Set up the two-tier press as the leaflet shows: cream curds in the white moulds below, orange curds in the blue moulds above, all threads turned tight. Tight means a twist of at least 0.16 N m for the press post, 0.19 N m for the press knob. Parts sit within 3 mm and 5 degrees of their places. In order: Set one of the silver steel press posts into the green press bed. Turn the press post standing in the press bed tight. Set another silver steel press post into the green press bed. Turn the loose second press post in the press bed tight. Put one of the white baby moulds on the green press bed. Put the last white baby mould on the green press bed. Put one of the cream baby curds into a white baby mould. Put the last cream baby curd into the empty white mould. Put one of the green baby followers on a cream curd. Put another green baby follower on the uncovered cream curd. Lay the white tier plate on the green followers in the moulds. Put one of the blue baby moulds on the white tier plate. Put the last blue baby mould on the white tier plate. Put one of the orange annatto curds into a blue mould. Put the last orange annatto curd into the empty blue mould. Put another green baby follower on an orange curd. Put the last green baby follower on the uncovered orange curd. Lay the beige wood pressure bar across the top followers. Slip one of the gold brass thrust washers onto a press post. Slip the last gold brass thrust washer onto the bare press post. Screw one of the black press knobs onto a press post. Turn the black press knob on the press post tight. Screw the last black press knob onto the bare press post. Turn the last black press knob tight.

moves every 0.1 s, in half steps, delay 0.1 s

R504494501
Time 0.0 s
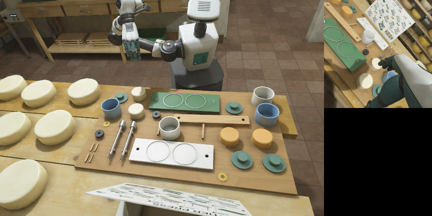C545 R457634481500600500514500401096t515488623i521606624m504606625r487607622l472604602e419641551

R504492503e495504491
R503484506e492498489
R503474506498500500500e488492483
R503462506e483482478
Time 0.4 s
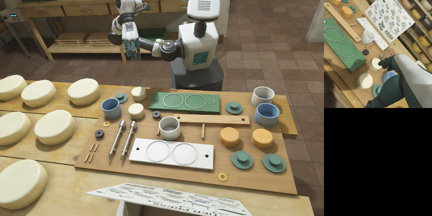C545 R457632482500600500515500401096t515488623i521606624m504606625r487607622l472604602e419641551

R505454505e477476467
R505446505e480464470
R504438503e490444497
R504432501e507416535
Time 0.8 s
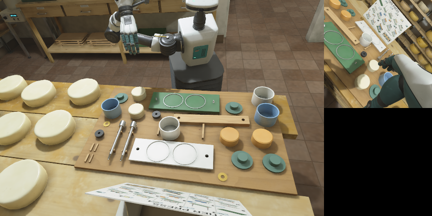C545 R456624482500600500515500401096t515488623i521606624m504606625r487607622l472604602e416635549

R505432507498500500500e504426532
R506432515494500501500e496448515
R503428522492500499500e492458513
R499426526492500499500e494456519
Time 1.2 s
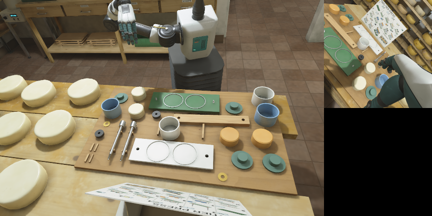C545 R457612484500600498515498401096t515488623i521606624m504606625r487607622l472604602e417620555

R499428526492500499500e489464508
R501430526492500499500e489464506
R501434524494500499500e488468498
R501430524494500499500e491460511
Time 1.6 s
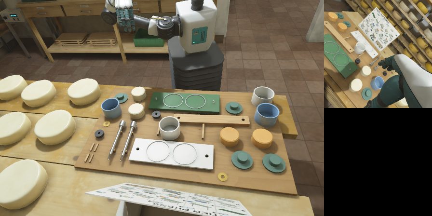C545 R456599489501600492515492401096t515488623i521606624m504606625r487607622l472604602e417612559

R501430524492500499500e494458513
R501432522e496460513
R501432522494500499500e493460509
R503436520494500499500e490466497
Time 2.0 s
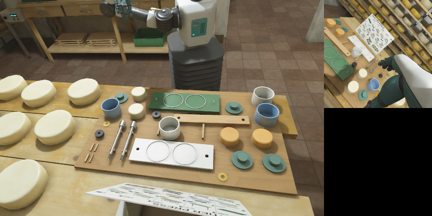C545 R455587493502599488514488402096t515488623i521606624m504606625r487607622l472604602e416603564

R503436520494500499500e493462507
R502440518496500499500e490466497
R502438518496500499500e492462503
R502440516496500501500e492462501
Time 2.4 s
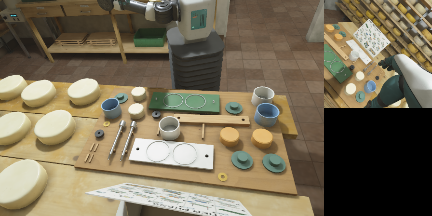C545 R455576497503599484514484402096t515488623i521606624m504606625r487607622l472604602e416595567

R502438516494500501500e492462501
R502438516e495458505
R504438514496500499500e495458507
R504440512e497458504
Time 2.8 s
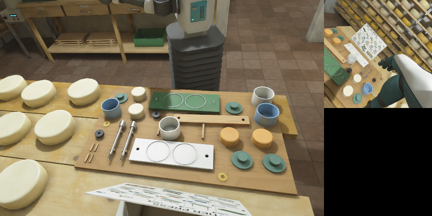C545 R454565500503598481514481403096t515488623i521606624m504606625r487607622l472604602e415586569

R504442512496500499500e491462495
R503444510496500501500e491464493
R503444508496500501500e493464493
R505448507e486470472
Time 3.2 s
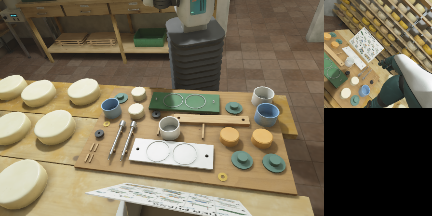C545 R454555503503598478514478403096t515488623i521606624m504606625r487607622l472604602e415578571

R505456505e463504337
R504466503498500500500e467514323
R505478495e483510373
R505492493
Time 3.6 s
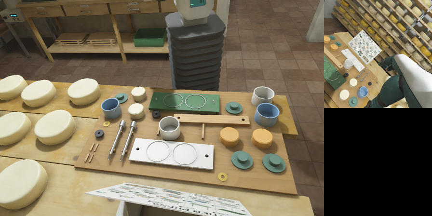C545 R453548504504597476514476404096t515488623i521606624m504606625r487607622l472604602e410575555

hold
hold
hold
hold
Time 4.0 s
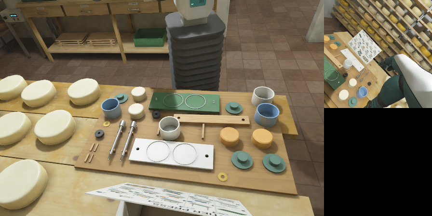C545 R454548504503597477514476404096t515488623i521606624m504606625r487607622l472604602e409576549

hold
B501499508
B503496523
B506493541
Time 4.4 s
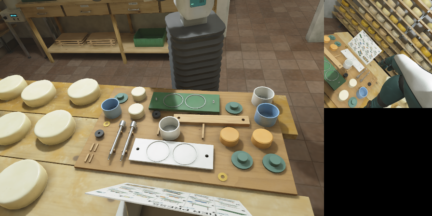C545 R454548503504597477516476404096t515488623i521606624m504606625r487607622l472604602e409576549

B508490555
B510489564
B510489567
B510489565
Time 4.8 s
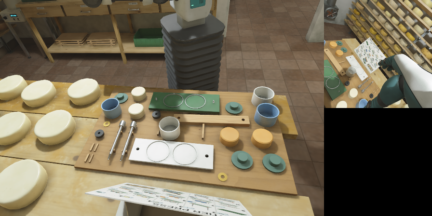C545 R460548485507597478531477408096t515488623i521606624m504606625r487607622l472604602e409576526

R510492507500500500500 B509490559
B507492546
B504495531
B501498513
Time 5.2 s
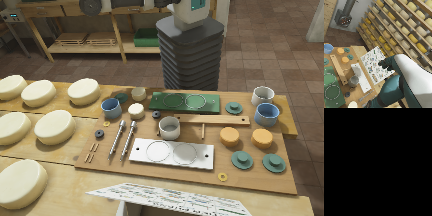C545 R470549470511597480545477414096t515488623i521606624m504606625r487607622l472604602e413576501

hold
hold
hold
hold
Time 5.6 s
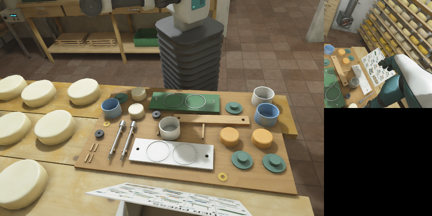C545 R471548470511597479546477415096t515488623i521606624m504606625r487607622l472604602e414576497

hold
hold
hold
hold
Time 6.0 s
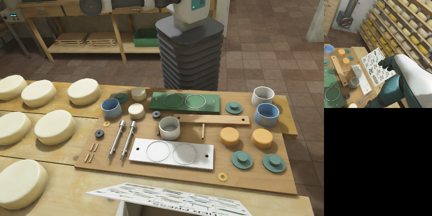C545 R471548469511597480546477414096t515488623i521606624m504606625r487607622l472604602e414576497

E498502
E485519
E461549
E434582
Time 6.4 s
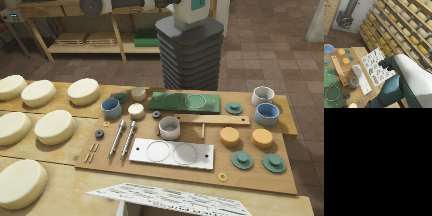C545 R471548470511597480546477414096t515488623i521606624m504606625r487607622l472604602e414576497

E417603
E415605
E431586
hold
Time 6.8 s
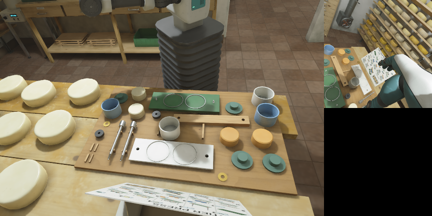C545 R471548470511597480546477414096t515488623i521606624m504606625r487607622l472604602e414576497

hold
hold
hold
hold
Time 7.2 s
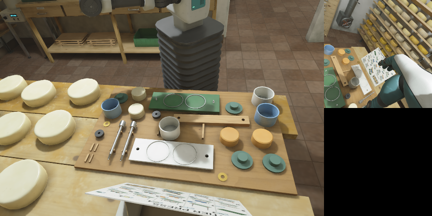C545 R471548470511597480546477414096t515488623i521606624m504606625r487607622l472604602e414576497

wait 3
R507492496500498500500
R508488490500494502500
R508486482501490504500
R509484471501484504500e508496482
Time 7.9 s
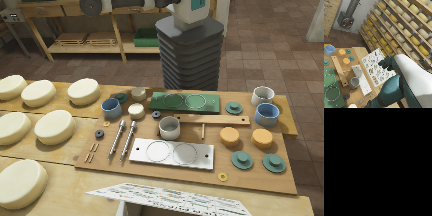C545 R471548469511597480548477416096t515488623i521606624m504606625r487607622l472604602e414575497

R510482458501478504500e508494482
R509482446501474506500e509494479
R510484434501472506500e515496468
R511490419501468506500e518498463
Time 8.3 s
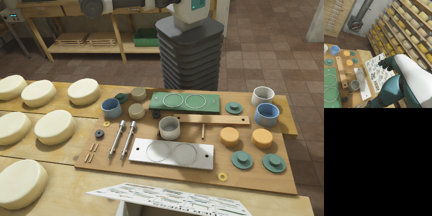C545 R471546460511598483561480423096t515488623i521606624m504606625r487607622l472604602e416575492

R511500403501466504500e521504458
R510512390500466502500e522510455
R509526378500466502500e524516455
R505544369500468502500e526520455
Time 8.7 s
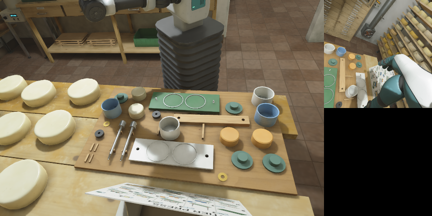C545 R472548442513598487577482439096t515488623i521606624m504606625r487607622l472604602e419575484

R501564362499468502500e526526456
R497588361498472500500e525532461
R493612362498474500500e526540465
R487636369499478502500e525544469
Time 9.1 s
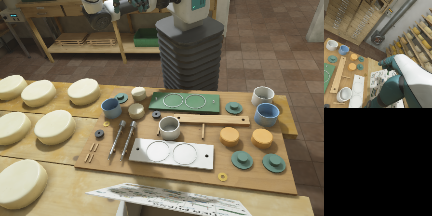C545 R471562416515598490588482456096t515488623i521606624m504606625r487607622l472604602e425581475

R482654383499480504500e524550473
R475670399499482506500e523554478
R468682419502484508500
R460690438502486510500
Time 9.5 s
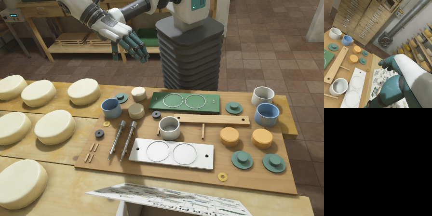C545 R466593394514599493593485468096t515488623i521606624m504606625r487607622l472604602e430590469

R457688459503488512500
R455682478501488512500
R456668496503490512500
R455652509503490512500
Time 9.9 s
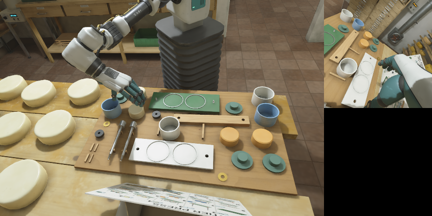C545 R457630386508600497597491476096t515488623i521606624m504606625r487607622l472604602e433601468

R459634518502492510500
R464612521502492510500
R470584522504494507500
R480558519501496506500
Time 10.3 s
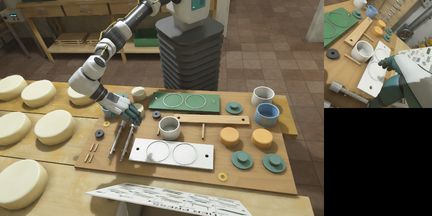C545 R449655389502600499598498481096t515488623i521606624m504606625r487607622l472604602e434609470

R489534515501498504500
R496512509
hold
hold
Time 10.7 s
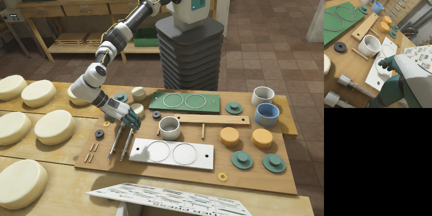C545 R446662391500600500598500482096t515488623i521606624m504606625r487607622l472604602e435612471

hold
hold
R503494505
R504492507
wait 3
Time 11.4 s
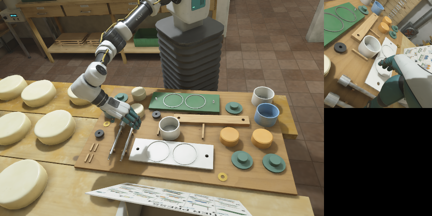C545 R447661391500600500598500482096t515488623i521606624m504606625r487607622l472604602e434611471

hold
Rr500499500
Ri501500500m501500500r500482501l500495503
Ri502500500r501452490l503467506
Ri502500500m502500500r502438461l507440489
Rr502457449l507443460
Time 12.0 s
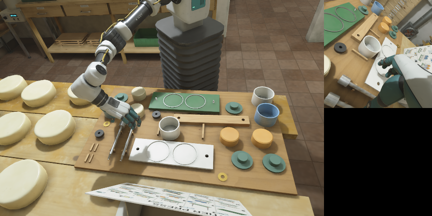C545 R447661391500600500598500482096t515488623i522605624m505606625r488570618l474582609e434611471

Rr501483462l502471455
Rr501498481l500496471
Rl500502489
Rt500504501i500494501m500495500r500500495l501500496
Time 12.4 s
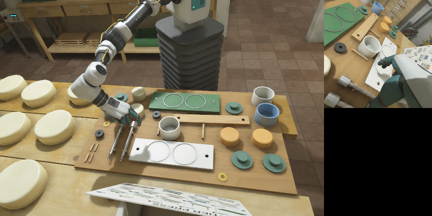C545 R447661391500600500598500482096t515488623i523606624m506606625r490540569l478539563e434611471

Rt500512501i500485501m500488500
R501500504i501486501m500488500
R501504504t500513500i501489500m500488500
R501510504t500512500i500489500m500488500
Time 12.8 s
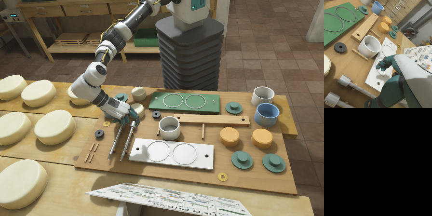C545 R447662391500600500598500482079t515499624i524591626m506594625r490540566l479539560e434611471

R501512504t500513500i500489500m500488500
R499516504t500513500i500489500m500488500
R499520504t500511500i500488500m500488500
R499524504t500510500i500488500m500488500
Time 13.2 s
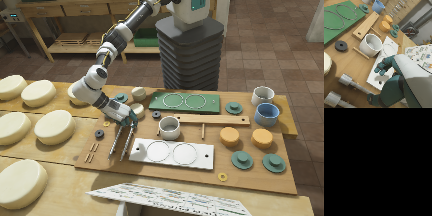C545 R446665392500600501598500482049t515515624i524577626m506579625r490540566l479539560e435612471

R499528504500500500500t500509500i500494500m500489500
R499530504t500508500i500495500m500495500
R499532504t500503500m500496500
R501532504500500500500i500498500m500499500
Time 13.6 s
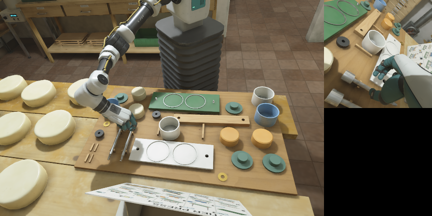C545 R446671392500600501598500482027t515525624i524568626m506568625r490540566l479539560e437615470

R501532504t500504499i500497499m500496499l500500499
R501530504t500502500i500500499m500499500
R503526503
R503522503i500501500m500501500
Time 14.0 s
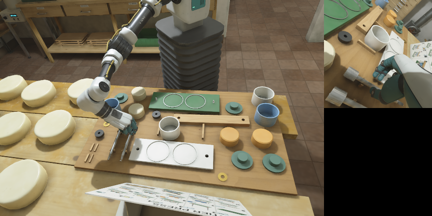C545 R446678392501600501598499482023t515528624i524565625m506565625r490540566l478539559e440618469

R503518505
R501516506
R501510504
R503508503
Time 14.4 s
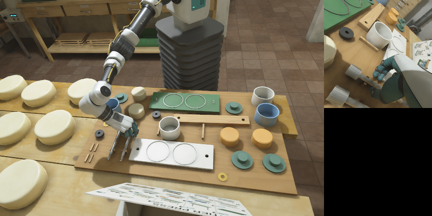C545 R446682392501600501598500482024t515527624i524566625m506566625r490540566l478539559e443620468

R503504503
R501504506
R501502504
R501502504
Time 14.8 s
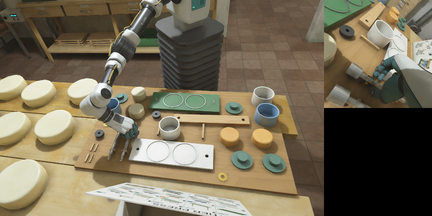C545 R446684392501600501598499482024t515527624i524566625m506566625r490540566l478539559e444621467

hold
R503498505
hold
hold
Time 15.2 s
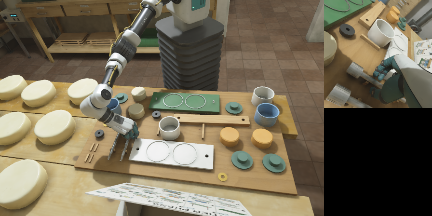C545 R446685392501600501598500482024t515527624i524566625m506566625r490540566l478539559e445621467

hold
Rt500505500i500497500m500496500
hold
Rt500505500i500496500m500496500
Rt500505500i500496500m500496500
Rt500504500m500496500
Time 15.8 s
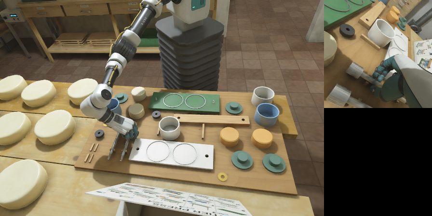C545 R446685392501600501598500482016t515532624i524563625m506562625r490540566l478539559e445621467

Rt500504500i500496500m500496500
Rt500499499i500496500m500495500
Ri500496500m501500500
Rt500505499i499500500m500499499
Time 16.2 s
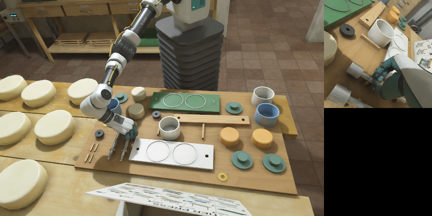C545 R446685392501600501598500482010t515534625i524559625m506558626r490540566l478539559e445621467

Rt501515497i499498499m500496498r500501498l501500499
Rt502522493i499494497m499492496r500500497l501500497
Rt502522491i499491496m499490495
Rt502521492i498490497m499489495r500500497l501501497
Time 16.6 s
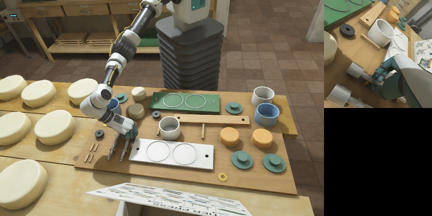C545 R446685392500600501598500482007t515536624i524558625m506558625r490540564l479539558e445621467

Ri498490497r500500497
Rl501501498
Rr500501497l500500498
hold
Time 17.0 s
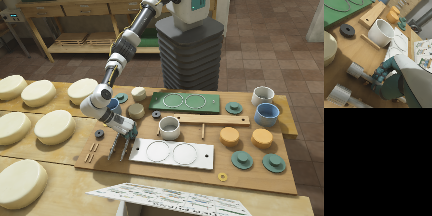C545 R446685392501600501598500482006t515536624i524557625m506558625r490540561l479540555e445621467

Rr500501497l500500498
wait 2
Rr500501499l500501499
R503492503
R503490503
R503488503r500501499l500501499
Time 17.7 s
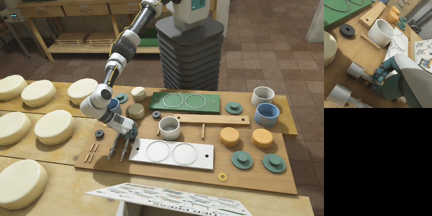C545 R446685392501600501598500482006t515536624i524557625m506557625r490542557l478541552e445621467

R503488505
hold
R501490506
hold
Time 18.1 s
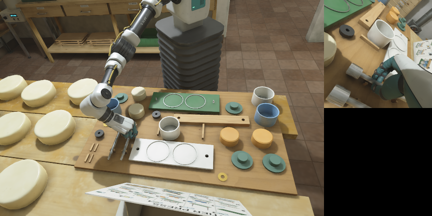C545 R446684392501600501598500482006t515536624i524557625m506557625r490542556l478542551e444621467

hold
R501488504
R501480504
R503462503499500502500
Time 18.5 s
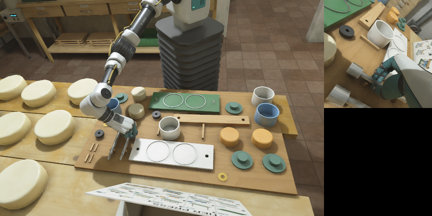C545 R446683392501600501598500482006t515536624i524557625m506558625r490542556l478542551e444621467

R508448506500498508500
R520448505497498523500
R532460506495498538500
R544470510492500549500
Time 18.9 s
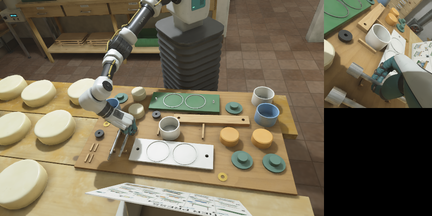C545 R447676391494600501598506483006t515536624i524557625m506558625r490542556l478542551e439619470

R549476515484502553500
R551480523478504553500
R551480533467508551500
R551480541460510547500
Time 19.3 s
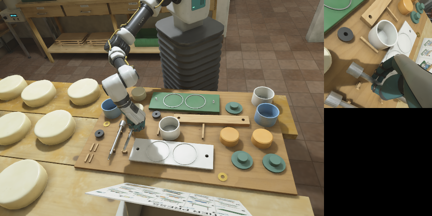C545 R454672393461592493591537480006t515536624i524558625m506558625r490542556l478542551e436622477

R550478552454510540500
R545476557450510531500
R538474561446508524500
R530472563444508516500
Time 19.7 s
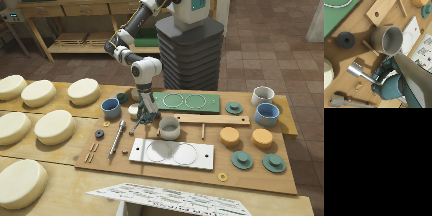C545 R462668401436572474576553461006t515536624i524558625m506558625r490542556l478542551e432627487

R525472568445506509500
R519472569446506505500
R516472572447504501500
R514474573448502498500
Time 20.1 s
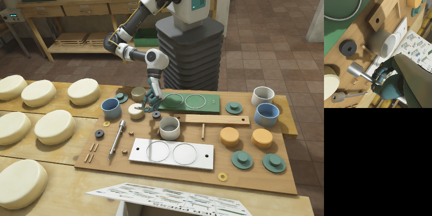C545 R466663413429554454570541441006t515536624i524558625m506558625r490542556l478542551e427630502

R514474575452498497500
R513480577454496497500
R514484575456494498500
R514488573459494502500
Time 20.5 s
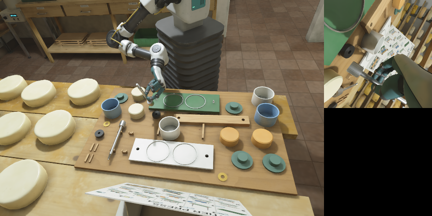C545 R469658427430538439570518431006t516536624i524558625m506558625r490542556l478542551e426633523

R517492568461494508500t501520492i498489495r499501500
R518496566464496513500
R523506558469496516500
R525514553473496517500
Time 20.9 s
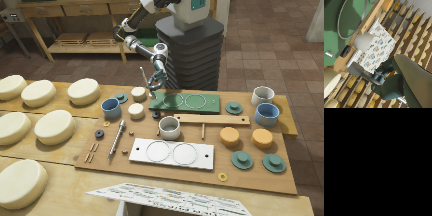C545 R471656440432518429572503431006t515536624i524558625m506557625r490543556l478542551e432636545

R524522539479496513500
R519524526488496509500
R511516510493498506500
hold
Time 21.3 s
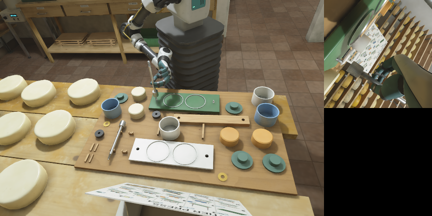C545 R476660448433502426574499433006t516536624i524558625m506557625r490543556l478542551e439638557

hold
hold
hold
hold
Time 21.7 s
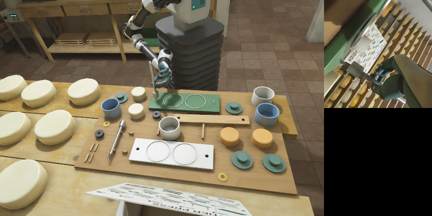C545 R476661449433500426574500433006t516536624i524558625m506557625r490543556l478542551e440639557

hold
R503498497
R503498495
hold
hold
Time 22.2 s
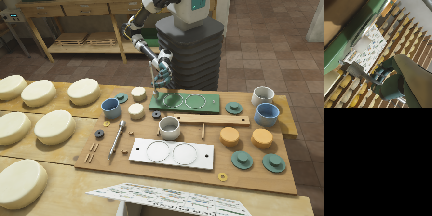C545 R476661448433500426574500433006t516536624i524558625m506557625r490543556l478542551e440639557

hold
Rt500520492i498490496r500498501
hold
Rr500498501
Rr500498501
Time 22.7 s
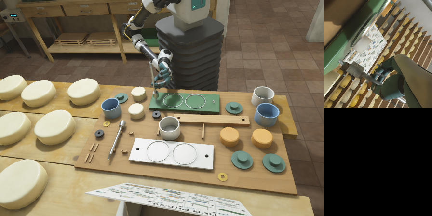C545 R476661448433500426574500433006t515536624i524558625m506558625r490541557l478542551e440639556

Rr500498501
Rr500498501
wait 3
R502500501500500502500
R502504501502500501500
R500506502
R500506500502498501500
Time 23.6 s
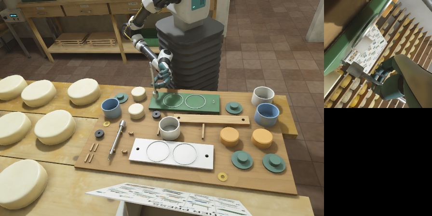C545 R476662448433500426574500433006t515536624i524558625m506558625r490539558l478542551e440639557

hold
hold
hold
R504498499
hold
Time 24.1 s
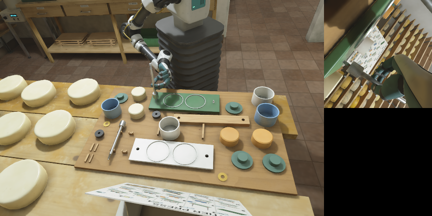C545 R475663448433501425575501433006t515536624i524558625m506558625r490539558l478542551e439638556

R504500499500502500500
hold
R502502500
R502504500
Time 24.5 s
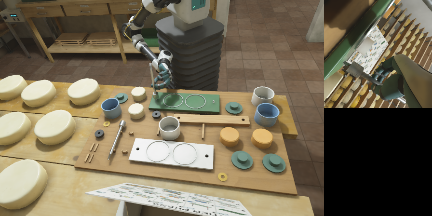C545 R475663448433501426574501433006t515536624i524558625m506558625r490539558l478542551e440639557

R502508500
R504510499
R504510499
R504506499
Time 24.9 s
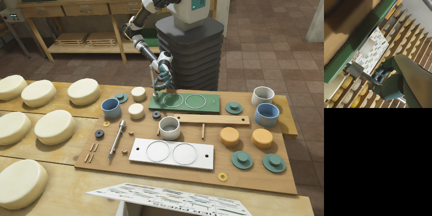C545 R475665448433501426574501433006t515536624i524558625m506558625r490539558l478542551e441639557

R502502500
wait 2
R504500499t500515494i499492497m500492496r500499500
Rt500505498i500497499m500497499r500499500
Rt500499500i500501500m500501500r500501500
Rt500497500i500504500m500504500r500501500
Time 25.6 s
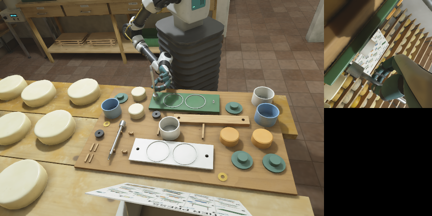C545 R475666448433501426574501433008t514535624i524558625m506558625r490538558l478542551e441640557

Rt500496500i500505500m500505500
Rt501485500i500516500m500515500r500500504l500498504
R505498505t501487500i500512500m500513500r500500503l500499503
R513498511t500491500i500508500m500509500r500502505l501498506
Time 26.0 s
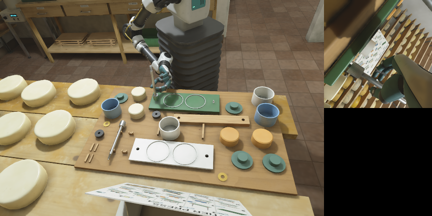C545 R475666448433501426574501433028t515525625i524569625m506568625r490539560l478541553e441640557

R525498525t500498500r500501504l501500503
R539496534501498498500l500500503
R556488517509492479500r500500502l500500502
R563480487519486458500
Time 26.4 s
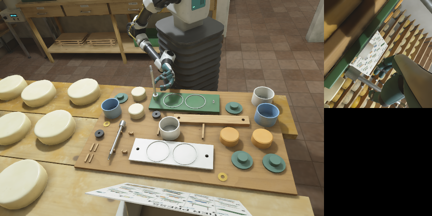C545 R481666453433502426574501433038t515520624i524573625m506573625r490540565l478540557e447641563

R555472454522482447500
R538470437520482448500l500500501
R524472428520484454500
R515476426519486460500
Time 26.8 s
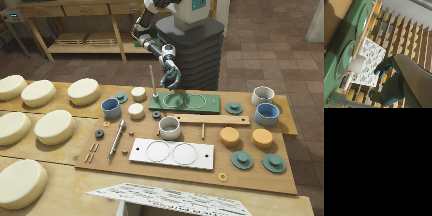C545 R490663444447532421579483441038t515520624i524573625m506573625r490540566l478540559e451645561

R512478425521490466500l501499501
R514478422523492470500
R518478423527494475500
R521478427530494480500
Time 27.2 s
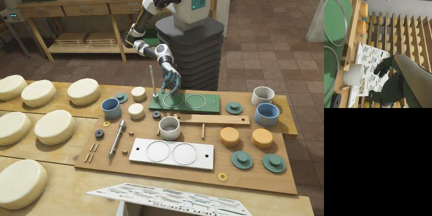C545 R492660430463553424578473443038t515520624i524573625m506573625r490540566l479539560e443647543

R527478432535494483500
R531476435538494487500
R533474440541492492500
R533470449544490495500
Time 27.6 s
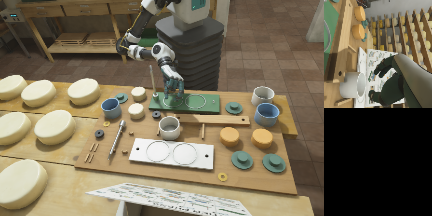C545 R497657417473573437577477441038t515520624i524573625m506573625r490540566l479539560e437645519

R530464456547490497500
R528460462547490497500
R523454470547488497500
R519450477549486496500
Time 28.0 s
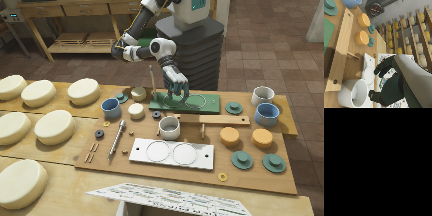C545 R501651409479589459581493442038t515520624i524573625m506573625r490540566l479539560e436637494

R512442483552484493500
R509438487555484489500
R502428493557482482500
R500422498558480477500
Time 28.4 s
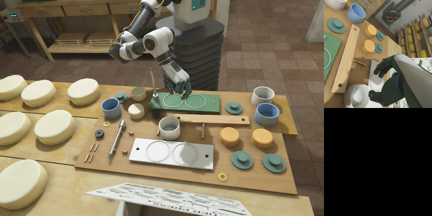C545 R503641407487599490587507451038t515520624i524573625m506573625r490540566l479539560e439627477

R493418504557476472500
R492422508554476468500
R490436511542480471500
R492452510529484476500
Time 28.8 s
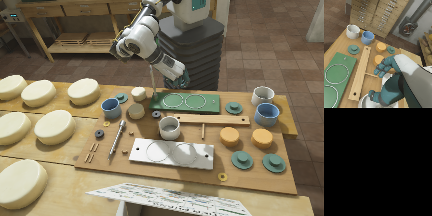C545 R502626408504597525594505466038t515520624i524573625m506573625r490540566l479539560e445618465

R496472509517490486500
hold
R503496503
hold
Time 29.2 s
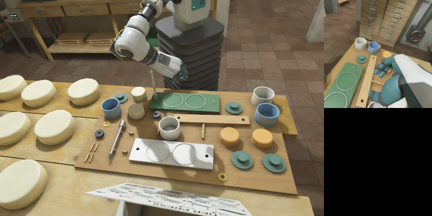C545 R501621410511593535596499472038t515520624i524573625m506573625r490540566l479539560e446615462

hold
B497500500
B487500500
B473500500
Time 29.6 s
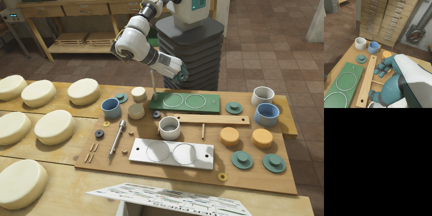C545 R502622410511593536596499472038t515520624i524573625m506573625r490540566l479539560e447615462

B460500500
B449500499
B441500499
B436500499
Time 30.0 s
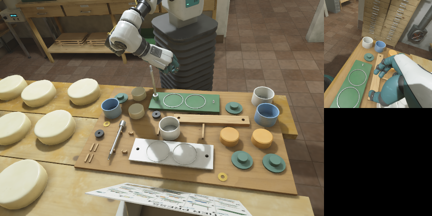C545 R492621426511593535596499472038t515520624i524573625m506573625r490540566l479539560e438614476

B437500499
B440500499
B447500500
B457500500
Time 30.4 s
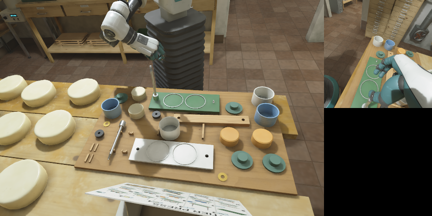C545 R480621450511593535596499472038t515520624i524573625m506573625r490540566l479539560e427615499

B467500499
B482500499
hold
hold
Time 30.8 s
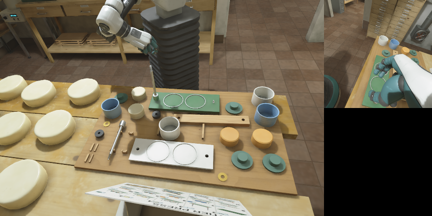C545 R473621461511593535596499472038t515520624i524573625m506573625r490540566l479539560e420616512

hold
hold
hold
hold
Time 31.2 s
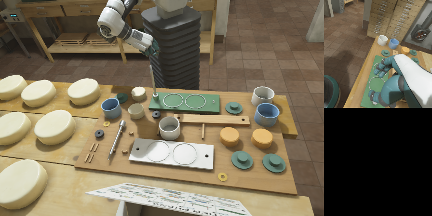C545 R475622459511593536596499472038t515520624i524573625m506573625r490540566l479539560e420615512

hold
hold
hold
R500498484498504499500
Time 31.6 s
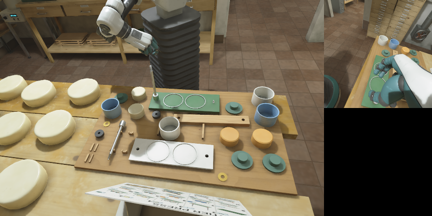C545 R474622459511593535596499472038t515520624i524573625m506573625r490540566l479539560e420615512

R495500464493508496500
R491510432487512491500
R488528412483514490500
R489564416488512495500
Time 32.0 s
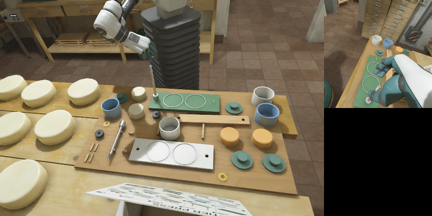C545 R473623450517594529594494467038t515520624i524573625m506573625r490540566l479539560e422616510

R493600440496504501500
R501626471503498505500
R504634493506494509500
R507632513509490510500
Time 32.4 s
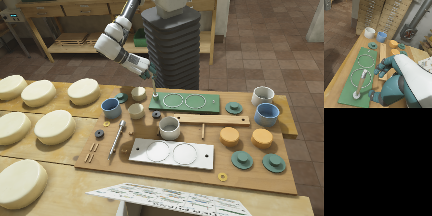C545 R472643439517594528593493464038t515520624i524573625m506573625r490540566l479539560e432621508

R508618525510488508500
R508592525508490506500
R505562519505494503500
R503530512
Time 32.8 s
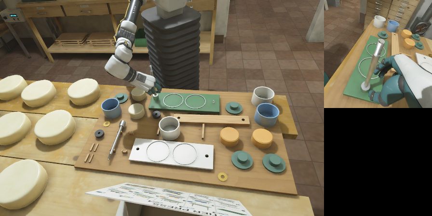C545 R473664443511593535596500471038t515520624i524573625m506573625r490540566l479539560e439629509

hold
hold
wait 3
R499494504
hold
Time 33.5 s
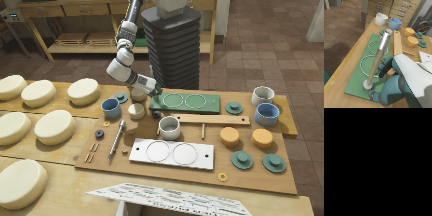C545 R473667443511593535596500471038t515520624i524573625m506573625r490540566l479539560e439630510

hold
hold
R505504511
R509514518
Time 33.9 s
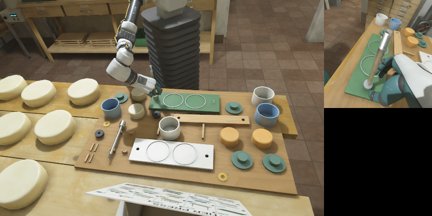C545 R473667444511593535596500471038t515520624i524573625m506573625r490540566l479539560e439630510

R510530524
R510540522
R508540515
R504534509
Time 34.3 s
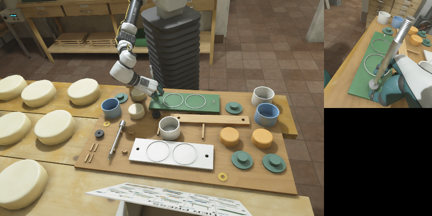C545 R474673447511593535596500471038t515520624i524573625m506573625r490540566l479539560e438633513

R501522504
R501512504
R500504502
hold
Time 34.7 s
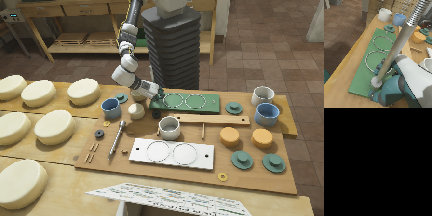C545 R475678447511593535596500471038t515520624i524573625m506573625r490540566l479539560e439635514

hold
hold
R503494503500488500500t500502500m500499500
R502496501500478500500t501509498i499497500m500496499r500501499l500500499
R502496501500472500500t500503500i499500501m500499500r500501500
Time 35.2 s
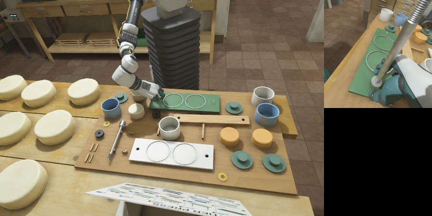C545 R475678447509593536597500475036t515521624i524573625m506573625r490540566l479539560e440635513

R502496501500474500500t500509498i499496500m500496499r500500499l500501499
R503494503498482500500t499499501i500498500m500498501r500500501l500500501
Rt500505499i500496499m500497499r500500499l500500499
Rt501512497i500494498m500495498r500500497l500500498
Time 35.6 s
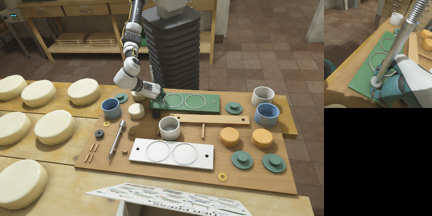C545 R475678447504593536599500490028t515526624i523569625m506569625r490540565l479539559e447632509

R499498504500500500500t500498500i501500500m500500501r500500501l500500501
Rt500495501m500502501l500500501
R503496503r500500502
Ri500501501m500501500
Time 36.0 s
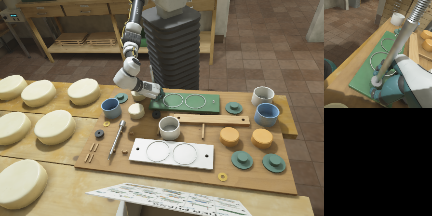C545 R475678447504593536600500490028t515525624i524568625m506569625r490540566l478539559e447632509

Rt500505500i500496500m500496500
hold
R500496502500502500500i500496500m500496500
R499496502500522500500t501508498i499497499m500498499r500500499
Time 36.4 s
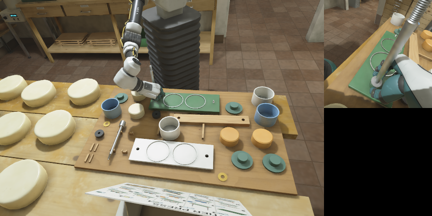C545 R475678447504593536599500490023t515527624i524565625m506566625r490540566l478539559e447632509

R499496502500546500500t502517495i498493498m500494497r500500497l501500497
R495496505500574500500t502521493i498492497m500493497
R495496505498590500500t501515495i499493498m500495498r500500497
R498496507500596498500t501513496r500500497l501501498
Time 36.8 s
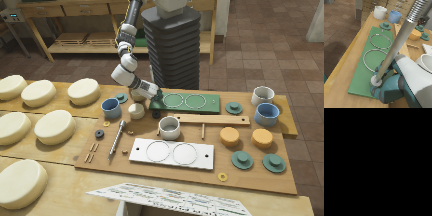C545 R474679447515593533590501457019t515530624i523564625m506564624r490540563l479539557e437636516

R500496506500594498500m500494498l501501498
R500496506500590498500t502515496i499491498m500493498r500500497l500500498
R501496506500588498500t503517495m499492498r500500497l500500498
R501496506500588498500t502512497i499493498m499494498l500500498
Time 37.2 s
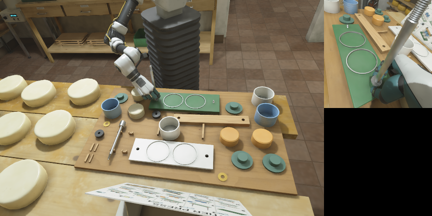C545 R474679448531593518550500413019t514530624i524564625m507565625r490540560l479540554e418638533

R503494505500590498500t503513497r500501498l500501498
R504494507500592498500
R504496507500594500500i499494498m500495498r499501498l500501499
R503496505500600500500t503511497i499495499r499501499l500501499
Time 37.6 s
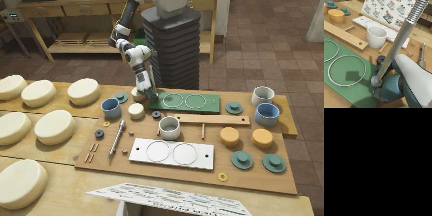C545 R474678448537593497493500400019t514530624i524564625m506564625r491541558l479541552e420647544

R505496505500606500500t502510497m500496498
R505496505500612500500t502509498i499495499r500502499
R507496504500616500500i499496499m500498499
R507496504502620500500t502509498i499497499
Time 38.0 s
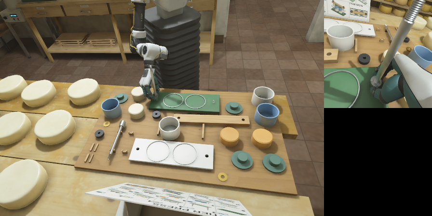C545 R474678448527593474431500428020t514529624i524564625m506564624r490542556l478542551e447661550

R509496504502618501500m500499500
R509496504502606501500t502509498
R509496502502586501500t503509498i500498499
R504496501502556501500
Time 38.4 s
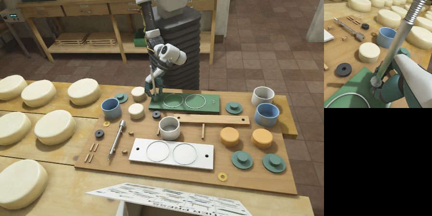C545 R475679448503593463400500492020t514528624i523564625m506564624r490543556l478542551e474660542

R502494501502528500500
Rt502510497i499496499m500497499
R501496504t502511497m500496499
hold
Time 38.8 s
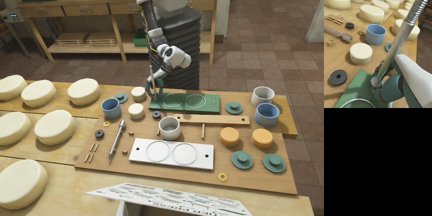C545 R475678448496593463401501511019t515529624i523563625m506564625r490543556l478542551e480656537

Rt501508498i500498499m500497499
Rt500502500i500499500m500499500
R501496504502494501500t500499500i500502500m500502500
R501496504502474500500t500497500i500504500m500504500
R499498502500450500500t500497500
R497498503500420500500m500502500
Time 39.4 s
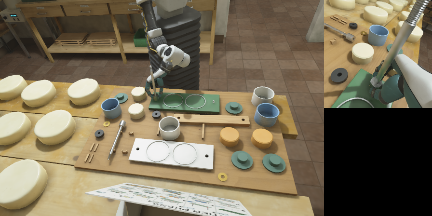C545 R475678448500593463400500501025t515526625i524565625m506567625r490543556l478542551e479657538

R494498501500398500500r500499501l500499501
R494496500500386500500i500501500m500501500r500499502l500499504
R495496497498382500500i500502501r500498506l500499503
R497496497498384500500r500499504l501499506
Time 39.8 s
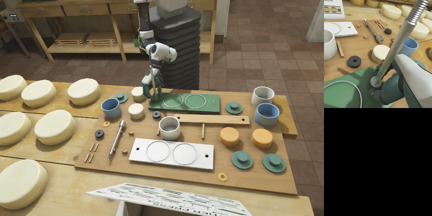C545 R474679448522593471421500439028t515525625i524567625m506568625r490542558l478540553e462662548

R499496496500388500500l501499504
R501496496500394500500r500500502l501499504
R501496496500402500500l500500502
R501496496502406500500r500500502
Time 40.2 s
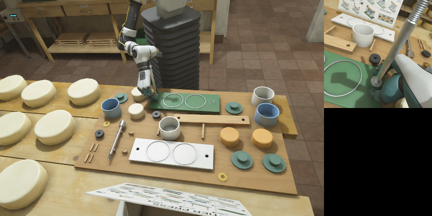C545 R474679448535593493482499402029t515524625i524569626m506569625r490541562l479539558e430654548

R501496496502410500500r500500502l500500501
R500496494502412500500r500500502
R500496494500414498500r500500502
R502496493501414498500
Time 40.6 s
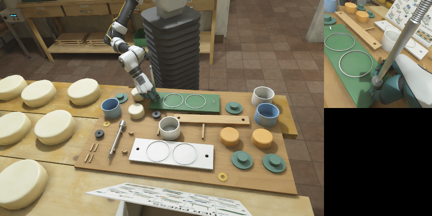C545 R474679448533593515540500408029t515524625i524569626m506569625r490541565l478539560e416640538

R505494495500412500500
R507494494500406500500
R508496498500402500500
R508496500500408500500
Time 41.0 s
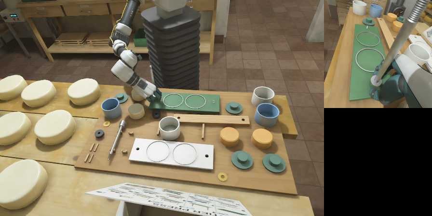C545 R474679447519593531584500446029t515524625i524569626m506569625r490541566l478539560e426638524

R507494502500422500500
R505494505500448500500
R501494506500474500500
hold
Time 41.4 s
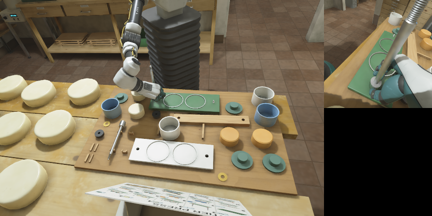C545 R475678447505593537599499489029t515524625i524569626m506569625r490541566l478539560e446632509

hold
hold
Rt500505500i500495500m500496501
R502496501500502500500
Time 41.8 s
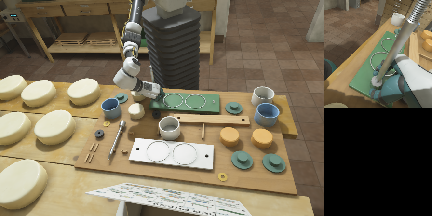C545 R474678447504593537600499490029t515525625i524569626m506568625r490541566l478539560e447632508

R500496502498522500500t500502500i500498500m500499500
R497496503498546500500t501507498i500496499m500497499l500500499
R493498506500574500500t501513496i499494498m500495498r500500497l501500497
R493496506500592500500t501511497m500496498
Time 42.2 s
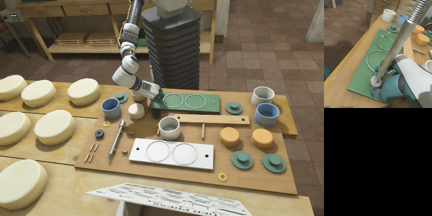C545 R475679447510593535596500471021t515529624i524565626m506565625r490541565l478539559e442634512

R496496507500596500500t502510497i499493498m500496498r500500497l501501497
R498496507500592498500t502510498r500500497l501500497
R500496506500590498500t502511497i498492497m500495498l500500498
R500496508500588498500r500500497l500500498
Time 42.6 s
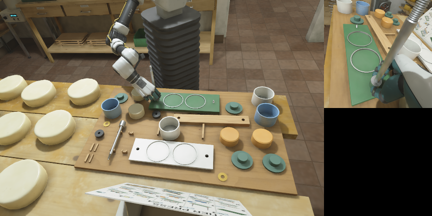C545 R474679448529593523562501421019t514530624i525565625m506564624r490541561l479540555e421638529

R502496508500588498500t502509498i498493498m500497499r500500497l500500498
R502494508500588498500t503510498i499492498m500496499l500501498
R504494507500592498500r500501498l500501498
R504496507500596500500
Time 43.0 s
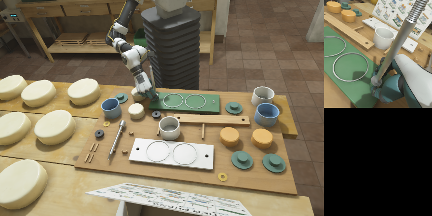C545 R474679448537593503509500400019t514531624i524565625m506565625r490541558l479540553e417643542

R503496505500602500500t503508498i499494499m500497499r499501498l500501499
R505496505500606500500t503507498i499495499m500498499r499501499l500501499
R505496505500612500500t503505499i499496499
R508496506500616502500t503505499m501500500
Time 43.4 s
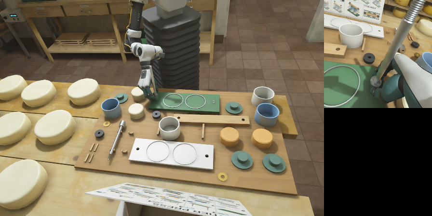C545 R474679448532593480445500416020t514530624i524564626m506564624r490542557l478541551e439658550

R508496506502620501500t503504499i499497499r500500501l501499501
R511498503502620501500r500500502l501499502
R511498501502606501500r500500503
R508496500500586502500t504506499l500500502
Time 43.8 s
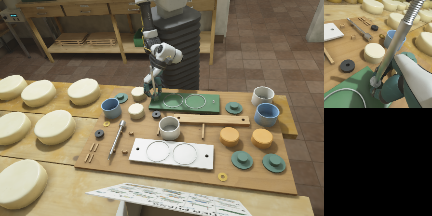C545 R474679448509593464402501478021t514528624i524564625m507564625r490542558l479541553e470661545

R506496500502556500500t504508498i499497499m499499499r500500501
R504496501502528500500t504509498m499498499r500500498l500500499
Rt504510498r500501497l500501498
Rt504511498i500495499m500497500
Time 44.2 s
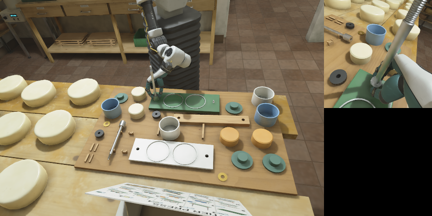C545 R475679448496593463401500511020t514529624i523564625m506564624r490542558l478541553e480657537

Rt505512497m500497499l500501499
Rt503509498i500496499m500498499
Rt501502499i499499499m500500499
R500498502502494500500t500498500i499502500m500502500l500499501
R499498502502474500500t500496500i499504500m500504500
R499498502502448500500
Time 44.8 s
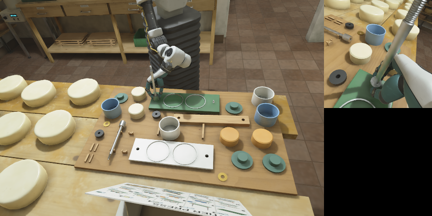C545 R475678448497593463401500510022t514527624i523564625m506564624r490543557l478542552e480656537

R496498501500418500500i500502500m500501500
R494496501500398500500i501501500m500501501r500498503l501499502
R494496500499386502500i501501500m500501501r500498504l501499504
R496496499499382502500t501500500m500502501r500497504l500500503
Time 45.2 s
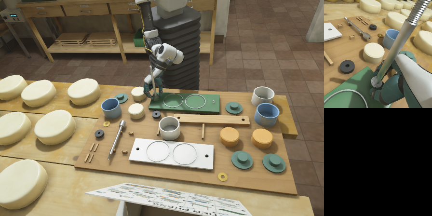C545 R474679448514593466407501464027t514525624i523567625m506567624r490542557l478541553e468661546

R497496497500384500500i500501500r500499506l500500503
R499496496500388500500
R501496496500394500500
R501498498502402500500l501500501
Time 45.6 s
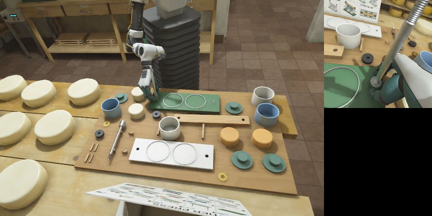C545 R474679448533593484457500410029t515525624i523569625m506569625r490540564l478540557e438658549

R501496496502406500500r500500501l501500501
R500496494502408500500
R500496494501412498500l500499501
R500496494501414498500
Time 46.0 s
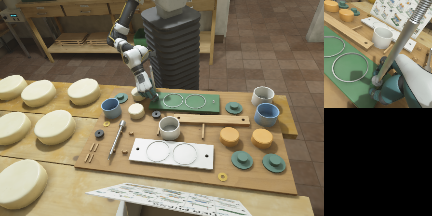C545 R474679448535593507520500402029t515525624i523569625m506569625r490540566l479540558e417643541

R502496493500414500500
R503496495500412500500l501500501
R505496497500406500500
R508496498500402500500
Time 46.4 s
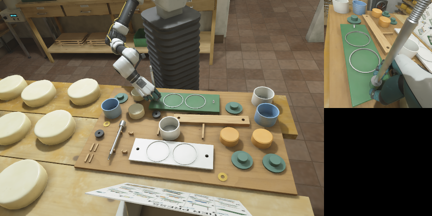C545 R474679448526593526570501428029t515525624i523569625m506569625r490540566l479539559e422638528

R510494500500408498500
R509494502500422500500
R505494503500448500500
R501494506
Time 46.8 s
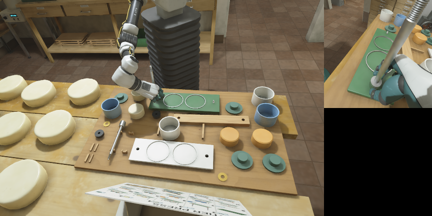C545 R475679447509593536598499479029t515525624i523569625m506569625r490540566l479539560e443634512

R497496505499492502500
hold
hold
hold
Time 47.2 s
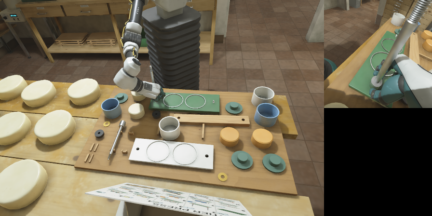C545 R474679447504593536600500491029t515525624i523569625m506569625r490540566l479539560e447632508

hold
Rt500502500i500498500m500498500
R501496504500504500500t500505500i500496500m500495500
R499496502500524500500i500496500
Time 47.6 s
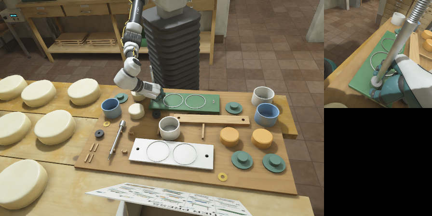C545 R475679447503593536600500491028t515525624i523568625m506568625r490540566l479539560e447632508

R497498503500548500500t500504499i500499500m500498499
R493498506500574500500t501513497i500496499m500496498r500501498l500500498
R494496508500590500500t502515495i499494498m500495497r500500497
R496496509500596498500t503518494i499492497m500492497r500500497l501500497
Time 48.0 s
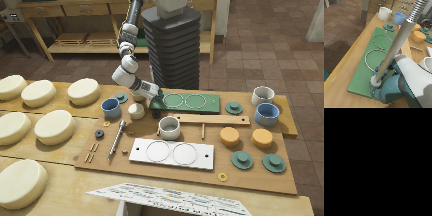C545 R474679447512593534593501464021t514529624i524565625m506564625r490540566l479539559e437636516

R500496508500592498500t503515495i499491497r500500497
R502496508498590499500t503517495i499490497m500490497r500500497l501500498
R502494508498588499500t503518494i498489497r500500497l500500498
R504494507498588499500r500500497l500500498
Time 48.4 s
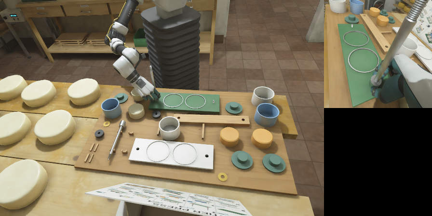C545 R474679448530593521556501417019t514531623i524565625m506564624r490540562l479539556e418638533

R504494507500588498500t504516495i498491498m500492497r500500497l500500498
R504494507500592498500t504514496i499492498r500501497l500501498
R504494507498596499500t504513497i499493498m500494498l500501498
R506494507498602500500t504511497m500495498l500501498
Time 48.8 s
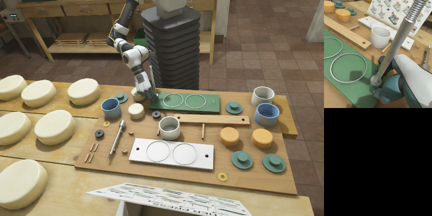C545 R474679448537593501501501400019t514531624i523565625m506564625r490540558l479540553e420646544

R507494504500606500500t503510497i499494498r499501499
R507494504500610500500t503509497l500501499
R507494504500616502500t503509498i500495499m500496499r500501499
R509496504500620502500t503510498r500501499
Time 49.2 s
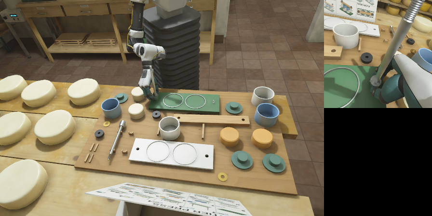C545 R474679448530593477438501422020t514529624i523564625m506563625r490541557l478541551e447661550

R509494502500620502500t503513497m500496499r500502499
R509494502500608502500t503513497
R508494500500586502500t503511498m500497499
R504494499500556502500t503509498i499497499m500498499
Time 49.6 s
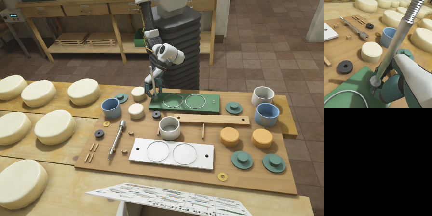C545 R475679449507593463401501486020t514529624i524564625m506563625r490543556l478541551e474660542

R502494500500528502500t503508498i499498499
Rt504506498i499499499m500499499
Rt504506499r500499501l500500501
Rt504508498i500498499
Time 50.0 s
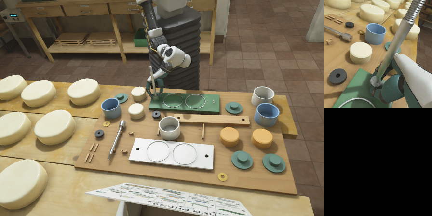C545 R475679448497593463401501511020t514528624i523564625m506563625r490543556l478541551e480657537

Rt503507499i500498500
Rt501502499i500499500r500501499l500500499
R500494500502494501500t500499500i500502500m500501500
R498494500502474501500t500497500i500504500m500504500
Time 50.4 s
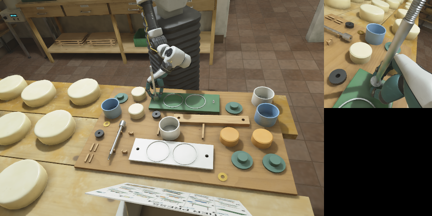C545 R475679448497593463401501510022t514527624i523564625m506564624r490543556l478542551e480657537

R498496500500450502500m500503500
R495498503500420500500i500501500
R495496503500398500500t500499500m500501500l501500501
R494494500500384500500i500500501m500502500r500500503l500500503
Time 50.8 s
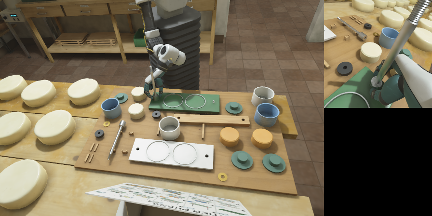C545 R474679448510593465404501473027t514525624i523568625m506567624r490543556l478541551e473660543

R495496497498382500500m500502501r500499504l500499503
R497496497498384500500t501500500i500501500r500498507l501498506
R500496498500388500500r500499504l501499503
R501496496500396500500r500500503l500500503
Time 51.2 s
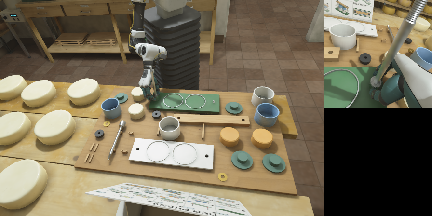C545 R474679448531593481449500414029t515525624i523568625m506569625r490541562l478540556e446660550

R501496496500400500500r500500502l500500502
R501496496500406500500
R500496494502410500500
R500498494502412500500r500499501l501500501
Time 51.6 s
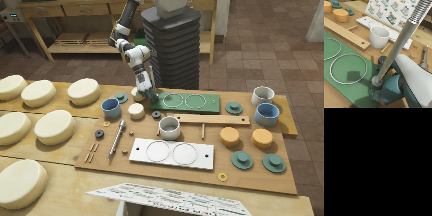C545 R474679448536593504513500401029t515525624i523568625m506569625r490541564l478540558e420646544

R500496492500412500500
R500496494500414500500r500499501
R503494495500414500500l500499501
R505496497500408500500r500500501
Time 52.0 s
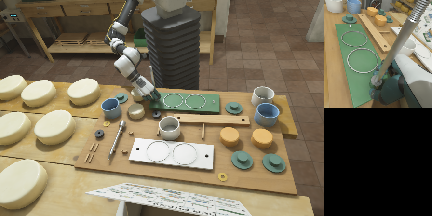C545 R474679448527593524564501424029t515525624i523568625m506569625r490540565l479540559e419638532

R508496498500402500500
R508494500500406500500
R509494502500420500500
R505494503500448500500
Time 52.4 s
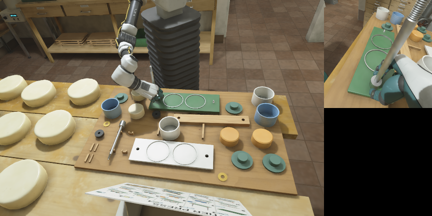C545 R474679447510593535597500474029t515525624i523569625m506569625r490540566l479539560e438636515

R501494506500476500500
R497496505
hold
hold
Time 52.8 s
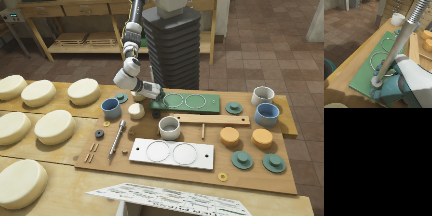C545 R474679447504593536600499490029t515525624i523569625m506569625r490540566l479539560e447632508

Rt500505500i500496500m500495500
R502496501500502502500
R500496502500522500500i500496500
R497496503500546500500t501507498m500496498r500500499l500500499
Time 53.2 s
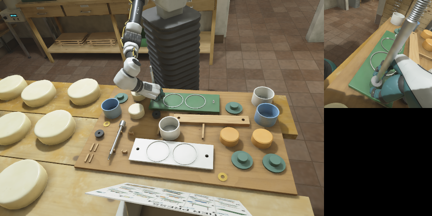C545 R475679447504593537599500489023t515528625i523565625m506565626r490540566l479539560e447632508

R493498506498574500500t501517495i499494498m499493497r500500497l501500497
R494496508498590500500t502520493i499492497m499491496
R496496507500596500500t502517495r500500497l501501497
R498496507500594498500i499491497m500490496r500500497l501500497
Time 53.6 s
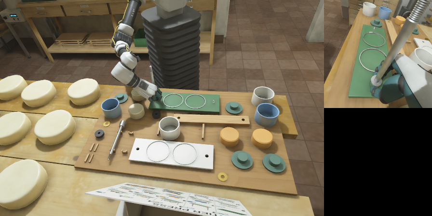C545 R474679447520593530582501443019t515531623i523565625m506565625r490540563l479539557e431637521

R500496506500590498500l501500497
R500494506500588498500t501513496i499493498m500492497r500500497l500500498
R502494508500588498500t501514496r500500497l500500498
R502494508500590498500l500501498
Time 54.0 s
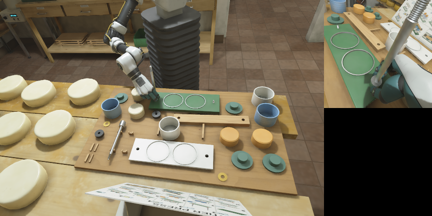C545 R474679448534593514537501407019t515530624i524564625m506564625r491540560l479539554e416639536

R502494508500592498500t502514496r499501498
R501494506500596500500
R503494505500600500500t503513496r500501498l500501499
R504494507500606500500
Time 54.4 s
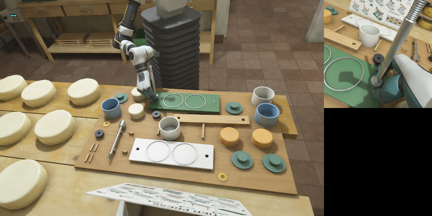C545 R474679448536593492477500403019t515530624i524564625m506564625r490541558l479540552e425651547

R503494505500610500500
R505496505500616502500t502513497r499501499l500501499
R507494504500618502500
R507494504502618501500i499495499m500494498r499502499
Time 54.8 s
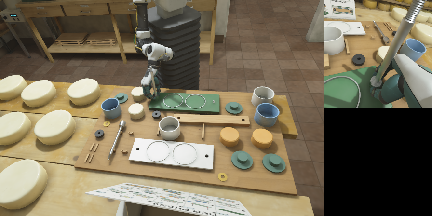C545 R474679448522593469418501443019t515529624i524563624m506563625r490542556l478541551e456662550

R507494504502606501500i499496499m500495498
R507494502500586502500t503513496
R505494503500556502500t503511497i499497499m500496498
Rt503510497
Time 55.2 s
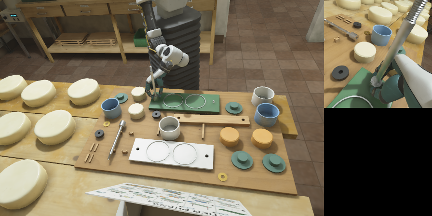C545 R475679448499593463400500504020t514529624i523563625m506564625r490543556l478542551e477658540

Rt503509498i500497499
Rt502508498i500497499
Rt502511497i500496499
Rt502508498i499497499m500496499
Rt500502500i500499500m500499500
R499494502500496500500t500499500i500501500m500501500
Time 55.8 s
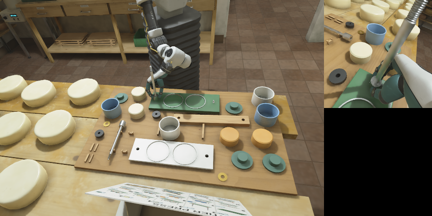C545 R475679448496593464401500510020t515529624i523564625m507564625r490543556l478542551e480656537

R499494502500476500500t500497500i500504500m500504500
R497498503500450500500t500497500
R495500503500420500500i500502500
R494498501500396500500
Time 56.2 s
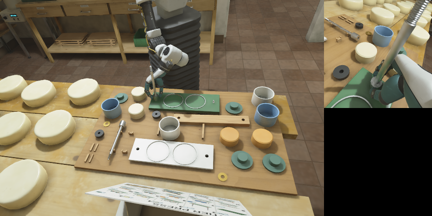C545 R475679448504593464401500489027t515525624i523567625m507568625r490543556l478542551e477658540

R494496500500384500500m500501500r500499502l500499501
R495496497498382500500i500501500r500498506l501498505
R497496497498384500500r500499504l500499504
R499496496500390500500i500502501r500499503l500499503
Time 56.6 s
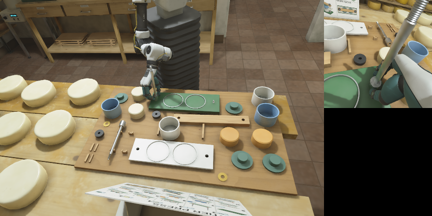C545 R474679448527593476434500425029t515524624i524567625m507569625r490541559l478540554e454662549

R501496498500396500500r501498504l500500502
R501496496500400498500
R503496495501404498500r500499503l501500502
R500496494502408500500r500501503l501499503
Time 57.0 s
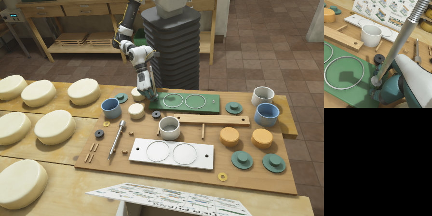C545 R474679448536593499497500400030t515524624i524569626m507569625r491539564l478540556e424650546

R500496494502412500500r500501502l500500502
R500496494500414500500l500500502
R503496495500414498500l500500501
R505496497500412498500
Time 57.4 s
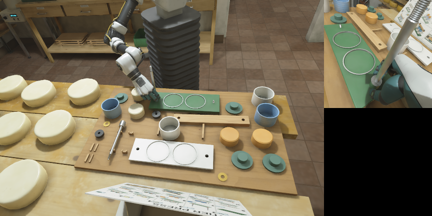C545 R474679448530593520553501415030t515524624i524569626m507569625r490540566l478540559e417639535

R505496497500406500500
R508494498500400500500
R508494500500408500500
R509494502500422500500
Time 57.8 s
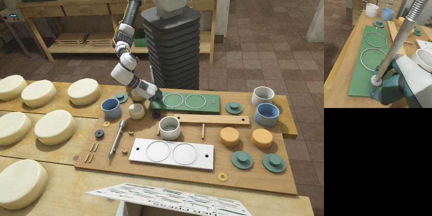C545 R474679447515593534592500461030t515524624i524569626m507569625r490540566l479539559e432637519

R505496505500448500500
hold
R497496505
hold
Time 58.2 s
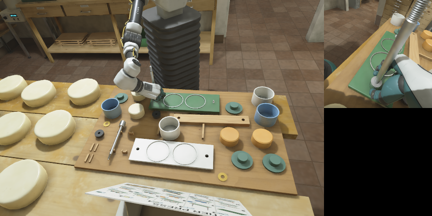C545 R475679447505593537600499490030t515524624i524569626m507569625r490540566l479539559e447632508

hold
Rt500503500i500497500m500498500
R502496501500502502500t501512497i499493498m499495498r500500499l500500499
R500496502500522502500t500505500i500495500m500496500r499500500l501500500
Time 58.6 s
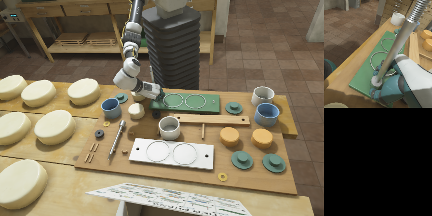C545 R475679447504593537599499490027t515526624i524568626m507568625r490540566l479539559e447632508

R497496503498546500500t501512497i499493498m500495498r500500499l500500499
R493496506498574500500t502524492i499489497m500491497r500500497l500500497
R493498506500590500500t503527489i498487495m499489495l501500497
R496496507500596498500t503522492i498489496m499490496r500500497
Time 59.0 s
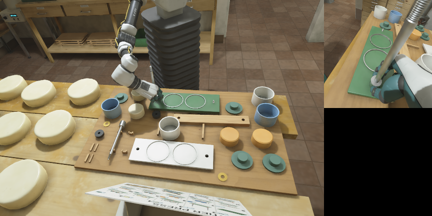C545 R474679447515593533591501457019t514531624i524564625m507565624r490540564l479539557e437636516

R498496507500594498500t503518494i498490497m499491497r500500497l501501498
R498496507500590498500t502515495i498491497m500492497l500500498
R500496506500588500500t502514496m500493498r500500497l500500498
R501496506500588500500t502507498i499495499m500497499r500500497l500500498
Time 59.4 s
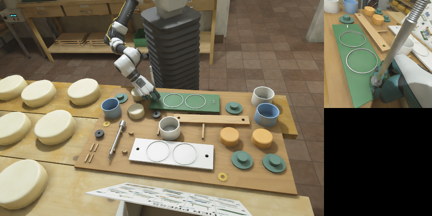C545 R474679448532593519550500413019t515531624i523565625m506565624r490540561l479540555e418638533

R501496506500590498500m500496499l500501498
R502496508500592498500t502510497i499494498r500501498l500501498
R502496508498594500500t502511497m500495498
R503496505500600500500i499493498r499501499l500501499
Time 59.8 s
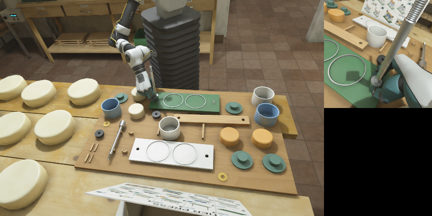C545 R474679448537593498493500400020t515530624i523565625m506565625r491541558l479541552e420647544

R503496505500606500500t502512496m500494498r499501499l500501499
R503496505500612500500t502514496i499492498
R506496507500616502500t502516495i499491498m500493498r500501499
R505496505502618501500m500494498r500502499
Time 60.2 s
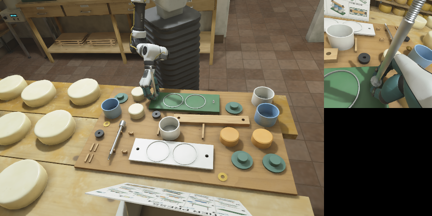C545 R474679448527593474430501428019t515530624i524564625m506564624r490542557l478542551e448661550

R507496504502618501500t502516496i499492498
R507494504500606502500t502514496i499493498m500495498
R505494503500584502500t502513497i499495498m500496499
R502494501500554502500t502511497m500497499
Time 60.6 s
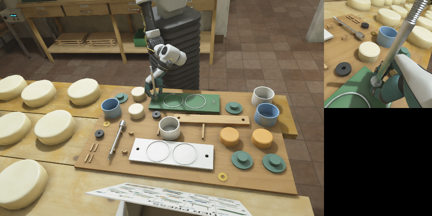C545 R475679448503593463400501493019t514530624i524563625m506564624r490543556l478542551e474660542

R500494502500528500500t502506499i499498499m500499500
hold
Rt503507498i499497499m500498499
Rt503509498i499496499m500497499
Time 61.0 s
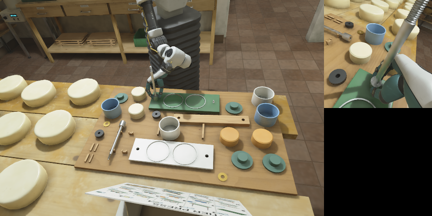C545 R475679448496593464401500511021t514529624i524564625m506565625r490543556l478542551e480656537

Rt502507498i499497499m500498499
Rt500502500i500499500m500499500
R499496502500494500500t500499500i500502500m500502500
R499496502500474500500t500497500i500504500m500504500
R497498503500450500500t500497500i500504500m500504500
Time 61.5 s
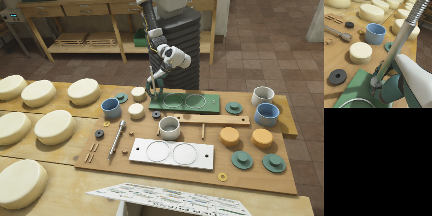C545 R475679448497593464400500510022t514527624i524564625m506565625r490543556l478542551e479656537

R495498503500420500500
R494498501500398500500
R494496500498384500500
R495496497498382500500t501500500r500498503l500499503
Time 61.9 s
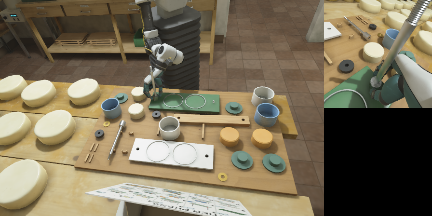C545 R474679448514593467407501464029t514525624i524568625m506569625r490543556l478542551e468661546

R497496497498386500500i500501500r500497504
R499496496500388500500r500498507l501497504
R501496498500396498500l501498503
R501496498500400498500r500500504l501499503
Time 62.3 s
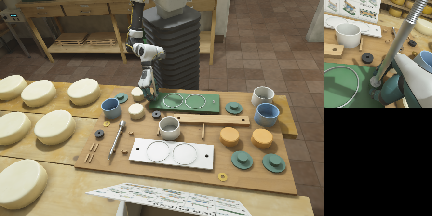C545 R474679448532593484457500410029t515525624i524569625m506569625r490540560l478540554e438658549

R503496495501406498500
R500496494502410500500r500500502l500500502
R500496494502412500500r500500502l500500502
R500496494500412500500
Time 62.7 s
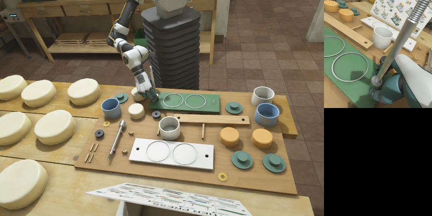C545 R474679448536593508520500402029t515525624i524569625m506569625r490540564l479539557e417643541

R502496493500412498500l500500502
R505494495500412498500
R505494497500406500500
R508496498500402500500
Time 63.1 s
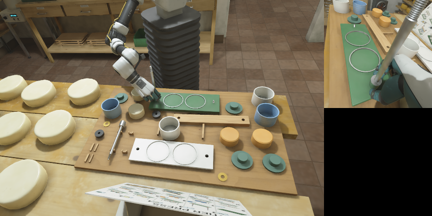C545 R474679447526593526570500428029t515525624i524569625m506569625r490540566l478539560e422638528

R508496500500408500500
R509496502500422500500
R505494505500448500500
hold
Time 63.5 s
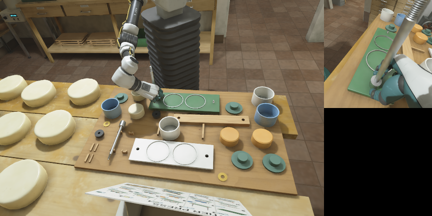C545 R474679447508593536598499480029t515525624i524569625m506569625r490540566l478539560e443634511

hold
hold
hold
Rt500505500i500496500m500496500
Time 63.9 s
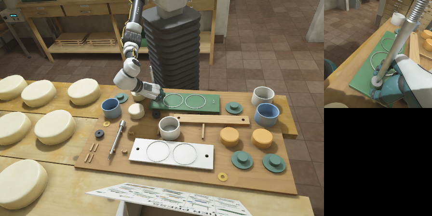C545 R474679447504593537600499490029t515525624i524569625m506569625r490540566l478539560e447632508

R503496503498502500500
R500496502498522500500i500496500m500496500
R497496503500546500500t501508498i500497499m500497499r500500499l501500499
R493498504500574500500t502517495i499493498m500494497r500500497l501500497
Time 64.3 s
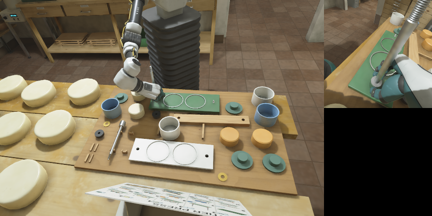C545 R475679447505593536599500486023t515528625i524565625m506565625r490540566l478539560e446633510

R493496506500590500500t502519494i499491497m500492497
R496496509500596500500t503516495m500493498r500500497l501500497
R498496509500594498500i498490497r500500497l501501497
R500496508500590498500t504513496i498491497
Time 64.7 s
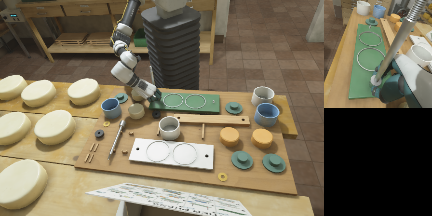C545 R474679447522593529578501437018t513532623i524565625m506565625r490540563l479539557e426638525

R500496508500588498500t504512497i498492498r500500497l500500498
R502496508500588500500t504511497m499494498l500500498
R504496507500590500500t504510497i499493498r500501497l500500498
R504496507498592500500t504509498m500495498l500501498
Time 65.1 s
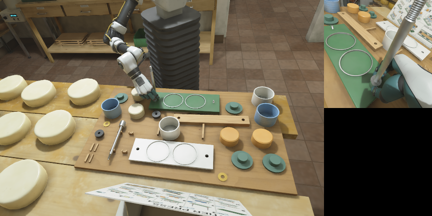C545 R474679448535593511530501405018t513531624i524565625m506564625r490540560l479539554e416640539

R504496507498594500500t504508498i499494498r500501498
R504496507498600500500m500496498l500501499
R505494505500606500500t504508498r499501499l500501499
R505494505500610500500m500497499
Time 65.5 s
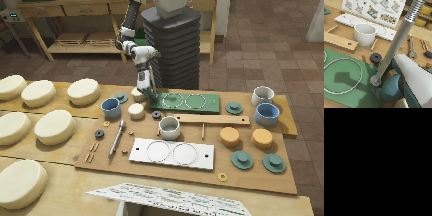C545 R474679448535593489469500405019t514531624i524565625m506564625r490541557l479540552e431655549

R507496504500616500500t504510497r500501499l500501499
R507496504500618502500
R509496502502620501500
R509494502502608501500
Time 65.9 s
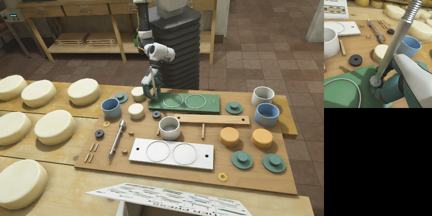C545 R474679448520593468413501450019t514529624i524564625m506562624r490542556l478542551e463662548

R508494500500586502500t504513497r499501500
R504494501500554502500
R502494500500528502500t505513497m500498499
R500494500
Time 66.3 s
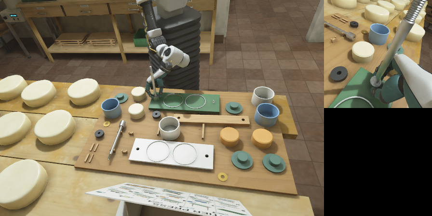C545 R475679448499593463400501507019t513530624i523564625m506563624r490543556l478542551e479657538

Rt506512497
hold
Rt504508498i499497499m500499500
Rt501503500i500499500
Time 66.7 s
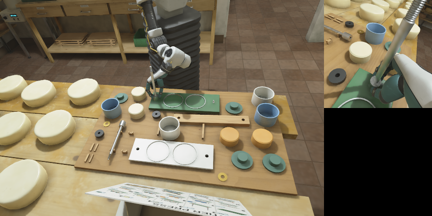C545 R475679448497593463401501511019t514529624i523564625m506563624r490543556l478542551e479657537

R500494500500494502500t500499500i500501500m500501500
R498494500500474502500t500497500i500503500m500504500
R496496501500450502500i500503500
R494498501500420500500i500502500
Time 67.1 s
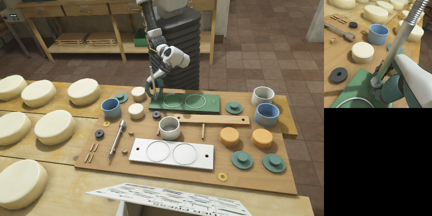C545 R474679448500593463400500501024t513526624i523566625m506565624r490543556l478542551e478657538

R494498501500398500500
R494496501500384500500i500499500
R496494499500382502500
R497494497498384500500
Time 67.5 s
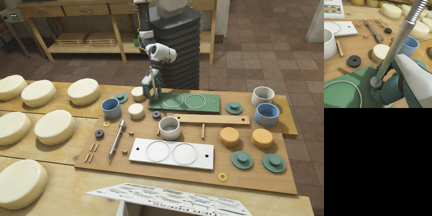C545 R474679448523593471421501439026t514525624i523566625m506567624r490543556l478542551e461662548

R499496496498388500500t500499500i500501500m500501500r500498503l500499503
R501498496500394500500t501499500i500502501m500502501r501497504
R501496496500400500500
R501496496502404500500i500502500r500498503l501498503
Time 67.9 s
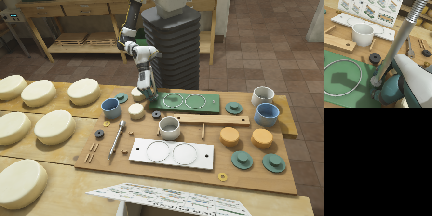C545 R474679448536593493481500402028t514525624i523568625m506568625r490540559l478541553e430654548

R501496496502410500500r500500502l501498503
R500498494500412500500r500500502l500500502
R500496494500412500500r500500502l500500502
R500496494500412500500r500500502
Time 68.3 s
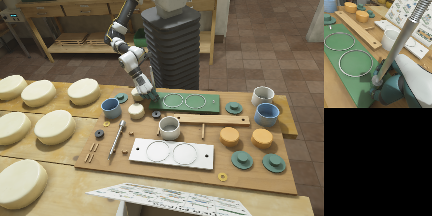C545 R474680448533593515540500408029t514525624i523569625m506569625r490540562l478540556e416641539

R505494495500412500500r500500502l501499503
R505496497500406500500r500500502l501500502
R507496496500402500500
R508494500500408498500r500501501l500500501
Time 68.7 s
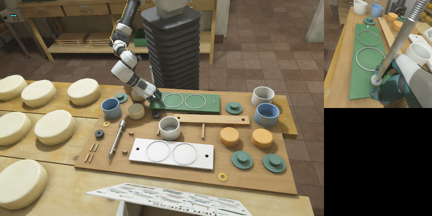C545 R474680447519593531585500447029t514525624i523569625m506569625r490540565l479539559e427638524

R509494502500422500500r500501501
R505494505500448500500
hold
hold
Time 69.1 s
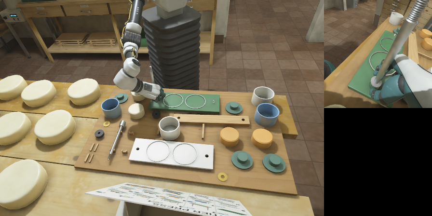C545 R475679447505593537599499489029t514525624i523569625m506569625r490540566l479539560e446632509

hold
hold
Rt501505500i500497500m500495500
R503496503500502500500
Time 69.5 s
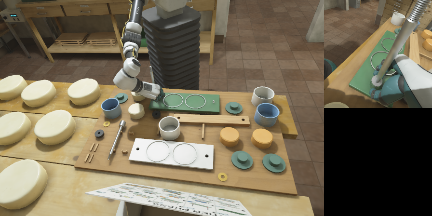C545 R474679447504593537600499490029t514525624i523569625m506568625r490540566l479539560e447632508

R499496502500522500500i500497500
R495496503500546500500t500501500i500501500m500499500
R493498506498574500500t501509497i500498499m500496498r500500499l500500499
R494498508500590500500t502517495i499493498m500492496r500500497l501500497
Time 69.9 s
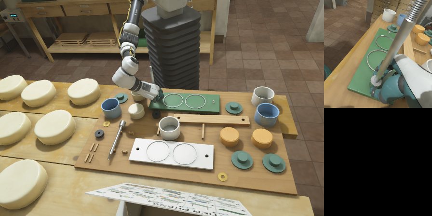C545 R474679447511593535596500472023t515528624i523567625m506565626r490540566l479539560e442634512

R496496509500596500500t503522492i499489497m500488495
R498496507500594498500t503523492i499489497m499487495r500500497l501501497
R500496508500590498500t502521492r500500497l501500497
R502494508500590498500t502521493l500500498
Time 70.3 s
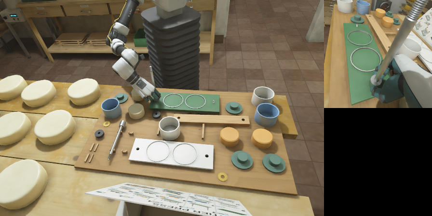C545 R474680447528593523562501421019t515531624i524565624m506564625r490540562l479539556e421638529

R502494508500588500500t502519494i498491498m500490496r500500497l500500498
R504494507500590498500t502516495i498493498m501491496l500500498
R504494507498592499500t502514495r500501497l500501498
R504494507498594500500t502513496i499494498m500493497l500501498
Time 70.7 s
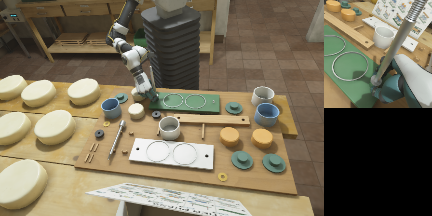C545 R474680448537593504508501400019t514531624i523565625m506564625r491540559l479539553e417643542

R503494505500600500500t502512496i500495498r499501498
R503494505500604500500l500501499
R505494505500610500500t502513496i499495499r499501499l500501499
R505496505500618502500t503516495i499495499m500493497
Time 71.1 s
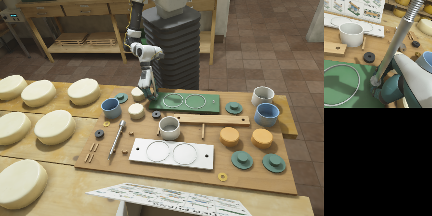C545 R474680448532593480446501416020t514529624i524565624m506563625r490541557l479541552e438658550

R507494504500620502500t503518495i499494499m500493497r500501499l500501499
R509494504500618502500r500501499
R507494502500606502500
R506494500502588501500t503517495i499496499
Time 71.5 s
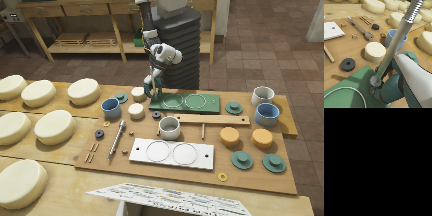C545 R475680448510593464403501477019t514529624i523564625m506563624r490542556l478542551e469662546

R502494501502556501500t503516496m500494498
R500494500500528502500t503515496i499497499m500495498
Rt504514496
Rt504513496i500498499m500496498
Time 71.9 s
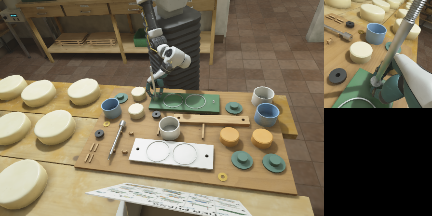C545 R475680448497593463401501510020t514529624i523564625m506563624r490543556l478542551e479657537

Rm500496499
Rt502509498i500499500m500498499
Rt500503500m500499500
R498494500502494500500t500499500i500501500m500501500
R498494500502474500500t500497500i500504500m500504500
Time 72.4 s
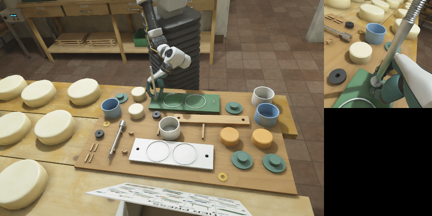C545 R475680448496593463401500511021t514527624i523564625m506563624r490543556l478542551e480657537

R497496503502450500500i500503500
R497498503500420502500i500501500
R494498501500396502500
R494496500500384500500t501500500i500500501m500501500r500498502l500499501
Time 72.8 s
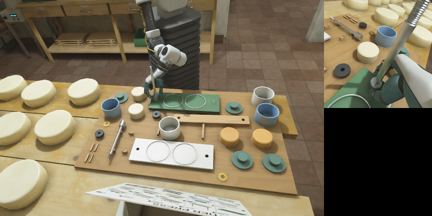C545 R474679448507593464402501482027t514524624i523567625m506567624r490543556l478542551e473660543

R496496499500382500500i500501501m500502501r500498506l501498505
R498496499500386500500
R499496496500388500500i500501500r500500504
R501496496500394500500r500500503l500499503
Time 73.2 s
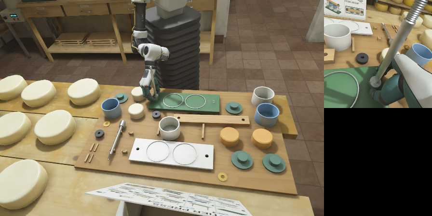C545 R474680448530593479441500419029t514524624i523567625m506568625r490540561l479540555e446660550

R501496496500400498500
R501496496500404498500i501501500r500500502l500499502
R500496494502408500500r500500502l501500502
R500498494502412500500r500500502
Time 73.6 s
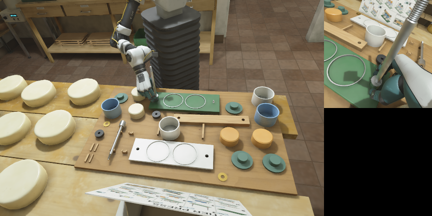C545 R474680448536593502505500400029t515524624i523568625m506569625r490540564l478539558e420646544

R502496493500414500500
R502496493500414498500r500500501l500500501
R503494495500412498500
R505496497500406500500
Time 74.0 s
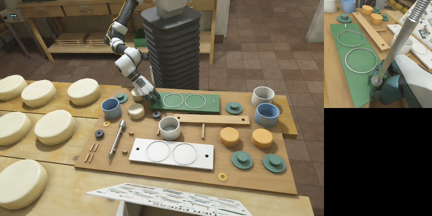C545 R474680448529593522559501419029t515524624i524569625m506569625r490540566l479539559e419638532

R508496498500402500500
R510494500500408500500
R507494502500422500500
R505494505500448500500
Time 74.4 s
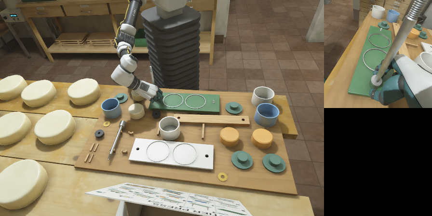C545 R474680447512593535595500468029t515524624i524569625m506569625r490540566l479539560e438636515

hold
hold
hold
hold
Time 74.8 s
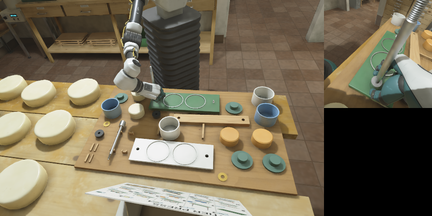C545 R475679447504593537600499491029t515524624i524569625m506569625r490540566l479539560e447632508

Rt500505500i500495500m500495500
R500496502498504500500
R499496502498522500500t500502500i500498500m500499500
R495496503500546502500t501508498i499496499m500496498r500500499l500500499
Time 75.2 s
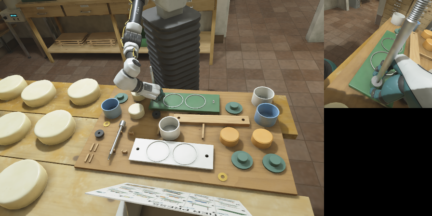C545 R475679447504593537599499490023t515527624i524565626m506566626r490540566l479539560e447632508

R493498504500574500500t502516496i499493498m500492497r500500497l501500497
R493498506500590500500t502519494i498491497m500490496
R494496508500596500500t501516495r500500497l501501497
R496496507500594500500t501514496r500500497l501500497
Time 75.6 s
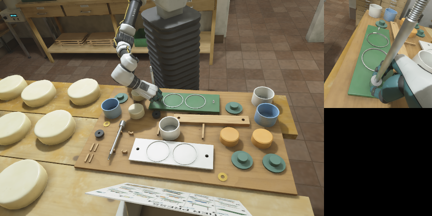C545 R474680447518593532587500450019t516531624i524565625m507565625r490540564l479539557e431637521

R498496507500590498500t501512497m499491497l500500498
R500496506498588499500t501511497i499492498r500500497l500500498
R500496506498588499500i499493498m499492497l500500498
R500496508498590500500t500510497i499494499m500493498r500501497l500501498
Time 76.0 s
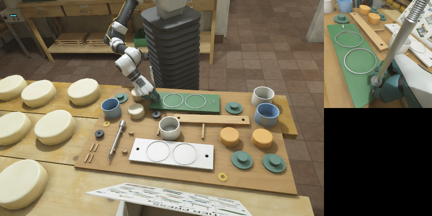C545 R474680448533593517544501410019t515531624i524564625m506565625r490540560l479539555e417639536

R500494508500592500500t500509498i499495499m500494498l500501498
R501494506500594500500t500508498m500494498r500501498
R501496506500600500500t500506498i499496499m500495498r500501498l500501499
R502496508498606500500t500505499
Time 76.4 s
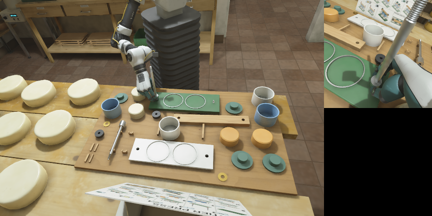C545 R474680448537593495486501401020t515530624i524564626m506565625r490541557l479540552e425651547

R504496507498612500500t500505499i500497499m500496499r499501500
R504496507500616502500t500505499l500500501
R505496505500618502500i500498499m499497499r500500501
R505496505500618502500t500505499r500500501
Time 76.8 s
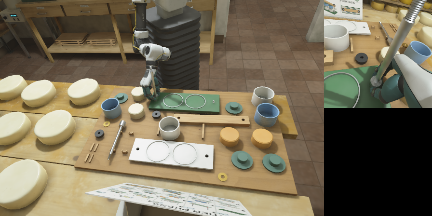C545 R474680448525593472424501435020t515529624i524564625m507565626r490542557l478541552e456662550

R505494503500604502500t500505499r500500501l501500501
R505494503500584502500t500506499r500500501
R502494501500554502500t501507498i499497500
R500496502498526500500t502508498r500500499l500500499
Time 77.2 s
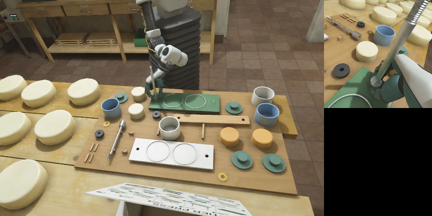C545 R475680448501593464400501499021t514528624i524564625m506564625r490542558l479541553e477658539

R499496502t502507498
Rm500497499
Ri500498499
Rt502505499i500499499m500498499l500500501
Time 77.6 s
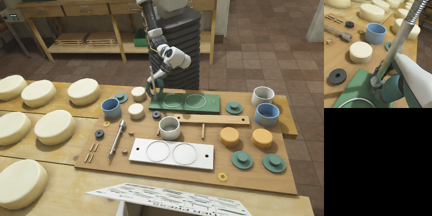C545 R475680448497593463401501510020t513528624i524563626m506564625r490542557l478541552e480657537

Rt500501500i500499500m500499500l500500501
Rt500499500i500502500m500502500l501500500
Rt500497500i500504500m500504500l500500499
R500496502500496500500t500496500i500506500m500506500
R500496502500476500500m500504500
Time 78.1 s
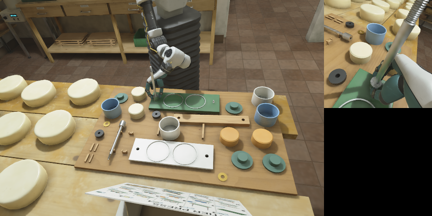C545 R474680448497593463401500510026t513525624i524566625m506567625r490542557l478541552e479657537

R498498500500450500500t501499500i500503500r500500502l500500502
R496498501500418500500r500498503
R494496500500398500500r500499506l501498505
R494494500498384500500t501500500l501499503
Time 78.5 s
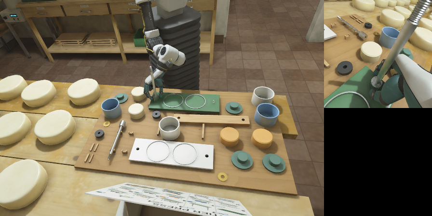C545 R474680448511593465404501472031t514524624i524570625m506570625r490541560l478541554e473660543

R498494499498382500500r500500504l500500503
R500496498498386500500l500500502
R501496498500390500500r500500502
R501496498500394500500
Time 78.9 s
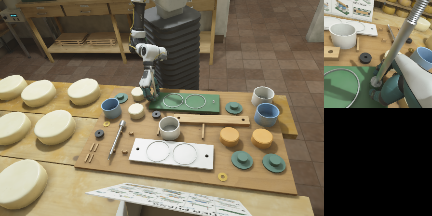C545 R474680448531593481449500414031t515524624i524570625m506570625r490540565l478540558e446661550

R501496498500400498500r500500501l501500501
R501496496500406498500
R501496496502410500500
R501496496502412500500
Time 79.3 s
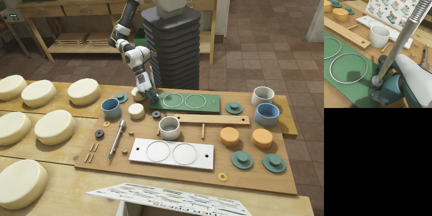C545 R475680448536593505513500401031t515524624i524570625m506570625r490540566l479540559e420647544

R501496496502414500500l500499501
R500496494500414498500
R503494495500410498500
R505494497500404500500
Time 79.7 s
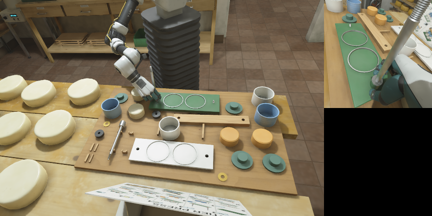C545 R474680448528593524564501424031t515524624i524570625m506570625r490540566l479539560e419639532

R506494499500400500500
R508494500500406500500
R507496502500422500500
R505494505500450500500
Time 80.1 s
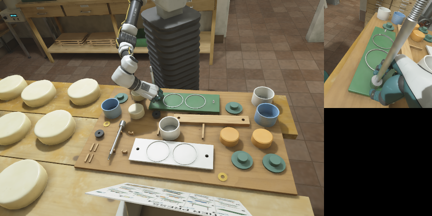C545 R474680447510593536597500475031t515524624i524570625m506570625r490540566l479539560e438636515

hold
hold
hold
hold
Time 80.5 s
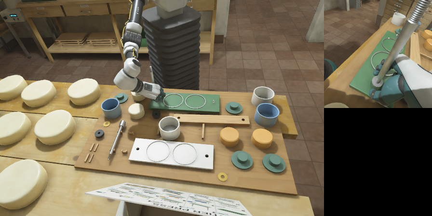C545 R474679448504593537600499491031t515524624i524570625m506570625r490540566l479539560e447632508

hold
hold
R501498504
R501498504
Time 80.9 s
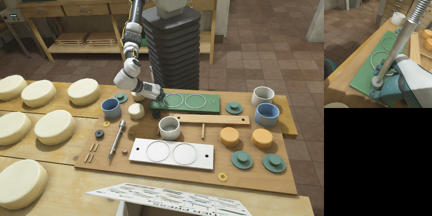C545 R475680448504593537600500490031t515524624i524570625m506570625r490540566l479539560e447632508

hold
hold
Rt500505500i500495500m501495500
hold
Rt500505500i500495500m500495500
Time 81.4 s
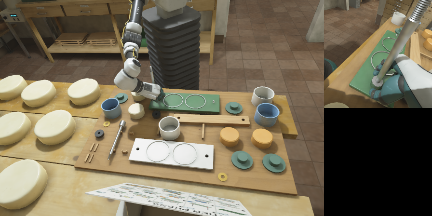C545 R474680448504593537600500490027t515526624i524568625m506567625r490540566l479539560e447632509

Rt500504500i500495500m499500500
Rt500504500m500501500
R499496504500502500500t501507498i499497499m500495498l500501499
R499496504498522500500t503522492i498490497m500486495r500500498l501501498
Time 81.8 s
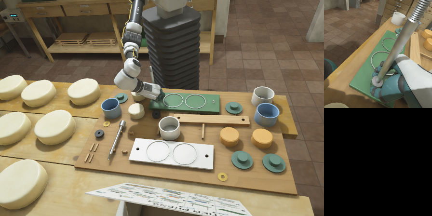C545 R475680448504593537600500490021t515529625i524563626m506567626r490540566l479539560e447632509

R499496502498546500500t504534484i497484493m499480491r500500497l501500497
R497496503498572500500t504532485m499482492r500500497l501500497
R495496503500590500500t503531486i498485494r500500497
R495496503500598500500t502530487i498486495r500500497l500500498
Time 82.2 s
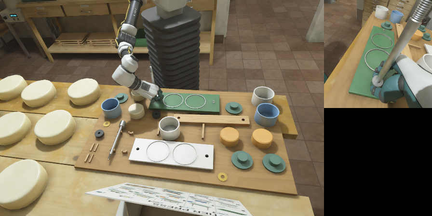C545 R475680448515593533591500458016t516532624i524562625m506565625r490540563l479539556e437637516

R497496505500596498500t502528488m499483493r500500497l500500498
R497496505500592498500t501526490i497488496m499484494r500500497l500501498
R499496504500590498500t501524491i498489497m499485495r500501497l500501498
R499496504500588500500t501522492m499486495l500501498
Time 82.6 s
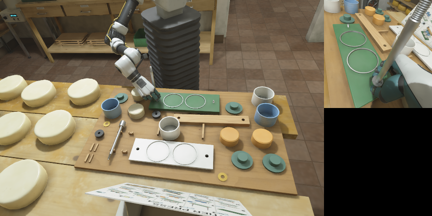C545 R475680448532593519550500413017t516532624i524562625m506565625r490540559l479540554e418639533

R501496506500590500500t501521493i498490497r500501498l500501498
R501494506500594500500t500519493i498492497m500488495
R500494506500600500500t500518494i498493497r499501499l500501499
R500496506500602500500t500517495m500489496r499501499
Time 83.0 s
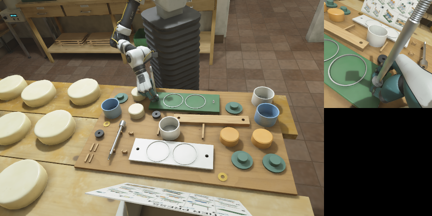C545 R475680448537593497492501400017t515531624i524562625m506565626r490541557l478541552e422648545

R500494506500604500500t502517495
R500496506500606502500t504519494m499487495r500501499
R500496506500608502500t506519494
R500496506500608502500t508518494m498486494
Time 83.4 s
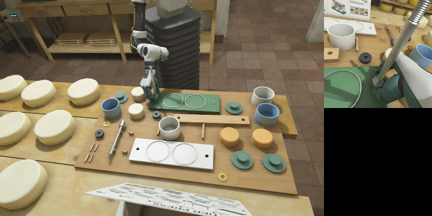C545 R475680448528593475431501428018t510531624i524562625m507566626r490542556l478542551e448661550

R503496503500604502500t509519494i498491497m499489495
R504496501500600502500
R506496499500588502500t513521493i498488496
R505496495499568502500t514521493i498488496
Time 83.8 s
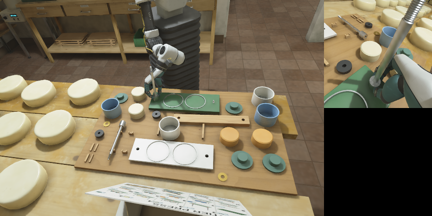C545 R474680449506593464401501487015t508532623i524563625m506561624r490543556l478542551e472660544

R502496493499538502500t514521493
Rt515521493i497488496m499492497
Ri497487496m499491497
R499496494500500500500t517520494
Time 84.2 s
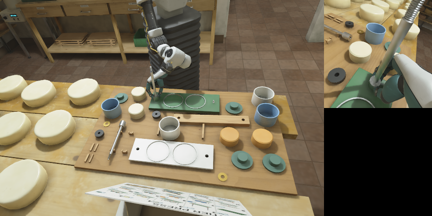C545 R475680449496593464401500510014t507533623i524563625m506562624r490543556l478542551e480657537

hold
Rt515518494i498488496m500493497
Rt509508498i499494498m500496498
Rt500499500i499500500m500500499
Rt500497500i500502500m500502500
Rt500496500i500504500m500504500
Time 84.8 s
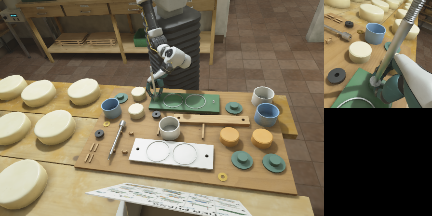C545 R475680449496593464401500511017t506531623i524564626m506563624r490543556l478542551e480657537

R497498497500486500500t504493501i500507500m500507501r500499502l500499502
R498498499500464500500t507493501i500505500m500507501r500499504l501498503
R496498501500432500500t507495501m500504501r500497505l501498506
R495496503500402498500t504498501m500501500r500499506
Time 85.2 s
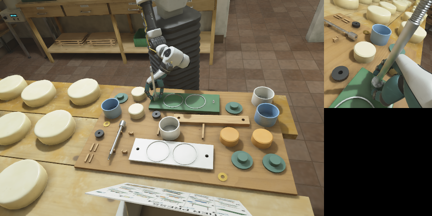C545 R475680447502593464400500496031t511524624i524570626m506570625r490541559l478540554e478658538

R492496502500384500500l500500503
R494496500498378500500t501501500r500501503l500500502
R498496499498390500500r500500502l500500502
R502494500498412499500r500500502
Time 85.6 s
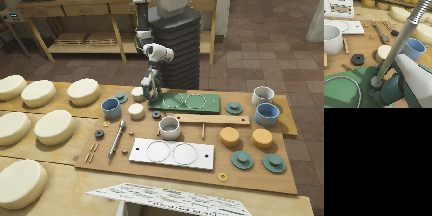C545 R474680448526593475429500429032t514523624i524570625m506570625r490541564l478539558e457662549

R504494499500444498500
hold
R502496501500492500500
hold
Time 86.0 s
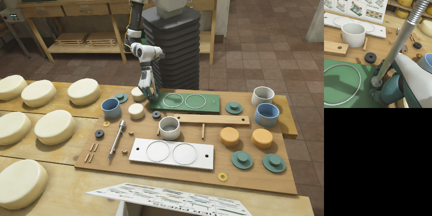C545 R475680448533593484456500410031t514524624i524570625m506570625r490540566l478539559e439658549

hold
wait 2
R500500500
R500500498
hold
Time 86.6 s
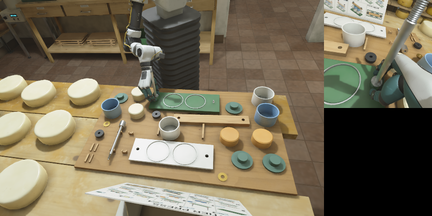C545 R475680448533593484456500410031t514524624i524570625m506570625r490540566l478539559e438658550

hold
hold
Rt501504500i500495500m500495500
hold
Rt500504500i500494500m500495500
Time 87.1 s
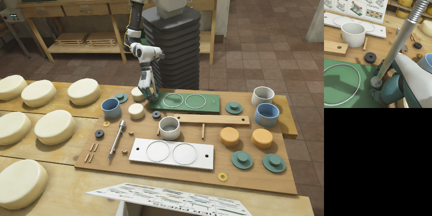C545 R474680448533593484456500410030t515525624i524569626m506569625r490540566l478539559e438658549

Rt500501500i500494500m500495500
Rt500503499i500498499m500499499
Rt502519494i498492497m500492496r500500498l501500499
Rt504534486i497485494m499485493r500500497l501500497
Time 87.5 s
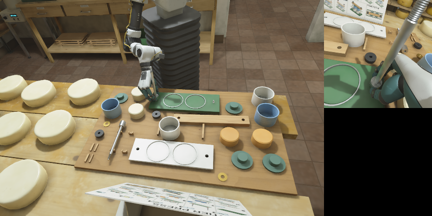C545 R474680448533593484456500410021t515527624i524563625m506564625r490540566l478539559e438658549

R500496502500502500500t505540480i497481492m499482491
R500496502500514500500t505539481r500500497l501500497
R500496502500530500500i497480492m500481491r500500497
R500496502500550500500t506537483i497481493m499482492l500500498
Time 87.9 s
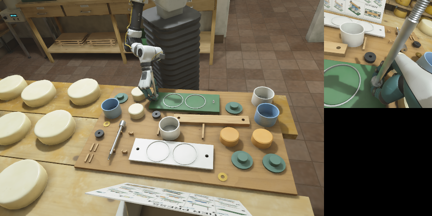C545 R475680448533593483452501412017t514531623i524562625m506563624r490540562l479540556e439658550

R501496504500564500500t506534485i497483494m499483493r500500497l500500498
R503496503500572502500t507531487i496485494m498484493l500500498
R500498502500574502500t509526490i496488495m500487494r500501497l500501498
R502498501500574500500t511522493i497490496m499488495l500501498
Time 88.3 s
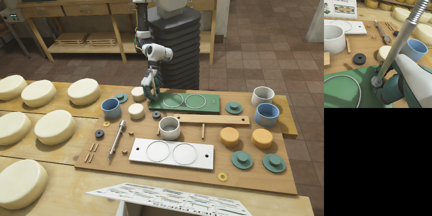C545 R475680448523593472421501439016t508531623i524561625m506563625r490540559l479540553e456662549

R502498501500574500500t514520494i498491497m499489495
R502498501500576502500t515518495m499490496r499501499l500501499
R504498499500574502500t517518495i498492497l500501499
R505498497499562502500i498491497m500494497r500501499
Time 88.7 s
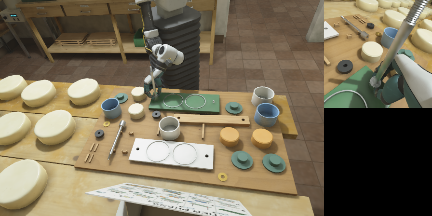C545 R474680449507593465402501483015t507531623i524562625m506560624r490541557l478541552e472661544

R504498493498548500500t517518495i498490497r500501499
R502498491498528500500t518519494i498489496m500496498
Rt519520493m500495498r500501499
Rt517522493i498488496m500494498
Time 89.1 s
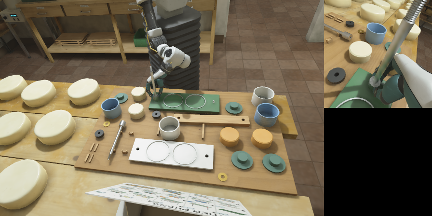C545 R474680449497593464400500510015t509531623i524562625m506560623r490542556l478542551e479657537

Rt517523492m500493498
Rt518524491i498487495
Rt509512497i499494498m500497499
Rt499500500i499500500m500500499
Rt500498500i500502500m500502500
Rt501496500i500504500m500504500
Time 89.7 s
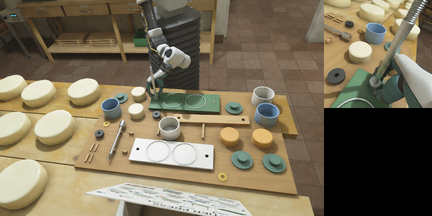C545 R474680448497593464401500510017t507529623i524562625m506561623r490543556l478542551e479657537

R501498496500490500500t504495500i500507500m500507501r500499502l500499501
R500498500500474500500t507496501m500508501r500498506l501497503
R499498502500448500500t508497501m500505501r500499504l501498505
R495498505500420500500t504499501r500497504
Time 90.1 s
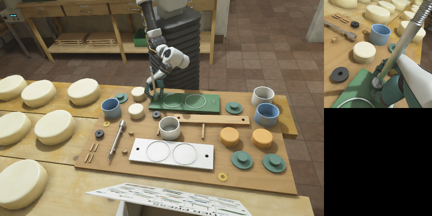C545 R474680447500593464400500499031t512523624i524569625m506569624r490541559l479539553e478657538

R494496501498400500500t501501500i500501500r500499505l500500502
R494494501498392500500l500500502
R498494499498402500500t500501500r500501504
R500494500500422500500l500500502
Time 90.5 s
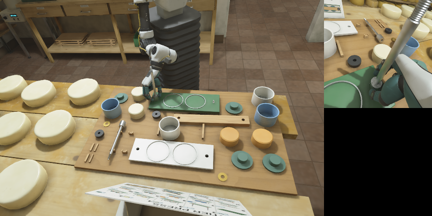C545 R474680448522593471420500440031t515523624i524570625m506570625r490540565l478539557e462662548

R502496500500450498500
R504496501500476498500l500500502
hold
hold
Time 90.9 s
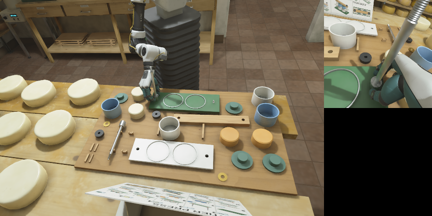C545 R474680448530593479441500419031t515524624i524570625m506570625r490540566l478539559e446661550

R500498502
Rt500504500i500496500m500496500
hold
Rt500504500i500496500m500496500
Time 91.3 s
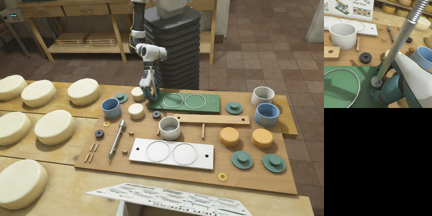C545 R474680448530593478441500419027t515526624i524568625m506568625r490540566l478539559e446661550

Rt500504500i500496500m500496500
Rt500499500i500496500m500496500
Rt500501500i500498500m500499500
Rt501514496i499495498m500495498r500500499l501500499
Rt503529490i498489496m500489495r500500497l501500497
Rt504537484i498484494m499484493
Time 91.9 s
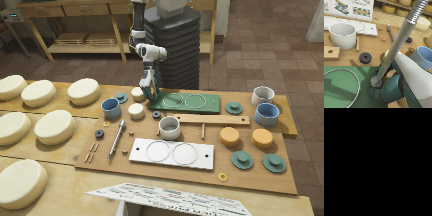C545 R474680448530593479441500419021t515528624i524563625m506563625r490540566l478539559e446661550

R502496501500510500500t505537483i498483494m499484492r500500497l501500497
R502496500500524500500r500500497l501501498
R500498502500542500500t505534484i497484494l500501498
R502498501500554500500t506532487i497486495m499485493r500500497l500500498
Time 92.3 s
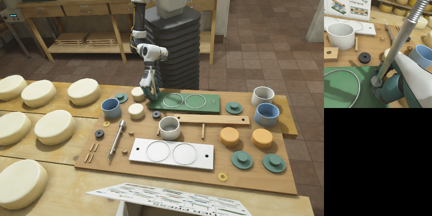C545 R475680448529593477436501423018t513530624i524562625m506563625r491540562l479539556e449661550

R502498501500562502500t507528489i497488496m499486494l500500498
R500498502500566502500t509525491i498490496m499487494r500500497l500501498
R500498502500568502500t511522492i498491496m500488494l500501498
R500498500500568500500t513520493i498492497m500489495r499501498
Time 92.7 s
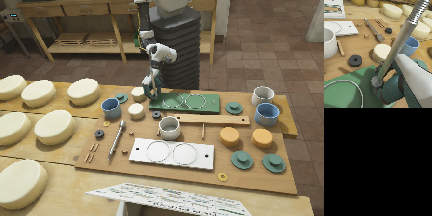C545 R475680448518593468413501451017t508531623i524562625m506564625r491540559l479540553e464662548

R502498500500566500500t515520494l500501499
R501498498499564502500t515522493i497491497m499490496
R503498497499554502500t516526490i497489496m499489495r500501499l500501499
R501498498500540500500t514528490i498489496
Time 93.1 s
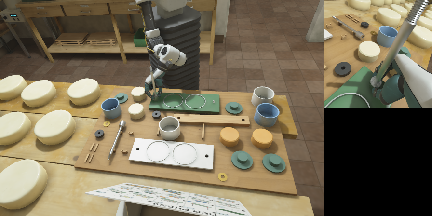C545 R474680448504593464400501491017t510530623i523562625m507562624r490541557l478542551e475659541

R499498496500524500500t514528489i498488496m499489495r500501499
Rt515529488i498487495m499488494r500501499
Rt516529488r500502499
Rt517528489
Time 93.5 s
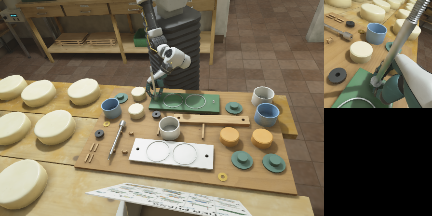C545 R475680448497593464400500510016t509531623i523562625m506562624r490542556l478542551e479656537

hold
Rt510515496i499494498m500494498r500499500
Rt500501500i500500501m500500501r500499500
Rt500498500i500502500m500502500
Rt501496500i500504500m500504500
Rt504492500i500509500m500510500r500499502l500499501
Rt507492501r500498506l501497503
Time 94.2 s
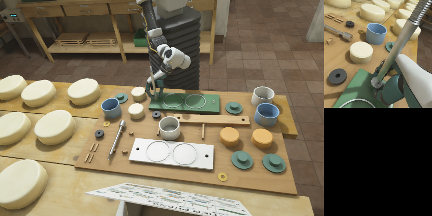C545 R474680448497593464401500510022t507527623i523564625m506564624r490542556l478542551e479656536

R501494506t508493501i500506500m500506501r500499505l500499504
R502488510t504498501r500499503l500499503
R500480518500496500500r500500502l500499505
R497470530504490499500r500500502
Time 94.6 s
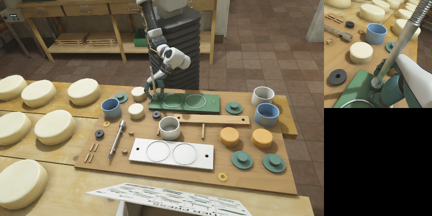C545 R474680448496593464401500510039t515519624i523572625m506573625r490541561l478540554e479656537

R488466536510476498500t500501500r500500502l501500504
R476470529516454498500r500500502
R465476517522438499500r500500502
R458476506523432502500r500500502
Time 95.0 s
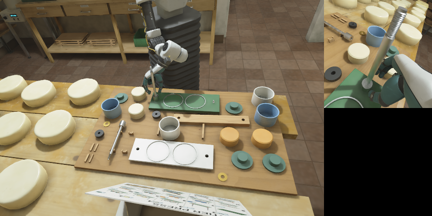C545 R473675453503595469400501495038t515520624i523573625m506573625r490541564l479539559e475659541

R460474496524430504500
R460474489525430508500
R463472483525430508500
R463472476525432510500
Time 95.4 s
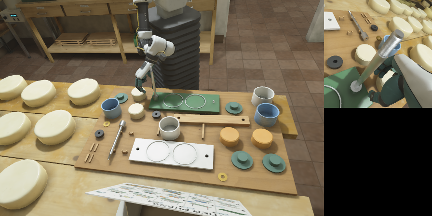C545 R465671454511599488413504451038t515520624i523573625m506573625r490541565l479539560e458659539

R466472471525432508500
R469474468523432509500
R469474468520430507500
R469476468520430505500
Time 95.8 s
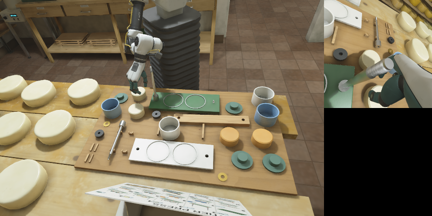C545 R458666449506599509442511419038t515520624i523573625m506573625r490541565l479539560e442651532

R468478471519430503500
R468482473519430501500
R467484473518430500500
R463486476516428496500
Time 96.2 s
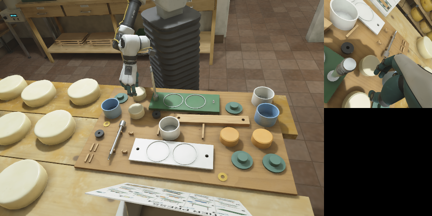C545 R451663444496597523485522404038t515520624i523573625m506573625r490541565l479539560e429641526

R460488479513428493500
R454488483510428491500
R453488487507428488500
R452490491504428484500
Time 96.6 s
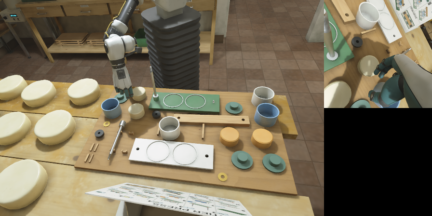C545 R442661440487595528531531410038t515520624i523573625m506573625r490541565l479539560e420630521

R450490498500430484500
R449492500498432482500
R448490505493436481500
R449492509490438478500
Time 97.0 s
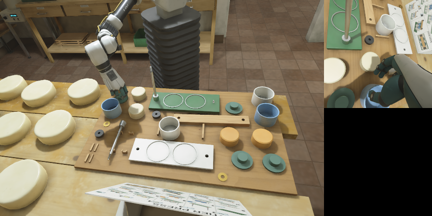C545 R432660438485596523571527435038t515520624i523573625m506573625r490541565l479539560e414621520

R450492513486440477500
R450492515482444476500
R456494515483452480500
R467494515484466484500
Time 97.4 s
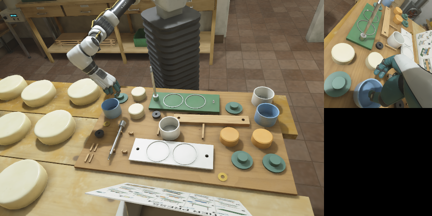C545 R423659439493599509594510466038t515520624i523573625m506573625r490541565l479539560e410614519

R482496511489478490500
R492496508495490495500
hold
hold
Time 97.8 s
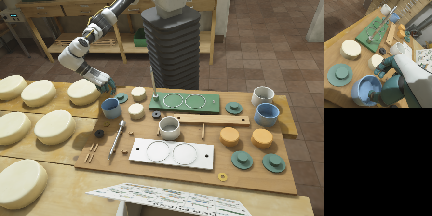C545 R418659440500600501598500483038t515520624i523573625m506573625r490541565l479539560e409611519

hold
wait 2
R504494507
hold
hold
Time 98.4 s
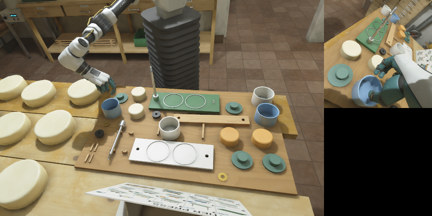C545 R418659441500600501598500483038t515520624i523573625m506573625r490541565l479539560e409611519

hold
hold
B504499500
B511498500
B521496500
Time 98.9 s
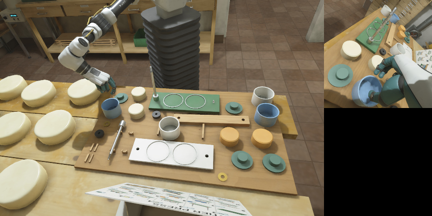C545 R418658441501600501598500483038t515520624i523573625m506573625r490541565l479539560e408611519

B530494500
B537492500
B542492500
B547491500
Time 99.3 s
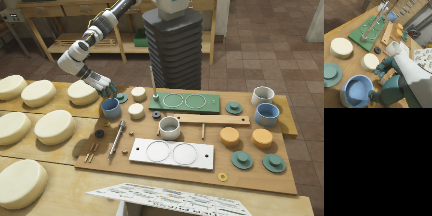C545 R422659430501600501598500483038t515520624i523573625m506573625r490541565l479539560e412611508

B547491500
B547490500
B543491500
B539492500
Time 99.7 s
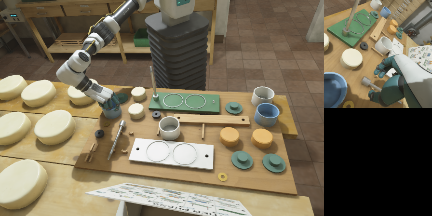C545 R428659410500600501598500483038t515520624i523573625m506573625r490541565l479539560e417611489

B532494500
B525495500
B515497500
hold
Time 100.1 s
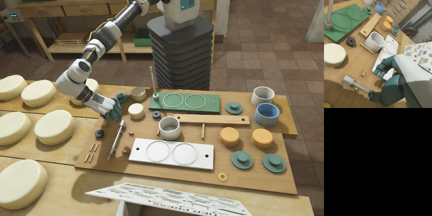C545 R432659396500600501598500483038t515520624i523573625m506573625r490541565l479539560e421610475

hold
R500496510 B500500500
R503510505
R506526499
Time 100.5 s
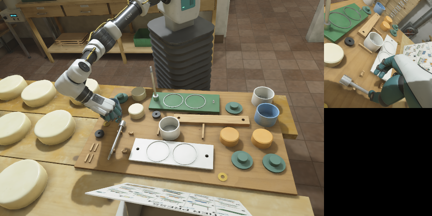C545 R432658395500600501598500483038t515520624i523573625m506573625r490541565l479539560e421610474

R503534497
R500530500
R501518504
hold
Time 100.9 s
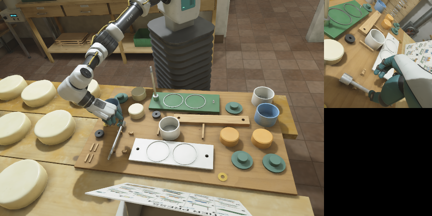C545 R432665394501600501598500483038t515520624i523573625m506573625r490541565l479539560e424613473

hold
R501512504t500505500i500497500m500495500
R500530502498502500500
R501558504t500505500i500497500m500495500
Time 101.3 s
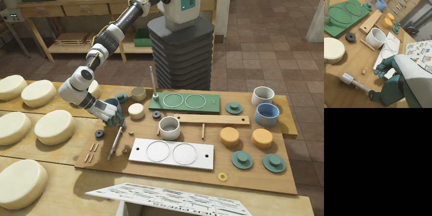C545 R432666394500600501598500483036t515521624i523572625m506572625r490541565l479539560e425614472

R500572502t500504500i500497500
R501570504i500497500
R503554503t500506499m500496499l500500499
R503534503t500501500m500499500l500499500
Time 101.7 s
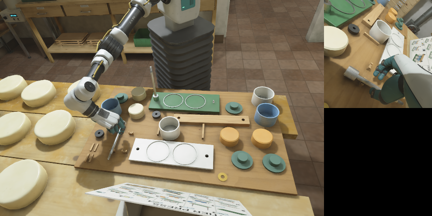C545 R432679394501600500598499482026t515527624i523568625m506567625r490541565l479539560e430619470

R503518505t500507499i500498500m500496499l500500499
Rt500498500i500499500m500501500l500500501
R501498506
Rt500496501
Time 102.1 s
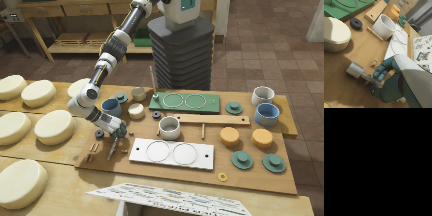C545 R432685394500600500598500482018t515531624i523566625m506564625r490540565l479539559e433621469

hold
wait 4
R501494506
hold
hold
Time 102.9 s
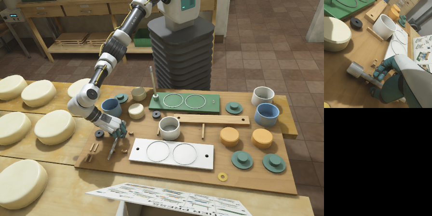C545 R432685394500600500598500482023t515527625i523566625m506566625r490541566l479539560e433620469

hold
Rt500506500i500497501m500496501
hold
Rt500506500i500496500m500495500
Rt500505500i500494500m500494500
Rt500505500i500494500m500494500
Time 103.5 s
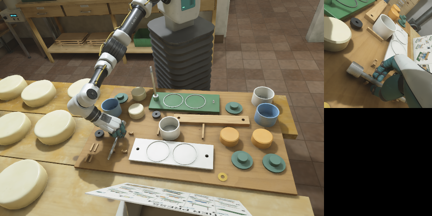C545 R432685394500600500598500482014t515533625i523563626m506562626r490541566l479539560e433620469

Rt500505500i500494500m500499500
Rt500502499i500498499m500498499
Rt501510496i499495498m500495497r500500499l500500499
Rt501518493i499492497m500490496r500500497l501500497
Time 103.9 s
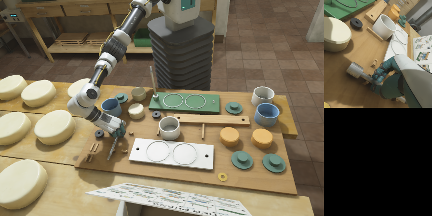C545 R432685394500600500598500482009t515535625i524559626m506559626r490541566l479539560e433620469

Rt502523491i498489496m500489495
Rr500500497l501500497
Rr500500497l501500497
hold
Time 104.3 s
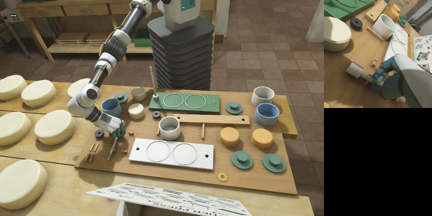C545 R432685394500600500598500482006t515536624i523558626m507558625r491540562l479539556e433620469

Rr499500497l500500498
Rl500500498
Rr500501497l500500498
hold
Rr500501498l500501498
hold
R503492505
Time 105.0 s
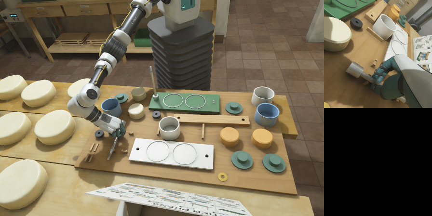C545 R432685394500600500598500482006t515537624i523558626m507558625r490541557l479540552e433620469

R503488505r499501499l500501499
R503486505
hold
R501490506
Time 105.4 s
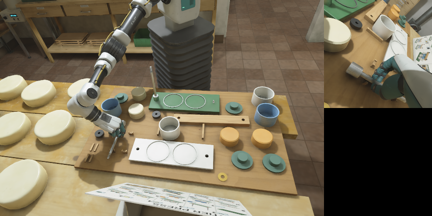C545 R432684394500600500598500482006t515537624i523558626m507558626r490542556l478541551e433620469

hold
hold
hold
R503488505
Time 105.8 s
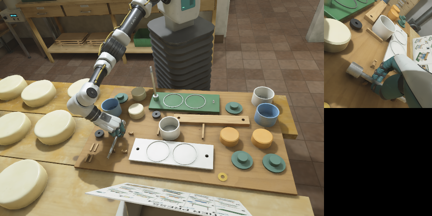C545 R432684394500600500598500482006t515537624i523558626m507558625r490542556l478541551e432620469

R503478505
R505460503499500502500
R511442501499500504500
R536430495497498513500
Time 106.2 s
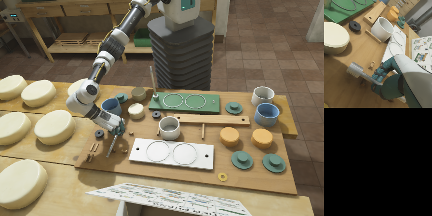C545 R432680394500600500598500482006t516537624i523558626m507558625r490542556l478541551e430620471

R565428490493498522500
R587432486487500530500
R598434490479504532500
R604434495473506532500
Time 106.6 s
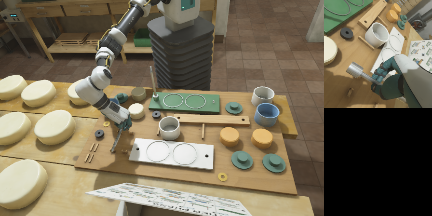C545 R443667391484599495597515482006t516537624i523558626m507558626r490542556l478541551e427619474

R609434506464510528500
R610432512454512524500t503521492m498489495r500501500l500501500
R611432524444514516500
R605434531438516509500
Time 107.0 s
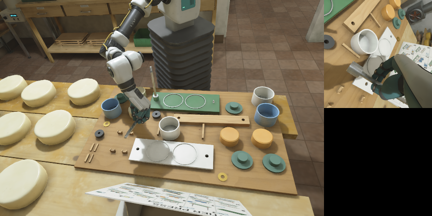C545 R463655390465590473592527470006t516537624i523558626m506558625r490542556l478542551e428626477

R596444538436514501500
R584454539437512495500
R566468539441510494500
R553478540441510494500
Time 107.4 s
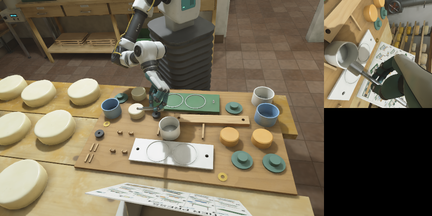C545 R480645395460572443588512453006t517536624i523558626m505557625r490543556l478542551e436641486

R545486540441512496500
R540492537443512502500
R539500532443510512500
R543510524444506522500t501521492m500491496
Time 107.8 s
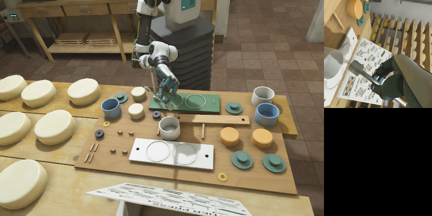C545 R489643401456547424584492446006t517536624i523558626m505557625r490543556l478542551e455660505

R549516515447498534500
R551518506454490540500
R546516503466486537500
R536512503478488528500
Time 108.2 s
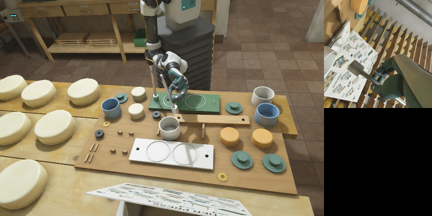C545 R497645403451510413587494450006t517536624i523558626m506557625r490543556l478542551e472666523

R521502501489494515500
Rt500521492
hold
hold
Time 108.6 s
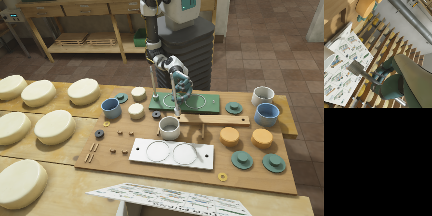C545 R501646403454500411589499454006t516536624i523558626m506557626r490543556l478542551e473666525

R500496502500498500500
hold
B500503500
B498511500
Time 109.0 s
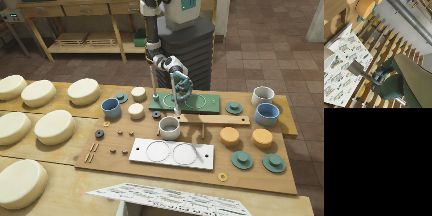C545 R501646403455500411589499455006t516536624i523558626m506557626r490543556l478542551e473666525

B496523500
B495535500
B494544500
Rt499521492 B493551499
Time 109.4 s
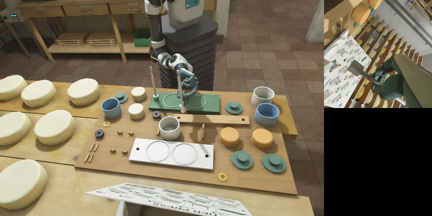C545 R510646409455500411589499455006t516536624i523558626m506557626r490543556l478542551e481666531

B492556499
B492557499
B492556500
B492552500
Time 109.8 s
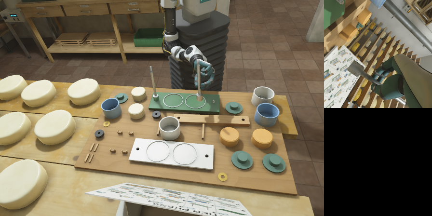C545 R529646423455500411589499455006t516537624i523558626m506557626r490543556l478542551e499666544

B493546500
B494540500
B496530500
B498518500
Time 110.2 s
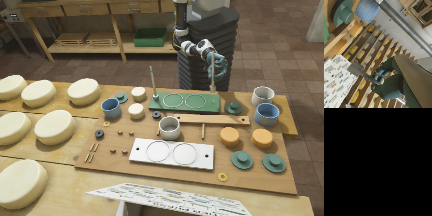C545 R544646435455500411589499455006t516537624i523558626m506557626r490543556l478542551e514666556

B499507500
hold
hold
hold
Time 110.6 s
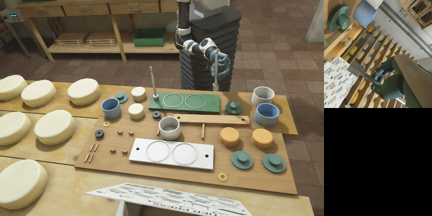C545 R546646436455500411589499455006t516537624i523558626m506557626r490543556l478542551e518666559

hold
hold
R505494503
hold
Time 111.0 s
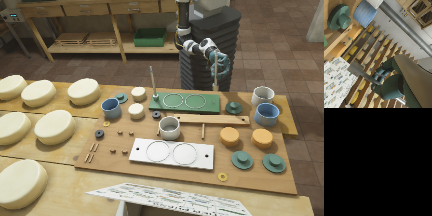C545 R547646436455500411589499455006t516537624i523558626m506557626r490543556l478542551e518666559

hold
R500504500
R500514500
R500530500
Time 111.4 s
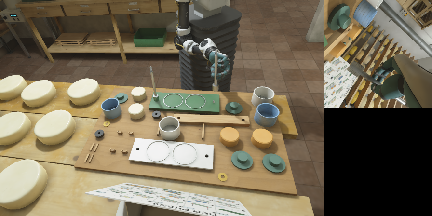C545 R547647436455500411589499455006t516537624i523558626m506557626r490543556l478542551e518666559

R502542500
R504550501
R506550500
R506540500
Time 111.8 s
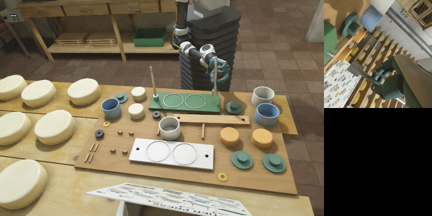C545 R547655436454500411589499454006t516537624i523558626m506557626r490543556l478542551e513665559

R506528500500498502500
R505512503
hold
hold
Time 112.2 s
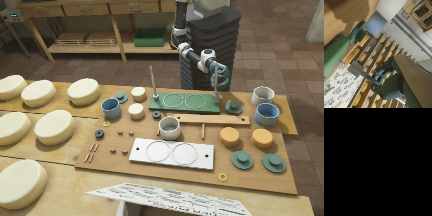C545 R548661436455500411589500455006t516537624i523558626m506557626r490543556l478542551e511665558

hold
hold
hold
R501496498
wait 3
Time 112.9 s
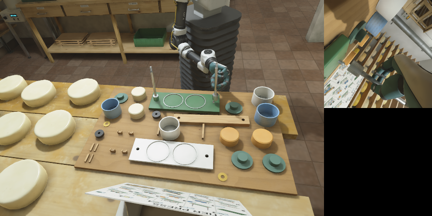C545 R547661436455500411589500455006t516537624i523558626m506557626r490543556l478542551e510665558

Rt499520492i498488496r500498501
hold
Rr500498501
Rr500498501
Rr500498501
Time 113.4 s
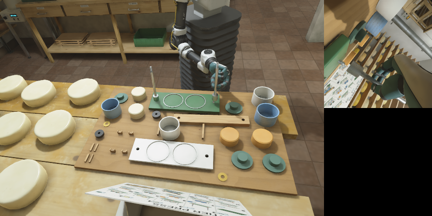C545 R547661435455500411589500455006t515536624i523558626m506558626r490541557l478542551e510665558

Rr500498501
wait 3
R500498502
R499500502500502500500
R497504503
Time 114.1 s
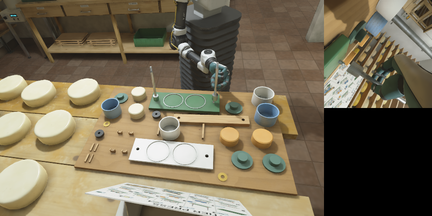C545 R547661436455500411589500455006t515536624i523558626m506558626r490538558l478542551e510665558

R497504503502502501500
R497504503
hold
R500500502
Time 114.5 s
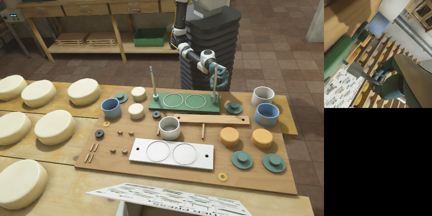C545 R546663436454501411589501454006t515536624i523558626m506558626r490538558l478542551e510665558

hold
hold
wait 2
R502496501500498500500
R502498501
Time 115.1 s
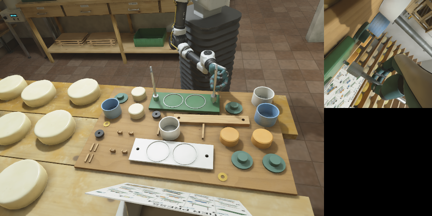C545 R546663436454501411589501454006t515536624i523558626m506558626r490538558l478542551e510665558

hold
R500500502
R500502502
R502508501
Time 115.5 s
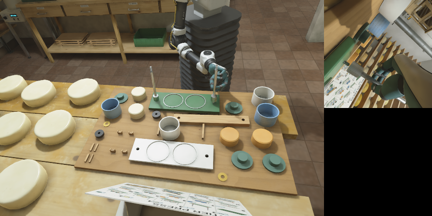C545 R546663436455501411589501455006t515536624i523558626m506558626r490538558l478542551e509665558

R502510501
R502508501
R500504502
hold
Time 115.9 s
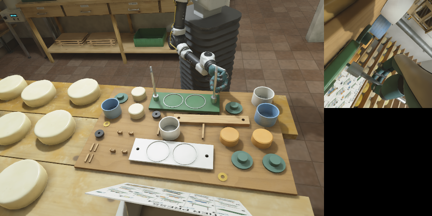C545 R546666436455501411589501455006t515536624i523558626m506558626r490538558l478542551e508665558

R500498502
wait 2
Rt500515495i499491497m500493497
Rt500505498i500497499m500497499
Rt500499500i500501500m500501500
Rt500497500i499503500m500503500
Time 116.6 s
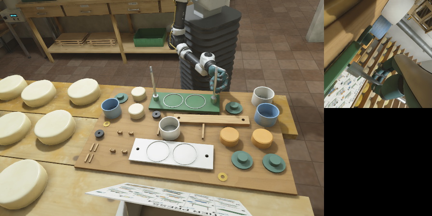C545 R547666436455501411589501455007t515536624i524558626m506558626r490538558l478542551e508664558

Rt500495500i500505500m500505500
R502498501t500484500i500516499m500516499r500501504l501498502
R503498505t500487500i500513499m500513499l500499503
R506498509m500508499r500502505l500499504
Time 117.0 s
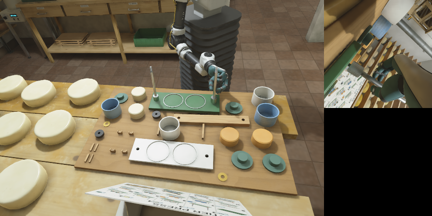C545 R546666436455501411589501455021t515529625i524565626m506565626r490538559l478542551e508664558

R510496516i500501500r500501504l500499503
R514496523r500501504l501498504
R517496533r500500502
R518490539500500498500l501499503
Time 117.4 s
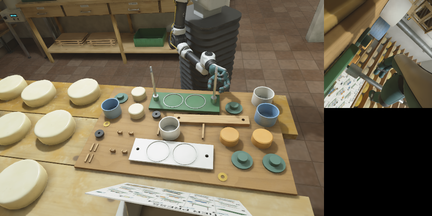C545 R548666439455501411589501455038t515520624i523573625m506573625r490540565l478540556e510665560

R517466535499498490500
R512442524497494480500
R507422513494494475500
R501414504493494471500
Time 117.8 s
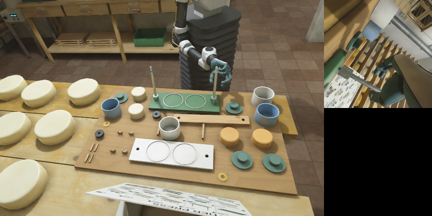C545 R551661445456503410590495456038t515520624i523573625m506573625r490540566l479539559e513665566

R498412499493494471500
R493412498494494468500
R490412494494496468500
R485412489496498468500
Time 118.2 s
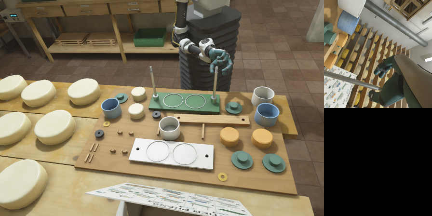C545 R550645445461507408589476461038t515520624i523573625m506573625r490540566l479539559e513665566

R478416479502500467500
R471424468508500467500
R470444454522500472500
R471470443534500481500
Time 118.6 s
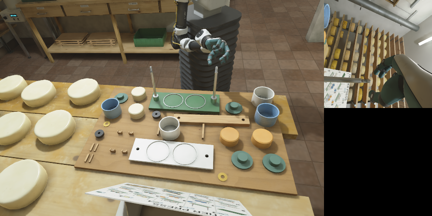C545 R546630441465516408581456461038t515520624i523573625m506573625r490540566l479539559e512665558

R478492439547498490500
R485510440553496499500
R493520446557492504500
R496524452557490506500
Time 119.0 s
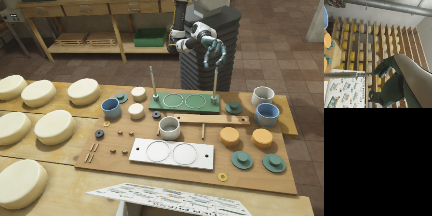C545 R541629430468543415578461451038t515520624i523573625m506573625r490540566l479539559e506661538

R499526457559490506500
R501526463557488506500
R501528471557486504500
R500530477556486502500
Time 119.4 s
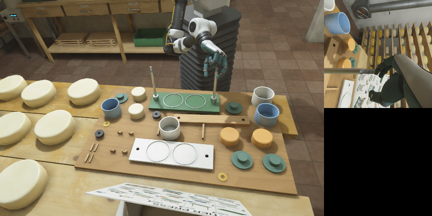C545 R540635422472571435583484446038t515520624i523573625m506573625r490540566l479539559e503652519

R502532483557486498500
R503536489557484496500
R505538495554482495500
R506542500554480493500
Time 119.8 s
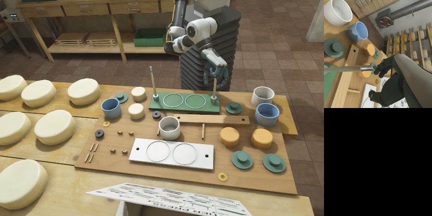C545 R540643419478590463588502452038t515520624i523573625m506573625r490540566l479539559e505642506

R508544506553480489500
R509546512550480487500
R509550518549480483500
R512552524549480481500
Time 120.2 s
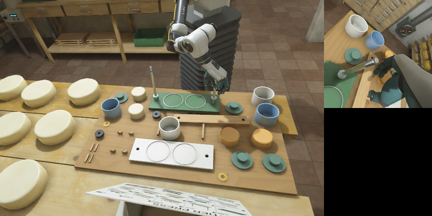C545 R542653420487599495594510467038t515520624i523573625m506573625r490540566l479539559e508635498

R511552528548480480500
R510548531544482479500
R507540529536488481500
R506528525525492485500
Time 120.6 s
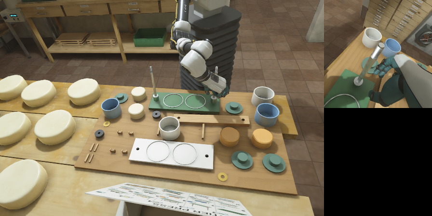C545 R544663426499597525598505483038t515520624i523573625m506573625r490540566l479539559e513630493

R504514517513496493500
hold
R501498504500500500500
hold
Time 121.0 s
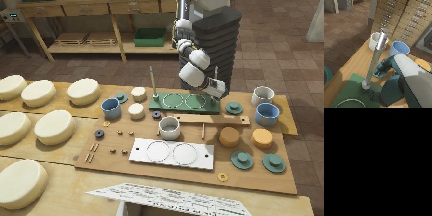C545 R545667429505593536599500486038t515520624i523573625m506573625r490540566l479539559e515628491

hold
hold
R501502512
R503512522
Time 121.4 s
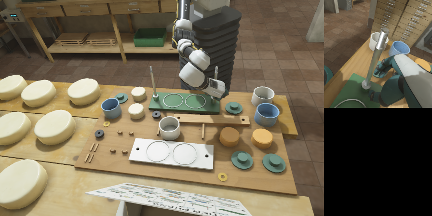C545 R545667429505593536599500486038t515520624i523573625m506573625r490540566l479539559e515628491

R503528530
R503538530
R503540522
R502532510
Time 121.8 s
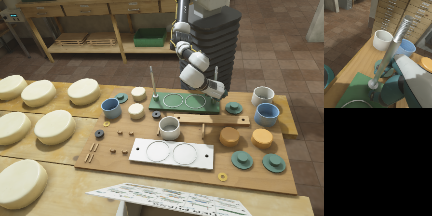C545 R546673434505593536599500486038t515520624i523573625m506573625r490540566l479539559e512633495

R501522504
R500512502
R500504502
hold
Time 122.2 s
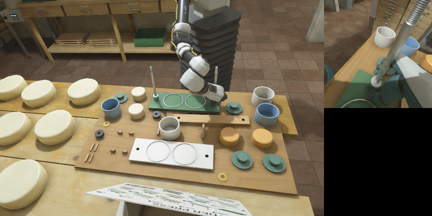C545 R546678434505593536599500486038t515520624i523573625m506573625r490540566l479539559e513634496

hold
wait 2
R500496502500486500500t500503500i500499500m500499500
R502496501500472500500t501509498i500496499m500496499r500501499l500501499
R505496503500462500500t500503500i500498500m500499500r500501500l500501500
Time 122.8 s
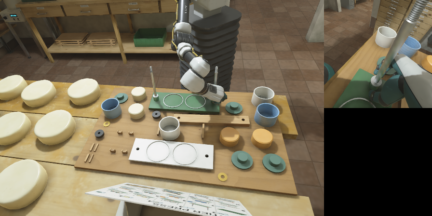C545 R546678434503593536600500491036t515522624i523572625m506573625r490540566l479539559e514633495

R505496505500464500500t501509498i500495499m500496499r500500499l500501499
R503494505500476500500t500500501i500499500m500499500r500500501l500500501
Rt501509498i500496499m500495499r500500498l500500499
Rt501515496i499493499m500493498r500500497l500500498
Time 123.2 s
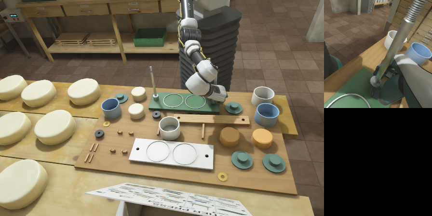C545 R546678434496593537599499511027t515527624i523568625m506570624r490540565l479539559e523626489

Rt501514496i499494499l501500497
Rt500494501i501503501m500503502r500500502l500500502
Rt501503500i500499500m500500501
Rt502520494i499491498m500492498r500501500l500500501
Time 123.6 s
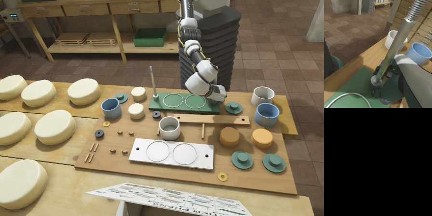C545 R546678434496593537599499511024t515528624i523567625m506567624r490540564l479539558e523625489

R499496504498512500500t505537484i498483494m499483493r500500497l501500497
R499498502498532500500t505538482i498483494m499485493r500500497l501500497
R497498503500554500500t505534485m500486494r500500497l501501498
R497496503500572500500t504530487i498486495m500488495r500500497l500500498
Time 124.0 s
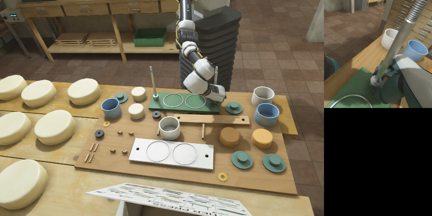C545 R546678434500593536600500499017t515531623i524564624m505563624r490541562l479539556e519629492

R497496505500584500500t504526490i498488497m500490496l500500498
R498496507500592498500t503521493i498491498m500492497r500500497l500500498
R498498507500596498500t503517495i499492498m501494498l500501498
R500498506500600498500t502514496i499494498m501496499r500501497l500501498
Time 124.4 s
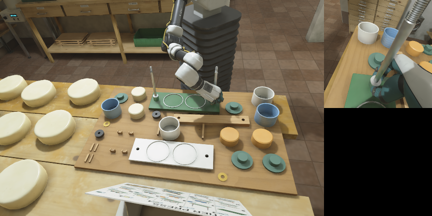C545 R545678434519593531585500447018t514531624i524564625m506563624r490541559l479540554e501640506

R500498508500602498500t502510497i499496498m500498499l500501498
R502496508500602498500t502509498i499497499m500499500
R504496507500600498500i499496499r499501499l500501499
R504496507500602498500t502514496i499494499m500496499
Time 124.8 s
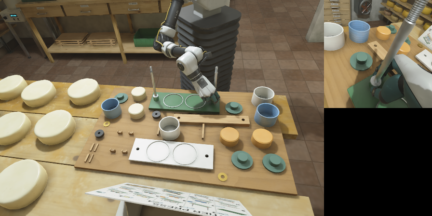C545 R545678435534593513535500406020t514530624i524565625m506564624r490541557l478541551e489648522

R504496507500604498500t503515495r499502499
R506496507498604500500i499493498m500495498
R505496505498604500500t504514496
R507496504500606500500i499494498
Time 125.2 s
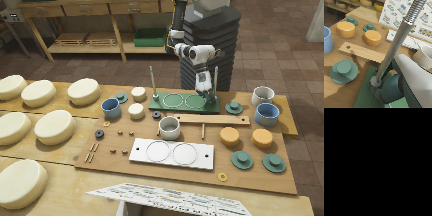C545 R545678435535593489469500405019t514530624i523564625m506564624r489543556l478542551e505659534

R507498504500616500500t504515496
R509498504500624502500
R511496501500632502500
R510496499500630502500
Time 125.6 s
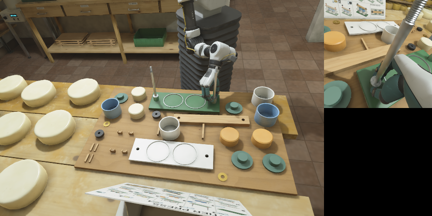C545 R546678435518593468412501452019t514530624i523564625m506563624r489543556l478542551e533662536

R508496500499614502500
R506496499499590502500
R502496500498554500500
R500494498500526500500t505515496i499493498m500494498
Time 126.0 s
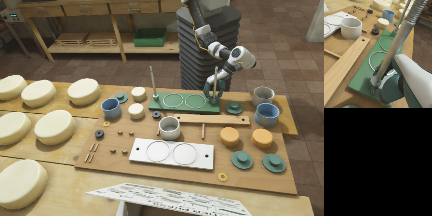C545 R547678435493593464402500519019t514530624i523564625m506564624r489543556l478542551e550653523

hold
hold
hold
Rt503508498i500496499m500497499
R498496499498496500500t500501500i500499500m500499500
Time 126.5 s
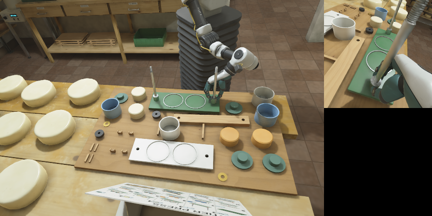C545 R547678435491593465403500525019t514530624i523564625m506564624r489543556l478542551e551651519

R496496499498478500500t500498500i500502500m500502500
R496496499498452500500t500497500i500503500m500504500
R494498501500422500500m500503500
R492496502500400500500i500501500
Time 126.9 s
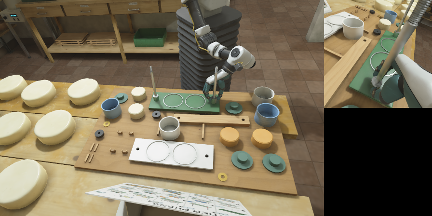C545 R546678435499593464400501505025t513527624i524567625m506567624r489543556l478542551e549653523

R492496502498388500500
R494494500498384500500t501498500r500498504l501498502
R496496499498384500500
R495496497498386500500r500499502
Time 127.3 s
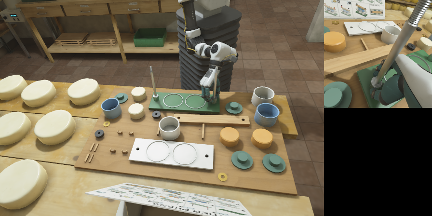C545 R546678435524593472422501437027t514526624i524567625m506568625r490542558l478541552e534662535

R497498497498392500500i500501500r500500502l500500503
R499496496500396500500m500501500l500499503
R501496496500398500500r500500502
R501496496500400500500r500500502l501499502
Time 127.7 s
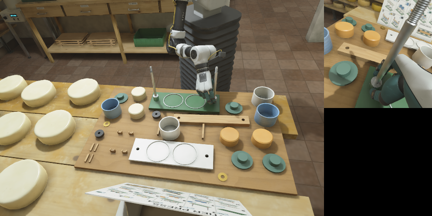C545 R546678435536593494483500401028t514525624i524568625m506568625r490541561l478539555e506660534

R501498496502402500500m500500501r500500502
R500498494502402500500m500500501r500500502l501500502
R502496493502400500500r500500502
R502496493500398500500r500500502l500500502
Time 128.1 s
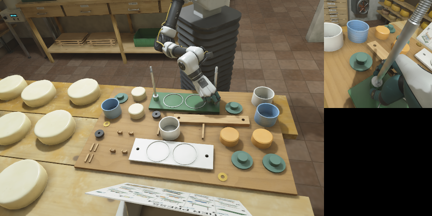C545 R546679435532593517547500412028t514525624i524568625m506569626r490541563l479539558e490649523

R503496495500394500500
R505494497500398498500r500499501
R508494500500406500500r500499501
R507494502500412500500
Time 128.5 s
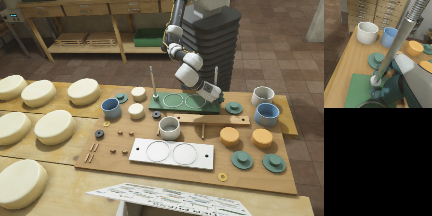C545 R546679434515593533592500460028t514525624i524568625m506569626r490541565l478539559e501641506

R507494502500420500500r500500501
R505494503500434500500
R503494505500458500500
hold
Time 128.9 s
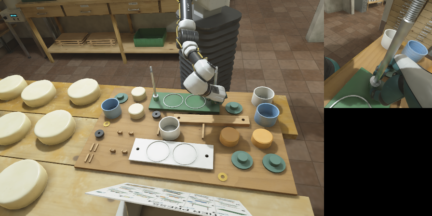C545 R546678434498593537600499507028t514525624i524568625m506569626r490540566l478539559e520628491

R498496507499496502500
hold
hold
hold
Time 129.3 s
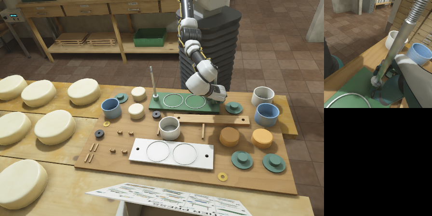C545 R546678434496593536599500512028t514525624i524568625m506569626r490540566l478539559e523625489

hold
hold
hold
R501496506
hold
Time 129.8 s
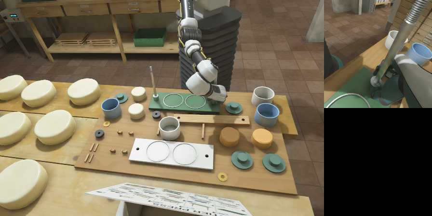C545 R546678434496593536599500512028t514525624i524568625m506569626r490540566l478539559e523625489

hold
hold
Rt501504501i500497501m500495500
R499496504500504500500
R499496502500524500500t501504500i500496500
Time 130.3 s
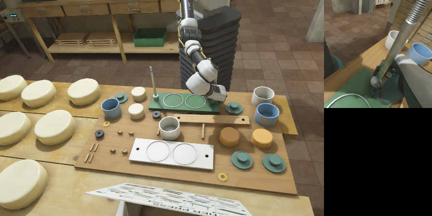C545 R546678434496593536599500512025t515527624i524567626m506566626r490540566l478539559e523626489

R497498503500546500500t501506498m500497498r500500499
R493498504500566500500t501511497i499496499m500495498r500500497l501501498
R493496506500580500500i499496498
R496496507500588498500t502511497i499494498m500495498r500500497l501501497
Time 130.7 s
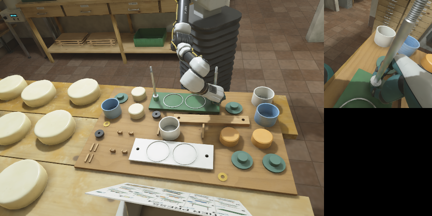C545 R546679434507593536598500480019t514530624i524565625m506564625r490540564l479539558e513634496

R498496507500594498500r500500497
R498496509500598498500l500500498
R500496508500600498500m499494498r500500497l500500498
R500496508500600498500l500500498
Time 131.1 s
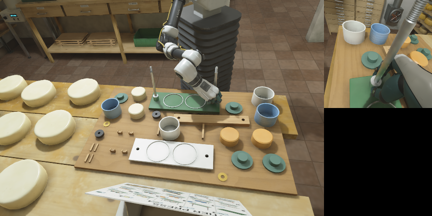C545 R545679434527593525568501426019t513530624i524565625m507564625r490540561l479540555e494643513

R502496508500600498500
R502496510498602500500t504510498r500501497l500501498
R504494507498602500500
R504496507500602500500
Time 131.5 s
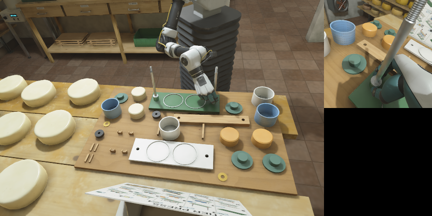C545 R545679435537593503508500400019t513531624i523565625m506564625r490541558l478541553e492652528

R506496507500604500500t505509498m500495498r500501499l500501499
R506496507500604500500t504508498i499496499r500501499l500501499
R508496506500610502500t504507498m500496499
R507496504500620502500t504506498m500497499r500501499
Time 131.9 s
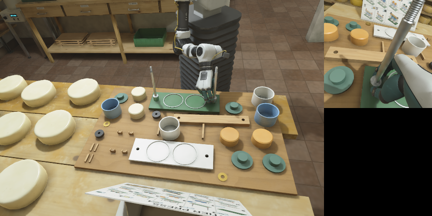C545 R545679435532593480444501417019t514530624i523565625m506563625r490542557l478542551e516662537

R509496504500628502500
R511496503500632502500t503507498i500497499
R511494501500620502500t503510498i500496499
R510494499500602502500t503512497m500497498
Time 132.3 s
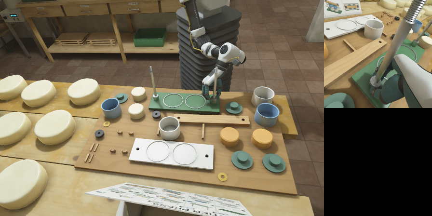C545 R546679436507593464401501485019t515529624i523564625m506563625r490543556l478542551e542659532

R506492499500570502500i499495498m500496498
R502492500500536502500t503513497i499494498m500494498
Rt504512497i499493498
Rt504514496m500493498
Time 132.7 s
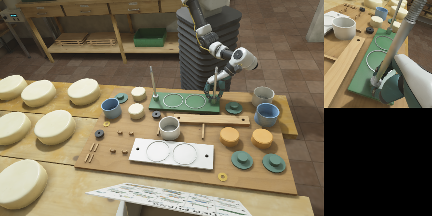C545 R546679435491593464403501525019t514530624i523564625m506563625r490543556l478542551e551651520

Rt505514496m500494498
Rt503510498i499496499m500496499
Rt501503500i500499500m500499500
R500494500500496502500t500499500i500501500m500501500
R500494500500478502500t500497500i500503500m500504500
R498496500500452502500i500503500
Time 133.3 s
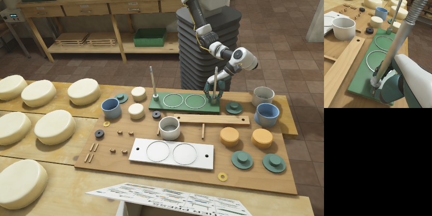C545 R546679435492593464403501524022t513528624i523565625m506564625r490543556l478542551e551651520

R497496503500422500500t501498500
R495496503500400500500i500500499
R492496502500386500500i500500499m500501500r500499501l500499501
R494496500499382502500i500501500m500502500r500497503l500500503
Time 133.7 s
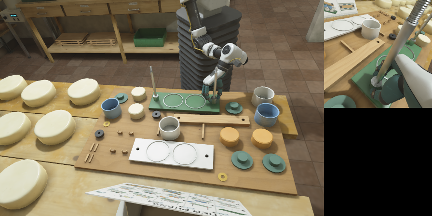C545 R546679435511593465404501471026t514526624i523567624m506567625r490543556l478542551e544658530

R495496497498384500500t501499500r500498506l501498505
R497496497498386500500i500502501r500499504l500499503
R499496496500392500500m501501500r500500503l501498505
R499496496500394500500r500500502
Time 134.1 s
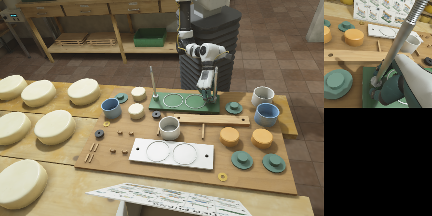C545 R546679435532593482451500413029t515525624i523569625m506569625r490540561l478540556e521663537

R501496496500398500500r500500502
R501496496500400500500r500500502
R500496494502402500500r500500502l500500501
R500496494502402500500r500500502
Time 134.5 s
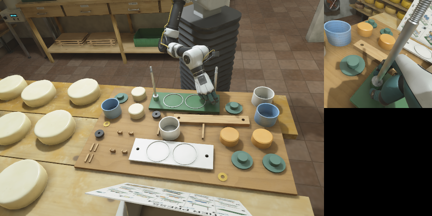C545 R546679435536593506516500401029t515525624i523569625m507569625r490540564l479539559e495654530

R502496493502400500500
R502496493500396500500
R504496493500394500500
R507494496500400498500r500500501
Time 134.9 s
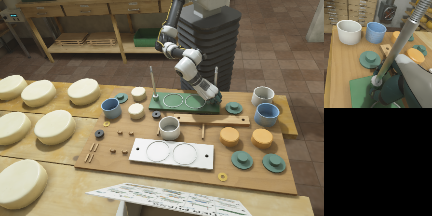C545 R546679435524593527574500432029t515525624i523569625m507569625r490540565l479539560e492644515

R508494500502406500500
R506494500500412500500
R507494502500422500500
R505494505500434500500
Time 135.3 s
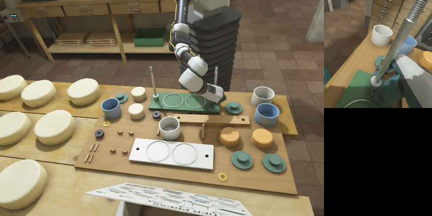C545 R546679434505593536599500487029t515525624i523569625m507569625r490540566l479539560e511636498

R504494507500458500500
R500494506498480500500
R497496505
hold
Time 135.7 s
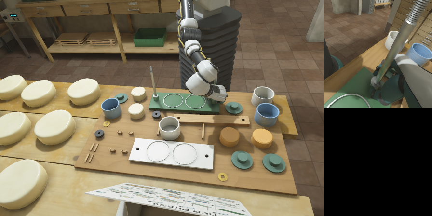C545 R546678434496593536599499512029t515525624i523569625m507569625r490540566l479539560e523626489

hold
Rt500505500i500496500m500495500
R501496504500504502500
R499498502500524502500i500496500
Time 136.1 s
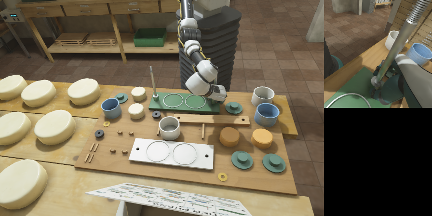C545 R546679434496593536599499512025t515527624i523567625m507567625r490540566l479539560e523626489

R497498503500546500500t501508498i500497499m499497499r500500499l500500499
R493498504500568500500t502519494i499492498m499493497r500500497l501500497
R495496505500580498500t503524491i499489496m499490495
R496496507500588498500t503519493m500492496r500500497l501501497
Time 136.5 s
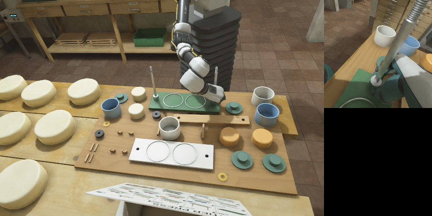C545 R546679434507593536598500480019t514531623i524565625m506564625r490540564l479539558e513634496

R498496507500594500500t503518494m500490496r500500497l501500497
R498496507500596500500t504517495i498489497l500500498
R500494506500600498500t505516495i498490497m500490496r500500497l500500498
R500494508500600498500t505515496i498491498m500492497r500500497l500500498
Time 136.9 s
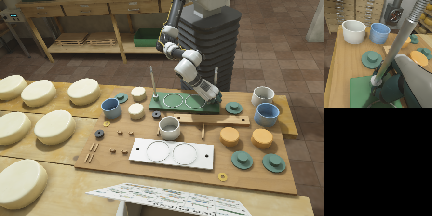C545 R545679435526593525568501427018t513531623i524565625m506565625r491540561l479539555e494644513

R502494508500600498500t504513497i498492498l500501498
R504494507500600498500t504512497m499493498r499501498l500501498
R504494507500600500500t504511497i499493498m499494498
R504496507500598500500t504510497i499494498m500496498r500501498l500501499
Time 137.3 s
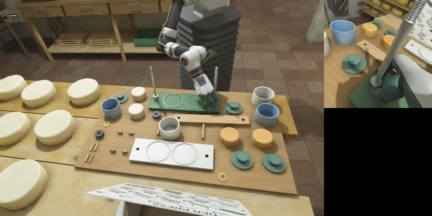C545 R545679435537593503509500400019t514530624i523565625m506564625r490540558l479540552e492652528

R506496507500600500500t504509498m500496499r500501499l500501499
R506496507500604500500t504508498i499495499m500497499
R506496507500612502500r500502499
R507496504502620501500
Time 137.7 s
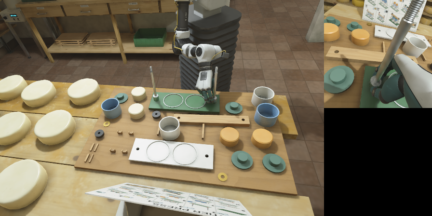C545 R545679435532593480446500416019t514530624i523565625m506564625r490541557l478541551e515662537

R511496503502628501500t503508498m500498499
R511496501502632501500i500496499m500499500
R511496501500622502500t504507498i500497499
R510494499500602502500r499500500
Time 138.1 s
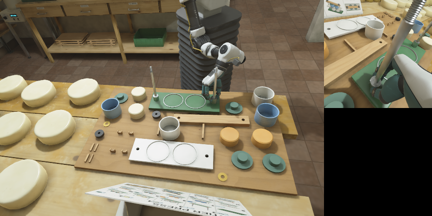C545 R546679435507593464401501483019t514529624i523564625m506563625r490543556l478541551e542659532

R506494500500574502500m500500499
R504494499502538501500t504509498m500499499
Rt505511498i499496499m500498499
Rt505514496i499494498m500496499
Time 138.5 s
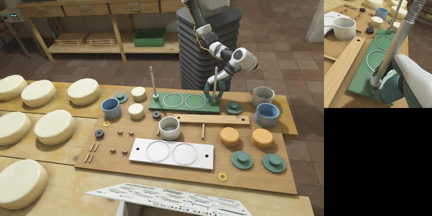C545 R546679435491593464403500525019t514529624i523564625m506563624r490543556l478541551e551651520

Rt505514496
Rt504511497i499495498m500497499
Rt501504499i500498499m500499499
R500494500500498500500t500499500i500501500m500501500
R498494500500480500500t500497500i500503500m500503500
R499494502500456500500t501497500i500504500m500504500
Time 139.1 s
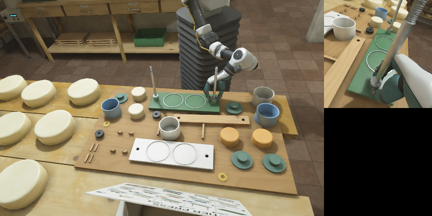C545 R546679435492593464403501524022t513528624i523565625m506564624r490543556l478541551e551651520

R497496503502426501500
R495496503502402501500m500501500
R494496501500388500500m500501500r500500503l500500503
R494496500498382500500i500501501m500501501r500499504l500499503
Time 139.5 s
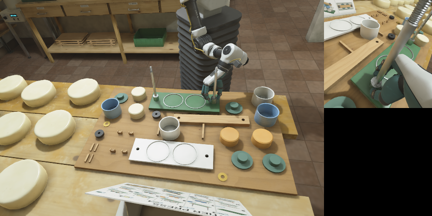C545 R546679435510593465404501473027t514525624i523568625m506567624r490543556l478541551e544658529

R495496497498384500500r500499503
R497496497498386500500t501499500r500500502l500500502
R499496496500390500500m500501500r500500502l500500502
R501496496500394500500
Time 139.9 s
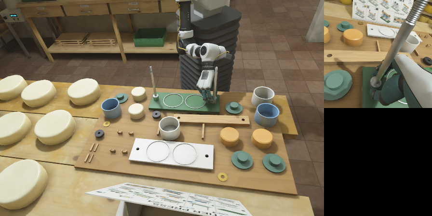C545 R545679435531593481449500414029t515525624i523569626m506568625r490542560l478541555e521663537

R501496496500398500500r500500502l500500502
R503498495502400500500r500500502
R501498496502402500500r500500502l501500502
R502498493502402500500r500500502
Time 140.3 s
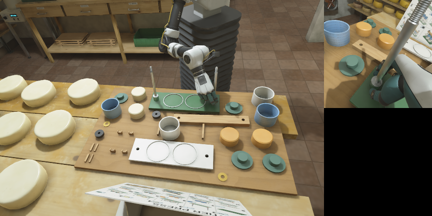C545 R546679435536593505514500401030t515525624i523569626m506569625r490542563l478541557e496655530

R502496493502400500500
R502496493502396500500r500499501l500499501
R503494495502394500500r500499501
R507494496501398498500
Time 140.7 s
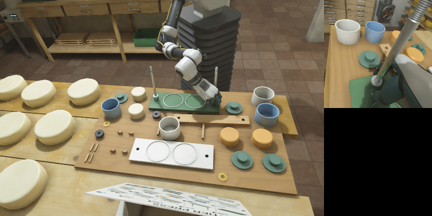C545 R545679435524593527572501431030t515525624i523569626m506569625r490541565l478540558e492645516

R508492500500404498500r500499501l501500501
R509494502500412500500
R507494502500420500500l501500501
R505494505500432500500
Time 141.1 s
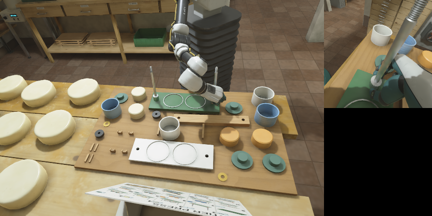C545 R546679434506593536599500486030t515525624i523569626m506569625r490540566l479540559e510636498

R503494505500456500500
hold
hold
R499496504498500500500
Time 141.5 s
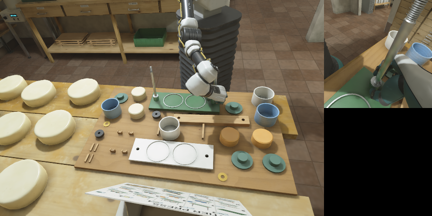C545 R546679434497593537599499511030t515525624i523569626m506569625r490540566l479539560e523625489

hold
hold
hold
Rt500504500i500495499m500496500
R501496504500502500500
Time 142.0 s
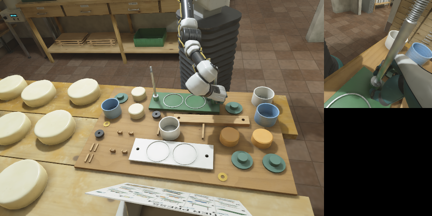C545 R546679434496593536599499511029t515525624i523569626m506569625r490540566l479539560e523626489

R499496502500522500500i500496500m500496500
R497496503500544500500t500499500i500501500m500501500
R493496506500564500500t501512497i499495499m500495498r500500499l500500498
R493496506500578500500t502523493i499489497m500490496r500500497
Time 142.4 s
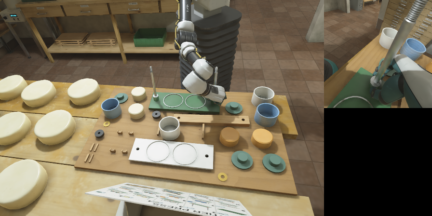C545 R546679434503593537600500493024t515527624i523566625m506566625r490540566l479539560e518631493

R495496505500586500500t503530488i498485495m500486494l501500497
R496496507500592500500t504525490m499487495r500500497
R498496507500598500500t505523491r500500497l501500498
R498496507500600498500t505520493i499488496m499488495l500500498
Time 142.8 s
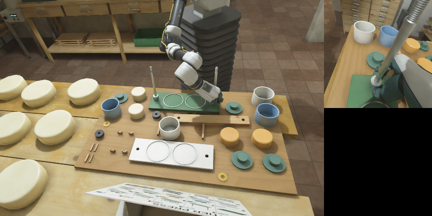C545 R545679434522593530580500440018t514532623i523564625m506565625r490540562l479539557e498642508

R500496506500600498500t505517495i499490497m500490497r500500497l500500498
R500496508500600498500t504515496i499491498m500492497l500500498
R502496508500600500500t503511497i499493498m500493498r500501497l500501498
R504496507500600500500t503509498i499494499m500495498l500501498
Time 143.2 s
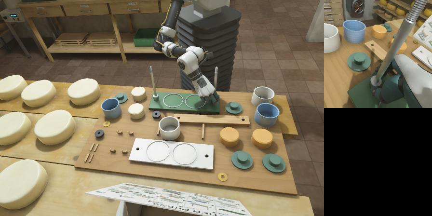C545 R545679435536593510527500404019t514531624i524565625m506564625r490540559l479540554e489649525

R504496507500598500500t503506499i499495499m500496499r500501498l500501498
R504496507500600500500t503505499i499496499m500497499r500501498l500501498
R506496507502604500500t503504499i499497499r500501499
R508498506502610500500t503503499m500499499r500502500l501500500
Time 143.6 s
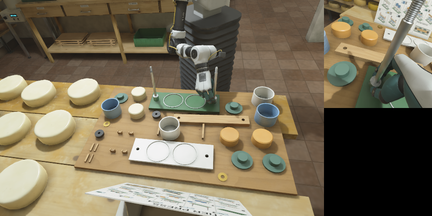C545 R545679435535593486463500407020t514529624i524564626m506563625r490541557l478541551e507660535

R508498506502620501500i500498499r500501502l501500502
R510498506502626501500t503505499l501499502
R513498503502632501500t504509498i500497499m500498499
R513496501500624502500t504513497i499495499m500496499r499500499l500500499
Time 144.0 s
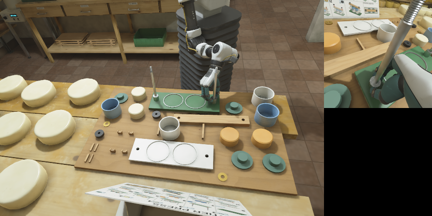C545 R546679436516593466408501461020t515528624i524564625m506563624r490542558l479541553e535662535

R510496499500606502500t504515496i499494499
R506494499502576501500m500495498r500501498
R504494499502542501500t505513497m500495499l500501499
Rt505511498i499495499m500496499
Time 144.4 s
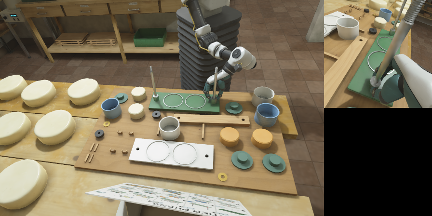C545 R546679436492593464403500522019t514529624i523563625m506563624r490543557l478541552e550652522

Rt505510498i499496499m500497499
Rt505508498i500497499m500498499
Rt504506499i500498499
Rt502502500i500499500m500499500
Rt500499500i500501500m500501500
Rt500498500i500503500m500503500
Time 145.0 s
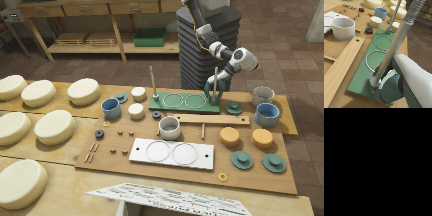C545 R546679436491593464403500525020t514528624i524564625m506563625r490543556l478542551e551651520

R500496500502498500500t500496500i500505500m500505500
R500498502502482500500
R499498504500458500500
R497498505500428500500t501500500i500501500m500501500r500499502l500498502
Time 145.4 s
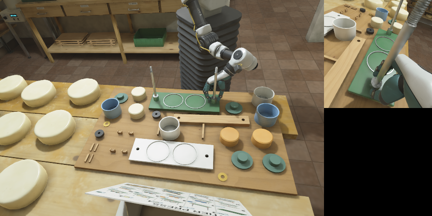C545 R546679435492593464402500522028t514524625i524568626m506567625r490543556l478542551e550651520

R495496503500404500500m500501500r500497504l500499503
R494496501500388500500r500498506l501498506
R494496500500384500500
R495496497498384500500l500500503
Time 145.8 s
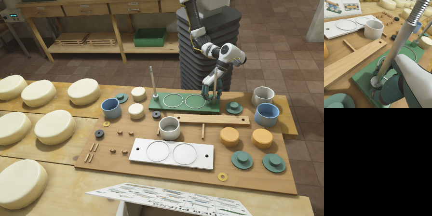C545 R546679435513593466406501466030t514524625i524569626m506568625r490540560l478540555e540660533

R497496497498386500500r500500502l500500502
R499496496498390500500r500500502
R499496496500394500500r500500502
R499496496500396500500r500500502l500500501
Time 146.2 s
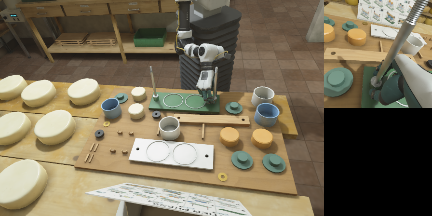C545 R546679435533593483455500411030t514524625i524569626m506569625r490540564l478540558e515662537

R501498496502400500500
R501498496502402500500
R500498494502402500500
R502496493502400500500
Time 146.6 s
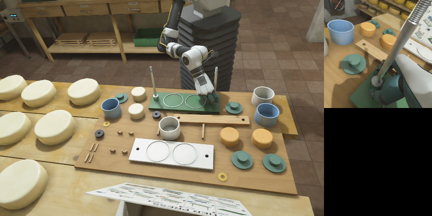C545 R546679435535593508521500402030t514524625i524569626m506569625r490540566l478539559e492652528

R502496493502398500500
R504494493500398498500
R505494497500402498500
R506494499500406500500
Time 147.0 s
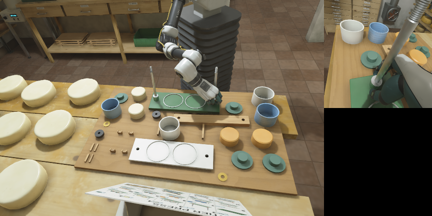C545 R546679434523593528577501436030t514524625i524569626m506569625r490540566l478540559e495643512

R506496500500410500500
R507494502500420500500
R507494504500430500500
R503494505498450500500
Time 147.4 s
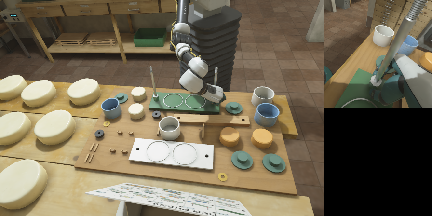C545 R546679434505593537599499489030t514524625i524569626m506569625r490540566l478540559e514633495

R501494506
hold
R499496504500500502500
hold
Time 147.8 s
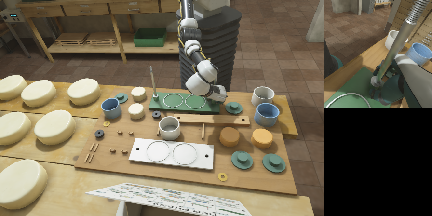C545 R546679434496593536599499512030t514524625i524569626m506569625r490540566l478540559e523626489

hold
hold
Rt501506500i500495500m500496501
R499496504500504500500
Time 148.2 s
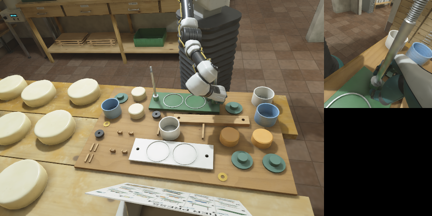C545 R546679434496593537599500512030t514524625i524569626m506569625r490540566l478540559e523625489

R499498504500522500500t500502500i500499500m499500500
R497498503498544500500t501507498i500496499m500497498r500500499l501500499
R493498506498564500500t501514496i499493498m500494497r500500497l501500497
R493496506500578498500t501517495i499491497m500492497
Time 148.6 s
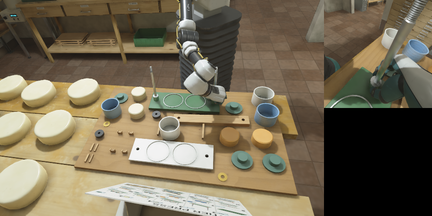C545 R546679434500593537600500498022t515528624i524566626m506566625r490540566l479540559e518630493

R496496507500586498500t502515495i498491497r500500497
R498496507500594498500t504514496r500500497l500500498
R498496507500598500500l500500498
R498496507500600498500t504513497i499492498r500500497l500501498
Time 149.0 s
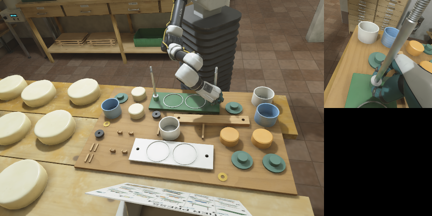C545 R545679434519593531585500447019t513531623i523565625m506565624r490540562l479540556e498642508

R500496508500600498500r500500497l500501498
R500494508500600498500t504512497m500494498l500501498
R502494508500600498500t504510497i499493498m500495498r500501498l500501498
R504496507500602500500t504509497i499494498l500501498
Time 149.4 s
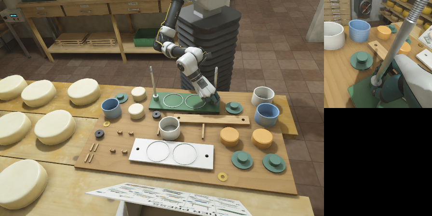C545 R545679435534593513535500406019t513531624i524565625m506565625r490540559l479541553e489649524

R503496505500600500500t504507498m500496498r499501498
R503494505500602500500r499501499
R503494505500604502500t505509498
R506496507500610502500t505512497i499493499m499495499r500502499
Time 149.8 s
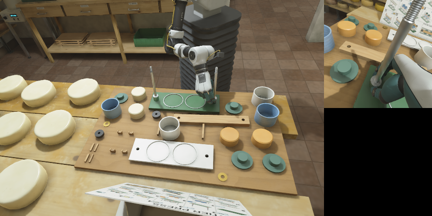C545 R545679435536593490470501404019t514530624i524565625m506564624r490541557l478542551e507660535

R507496504500620502500t505513496i499493498
R509496504500626502500t504514496
R511496503500630502500t504512497i499494498m500498499
R511496501500624502500t504511498i499495499
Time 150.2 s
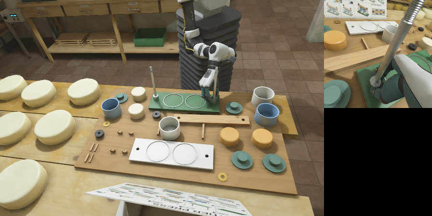C545 R546679435519593468413502451018t514529624i523563625m505562624r490543556l478542551e535662535

R510494499500604502500i499496499m501499500
R506494499502578501500t504510498
R504494499502542501500t505509498i500496499m500499500
Rt505507498i500497499m500499500
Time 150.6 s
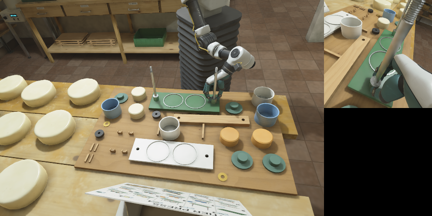C545 R546679436494593463402501518019t514529624i523564625m506563624r490543556l478542551e550653522

Rt505506499r500500501
Rt504505499i500498499m500501500r500499502l501499501
Rt503504499i500498500m500501500
Rt501502500i500499500m501500500r500500499l500500501
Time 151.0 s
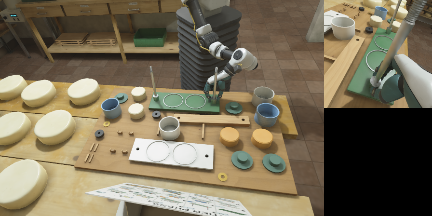C545 R546679435492593464403501525020t514529624i524564625m506563624r490542557l479541552e551651520

Rt500499500i500501500m500499500l500501499
Rt500498500i500503500m500502500
R500496500500498502500t500497500i500504500m499504500l500500499
R500496502500482502500
R499496502500458500500m500502500
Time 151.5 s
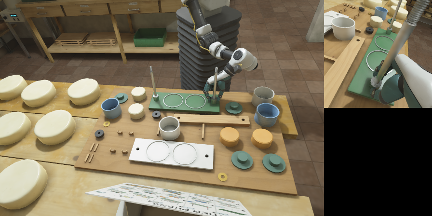C545 R546679435491593464403501525025t514526625i524567625m506566625r490543556l478542551e551651520

R497496505500428500500t501499500r500499502l501499502
R493496504500404500500m501501500r500499504l501498505
R492496502500388500500l500499504
R494496500498382500500i500501500m500501501r500499506l500499502
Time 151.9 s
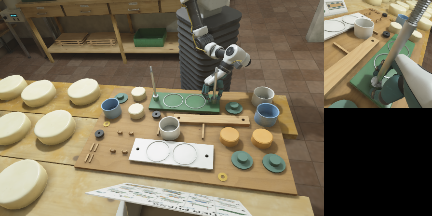C545 R546679435506593464401501484028t514525625i524568625m506568625r490542558l479540553e544658529

R495496497498384500500l500500502
R497496497498388500500r500499505
R499496496500390500500r500500502
R499496496500394500500r500500502l500500502
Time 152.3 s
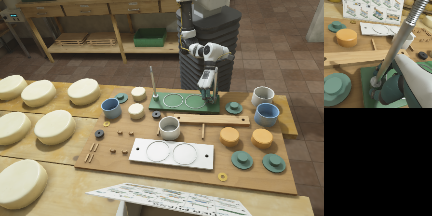C545 R545679435529593478440500420029t514525625i524569625m506569626r490541564l478540556e522663537

R501498496500396500500
R501498496500398500500
R501498496500402500500l501500501
R500496494502404500500
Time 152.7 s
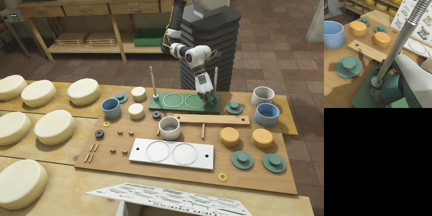C545 R546679435536593502505500400029t514524625i524569625m506569626r490541566l478540558e496655531

R500496494502404500500
R502496493502402500500
R503496495502400500500
R505494497501400498500
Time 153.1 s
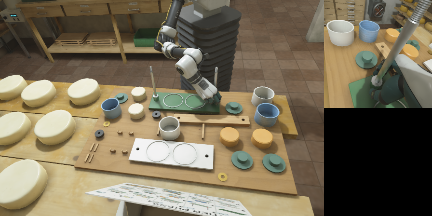C545 R545679435528593523563501423030t514524625i524569625m506569626r490541566l479540559e491645517

R506494499500404498500
R508494500500410500500
R507496502498418500500
R507494502498428500500
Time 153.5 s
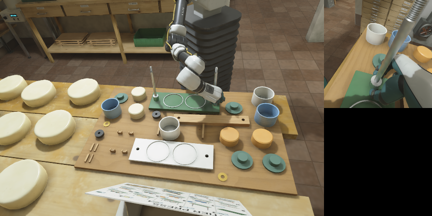C545 R546679434510593536597500475030t514524625i524569625m506569626r490541566l479540559e509637499

R503494505500448500500
hold
R500496506500492502500
hold
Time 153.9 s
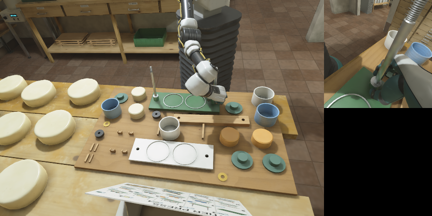C545 R546679434497593537599499511030t514524625i524569625m506569626r490541566l479540559e523625489

R501496504498500500500
hold
hold
Rt501505500i500495500m500495500
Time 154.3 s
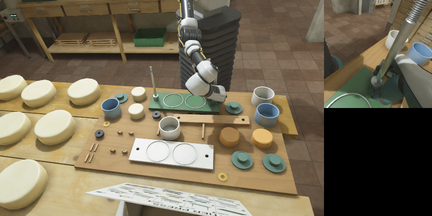C545 R546679434496593537599500511030t514524625i524569625m506569626r490541566l479540559e523626489

R499496504500504500500
R497496503500522500500t500502500i500498500m500499500
R497496503500544500500t501508498i499497499m500496498r500500499
R495498503500564500500t501515496i499494498m500493497r500500497l500500498
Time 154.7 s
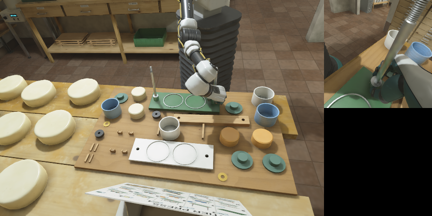C545 R546679434498593537600500507023t515528625i524565625m506565626r490541566l479540559e521627490

R495496505500578500500t502517495i499492498m500491497
R495496505500586500500m500493498r500500497l500500497
R496496507500594500500t503514496r500500497
R498496507500596500500t503511497l501501498
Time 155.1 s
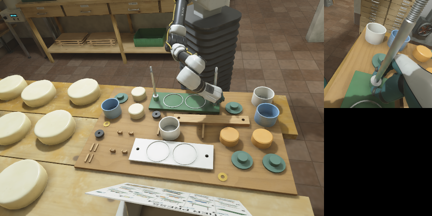C545 R545679434514593534592500460019t514531624i524565625m506564625r490540563l479540557e503640504

R498496509500600498500t503510497i499494498m499495498r500500497l501501498
R500496508500600498500t503508498i499495499l500501498
R500496508498602499500t503507498i499496499m500496498r500500497l500500498
R502496508498600500500m500496499l500500498
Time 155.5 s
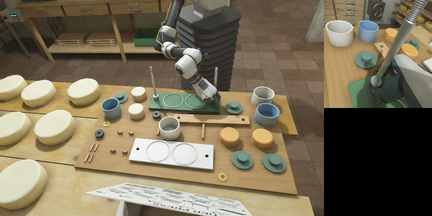C545 R545679435532593519549501413019t514531624i524565625m506564625r491540560l479541554e489647521

R502496508500600500500t503506499m500497499r499501498
R504496507500600500500l500501499
R503496505500600500500l500501499
R504496507500604502500t504507499r500501499
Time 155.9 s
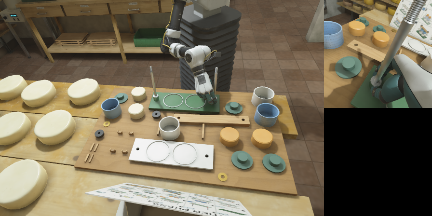C545 R545679435537593496487501401020t514530624i524565625m506564625r490541558l479541552e501658533

R505498505500610502500t504506498
R507498504500620502500i499497499m500499499
R509498504500628502500t503505498i499498499m500501500r500501501l500500501
R511496503500632502500t503508498m500501500r500500501l500499501
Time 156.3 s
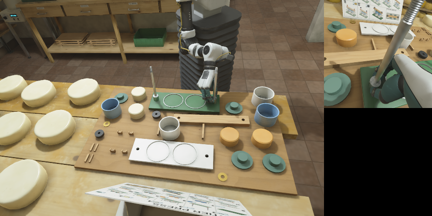C545 R545679435526593473425501434020t514529624i524564625m506562624r490542557l478542551e529663537

R511496501500624502500t504512497i500497499m500498500
R508494500500604502500t504518496i500494499m500494498r500500499
R506494499502576501500t505519494i499493498m500492497r500501499l500501499
R502494500502540501500t505518495m500493497
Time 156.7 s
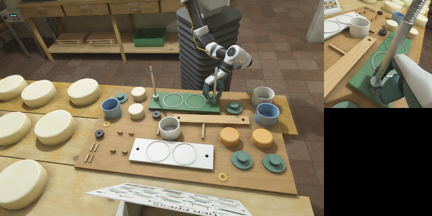C545 R546679435498593463400501508019t514529624i524564625m506563625r490542558l478541552e548655525

Rt505514496i499495499m500494498r500501499
R500494500500502502500t506512497i500496499m500495498
Rt506511497
Rt505510497i500497499m500496498
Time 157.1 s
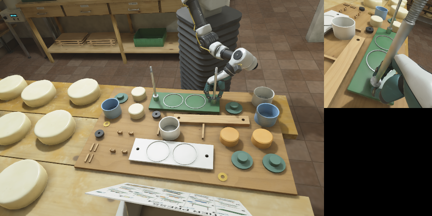C545 R546679435492593464403501525019t514530624i523564625m506563625r490543556l478542551e551651520

Rt504508498i499498499m500497498
Rt502504500i500499500m500499500
Rt500499500i500501500m500501500
R498494500500482502500t500498500i500503500m500503500
R496496501500458502500t500497500i500504500m500504500
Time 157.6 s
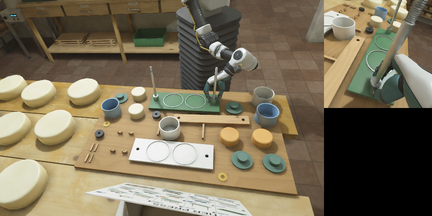C545 R546679435491593464403501525022t513527624i524565625m506564625r490543556l478542551e551651520

R497498503502426500500i500502500
R495496503502402500500i500501500
R494496501500388500500t501499500m500502500r500499502l500499501
R494496500498384500500i500501500r500498503l501498503
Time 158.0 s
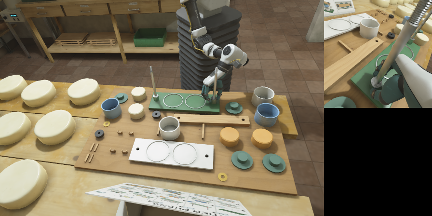C545 R546679435510593465403501474027t513525624i524567625m506567625r490543556l478542551e544658529

R495496497498384500500r500498503
R497496497498386500500r500498503l501498503
R499496496498390500500r500498503l501499503
R501496496500394500500t501500500m500500501r500498503l501499503
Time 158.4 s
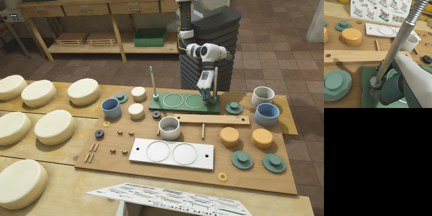C545 R545679435531593481447500415029t514525624i524568625m506569625r490540560l479539555e522663537

R501496496500396500500r500500502l500500502
R501496496500400500500r500500502l500500502
R501496496502402500500r500500502
R500498494502402500500r500500502l500500502
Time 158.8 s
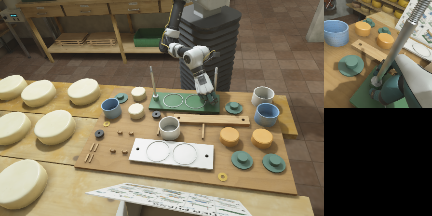C545 R546679435536593504512500401029t515525624i524568625m506569626r490539564l479539558e496655531

R500496494502402500500
R502496493502402500500r500501501
R505494495502400500500
R507494496500400498500
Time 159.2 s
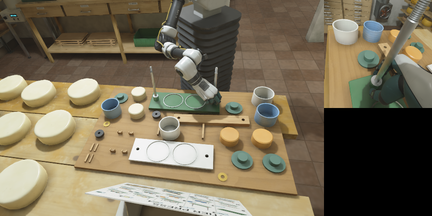C545 R545680435526593526569501428029t515525624i524568625m506569626r490540565l479539559e491645517

R506494499500404498500
R506496500500410500500
R507496502500418500500
R507494504500428500500
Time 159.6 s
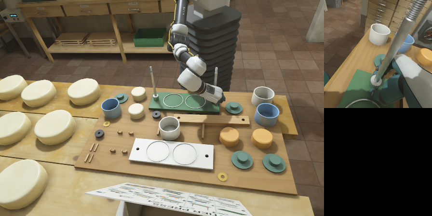C545 R546680434507593536598500482029t515525624i524568625m506569626r490540566l479539559e509637499

R503494505500448500500
R501494506
hold
hold
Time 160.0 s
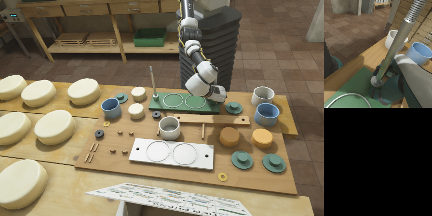C545 R546679434497593537599499511029t515525624i524568625m506569626r490540566l479539559e523625489

R499496504498500500500
hold
hold
Rt500505500i500497501m500495500
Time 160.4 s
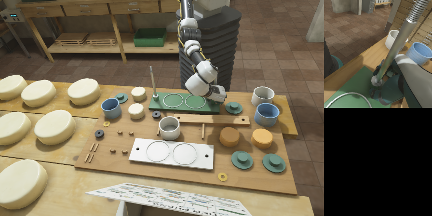C545 R546679434496593536599499511029t515525624i524568625m506569626r490540566l479539559e523626489

R501496504500504500500
R499496502500522500500i500496500
R497498503500544500500t500506498i500498499m500497498l500500499
R493498504500564500500t501511496i499496498m500495497r500500497l501500497
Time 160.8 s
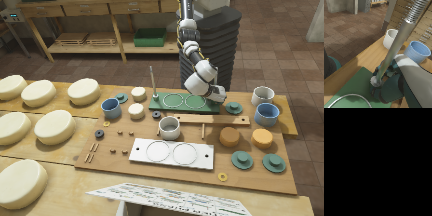C545 R546679434499593537600500503022t515528625i524565626m506565626r490540566l479539559e521627490

R493496506500578500500t501511496i499495498m500495497
R495496505500586500500t502513497i499492498m500494498r500500497l501501497
R498496507500594500500t503518494i499489496m500490496r500500497l501501497
R498496507500598500500t504520493i498488496m500489495
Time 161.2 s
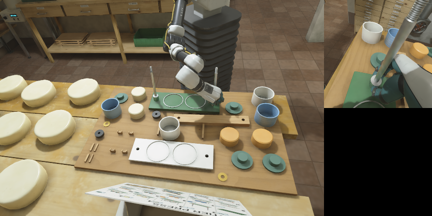C545 R545680434517593533589500454019t514531623i524566625m506565625r491540562l479539556e503640504

R498496509500600498500t504518494i498490497m499490496r500500497l500500498
R498494509500600498500t504517494r499500497l500500498
R500494508500600498500t504516495i499491498m499491497l500500498
R502494508500602500500t504514496i499492498m500492497r500501498l500501498
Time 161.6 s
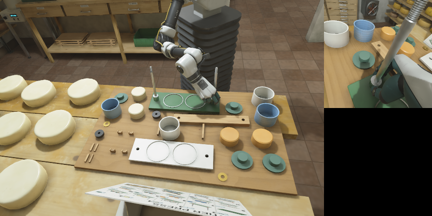C545 R545680435533593516542500409018t514532623i523565625m506564625r490540559l479540553e489647521

R502494508500600500500t504513496
R503494505500600500500t504511497i499493498m500494497r500501499l500501499
R503496505500600500500t504509497i499494498r499501499l500501499
R505494505500604500500i499495498m500495498
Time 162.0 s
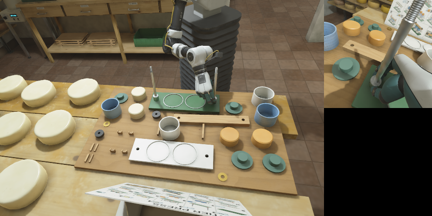C545 R545679435536593492478500402019t514531624i524565625m506564625r490541557l479541551e501658534

R505496505500610500500t504510497m500497499r500501499
R507496504500618502500t505514496i499495498m500497499r500502499
R509496504502626501500t505518495i499494499m500496499
R511496503502630501500
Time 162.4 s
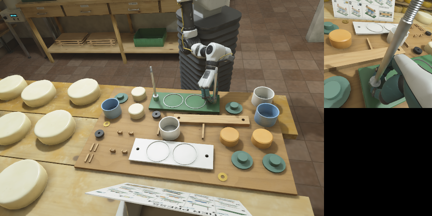C545 R545680435522593470419501442018t514529624i523564624m506562624r490543556l478541551e529663537

R510496499500626502500t505520494i499492498m500495498
R508496498500606502500t506517495i499493498m500495499
R506494499500578502500t506515496i499495498m500496499
R501494498502542500500t507513497i499496499m500497499
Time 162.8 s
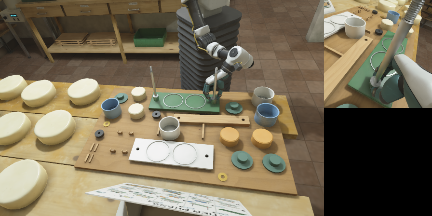C545 R546679436495593463401500514018t513530624i523563625m506562624r490543556l478541551e548655525

Rt507512497m500498499
Rt507511497i500496499
Rt507510497i500497499
Rt506509498m500499500
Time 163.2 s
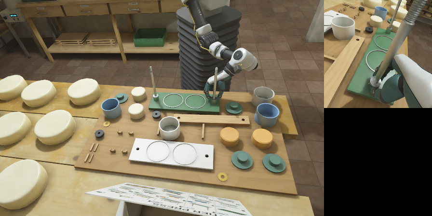C545 R546679436491593464403501525019t513529624i523564625m506562624r490543556l478541551e551651520

Rt502504499i500499500
R500496498500498502500t500499500i500501500m500501500
R498496499500482502500t500498500i500503500m500503500
R498496500500458500500t501496500i500505500m500505500
R496498501502428500500i500503500
R496496501502404500500
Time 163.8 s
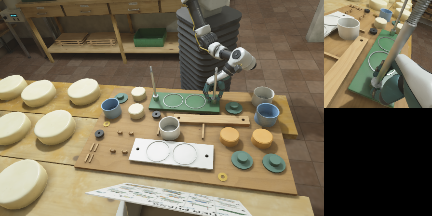C545 R546679435495593463401500514025t513526624i523567625m506565624r490543556l478541551e549653523

R496496501500388500500i500501500m500502500r500498504l500500502
R496496501498384500500t501499500r500499504l500499503
R496496499498382500500i500502501m501502501r500498507l501498506
R497496497498386500500l500499503
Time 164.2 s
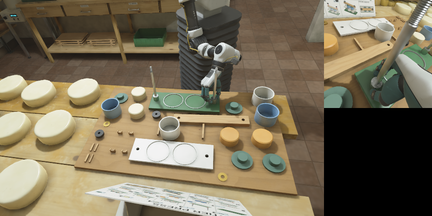C545 R546679435520593469414501448030t514524624i523569625m506568625r490542559l478541553e535662535

R499496496500388500500r500500503
R501498498500394500500r500500502l500500502
R501496498500398500500r500500502
R501498498500400500500
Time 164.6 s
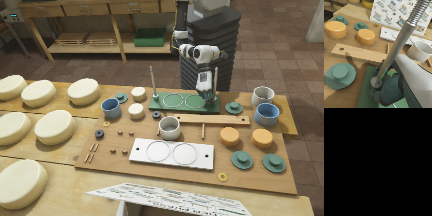C545 R546679435535593489471500404031t514523624i523570626m507570626r490541564l478540556e508660535

R501496496502400500500r500500502l500500502
R501498496502400500500
R501496496502400500500
R503498495502398500500l501499501
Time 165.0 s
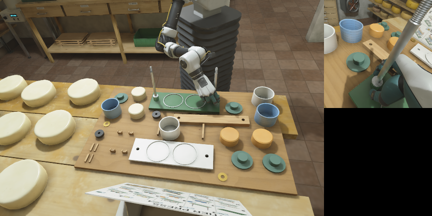C545 R546680435533593513537500407032t514523624i523570626m507570626r490541566l478540559e490649524

R503496495502396500500
R505494497501398498500
R506494499500404498500
R507494502500410500500
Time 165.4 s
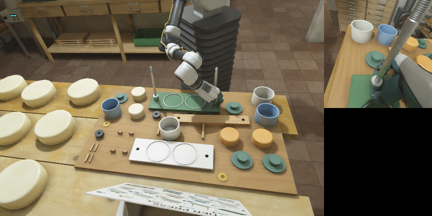C545 R546680435518593532586500450032t514523624i523570626m507570626r490541566l479539560e499642507

R505494503500420500500
R505494505500430500500
R503494505498452500500
R501494506
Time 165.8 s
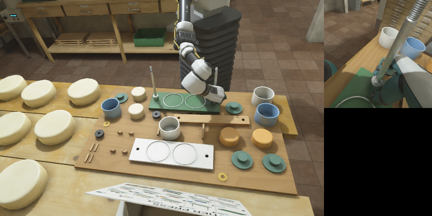C545 R546680434500593537600499501032t514523624i523570626m507570626r490541566l479539560e519630492

hold
hold
hold
R501496504500500500500t501508501i500494500m500494500
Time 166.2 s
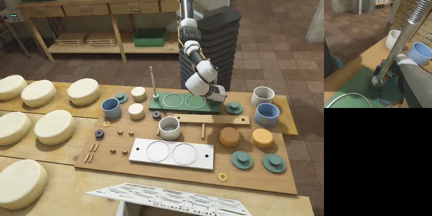C545 R546679435496593536599499512032t514523624i523570626m507570626r490541566l479539560e522627490

Rt501509501
Rt500504500i500494499m500494499
Ri500498499m500498499
Rt501511497i499495499m499494498r500500498l500501499
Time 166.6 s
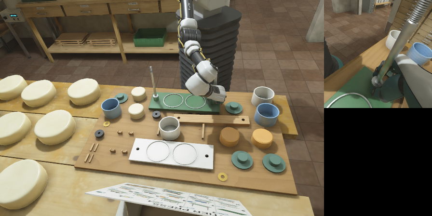C545 R546679435496593536599499512021t515529625i524564625m507566626r490541566l479539560e522626490

R499496504500504500500t502522493i499490498m499489496r500500497l500500497
R499496502500520500500t504532487i498485495m499483493
R499496502500540500500r500500497l501500497
R497496503500562500500t502522492i498490497m499488495r500500497
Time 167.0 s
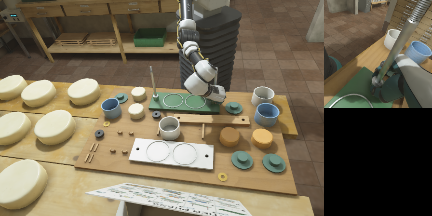C545 R546680435499593537600499504017t515531624i524562625m506565625r490540564l479539557e521628491

R497496503500576500500i498491497r500500497l501501497
R495496503500588500500r500500497
R497496503500594500500t501521492l500500498
R497496503500598500500t501519493i499491497m500489496r500501497l500500498
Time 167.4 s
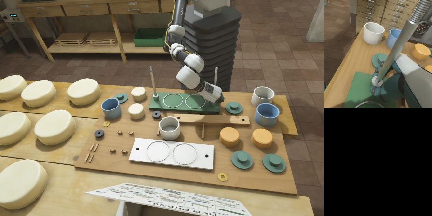C545 R546679435516593533589500455017t516531624i523562625m506565625r490540560l479540554e504640504

R497496505500598500500i499492497m500490496
R497496505498596500500t501518494r500501498l500501498
R499496504498594500500t500516495i499493498m500491497r499501498
R499496504500596498500t500513496i499495498m500492497l500501499
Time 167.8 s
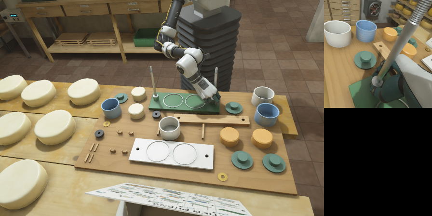C545 R546680435532593517545500411018t516531624i523562625m506565625r490541557l479540552e490647520

R499496504500596498500t500516495i499493498r499501499l500501499
R499496504500596500500t501518494m500490496r500501499
R501496506500598502500t501522492i499491497m500489495
R501494504500596502500t501521492
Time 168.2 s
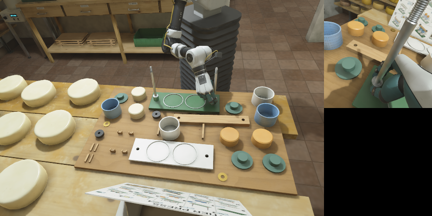C545 R546680435537593494484500401018t515531624i524562625m507565625r490543556l478541551e500657533

R501494504500596502500
R501494504500596502500t501519494i498492498
R501494504499596502500t501516495i499495498m499492497
R501494504499596502500t503516495m499491497
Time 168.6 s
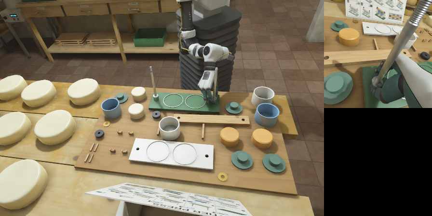C545 R546680435527593474428501430018t513531624i524561625m507565625r490543556l478541551e525663537

R501496504500596502500t505518494i499494498m499489496
R501496504500596502500t508521493m499487494
R501496504500596502500t510524492i497491497m499485494
R502496501498584500500t511524491i497489496m499488495
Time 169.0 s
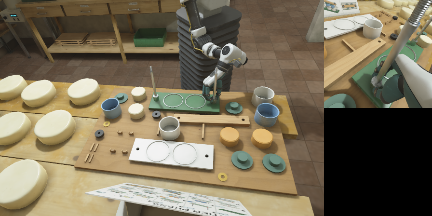C545 R546679435506593464401501486017t509531623i524562625m507564625r490543556l478541551e543658530

R501496498498568500500t513524491
R500496500500542500500t515523492
Rt517523492
R496496501500506500500t519522493m499487494
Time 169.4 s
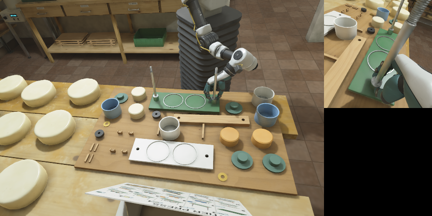C545 R546679435491593465403500524016t506533622i524562625m507565625r490543556l478541551e551651520

hold
Rt520521493m499488495
Rt512513497i499494498m499493497
Rt501502500i500499500m500499500
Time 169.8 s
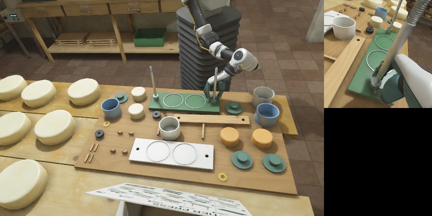C545 R546679435491593465403500525017t507532623i524562625m506564625r490543556l478541551e551651520

Rt499499500i500502500m500502500
R498498499t500497500i500504500m501504500
R498498499500492500500t502494500i500506500m500507500r500499501l500499501
R498498500500470500500t507493501i500505500m500504500r500497503l501497503
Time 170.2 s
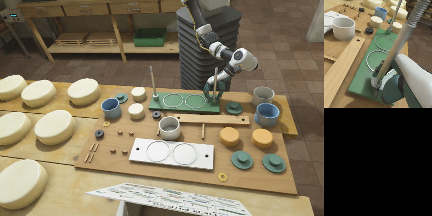C545 R546679435491593465403500525023t505528623i524565625m507567625r490543556l478541551e551651519

R497498503500442500500t510494501r500498506l500499504
R495498505500412500500t507498501l500499503
R495498503500390500500r500500503l500501504
R494496501500378500500t501501500i500501500r500500502l501500504
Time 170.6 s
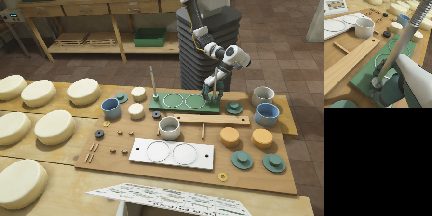C545 R546680435507593465401501483033t514522624i524569625m506570625r490540561l478539555e546656527

R496496499498384500500r500500502l501500504
R498494499498406500500r500500502
R502496500498434499500r500500502
R502496500500466498500r500500502
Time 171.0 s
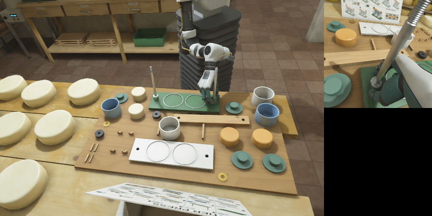C545 R546679435528593477436500424032t515523624i524570625m506570625r490540564l479539559e526663537

R502498501500488500500r500500502
hold
hold
hold
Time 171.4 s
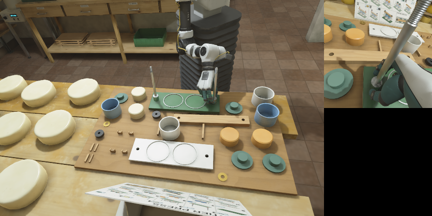C545 R546679435530593479443500418032t515523624i524570625m506570625r490540566l479539559e521663537

hold
hold
R500498500
R500498498
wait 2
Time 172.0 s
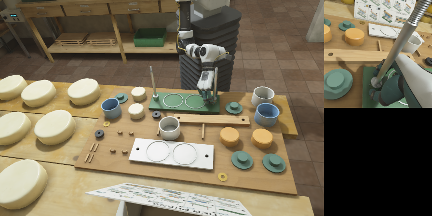C545 R546680434530593479443500418032t515523624i524570625m506570625r490540566l479539559e521663537

hold
Rt500509500i500495500m500495500
hold
Rt500499500i500495500m500495500
Ri500495500m500495500
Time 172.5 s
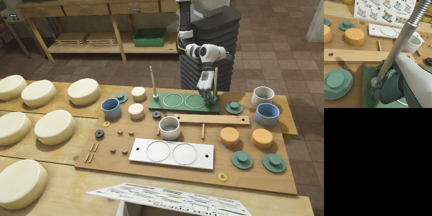C545 R546680434530593479443500418025t515526625i524566625m506566625r490540566l479539559e521663537

Rt501505499i499499500m500499500
R500498502t502521495i498494498m499494497r500500498l500500499
Rt504536487i498487495m499487494r500500497l500500497
R500496502500502500500t505544479i498482493m499482491
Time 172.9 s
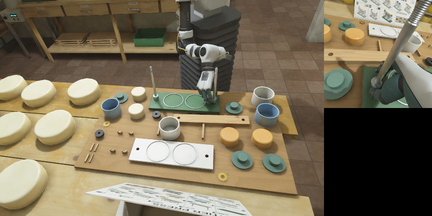C545 R546680435530593480443501418020t515528624i523562625m506563624r490540565l479539559e521663537

R500496500500514500500t505541480i498482493r500500497
R500496500500530500500t505539481r500500497l501501498
R500496502498550500500t506536484i497484494m499483492l501501498
R500496502498564500500t506533487i497487495m499485493r500500497l501501498
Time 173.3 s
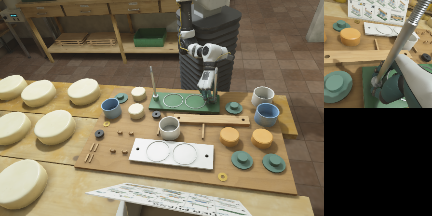C545 R546680435528593476434501425018t513529624i525561624m506563625r490540561l479540555e524663537

R500496502500572500500t506529489i497489496m499488494l500500498
R500496502500574502500t506524492i498492497m500489496r500501497l500500498
R499496504500576502500t507521493i498494498m500490496l500500498
R499496504500576502500t509519494i499496498r500501498
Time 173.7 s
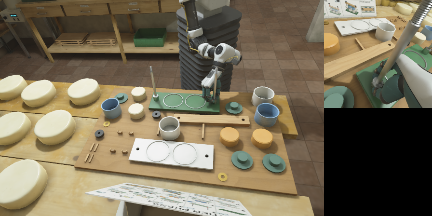C545 R546680434515593466408501461017t510530624i524559624m507565625r490540558l479541553e538661534

R499496504500576500500t511518495i499497499m498488495r500501498l500501499
R499496504500574502500t513517496l500501499
R499496502500564502500t515520494i498494498r499501499
R500496498499550502500t515522493i498492497r499502499
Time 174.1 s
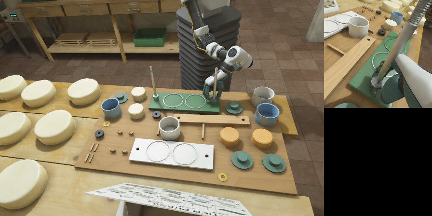C545 R546680435498593464400501508017t509529624i524561625m506562625r490541556l478541551e547655525

R499496496498530500500
Rt517523493i498491497
Rt518523492i498490496
Rt518524492m500490495
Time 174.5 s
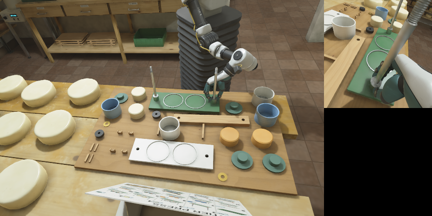C545 R546680435492593465403500525016t508530623i524562625m505562624r490543556l478542551e550651520

Rt519524492
Rt510512497i499495498m500495498
Rt500499500i499500500m500500501
Rt500498500i500502500m500502500
Rt501496500i500504500m500504500
R500498498498492500500t505495501i500507501m500506500r500499502l500499502
R500496500500474500500t508496501m501506501r501497503l500499504
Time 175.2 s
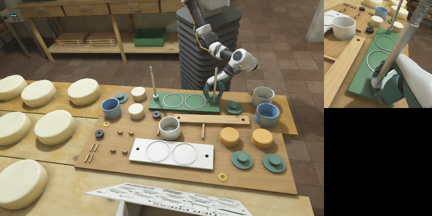C545 R546680435491593465403500525023t505526623i524564625m505564624r490543556l478542551e550651519

R499496504500446500500t508498501r500499505l500499503
R497496505500418500500t504500500r500499503l501499505
R495496503498400500500i500501500r500500502
R494496501498394500500r500500502l501499504
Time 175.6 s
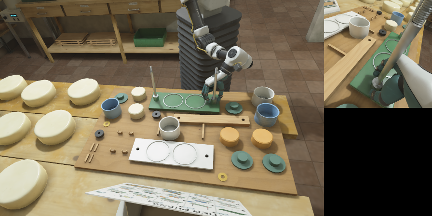C545 R546680434503593464400501494032t514523624i524569626m506570625r490541560l478540555e546656527

R496496499498402500500t501500500r500500502
R498496500498424500500r500500502
R500496500498452500500r500500502l500500501
R502496501500478500500r500500502
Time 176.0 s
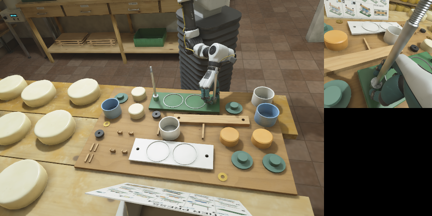C545 R545680434524593472423501436032t515523624i524570626m506570625r490541563l479539559e530662536

R502496501500492500500r500500502
R502496501
Rr500500501
Rt500504500i500494500m500495500
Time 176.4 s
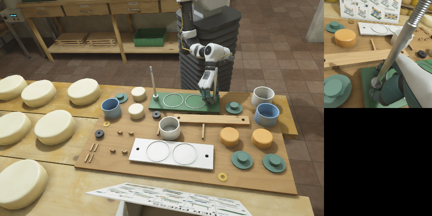C545 R546680434527593474430500428032t515523624i524570626m506570625r490541565l479539560e527663537

hold
Ri500494500m500495500
Rt500499500i500495500m500495500
Rt500510498i499495498m500496498r500500499l500500499
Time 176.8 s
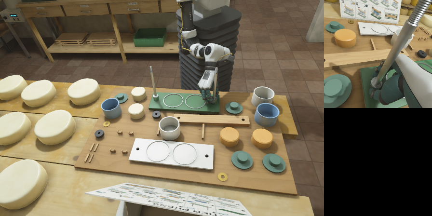C545 R546680434527593474430500429024t515526624i524564626m506565625r490541566l479539560e527663537

Rt502525492i498489496m499490495r500500497l500500497
Rt503529490i498488495m499489494l501500497
Rt503529489m499488495r500500497
R499496502500502500500t503531487i498486494m500487494r500500497l501501498
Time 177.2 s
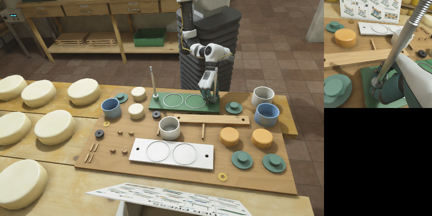C545 R546680434527593474430501429017t516529624i523560625m506562624r490541563l479539557e527663537

R499496502500512500500t503533485i498485494m500485493l501501498
R500496502500524500500t503535485i497483494m500483493r500500497l500500498
R500494502500542500500t502533486i497484494m499484493l500500498
R500496502500554500500t503531488i497486495r500501497l500500498
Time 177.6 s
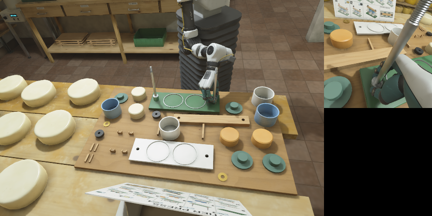C545 R546680434524593472423501436017t515529624i523560625m507563625r490541560l479540555e529663537

R501496504500562502500t504527490i498488495m499487494l500501498
R499498504500566502500t507523492i499491496m499488495l500501498
R500498506500568502500t509520494i499493497m499489495r499501498
R500496506500568502500t510517495i499495498m499489496l500501499
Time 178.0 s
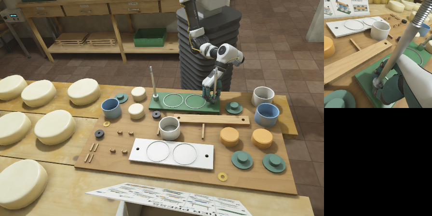C545 R546680434512593465404501471016t509530623i524558624m507564626r490541557l479541552e540660532

R500496506500566502500t512517496i499496499m499488495r499501499l500501499
R500496506500564500500t513517496m499486494r500501499
R499496504500554500500t515518495i498494498m499486494
R500498500498540500500t515519495i498492497m499489496
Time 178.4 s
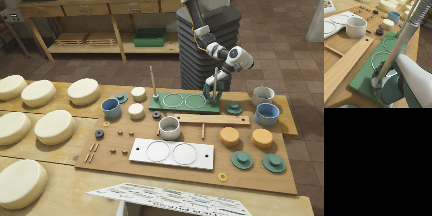C545 R546680435496593464401501511017t508529623i524560625m506562625r490543556l478542551e548654524

R500498498500524500500
Rt517519495m499490496
hold
Rt507519494
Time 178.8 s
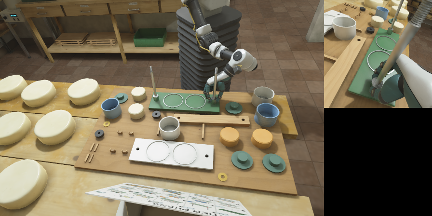C545 R546680434492593465403500525017t518528624i524558625m506562625r490543556l478542551e550651519

R500496502498502500500
Rt504521494
hold
Rt502511497i499497499m500495498
R500496502500500500500t501500500i500499500m500499500
Rt501498500i500502500m500502500
Rt501496500i500504500m500504500
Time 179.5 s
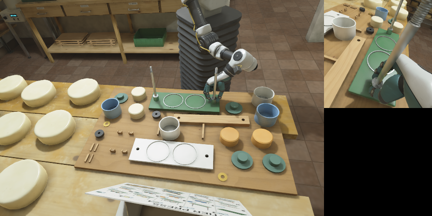C545 R546680434491593465403500525019t517527625i524559625m506563625r490543556l478542551e550651519

Rt500490500i501514500m500511500r500499502l500499501
Rt498479499i500525500m500522500r500498506l501497503
R501494504t498471500i500533501m500530501r500499504l500499504
R502490508t498474499i499531500m500529500r500499503l500499503
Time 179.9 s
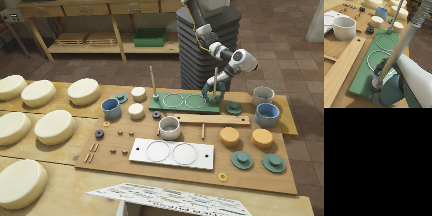C545 R546680434491593465403500525053t517512625i524579625m506580625r490541559l478540553e550651519

R504480516500498500500t499483498r500499505l500501504
R506464525498494500500t499493499l501499504
R502438526497480503500r500500504l501499504
R496412517496460507500m500501500
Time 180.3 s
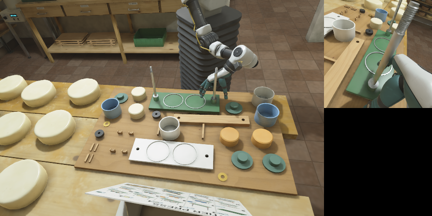C545 R546675437492593464403500522096t515489623i523603625m506604625r490540564l478539558e551651521

R491392506497444511500r500500501
R492386500498438515500
R497386497502436518500
R503392495507436519500
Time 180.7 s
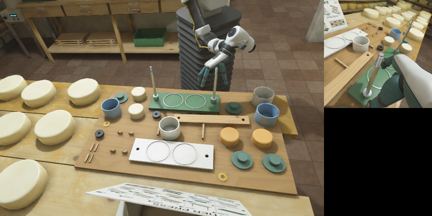C545 R545656438499592461401493487096t515490624i523603625m506604625r490540566l479539559e550654525

R515404492509434518500
R524422490511432518500
R536442487513430517500
R544462487513430517500
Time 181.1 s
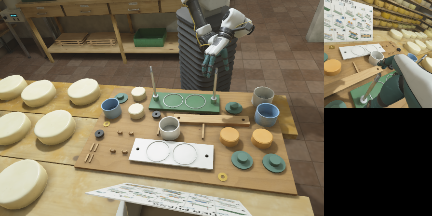C545 R548639436504595468418485445096t515490624i523603625m506604625r490540566l479539559e551652522

R554480486513428517500
R561492487512428515500
R567504487512428515500
R568512491512430514500
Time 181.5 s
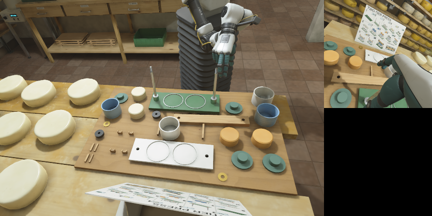C545 R559636433507598479454484412096t515490624i523603625m506604625r490540566l479539559e553649519

R573520494512430514500
R573526496512430514500
R576530497511428512500
R576534499511428510500
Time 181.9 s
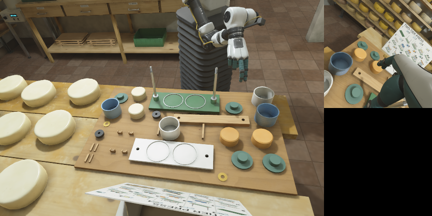C545 R572641431504599490500490400096t515490624i523603625m506604625r490540566l479539559e555648517

R577536501508428508500
R573538504506428509500
R574540508506428507500
R572540509505428505500
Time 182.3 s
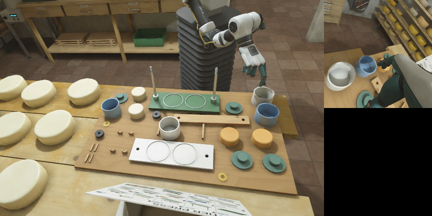C545 R587648431501600498547497412096t515490624i523603625m506604625r490540566l479539559e556646515

R571542511505428503500
R565542512502432501500
R553542513500444500500
R538540513500460498500
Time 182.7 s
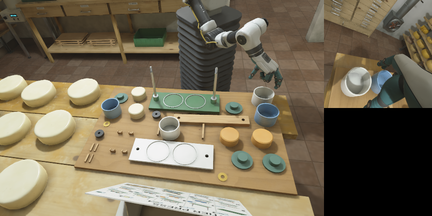C545 R600657432499600500582501442096t515490624i523603625m506604625r490540566l479539559e557642512

R521528509500478498500
R508514506
hold
R500498502500500500500
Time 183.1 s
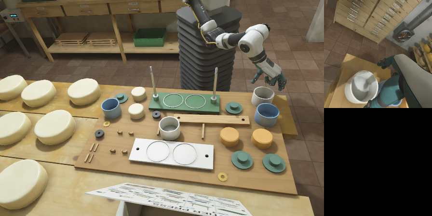C545 R604662433500600500589500454096t515490624i523603625m506604625r490540566l479539559e557642512

hold
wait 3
R501494504
hold
hold
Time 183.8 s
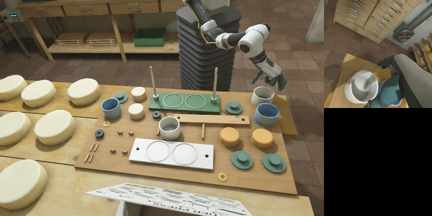C545 R604662433500600500589500454096t515490624i523603625m506604625r490540566l479539559e557642511

hold
R503508505
R503522505500498498500
R502542508
R501550506
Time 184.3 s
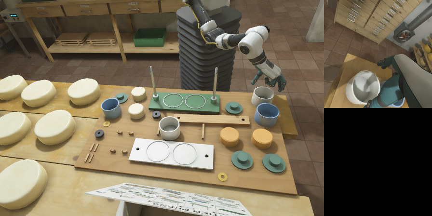C545 R604665434500600500589500455096t515490624i523603625m506604625r490540566l479539559e557643512

R501550506
R502538501
R500524502
R500514502
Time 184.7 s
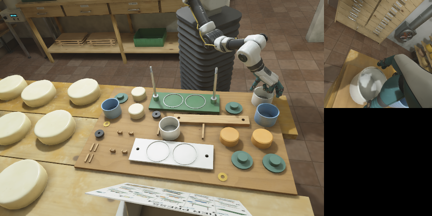C545 R604674434501600500589499455096t515490624i523603625m506604625r490540566l479539559e556645514

hold
hold
hold
Rt500507501i500496500m500495500
Ri500496500
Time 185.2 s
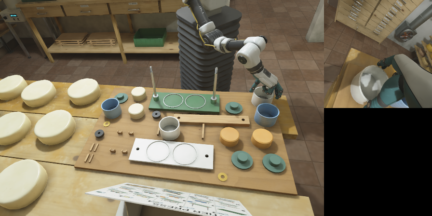C545 R604675434501600500589499455096t515490624i523603625m506604625r490540566l479539559e556645515

Rt500506500i500498500m500495500
Rt500499500i501506498m500495500
Rm500495500
Rm500495500
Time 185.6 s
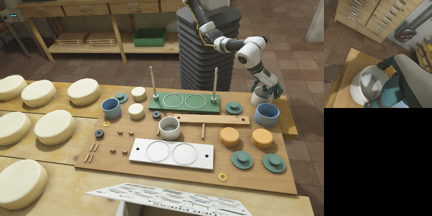C545 R604675434501600500589499455089t515494624i523598627m506598625r490540566l479539559e556645515

Rm500495500
Rt500502501i500503499m500499500
Rt500508502i500501500m500499500r500500499l500500499
Rt500512502i500499500m500497500r500500497l501500497
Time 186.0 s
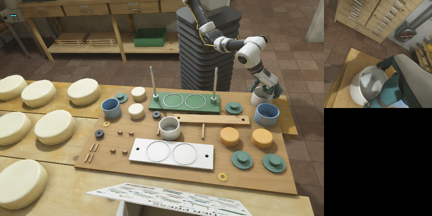C545 R604675434501600500589499455090t515492624i524600626m506594625r490540566l479539559e556645515

Rt500510501
R501492504t500506501m500494500r500500497l501501497
R500484502m500492500r500500497l501500497
R495470503t499505501r500500497l500500498
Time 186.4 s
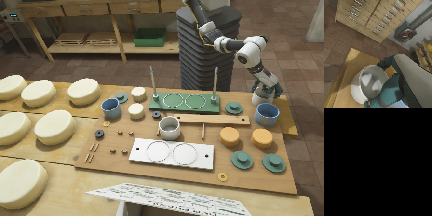C545 R604675434501600500589500455086t515497625i524599626m506596625r490540562l479539556e556645515

R484456500502502501500t499506501r500500497l500500498
R453450495507504502500
R424448486509506504500r500501497l500501498
R398452472509508504500
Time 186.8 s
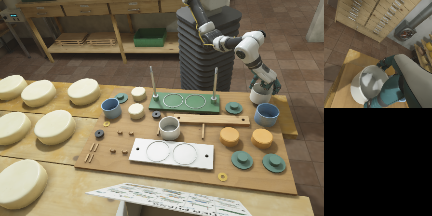C545 R599668434500600503589501454086t515496625i524599626m506595625r490540559l479539553e554645513

R391456460507510502500
R388460450502512500500r499501499l500501499
R391464443497514497500
R389468444492516494500
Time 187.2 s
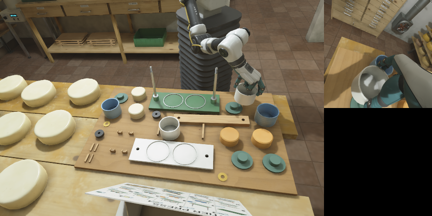C545 R578660426499600506585504448086t515496625i524599626m506595625r490541557l478541552e539643504

R387472446490516492500r500501499l500501499
R380478458487516491500
R375484472485518491500
R373494495486516493500
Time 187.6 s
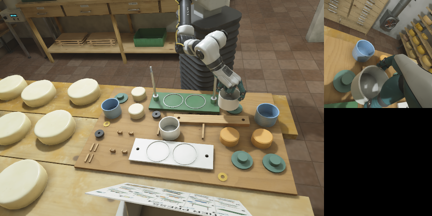C545 R555656416505600499579495439086t515496625i524599626m506595625r490542556l478542551e518640500

R377498521489514497500
R390504553494510500500
R406508577500506502500
R433516593508500506500
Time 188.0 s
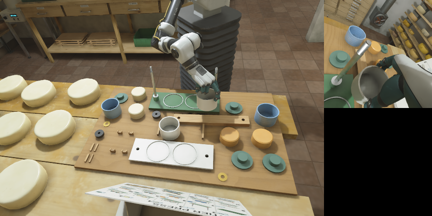C545 R532657421506599492573490432086t515496625i524599626m506595625r490542556l478542551e488636509

R456522594513498509500
R479528571513496509500
R490528544508498508500
R498518517
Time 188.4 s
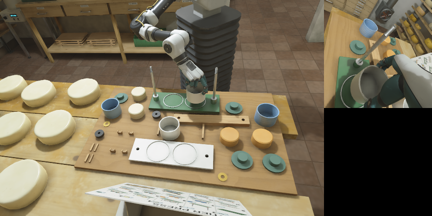C545 R524662437501600499574498433086t515496625i524599626m506595625r490542556l478542551e463620520

R500506506502500501500
hold
hold
hold
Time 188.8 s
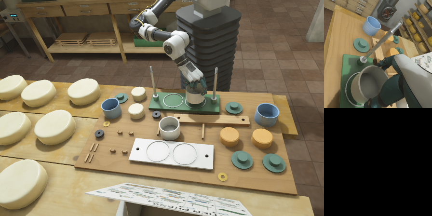C545 R524664438500600500574500433086t515496625i524599626m506595625r490542556l478542551e461619521

R502498501501500498500
hold
R502500500503500495500
hold
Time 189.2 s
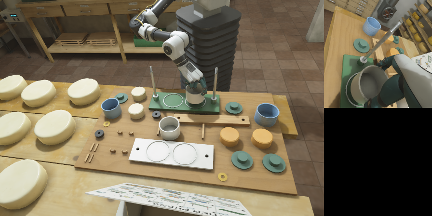C545 R524664438502600501574500433086t515496625i524599626m506595625r490542556l478542551e461619521

R500502500503500497500
R500504502
R502512501
R503516503
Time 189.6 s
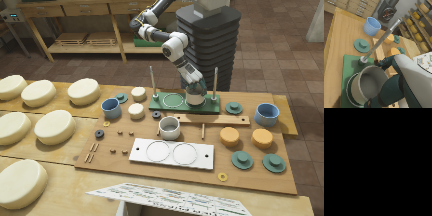C545 R524665438503600503574499433086t515496625i524599626m506595625r490542556l478542551e462619521

R502520501
R502520501
R502516501
R500510502
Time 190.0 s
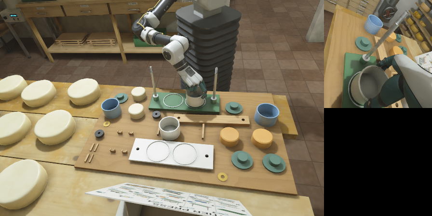C545 R524669438503600503574499433086t515496625i524599626m506595625r490542556l478542551e464624522

hold
hold
R502498501
hold
hold
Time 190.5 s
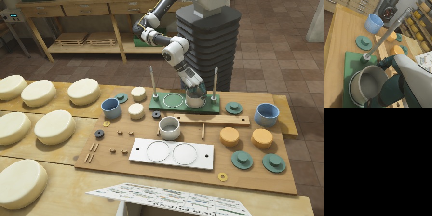C545 R524670438503600503574499433086t515496625i524599626m506595625r490542556l478542551e464625522

Rt500503500m500497500
Rt500501500m500501500
Rt500498500i500502500m500502500
Rt500496499i500504499m500504500
Ri500502499
Rt500498500i500501500m500506500r500499502l500499501
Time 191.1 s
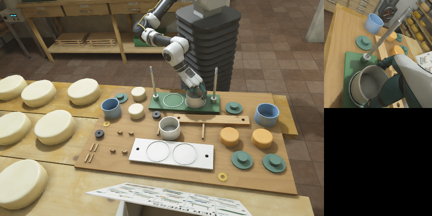C545 R524670438503600503574499433092t515493624i524602626m506598625r490542556l478542551e465625522

R502490501t500498500i500501500m500505500r500497503
R502482501i500502500r500499506l501498505
R500464498t500499500l501499503
R494450491500506500500r500499503l501499506
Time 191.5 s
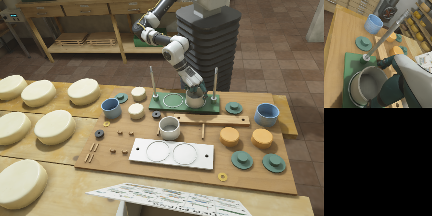C545 R524669438503600503574499433096t515491624i524603625m506604625r490540561l478540554e464624522

R472448462500520500500r500500502
R449458428498536500500r500500502l500499504
R430472402499548502500r500500502
R425482391499554502500r500500502
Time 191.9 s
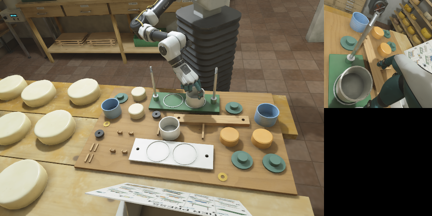C545 R517660429504600502563499422096t515490624i524602626m506604625r490540564l479539559e463619519

R422488386499556504500
R422492388499558504500r500501501
R422494396499558504500
R429500409499554504500
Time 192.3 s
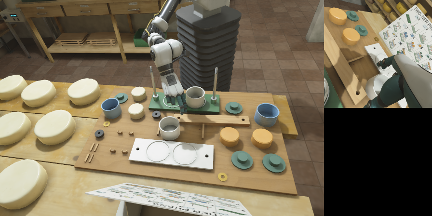C545 R501658408503600501530500405096t515490624i524602626m506604625r490540566l478539560e477628509

R446510433499542504500
R467520461499526504500
R486516487497512505500
R496506499
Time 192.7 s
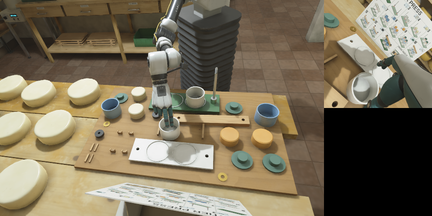C545 R491661396501600501506501400096t515490624i524602626m506604625r490540566l478539560e491627499

hold
hold
R502496501500500500500
hold
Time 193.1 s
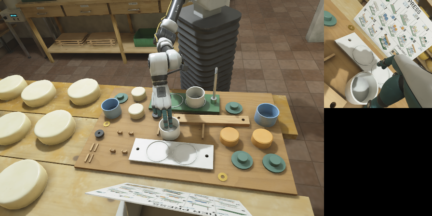C545 R491662396500600500505500400096t515490624i524602626m506604625r490540566l478539560e492628499

hold
hold
R500508506
R500520506
R500540506
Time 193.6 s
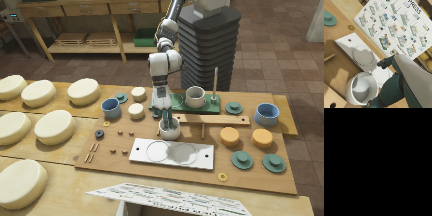C545 R491662395500600500505500400096t515490624i524602626m506604625r490540566l478539560e492628499

R501550506
R501550504
R501538504
R501522504
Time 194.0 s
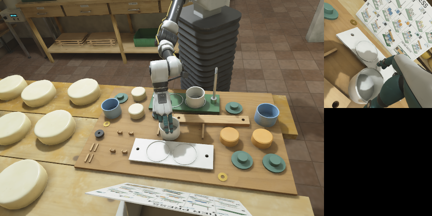C545 R491671396500600500505500400096t515490624i524602626m506604625r490540566l478539560e494631500

R501512504
hold
hold
hold
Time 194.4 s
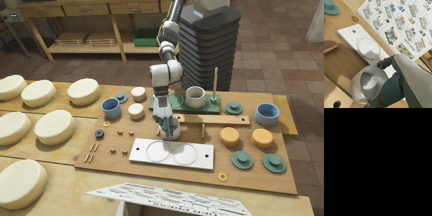C545 R491676396500600500505500400096t515490624i524602626m506604625r490540566l478539560e495632500

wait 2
Rt500507501i500497500m501495500
Ri500497500
Rt500506500i500499499m500495500
Rt500499500i500506498m500495500
Rm500495500
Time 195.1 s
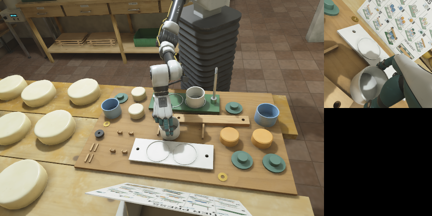C545 R491675396500600500505500400089t515494624i523598627m507599625r490540566l478539560e495632500

Rm500495500
Rm500499500
Rt500506501i500502499m500499500
Rt500511502i500499500m500497500r500500497l501501498
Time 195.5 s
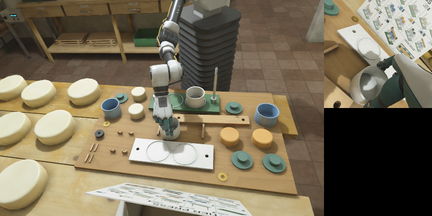C545 R491675396500600500505500400090t515493624i523600626m506595625r490540566l478539560e495632500

Rm500496500
R501492504m500494500r500500497l501501497
R501488504r500500497
R501476504l500500498
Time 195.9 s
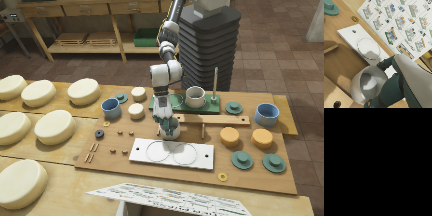C545 R491675396500600500505500400086t515495625i523598627m506595625r490540563l479540557e495632500

R503462503m500495500r500500497l500500498
R517446508500498502500
R539434515502494501500r500501497l500501498
R563432521502488501500
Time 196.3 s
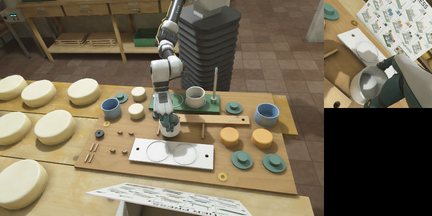C545 R493668397500600500506500400086t515495625i523598627m506595625r490540560l479540554e493631500

R581440525502486501500r500501498l500501498
R576454524502486501500
R560466518500490502500r499501498l500501498
R534480512500494500500
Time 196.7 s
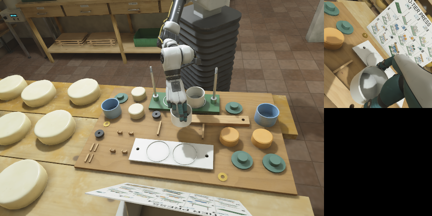C545 R506658400498600502515502401086t515495625i523598627m506595625r490541557l478541552e496632500

hold
R503494505
hold
hold
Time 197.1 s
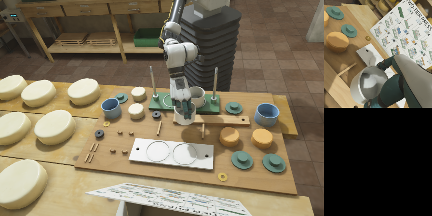C545 R509657401498600502516502401086t515495625i523598627m506595625r490542556l478542551e497633500

B500500499
B500500491
B500500475
B499499458
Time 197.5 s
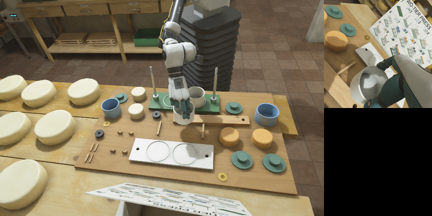C545 R506657402498600502515502401086t515495625i523598627m506595625r490542556l478542551e497633500

B499499444
B498498436
B498498433
B499499436
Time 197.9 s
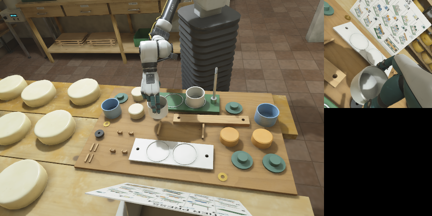C545 R475657414499600502498502400086t515495625i523598627m506595625r490542556l478542551e484633512

B499499443
B499499456
B499499473
hold
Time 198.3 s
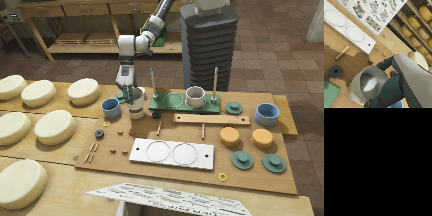C545 R450657430499600502483502402086t515495625i523598627m506595625r490542556l478542551e472633526

hold
hold
hold
hold
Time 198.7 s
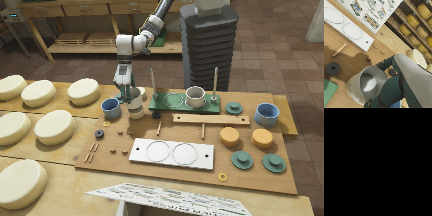C545 R449657431499600502482502402086t515495625i523598627m506595625r490542556l478542551e471633528

hold
R519494497500498500500
R544492490498494501500
R579490478498490501500
R605488473498488501500
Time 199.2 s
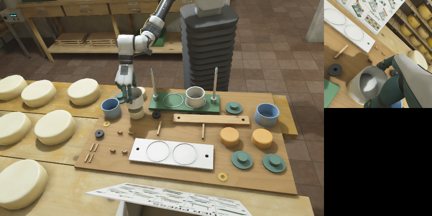C545 R452657429499600502484502401086t515495625i523598627m506595625r490542556l478542551e473633526

R628488479498484501500
R636490495499482503500
R633496526501480504500
R622504555503480505500
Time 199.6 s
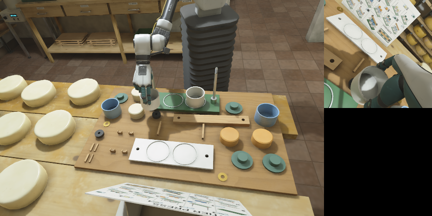C545 R474656425498600501493501400086t515495625i523598627m506595625r490542556l478542551e487638521

R602516583501482502500
R576524591499488496500
R546532575498494494500
R520532547500498493500
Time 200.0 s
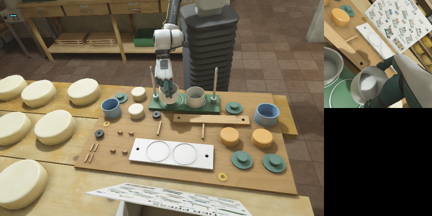C545 R494658437496600500505501400086t515495625i523598627m506595625r490542556l478542551e496649530

R506522520
R501508509501500497500
R501498502
hold
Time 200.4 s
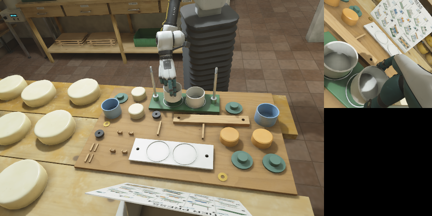C545 R497663443500600500505500400086t515495625i523598627m506595625r490542556l478542551e495653537

hold
R501496502499500498500
R499496503499500496500
R499498503499500496500
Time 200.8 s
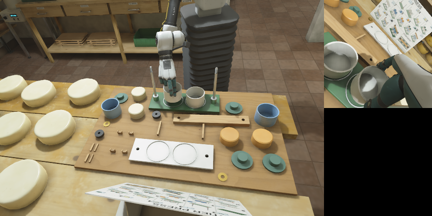C545 R497663443500600500505500400086t515495625i523598627m506595625r490542556l478542551e494653537

R498498504500500493500
R498498504
R499498503499500496500
R501500502
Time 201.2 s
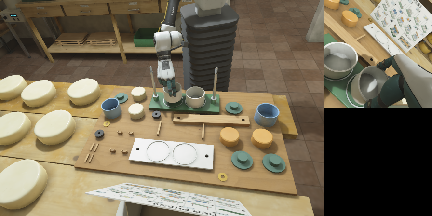C545 R496664443504600500505500400086t515495625i523598627m506595625r490542556l478542551e491652538

R501504502
R501512502
R501518502
R501520502
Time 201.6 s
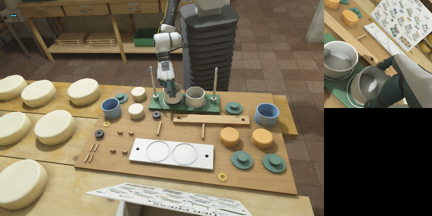C545 R496666443505600500505499400086t515495625i523598627m506595625r490542556l478542551e491653539

R501520502
R502516503
R504510502
hold
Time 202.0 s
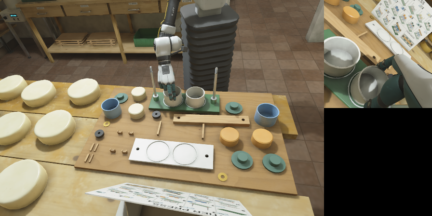C545 R496670443505600500505499400086t515495625i523598627m506595625r490542556l478542551e491654540

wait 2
R501498502t500504501m500497500
Rt501500500i500501500m500499500
Rt500498500i500502500m500502500
Rt500497499m500505500
Rm500504500
hold
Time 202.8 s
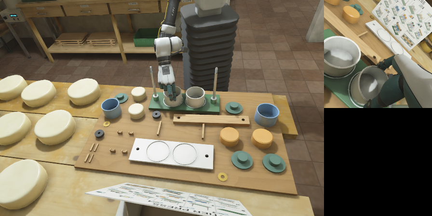C545 R496670443505600500505499400090t515492624i523598627m506597625r490542556l478542551e492654540

R501492502t500499500
R502484503
R501466502
R502452496500498500500i500505499m500505500r500500503l501498502
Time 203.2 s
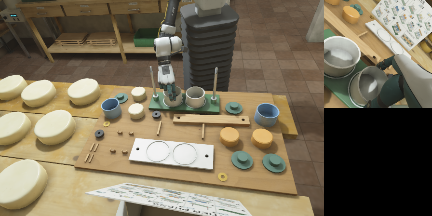C545 R496670443505600500505499400093t515491624i523598627m506599625r490542556l478542551e491654540

R498440468499490503500t500499500i501505499r500499504l500499503
R489438440500482507500i501504499r500498508l501498505
R460446419498480508500i501502499l500499503
R431462416499482506500
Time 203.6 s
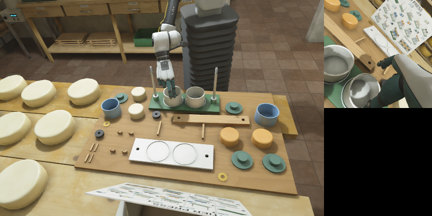C545 R495660438503600500511500401096t515490624i524602626m507604625r490541561l478540554e492649532

R402484433497484502500i500502499r500500502l500500502
R387498458497484499500r500500502
R376512487498486501500
R375518507500488500500l501500502
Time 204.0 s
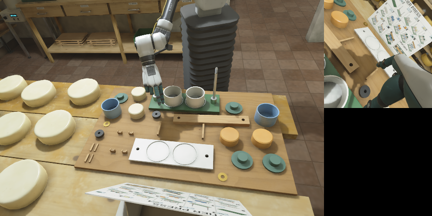C545 R479657424501600500523499403096t515490624i524600626m507604625r490540565l478540557e484636521

R385522522501490502500
R399524525499492503500
R428528522
R458528516
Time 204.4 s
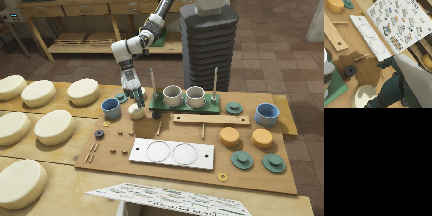C545 R456661427501600500530500405096t515490624i523600626m507604625r490540566l479540559e472629523

R484518508
hold
hold
hold
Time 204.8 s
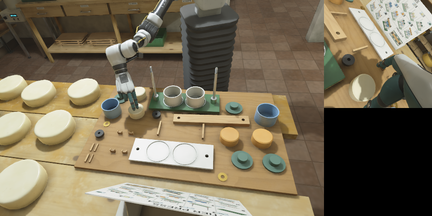C545 R450666429500600500530500405096t515490624i523600626m507604625r490540566l479540559e470628525

hold
hold
R502508503t500506501i500500499m500495500
R503524505500498500500i500500499
R503544505i500501499m500495500
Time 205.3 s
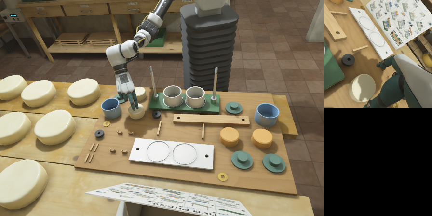C545 R450667429500600500531500405091t515493624i523597627m506602625r490540566l479540559e470628525

R502556503
R502554503
R502542503i501507498
R502526503t500504501i500506499m500497500r500500499l500500499
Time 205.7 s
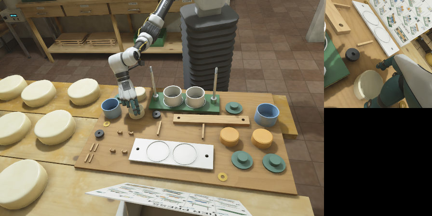C545 R450677429500600500531500405086t515496625i523595627m506598625r490540566l479540559e472630525

R502512503t500500499i500504498m500499500r500501500l500499500
R502502503t500499500i500500499
Ri501500500
Rt500499500i500499500m500501500
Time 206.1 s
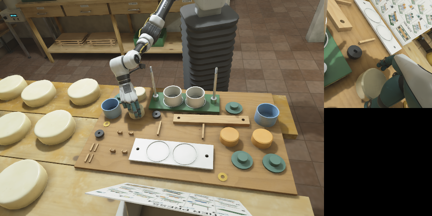C545 R450681429500600500531500405087t515496625i523599626m506597625r490541566l478539559e473631524

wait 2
Rt500504500i500497500m500495500
Ri500496500
Rt500504500m500495500
Rt500504500i500497500m500495500
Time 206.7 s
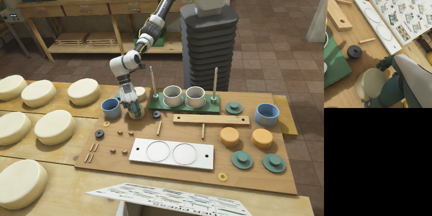C545 R450681429500600500531500405081t515499625i523595626m506594625r490541566l478539559e473631524

Ri500497500m500495500
Rt500504500i500497500m500495500
Rt500498500i500497500m499500500
Ri500497500m500501500
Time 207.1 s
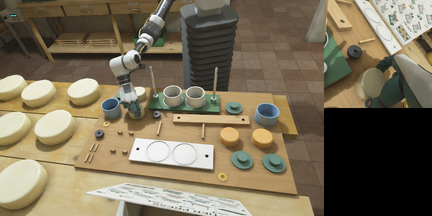C545 R450681429500600500531500405074t515502625i523592626m506590625r490541566l478539559e473631524

Ri500497500
Ri500496500
Rt500502500i500501500m500499500
Rt500507501i500499500m500496500r500500498l500501498
R502494503r500500497l501500497
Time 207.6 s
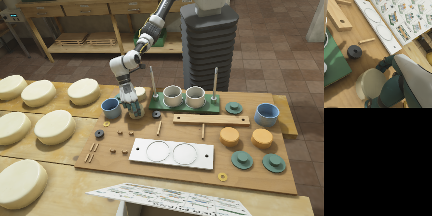C545 R450681429500600500531500405075t515500625i523589626m506590625r490541566l478539559e473631524

R501488502t500507501i500497500r500500497l501501497
R502476503m500497500r500500497l501501498
R504456502499500498500t500505500r500500497l501501498
R518436505501498497500r500500497l500500498
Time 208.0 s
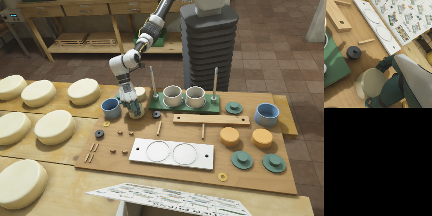C545 R450679429500600500531500405072t515502625i523589626m506589626r490541562l479540556e473631524

R539418508501496494500r500500497l500500498
R567414503502496492500
R592422493503500493500t500505500i500496500m500496499r500501498l500501498
R611434486505508497500
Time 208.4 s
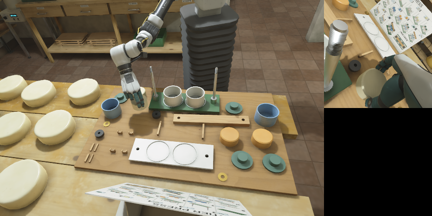C545 R459665429504600501533499406071t515503625i523589626m506589626r490541559l479540553e471630526

R621442486504514499500
R620450506504520502500t500507500r500501499
R616462536503524508500
R601474567501526509500
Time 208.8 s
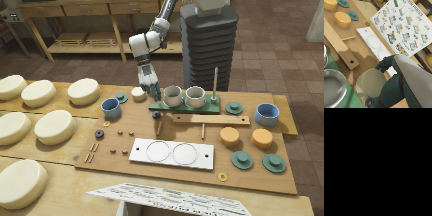C545 R481655427504600503523502403070t515503625i524588625m506588625r490542558l478541552e482635522

R581486585497526507500
R558500579495522503500
R536516558496514501500
R518518531497508499500
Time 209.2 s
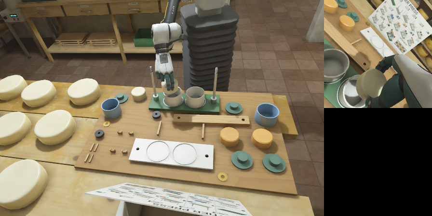C545 R495653441500600500507500400070t515503624i524588625m506588625r490542558l478541552e491647530

hold
R503500505
hold
R502496503
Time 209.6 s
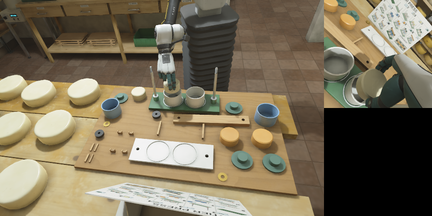C545 R497656443500600500505500400070t515503624i524588625m506588625r490542558l478541552e493651534

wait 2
R504498502501498502500
hold
R504498502
R501500502
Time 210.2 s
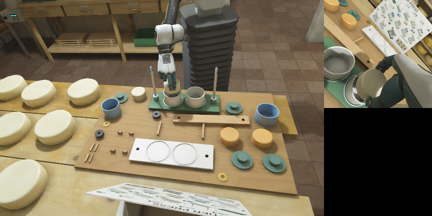C545 R497656443500600500506500400070t515503624i524588625m506588625r490542558l478541552e493651534

R501504502
R501512502
R501518502
R501524502
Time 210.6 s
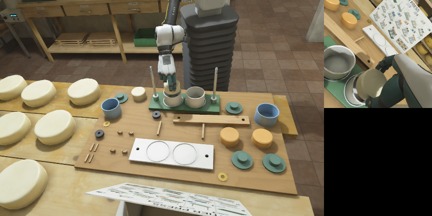C545 R497658443500600500506500400070t515503624i524588625m506588625r490542558l478541552e494651535

R501526502
R501526502
R501522502
R503516501
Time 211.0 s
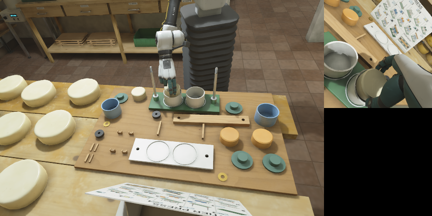C545 R497664443500600501506501400070t515503624i524588625m506588625r490542558l478541552e494653537

R503510501
hold
R502498503
hold
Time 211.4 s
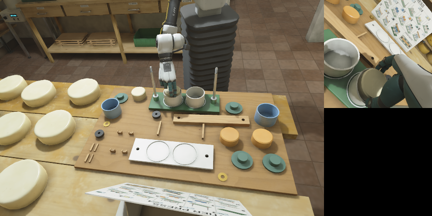C545 R497667443500600500506500400070t515503624i524588625m506588625r490542558l478541552e495654538

hold
R501494502
R501496502t501503500i500498500m500498500
Rt500499500i500499500m500499500
Rt500498500i500502500m500502500
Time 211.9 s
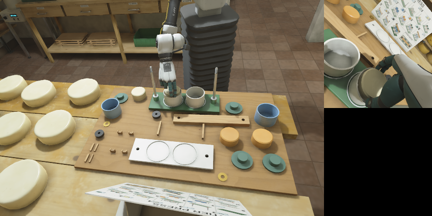C545 R497667443500600500506500400070t515503624i524588625m506588625r490542558l478541552e494654538

Rt500496500i500505500m500505500
R501494502t500493500i500511500m500511500r500500502l500500502
R501490502r500500503
R501484502r500499504l500498505
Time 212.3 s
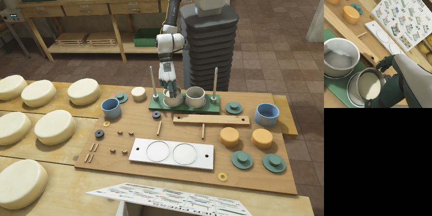C545 R497667443500600500506500400080t515498624i524594626m506593625r490542558l478541552e494654538

R502474503r500500504
R503464501r500500502l500500503
R502452499497500499500r500500502l501500502
R498440497493500500500r500500502
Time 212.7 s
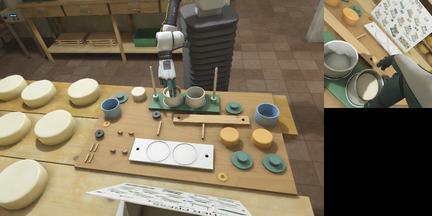C545 R497663443500600500506500400089t515495624i524599625m506599625r490542563l478539557e494653537

R492430496490500499500
R485422496488502501500r500499501l500500501
R475418495487506499500r500499501
R461424500487510499500l500500501
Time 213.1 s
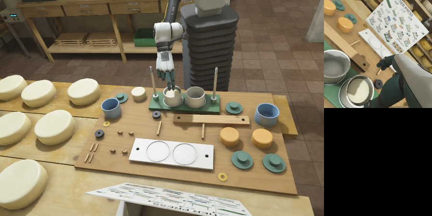C545 R495651442500600495505495400089t515495624i524599625m506599625r490541565l479539559e491649533

R447434504490512499500r500499501
R437452514492516498500
R428472522494520499500
R425494529499524498500
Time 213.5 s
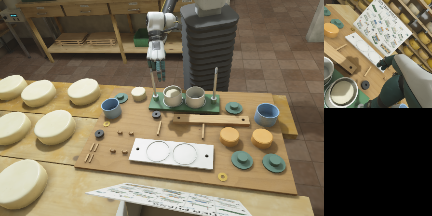C545 R486639442499599488498488401089t515495624i524599625m506599625r490540566l479539560e478643534

R427512532503524498500
R431528534505524497500
R437538535505522497500
R442546536506522498500
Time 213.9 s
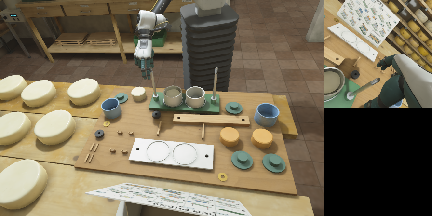C545 R471641448499599489482489402089t515495624i524599625m506599625r490540566l479539560e460635545

R447550536509520499500
R449554535509520499500
R450554534509520499500
R452556532509520499500
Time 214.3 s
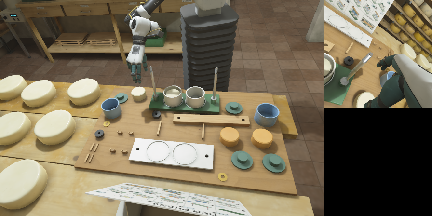C545 R460651455499600494468494405089t515495624i524599625m506599625r490540566l479539560e447624557

R457556529509520499500
R467550522506516498500
R478540515504510499500
R490526507
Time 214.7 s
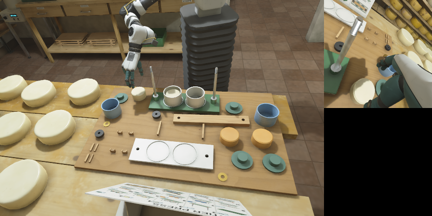C545 R452662461500600499456499410089t515495624i524599625m506599625r490540566l479539560e443617563

hold
hold
hold
hold
hold
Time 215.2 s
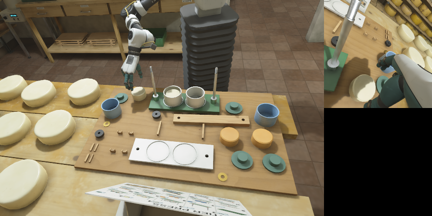C545 R450665462500600500455500411089t515495624i524599625m506599625r490540566l479539560e444619564

hold
R504498499
hold
hold
R502496499
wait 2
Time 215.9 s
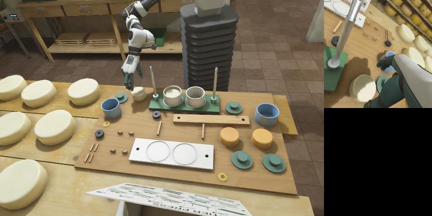C545 R450665462500600500455500411089t515495624i524599625m506599625r490540566l479539560e444620564

R503510501t500501500i500499500m500499500
R501524502500502500500
R501546502
R498558501
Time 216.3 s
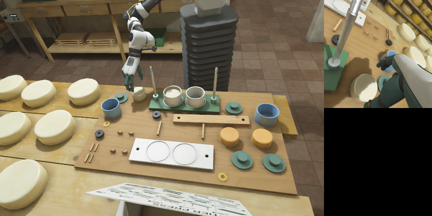C545 R450669462500600500454500411087t515495624i524598626m506598625r490540566l479539560e446623564

R501556502
R503544501
R503526501
R503516501
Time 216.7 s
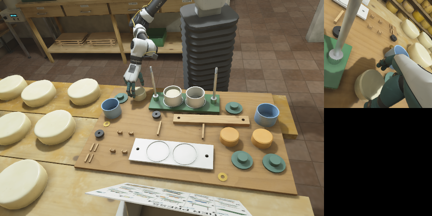C545 R450679462500600500454500411087t515496624i524598625m506598625r490540566l479539560e453634565

hold
hold
hold
Rt500505500i500495500m500495500
hold
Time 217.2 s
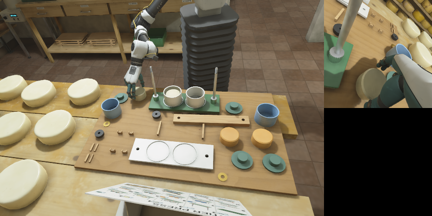C545 R450681462500600500454500411087t515496624i524598626m506598625r490540566l479539560e455636565

Rt500505500i500496500m500495500
Rt500505500i500496500m500495500
Rt500505500i500496500m500495500
Rt500499500i500496500m500495500
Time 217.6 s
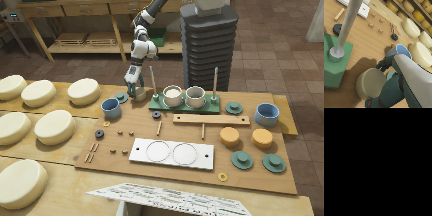C545 R450681462500600500454500411074t515502624i524591626m506591625r490540566l479539560e455636565

Rt500502500i501500500m500499500
Rt500507500i500499500m500498500r500501498l500500499
Rt500510500i500498500r500500497l501500497
R501492502i499497500m500496500
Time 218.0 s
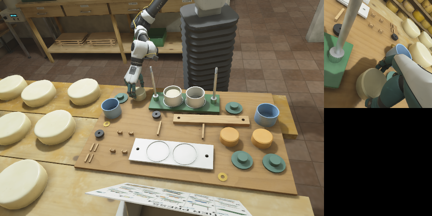C545 R450681462500600500454500411072t515503624i524590625m506590625r490540565l479539559e455636565

R503482501i500495500m500495500r500500497l501500497
R507466503501500502500r500500497
R516448506503498501500r500500497l500500498
R542434520510494501500r500500497l500500498
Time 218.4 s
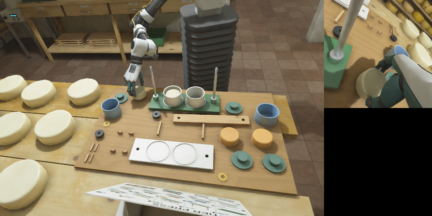C545 R451677462500600501454500411070t515504624i524589625m506589625r491540561l479539556e453634565

R569426531514490500500
R594424540516486499500r499501498l500501498
R606428539515484497500
R616432528512478492500
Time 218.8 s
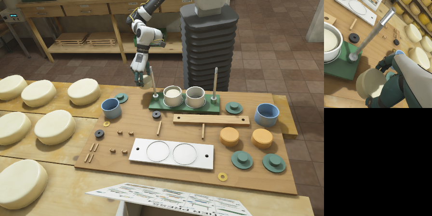C545 R464664468500600509461508408070t515504624i524589625m506589625r490540559l479540553e449629563

R620440511505474489500t500507500r500502499l500501499
R619452483498472487500
R613464460494474487500
R610476438491474490500
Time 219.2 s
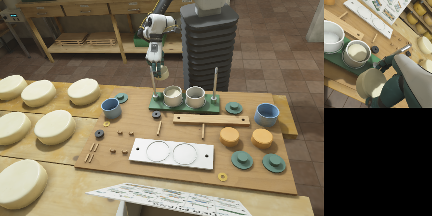C545 R486654468505599511477512403069t515505624i524589625m506589625r490542557l478541552e464643554

R609484426488476493500
R609492419489478498500
R608496417489480502500
R604502422490480507500
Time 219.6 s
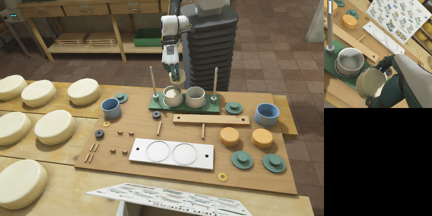C545 R506652453508600505493506400069t515505624i524589625m506589625r490542557l478541552e498654537

R597506430491482511500
R575512447492486510500
R551518465494490509500
R524514486
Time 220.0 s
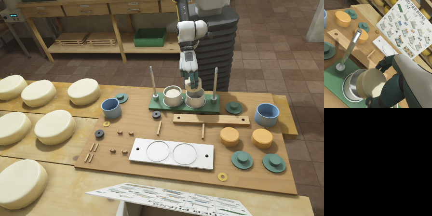C545 R523654439501600501504501400069t515505624i524589625m506589625r490542557l478541552e523651528

R509506496
R501498502
hold
hold
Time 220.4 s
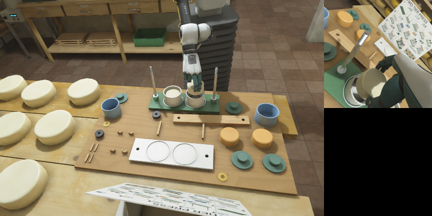C545 R524656438500600500505500400069t515505624i524589625m506589625r490542557l478541552e526651528

hold
hold
R501494504
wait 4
R499498503
R499498503500498500500
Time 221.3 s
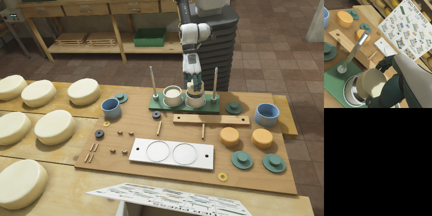C545 R524656438500600500505500400069t515505624i524589625m506589625r490542557l478541552e526651528

R501498504
R501500504
R501504504
R501512502
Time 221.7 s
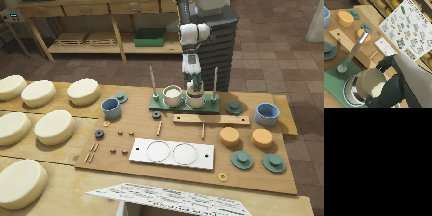C545 R524657439500600500506500400069t515505624i524589625m506589625r490542557l478541552e526651528

R501518502
R501524502
R501524502
R501524502
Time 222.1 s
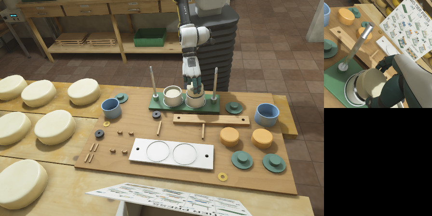C545 R524661439500600500506500400069t515505624i524589625m506589625r490542557l478541552e525652530

R501522502
R501518502
R501510502
hold
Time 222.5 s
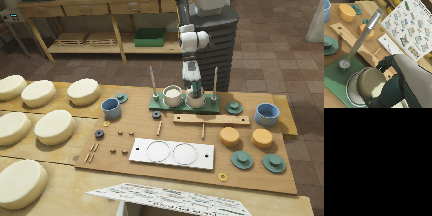C545 R524666438500600500506500400069t515505624i524589625m506589625r490542557l478541552e525654532

hold
hold
R502496503t501505500i500498500m500497499
Rt500502500i500499500m500499500
Rt500499500i500501500m500501500
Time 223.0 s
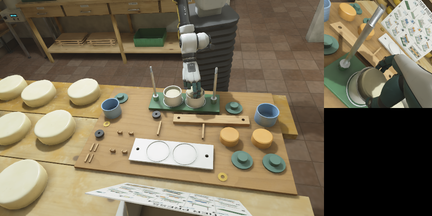C545 R524667438500600500506500400069t515504624i524589625m506589625r490542557l478541552e525654533

R501494502t500497500i500503500m500503500
R501490502t500495500i500505500m500505500
R501486502t500491500i500509500m500509500r500498503l500499503
R501472502r500497504
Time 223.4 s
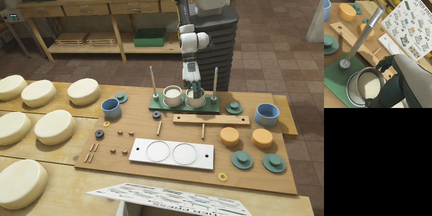C545 R524666438500600500506500400075t515501624i524592625m506592625r490542557l478541552e525654533

R504462495r500499506
R509460470501498502500r500500505l500500502
R514468442501494502500
R517482418t500501500r500500502l500500502
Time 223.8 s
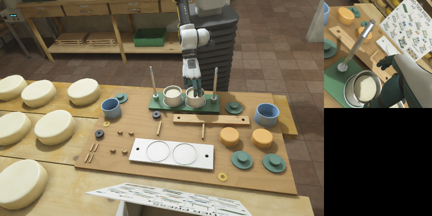C545 R524661436500600500506500400090t515494624i524599625m506599625r490540563l478540555e525651529

R517496414500494500500
R515502429r500500501l500500502
R509500453497496499500
R507498478l501499502
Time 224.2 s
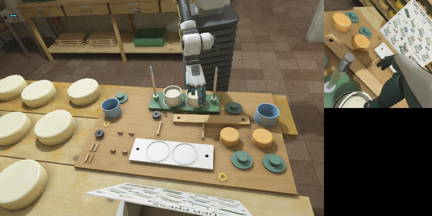C545 R527659421500600501510501401089t515495624i524599625m506599625r490540565l478540557e526641517

hold
hold
hold
hold
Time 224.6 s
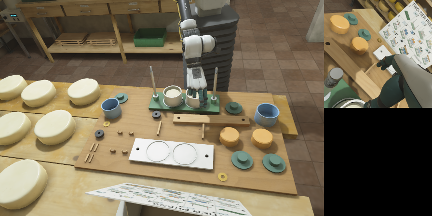C545 R527660418500600500511500401089t515495624i524599625m506599625r490540566l479539559e526640515

B504501502
B511503504
B518506507
R505500497501500502500 B525508510
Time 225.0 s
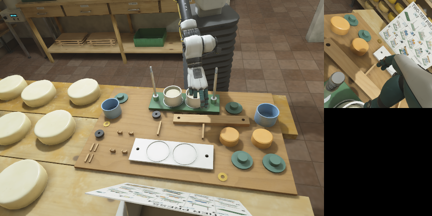C545 R529659416500600500511500401089t515495624i524599625m506599625r490540566l479539559e528640513

B532510513
B538512515
B542514517
B544514518
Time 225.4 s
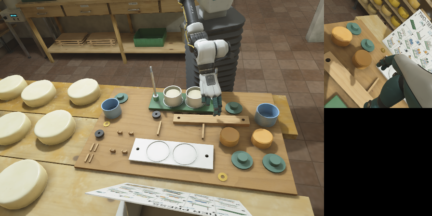C545 R541660403500600500515500401089t515495624i524599625m506599625r490540566l479539559e536640500

B545514518
B546515519
B545515519
B543514517
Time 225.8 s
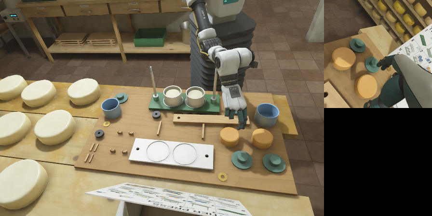C545 R560660384499600500520500402089t515495624i524599625m506599625r490540566l479539559e550640481

B540512516
B535511514
B528509512
B521507508
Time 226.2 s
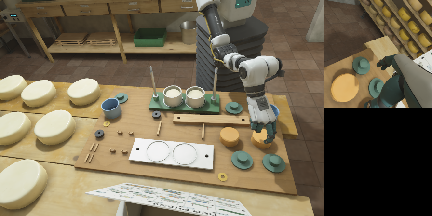C545 R578660368499600500525500403089t515495624i524599625m506599625r490540566l479539559e563640465

B514504506
B507502503
hold
hold
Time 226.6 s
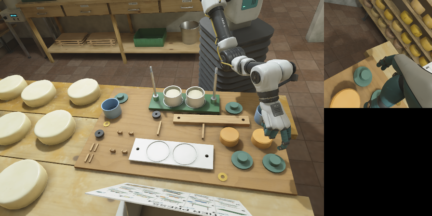C545 R585660362499600500527500404089t515495624i524599625m506599625r490540566l479539559e568640459

hold
hold
hold
hold
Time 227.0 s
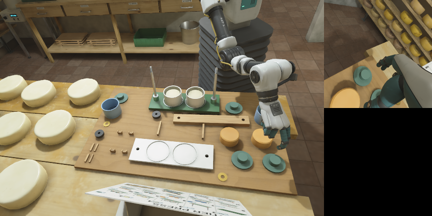C545 R584660362499600500527500404089t515495624i524599625m506599625r490540566l479539559e568640458

hold
hold
R507502490500498500500
R513508472
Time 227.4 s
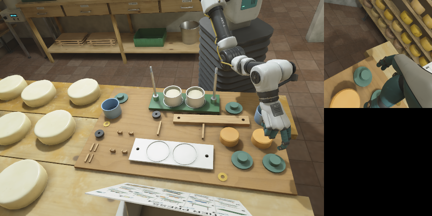C545 R585660362499600500527500404089t515495624i524599625m506599625r490540566l479539559e568640458

R523518450500494500500
R527526439500494500500
R522536452499494498500
R512536474
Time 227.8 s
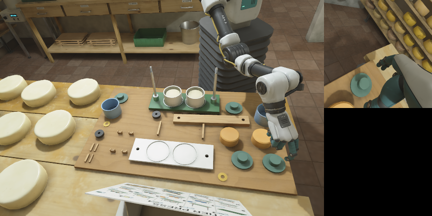C545 R588664352500600501530501405089t515495624i524599625m506599625r490540566l479539559e570633453

R506526493
hold
R502498504498500501500
hold
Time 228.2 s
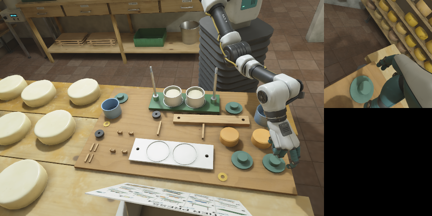C545 R589669350500600500531500405089t515495624i524599625m506599625r490540566l479539559e570630451

hold
R501502502t500513500i500488500m500488500
R500510504
R500520504t500512500i500488500m500488500
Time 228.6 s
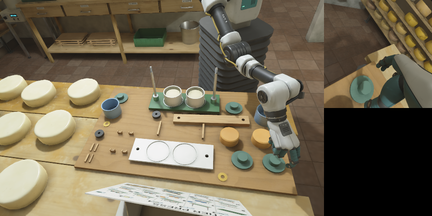C545 R589670350500600500531500405076t515502624i524592626m506592625r490540566l479539559e570630451

R499530507t500502500i499500500m500497500
R500538504498500501500t500506500i499497500m500497500r500500499l500500499
R500544504i500495500m500495500r500500501l501500500
R502538504i500495500
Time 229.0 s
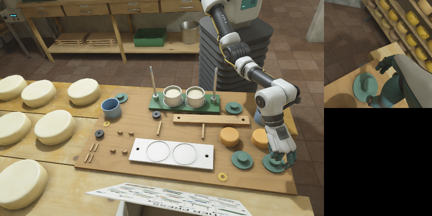C545 R589676350500600500531500405060t516510624i523586625m506585625r490540566l479539559e570631452

R502530504t499503500i500495500m500495500l500500501
R501520502t500503500i500499500m500499500r500500499
R501514502t500507500i500497500m500497500r500500497l500500498
R501508502t500501500i500499500r500500499l500500499
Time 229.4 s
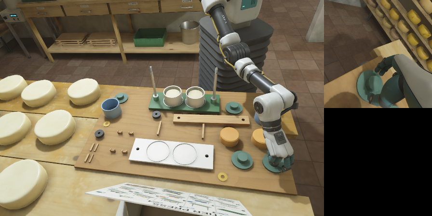C545 R589683350500600500531500405051t515515624i524581625m506580625r490540566l479539560e570632452

R500504504t500498500i500499500m500499500r500500501l500500501
Rm500501500l500500501
Rt500498500
R501496502
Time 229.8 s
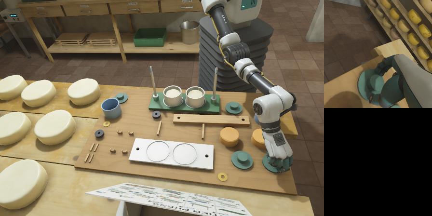C545 R589684351500600500531500405050t515514624i524580625m506579625r490540566l479539560e570632452

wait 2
Rt500505500i500495500m500495500
hold
Rt500505500i500495500m500495500
Rt500504500i500495500m500495500
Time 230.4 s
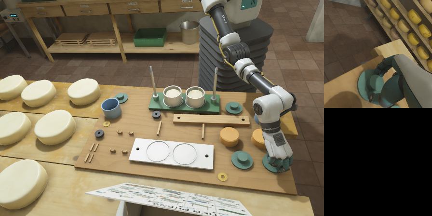C545 R589684350500600500531500405043t515518624i524576626m506576625r490540566l479539560e570632452

Rt500504500i500495500m500495500
Rt500504500i500495500m500495500
Rt500504500i500495500m500495500
Rt500499500i500499500m500497500
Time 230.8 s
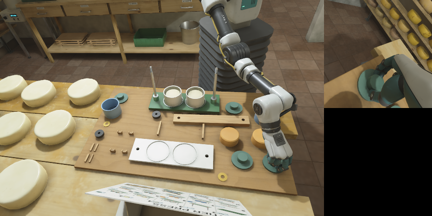C545 R589684350500600500531500405034t515521624i524571626m506570626r490540566l479539560e570632452

Rt500505499i500497499m500498499r500500499
Rt501512498i499495499m500496498r500500497l500500497
Rt501517496i499493498m500495497l501500497
Rt501515497m500494498r500500497
R502492504t501515497i499492498m500493498r500500497l501501498
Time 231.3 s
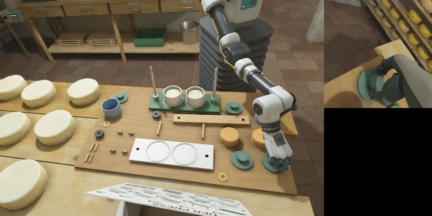C545 R589684350500600500531500405031t515523624i524569625m506569625r490540564l479539557e570632452

R502488504r500500497l501501498
R502478504r500500497l500500498
R501466502r500500497l500500498
R495450509497494503500
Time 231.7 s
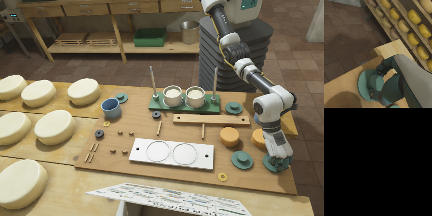C545 R589683351500600500531500405031t515523624i524569625m506569625r490540561l479540555e570632452

R489434518494486507500r500501497l500501498
R477426537492476512500
R468424554490466516500
R458430572489460518500r499501499l500501499
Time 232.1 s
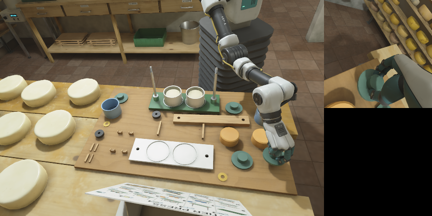C545 R587672353496600496538498408031t515523624i524569625m506569625r491541557l479541552e568636455

R453442585489458520500
R452454592489460520500
R452464597489460520500r500502499
R449468596489458520500
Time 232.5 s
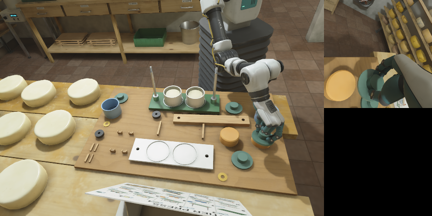C545 R578661368486598486561498421031t515523624i524569625m506569625r490542557l478542552e562646463

R447472595492456521500
R442474590494452525500
R436480586497446528500
R430486574503444530500
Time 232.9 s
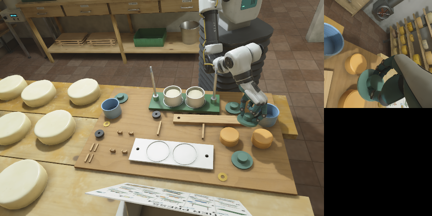C545 R568656385477594474581503442031t515523624i524569625m506569625r490543556l478542551e550654473

R424496559510444531500
R420504546514444531500
R415514535519444531500
R412522529521444528500
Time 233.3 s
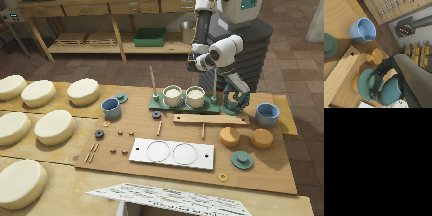C545 R554655397470590468594523475031t516523624i524569625m506569625r490543556l478542551e528652475

R406530526523444522500
R402534525524444518500
R399532524524446513500
R402530525524448509500
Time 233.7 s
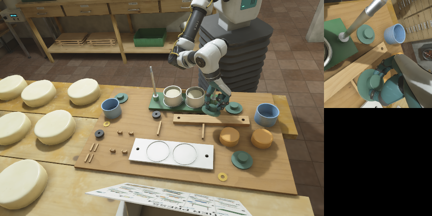C545 R536660403468590469591538515031t515523624i524569625m506569625r490543556l478542551e507642477

R406526526522452505500
R419522526519460502500
R438514522515470500500
R460506514511482499500
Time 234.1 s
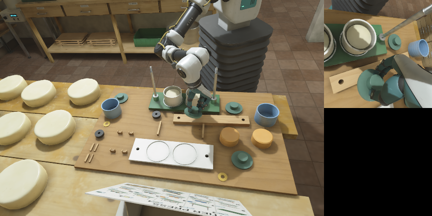C545 R518667408474593473579537549031t515523624i524569625m506569625r490543556l478542551e493632479

hold
R497498503
hold
hold
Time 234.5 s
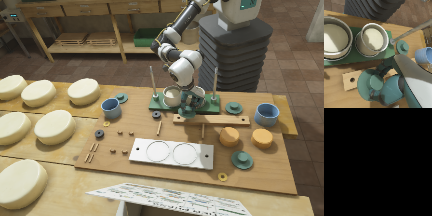C545 R513668410477594475575534557031t515523624i524569625m506569625r490543556l478542551e490629480

hold
R503486501e500490500
R503470501e503476501
R503452501e503460501
R501440502e502450499
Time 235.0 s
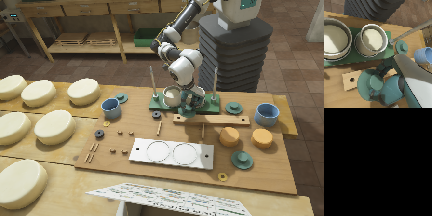C545 R513666410477594475575534556031t515523624i524569625m506569625r490543556l478542551e490627480

R501442502e502450499
R503446501e503454501
R503452501e503456501
R503454501e503458501
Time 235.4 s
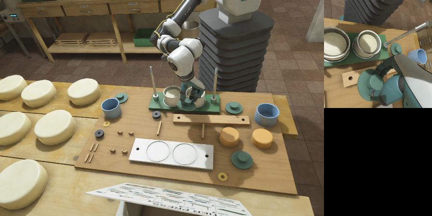C545 R513655410477594475575534556031t515523624i524569625m506569625r490543556l478542551e491618480

R501462502e503460503
R503474503e506470504
hold
hold
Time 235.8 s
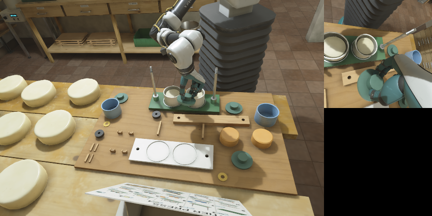C545 R513648410477594475575534556031t515523624i524569625m506569625r490543556l478542551e492611480

R501500502
hold
hold
R494500511502494499500
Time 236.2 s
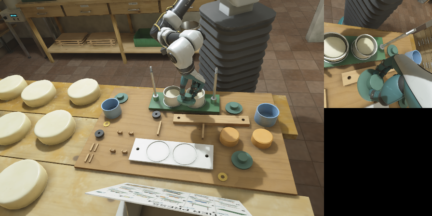C545 R513648410476594475575534556031t515523624i524569625m506569625r490543556l478542551e492610480

R486508526505488497500
R472516550513480494500
R462522570519472489500
R451524589525464488500
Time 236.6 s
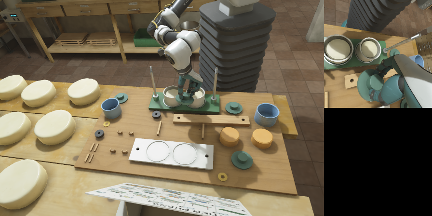C545 R511651414480595477572530563031t515523624i524569625m506569625r490543556l478542551e488607483

R446526598529460487500
R448524597528462485500
R454522587526466486500
R466516566519476489500
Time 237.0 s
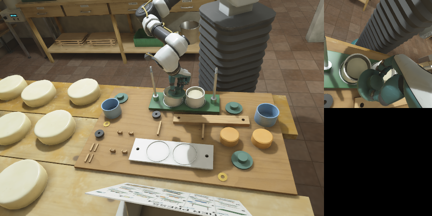C545 R501656433493599490556512582031t515523624i524569625m506569625r490543556l478542551e477593490

R477510546514484492500
R489502523507492497500
hold
hold
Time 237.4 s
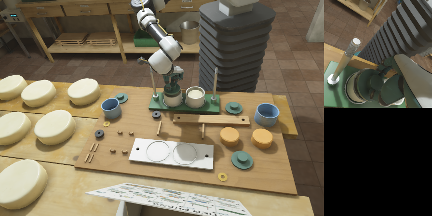C545 R497659443500600500545500589031t515523624i524569625m506569625r490543556l478542551e473585492

R503496501
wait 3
R503496501
hold
hold
R503498503
hold
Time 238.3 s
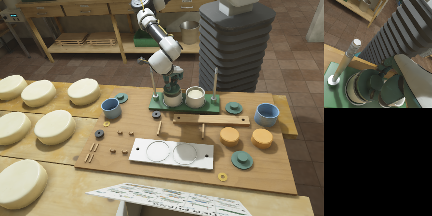C545 R497659443500600500545500589031t515523624i524569625m506569625r490543556l478542551e473586492

R504498505499500498500
R504498505
R504502505
R505506502500502500500
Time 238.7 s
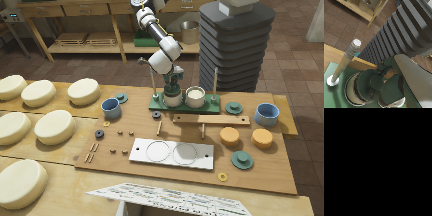C545 R497660444501600500545500589031t515523624i524569625m506569625r490543556l478542551e473584492

R503514501
R502520499
R502524499
R502524499
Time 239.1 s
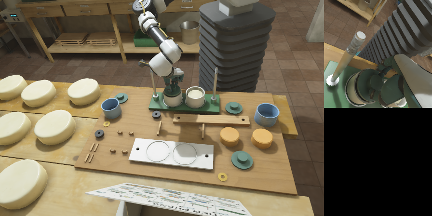C545 R497663444501600500546500589031t515523624i524569625m506569625r490543556l478542551e474589493

R503518501
R503512501
hold
hold
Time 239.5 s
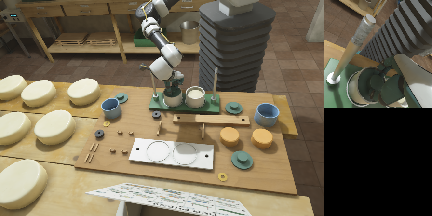C545 R497667444501600500546500589031t515523624i524569625m506569625r490543556l478542551e477596494

hold
Rt500508498i500496499m500496499
Rt500501500i500499500m500499500
Rt500498500i500502500m500502500
Rt500496500i500504500m500504500
R503492501t500492500i500510500m500511500r500499502l500499501
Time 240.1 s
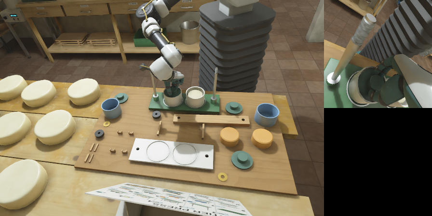C545 R497667444501600500546500589034t515521625i524570625m506569625r490543556l478542551e477597494

R503484501i500508500r500497503l500498504
R504468498500502500500t500496500m500506500r500499505l500499503
R507454492498508501500r500499503l501499506
R523458469496530502500r500500502
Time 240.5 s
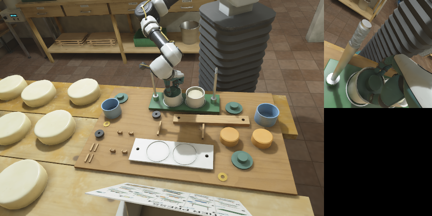C545 R497665443501600500546500589050t515514625i524579625m506580626r490541559l478540554e476593494

R541472446495554504500r500499505l501499504
R553488427494568505500
R555496420494572505500r500499503
R557500414495572504500r500500502
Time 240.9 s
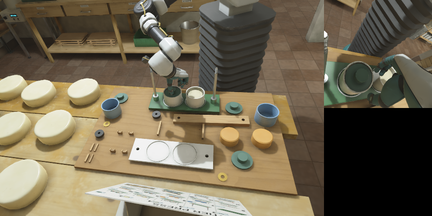C545 R503660434497600497569504572051t515514624i524580625m506580625r490540564l479539559e476593491

R559500413498572505500
R560500411500572504500
R560500411501572506500
R561500408501572506500
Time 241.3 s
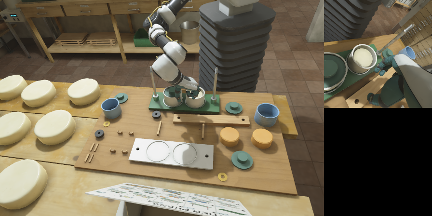C545 R513660417493600499595507531051t515514624i524580625m506580625r490540566l479539559e486606485

R563500407503572505500
R562500410503572505500
R561500413505572506500
R559498413505574506500
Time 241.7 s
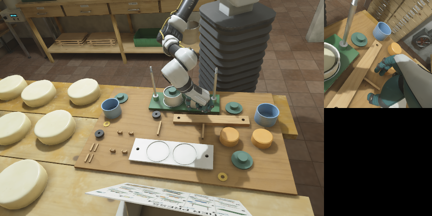C545 R524660400491599506598510485051t515514624i524580625m506580625r490540566l479539559e501617476

R558496416505572506500
R558496420503572507500
R560498424502572508500
R559498427500572509500
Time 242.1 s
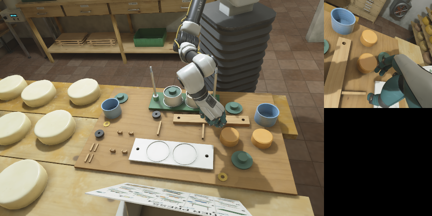C545 R535660383492599515580515442051t515514624i524580625m506580625r490540566l479539559e519621466

R557498432499572507500
R557500437496572506500
R557504441493572508500
R555508448488572508500
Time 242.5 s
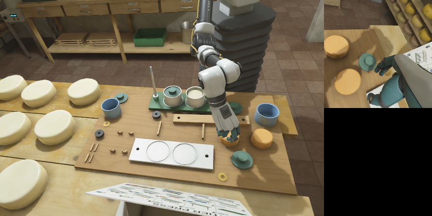C545 R546661369497598519544518412051t515514624i524580625m506580625r490540566l479539559e537621459

R554512455484570508500
R550520461478564506500
R546526470476556505500
R535528480479540503500
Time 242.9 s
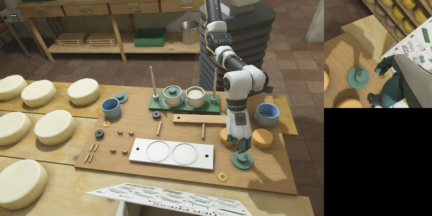C545 R556663359500599511499511401051t515514624i524580625m506580625r490540566l479539559e553620458

R524526491485524500500
R512518497
hold
R499498503498500501500
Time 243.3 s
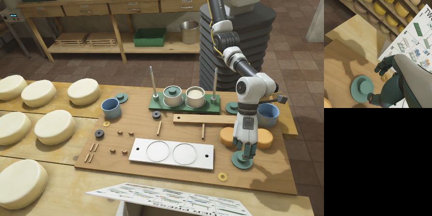C545 R561669355500600500480500402051t515514624i524580625m506580625r490540566l479539559e559621459

hold
R502496504
R502504504
R501516506
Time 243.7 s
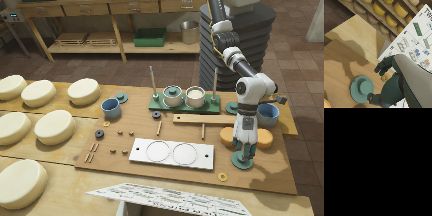C545 R561669355500600500480500402051t515514624i524580625m506580625r490540566l479539559e559621459

R498534505
R498552505
R498558505500502500500
R500550504
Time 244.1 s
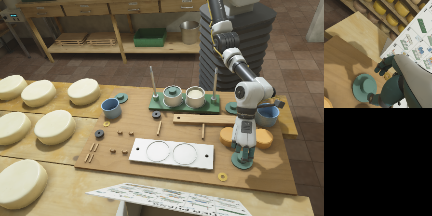C545 R561675356500600500480500402051t515514624i524580625m506580625r490540566l479539559e559621460

R502534504
R501520502
R501508502
R501500502
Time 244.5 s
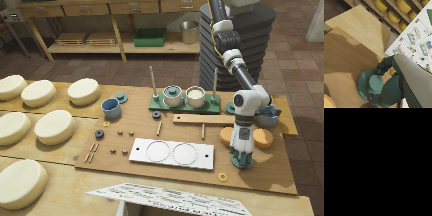C545 R561684356500600500479500402051t515514624i524580625m506580625r490540566l479539559e560620459

hold
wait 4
R500496504
hold
hold
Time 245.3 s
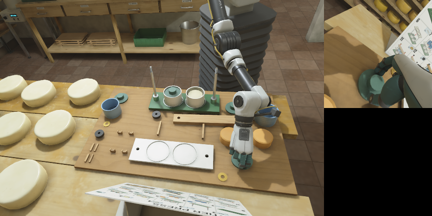C545 R561684356500600500479500402051t515514624i524580625m506580625r490540566l479539559e560620458

hold
Rt500505500i500495500m500495500
hold
Rt500505500i500495500m500495500
Rt500504500i500495500m500495500
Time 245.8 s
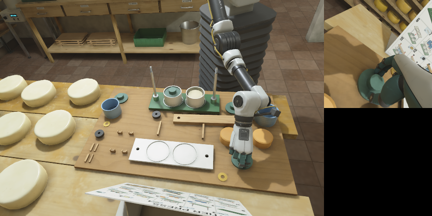C545 R560684356500600500479500402044t515517625i524576625m506576625r490540566l479539559e560620459

Rt500504500i500495500m500495500
Rt500504500i500495500m500495500
Rt500504500i500495500m500495500
Rt499500500i499500500m500494500
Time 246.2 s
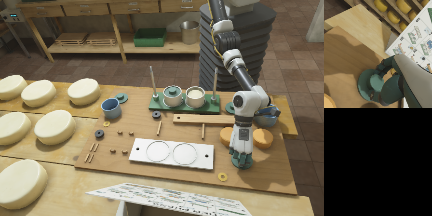C545 R560684356500600500479500402034t515521625i524571626m506570626r490540566l479539559e560620459

Rt500505499i499498499m500498499r500500499
Rt501512498i499495499m500497498r500500497l500500498
R502494504l501500497
R502490504m500496498r500500497
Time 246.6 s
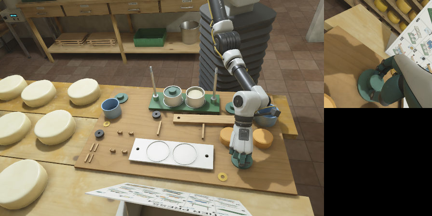C545 R560684356500600500479500402032t515522625i523570625m506569625r490540564l479539558e560620459

R502482504i500494499m500494499r500500497l501501497
R497464503503496501500r500500497
R491448504507492501500t501511497i499493498m500494498r500500497l500500498
R478434510516478497500r500500497l500500498
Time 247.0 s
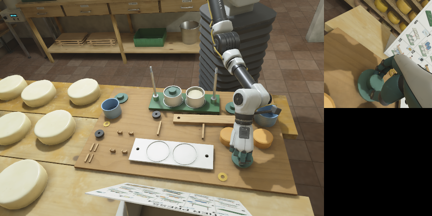C545 R560680356500600501480501402032t515522625i524569626m507569626r490540561l479540555e559621459

R466432518525462493500t501513497l500500498
R456434529526446490500t501516497i499493499m499494498r500501498l500501498
R453442541522436486500l500501498
R453454557513430485500r499501498
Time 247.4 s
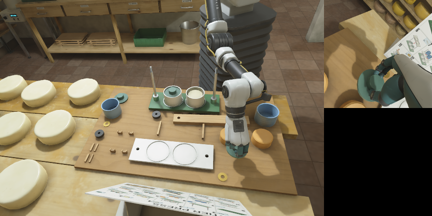C545 R554669360502599516506515401031t515523624i524569626m506568625r491540558l479540552e552619457

R451462566504428485500i499492498r499501499l500501499
R454472576498428486500
R453476581492430488500i499491498r500502499
R457480588491430489500
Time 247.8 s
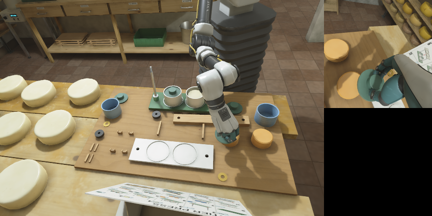C545 R545663373503598519552514416031t515523624i524569626m506568625r490541557l478541551e534622461

R458484596489428490500
R461484602487428491500
R461484606488430492500
R462484608489430494500
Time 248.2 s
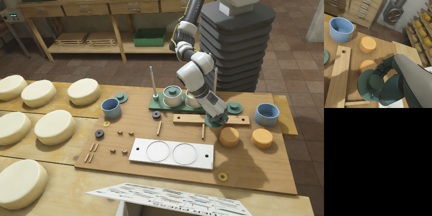C545 R537660391501599511585505447031t515523624i524569626m506568625r490543556l478541551e513623473

R463484612489428496500
R467484614492428497500
R468486614492428497500
R469490611495428498500
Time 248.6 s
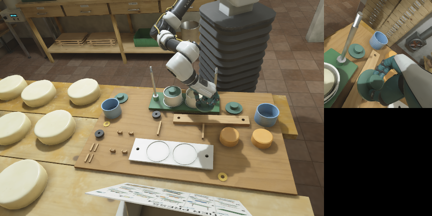C545 R531658411500600503600501491031t515523624i524569626m506568625r490543556l478541551e492613485

R472492607496428500500
R476496601498430501500
R479502589500438500500
R484510567502452499500
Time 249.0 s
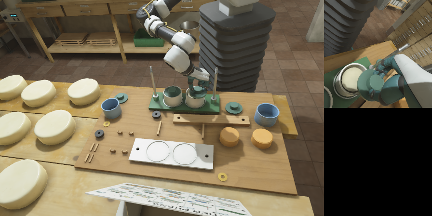C545 R526657431499600499593501537031t515523624i524569626m506568625r490543556l478541551e478597491

R491516542502468499500
R496512520502484499500
R499504507
hold
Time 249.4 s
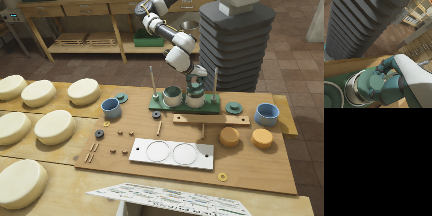C545 R524660439500600500584500555031t515523624i524569626m506568625r490543556l478541551e476593493

hold
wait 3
R504498498
hold
R504498498
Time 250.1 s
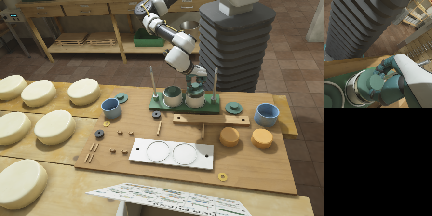C545 R524660439500600500584500554031t515523624i524569626m506568625r490543556l478541551e476594493

hold
hold
hold
R501500502
hold
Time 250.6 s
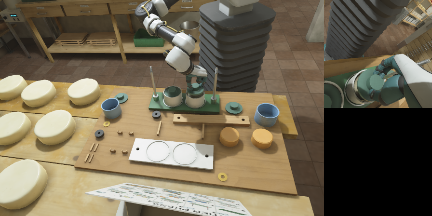C545 R524660438500600500584500554031t515523624i524569626m506568625r490543556l478541551e476595493

R503500501
R503502501
R503506501
R503514501
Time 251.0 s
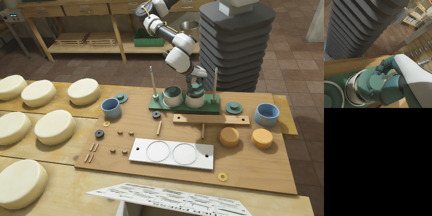C545 R524660439500600500584500554031t515523624i524569626m506568625r490543556l478541551e477595493

R503520501
R503524501
R503522501
R503516501
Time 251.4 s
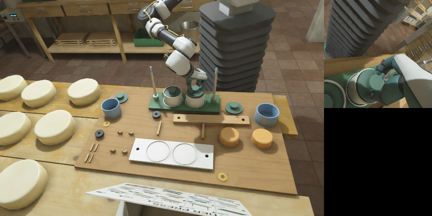C545 R524664439500600500584500554031t515523624i524569626m506568625r490543556l478541551e479601495

R503510501
R502504499
hold
hold
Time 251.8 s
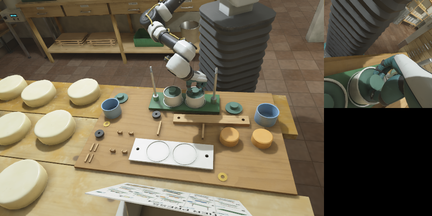C545 R524667439500600500584500554031t515523624i524569626m506568625r490543556l478541551e481604495

hold
Rt501508499i499495499m500497499
Rt500499500i500499500m500499500
Rt500498500i500502500m500502500
Rt500496500i500505500m500505500
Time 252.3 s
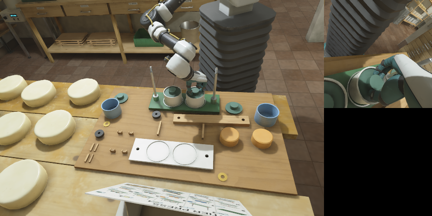C545 R524667439500600500584500554033t515521625i524569626m506569625r490543556l478541551e481604495

R503492501t500493500i500510500m500510500r500499502l500499501
R502484499t500495500i500507500m500508500r500498504l501497503
R500466496500504500500t500498500r500499503l500498505
R500452487501512502500r500499506l500499503
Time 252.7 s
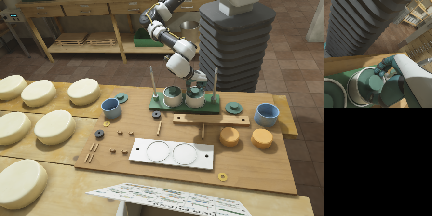C545 R524666438500600500584500554048t515515625i524578626m506578625r490541559l479539553e480603495

R496456462500534504500r500499505l500500502
R491472433499558507500r500499505l501500502
R484488417498572510500r500500502
R481496412498574510500r500500502l500500502
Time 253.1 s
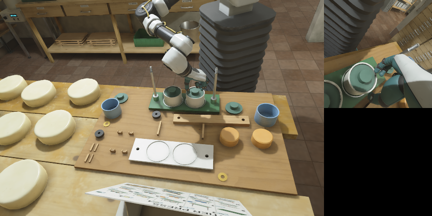C545 R523659430497600501595503531048t515516625i524578626m506578625r490540565l479539557e477595492

R477502412497576508500l500500502
R474504411497576508500
R471506412496576506500
R471508412496576506500l500500501
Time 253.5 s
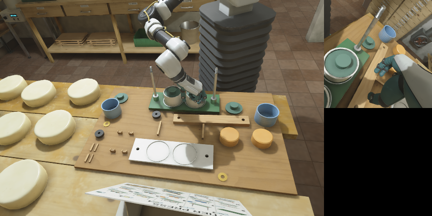C545 R517660413492600503598509482048t515516625i524578626m506578625r490540566l479539559e479599491

R467510414495576504500
R467510414495576503500
R464508417493576503500
R465508419492576502500
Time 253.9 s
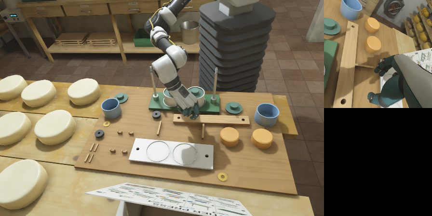C545 R510662397492600505577510437048t515516625i524578626m506578625r490540566l478539560e486608488

R464508422492574502500
R462510423491574500500
R461510425490576498500
R461510430488576497500
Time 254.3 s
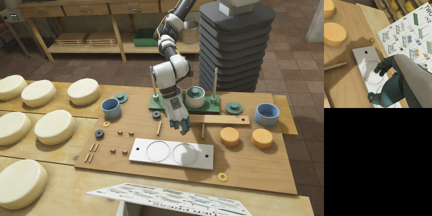C545 R502664382495600504538506408048t515516625i524578626m506578625r490540566l478539560e495615482

R462512436488572497500
R466514445489564496500
R475518459492550497500
R486522474495534498500
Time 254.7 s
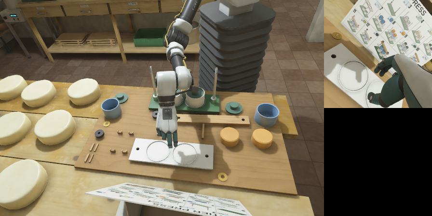C545 R495667369499600499493499400048t515516625i524578626m506578625r490540566l478539560e506620475

R495516489496516500500
hold
hold
hold
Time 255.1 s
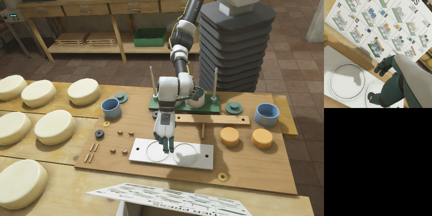C545 R493670367500600497482497402048t515516625i524578626m506578625r490540566l478539560e511621472

hold
hold
hold
R502496504
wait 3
Rt500499500i500502500
Rt500487501i500516498m500509500r500500504l501500501
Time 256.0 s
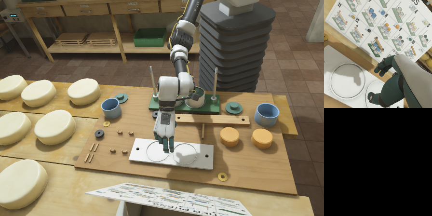C545 R493670367499600497483497402048t515516625i524578626m506578625r490540566l478539560e511621472

Rt499469496i499532493m500521497r498509529l501500515
Rt500457487i497540487m499539490r496543547l497521541
Rt499463483i497533485m498542484r494580535l490561539
Rt499477485i498521487r498579509l489584507
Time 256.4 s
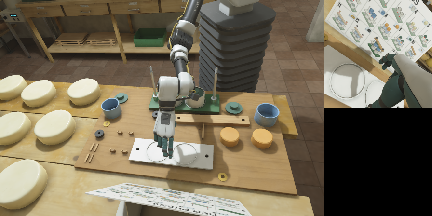C545 R493670367499600497483497402096t515479619i522615617m505609620r487563608l477546592e511621472

Rt501491491m499514491r502548491l491563485
Rt501497496r503518491l499528480
Rr501506496l501508491
R502502504500502500500t500508507i500488510m500488510r500489509l504495505
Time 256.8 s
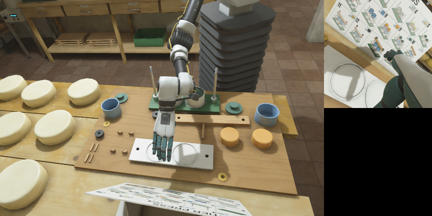C545 R493670367499600497483497402096t515464606i521630607m504630608r487629606l468622587e511621472

R502518504t500512510m500488510r500489509
R502542504t500511509i500488510m500488510r500488509l502490509
R500566504t500508506i500494504m500494504l501496504
R500574504t500501502i500499501m500499500l501497503
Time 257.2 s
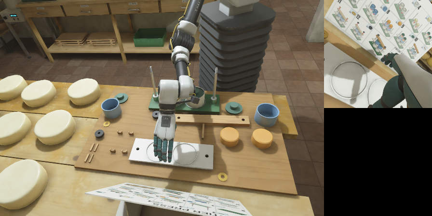C545 R493675367500600497482497402096t515475616i521618618m504618619r487617615l471615594e512621471

R502566504t500500499i500497501m500498500
R503544503500500500500t500497498i500499501
R502526504t500500499m500499501
R502510504t500503501i500499500m500501500
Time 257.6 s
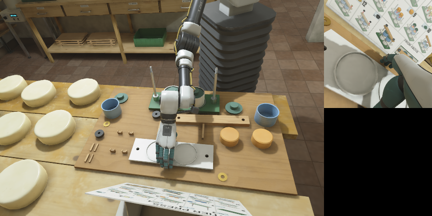C545 R493687367500600497482497402096t515475616i521615619m504615619r487616616l472613596e518622468

R502502504t500507503i500496501m500498501
Rt500502501i500500499m500500501
Rt501500500i500502499
Rt500498500m500501500
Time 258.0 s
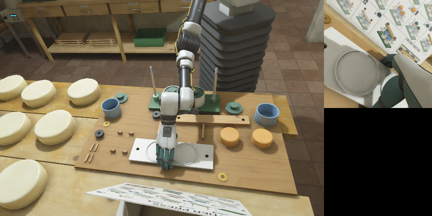C545 R493689367500600497482497402096t515480618i521613619m504615620r487616616l472613596e519622468

Rt500503502i500498502m500494503r500495503l500495503
hold
Rt500506503i500496503m500494503r500495503l500496503
Rt500505503i500495503m500495503r500495503l500495504
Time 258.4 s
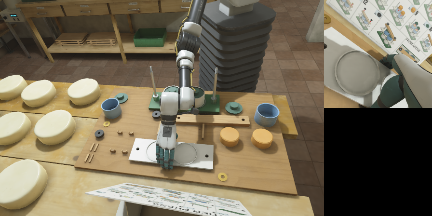C545 R493689367500600497482497402096t515482620i521613620m504610623r487611619l472608599e519622468

Ri500494503m500495502r500495502
Rt500503501i500493503m500494501r500495501l500495503
Rt500506502i500497501m500498500r500499500l500497502
Rt500514504i500495501m500498500r500498501
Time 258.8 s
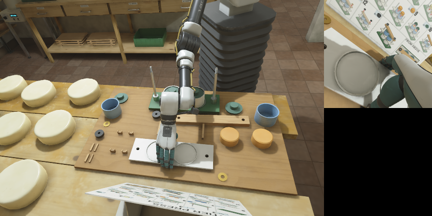C545 R493688367500600497482497402096t515482621i521609623m504607625r487607621l472603603e519622468

Rt500521506i500493503m500496501r500497501
Rt500523505i500491503m500495501r500499500
Rt500521505i500490503m500494501
Ri500488504
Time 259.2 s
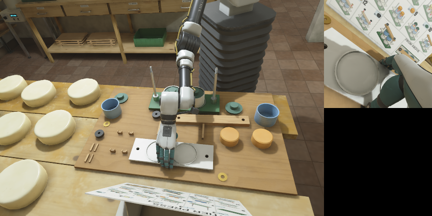C545 R493688367500600497482497402096t515485622i521610622m504608625r487608621l472602604e519622468

hold
R502496504
R502488504
R502474504
R503454503
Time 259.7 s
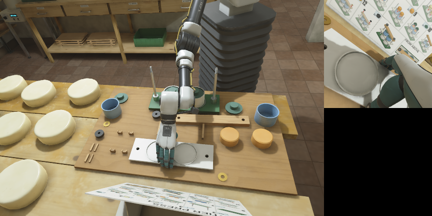C545 R493688367500600497482497402096t515485622i521609623m504607625r487608621l472602604e518622468

R513426505502502499500i500491503
R526408512504502498500t500519504i500492502m500491501r500496501l500497502
R543396522503500497500t500510501i500496501r500496501l500495502
R554398530501500497500t500493497i500505498m500497499r500494500l500497501
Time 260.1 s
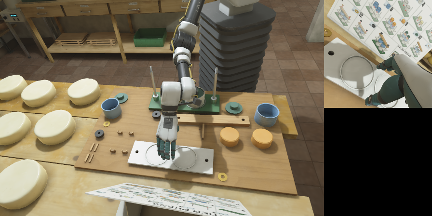C545 R496674368500600498481498402074t515507627i521593628m504599626r487605621l472600605e514623472

R542430525t500488497i500507497m500497499r500495500l500499500
Rt500491498m500496500r500495500l500503499
Rt500500499m500495500r500494500l500506498
Rm500495500l500504498
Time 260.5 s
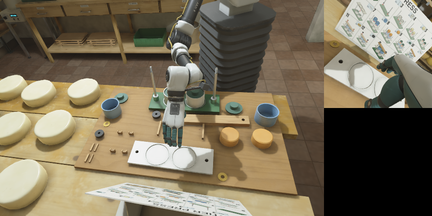C545 R502663372501600498481499402080t515499625i520595627m504594625r487598622l472600605e509623477

R501496502t500503500m500495500r500495500l500497502
Rt500504500i501509498m500495500r500495500l500495502
Rt500504500m500495500r500495500l500496502
Rt500504500m500495500r500495500l500499501
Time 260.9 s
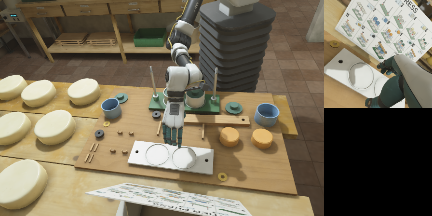C545 R502663372501600499481499402074t515504625i521598626m504588625r488591621l472597606e509623477

Rt500504500m500495500r500495500l500493503
Rt500504500m500495500r500495500l500496502
Rt500504500m500495500r500495500l500495502
Rt500503500m500495500r500495500l500495501
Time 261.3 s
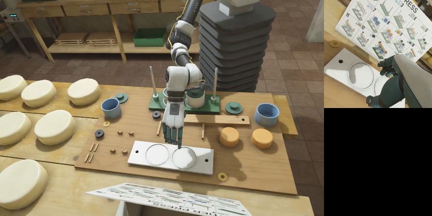C545 R502663372501600499481499402068t515509625i521602625m504582625r488585621l472592608e509623477

Rt500503500m500495500r500495500
Rt500503500m500495500r500495500l500496500
Rt500503500m500495500r500495500l500496500
Rt500503500m500495500r500495500l500496500
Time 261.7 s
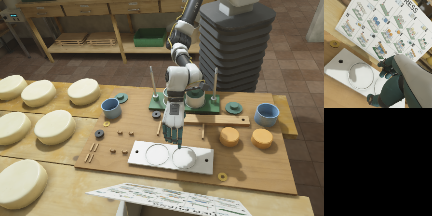C545 R502663372501600499481499402061t515512625i521602625m504575625r488579621l472585609e509623477

Rt500503500m500495500r500495500l500496500
Rt500503500m500495500r500495500l500496500
Rt500503500m500495500r500495500l500496500
Rt500504500m500495500r500495500l500496500
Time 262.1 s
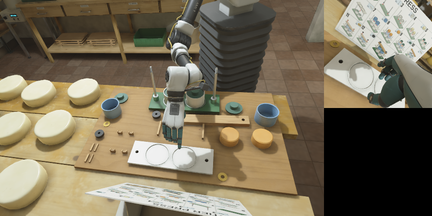C545 R502663372501600499481499402055t515516625i521602625m504569625r488572621l472580609e509623477

Rm500495500r500495500l500496500
Rt500504500m500495500r500495500l500496500
Rt500504500m500495500r500495500l500496500
Rt500504500m500495500r500495500l500496500
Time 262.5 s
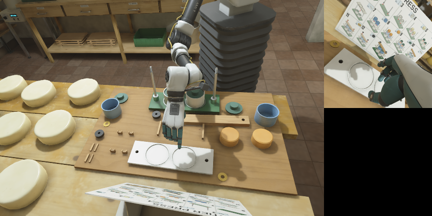C545 R502663372501600499481499402048t515520625i521602625m504563625r488566621l472575609e509623477

Rt500504500m500495500r500495500l500495500
Rt500504500m500495500r500495500l500495500
Rt500504500m500495500r500495500l500495500
Rt500505500m500495500r500495500l500495500
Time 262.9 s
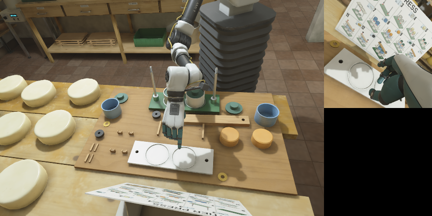C545 R502663372501600499481499402040t515524625i521602625m504556626r488560622l472569609e509623477

Rt500505500m500495500r500495500l500494500
Rt500505500r500495500l501494500
Rt500504500r500495500l501494500
Rt499504500l500494500
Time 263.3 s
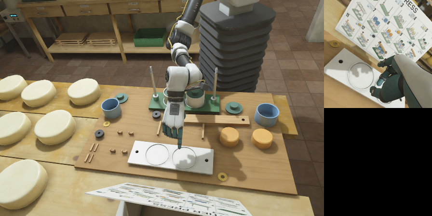C545 R502663372501600499481499402031t516530625i521602625m504551626r488553622l472562610e509623477

Rt499505500l500494500
Rt500505500l500494500
Rt500505500
Rt500505500
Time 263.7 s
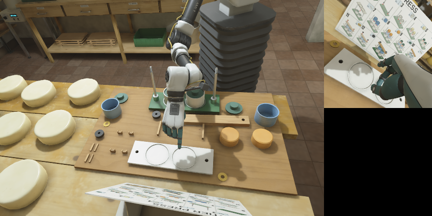C545 R502663372501600499481499402026t515536625i521602625m504551626r488551622l472554610e509623477

Rt500505500
Rt500505500
Rt500505498i500498500m500498499r500520500l500516500
Rt501511495i500494501m500497498l500520500
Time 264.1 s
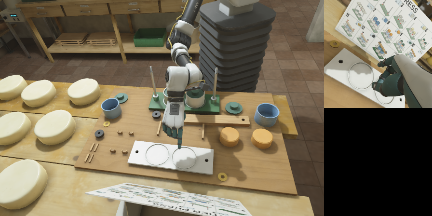C545 R502663372501600499481499402020t515541625i521602626m504551626r488551622l472553610e509623477

Rt500501500i500498500m499500500r500496500l500497499
Ri500503498r500494500l501493499
Rr500493499
Ri500505498r500493499l501494500
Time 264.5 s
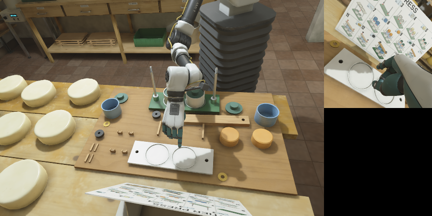C545 R502663372501600499481499402014t516544624i521595627m503551626r487558622l472558609e509623477

Ri500504498r500494500l500495500
Ri500507498r500501500l499500500
Rt500506497i500505499m501498499r500518500l500519500
Rt501512495i500501500m501496498
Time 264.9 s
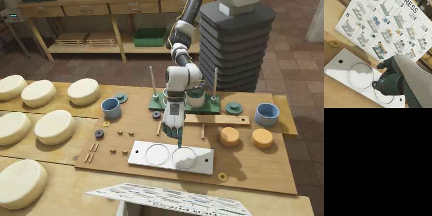C545 R502663372501600499481499402015t515543624i521597627m503551626r487555622l472556609e509623477

Rt501515494i500496501m501495498
Rt501510496i500496501
Rt499497501i500503499m500499499
R492494506502508499500t498491503i500506498m500501500
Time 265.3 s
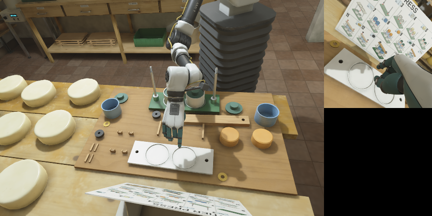C545 R502663372501600499481499402000t518556619i521595627m504547624r487571622l472573609e509623477

R477494513503518497500t499498501i500502500m500500499
R454490525507534492500t498497501i500504499m500501501
R433488537510548489500t498494502i500505499m500502501
R419484544509560487500
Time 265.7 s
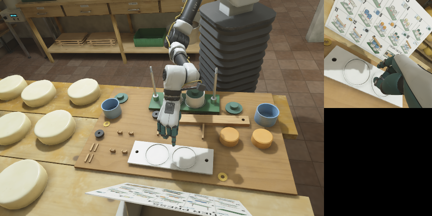C545 R497662375505600501466503406006t517552621i521599626m504547624r487571622l472573609e507622478

R412484549509566487500
R412482549509568487500
R413482551510568489500
R418484551508570490500
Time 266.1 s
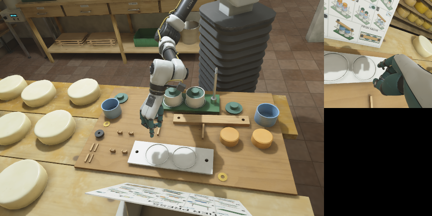C545 R480660384515599503431513429010t517549622i521600626m505547624r487571622l472573609e497616481

R419484553509570491500
R419484555507570492500
R422482556508570494500
R423482557506570495500
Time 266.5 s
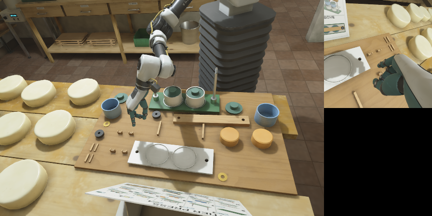C545 R465658394522598500408521468010t517549622i521600626m505547624r487571622l472573609e489609484

R425482557506570495500
R426482558505570496500
R429482561505572496500
R430480563505572497500
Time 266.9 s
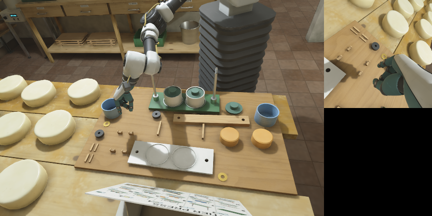C545 R450655405524597492404525514010t517549622i521600626m505547624r487571622l472573609e482601486

R433480564505570497500
R435480565504570498500
R438478566504570498500
R442478566502568499500
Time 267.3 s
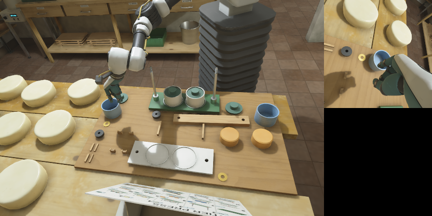C545 R437652416520597484421525557010t517549622i521600626m505547624r487571622l472573609e478593486

R450478563502564499500
R459480554503552501500
R473484541501538502500
R488490526501522502500
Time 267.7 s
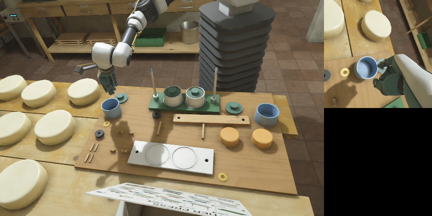C545 R427649426513597479449525583010t517549622i521600626m505547624r487571622l472573609e476587487

hold
R505496506
hold
hold
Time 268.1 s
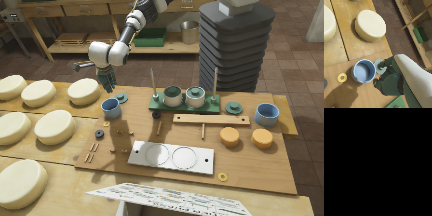C545 R425649428511597478455524586010t517549622i521600626m505547624r487571622l472573609e476586486

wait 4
B499499502
B496496508
B492492517
B487488526
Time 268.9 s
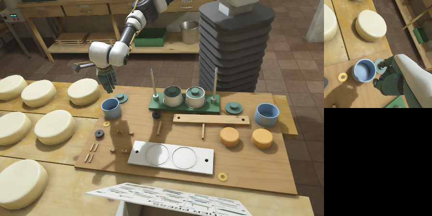C545 R426648427511597479454524585010t517549622i521600626m505547624r487571622l472573609e475586486

B483484535
B480480542
B477476548
B475474553
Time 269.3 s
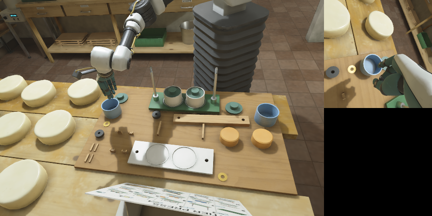C545 R429649416514597480446524581010t517549622i521600626m505547624r487571622l472573609e473586479

B474473556
B473472558
B472472559
B473472558
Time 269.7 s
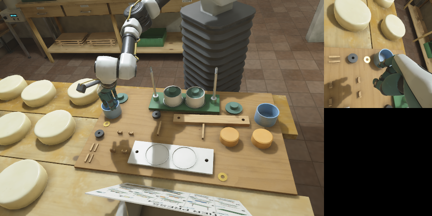C545 R435649398517597482434524571010t517549622i521600626m505547624r487571622l472573609e468586467

B474473556
B476475551
B478478546
R504494506 B482482538
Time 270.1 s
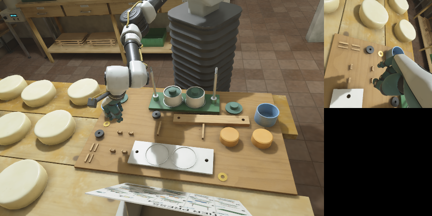C545 R445649381519597485423524559010t517549622i521600626m505547624r487571622l472573609e467586454

B485486531
B489490523
B494494513
hold
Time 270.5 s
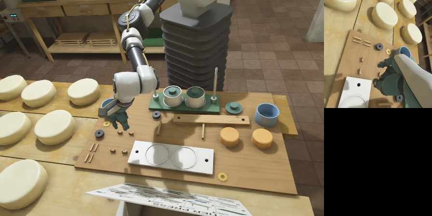C545 R452649372521597487418524551010t517549622i521600626m505547624r487571622l472573609e466586447

hold
hold
hold
hold
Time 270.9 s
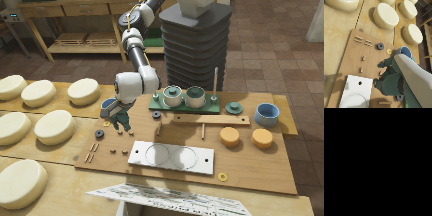C545 R454648371521597487417524551010t517549622i521600626m505547624r487571622l472573609e466586446

hold
hold
hold
hold
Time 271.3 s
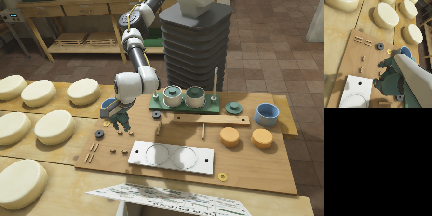C545 R453649371521597487417524551010t517549622i521600626m505547624r487571622l472573609e467586446

hold
R501504508e504516498
R501520508e504530498
R501540508e506550499
R503552506e510562499
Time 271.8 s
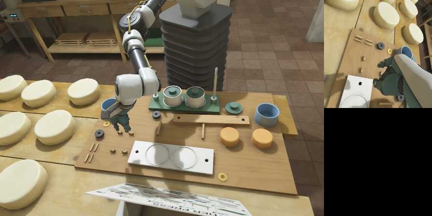C545 R453651371521597487417524551010t517549622i521600626m505547624r487571622l472573609e467587447

R504548504e508558497
R502540504e504550498
R501536506e500542498
R501532508e498538498
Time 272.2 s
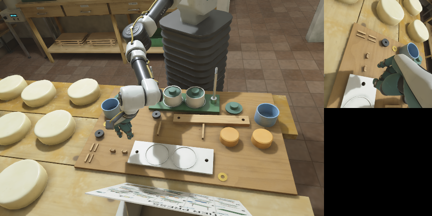C545 R453662371521597488417524551010t517549622i521600626m505547624r487571622l472573609e467597446

R501528506e498532498
R501524506e494524497
Re492510497
hold
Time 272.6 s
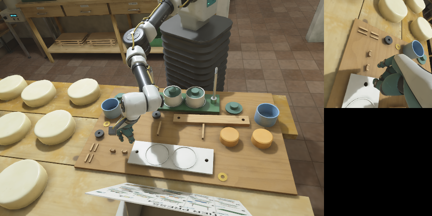C545 R453669371521597487417524551010t517549622i521600626m505547624r487571622l472573609e466603446

hold
hold
hold
hold
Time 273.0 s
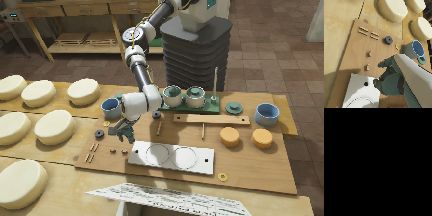C545 R453668371521597487417524551010t517549622i521600626m505547624r487571622l472573609e465602446

R501498508
hold
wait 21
R501504508
R499512508
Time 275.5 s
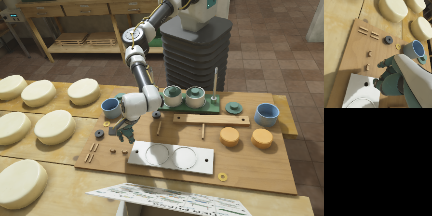C545 R453669371521597487417524551010t517549622i521600626m505547624r487571622l472573609e465602446

R499526510502500502500
R499534510502502504500
R503534512
R503522510
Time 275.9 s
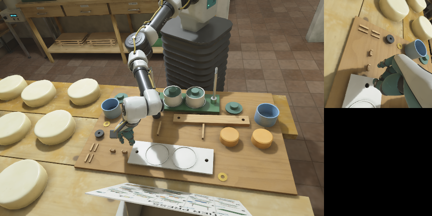C545 R453674371520597488417523551010t517549622i521600626m505547624r487571622l472573609e468609446

R501508508500500502500
hold
hold
hold
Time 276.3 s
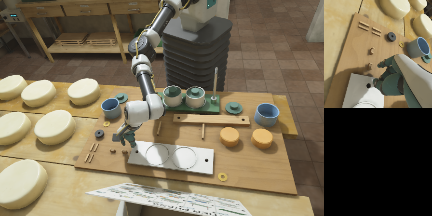C545 R453677372519598488417522551010t517549622i521600626m505547624r487571622l472573609e470612446

hold
hold
hold
R503494508
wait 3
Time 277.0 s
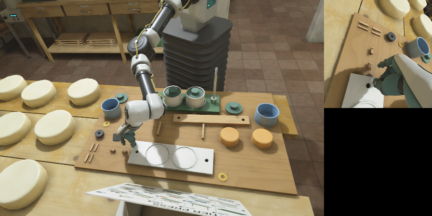C545 R453677372519598489417522551010t517549622i521600626m505547624r487571622l472573609e469612447

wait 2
Rt498498501
Rt499495502m500501500
Rt498480505i498503499m500494491r501492496l501497499
Rt498468505i496505498m501490472r502477482l504482493
Rt496452501i495505498m503495459r503470462l506470478
Rt500457497m501503464r502478456l505472461
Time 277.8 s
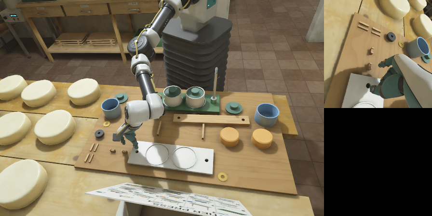C545 R453677372519598488417522551030t515525627i518602625m507538603r489554610l475561605e469612447

Rr501492468l502485460
Rt501486497l501496477
Rm499501498r500500496
Rr500500498l501500498
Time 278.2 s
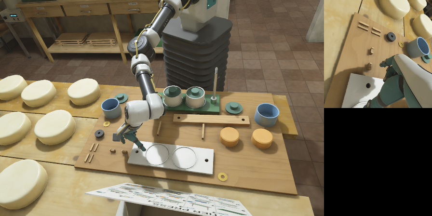C545 R453677372519598488417522551070t515489623i515605624m507543576r490539570l479538563e469612447

R507492507502494500500r500500498
R518486504504486498500r500500498l500500498
R532476499504472496500r500500498l500500498
R547470493505458494500
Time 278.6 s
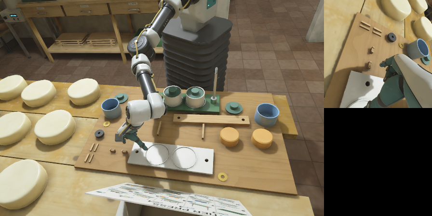C545 R455676372520598491414522547071t515488623i515605624m506543575r490539568l479539561e469611447

R556472488501446492500
R562478481499438490500r500501499
R563482479497436490500
R565486477495434489500
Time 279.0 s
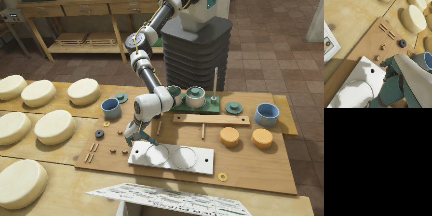C545 R466672369527596501405526514071t515488623i515605624m506543575r490540567l479539560e467608447

R565488477493434491500
R565488479493436491500
R562490481493438491500
R558490484491442491500
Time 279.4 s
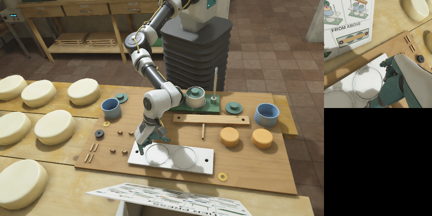C545 R478670364530595510409532472071t515488623i515605624m506543575r490540566l479539560e467607447

R547492489493454493500
R535492494494468495500
R520494498496482498500
R508494501
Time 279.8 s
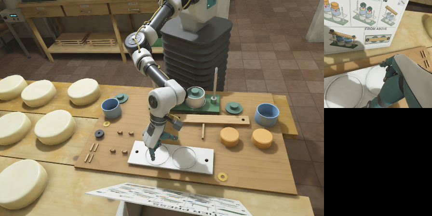C545 R487669361531594514423533446071t515488623i515605624m506543575r490540566l479539560e467607447

hold
hold
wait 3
R500498504
hold
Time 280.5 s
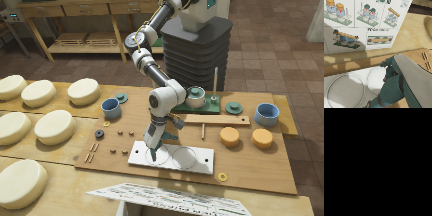C545 R487669361531594514423533445071t515488623i515605624m506543575r490540566l479539560e467607447

hold
hold
R500492504
R500482504e502492500
R500466504e502480500
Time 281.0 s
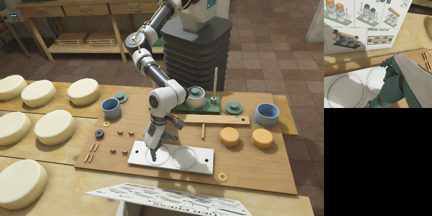C545 R487669360531594514423533445071t515488623i515605624m506543575r490540566l479539560e467607447

R500448504e502466502
R500442504e504462502
R499450506e506468503
R499460506e508476503
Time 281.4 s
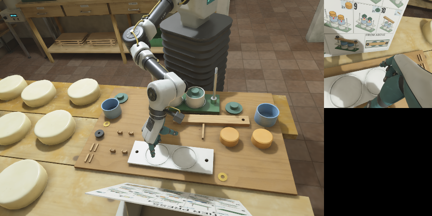C545 R487660360531594514423533445071t515488623i515605624m506543575r490540566l479539560e466601447

R502462504e508476503
R502464504e508478503
R502462504e508476501
R500462504500500500500e508474501
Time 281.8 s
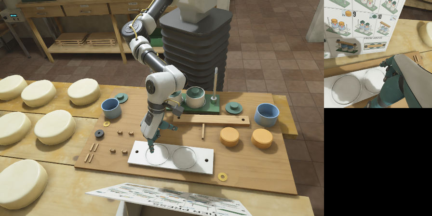C545 R487654360531594514424533445071t515488623i515605624m506543575r490540566l479539560e467595447

R500470504e512482503
hold
hold
hold
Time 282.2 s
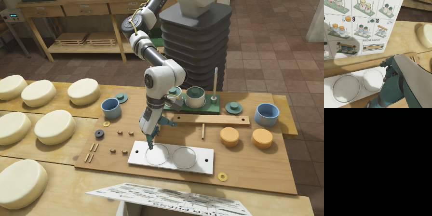C545 R487649360531594514424533445071t515488623i515605624m506543575r490540566l479539560e468590447

hold
hold
hold
B505504492
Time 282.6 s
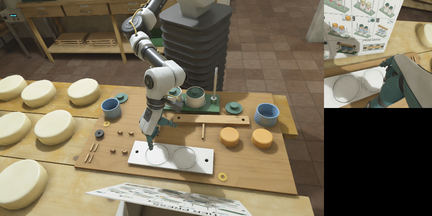C545 R487650360531594514424533445071t515488623i515605624m506543575r490540566l479539560e468591447

B513511477
B524518459
B532524446
B538528436
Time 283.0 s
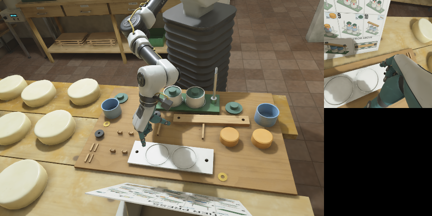C545 R479650365532594511419533451071t515488623i515605624m506543575r490540566l479539560e468591452

B540530432
B540530433
B535526441
B528521451
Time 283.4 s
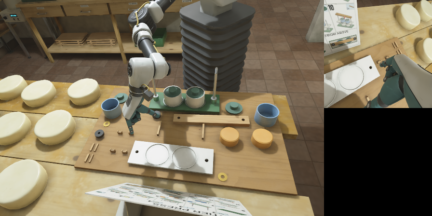C545 R468649378533594505411533468071t515488623i515605624m506543575r490540566l479539560e472591465

B518514468
B508506485
hold
hold
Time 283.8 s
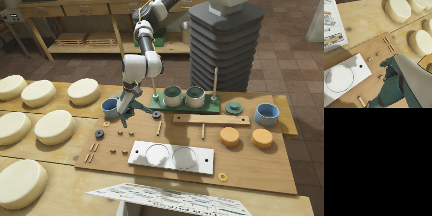C545 R462650383534594502409533475071t515488623i515605624m506543575r490540566l479539560e475591472

hold
hold
hold
hold
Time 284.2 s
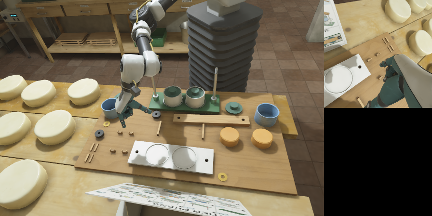C545 R461650384534594502409533475071t515488623i515605624m506543575r490540566l479539560e474591472

hold
hold
R508500498498492500500
R518506491497482503500
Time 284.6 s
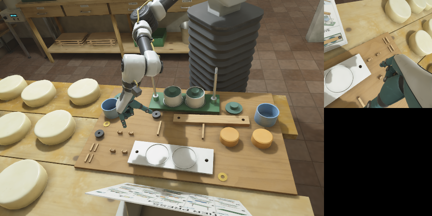C545 R462650383534594503409533475071t515488623i515605624m506543575r490540566l479539560e474591472

R536512480491466506500
R548518471488454509500
R557524465486444512500
R562528461486438512500
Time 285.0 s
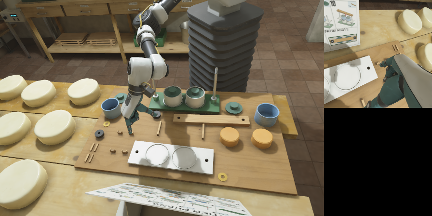C545 R468653379529596505417528452071t515488623i515605624m506543575r490540566l479539560e477596472

R567528462485436514500
R571528461484436517500
R573530463482436519500
R571532463482438519500
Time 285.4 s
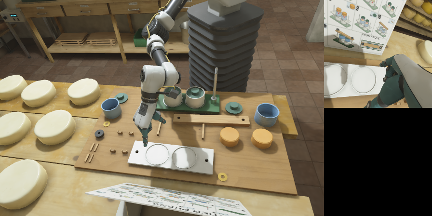C545 R480659371517598506442514420071t515488623i515605624m506543575r490540566l479539560e484606470

R566534469484442519500
R559534473484450519500
R541534483487464516500
R525530492492478510500
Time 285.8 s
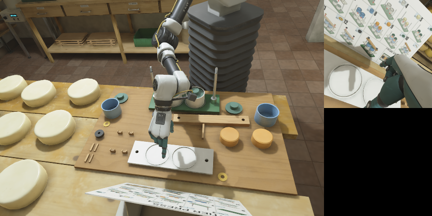C545 R491666364503600499474500403071t515488623i515605624m506543575r490540566l479539560e494615469

R510518499
R504506501
hold
hold
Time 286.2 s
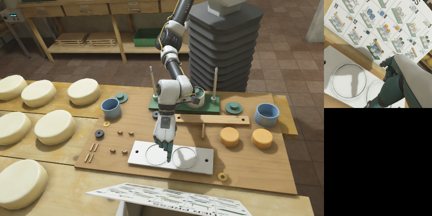C545 R493670363500600497481497402071t515488623i515605624m506543575r490540566l479539560e497618469

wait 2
Ri500501500
Rt500497499i501505498m500501504r500500501
Rt500489495i502512494m499511522r500500511l500500505
Rt500482490i504518489m498546539r497523540l499507529
Rt501481486i505521484m498577529r496565545l494540544
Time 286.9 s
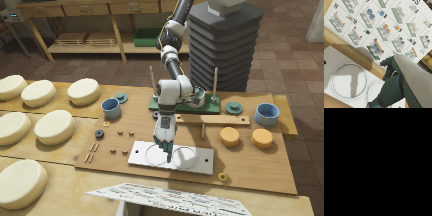C545 R493670363500600497481497402084t515481620i517611622m505548590r490539574l479538564e498618469

Rt502486488m499574508r495588522l489578524
Rt499493493i502508493r500567498l491575497
Rt496497497i501503498
Rt499499498r502509495l501513489
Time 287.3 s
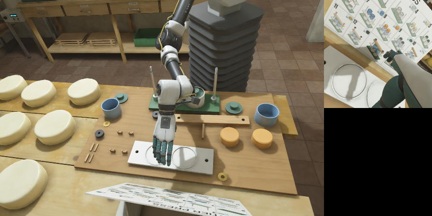C545 R493670363500600497481497402096t515464607i521629607m504628609r486626608l469615594e498618469

R500498502t501504503i500494505m500495505r501495505l503497503
R499510502t502512509i500487510m500489510r500488509l503492508
R499528502500500502500i500487510m500488510r500487510l502496504
R497554505t500510507i500495504m500495504r500495504l501496503
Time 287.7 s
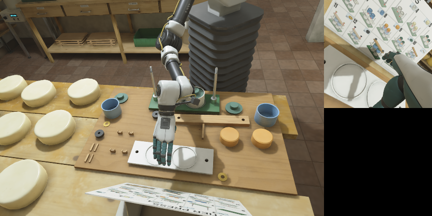C545 R493672363500600497481497402096t515471612i521621615m504622615r487621613l472615594e498618469

R497570503500502502500t500505504i500498502m500497502r500497502
R499570502t500498499i500498500m500499500
R500554502t500494496i500497502m500497502
R501534504t500499499
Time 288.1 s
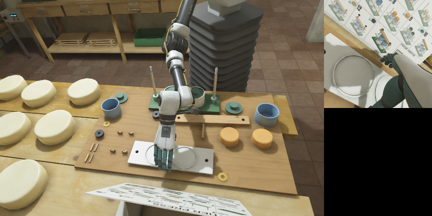C545 R492685363500600498480498402096t516476616i521616618m504618618r487616616l472612596e505621467

R501518504t499503502
R500506502
Rt500504502i500498501m500498501
Rt500499500i500500499m500499500
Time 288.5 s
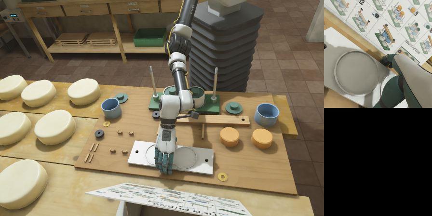C545 R492689363500600498480498402096t515477617i521615619m504616620r487616616l472612596e508622466

Rt501501500i500500499
Rm500501500
Rt500505503i500498502m500496503r500496503l500494505
R501494504i500498502
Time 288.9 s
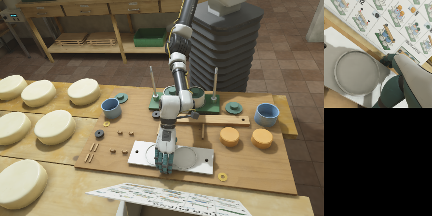C545 R492689363499600498480498402096t516479618i521614618m504615620r487616616l472612596e508622466

Ri500497502m500494503r500495503
Rt500506503i500495503m500494503r500494503l500494504
Rt500506503m500495502r500494503l500495503
Rt500503502i500495503m500495502r500495502l500496503
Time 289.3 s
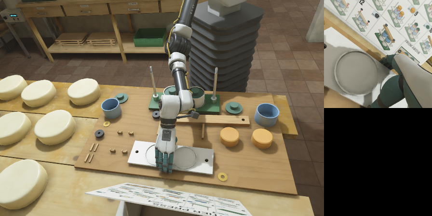C545 R492688363499600498480498402096t515483621i521610622m504609624r487609621l472604602e508622466

Rt500504501i500498500m500499500r500499500l500499501
Rt500511503i500495501m500498500r500499500
Rt500519505i500492502m500497500
Rt500522505i500490502m500496500r500499500
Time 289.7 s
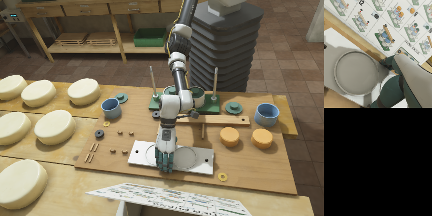C545 R492688363499600497480497402096t515484621i521609623m504607625r487607621l472602604e508622466

Rm500496501
Rr500498501
R503498503i500490503
hold
hold
Ri500490503r500497501
R500498502
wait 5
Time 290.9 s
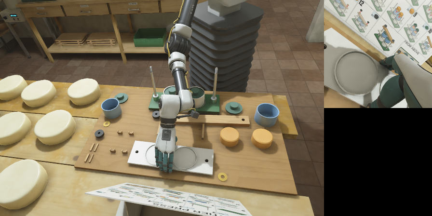C545 R492688363499600497480497402096t515485622i521609623m504607625r487607622l472602604e507622466

R503496503
R503494503
R501490504
R501486504
R500484502
R502482501
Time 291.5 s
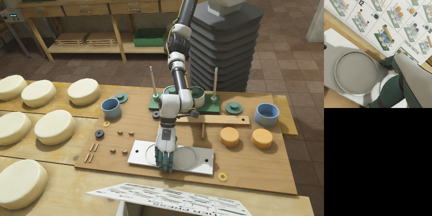C545 R492687363500600498480498402096t515485622i521609623m504607625r487607622l472602604e507622467

R500484502
R501486504
R501488504t499520504i499492502m501495500r501497501
R503490503
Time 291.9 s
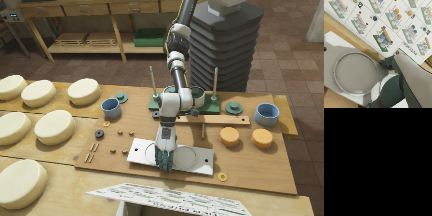C545 R492686363500600498480498402096t515485622i521608623m504607625r487607622l472602604e506622467

hold
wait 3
R501492504
R501488504
R500484502
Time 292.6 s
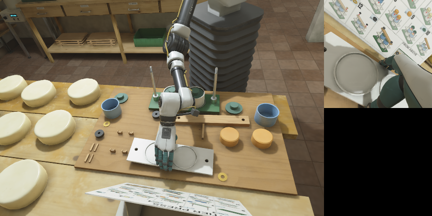C545 R492685363500600498480498402096t515486622i521608623m504607625r488608622l472602604e506622467

R500482502
R502480501t499518504i500493502m500494501r500495501
R501482504
R501484504
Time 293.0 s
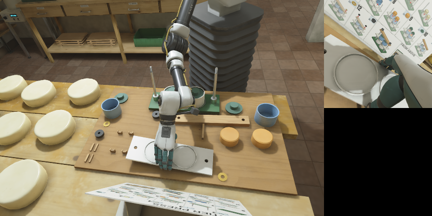C545 R492683363499600498480498402096t515486622i521608623m504608625r488608622l472602604e504622468

R501488504
hold
hold
R500498502
R500502502t499520505i500496501r500496501
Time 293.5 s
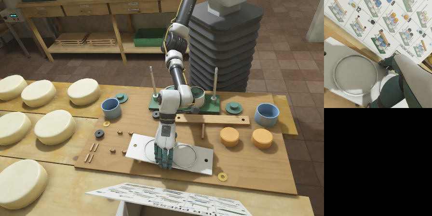C545 R492682363500600498480498402096t515485622i521607624m504607625r487607622l472602604e504621468

R503506503
R503510503
R503512503
R501512504
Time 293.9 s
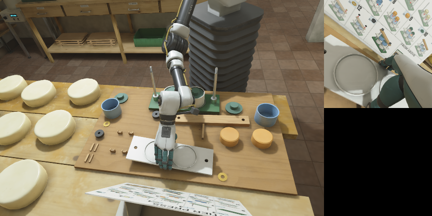C545 R492684363500600498480498402096t515485622i521607624m504607625r487607622l472602604e505622467

R501508504
R501506504
R500502502
Rt501515503i500492502m500492501r501500500l500497502
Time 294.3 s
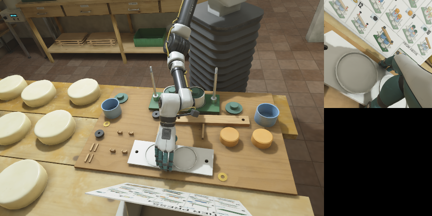C545 R492686363500600497480497402096t514492624i521604625m504607625r487604622l472602604e506622467

Rt501515503m500490501
Rt501516503i500493502
Rt501517503i500495501m500490501r499500500
R501508506t500518503i500496501
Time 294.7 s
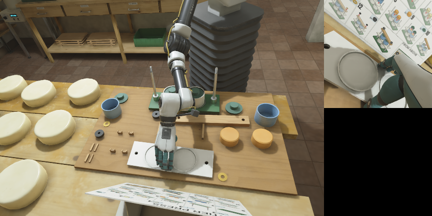C545 R492686362499600496480496402096t515493625i521601626m504607625r488604622l472598606e507622466

hold
R501510506t500508502i500498501m500495501
Rt500499500i500501500m500499500r501500500l500501500
Rt500498500i500502500m500502499r501503499l500502499
Rt500497499i500504498m500505497r501505498l500503498
Rt500490495i500514494m500509494r500510495l500511493
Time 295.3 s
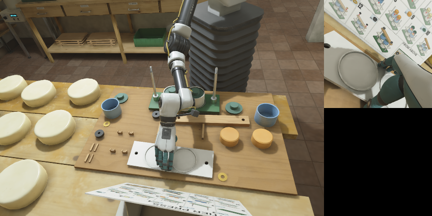C545 R492686363499600496480496402096t515491624i521603625m504608625r488604622l472599605e507622466

Rt500486492i500512494m500509495r500509495
Rt500490494i501513491m500504498l500510493
Rt500496498i501512491
Ri501507492l500503498
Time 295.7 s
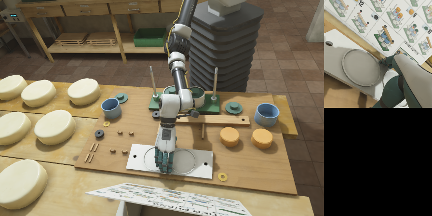C545 R492687363499600497480497402096t515479618i521614621m504617619r488615617l472610598e507622466

Ri500499500r499501500
Ri500495505m500499501
Ri500495505
Rm501498501
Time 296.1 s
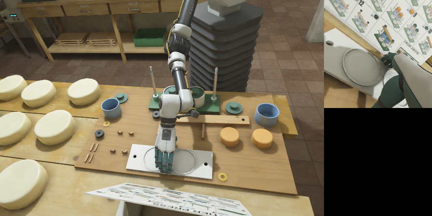C545 R492687363499600498480498402096t515479618i521618617m504616620r487616617l472613596e507622466

hold
R501498504
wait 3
R500492502
R500486502m499498500
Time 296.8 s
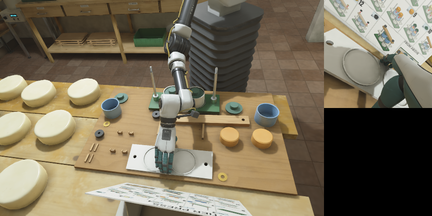C545 R492688363499600497480497402096t515479618i521615619m505616620r487616617l472613596e507622466

R500480502
R502478501m499500500
R502482500
R500488494500498500500m500501500
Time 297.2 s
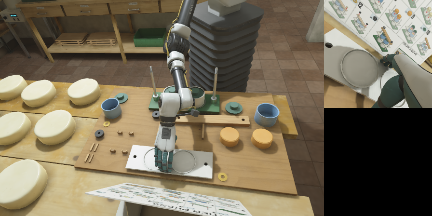C545 R492685363499600498480498402096t515479618i521615619m504614620r487616617l472613596e506622467

R497490486
R497490480498496500500
R499490482
R500492485
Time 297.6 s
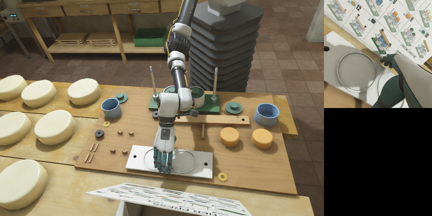C545 R491684360499600497481497402096t515479618i521615619m504615620r487616617l472613596e507620464

R500492494
hold
hold
hold
hold
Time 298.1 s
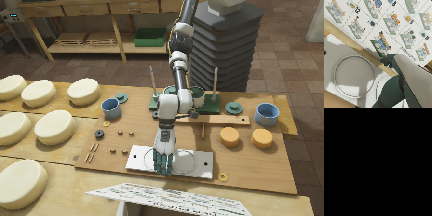C545 R491683358499600497482497402096t515479618i521615619m504615620r487616617l472613596e509619461

hold
R499494502
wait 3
R503498503500500502500
R503502505503500503500
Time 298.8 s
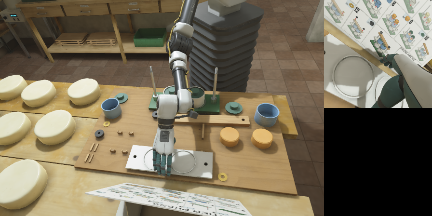C545 R491683358499600497482497402096t515479618i521615619m504615620r487616617l472613596e509619461

R505510505503500505500
R505514505503500505500
R505518505
R503516503
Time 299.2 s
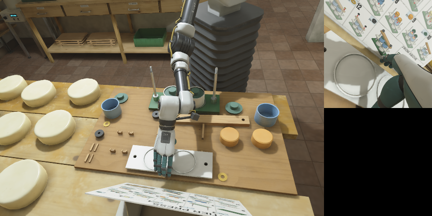C545 R491685358497600499482498402096t515479618i521615619m504615620r487616617l472613596e512618460

R501512504
R501506504
R502500508
R503498514
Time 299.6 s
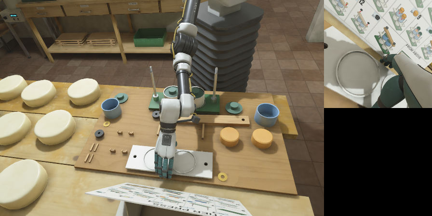C545 R491689358496600499482499402096t515479618i521615619m504615620r487616617l472613596e514618458

R503496520
R504494524
R503494528
R504494532
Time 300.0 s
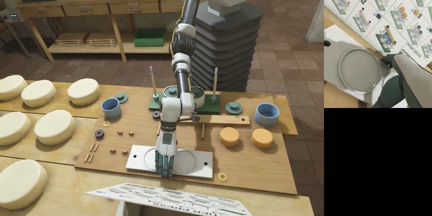C545 R492689360496600499482498402096t515479618i521616619m504615620r487616617l472613596e512620462

R504494532i499499500
R505496530i499498500
R505496521
R504496516
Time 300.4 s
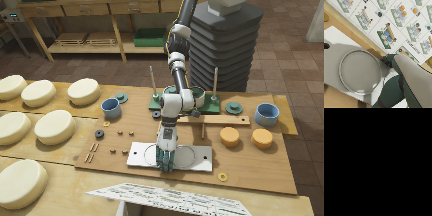C545 R492689366496600499482498402096t515479618i521615619m504615620r487616617l472613596e506624469

hold
hold
hold
hold
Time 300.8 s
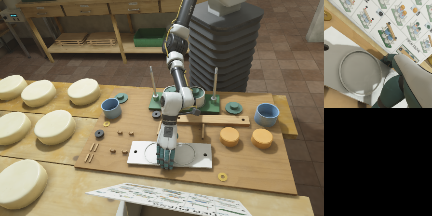C545 R493689367496600499482499402096t515479618i521614619m504615620r487616617l472613596e504624471

Ri500500501
R502496501
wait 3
R500496502500498500500
R498496500500496500500
R496496499500492500500
R495496497500492500500
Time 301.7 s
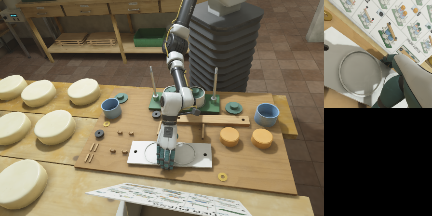C545 R493689367496600499483499401096t515479618i521614619m504615620r487616617l472613596e504624471

R496496499500492500500
R498496500500494500500
hold
hold
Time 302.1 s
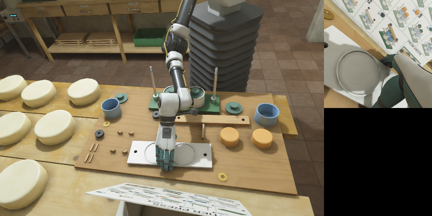C545 R491689367496600499488499401096t515479618i521614619m504615620r487616617l472613596e504623470

hold
Rt500504502i500493504m500495503r500494503l500495503
hold
Rt500506503i500492504m500495503r500494503l500496503
Rt500505503i500497501m500495503r500495503l500495504
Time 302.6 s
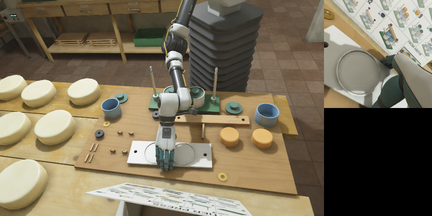C545 R492689366496600499489499401096t515481619i521611622m504612622r487612619l472608599e504623470

Rt500499499m500495502r500496502
R501498504m500494501r500495501l500495503
Rm500494500r500495500l500497502
Rm500495501r500495500
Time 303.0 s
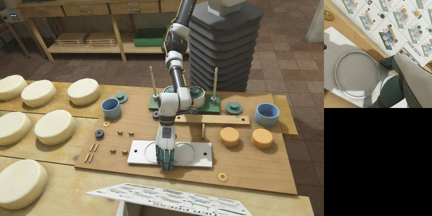C545 R492688366496600499489498401096t515480619i520607623m504607625r487606622l472603603e504623470

Rm500494501r500495500
Rt500501500m500493500r500499500l500497502
Rm500494500
Rm500494500l500497502
Rt500504502i501497501m500498501r500499500
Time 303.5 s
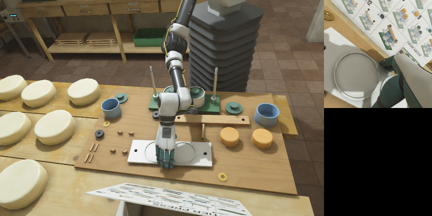C545 R492688366496600498489498401096t515479618i520606624m504602624r487602621l472599605e504623470

Rt500509503i500495502m500497501r500498500
Rt500510504i500494502
Rm500496501r500498501
Rr500496501
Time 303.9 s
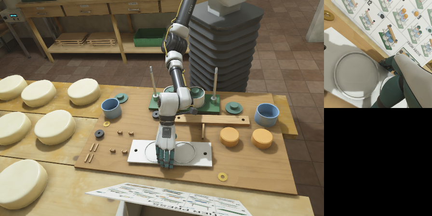C545 R492688366496600498489498401096t515481619i521605624m504602625r487602621l472596606e504623470

Rt499507502m500495501r500496501
R500500502
hold
hold
Rt498506501i500493502r501497501
R502498501
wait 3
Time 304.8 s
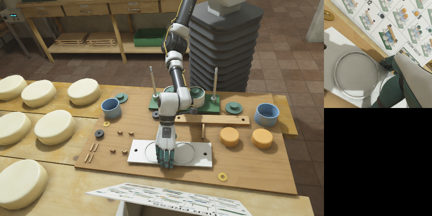C545 R492688366496600499489498401096t516481619i521604625m504602625r488602622l472596606e504623470

hold
Rt497506502i500495502r500498500
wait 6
R500496502
R501494504
R501490504
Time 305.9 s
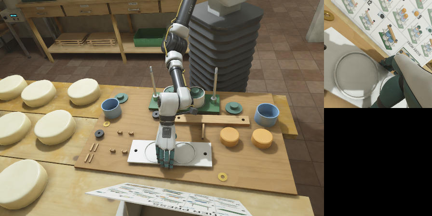C545 R492688366496600499489499401096t515481620i521605624m504602625r487602621l472596606e504623470

R500486502t498505501i500493502m501494501r500496501
R502482501
R502476501
R500478502
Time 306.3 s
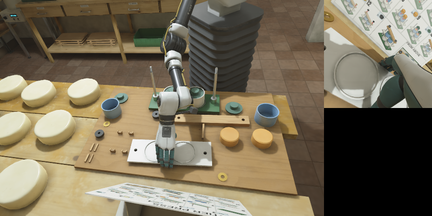C545 R492687366496600499489499401096t515481619i521604625m504602626r487602622l472596606e503623470

R500476502
R502480501
R502484501
hold
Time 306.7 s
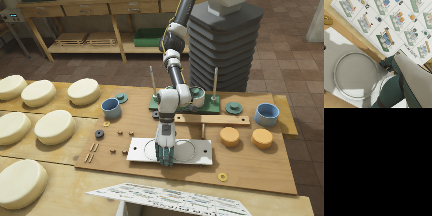C545 R492684366496600499489499401096t515481619i521604625m504602626r487602622l472596606e501622471

R501492504
hold
hold
hold
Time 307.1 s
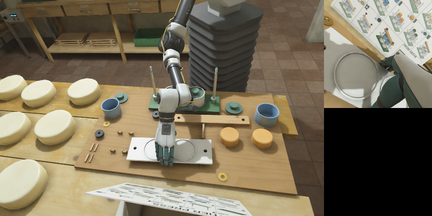C545 R492683367496600499489499401096t515481619i521604625m504602626r487602622l472596606e500622471

R500488502
R502478501
R509460504
R520442505502498500500t499506501i500496501m500495500
R544422510502496500500
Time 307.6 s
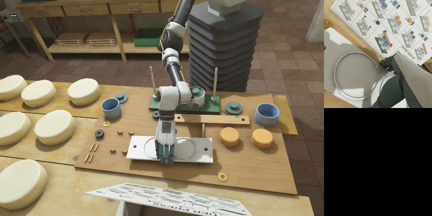C545 R492679367496600499489499401096t515481619i521604625m504602626r487602622l472596606e499621471

R569408511504494499500
R589402517504494499500
R598400518504494499500
R602406521501494498500
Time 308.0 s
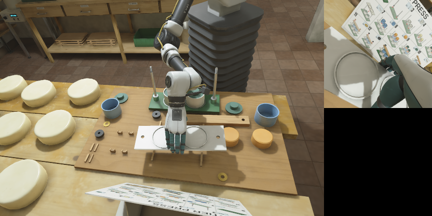C545 R505663368497600501492501400096t515481619i521604625m504602625r487602622l472596606e496619472

R594416521
R575434520500496498500
R553452513
R527474508
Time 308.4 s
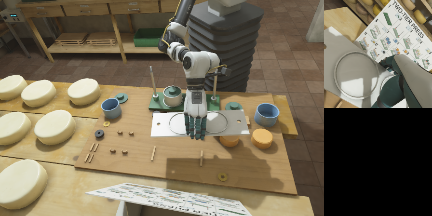C545 R522649372498600501495501400096t515481619i521604625m504602625r487602622l472596606e500621470

hold
hold
R501496504
hold
B496501497
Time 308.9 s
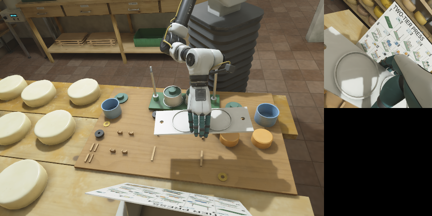C545 R524647372498600501495501400096t515481619i521604625m504602625r487602622l472596606e502622469

B485504488
B469508477
B456512467
B449514462
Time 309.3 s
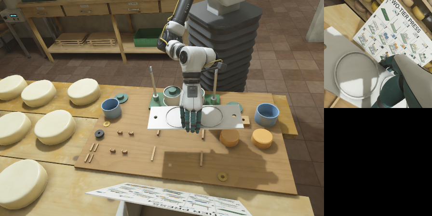C545 R515648381498600502491502400096t515481619i521604625m504602625r487602622l472596606e498622479

B448514461
B454513465
B467509474
B484505487
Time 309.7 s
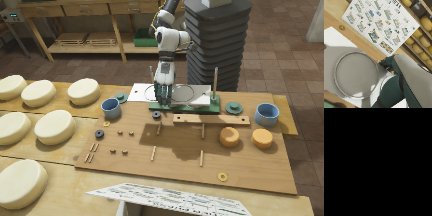C545 R493646414498600501480500402096t515481619i521604625m504602625r487602622l472596606e488622509

hold
hold
hold
hold
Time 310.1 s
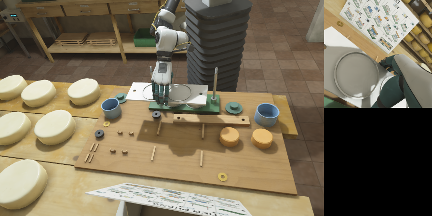C545 R492648414498600502479502402096t515481619i521604625m504602625r487602622l472596606e488622514

hold
hold
hold
hold
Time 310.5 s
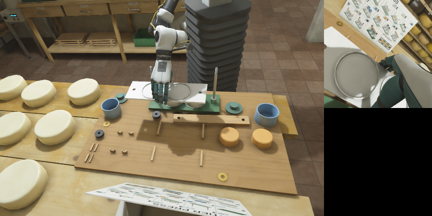C545 R492647416498600501479501402096t515481619i521604625m504602625r487602622l472596606e486622515

hold
hold
hold
R506478504
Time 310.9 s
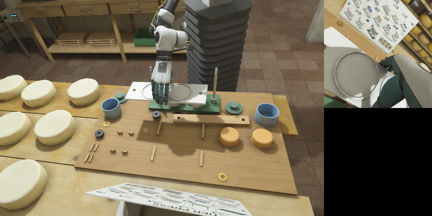C545 R492648415498600502479501402096t515481619i521604625m504602625r487602622l472596606e487622515

R512460503498500501500
R521432502496500500500
R528412503493502499500
R539402518494500501500
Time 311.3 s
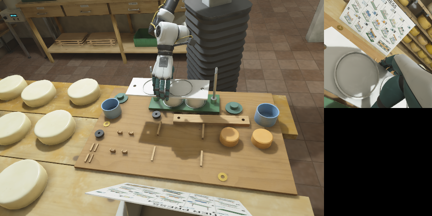C545 R494640415498600500479499402096t515481619i521604625m504602625r487602622l472596606e487621514

R546410539
R553434566501498502500
R555462585503496503500
R554484597502494504500
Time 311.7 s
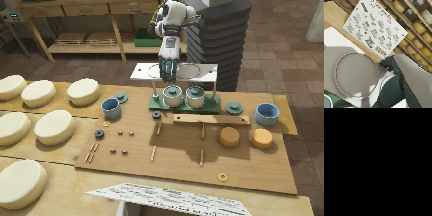C545 R503625423497600498479497402096t515481619i521604625m504602625r487602622l472596606e486619512

R549496592502494504500
R536510567501496502500
R524520540
R512518517
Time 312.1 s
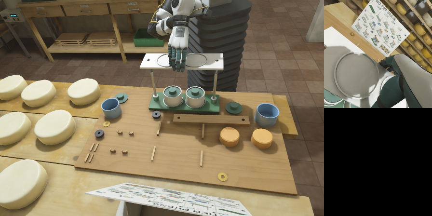C545 R511625438495600498482497402096t515481619i521604625m504602625r487602622l472596606e485623519

hold
hold
hold
hold
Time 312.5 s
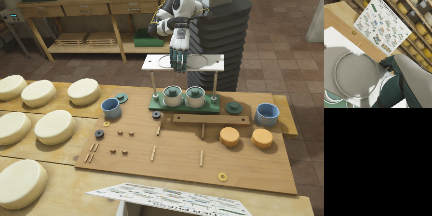C545 R512628439496600498482497402096t515481619i521604625m504602625r487602622l472596606e485625522

hold
hold
R505496502t498505502m499495500r501497501
hold
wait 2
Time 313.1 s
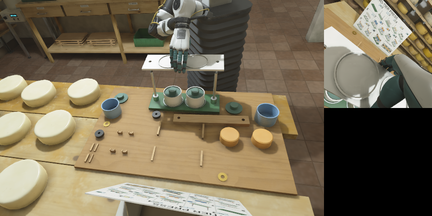C545 R512628439496600498482498402096t515481619i521604625m503602625r488602622l472596606e485625522

R503496501
R501498502501498502500
R502498504
R502498504502498504500
R503500503
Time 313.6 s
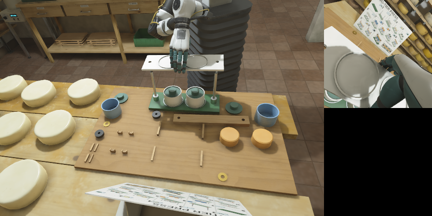C545 R512628439495600499483498401096t515481619i521604625m503602625r488602622l472596606e485625522

R503504501
R503508501
R503512503
R503510503
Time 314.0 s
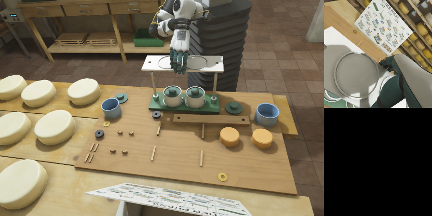C545 R512629439494600499484498401096t515481619i521604625m503602625r488602622l472596606e486626523

R504506500
R503500501498500501500
hold
Rm501495500r500498500
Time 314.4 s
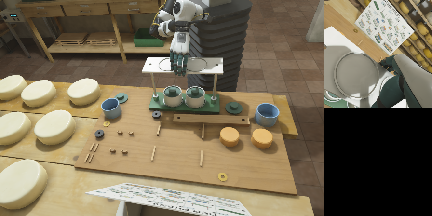C545 R512632439494600499484498401096t515481619i521604625m503602625r488602622l472596606e487627524

hold
hold
R504496500
hold
R503498501
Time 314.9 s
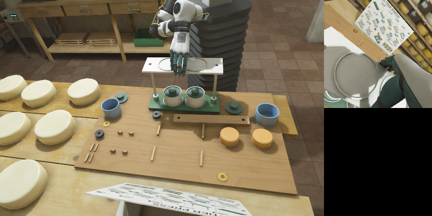C545 R512632439494600498484498401096t515481619i521604625m504602625r488602622l472596606e486627524

R503498501
R503502501
R503504501
R503510501
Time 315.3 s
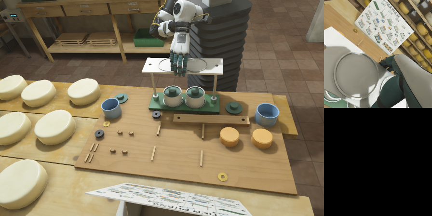C545 R512632439494600498484497401096t515481619i521604625m504602625r488602622l472596606e487627525

R503514501
R505512502
R503508503
hold
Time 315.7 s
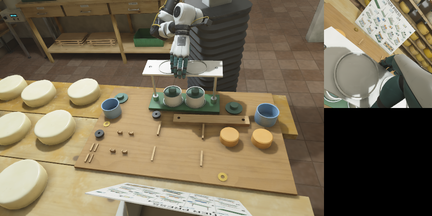C545 R512636439494600499484498401096t515481619i521604625m504602625r488602622l472596606e487628526

R503498501
hold
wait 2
R503496501501502497500
R503498501
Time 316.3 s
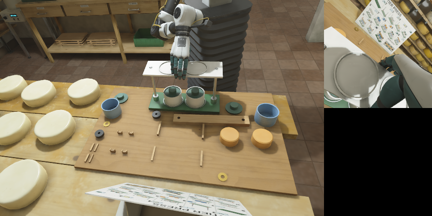C545 R512636439494600499484498401096t515481619i521604625m504602625r488602622l472596606e488629527

hold
R503500501
R503500501
R503504501
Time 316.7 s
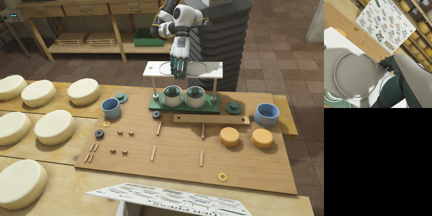C545 R512637439495600499483498402096t515481619i521604625m504602625r488602622l472596606e487628527

R503508501
R503512501
R503512501
R503512501
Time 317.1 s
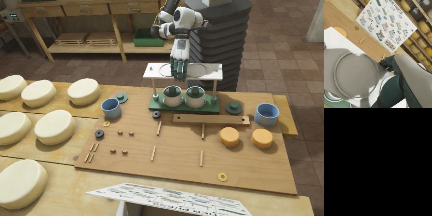C545 R512640439495600499483498402096t515481619i521604625m504602625r488602622l472596606e488629528

R503510501
R503506501t500505502m499495501r500497501
R503502501
hold
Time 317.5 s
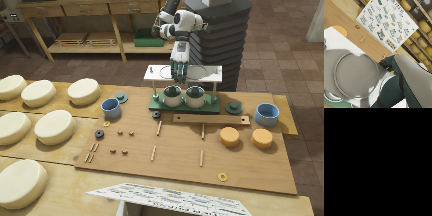C545 R512642439495600499483498402096t515481619i521604625m504602625r488602622l472596606e488630529

hold
hold
R503506501501500502500
R503522501
R503544501502500504500
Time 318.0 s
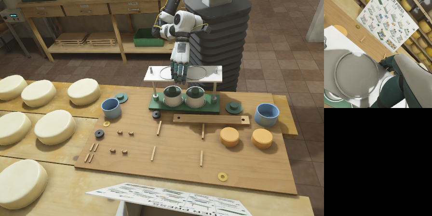C545 R512643439495600499483498401096t516480619i521604625m504602626r488602622l472596606e489631530

R503560501t498506501i500495502m500495500r501499500
R503572501
R503576501
R503564501
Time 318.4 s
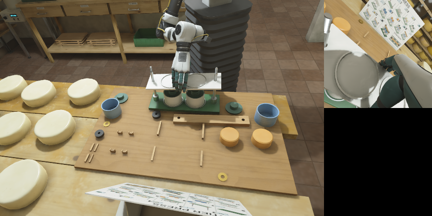C545 R512656439494600500483499401096t515481619i521605625m504602625r488602622l472596606e494635534

R503548501
R503528501m501495500r500497501
R503514501
R503502501
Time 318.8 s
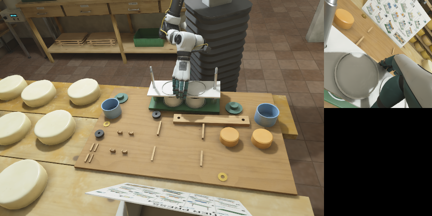C545 R512665439494600500483499401096t515481619i521604625m504602625r488602622l472596606e498638538

Rr499498500
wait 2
R503500501t499503501i500497501m500498500r500499500l500501500
R503500501500498500500t501500500i501500500m500500501r501500500l500501500
Rt500498499i500502499m500502500r500502500l500502499
R501498502500500500500t500496498i500504498m500504500r500504500l500503499
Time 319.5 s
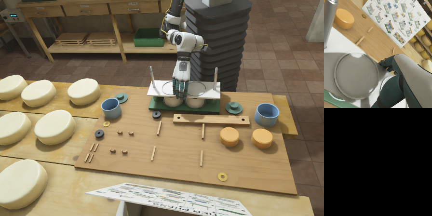C545 R512666439494600499483498401096t515480619i521605625m504602625r488602622l472597606e498638539

Rt500492495i500515491m500516492r500516492l500511494
Rt500490492i500517488m500514492l499520486
R503492501t499495496i500513490m500512493r500512493
R503484501t499502501i500504497
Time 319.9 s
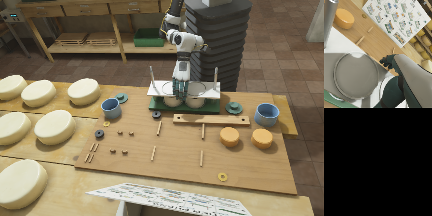C545 R512666440494600499483498401096t516472614i521616618m504615620r488615616l472608600e498638539

R504468498
R508454494500496500500t501503502i500498502
R532452473501484497500
R558462448500472496500
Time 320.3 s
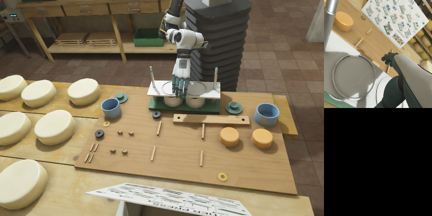C545 R512661439494600499484498401096t515474615i521620615m504620617r488620613l471617592e497637537

R583474426500462496500
R594486417500458496500
R601492416501456497500
R602496420499456498500
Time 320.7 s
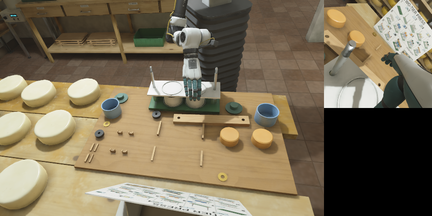C545 R525656427497600499506499400096t515474615i521620615m504620617r488620613l471617592e509637524

R608498428499458498500
R612498437499458498500
R619500452500462500500
R624500465502464499500
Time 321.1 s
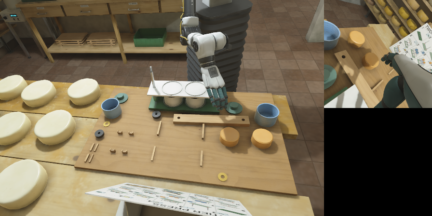C545 R545656411499600499534499406096t515474615i521620615m504620617r488620613l471617592e528633509

R629502480502468499500
R630502488502468499500
R632504497502468499500
R629504500501468497500
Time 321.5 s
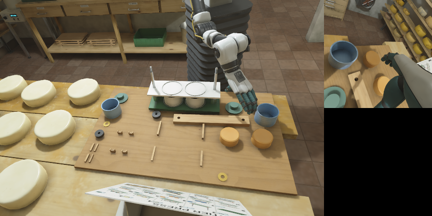C545 R569657405499600501555501416096t515474615i521620615m504620617r488620613l471617592e545626501

R621506506499470498500
R609508509497474499500
R581514510497480499500
R552518508497488499500
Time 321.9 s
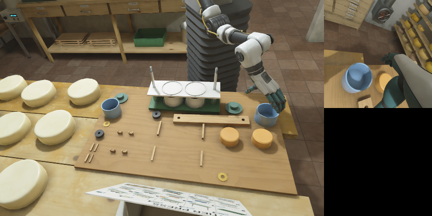C545 R593659405499600501570501429096t515474615i521620615m504620617r488620613l471617592e558617497

R522512506
hold
R502498504500500500500
hold
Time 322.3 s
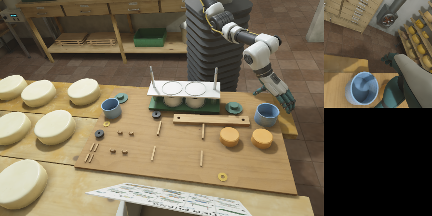C545 R599662405500600500574500433096t515474615i521620615m504620617r488620613l471617592e561615497

hold
hold
Rt500503502i501496503m501498501r500492503l500498501
Rt500508505i502491506m501494504r500457503l501478513
Rt502511507i502488508m502489507r501427479l505443509
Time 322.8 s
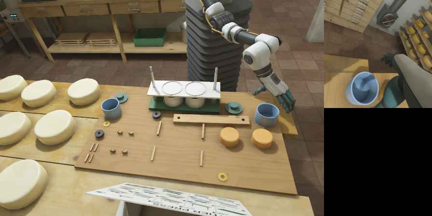C545 R600662406500600500574500433096t515475616i521618617m504619617r488615615l472615594e561615497

Rt501511506i502490506m502489507r502434453l507428480
Rt502507503r502466456l505449457
Rt499504501r501494475l503480463
Rr501499492l501498481
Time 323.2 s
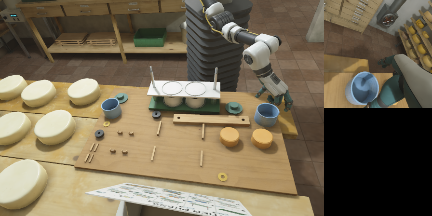C545 R599662406500600500574500433096t517487623i524606624m506607625r490540573l478539572e561615497

Rm500499500r500500495
Rr500500498l500500496
Rr500500498
hold
hold
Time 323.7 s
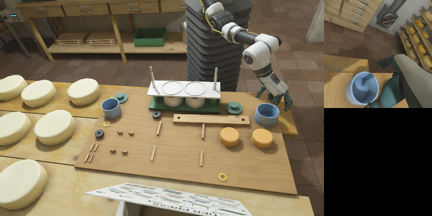C545 R599662406500600500574500433096t515488623i524606624m506606625r490540566l478539560e561615497

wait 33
R499508503t500501501i500498501m500498500
R499520503
R500540504499500498500
R500548504
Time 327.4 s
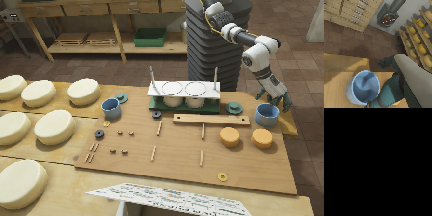C545 R599665406500600500574500433096t515489623i524604625m506605625r490540566l478539560e561615497

R500550504
R501536502
R501522502
R501512502500500500500
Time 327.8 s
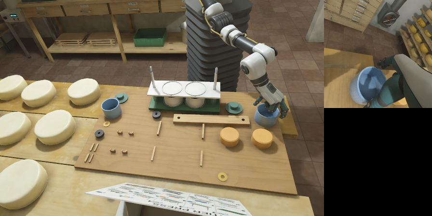C545 R599674406501600500574499433096t515489623i524604625m506605625r490540566l478539560e560616497

R502504504
hold
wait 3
R499496503
hold
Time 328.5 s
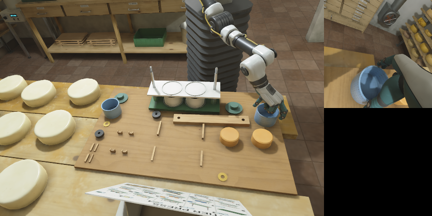C545 R599675406501600500574500433096t515489623i524604625m506605625r490540566l478539560e560615496

R500496504
hold
hold
hold
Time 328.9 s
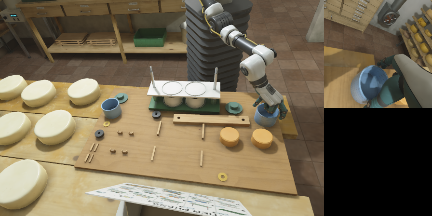C545 R599675406501600500574500433096t515489623i524604625m506605625r490540566l478539560e560616497

Rt500505501i500494500m500495500
R501496502
Rt500506501i500495500m500495500
Rt500505500i500495500m500495500
Rt500504500i500494500m500495500
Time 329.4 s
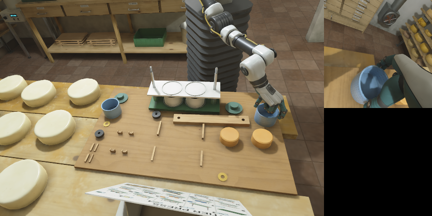C545 R599675406501600500574500433088t515495625i524598625m506599625r490540566l478539560e560616497

Rt500499500i500499500m500495500
Rm500495500
Rt500505501i500497501m500499500
Rt500512501i500494500m500498500r500500498l501501498
Rt500513501i500493500r500500497
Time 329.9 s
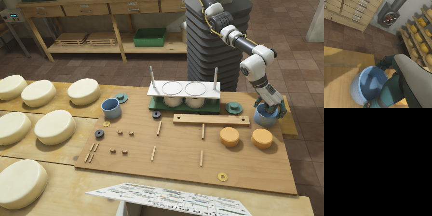C545 R599675406501600500574500433086t515494624i524596625m506595625r490540566l478539560e560616497

Rm500496500r500500497l501501497
R502490504i499493501r500500497
R499482503m500495500r500500497l500500498
R492464501500498500500r500500497l500500498
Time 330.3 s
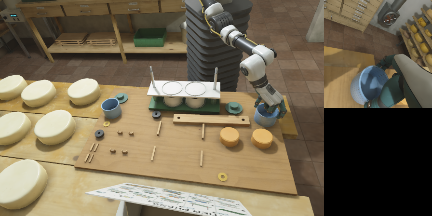C545 R599675406501600500574500433084t515496624i524595625m506596625r490540563l479540557e560616497

R478450499498496501500
R442440493496490502500r500501497l500501498
R407442488496486502500
R379446488494480501500r500501497l500501498
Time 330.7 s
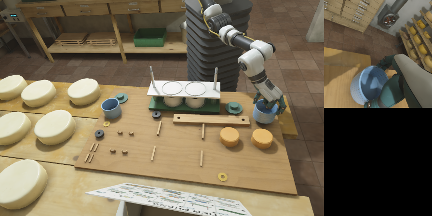C545 R595667405500600499576499435084t515496624i524595625m506595625r490540560l479540554e557618497

R370452492491478500500
R365454496488476499500r500501498l500501498
R367456500487476499500
R366456504485476500500
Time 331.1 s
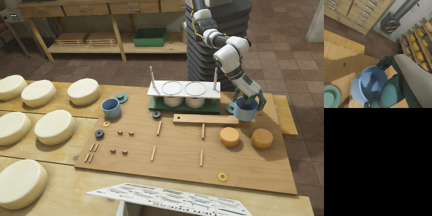C545 R570658403501600493584496446084t515496624i524595625m506595625r490541557l478541552e540621495

R366456509485474500500m500496500r499501499
R369454514483474501500
R368454519483476501500
R368454528484476503500
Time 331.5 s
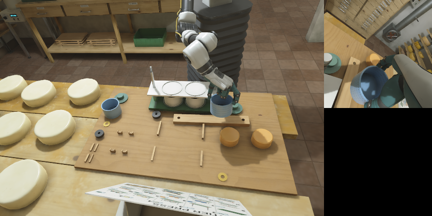C545 R544651404502598483592491462084t515496624i524595625m506595625r490542556l478542551e516622497

R373456539488476503500
R379462558495474504500
R391468574502472505500
R401476594512472508500
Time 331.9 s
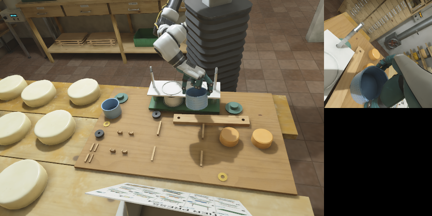C545 R520643411504597475597491478084t515496624i524595625m506595625r490543556l478542551e490615503

R415484605521472508500
R430492609528474509500
R441496605532476508500
R459504581527482506500
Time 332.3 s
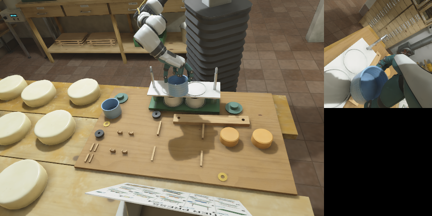C545 R503640431502599486600497496084t515496624i524595625m506595625r490543556l478542551e469602514

R476510554519488505500
R489510529
R497504512505498502500
hold
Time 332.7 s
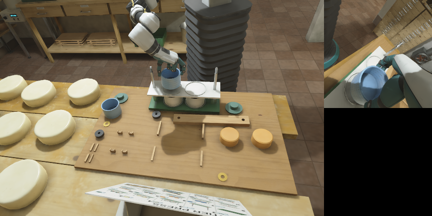C545 R497642443500600499600500505084t515496624i524595625m506595625r490543556l478542551e463595518

hold
hold
Rt501510501r500501500
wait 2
R505498502
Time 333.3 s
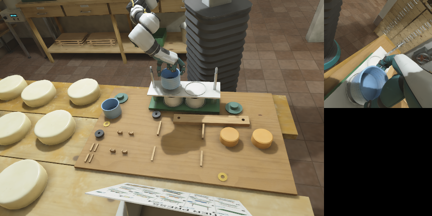C545 R497642444500600500600500506084t515496624i524595625m506595625r490543556l478542551e463595518

hold
R505500502501502497500
R505502502
R503506503500500500500
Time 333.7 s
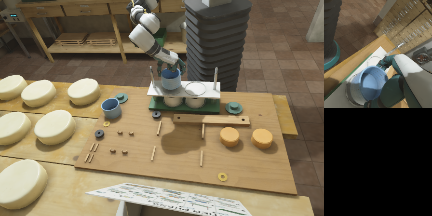C545 R497643444501600500600499505084t516496624i524595625m506595625r490543556l478542551e464596518

R503512501
R503518501
R503522501
R501520502
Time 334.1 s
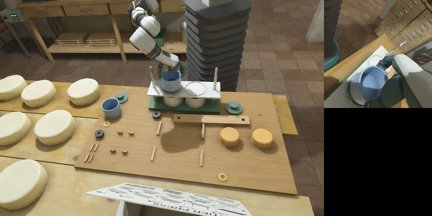C545 R497646444500600500600500505084t516496624i524595625m506595625r490543556l478542551e465598518

R501516502
R501510502
hold
hold
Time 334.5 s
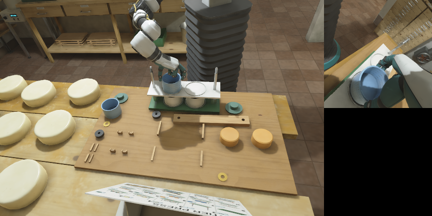C545 R497649444500600500600500505084t516496624i524595625m506595625r490543556l478542551e466600518

hold
Rt500505501i499497501m500498500
R503498501t500501500i501500500m500499500
Rt500498500i500502500m500502500
Rt500496500i500504500m500504500
Rt500492499i499510499m500510500r500499502l500499501
Rt500495499i500507499m500508500r500496503l501498505
R503492503t500498500i500503500m500504500r500499505l500499503
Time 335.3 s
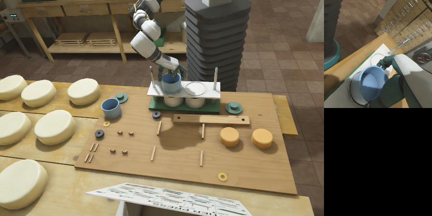C545 R497649443500600500600500505095t515491624i524601625m506600625r490543556l478542551e466601518

R503484501r500499503l501499505
R500468500500502500500t500501500r500501505l501499504
R498454495500508500500
R489456474499530503500t500501500r500501503l500499502
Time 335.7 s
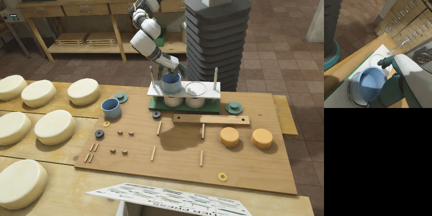C545 R497647443500600500600500505096t515489623i524605625m506604625r490541562l478540557e465599518

R479468452500552504500r500500502
R466484443501566506500l500500501
R456496445503570507500
R445504454507570510500r500499501
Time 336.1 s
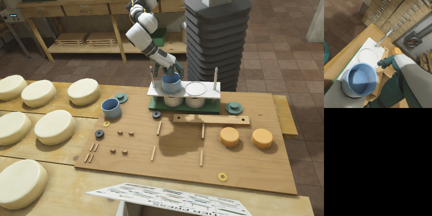C545 R493641436498600501597502477096t516490623i524604625m506604625r490541565l478539559e463595517

R439508466507570510500
R432510475507570510500
R428514481507570512500
R426514485507570510500
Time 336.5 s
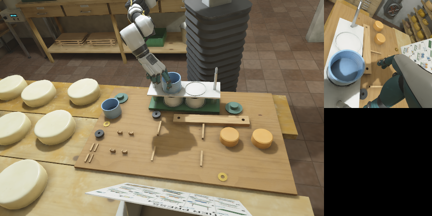C545 R481643429494600508576510436096t516490623i524604625m506604625r490540566l478539560e462593519

R423516488505570511500
R421516493502570510500
R420518498501570508500
R419518501500570509500
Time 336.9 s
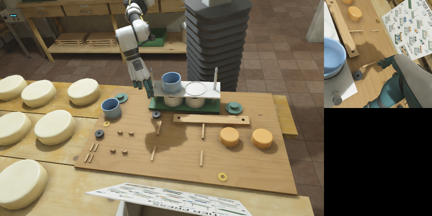C545 R466646427493599515539517409096t516490623i524604625m506604625r490540566l478539560e460591521

R418518503497572508500
R416518507495572509500
R415516511494570507500
R417516515492570506500
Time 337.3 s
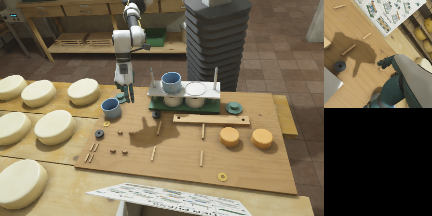C545 R450650427496598517492517402096t516490623i524604625m506604625r490540566l478539560e458590524

R416518517489570505500
R415518520485570506500
R418518523485570505500
R424520525484566503500
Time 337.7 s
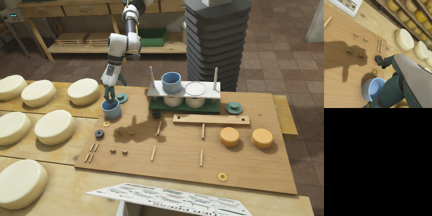C545 R433654430499599512449510415096t516490623i524604625m506604625r490540566l478539560e458592526

R432522524484560503500
R450522520486544502500
R472522515492528501500
R486514508496514502500
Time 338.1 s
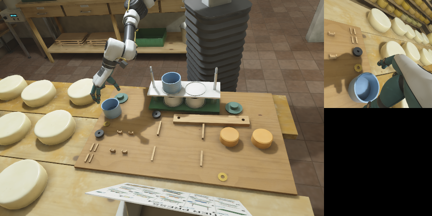C545 R420659434501600502420502440096t516490623i524604625m506604625r490540566l478539560e460597527

hold
hold
R503496503
hold
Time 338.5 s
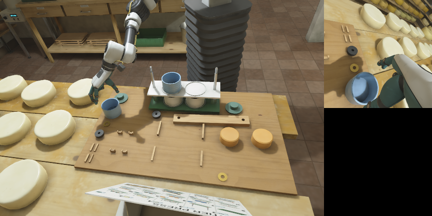C545 R418662435500600500416500445096t516490623i524604625m506604625r490540566l478539560e461599526

R503502503
R503512503
R504530505
R505546502
R504552505500502500500
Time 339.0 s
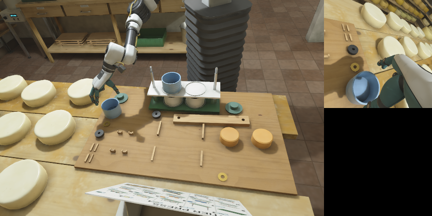C545 R418664435500600500416500445096t516490623i524604625m506604625r490540566l478539560e463602526

R505544502
R503530503
R503518503
R501508502
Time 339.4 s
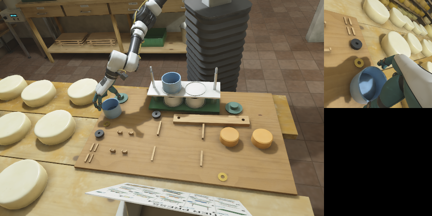C545 R418674435500600500416500446096t516490623i524604625m506604625r490540566l478539560e469609523

hold
hold
R503494503
hold
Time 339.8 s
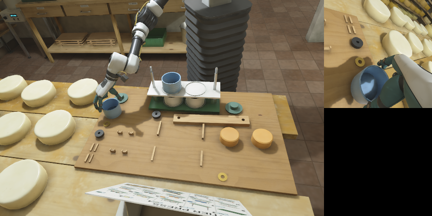C545 R418676435500600500416500446096t516490623i524604625m506604625r490540566l478539560e470610522

hold
Rt499509501i500495500m500495500
hold
Rt500508501i500495500m500494500
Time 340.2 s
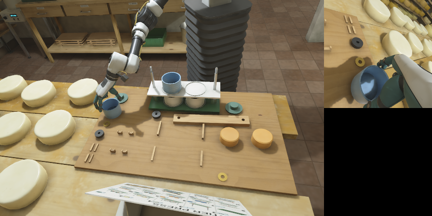C545 R418675435500600500416500446092t515494624i524600625m506602625r490540566l478539560e470610523

Rt500506500i500495500m500495500
Rt500501500i500499500m500494500
Rt500505501i500497501m500498501
Rt500510501i500496501m500497500r500500497l501500498
Rt500512501
Ri500495501m500496500r500500497l501501497
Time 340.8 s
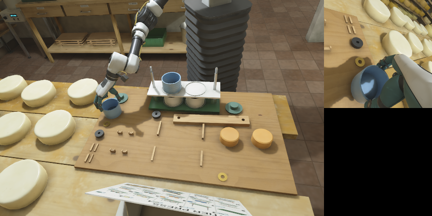C545 R418675435500600500416500446085t515498624i524598625m506598625r490540565l479539559e470610523

R503490501r500500497
R503482501r500500497l501500498
R506466499500498500500i499494501r500500497l500500498
R515454495500494500500
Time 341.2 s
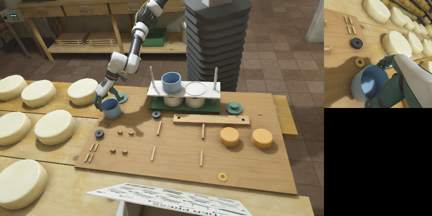C545 R418675435500600500416500446084t515499624i524598625m506599625r490540561l479540556e469610523

R545442482501484497500r500501497l500500498
R572438470502472495500
R596438460502462495500r500501498l500501498
R608442457500458496500
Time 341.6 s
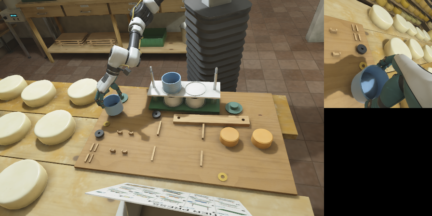C545 R425666431501600501421502438084t515499624i524598625m506598625r490541558l479540553e465604525

R616448460498456496500r500501498l500501498
R619448463498456495500
R619450467496456495500
R622452470493458494500r499502499l500501499
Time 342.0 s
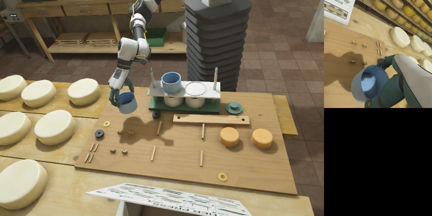C545 R446656423503600501442503419084t515499624i524598625m506598625r490542556l478541551e464602524

R623454476491458495500
R625456480491458495500
R624456485491456495500
R627458490489456496500
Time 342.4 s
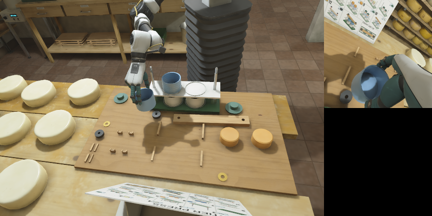C545 R469647417506600498467500405084t515499624i524598625m506598625r490543555l478542551e466605522

R626462499489456496500
R627466510489456496500
R626472523491454495500
R623478535494454496500
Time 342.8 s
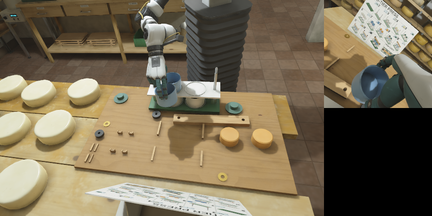C545 R493641415510599493496494400084t515499624i524598625m506598625r490543555l478542550e471611520

R618488555498450501500
R608494572501448506500
R586502587504448514500
R564508590506450519500
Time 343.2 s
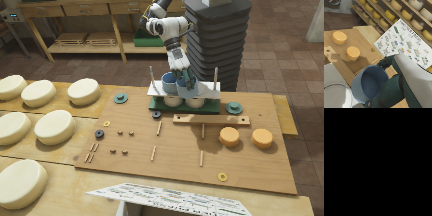C545 R516638424511599494528491404084t515499624i524598625m506598625r490543555l478542550e475616522

R536516572506462519500
R519520548504474514500
R506516524503488507500
hold
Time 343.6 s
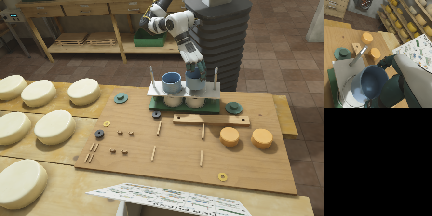C545 R524641438501600499553499415084t515499624i524598625m506598625r490543555l478542550e475618526

hold
hold
hold
hold
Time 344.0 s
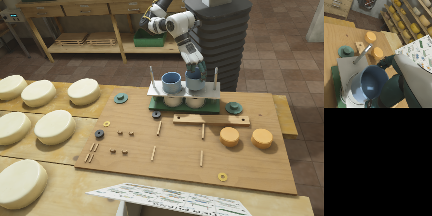C545 R524642439500600500555500416084t515499624i524598625m506598625r490543555l478542550e475618526

R504498500
hold
R504498498
hold
hold
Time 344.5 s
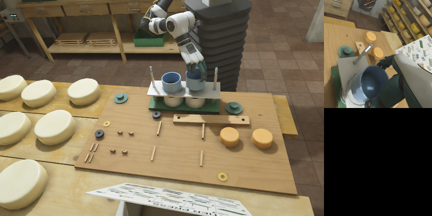C545 R524642439500600500555500416084t515499624i524598625m506598625r490543555l478542550e475618526

hold
R503498503
hold
R502500504
hold
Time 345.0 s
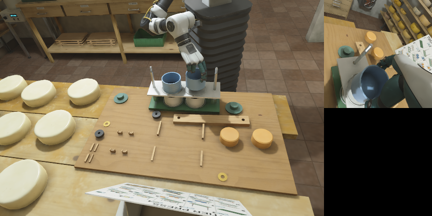C545 R524643439500600500554500416084t515499624i524598625m506598625r490543555l478542550e476619526

R501502502502500499500
R503504501
R503512501
R503518501
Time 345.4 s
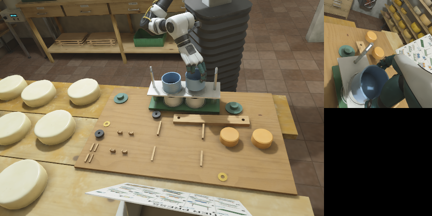C545 R524644439500600501555500416084t515499624i524598625m506598625r490543555l478542550e475618526

R503522501
R503520501
R503516501
R503510501
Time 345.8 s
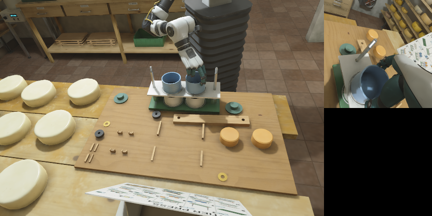C545 R524648439500600501554501416084t515499624i524598625m506598625r490543555l478542550e477621528

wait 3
Rt500505500i500498500m500498500
Rt500499500i500499500m500499500
Rt500498500i500502500m500502500
R503498501t500496500i500504500m500504500
Rt500491499i500507499m500509500r500499502l500499501
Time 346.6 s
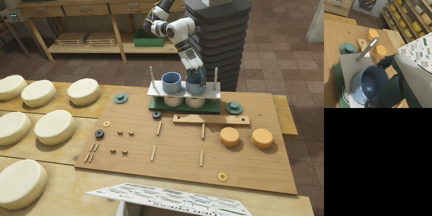C545 R524649439500600501554500416087t515497624i524599625m506599625r490543555l478542550e478622528

Rt500493499i500504500m500505500r501496504l501497503
R503492501m500501500r500499505l500499504
R503484501r500499503l501499506
R502468499r500500506
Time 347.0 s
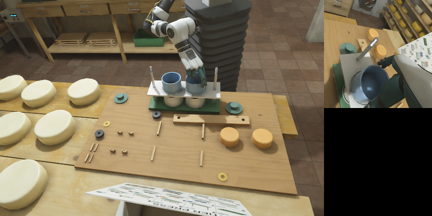C545 R524649439500600501554500416096t514489623i524605625m506605625r490541559l478540553e478622528

R501454493498498501500l501499504
R496454460495490502500r500500504
R490462428493482503500r500500502
R494480402493472505500l500500501
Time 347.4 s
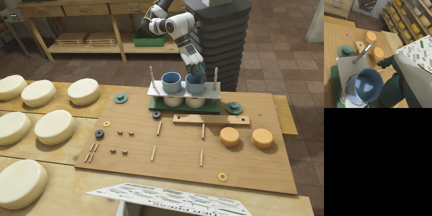C545 R524642437499600499556500417096t515489623i524603625m506604625r490540565l479539559e476619525

R507496396496464506500
R535524406498460505500
R562544422502458504500
R582558448505460502500
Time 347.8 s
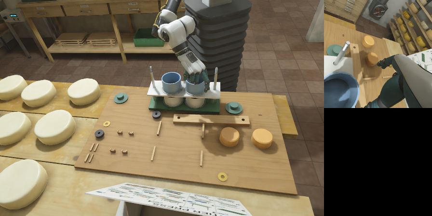C545 R524642418497600496573499431096t515489623i524603625m506604625r490540566l479539560e494621508

R587556470507466501500
R573544487505474502500
R551528497503482503500
R527514501
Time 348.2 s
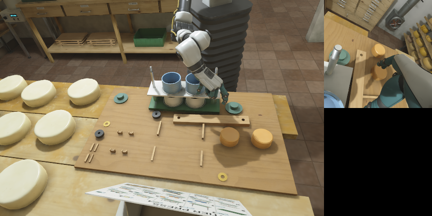C545 R539653409497600500587502450096t515489623i524603625m506604625r490540566l479539560e515621496

R510504502
hold
hold
hold
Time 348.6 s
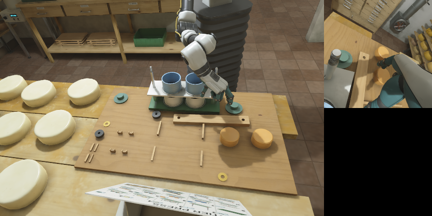C545 R542655409496600501589504454096t515489623i524603625m506604625r490540566l479539560e519621495

hold
hold
R500496504
hold
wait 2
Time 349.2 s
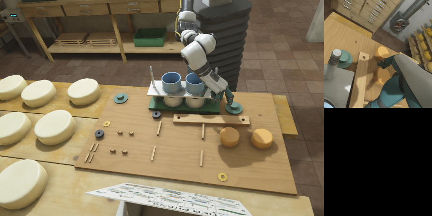C545 R542655409496600501588504454096t515489623i524603625m506604625r490540566l479539560e519621495

hold
B506497500
B515491499
B526484498
B534479498
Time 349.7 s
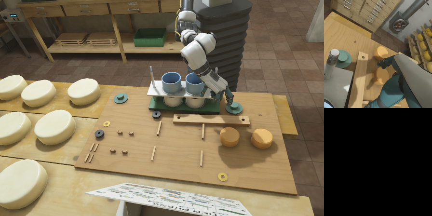C545 R542654408496600500588503453096t515489623i524603625m506604625r490540566l479539560e518621492

B539477497
B540476497
B536478498
B529483499
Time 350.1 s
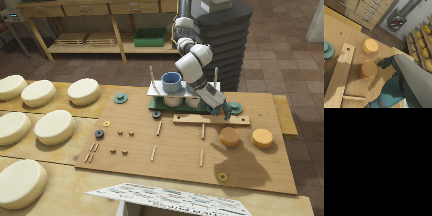C545 R535655388497600501588504453096t515489623i524603625m506604625r490540566l479539560e514621475

B519489499
hold
hold
hold
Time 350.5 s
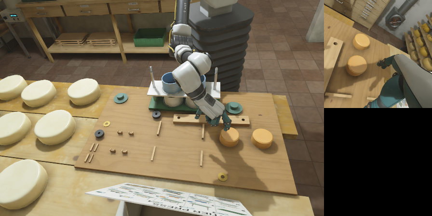C545 R533655378496600501588504453096t515489623i524603625m506604625r490540566l479539560e511621466

hold
hold
hold
hold
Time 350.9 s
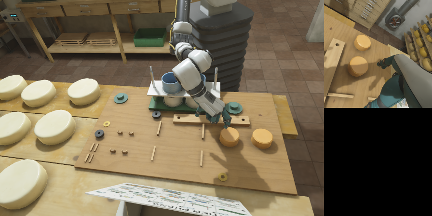C545 R533655380496600501588504453096t515489623i524603625m506604625r490540566l479539560e511621466

hold
hold
hold
hold
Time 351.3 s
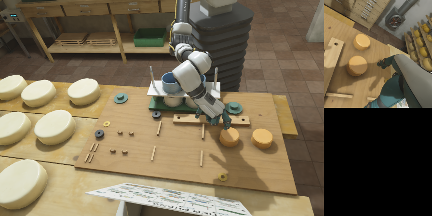C545 R533655379496600501588504453096t515489623i524603625m506604625r490540566l479539560e511621466

R501496502
R508498503500498500500
R520502504500492500500
R541508508499484498500
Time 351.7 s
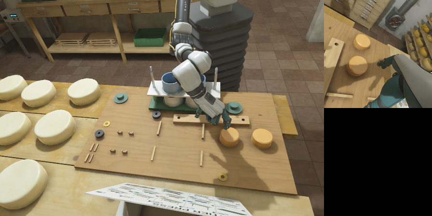C545 R533655380496600501588504453096t515489623i524603625m506604625r490540566l479539560e511621466

R566514510501476497500
R583522513500470496500
R588530515500466496500
R569534512498472496500
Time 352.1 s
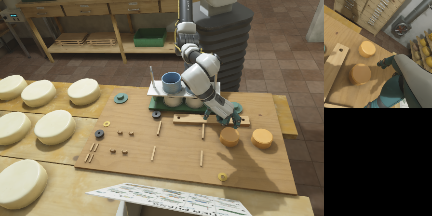C545 R544658381498600501594502466096t515489623i524603625m506604625r490540566l479539560e519620464

R542534510499482498500
R515526504
hold
hold
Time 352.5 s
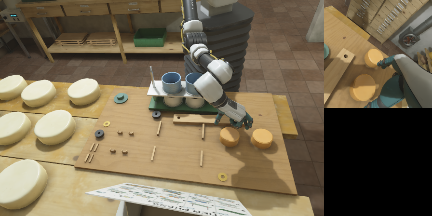C545 R554665382500600500598501479096t515489623i524603625m506604625r490540566l479539560e526619463

R502496504
hold
R503498503t500507501i500496500m500495500
R503508501499498498500i500496500
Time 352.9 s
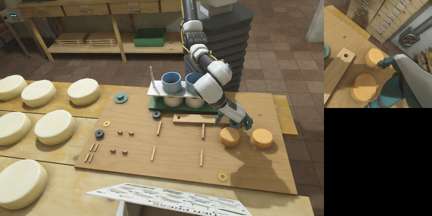C545 R554666382500600500598500479096t515489623i524603625m506604625r490540566l479539560e526619463

R503522501i500498500m500495500
R501542502i500502498
R501556502i501504498
R501554502i501504498
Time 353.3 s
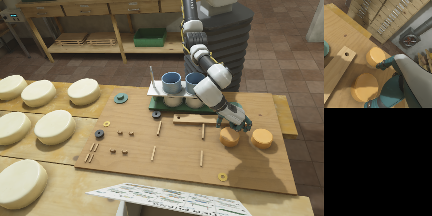C545 R554670382501600500598499480086t515496624i523595627m506599625r490540566l479539560e526618462

R503540501i501504498
R503524501i500502499
R502514504i500504498
Ri500503498
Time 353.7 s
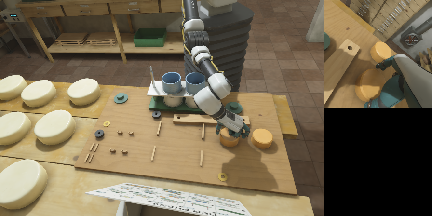C545 R554679381501600500598499480085t515496624i524594628m506598625r490540566l479539560e528617461

R502500504i500505498
hold
hold
Ri501505498
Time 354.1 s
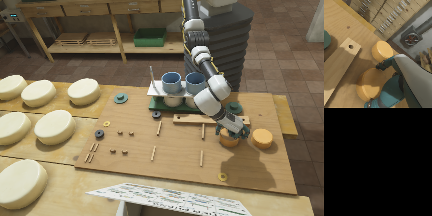C545 R554681381501600500598499480085t515496624i523594628m506598625r490540566l479539560e528617461

Rt500507500i501505498m500495500
Ri501505498
Rt500506500i500505498m500495500
Rt500501500i500505498m500495500
Ri500505498m500495500
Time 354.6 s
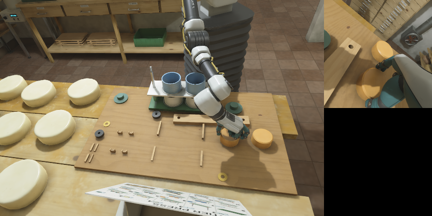C545 R554681381501600500598500480077t515502624i524595627m506593625r490540566l479539560e528617461

Ri500509497m500495500
Rt500504501i500508498m500499500
Rt500510501i500504499m500498500r500500498l500500498
R501492502r500500497l501500497
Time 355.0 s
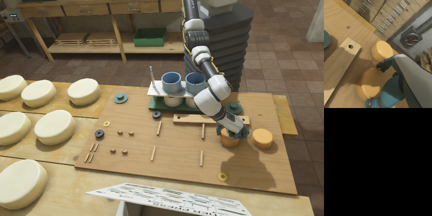C545 R554681381501600500598499480078t515502624i523599626m506590625r490540566l479539560e528617461

R501486502m500497500
R500472504t500505500m500495500r500500497l501501497
R495452509499498498500r500500497
R483430521500494496500l500500498
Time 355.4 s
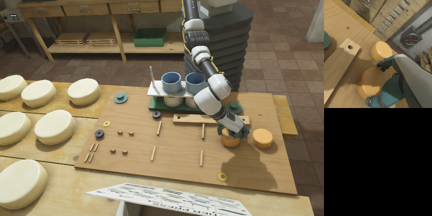C545 R554679381501600500598499480075t515506625i523600626m506592625r490540563l479539556e527617461

R465410538499490489500r500500497l500500498
R448400559499484487500
R439396574496480486500
R441396582495478489500t500505500r499501499l500501499
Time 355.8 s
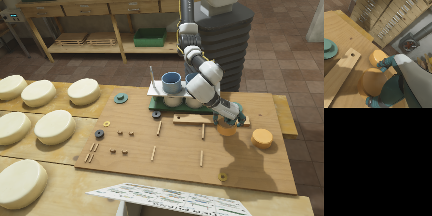C545 R549664387506600499599494485075t515506625i523600626m506591626r490540559l479540554e517623467

R440398586494478492500
R442400590494476496500
R444404594493476499500m500495499r500501499
R449412600496474502500
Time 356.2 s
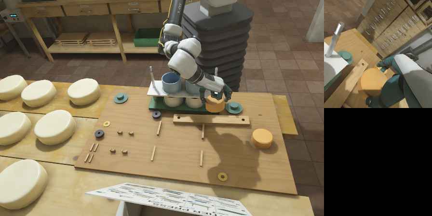C545 R537645403511599495599489500074t515506625i523600626m506591626r490541558l478541553e495624476

R451428610499474507500
R456452617504472514500
R462476620507470516500
R475500604508474514500
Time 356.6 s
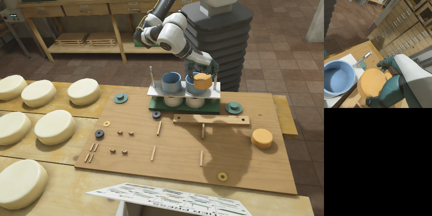C545 R528632423507600494598494518074t515506625i523600626m506590625r490542558l478541553e469611485

R486516570507482510500
R495520537504490505500
hold
R502502504
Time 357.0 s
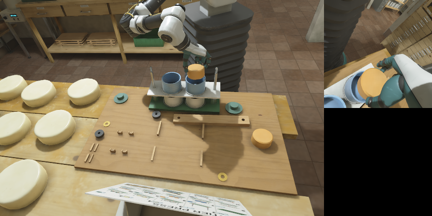C545 R524634439500600499595500531074t515506625i523600626m506591625r490542558l478541553e457601492

hold
hold
hold
hold
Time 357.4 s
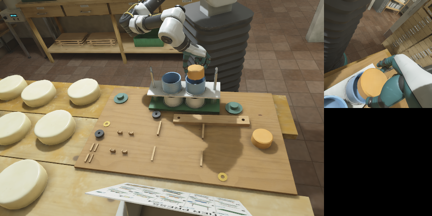C545 R524635439500600499595500531074t515506625i523600626m506591625r490542558l478541553e457601492

R504496498
R503498497
Rt499505500
hold
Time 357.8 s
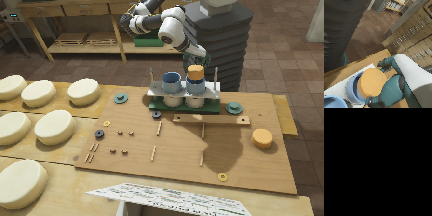C545 R524635439500600499595500531074t515506625i523600626m506591625r490542558l478541553e457601492

R504496500
hold
hold
R503496501503500501500
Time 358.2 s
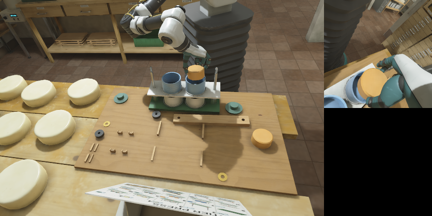C545 R524635439500600499595500531074t515506625i523600626m506591625r490542558l478541553e458602492

R503496501505500502500
R502498499510500502500
R503498497512500501500
R503498497514500502500
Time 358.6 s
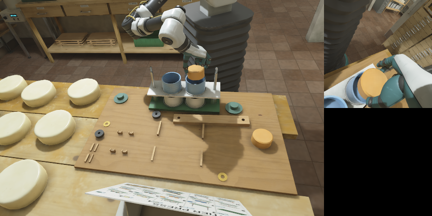C545 R524635439499600503595500531074t515506625i523600626m506591625r490542558l478541553e460604491

R504498498515500504500
R504498498515500504500
R504496498512500503500
R502496499510500502500
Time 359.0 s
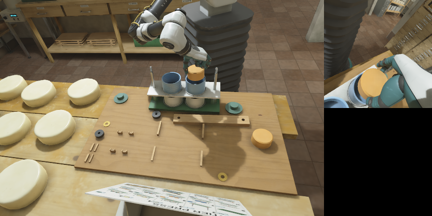C545 R524636438498599512595498531074t515506625i523600626m506591625r490542558l478541553e466611488

R503498501507500501500
R503502501
R503504501
R503510501
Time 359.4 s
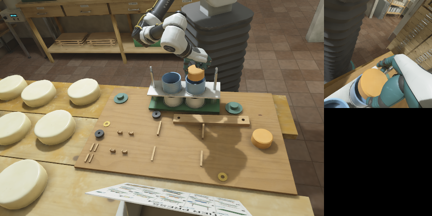C545 R524636438498598518595497531074t514506625i523600626m506591625r490542558l478541553e470613486

R503516501
R502522499
R502526499
R503526501
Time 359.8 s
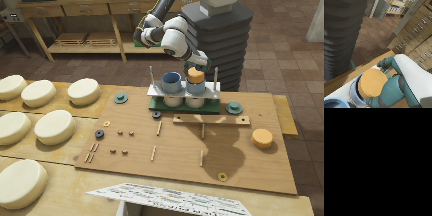C545 R524639438498598517595497531074t514506625i523600626m506591625r490542558l478541553e471615487

R503522501
R503514501
R503508501
hold
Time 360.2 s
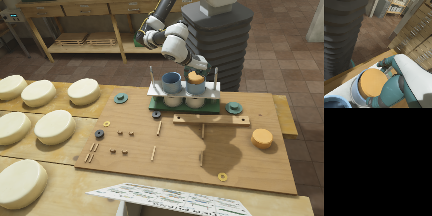C545 R524645438498598518595497531074t514506625i523600626m506591625r490542558l478541553e473618489

hold
hold
R501498502t500504500m500496500
Rt500501500m500499500
Rt500499500i500501500m500501500
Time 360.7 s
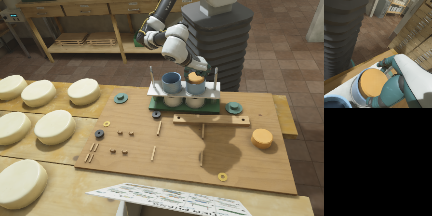C545 R524645438498598517595497531074t514506625i523600626m506591625r490542558l478541553e473619489

R503494501t500497500i500502499m500503500
R503490501t500492500i500502499m500508500r500500501l500500501
R502484499t500491500i500503499r500500503l501498502
R499474487501506502500t501493500i501503499m500505500r500500504l501498503
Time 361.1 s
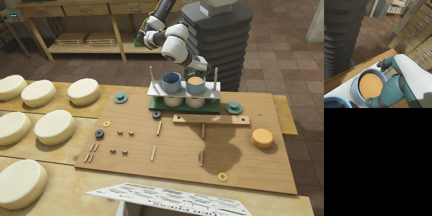C545 R524645438498598517595497531079t514503625i523599626m506594625r490542558l478541553e473619489

R498468472500514504500t501496500i501502499r500500504l501498503
R505480438500530504500i501502499r500500503l500500502
R516500409499542503500l500500502
R545518396497548499500r500500502l500500502
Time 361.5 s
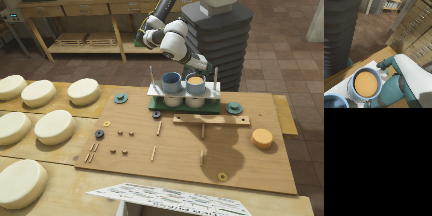C545 R524641433497598518598499522088t515495625i524597627m506599625r490541563l479539556e474617485

R573526401494546496500r500500502
R595530409491544495500l500500502
R602530414492542497500r500499501
R604532420493542499500r500499501
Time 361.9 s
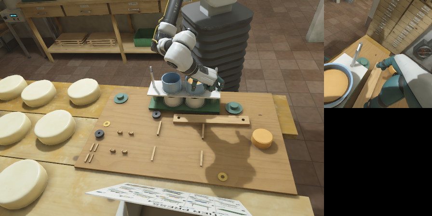C545 R535645413504599516600497491088t515495625i524597627m506599625r490541565l479539559e493625477

R608534422495542502500
R609534426494540505500
R613532429494540505500
R615534430491540509500
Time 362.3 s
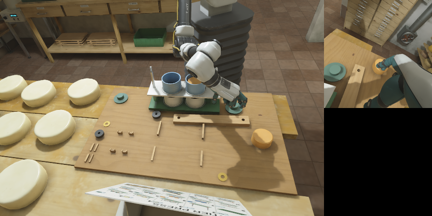C545 R554652397507599512594497465088t515495625i524597627m506599625r490540566l478539559e518627472

R615534434492540510500
R611534441488536512500
R602534449485532511500
R576534465486524508500
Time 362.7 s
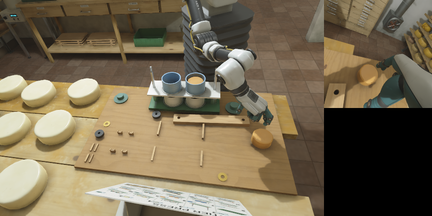C545 R575659383504600507582501442088t515495625i524597627m506599625r490540566l478539559e541622469

R546530481491514504500
R521520493495506502500
R508508499
hold
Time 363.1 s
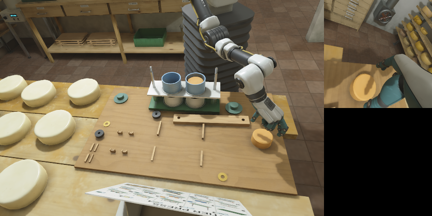C545 R586666377500600501575501434088t515495625i524597627m506599625r490540566l478539559e550619468

hold
hold
hold
hold
R500496504
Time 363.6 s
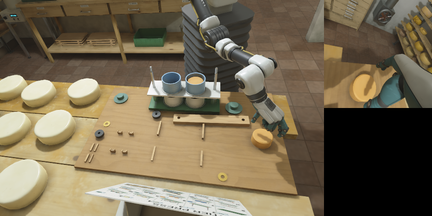C545 R586666377500600500575500433088t515495625i524597627m506599625r490540566l478539559e550619469

hold
hold
hold
R501508502t500501500i500502499m500499500
R501522502i500502499
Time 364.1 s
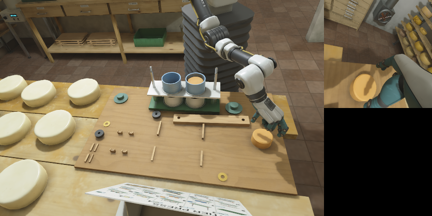C545 R586666377500600500575500433088t515495625i524597627m506599625r490540566l478539559e550619469

R500542500
R500554500i500504498
R501552502i500504498
R502542504i500504498
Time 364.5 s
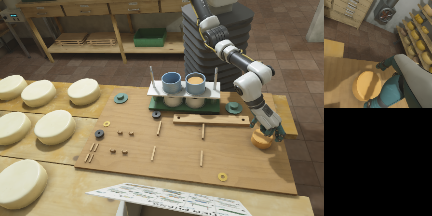C545 R586675377500600500575500433086t515496625i523595627m506598625r490540566l478539559e550618468

R502526504t500502500i500507498m500498500
R501514502t500506501i500505499m500496500r500500497l501501498
R501504502t500499500i501504498m501500500r500500501l501500500
Rm500502500r500500501
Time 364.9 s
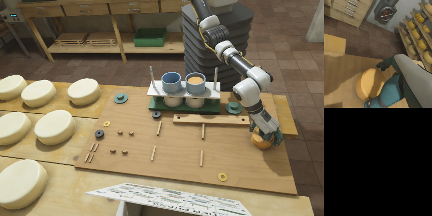C545 R586680377500600500575500433083t515499625i523598627m506596625r490541564l479539558e550618467

Ri501499499m500502500l500500501
Rt500502500i500502500m500499500
Rt500507501i500500501m500496500r500500497l500500498
Rt500503500i500496500m500495500r500499500l500500501
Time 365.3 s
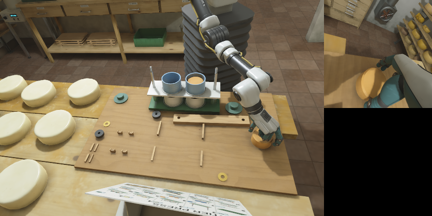C545 R586680377500600500575500433086t515498625i524600626m506597625r490540566l479539559e550618467

Rt500501499i500497499m500495500r500500501l500500501
Rt500500499i500498499m500495500l500500501
Rt500502499i500497499m500495500
Rt500504500i500495500m500495500
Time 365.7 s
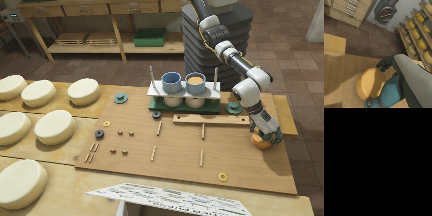C545 R586680377500600500575500433077t515501624i524595625m506590625r490540566l479539560e550618467

Rt500505500i500495500m500500499
Rt499500500i500494500m500501500
Ri500494500
Rt500503500i500499500m500498500
Rt501510501i500498501m500496500r500500498l500500498
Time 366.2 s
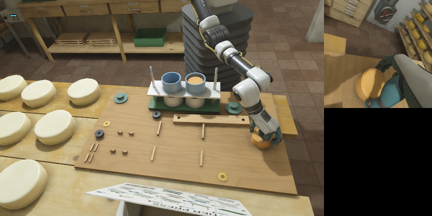C545 R586681377500600500575500433074t515501624i524589625m506590625r490540566l479539560e550618467

R501492502t501511501m500496500r500500497l501500497
R501488502i499496500r500500497
R499474503500502500500t500507500m500495500r500500497l501501497
R495458502i499495500r500500497
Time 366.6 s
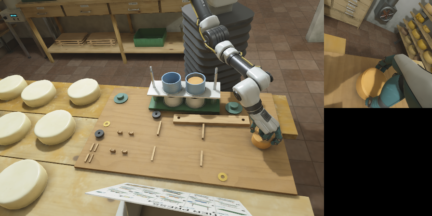C545 R586680377500600500575500433070t515504625i524590625m506590625r490540563l479539557e550618467

R472442502502504499500r500500497l500500498
R439432501502508499500r500500497l500500498
R408428500502512499500
R392430505502514499500
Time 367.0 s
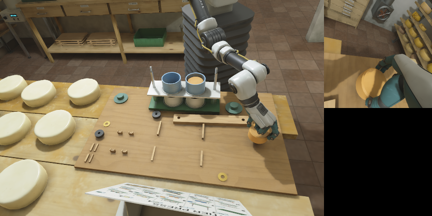C545 R578669377500600501572500430070t515504625i523589625m506588626r490540560l479540554e547621469

R384432507502514499500t501507500i500497500m500497499r500501499l500501499
R384432511502514499500
R385432513502512499500
R384432515500512500500t500507500m500497500r499501499l500501499
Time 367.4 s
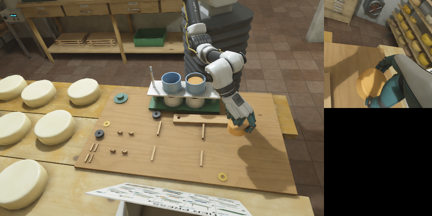C545 R556657378501600502565500424069t516504624i524589625m506588625r490541558l479541553e532626471

R385432517499512503500
R386430519499514503500
R386428521500514504500
R386428521498514505500
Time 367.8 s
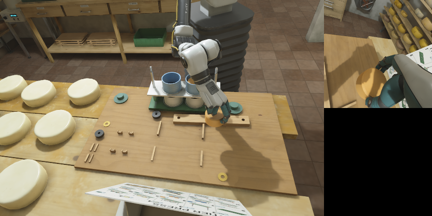C545 R534645382500600501558500419069t516505624i524589625m506589625r490542558l478542552e513627472

R389430522499512507500
R396432523500512509500
R415440521501512506500
R438454517501510506500
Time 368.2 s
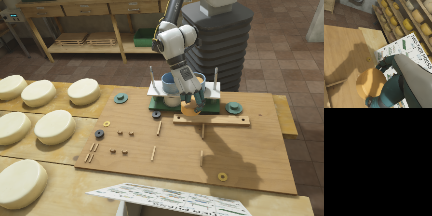C545 R512632386496600500551502414069t516505624i524589625m506589625r490542558l478542552e492621475

R464470512
R485484507
R497492503
hold
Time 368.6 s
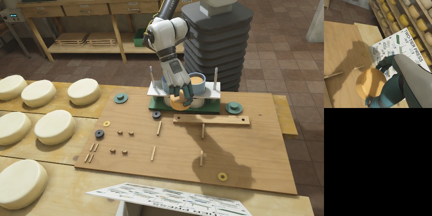C545 R506628388494600501548504412069t516505624i524589625m506589625r490542558l478542552e482616476

hold
hold
B494503500
B483509500
R503492507 B471516501
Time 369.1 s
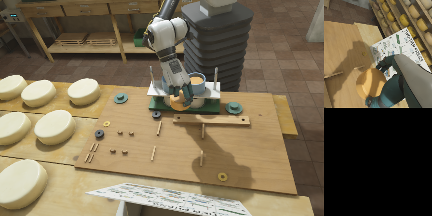C545 R505628388494600501548504413069t516505624i524589625m506589625r490542558l478542552e482616477

B461522501
B452527501
B447530500
B444531501
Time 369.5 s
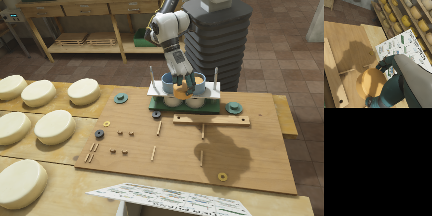C545 R510628406494600501548504413069t516505624i524589625m506589625r490542558l478542552e484616495

B446530501
B449528501
B455525500
B463521500
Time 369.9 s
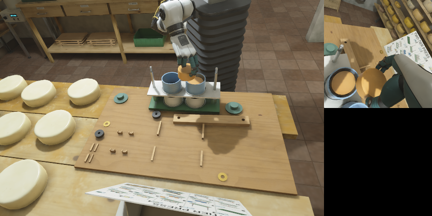C545 R515627432494600501549504413069t516505624i524589625m506589625r490542558l478542552e491616520

B473515500
B484509501
hold
hold
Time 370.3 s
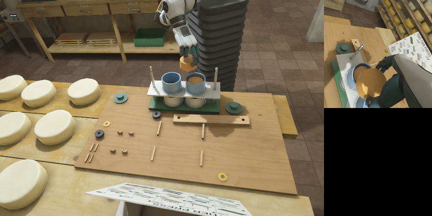C545 R518627446494600500549503413069t516505624i524589625m506589625r490542558l478542552e494616533

hold
hold
hold
hold
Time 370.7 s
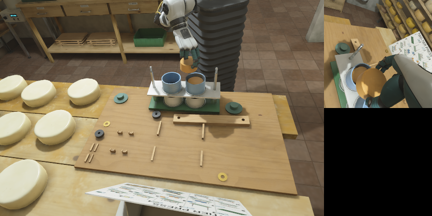C545 R518629444494600501549504413069t516505624i524589625m506589625r490542558l478542552e494616533

R489494505500504500500
R472498495499508498500t499506500
R445500490498514496500
R424502486497518493500
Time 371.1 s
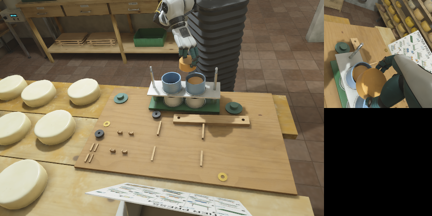C545 R516628445494600501547504412069t516505624i524589625m506589625r490542558l478542552e492615534

R411506487499522492500
R416512489497522493500
R442520493498518495500
R472524497
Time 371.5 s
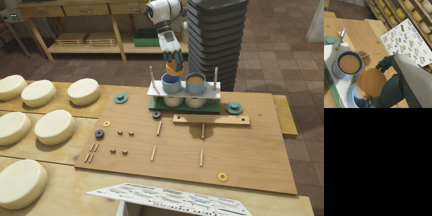C545 R500630442499600500535501406069t515505624i524589625m506589625r490542558l478542552e480607539

R494516501
hold
R503498501
hold
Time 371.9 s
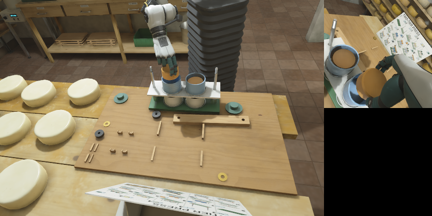C545 R496634442500600500531500405069t515505624i524589625m506589625r490542558l478542552e478607541

hold
R502494504
R502496505t501506500
R503496507
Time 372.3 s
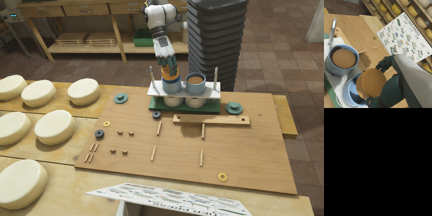C545 R496634442500600500531500405069t515505624i524589625m506589625r490542558l478542552e478607541

R502498510
R502496510
R501496508
R502500505
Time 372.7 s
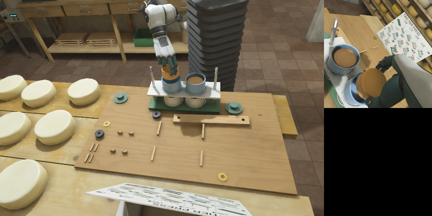C545 R497635443500600500531500405069t515505624i524589625m506589625r490542558l478542552e476606543

R502506504
R502514504
R501520502
R501524502
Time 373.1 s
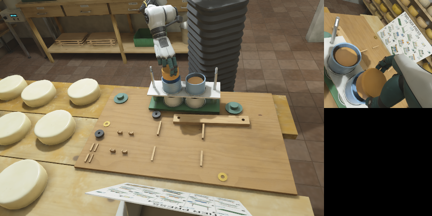C545 R496636443500600500531500405069t515505624i524589625m506589625r490542558l478542552e476607543

R501526502
R501526502
R501524502
R501518502
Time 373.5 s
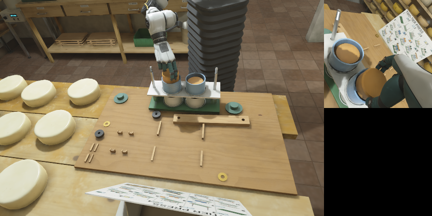C545 R496642443500600500531500405069t515505624i524589625m506589625r490542558l478542552e478609544

R501510502
hold
R503498503
hold
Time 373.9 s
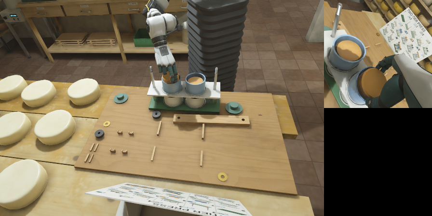C545 R496646443500600500531500405069t515505624i524589625m506589625r490542558l478542552e479611545

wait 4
R503494501
hold
hold
hold
Rt501503500i500498500m500498500
Rt500501500i500500501m500499500
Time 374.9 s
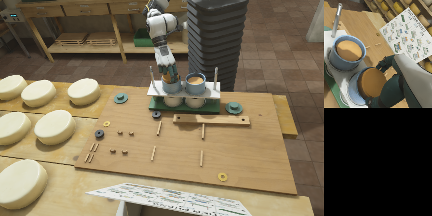C545 R496646443500600500531500405069t515505624i524589625m506589625r490542558l478542552e479611545

Rt500498500i500502500m500502500
Rt500496500i500504500m500505500
R501492502t500490500i500509500m500510500r500500502l500500502
R501488502t500492500r500498503l500498504
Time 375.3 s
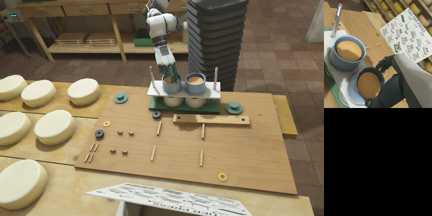C545 R496645443500600500531500405076t516501624i524593626m506592625r490542558l478542552e479611544

R503480501r500499506l500499503
R507472501l501498504
R520468500r500500504
R534468498500502500500l501499503
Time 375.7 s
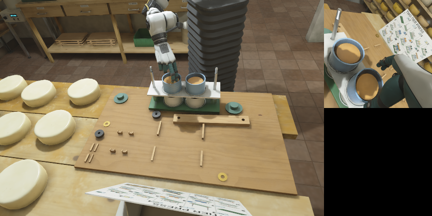C545 R497642443500600500531500405090t515494624i524599626m506599625r490540564l478539557e478610544

R555474495499502498500r500500502
R570480490
R580486488497502499500l500500501
R585490488497504499500
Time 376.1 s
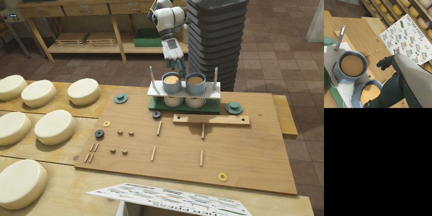C545 R507638441501600499530499405090t515494624i524599626m506599625r490540566l479539559e485614540

R586490488499504498500
R587492489499506498500
R585492490500506500500
R586494492500506500500
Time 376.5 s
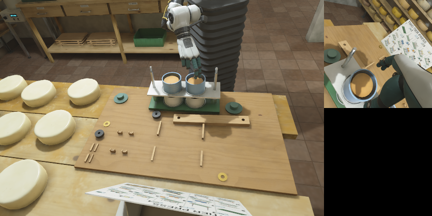C545 R524637438502600498527498404090t515494624i524599626m506599625r490540566l478539560e502622534

R588492491500506500500
R587494489500506500500
R586496488501508502500
R586500486501508502500
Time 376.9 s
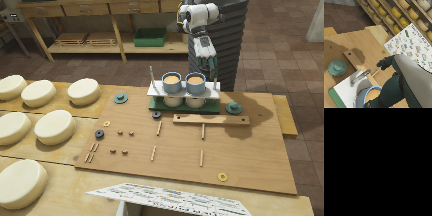C545 R540636435502600498523498403090t515494624i524599626m506599625r490540566l478539560e522626529

R585506484501508502500
R582514483501508502500
R577528481500508504500
R569540482500508504500
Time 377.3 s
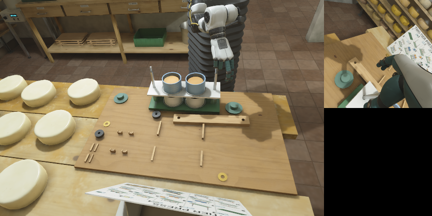C545 R556638431501600499517499402090t515494624i524599626m506599625r490540566l478539560e541625526

R556556484500508504500
R546566486501510502500
R534574489500510500500
R527574492498510501500
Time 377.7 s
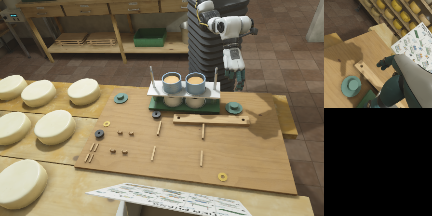C545 R566650428498600501512501401090t515494624i524599626m506599625r490540566l478539560e552623527

R519576498497508499500
R515574500499508498500
R507558501
R505540502499504498500
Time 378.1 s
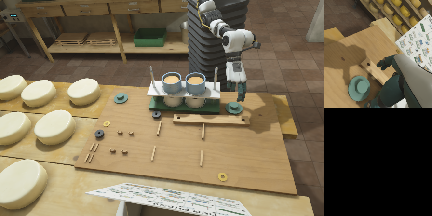C545 R569665426499600500506501400090t515494624i524599626m506599625r490540566l478539560e555624529

R503518503
hold
R501496502
hold
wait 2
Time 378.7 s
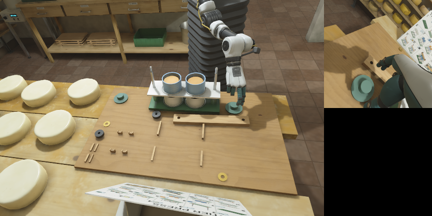C545 R570669426500600500505500400090t515494624i524599626m506599625r490540566l478539560e555624529

R501502502t500507500i500496500m500494500
R501510502t500513500i500489500m500488500
R498522501500498500500t499512500m500488500
R498530501t499512500i500491499m500488500
R498540501t500505500i500490500m500495500
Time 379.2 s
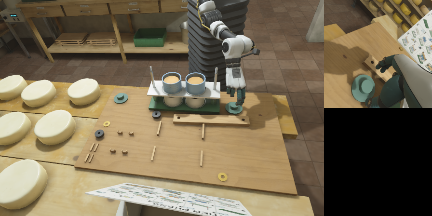C545 R570671426500600500505500400069t515505624i524590626m506588625r490540566l478539560e555624529

R499544503t500504500i500496500m500495500
R499540503t500504500i500495500m500496500
R502530504t500503500i500499500m500498500
R501520502t500507499i500496499m500497499r500500497l501501498
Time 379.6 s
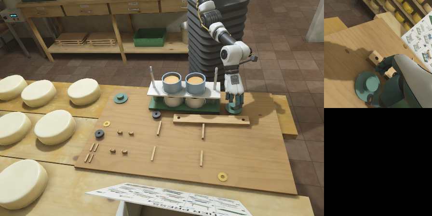C545 R569680426500600500506500400054t515512624i524582626m506581626r490540566l478539560e554624529

R501514502t500501500i500499500m500498500r501500500l501500500
R501508502t500505500i500496500m500496500r500500499l500500499
R502506504t500498500i500500501m500501500r500500502l500500501
Rt500498500l500500501
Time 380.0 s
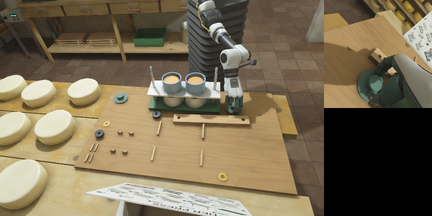C545 R569684426500600500506500400047t515516624i524579625m506578625r490540565l479539559e554624528

Ri500501500m500502500r500500501
R501496502
hold
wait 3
R499496503
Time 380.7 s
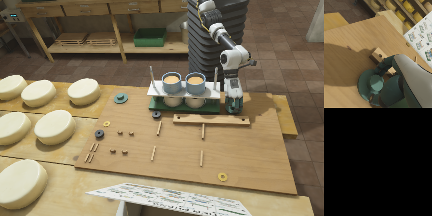C545 R569684426500600500506500400049t515515624i524579626m506579625r490540566l479539560e554624528

hold
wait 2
Rt500505500i500495500m500495500
hold
Rt500505500i500494500m500495500
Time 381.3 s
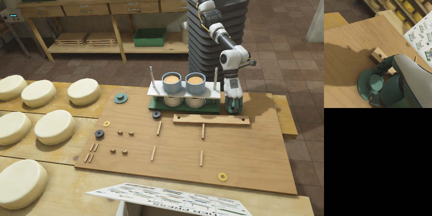C545 R569684426500600500506500400048t515515624i524578626m506578625r490540566l479539560e554624528

Rt500504500i500494500m500495500
Rt500504500i500494500m500495500
Rt500504500i500494500m500495500
Rt500499500i500499500m500495500
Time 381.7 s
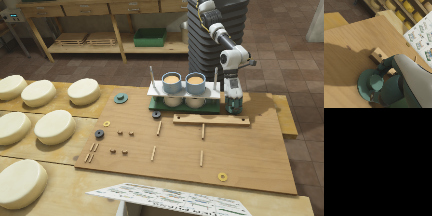C545 R569684426500600500506500400035t515521624i524570626m506571625r490540566l479539560e554624528

Rm500495500
Rt500504499i499496499m500499499
Rt501511499i499493499m500499499r500500498l500500498
Rt501511498r500500497l501500497
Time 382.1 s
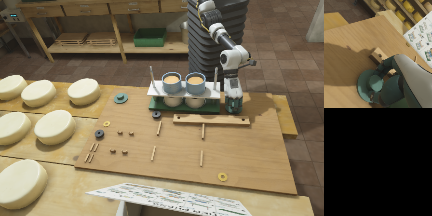C545 R569684426500600500506500400034t515519624i524569626m506567625r490540566l479539560e554624528

R502490504t501511498m500497499r500500497
R501482502t501511498i499493498m500496499r500500497l501501497
R501466497498500501500r500500497
R500448491496498502500t501511498i499492498r500500497l500500498
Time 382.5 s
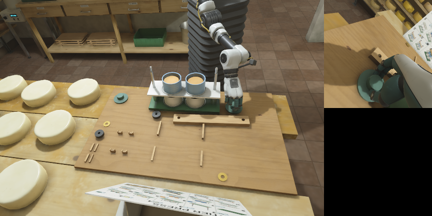C545 R569683426500600500506500400032t515522624i524569626m506568625r490540563l479539556e554624528

R496424471490494502500r500500497l500500498
R490408452486490504500t501513497i499492498m500495498l500500498
R476398436483490506500t501514497i499491498r500501497l500501498
R463396433480490505500t501515497l500501498
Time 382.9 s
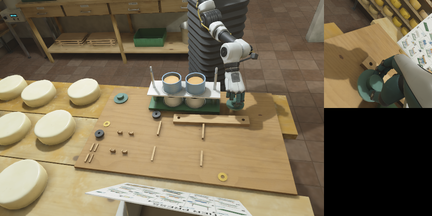C545 R568671421499600495509495401031t515522624i524568626m506568625r490540559l479540554e554622526

R440402439480494500500
R419412451483498497500r499501499l500501499
R397424470486504493500
R385432483490506491500
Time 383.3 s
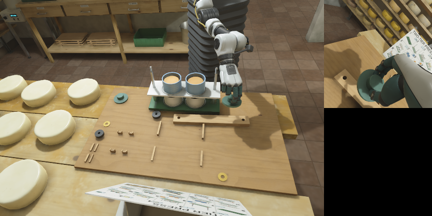C545 R557654408498599483513483402031t514522624i524568626m506568625r490541557l478541552e547617519

R380442501494506492500t502514497r500501499
R379444515497506493500
R382450531499506494500
R384454543502506495500
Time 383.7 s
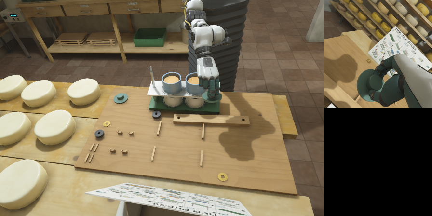C545 R534642407502597478509478403031t514522624i524568626m506568625r490542556l478542551e531618519

R386462560505504496500
R396470575507502497500
R407480592513502499500
R421488603519500503500
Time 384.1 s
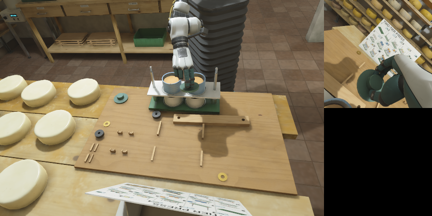C545 R513635418505598480505480402031t515522624i524568626m506568625r490542556l478542551e509619527

R435498606524500505500
R448506600526500508500
R465514575520500506500
R479518547513500505500
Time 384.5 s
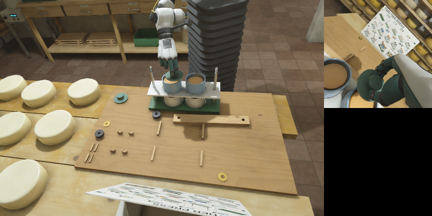C545 R499635438502600493505493400031t515522624i524568626m506568625r490542556l478542551e485615540

R492514521508500503500
R499506507
hold
hold
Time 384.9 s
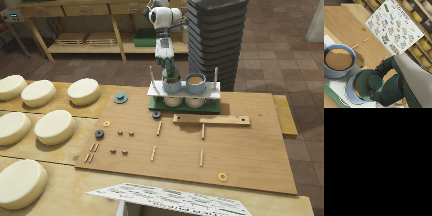C545 R497638444500600500506500400031t515522624i524568626m506568625r490542556l478542551e480612544

hold
R502496499
R502498499496500502500
R504498498
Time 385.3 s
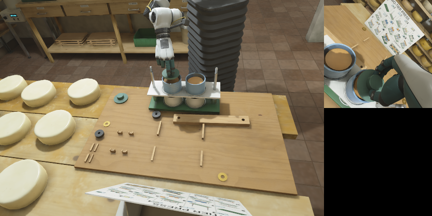C545 R496638444500600500505500400031t515522624i524568626m506568625r490542556l478542551e480612544

R504500498495500502500
R504502498
R503506501
R503512501
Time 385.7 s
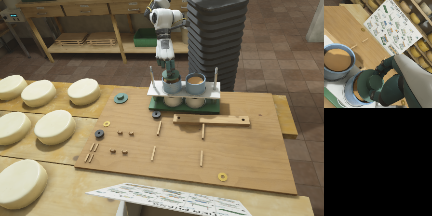C545 R497639443498600497505497400031t515522624i524568626m506568625r490542556l478542551e481613545

R503518501t503515497i499490497r500501499
R503522501
R501520502
R501516502
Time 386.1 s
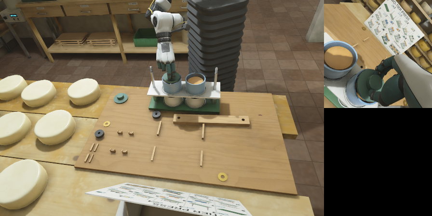C545 R497643443498600497505497400031t515522624i525568626m506567625r490543556l478542551e482615545

R502510504
R500504504
R498500505
hold
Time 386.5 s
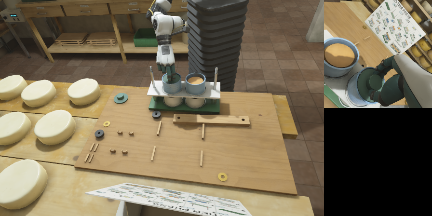C545 R496646443498600497505497400031t515522624i525568625m506567625r490543556l478542551e482616546

hold
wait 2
R503498501
R504500500
hold
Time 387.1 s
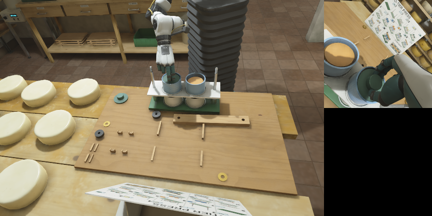C545 R496646443498600497505497400031t516522624i525568625m506567625r490543556l478542551e482616547

R503500501
hold
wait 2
Rt501507499i499495499m500498500
Rt500499500i500499500m500499500
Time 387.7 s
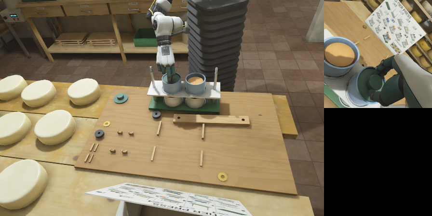C545 R496646443498600497505497400031t515522624i525568625m506567625r490543556l478542551e483617546

Rt500498500i500502500m500502500
Rt500496500i500504500m500504500
R503492501t500492500i500511500m500511500r500499502l500499502
R503482501i499510500r500497503l500499504
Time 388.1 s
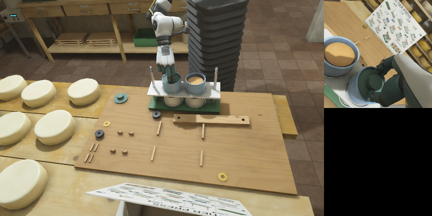C545 R496647443498600497505497400036t515519624i525571626m506570625r490543556l478542551e483617546

R499462498500502500500t500497500i499506500r500499505l500499503
R490446493497504499500r500499503l501499505
R463436471493512494500r500501505
R430440450488520492500r500499505l501499504
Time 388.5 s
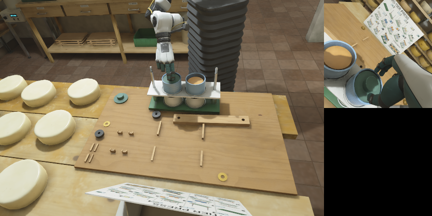C545 R496641442499600497504497400051t515514624i524580626m506579625r490541560l478540555e481614545

R401452439484526489500r500499504l500500502
R386468446484526489500r500500502l500500501
R378496471490526493500i500499500r500500501
R374524502498524496500
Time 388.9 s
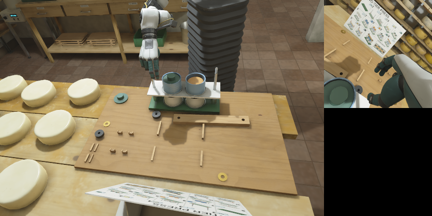C545 R479632432504599488489488401050t515514624i524580626m506579625r490540565l478539559e477606541

R380550532504522500500
R388562548508520503500
R395570560511520504500
R401572564512518503500
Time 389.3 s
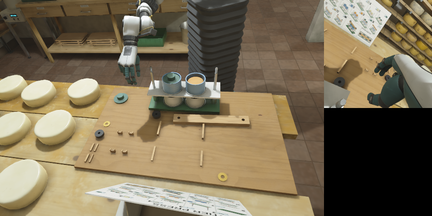C545 R455641436503599489474490404050t515514624i524579626m506579625r490540566l478539559e471600545

R406576568512518501500
R410574569510518502500
R417574570508518503500
R424568565508516503500
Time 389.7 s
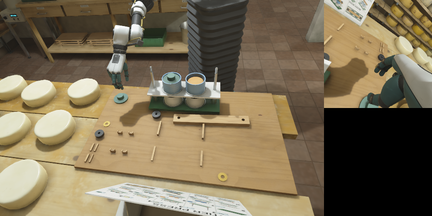C545 R437656449501600496463497407050t515514624i524579626m506579625r490540566l478539559e466597552

R446560550505512502500
R469544534503508501500
R489524516
hold
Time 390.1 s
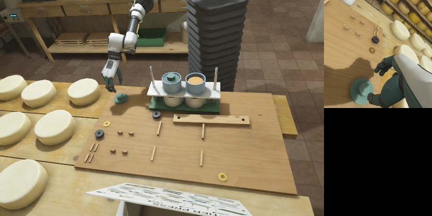C545 R425668459500600500455500411050t515514624i524579626m506579625r490540566l478539559e466600554

hold
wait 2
R503496503
R506496504
hold
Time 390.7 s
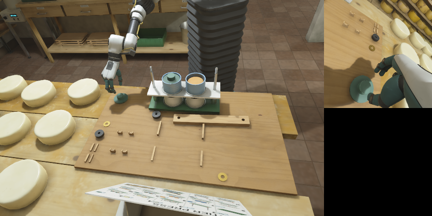C545 R424669459500600500455500411050t515514624i524579626m506579625r490540566l478539559e467601554

hold
hold
R503508503
R503522503
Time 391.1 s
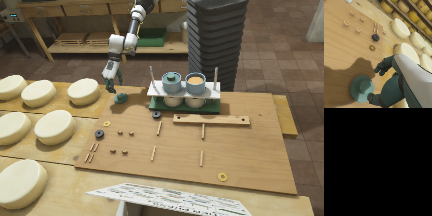C545 R425669459500600500455500411050t515514624i524579626m506579625r490540566l478539559e467601554

R504544505
R503554503
R504554505
R503542503
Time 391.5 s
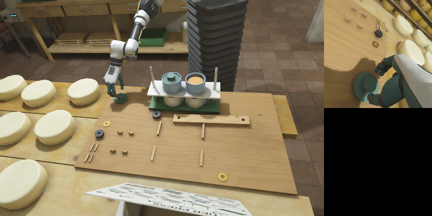C545 R425678460500600500455500411050t515514624i524579626m506579625r490540566l478539559e472606551

R503526503
R505514502
hold
R504498505
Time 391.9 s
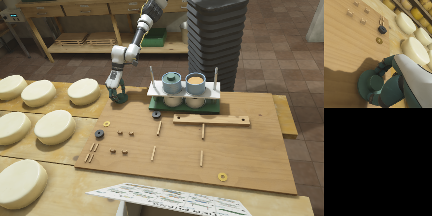C545 R425684459500600500455500411050t515514624i524579626m506579625r490540566l478539559e477610547

hold
hold
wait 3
R503492503
hold
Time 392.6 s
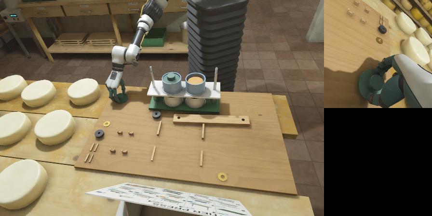C545 R425684459500600500455500411050t515514624i524579626m506579625r490540566l478539559e477611547

hold
hold
Rt500505500i500495500m500495500
hold
Rt500505500i500494500m500495500
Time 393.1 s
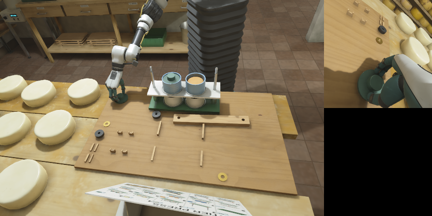C545 R425684459500600500455500411045t515516624i524577626m506577625r490540566l478539559e477610547

Rt500504500i500493500m500495500
Rt500504500i500494500m500495500
Rt500504500i500493500m500495500
Rt500501500i500498499m500495500
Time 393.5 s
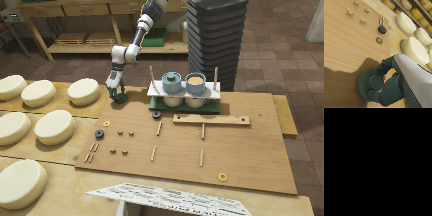C545 R425684459500600500455500411034t515521625i524569626m506570625r490540566l478539559e477610547

Rt500499500m500495500
Rt500505499i499496499m500499500
Rt501511498i499493499m500499499r500500498l501500499
R504494505t501513497m500498498r500500497l501500497
R504490505t501512498
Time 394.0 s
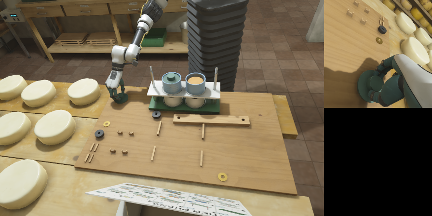C545 R425684459500600500455500411032t515520624i524567625m506568625r490540565l479539559e477610547

R503480503i499493499m500496499r500500497l501500497
R510462498i499492498r500500497
R519444489500496500500t501511498l500500498
R541428473501490502500t501512498r500500497l500500498
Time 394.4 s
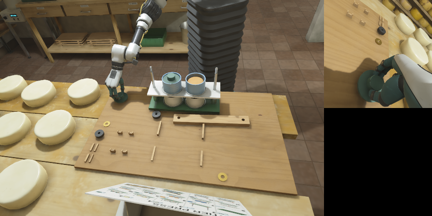C545 R425681459500600500455500411031t515522624i524568626m506568625r490540561l479539555e475609549

R565418454501482502500t501514497i499492498m500495498l500500498
R583412441498478501500t501515497i499491498r500501497l500501498
R591410435498478501500l500501498
R594410436496478502500t502515497
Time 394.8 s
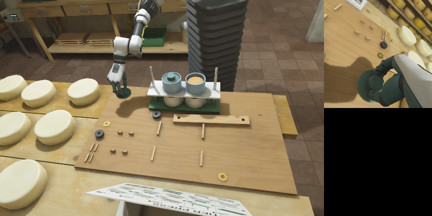C545 R435668451499600500464499407031t515522624i524567626m506568625r491540558l479540553e472605549

R598414439496478500500r499501499l500501499
R600414444496476500500
R603416447496476500500
R608418456496476500500r500502499
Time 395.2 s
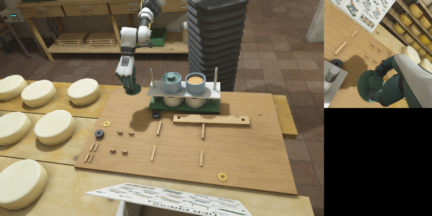C545 R453652438499600497478497403031t515522624i524567626m507568625r490541557l478541551e475605543

R614424466496476500500
R621432481498476501500
R628440491501474502500
R631454505503472503500
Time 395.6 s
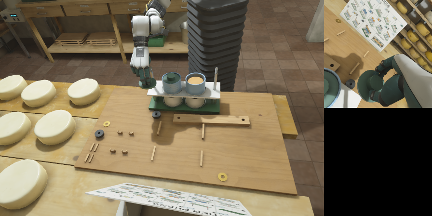C545 R474637430499600495494494400031t515522624i524567626m507568625r490543556l478541551e483608536

R634468517505472502500
R638486528504472500500
R636500534506472499500
R629514539505472498500
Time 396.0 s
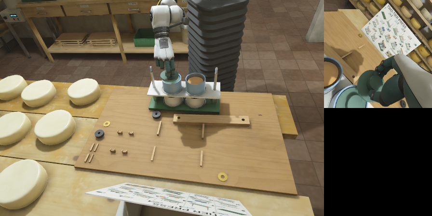C545 R499631432498600497512497401031t515522624i524567626m507568625r490543556l478541551e493614531

R617520537505474498500
R586526530504480498500
R553526520502488499500t503515497i498490497
R523518512
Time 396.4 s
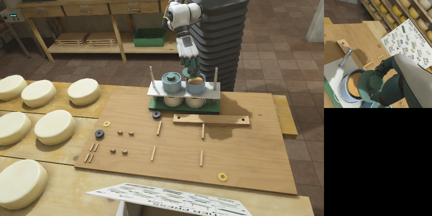C545 R522635438499600500529500404031t515522624i524567626m507568625r490543556l478541551e505622532

hold
hold
hold
hold
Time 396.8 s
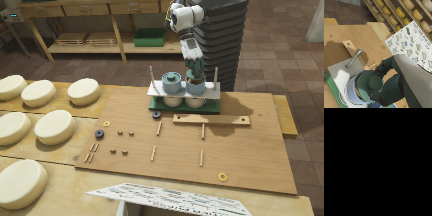C545 R524638439500600500531500405031t516521624i524567626m507568625r490543556l478541551e507624533

hold
hold
R501496502
R500498500
hold
R501496502
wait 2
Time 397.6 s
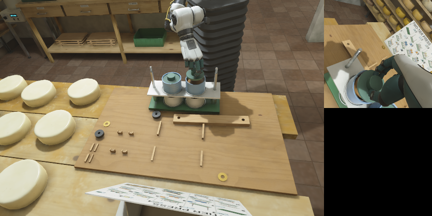C545 R524638438500600500531500405031t516521624i524567626m507568625r490543556l478541551e507624533

R501496502499500498500
R501498502500498496500
R502500499502498495500
R502500499502500495500
R503500501
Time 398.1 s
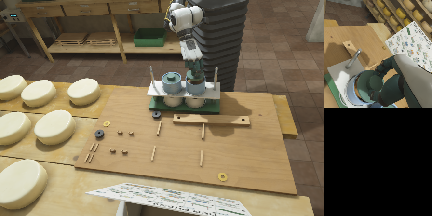C545 R524639438502600500531500405031t516521624i524567626m507568625r490543556l478541551e506623533

R502502504
R502510504
R501516502
R501520502
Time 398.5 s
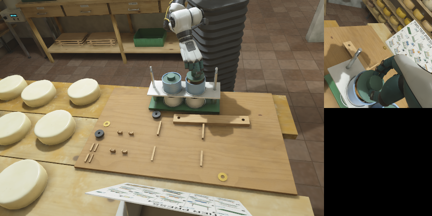C545 R524640438504600501531500405031t516521624i524567626m507568625r490543556l478541551e505623533

R501520502
R503514503
R503508503
R501502506
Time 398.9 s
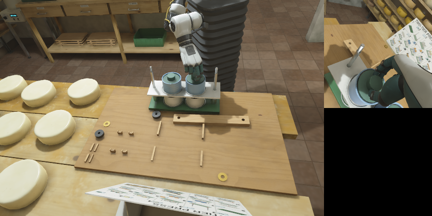C545 R524644438504600501531500405031t516521624i524567626m507568625r490543556l478541551e506625534

R500500509
hold
hold
hold
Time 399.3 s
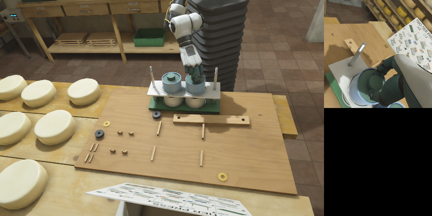C545 R524645439504600501531500405031t516521624i524567626m507568625r490543556l478541551e505625535

hold
R501498502
R502498499
R502500499
R503498501
hold
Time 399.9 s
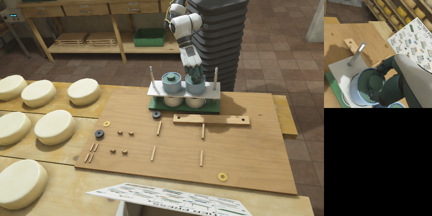C545 R524646438504600501531500405031t516521624i524567626m507568625r490543556l478541551e506625535

hold
Rt501511498i499492498m500497500
Rt500504500i500497500m500499500
Rt500499500i500501500m500501500
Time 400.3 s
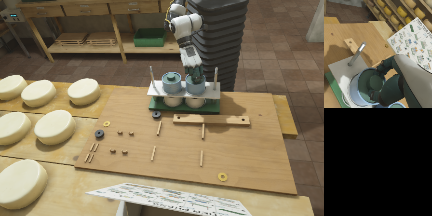C545 R524646438504600501531500405031t516521624i524567626m507568625r490543556l478541551e506625535

Rt500497500i500503500m500503500
R502492504t500495500i500505500m500505500
R502484504t500485499i499519499m500516500r500498503l500499502
R502468504t500490500i499515500m500514500r500497504l500498505
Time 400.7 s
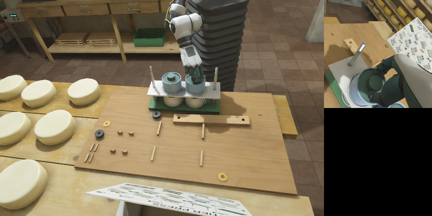C545 R524646438504600501531500405040t515517625i524572626m507572625r490543556l478541551e506625535

R498454505501496502500r500499505l500499504
R482448523503478507500i500502500r500499503
R465452544507458515500t500501500r500500502l501500502
R450464564511444519500r500500502
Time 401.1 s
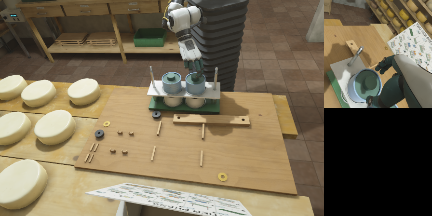C545 R522638441500600502539502408062t515508625i523585626m507585625r490541561l478540556e503622533

R442472572512436521500r500500502
R439480573513434518500r500500502l500500502
R439484575513434518500r500500502
R438488576514434518500r500500502
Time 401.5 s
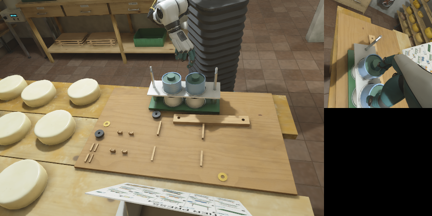C545 R511633454485599507571515432061t515509624i524585626m507585625r490541564l478540558e486612537

R438490576514434518500r500500502l500500501
R438488572515436515500
R444488567515442513500
R457490552513454510500
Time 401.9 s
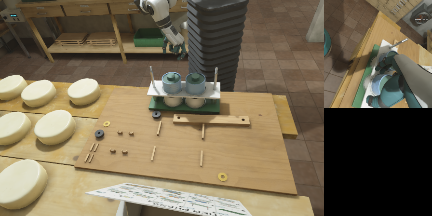C545 R499632468472596506590529468061t515509624i524585626m507585625r490541566l478540559e470597544

R472494536510470507500
R487496519506484504500
R495496509
hold
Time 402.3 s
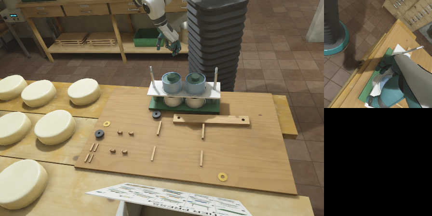C545 R493631474467594505593534488061t515509624i524585626m507585625r490541566l478540559e464587547

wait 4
R503498501
hold
hold
B503499503
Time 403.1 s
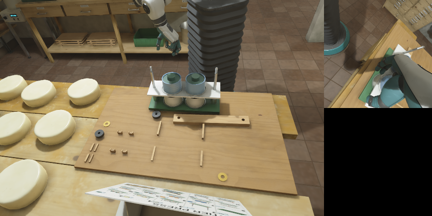C545 R493631474467594506593534488061t515509624i524585626m507585625r490541566l478540559e464587547

B509495512
R503498497 B517490525
B526485538
B534480549
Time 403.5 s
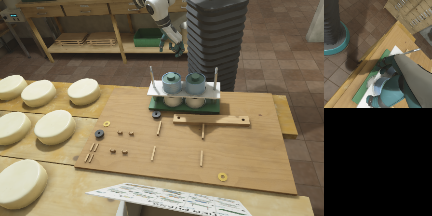C545 R498630466467594504594534492061t515509624i524585626m507585625r490541566l478540559e465588539

B541477559
B546475566
B549474570
B550474572
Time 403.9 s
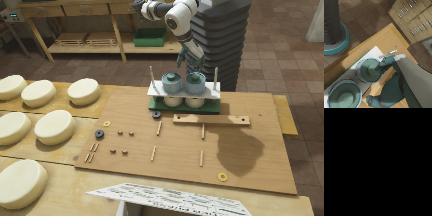C545 R519631433467594498594533509061t515509624i524585626m507585625r490541566l478540559e474589502

R505496503 B549475570
B545476565
B540478559
B533482549
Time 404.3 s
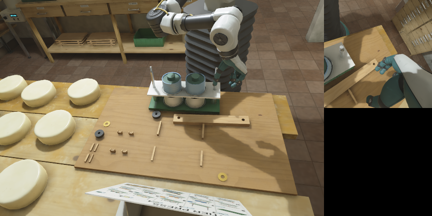C545 R552631401467594492590534528061t515509624i524585626m507585625r490541566l478540559e492588460

B526485537
B517490525
B508495512
hold
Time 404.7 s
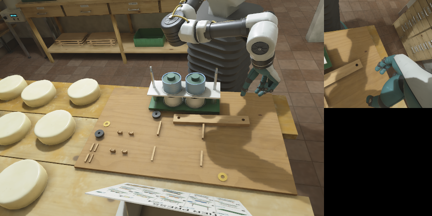C545 R569631389468594489587534537061t515509624i524585626m507585625r490541566l478540559e506587438

hold
hold
hold
hold
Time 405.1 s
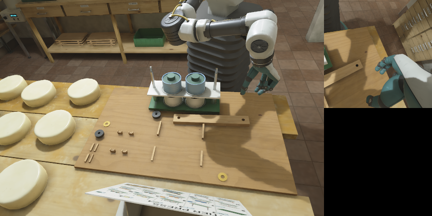C545 R568631390468594488587534536061t515509624i524585626m507585625r490541566l478540559e507587437

hold
hold
hold
hold
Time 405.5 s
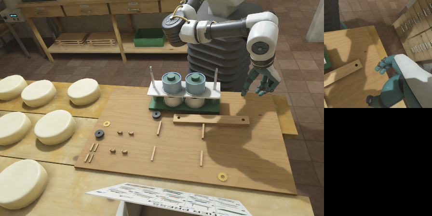C545 R569631389468594488587534537061t515509624i524585626m507585625r490541566l478540559e507588437

R493508505502492500500
R485522508506482499500
R468542513512468497500
R456558517517458496500
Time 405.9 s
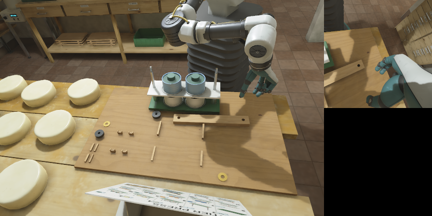C545 R567634390470595488584532544061t515509624i524585626m507585625r490541566l478540559e507588437

R445572524519450492500
R439576528519446490500
R434574531518444486500
R432574535516444484500
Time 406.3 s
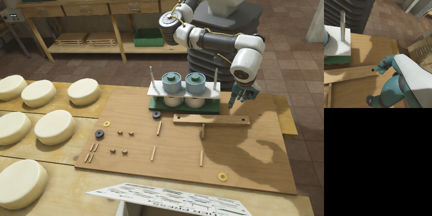C545 R557648394479597491566521572061t515509624i524585626m507585625r490541566l478540559e504587439

R430574537514446481500
R429574541514446481500
R433558545514446483500
R443538546511450487500
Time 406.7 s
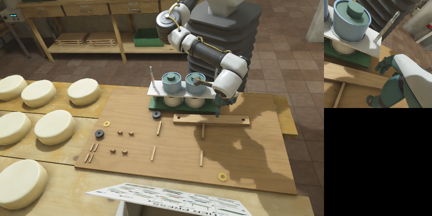C545 R544663402494600496538506592061t515509624i524585626m507585625r490541566l478540559e501588442

R460522538507462493500
R477516528504474496500
R490508515502486498500
R499502508
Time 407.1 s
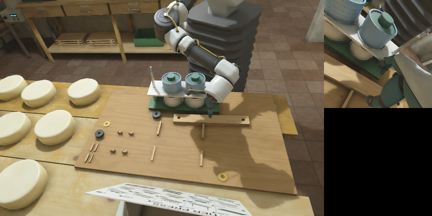C545 R537668408500600500515501599060t515509624i524585626m506582625r490541566l478540559e498586443

Rm500505500
hold
Rm500506500
R503506506m500507501
R507520509
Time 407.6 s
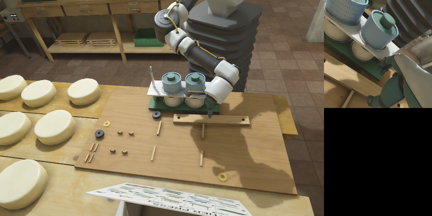C545 R537669408500600500514500599059t515509624i524585626m506581625r490541566l478540559e498587444

R507542509m501508501
R509568511m501509500
R509576511
R510572517m500512500
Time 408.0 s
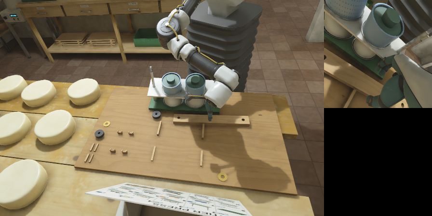C545 R537675408500600501514499599059t515509624i524585626m507580626r490541566l478540559e501598447

R510556519m499512499
R503526508m499504499
R502520504496500502500m499504501
Rm500505502
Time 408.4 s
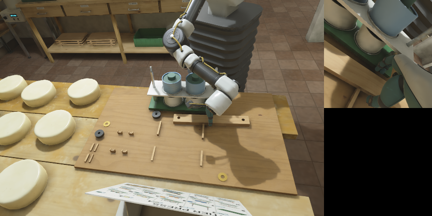C545 R538684409501600501514498599061t515509624i524584626m506585623r490541566l478540559e506609450

Rm500506503
hold
Rm500508504
Rt500505500i500496500m500500503
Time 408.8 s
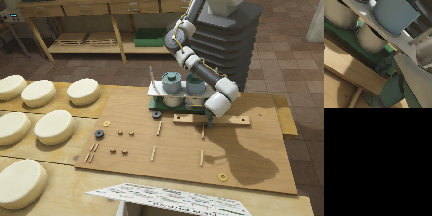C545 R538685409501600502513498599060t515509624i524585626m506582624r490541566l478540559e508610450

Rm500497501
Rt500505500i500496500m500496500
Rt500504500i500495500m500496500
Rt500504500i500495500m500496501
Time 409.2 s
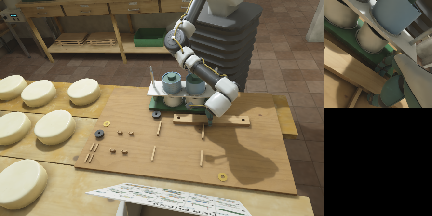C545 R538686409501600502513498599051t515513624i524581626m506576625r490541566l478540559e507610451

Rt500499500i500495500
Ri500494500m500501501
Ri500494500m500501500
Ri500494500
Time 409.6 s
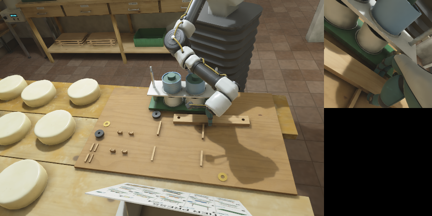C545 R538685410501600502513498599047t515513625i524575626m506575625r490541566l478540559e507610451

Rt500509499i500496499m500496499r500500499
Rt501519497i499494498m500492498r500500497l501500498
Rt502526495i499491497m500488497
Ri499488497m500489498r500500497l501501497
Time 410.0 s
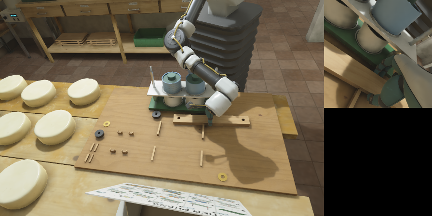C545 R538686410501600502513498599044t515515624i524573626m506574624r490541565l478540559e507610451

Ri499486497r500500497
Rl500500498
R502500500r500500497l500500498
R502494498
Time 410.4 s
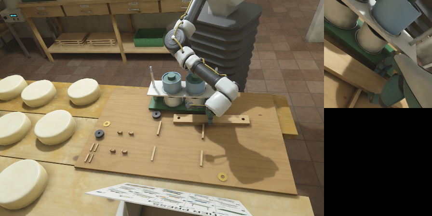C545 R538686410501600502513498599043t515516624i524573625m506574624r490541561l479540555e507610451

R505478492494506503500m499489498r500501497l500501498
R508462483489512507500
R519454458483528512500r500501498l500501498
R532454431474544517500
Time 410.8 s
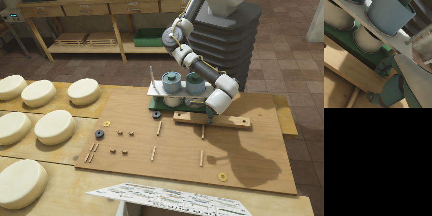C545 R538682408498600498519502598043t517516624i524574626m506574625r490541558l478541553e505607450

R549440417474554521500i499487498r499501498l500501498
R559426420476556521500t500506499i499485497m500492498
R570414433482554520500t499497502i499490499m500496500
R554436464489538513500t499498502i500496500m500497501r500500501l501499501
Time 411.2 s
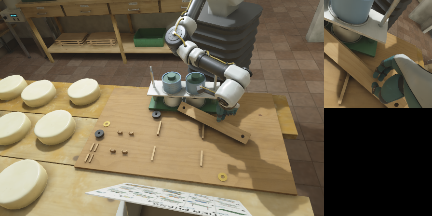C545 R547670393482597487549520585007t517539620i523560623m506562622r490542556l478542551e509605445

R527466491t498488504i501506502m501505503r500499504l501498504
R506490505t498496503i501501502m501500502r500498510l501497508
Rt499499502i500500501m501498501
Rt500504501i500497501
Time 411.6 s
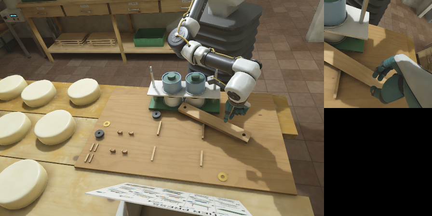C545 R551664390476596486557525578017t515530624i524562625m506563625r490540563l479539557e512605443

Rt500505500i500495500m500496500
Rt500505500i500495500m500496500
Rt500505500i500494500m500496501
Rt500504500i500495500m500496500
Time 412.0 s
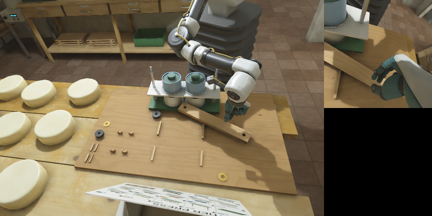C545 R551664390476596486557525578006t515536624i524557626m507558625r490540566l479539559e512605443

Rt500504500i500494500m500495500
R506494503500502500500t500491500i500508500m500508500
R519488496500508500500t500478500i500520500m500521500
R537478490498518500500t500467500i502534499m500531500
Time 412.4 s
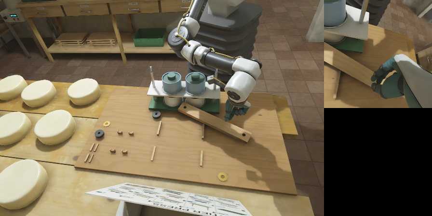C545 R552664390476596487558525578008t515535625i524556626m507559625r490540566l479539559e512605443

R562464481496530498500t500463500i500535500m499532501
R585450473496540498500t500471499i499531499m500530500
R602442469498548496500t500482498
R608438469499552494500i499508499m500510499
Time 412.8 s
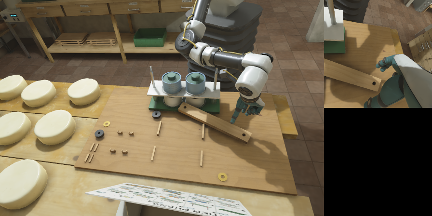C545 R564657385475596490573525563091t515494625i524600626m506599626r490540566l479539559e520608441

R610434470497554494500i500502499
R609434474495554493500
R611436478493556493500
R613440482491556493500
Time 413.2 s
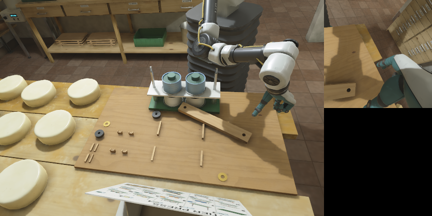C545 R585645379477597497592523533096t515490624i523600626m506604626r490540566l479539559e536611437

R608446488487554495500
R597454494485550494500
R576466500486540496500
R550476503490528497500
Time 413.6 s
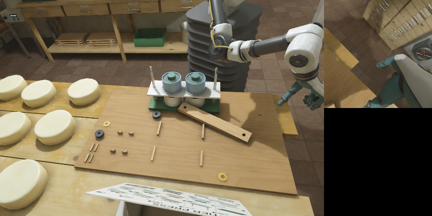C545 R605636376479598497598521498096t515490624i523600626m506604626r490540566l479539559e552613437

R522488502
R506494503
R500496502498500500500
hold
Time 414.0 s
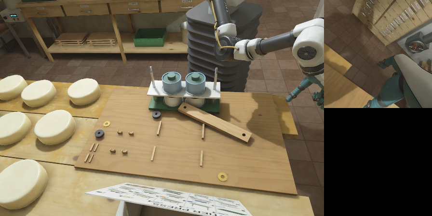C545 R610635376479598496597520488096t515490624i523600626m506604626r490540566l479539559e558615439

hold
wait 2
R498496504
hold
R497496506
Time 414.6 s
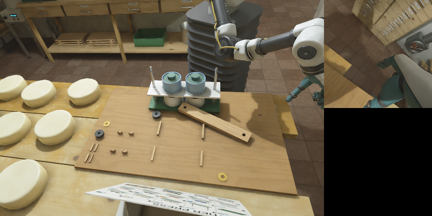C545 R610634376479598496597520488096t515490624i523600626m506604626r490540566l479539559e558615439

hold
hold
hold
B499500498
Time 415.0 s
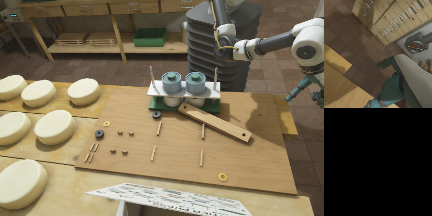C545 R610634376479598496597520488096t515490624i523600626m506604626r490540566l479539559e558615439

B494502490
B485504477
B476507463
B468510449
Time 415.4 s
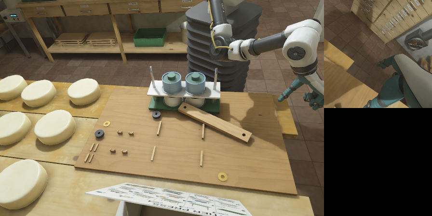C545 R601635377479598497597520484096t515490624i523600626m506604626r490540566l479539559e553615442

B461513438
B457514431
B454515426
B454516426
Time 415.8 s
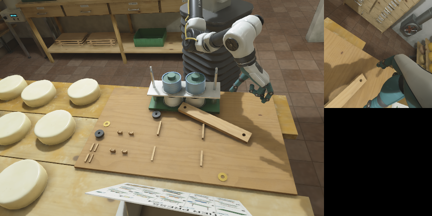C545 R561634393479598500592520466096t515490624i523600626m506604626r490540566l479539559e528615463

B455516427
R504498499 B458515431
B463512439
B470510451
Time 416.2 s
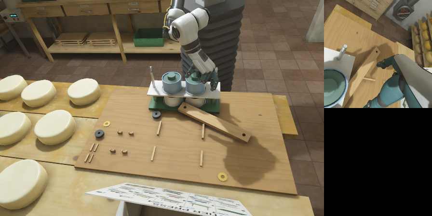C545 R523634418480598505583520448096t515490624i523600626m506604626r490540566l479539559e505615493

B477507463
B486504478
hold
hold
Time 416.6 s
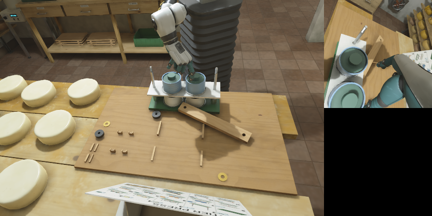C545 R507634432480598506578519440096t515490624i523600626m506604626r490540566l479539559e495615511

hold
hold
hold
hold
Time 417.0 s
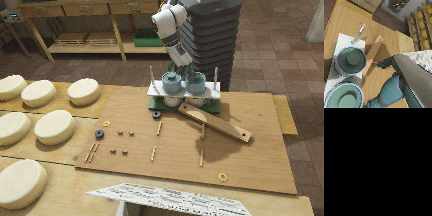C545 R507635429480598507578520440096t515490624i523600626m506604626r490540566l479539559e495615511

R509492511497506499500
R523492512498512495500
R544488520493522490500
R558482531491532484500
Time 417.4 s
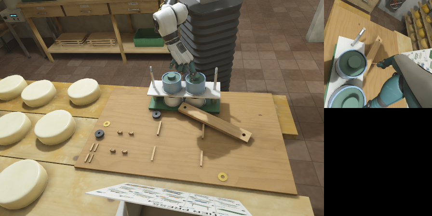C545 R510634431482598506575518436096t515490624i523600626m506604626r490540566l479539559e494616512

R568484539488540479500
R566490540488540474500
R550506528491528480500
R529518515495516489500
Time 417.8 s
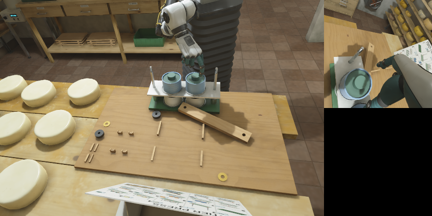C545 R522632437497600501558503419096t515490624i523600626m506604626r490540566l479539559e494624520

R511518506
R503508503499502498500
hold
R501496502
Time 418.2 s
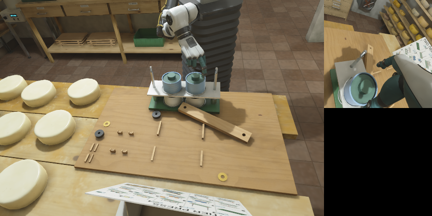C545 R525635438500600500555500416096t515490624i523600626m506604626r490540566l479539559e495627524

hold
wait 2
R503496501
hold
hold
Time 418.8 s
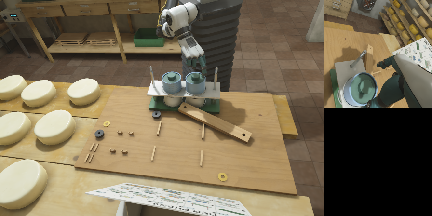C545 R525635438500600500555500416096t515490624i523600626m506604626r490540566l479539559e495627524

hold
R502500504500510500500
R502502504500522500500
R502506504500538500500
R502506504500552500500
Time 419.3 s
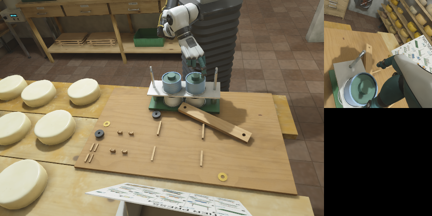C545 R525635438500600500549500413096t515490624i523600626m506604626r490540566l479539559e496628524

R502510505500564500500
R502510505499568503500
R501512506499568503500
R500510504501562502500
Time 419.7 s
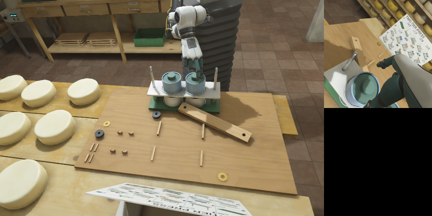C545 R525638438501600500513500401096t515490624i523600626m506604626r490540566l479539559e508633527

R500506504500550500500
R502504504500534500500
R501506502501518502500
R501514502
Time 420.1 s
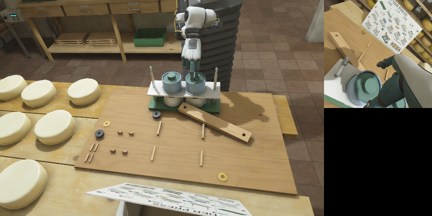C545 R524640439501600500479500402096t515490624i523600626m506604626r490540566l479539559e520635528

R501524502
R502534504498500501500
R502532504
R502526504
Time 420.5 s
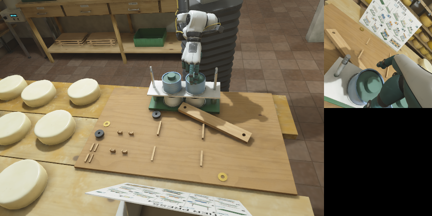C545 R524644439500600500476500403096t515490624i523600626m506604626r490540566l479539559e521636530

R503518501500500500500
R503512501
hold
hold
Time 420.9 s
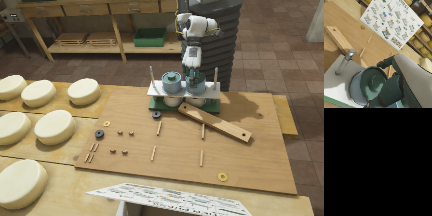C545 R524649439500600500476500403096t515490624i523600626m506604626r490540566l479539559e521637532

hold
Rt500507501i500499499m500496500
Ri500499499
Rt500506501i500501499m500496500
Rt499500500i501506498m500496500
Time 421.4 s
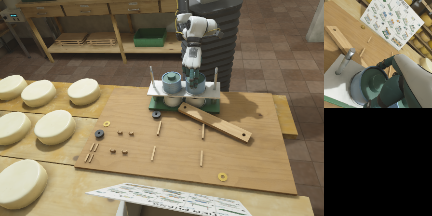C545 R524649439500600500476500403091t515494624i523597627m506601626r490540566l479539559e520638533

Rm500496500
Rm500495500
Rm500495500
Rm500495500
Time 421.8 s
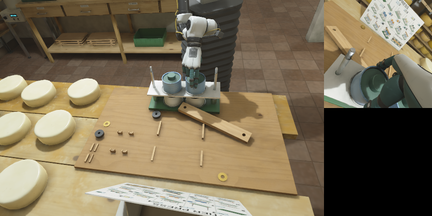C545 R524649439500600500476500403090t515493624i524599626m506597625r490540566l479539559e520638533

Rt500504501i500504499m500499500
Rt500509502i500501500m500498500r500500498l500500499
Rt500513502i500499500m500496500r500500497l501500497
Rt500511502m500495500
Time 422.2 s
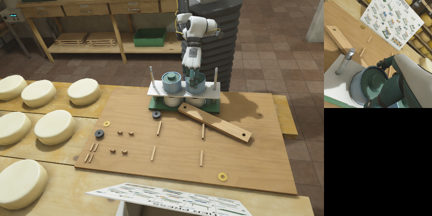C545 R524649439500600500476500403088t515495625i524601626m506596625r490540565l479539559e520637533

Rt500508501m500494500r500500497l501501497
R501496502m500493500r500500497
Rl500500498
R501494502t500508501i500499501m500492500r500500497l500500498
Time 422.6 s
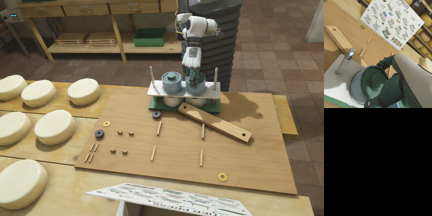C545 R524649439500600500476500403086t515497625i524599626m506596625r490540561l479540555e520637533

hold
R502494499r500501497l500501498
R501494497
hold
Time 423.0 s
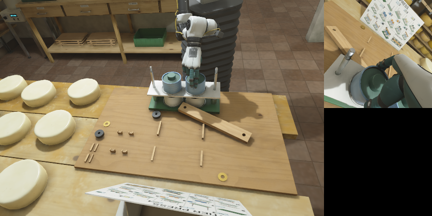C545 R524649439500600500476500403086t515496625i524598627m506596626r490540558l478540553e520637533

Rt499509501r500501499l500501499
hold
R501496502
Rr500501499l500501499
R501498502
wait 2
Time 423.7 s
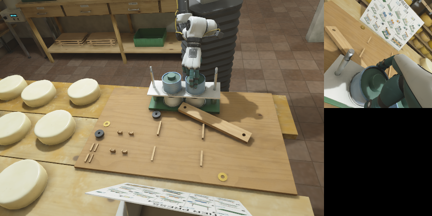C545 R524649438500600500476500403086t515496625i524598627m506595626r490542556l478542551e520637532

hold
Rt500505501m500497500
Rt500499500m500499500
Rt500498500i500502499m500502500
Rt500497500m500504500
Rt500497500m500504500
R502496504m500503500
R502486504
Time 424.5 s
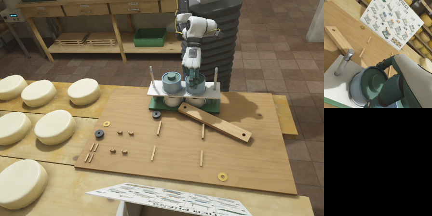C545 R524649438500600500476500403092t514491624i524597627m506600626r490542556l478542551e520637532

R502470504i500504499
R499448503500502500500
R491436504500506500500t500499500i500505499m500504500r500499502l500499501
R465450509500516500500i500503499r500497503l501498505
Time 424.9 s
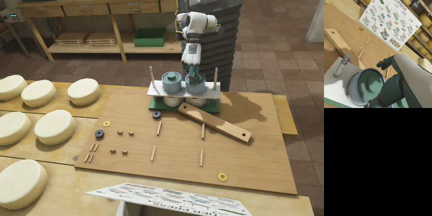C545 R524643438500600500475500403094t514491624i524600626m506600626r490542556l478542551e520636530

R437474515500528500500r500499506l500499503
R417492520500538500500i500502500r500499504l501498505
R412496520500540500500t501499500r500499503l500500503
R419496519500538500500i500501500r500500502
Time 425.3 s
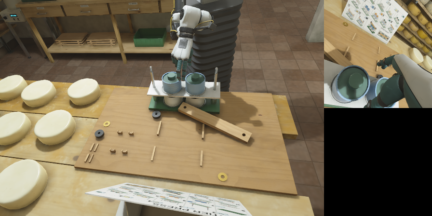C545 R512639441500600500457500410096t514490624i524603625m506604626r490540562l478540556e513635528

R429496517500534500500r500500502l500500502
R445496514500526500500r500500502
R465496509499518503500r500500502
R483496506l501500501
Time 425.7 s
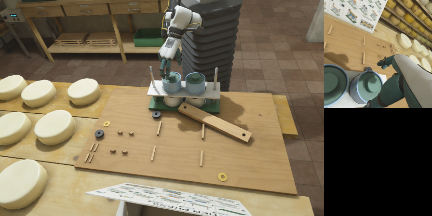C545 R499639444501600500439500420096t515489624i524604625m506604626r490539564l478540558e501633530

Rr500501501
R501496502500500500500l500499501
R503496501r500500501
hold
R503500501500498500500
R502506499502496499500
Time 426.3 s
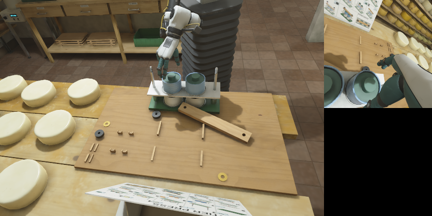C545 R497639444500600500437500422096t515489624i524604625m506604626r490540566l478539560e499633530

R500512500502494499500
R500514500500494500500
R500514500500496500500
R503510501
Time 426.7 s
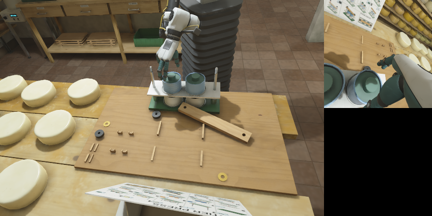C545 R497641444500600501440501420096t515489624i524604625m506604626r490540566l478539560e498633531

R503514501
R503522503
R501528502
R501524502
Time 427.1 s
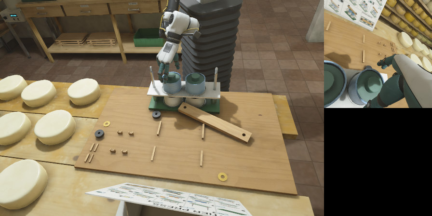C545 R497645444500600501440501420096t515489624i524604625m506604626r490540566l478539560e498634533

R501516502
R503510501
R503506501
hold
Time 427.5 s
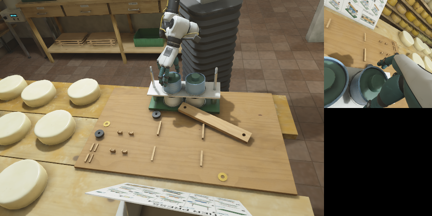C545 R497649444500600501440501420096t515489624i524604625m506604626r490540566l478539560e498635535

R502498504
hold
hold
Rt500507501i500495501m500496500
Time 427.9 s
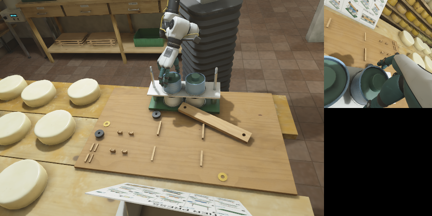C545 R497649444500600501440501420096t515489624i524604625m506604626r490540566l478539560e498635535

hold
Rt500506501i500495500m500496500
Rt500499500i500497500m500496500
Ri500497500m500496500
Ri500496500m500496500
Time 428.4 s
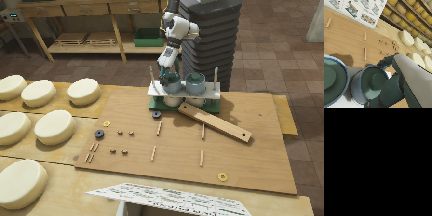C545 R497649444500600501440501420089t515494624i524597626m506598626r490540566l478539560e498635535

Rm500496500
Ri500502500m500496500
Rm500495500
Rt500504501i500498500m500499500
Rt500509502i500494500m500498500r500501498l501501498
Rt500512502i500493500m500496500r500500497
Ri500495501m500495500l501501497
Rm500494500r500500497
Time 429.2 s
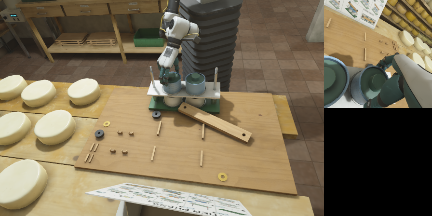C545 R497649444500600501440501420085t515495625i524595625m506595626r490540564l479540558e498635535

R503496501500498500500r500500497l500500498
Rt500509501r500500497l500500498
R501494502r500500497l500500498
R501494502
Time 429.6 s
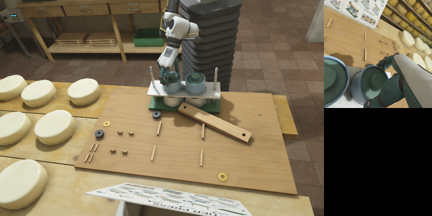C545 R497649444500600501441501419084t516496625i524595626m506595626r491540561l479540555e498635535

R500492500r500501497l500501498
hold
R499492498
Rr499501499l500501498
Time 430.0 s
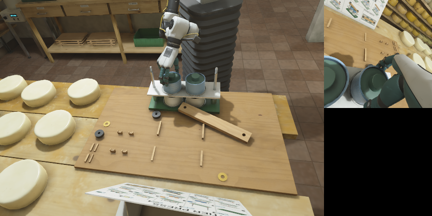C545 R497649444500600501441501419084t516495625i524595626m506594626r491541558l479541553e498635535

hold
R503496501
Rr500501499
R503498503
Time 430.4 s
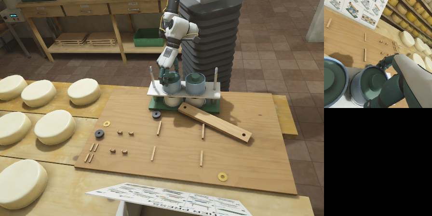C545 R496649443500600501441501419084t516495625i524595626m506594626r490542557l478542551e497635535

hold
hold
hold
R501494502
hold
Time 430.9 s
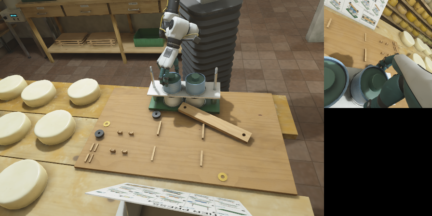C545 R497649443500600501441501419084t516495625i524595626m506594626r490542556l478542551e498635535

R499492503
hold
R501496502
hold
hold
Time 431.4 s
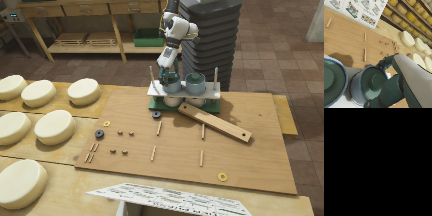C545 R496649443500600501441501419084t516495625i524595626m506594626r490542556l478542551e497635535

R501496502
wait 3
Rt499507501i499496500m500496500r500501500
Rt500502500i500499500m500499500
Rt500499500i500501500m500501500r500499500
Rt500497500i500504500m500503500r500499500
Rt500496499i500505500m500505500
Rt500495499i500507500m500509500r500499504l501498502
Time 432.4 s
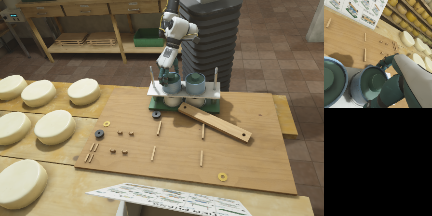C545 R496649443500600501441501419090t515492624i524598626m506597626r490542556l478542551e497634535

R503492501t500498500m500507500l501497503
R503482501r500499507l500499504
R503462501i500501500l500499503
R501442502500498500500r500500504
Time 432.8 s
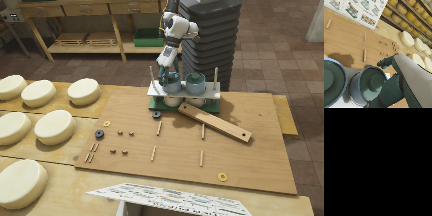C545 R496648443501600501441501419096t515490624i524602626m506604626r490540562l479540555e497634534

R501424497505486502500l500500502
R499416492515470504500r500500502l500500502
R496430482522452505500
R492450477528438503500l500500502
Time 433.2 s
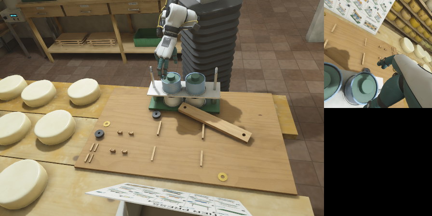C545 R496634442499600507452505413096t515490624i524604625m506604626r490540565l478539557e495630528

R492468477527434501500
R489472481524438500500
R492478488519452498500l501500501
R495482494513466499500
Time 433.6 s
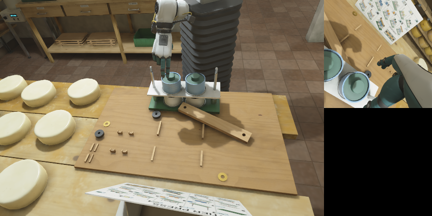C545 R493628438492597522491521403096t515490624i524604625m506604626r490540566l478539559e489620518

R499488498506482499500
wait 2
R502496504500500500500
hold
B500499502
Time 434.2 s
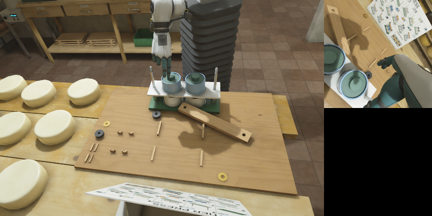C545 R493627438490596525502526403096t515490624i524604625m506604626r490540566l479539559e488616515

B500496510
B500491520
R500498500 B499485531
B499480541
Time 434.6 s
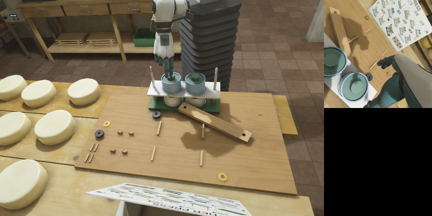C545 R496626436489596525505526403096t515490624i524604625m506604626r490540566l479539559e488616513

B499476551
B499473558
B498469567
B499466573
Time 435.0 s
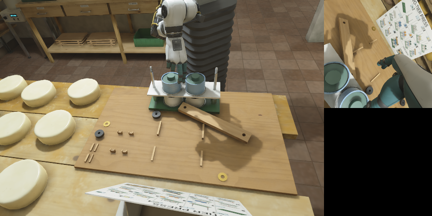C545 R508627424486596523518526405096t515490624i524604625m506604626r490540566l479539559e490616500

B499464576
B499462580
B499462582
B500462581
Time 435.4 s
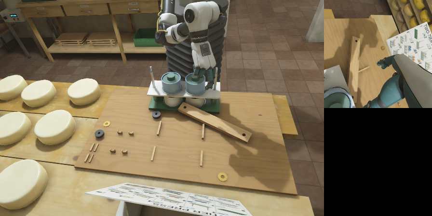C545 R531626411481596520539526412096t515490624i524604625m506604626r490540566l479539559e497616481

B499463580
B499464578
B499466573
B499468567
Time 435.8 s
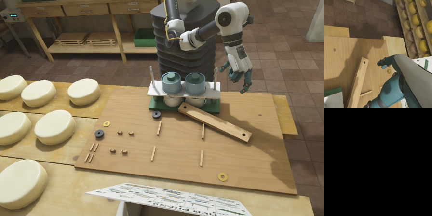C545 R558627403477596515559526423096t515490624i524604625m506604626r490540566l479539559e509616463

B499472560
B499476553
B499480544
B499484534
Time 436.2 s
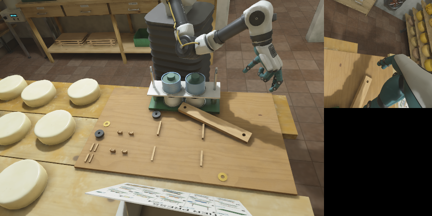C545 R580627401475596510572526435096t515490624i524604625m506604626r490540566l479539559e521616451

B499489524
B500494512
hold
hold
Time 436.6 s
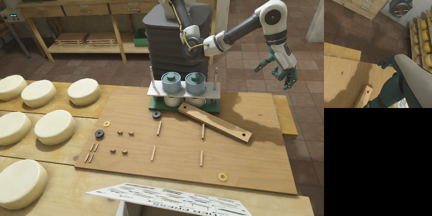C545 R589627402474596508577526441096t515490624i524604625m506604626r490540566l479539559e526616447

hold
hold
hold
R492504498502490501500
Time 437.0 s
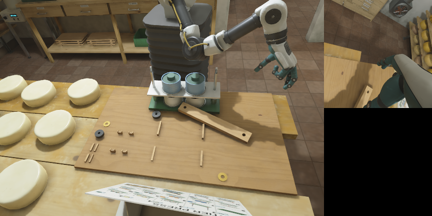C545 R589626402474596508576526441096t515490624i524604625m506604626r490540566l479539559e526616447

R486514497506476501500
R474528494513458502500
R462538490516444499500
R452544489520436496500
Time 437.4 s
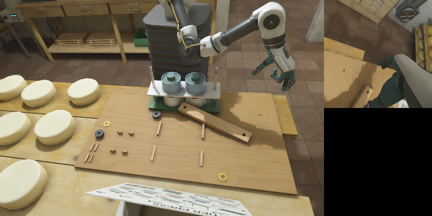C545 R587630401472596508584528454096t515490624i524604625m506604626r490540566l479539559e521615444

R443548489522430491500
R434550494524428488500
R428550497524430483500
R423548502523434480500
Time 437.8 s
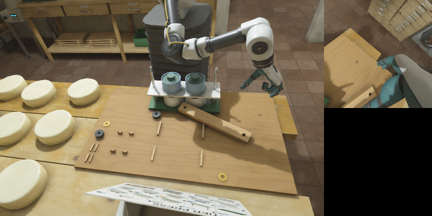C545 R576639399472596509596528499096t515490624i524604625m506604626r490540566l479539559e503607436

R419548504521438477500
R418546508517440475500
R416544511516444472500
R415544513513448471500
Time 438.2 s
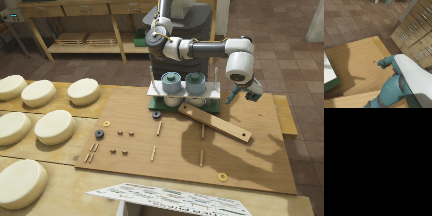C545 R562649400482598512590512541096t515490624i524604625m506604626r490540566l479539559e489596433

R417544514511452470500
R421544519508454471500
R427542519507458472500
R444540517505468478500
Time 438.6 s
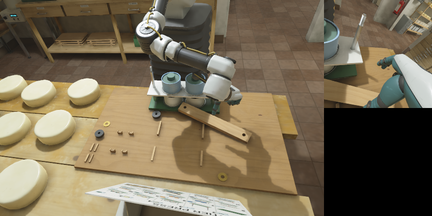C545 R547658402497599515573492568096t515490624i524604625m506604626r490540566l479539559e482590432

R465536512501478485500
R484524510
hold
hold
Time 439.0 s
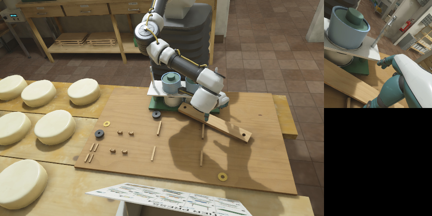C545 R539666404506598517559483579096t515490624i524604625m506604626r490540566l479539559e480592433

hold
R502502501t500515501i500487501m500489500
R502512501
R502526501502500501500t500513500i500489499m500489499
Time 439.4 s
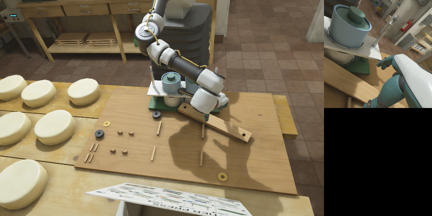C545 R539667404506598517559483579084t515498625i524596626m506598626r490540566l479539559e480593433

R502536501t500503499i500492499m500489499
R504546502t499504500i500497500m500495500
R504550502i500496500m500495500
R501546503t500507500m501500500
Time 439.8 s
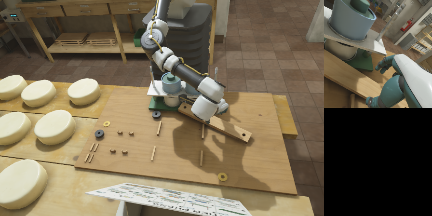C545 R539675404506598518559482579066t515506624i524587625m506587625r490540566l479539559e485601436

R500538504t501500500i499500500m501500500
R500526504t500504500i500498500m500497500r500500499
R501516503t500499500i500499500m500498500r499500500
R499510502i500499500
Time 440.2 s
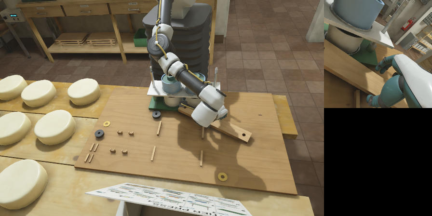C545 R540682404506598518559482579060t515510624i524585625m507585625r490540566l479539559e490607438

Rt500498500
R500500504
R500498504
Rr501500500
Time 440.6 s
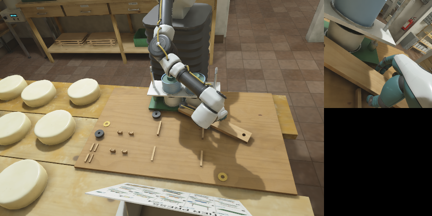C545 R540684404506598517559483579061t515509624i523584625m507585625r490540566l479539560e492609439

hold
hold
Rt500505500i500495500m500495500
hold
Rt500505500i500495500m500495500
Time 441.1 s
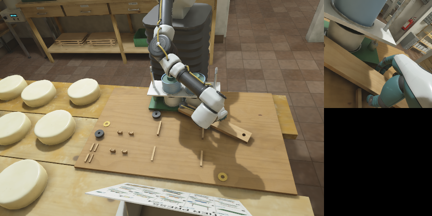C545 R540684404506598517559483579056t515511624i523582625m507582625r491540566l479539560e492609439

Rt500504500i500495500m500495500
Rt500504500i500495500m500495500
Rt500504500i500495500m500495500
Rt500499500i501500500m500495500
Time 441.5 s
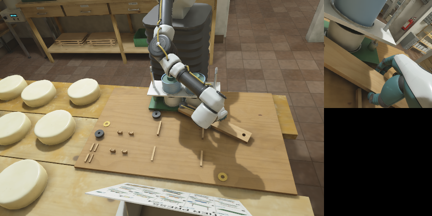C545 R540684404506598517559483579046t515515625i523576625m507576625r491540566l479539560e492609439

Rt500505499i500498499m500498499
Rt501515498i499494499m499495498r499500497l500500498
Rt502523495i499490498m499491497
Rt502523495i499489498m499490497r500500497l501500497
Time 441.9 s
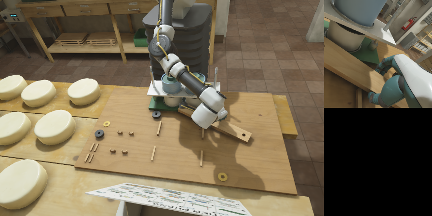C545 R540684404506598517559483579044t515517624i524575625m506575625r490540564l479539558e492609439

Rt502523495i499488498m500488497r500500497
Ri499487498l501501497
Rr500500497
R499494502i499488498r500500497l500500498
R499490502t502523495l500500498
R499484497r500501497l500500498
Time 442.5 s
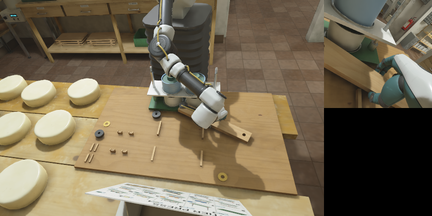C545 R540684404506598517559483579043t515517624i524575625m507575625r490540560l479540554e492609439

R498478495
R497476487l500501498
R496476482
R496476476r499501499
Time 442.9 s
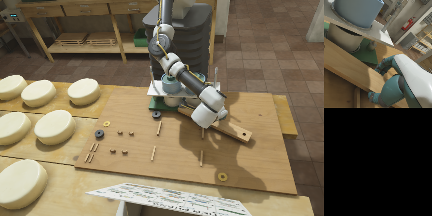C545 R539681402506598518559483579043t515517624i524575625m507575625r490541557l479540552e492607438

R496476473497500501500
R496478469492500503500
R494478463484500505500r500502499l500501500
R492472458481500506500
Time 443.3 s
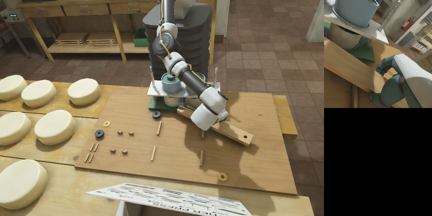C545 R538678396505599516559484579043t515517624i524575625m507575625r490542556l478541551e497606436

R493462456479500507500
R493454461482500504500
R493448470487500504500
R495448479
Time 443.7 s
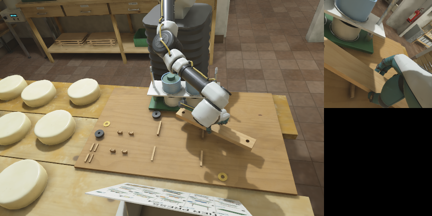C545 R537673387501600503559497580043t515517624i524575625m507575625r490543556l478542551e497602434

R497456487
R498470495
hold
hold
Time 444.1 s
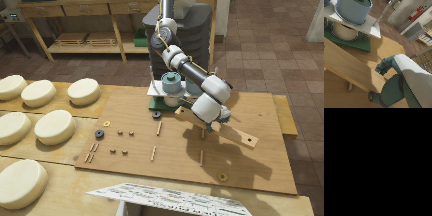C545 R536666383500600501559499580043t515517624i524575625m507575625r490543556l478542551e496599433

hold
hold
hold
R498494508
hold
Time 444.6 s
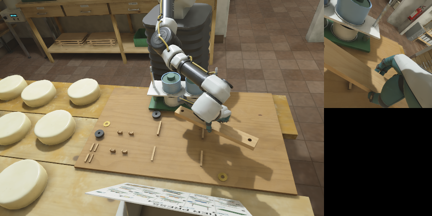C545 R536665383500600501559499580043t515517624i524575625m507575625r490543556l478542551e496599432

R498492508
hold
R499494506
hold
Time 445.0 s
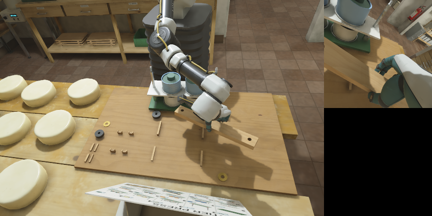C545 R536665383500600501559499580043t515517624i524575625m507575625r490543556l478542551e495598432

R500494504
R500488504
R499480506
R497464505
R502446501498504499500
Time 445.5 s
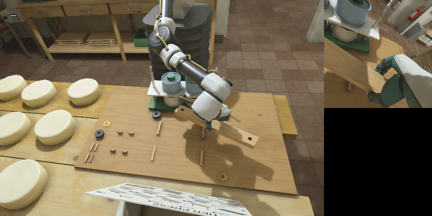C545 R536663383500600501559499581043t515517624i524575625m507575625r490543556l478542551e494598432

R521430488493518501500
R544424471487536504500
R567430455482552504500
R581436447479562503500
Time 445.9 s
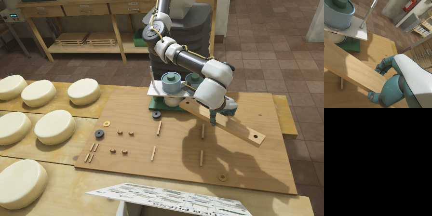C545 R541652379497600496571505571043t515517624i524575625m507575625r490543556l478542551e489591430

R586442449478568500500
R588446459478568500500
R586450476481566497500
R581454496486562497500
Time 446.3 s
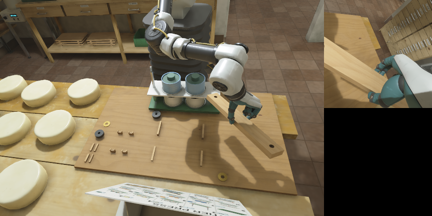C545 R557642368491598484594514533043t515517624i524575625m507575625r490543556l478542551e492591430

R573458519493558496500
R568462539497554496500
R561466557502552496500
R554468570504552497500
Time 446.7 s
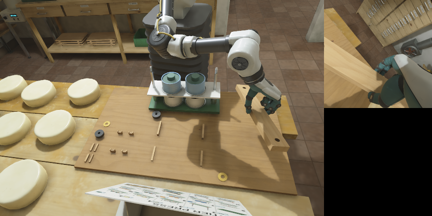C545 R570634371487598485599513495043t515517624i524575625m507575625r490543556l478542551e495596431

R548468582504552496500
R544466587504552493500
R539466596502556487500
R535466600502558483500
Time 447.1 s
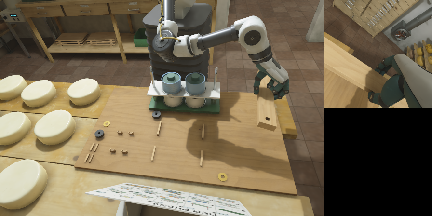C545 R580629386486599492592510462043t515517624i524575625m507575625r490543556l478542551e497602434

R527466603503558477500
R520464598505554473500
R511472580505544476500
R508478555505532482500
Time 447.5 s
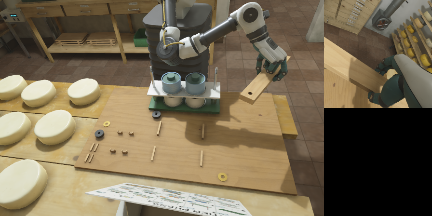C545 R586623405499600496573498431043t515517624i524575625m507575625r490543556l478542551e499613441

R503488529503516490500
R503492513502506496500
hold
hold
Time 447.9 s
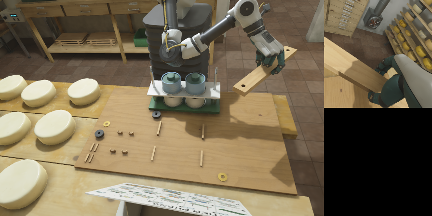C545 R587622410505600497565495424043t515517624i524575625m507575625r490543556l478542551e502618445

hold
hold
R501496503
R502496501
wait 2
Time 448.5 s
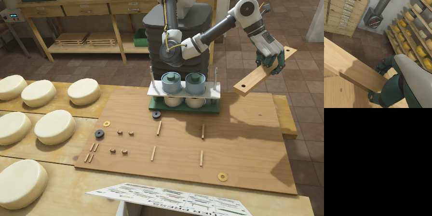C545 R587622410505600498565495424043t515517624i524575625m507575625r490543556l478542551e502618445

hold
hold
B501503495
B502507485
B504513474
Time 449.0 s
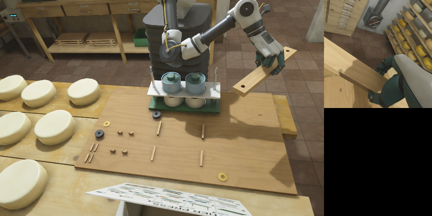C545 R586622409505600498564495423043t515517624i524575625m507575625r490543556l478542551e502618445

B506518464
Rt500523495 B507523454
B509528445
R503496503 B510531438
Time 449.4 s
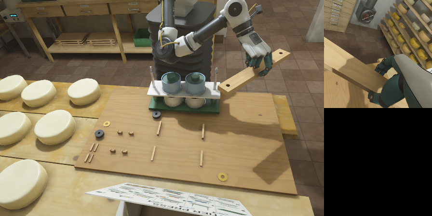C545 R575622410504600497555495417043t515517624i524575625m507575625r490543556l478542551e497618453

B512534431
B513536426
B514539421
Rt503523495 B514540419
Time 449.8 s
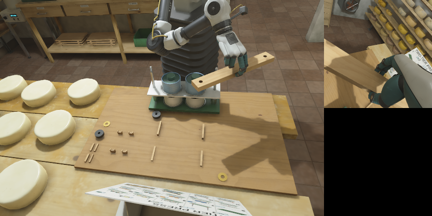C545 R555622413504600496536495407042t514517624i524574625m507575625r490543556l478542551e488618470

B514540419
B514540418
B514539420
B513538423
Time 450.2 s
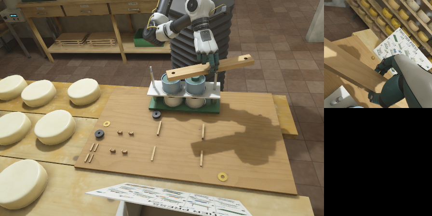C545 R533622421503600495513495401043t515517624i524575625m507575625r490543556l478542551e481618493

B512535428
B511532434
B510528443
B508525451
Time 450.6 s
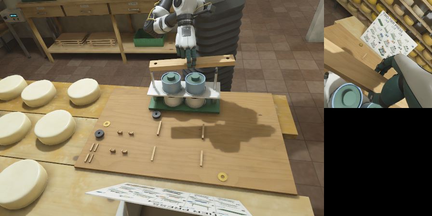C545 R517622432502600495493495400043t515517624i524575625m507575625r490543556l478542551e480618514

B506520460
B504515470
B503509481
B501504491
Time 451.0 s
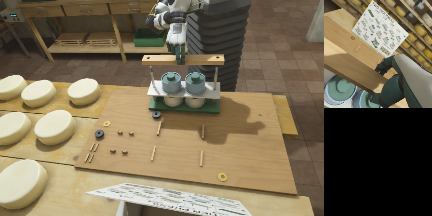C545 R510622439501600495482495402043t515517624i524575625m507575625r490543556l478542551e482617526

hold
hold
hold
hold
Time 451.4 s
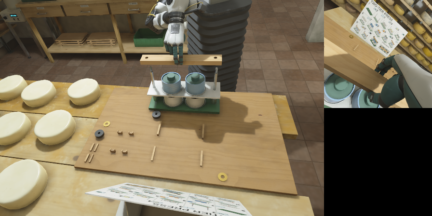C545 R508622439501600495481495402043t515517624i524575625m507575625r490543556l478542551e482617528

hold
hold
hold
hold
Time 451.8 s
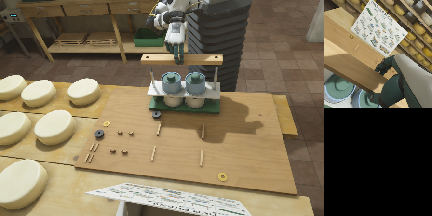C545 R509622440501600495481495402043t515517624i524575625m507575625r490543556l478542551e483618527

R506504504
R510514508
R514522511498498501500
R514520511
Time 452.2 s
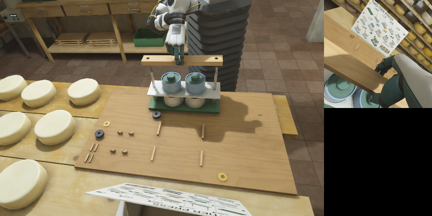C545 R509624440501600495481495402043t515517624i524575625m507575625r490543556l478542551e484619528

R510510507
R506502504
hold
hold
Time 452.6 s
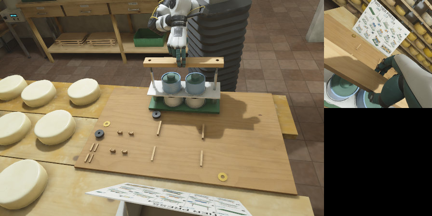C545 R511627441501600494482494402043t515517624i524575625m507575625r490543556l478542551e485622530

hold
R503496501501500502500
hold
R502498499
R502498499501502502500
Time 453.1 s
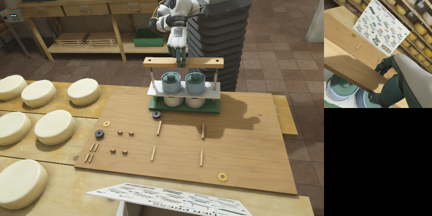C545 R511627441500600495482495402043t515517624i524575625m507575625r490543556l478542551e486622530

R502500499
R503502501
R503506501
R503506501
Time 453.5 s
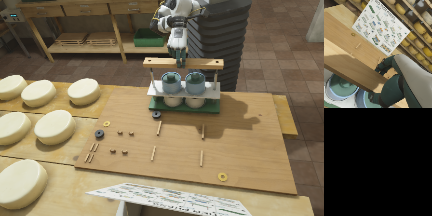C545 R510628441500600495481495402043t515517624i524575625m507575625r490543556l478542551e487623530

hold
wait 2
R503496503
R502496504
R502498504
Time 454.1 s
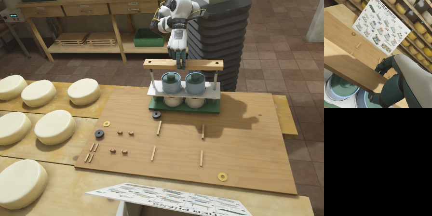C545 R510629441500600495481495402043t515517624i524575625m507575625r490543556l478542551e488624530

R501498502499500498500
R503500501
R503504501
R503510503
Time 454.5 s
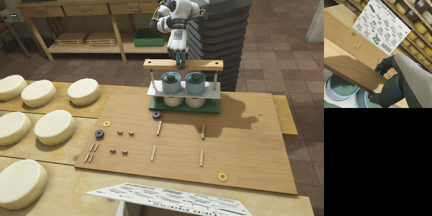C545 R510630441500600495481495402043t515517624i524575625m507575625r490543556l478542551e486623531

R503514503
R503512501
R503508501
R503502501
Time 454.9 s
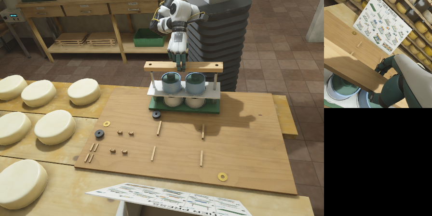C545 R510633441501600495481495402043t515517624i524575625m507575625r490543556l478542551e487624533

hold
Rt503523495m499488496
hold
hold
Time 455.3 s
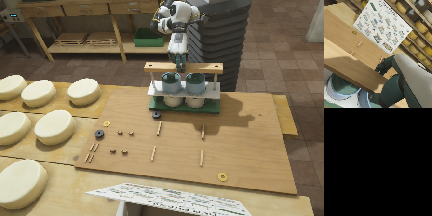C545 R510634441500600495481495402043t515517624i524575625m507575625r490543556l478542551e487625533

R503496501
hold
R503498501
R503498501
R503500501
R503502501
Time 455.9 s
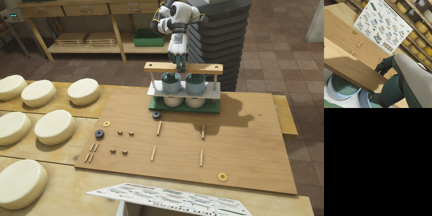C545 R510634441500600495481495402042t515517624i524575625m506575625r490543556l478542551e487625533

R503508501
R503512501
R501516502
R501514502
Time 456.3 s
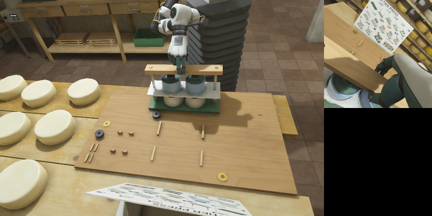C545 R510636441501600495481495402042t516517624i524574625m506575625r490543556l478542551e488626534

R503510503
R503506503
hold
hold
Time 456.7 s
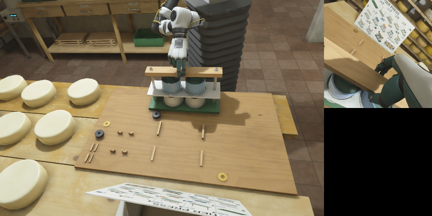C545 R510639441501600495481495402043t515517624i524574625m506575625r490543556l478542551e489627535

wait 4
R501494502
hold
hold
hold
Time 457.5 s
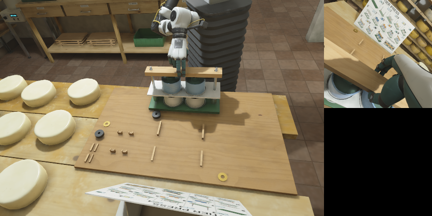C545 R510639441501600495481495402042t515517624i524574625m506575625r490543556l478542551e488627535

R503500501503498501500
R503502501
R503506501
R503506501
R503506501
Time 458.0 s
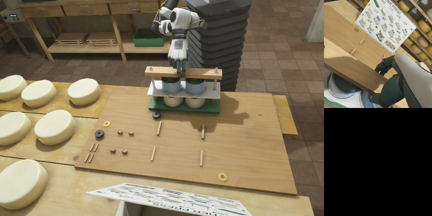C545 R510640441500600496482496402042t516517624i524575625m506575625r490543556l478542551e489627535

R503502501t501523495
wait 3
R503498501t500512498i499494499m500494498
Rt501500500i500499500m500499500
Rt500498500i500502500m500502500
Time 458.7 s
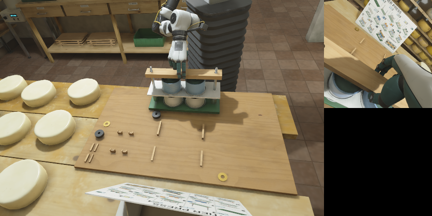C545 R510642441500600496482496402043t515516624i524575625m506575625r490543556l478542551e489628536

Rt500496500i500504500m500504500
R501492502t500493500i500509500m500509500r500499502l500499501
R501484502i500508500m500508500r500496504l501498505
R499464498t500497500i500505500r500499505l500499503
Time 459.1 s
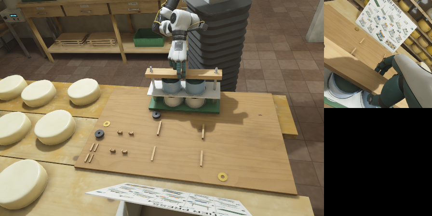C545 R510641441500600496482496402056t515510624i524581625m506581625r490543557l478541552e489628536

R492450493r500499503l501498504
R464446470498504501500r500501504l501498503
R434454447498508501500
R404470430498510501500r500501503l500500502
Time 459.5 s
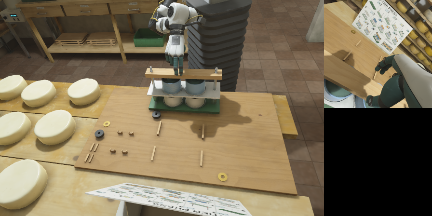C545 R506633438500600495481496402061t515509624i524584625m506585625r490541562l479539557e485623532

R390488429498510501500r500500502
R381512442499510498500l500500501
R380534460501508497500r500499501l500500501
R381552480503508497500r500499501
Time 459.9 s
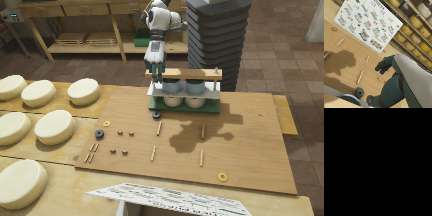C545 R484633425500600496474496403061t515509624i524584625m506585625r490541565l478539558e477612527

R384566496505508496500
R383570510505508496500
R382568521503508497500r500500501
R384562531503508497500
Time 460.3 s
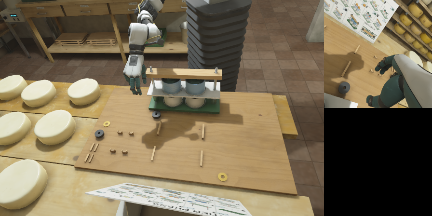C545 R461645425504600499470500405061t515509624i524584625m506585625r490540566l478539559e470605530

R385560542503508497500
R387560552501508497500
R393558560502508499500
R400554566500508500500
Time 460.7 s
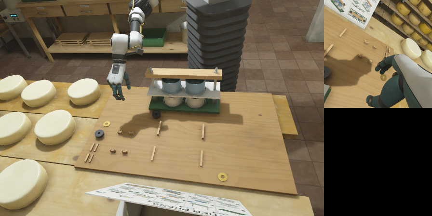C545 R439658433506600500465502406061t515509624i524584625m506585625r490540566l478539559e464599534

R410546563500510500500
R428534555498508501500
R450522540498506501500
R477510522
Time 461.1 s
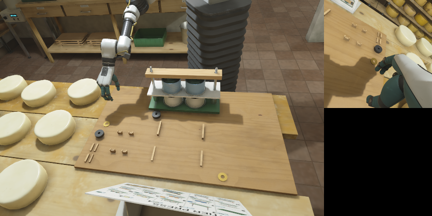C545 R423667445507600499460502408061t515509624i524584625m506585625r490540566l478539559e461595539

R493502510501502502500
hold
hold
hold
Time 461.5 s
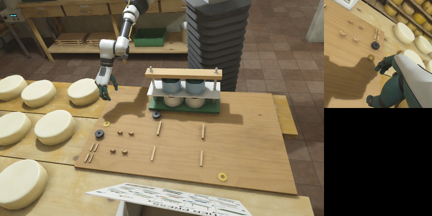C545 R420668446506600499459502409061t515509624i524584625m506585625r490540566l478539559e460595540

hold
R506494504
hold
R506494504
hold
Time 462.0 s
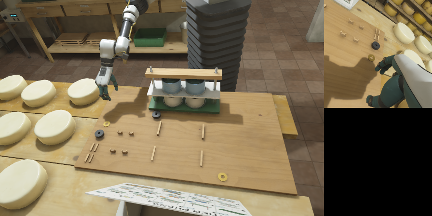C545 R421668446506600499459502409061t515509624i524584625m506585625r490540566l478539559e460594540

hold
hold
B501499503
B504497511
B508495523
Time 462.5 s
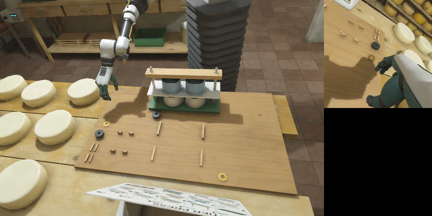C545 R421668446506600499459502409061t515509624i524584625m506585625r490540566l478539559e460594539

B513492537
B518490548
B522488558
B524486565
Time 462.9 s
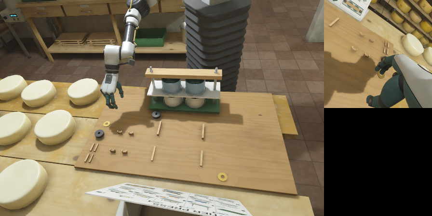C545 R434668426506600500468502405061t515509624i524584625m506585625r490540566l478539559e464595522

B527485573
B528484576
B529484579
B529484578
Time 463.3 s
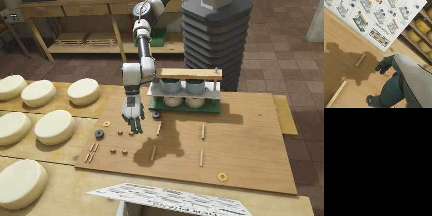C545 R467668387506600501488502401061t515509624i524584625m506585625r490540566l478539559e476594488

B529485577
B527486572
B524487566
B521488558
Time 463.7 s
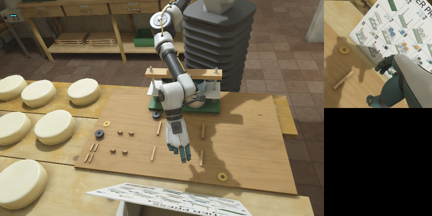C545 R510668354505600503511502401061t515509624i524584625m506585625r490540566l478539559e497594455

B517490547
B513492536
B508494524
B504497511
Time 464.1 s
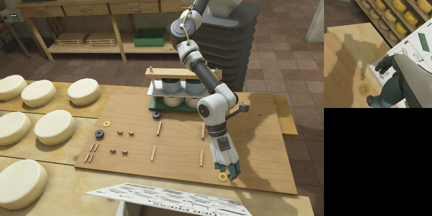C545 R543668338505600504525502403061t515509624i524584625m506585625r490540566l478539559e514594436

hold
hold
hold
hold
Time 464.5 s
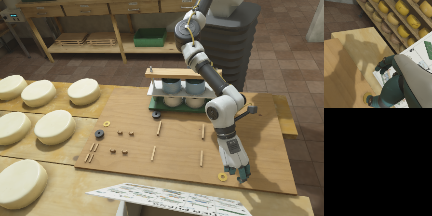C545 R547668337505600503527502404061t515509624i524584625m506585625r490540566l478539559e517594434

hold
R492498506498500501500
R480500511497498503500
R460508518495496505500
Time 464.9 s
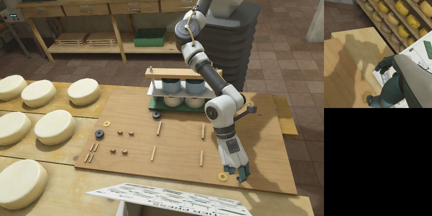C545 R546668337505600503527502404061t515509624i524584625m506585625r490540566l478539559e516594434

R447518521494496507500
R454528516494498507500
R475530510
R494522507
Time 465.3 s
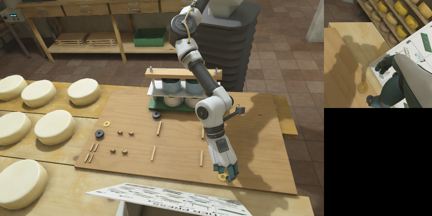C545 R538672339501600500529499404061t515509624i524584625m506585625r490540566l478539559e512590435

hold
hold
hold
hold
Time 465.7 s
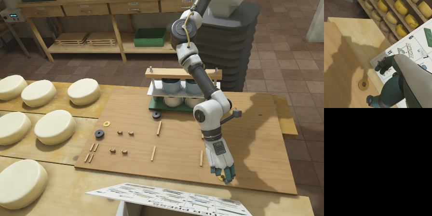C545 R537675340500600499529499404061t515509624i524584625m506585625r490540566l478539559e513594436

hold
Ri500501500m500499500
Rt500495501i498507501m499489497
Rt500488501i495514501m499468479
Rt500482499i494517499m500462461
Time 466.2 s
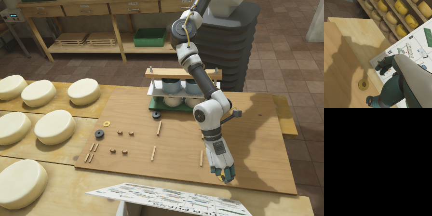C545 R537675340500600499529499404062t515506625i523589626m506577623r490540566l478539559e513594436

Rt500485498i494513497m500475457
Rt500491498m501491472
Rm501499489
Rm500499496
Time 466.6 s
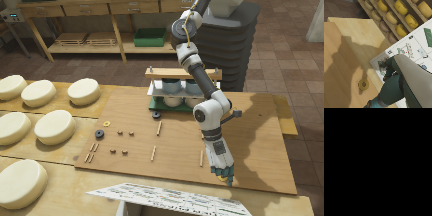C545 R537675340500600499529499404070t515489623i516603625m506544577r490540566l478539559e513594436

hold
R503496505t500511501i499488501
R503500505500498500500
R505504505t500513500i500488498
R507510506t500510496i500491490
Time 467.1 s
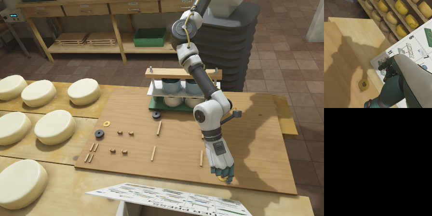C545 R537676340500600499530499405054t515498624i515592626m506543574r490540566l478539559e513595436

R507516506t500511489i501488482
R507522504498500501500t501512483i501490485
R507528504t501510486i500497492
R507532504498498499500i500498498
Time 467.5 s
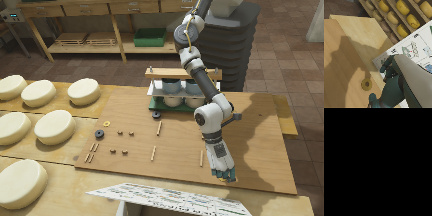C545 R538680340500600499530499405032t516514611i516577608m506543574r490540566l478539559e516600437

R507534506500498500500t499502499i500497499m500500499r500500499
R505532505t500500499i500499500m501500500r500499500
R503528505r500499500
R501520504r500500501
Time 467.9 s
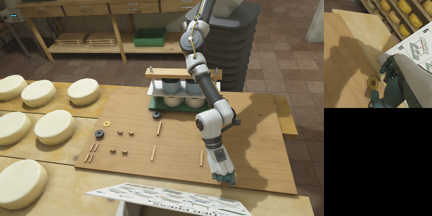C545 R539687340501600499531499405027t516517607i516576607m506543574r490540566l478539559e522607438

R503514505r500501500
R502510507
R502506507m499500500
R500504506
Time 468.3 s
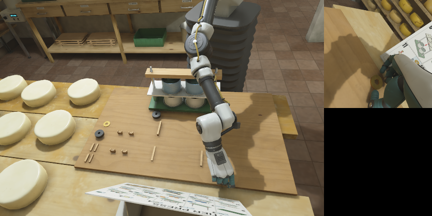C545 R539691340500600499531499405027t517517606i516576608m507543574r490540566l478539559e528610437

R501500504
R501500504
hold
Rt499500500
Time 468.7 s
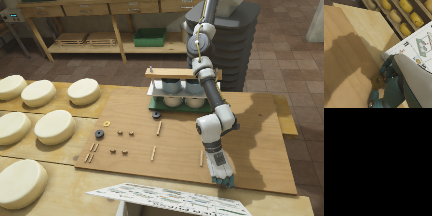C545 R538692339500600499531498405027t517518606i516576608m506543574r490541566l478539559e530610436

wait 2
Rt500505500i500495500
hold
R502498507i501495500
Ri501495500
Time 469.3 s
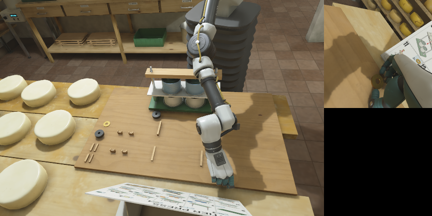C545 R538692339500600498531498405022t516521606i517573607m506543574r490541566l478539559e531610436

Ri501495500
Ri500495500
Rt500497500i500495500
Ri500496500
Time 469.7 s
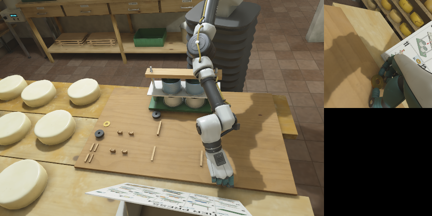C545 R538692339500600499531499405018t516522606i517567607m506543574r490541566l478539559e530610436

Rt501501500i500499500
Rt501506500i500498499m500500498r500500498l501501499
Rm500500497r500500497l501501498
Ri500496499
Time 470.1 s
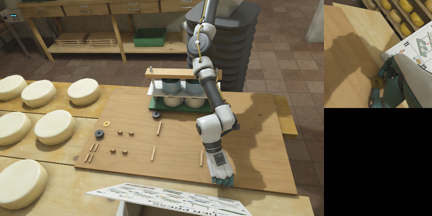C545 R539692339500600499531499405017t517522606i517566607m506543574r490541566l478539559e530610436

R502496507t500504499i501494498m501500497r500500497l500500498
R503492505m501500497r500500497l500500498
R501482504t499504498i501492497m500500497l500500498
R503468505t499505498m500500497r500500497l500501498
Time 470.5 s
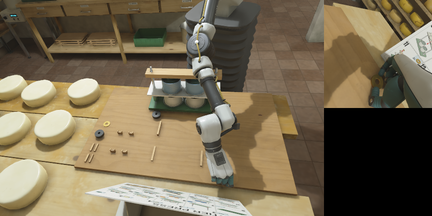C545 R538692340500600499531499405016t517524607i517567608m507543570r490541562l479540556e530610437

R512454509500498500500t500507497i502490496m500500497l500501498
R530448519504492501500
R552446529507484504500t500508497i502489496m500501498r500501498l500501498
R572450539511478505500
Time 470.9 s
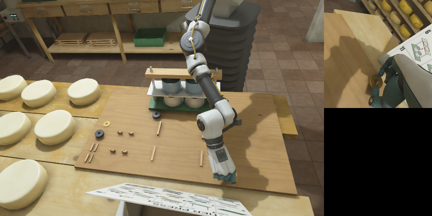C545 R540686340500600499533499405015t518525607i517566608m507543566r490541559l478541554e522606438

R585456544513474506500t499508496m500501498r500501498l500501498
R589458547513472506500
R590458550512472503500
R587460553512474503500i502490495m500501499r499501499
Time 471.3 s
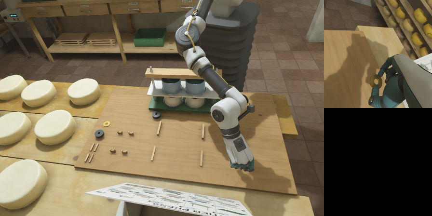C545 R555678348496600507547508412016t518525607i517566609m507545564r490542557l478542551e517601437

R585460554510474501500
R585460554510474501500
R584458556510474501500
R584458558508474500500
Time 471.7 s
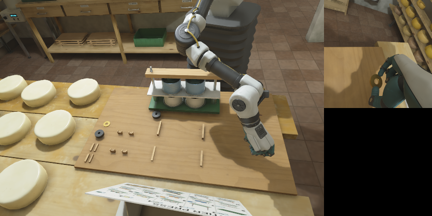C545 R572671357493599512562514422016t518525607i518566609m507545563r490542556l478542551e517598435

R581458560509474498500
R579456561509474498500
R577456560507474498500
R576456562507474496500
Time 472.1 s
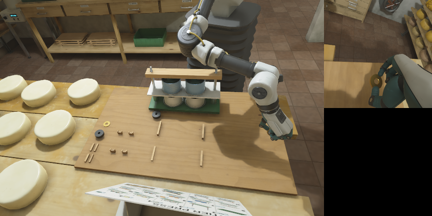C545 R588663368491598517574518435016t518525607i518566609m507545563r490542556l478542551e520600435

R574456564505474495500
R573454566506474493500
R569454565506474493500
R566456562506476493500
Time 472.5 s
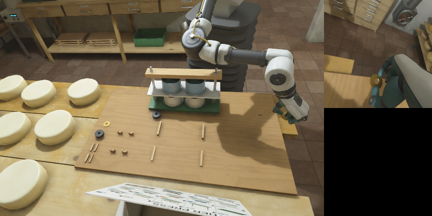C545 R602655379491598518585518450016t518525607i518566609m507545563r490542556l478542551e525604435

R556462553504480495500t498508497r500501499
R544470543501484496500
R526480528501490496500
hold
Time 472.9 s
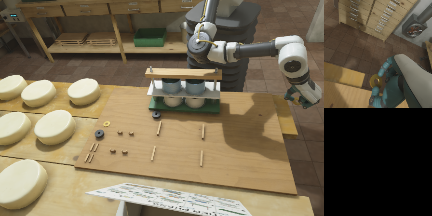C545 R613648389492598519592515463016t517525607i518566609m507545563r490543556l478542551e531609435

hold
hold
hold
hold
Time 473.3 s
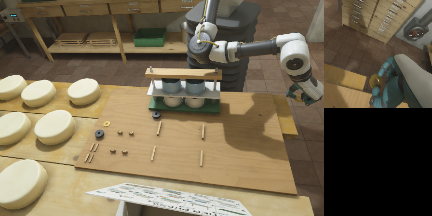C545 R615647391492598520592514465016t516525608i518566609m507545563r490543556l478542551e532609435

R502498501
hold
hold
hold
B499500500
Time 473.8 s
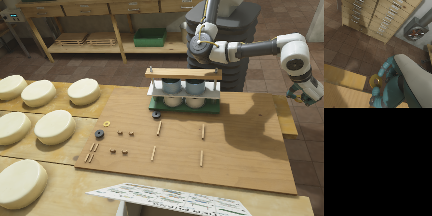C545 R615648390492598520592514465016t516525608i518566609m507545563r490543556l478542551e532610435

B496499499
B491497498
B486494497
R495496503500500500500 B481492497
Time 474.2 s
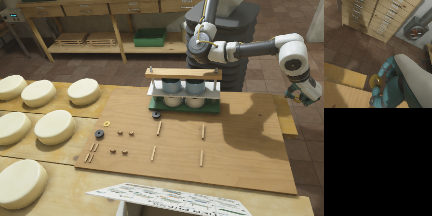C545 R613648391492598520592515464016t516525608i518566609m507545563r490543556l478542551e530610436

B477491496
B473490494
B469488493
B465487493
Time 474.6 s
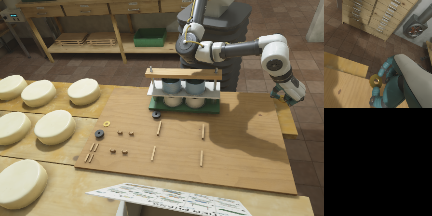C545 R599648392492598520592515463016t516525608i518566609m507545563r490543556l478542551e519609438

B462486493
B459484492
B455483491
B452482490
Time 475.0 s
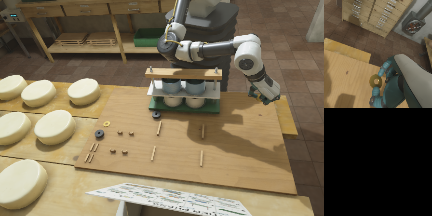C545 R579648396493598520591515461016t516525608i518566609m507545563r490543556l478542551e500610443

B450482490
R497494505 B450481490
B448480489
B447480489
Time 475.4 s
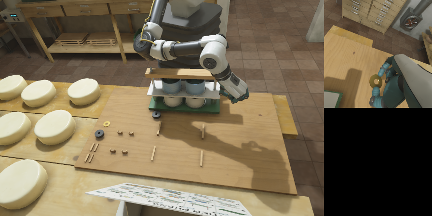C545 R552648401494598520590515458016t516525608i518566609m507545563r490543556l478542551e476610450

B447480489
B446480490
B446480490
B447480490
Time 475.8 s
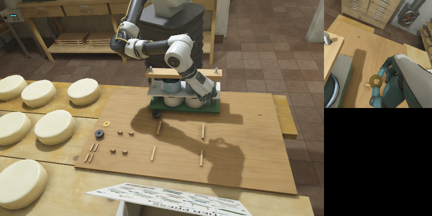C545 R524648407494598521588515455016t516525608i518566609m507545563r490543556l478542551e449610459

B448481489
B451482490
B452482490
B455483491
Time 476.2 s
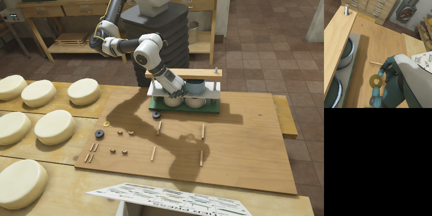C545 R497647414495598521587515453016t516525608i518566609m507545563r490543556l478542551e424610468

B458484491
B460485492
B464486493
B467487494
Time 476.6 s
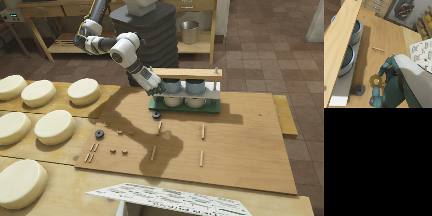C545 R475647420495598521586515451016t516525608i518566609m507545563r490543556l478542551e403610476

B472489494
B476491495
Rt500508495 B480493496
B484494497
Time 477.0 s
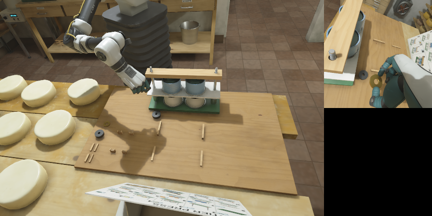C545 R461647424496598521585514449016t516525608i518566609m507545563r490543556l478542551e389610482

B489496498
B495498499
hold
hold
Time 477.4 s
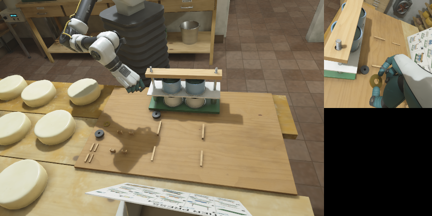C545 R456647426496598521585514449016t516525607i518567609m507545563r490543556l478542551e383610484

hold
hold
hold
R507486513498496500500
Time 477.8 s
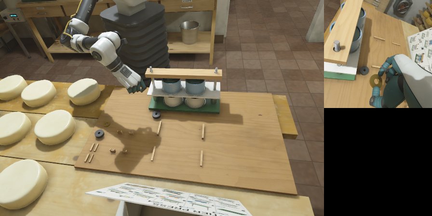C545 R457648425496598521585515449016t516525607i518567609m507545563r490543556l478542551e383610484

R518474524498492498500
R532458541496484496500
R543444554495478493500
R550434567493474491500
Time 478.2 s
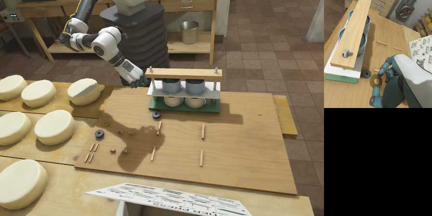C545 R461643430496598519588512455016t516525607i518567609m507545563r490543556l478542551e383609484

R554430573493472491500
R553440577493470489500
R552454575493472489500
R539482558493478489500
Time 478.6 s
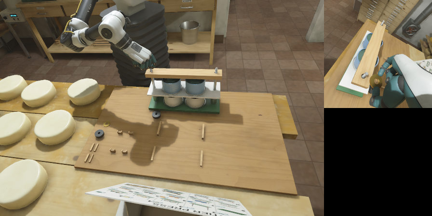C545 R471631443499599513596505471016t516525607i518567609m507545563r490543556l478542551e384609483

R525504534495486493500
R511512515
R505506507t501507496
hold
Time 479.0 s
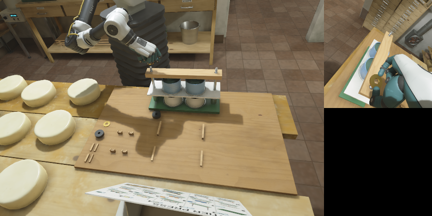C545 R475631449502600510598500479016t516525607i518567609m507545563r490543556l478542551e387613485

hold
hold
R502500500
R500502498498500500500
R501506494496500502500
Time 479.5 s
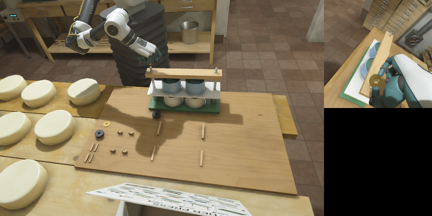C545 R475632449502599510598500479016t517525607i518567609m507545563r490543556l478542551e387614485

R499508492494500503500
R501506492494500503500
R501504494
hold
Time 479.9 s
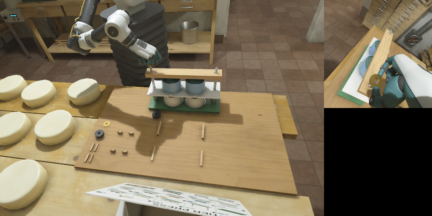C545 R475633447500600507598501479016t517525607i518567609m507545563r490543556l478542551e389616486

R502498500498500500500
hold
hold
hold
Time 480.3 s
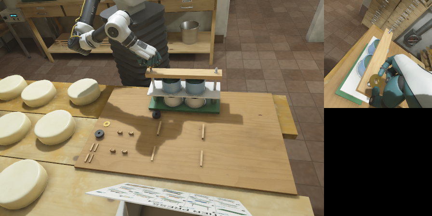C545 R475634446500600505598501479016t517525607i518567609m507545563r490543556l478542551e389616487

R500498502
R500500504
hold
R502500504
R502502502
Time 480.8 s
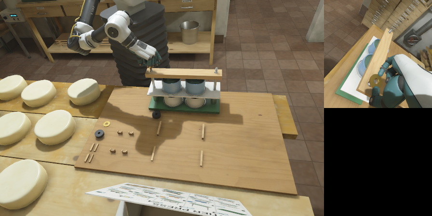C545 R475634447500600505598501479016t517525607i518567609m507545563r490543556l478542551e388616487

R502508502
R502514502
R502520502
R502524502
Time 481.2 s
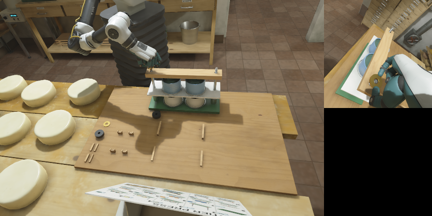C545 R474636447500600505598501479016t517525607i518567609m507545563r490543556l478542551e388617488

R502524502
R502518502
R502512502
hold
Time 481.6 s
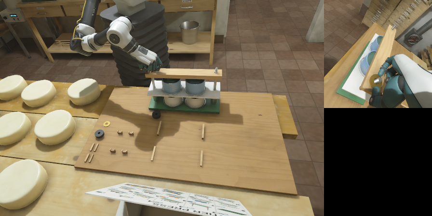C545 R475641447500600506598501479016t517525607i518567609m507545563r490543556l478542551e389620490

hold
R502498502500502502500
hold
hold
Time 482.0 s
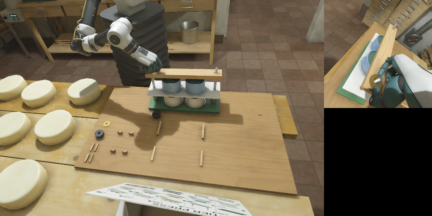C545 R474641447500600505598501479016t517525607i518567609m507545563r490543556l478542551e390620490

hold
R502498502500498500500t500504499i501494498
Rt499500500i500499500
Rt500498500i500502500
Rt500495501i500505500
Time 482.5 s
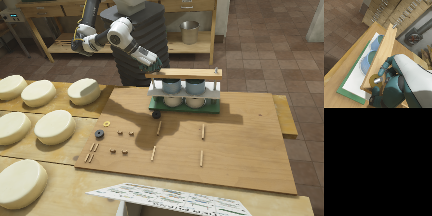C545 R475641447500600505598502479016t517525607i518567609m507545563r490543556l478542551e390620490

R502492500t499491500i498512499m500499503r500499502l500499501
R502484500t499494499i498509499m500499505r500497503l500500503
R500466498m500500506r500499505l500499504
R493456489i499500500m500500506r500499503
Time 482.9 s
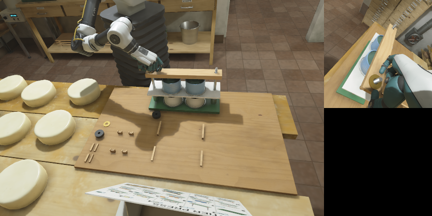C545 R475640447499600505598502479028t516517607i517576608m507545566r490542558l478541552e390620490

R469472461502494502500i500499500m500499505r500501505l501498505
R444504435503488506500m500499504r500499505l501498503
R419538422505482507500l501499503
R406556427506480505500m500500502r500500502
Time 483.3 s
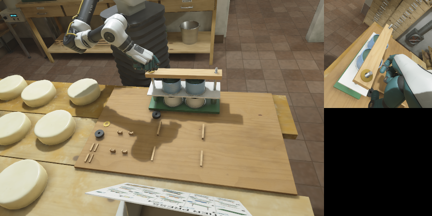C545 R469636440497600506598504483028t516517606i516577608m507544573r490541564l478539558e384610484

R397566437504480502500r500500501l500500501
R397566445502482500500
R394566452500484496500
R389568456497488494500
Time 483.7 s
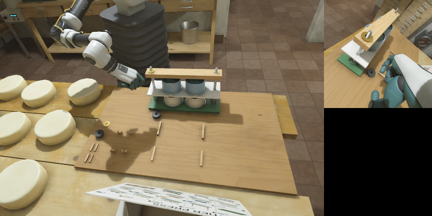C545 R450649427495599509600506496028t516517606i516576608m506544574r490540566l478539559e376600482

R385568460495490493500
R389568462493492493500
R394566468491494493500
R404566475488496495500
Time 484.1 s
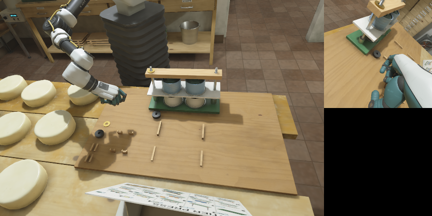C545 R428662419499600507600501503028t516517606i516576608m506544574r490540566l478539559e372595483

R429554486490496497500
R458544494
R484524501496498500500
hold
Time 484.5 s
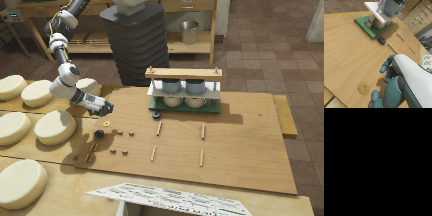C545 R413674415502600501600498505028t516517606i516576608m506544574r490540566l478539559e372598484

hold
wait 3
R502494502
hold
hold
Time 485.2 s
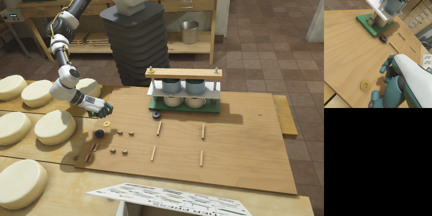C545 R412675415502600500600498505028t516517606i516576608m506544574r490540566l478539559e373599484

hold
R502510502
R504528504
R504552504
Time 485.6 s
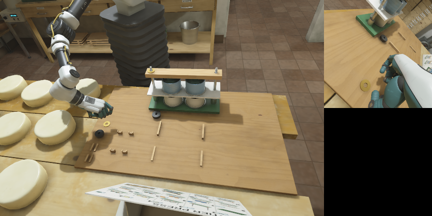C545 R412677415502600500600498505028t516517606i516576608m506544574r490540566l478539559e373599484

R504566502
R504564502
R504552504500500502500
R502532504
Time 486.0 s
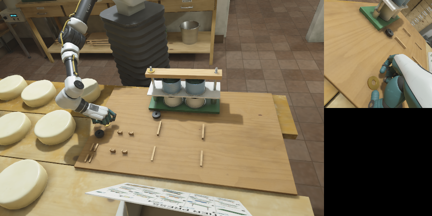C545 R413689415502600500600498505028t516517606i516576608m506544574r490540566l478539559e382608484

R501518506
hold
hold
R500500504
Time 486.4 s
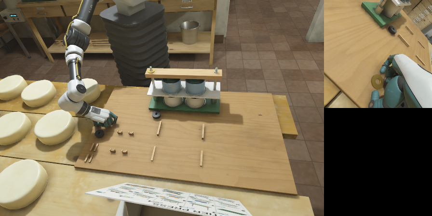C545 R413692415501600500600499505027t516517606i516576607m506544574r490540566l478539559e387611483

Rt501500500
hold
Rt501505500i500495500
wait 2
Ri501496500
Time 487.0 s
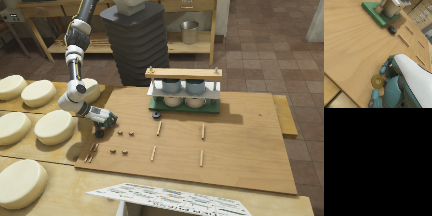C545 R413692415501600500600499505023t516521606i517573607m506544574r490540566l478539559e387611483

Ri500496500
Ri500496501
Rt500497501i501496501
Ri501496501
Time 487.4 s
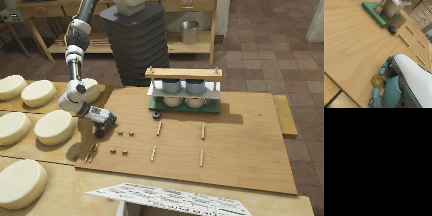C545 R413692415501600500600499505019t516522606i517569607m506544574r490540566l478539559e387611483

Rt500497500i501496500
Ri500498500
Rt500504499i500498499m500500499l501500500
Rt501505499i500498499m500500497r500500498l501500498
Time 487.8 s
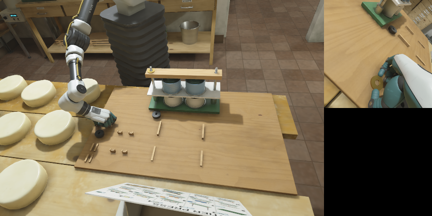C545 R413692415501600500600499505020t516520606i518565607m506544574r490540566l478539559e387611483

Rr500500497
Rt500504500i500496499m500500497l500500498
R502496504i500495499m500500497r500500497l500501498
R502492504t499504499i501494498m500500497l500501498
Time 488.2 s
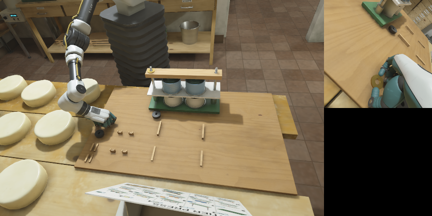C545 R413692415501600500600499505017t517523606i517567607m507544571r490540563l479539557e387611483

R502482504
R502466502i501492497m500500497r500501498l500501498
R516452503t500506498i502490497m500500497r500501498l500501498
R540446504504502498500
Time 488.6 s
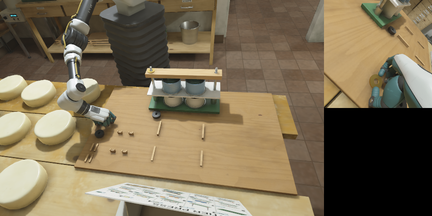C545 R413690415501600500600499505016t517524607i517566607m507544568r490541561l478540555e384610484

R566446504506502497500t500507497i502490496m500501498r500501498l500501498
R588448500509502495500
R600452499508504497500t499508496i501490495m500501498r500501498l500501498
R604454499508504499500
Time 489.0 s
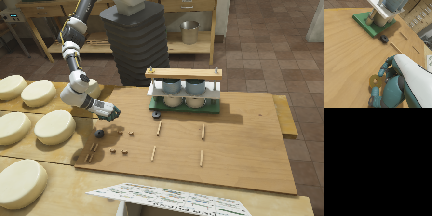C545 R423680415503600503600497504016t518524608i518565608m507545565r490542558l478542552e383608483

R604454501506506499500m500500498r500501498
R602454501506506499500
R602454503506506501500
R604454503506506501500
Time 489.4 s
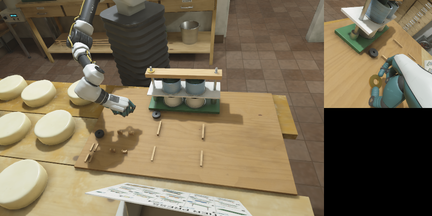C545 R443672414504600508600496501016t517524608i517566608m507545563r490543556l478542551e392612482

R604456505504508500500
R604456507504510502500
R602454509504510502500
R604452509504510502500
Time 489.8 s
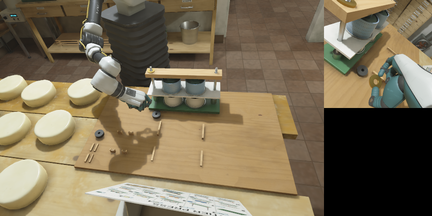C545 R463665414504599511600497496016t517524608i517566608m507545563r490543556l478542551e406616480

R601452511502510502500
R601452513502512504500
R599450515502512504500
R601448517502514504500
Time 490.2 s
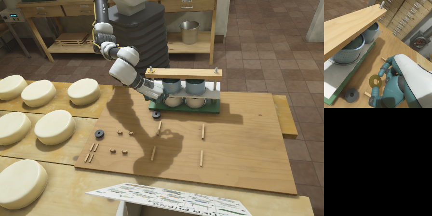C545 R483656415503599513599499489016t517524608i517566608m507545563r490543556l478542551e423617480

R599450519502514504500
R599450521502514502500
R596448525500514502500
R596448529500516504500
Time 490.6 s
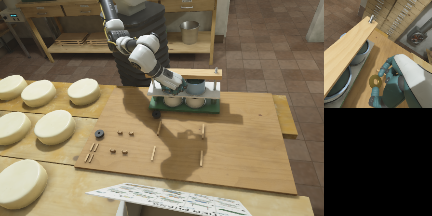C545 R502647418502599515598502480016t517524608i517566608m507545563r490543556l478542551e440615482

R595450533500516504500
R595450535498516504500
R595452539496516502500t498508496
R595456543494516499500
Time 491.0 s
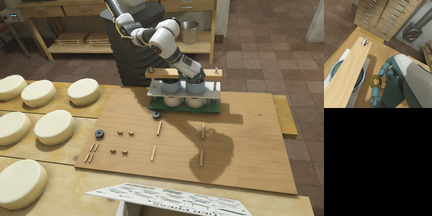C545 R521638423501599515595504469016t517524608i517566608m507545563r490543556l478542551e456610486

R592464546494516497500
R588468548494516497500
R572480543494514497500
R551494533494510495500t498505497i501492497
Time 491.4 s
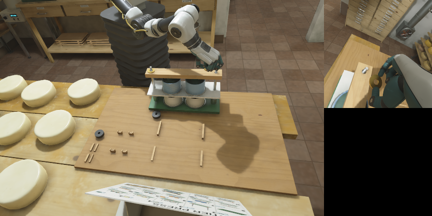C545 R539631430503599512591502459016t517524608i517566608m507545563r490543556l478542551e470606493

R528504519496506498500t499503497i501494498
Rm500500501
R502498504r500500501l501499501
hold
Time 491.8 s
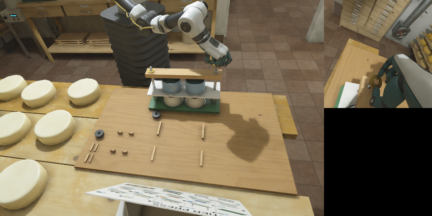C545 R546631434505599509589500455016t516525607i517566609m507545563r490543556l478542551e474606498

hold
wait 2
R500498504
hold
hold
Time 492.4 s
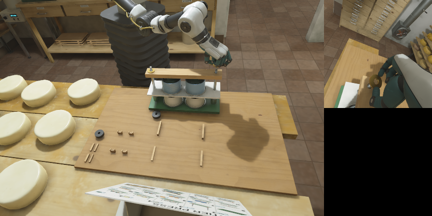C545 R546631434505599509589500455016t516525607i517566609m507545564r490543557l479541552e474606498

hold
R498498504
R498500504496500502500
R498502504494500501500
R500502504492500503500
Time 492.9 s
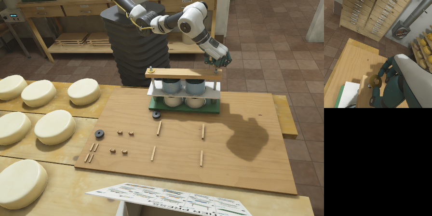C545 R546632434504600509589500455016t516525607i517566609m507545564r490543557l479541552e474606498

R500502502494502503500
R500502504494500501500
R500500504
R500498504498500500500
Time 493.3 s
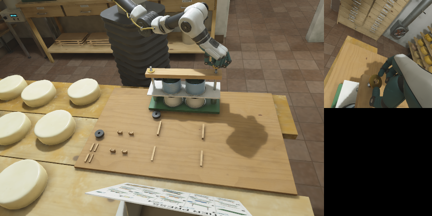C545 R546633434502600504589500454016t516525607i517566609m507545564r490543557l479541552e474607500

hold
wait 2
R500498502
R502498502500500502500
R500500502
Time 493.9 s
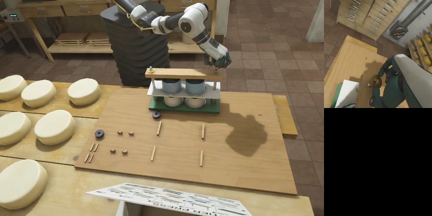C545 R546633434503600503589499454016t516525607i517566609m507545564r490543557l479541552e474608500

R500502502
R500506504
R500512504
R500520504
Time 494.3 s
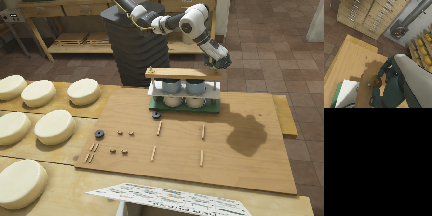C545 R546635433502600503589500454016t516525607i517566609m507545564r490543557l479541552e474607500

R500524504
R500522502
R500516502
R498510502t500502498i502493496m500500501
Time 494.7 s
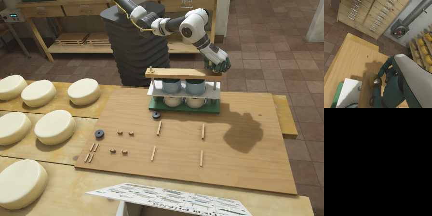C545 R546639434502600504589500454016t516525607i517566609m507545564r490543557l479541552e474609501

R500504504
hold
hold
hold
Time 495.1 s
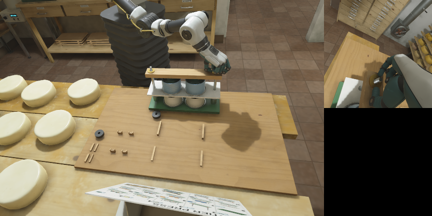C545 R546641434502600503589500454016t516524607i518566608m507545564r490543557l479541552e473609501

Rt499502499i500495498
Rt500501500i500498500
Rt500499500i500501500
Rt500496500i500503500
R500490502t500494500i500506499
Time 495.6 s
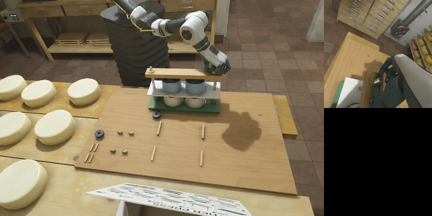C545 R546641434502600503589500454016t516524607i518566609m507545564r490543557l479541552e473609501

R498482502i499509500m500499504r500499502l500499503
R494462499m500500506r500497504
R485452493498498500500i499504500m500500506r500497504
R452464474496492502500t500500499m500500505r500498504l500500502
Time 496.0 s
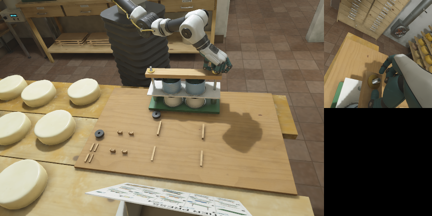C545 R546639433502600504589500454026t516518607i517575608m507544568r490541559l478540554e473609500

R418490454494486503500m500499504r500500502
R388522448493480505500r500500502l500500502
R382542455496476504500r500500502
R380558471498474502500l500500502
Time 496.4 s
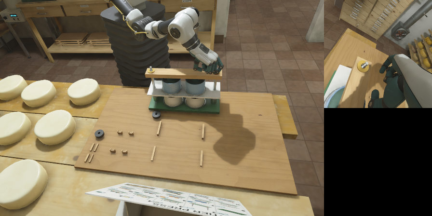C545 R532636426500600500592500462026t516519606i517576608m507544574r490540563l478540556e465612494

R381566483498474500500r500500502
R380572493500472500500r500501502l501499502
R380574497500472500500
R380572497500472498500
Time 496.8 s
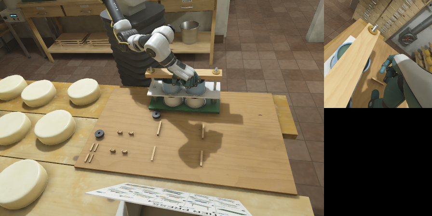C545 R509649422499600498598500478026t516519606i517576608m506543574r490540566l478540558e445621490

R382568499502474498500
R383564502502474498500
R395560505502476500500
R423552505502482500500
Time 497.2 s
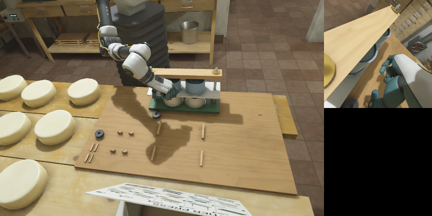C545 R486663422500600499600500496026t516519606i517576608m506543574r490540566l479539559e421625488

R453540506502490502500
R480522504
hold
R500500502500500500500
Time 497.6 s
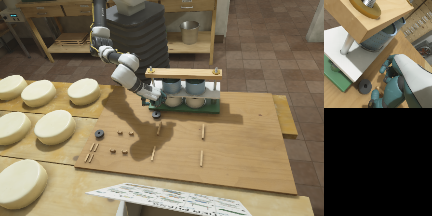C545 R475671422500600500600500505026t516519606i517576608m506543574r490540566l479539559e412625488

hold
hold
Rt500499501i499501501m500500501
Rt501495509i500507510m499501512
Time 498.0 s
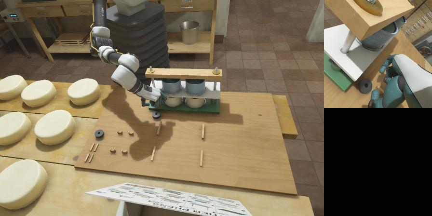C545 R475672422500600500600500505026t516518606i517576608m506543574r490540566l479539559e412625488

Rt501486516i502518516m498514535
Rt499476515i506525513m499537546
Rt500476508i505518506m501557536
Ri505508501m502547516
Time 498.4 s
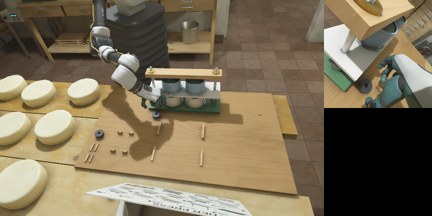C545 R475672422500600500600500505069t516499624i520600625m505567618r490540566l479539559e412625488

Rt499493499i503503499m501528502
hold
hold
Ri500501500
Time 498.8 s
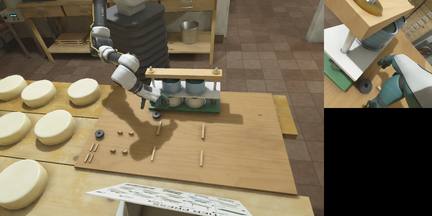C545 R475672422500600500600500505096t516488623i524605624m506606625r490540566l479539559e412625488

Rm500501500
Rt499504501i500494501m500495500
R500500504t500511501i500484501m500487500
R500508504t500512501i500485501
R500520504t500513500i500487500m500488500
R500530504t500512500i500494500m500488500
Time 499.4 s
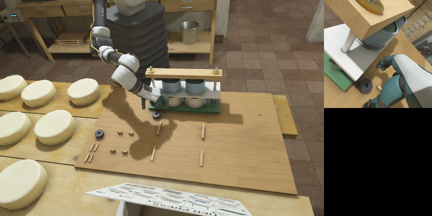C545 R475673423500600500600500505081t515498624i524592625m506595625r490540566l479539559e412625488

R502536504t500506500i500495500m500494500
R502540502500498500500t500506500i500496500m500495500
R500536502t500503500i500498500m500499500
R500530502t500508500i500496500m500496500r500500498l500500499
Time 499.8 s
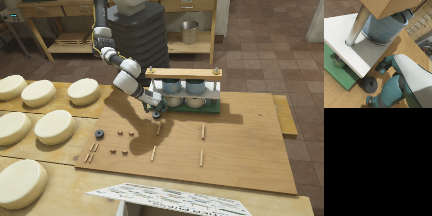C545 R475680423500600500600500505062t515508624i524584625m506585625r490540566l479539559e415626489

R500520502t500502500i500498500m500499500r499500500l500500501
R500512502t500507500i500496500m500496500r500500499l500500499
R500506502t500498500i500501500m501500500r500500501l500500501
R500504504
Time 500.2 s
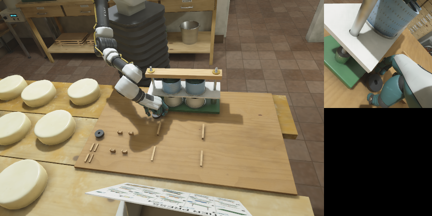C545 R475685423500600500600500506053t515514624i523581625m506582625r490540566l479539559e417626489

Rm500501500
hold
hold
R500496502t500505500i500495500m500495500
hold
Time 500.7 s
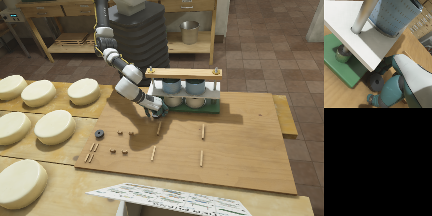C545 R475686423500600500600500506056t515511624i524582625m506582625r490540566l479539560e417627489

Rt500505500i500495500m500495500
Rt500504500i500495500m500495500
Rt500504500i500495500m500495500
Rt500504500i500495500m500495500
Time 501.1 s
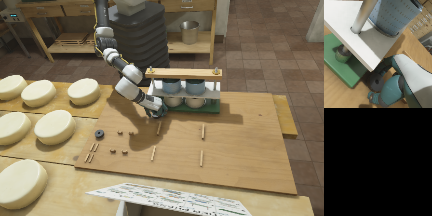C545 R475686423500600500600500506044t515517624i523576625m506576625r490540566l479539560e417626489

Rt500504500i500495500m500495500
Rt500504500i500495500m500495500
Rt500502500i500499500m500499500
Rt500509498i500497499m500497499r500500498l500500498
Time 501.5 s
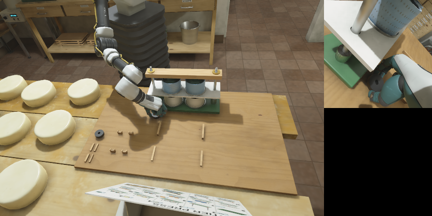C545 R475686423500600500600500506036t515519625i524570626m506571626r490540566l479539560e417626489

Rt501516497i499495499m500495498r500500497
Rt501518496i499492498m500493497l501500497
Rt501518496i499490498m500491497r500500497
R500492502r500500497l501501497
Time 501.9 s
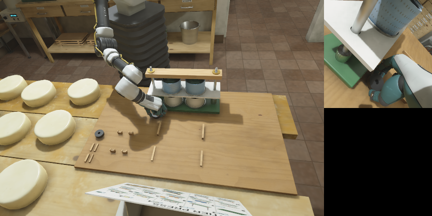C545 R475686423500600500600500506034t515522624i524571625m506571625r490540564l479539557e417626489

R500484502r500500497
R498464500500502500500r500500497l500500498
R496444498r500500497l500500498
R493414491500504498500
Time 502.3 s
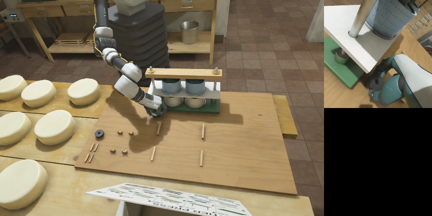C545 R475683422500600500600500505033t515522624i524570625m506570625r491540560l479540554e416626489

R489390489500502496500r500501497l500501498
R490370501500496496500
R494366522500490498500
R501364538500486500500r499501499l500501499
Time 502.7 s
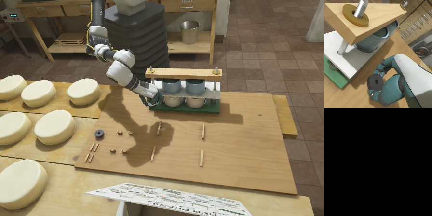C545 R473662421502600500600498506033t515522624i524570625m506570625r491541557l479541552e409622485

R502364546500484500500
R503368556500482500500
R502376566500482500500t502517496r500502499
R503398583500480502500
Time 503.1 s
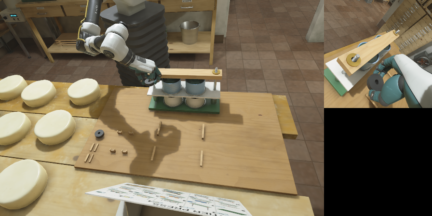C545 R473637430502600499599498516033t515522624i524570625m506570625r490542556l478542551e401615481

R504424595502478502500
R504462585502480502500
R505494559502486502500
R503508530
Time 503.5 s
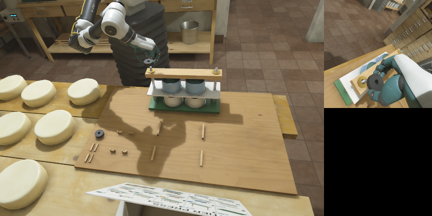C545 R474625446500600499596500529033t516522624i524570625m506570625r490543556l478542551e395610479

R503506512
hold
hold
hold
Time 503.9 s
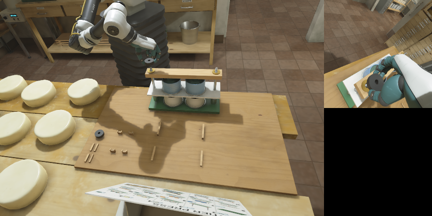C545 R474626448500600500595500531033t516522624i524570625m506570625r490543556l478542551e394611480

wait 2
R502498502
R504498500
hold
R502496502
hold
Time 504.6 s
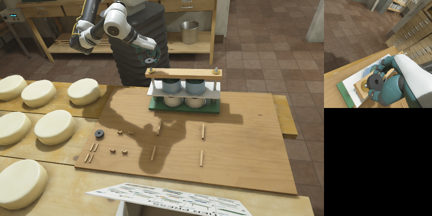C545 R475627448500600500595500531033t516522624i524570625m506570625r490543556l478542551e395612480

hold
R500498502
R502500502
R502500502
R502500502500498500500
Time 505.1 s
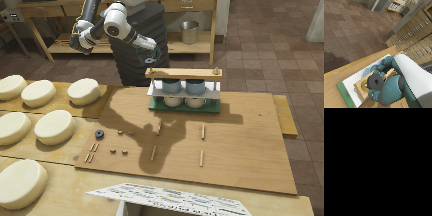C545 R474627448500600500595500531033t516522624i524570625m506570625r490543556l478542551e395612480

R500502502
R502506502
R502512502
R502516502
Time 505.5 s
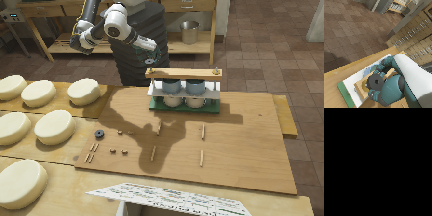C545 R474628448500600500595500531033t516522624i524570625m506570625r490543556l478542551e395612480

R500520502
R500520504
R502516504
R502508502
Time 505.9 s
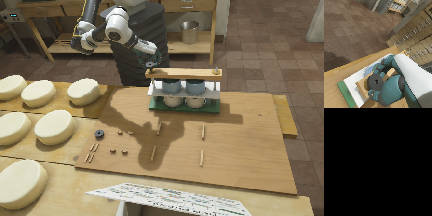C545 R474632448500600500595500531033t516522624i524570625m506570625r490543556l478542551e395614482

hold
R500500502
hold
hold
R500500502500520500500
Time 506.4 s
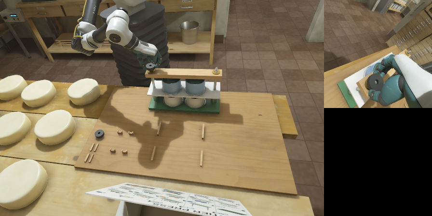C545 R475633448500600500595500531033t516522624i524570625m506570625r490543556l478542551e395615483

R500500502500544500500
R500500504500574500500
R500500504500596500500
R502498504500606500500
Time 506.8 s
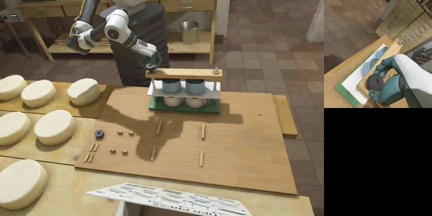C545 R474633448500600500600500499033t515522624i524570625m506570625r490543556l478542551e389614484

R502498502500606500500
R502498502500604500500
R502498502500600500500
R502498502500590500500
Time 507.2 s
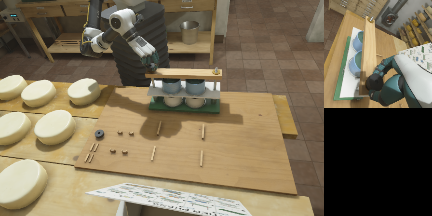C545 R474633448501600500577500436033t516522624i524570625m507570625r490543556l478542551e397628496

R500498502500574502500
R500498504500556502500
R500498504500532502500
hold
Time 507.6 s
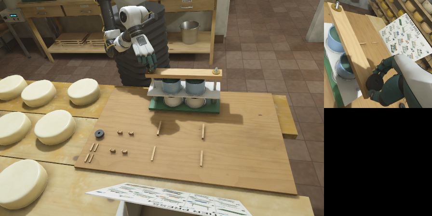C545 R475633448501600500542500409033t515522624i524570625m507570625r490543556l478542551e423639510

hold
hold
Rt502511498i499494499m500495499
R502498500t500502500i500499500m500499500
R507498489t500498500i500502500m500502500
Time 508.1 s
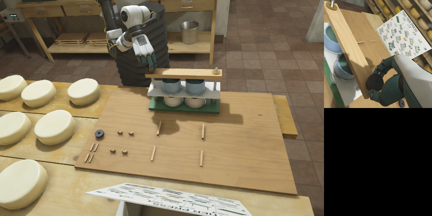C545 R474633448500600500539500408033t516522624i524570625m507570625r490543556l478542551e426640512

R516500477500498500500t500496500i500504500m500504500
R530500481500492500500t500494500i500509500m500508500r500499501l500499501
R541500490498484500500t500496500i500509500m500509500r500499502l500500503
R547498490498480500500r500498506l500499503
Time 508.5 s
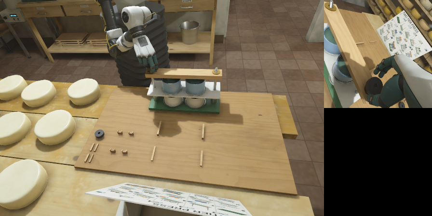C545 R476633445500600501541501409050t514510625i524575626m507575625r490543556l478542551e428639509

R544500484498480500500t502505500r500499504l501497504
R534498475500480498500t502509500r500499506l501498505
R523500468500478498500t499511500r500499505
R505498466498478500500t497512499
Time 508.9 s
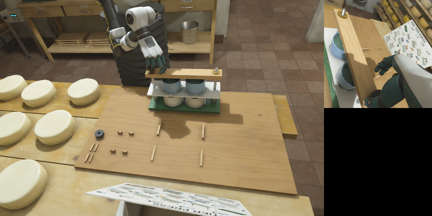C545 R484634443500600501552501415062t518504624i524581625m507581625r490541562l479539556e432637508

R491498467498478500500t494510499l500500502
R478498476498478500500t491506499i499500500r500500501
R469498487498476498500t490500500
R465498505500476498500t492496500
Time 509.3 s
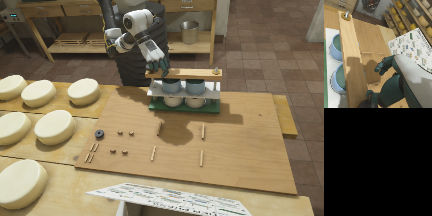C545 R484634436500600501564501423046t519520623i524581625m507581625r490540566l479539559e425634500

R466498519500478500500t495493501
R475498532500478500500t498491501
R484498541500478500500t500490501
R498496546500478498500t502493501
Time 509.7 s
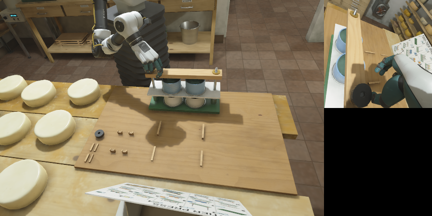C545 R477634438500600500574501433050t510516624i523581625m507581625r490540566l479539560e409631496

R510496545500478498500t504495501
R522496542500478500500t507497500
R533498535500478500500t508500500
R542496524500480500500t509503500
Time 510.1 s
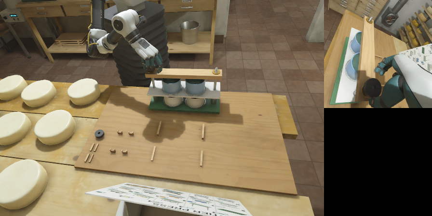C545 R478634446500600500583500445059t509507624i523581625m507581625r490540566l479539560e405631497

R545496510500480500500t507506500
R543498496500480500500t505508500
R536498483500480500500t501509500
R524498474500478500500t499509500
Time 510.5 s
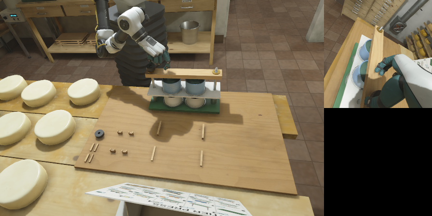C545 R485634449500600500590500457060t519506624i523581625m507581625r490540566l479539560e416633499

R511498469498478500500t496509500
R495498467498478500500t494506500
R483498470500478500500t491502500
R472500479500478500500t490497501
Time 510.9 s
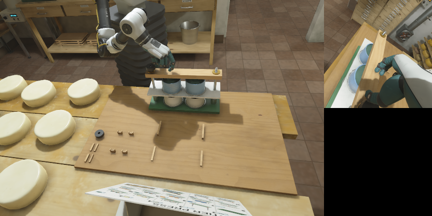C545 R489634444500600500595500470047t522519624i523581625m507581625r490540566l479539560e417630494

R463500493500478500500t492492501
R461500511500478500500t495489501
R464498525500478500500t499488500
R473498536500480500500t502488500
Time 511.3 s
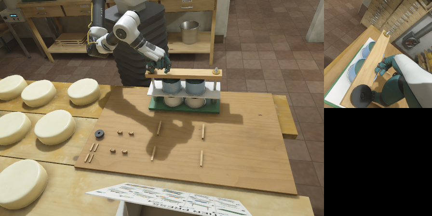C545 R483634441500600501599500484047t510519624i523581625m507581625r490540566l479539560e406624488

R482496545500480498500t505491500
R496498548500480500500t507494501
R510498547500478500500t508499501
R525498540500478500500t508503501
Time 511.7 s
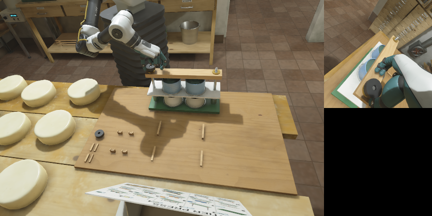C545 R478634448500600500600500498061t510505624i523581625m507581625r490540566l479539560e396621488

R532496529500480500500t505505500
R537498515500480500500t503507500
R538498503500480500500t500507500
R533498491500478500500t498507500
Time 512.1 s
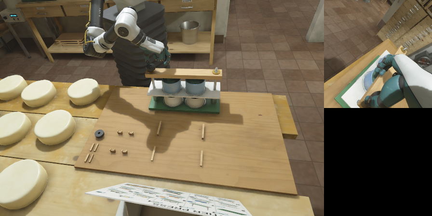C545 R484634454500600500599500512059t519507624i523581625m507581625r490540566l479539560e405625490

R526498480500478500500t495507500
R515498471500478500500t493505499
R501500466500478500500t491501499
R485500467498478500500t490497500
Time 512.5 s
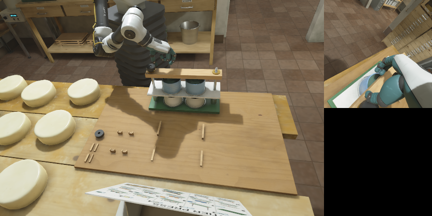C545 R489634452500600501597499526049t522517624i523581625m507581625r490540566l479539560e416626489

R470500473498478500500t492493500
R461500486500478502500t495490501
R456500500500480502500t499489501
R457498514500480500500t502490501
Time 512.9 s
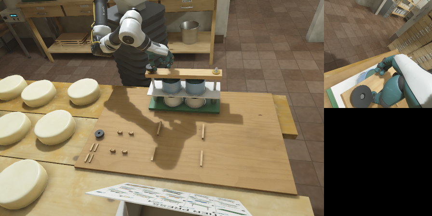C545 R485634447500600500592499540048t510518623i523581625m507581625r490540566l479539560e414622484

R460498522500480500500t505492500
R463496515t507495500
R466496499t508499500
R477496492500500500500t505503500
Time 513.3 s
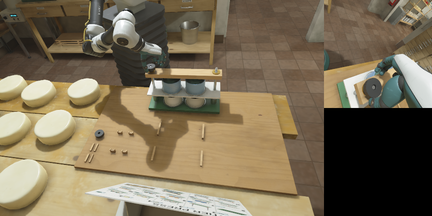C545 R477635449500600500586500551060t511506624i523581625m507581625r490540566l479539560e405619483

Rt502505500
hold
hold
Rt499502500
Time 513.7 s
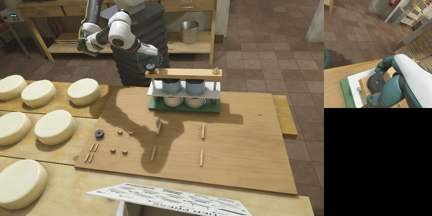C545 R474635448500600501586499551055t516511624i523581625m507581625r490540566l479539560e401616482

R507496507
R521496514
R524498526
R515498535
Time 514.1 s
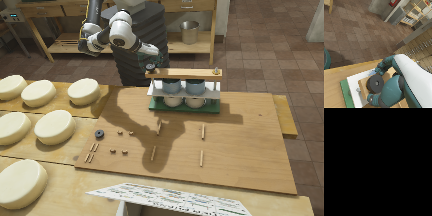C545 R476635449500600500586499551054t515512624i523581625m507581625r490540566l479539560e403617482

R508498543
R514498543t503507501
R527496539t503510501
R538496525t501513501
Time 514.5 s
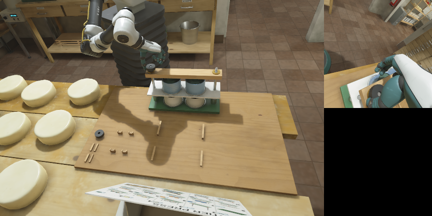C545 R478635455500600500586500551062t515504624i523581625m507581625r490540566l479539560e404620485

R543496508t499513500
R543498490t496511499
R534498475t494506499
R521500464t493501500
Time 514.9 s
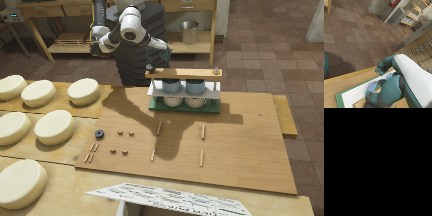C545 R485634457500600500586499550049t520517625i523581625m507581625r490540566l479539560e414625487

R504500458t494498500
R487500461t495494500
R474498472t498492500
R463498483t499490501
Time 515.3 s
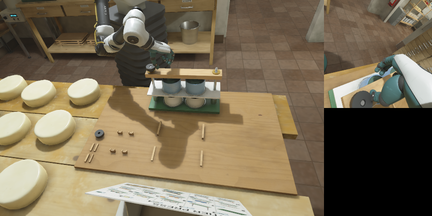C545 R487635450500600501586499551044t513522624i523581625m507581625r490540566l479539560e419623485

R458498498t502489501
R457498514t504489501
R460498517t508492500
R461496507t510496500
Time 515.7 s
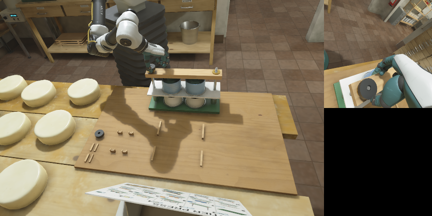C545 R480635448500600500586500551055t507511624i523581625m507581625r490540566l479539560e410620483

R470496495t509500500
Rt502503500
Rt499504500
Rt498504500
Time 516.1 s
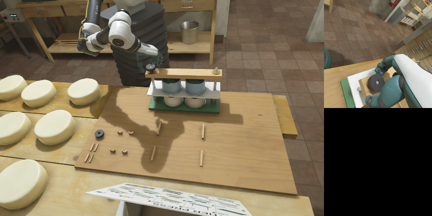C545 R474635448500600500586499551058t517508624i523581625m507581625r490540566l479539560e401616482

hold
R500496502t499506500i500494500m500494500
Rt500504500i500498500m500498500
Rt501518498i500491499m499492498r500500498l500500498
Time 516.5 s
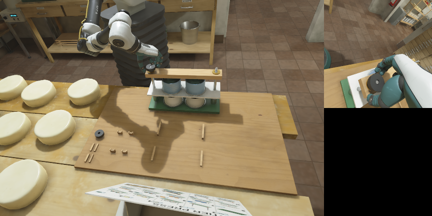C545 R475635448500600501586499551052t515513624i523580626m507580625r490540566l479539560e401616482

Rt500504500i500495500m500495500r499500500l501500500
Rt500503500i500495500
Rt499495501i500501500m500497501r500500501l500500501
R502498502500502500500t500511498i500494499m500495499r500500499l500500499
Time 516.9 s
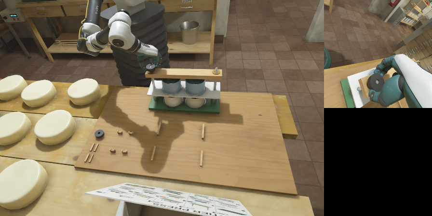C545 R474635448500600501586499551037t515521624i523573625m506573625r490540566l479539560e401616482

R500498502500522500500t502525493i499488497m499490496r500500497l500500497
R500498502500548500500t503529492i499486497m499488496r500500497l501500497
R500496502498580500500t502524493i498488497m500490496r500500497l501501497
R500496502498602500500t502522495m500489497r500500497l501501497
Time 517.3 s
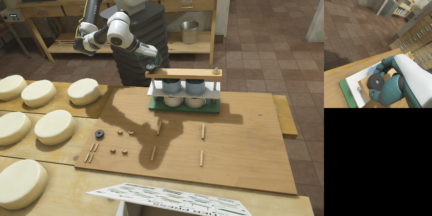C545 R474635448500600501595500533033t515524624i524571625m506571625r490540563l479539557e397616483

R502496502500612500500t501518495i498489498m500490497
R502496502500612500500i499489498r500500497l500500498
R502496502500606500500t501516496i499490498m500492498r500501497l500500498
R502496500498600500500t501513497i499491498m500493498l500501498
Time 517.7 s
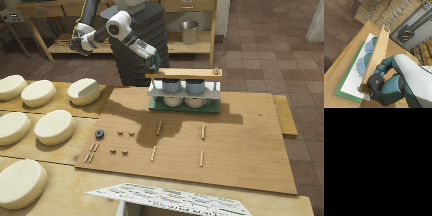C545 R474635448500600501593500462033t515524624i524572625m506572625r490540560l479540554e388619490

R502496500498594500500t501511497i499492498r500501498l500501498
R502496500500592500500t500511498i499493499m500494498r500501498
R500498502500592502500t500511498l500501499
R500498502502594502500t501514497i499492499m500493498r500501499l500501499
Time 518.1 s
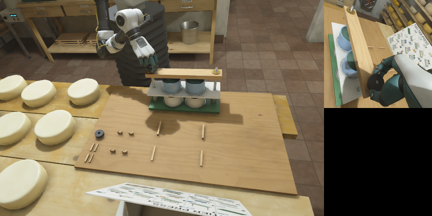C545 R475635448502600500553499415034t515522624i524571625m506572625r490541557l478541552e412637506

R500498504502600504500r500501499
R500498502500600504500t501513497i498493498m499494498r500502499
R500496504500590504500
R500496504500572502500t501512498m500495499
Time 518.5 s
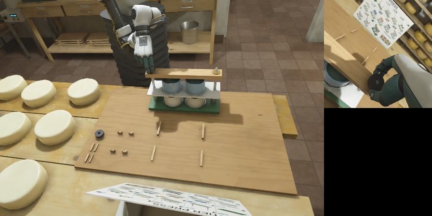C545 R475635448501600500491501400034t515523624i524571625m506571625r490543556l478542551e440640519

R498496504500544502500t501513498m500494499
Rt502515497i499491498m500493498
hold
Rt501513497i499492499
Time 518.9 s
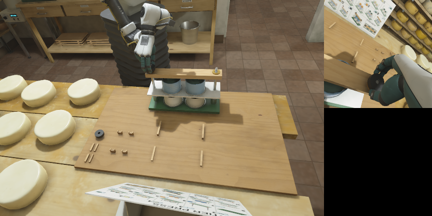C545 R475635448501600500466500406034t516523624i524572625m506572625r490543556l478542551e449638521

Rt500512497m500494498
Rt500506499i499496499m500497499
Rt499500500i500500499m500499500
Rt500498500i500502500m500502500
Rt500496500i500504500m500504500
R500496502500488500500t500496500i500504500m500504500
R500498502500468500500
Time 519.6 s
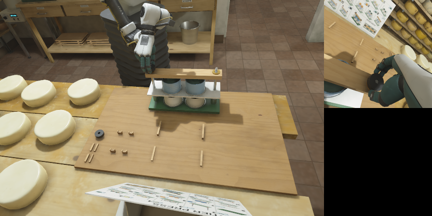C545 R474635448500600500466500406040t516520624i524575625m506575625r490543556l478542551e449637521

R500498502500440500500t500497500i500501500r500499502l500499501
R500498502500414500500m500501500r500498506l501498505
R500496502498400500500t499499500r500498504l500498504
R500496502498400500500r500497504l501498504
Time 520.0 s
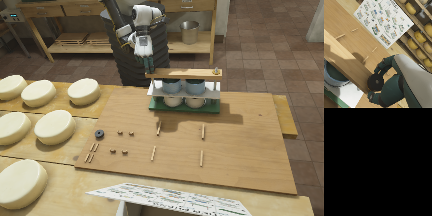C545 R475635448500600501508501400045t516517624i524577625m506577625r490542559l478540554e441640519

R500496502498404498500r500498504l500499504
R502496502500406500500
R502496504502406500500l500501503
R503496506502406500500r500500502l501500502
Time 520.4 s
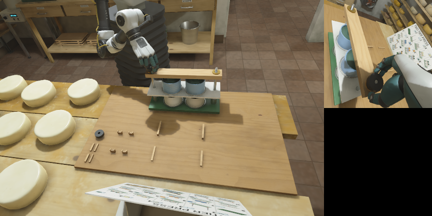C545 R474635447499600499566500425046t515516624i524577625m506577625r490539564l478539558e413637506

R503496506502402498500
R504498504502396498500r500501501
R502496502502392498500
R504496500502388498500
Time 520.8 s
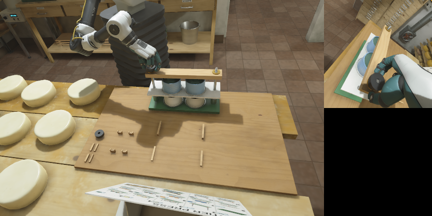C545 R474635448499600500598501482046t515516624i524577625m506577625r490540565l479539560e389619490

R504496498502386498500
R506496501502392498500
R504496500500412498500
R502496502500438498500
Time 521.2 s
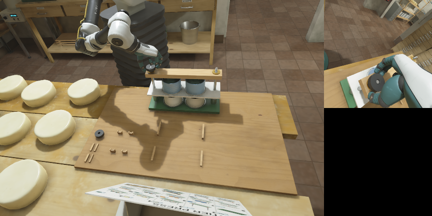C545 R474635448500600500586500551046t515516624i524577625m506577625r490540566l479539560e399616482

R500496502500468500500
hold
hold
hold
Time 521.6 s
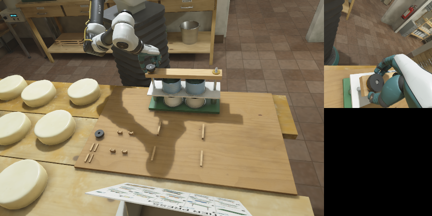C545 R475635448500600501574499567046t515516624i524577625m506577625r490540566l479539560e408617481

Rt500504500i500497500m500497500
Rt500505500i500495500m500495500
Rt500505500m500495500
Rt500501500i500496500m500495500
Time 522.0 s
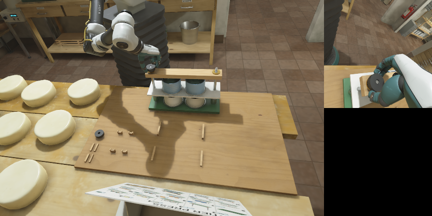C545 R475635448500600501574499567039t515520624i524573625m506574625r490540566l479539560e408617481

Rt500499500i500496500m500495500
Rt500501500i500498500m500499500
Rt501518497i499494499m500494498r500500499l500500498
R500498502500502500500t503535489i498487496m499486494r500500497l500500497
R500498502500518500500t505543482i497481494m499481492
R500496504500536500500t504539485i498482495m499482493r500500497l501500497
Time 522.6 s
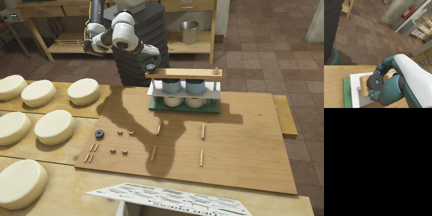C545 R475635448500600501574499567033t515522624i524570625m506570625r491540564l479539558e408617481

R502496504498558500500t503534488i498483496m500483494r500500497
R502496504498576500500t502530490i498484496m500484495l501501497
R502496502500586500500t502523493i498489497m500488496r499500497
R502496502500588500500t502517496i499492498m500491497l500500498
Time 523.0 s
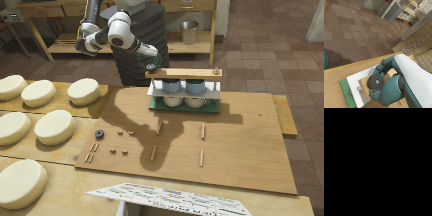C545 R474635448500600500592500538032t515523624i524570625m506570625r491540561l479539555e397616483

R502498502500588500500t502514497i499494499m500492498r500501497l500500498
R502498502500590500500t502512498i499494499m500493498
R502498502500590500500i499495499l500501498
R502498502500588500500t502515497i499493499m500492498r499501499
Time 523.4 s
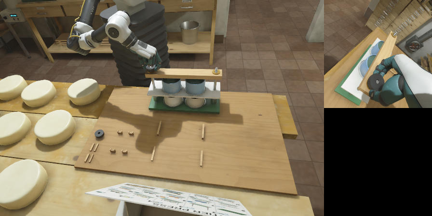C545 R474635448500600500598500481034t514522624i524570625m506571625r491541557l479540552e388617488

R502498502500588500500t502518496i499492498m500491497r499501499l500501499
R500498500500590500500t503521495i498491498m499489497r499501499l500501500
R500498500500592502500t503521494i498490497m499489496r500502499
R500498502500590504500l500501500
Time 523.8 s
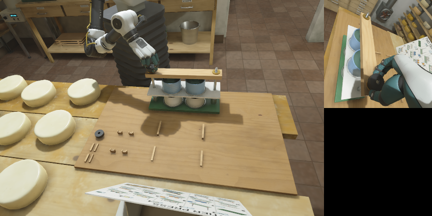C545 R475635448502600501571499430033t515522625i524570625m507571625r490542556l478541551e404633502

R500498502500590504500
R500498502500588502500t503523494m500489496
R498496502500588502500t505525493i498489497m500487495
R496496502500586504500
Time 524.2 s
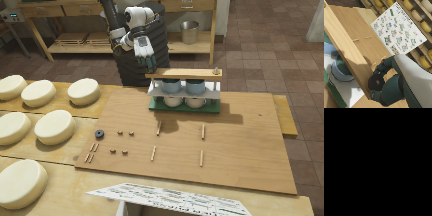C545 R475635448502600500520500402032t512523624i524569625m506571625r490543556l478542551e433641517

R496496502500574504500t508525493i498490498m499486495
R496496504500558502500t509524493
R494496503500534502500
Rt511523494i497492498
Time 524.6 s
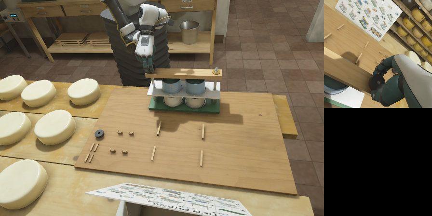C545 R476635447501600500473500404031t510523624i525568625m507571625r490543556l478542551e447638521

Rt512521495
hold
R491496505t512520495i498493498m498487496
Rt505510498i499497499m499493498
Rt499500500i500499500m500499500
Rt498498500i500502500m500502500
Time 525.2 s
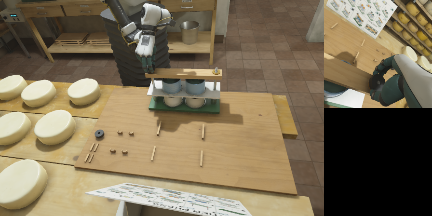C545 R476635448501600500468500405032t513523624i525568625m508572625r490543556l478542551e449638521

Rt498496500i499503500m500504500
R496498504500492500500t499493500i499507500m500506500r500499502l500499501
R498498502500470500500t502494500i498506500m499505500r500497503l500500503
R500498502500442500500t503497500i498506500m499501500r500499505l500499503
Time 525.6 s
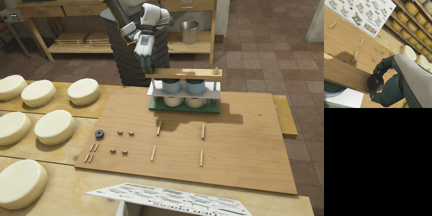C545 R474635448500600500468500405041t511519624i525574625m508577626r490543556l478542551e448638521

R500496500500416500500i499502500r500499503l501498506
R500496500500402500500r500500502
R500496502498400500500i500499500r500500502l500500503
R500496502498402500500t501500500i500499500r500500502l500500502
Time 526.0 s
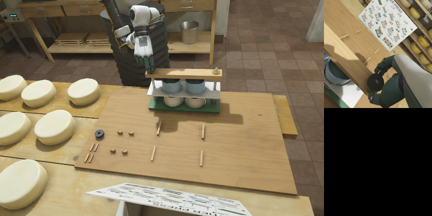C545 R474635448500600501515501401047t514516624i524578625m507578626r490541561l478539557e435640517

R502496504500416500500r500500502
R501496506500434498500r500500502
R503498506502460498500r500500502
Rr500500502
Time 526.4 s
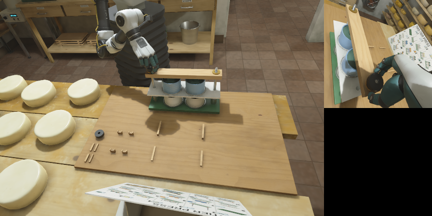C545 R474635447499600500565500424047t515516624i524578625m507578626r490541563l478539559e410636505

hold
R504496502r500499501
hold
Rt500510500i500495500m500494500
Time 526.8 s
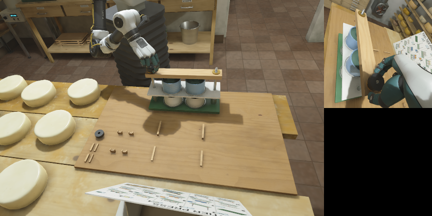C545 R474635448500600501571500430047t515516624i524578625m507578626r490541565l478539559e405634502

hold
Rt500504500i500495500m500494500
Rt500498500i500495500m500494500
Rt500506499i500497500m499496499
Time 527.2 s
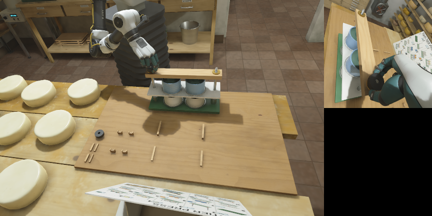C545 R474635448500600501571500429037t515522625i524573625m507573626r490540566l478539559e405634502

R502498502t502525494i499490498m499489496r500501498l501500498
Rt504540485i498483495m499483492r500500497
Rt504540483i498482494m499482492r500500497l501500497
R502496502498506500500t503537486i498481495m499481493r500500497
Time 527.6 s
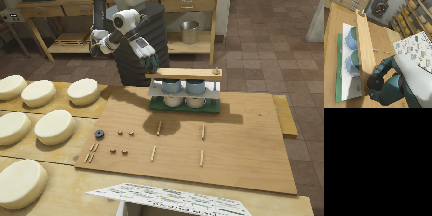C545 R474635448500600501571500429032t515524624i524571625m506571625r490540564l479539558e405634502

R502496500498520500500t503534487i498483495m500482493r500500497l501500498
R502496500500542500500t502530489i498484496m500484494r500500497l500500498
R502498500500564500500t503526492i497487497m500486495r500500497l500500498
R500498500500580500500t504522494i497490498m499488496l500500498
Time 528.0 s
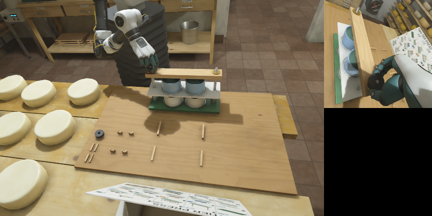C545 R474635448501600500562500421032t513524624i525570625m507571625r490540560l479539555e412637506

R498496500500588502500t509519496i497493499m499489497r500501497l500501498
R494496499500592504500t513516497i498496499m499490497l500501498
R492496499500592504500t514514497i498498499m499490497
R490498501500584502500t514513498i498498499m498490497r499501499l500501499
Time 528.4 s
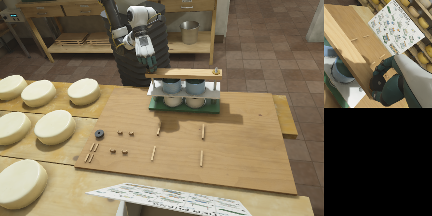C545 R476635448501600501514500401033t507523624i525568625m508574626r490541557l479540552e436640518

R500496502500566500500t513515497i498494499m499492498
R504496502498546502500t513521495i497489497m499491497r499502499
Rt512523494i498487497
Rt513521494m500496499
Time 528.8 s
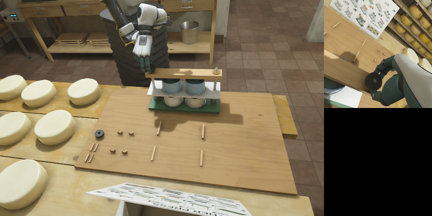C545 R473635448500600501470501405029t511524624i523571625m506566624r490542556l478541551e447638521

R510496499500502500500t514519495i498488497
Rt515517495i498489497m500497499
Rt512513497i499491498m500498499
Rt505505500i500496500m500499500
Rt500499500i500501500m500501500
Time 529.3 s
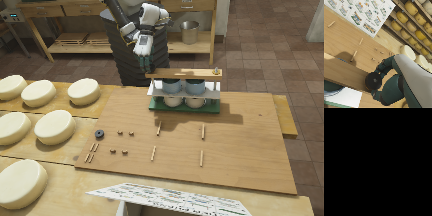C545 R473635448500600500467500406029t510525624i523572625m506567624r490543556l478541551e448638522

R510498499t500497500i500503500m500503500
Rt501495500i500504500m500504500
Rt504486500i500513500m500515500r500498503l500499503
Rt505487500i500510500m501516500r500498506
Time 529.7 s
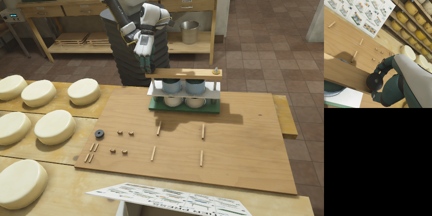C545 R474635448500600500466500406036t509522624i524575626m506571625r490543556l478541551e449638522

R500492500t505492500i500505499m501513500r500498506l501498504
R498484502m501503500r500500502l501499504
R498470502i500499500m500498501r500500502l501499504
R496456498498502500500r500500502l500500504
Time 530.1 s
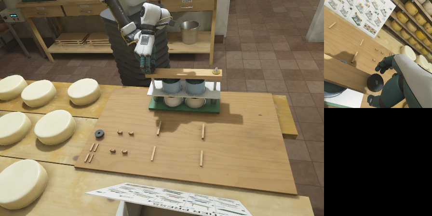C545 R475634448500600500466500406060t514510624i523584625m507586625r490540562l478539556e449637521

R482450472486506499500m500498500r500499503l500500502
R465452443474510500500r500500502
R445474419472518503500r500500502
R432500410477524506500
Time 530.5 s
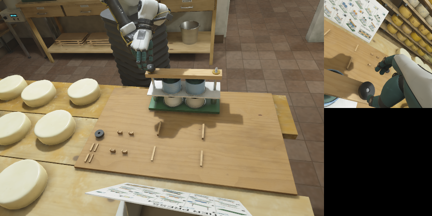C545 R471626442500600492463493407058t515510624i523583625m507583625r490540565l478539559e448636515

R424530411488528505500
R421548419495530506500
R420560427502534504500
R418568434506536503500
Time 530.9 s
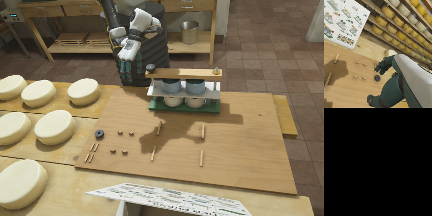C545 R457630425494598483448483416058t515510624i523583625m507583625r490540566l478539559e432635503

R415570438508536499500
R413570442508536497500
R409570444508538497500
R406570447509538495500
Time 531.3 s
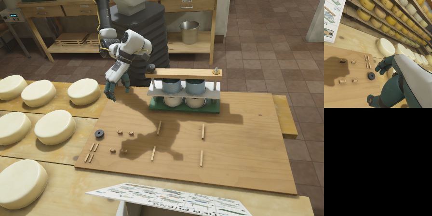C545 R440644413491599490430487430058t515510624i523583625m507583625r490540566l478539559e418631495

R406570451509540493500
R406570455507540491500
R409570462505540490500
R416564468501536490500
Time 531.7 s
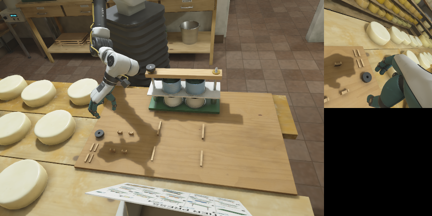C545 R422659403494600499413494451058t515510624i523583625m507583625r490540566l478539559e411625488

R438554480501528492500
R461540490499516494500
R486522499
R496506502498502500500
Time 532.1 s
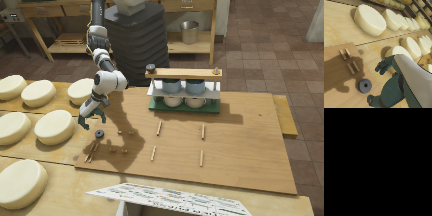C545 R409671399500600501405500468058t515510624i523583625m507583625r490540566l478539559e409622485

hold
hold
hold
R502508502t500501500i500499500m500499500
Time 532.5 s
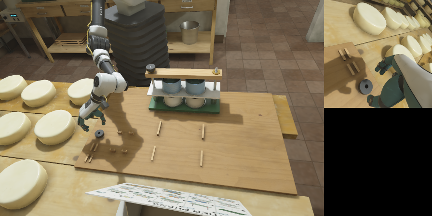C545 R408672398500600500405500469058t515510624i523583625m507583625r490540566l478539559e409622485

R502524502
R504542504
R504552504502500500500
R502550504
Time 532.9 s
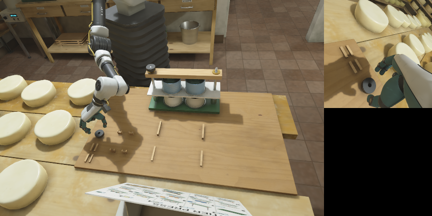C545 R409678398500600500405500469057t515511624i523583625m507582625r490540566l478539559e411622485

R502540504500500500500
R500524504
R500512504
R500504502
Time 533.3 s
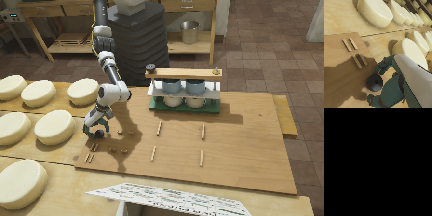C545 R409686399500600501405500469057t515511624i523583625m507582625r490540566l478539559e416623485

hold
hold
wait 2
R500494504
hold
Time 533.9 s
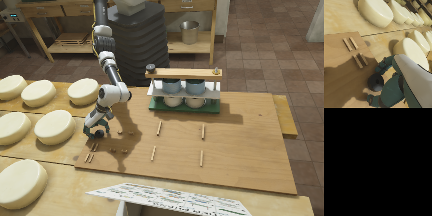C545 R409687398500600501405500469057t515511624i523583625m507582625r490540566l478539559e417622485

R498494504
hold
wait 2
Rt500505500i500495500m500495500
hold
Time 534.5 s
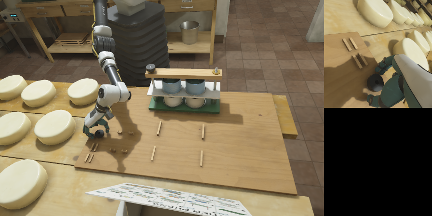C545 R408686399500600501405500469057t515511624i523583625m507582625r490540566l478539559e416623485

Rt500505500i500495500m500495500
Rt500504500i500495500m500495500
Rt500504500i500495500m500495500
Rt500504500i500495500m500495500
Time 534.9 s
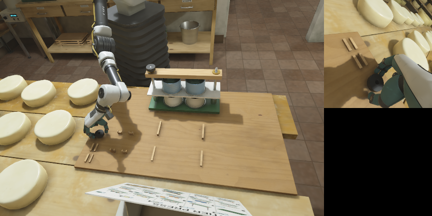C545 R408686399500600501405500469045t515516624i523576625m506576625r490540566l478539559e416623485

Rt500503500i500495500m500495500
Rt500503500i500495500m500495500
Rt500499500i500494500m500495500
Rt500503500i500498500m500499500
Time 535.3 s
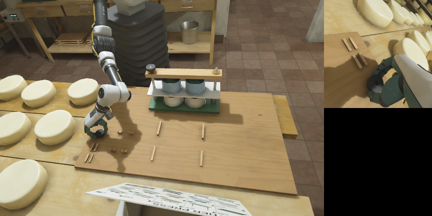C545 R408686399500600501405500469036t515519624i524571626m506570625r490540566l478539559e416623485

Rt501511499i500497499m500497499r500501498l501500498
Rt502519497i499495498m500495498r500500497
Rt502518496i499493498m499493497r500500497l501501497
R500490504t501518496i499490498m499490497r500500497
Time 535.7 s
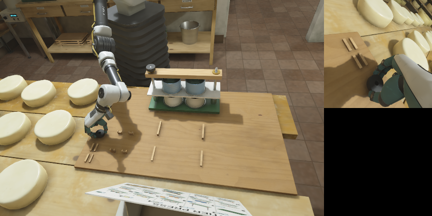C545 R408686399500600501405500469034t515521624i524570625m507570626r490540564l479539558e416623485

R502480504r500500497l501500498
R510464505500496500500r500500497l500500498
R526450504502488500500r500500497l500500498
R560442507506474499500
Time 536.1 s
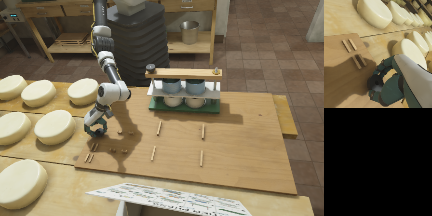C545 R409684399500600501405500468033t515521624i524569626m506569626r490540561l479540555e415623486

R593438510508460499500r500501497l500501498
R619440515510450497500
R627442517510448497500
R629444520508446497500r500501499l500501498
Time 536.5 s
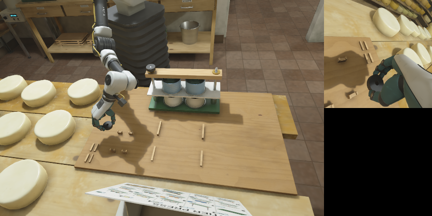C545 R425673400500600505415503447033t515521624i524569626m506569626r490541557l478541552e417625487

R628444524507446495500
R626444525507448495500
R626444527507448495500t500518496r500501499
R628444532504448496500
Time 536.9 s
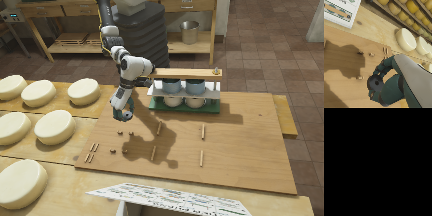C545 R449663403500599511439509421033t515521624i524569626m506569626r490542557l478542551e428626489

R630442534503446494500
R627444538503446494500
R625442537501446494500
R623444539501448494500
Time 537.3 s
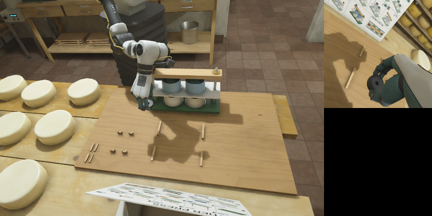C545 R474653409499599513470512405033t515521624i524569626m506569626r490542556l478542550e442625492

R625442541499448494500
R624442545498446496500
R622442547498444496500
R620442549497444494500
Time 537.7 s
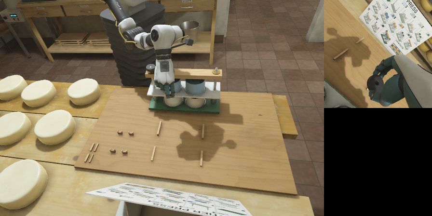C545 R498642415498599512506512401033t515521624i524569626m506569626r490542556l478542550e456620496

R620444551495446493500
R622446555495444493500
R620448555493444493500
R615454557491444493500
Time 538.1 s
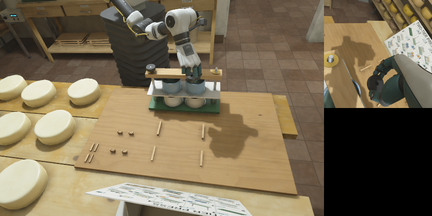C545 R522632424497600508542509409033t515521624i524569626m506569626r490542556l478542550e469614500

R605464556491448493500
R580482545492458495500
R553496533494472495500
R524504518496486496500
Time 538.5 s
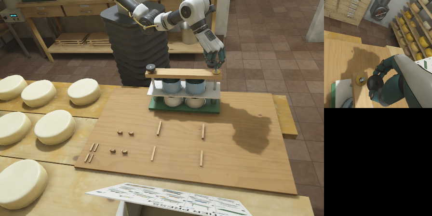C545 R543625433499600502570502429033t515521624i524569626m506569626r490542556l478542550e478607504

hold
hold
hold
hold
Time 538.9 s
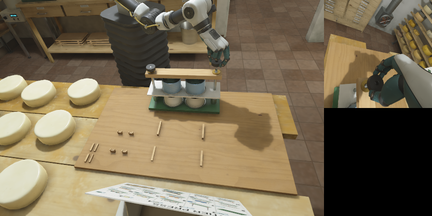C545 R546626435500600500574500433033t515521624i524569626m506569626r490542556l478542550e478607505

hold
R500498504
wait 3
R500498502
R502498502
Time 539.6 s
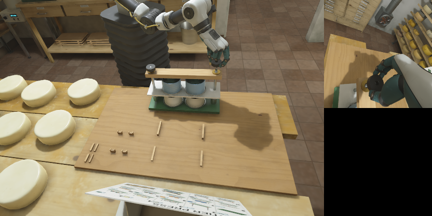C545 R546627435501600500574500433033t515521624i524569626m506569626r490542556l478542550e478607505

R502498502500500502500
R502498502
R502502504
R500504504
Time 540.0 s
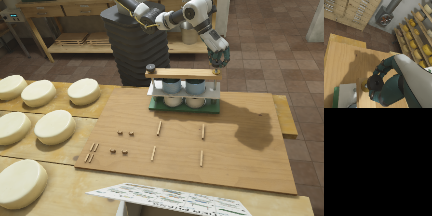C545 R546627435500600501574501433033t515521624i524569626m506569626r490542556l478542550e479607505

R500512504
R500516504
R500520504
R500518502
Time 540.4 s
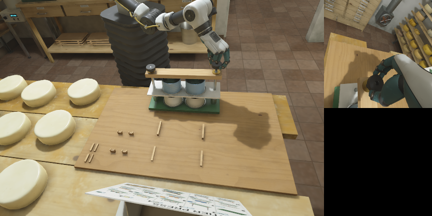C545 R546630435500600501574501433033t515521624i524569626m506569626r490542556l478542550e478608505

R500516502
R498510502
hold
hold
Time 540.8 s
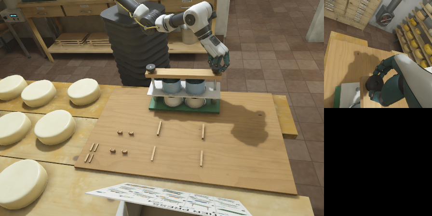C545 R546633435500600500574500433033t515521624i524569625m506569626r490542556l478542550e477609506

hold
R498500502500520500500
R498500502498540500500
R498500502498552500500
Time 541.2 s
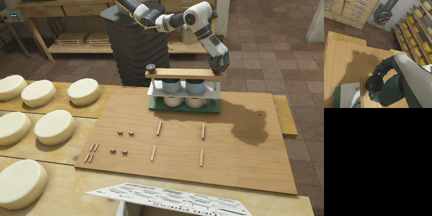C545 R546633435500600500569500428033t515521624i524569625m506569626r490542556l478542550e478609506

R498500502500550502500
R498500502500534502500
hold
hold
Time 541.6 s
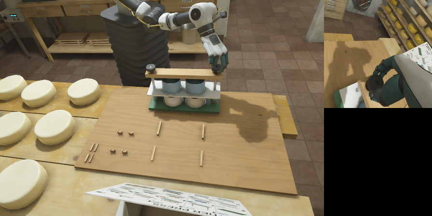C545 R546633435500600500548500412033t515521624i524569625m506569626r490542556l478542550e480608510

hold
Rt500509498i499495499m501495498
R498500500500500500500t499500500i500499500m500499500
R505500488t500498500i500502500m500502500
R512500479t500497500i500505500m499504500
R524498484500498500500t500492500i500513500m500512500r500499502l500499501
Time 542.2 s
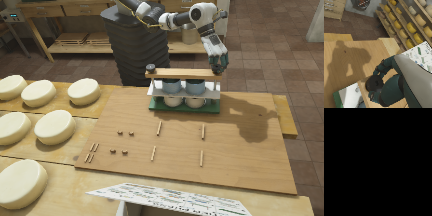C545 R547633434500600500547500412036t515518625i524569626m506569626r490542556l478542550e481607509

R535498493500494500500t500496500r500498506l501498505
R541500494500492500500t501501500r500499505l500499504
R541496486498490500500t502505500i499502500r500499503l501498504
R530496475498490498500t502510500r500500502l500499504
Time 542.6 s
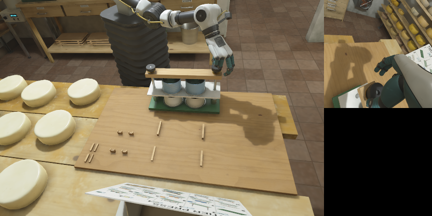C545 R552634431499600501550501413064t513502624i524581626m506581626r490541561l478540554e483600506

R517494465498492498500t500512500r500500502l501499504
R497494462498492498500t498513500r500500502
R483494462498490500500t495511500r500500502
R466496471500490500500t493507500r500500502l500500501
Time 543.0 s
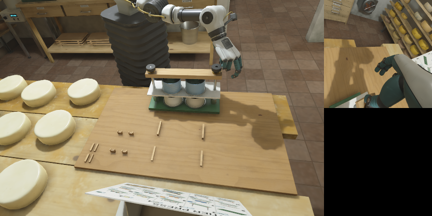C545 R557634426500600500554500416056t521511624i524582626m506581626r490541563l479539559e485591501

R459498486500490500500t491501500r500500502
R457500504500490500500t492497500
R462500521500490500500t494493500
R473500534500490500500t497491500
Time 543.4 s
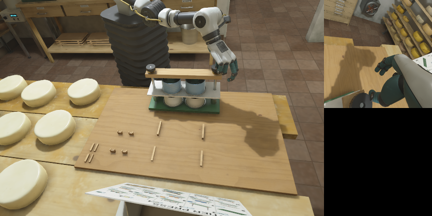C545 R550633422500600500559500419045t514521624i523582626m506581626r490540565l479539559e481596499

R484498541500490500500t499489500
R502498544500490500500t502490500
R516496542500492500500
R529498535500492500500t505496501
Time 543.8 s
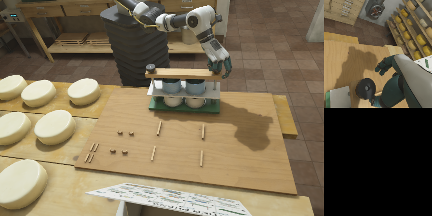C545 R547634428500600500564500423055t509511623i523582626m506581626r490540565l479539559e478605503

R538496525500492500500t507499501
R541496512500492500500t509502501
R541496496500492500500t508506501
R534496479498492500500t506509501
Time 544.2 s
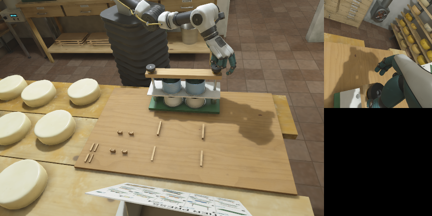C545 R553634433499600501569501427064t513502624i523582626m506581626r490540565l479539559e481603505

R525494468498492500500t502511501
R507494463498492500500t499511500
R491494461498492498500t496510500
R477496468498490498500t493506499
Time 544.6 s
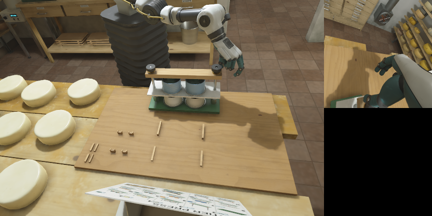C545 R558634429499600500573501431057t523510625i523582626m506581626r490540565l479539559e484592500

R464498477500490500500t491501500
R459500492500490500500t491497500
R455500508500490500500t492492500
R463500527500490500500t495489500
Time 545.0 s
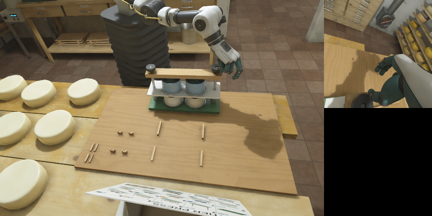C545 R554634424500600500576500435045t516522624i523582626m506581626r490540565l479539559e481594497

R475500538500492502500t498487500
R490498545500492502500t501489500
R504498547500492500500t503491500
R520498542500492500500t505495501
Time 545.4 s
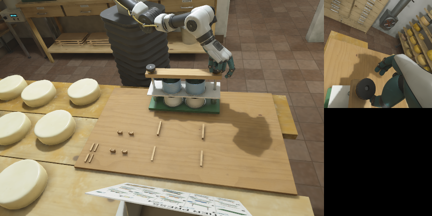C545 R548634429500600500580500440056t509511624i523582626m506581626r490540565l479539559e477604500

R531498533500492500500t507498501
R538496519500490500500t508502501
R542496506500490500500t508506501
R539496487500492500500t506508501
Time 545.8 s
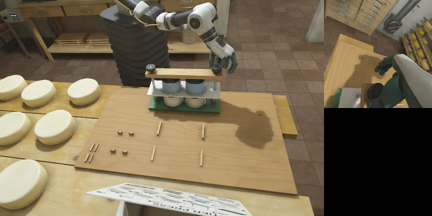C545 R553635435499600500584501445065t513502624i523582626m506581626r490540565l479539559e480603503

R532496477500492500500t502511500
R515494467498492498500t499512500
R499494462498492498500t496510500
R483496462498492500500t493507500
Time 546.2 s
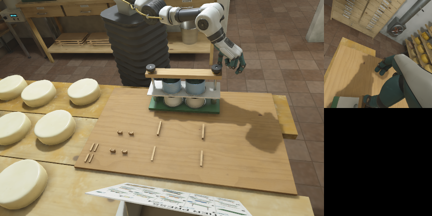C545 R560635432499600501587501450057t522509624i523582626m506581626r490540565l479539559e483592499

R471498469500490500500t491502500
R459500482500490500500t490497500
R456500498500490500500t492493500
R458500516500492500500t495490500
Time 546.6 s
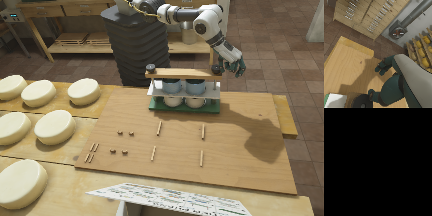C545 R556634426500600500589500455045t516521624i523582626m506581626r490540565l479539559e481589494

R465500533500492500500t498488500
R480500542500492500500t501489500
R490498545500492500500t504491500
R486496539500494500500t506494501
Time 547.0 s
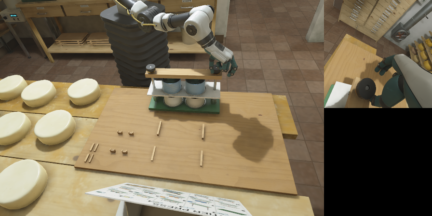C545 R549635429500600500592500460055t508512624i523582626m506581626r490540566l479539559e477601497

R475496528t508497501
R477496512t504503501
R486496503t501506500
Rt500506500
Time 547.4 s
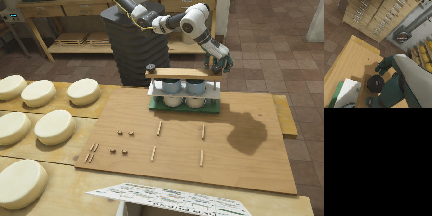C545 R546635435500600500593500463060t515506624i523582626m506581626r490540565l479539559e474608501

R500496502
hold
hold
hold
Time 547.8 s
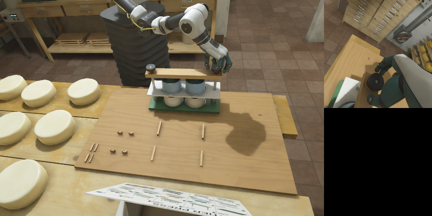C545 R546635435500600500593500463055t515512624i523582626m506581626r490540566l479539559e474608500

R500494504
hold
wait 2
R514498497
R529498495
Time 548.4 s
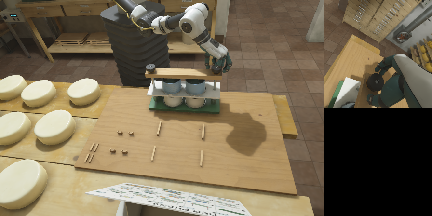C545 R546634435500600500593500463055t515512624i523582626m506581626r490540566l479539559e474608500

R536498505
R534498519
R538496523t501505500
R543496514t502509500
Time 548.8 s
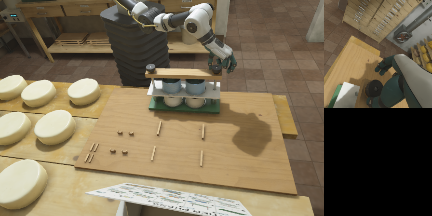C545 R551635435499600500593501463062t513505624i523582626m506581626r490540566l479539559e477603500

R543496496t502512500
R538496479t499514500
R523496466t497514500
R506496458t495509500
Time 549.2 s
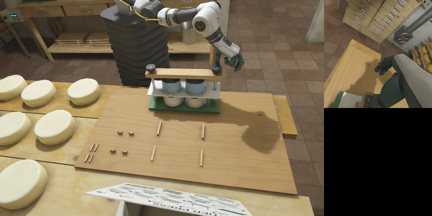C545 R559635435500600501593501462056t520511624i523582626m506581626r490540566l479539559e482595499

R485496461t494504500
R473496467t494500500
R463498483t497496500
R458498496t498493500
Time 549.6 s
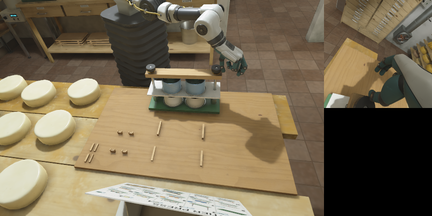C545 R558635427500600500593500462045t515522624i523582626m506581626r490540566l479539559e482586494

R459500514t499491500
R465498529t501490500
R476498540t503490500
R488496545t505492501
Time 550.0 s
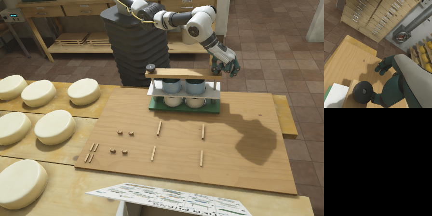C545 R551635427500600500593500463050t510517624i523582626m506581626r490540566l479539559e477598495

R486496541t507495501
R477496532t508498501
R478496516t505502500
Rt500504500
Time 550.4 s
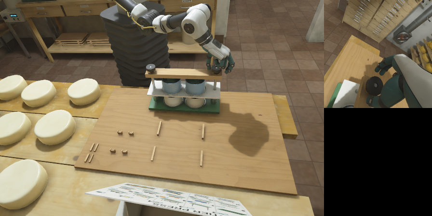C545 R547635435500600500593500463059t515508625i523582626m506581626r490540566l479539559e475607500

hold
Rt498503500
hold
R500496504500490500500t500505500i500496500m500496500
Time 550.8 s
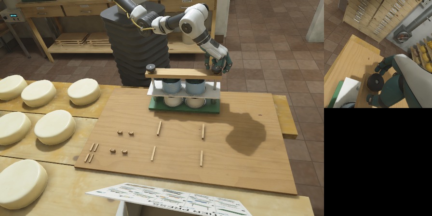C545 R546635435500600500593500463055t515511625i523582626m506581626r490540566l479539559e474608500

R500496504500472500500t500503500i500498500m500498500
R500496502500448500500t500508499i500496499m500495499r500500499l500501499
R500496502500426500500t500503500i500498500m500498500r499500500l500501500
R500496502500418500500t499500500r500500501
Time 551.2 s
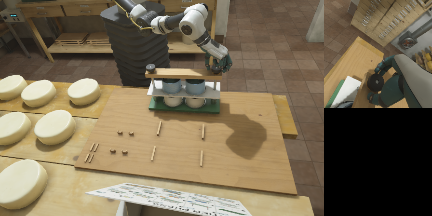C545 R546635435500600500598500478048t515516624i523579625m506578625r490540565l479539559e474605497

R500496504500430500500t500498500r500500501l500500501
R500494504500446500500
R497494506500468500500
hold
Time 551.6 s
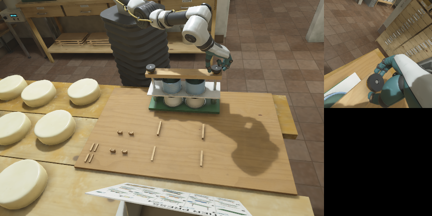C545 R546635435499600500597501525046t515516624i523577626m506577626r490540566l478539560e475590488

hold
hold
hold
hold
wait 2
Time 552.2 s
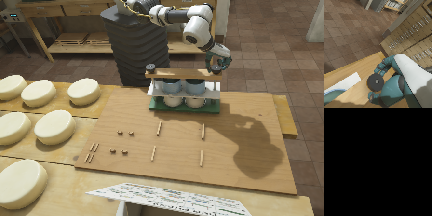C545 R546635435499600500595500530046t515516624i523577626m506577626r490540566l478539560e476586487

hold
Rt500505500i500495500m500495500
hold
R498498504i500494500m500495500
R498498504500502500500t500504500m500499500
R498498504500518500500t500506499i500496499m500496499r500500499l501500499
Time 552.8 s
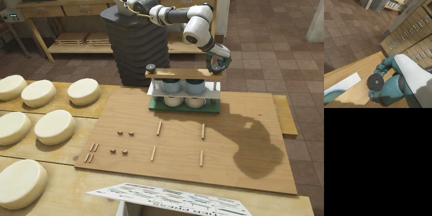C545 R546635435500600500595500530037t515521624i524572626m506573626r490540566l478539560e476586487

R498496504500536500500t501514497i499493498m500492497r500500497l501500497
R497498506498556500500t502518495i499490497m500490496
R498496504498580500500t503517496i499491498m500491497r500500497l501500497
R500496504498600500500i499490498m500490497r500500497l500500498
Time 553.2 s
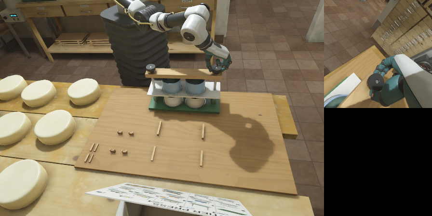C545 R546635435499600500600501505033t514523624i524571625m506571625r490540563l479540557e474597491

R500496504500616500500t503517496i498489498r500500497l500500498
R500496504500622500500t503518496r500500497l500500498
R500496504498620500500t503517496r500500497l500501498
R500496504498616500500t503515497i499490498m500491498l500501498
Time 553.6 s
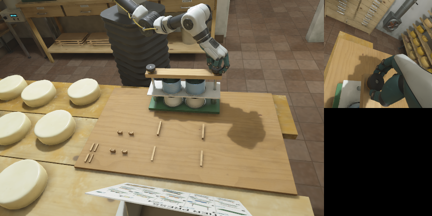C545 R546635435500600501576501435033t514523624i524571625m506571625r490540560l479540554e476610504

R500496504498614502500t503513497i499491498m500492498r500501498l500501498
R500496504498610502500t503512497l500501498
R500496504498604502500t502510498i499493498m500494498r499501498
R500496504498590502500i499493499r499501499l500501499
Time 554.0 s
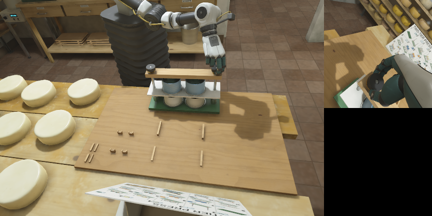C545 R546635435500600501513501401033t515523624i524571625m506571625r491541557l478541552e483606511

R500494504498570500500
R500494504500540500500t503512498r500502499
R500494502500518500500
Rt503511498
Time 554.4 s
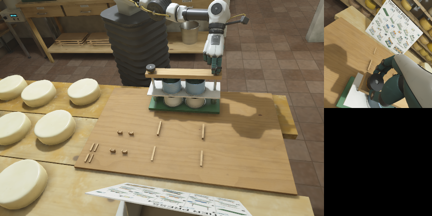C545 R546635435500600500473500404033t515522624i524571626m506571625r490543556l478542551e489592509

Rt503510499m500495499
Rt503509499i499494499
R500496504i499495499m500496499
Rt502506499i499497499m500497499
Rt500502500i500499500m500499500
R500496504500494500500t500499500i500501500m500501500
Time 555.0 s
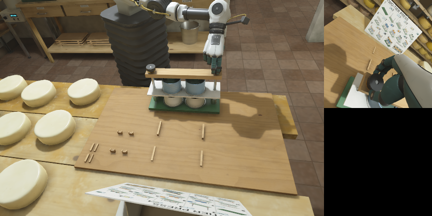C545 R546635435500600500472500404034t515522624i524571626m506571625r490543556l478542551e489591508

R500496504500472500500t500497500i500503500m500503500
R500496504500446500500t500495500i500506500m500505500
R498498504500420500500t500495500i500506500m500506500r500499502l500500503
R498496502500404500500t500497500i500503500m500504500r500498506l501498505
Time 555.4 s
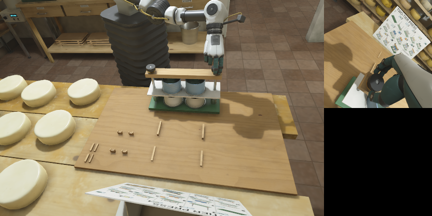C545 R546635435500600501495501400043t515518625i524576626m506575626r490543556l478542551e487597510

R498496502500394500500m500501500r500499504l501497504
R498496502498390500500r500499506l501498504
R498498502498386500500r500499505l500500503
R500498504500380500500
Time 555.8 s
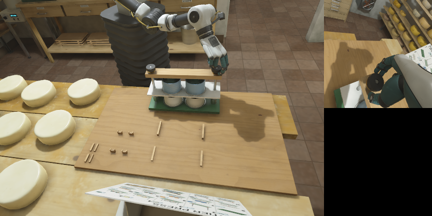C545 R546635435500600500560500420047t515516624i524578626m506578626r490541563l479539557e480609510

R500496504502378500500l500500502
R500494502502382500500r500500501
R500496502500388500500
R500494504500410498500
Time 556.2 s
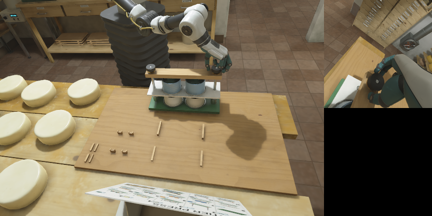C545 R546635435499600500599501486047t515516624i524578626m506578626r490540566l478539559e474606498

R499494506502434498500
R497496506502454500500
R498496504500472502500
R498496504500488500500
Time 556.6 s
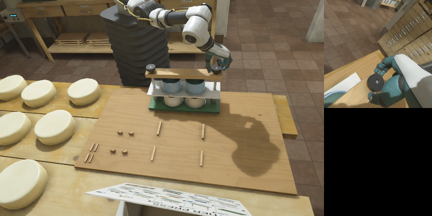C545 R546635435500600500596500528047t515516624i524578626m506578626r490540566l478539559e475591488

hold
R498496504500500500500
hold
hold
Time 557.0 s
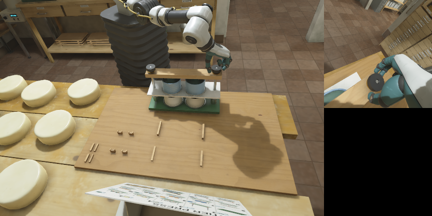C545 R546635435500600500595500531047t515516624i524578626m506578626r490540566l478539559e476587487

hold
Rt500505500i499494500m500494500
hold
Rt500505500i500494500m500494500
R497496506500502500500t500501500i500498500m500499500
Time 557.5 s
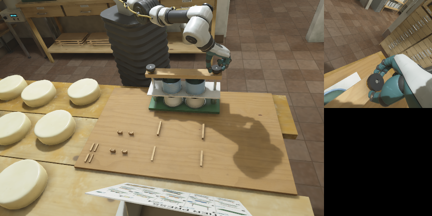C545 R546635435500600500595500531038t515520625i523573626m506572626r490540566l478539559e476586487

R498496504500518500500t501507499i500496499m500496499r500500499
R498496504500536500500t501515497i499492498m500493497r500500497l501500497
R500496504500556500500t501513497i499493498
R499496506498580500500i499493499m500493498r500500497
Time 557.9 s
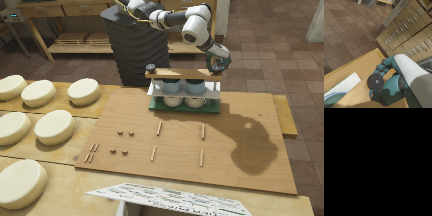C545 R546635435500600500599500516034t514522624i524571625m506571625r490540564l479539558e475593489

R500496504498602500500t502511498r500500497l501500498
R499496506498614500500t502510499l500500498
R500496504500620500500t503511498r500500497l500500498
R500496504500620500500r500500497l500500498
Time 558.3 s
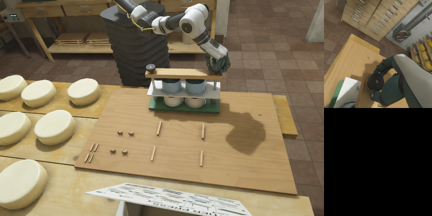C545 R546635435500600500588500452034t514522624i524571626m506571625r490540561l479539555e474608501

R500496504498618500500t503509499i499494499m500495499l500501498
R500496504498612502500t502507499i499495499r500501498l500501498
R502496504498610502500t501505499m500496499
R502496502498604502500t501504499i499496499m500497499r499502500l500501500
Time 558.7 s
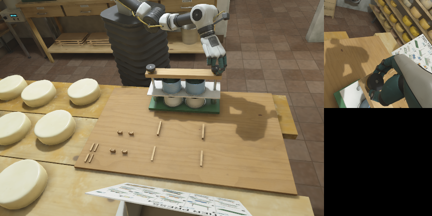C545 R546635435500600501530501404034t515522624i524571626m506571626r490541558l479540552e481608511

R500496502498588502500t501503499i500497499r499501501l500500501
R500496504498570500500t502505499r500500502l500500502
R498494504500542500500t504509499i499496499m500496499r500500501l501500501
Rt503511498i499495499m499494498r500501499l500500499
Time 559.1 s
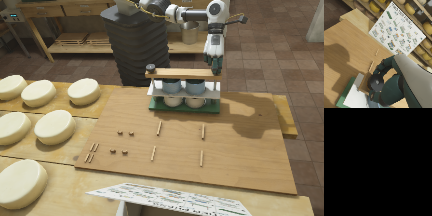C545 R546635435500600500476500403035t515521624i524570625m507571626r490541559l478541554e488595509

Rt502513498i499494499m499492498r500501498l500501498
Rr500501498
Rt502511498m500493498
Rt501505499i499497499m500497499
Rt500499500i500501500m500501500r500500501l500499501
Rt500497500i500503500m500502500
Rt500496500i500504500m500504500
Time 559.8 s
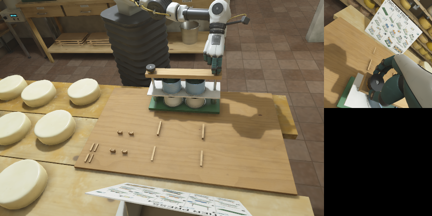C545 R546635435500600500472500404035t515521624i524571625m506572626r490543557l478541552e489591508

R498498504500484500500t500495500i499506500m500506500r500500502l500500502
R500498502500460500500t500497500m500504500r500500503l501499504
R500498502500432500500r500498505
R498496502500410500500r500498504l500500503
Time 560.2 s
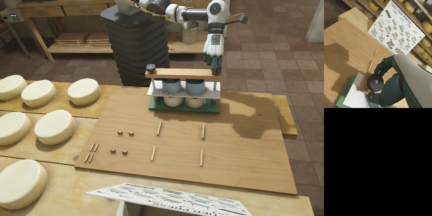C545 R546635435500600501483500402045t515517624i524577625m506577626r490542560l478540555e488596509

R498498504500396500500r500498503l500500502
R498496504500392500500r500500502l500500502
R500496504500388500500r500500502
R500496502500382500500
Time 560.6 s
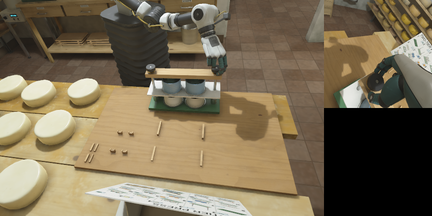C545 R546635435499600501544501410046t515516624i524578625m506577626r490540564l478540558e480608510

R500498502500378500500
R500494502500380500500l501499501
R500496504500382500500
R500494504502400498500
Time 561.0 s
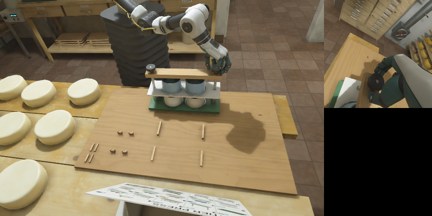C545 R546635435499600500595501468046t515516624i524578625m506577626r490540566l478540559e474607500

R500494504502424498500
R500494504502444500500
R497496506500462500500
R498496504500480500500
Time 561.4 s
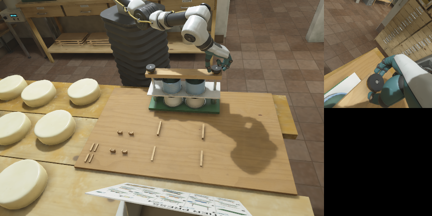C545 R546635435500600500597500522046t515516624i524578625m506577626r490540566l479539560e475592489

hold
hold
hold
Rt500505500i500494500m500494499
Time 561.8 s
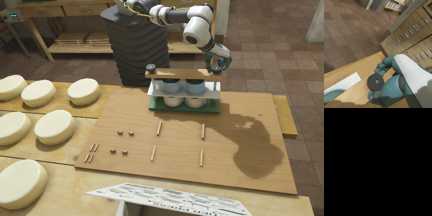C545 R546635435500600500595500531046t515516624i524578625m506577626r490540566l479539560e476586487

Ri500490500
Rt500505500i500495500m500494500
Rt500504500i500501500m499500500
Rt500506499i500496499m500497499
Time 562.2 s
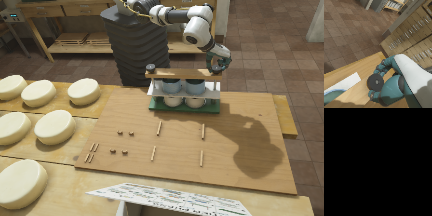C545 R546635435500600500595500531037t515521624i524573626m506572626r490540566l479539560e476586487

Rt502523494i499486497m500489496r500500498l500500498
Rt503537486i498478494m500481492r500500497
R497496506500504500500t504541483i497477493m499479492l501500497
R497496506500518500500t504540483i497477493m499479492r500500497
R497494506500538500500t504537485m499480493r500500497l501501497
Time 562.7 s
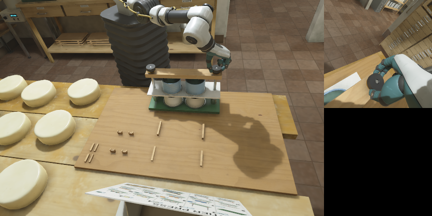C545 R546635435500600500595500530032t516524624i524571625m506571625r490540563l479539557e476586487

R497496506498560500500t504533488i497480495m500483494r500500497
R498496504498578500500t506525492i497485496m500487496r500500497l500500498
R498496504498590500500t508519495i497489497m499490497r500500497l500500498
R500496502500594500500t510516496i498491497m499491497l500500498
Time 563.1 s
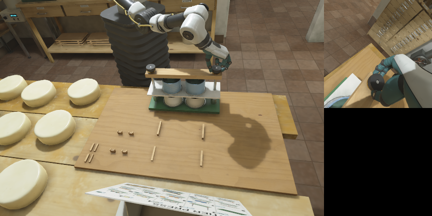C545 R546635435500600500600500496031t510524624i525569625m507571625r490540560l479540554e474602494

R500494502500594500500t511514497i498491498m499492498r500501498l500501498
R500494504500594500500t513511498i498491498
R499494506498594500500t514513498i497490498l500501499
R501494508498596502500t515515497i497489498r499501499l500501499
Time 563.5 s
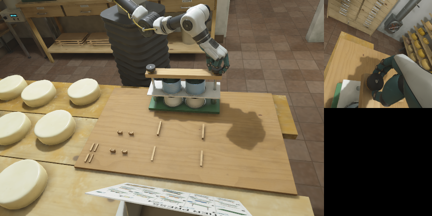C545 R546635434500600501579500439031t508524623i526571625m506570625r491541557l479540552e476610505

R503496510500596502500t516516496i496487497m500493497
R509494513500594500500t515513497i497489497m500499499r499501499l500501499
R511494513500594500500t514509498i498490497m500501500r500502499
R517494514498592498500t508506499i500494499
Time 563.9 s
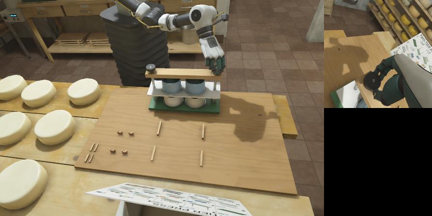C545 R543635433499600500529500404024t508528623i523569625m506564623r490542556l478542551e481607511

R515494509498578500500t506506499
R512494505500560500500t507510498i499491498m500498499
R508494505500534500500t512509499
Rt515508499i499492498
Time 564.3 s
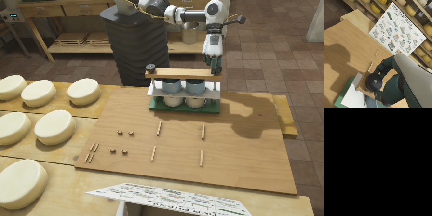C545 R545635435499600500478499402026t503528622i524570625m506567624r490543556l478542551e488595509

Rt517508500
Rm500498500
Rt517507500
R510494505t509503500i499497499m500499500
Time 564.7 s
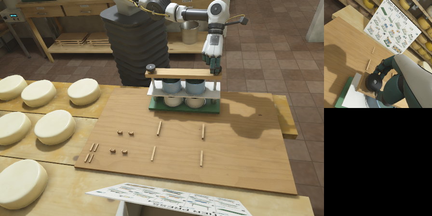C545 R545635435499600499472499404024t503528622i524569625m506566624r490543556l478542551e489592509

Rt499500500i499500500m500500499
Rt500498500i500502500m500502500
Rt501496500i500504500m500504500
Rt506488501i500510500m500511501r500499502l500499501
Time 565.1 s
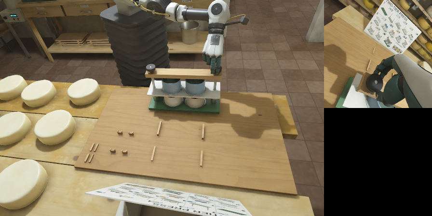C545 R545635435500600499472499404028t500526622i524571625m506568624r490543556l478542551e489591508

Rt510476502i500518500m500523501r500497503l501497503
R500492504t513478502m501525500r500499505l500499504
R496488504t509489501i500508500m501512500r500499503l500499503
R496472502i500502500m500501500r500501505l500499506
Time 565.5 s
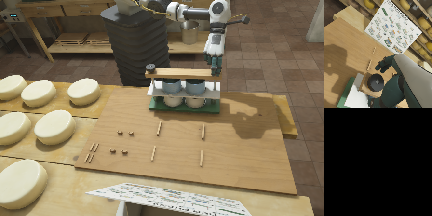C545 R546635435500600500472499404072t512503624i524588625m506592625r490541560l478540554e489591508

R498456504t501502500m500496501r500499505
R504426498496500496500t501501500r500499505l501500504
R511402491493500489500r500500502
R518384482487500485500r500500501
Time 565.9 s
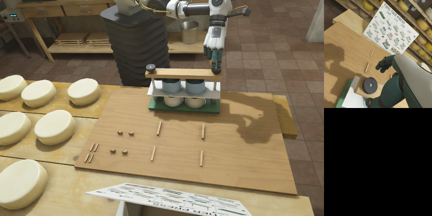C545 R546625434501600498472499404070t515504624i524589625m506590625r490540565l479539559e490590508

R524380476484500480500
R524398478484500482500
R518424484487500489500
R511454491492500495500
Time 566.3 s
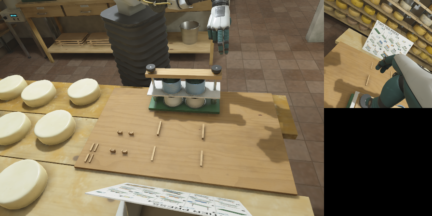C545 R551605429513599489472493404070t515504624i524589625m506590626r490540566l479539560e491582507

R504478496496500498500
hold
hold
hold
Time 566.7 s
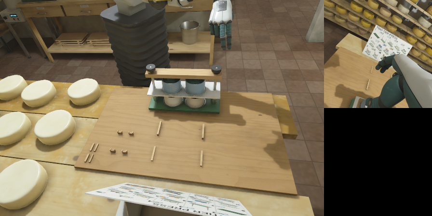C545 R552601427514598486471491405070t515504624i524589625m506590626r490540566l479539560e492579506

hold
hold
hold
R500496504
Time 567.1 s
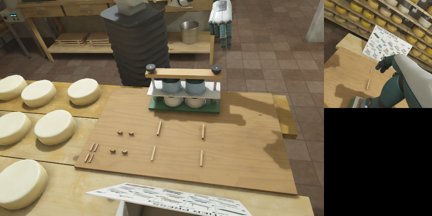C545 R552601427514598486471491405070t515504624i524589625m506590626r490540566l479539560e492579506

hold
hold
hold
hold
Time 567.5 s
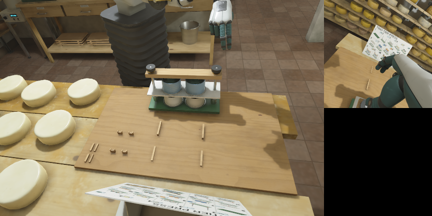C545 R552601427514598486471491405070t515504624i524589625m506590626r490540566l479539560e492579506

done
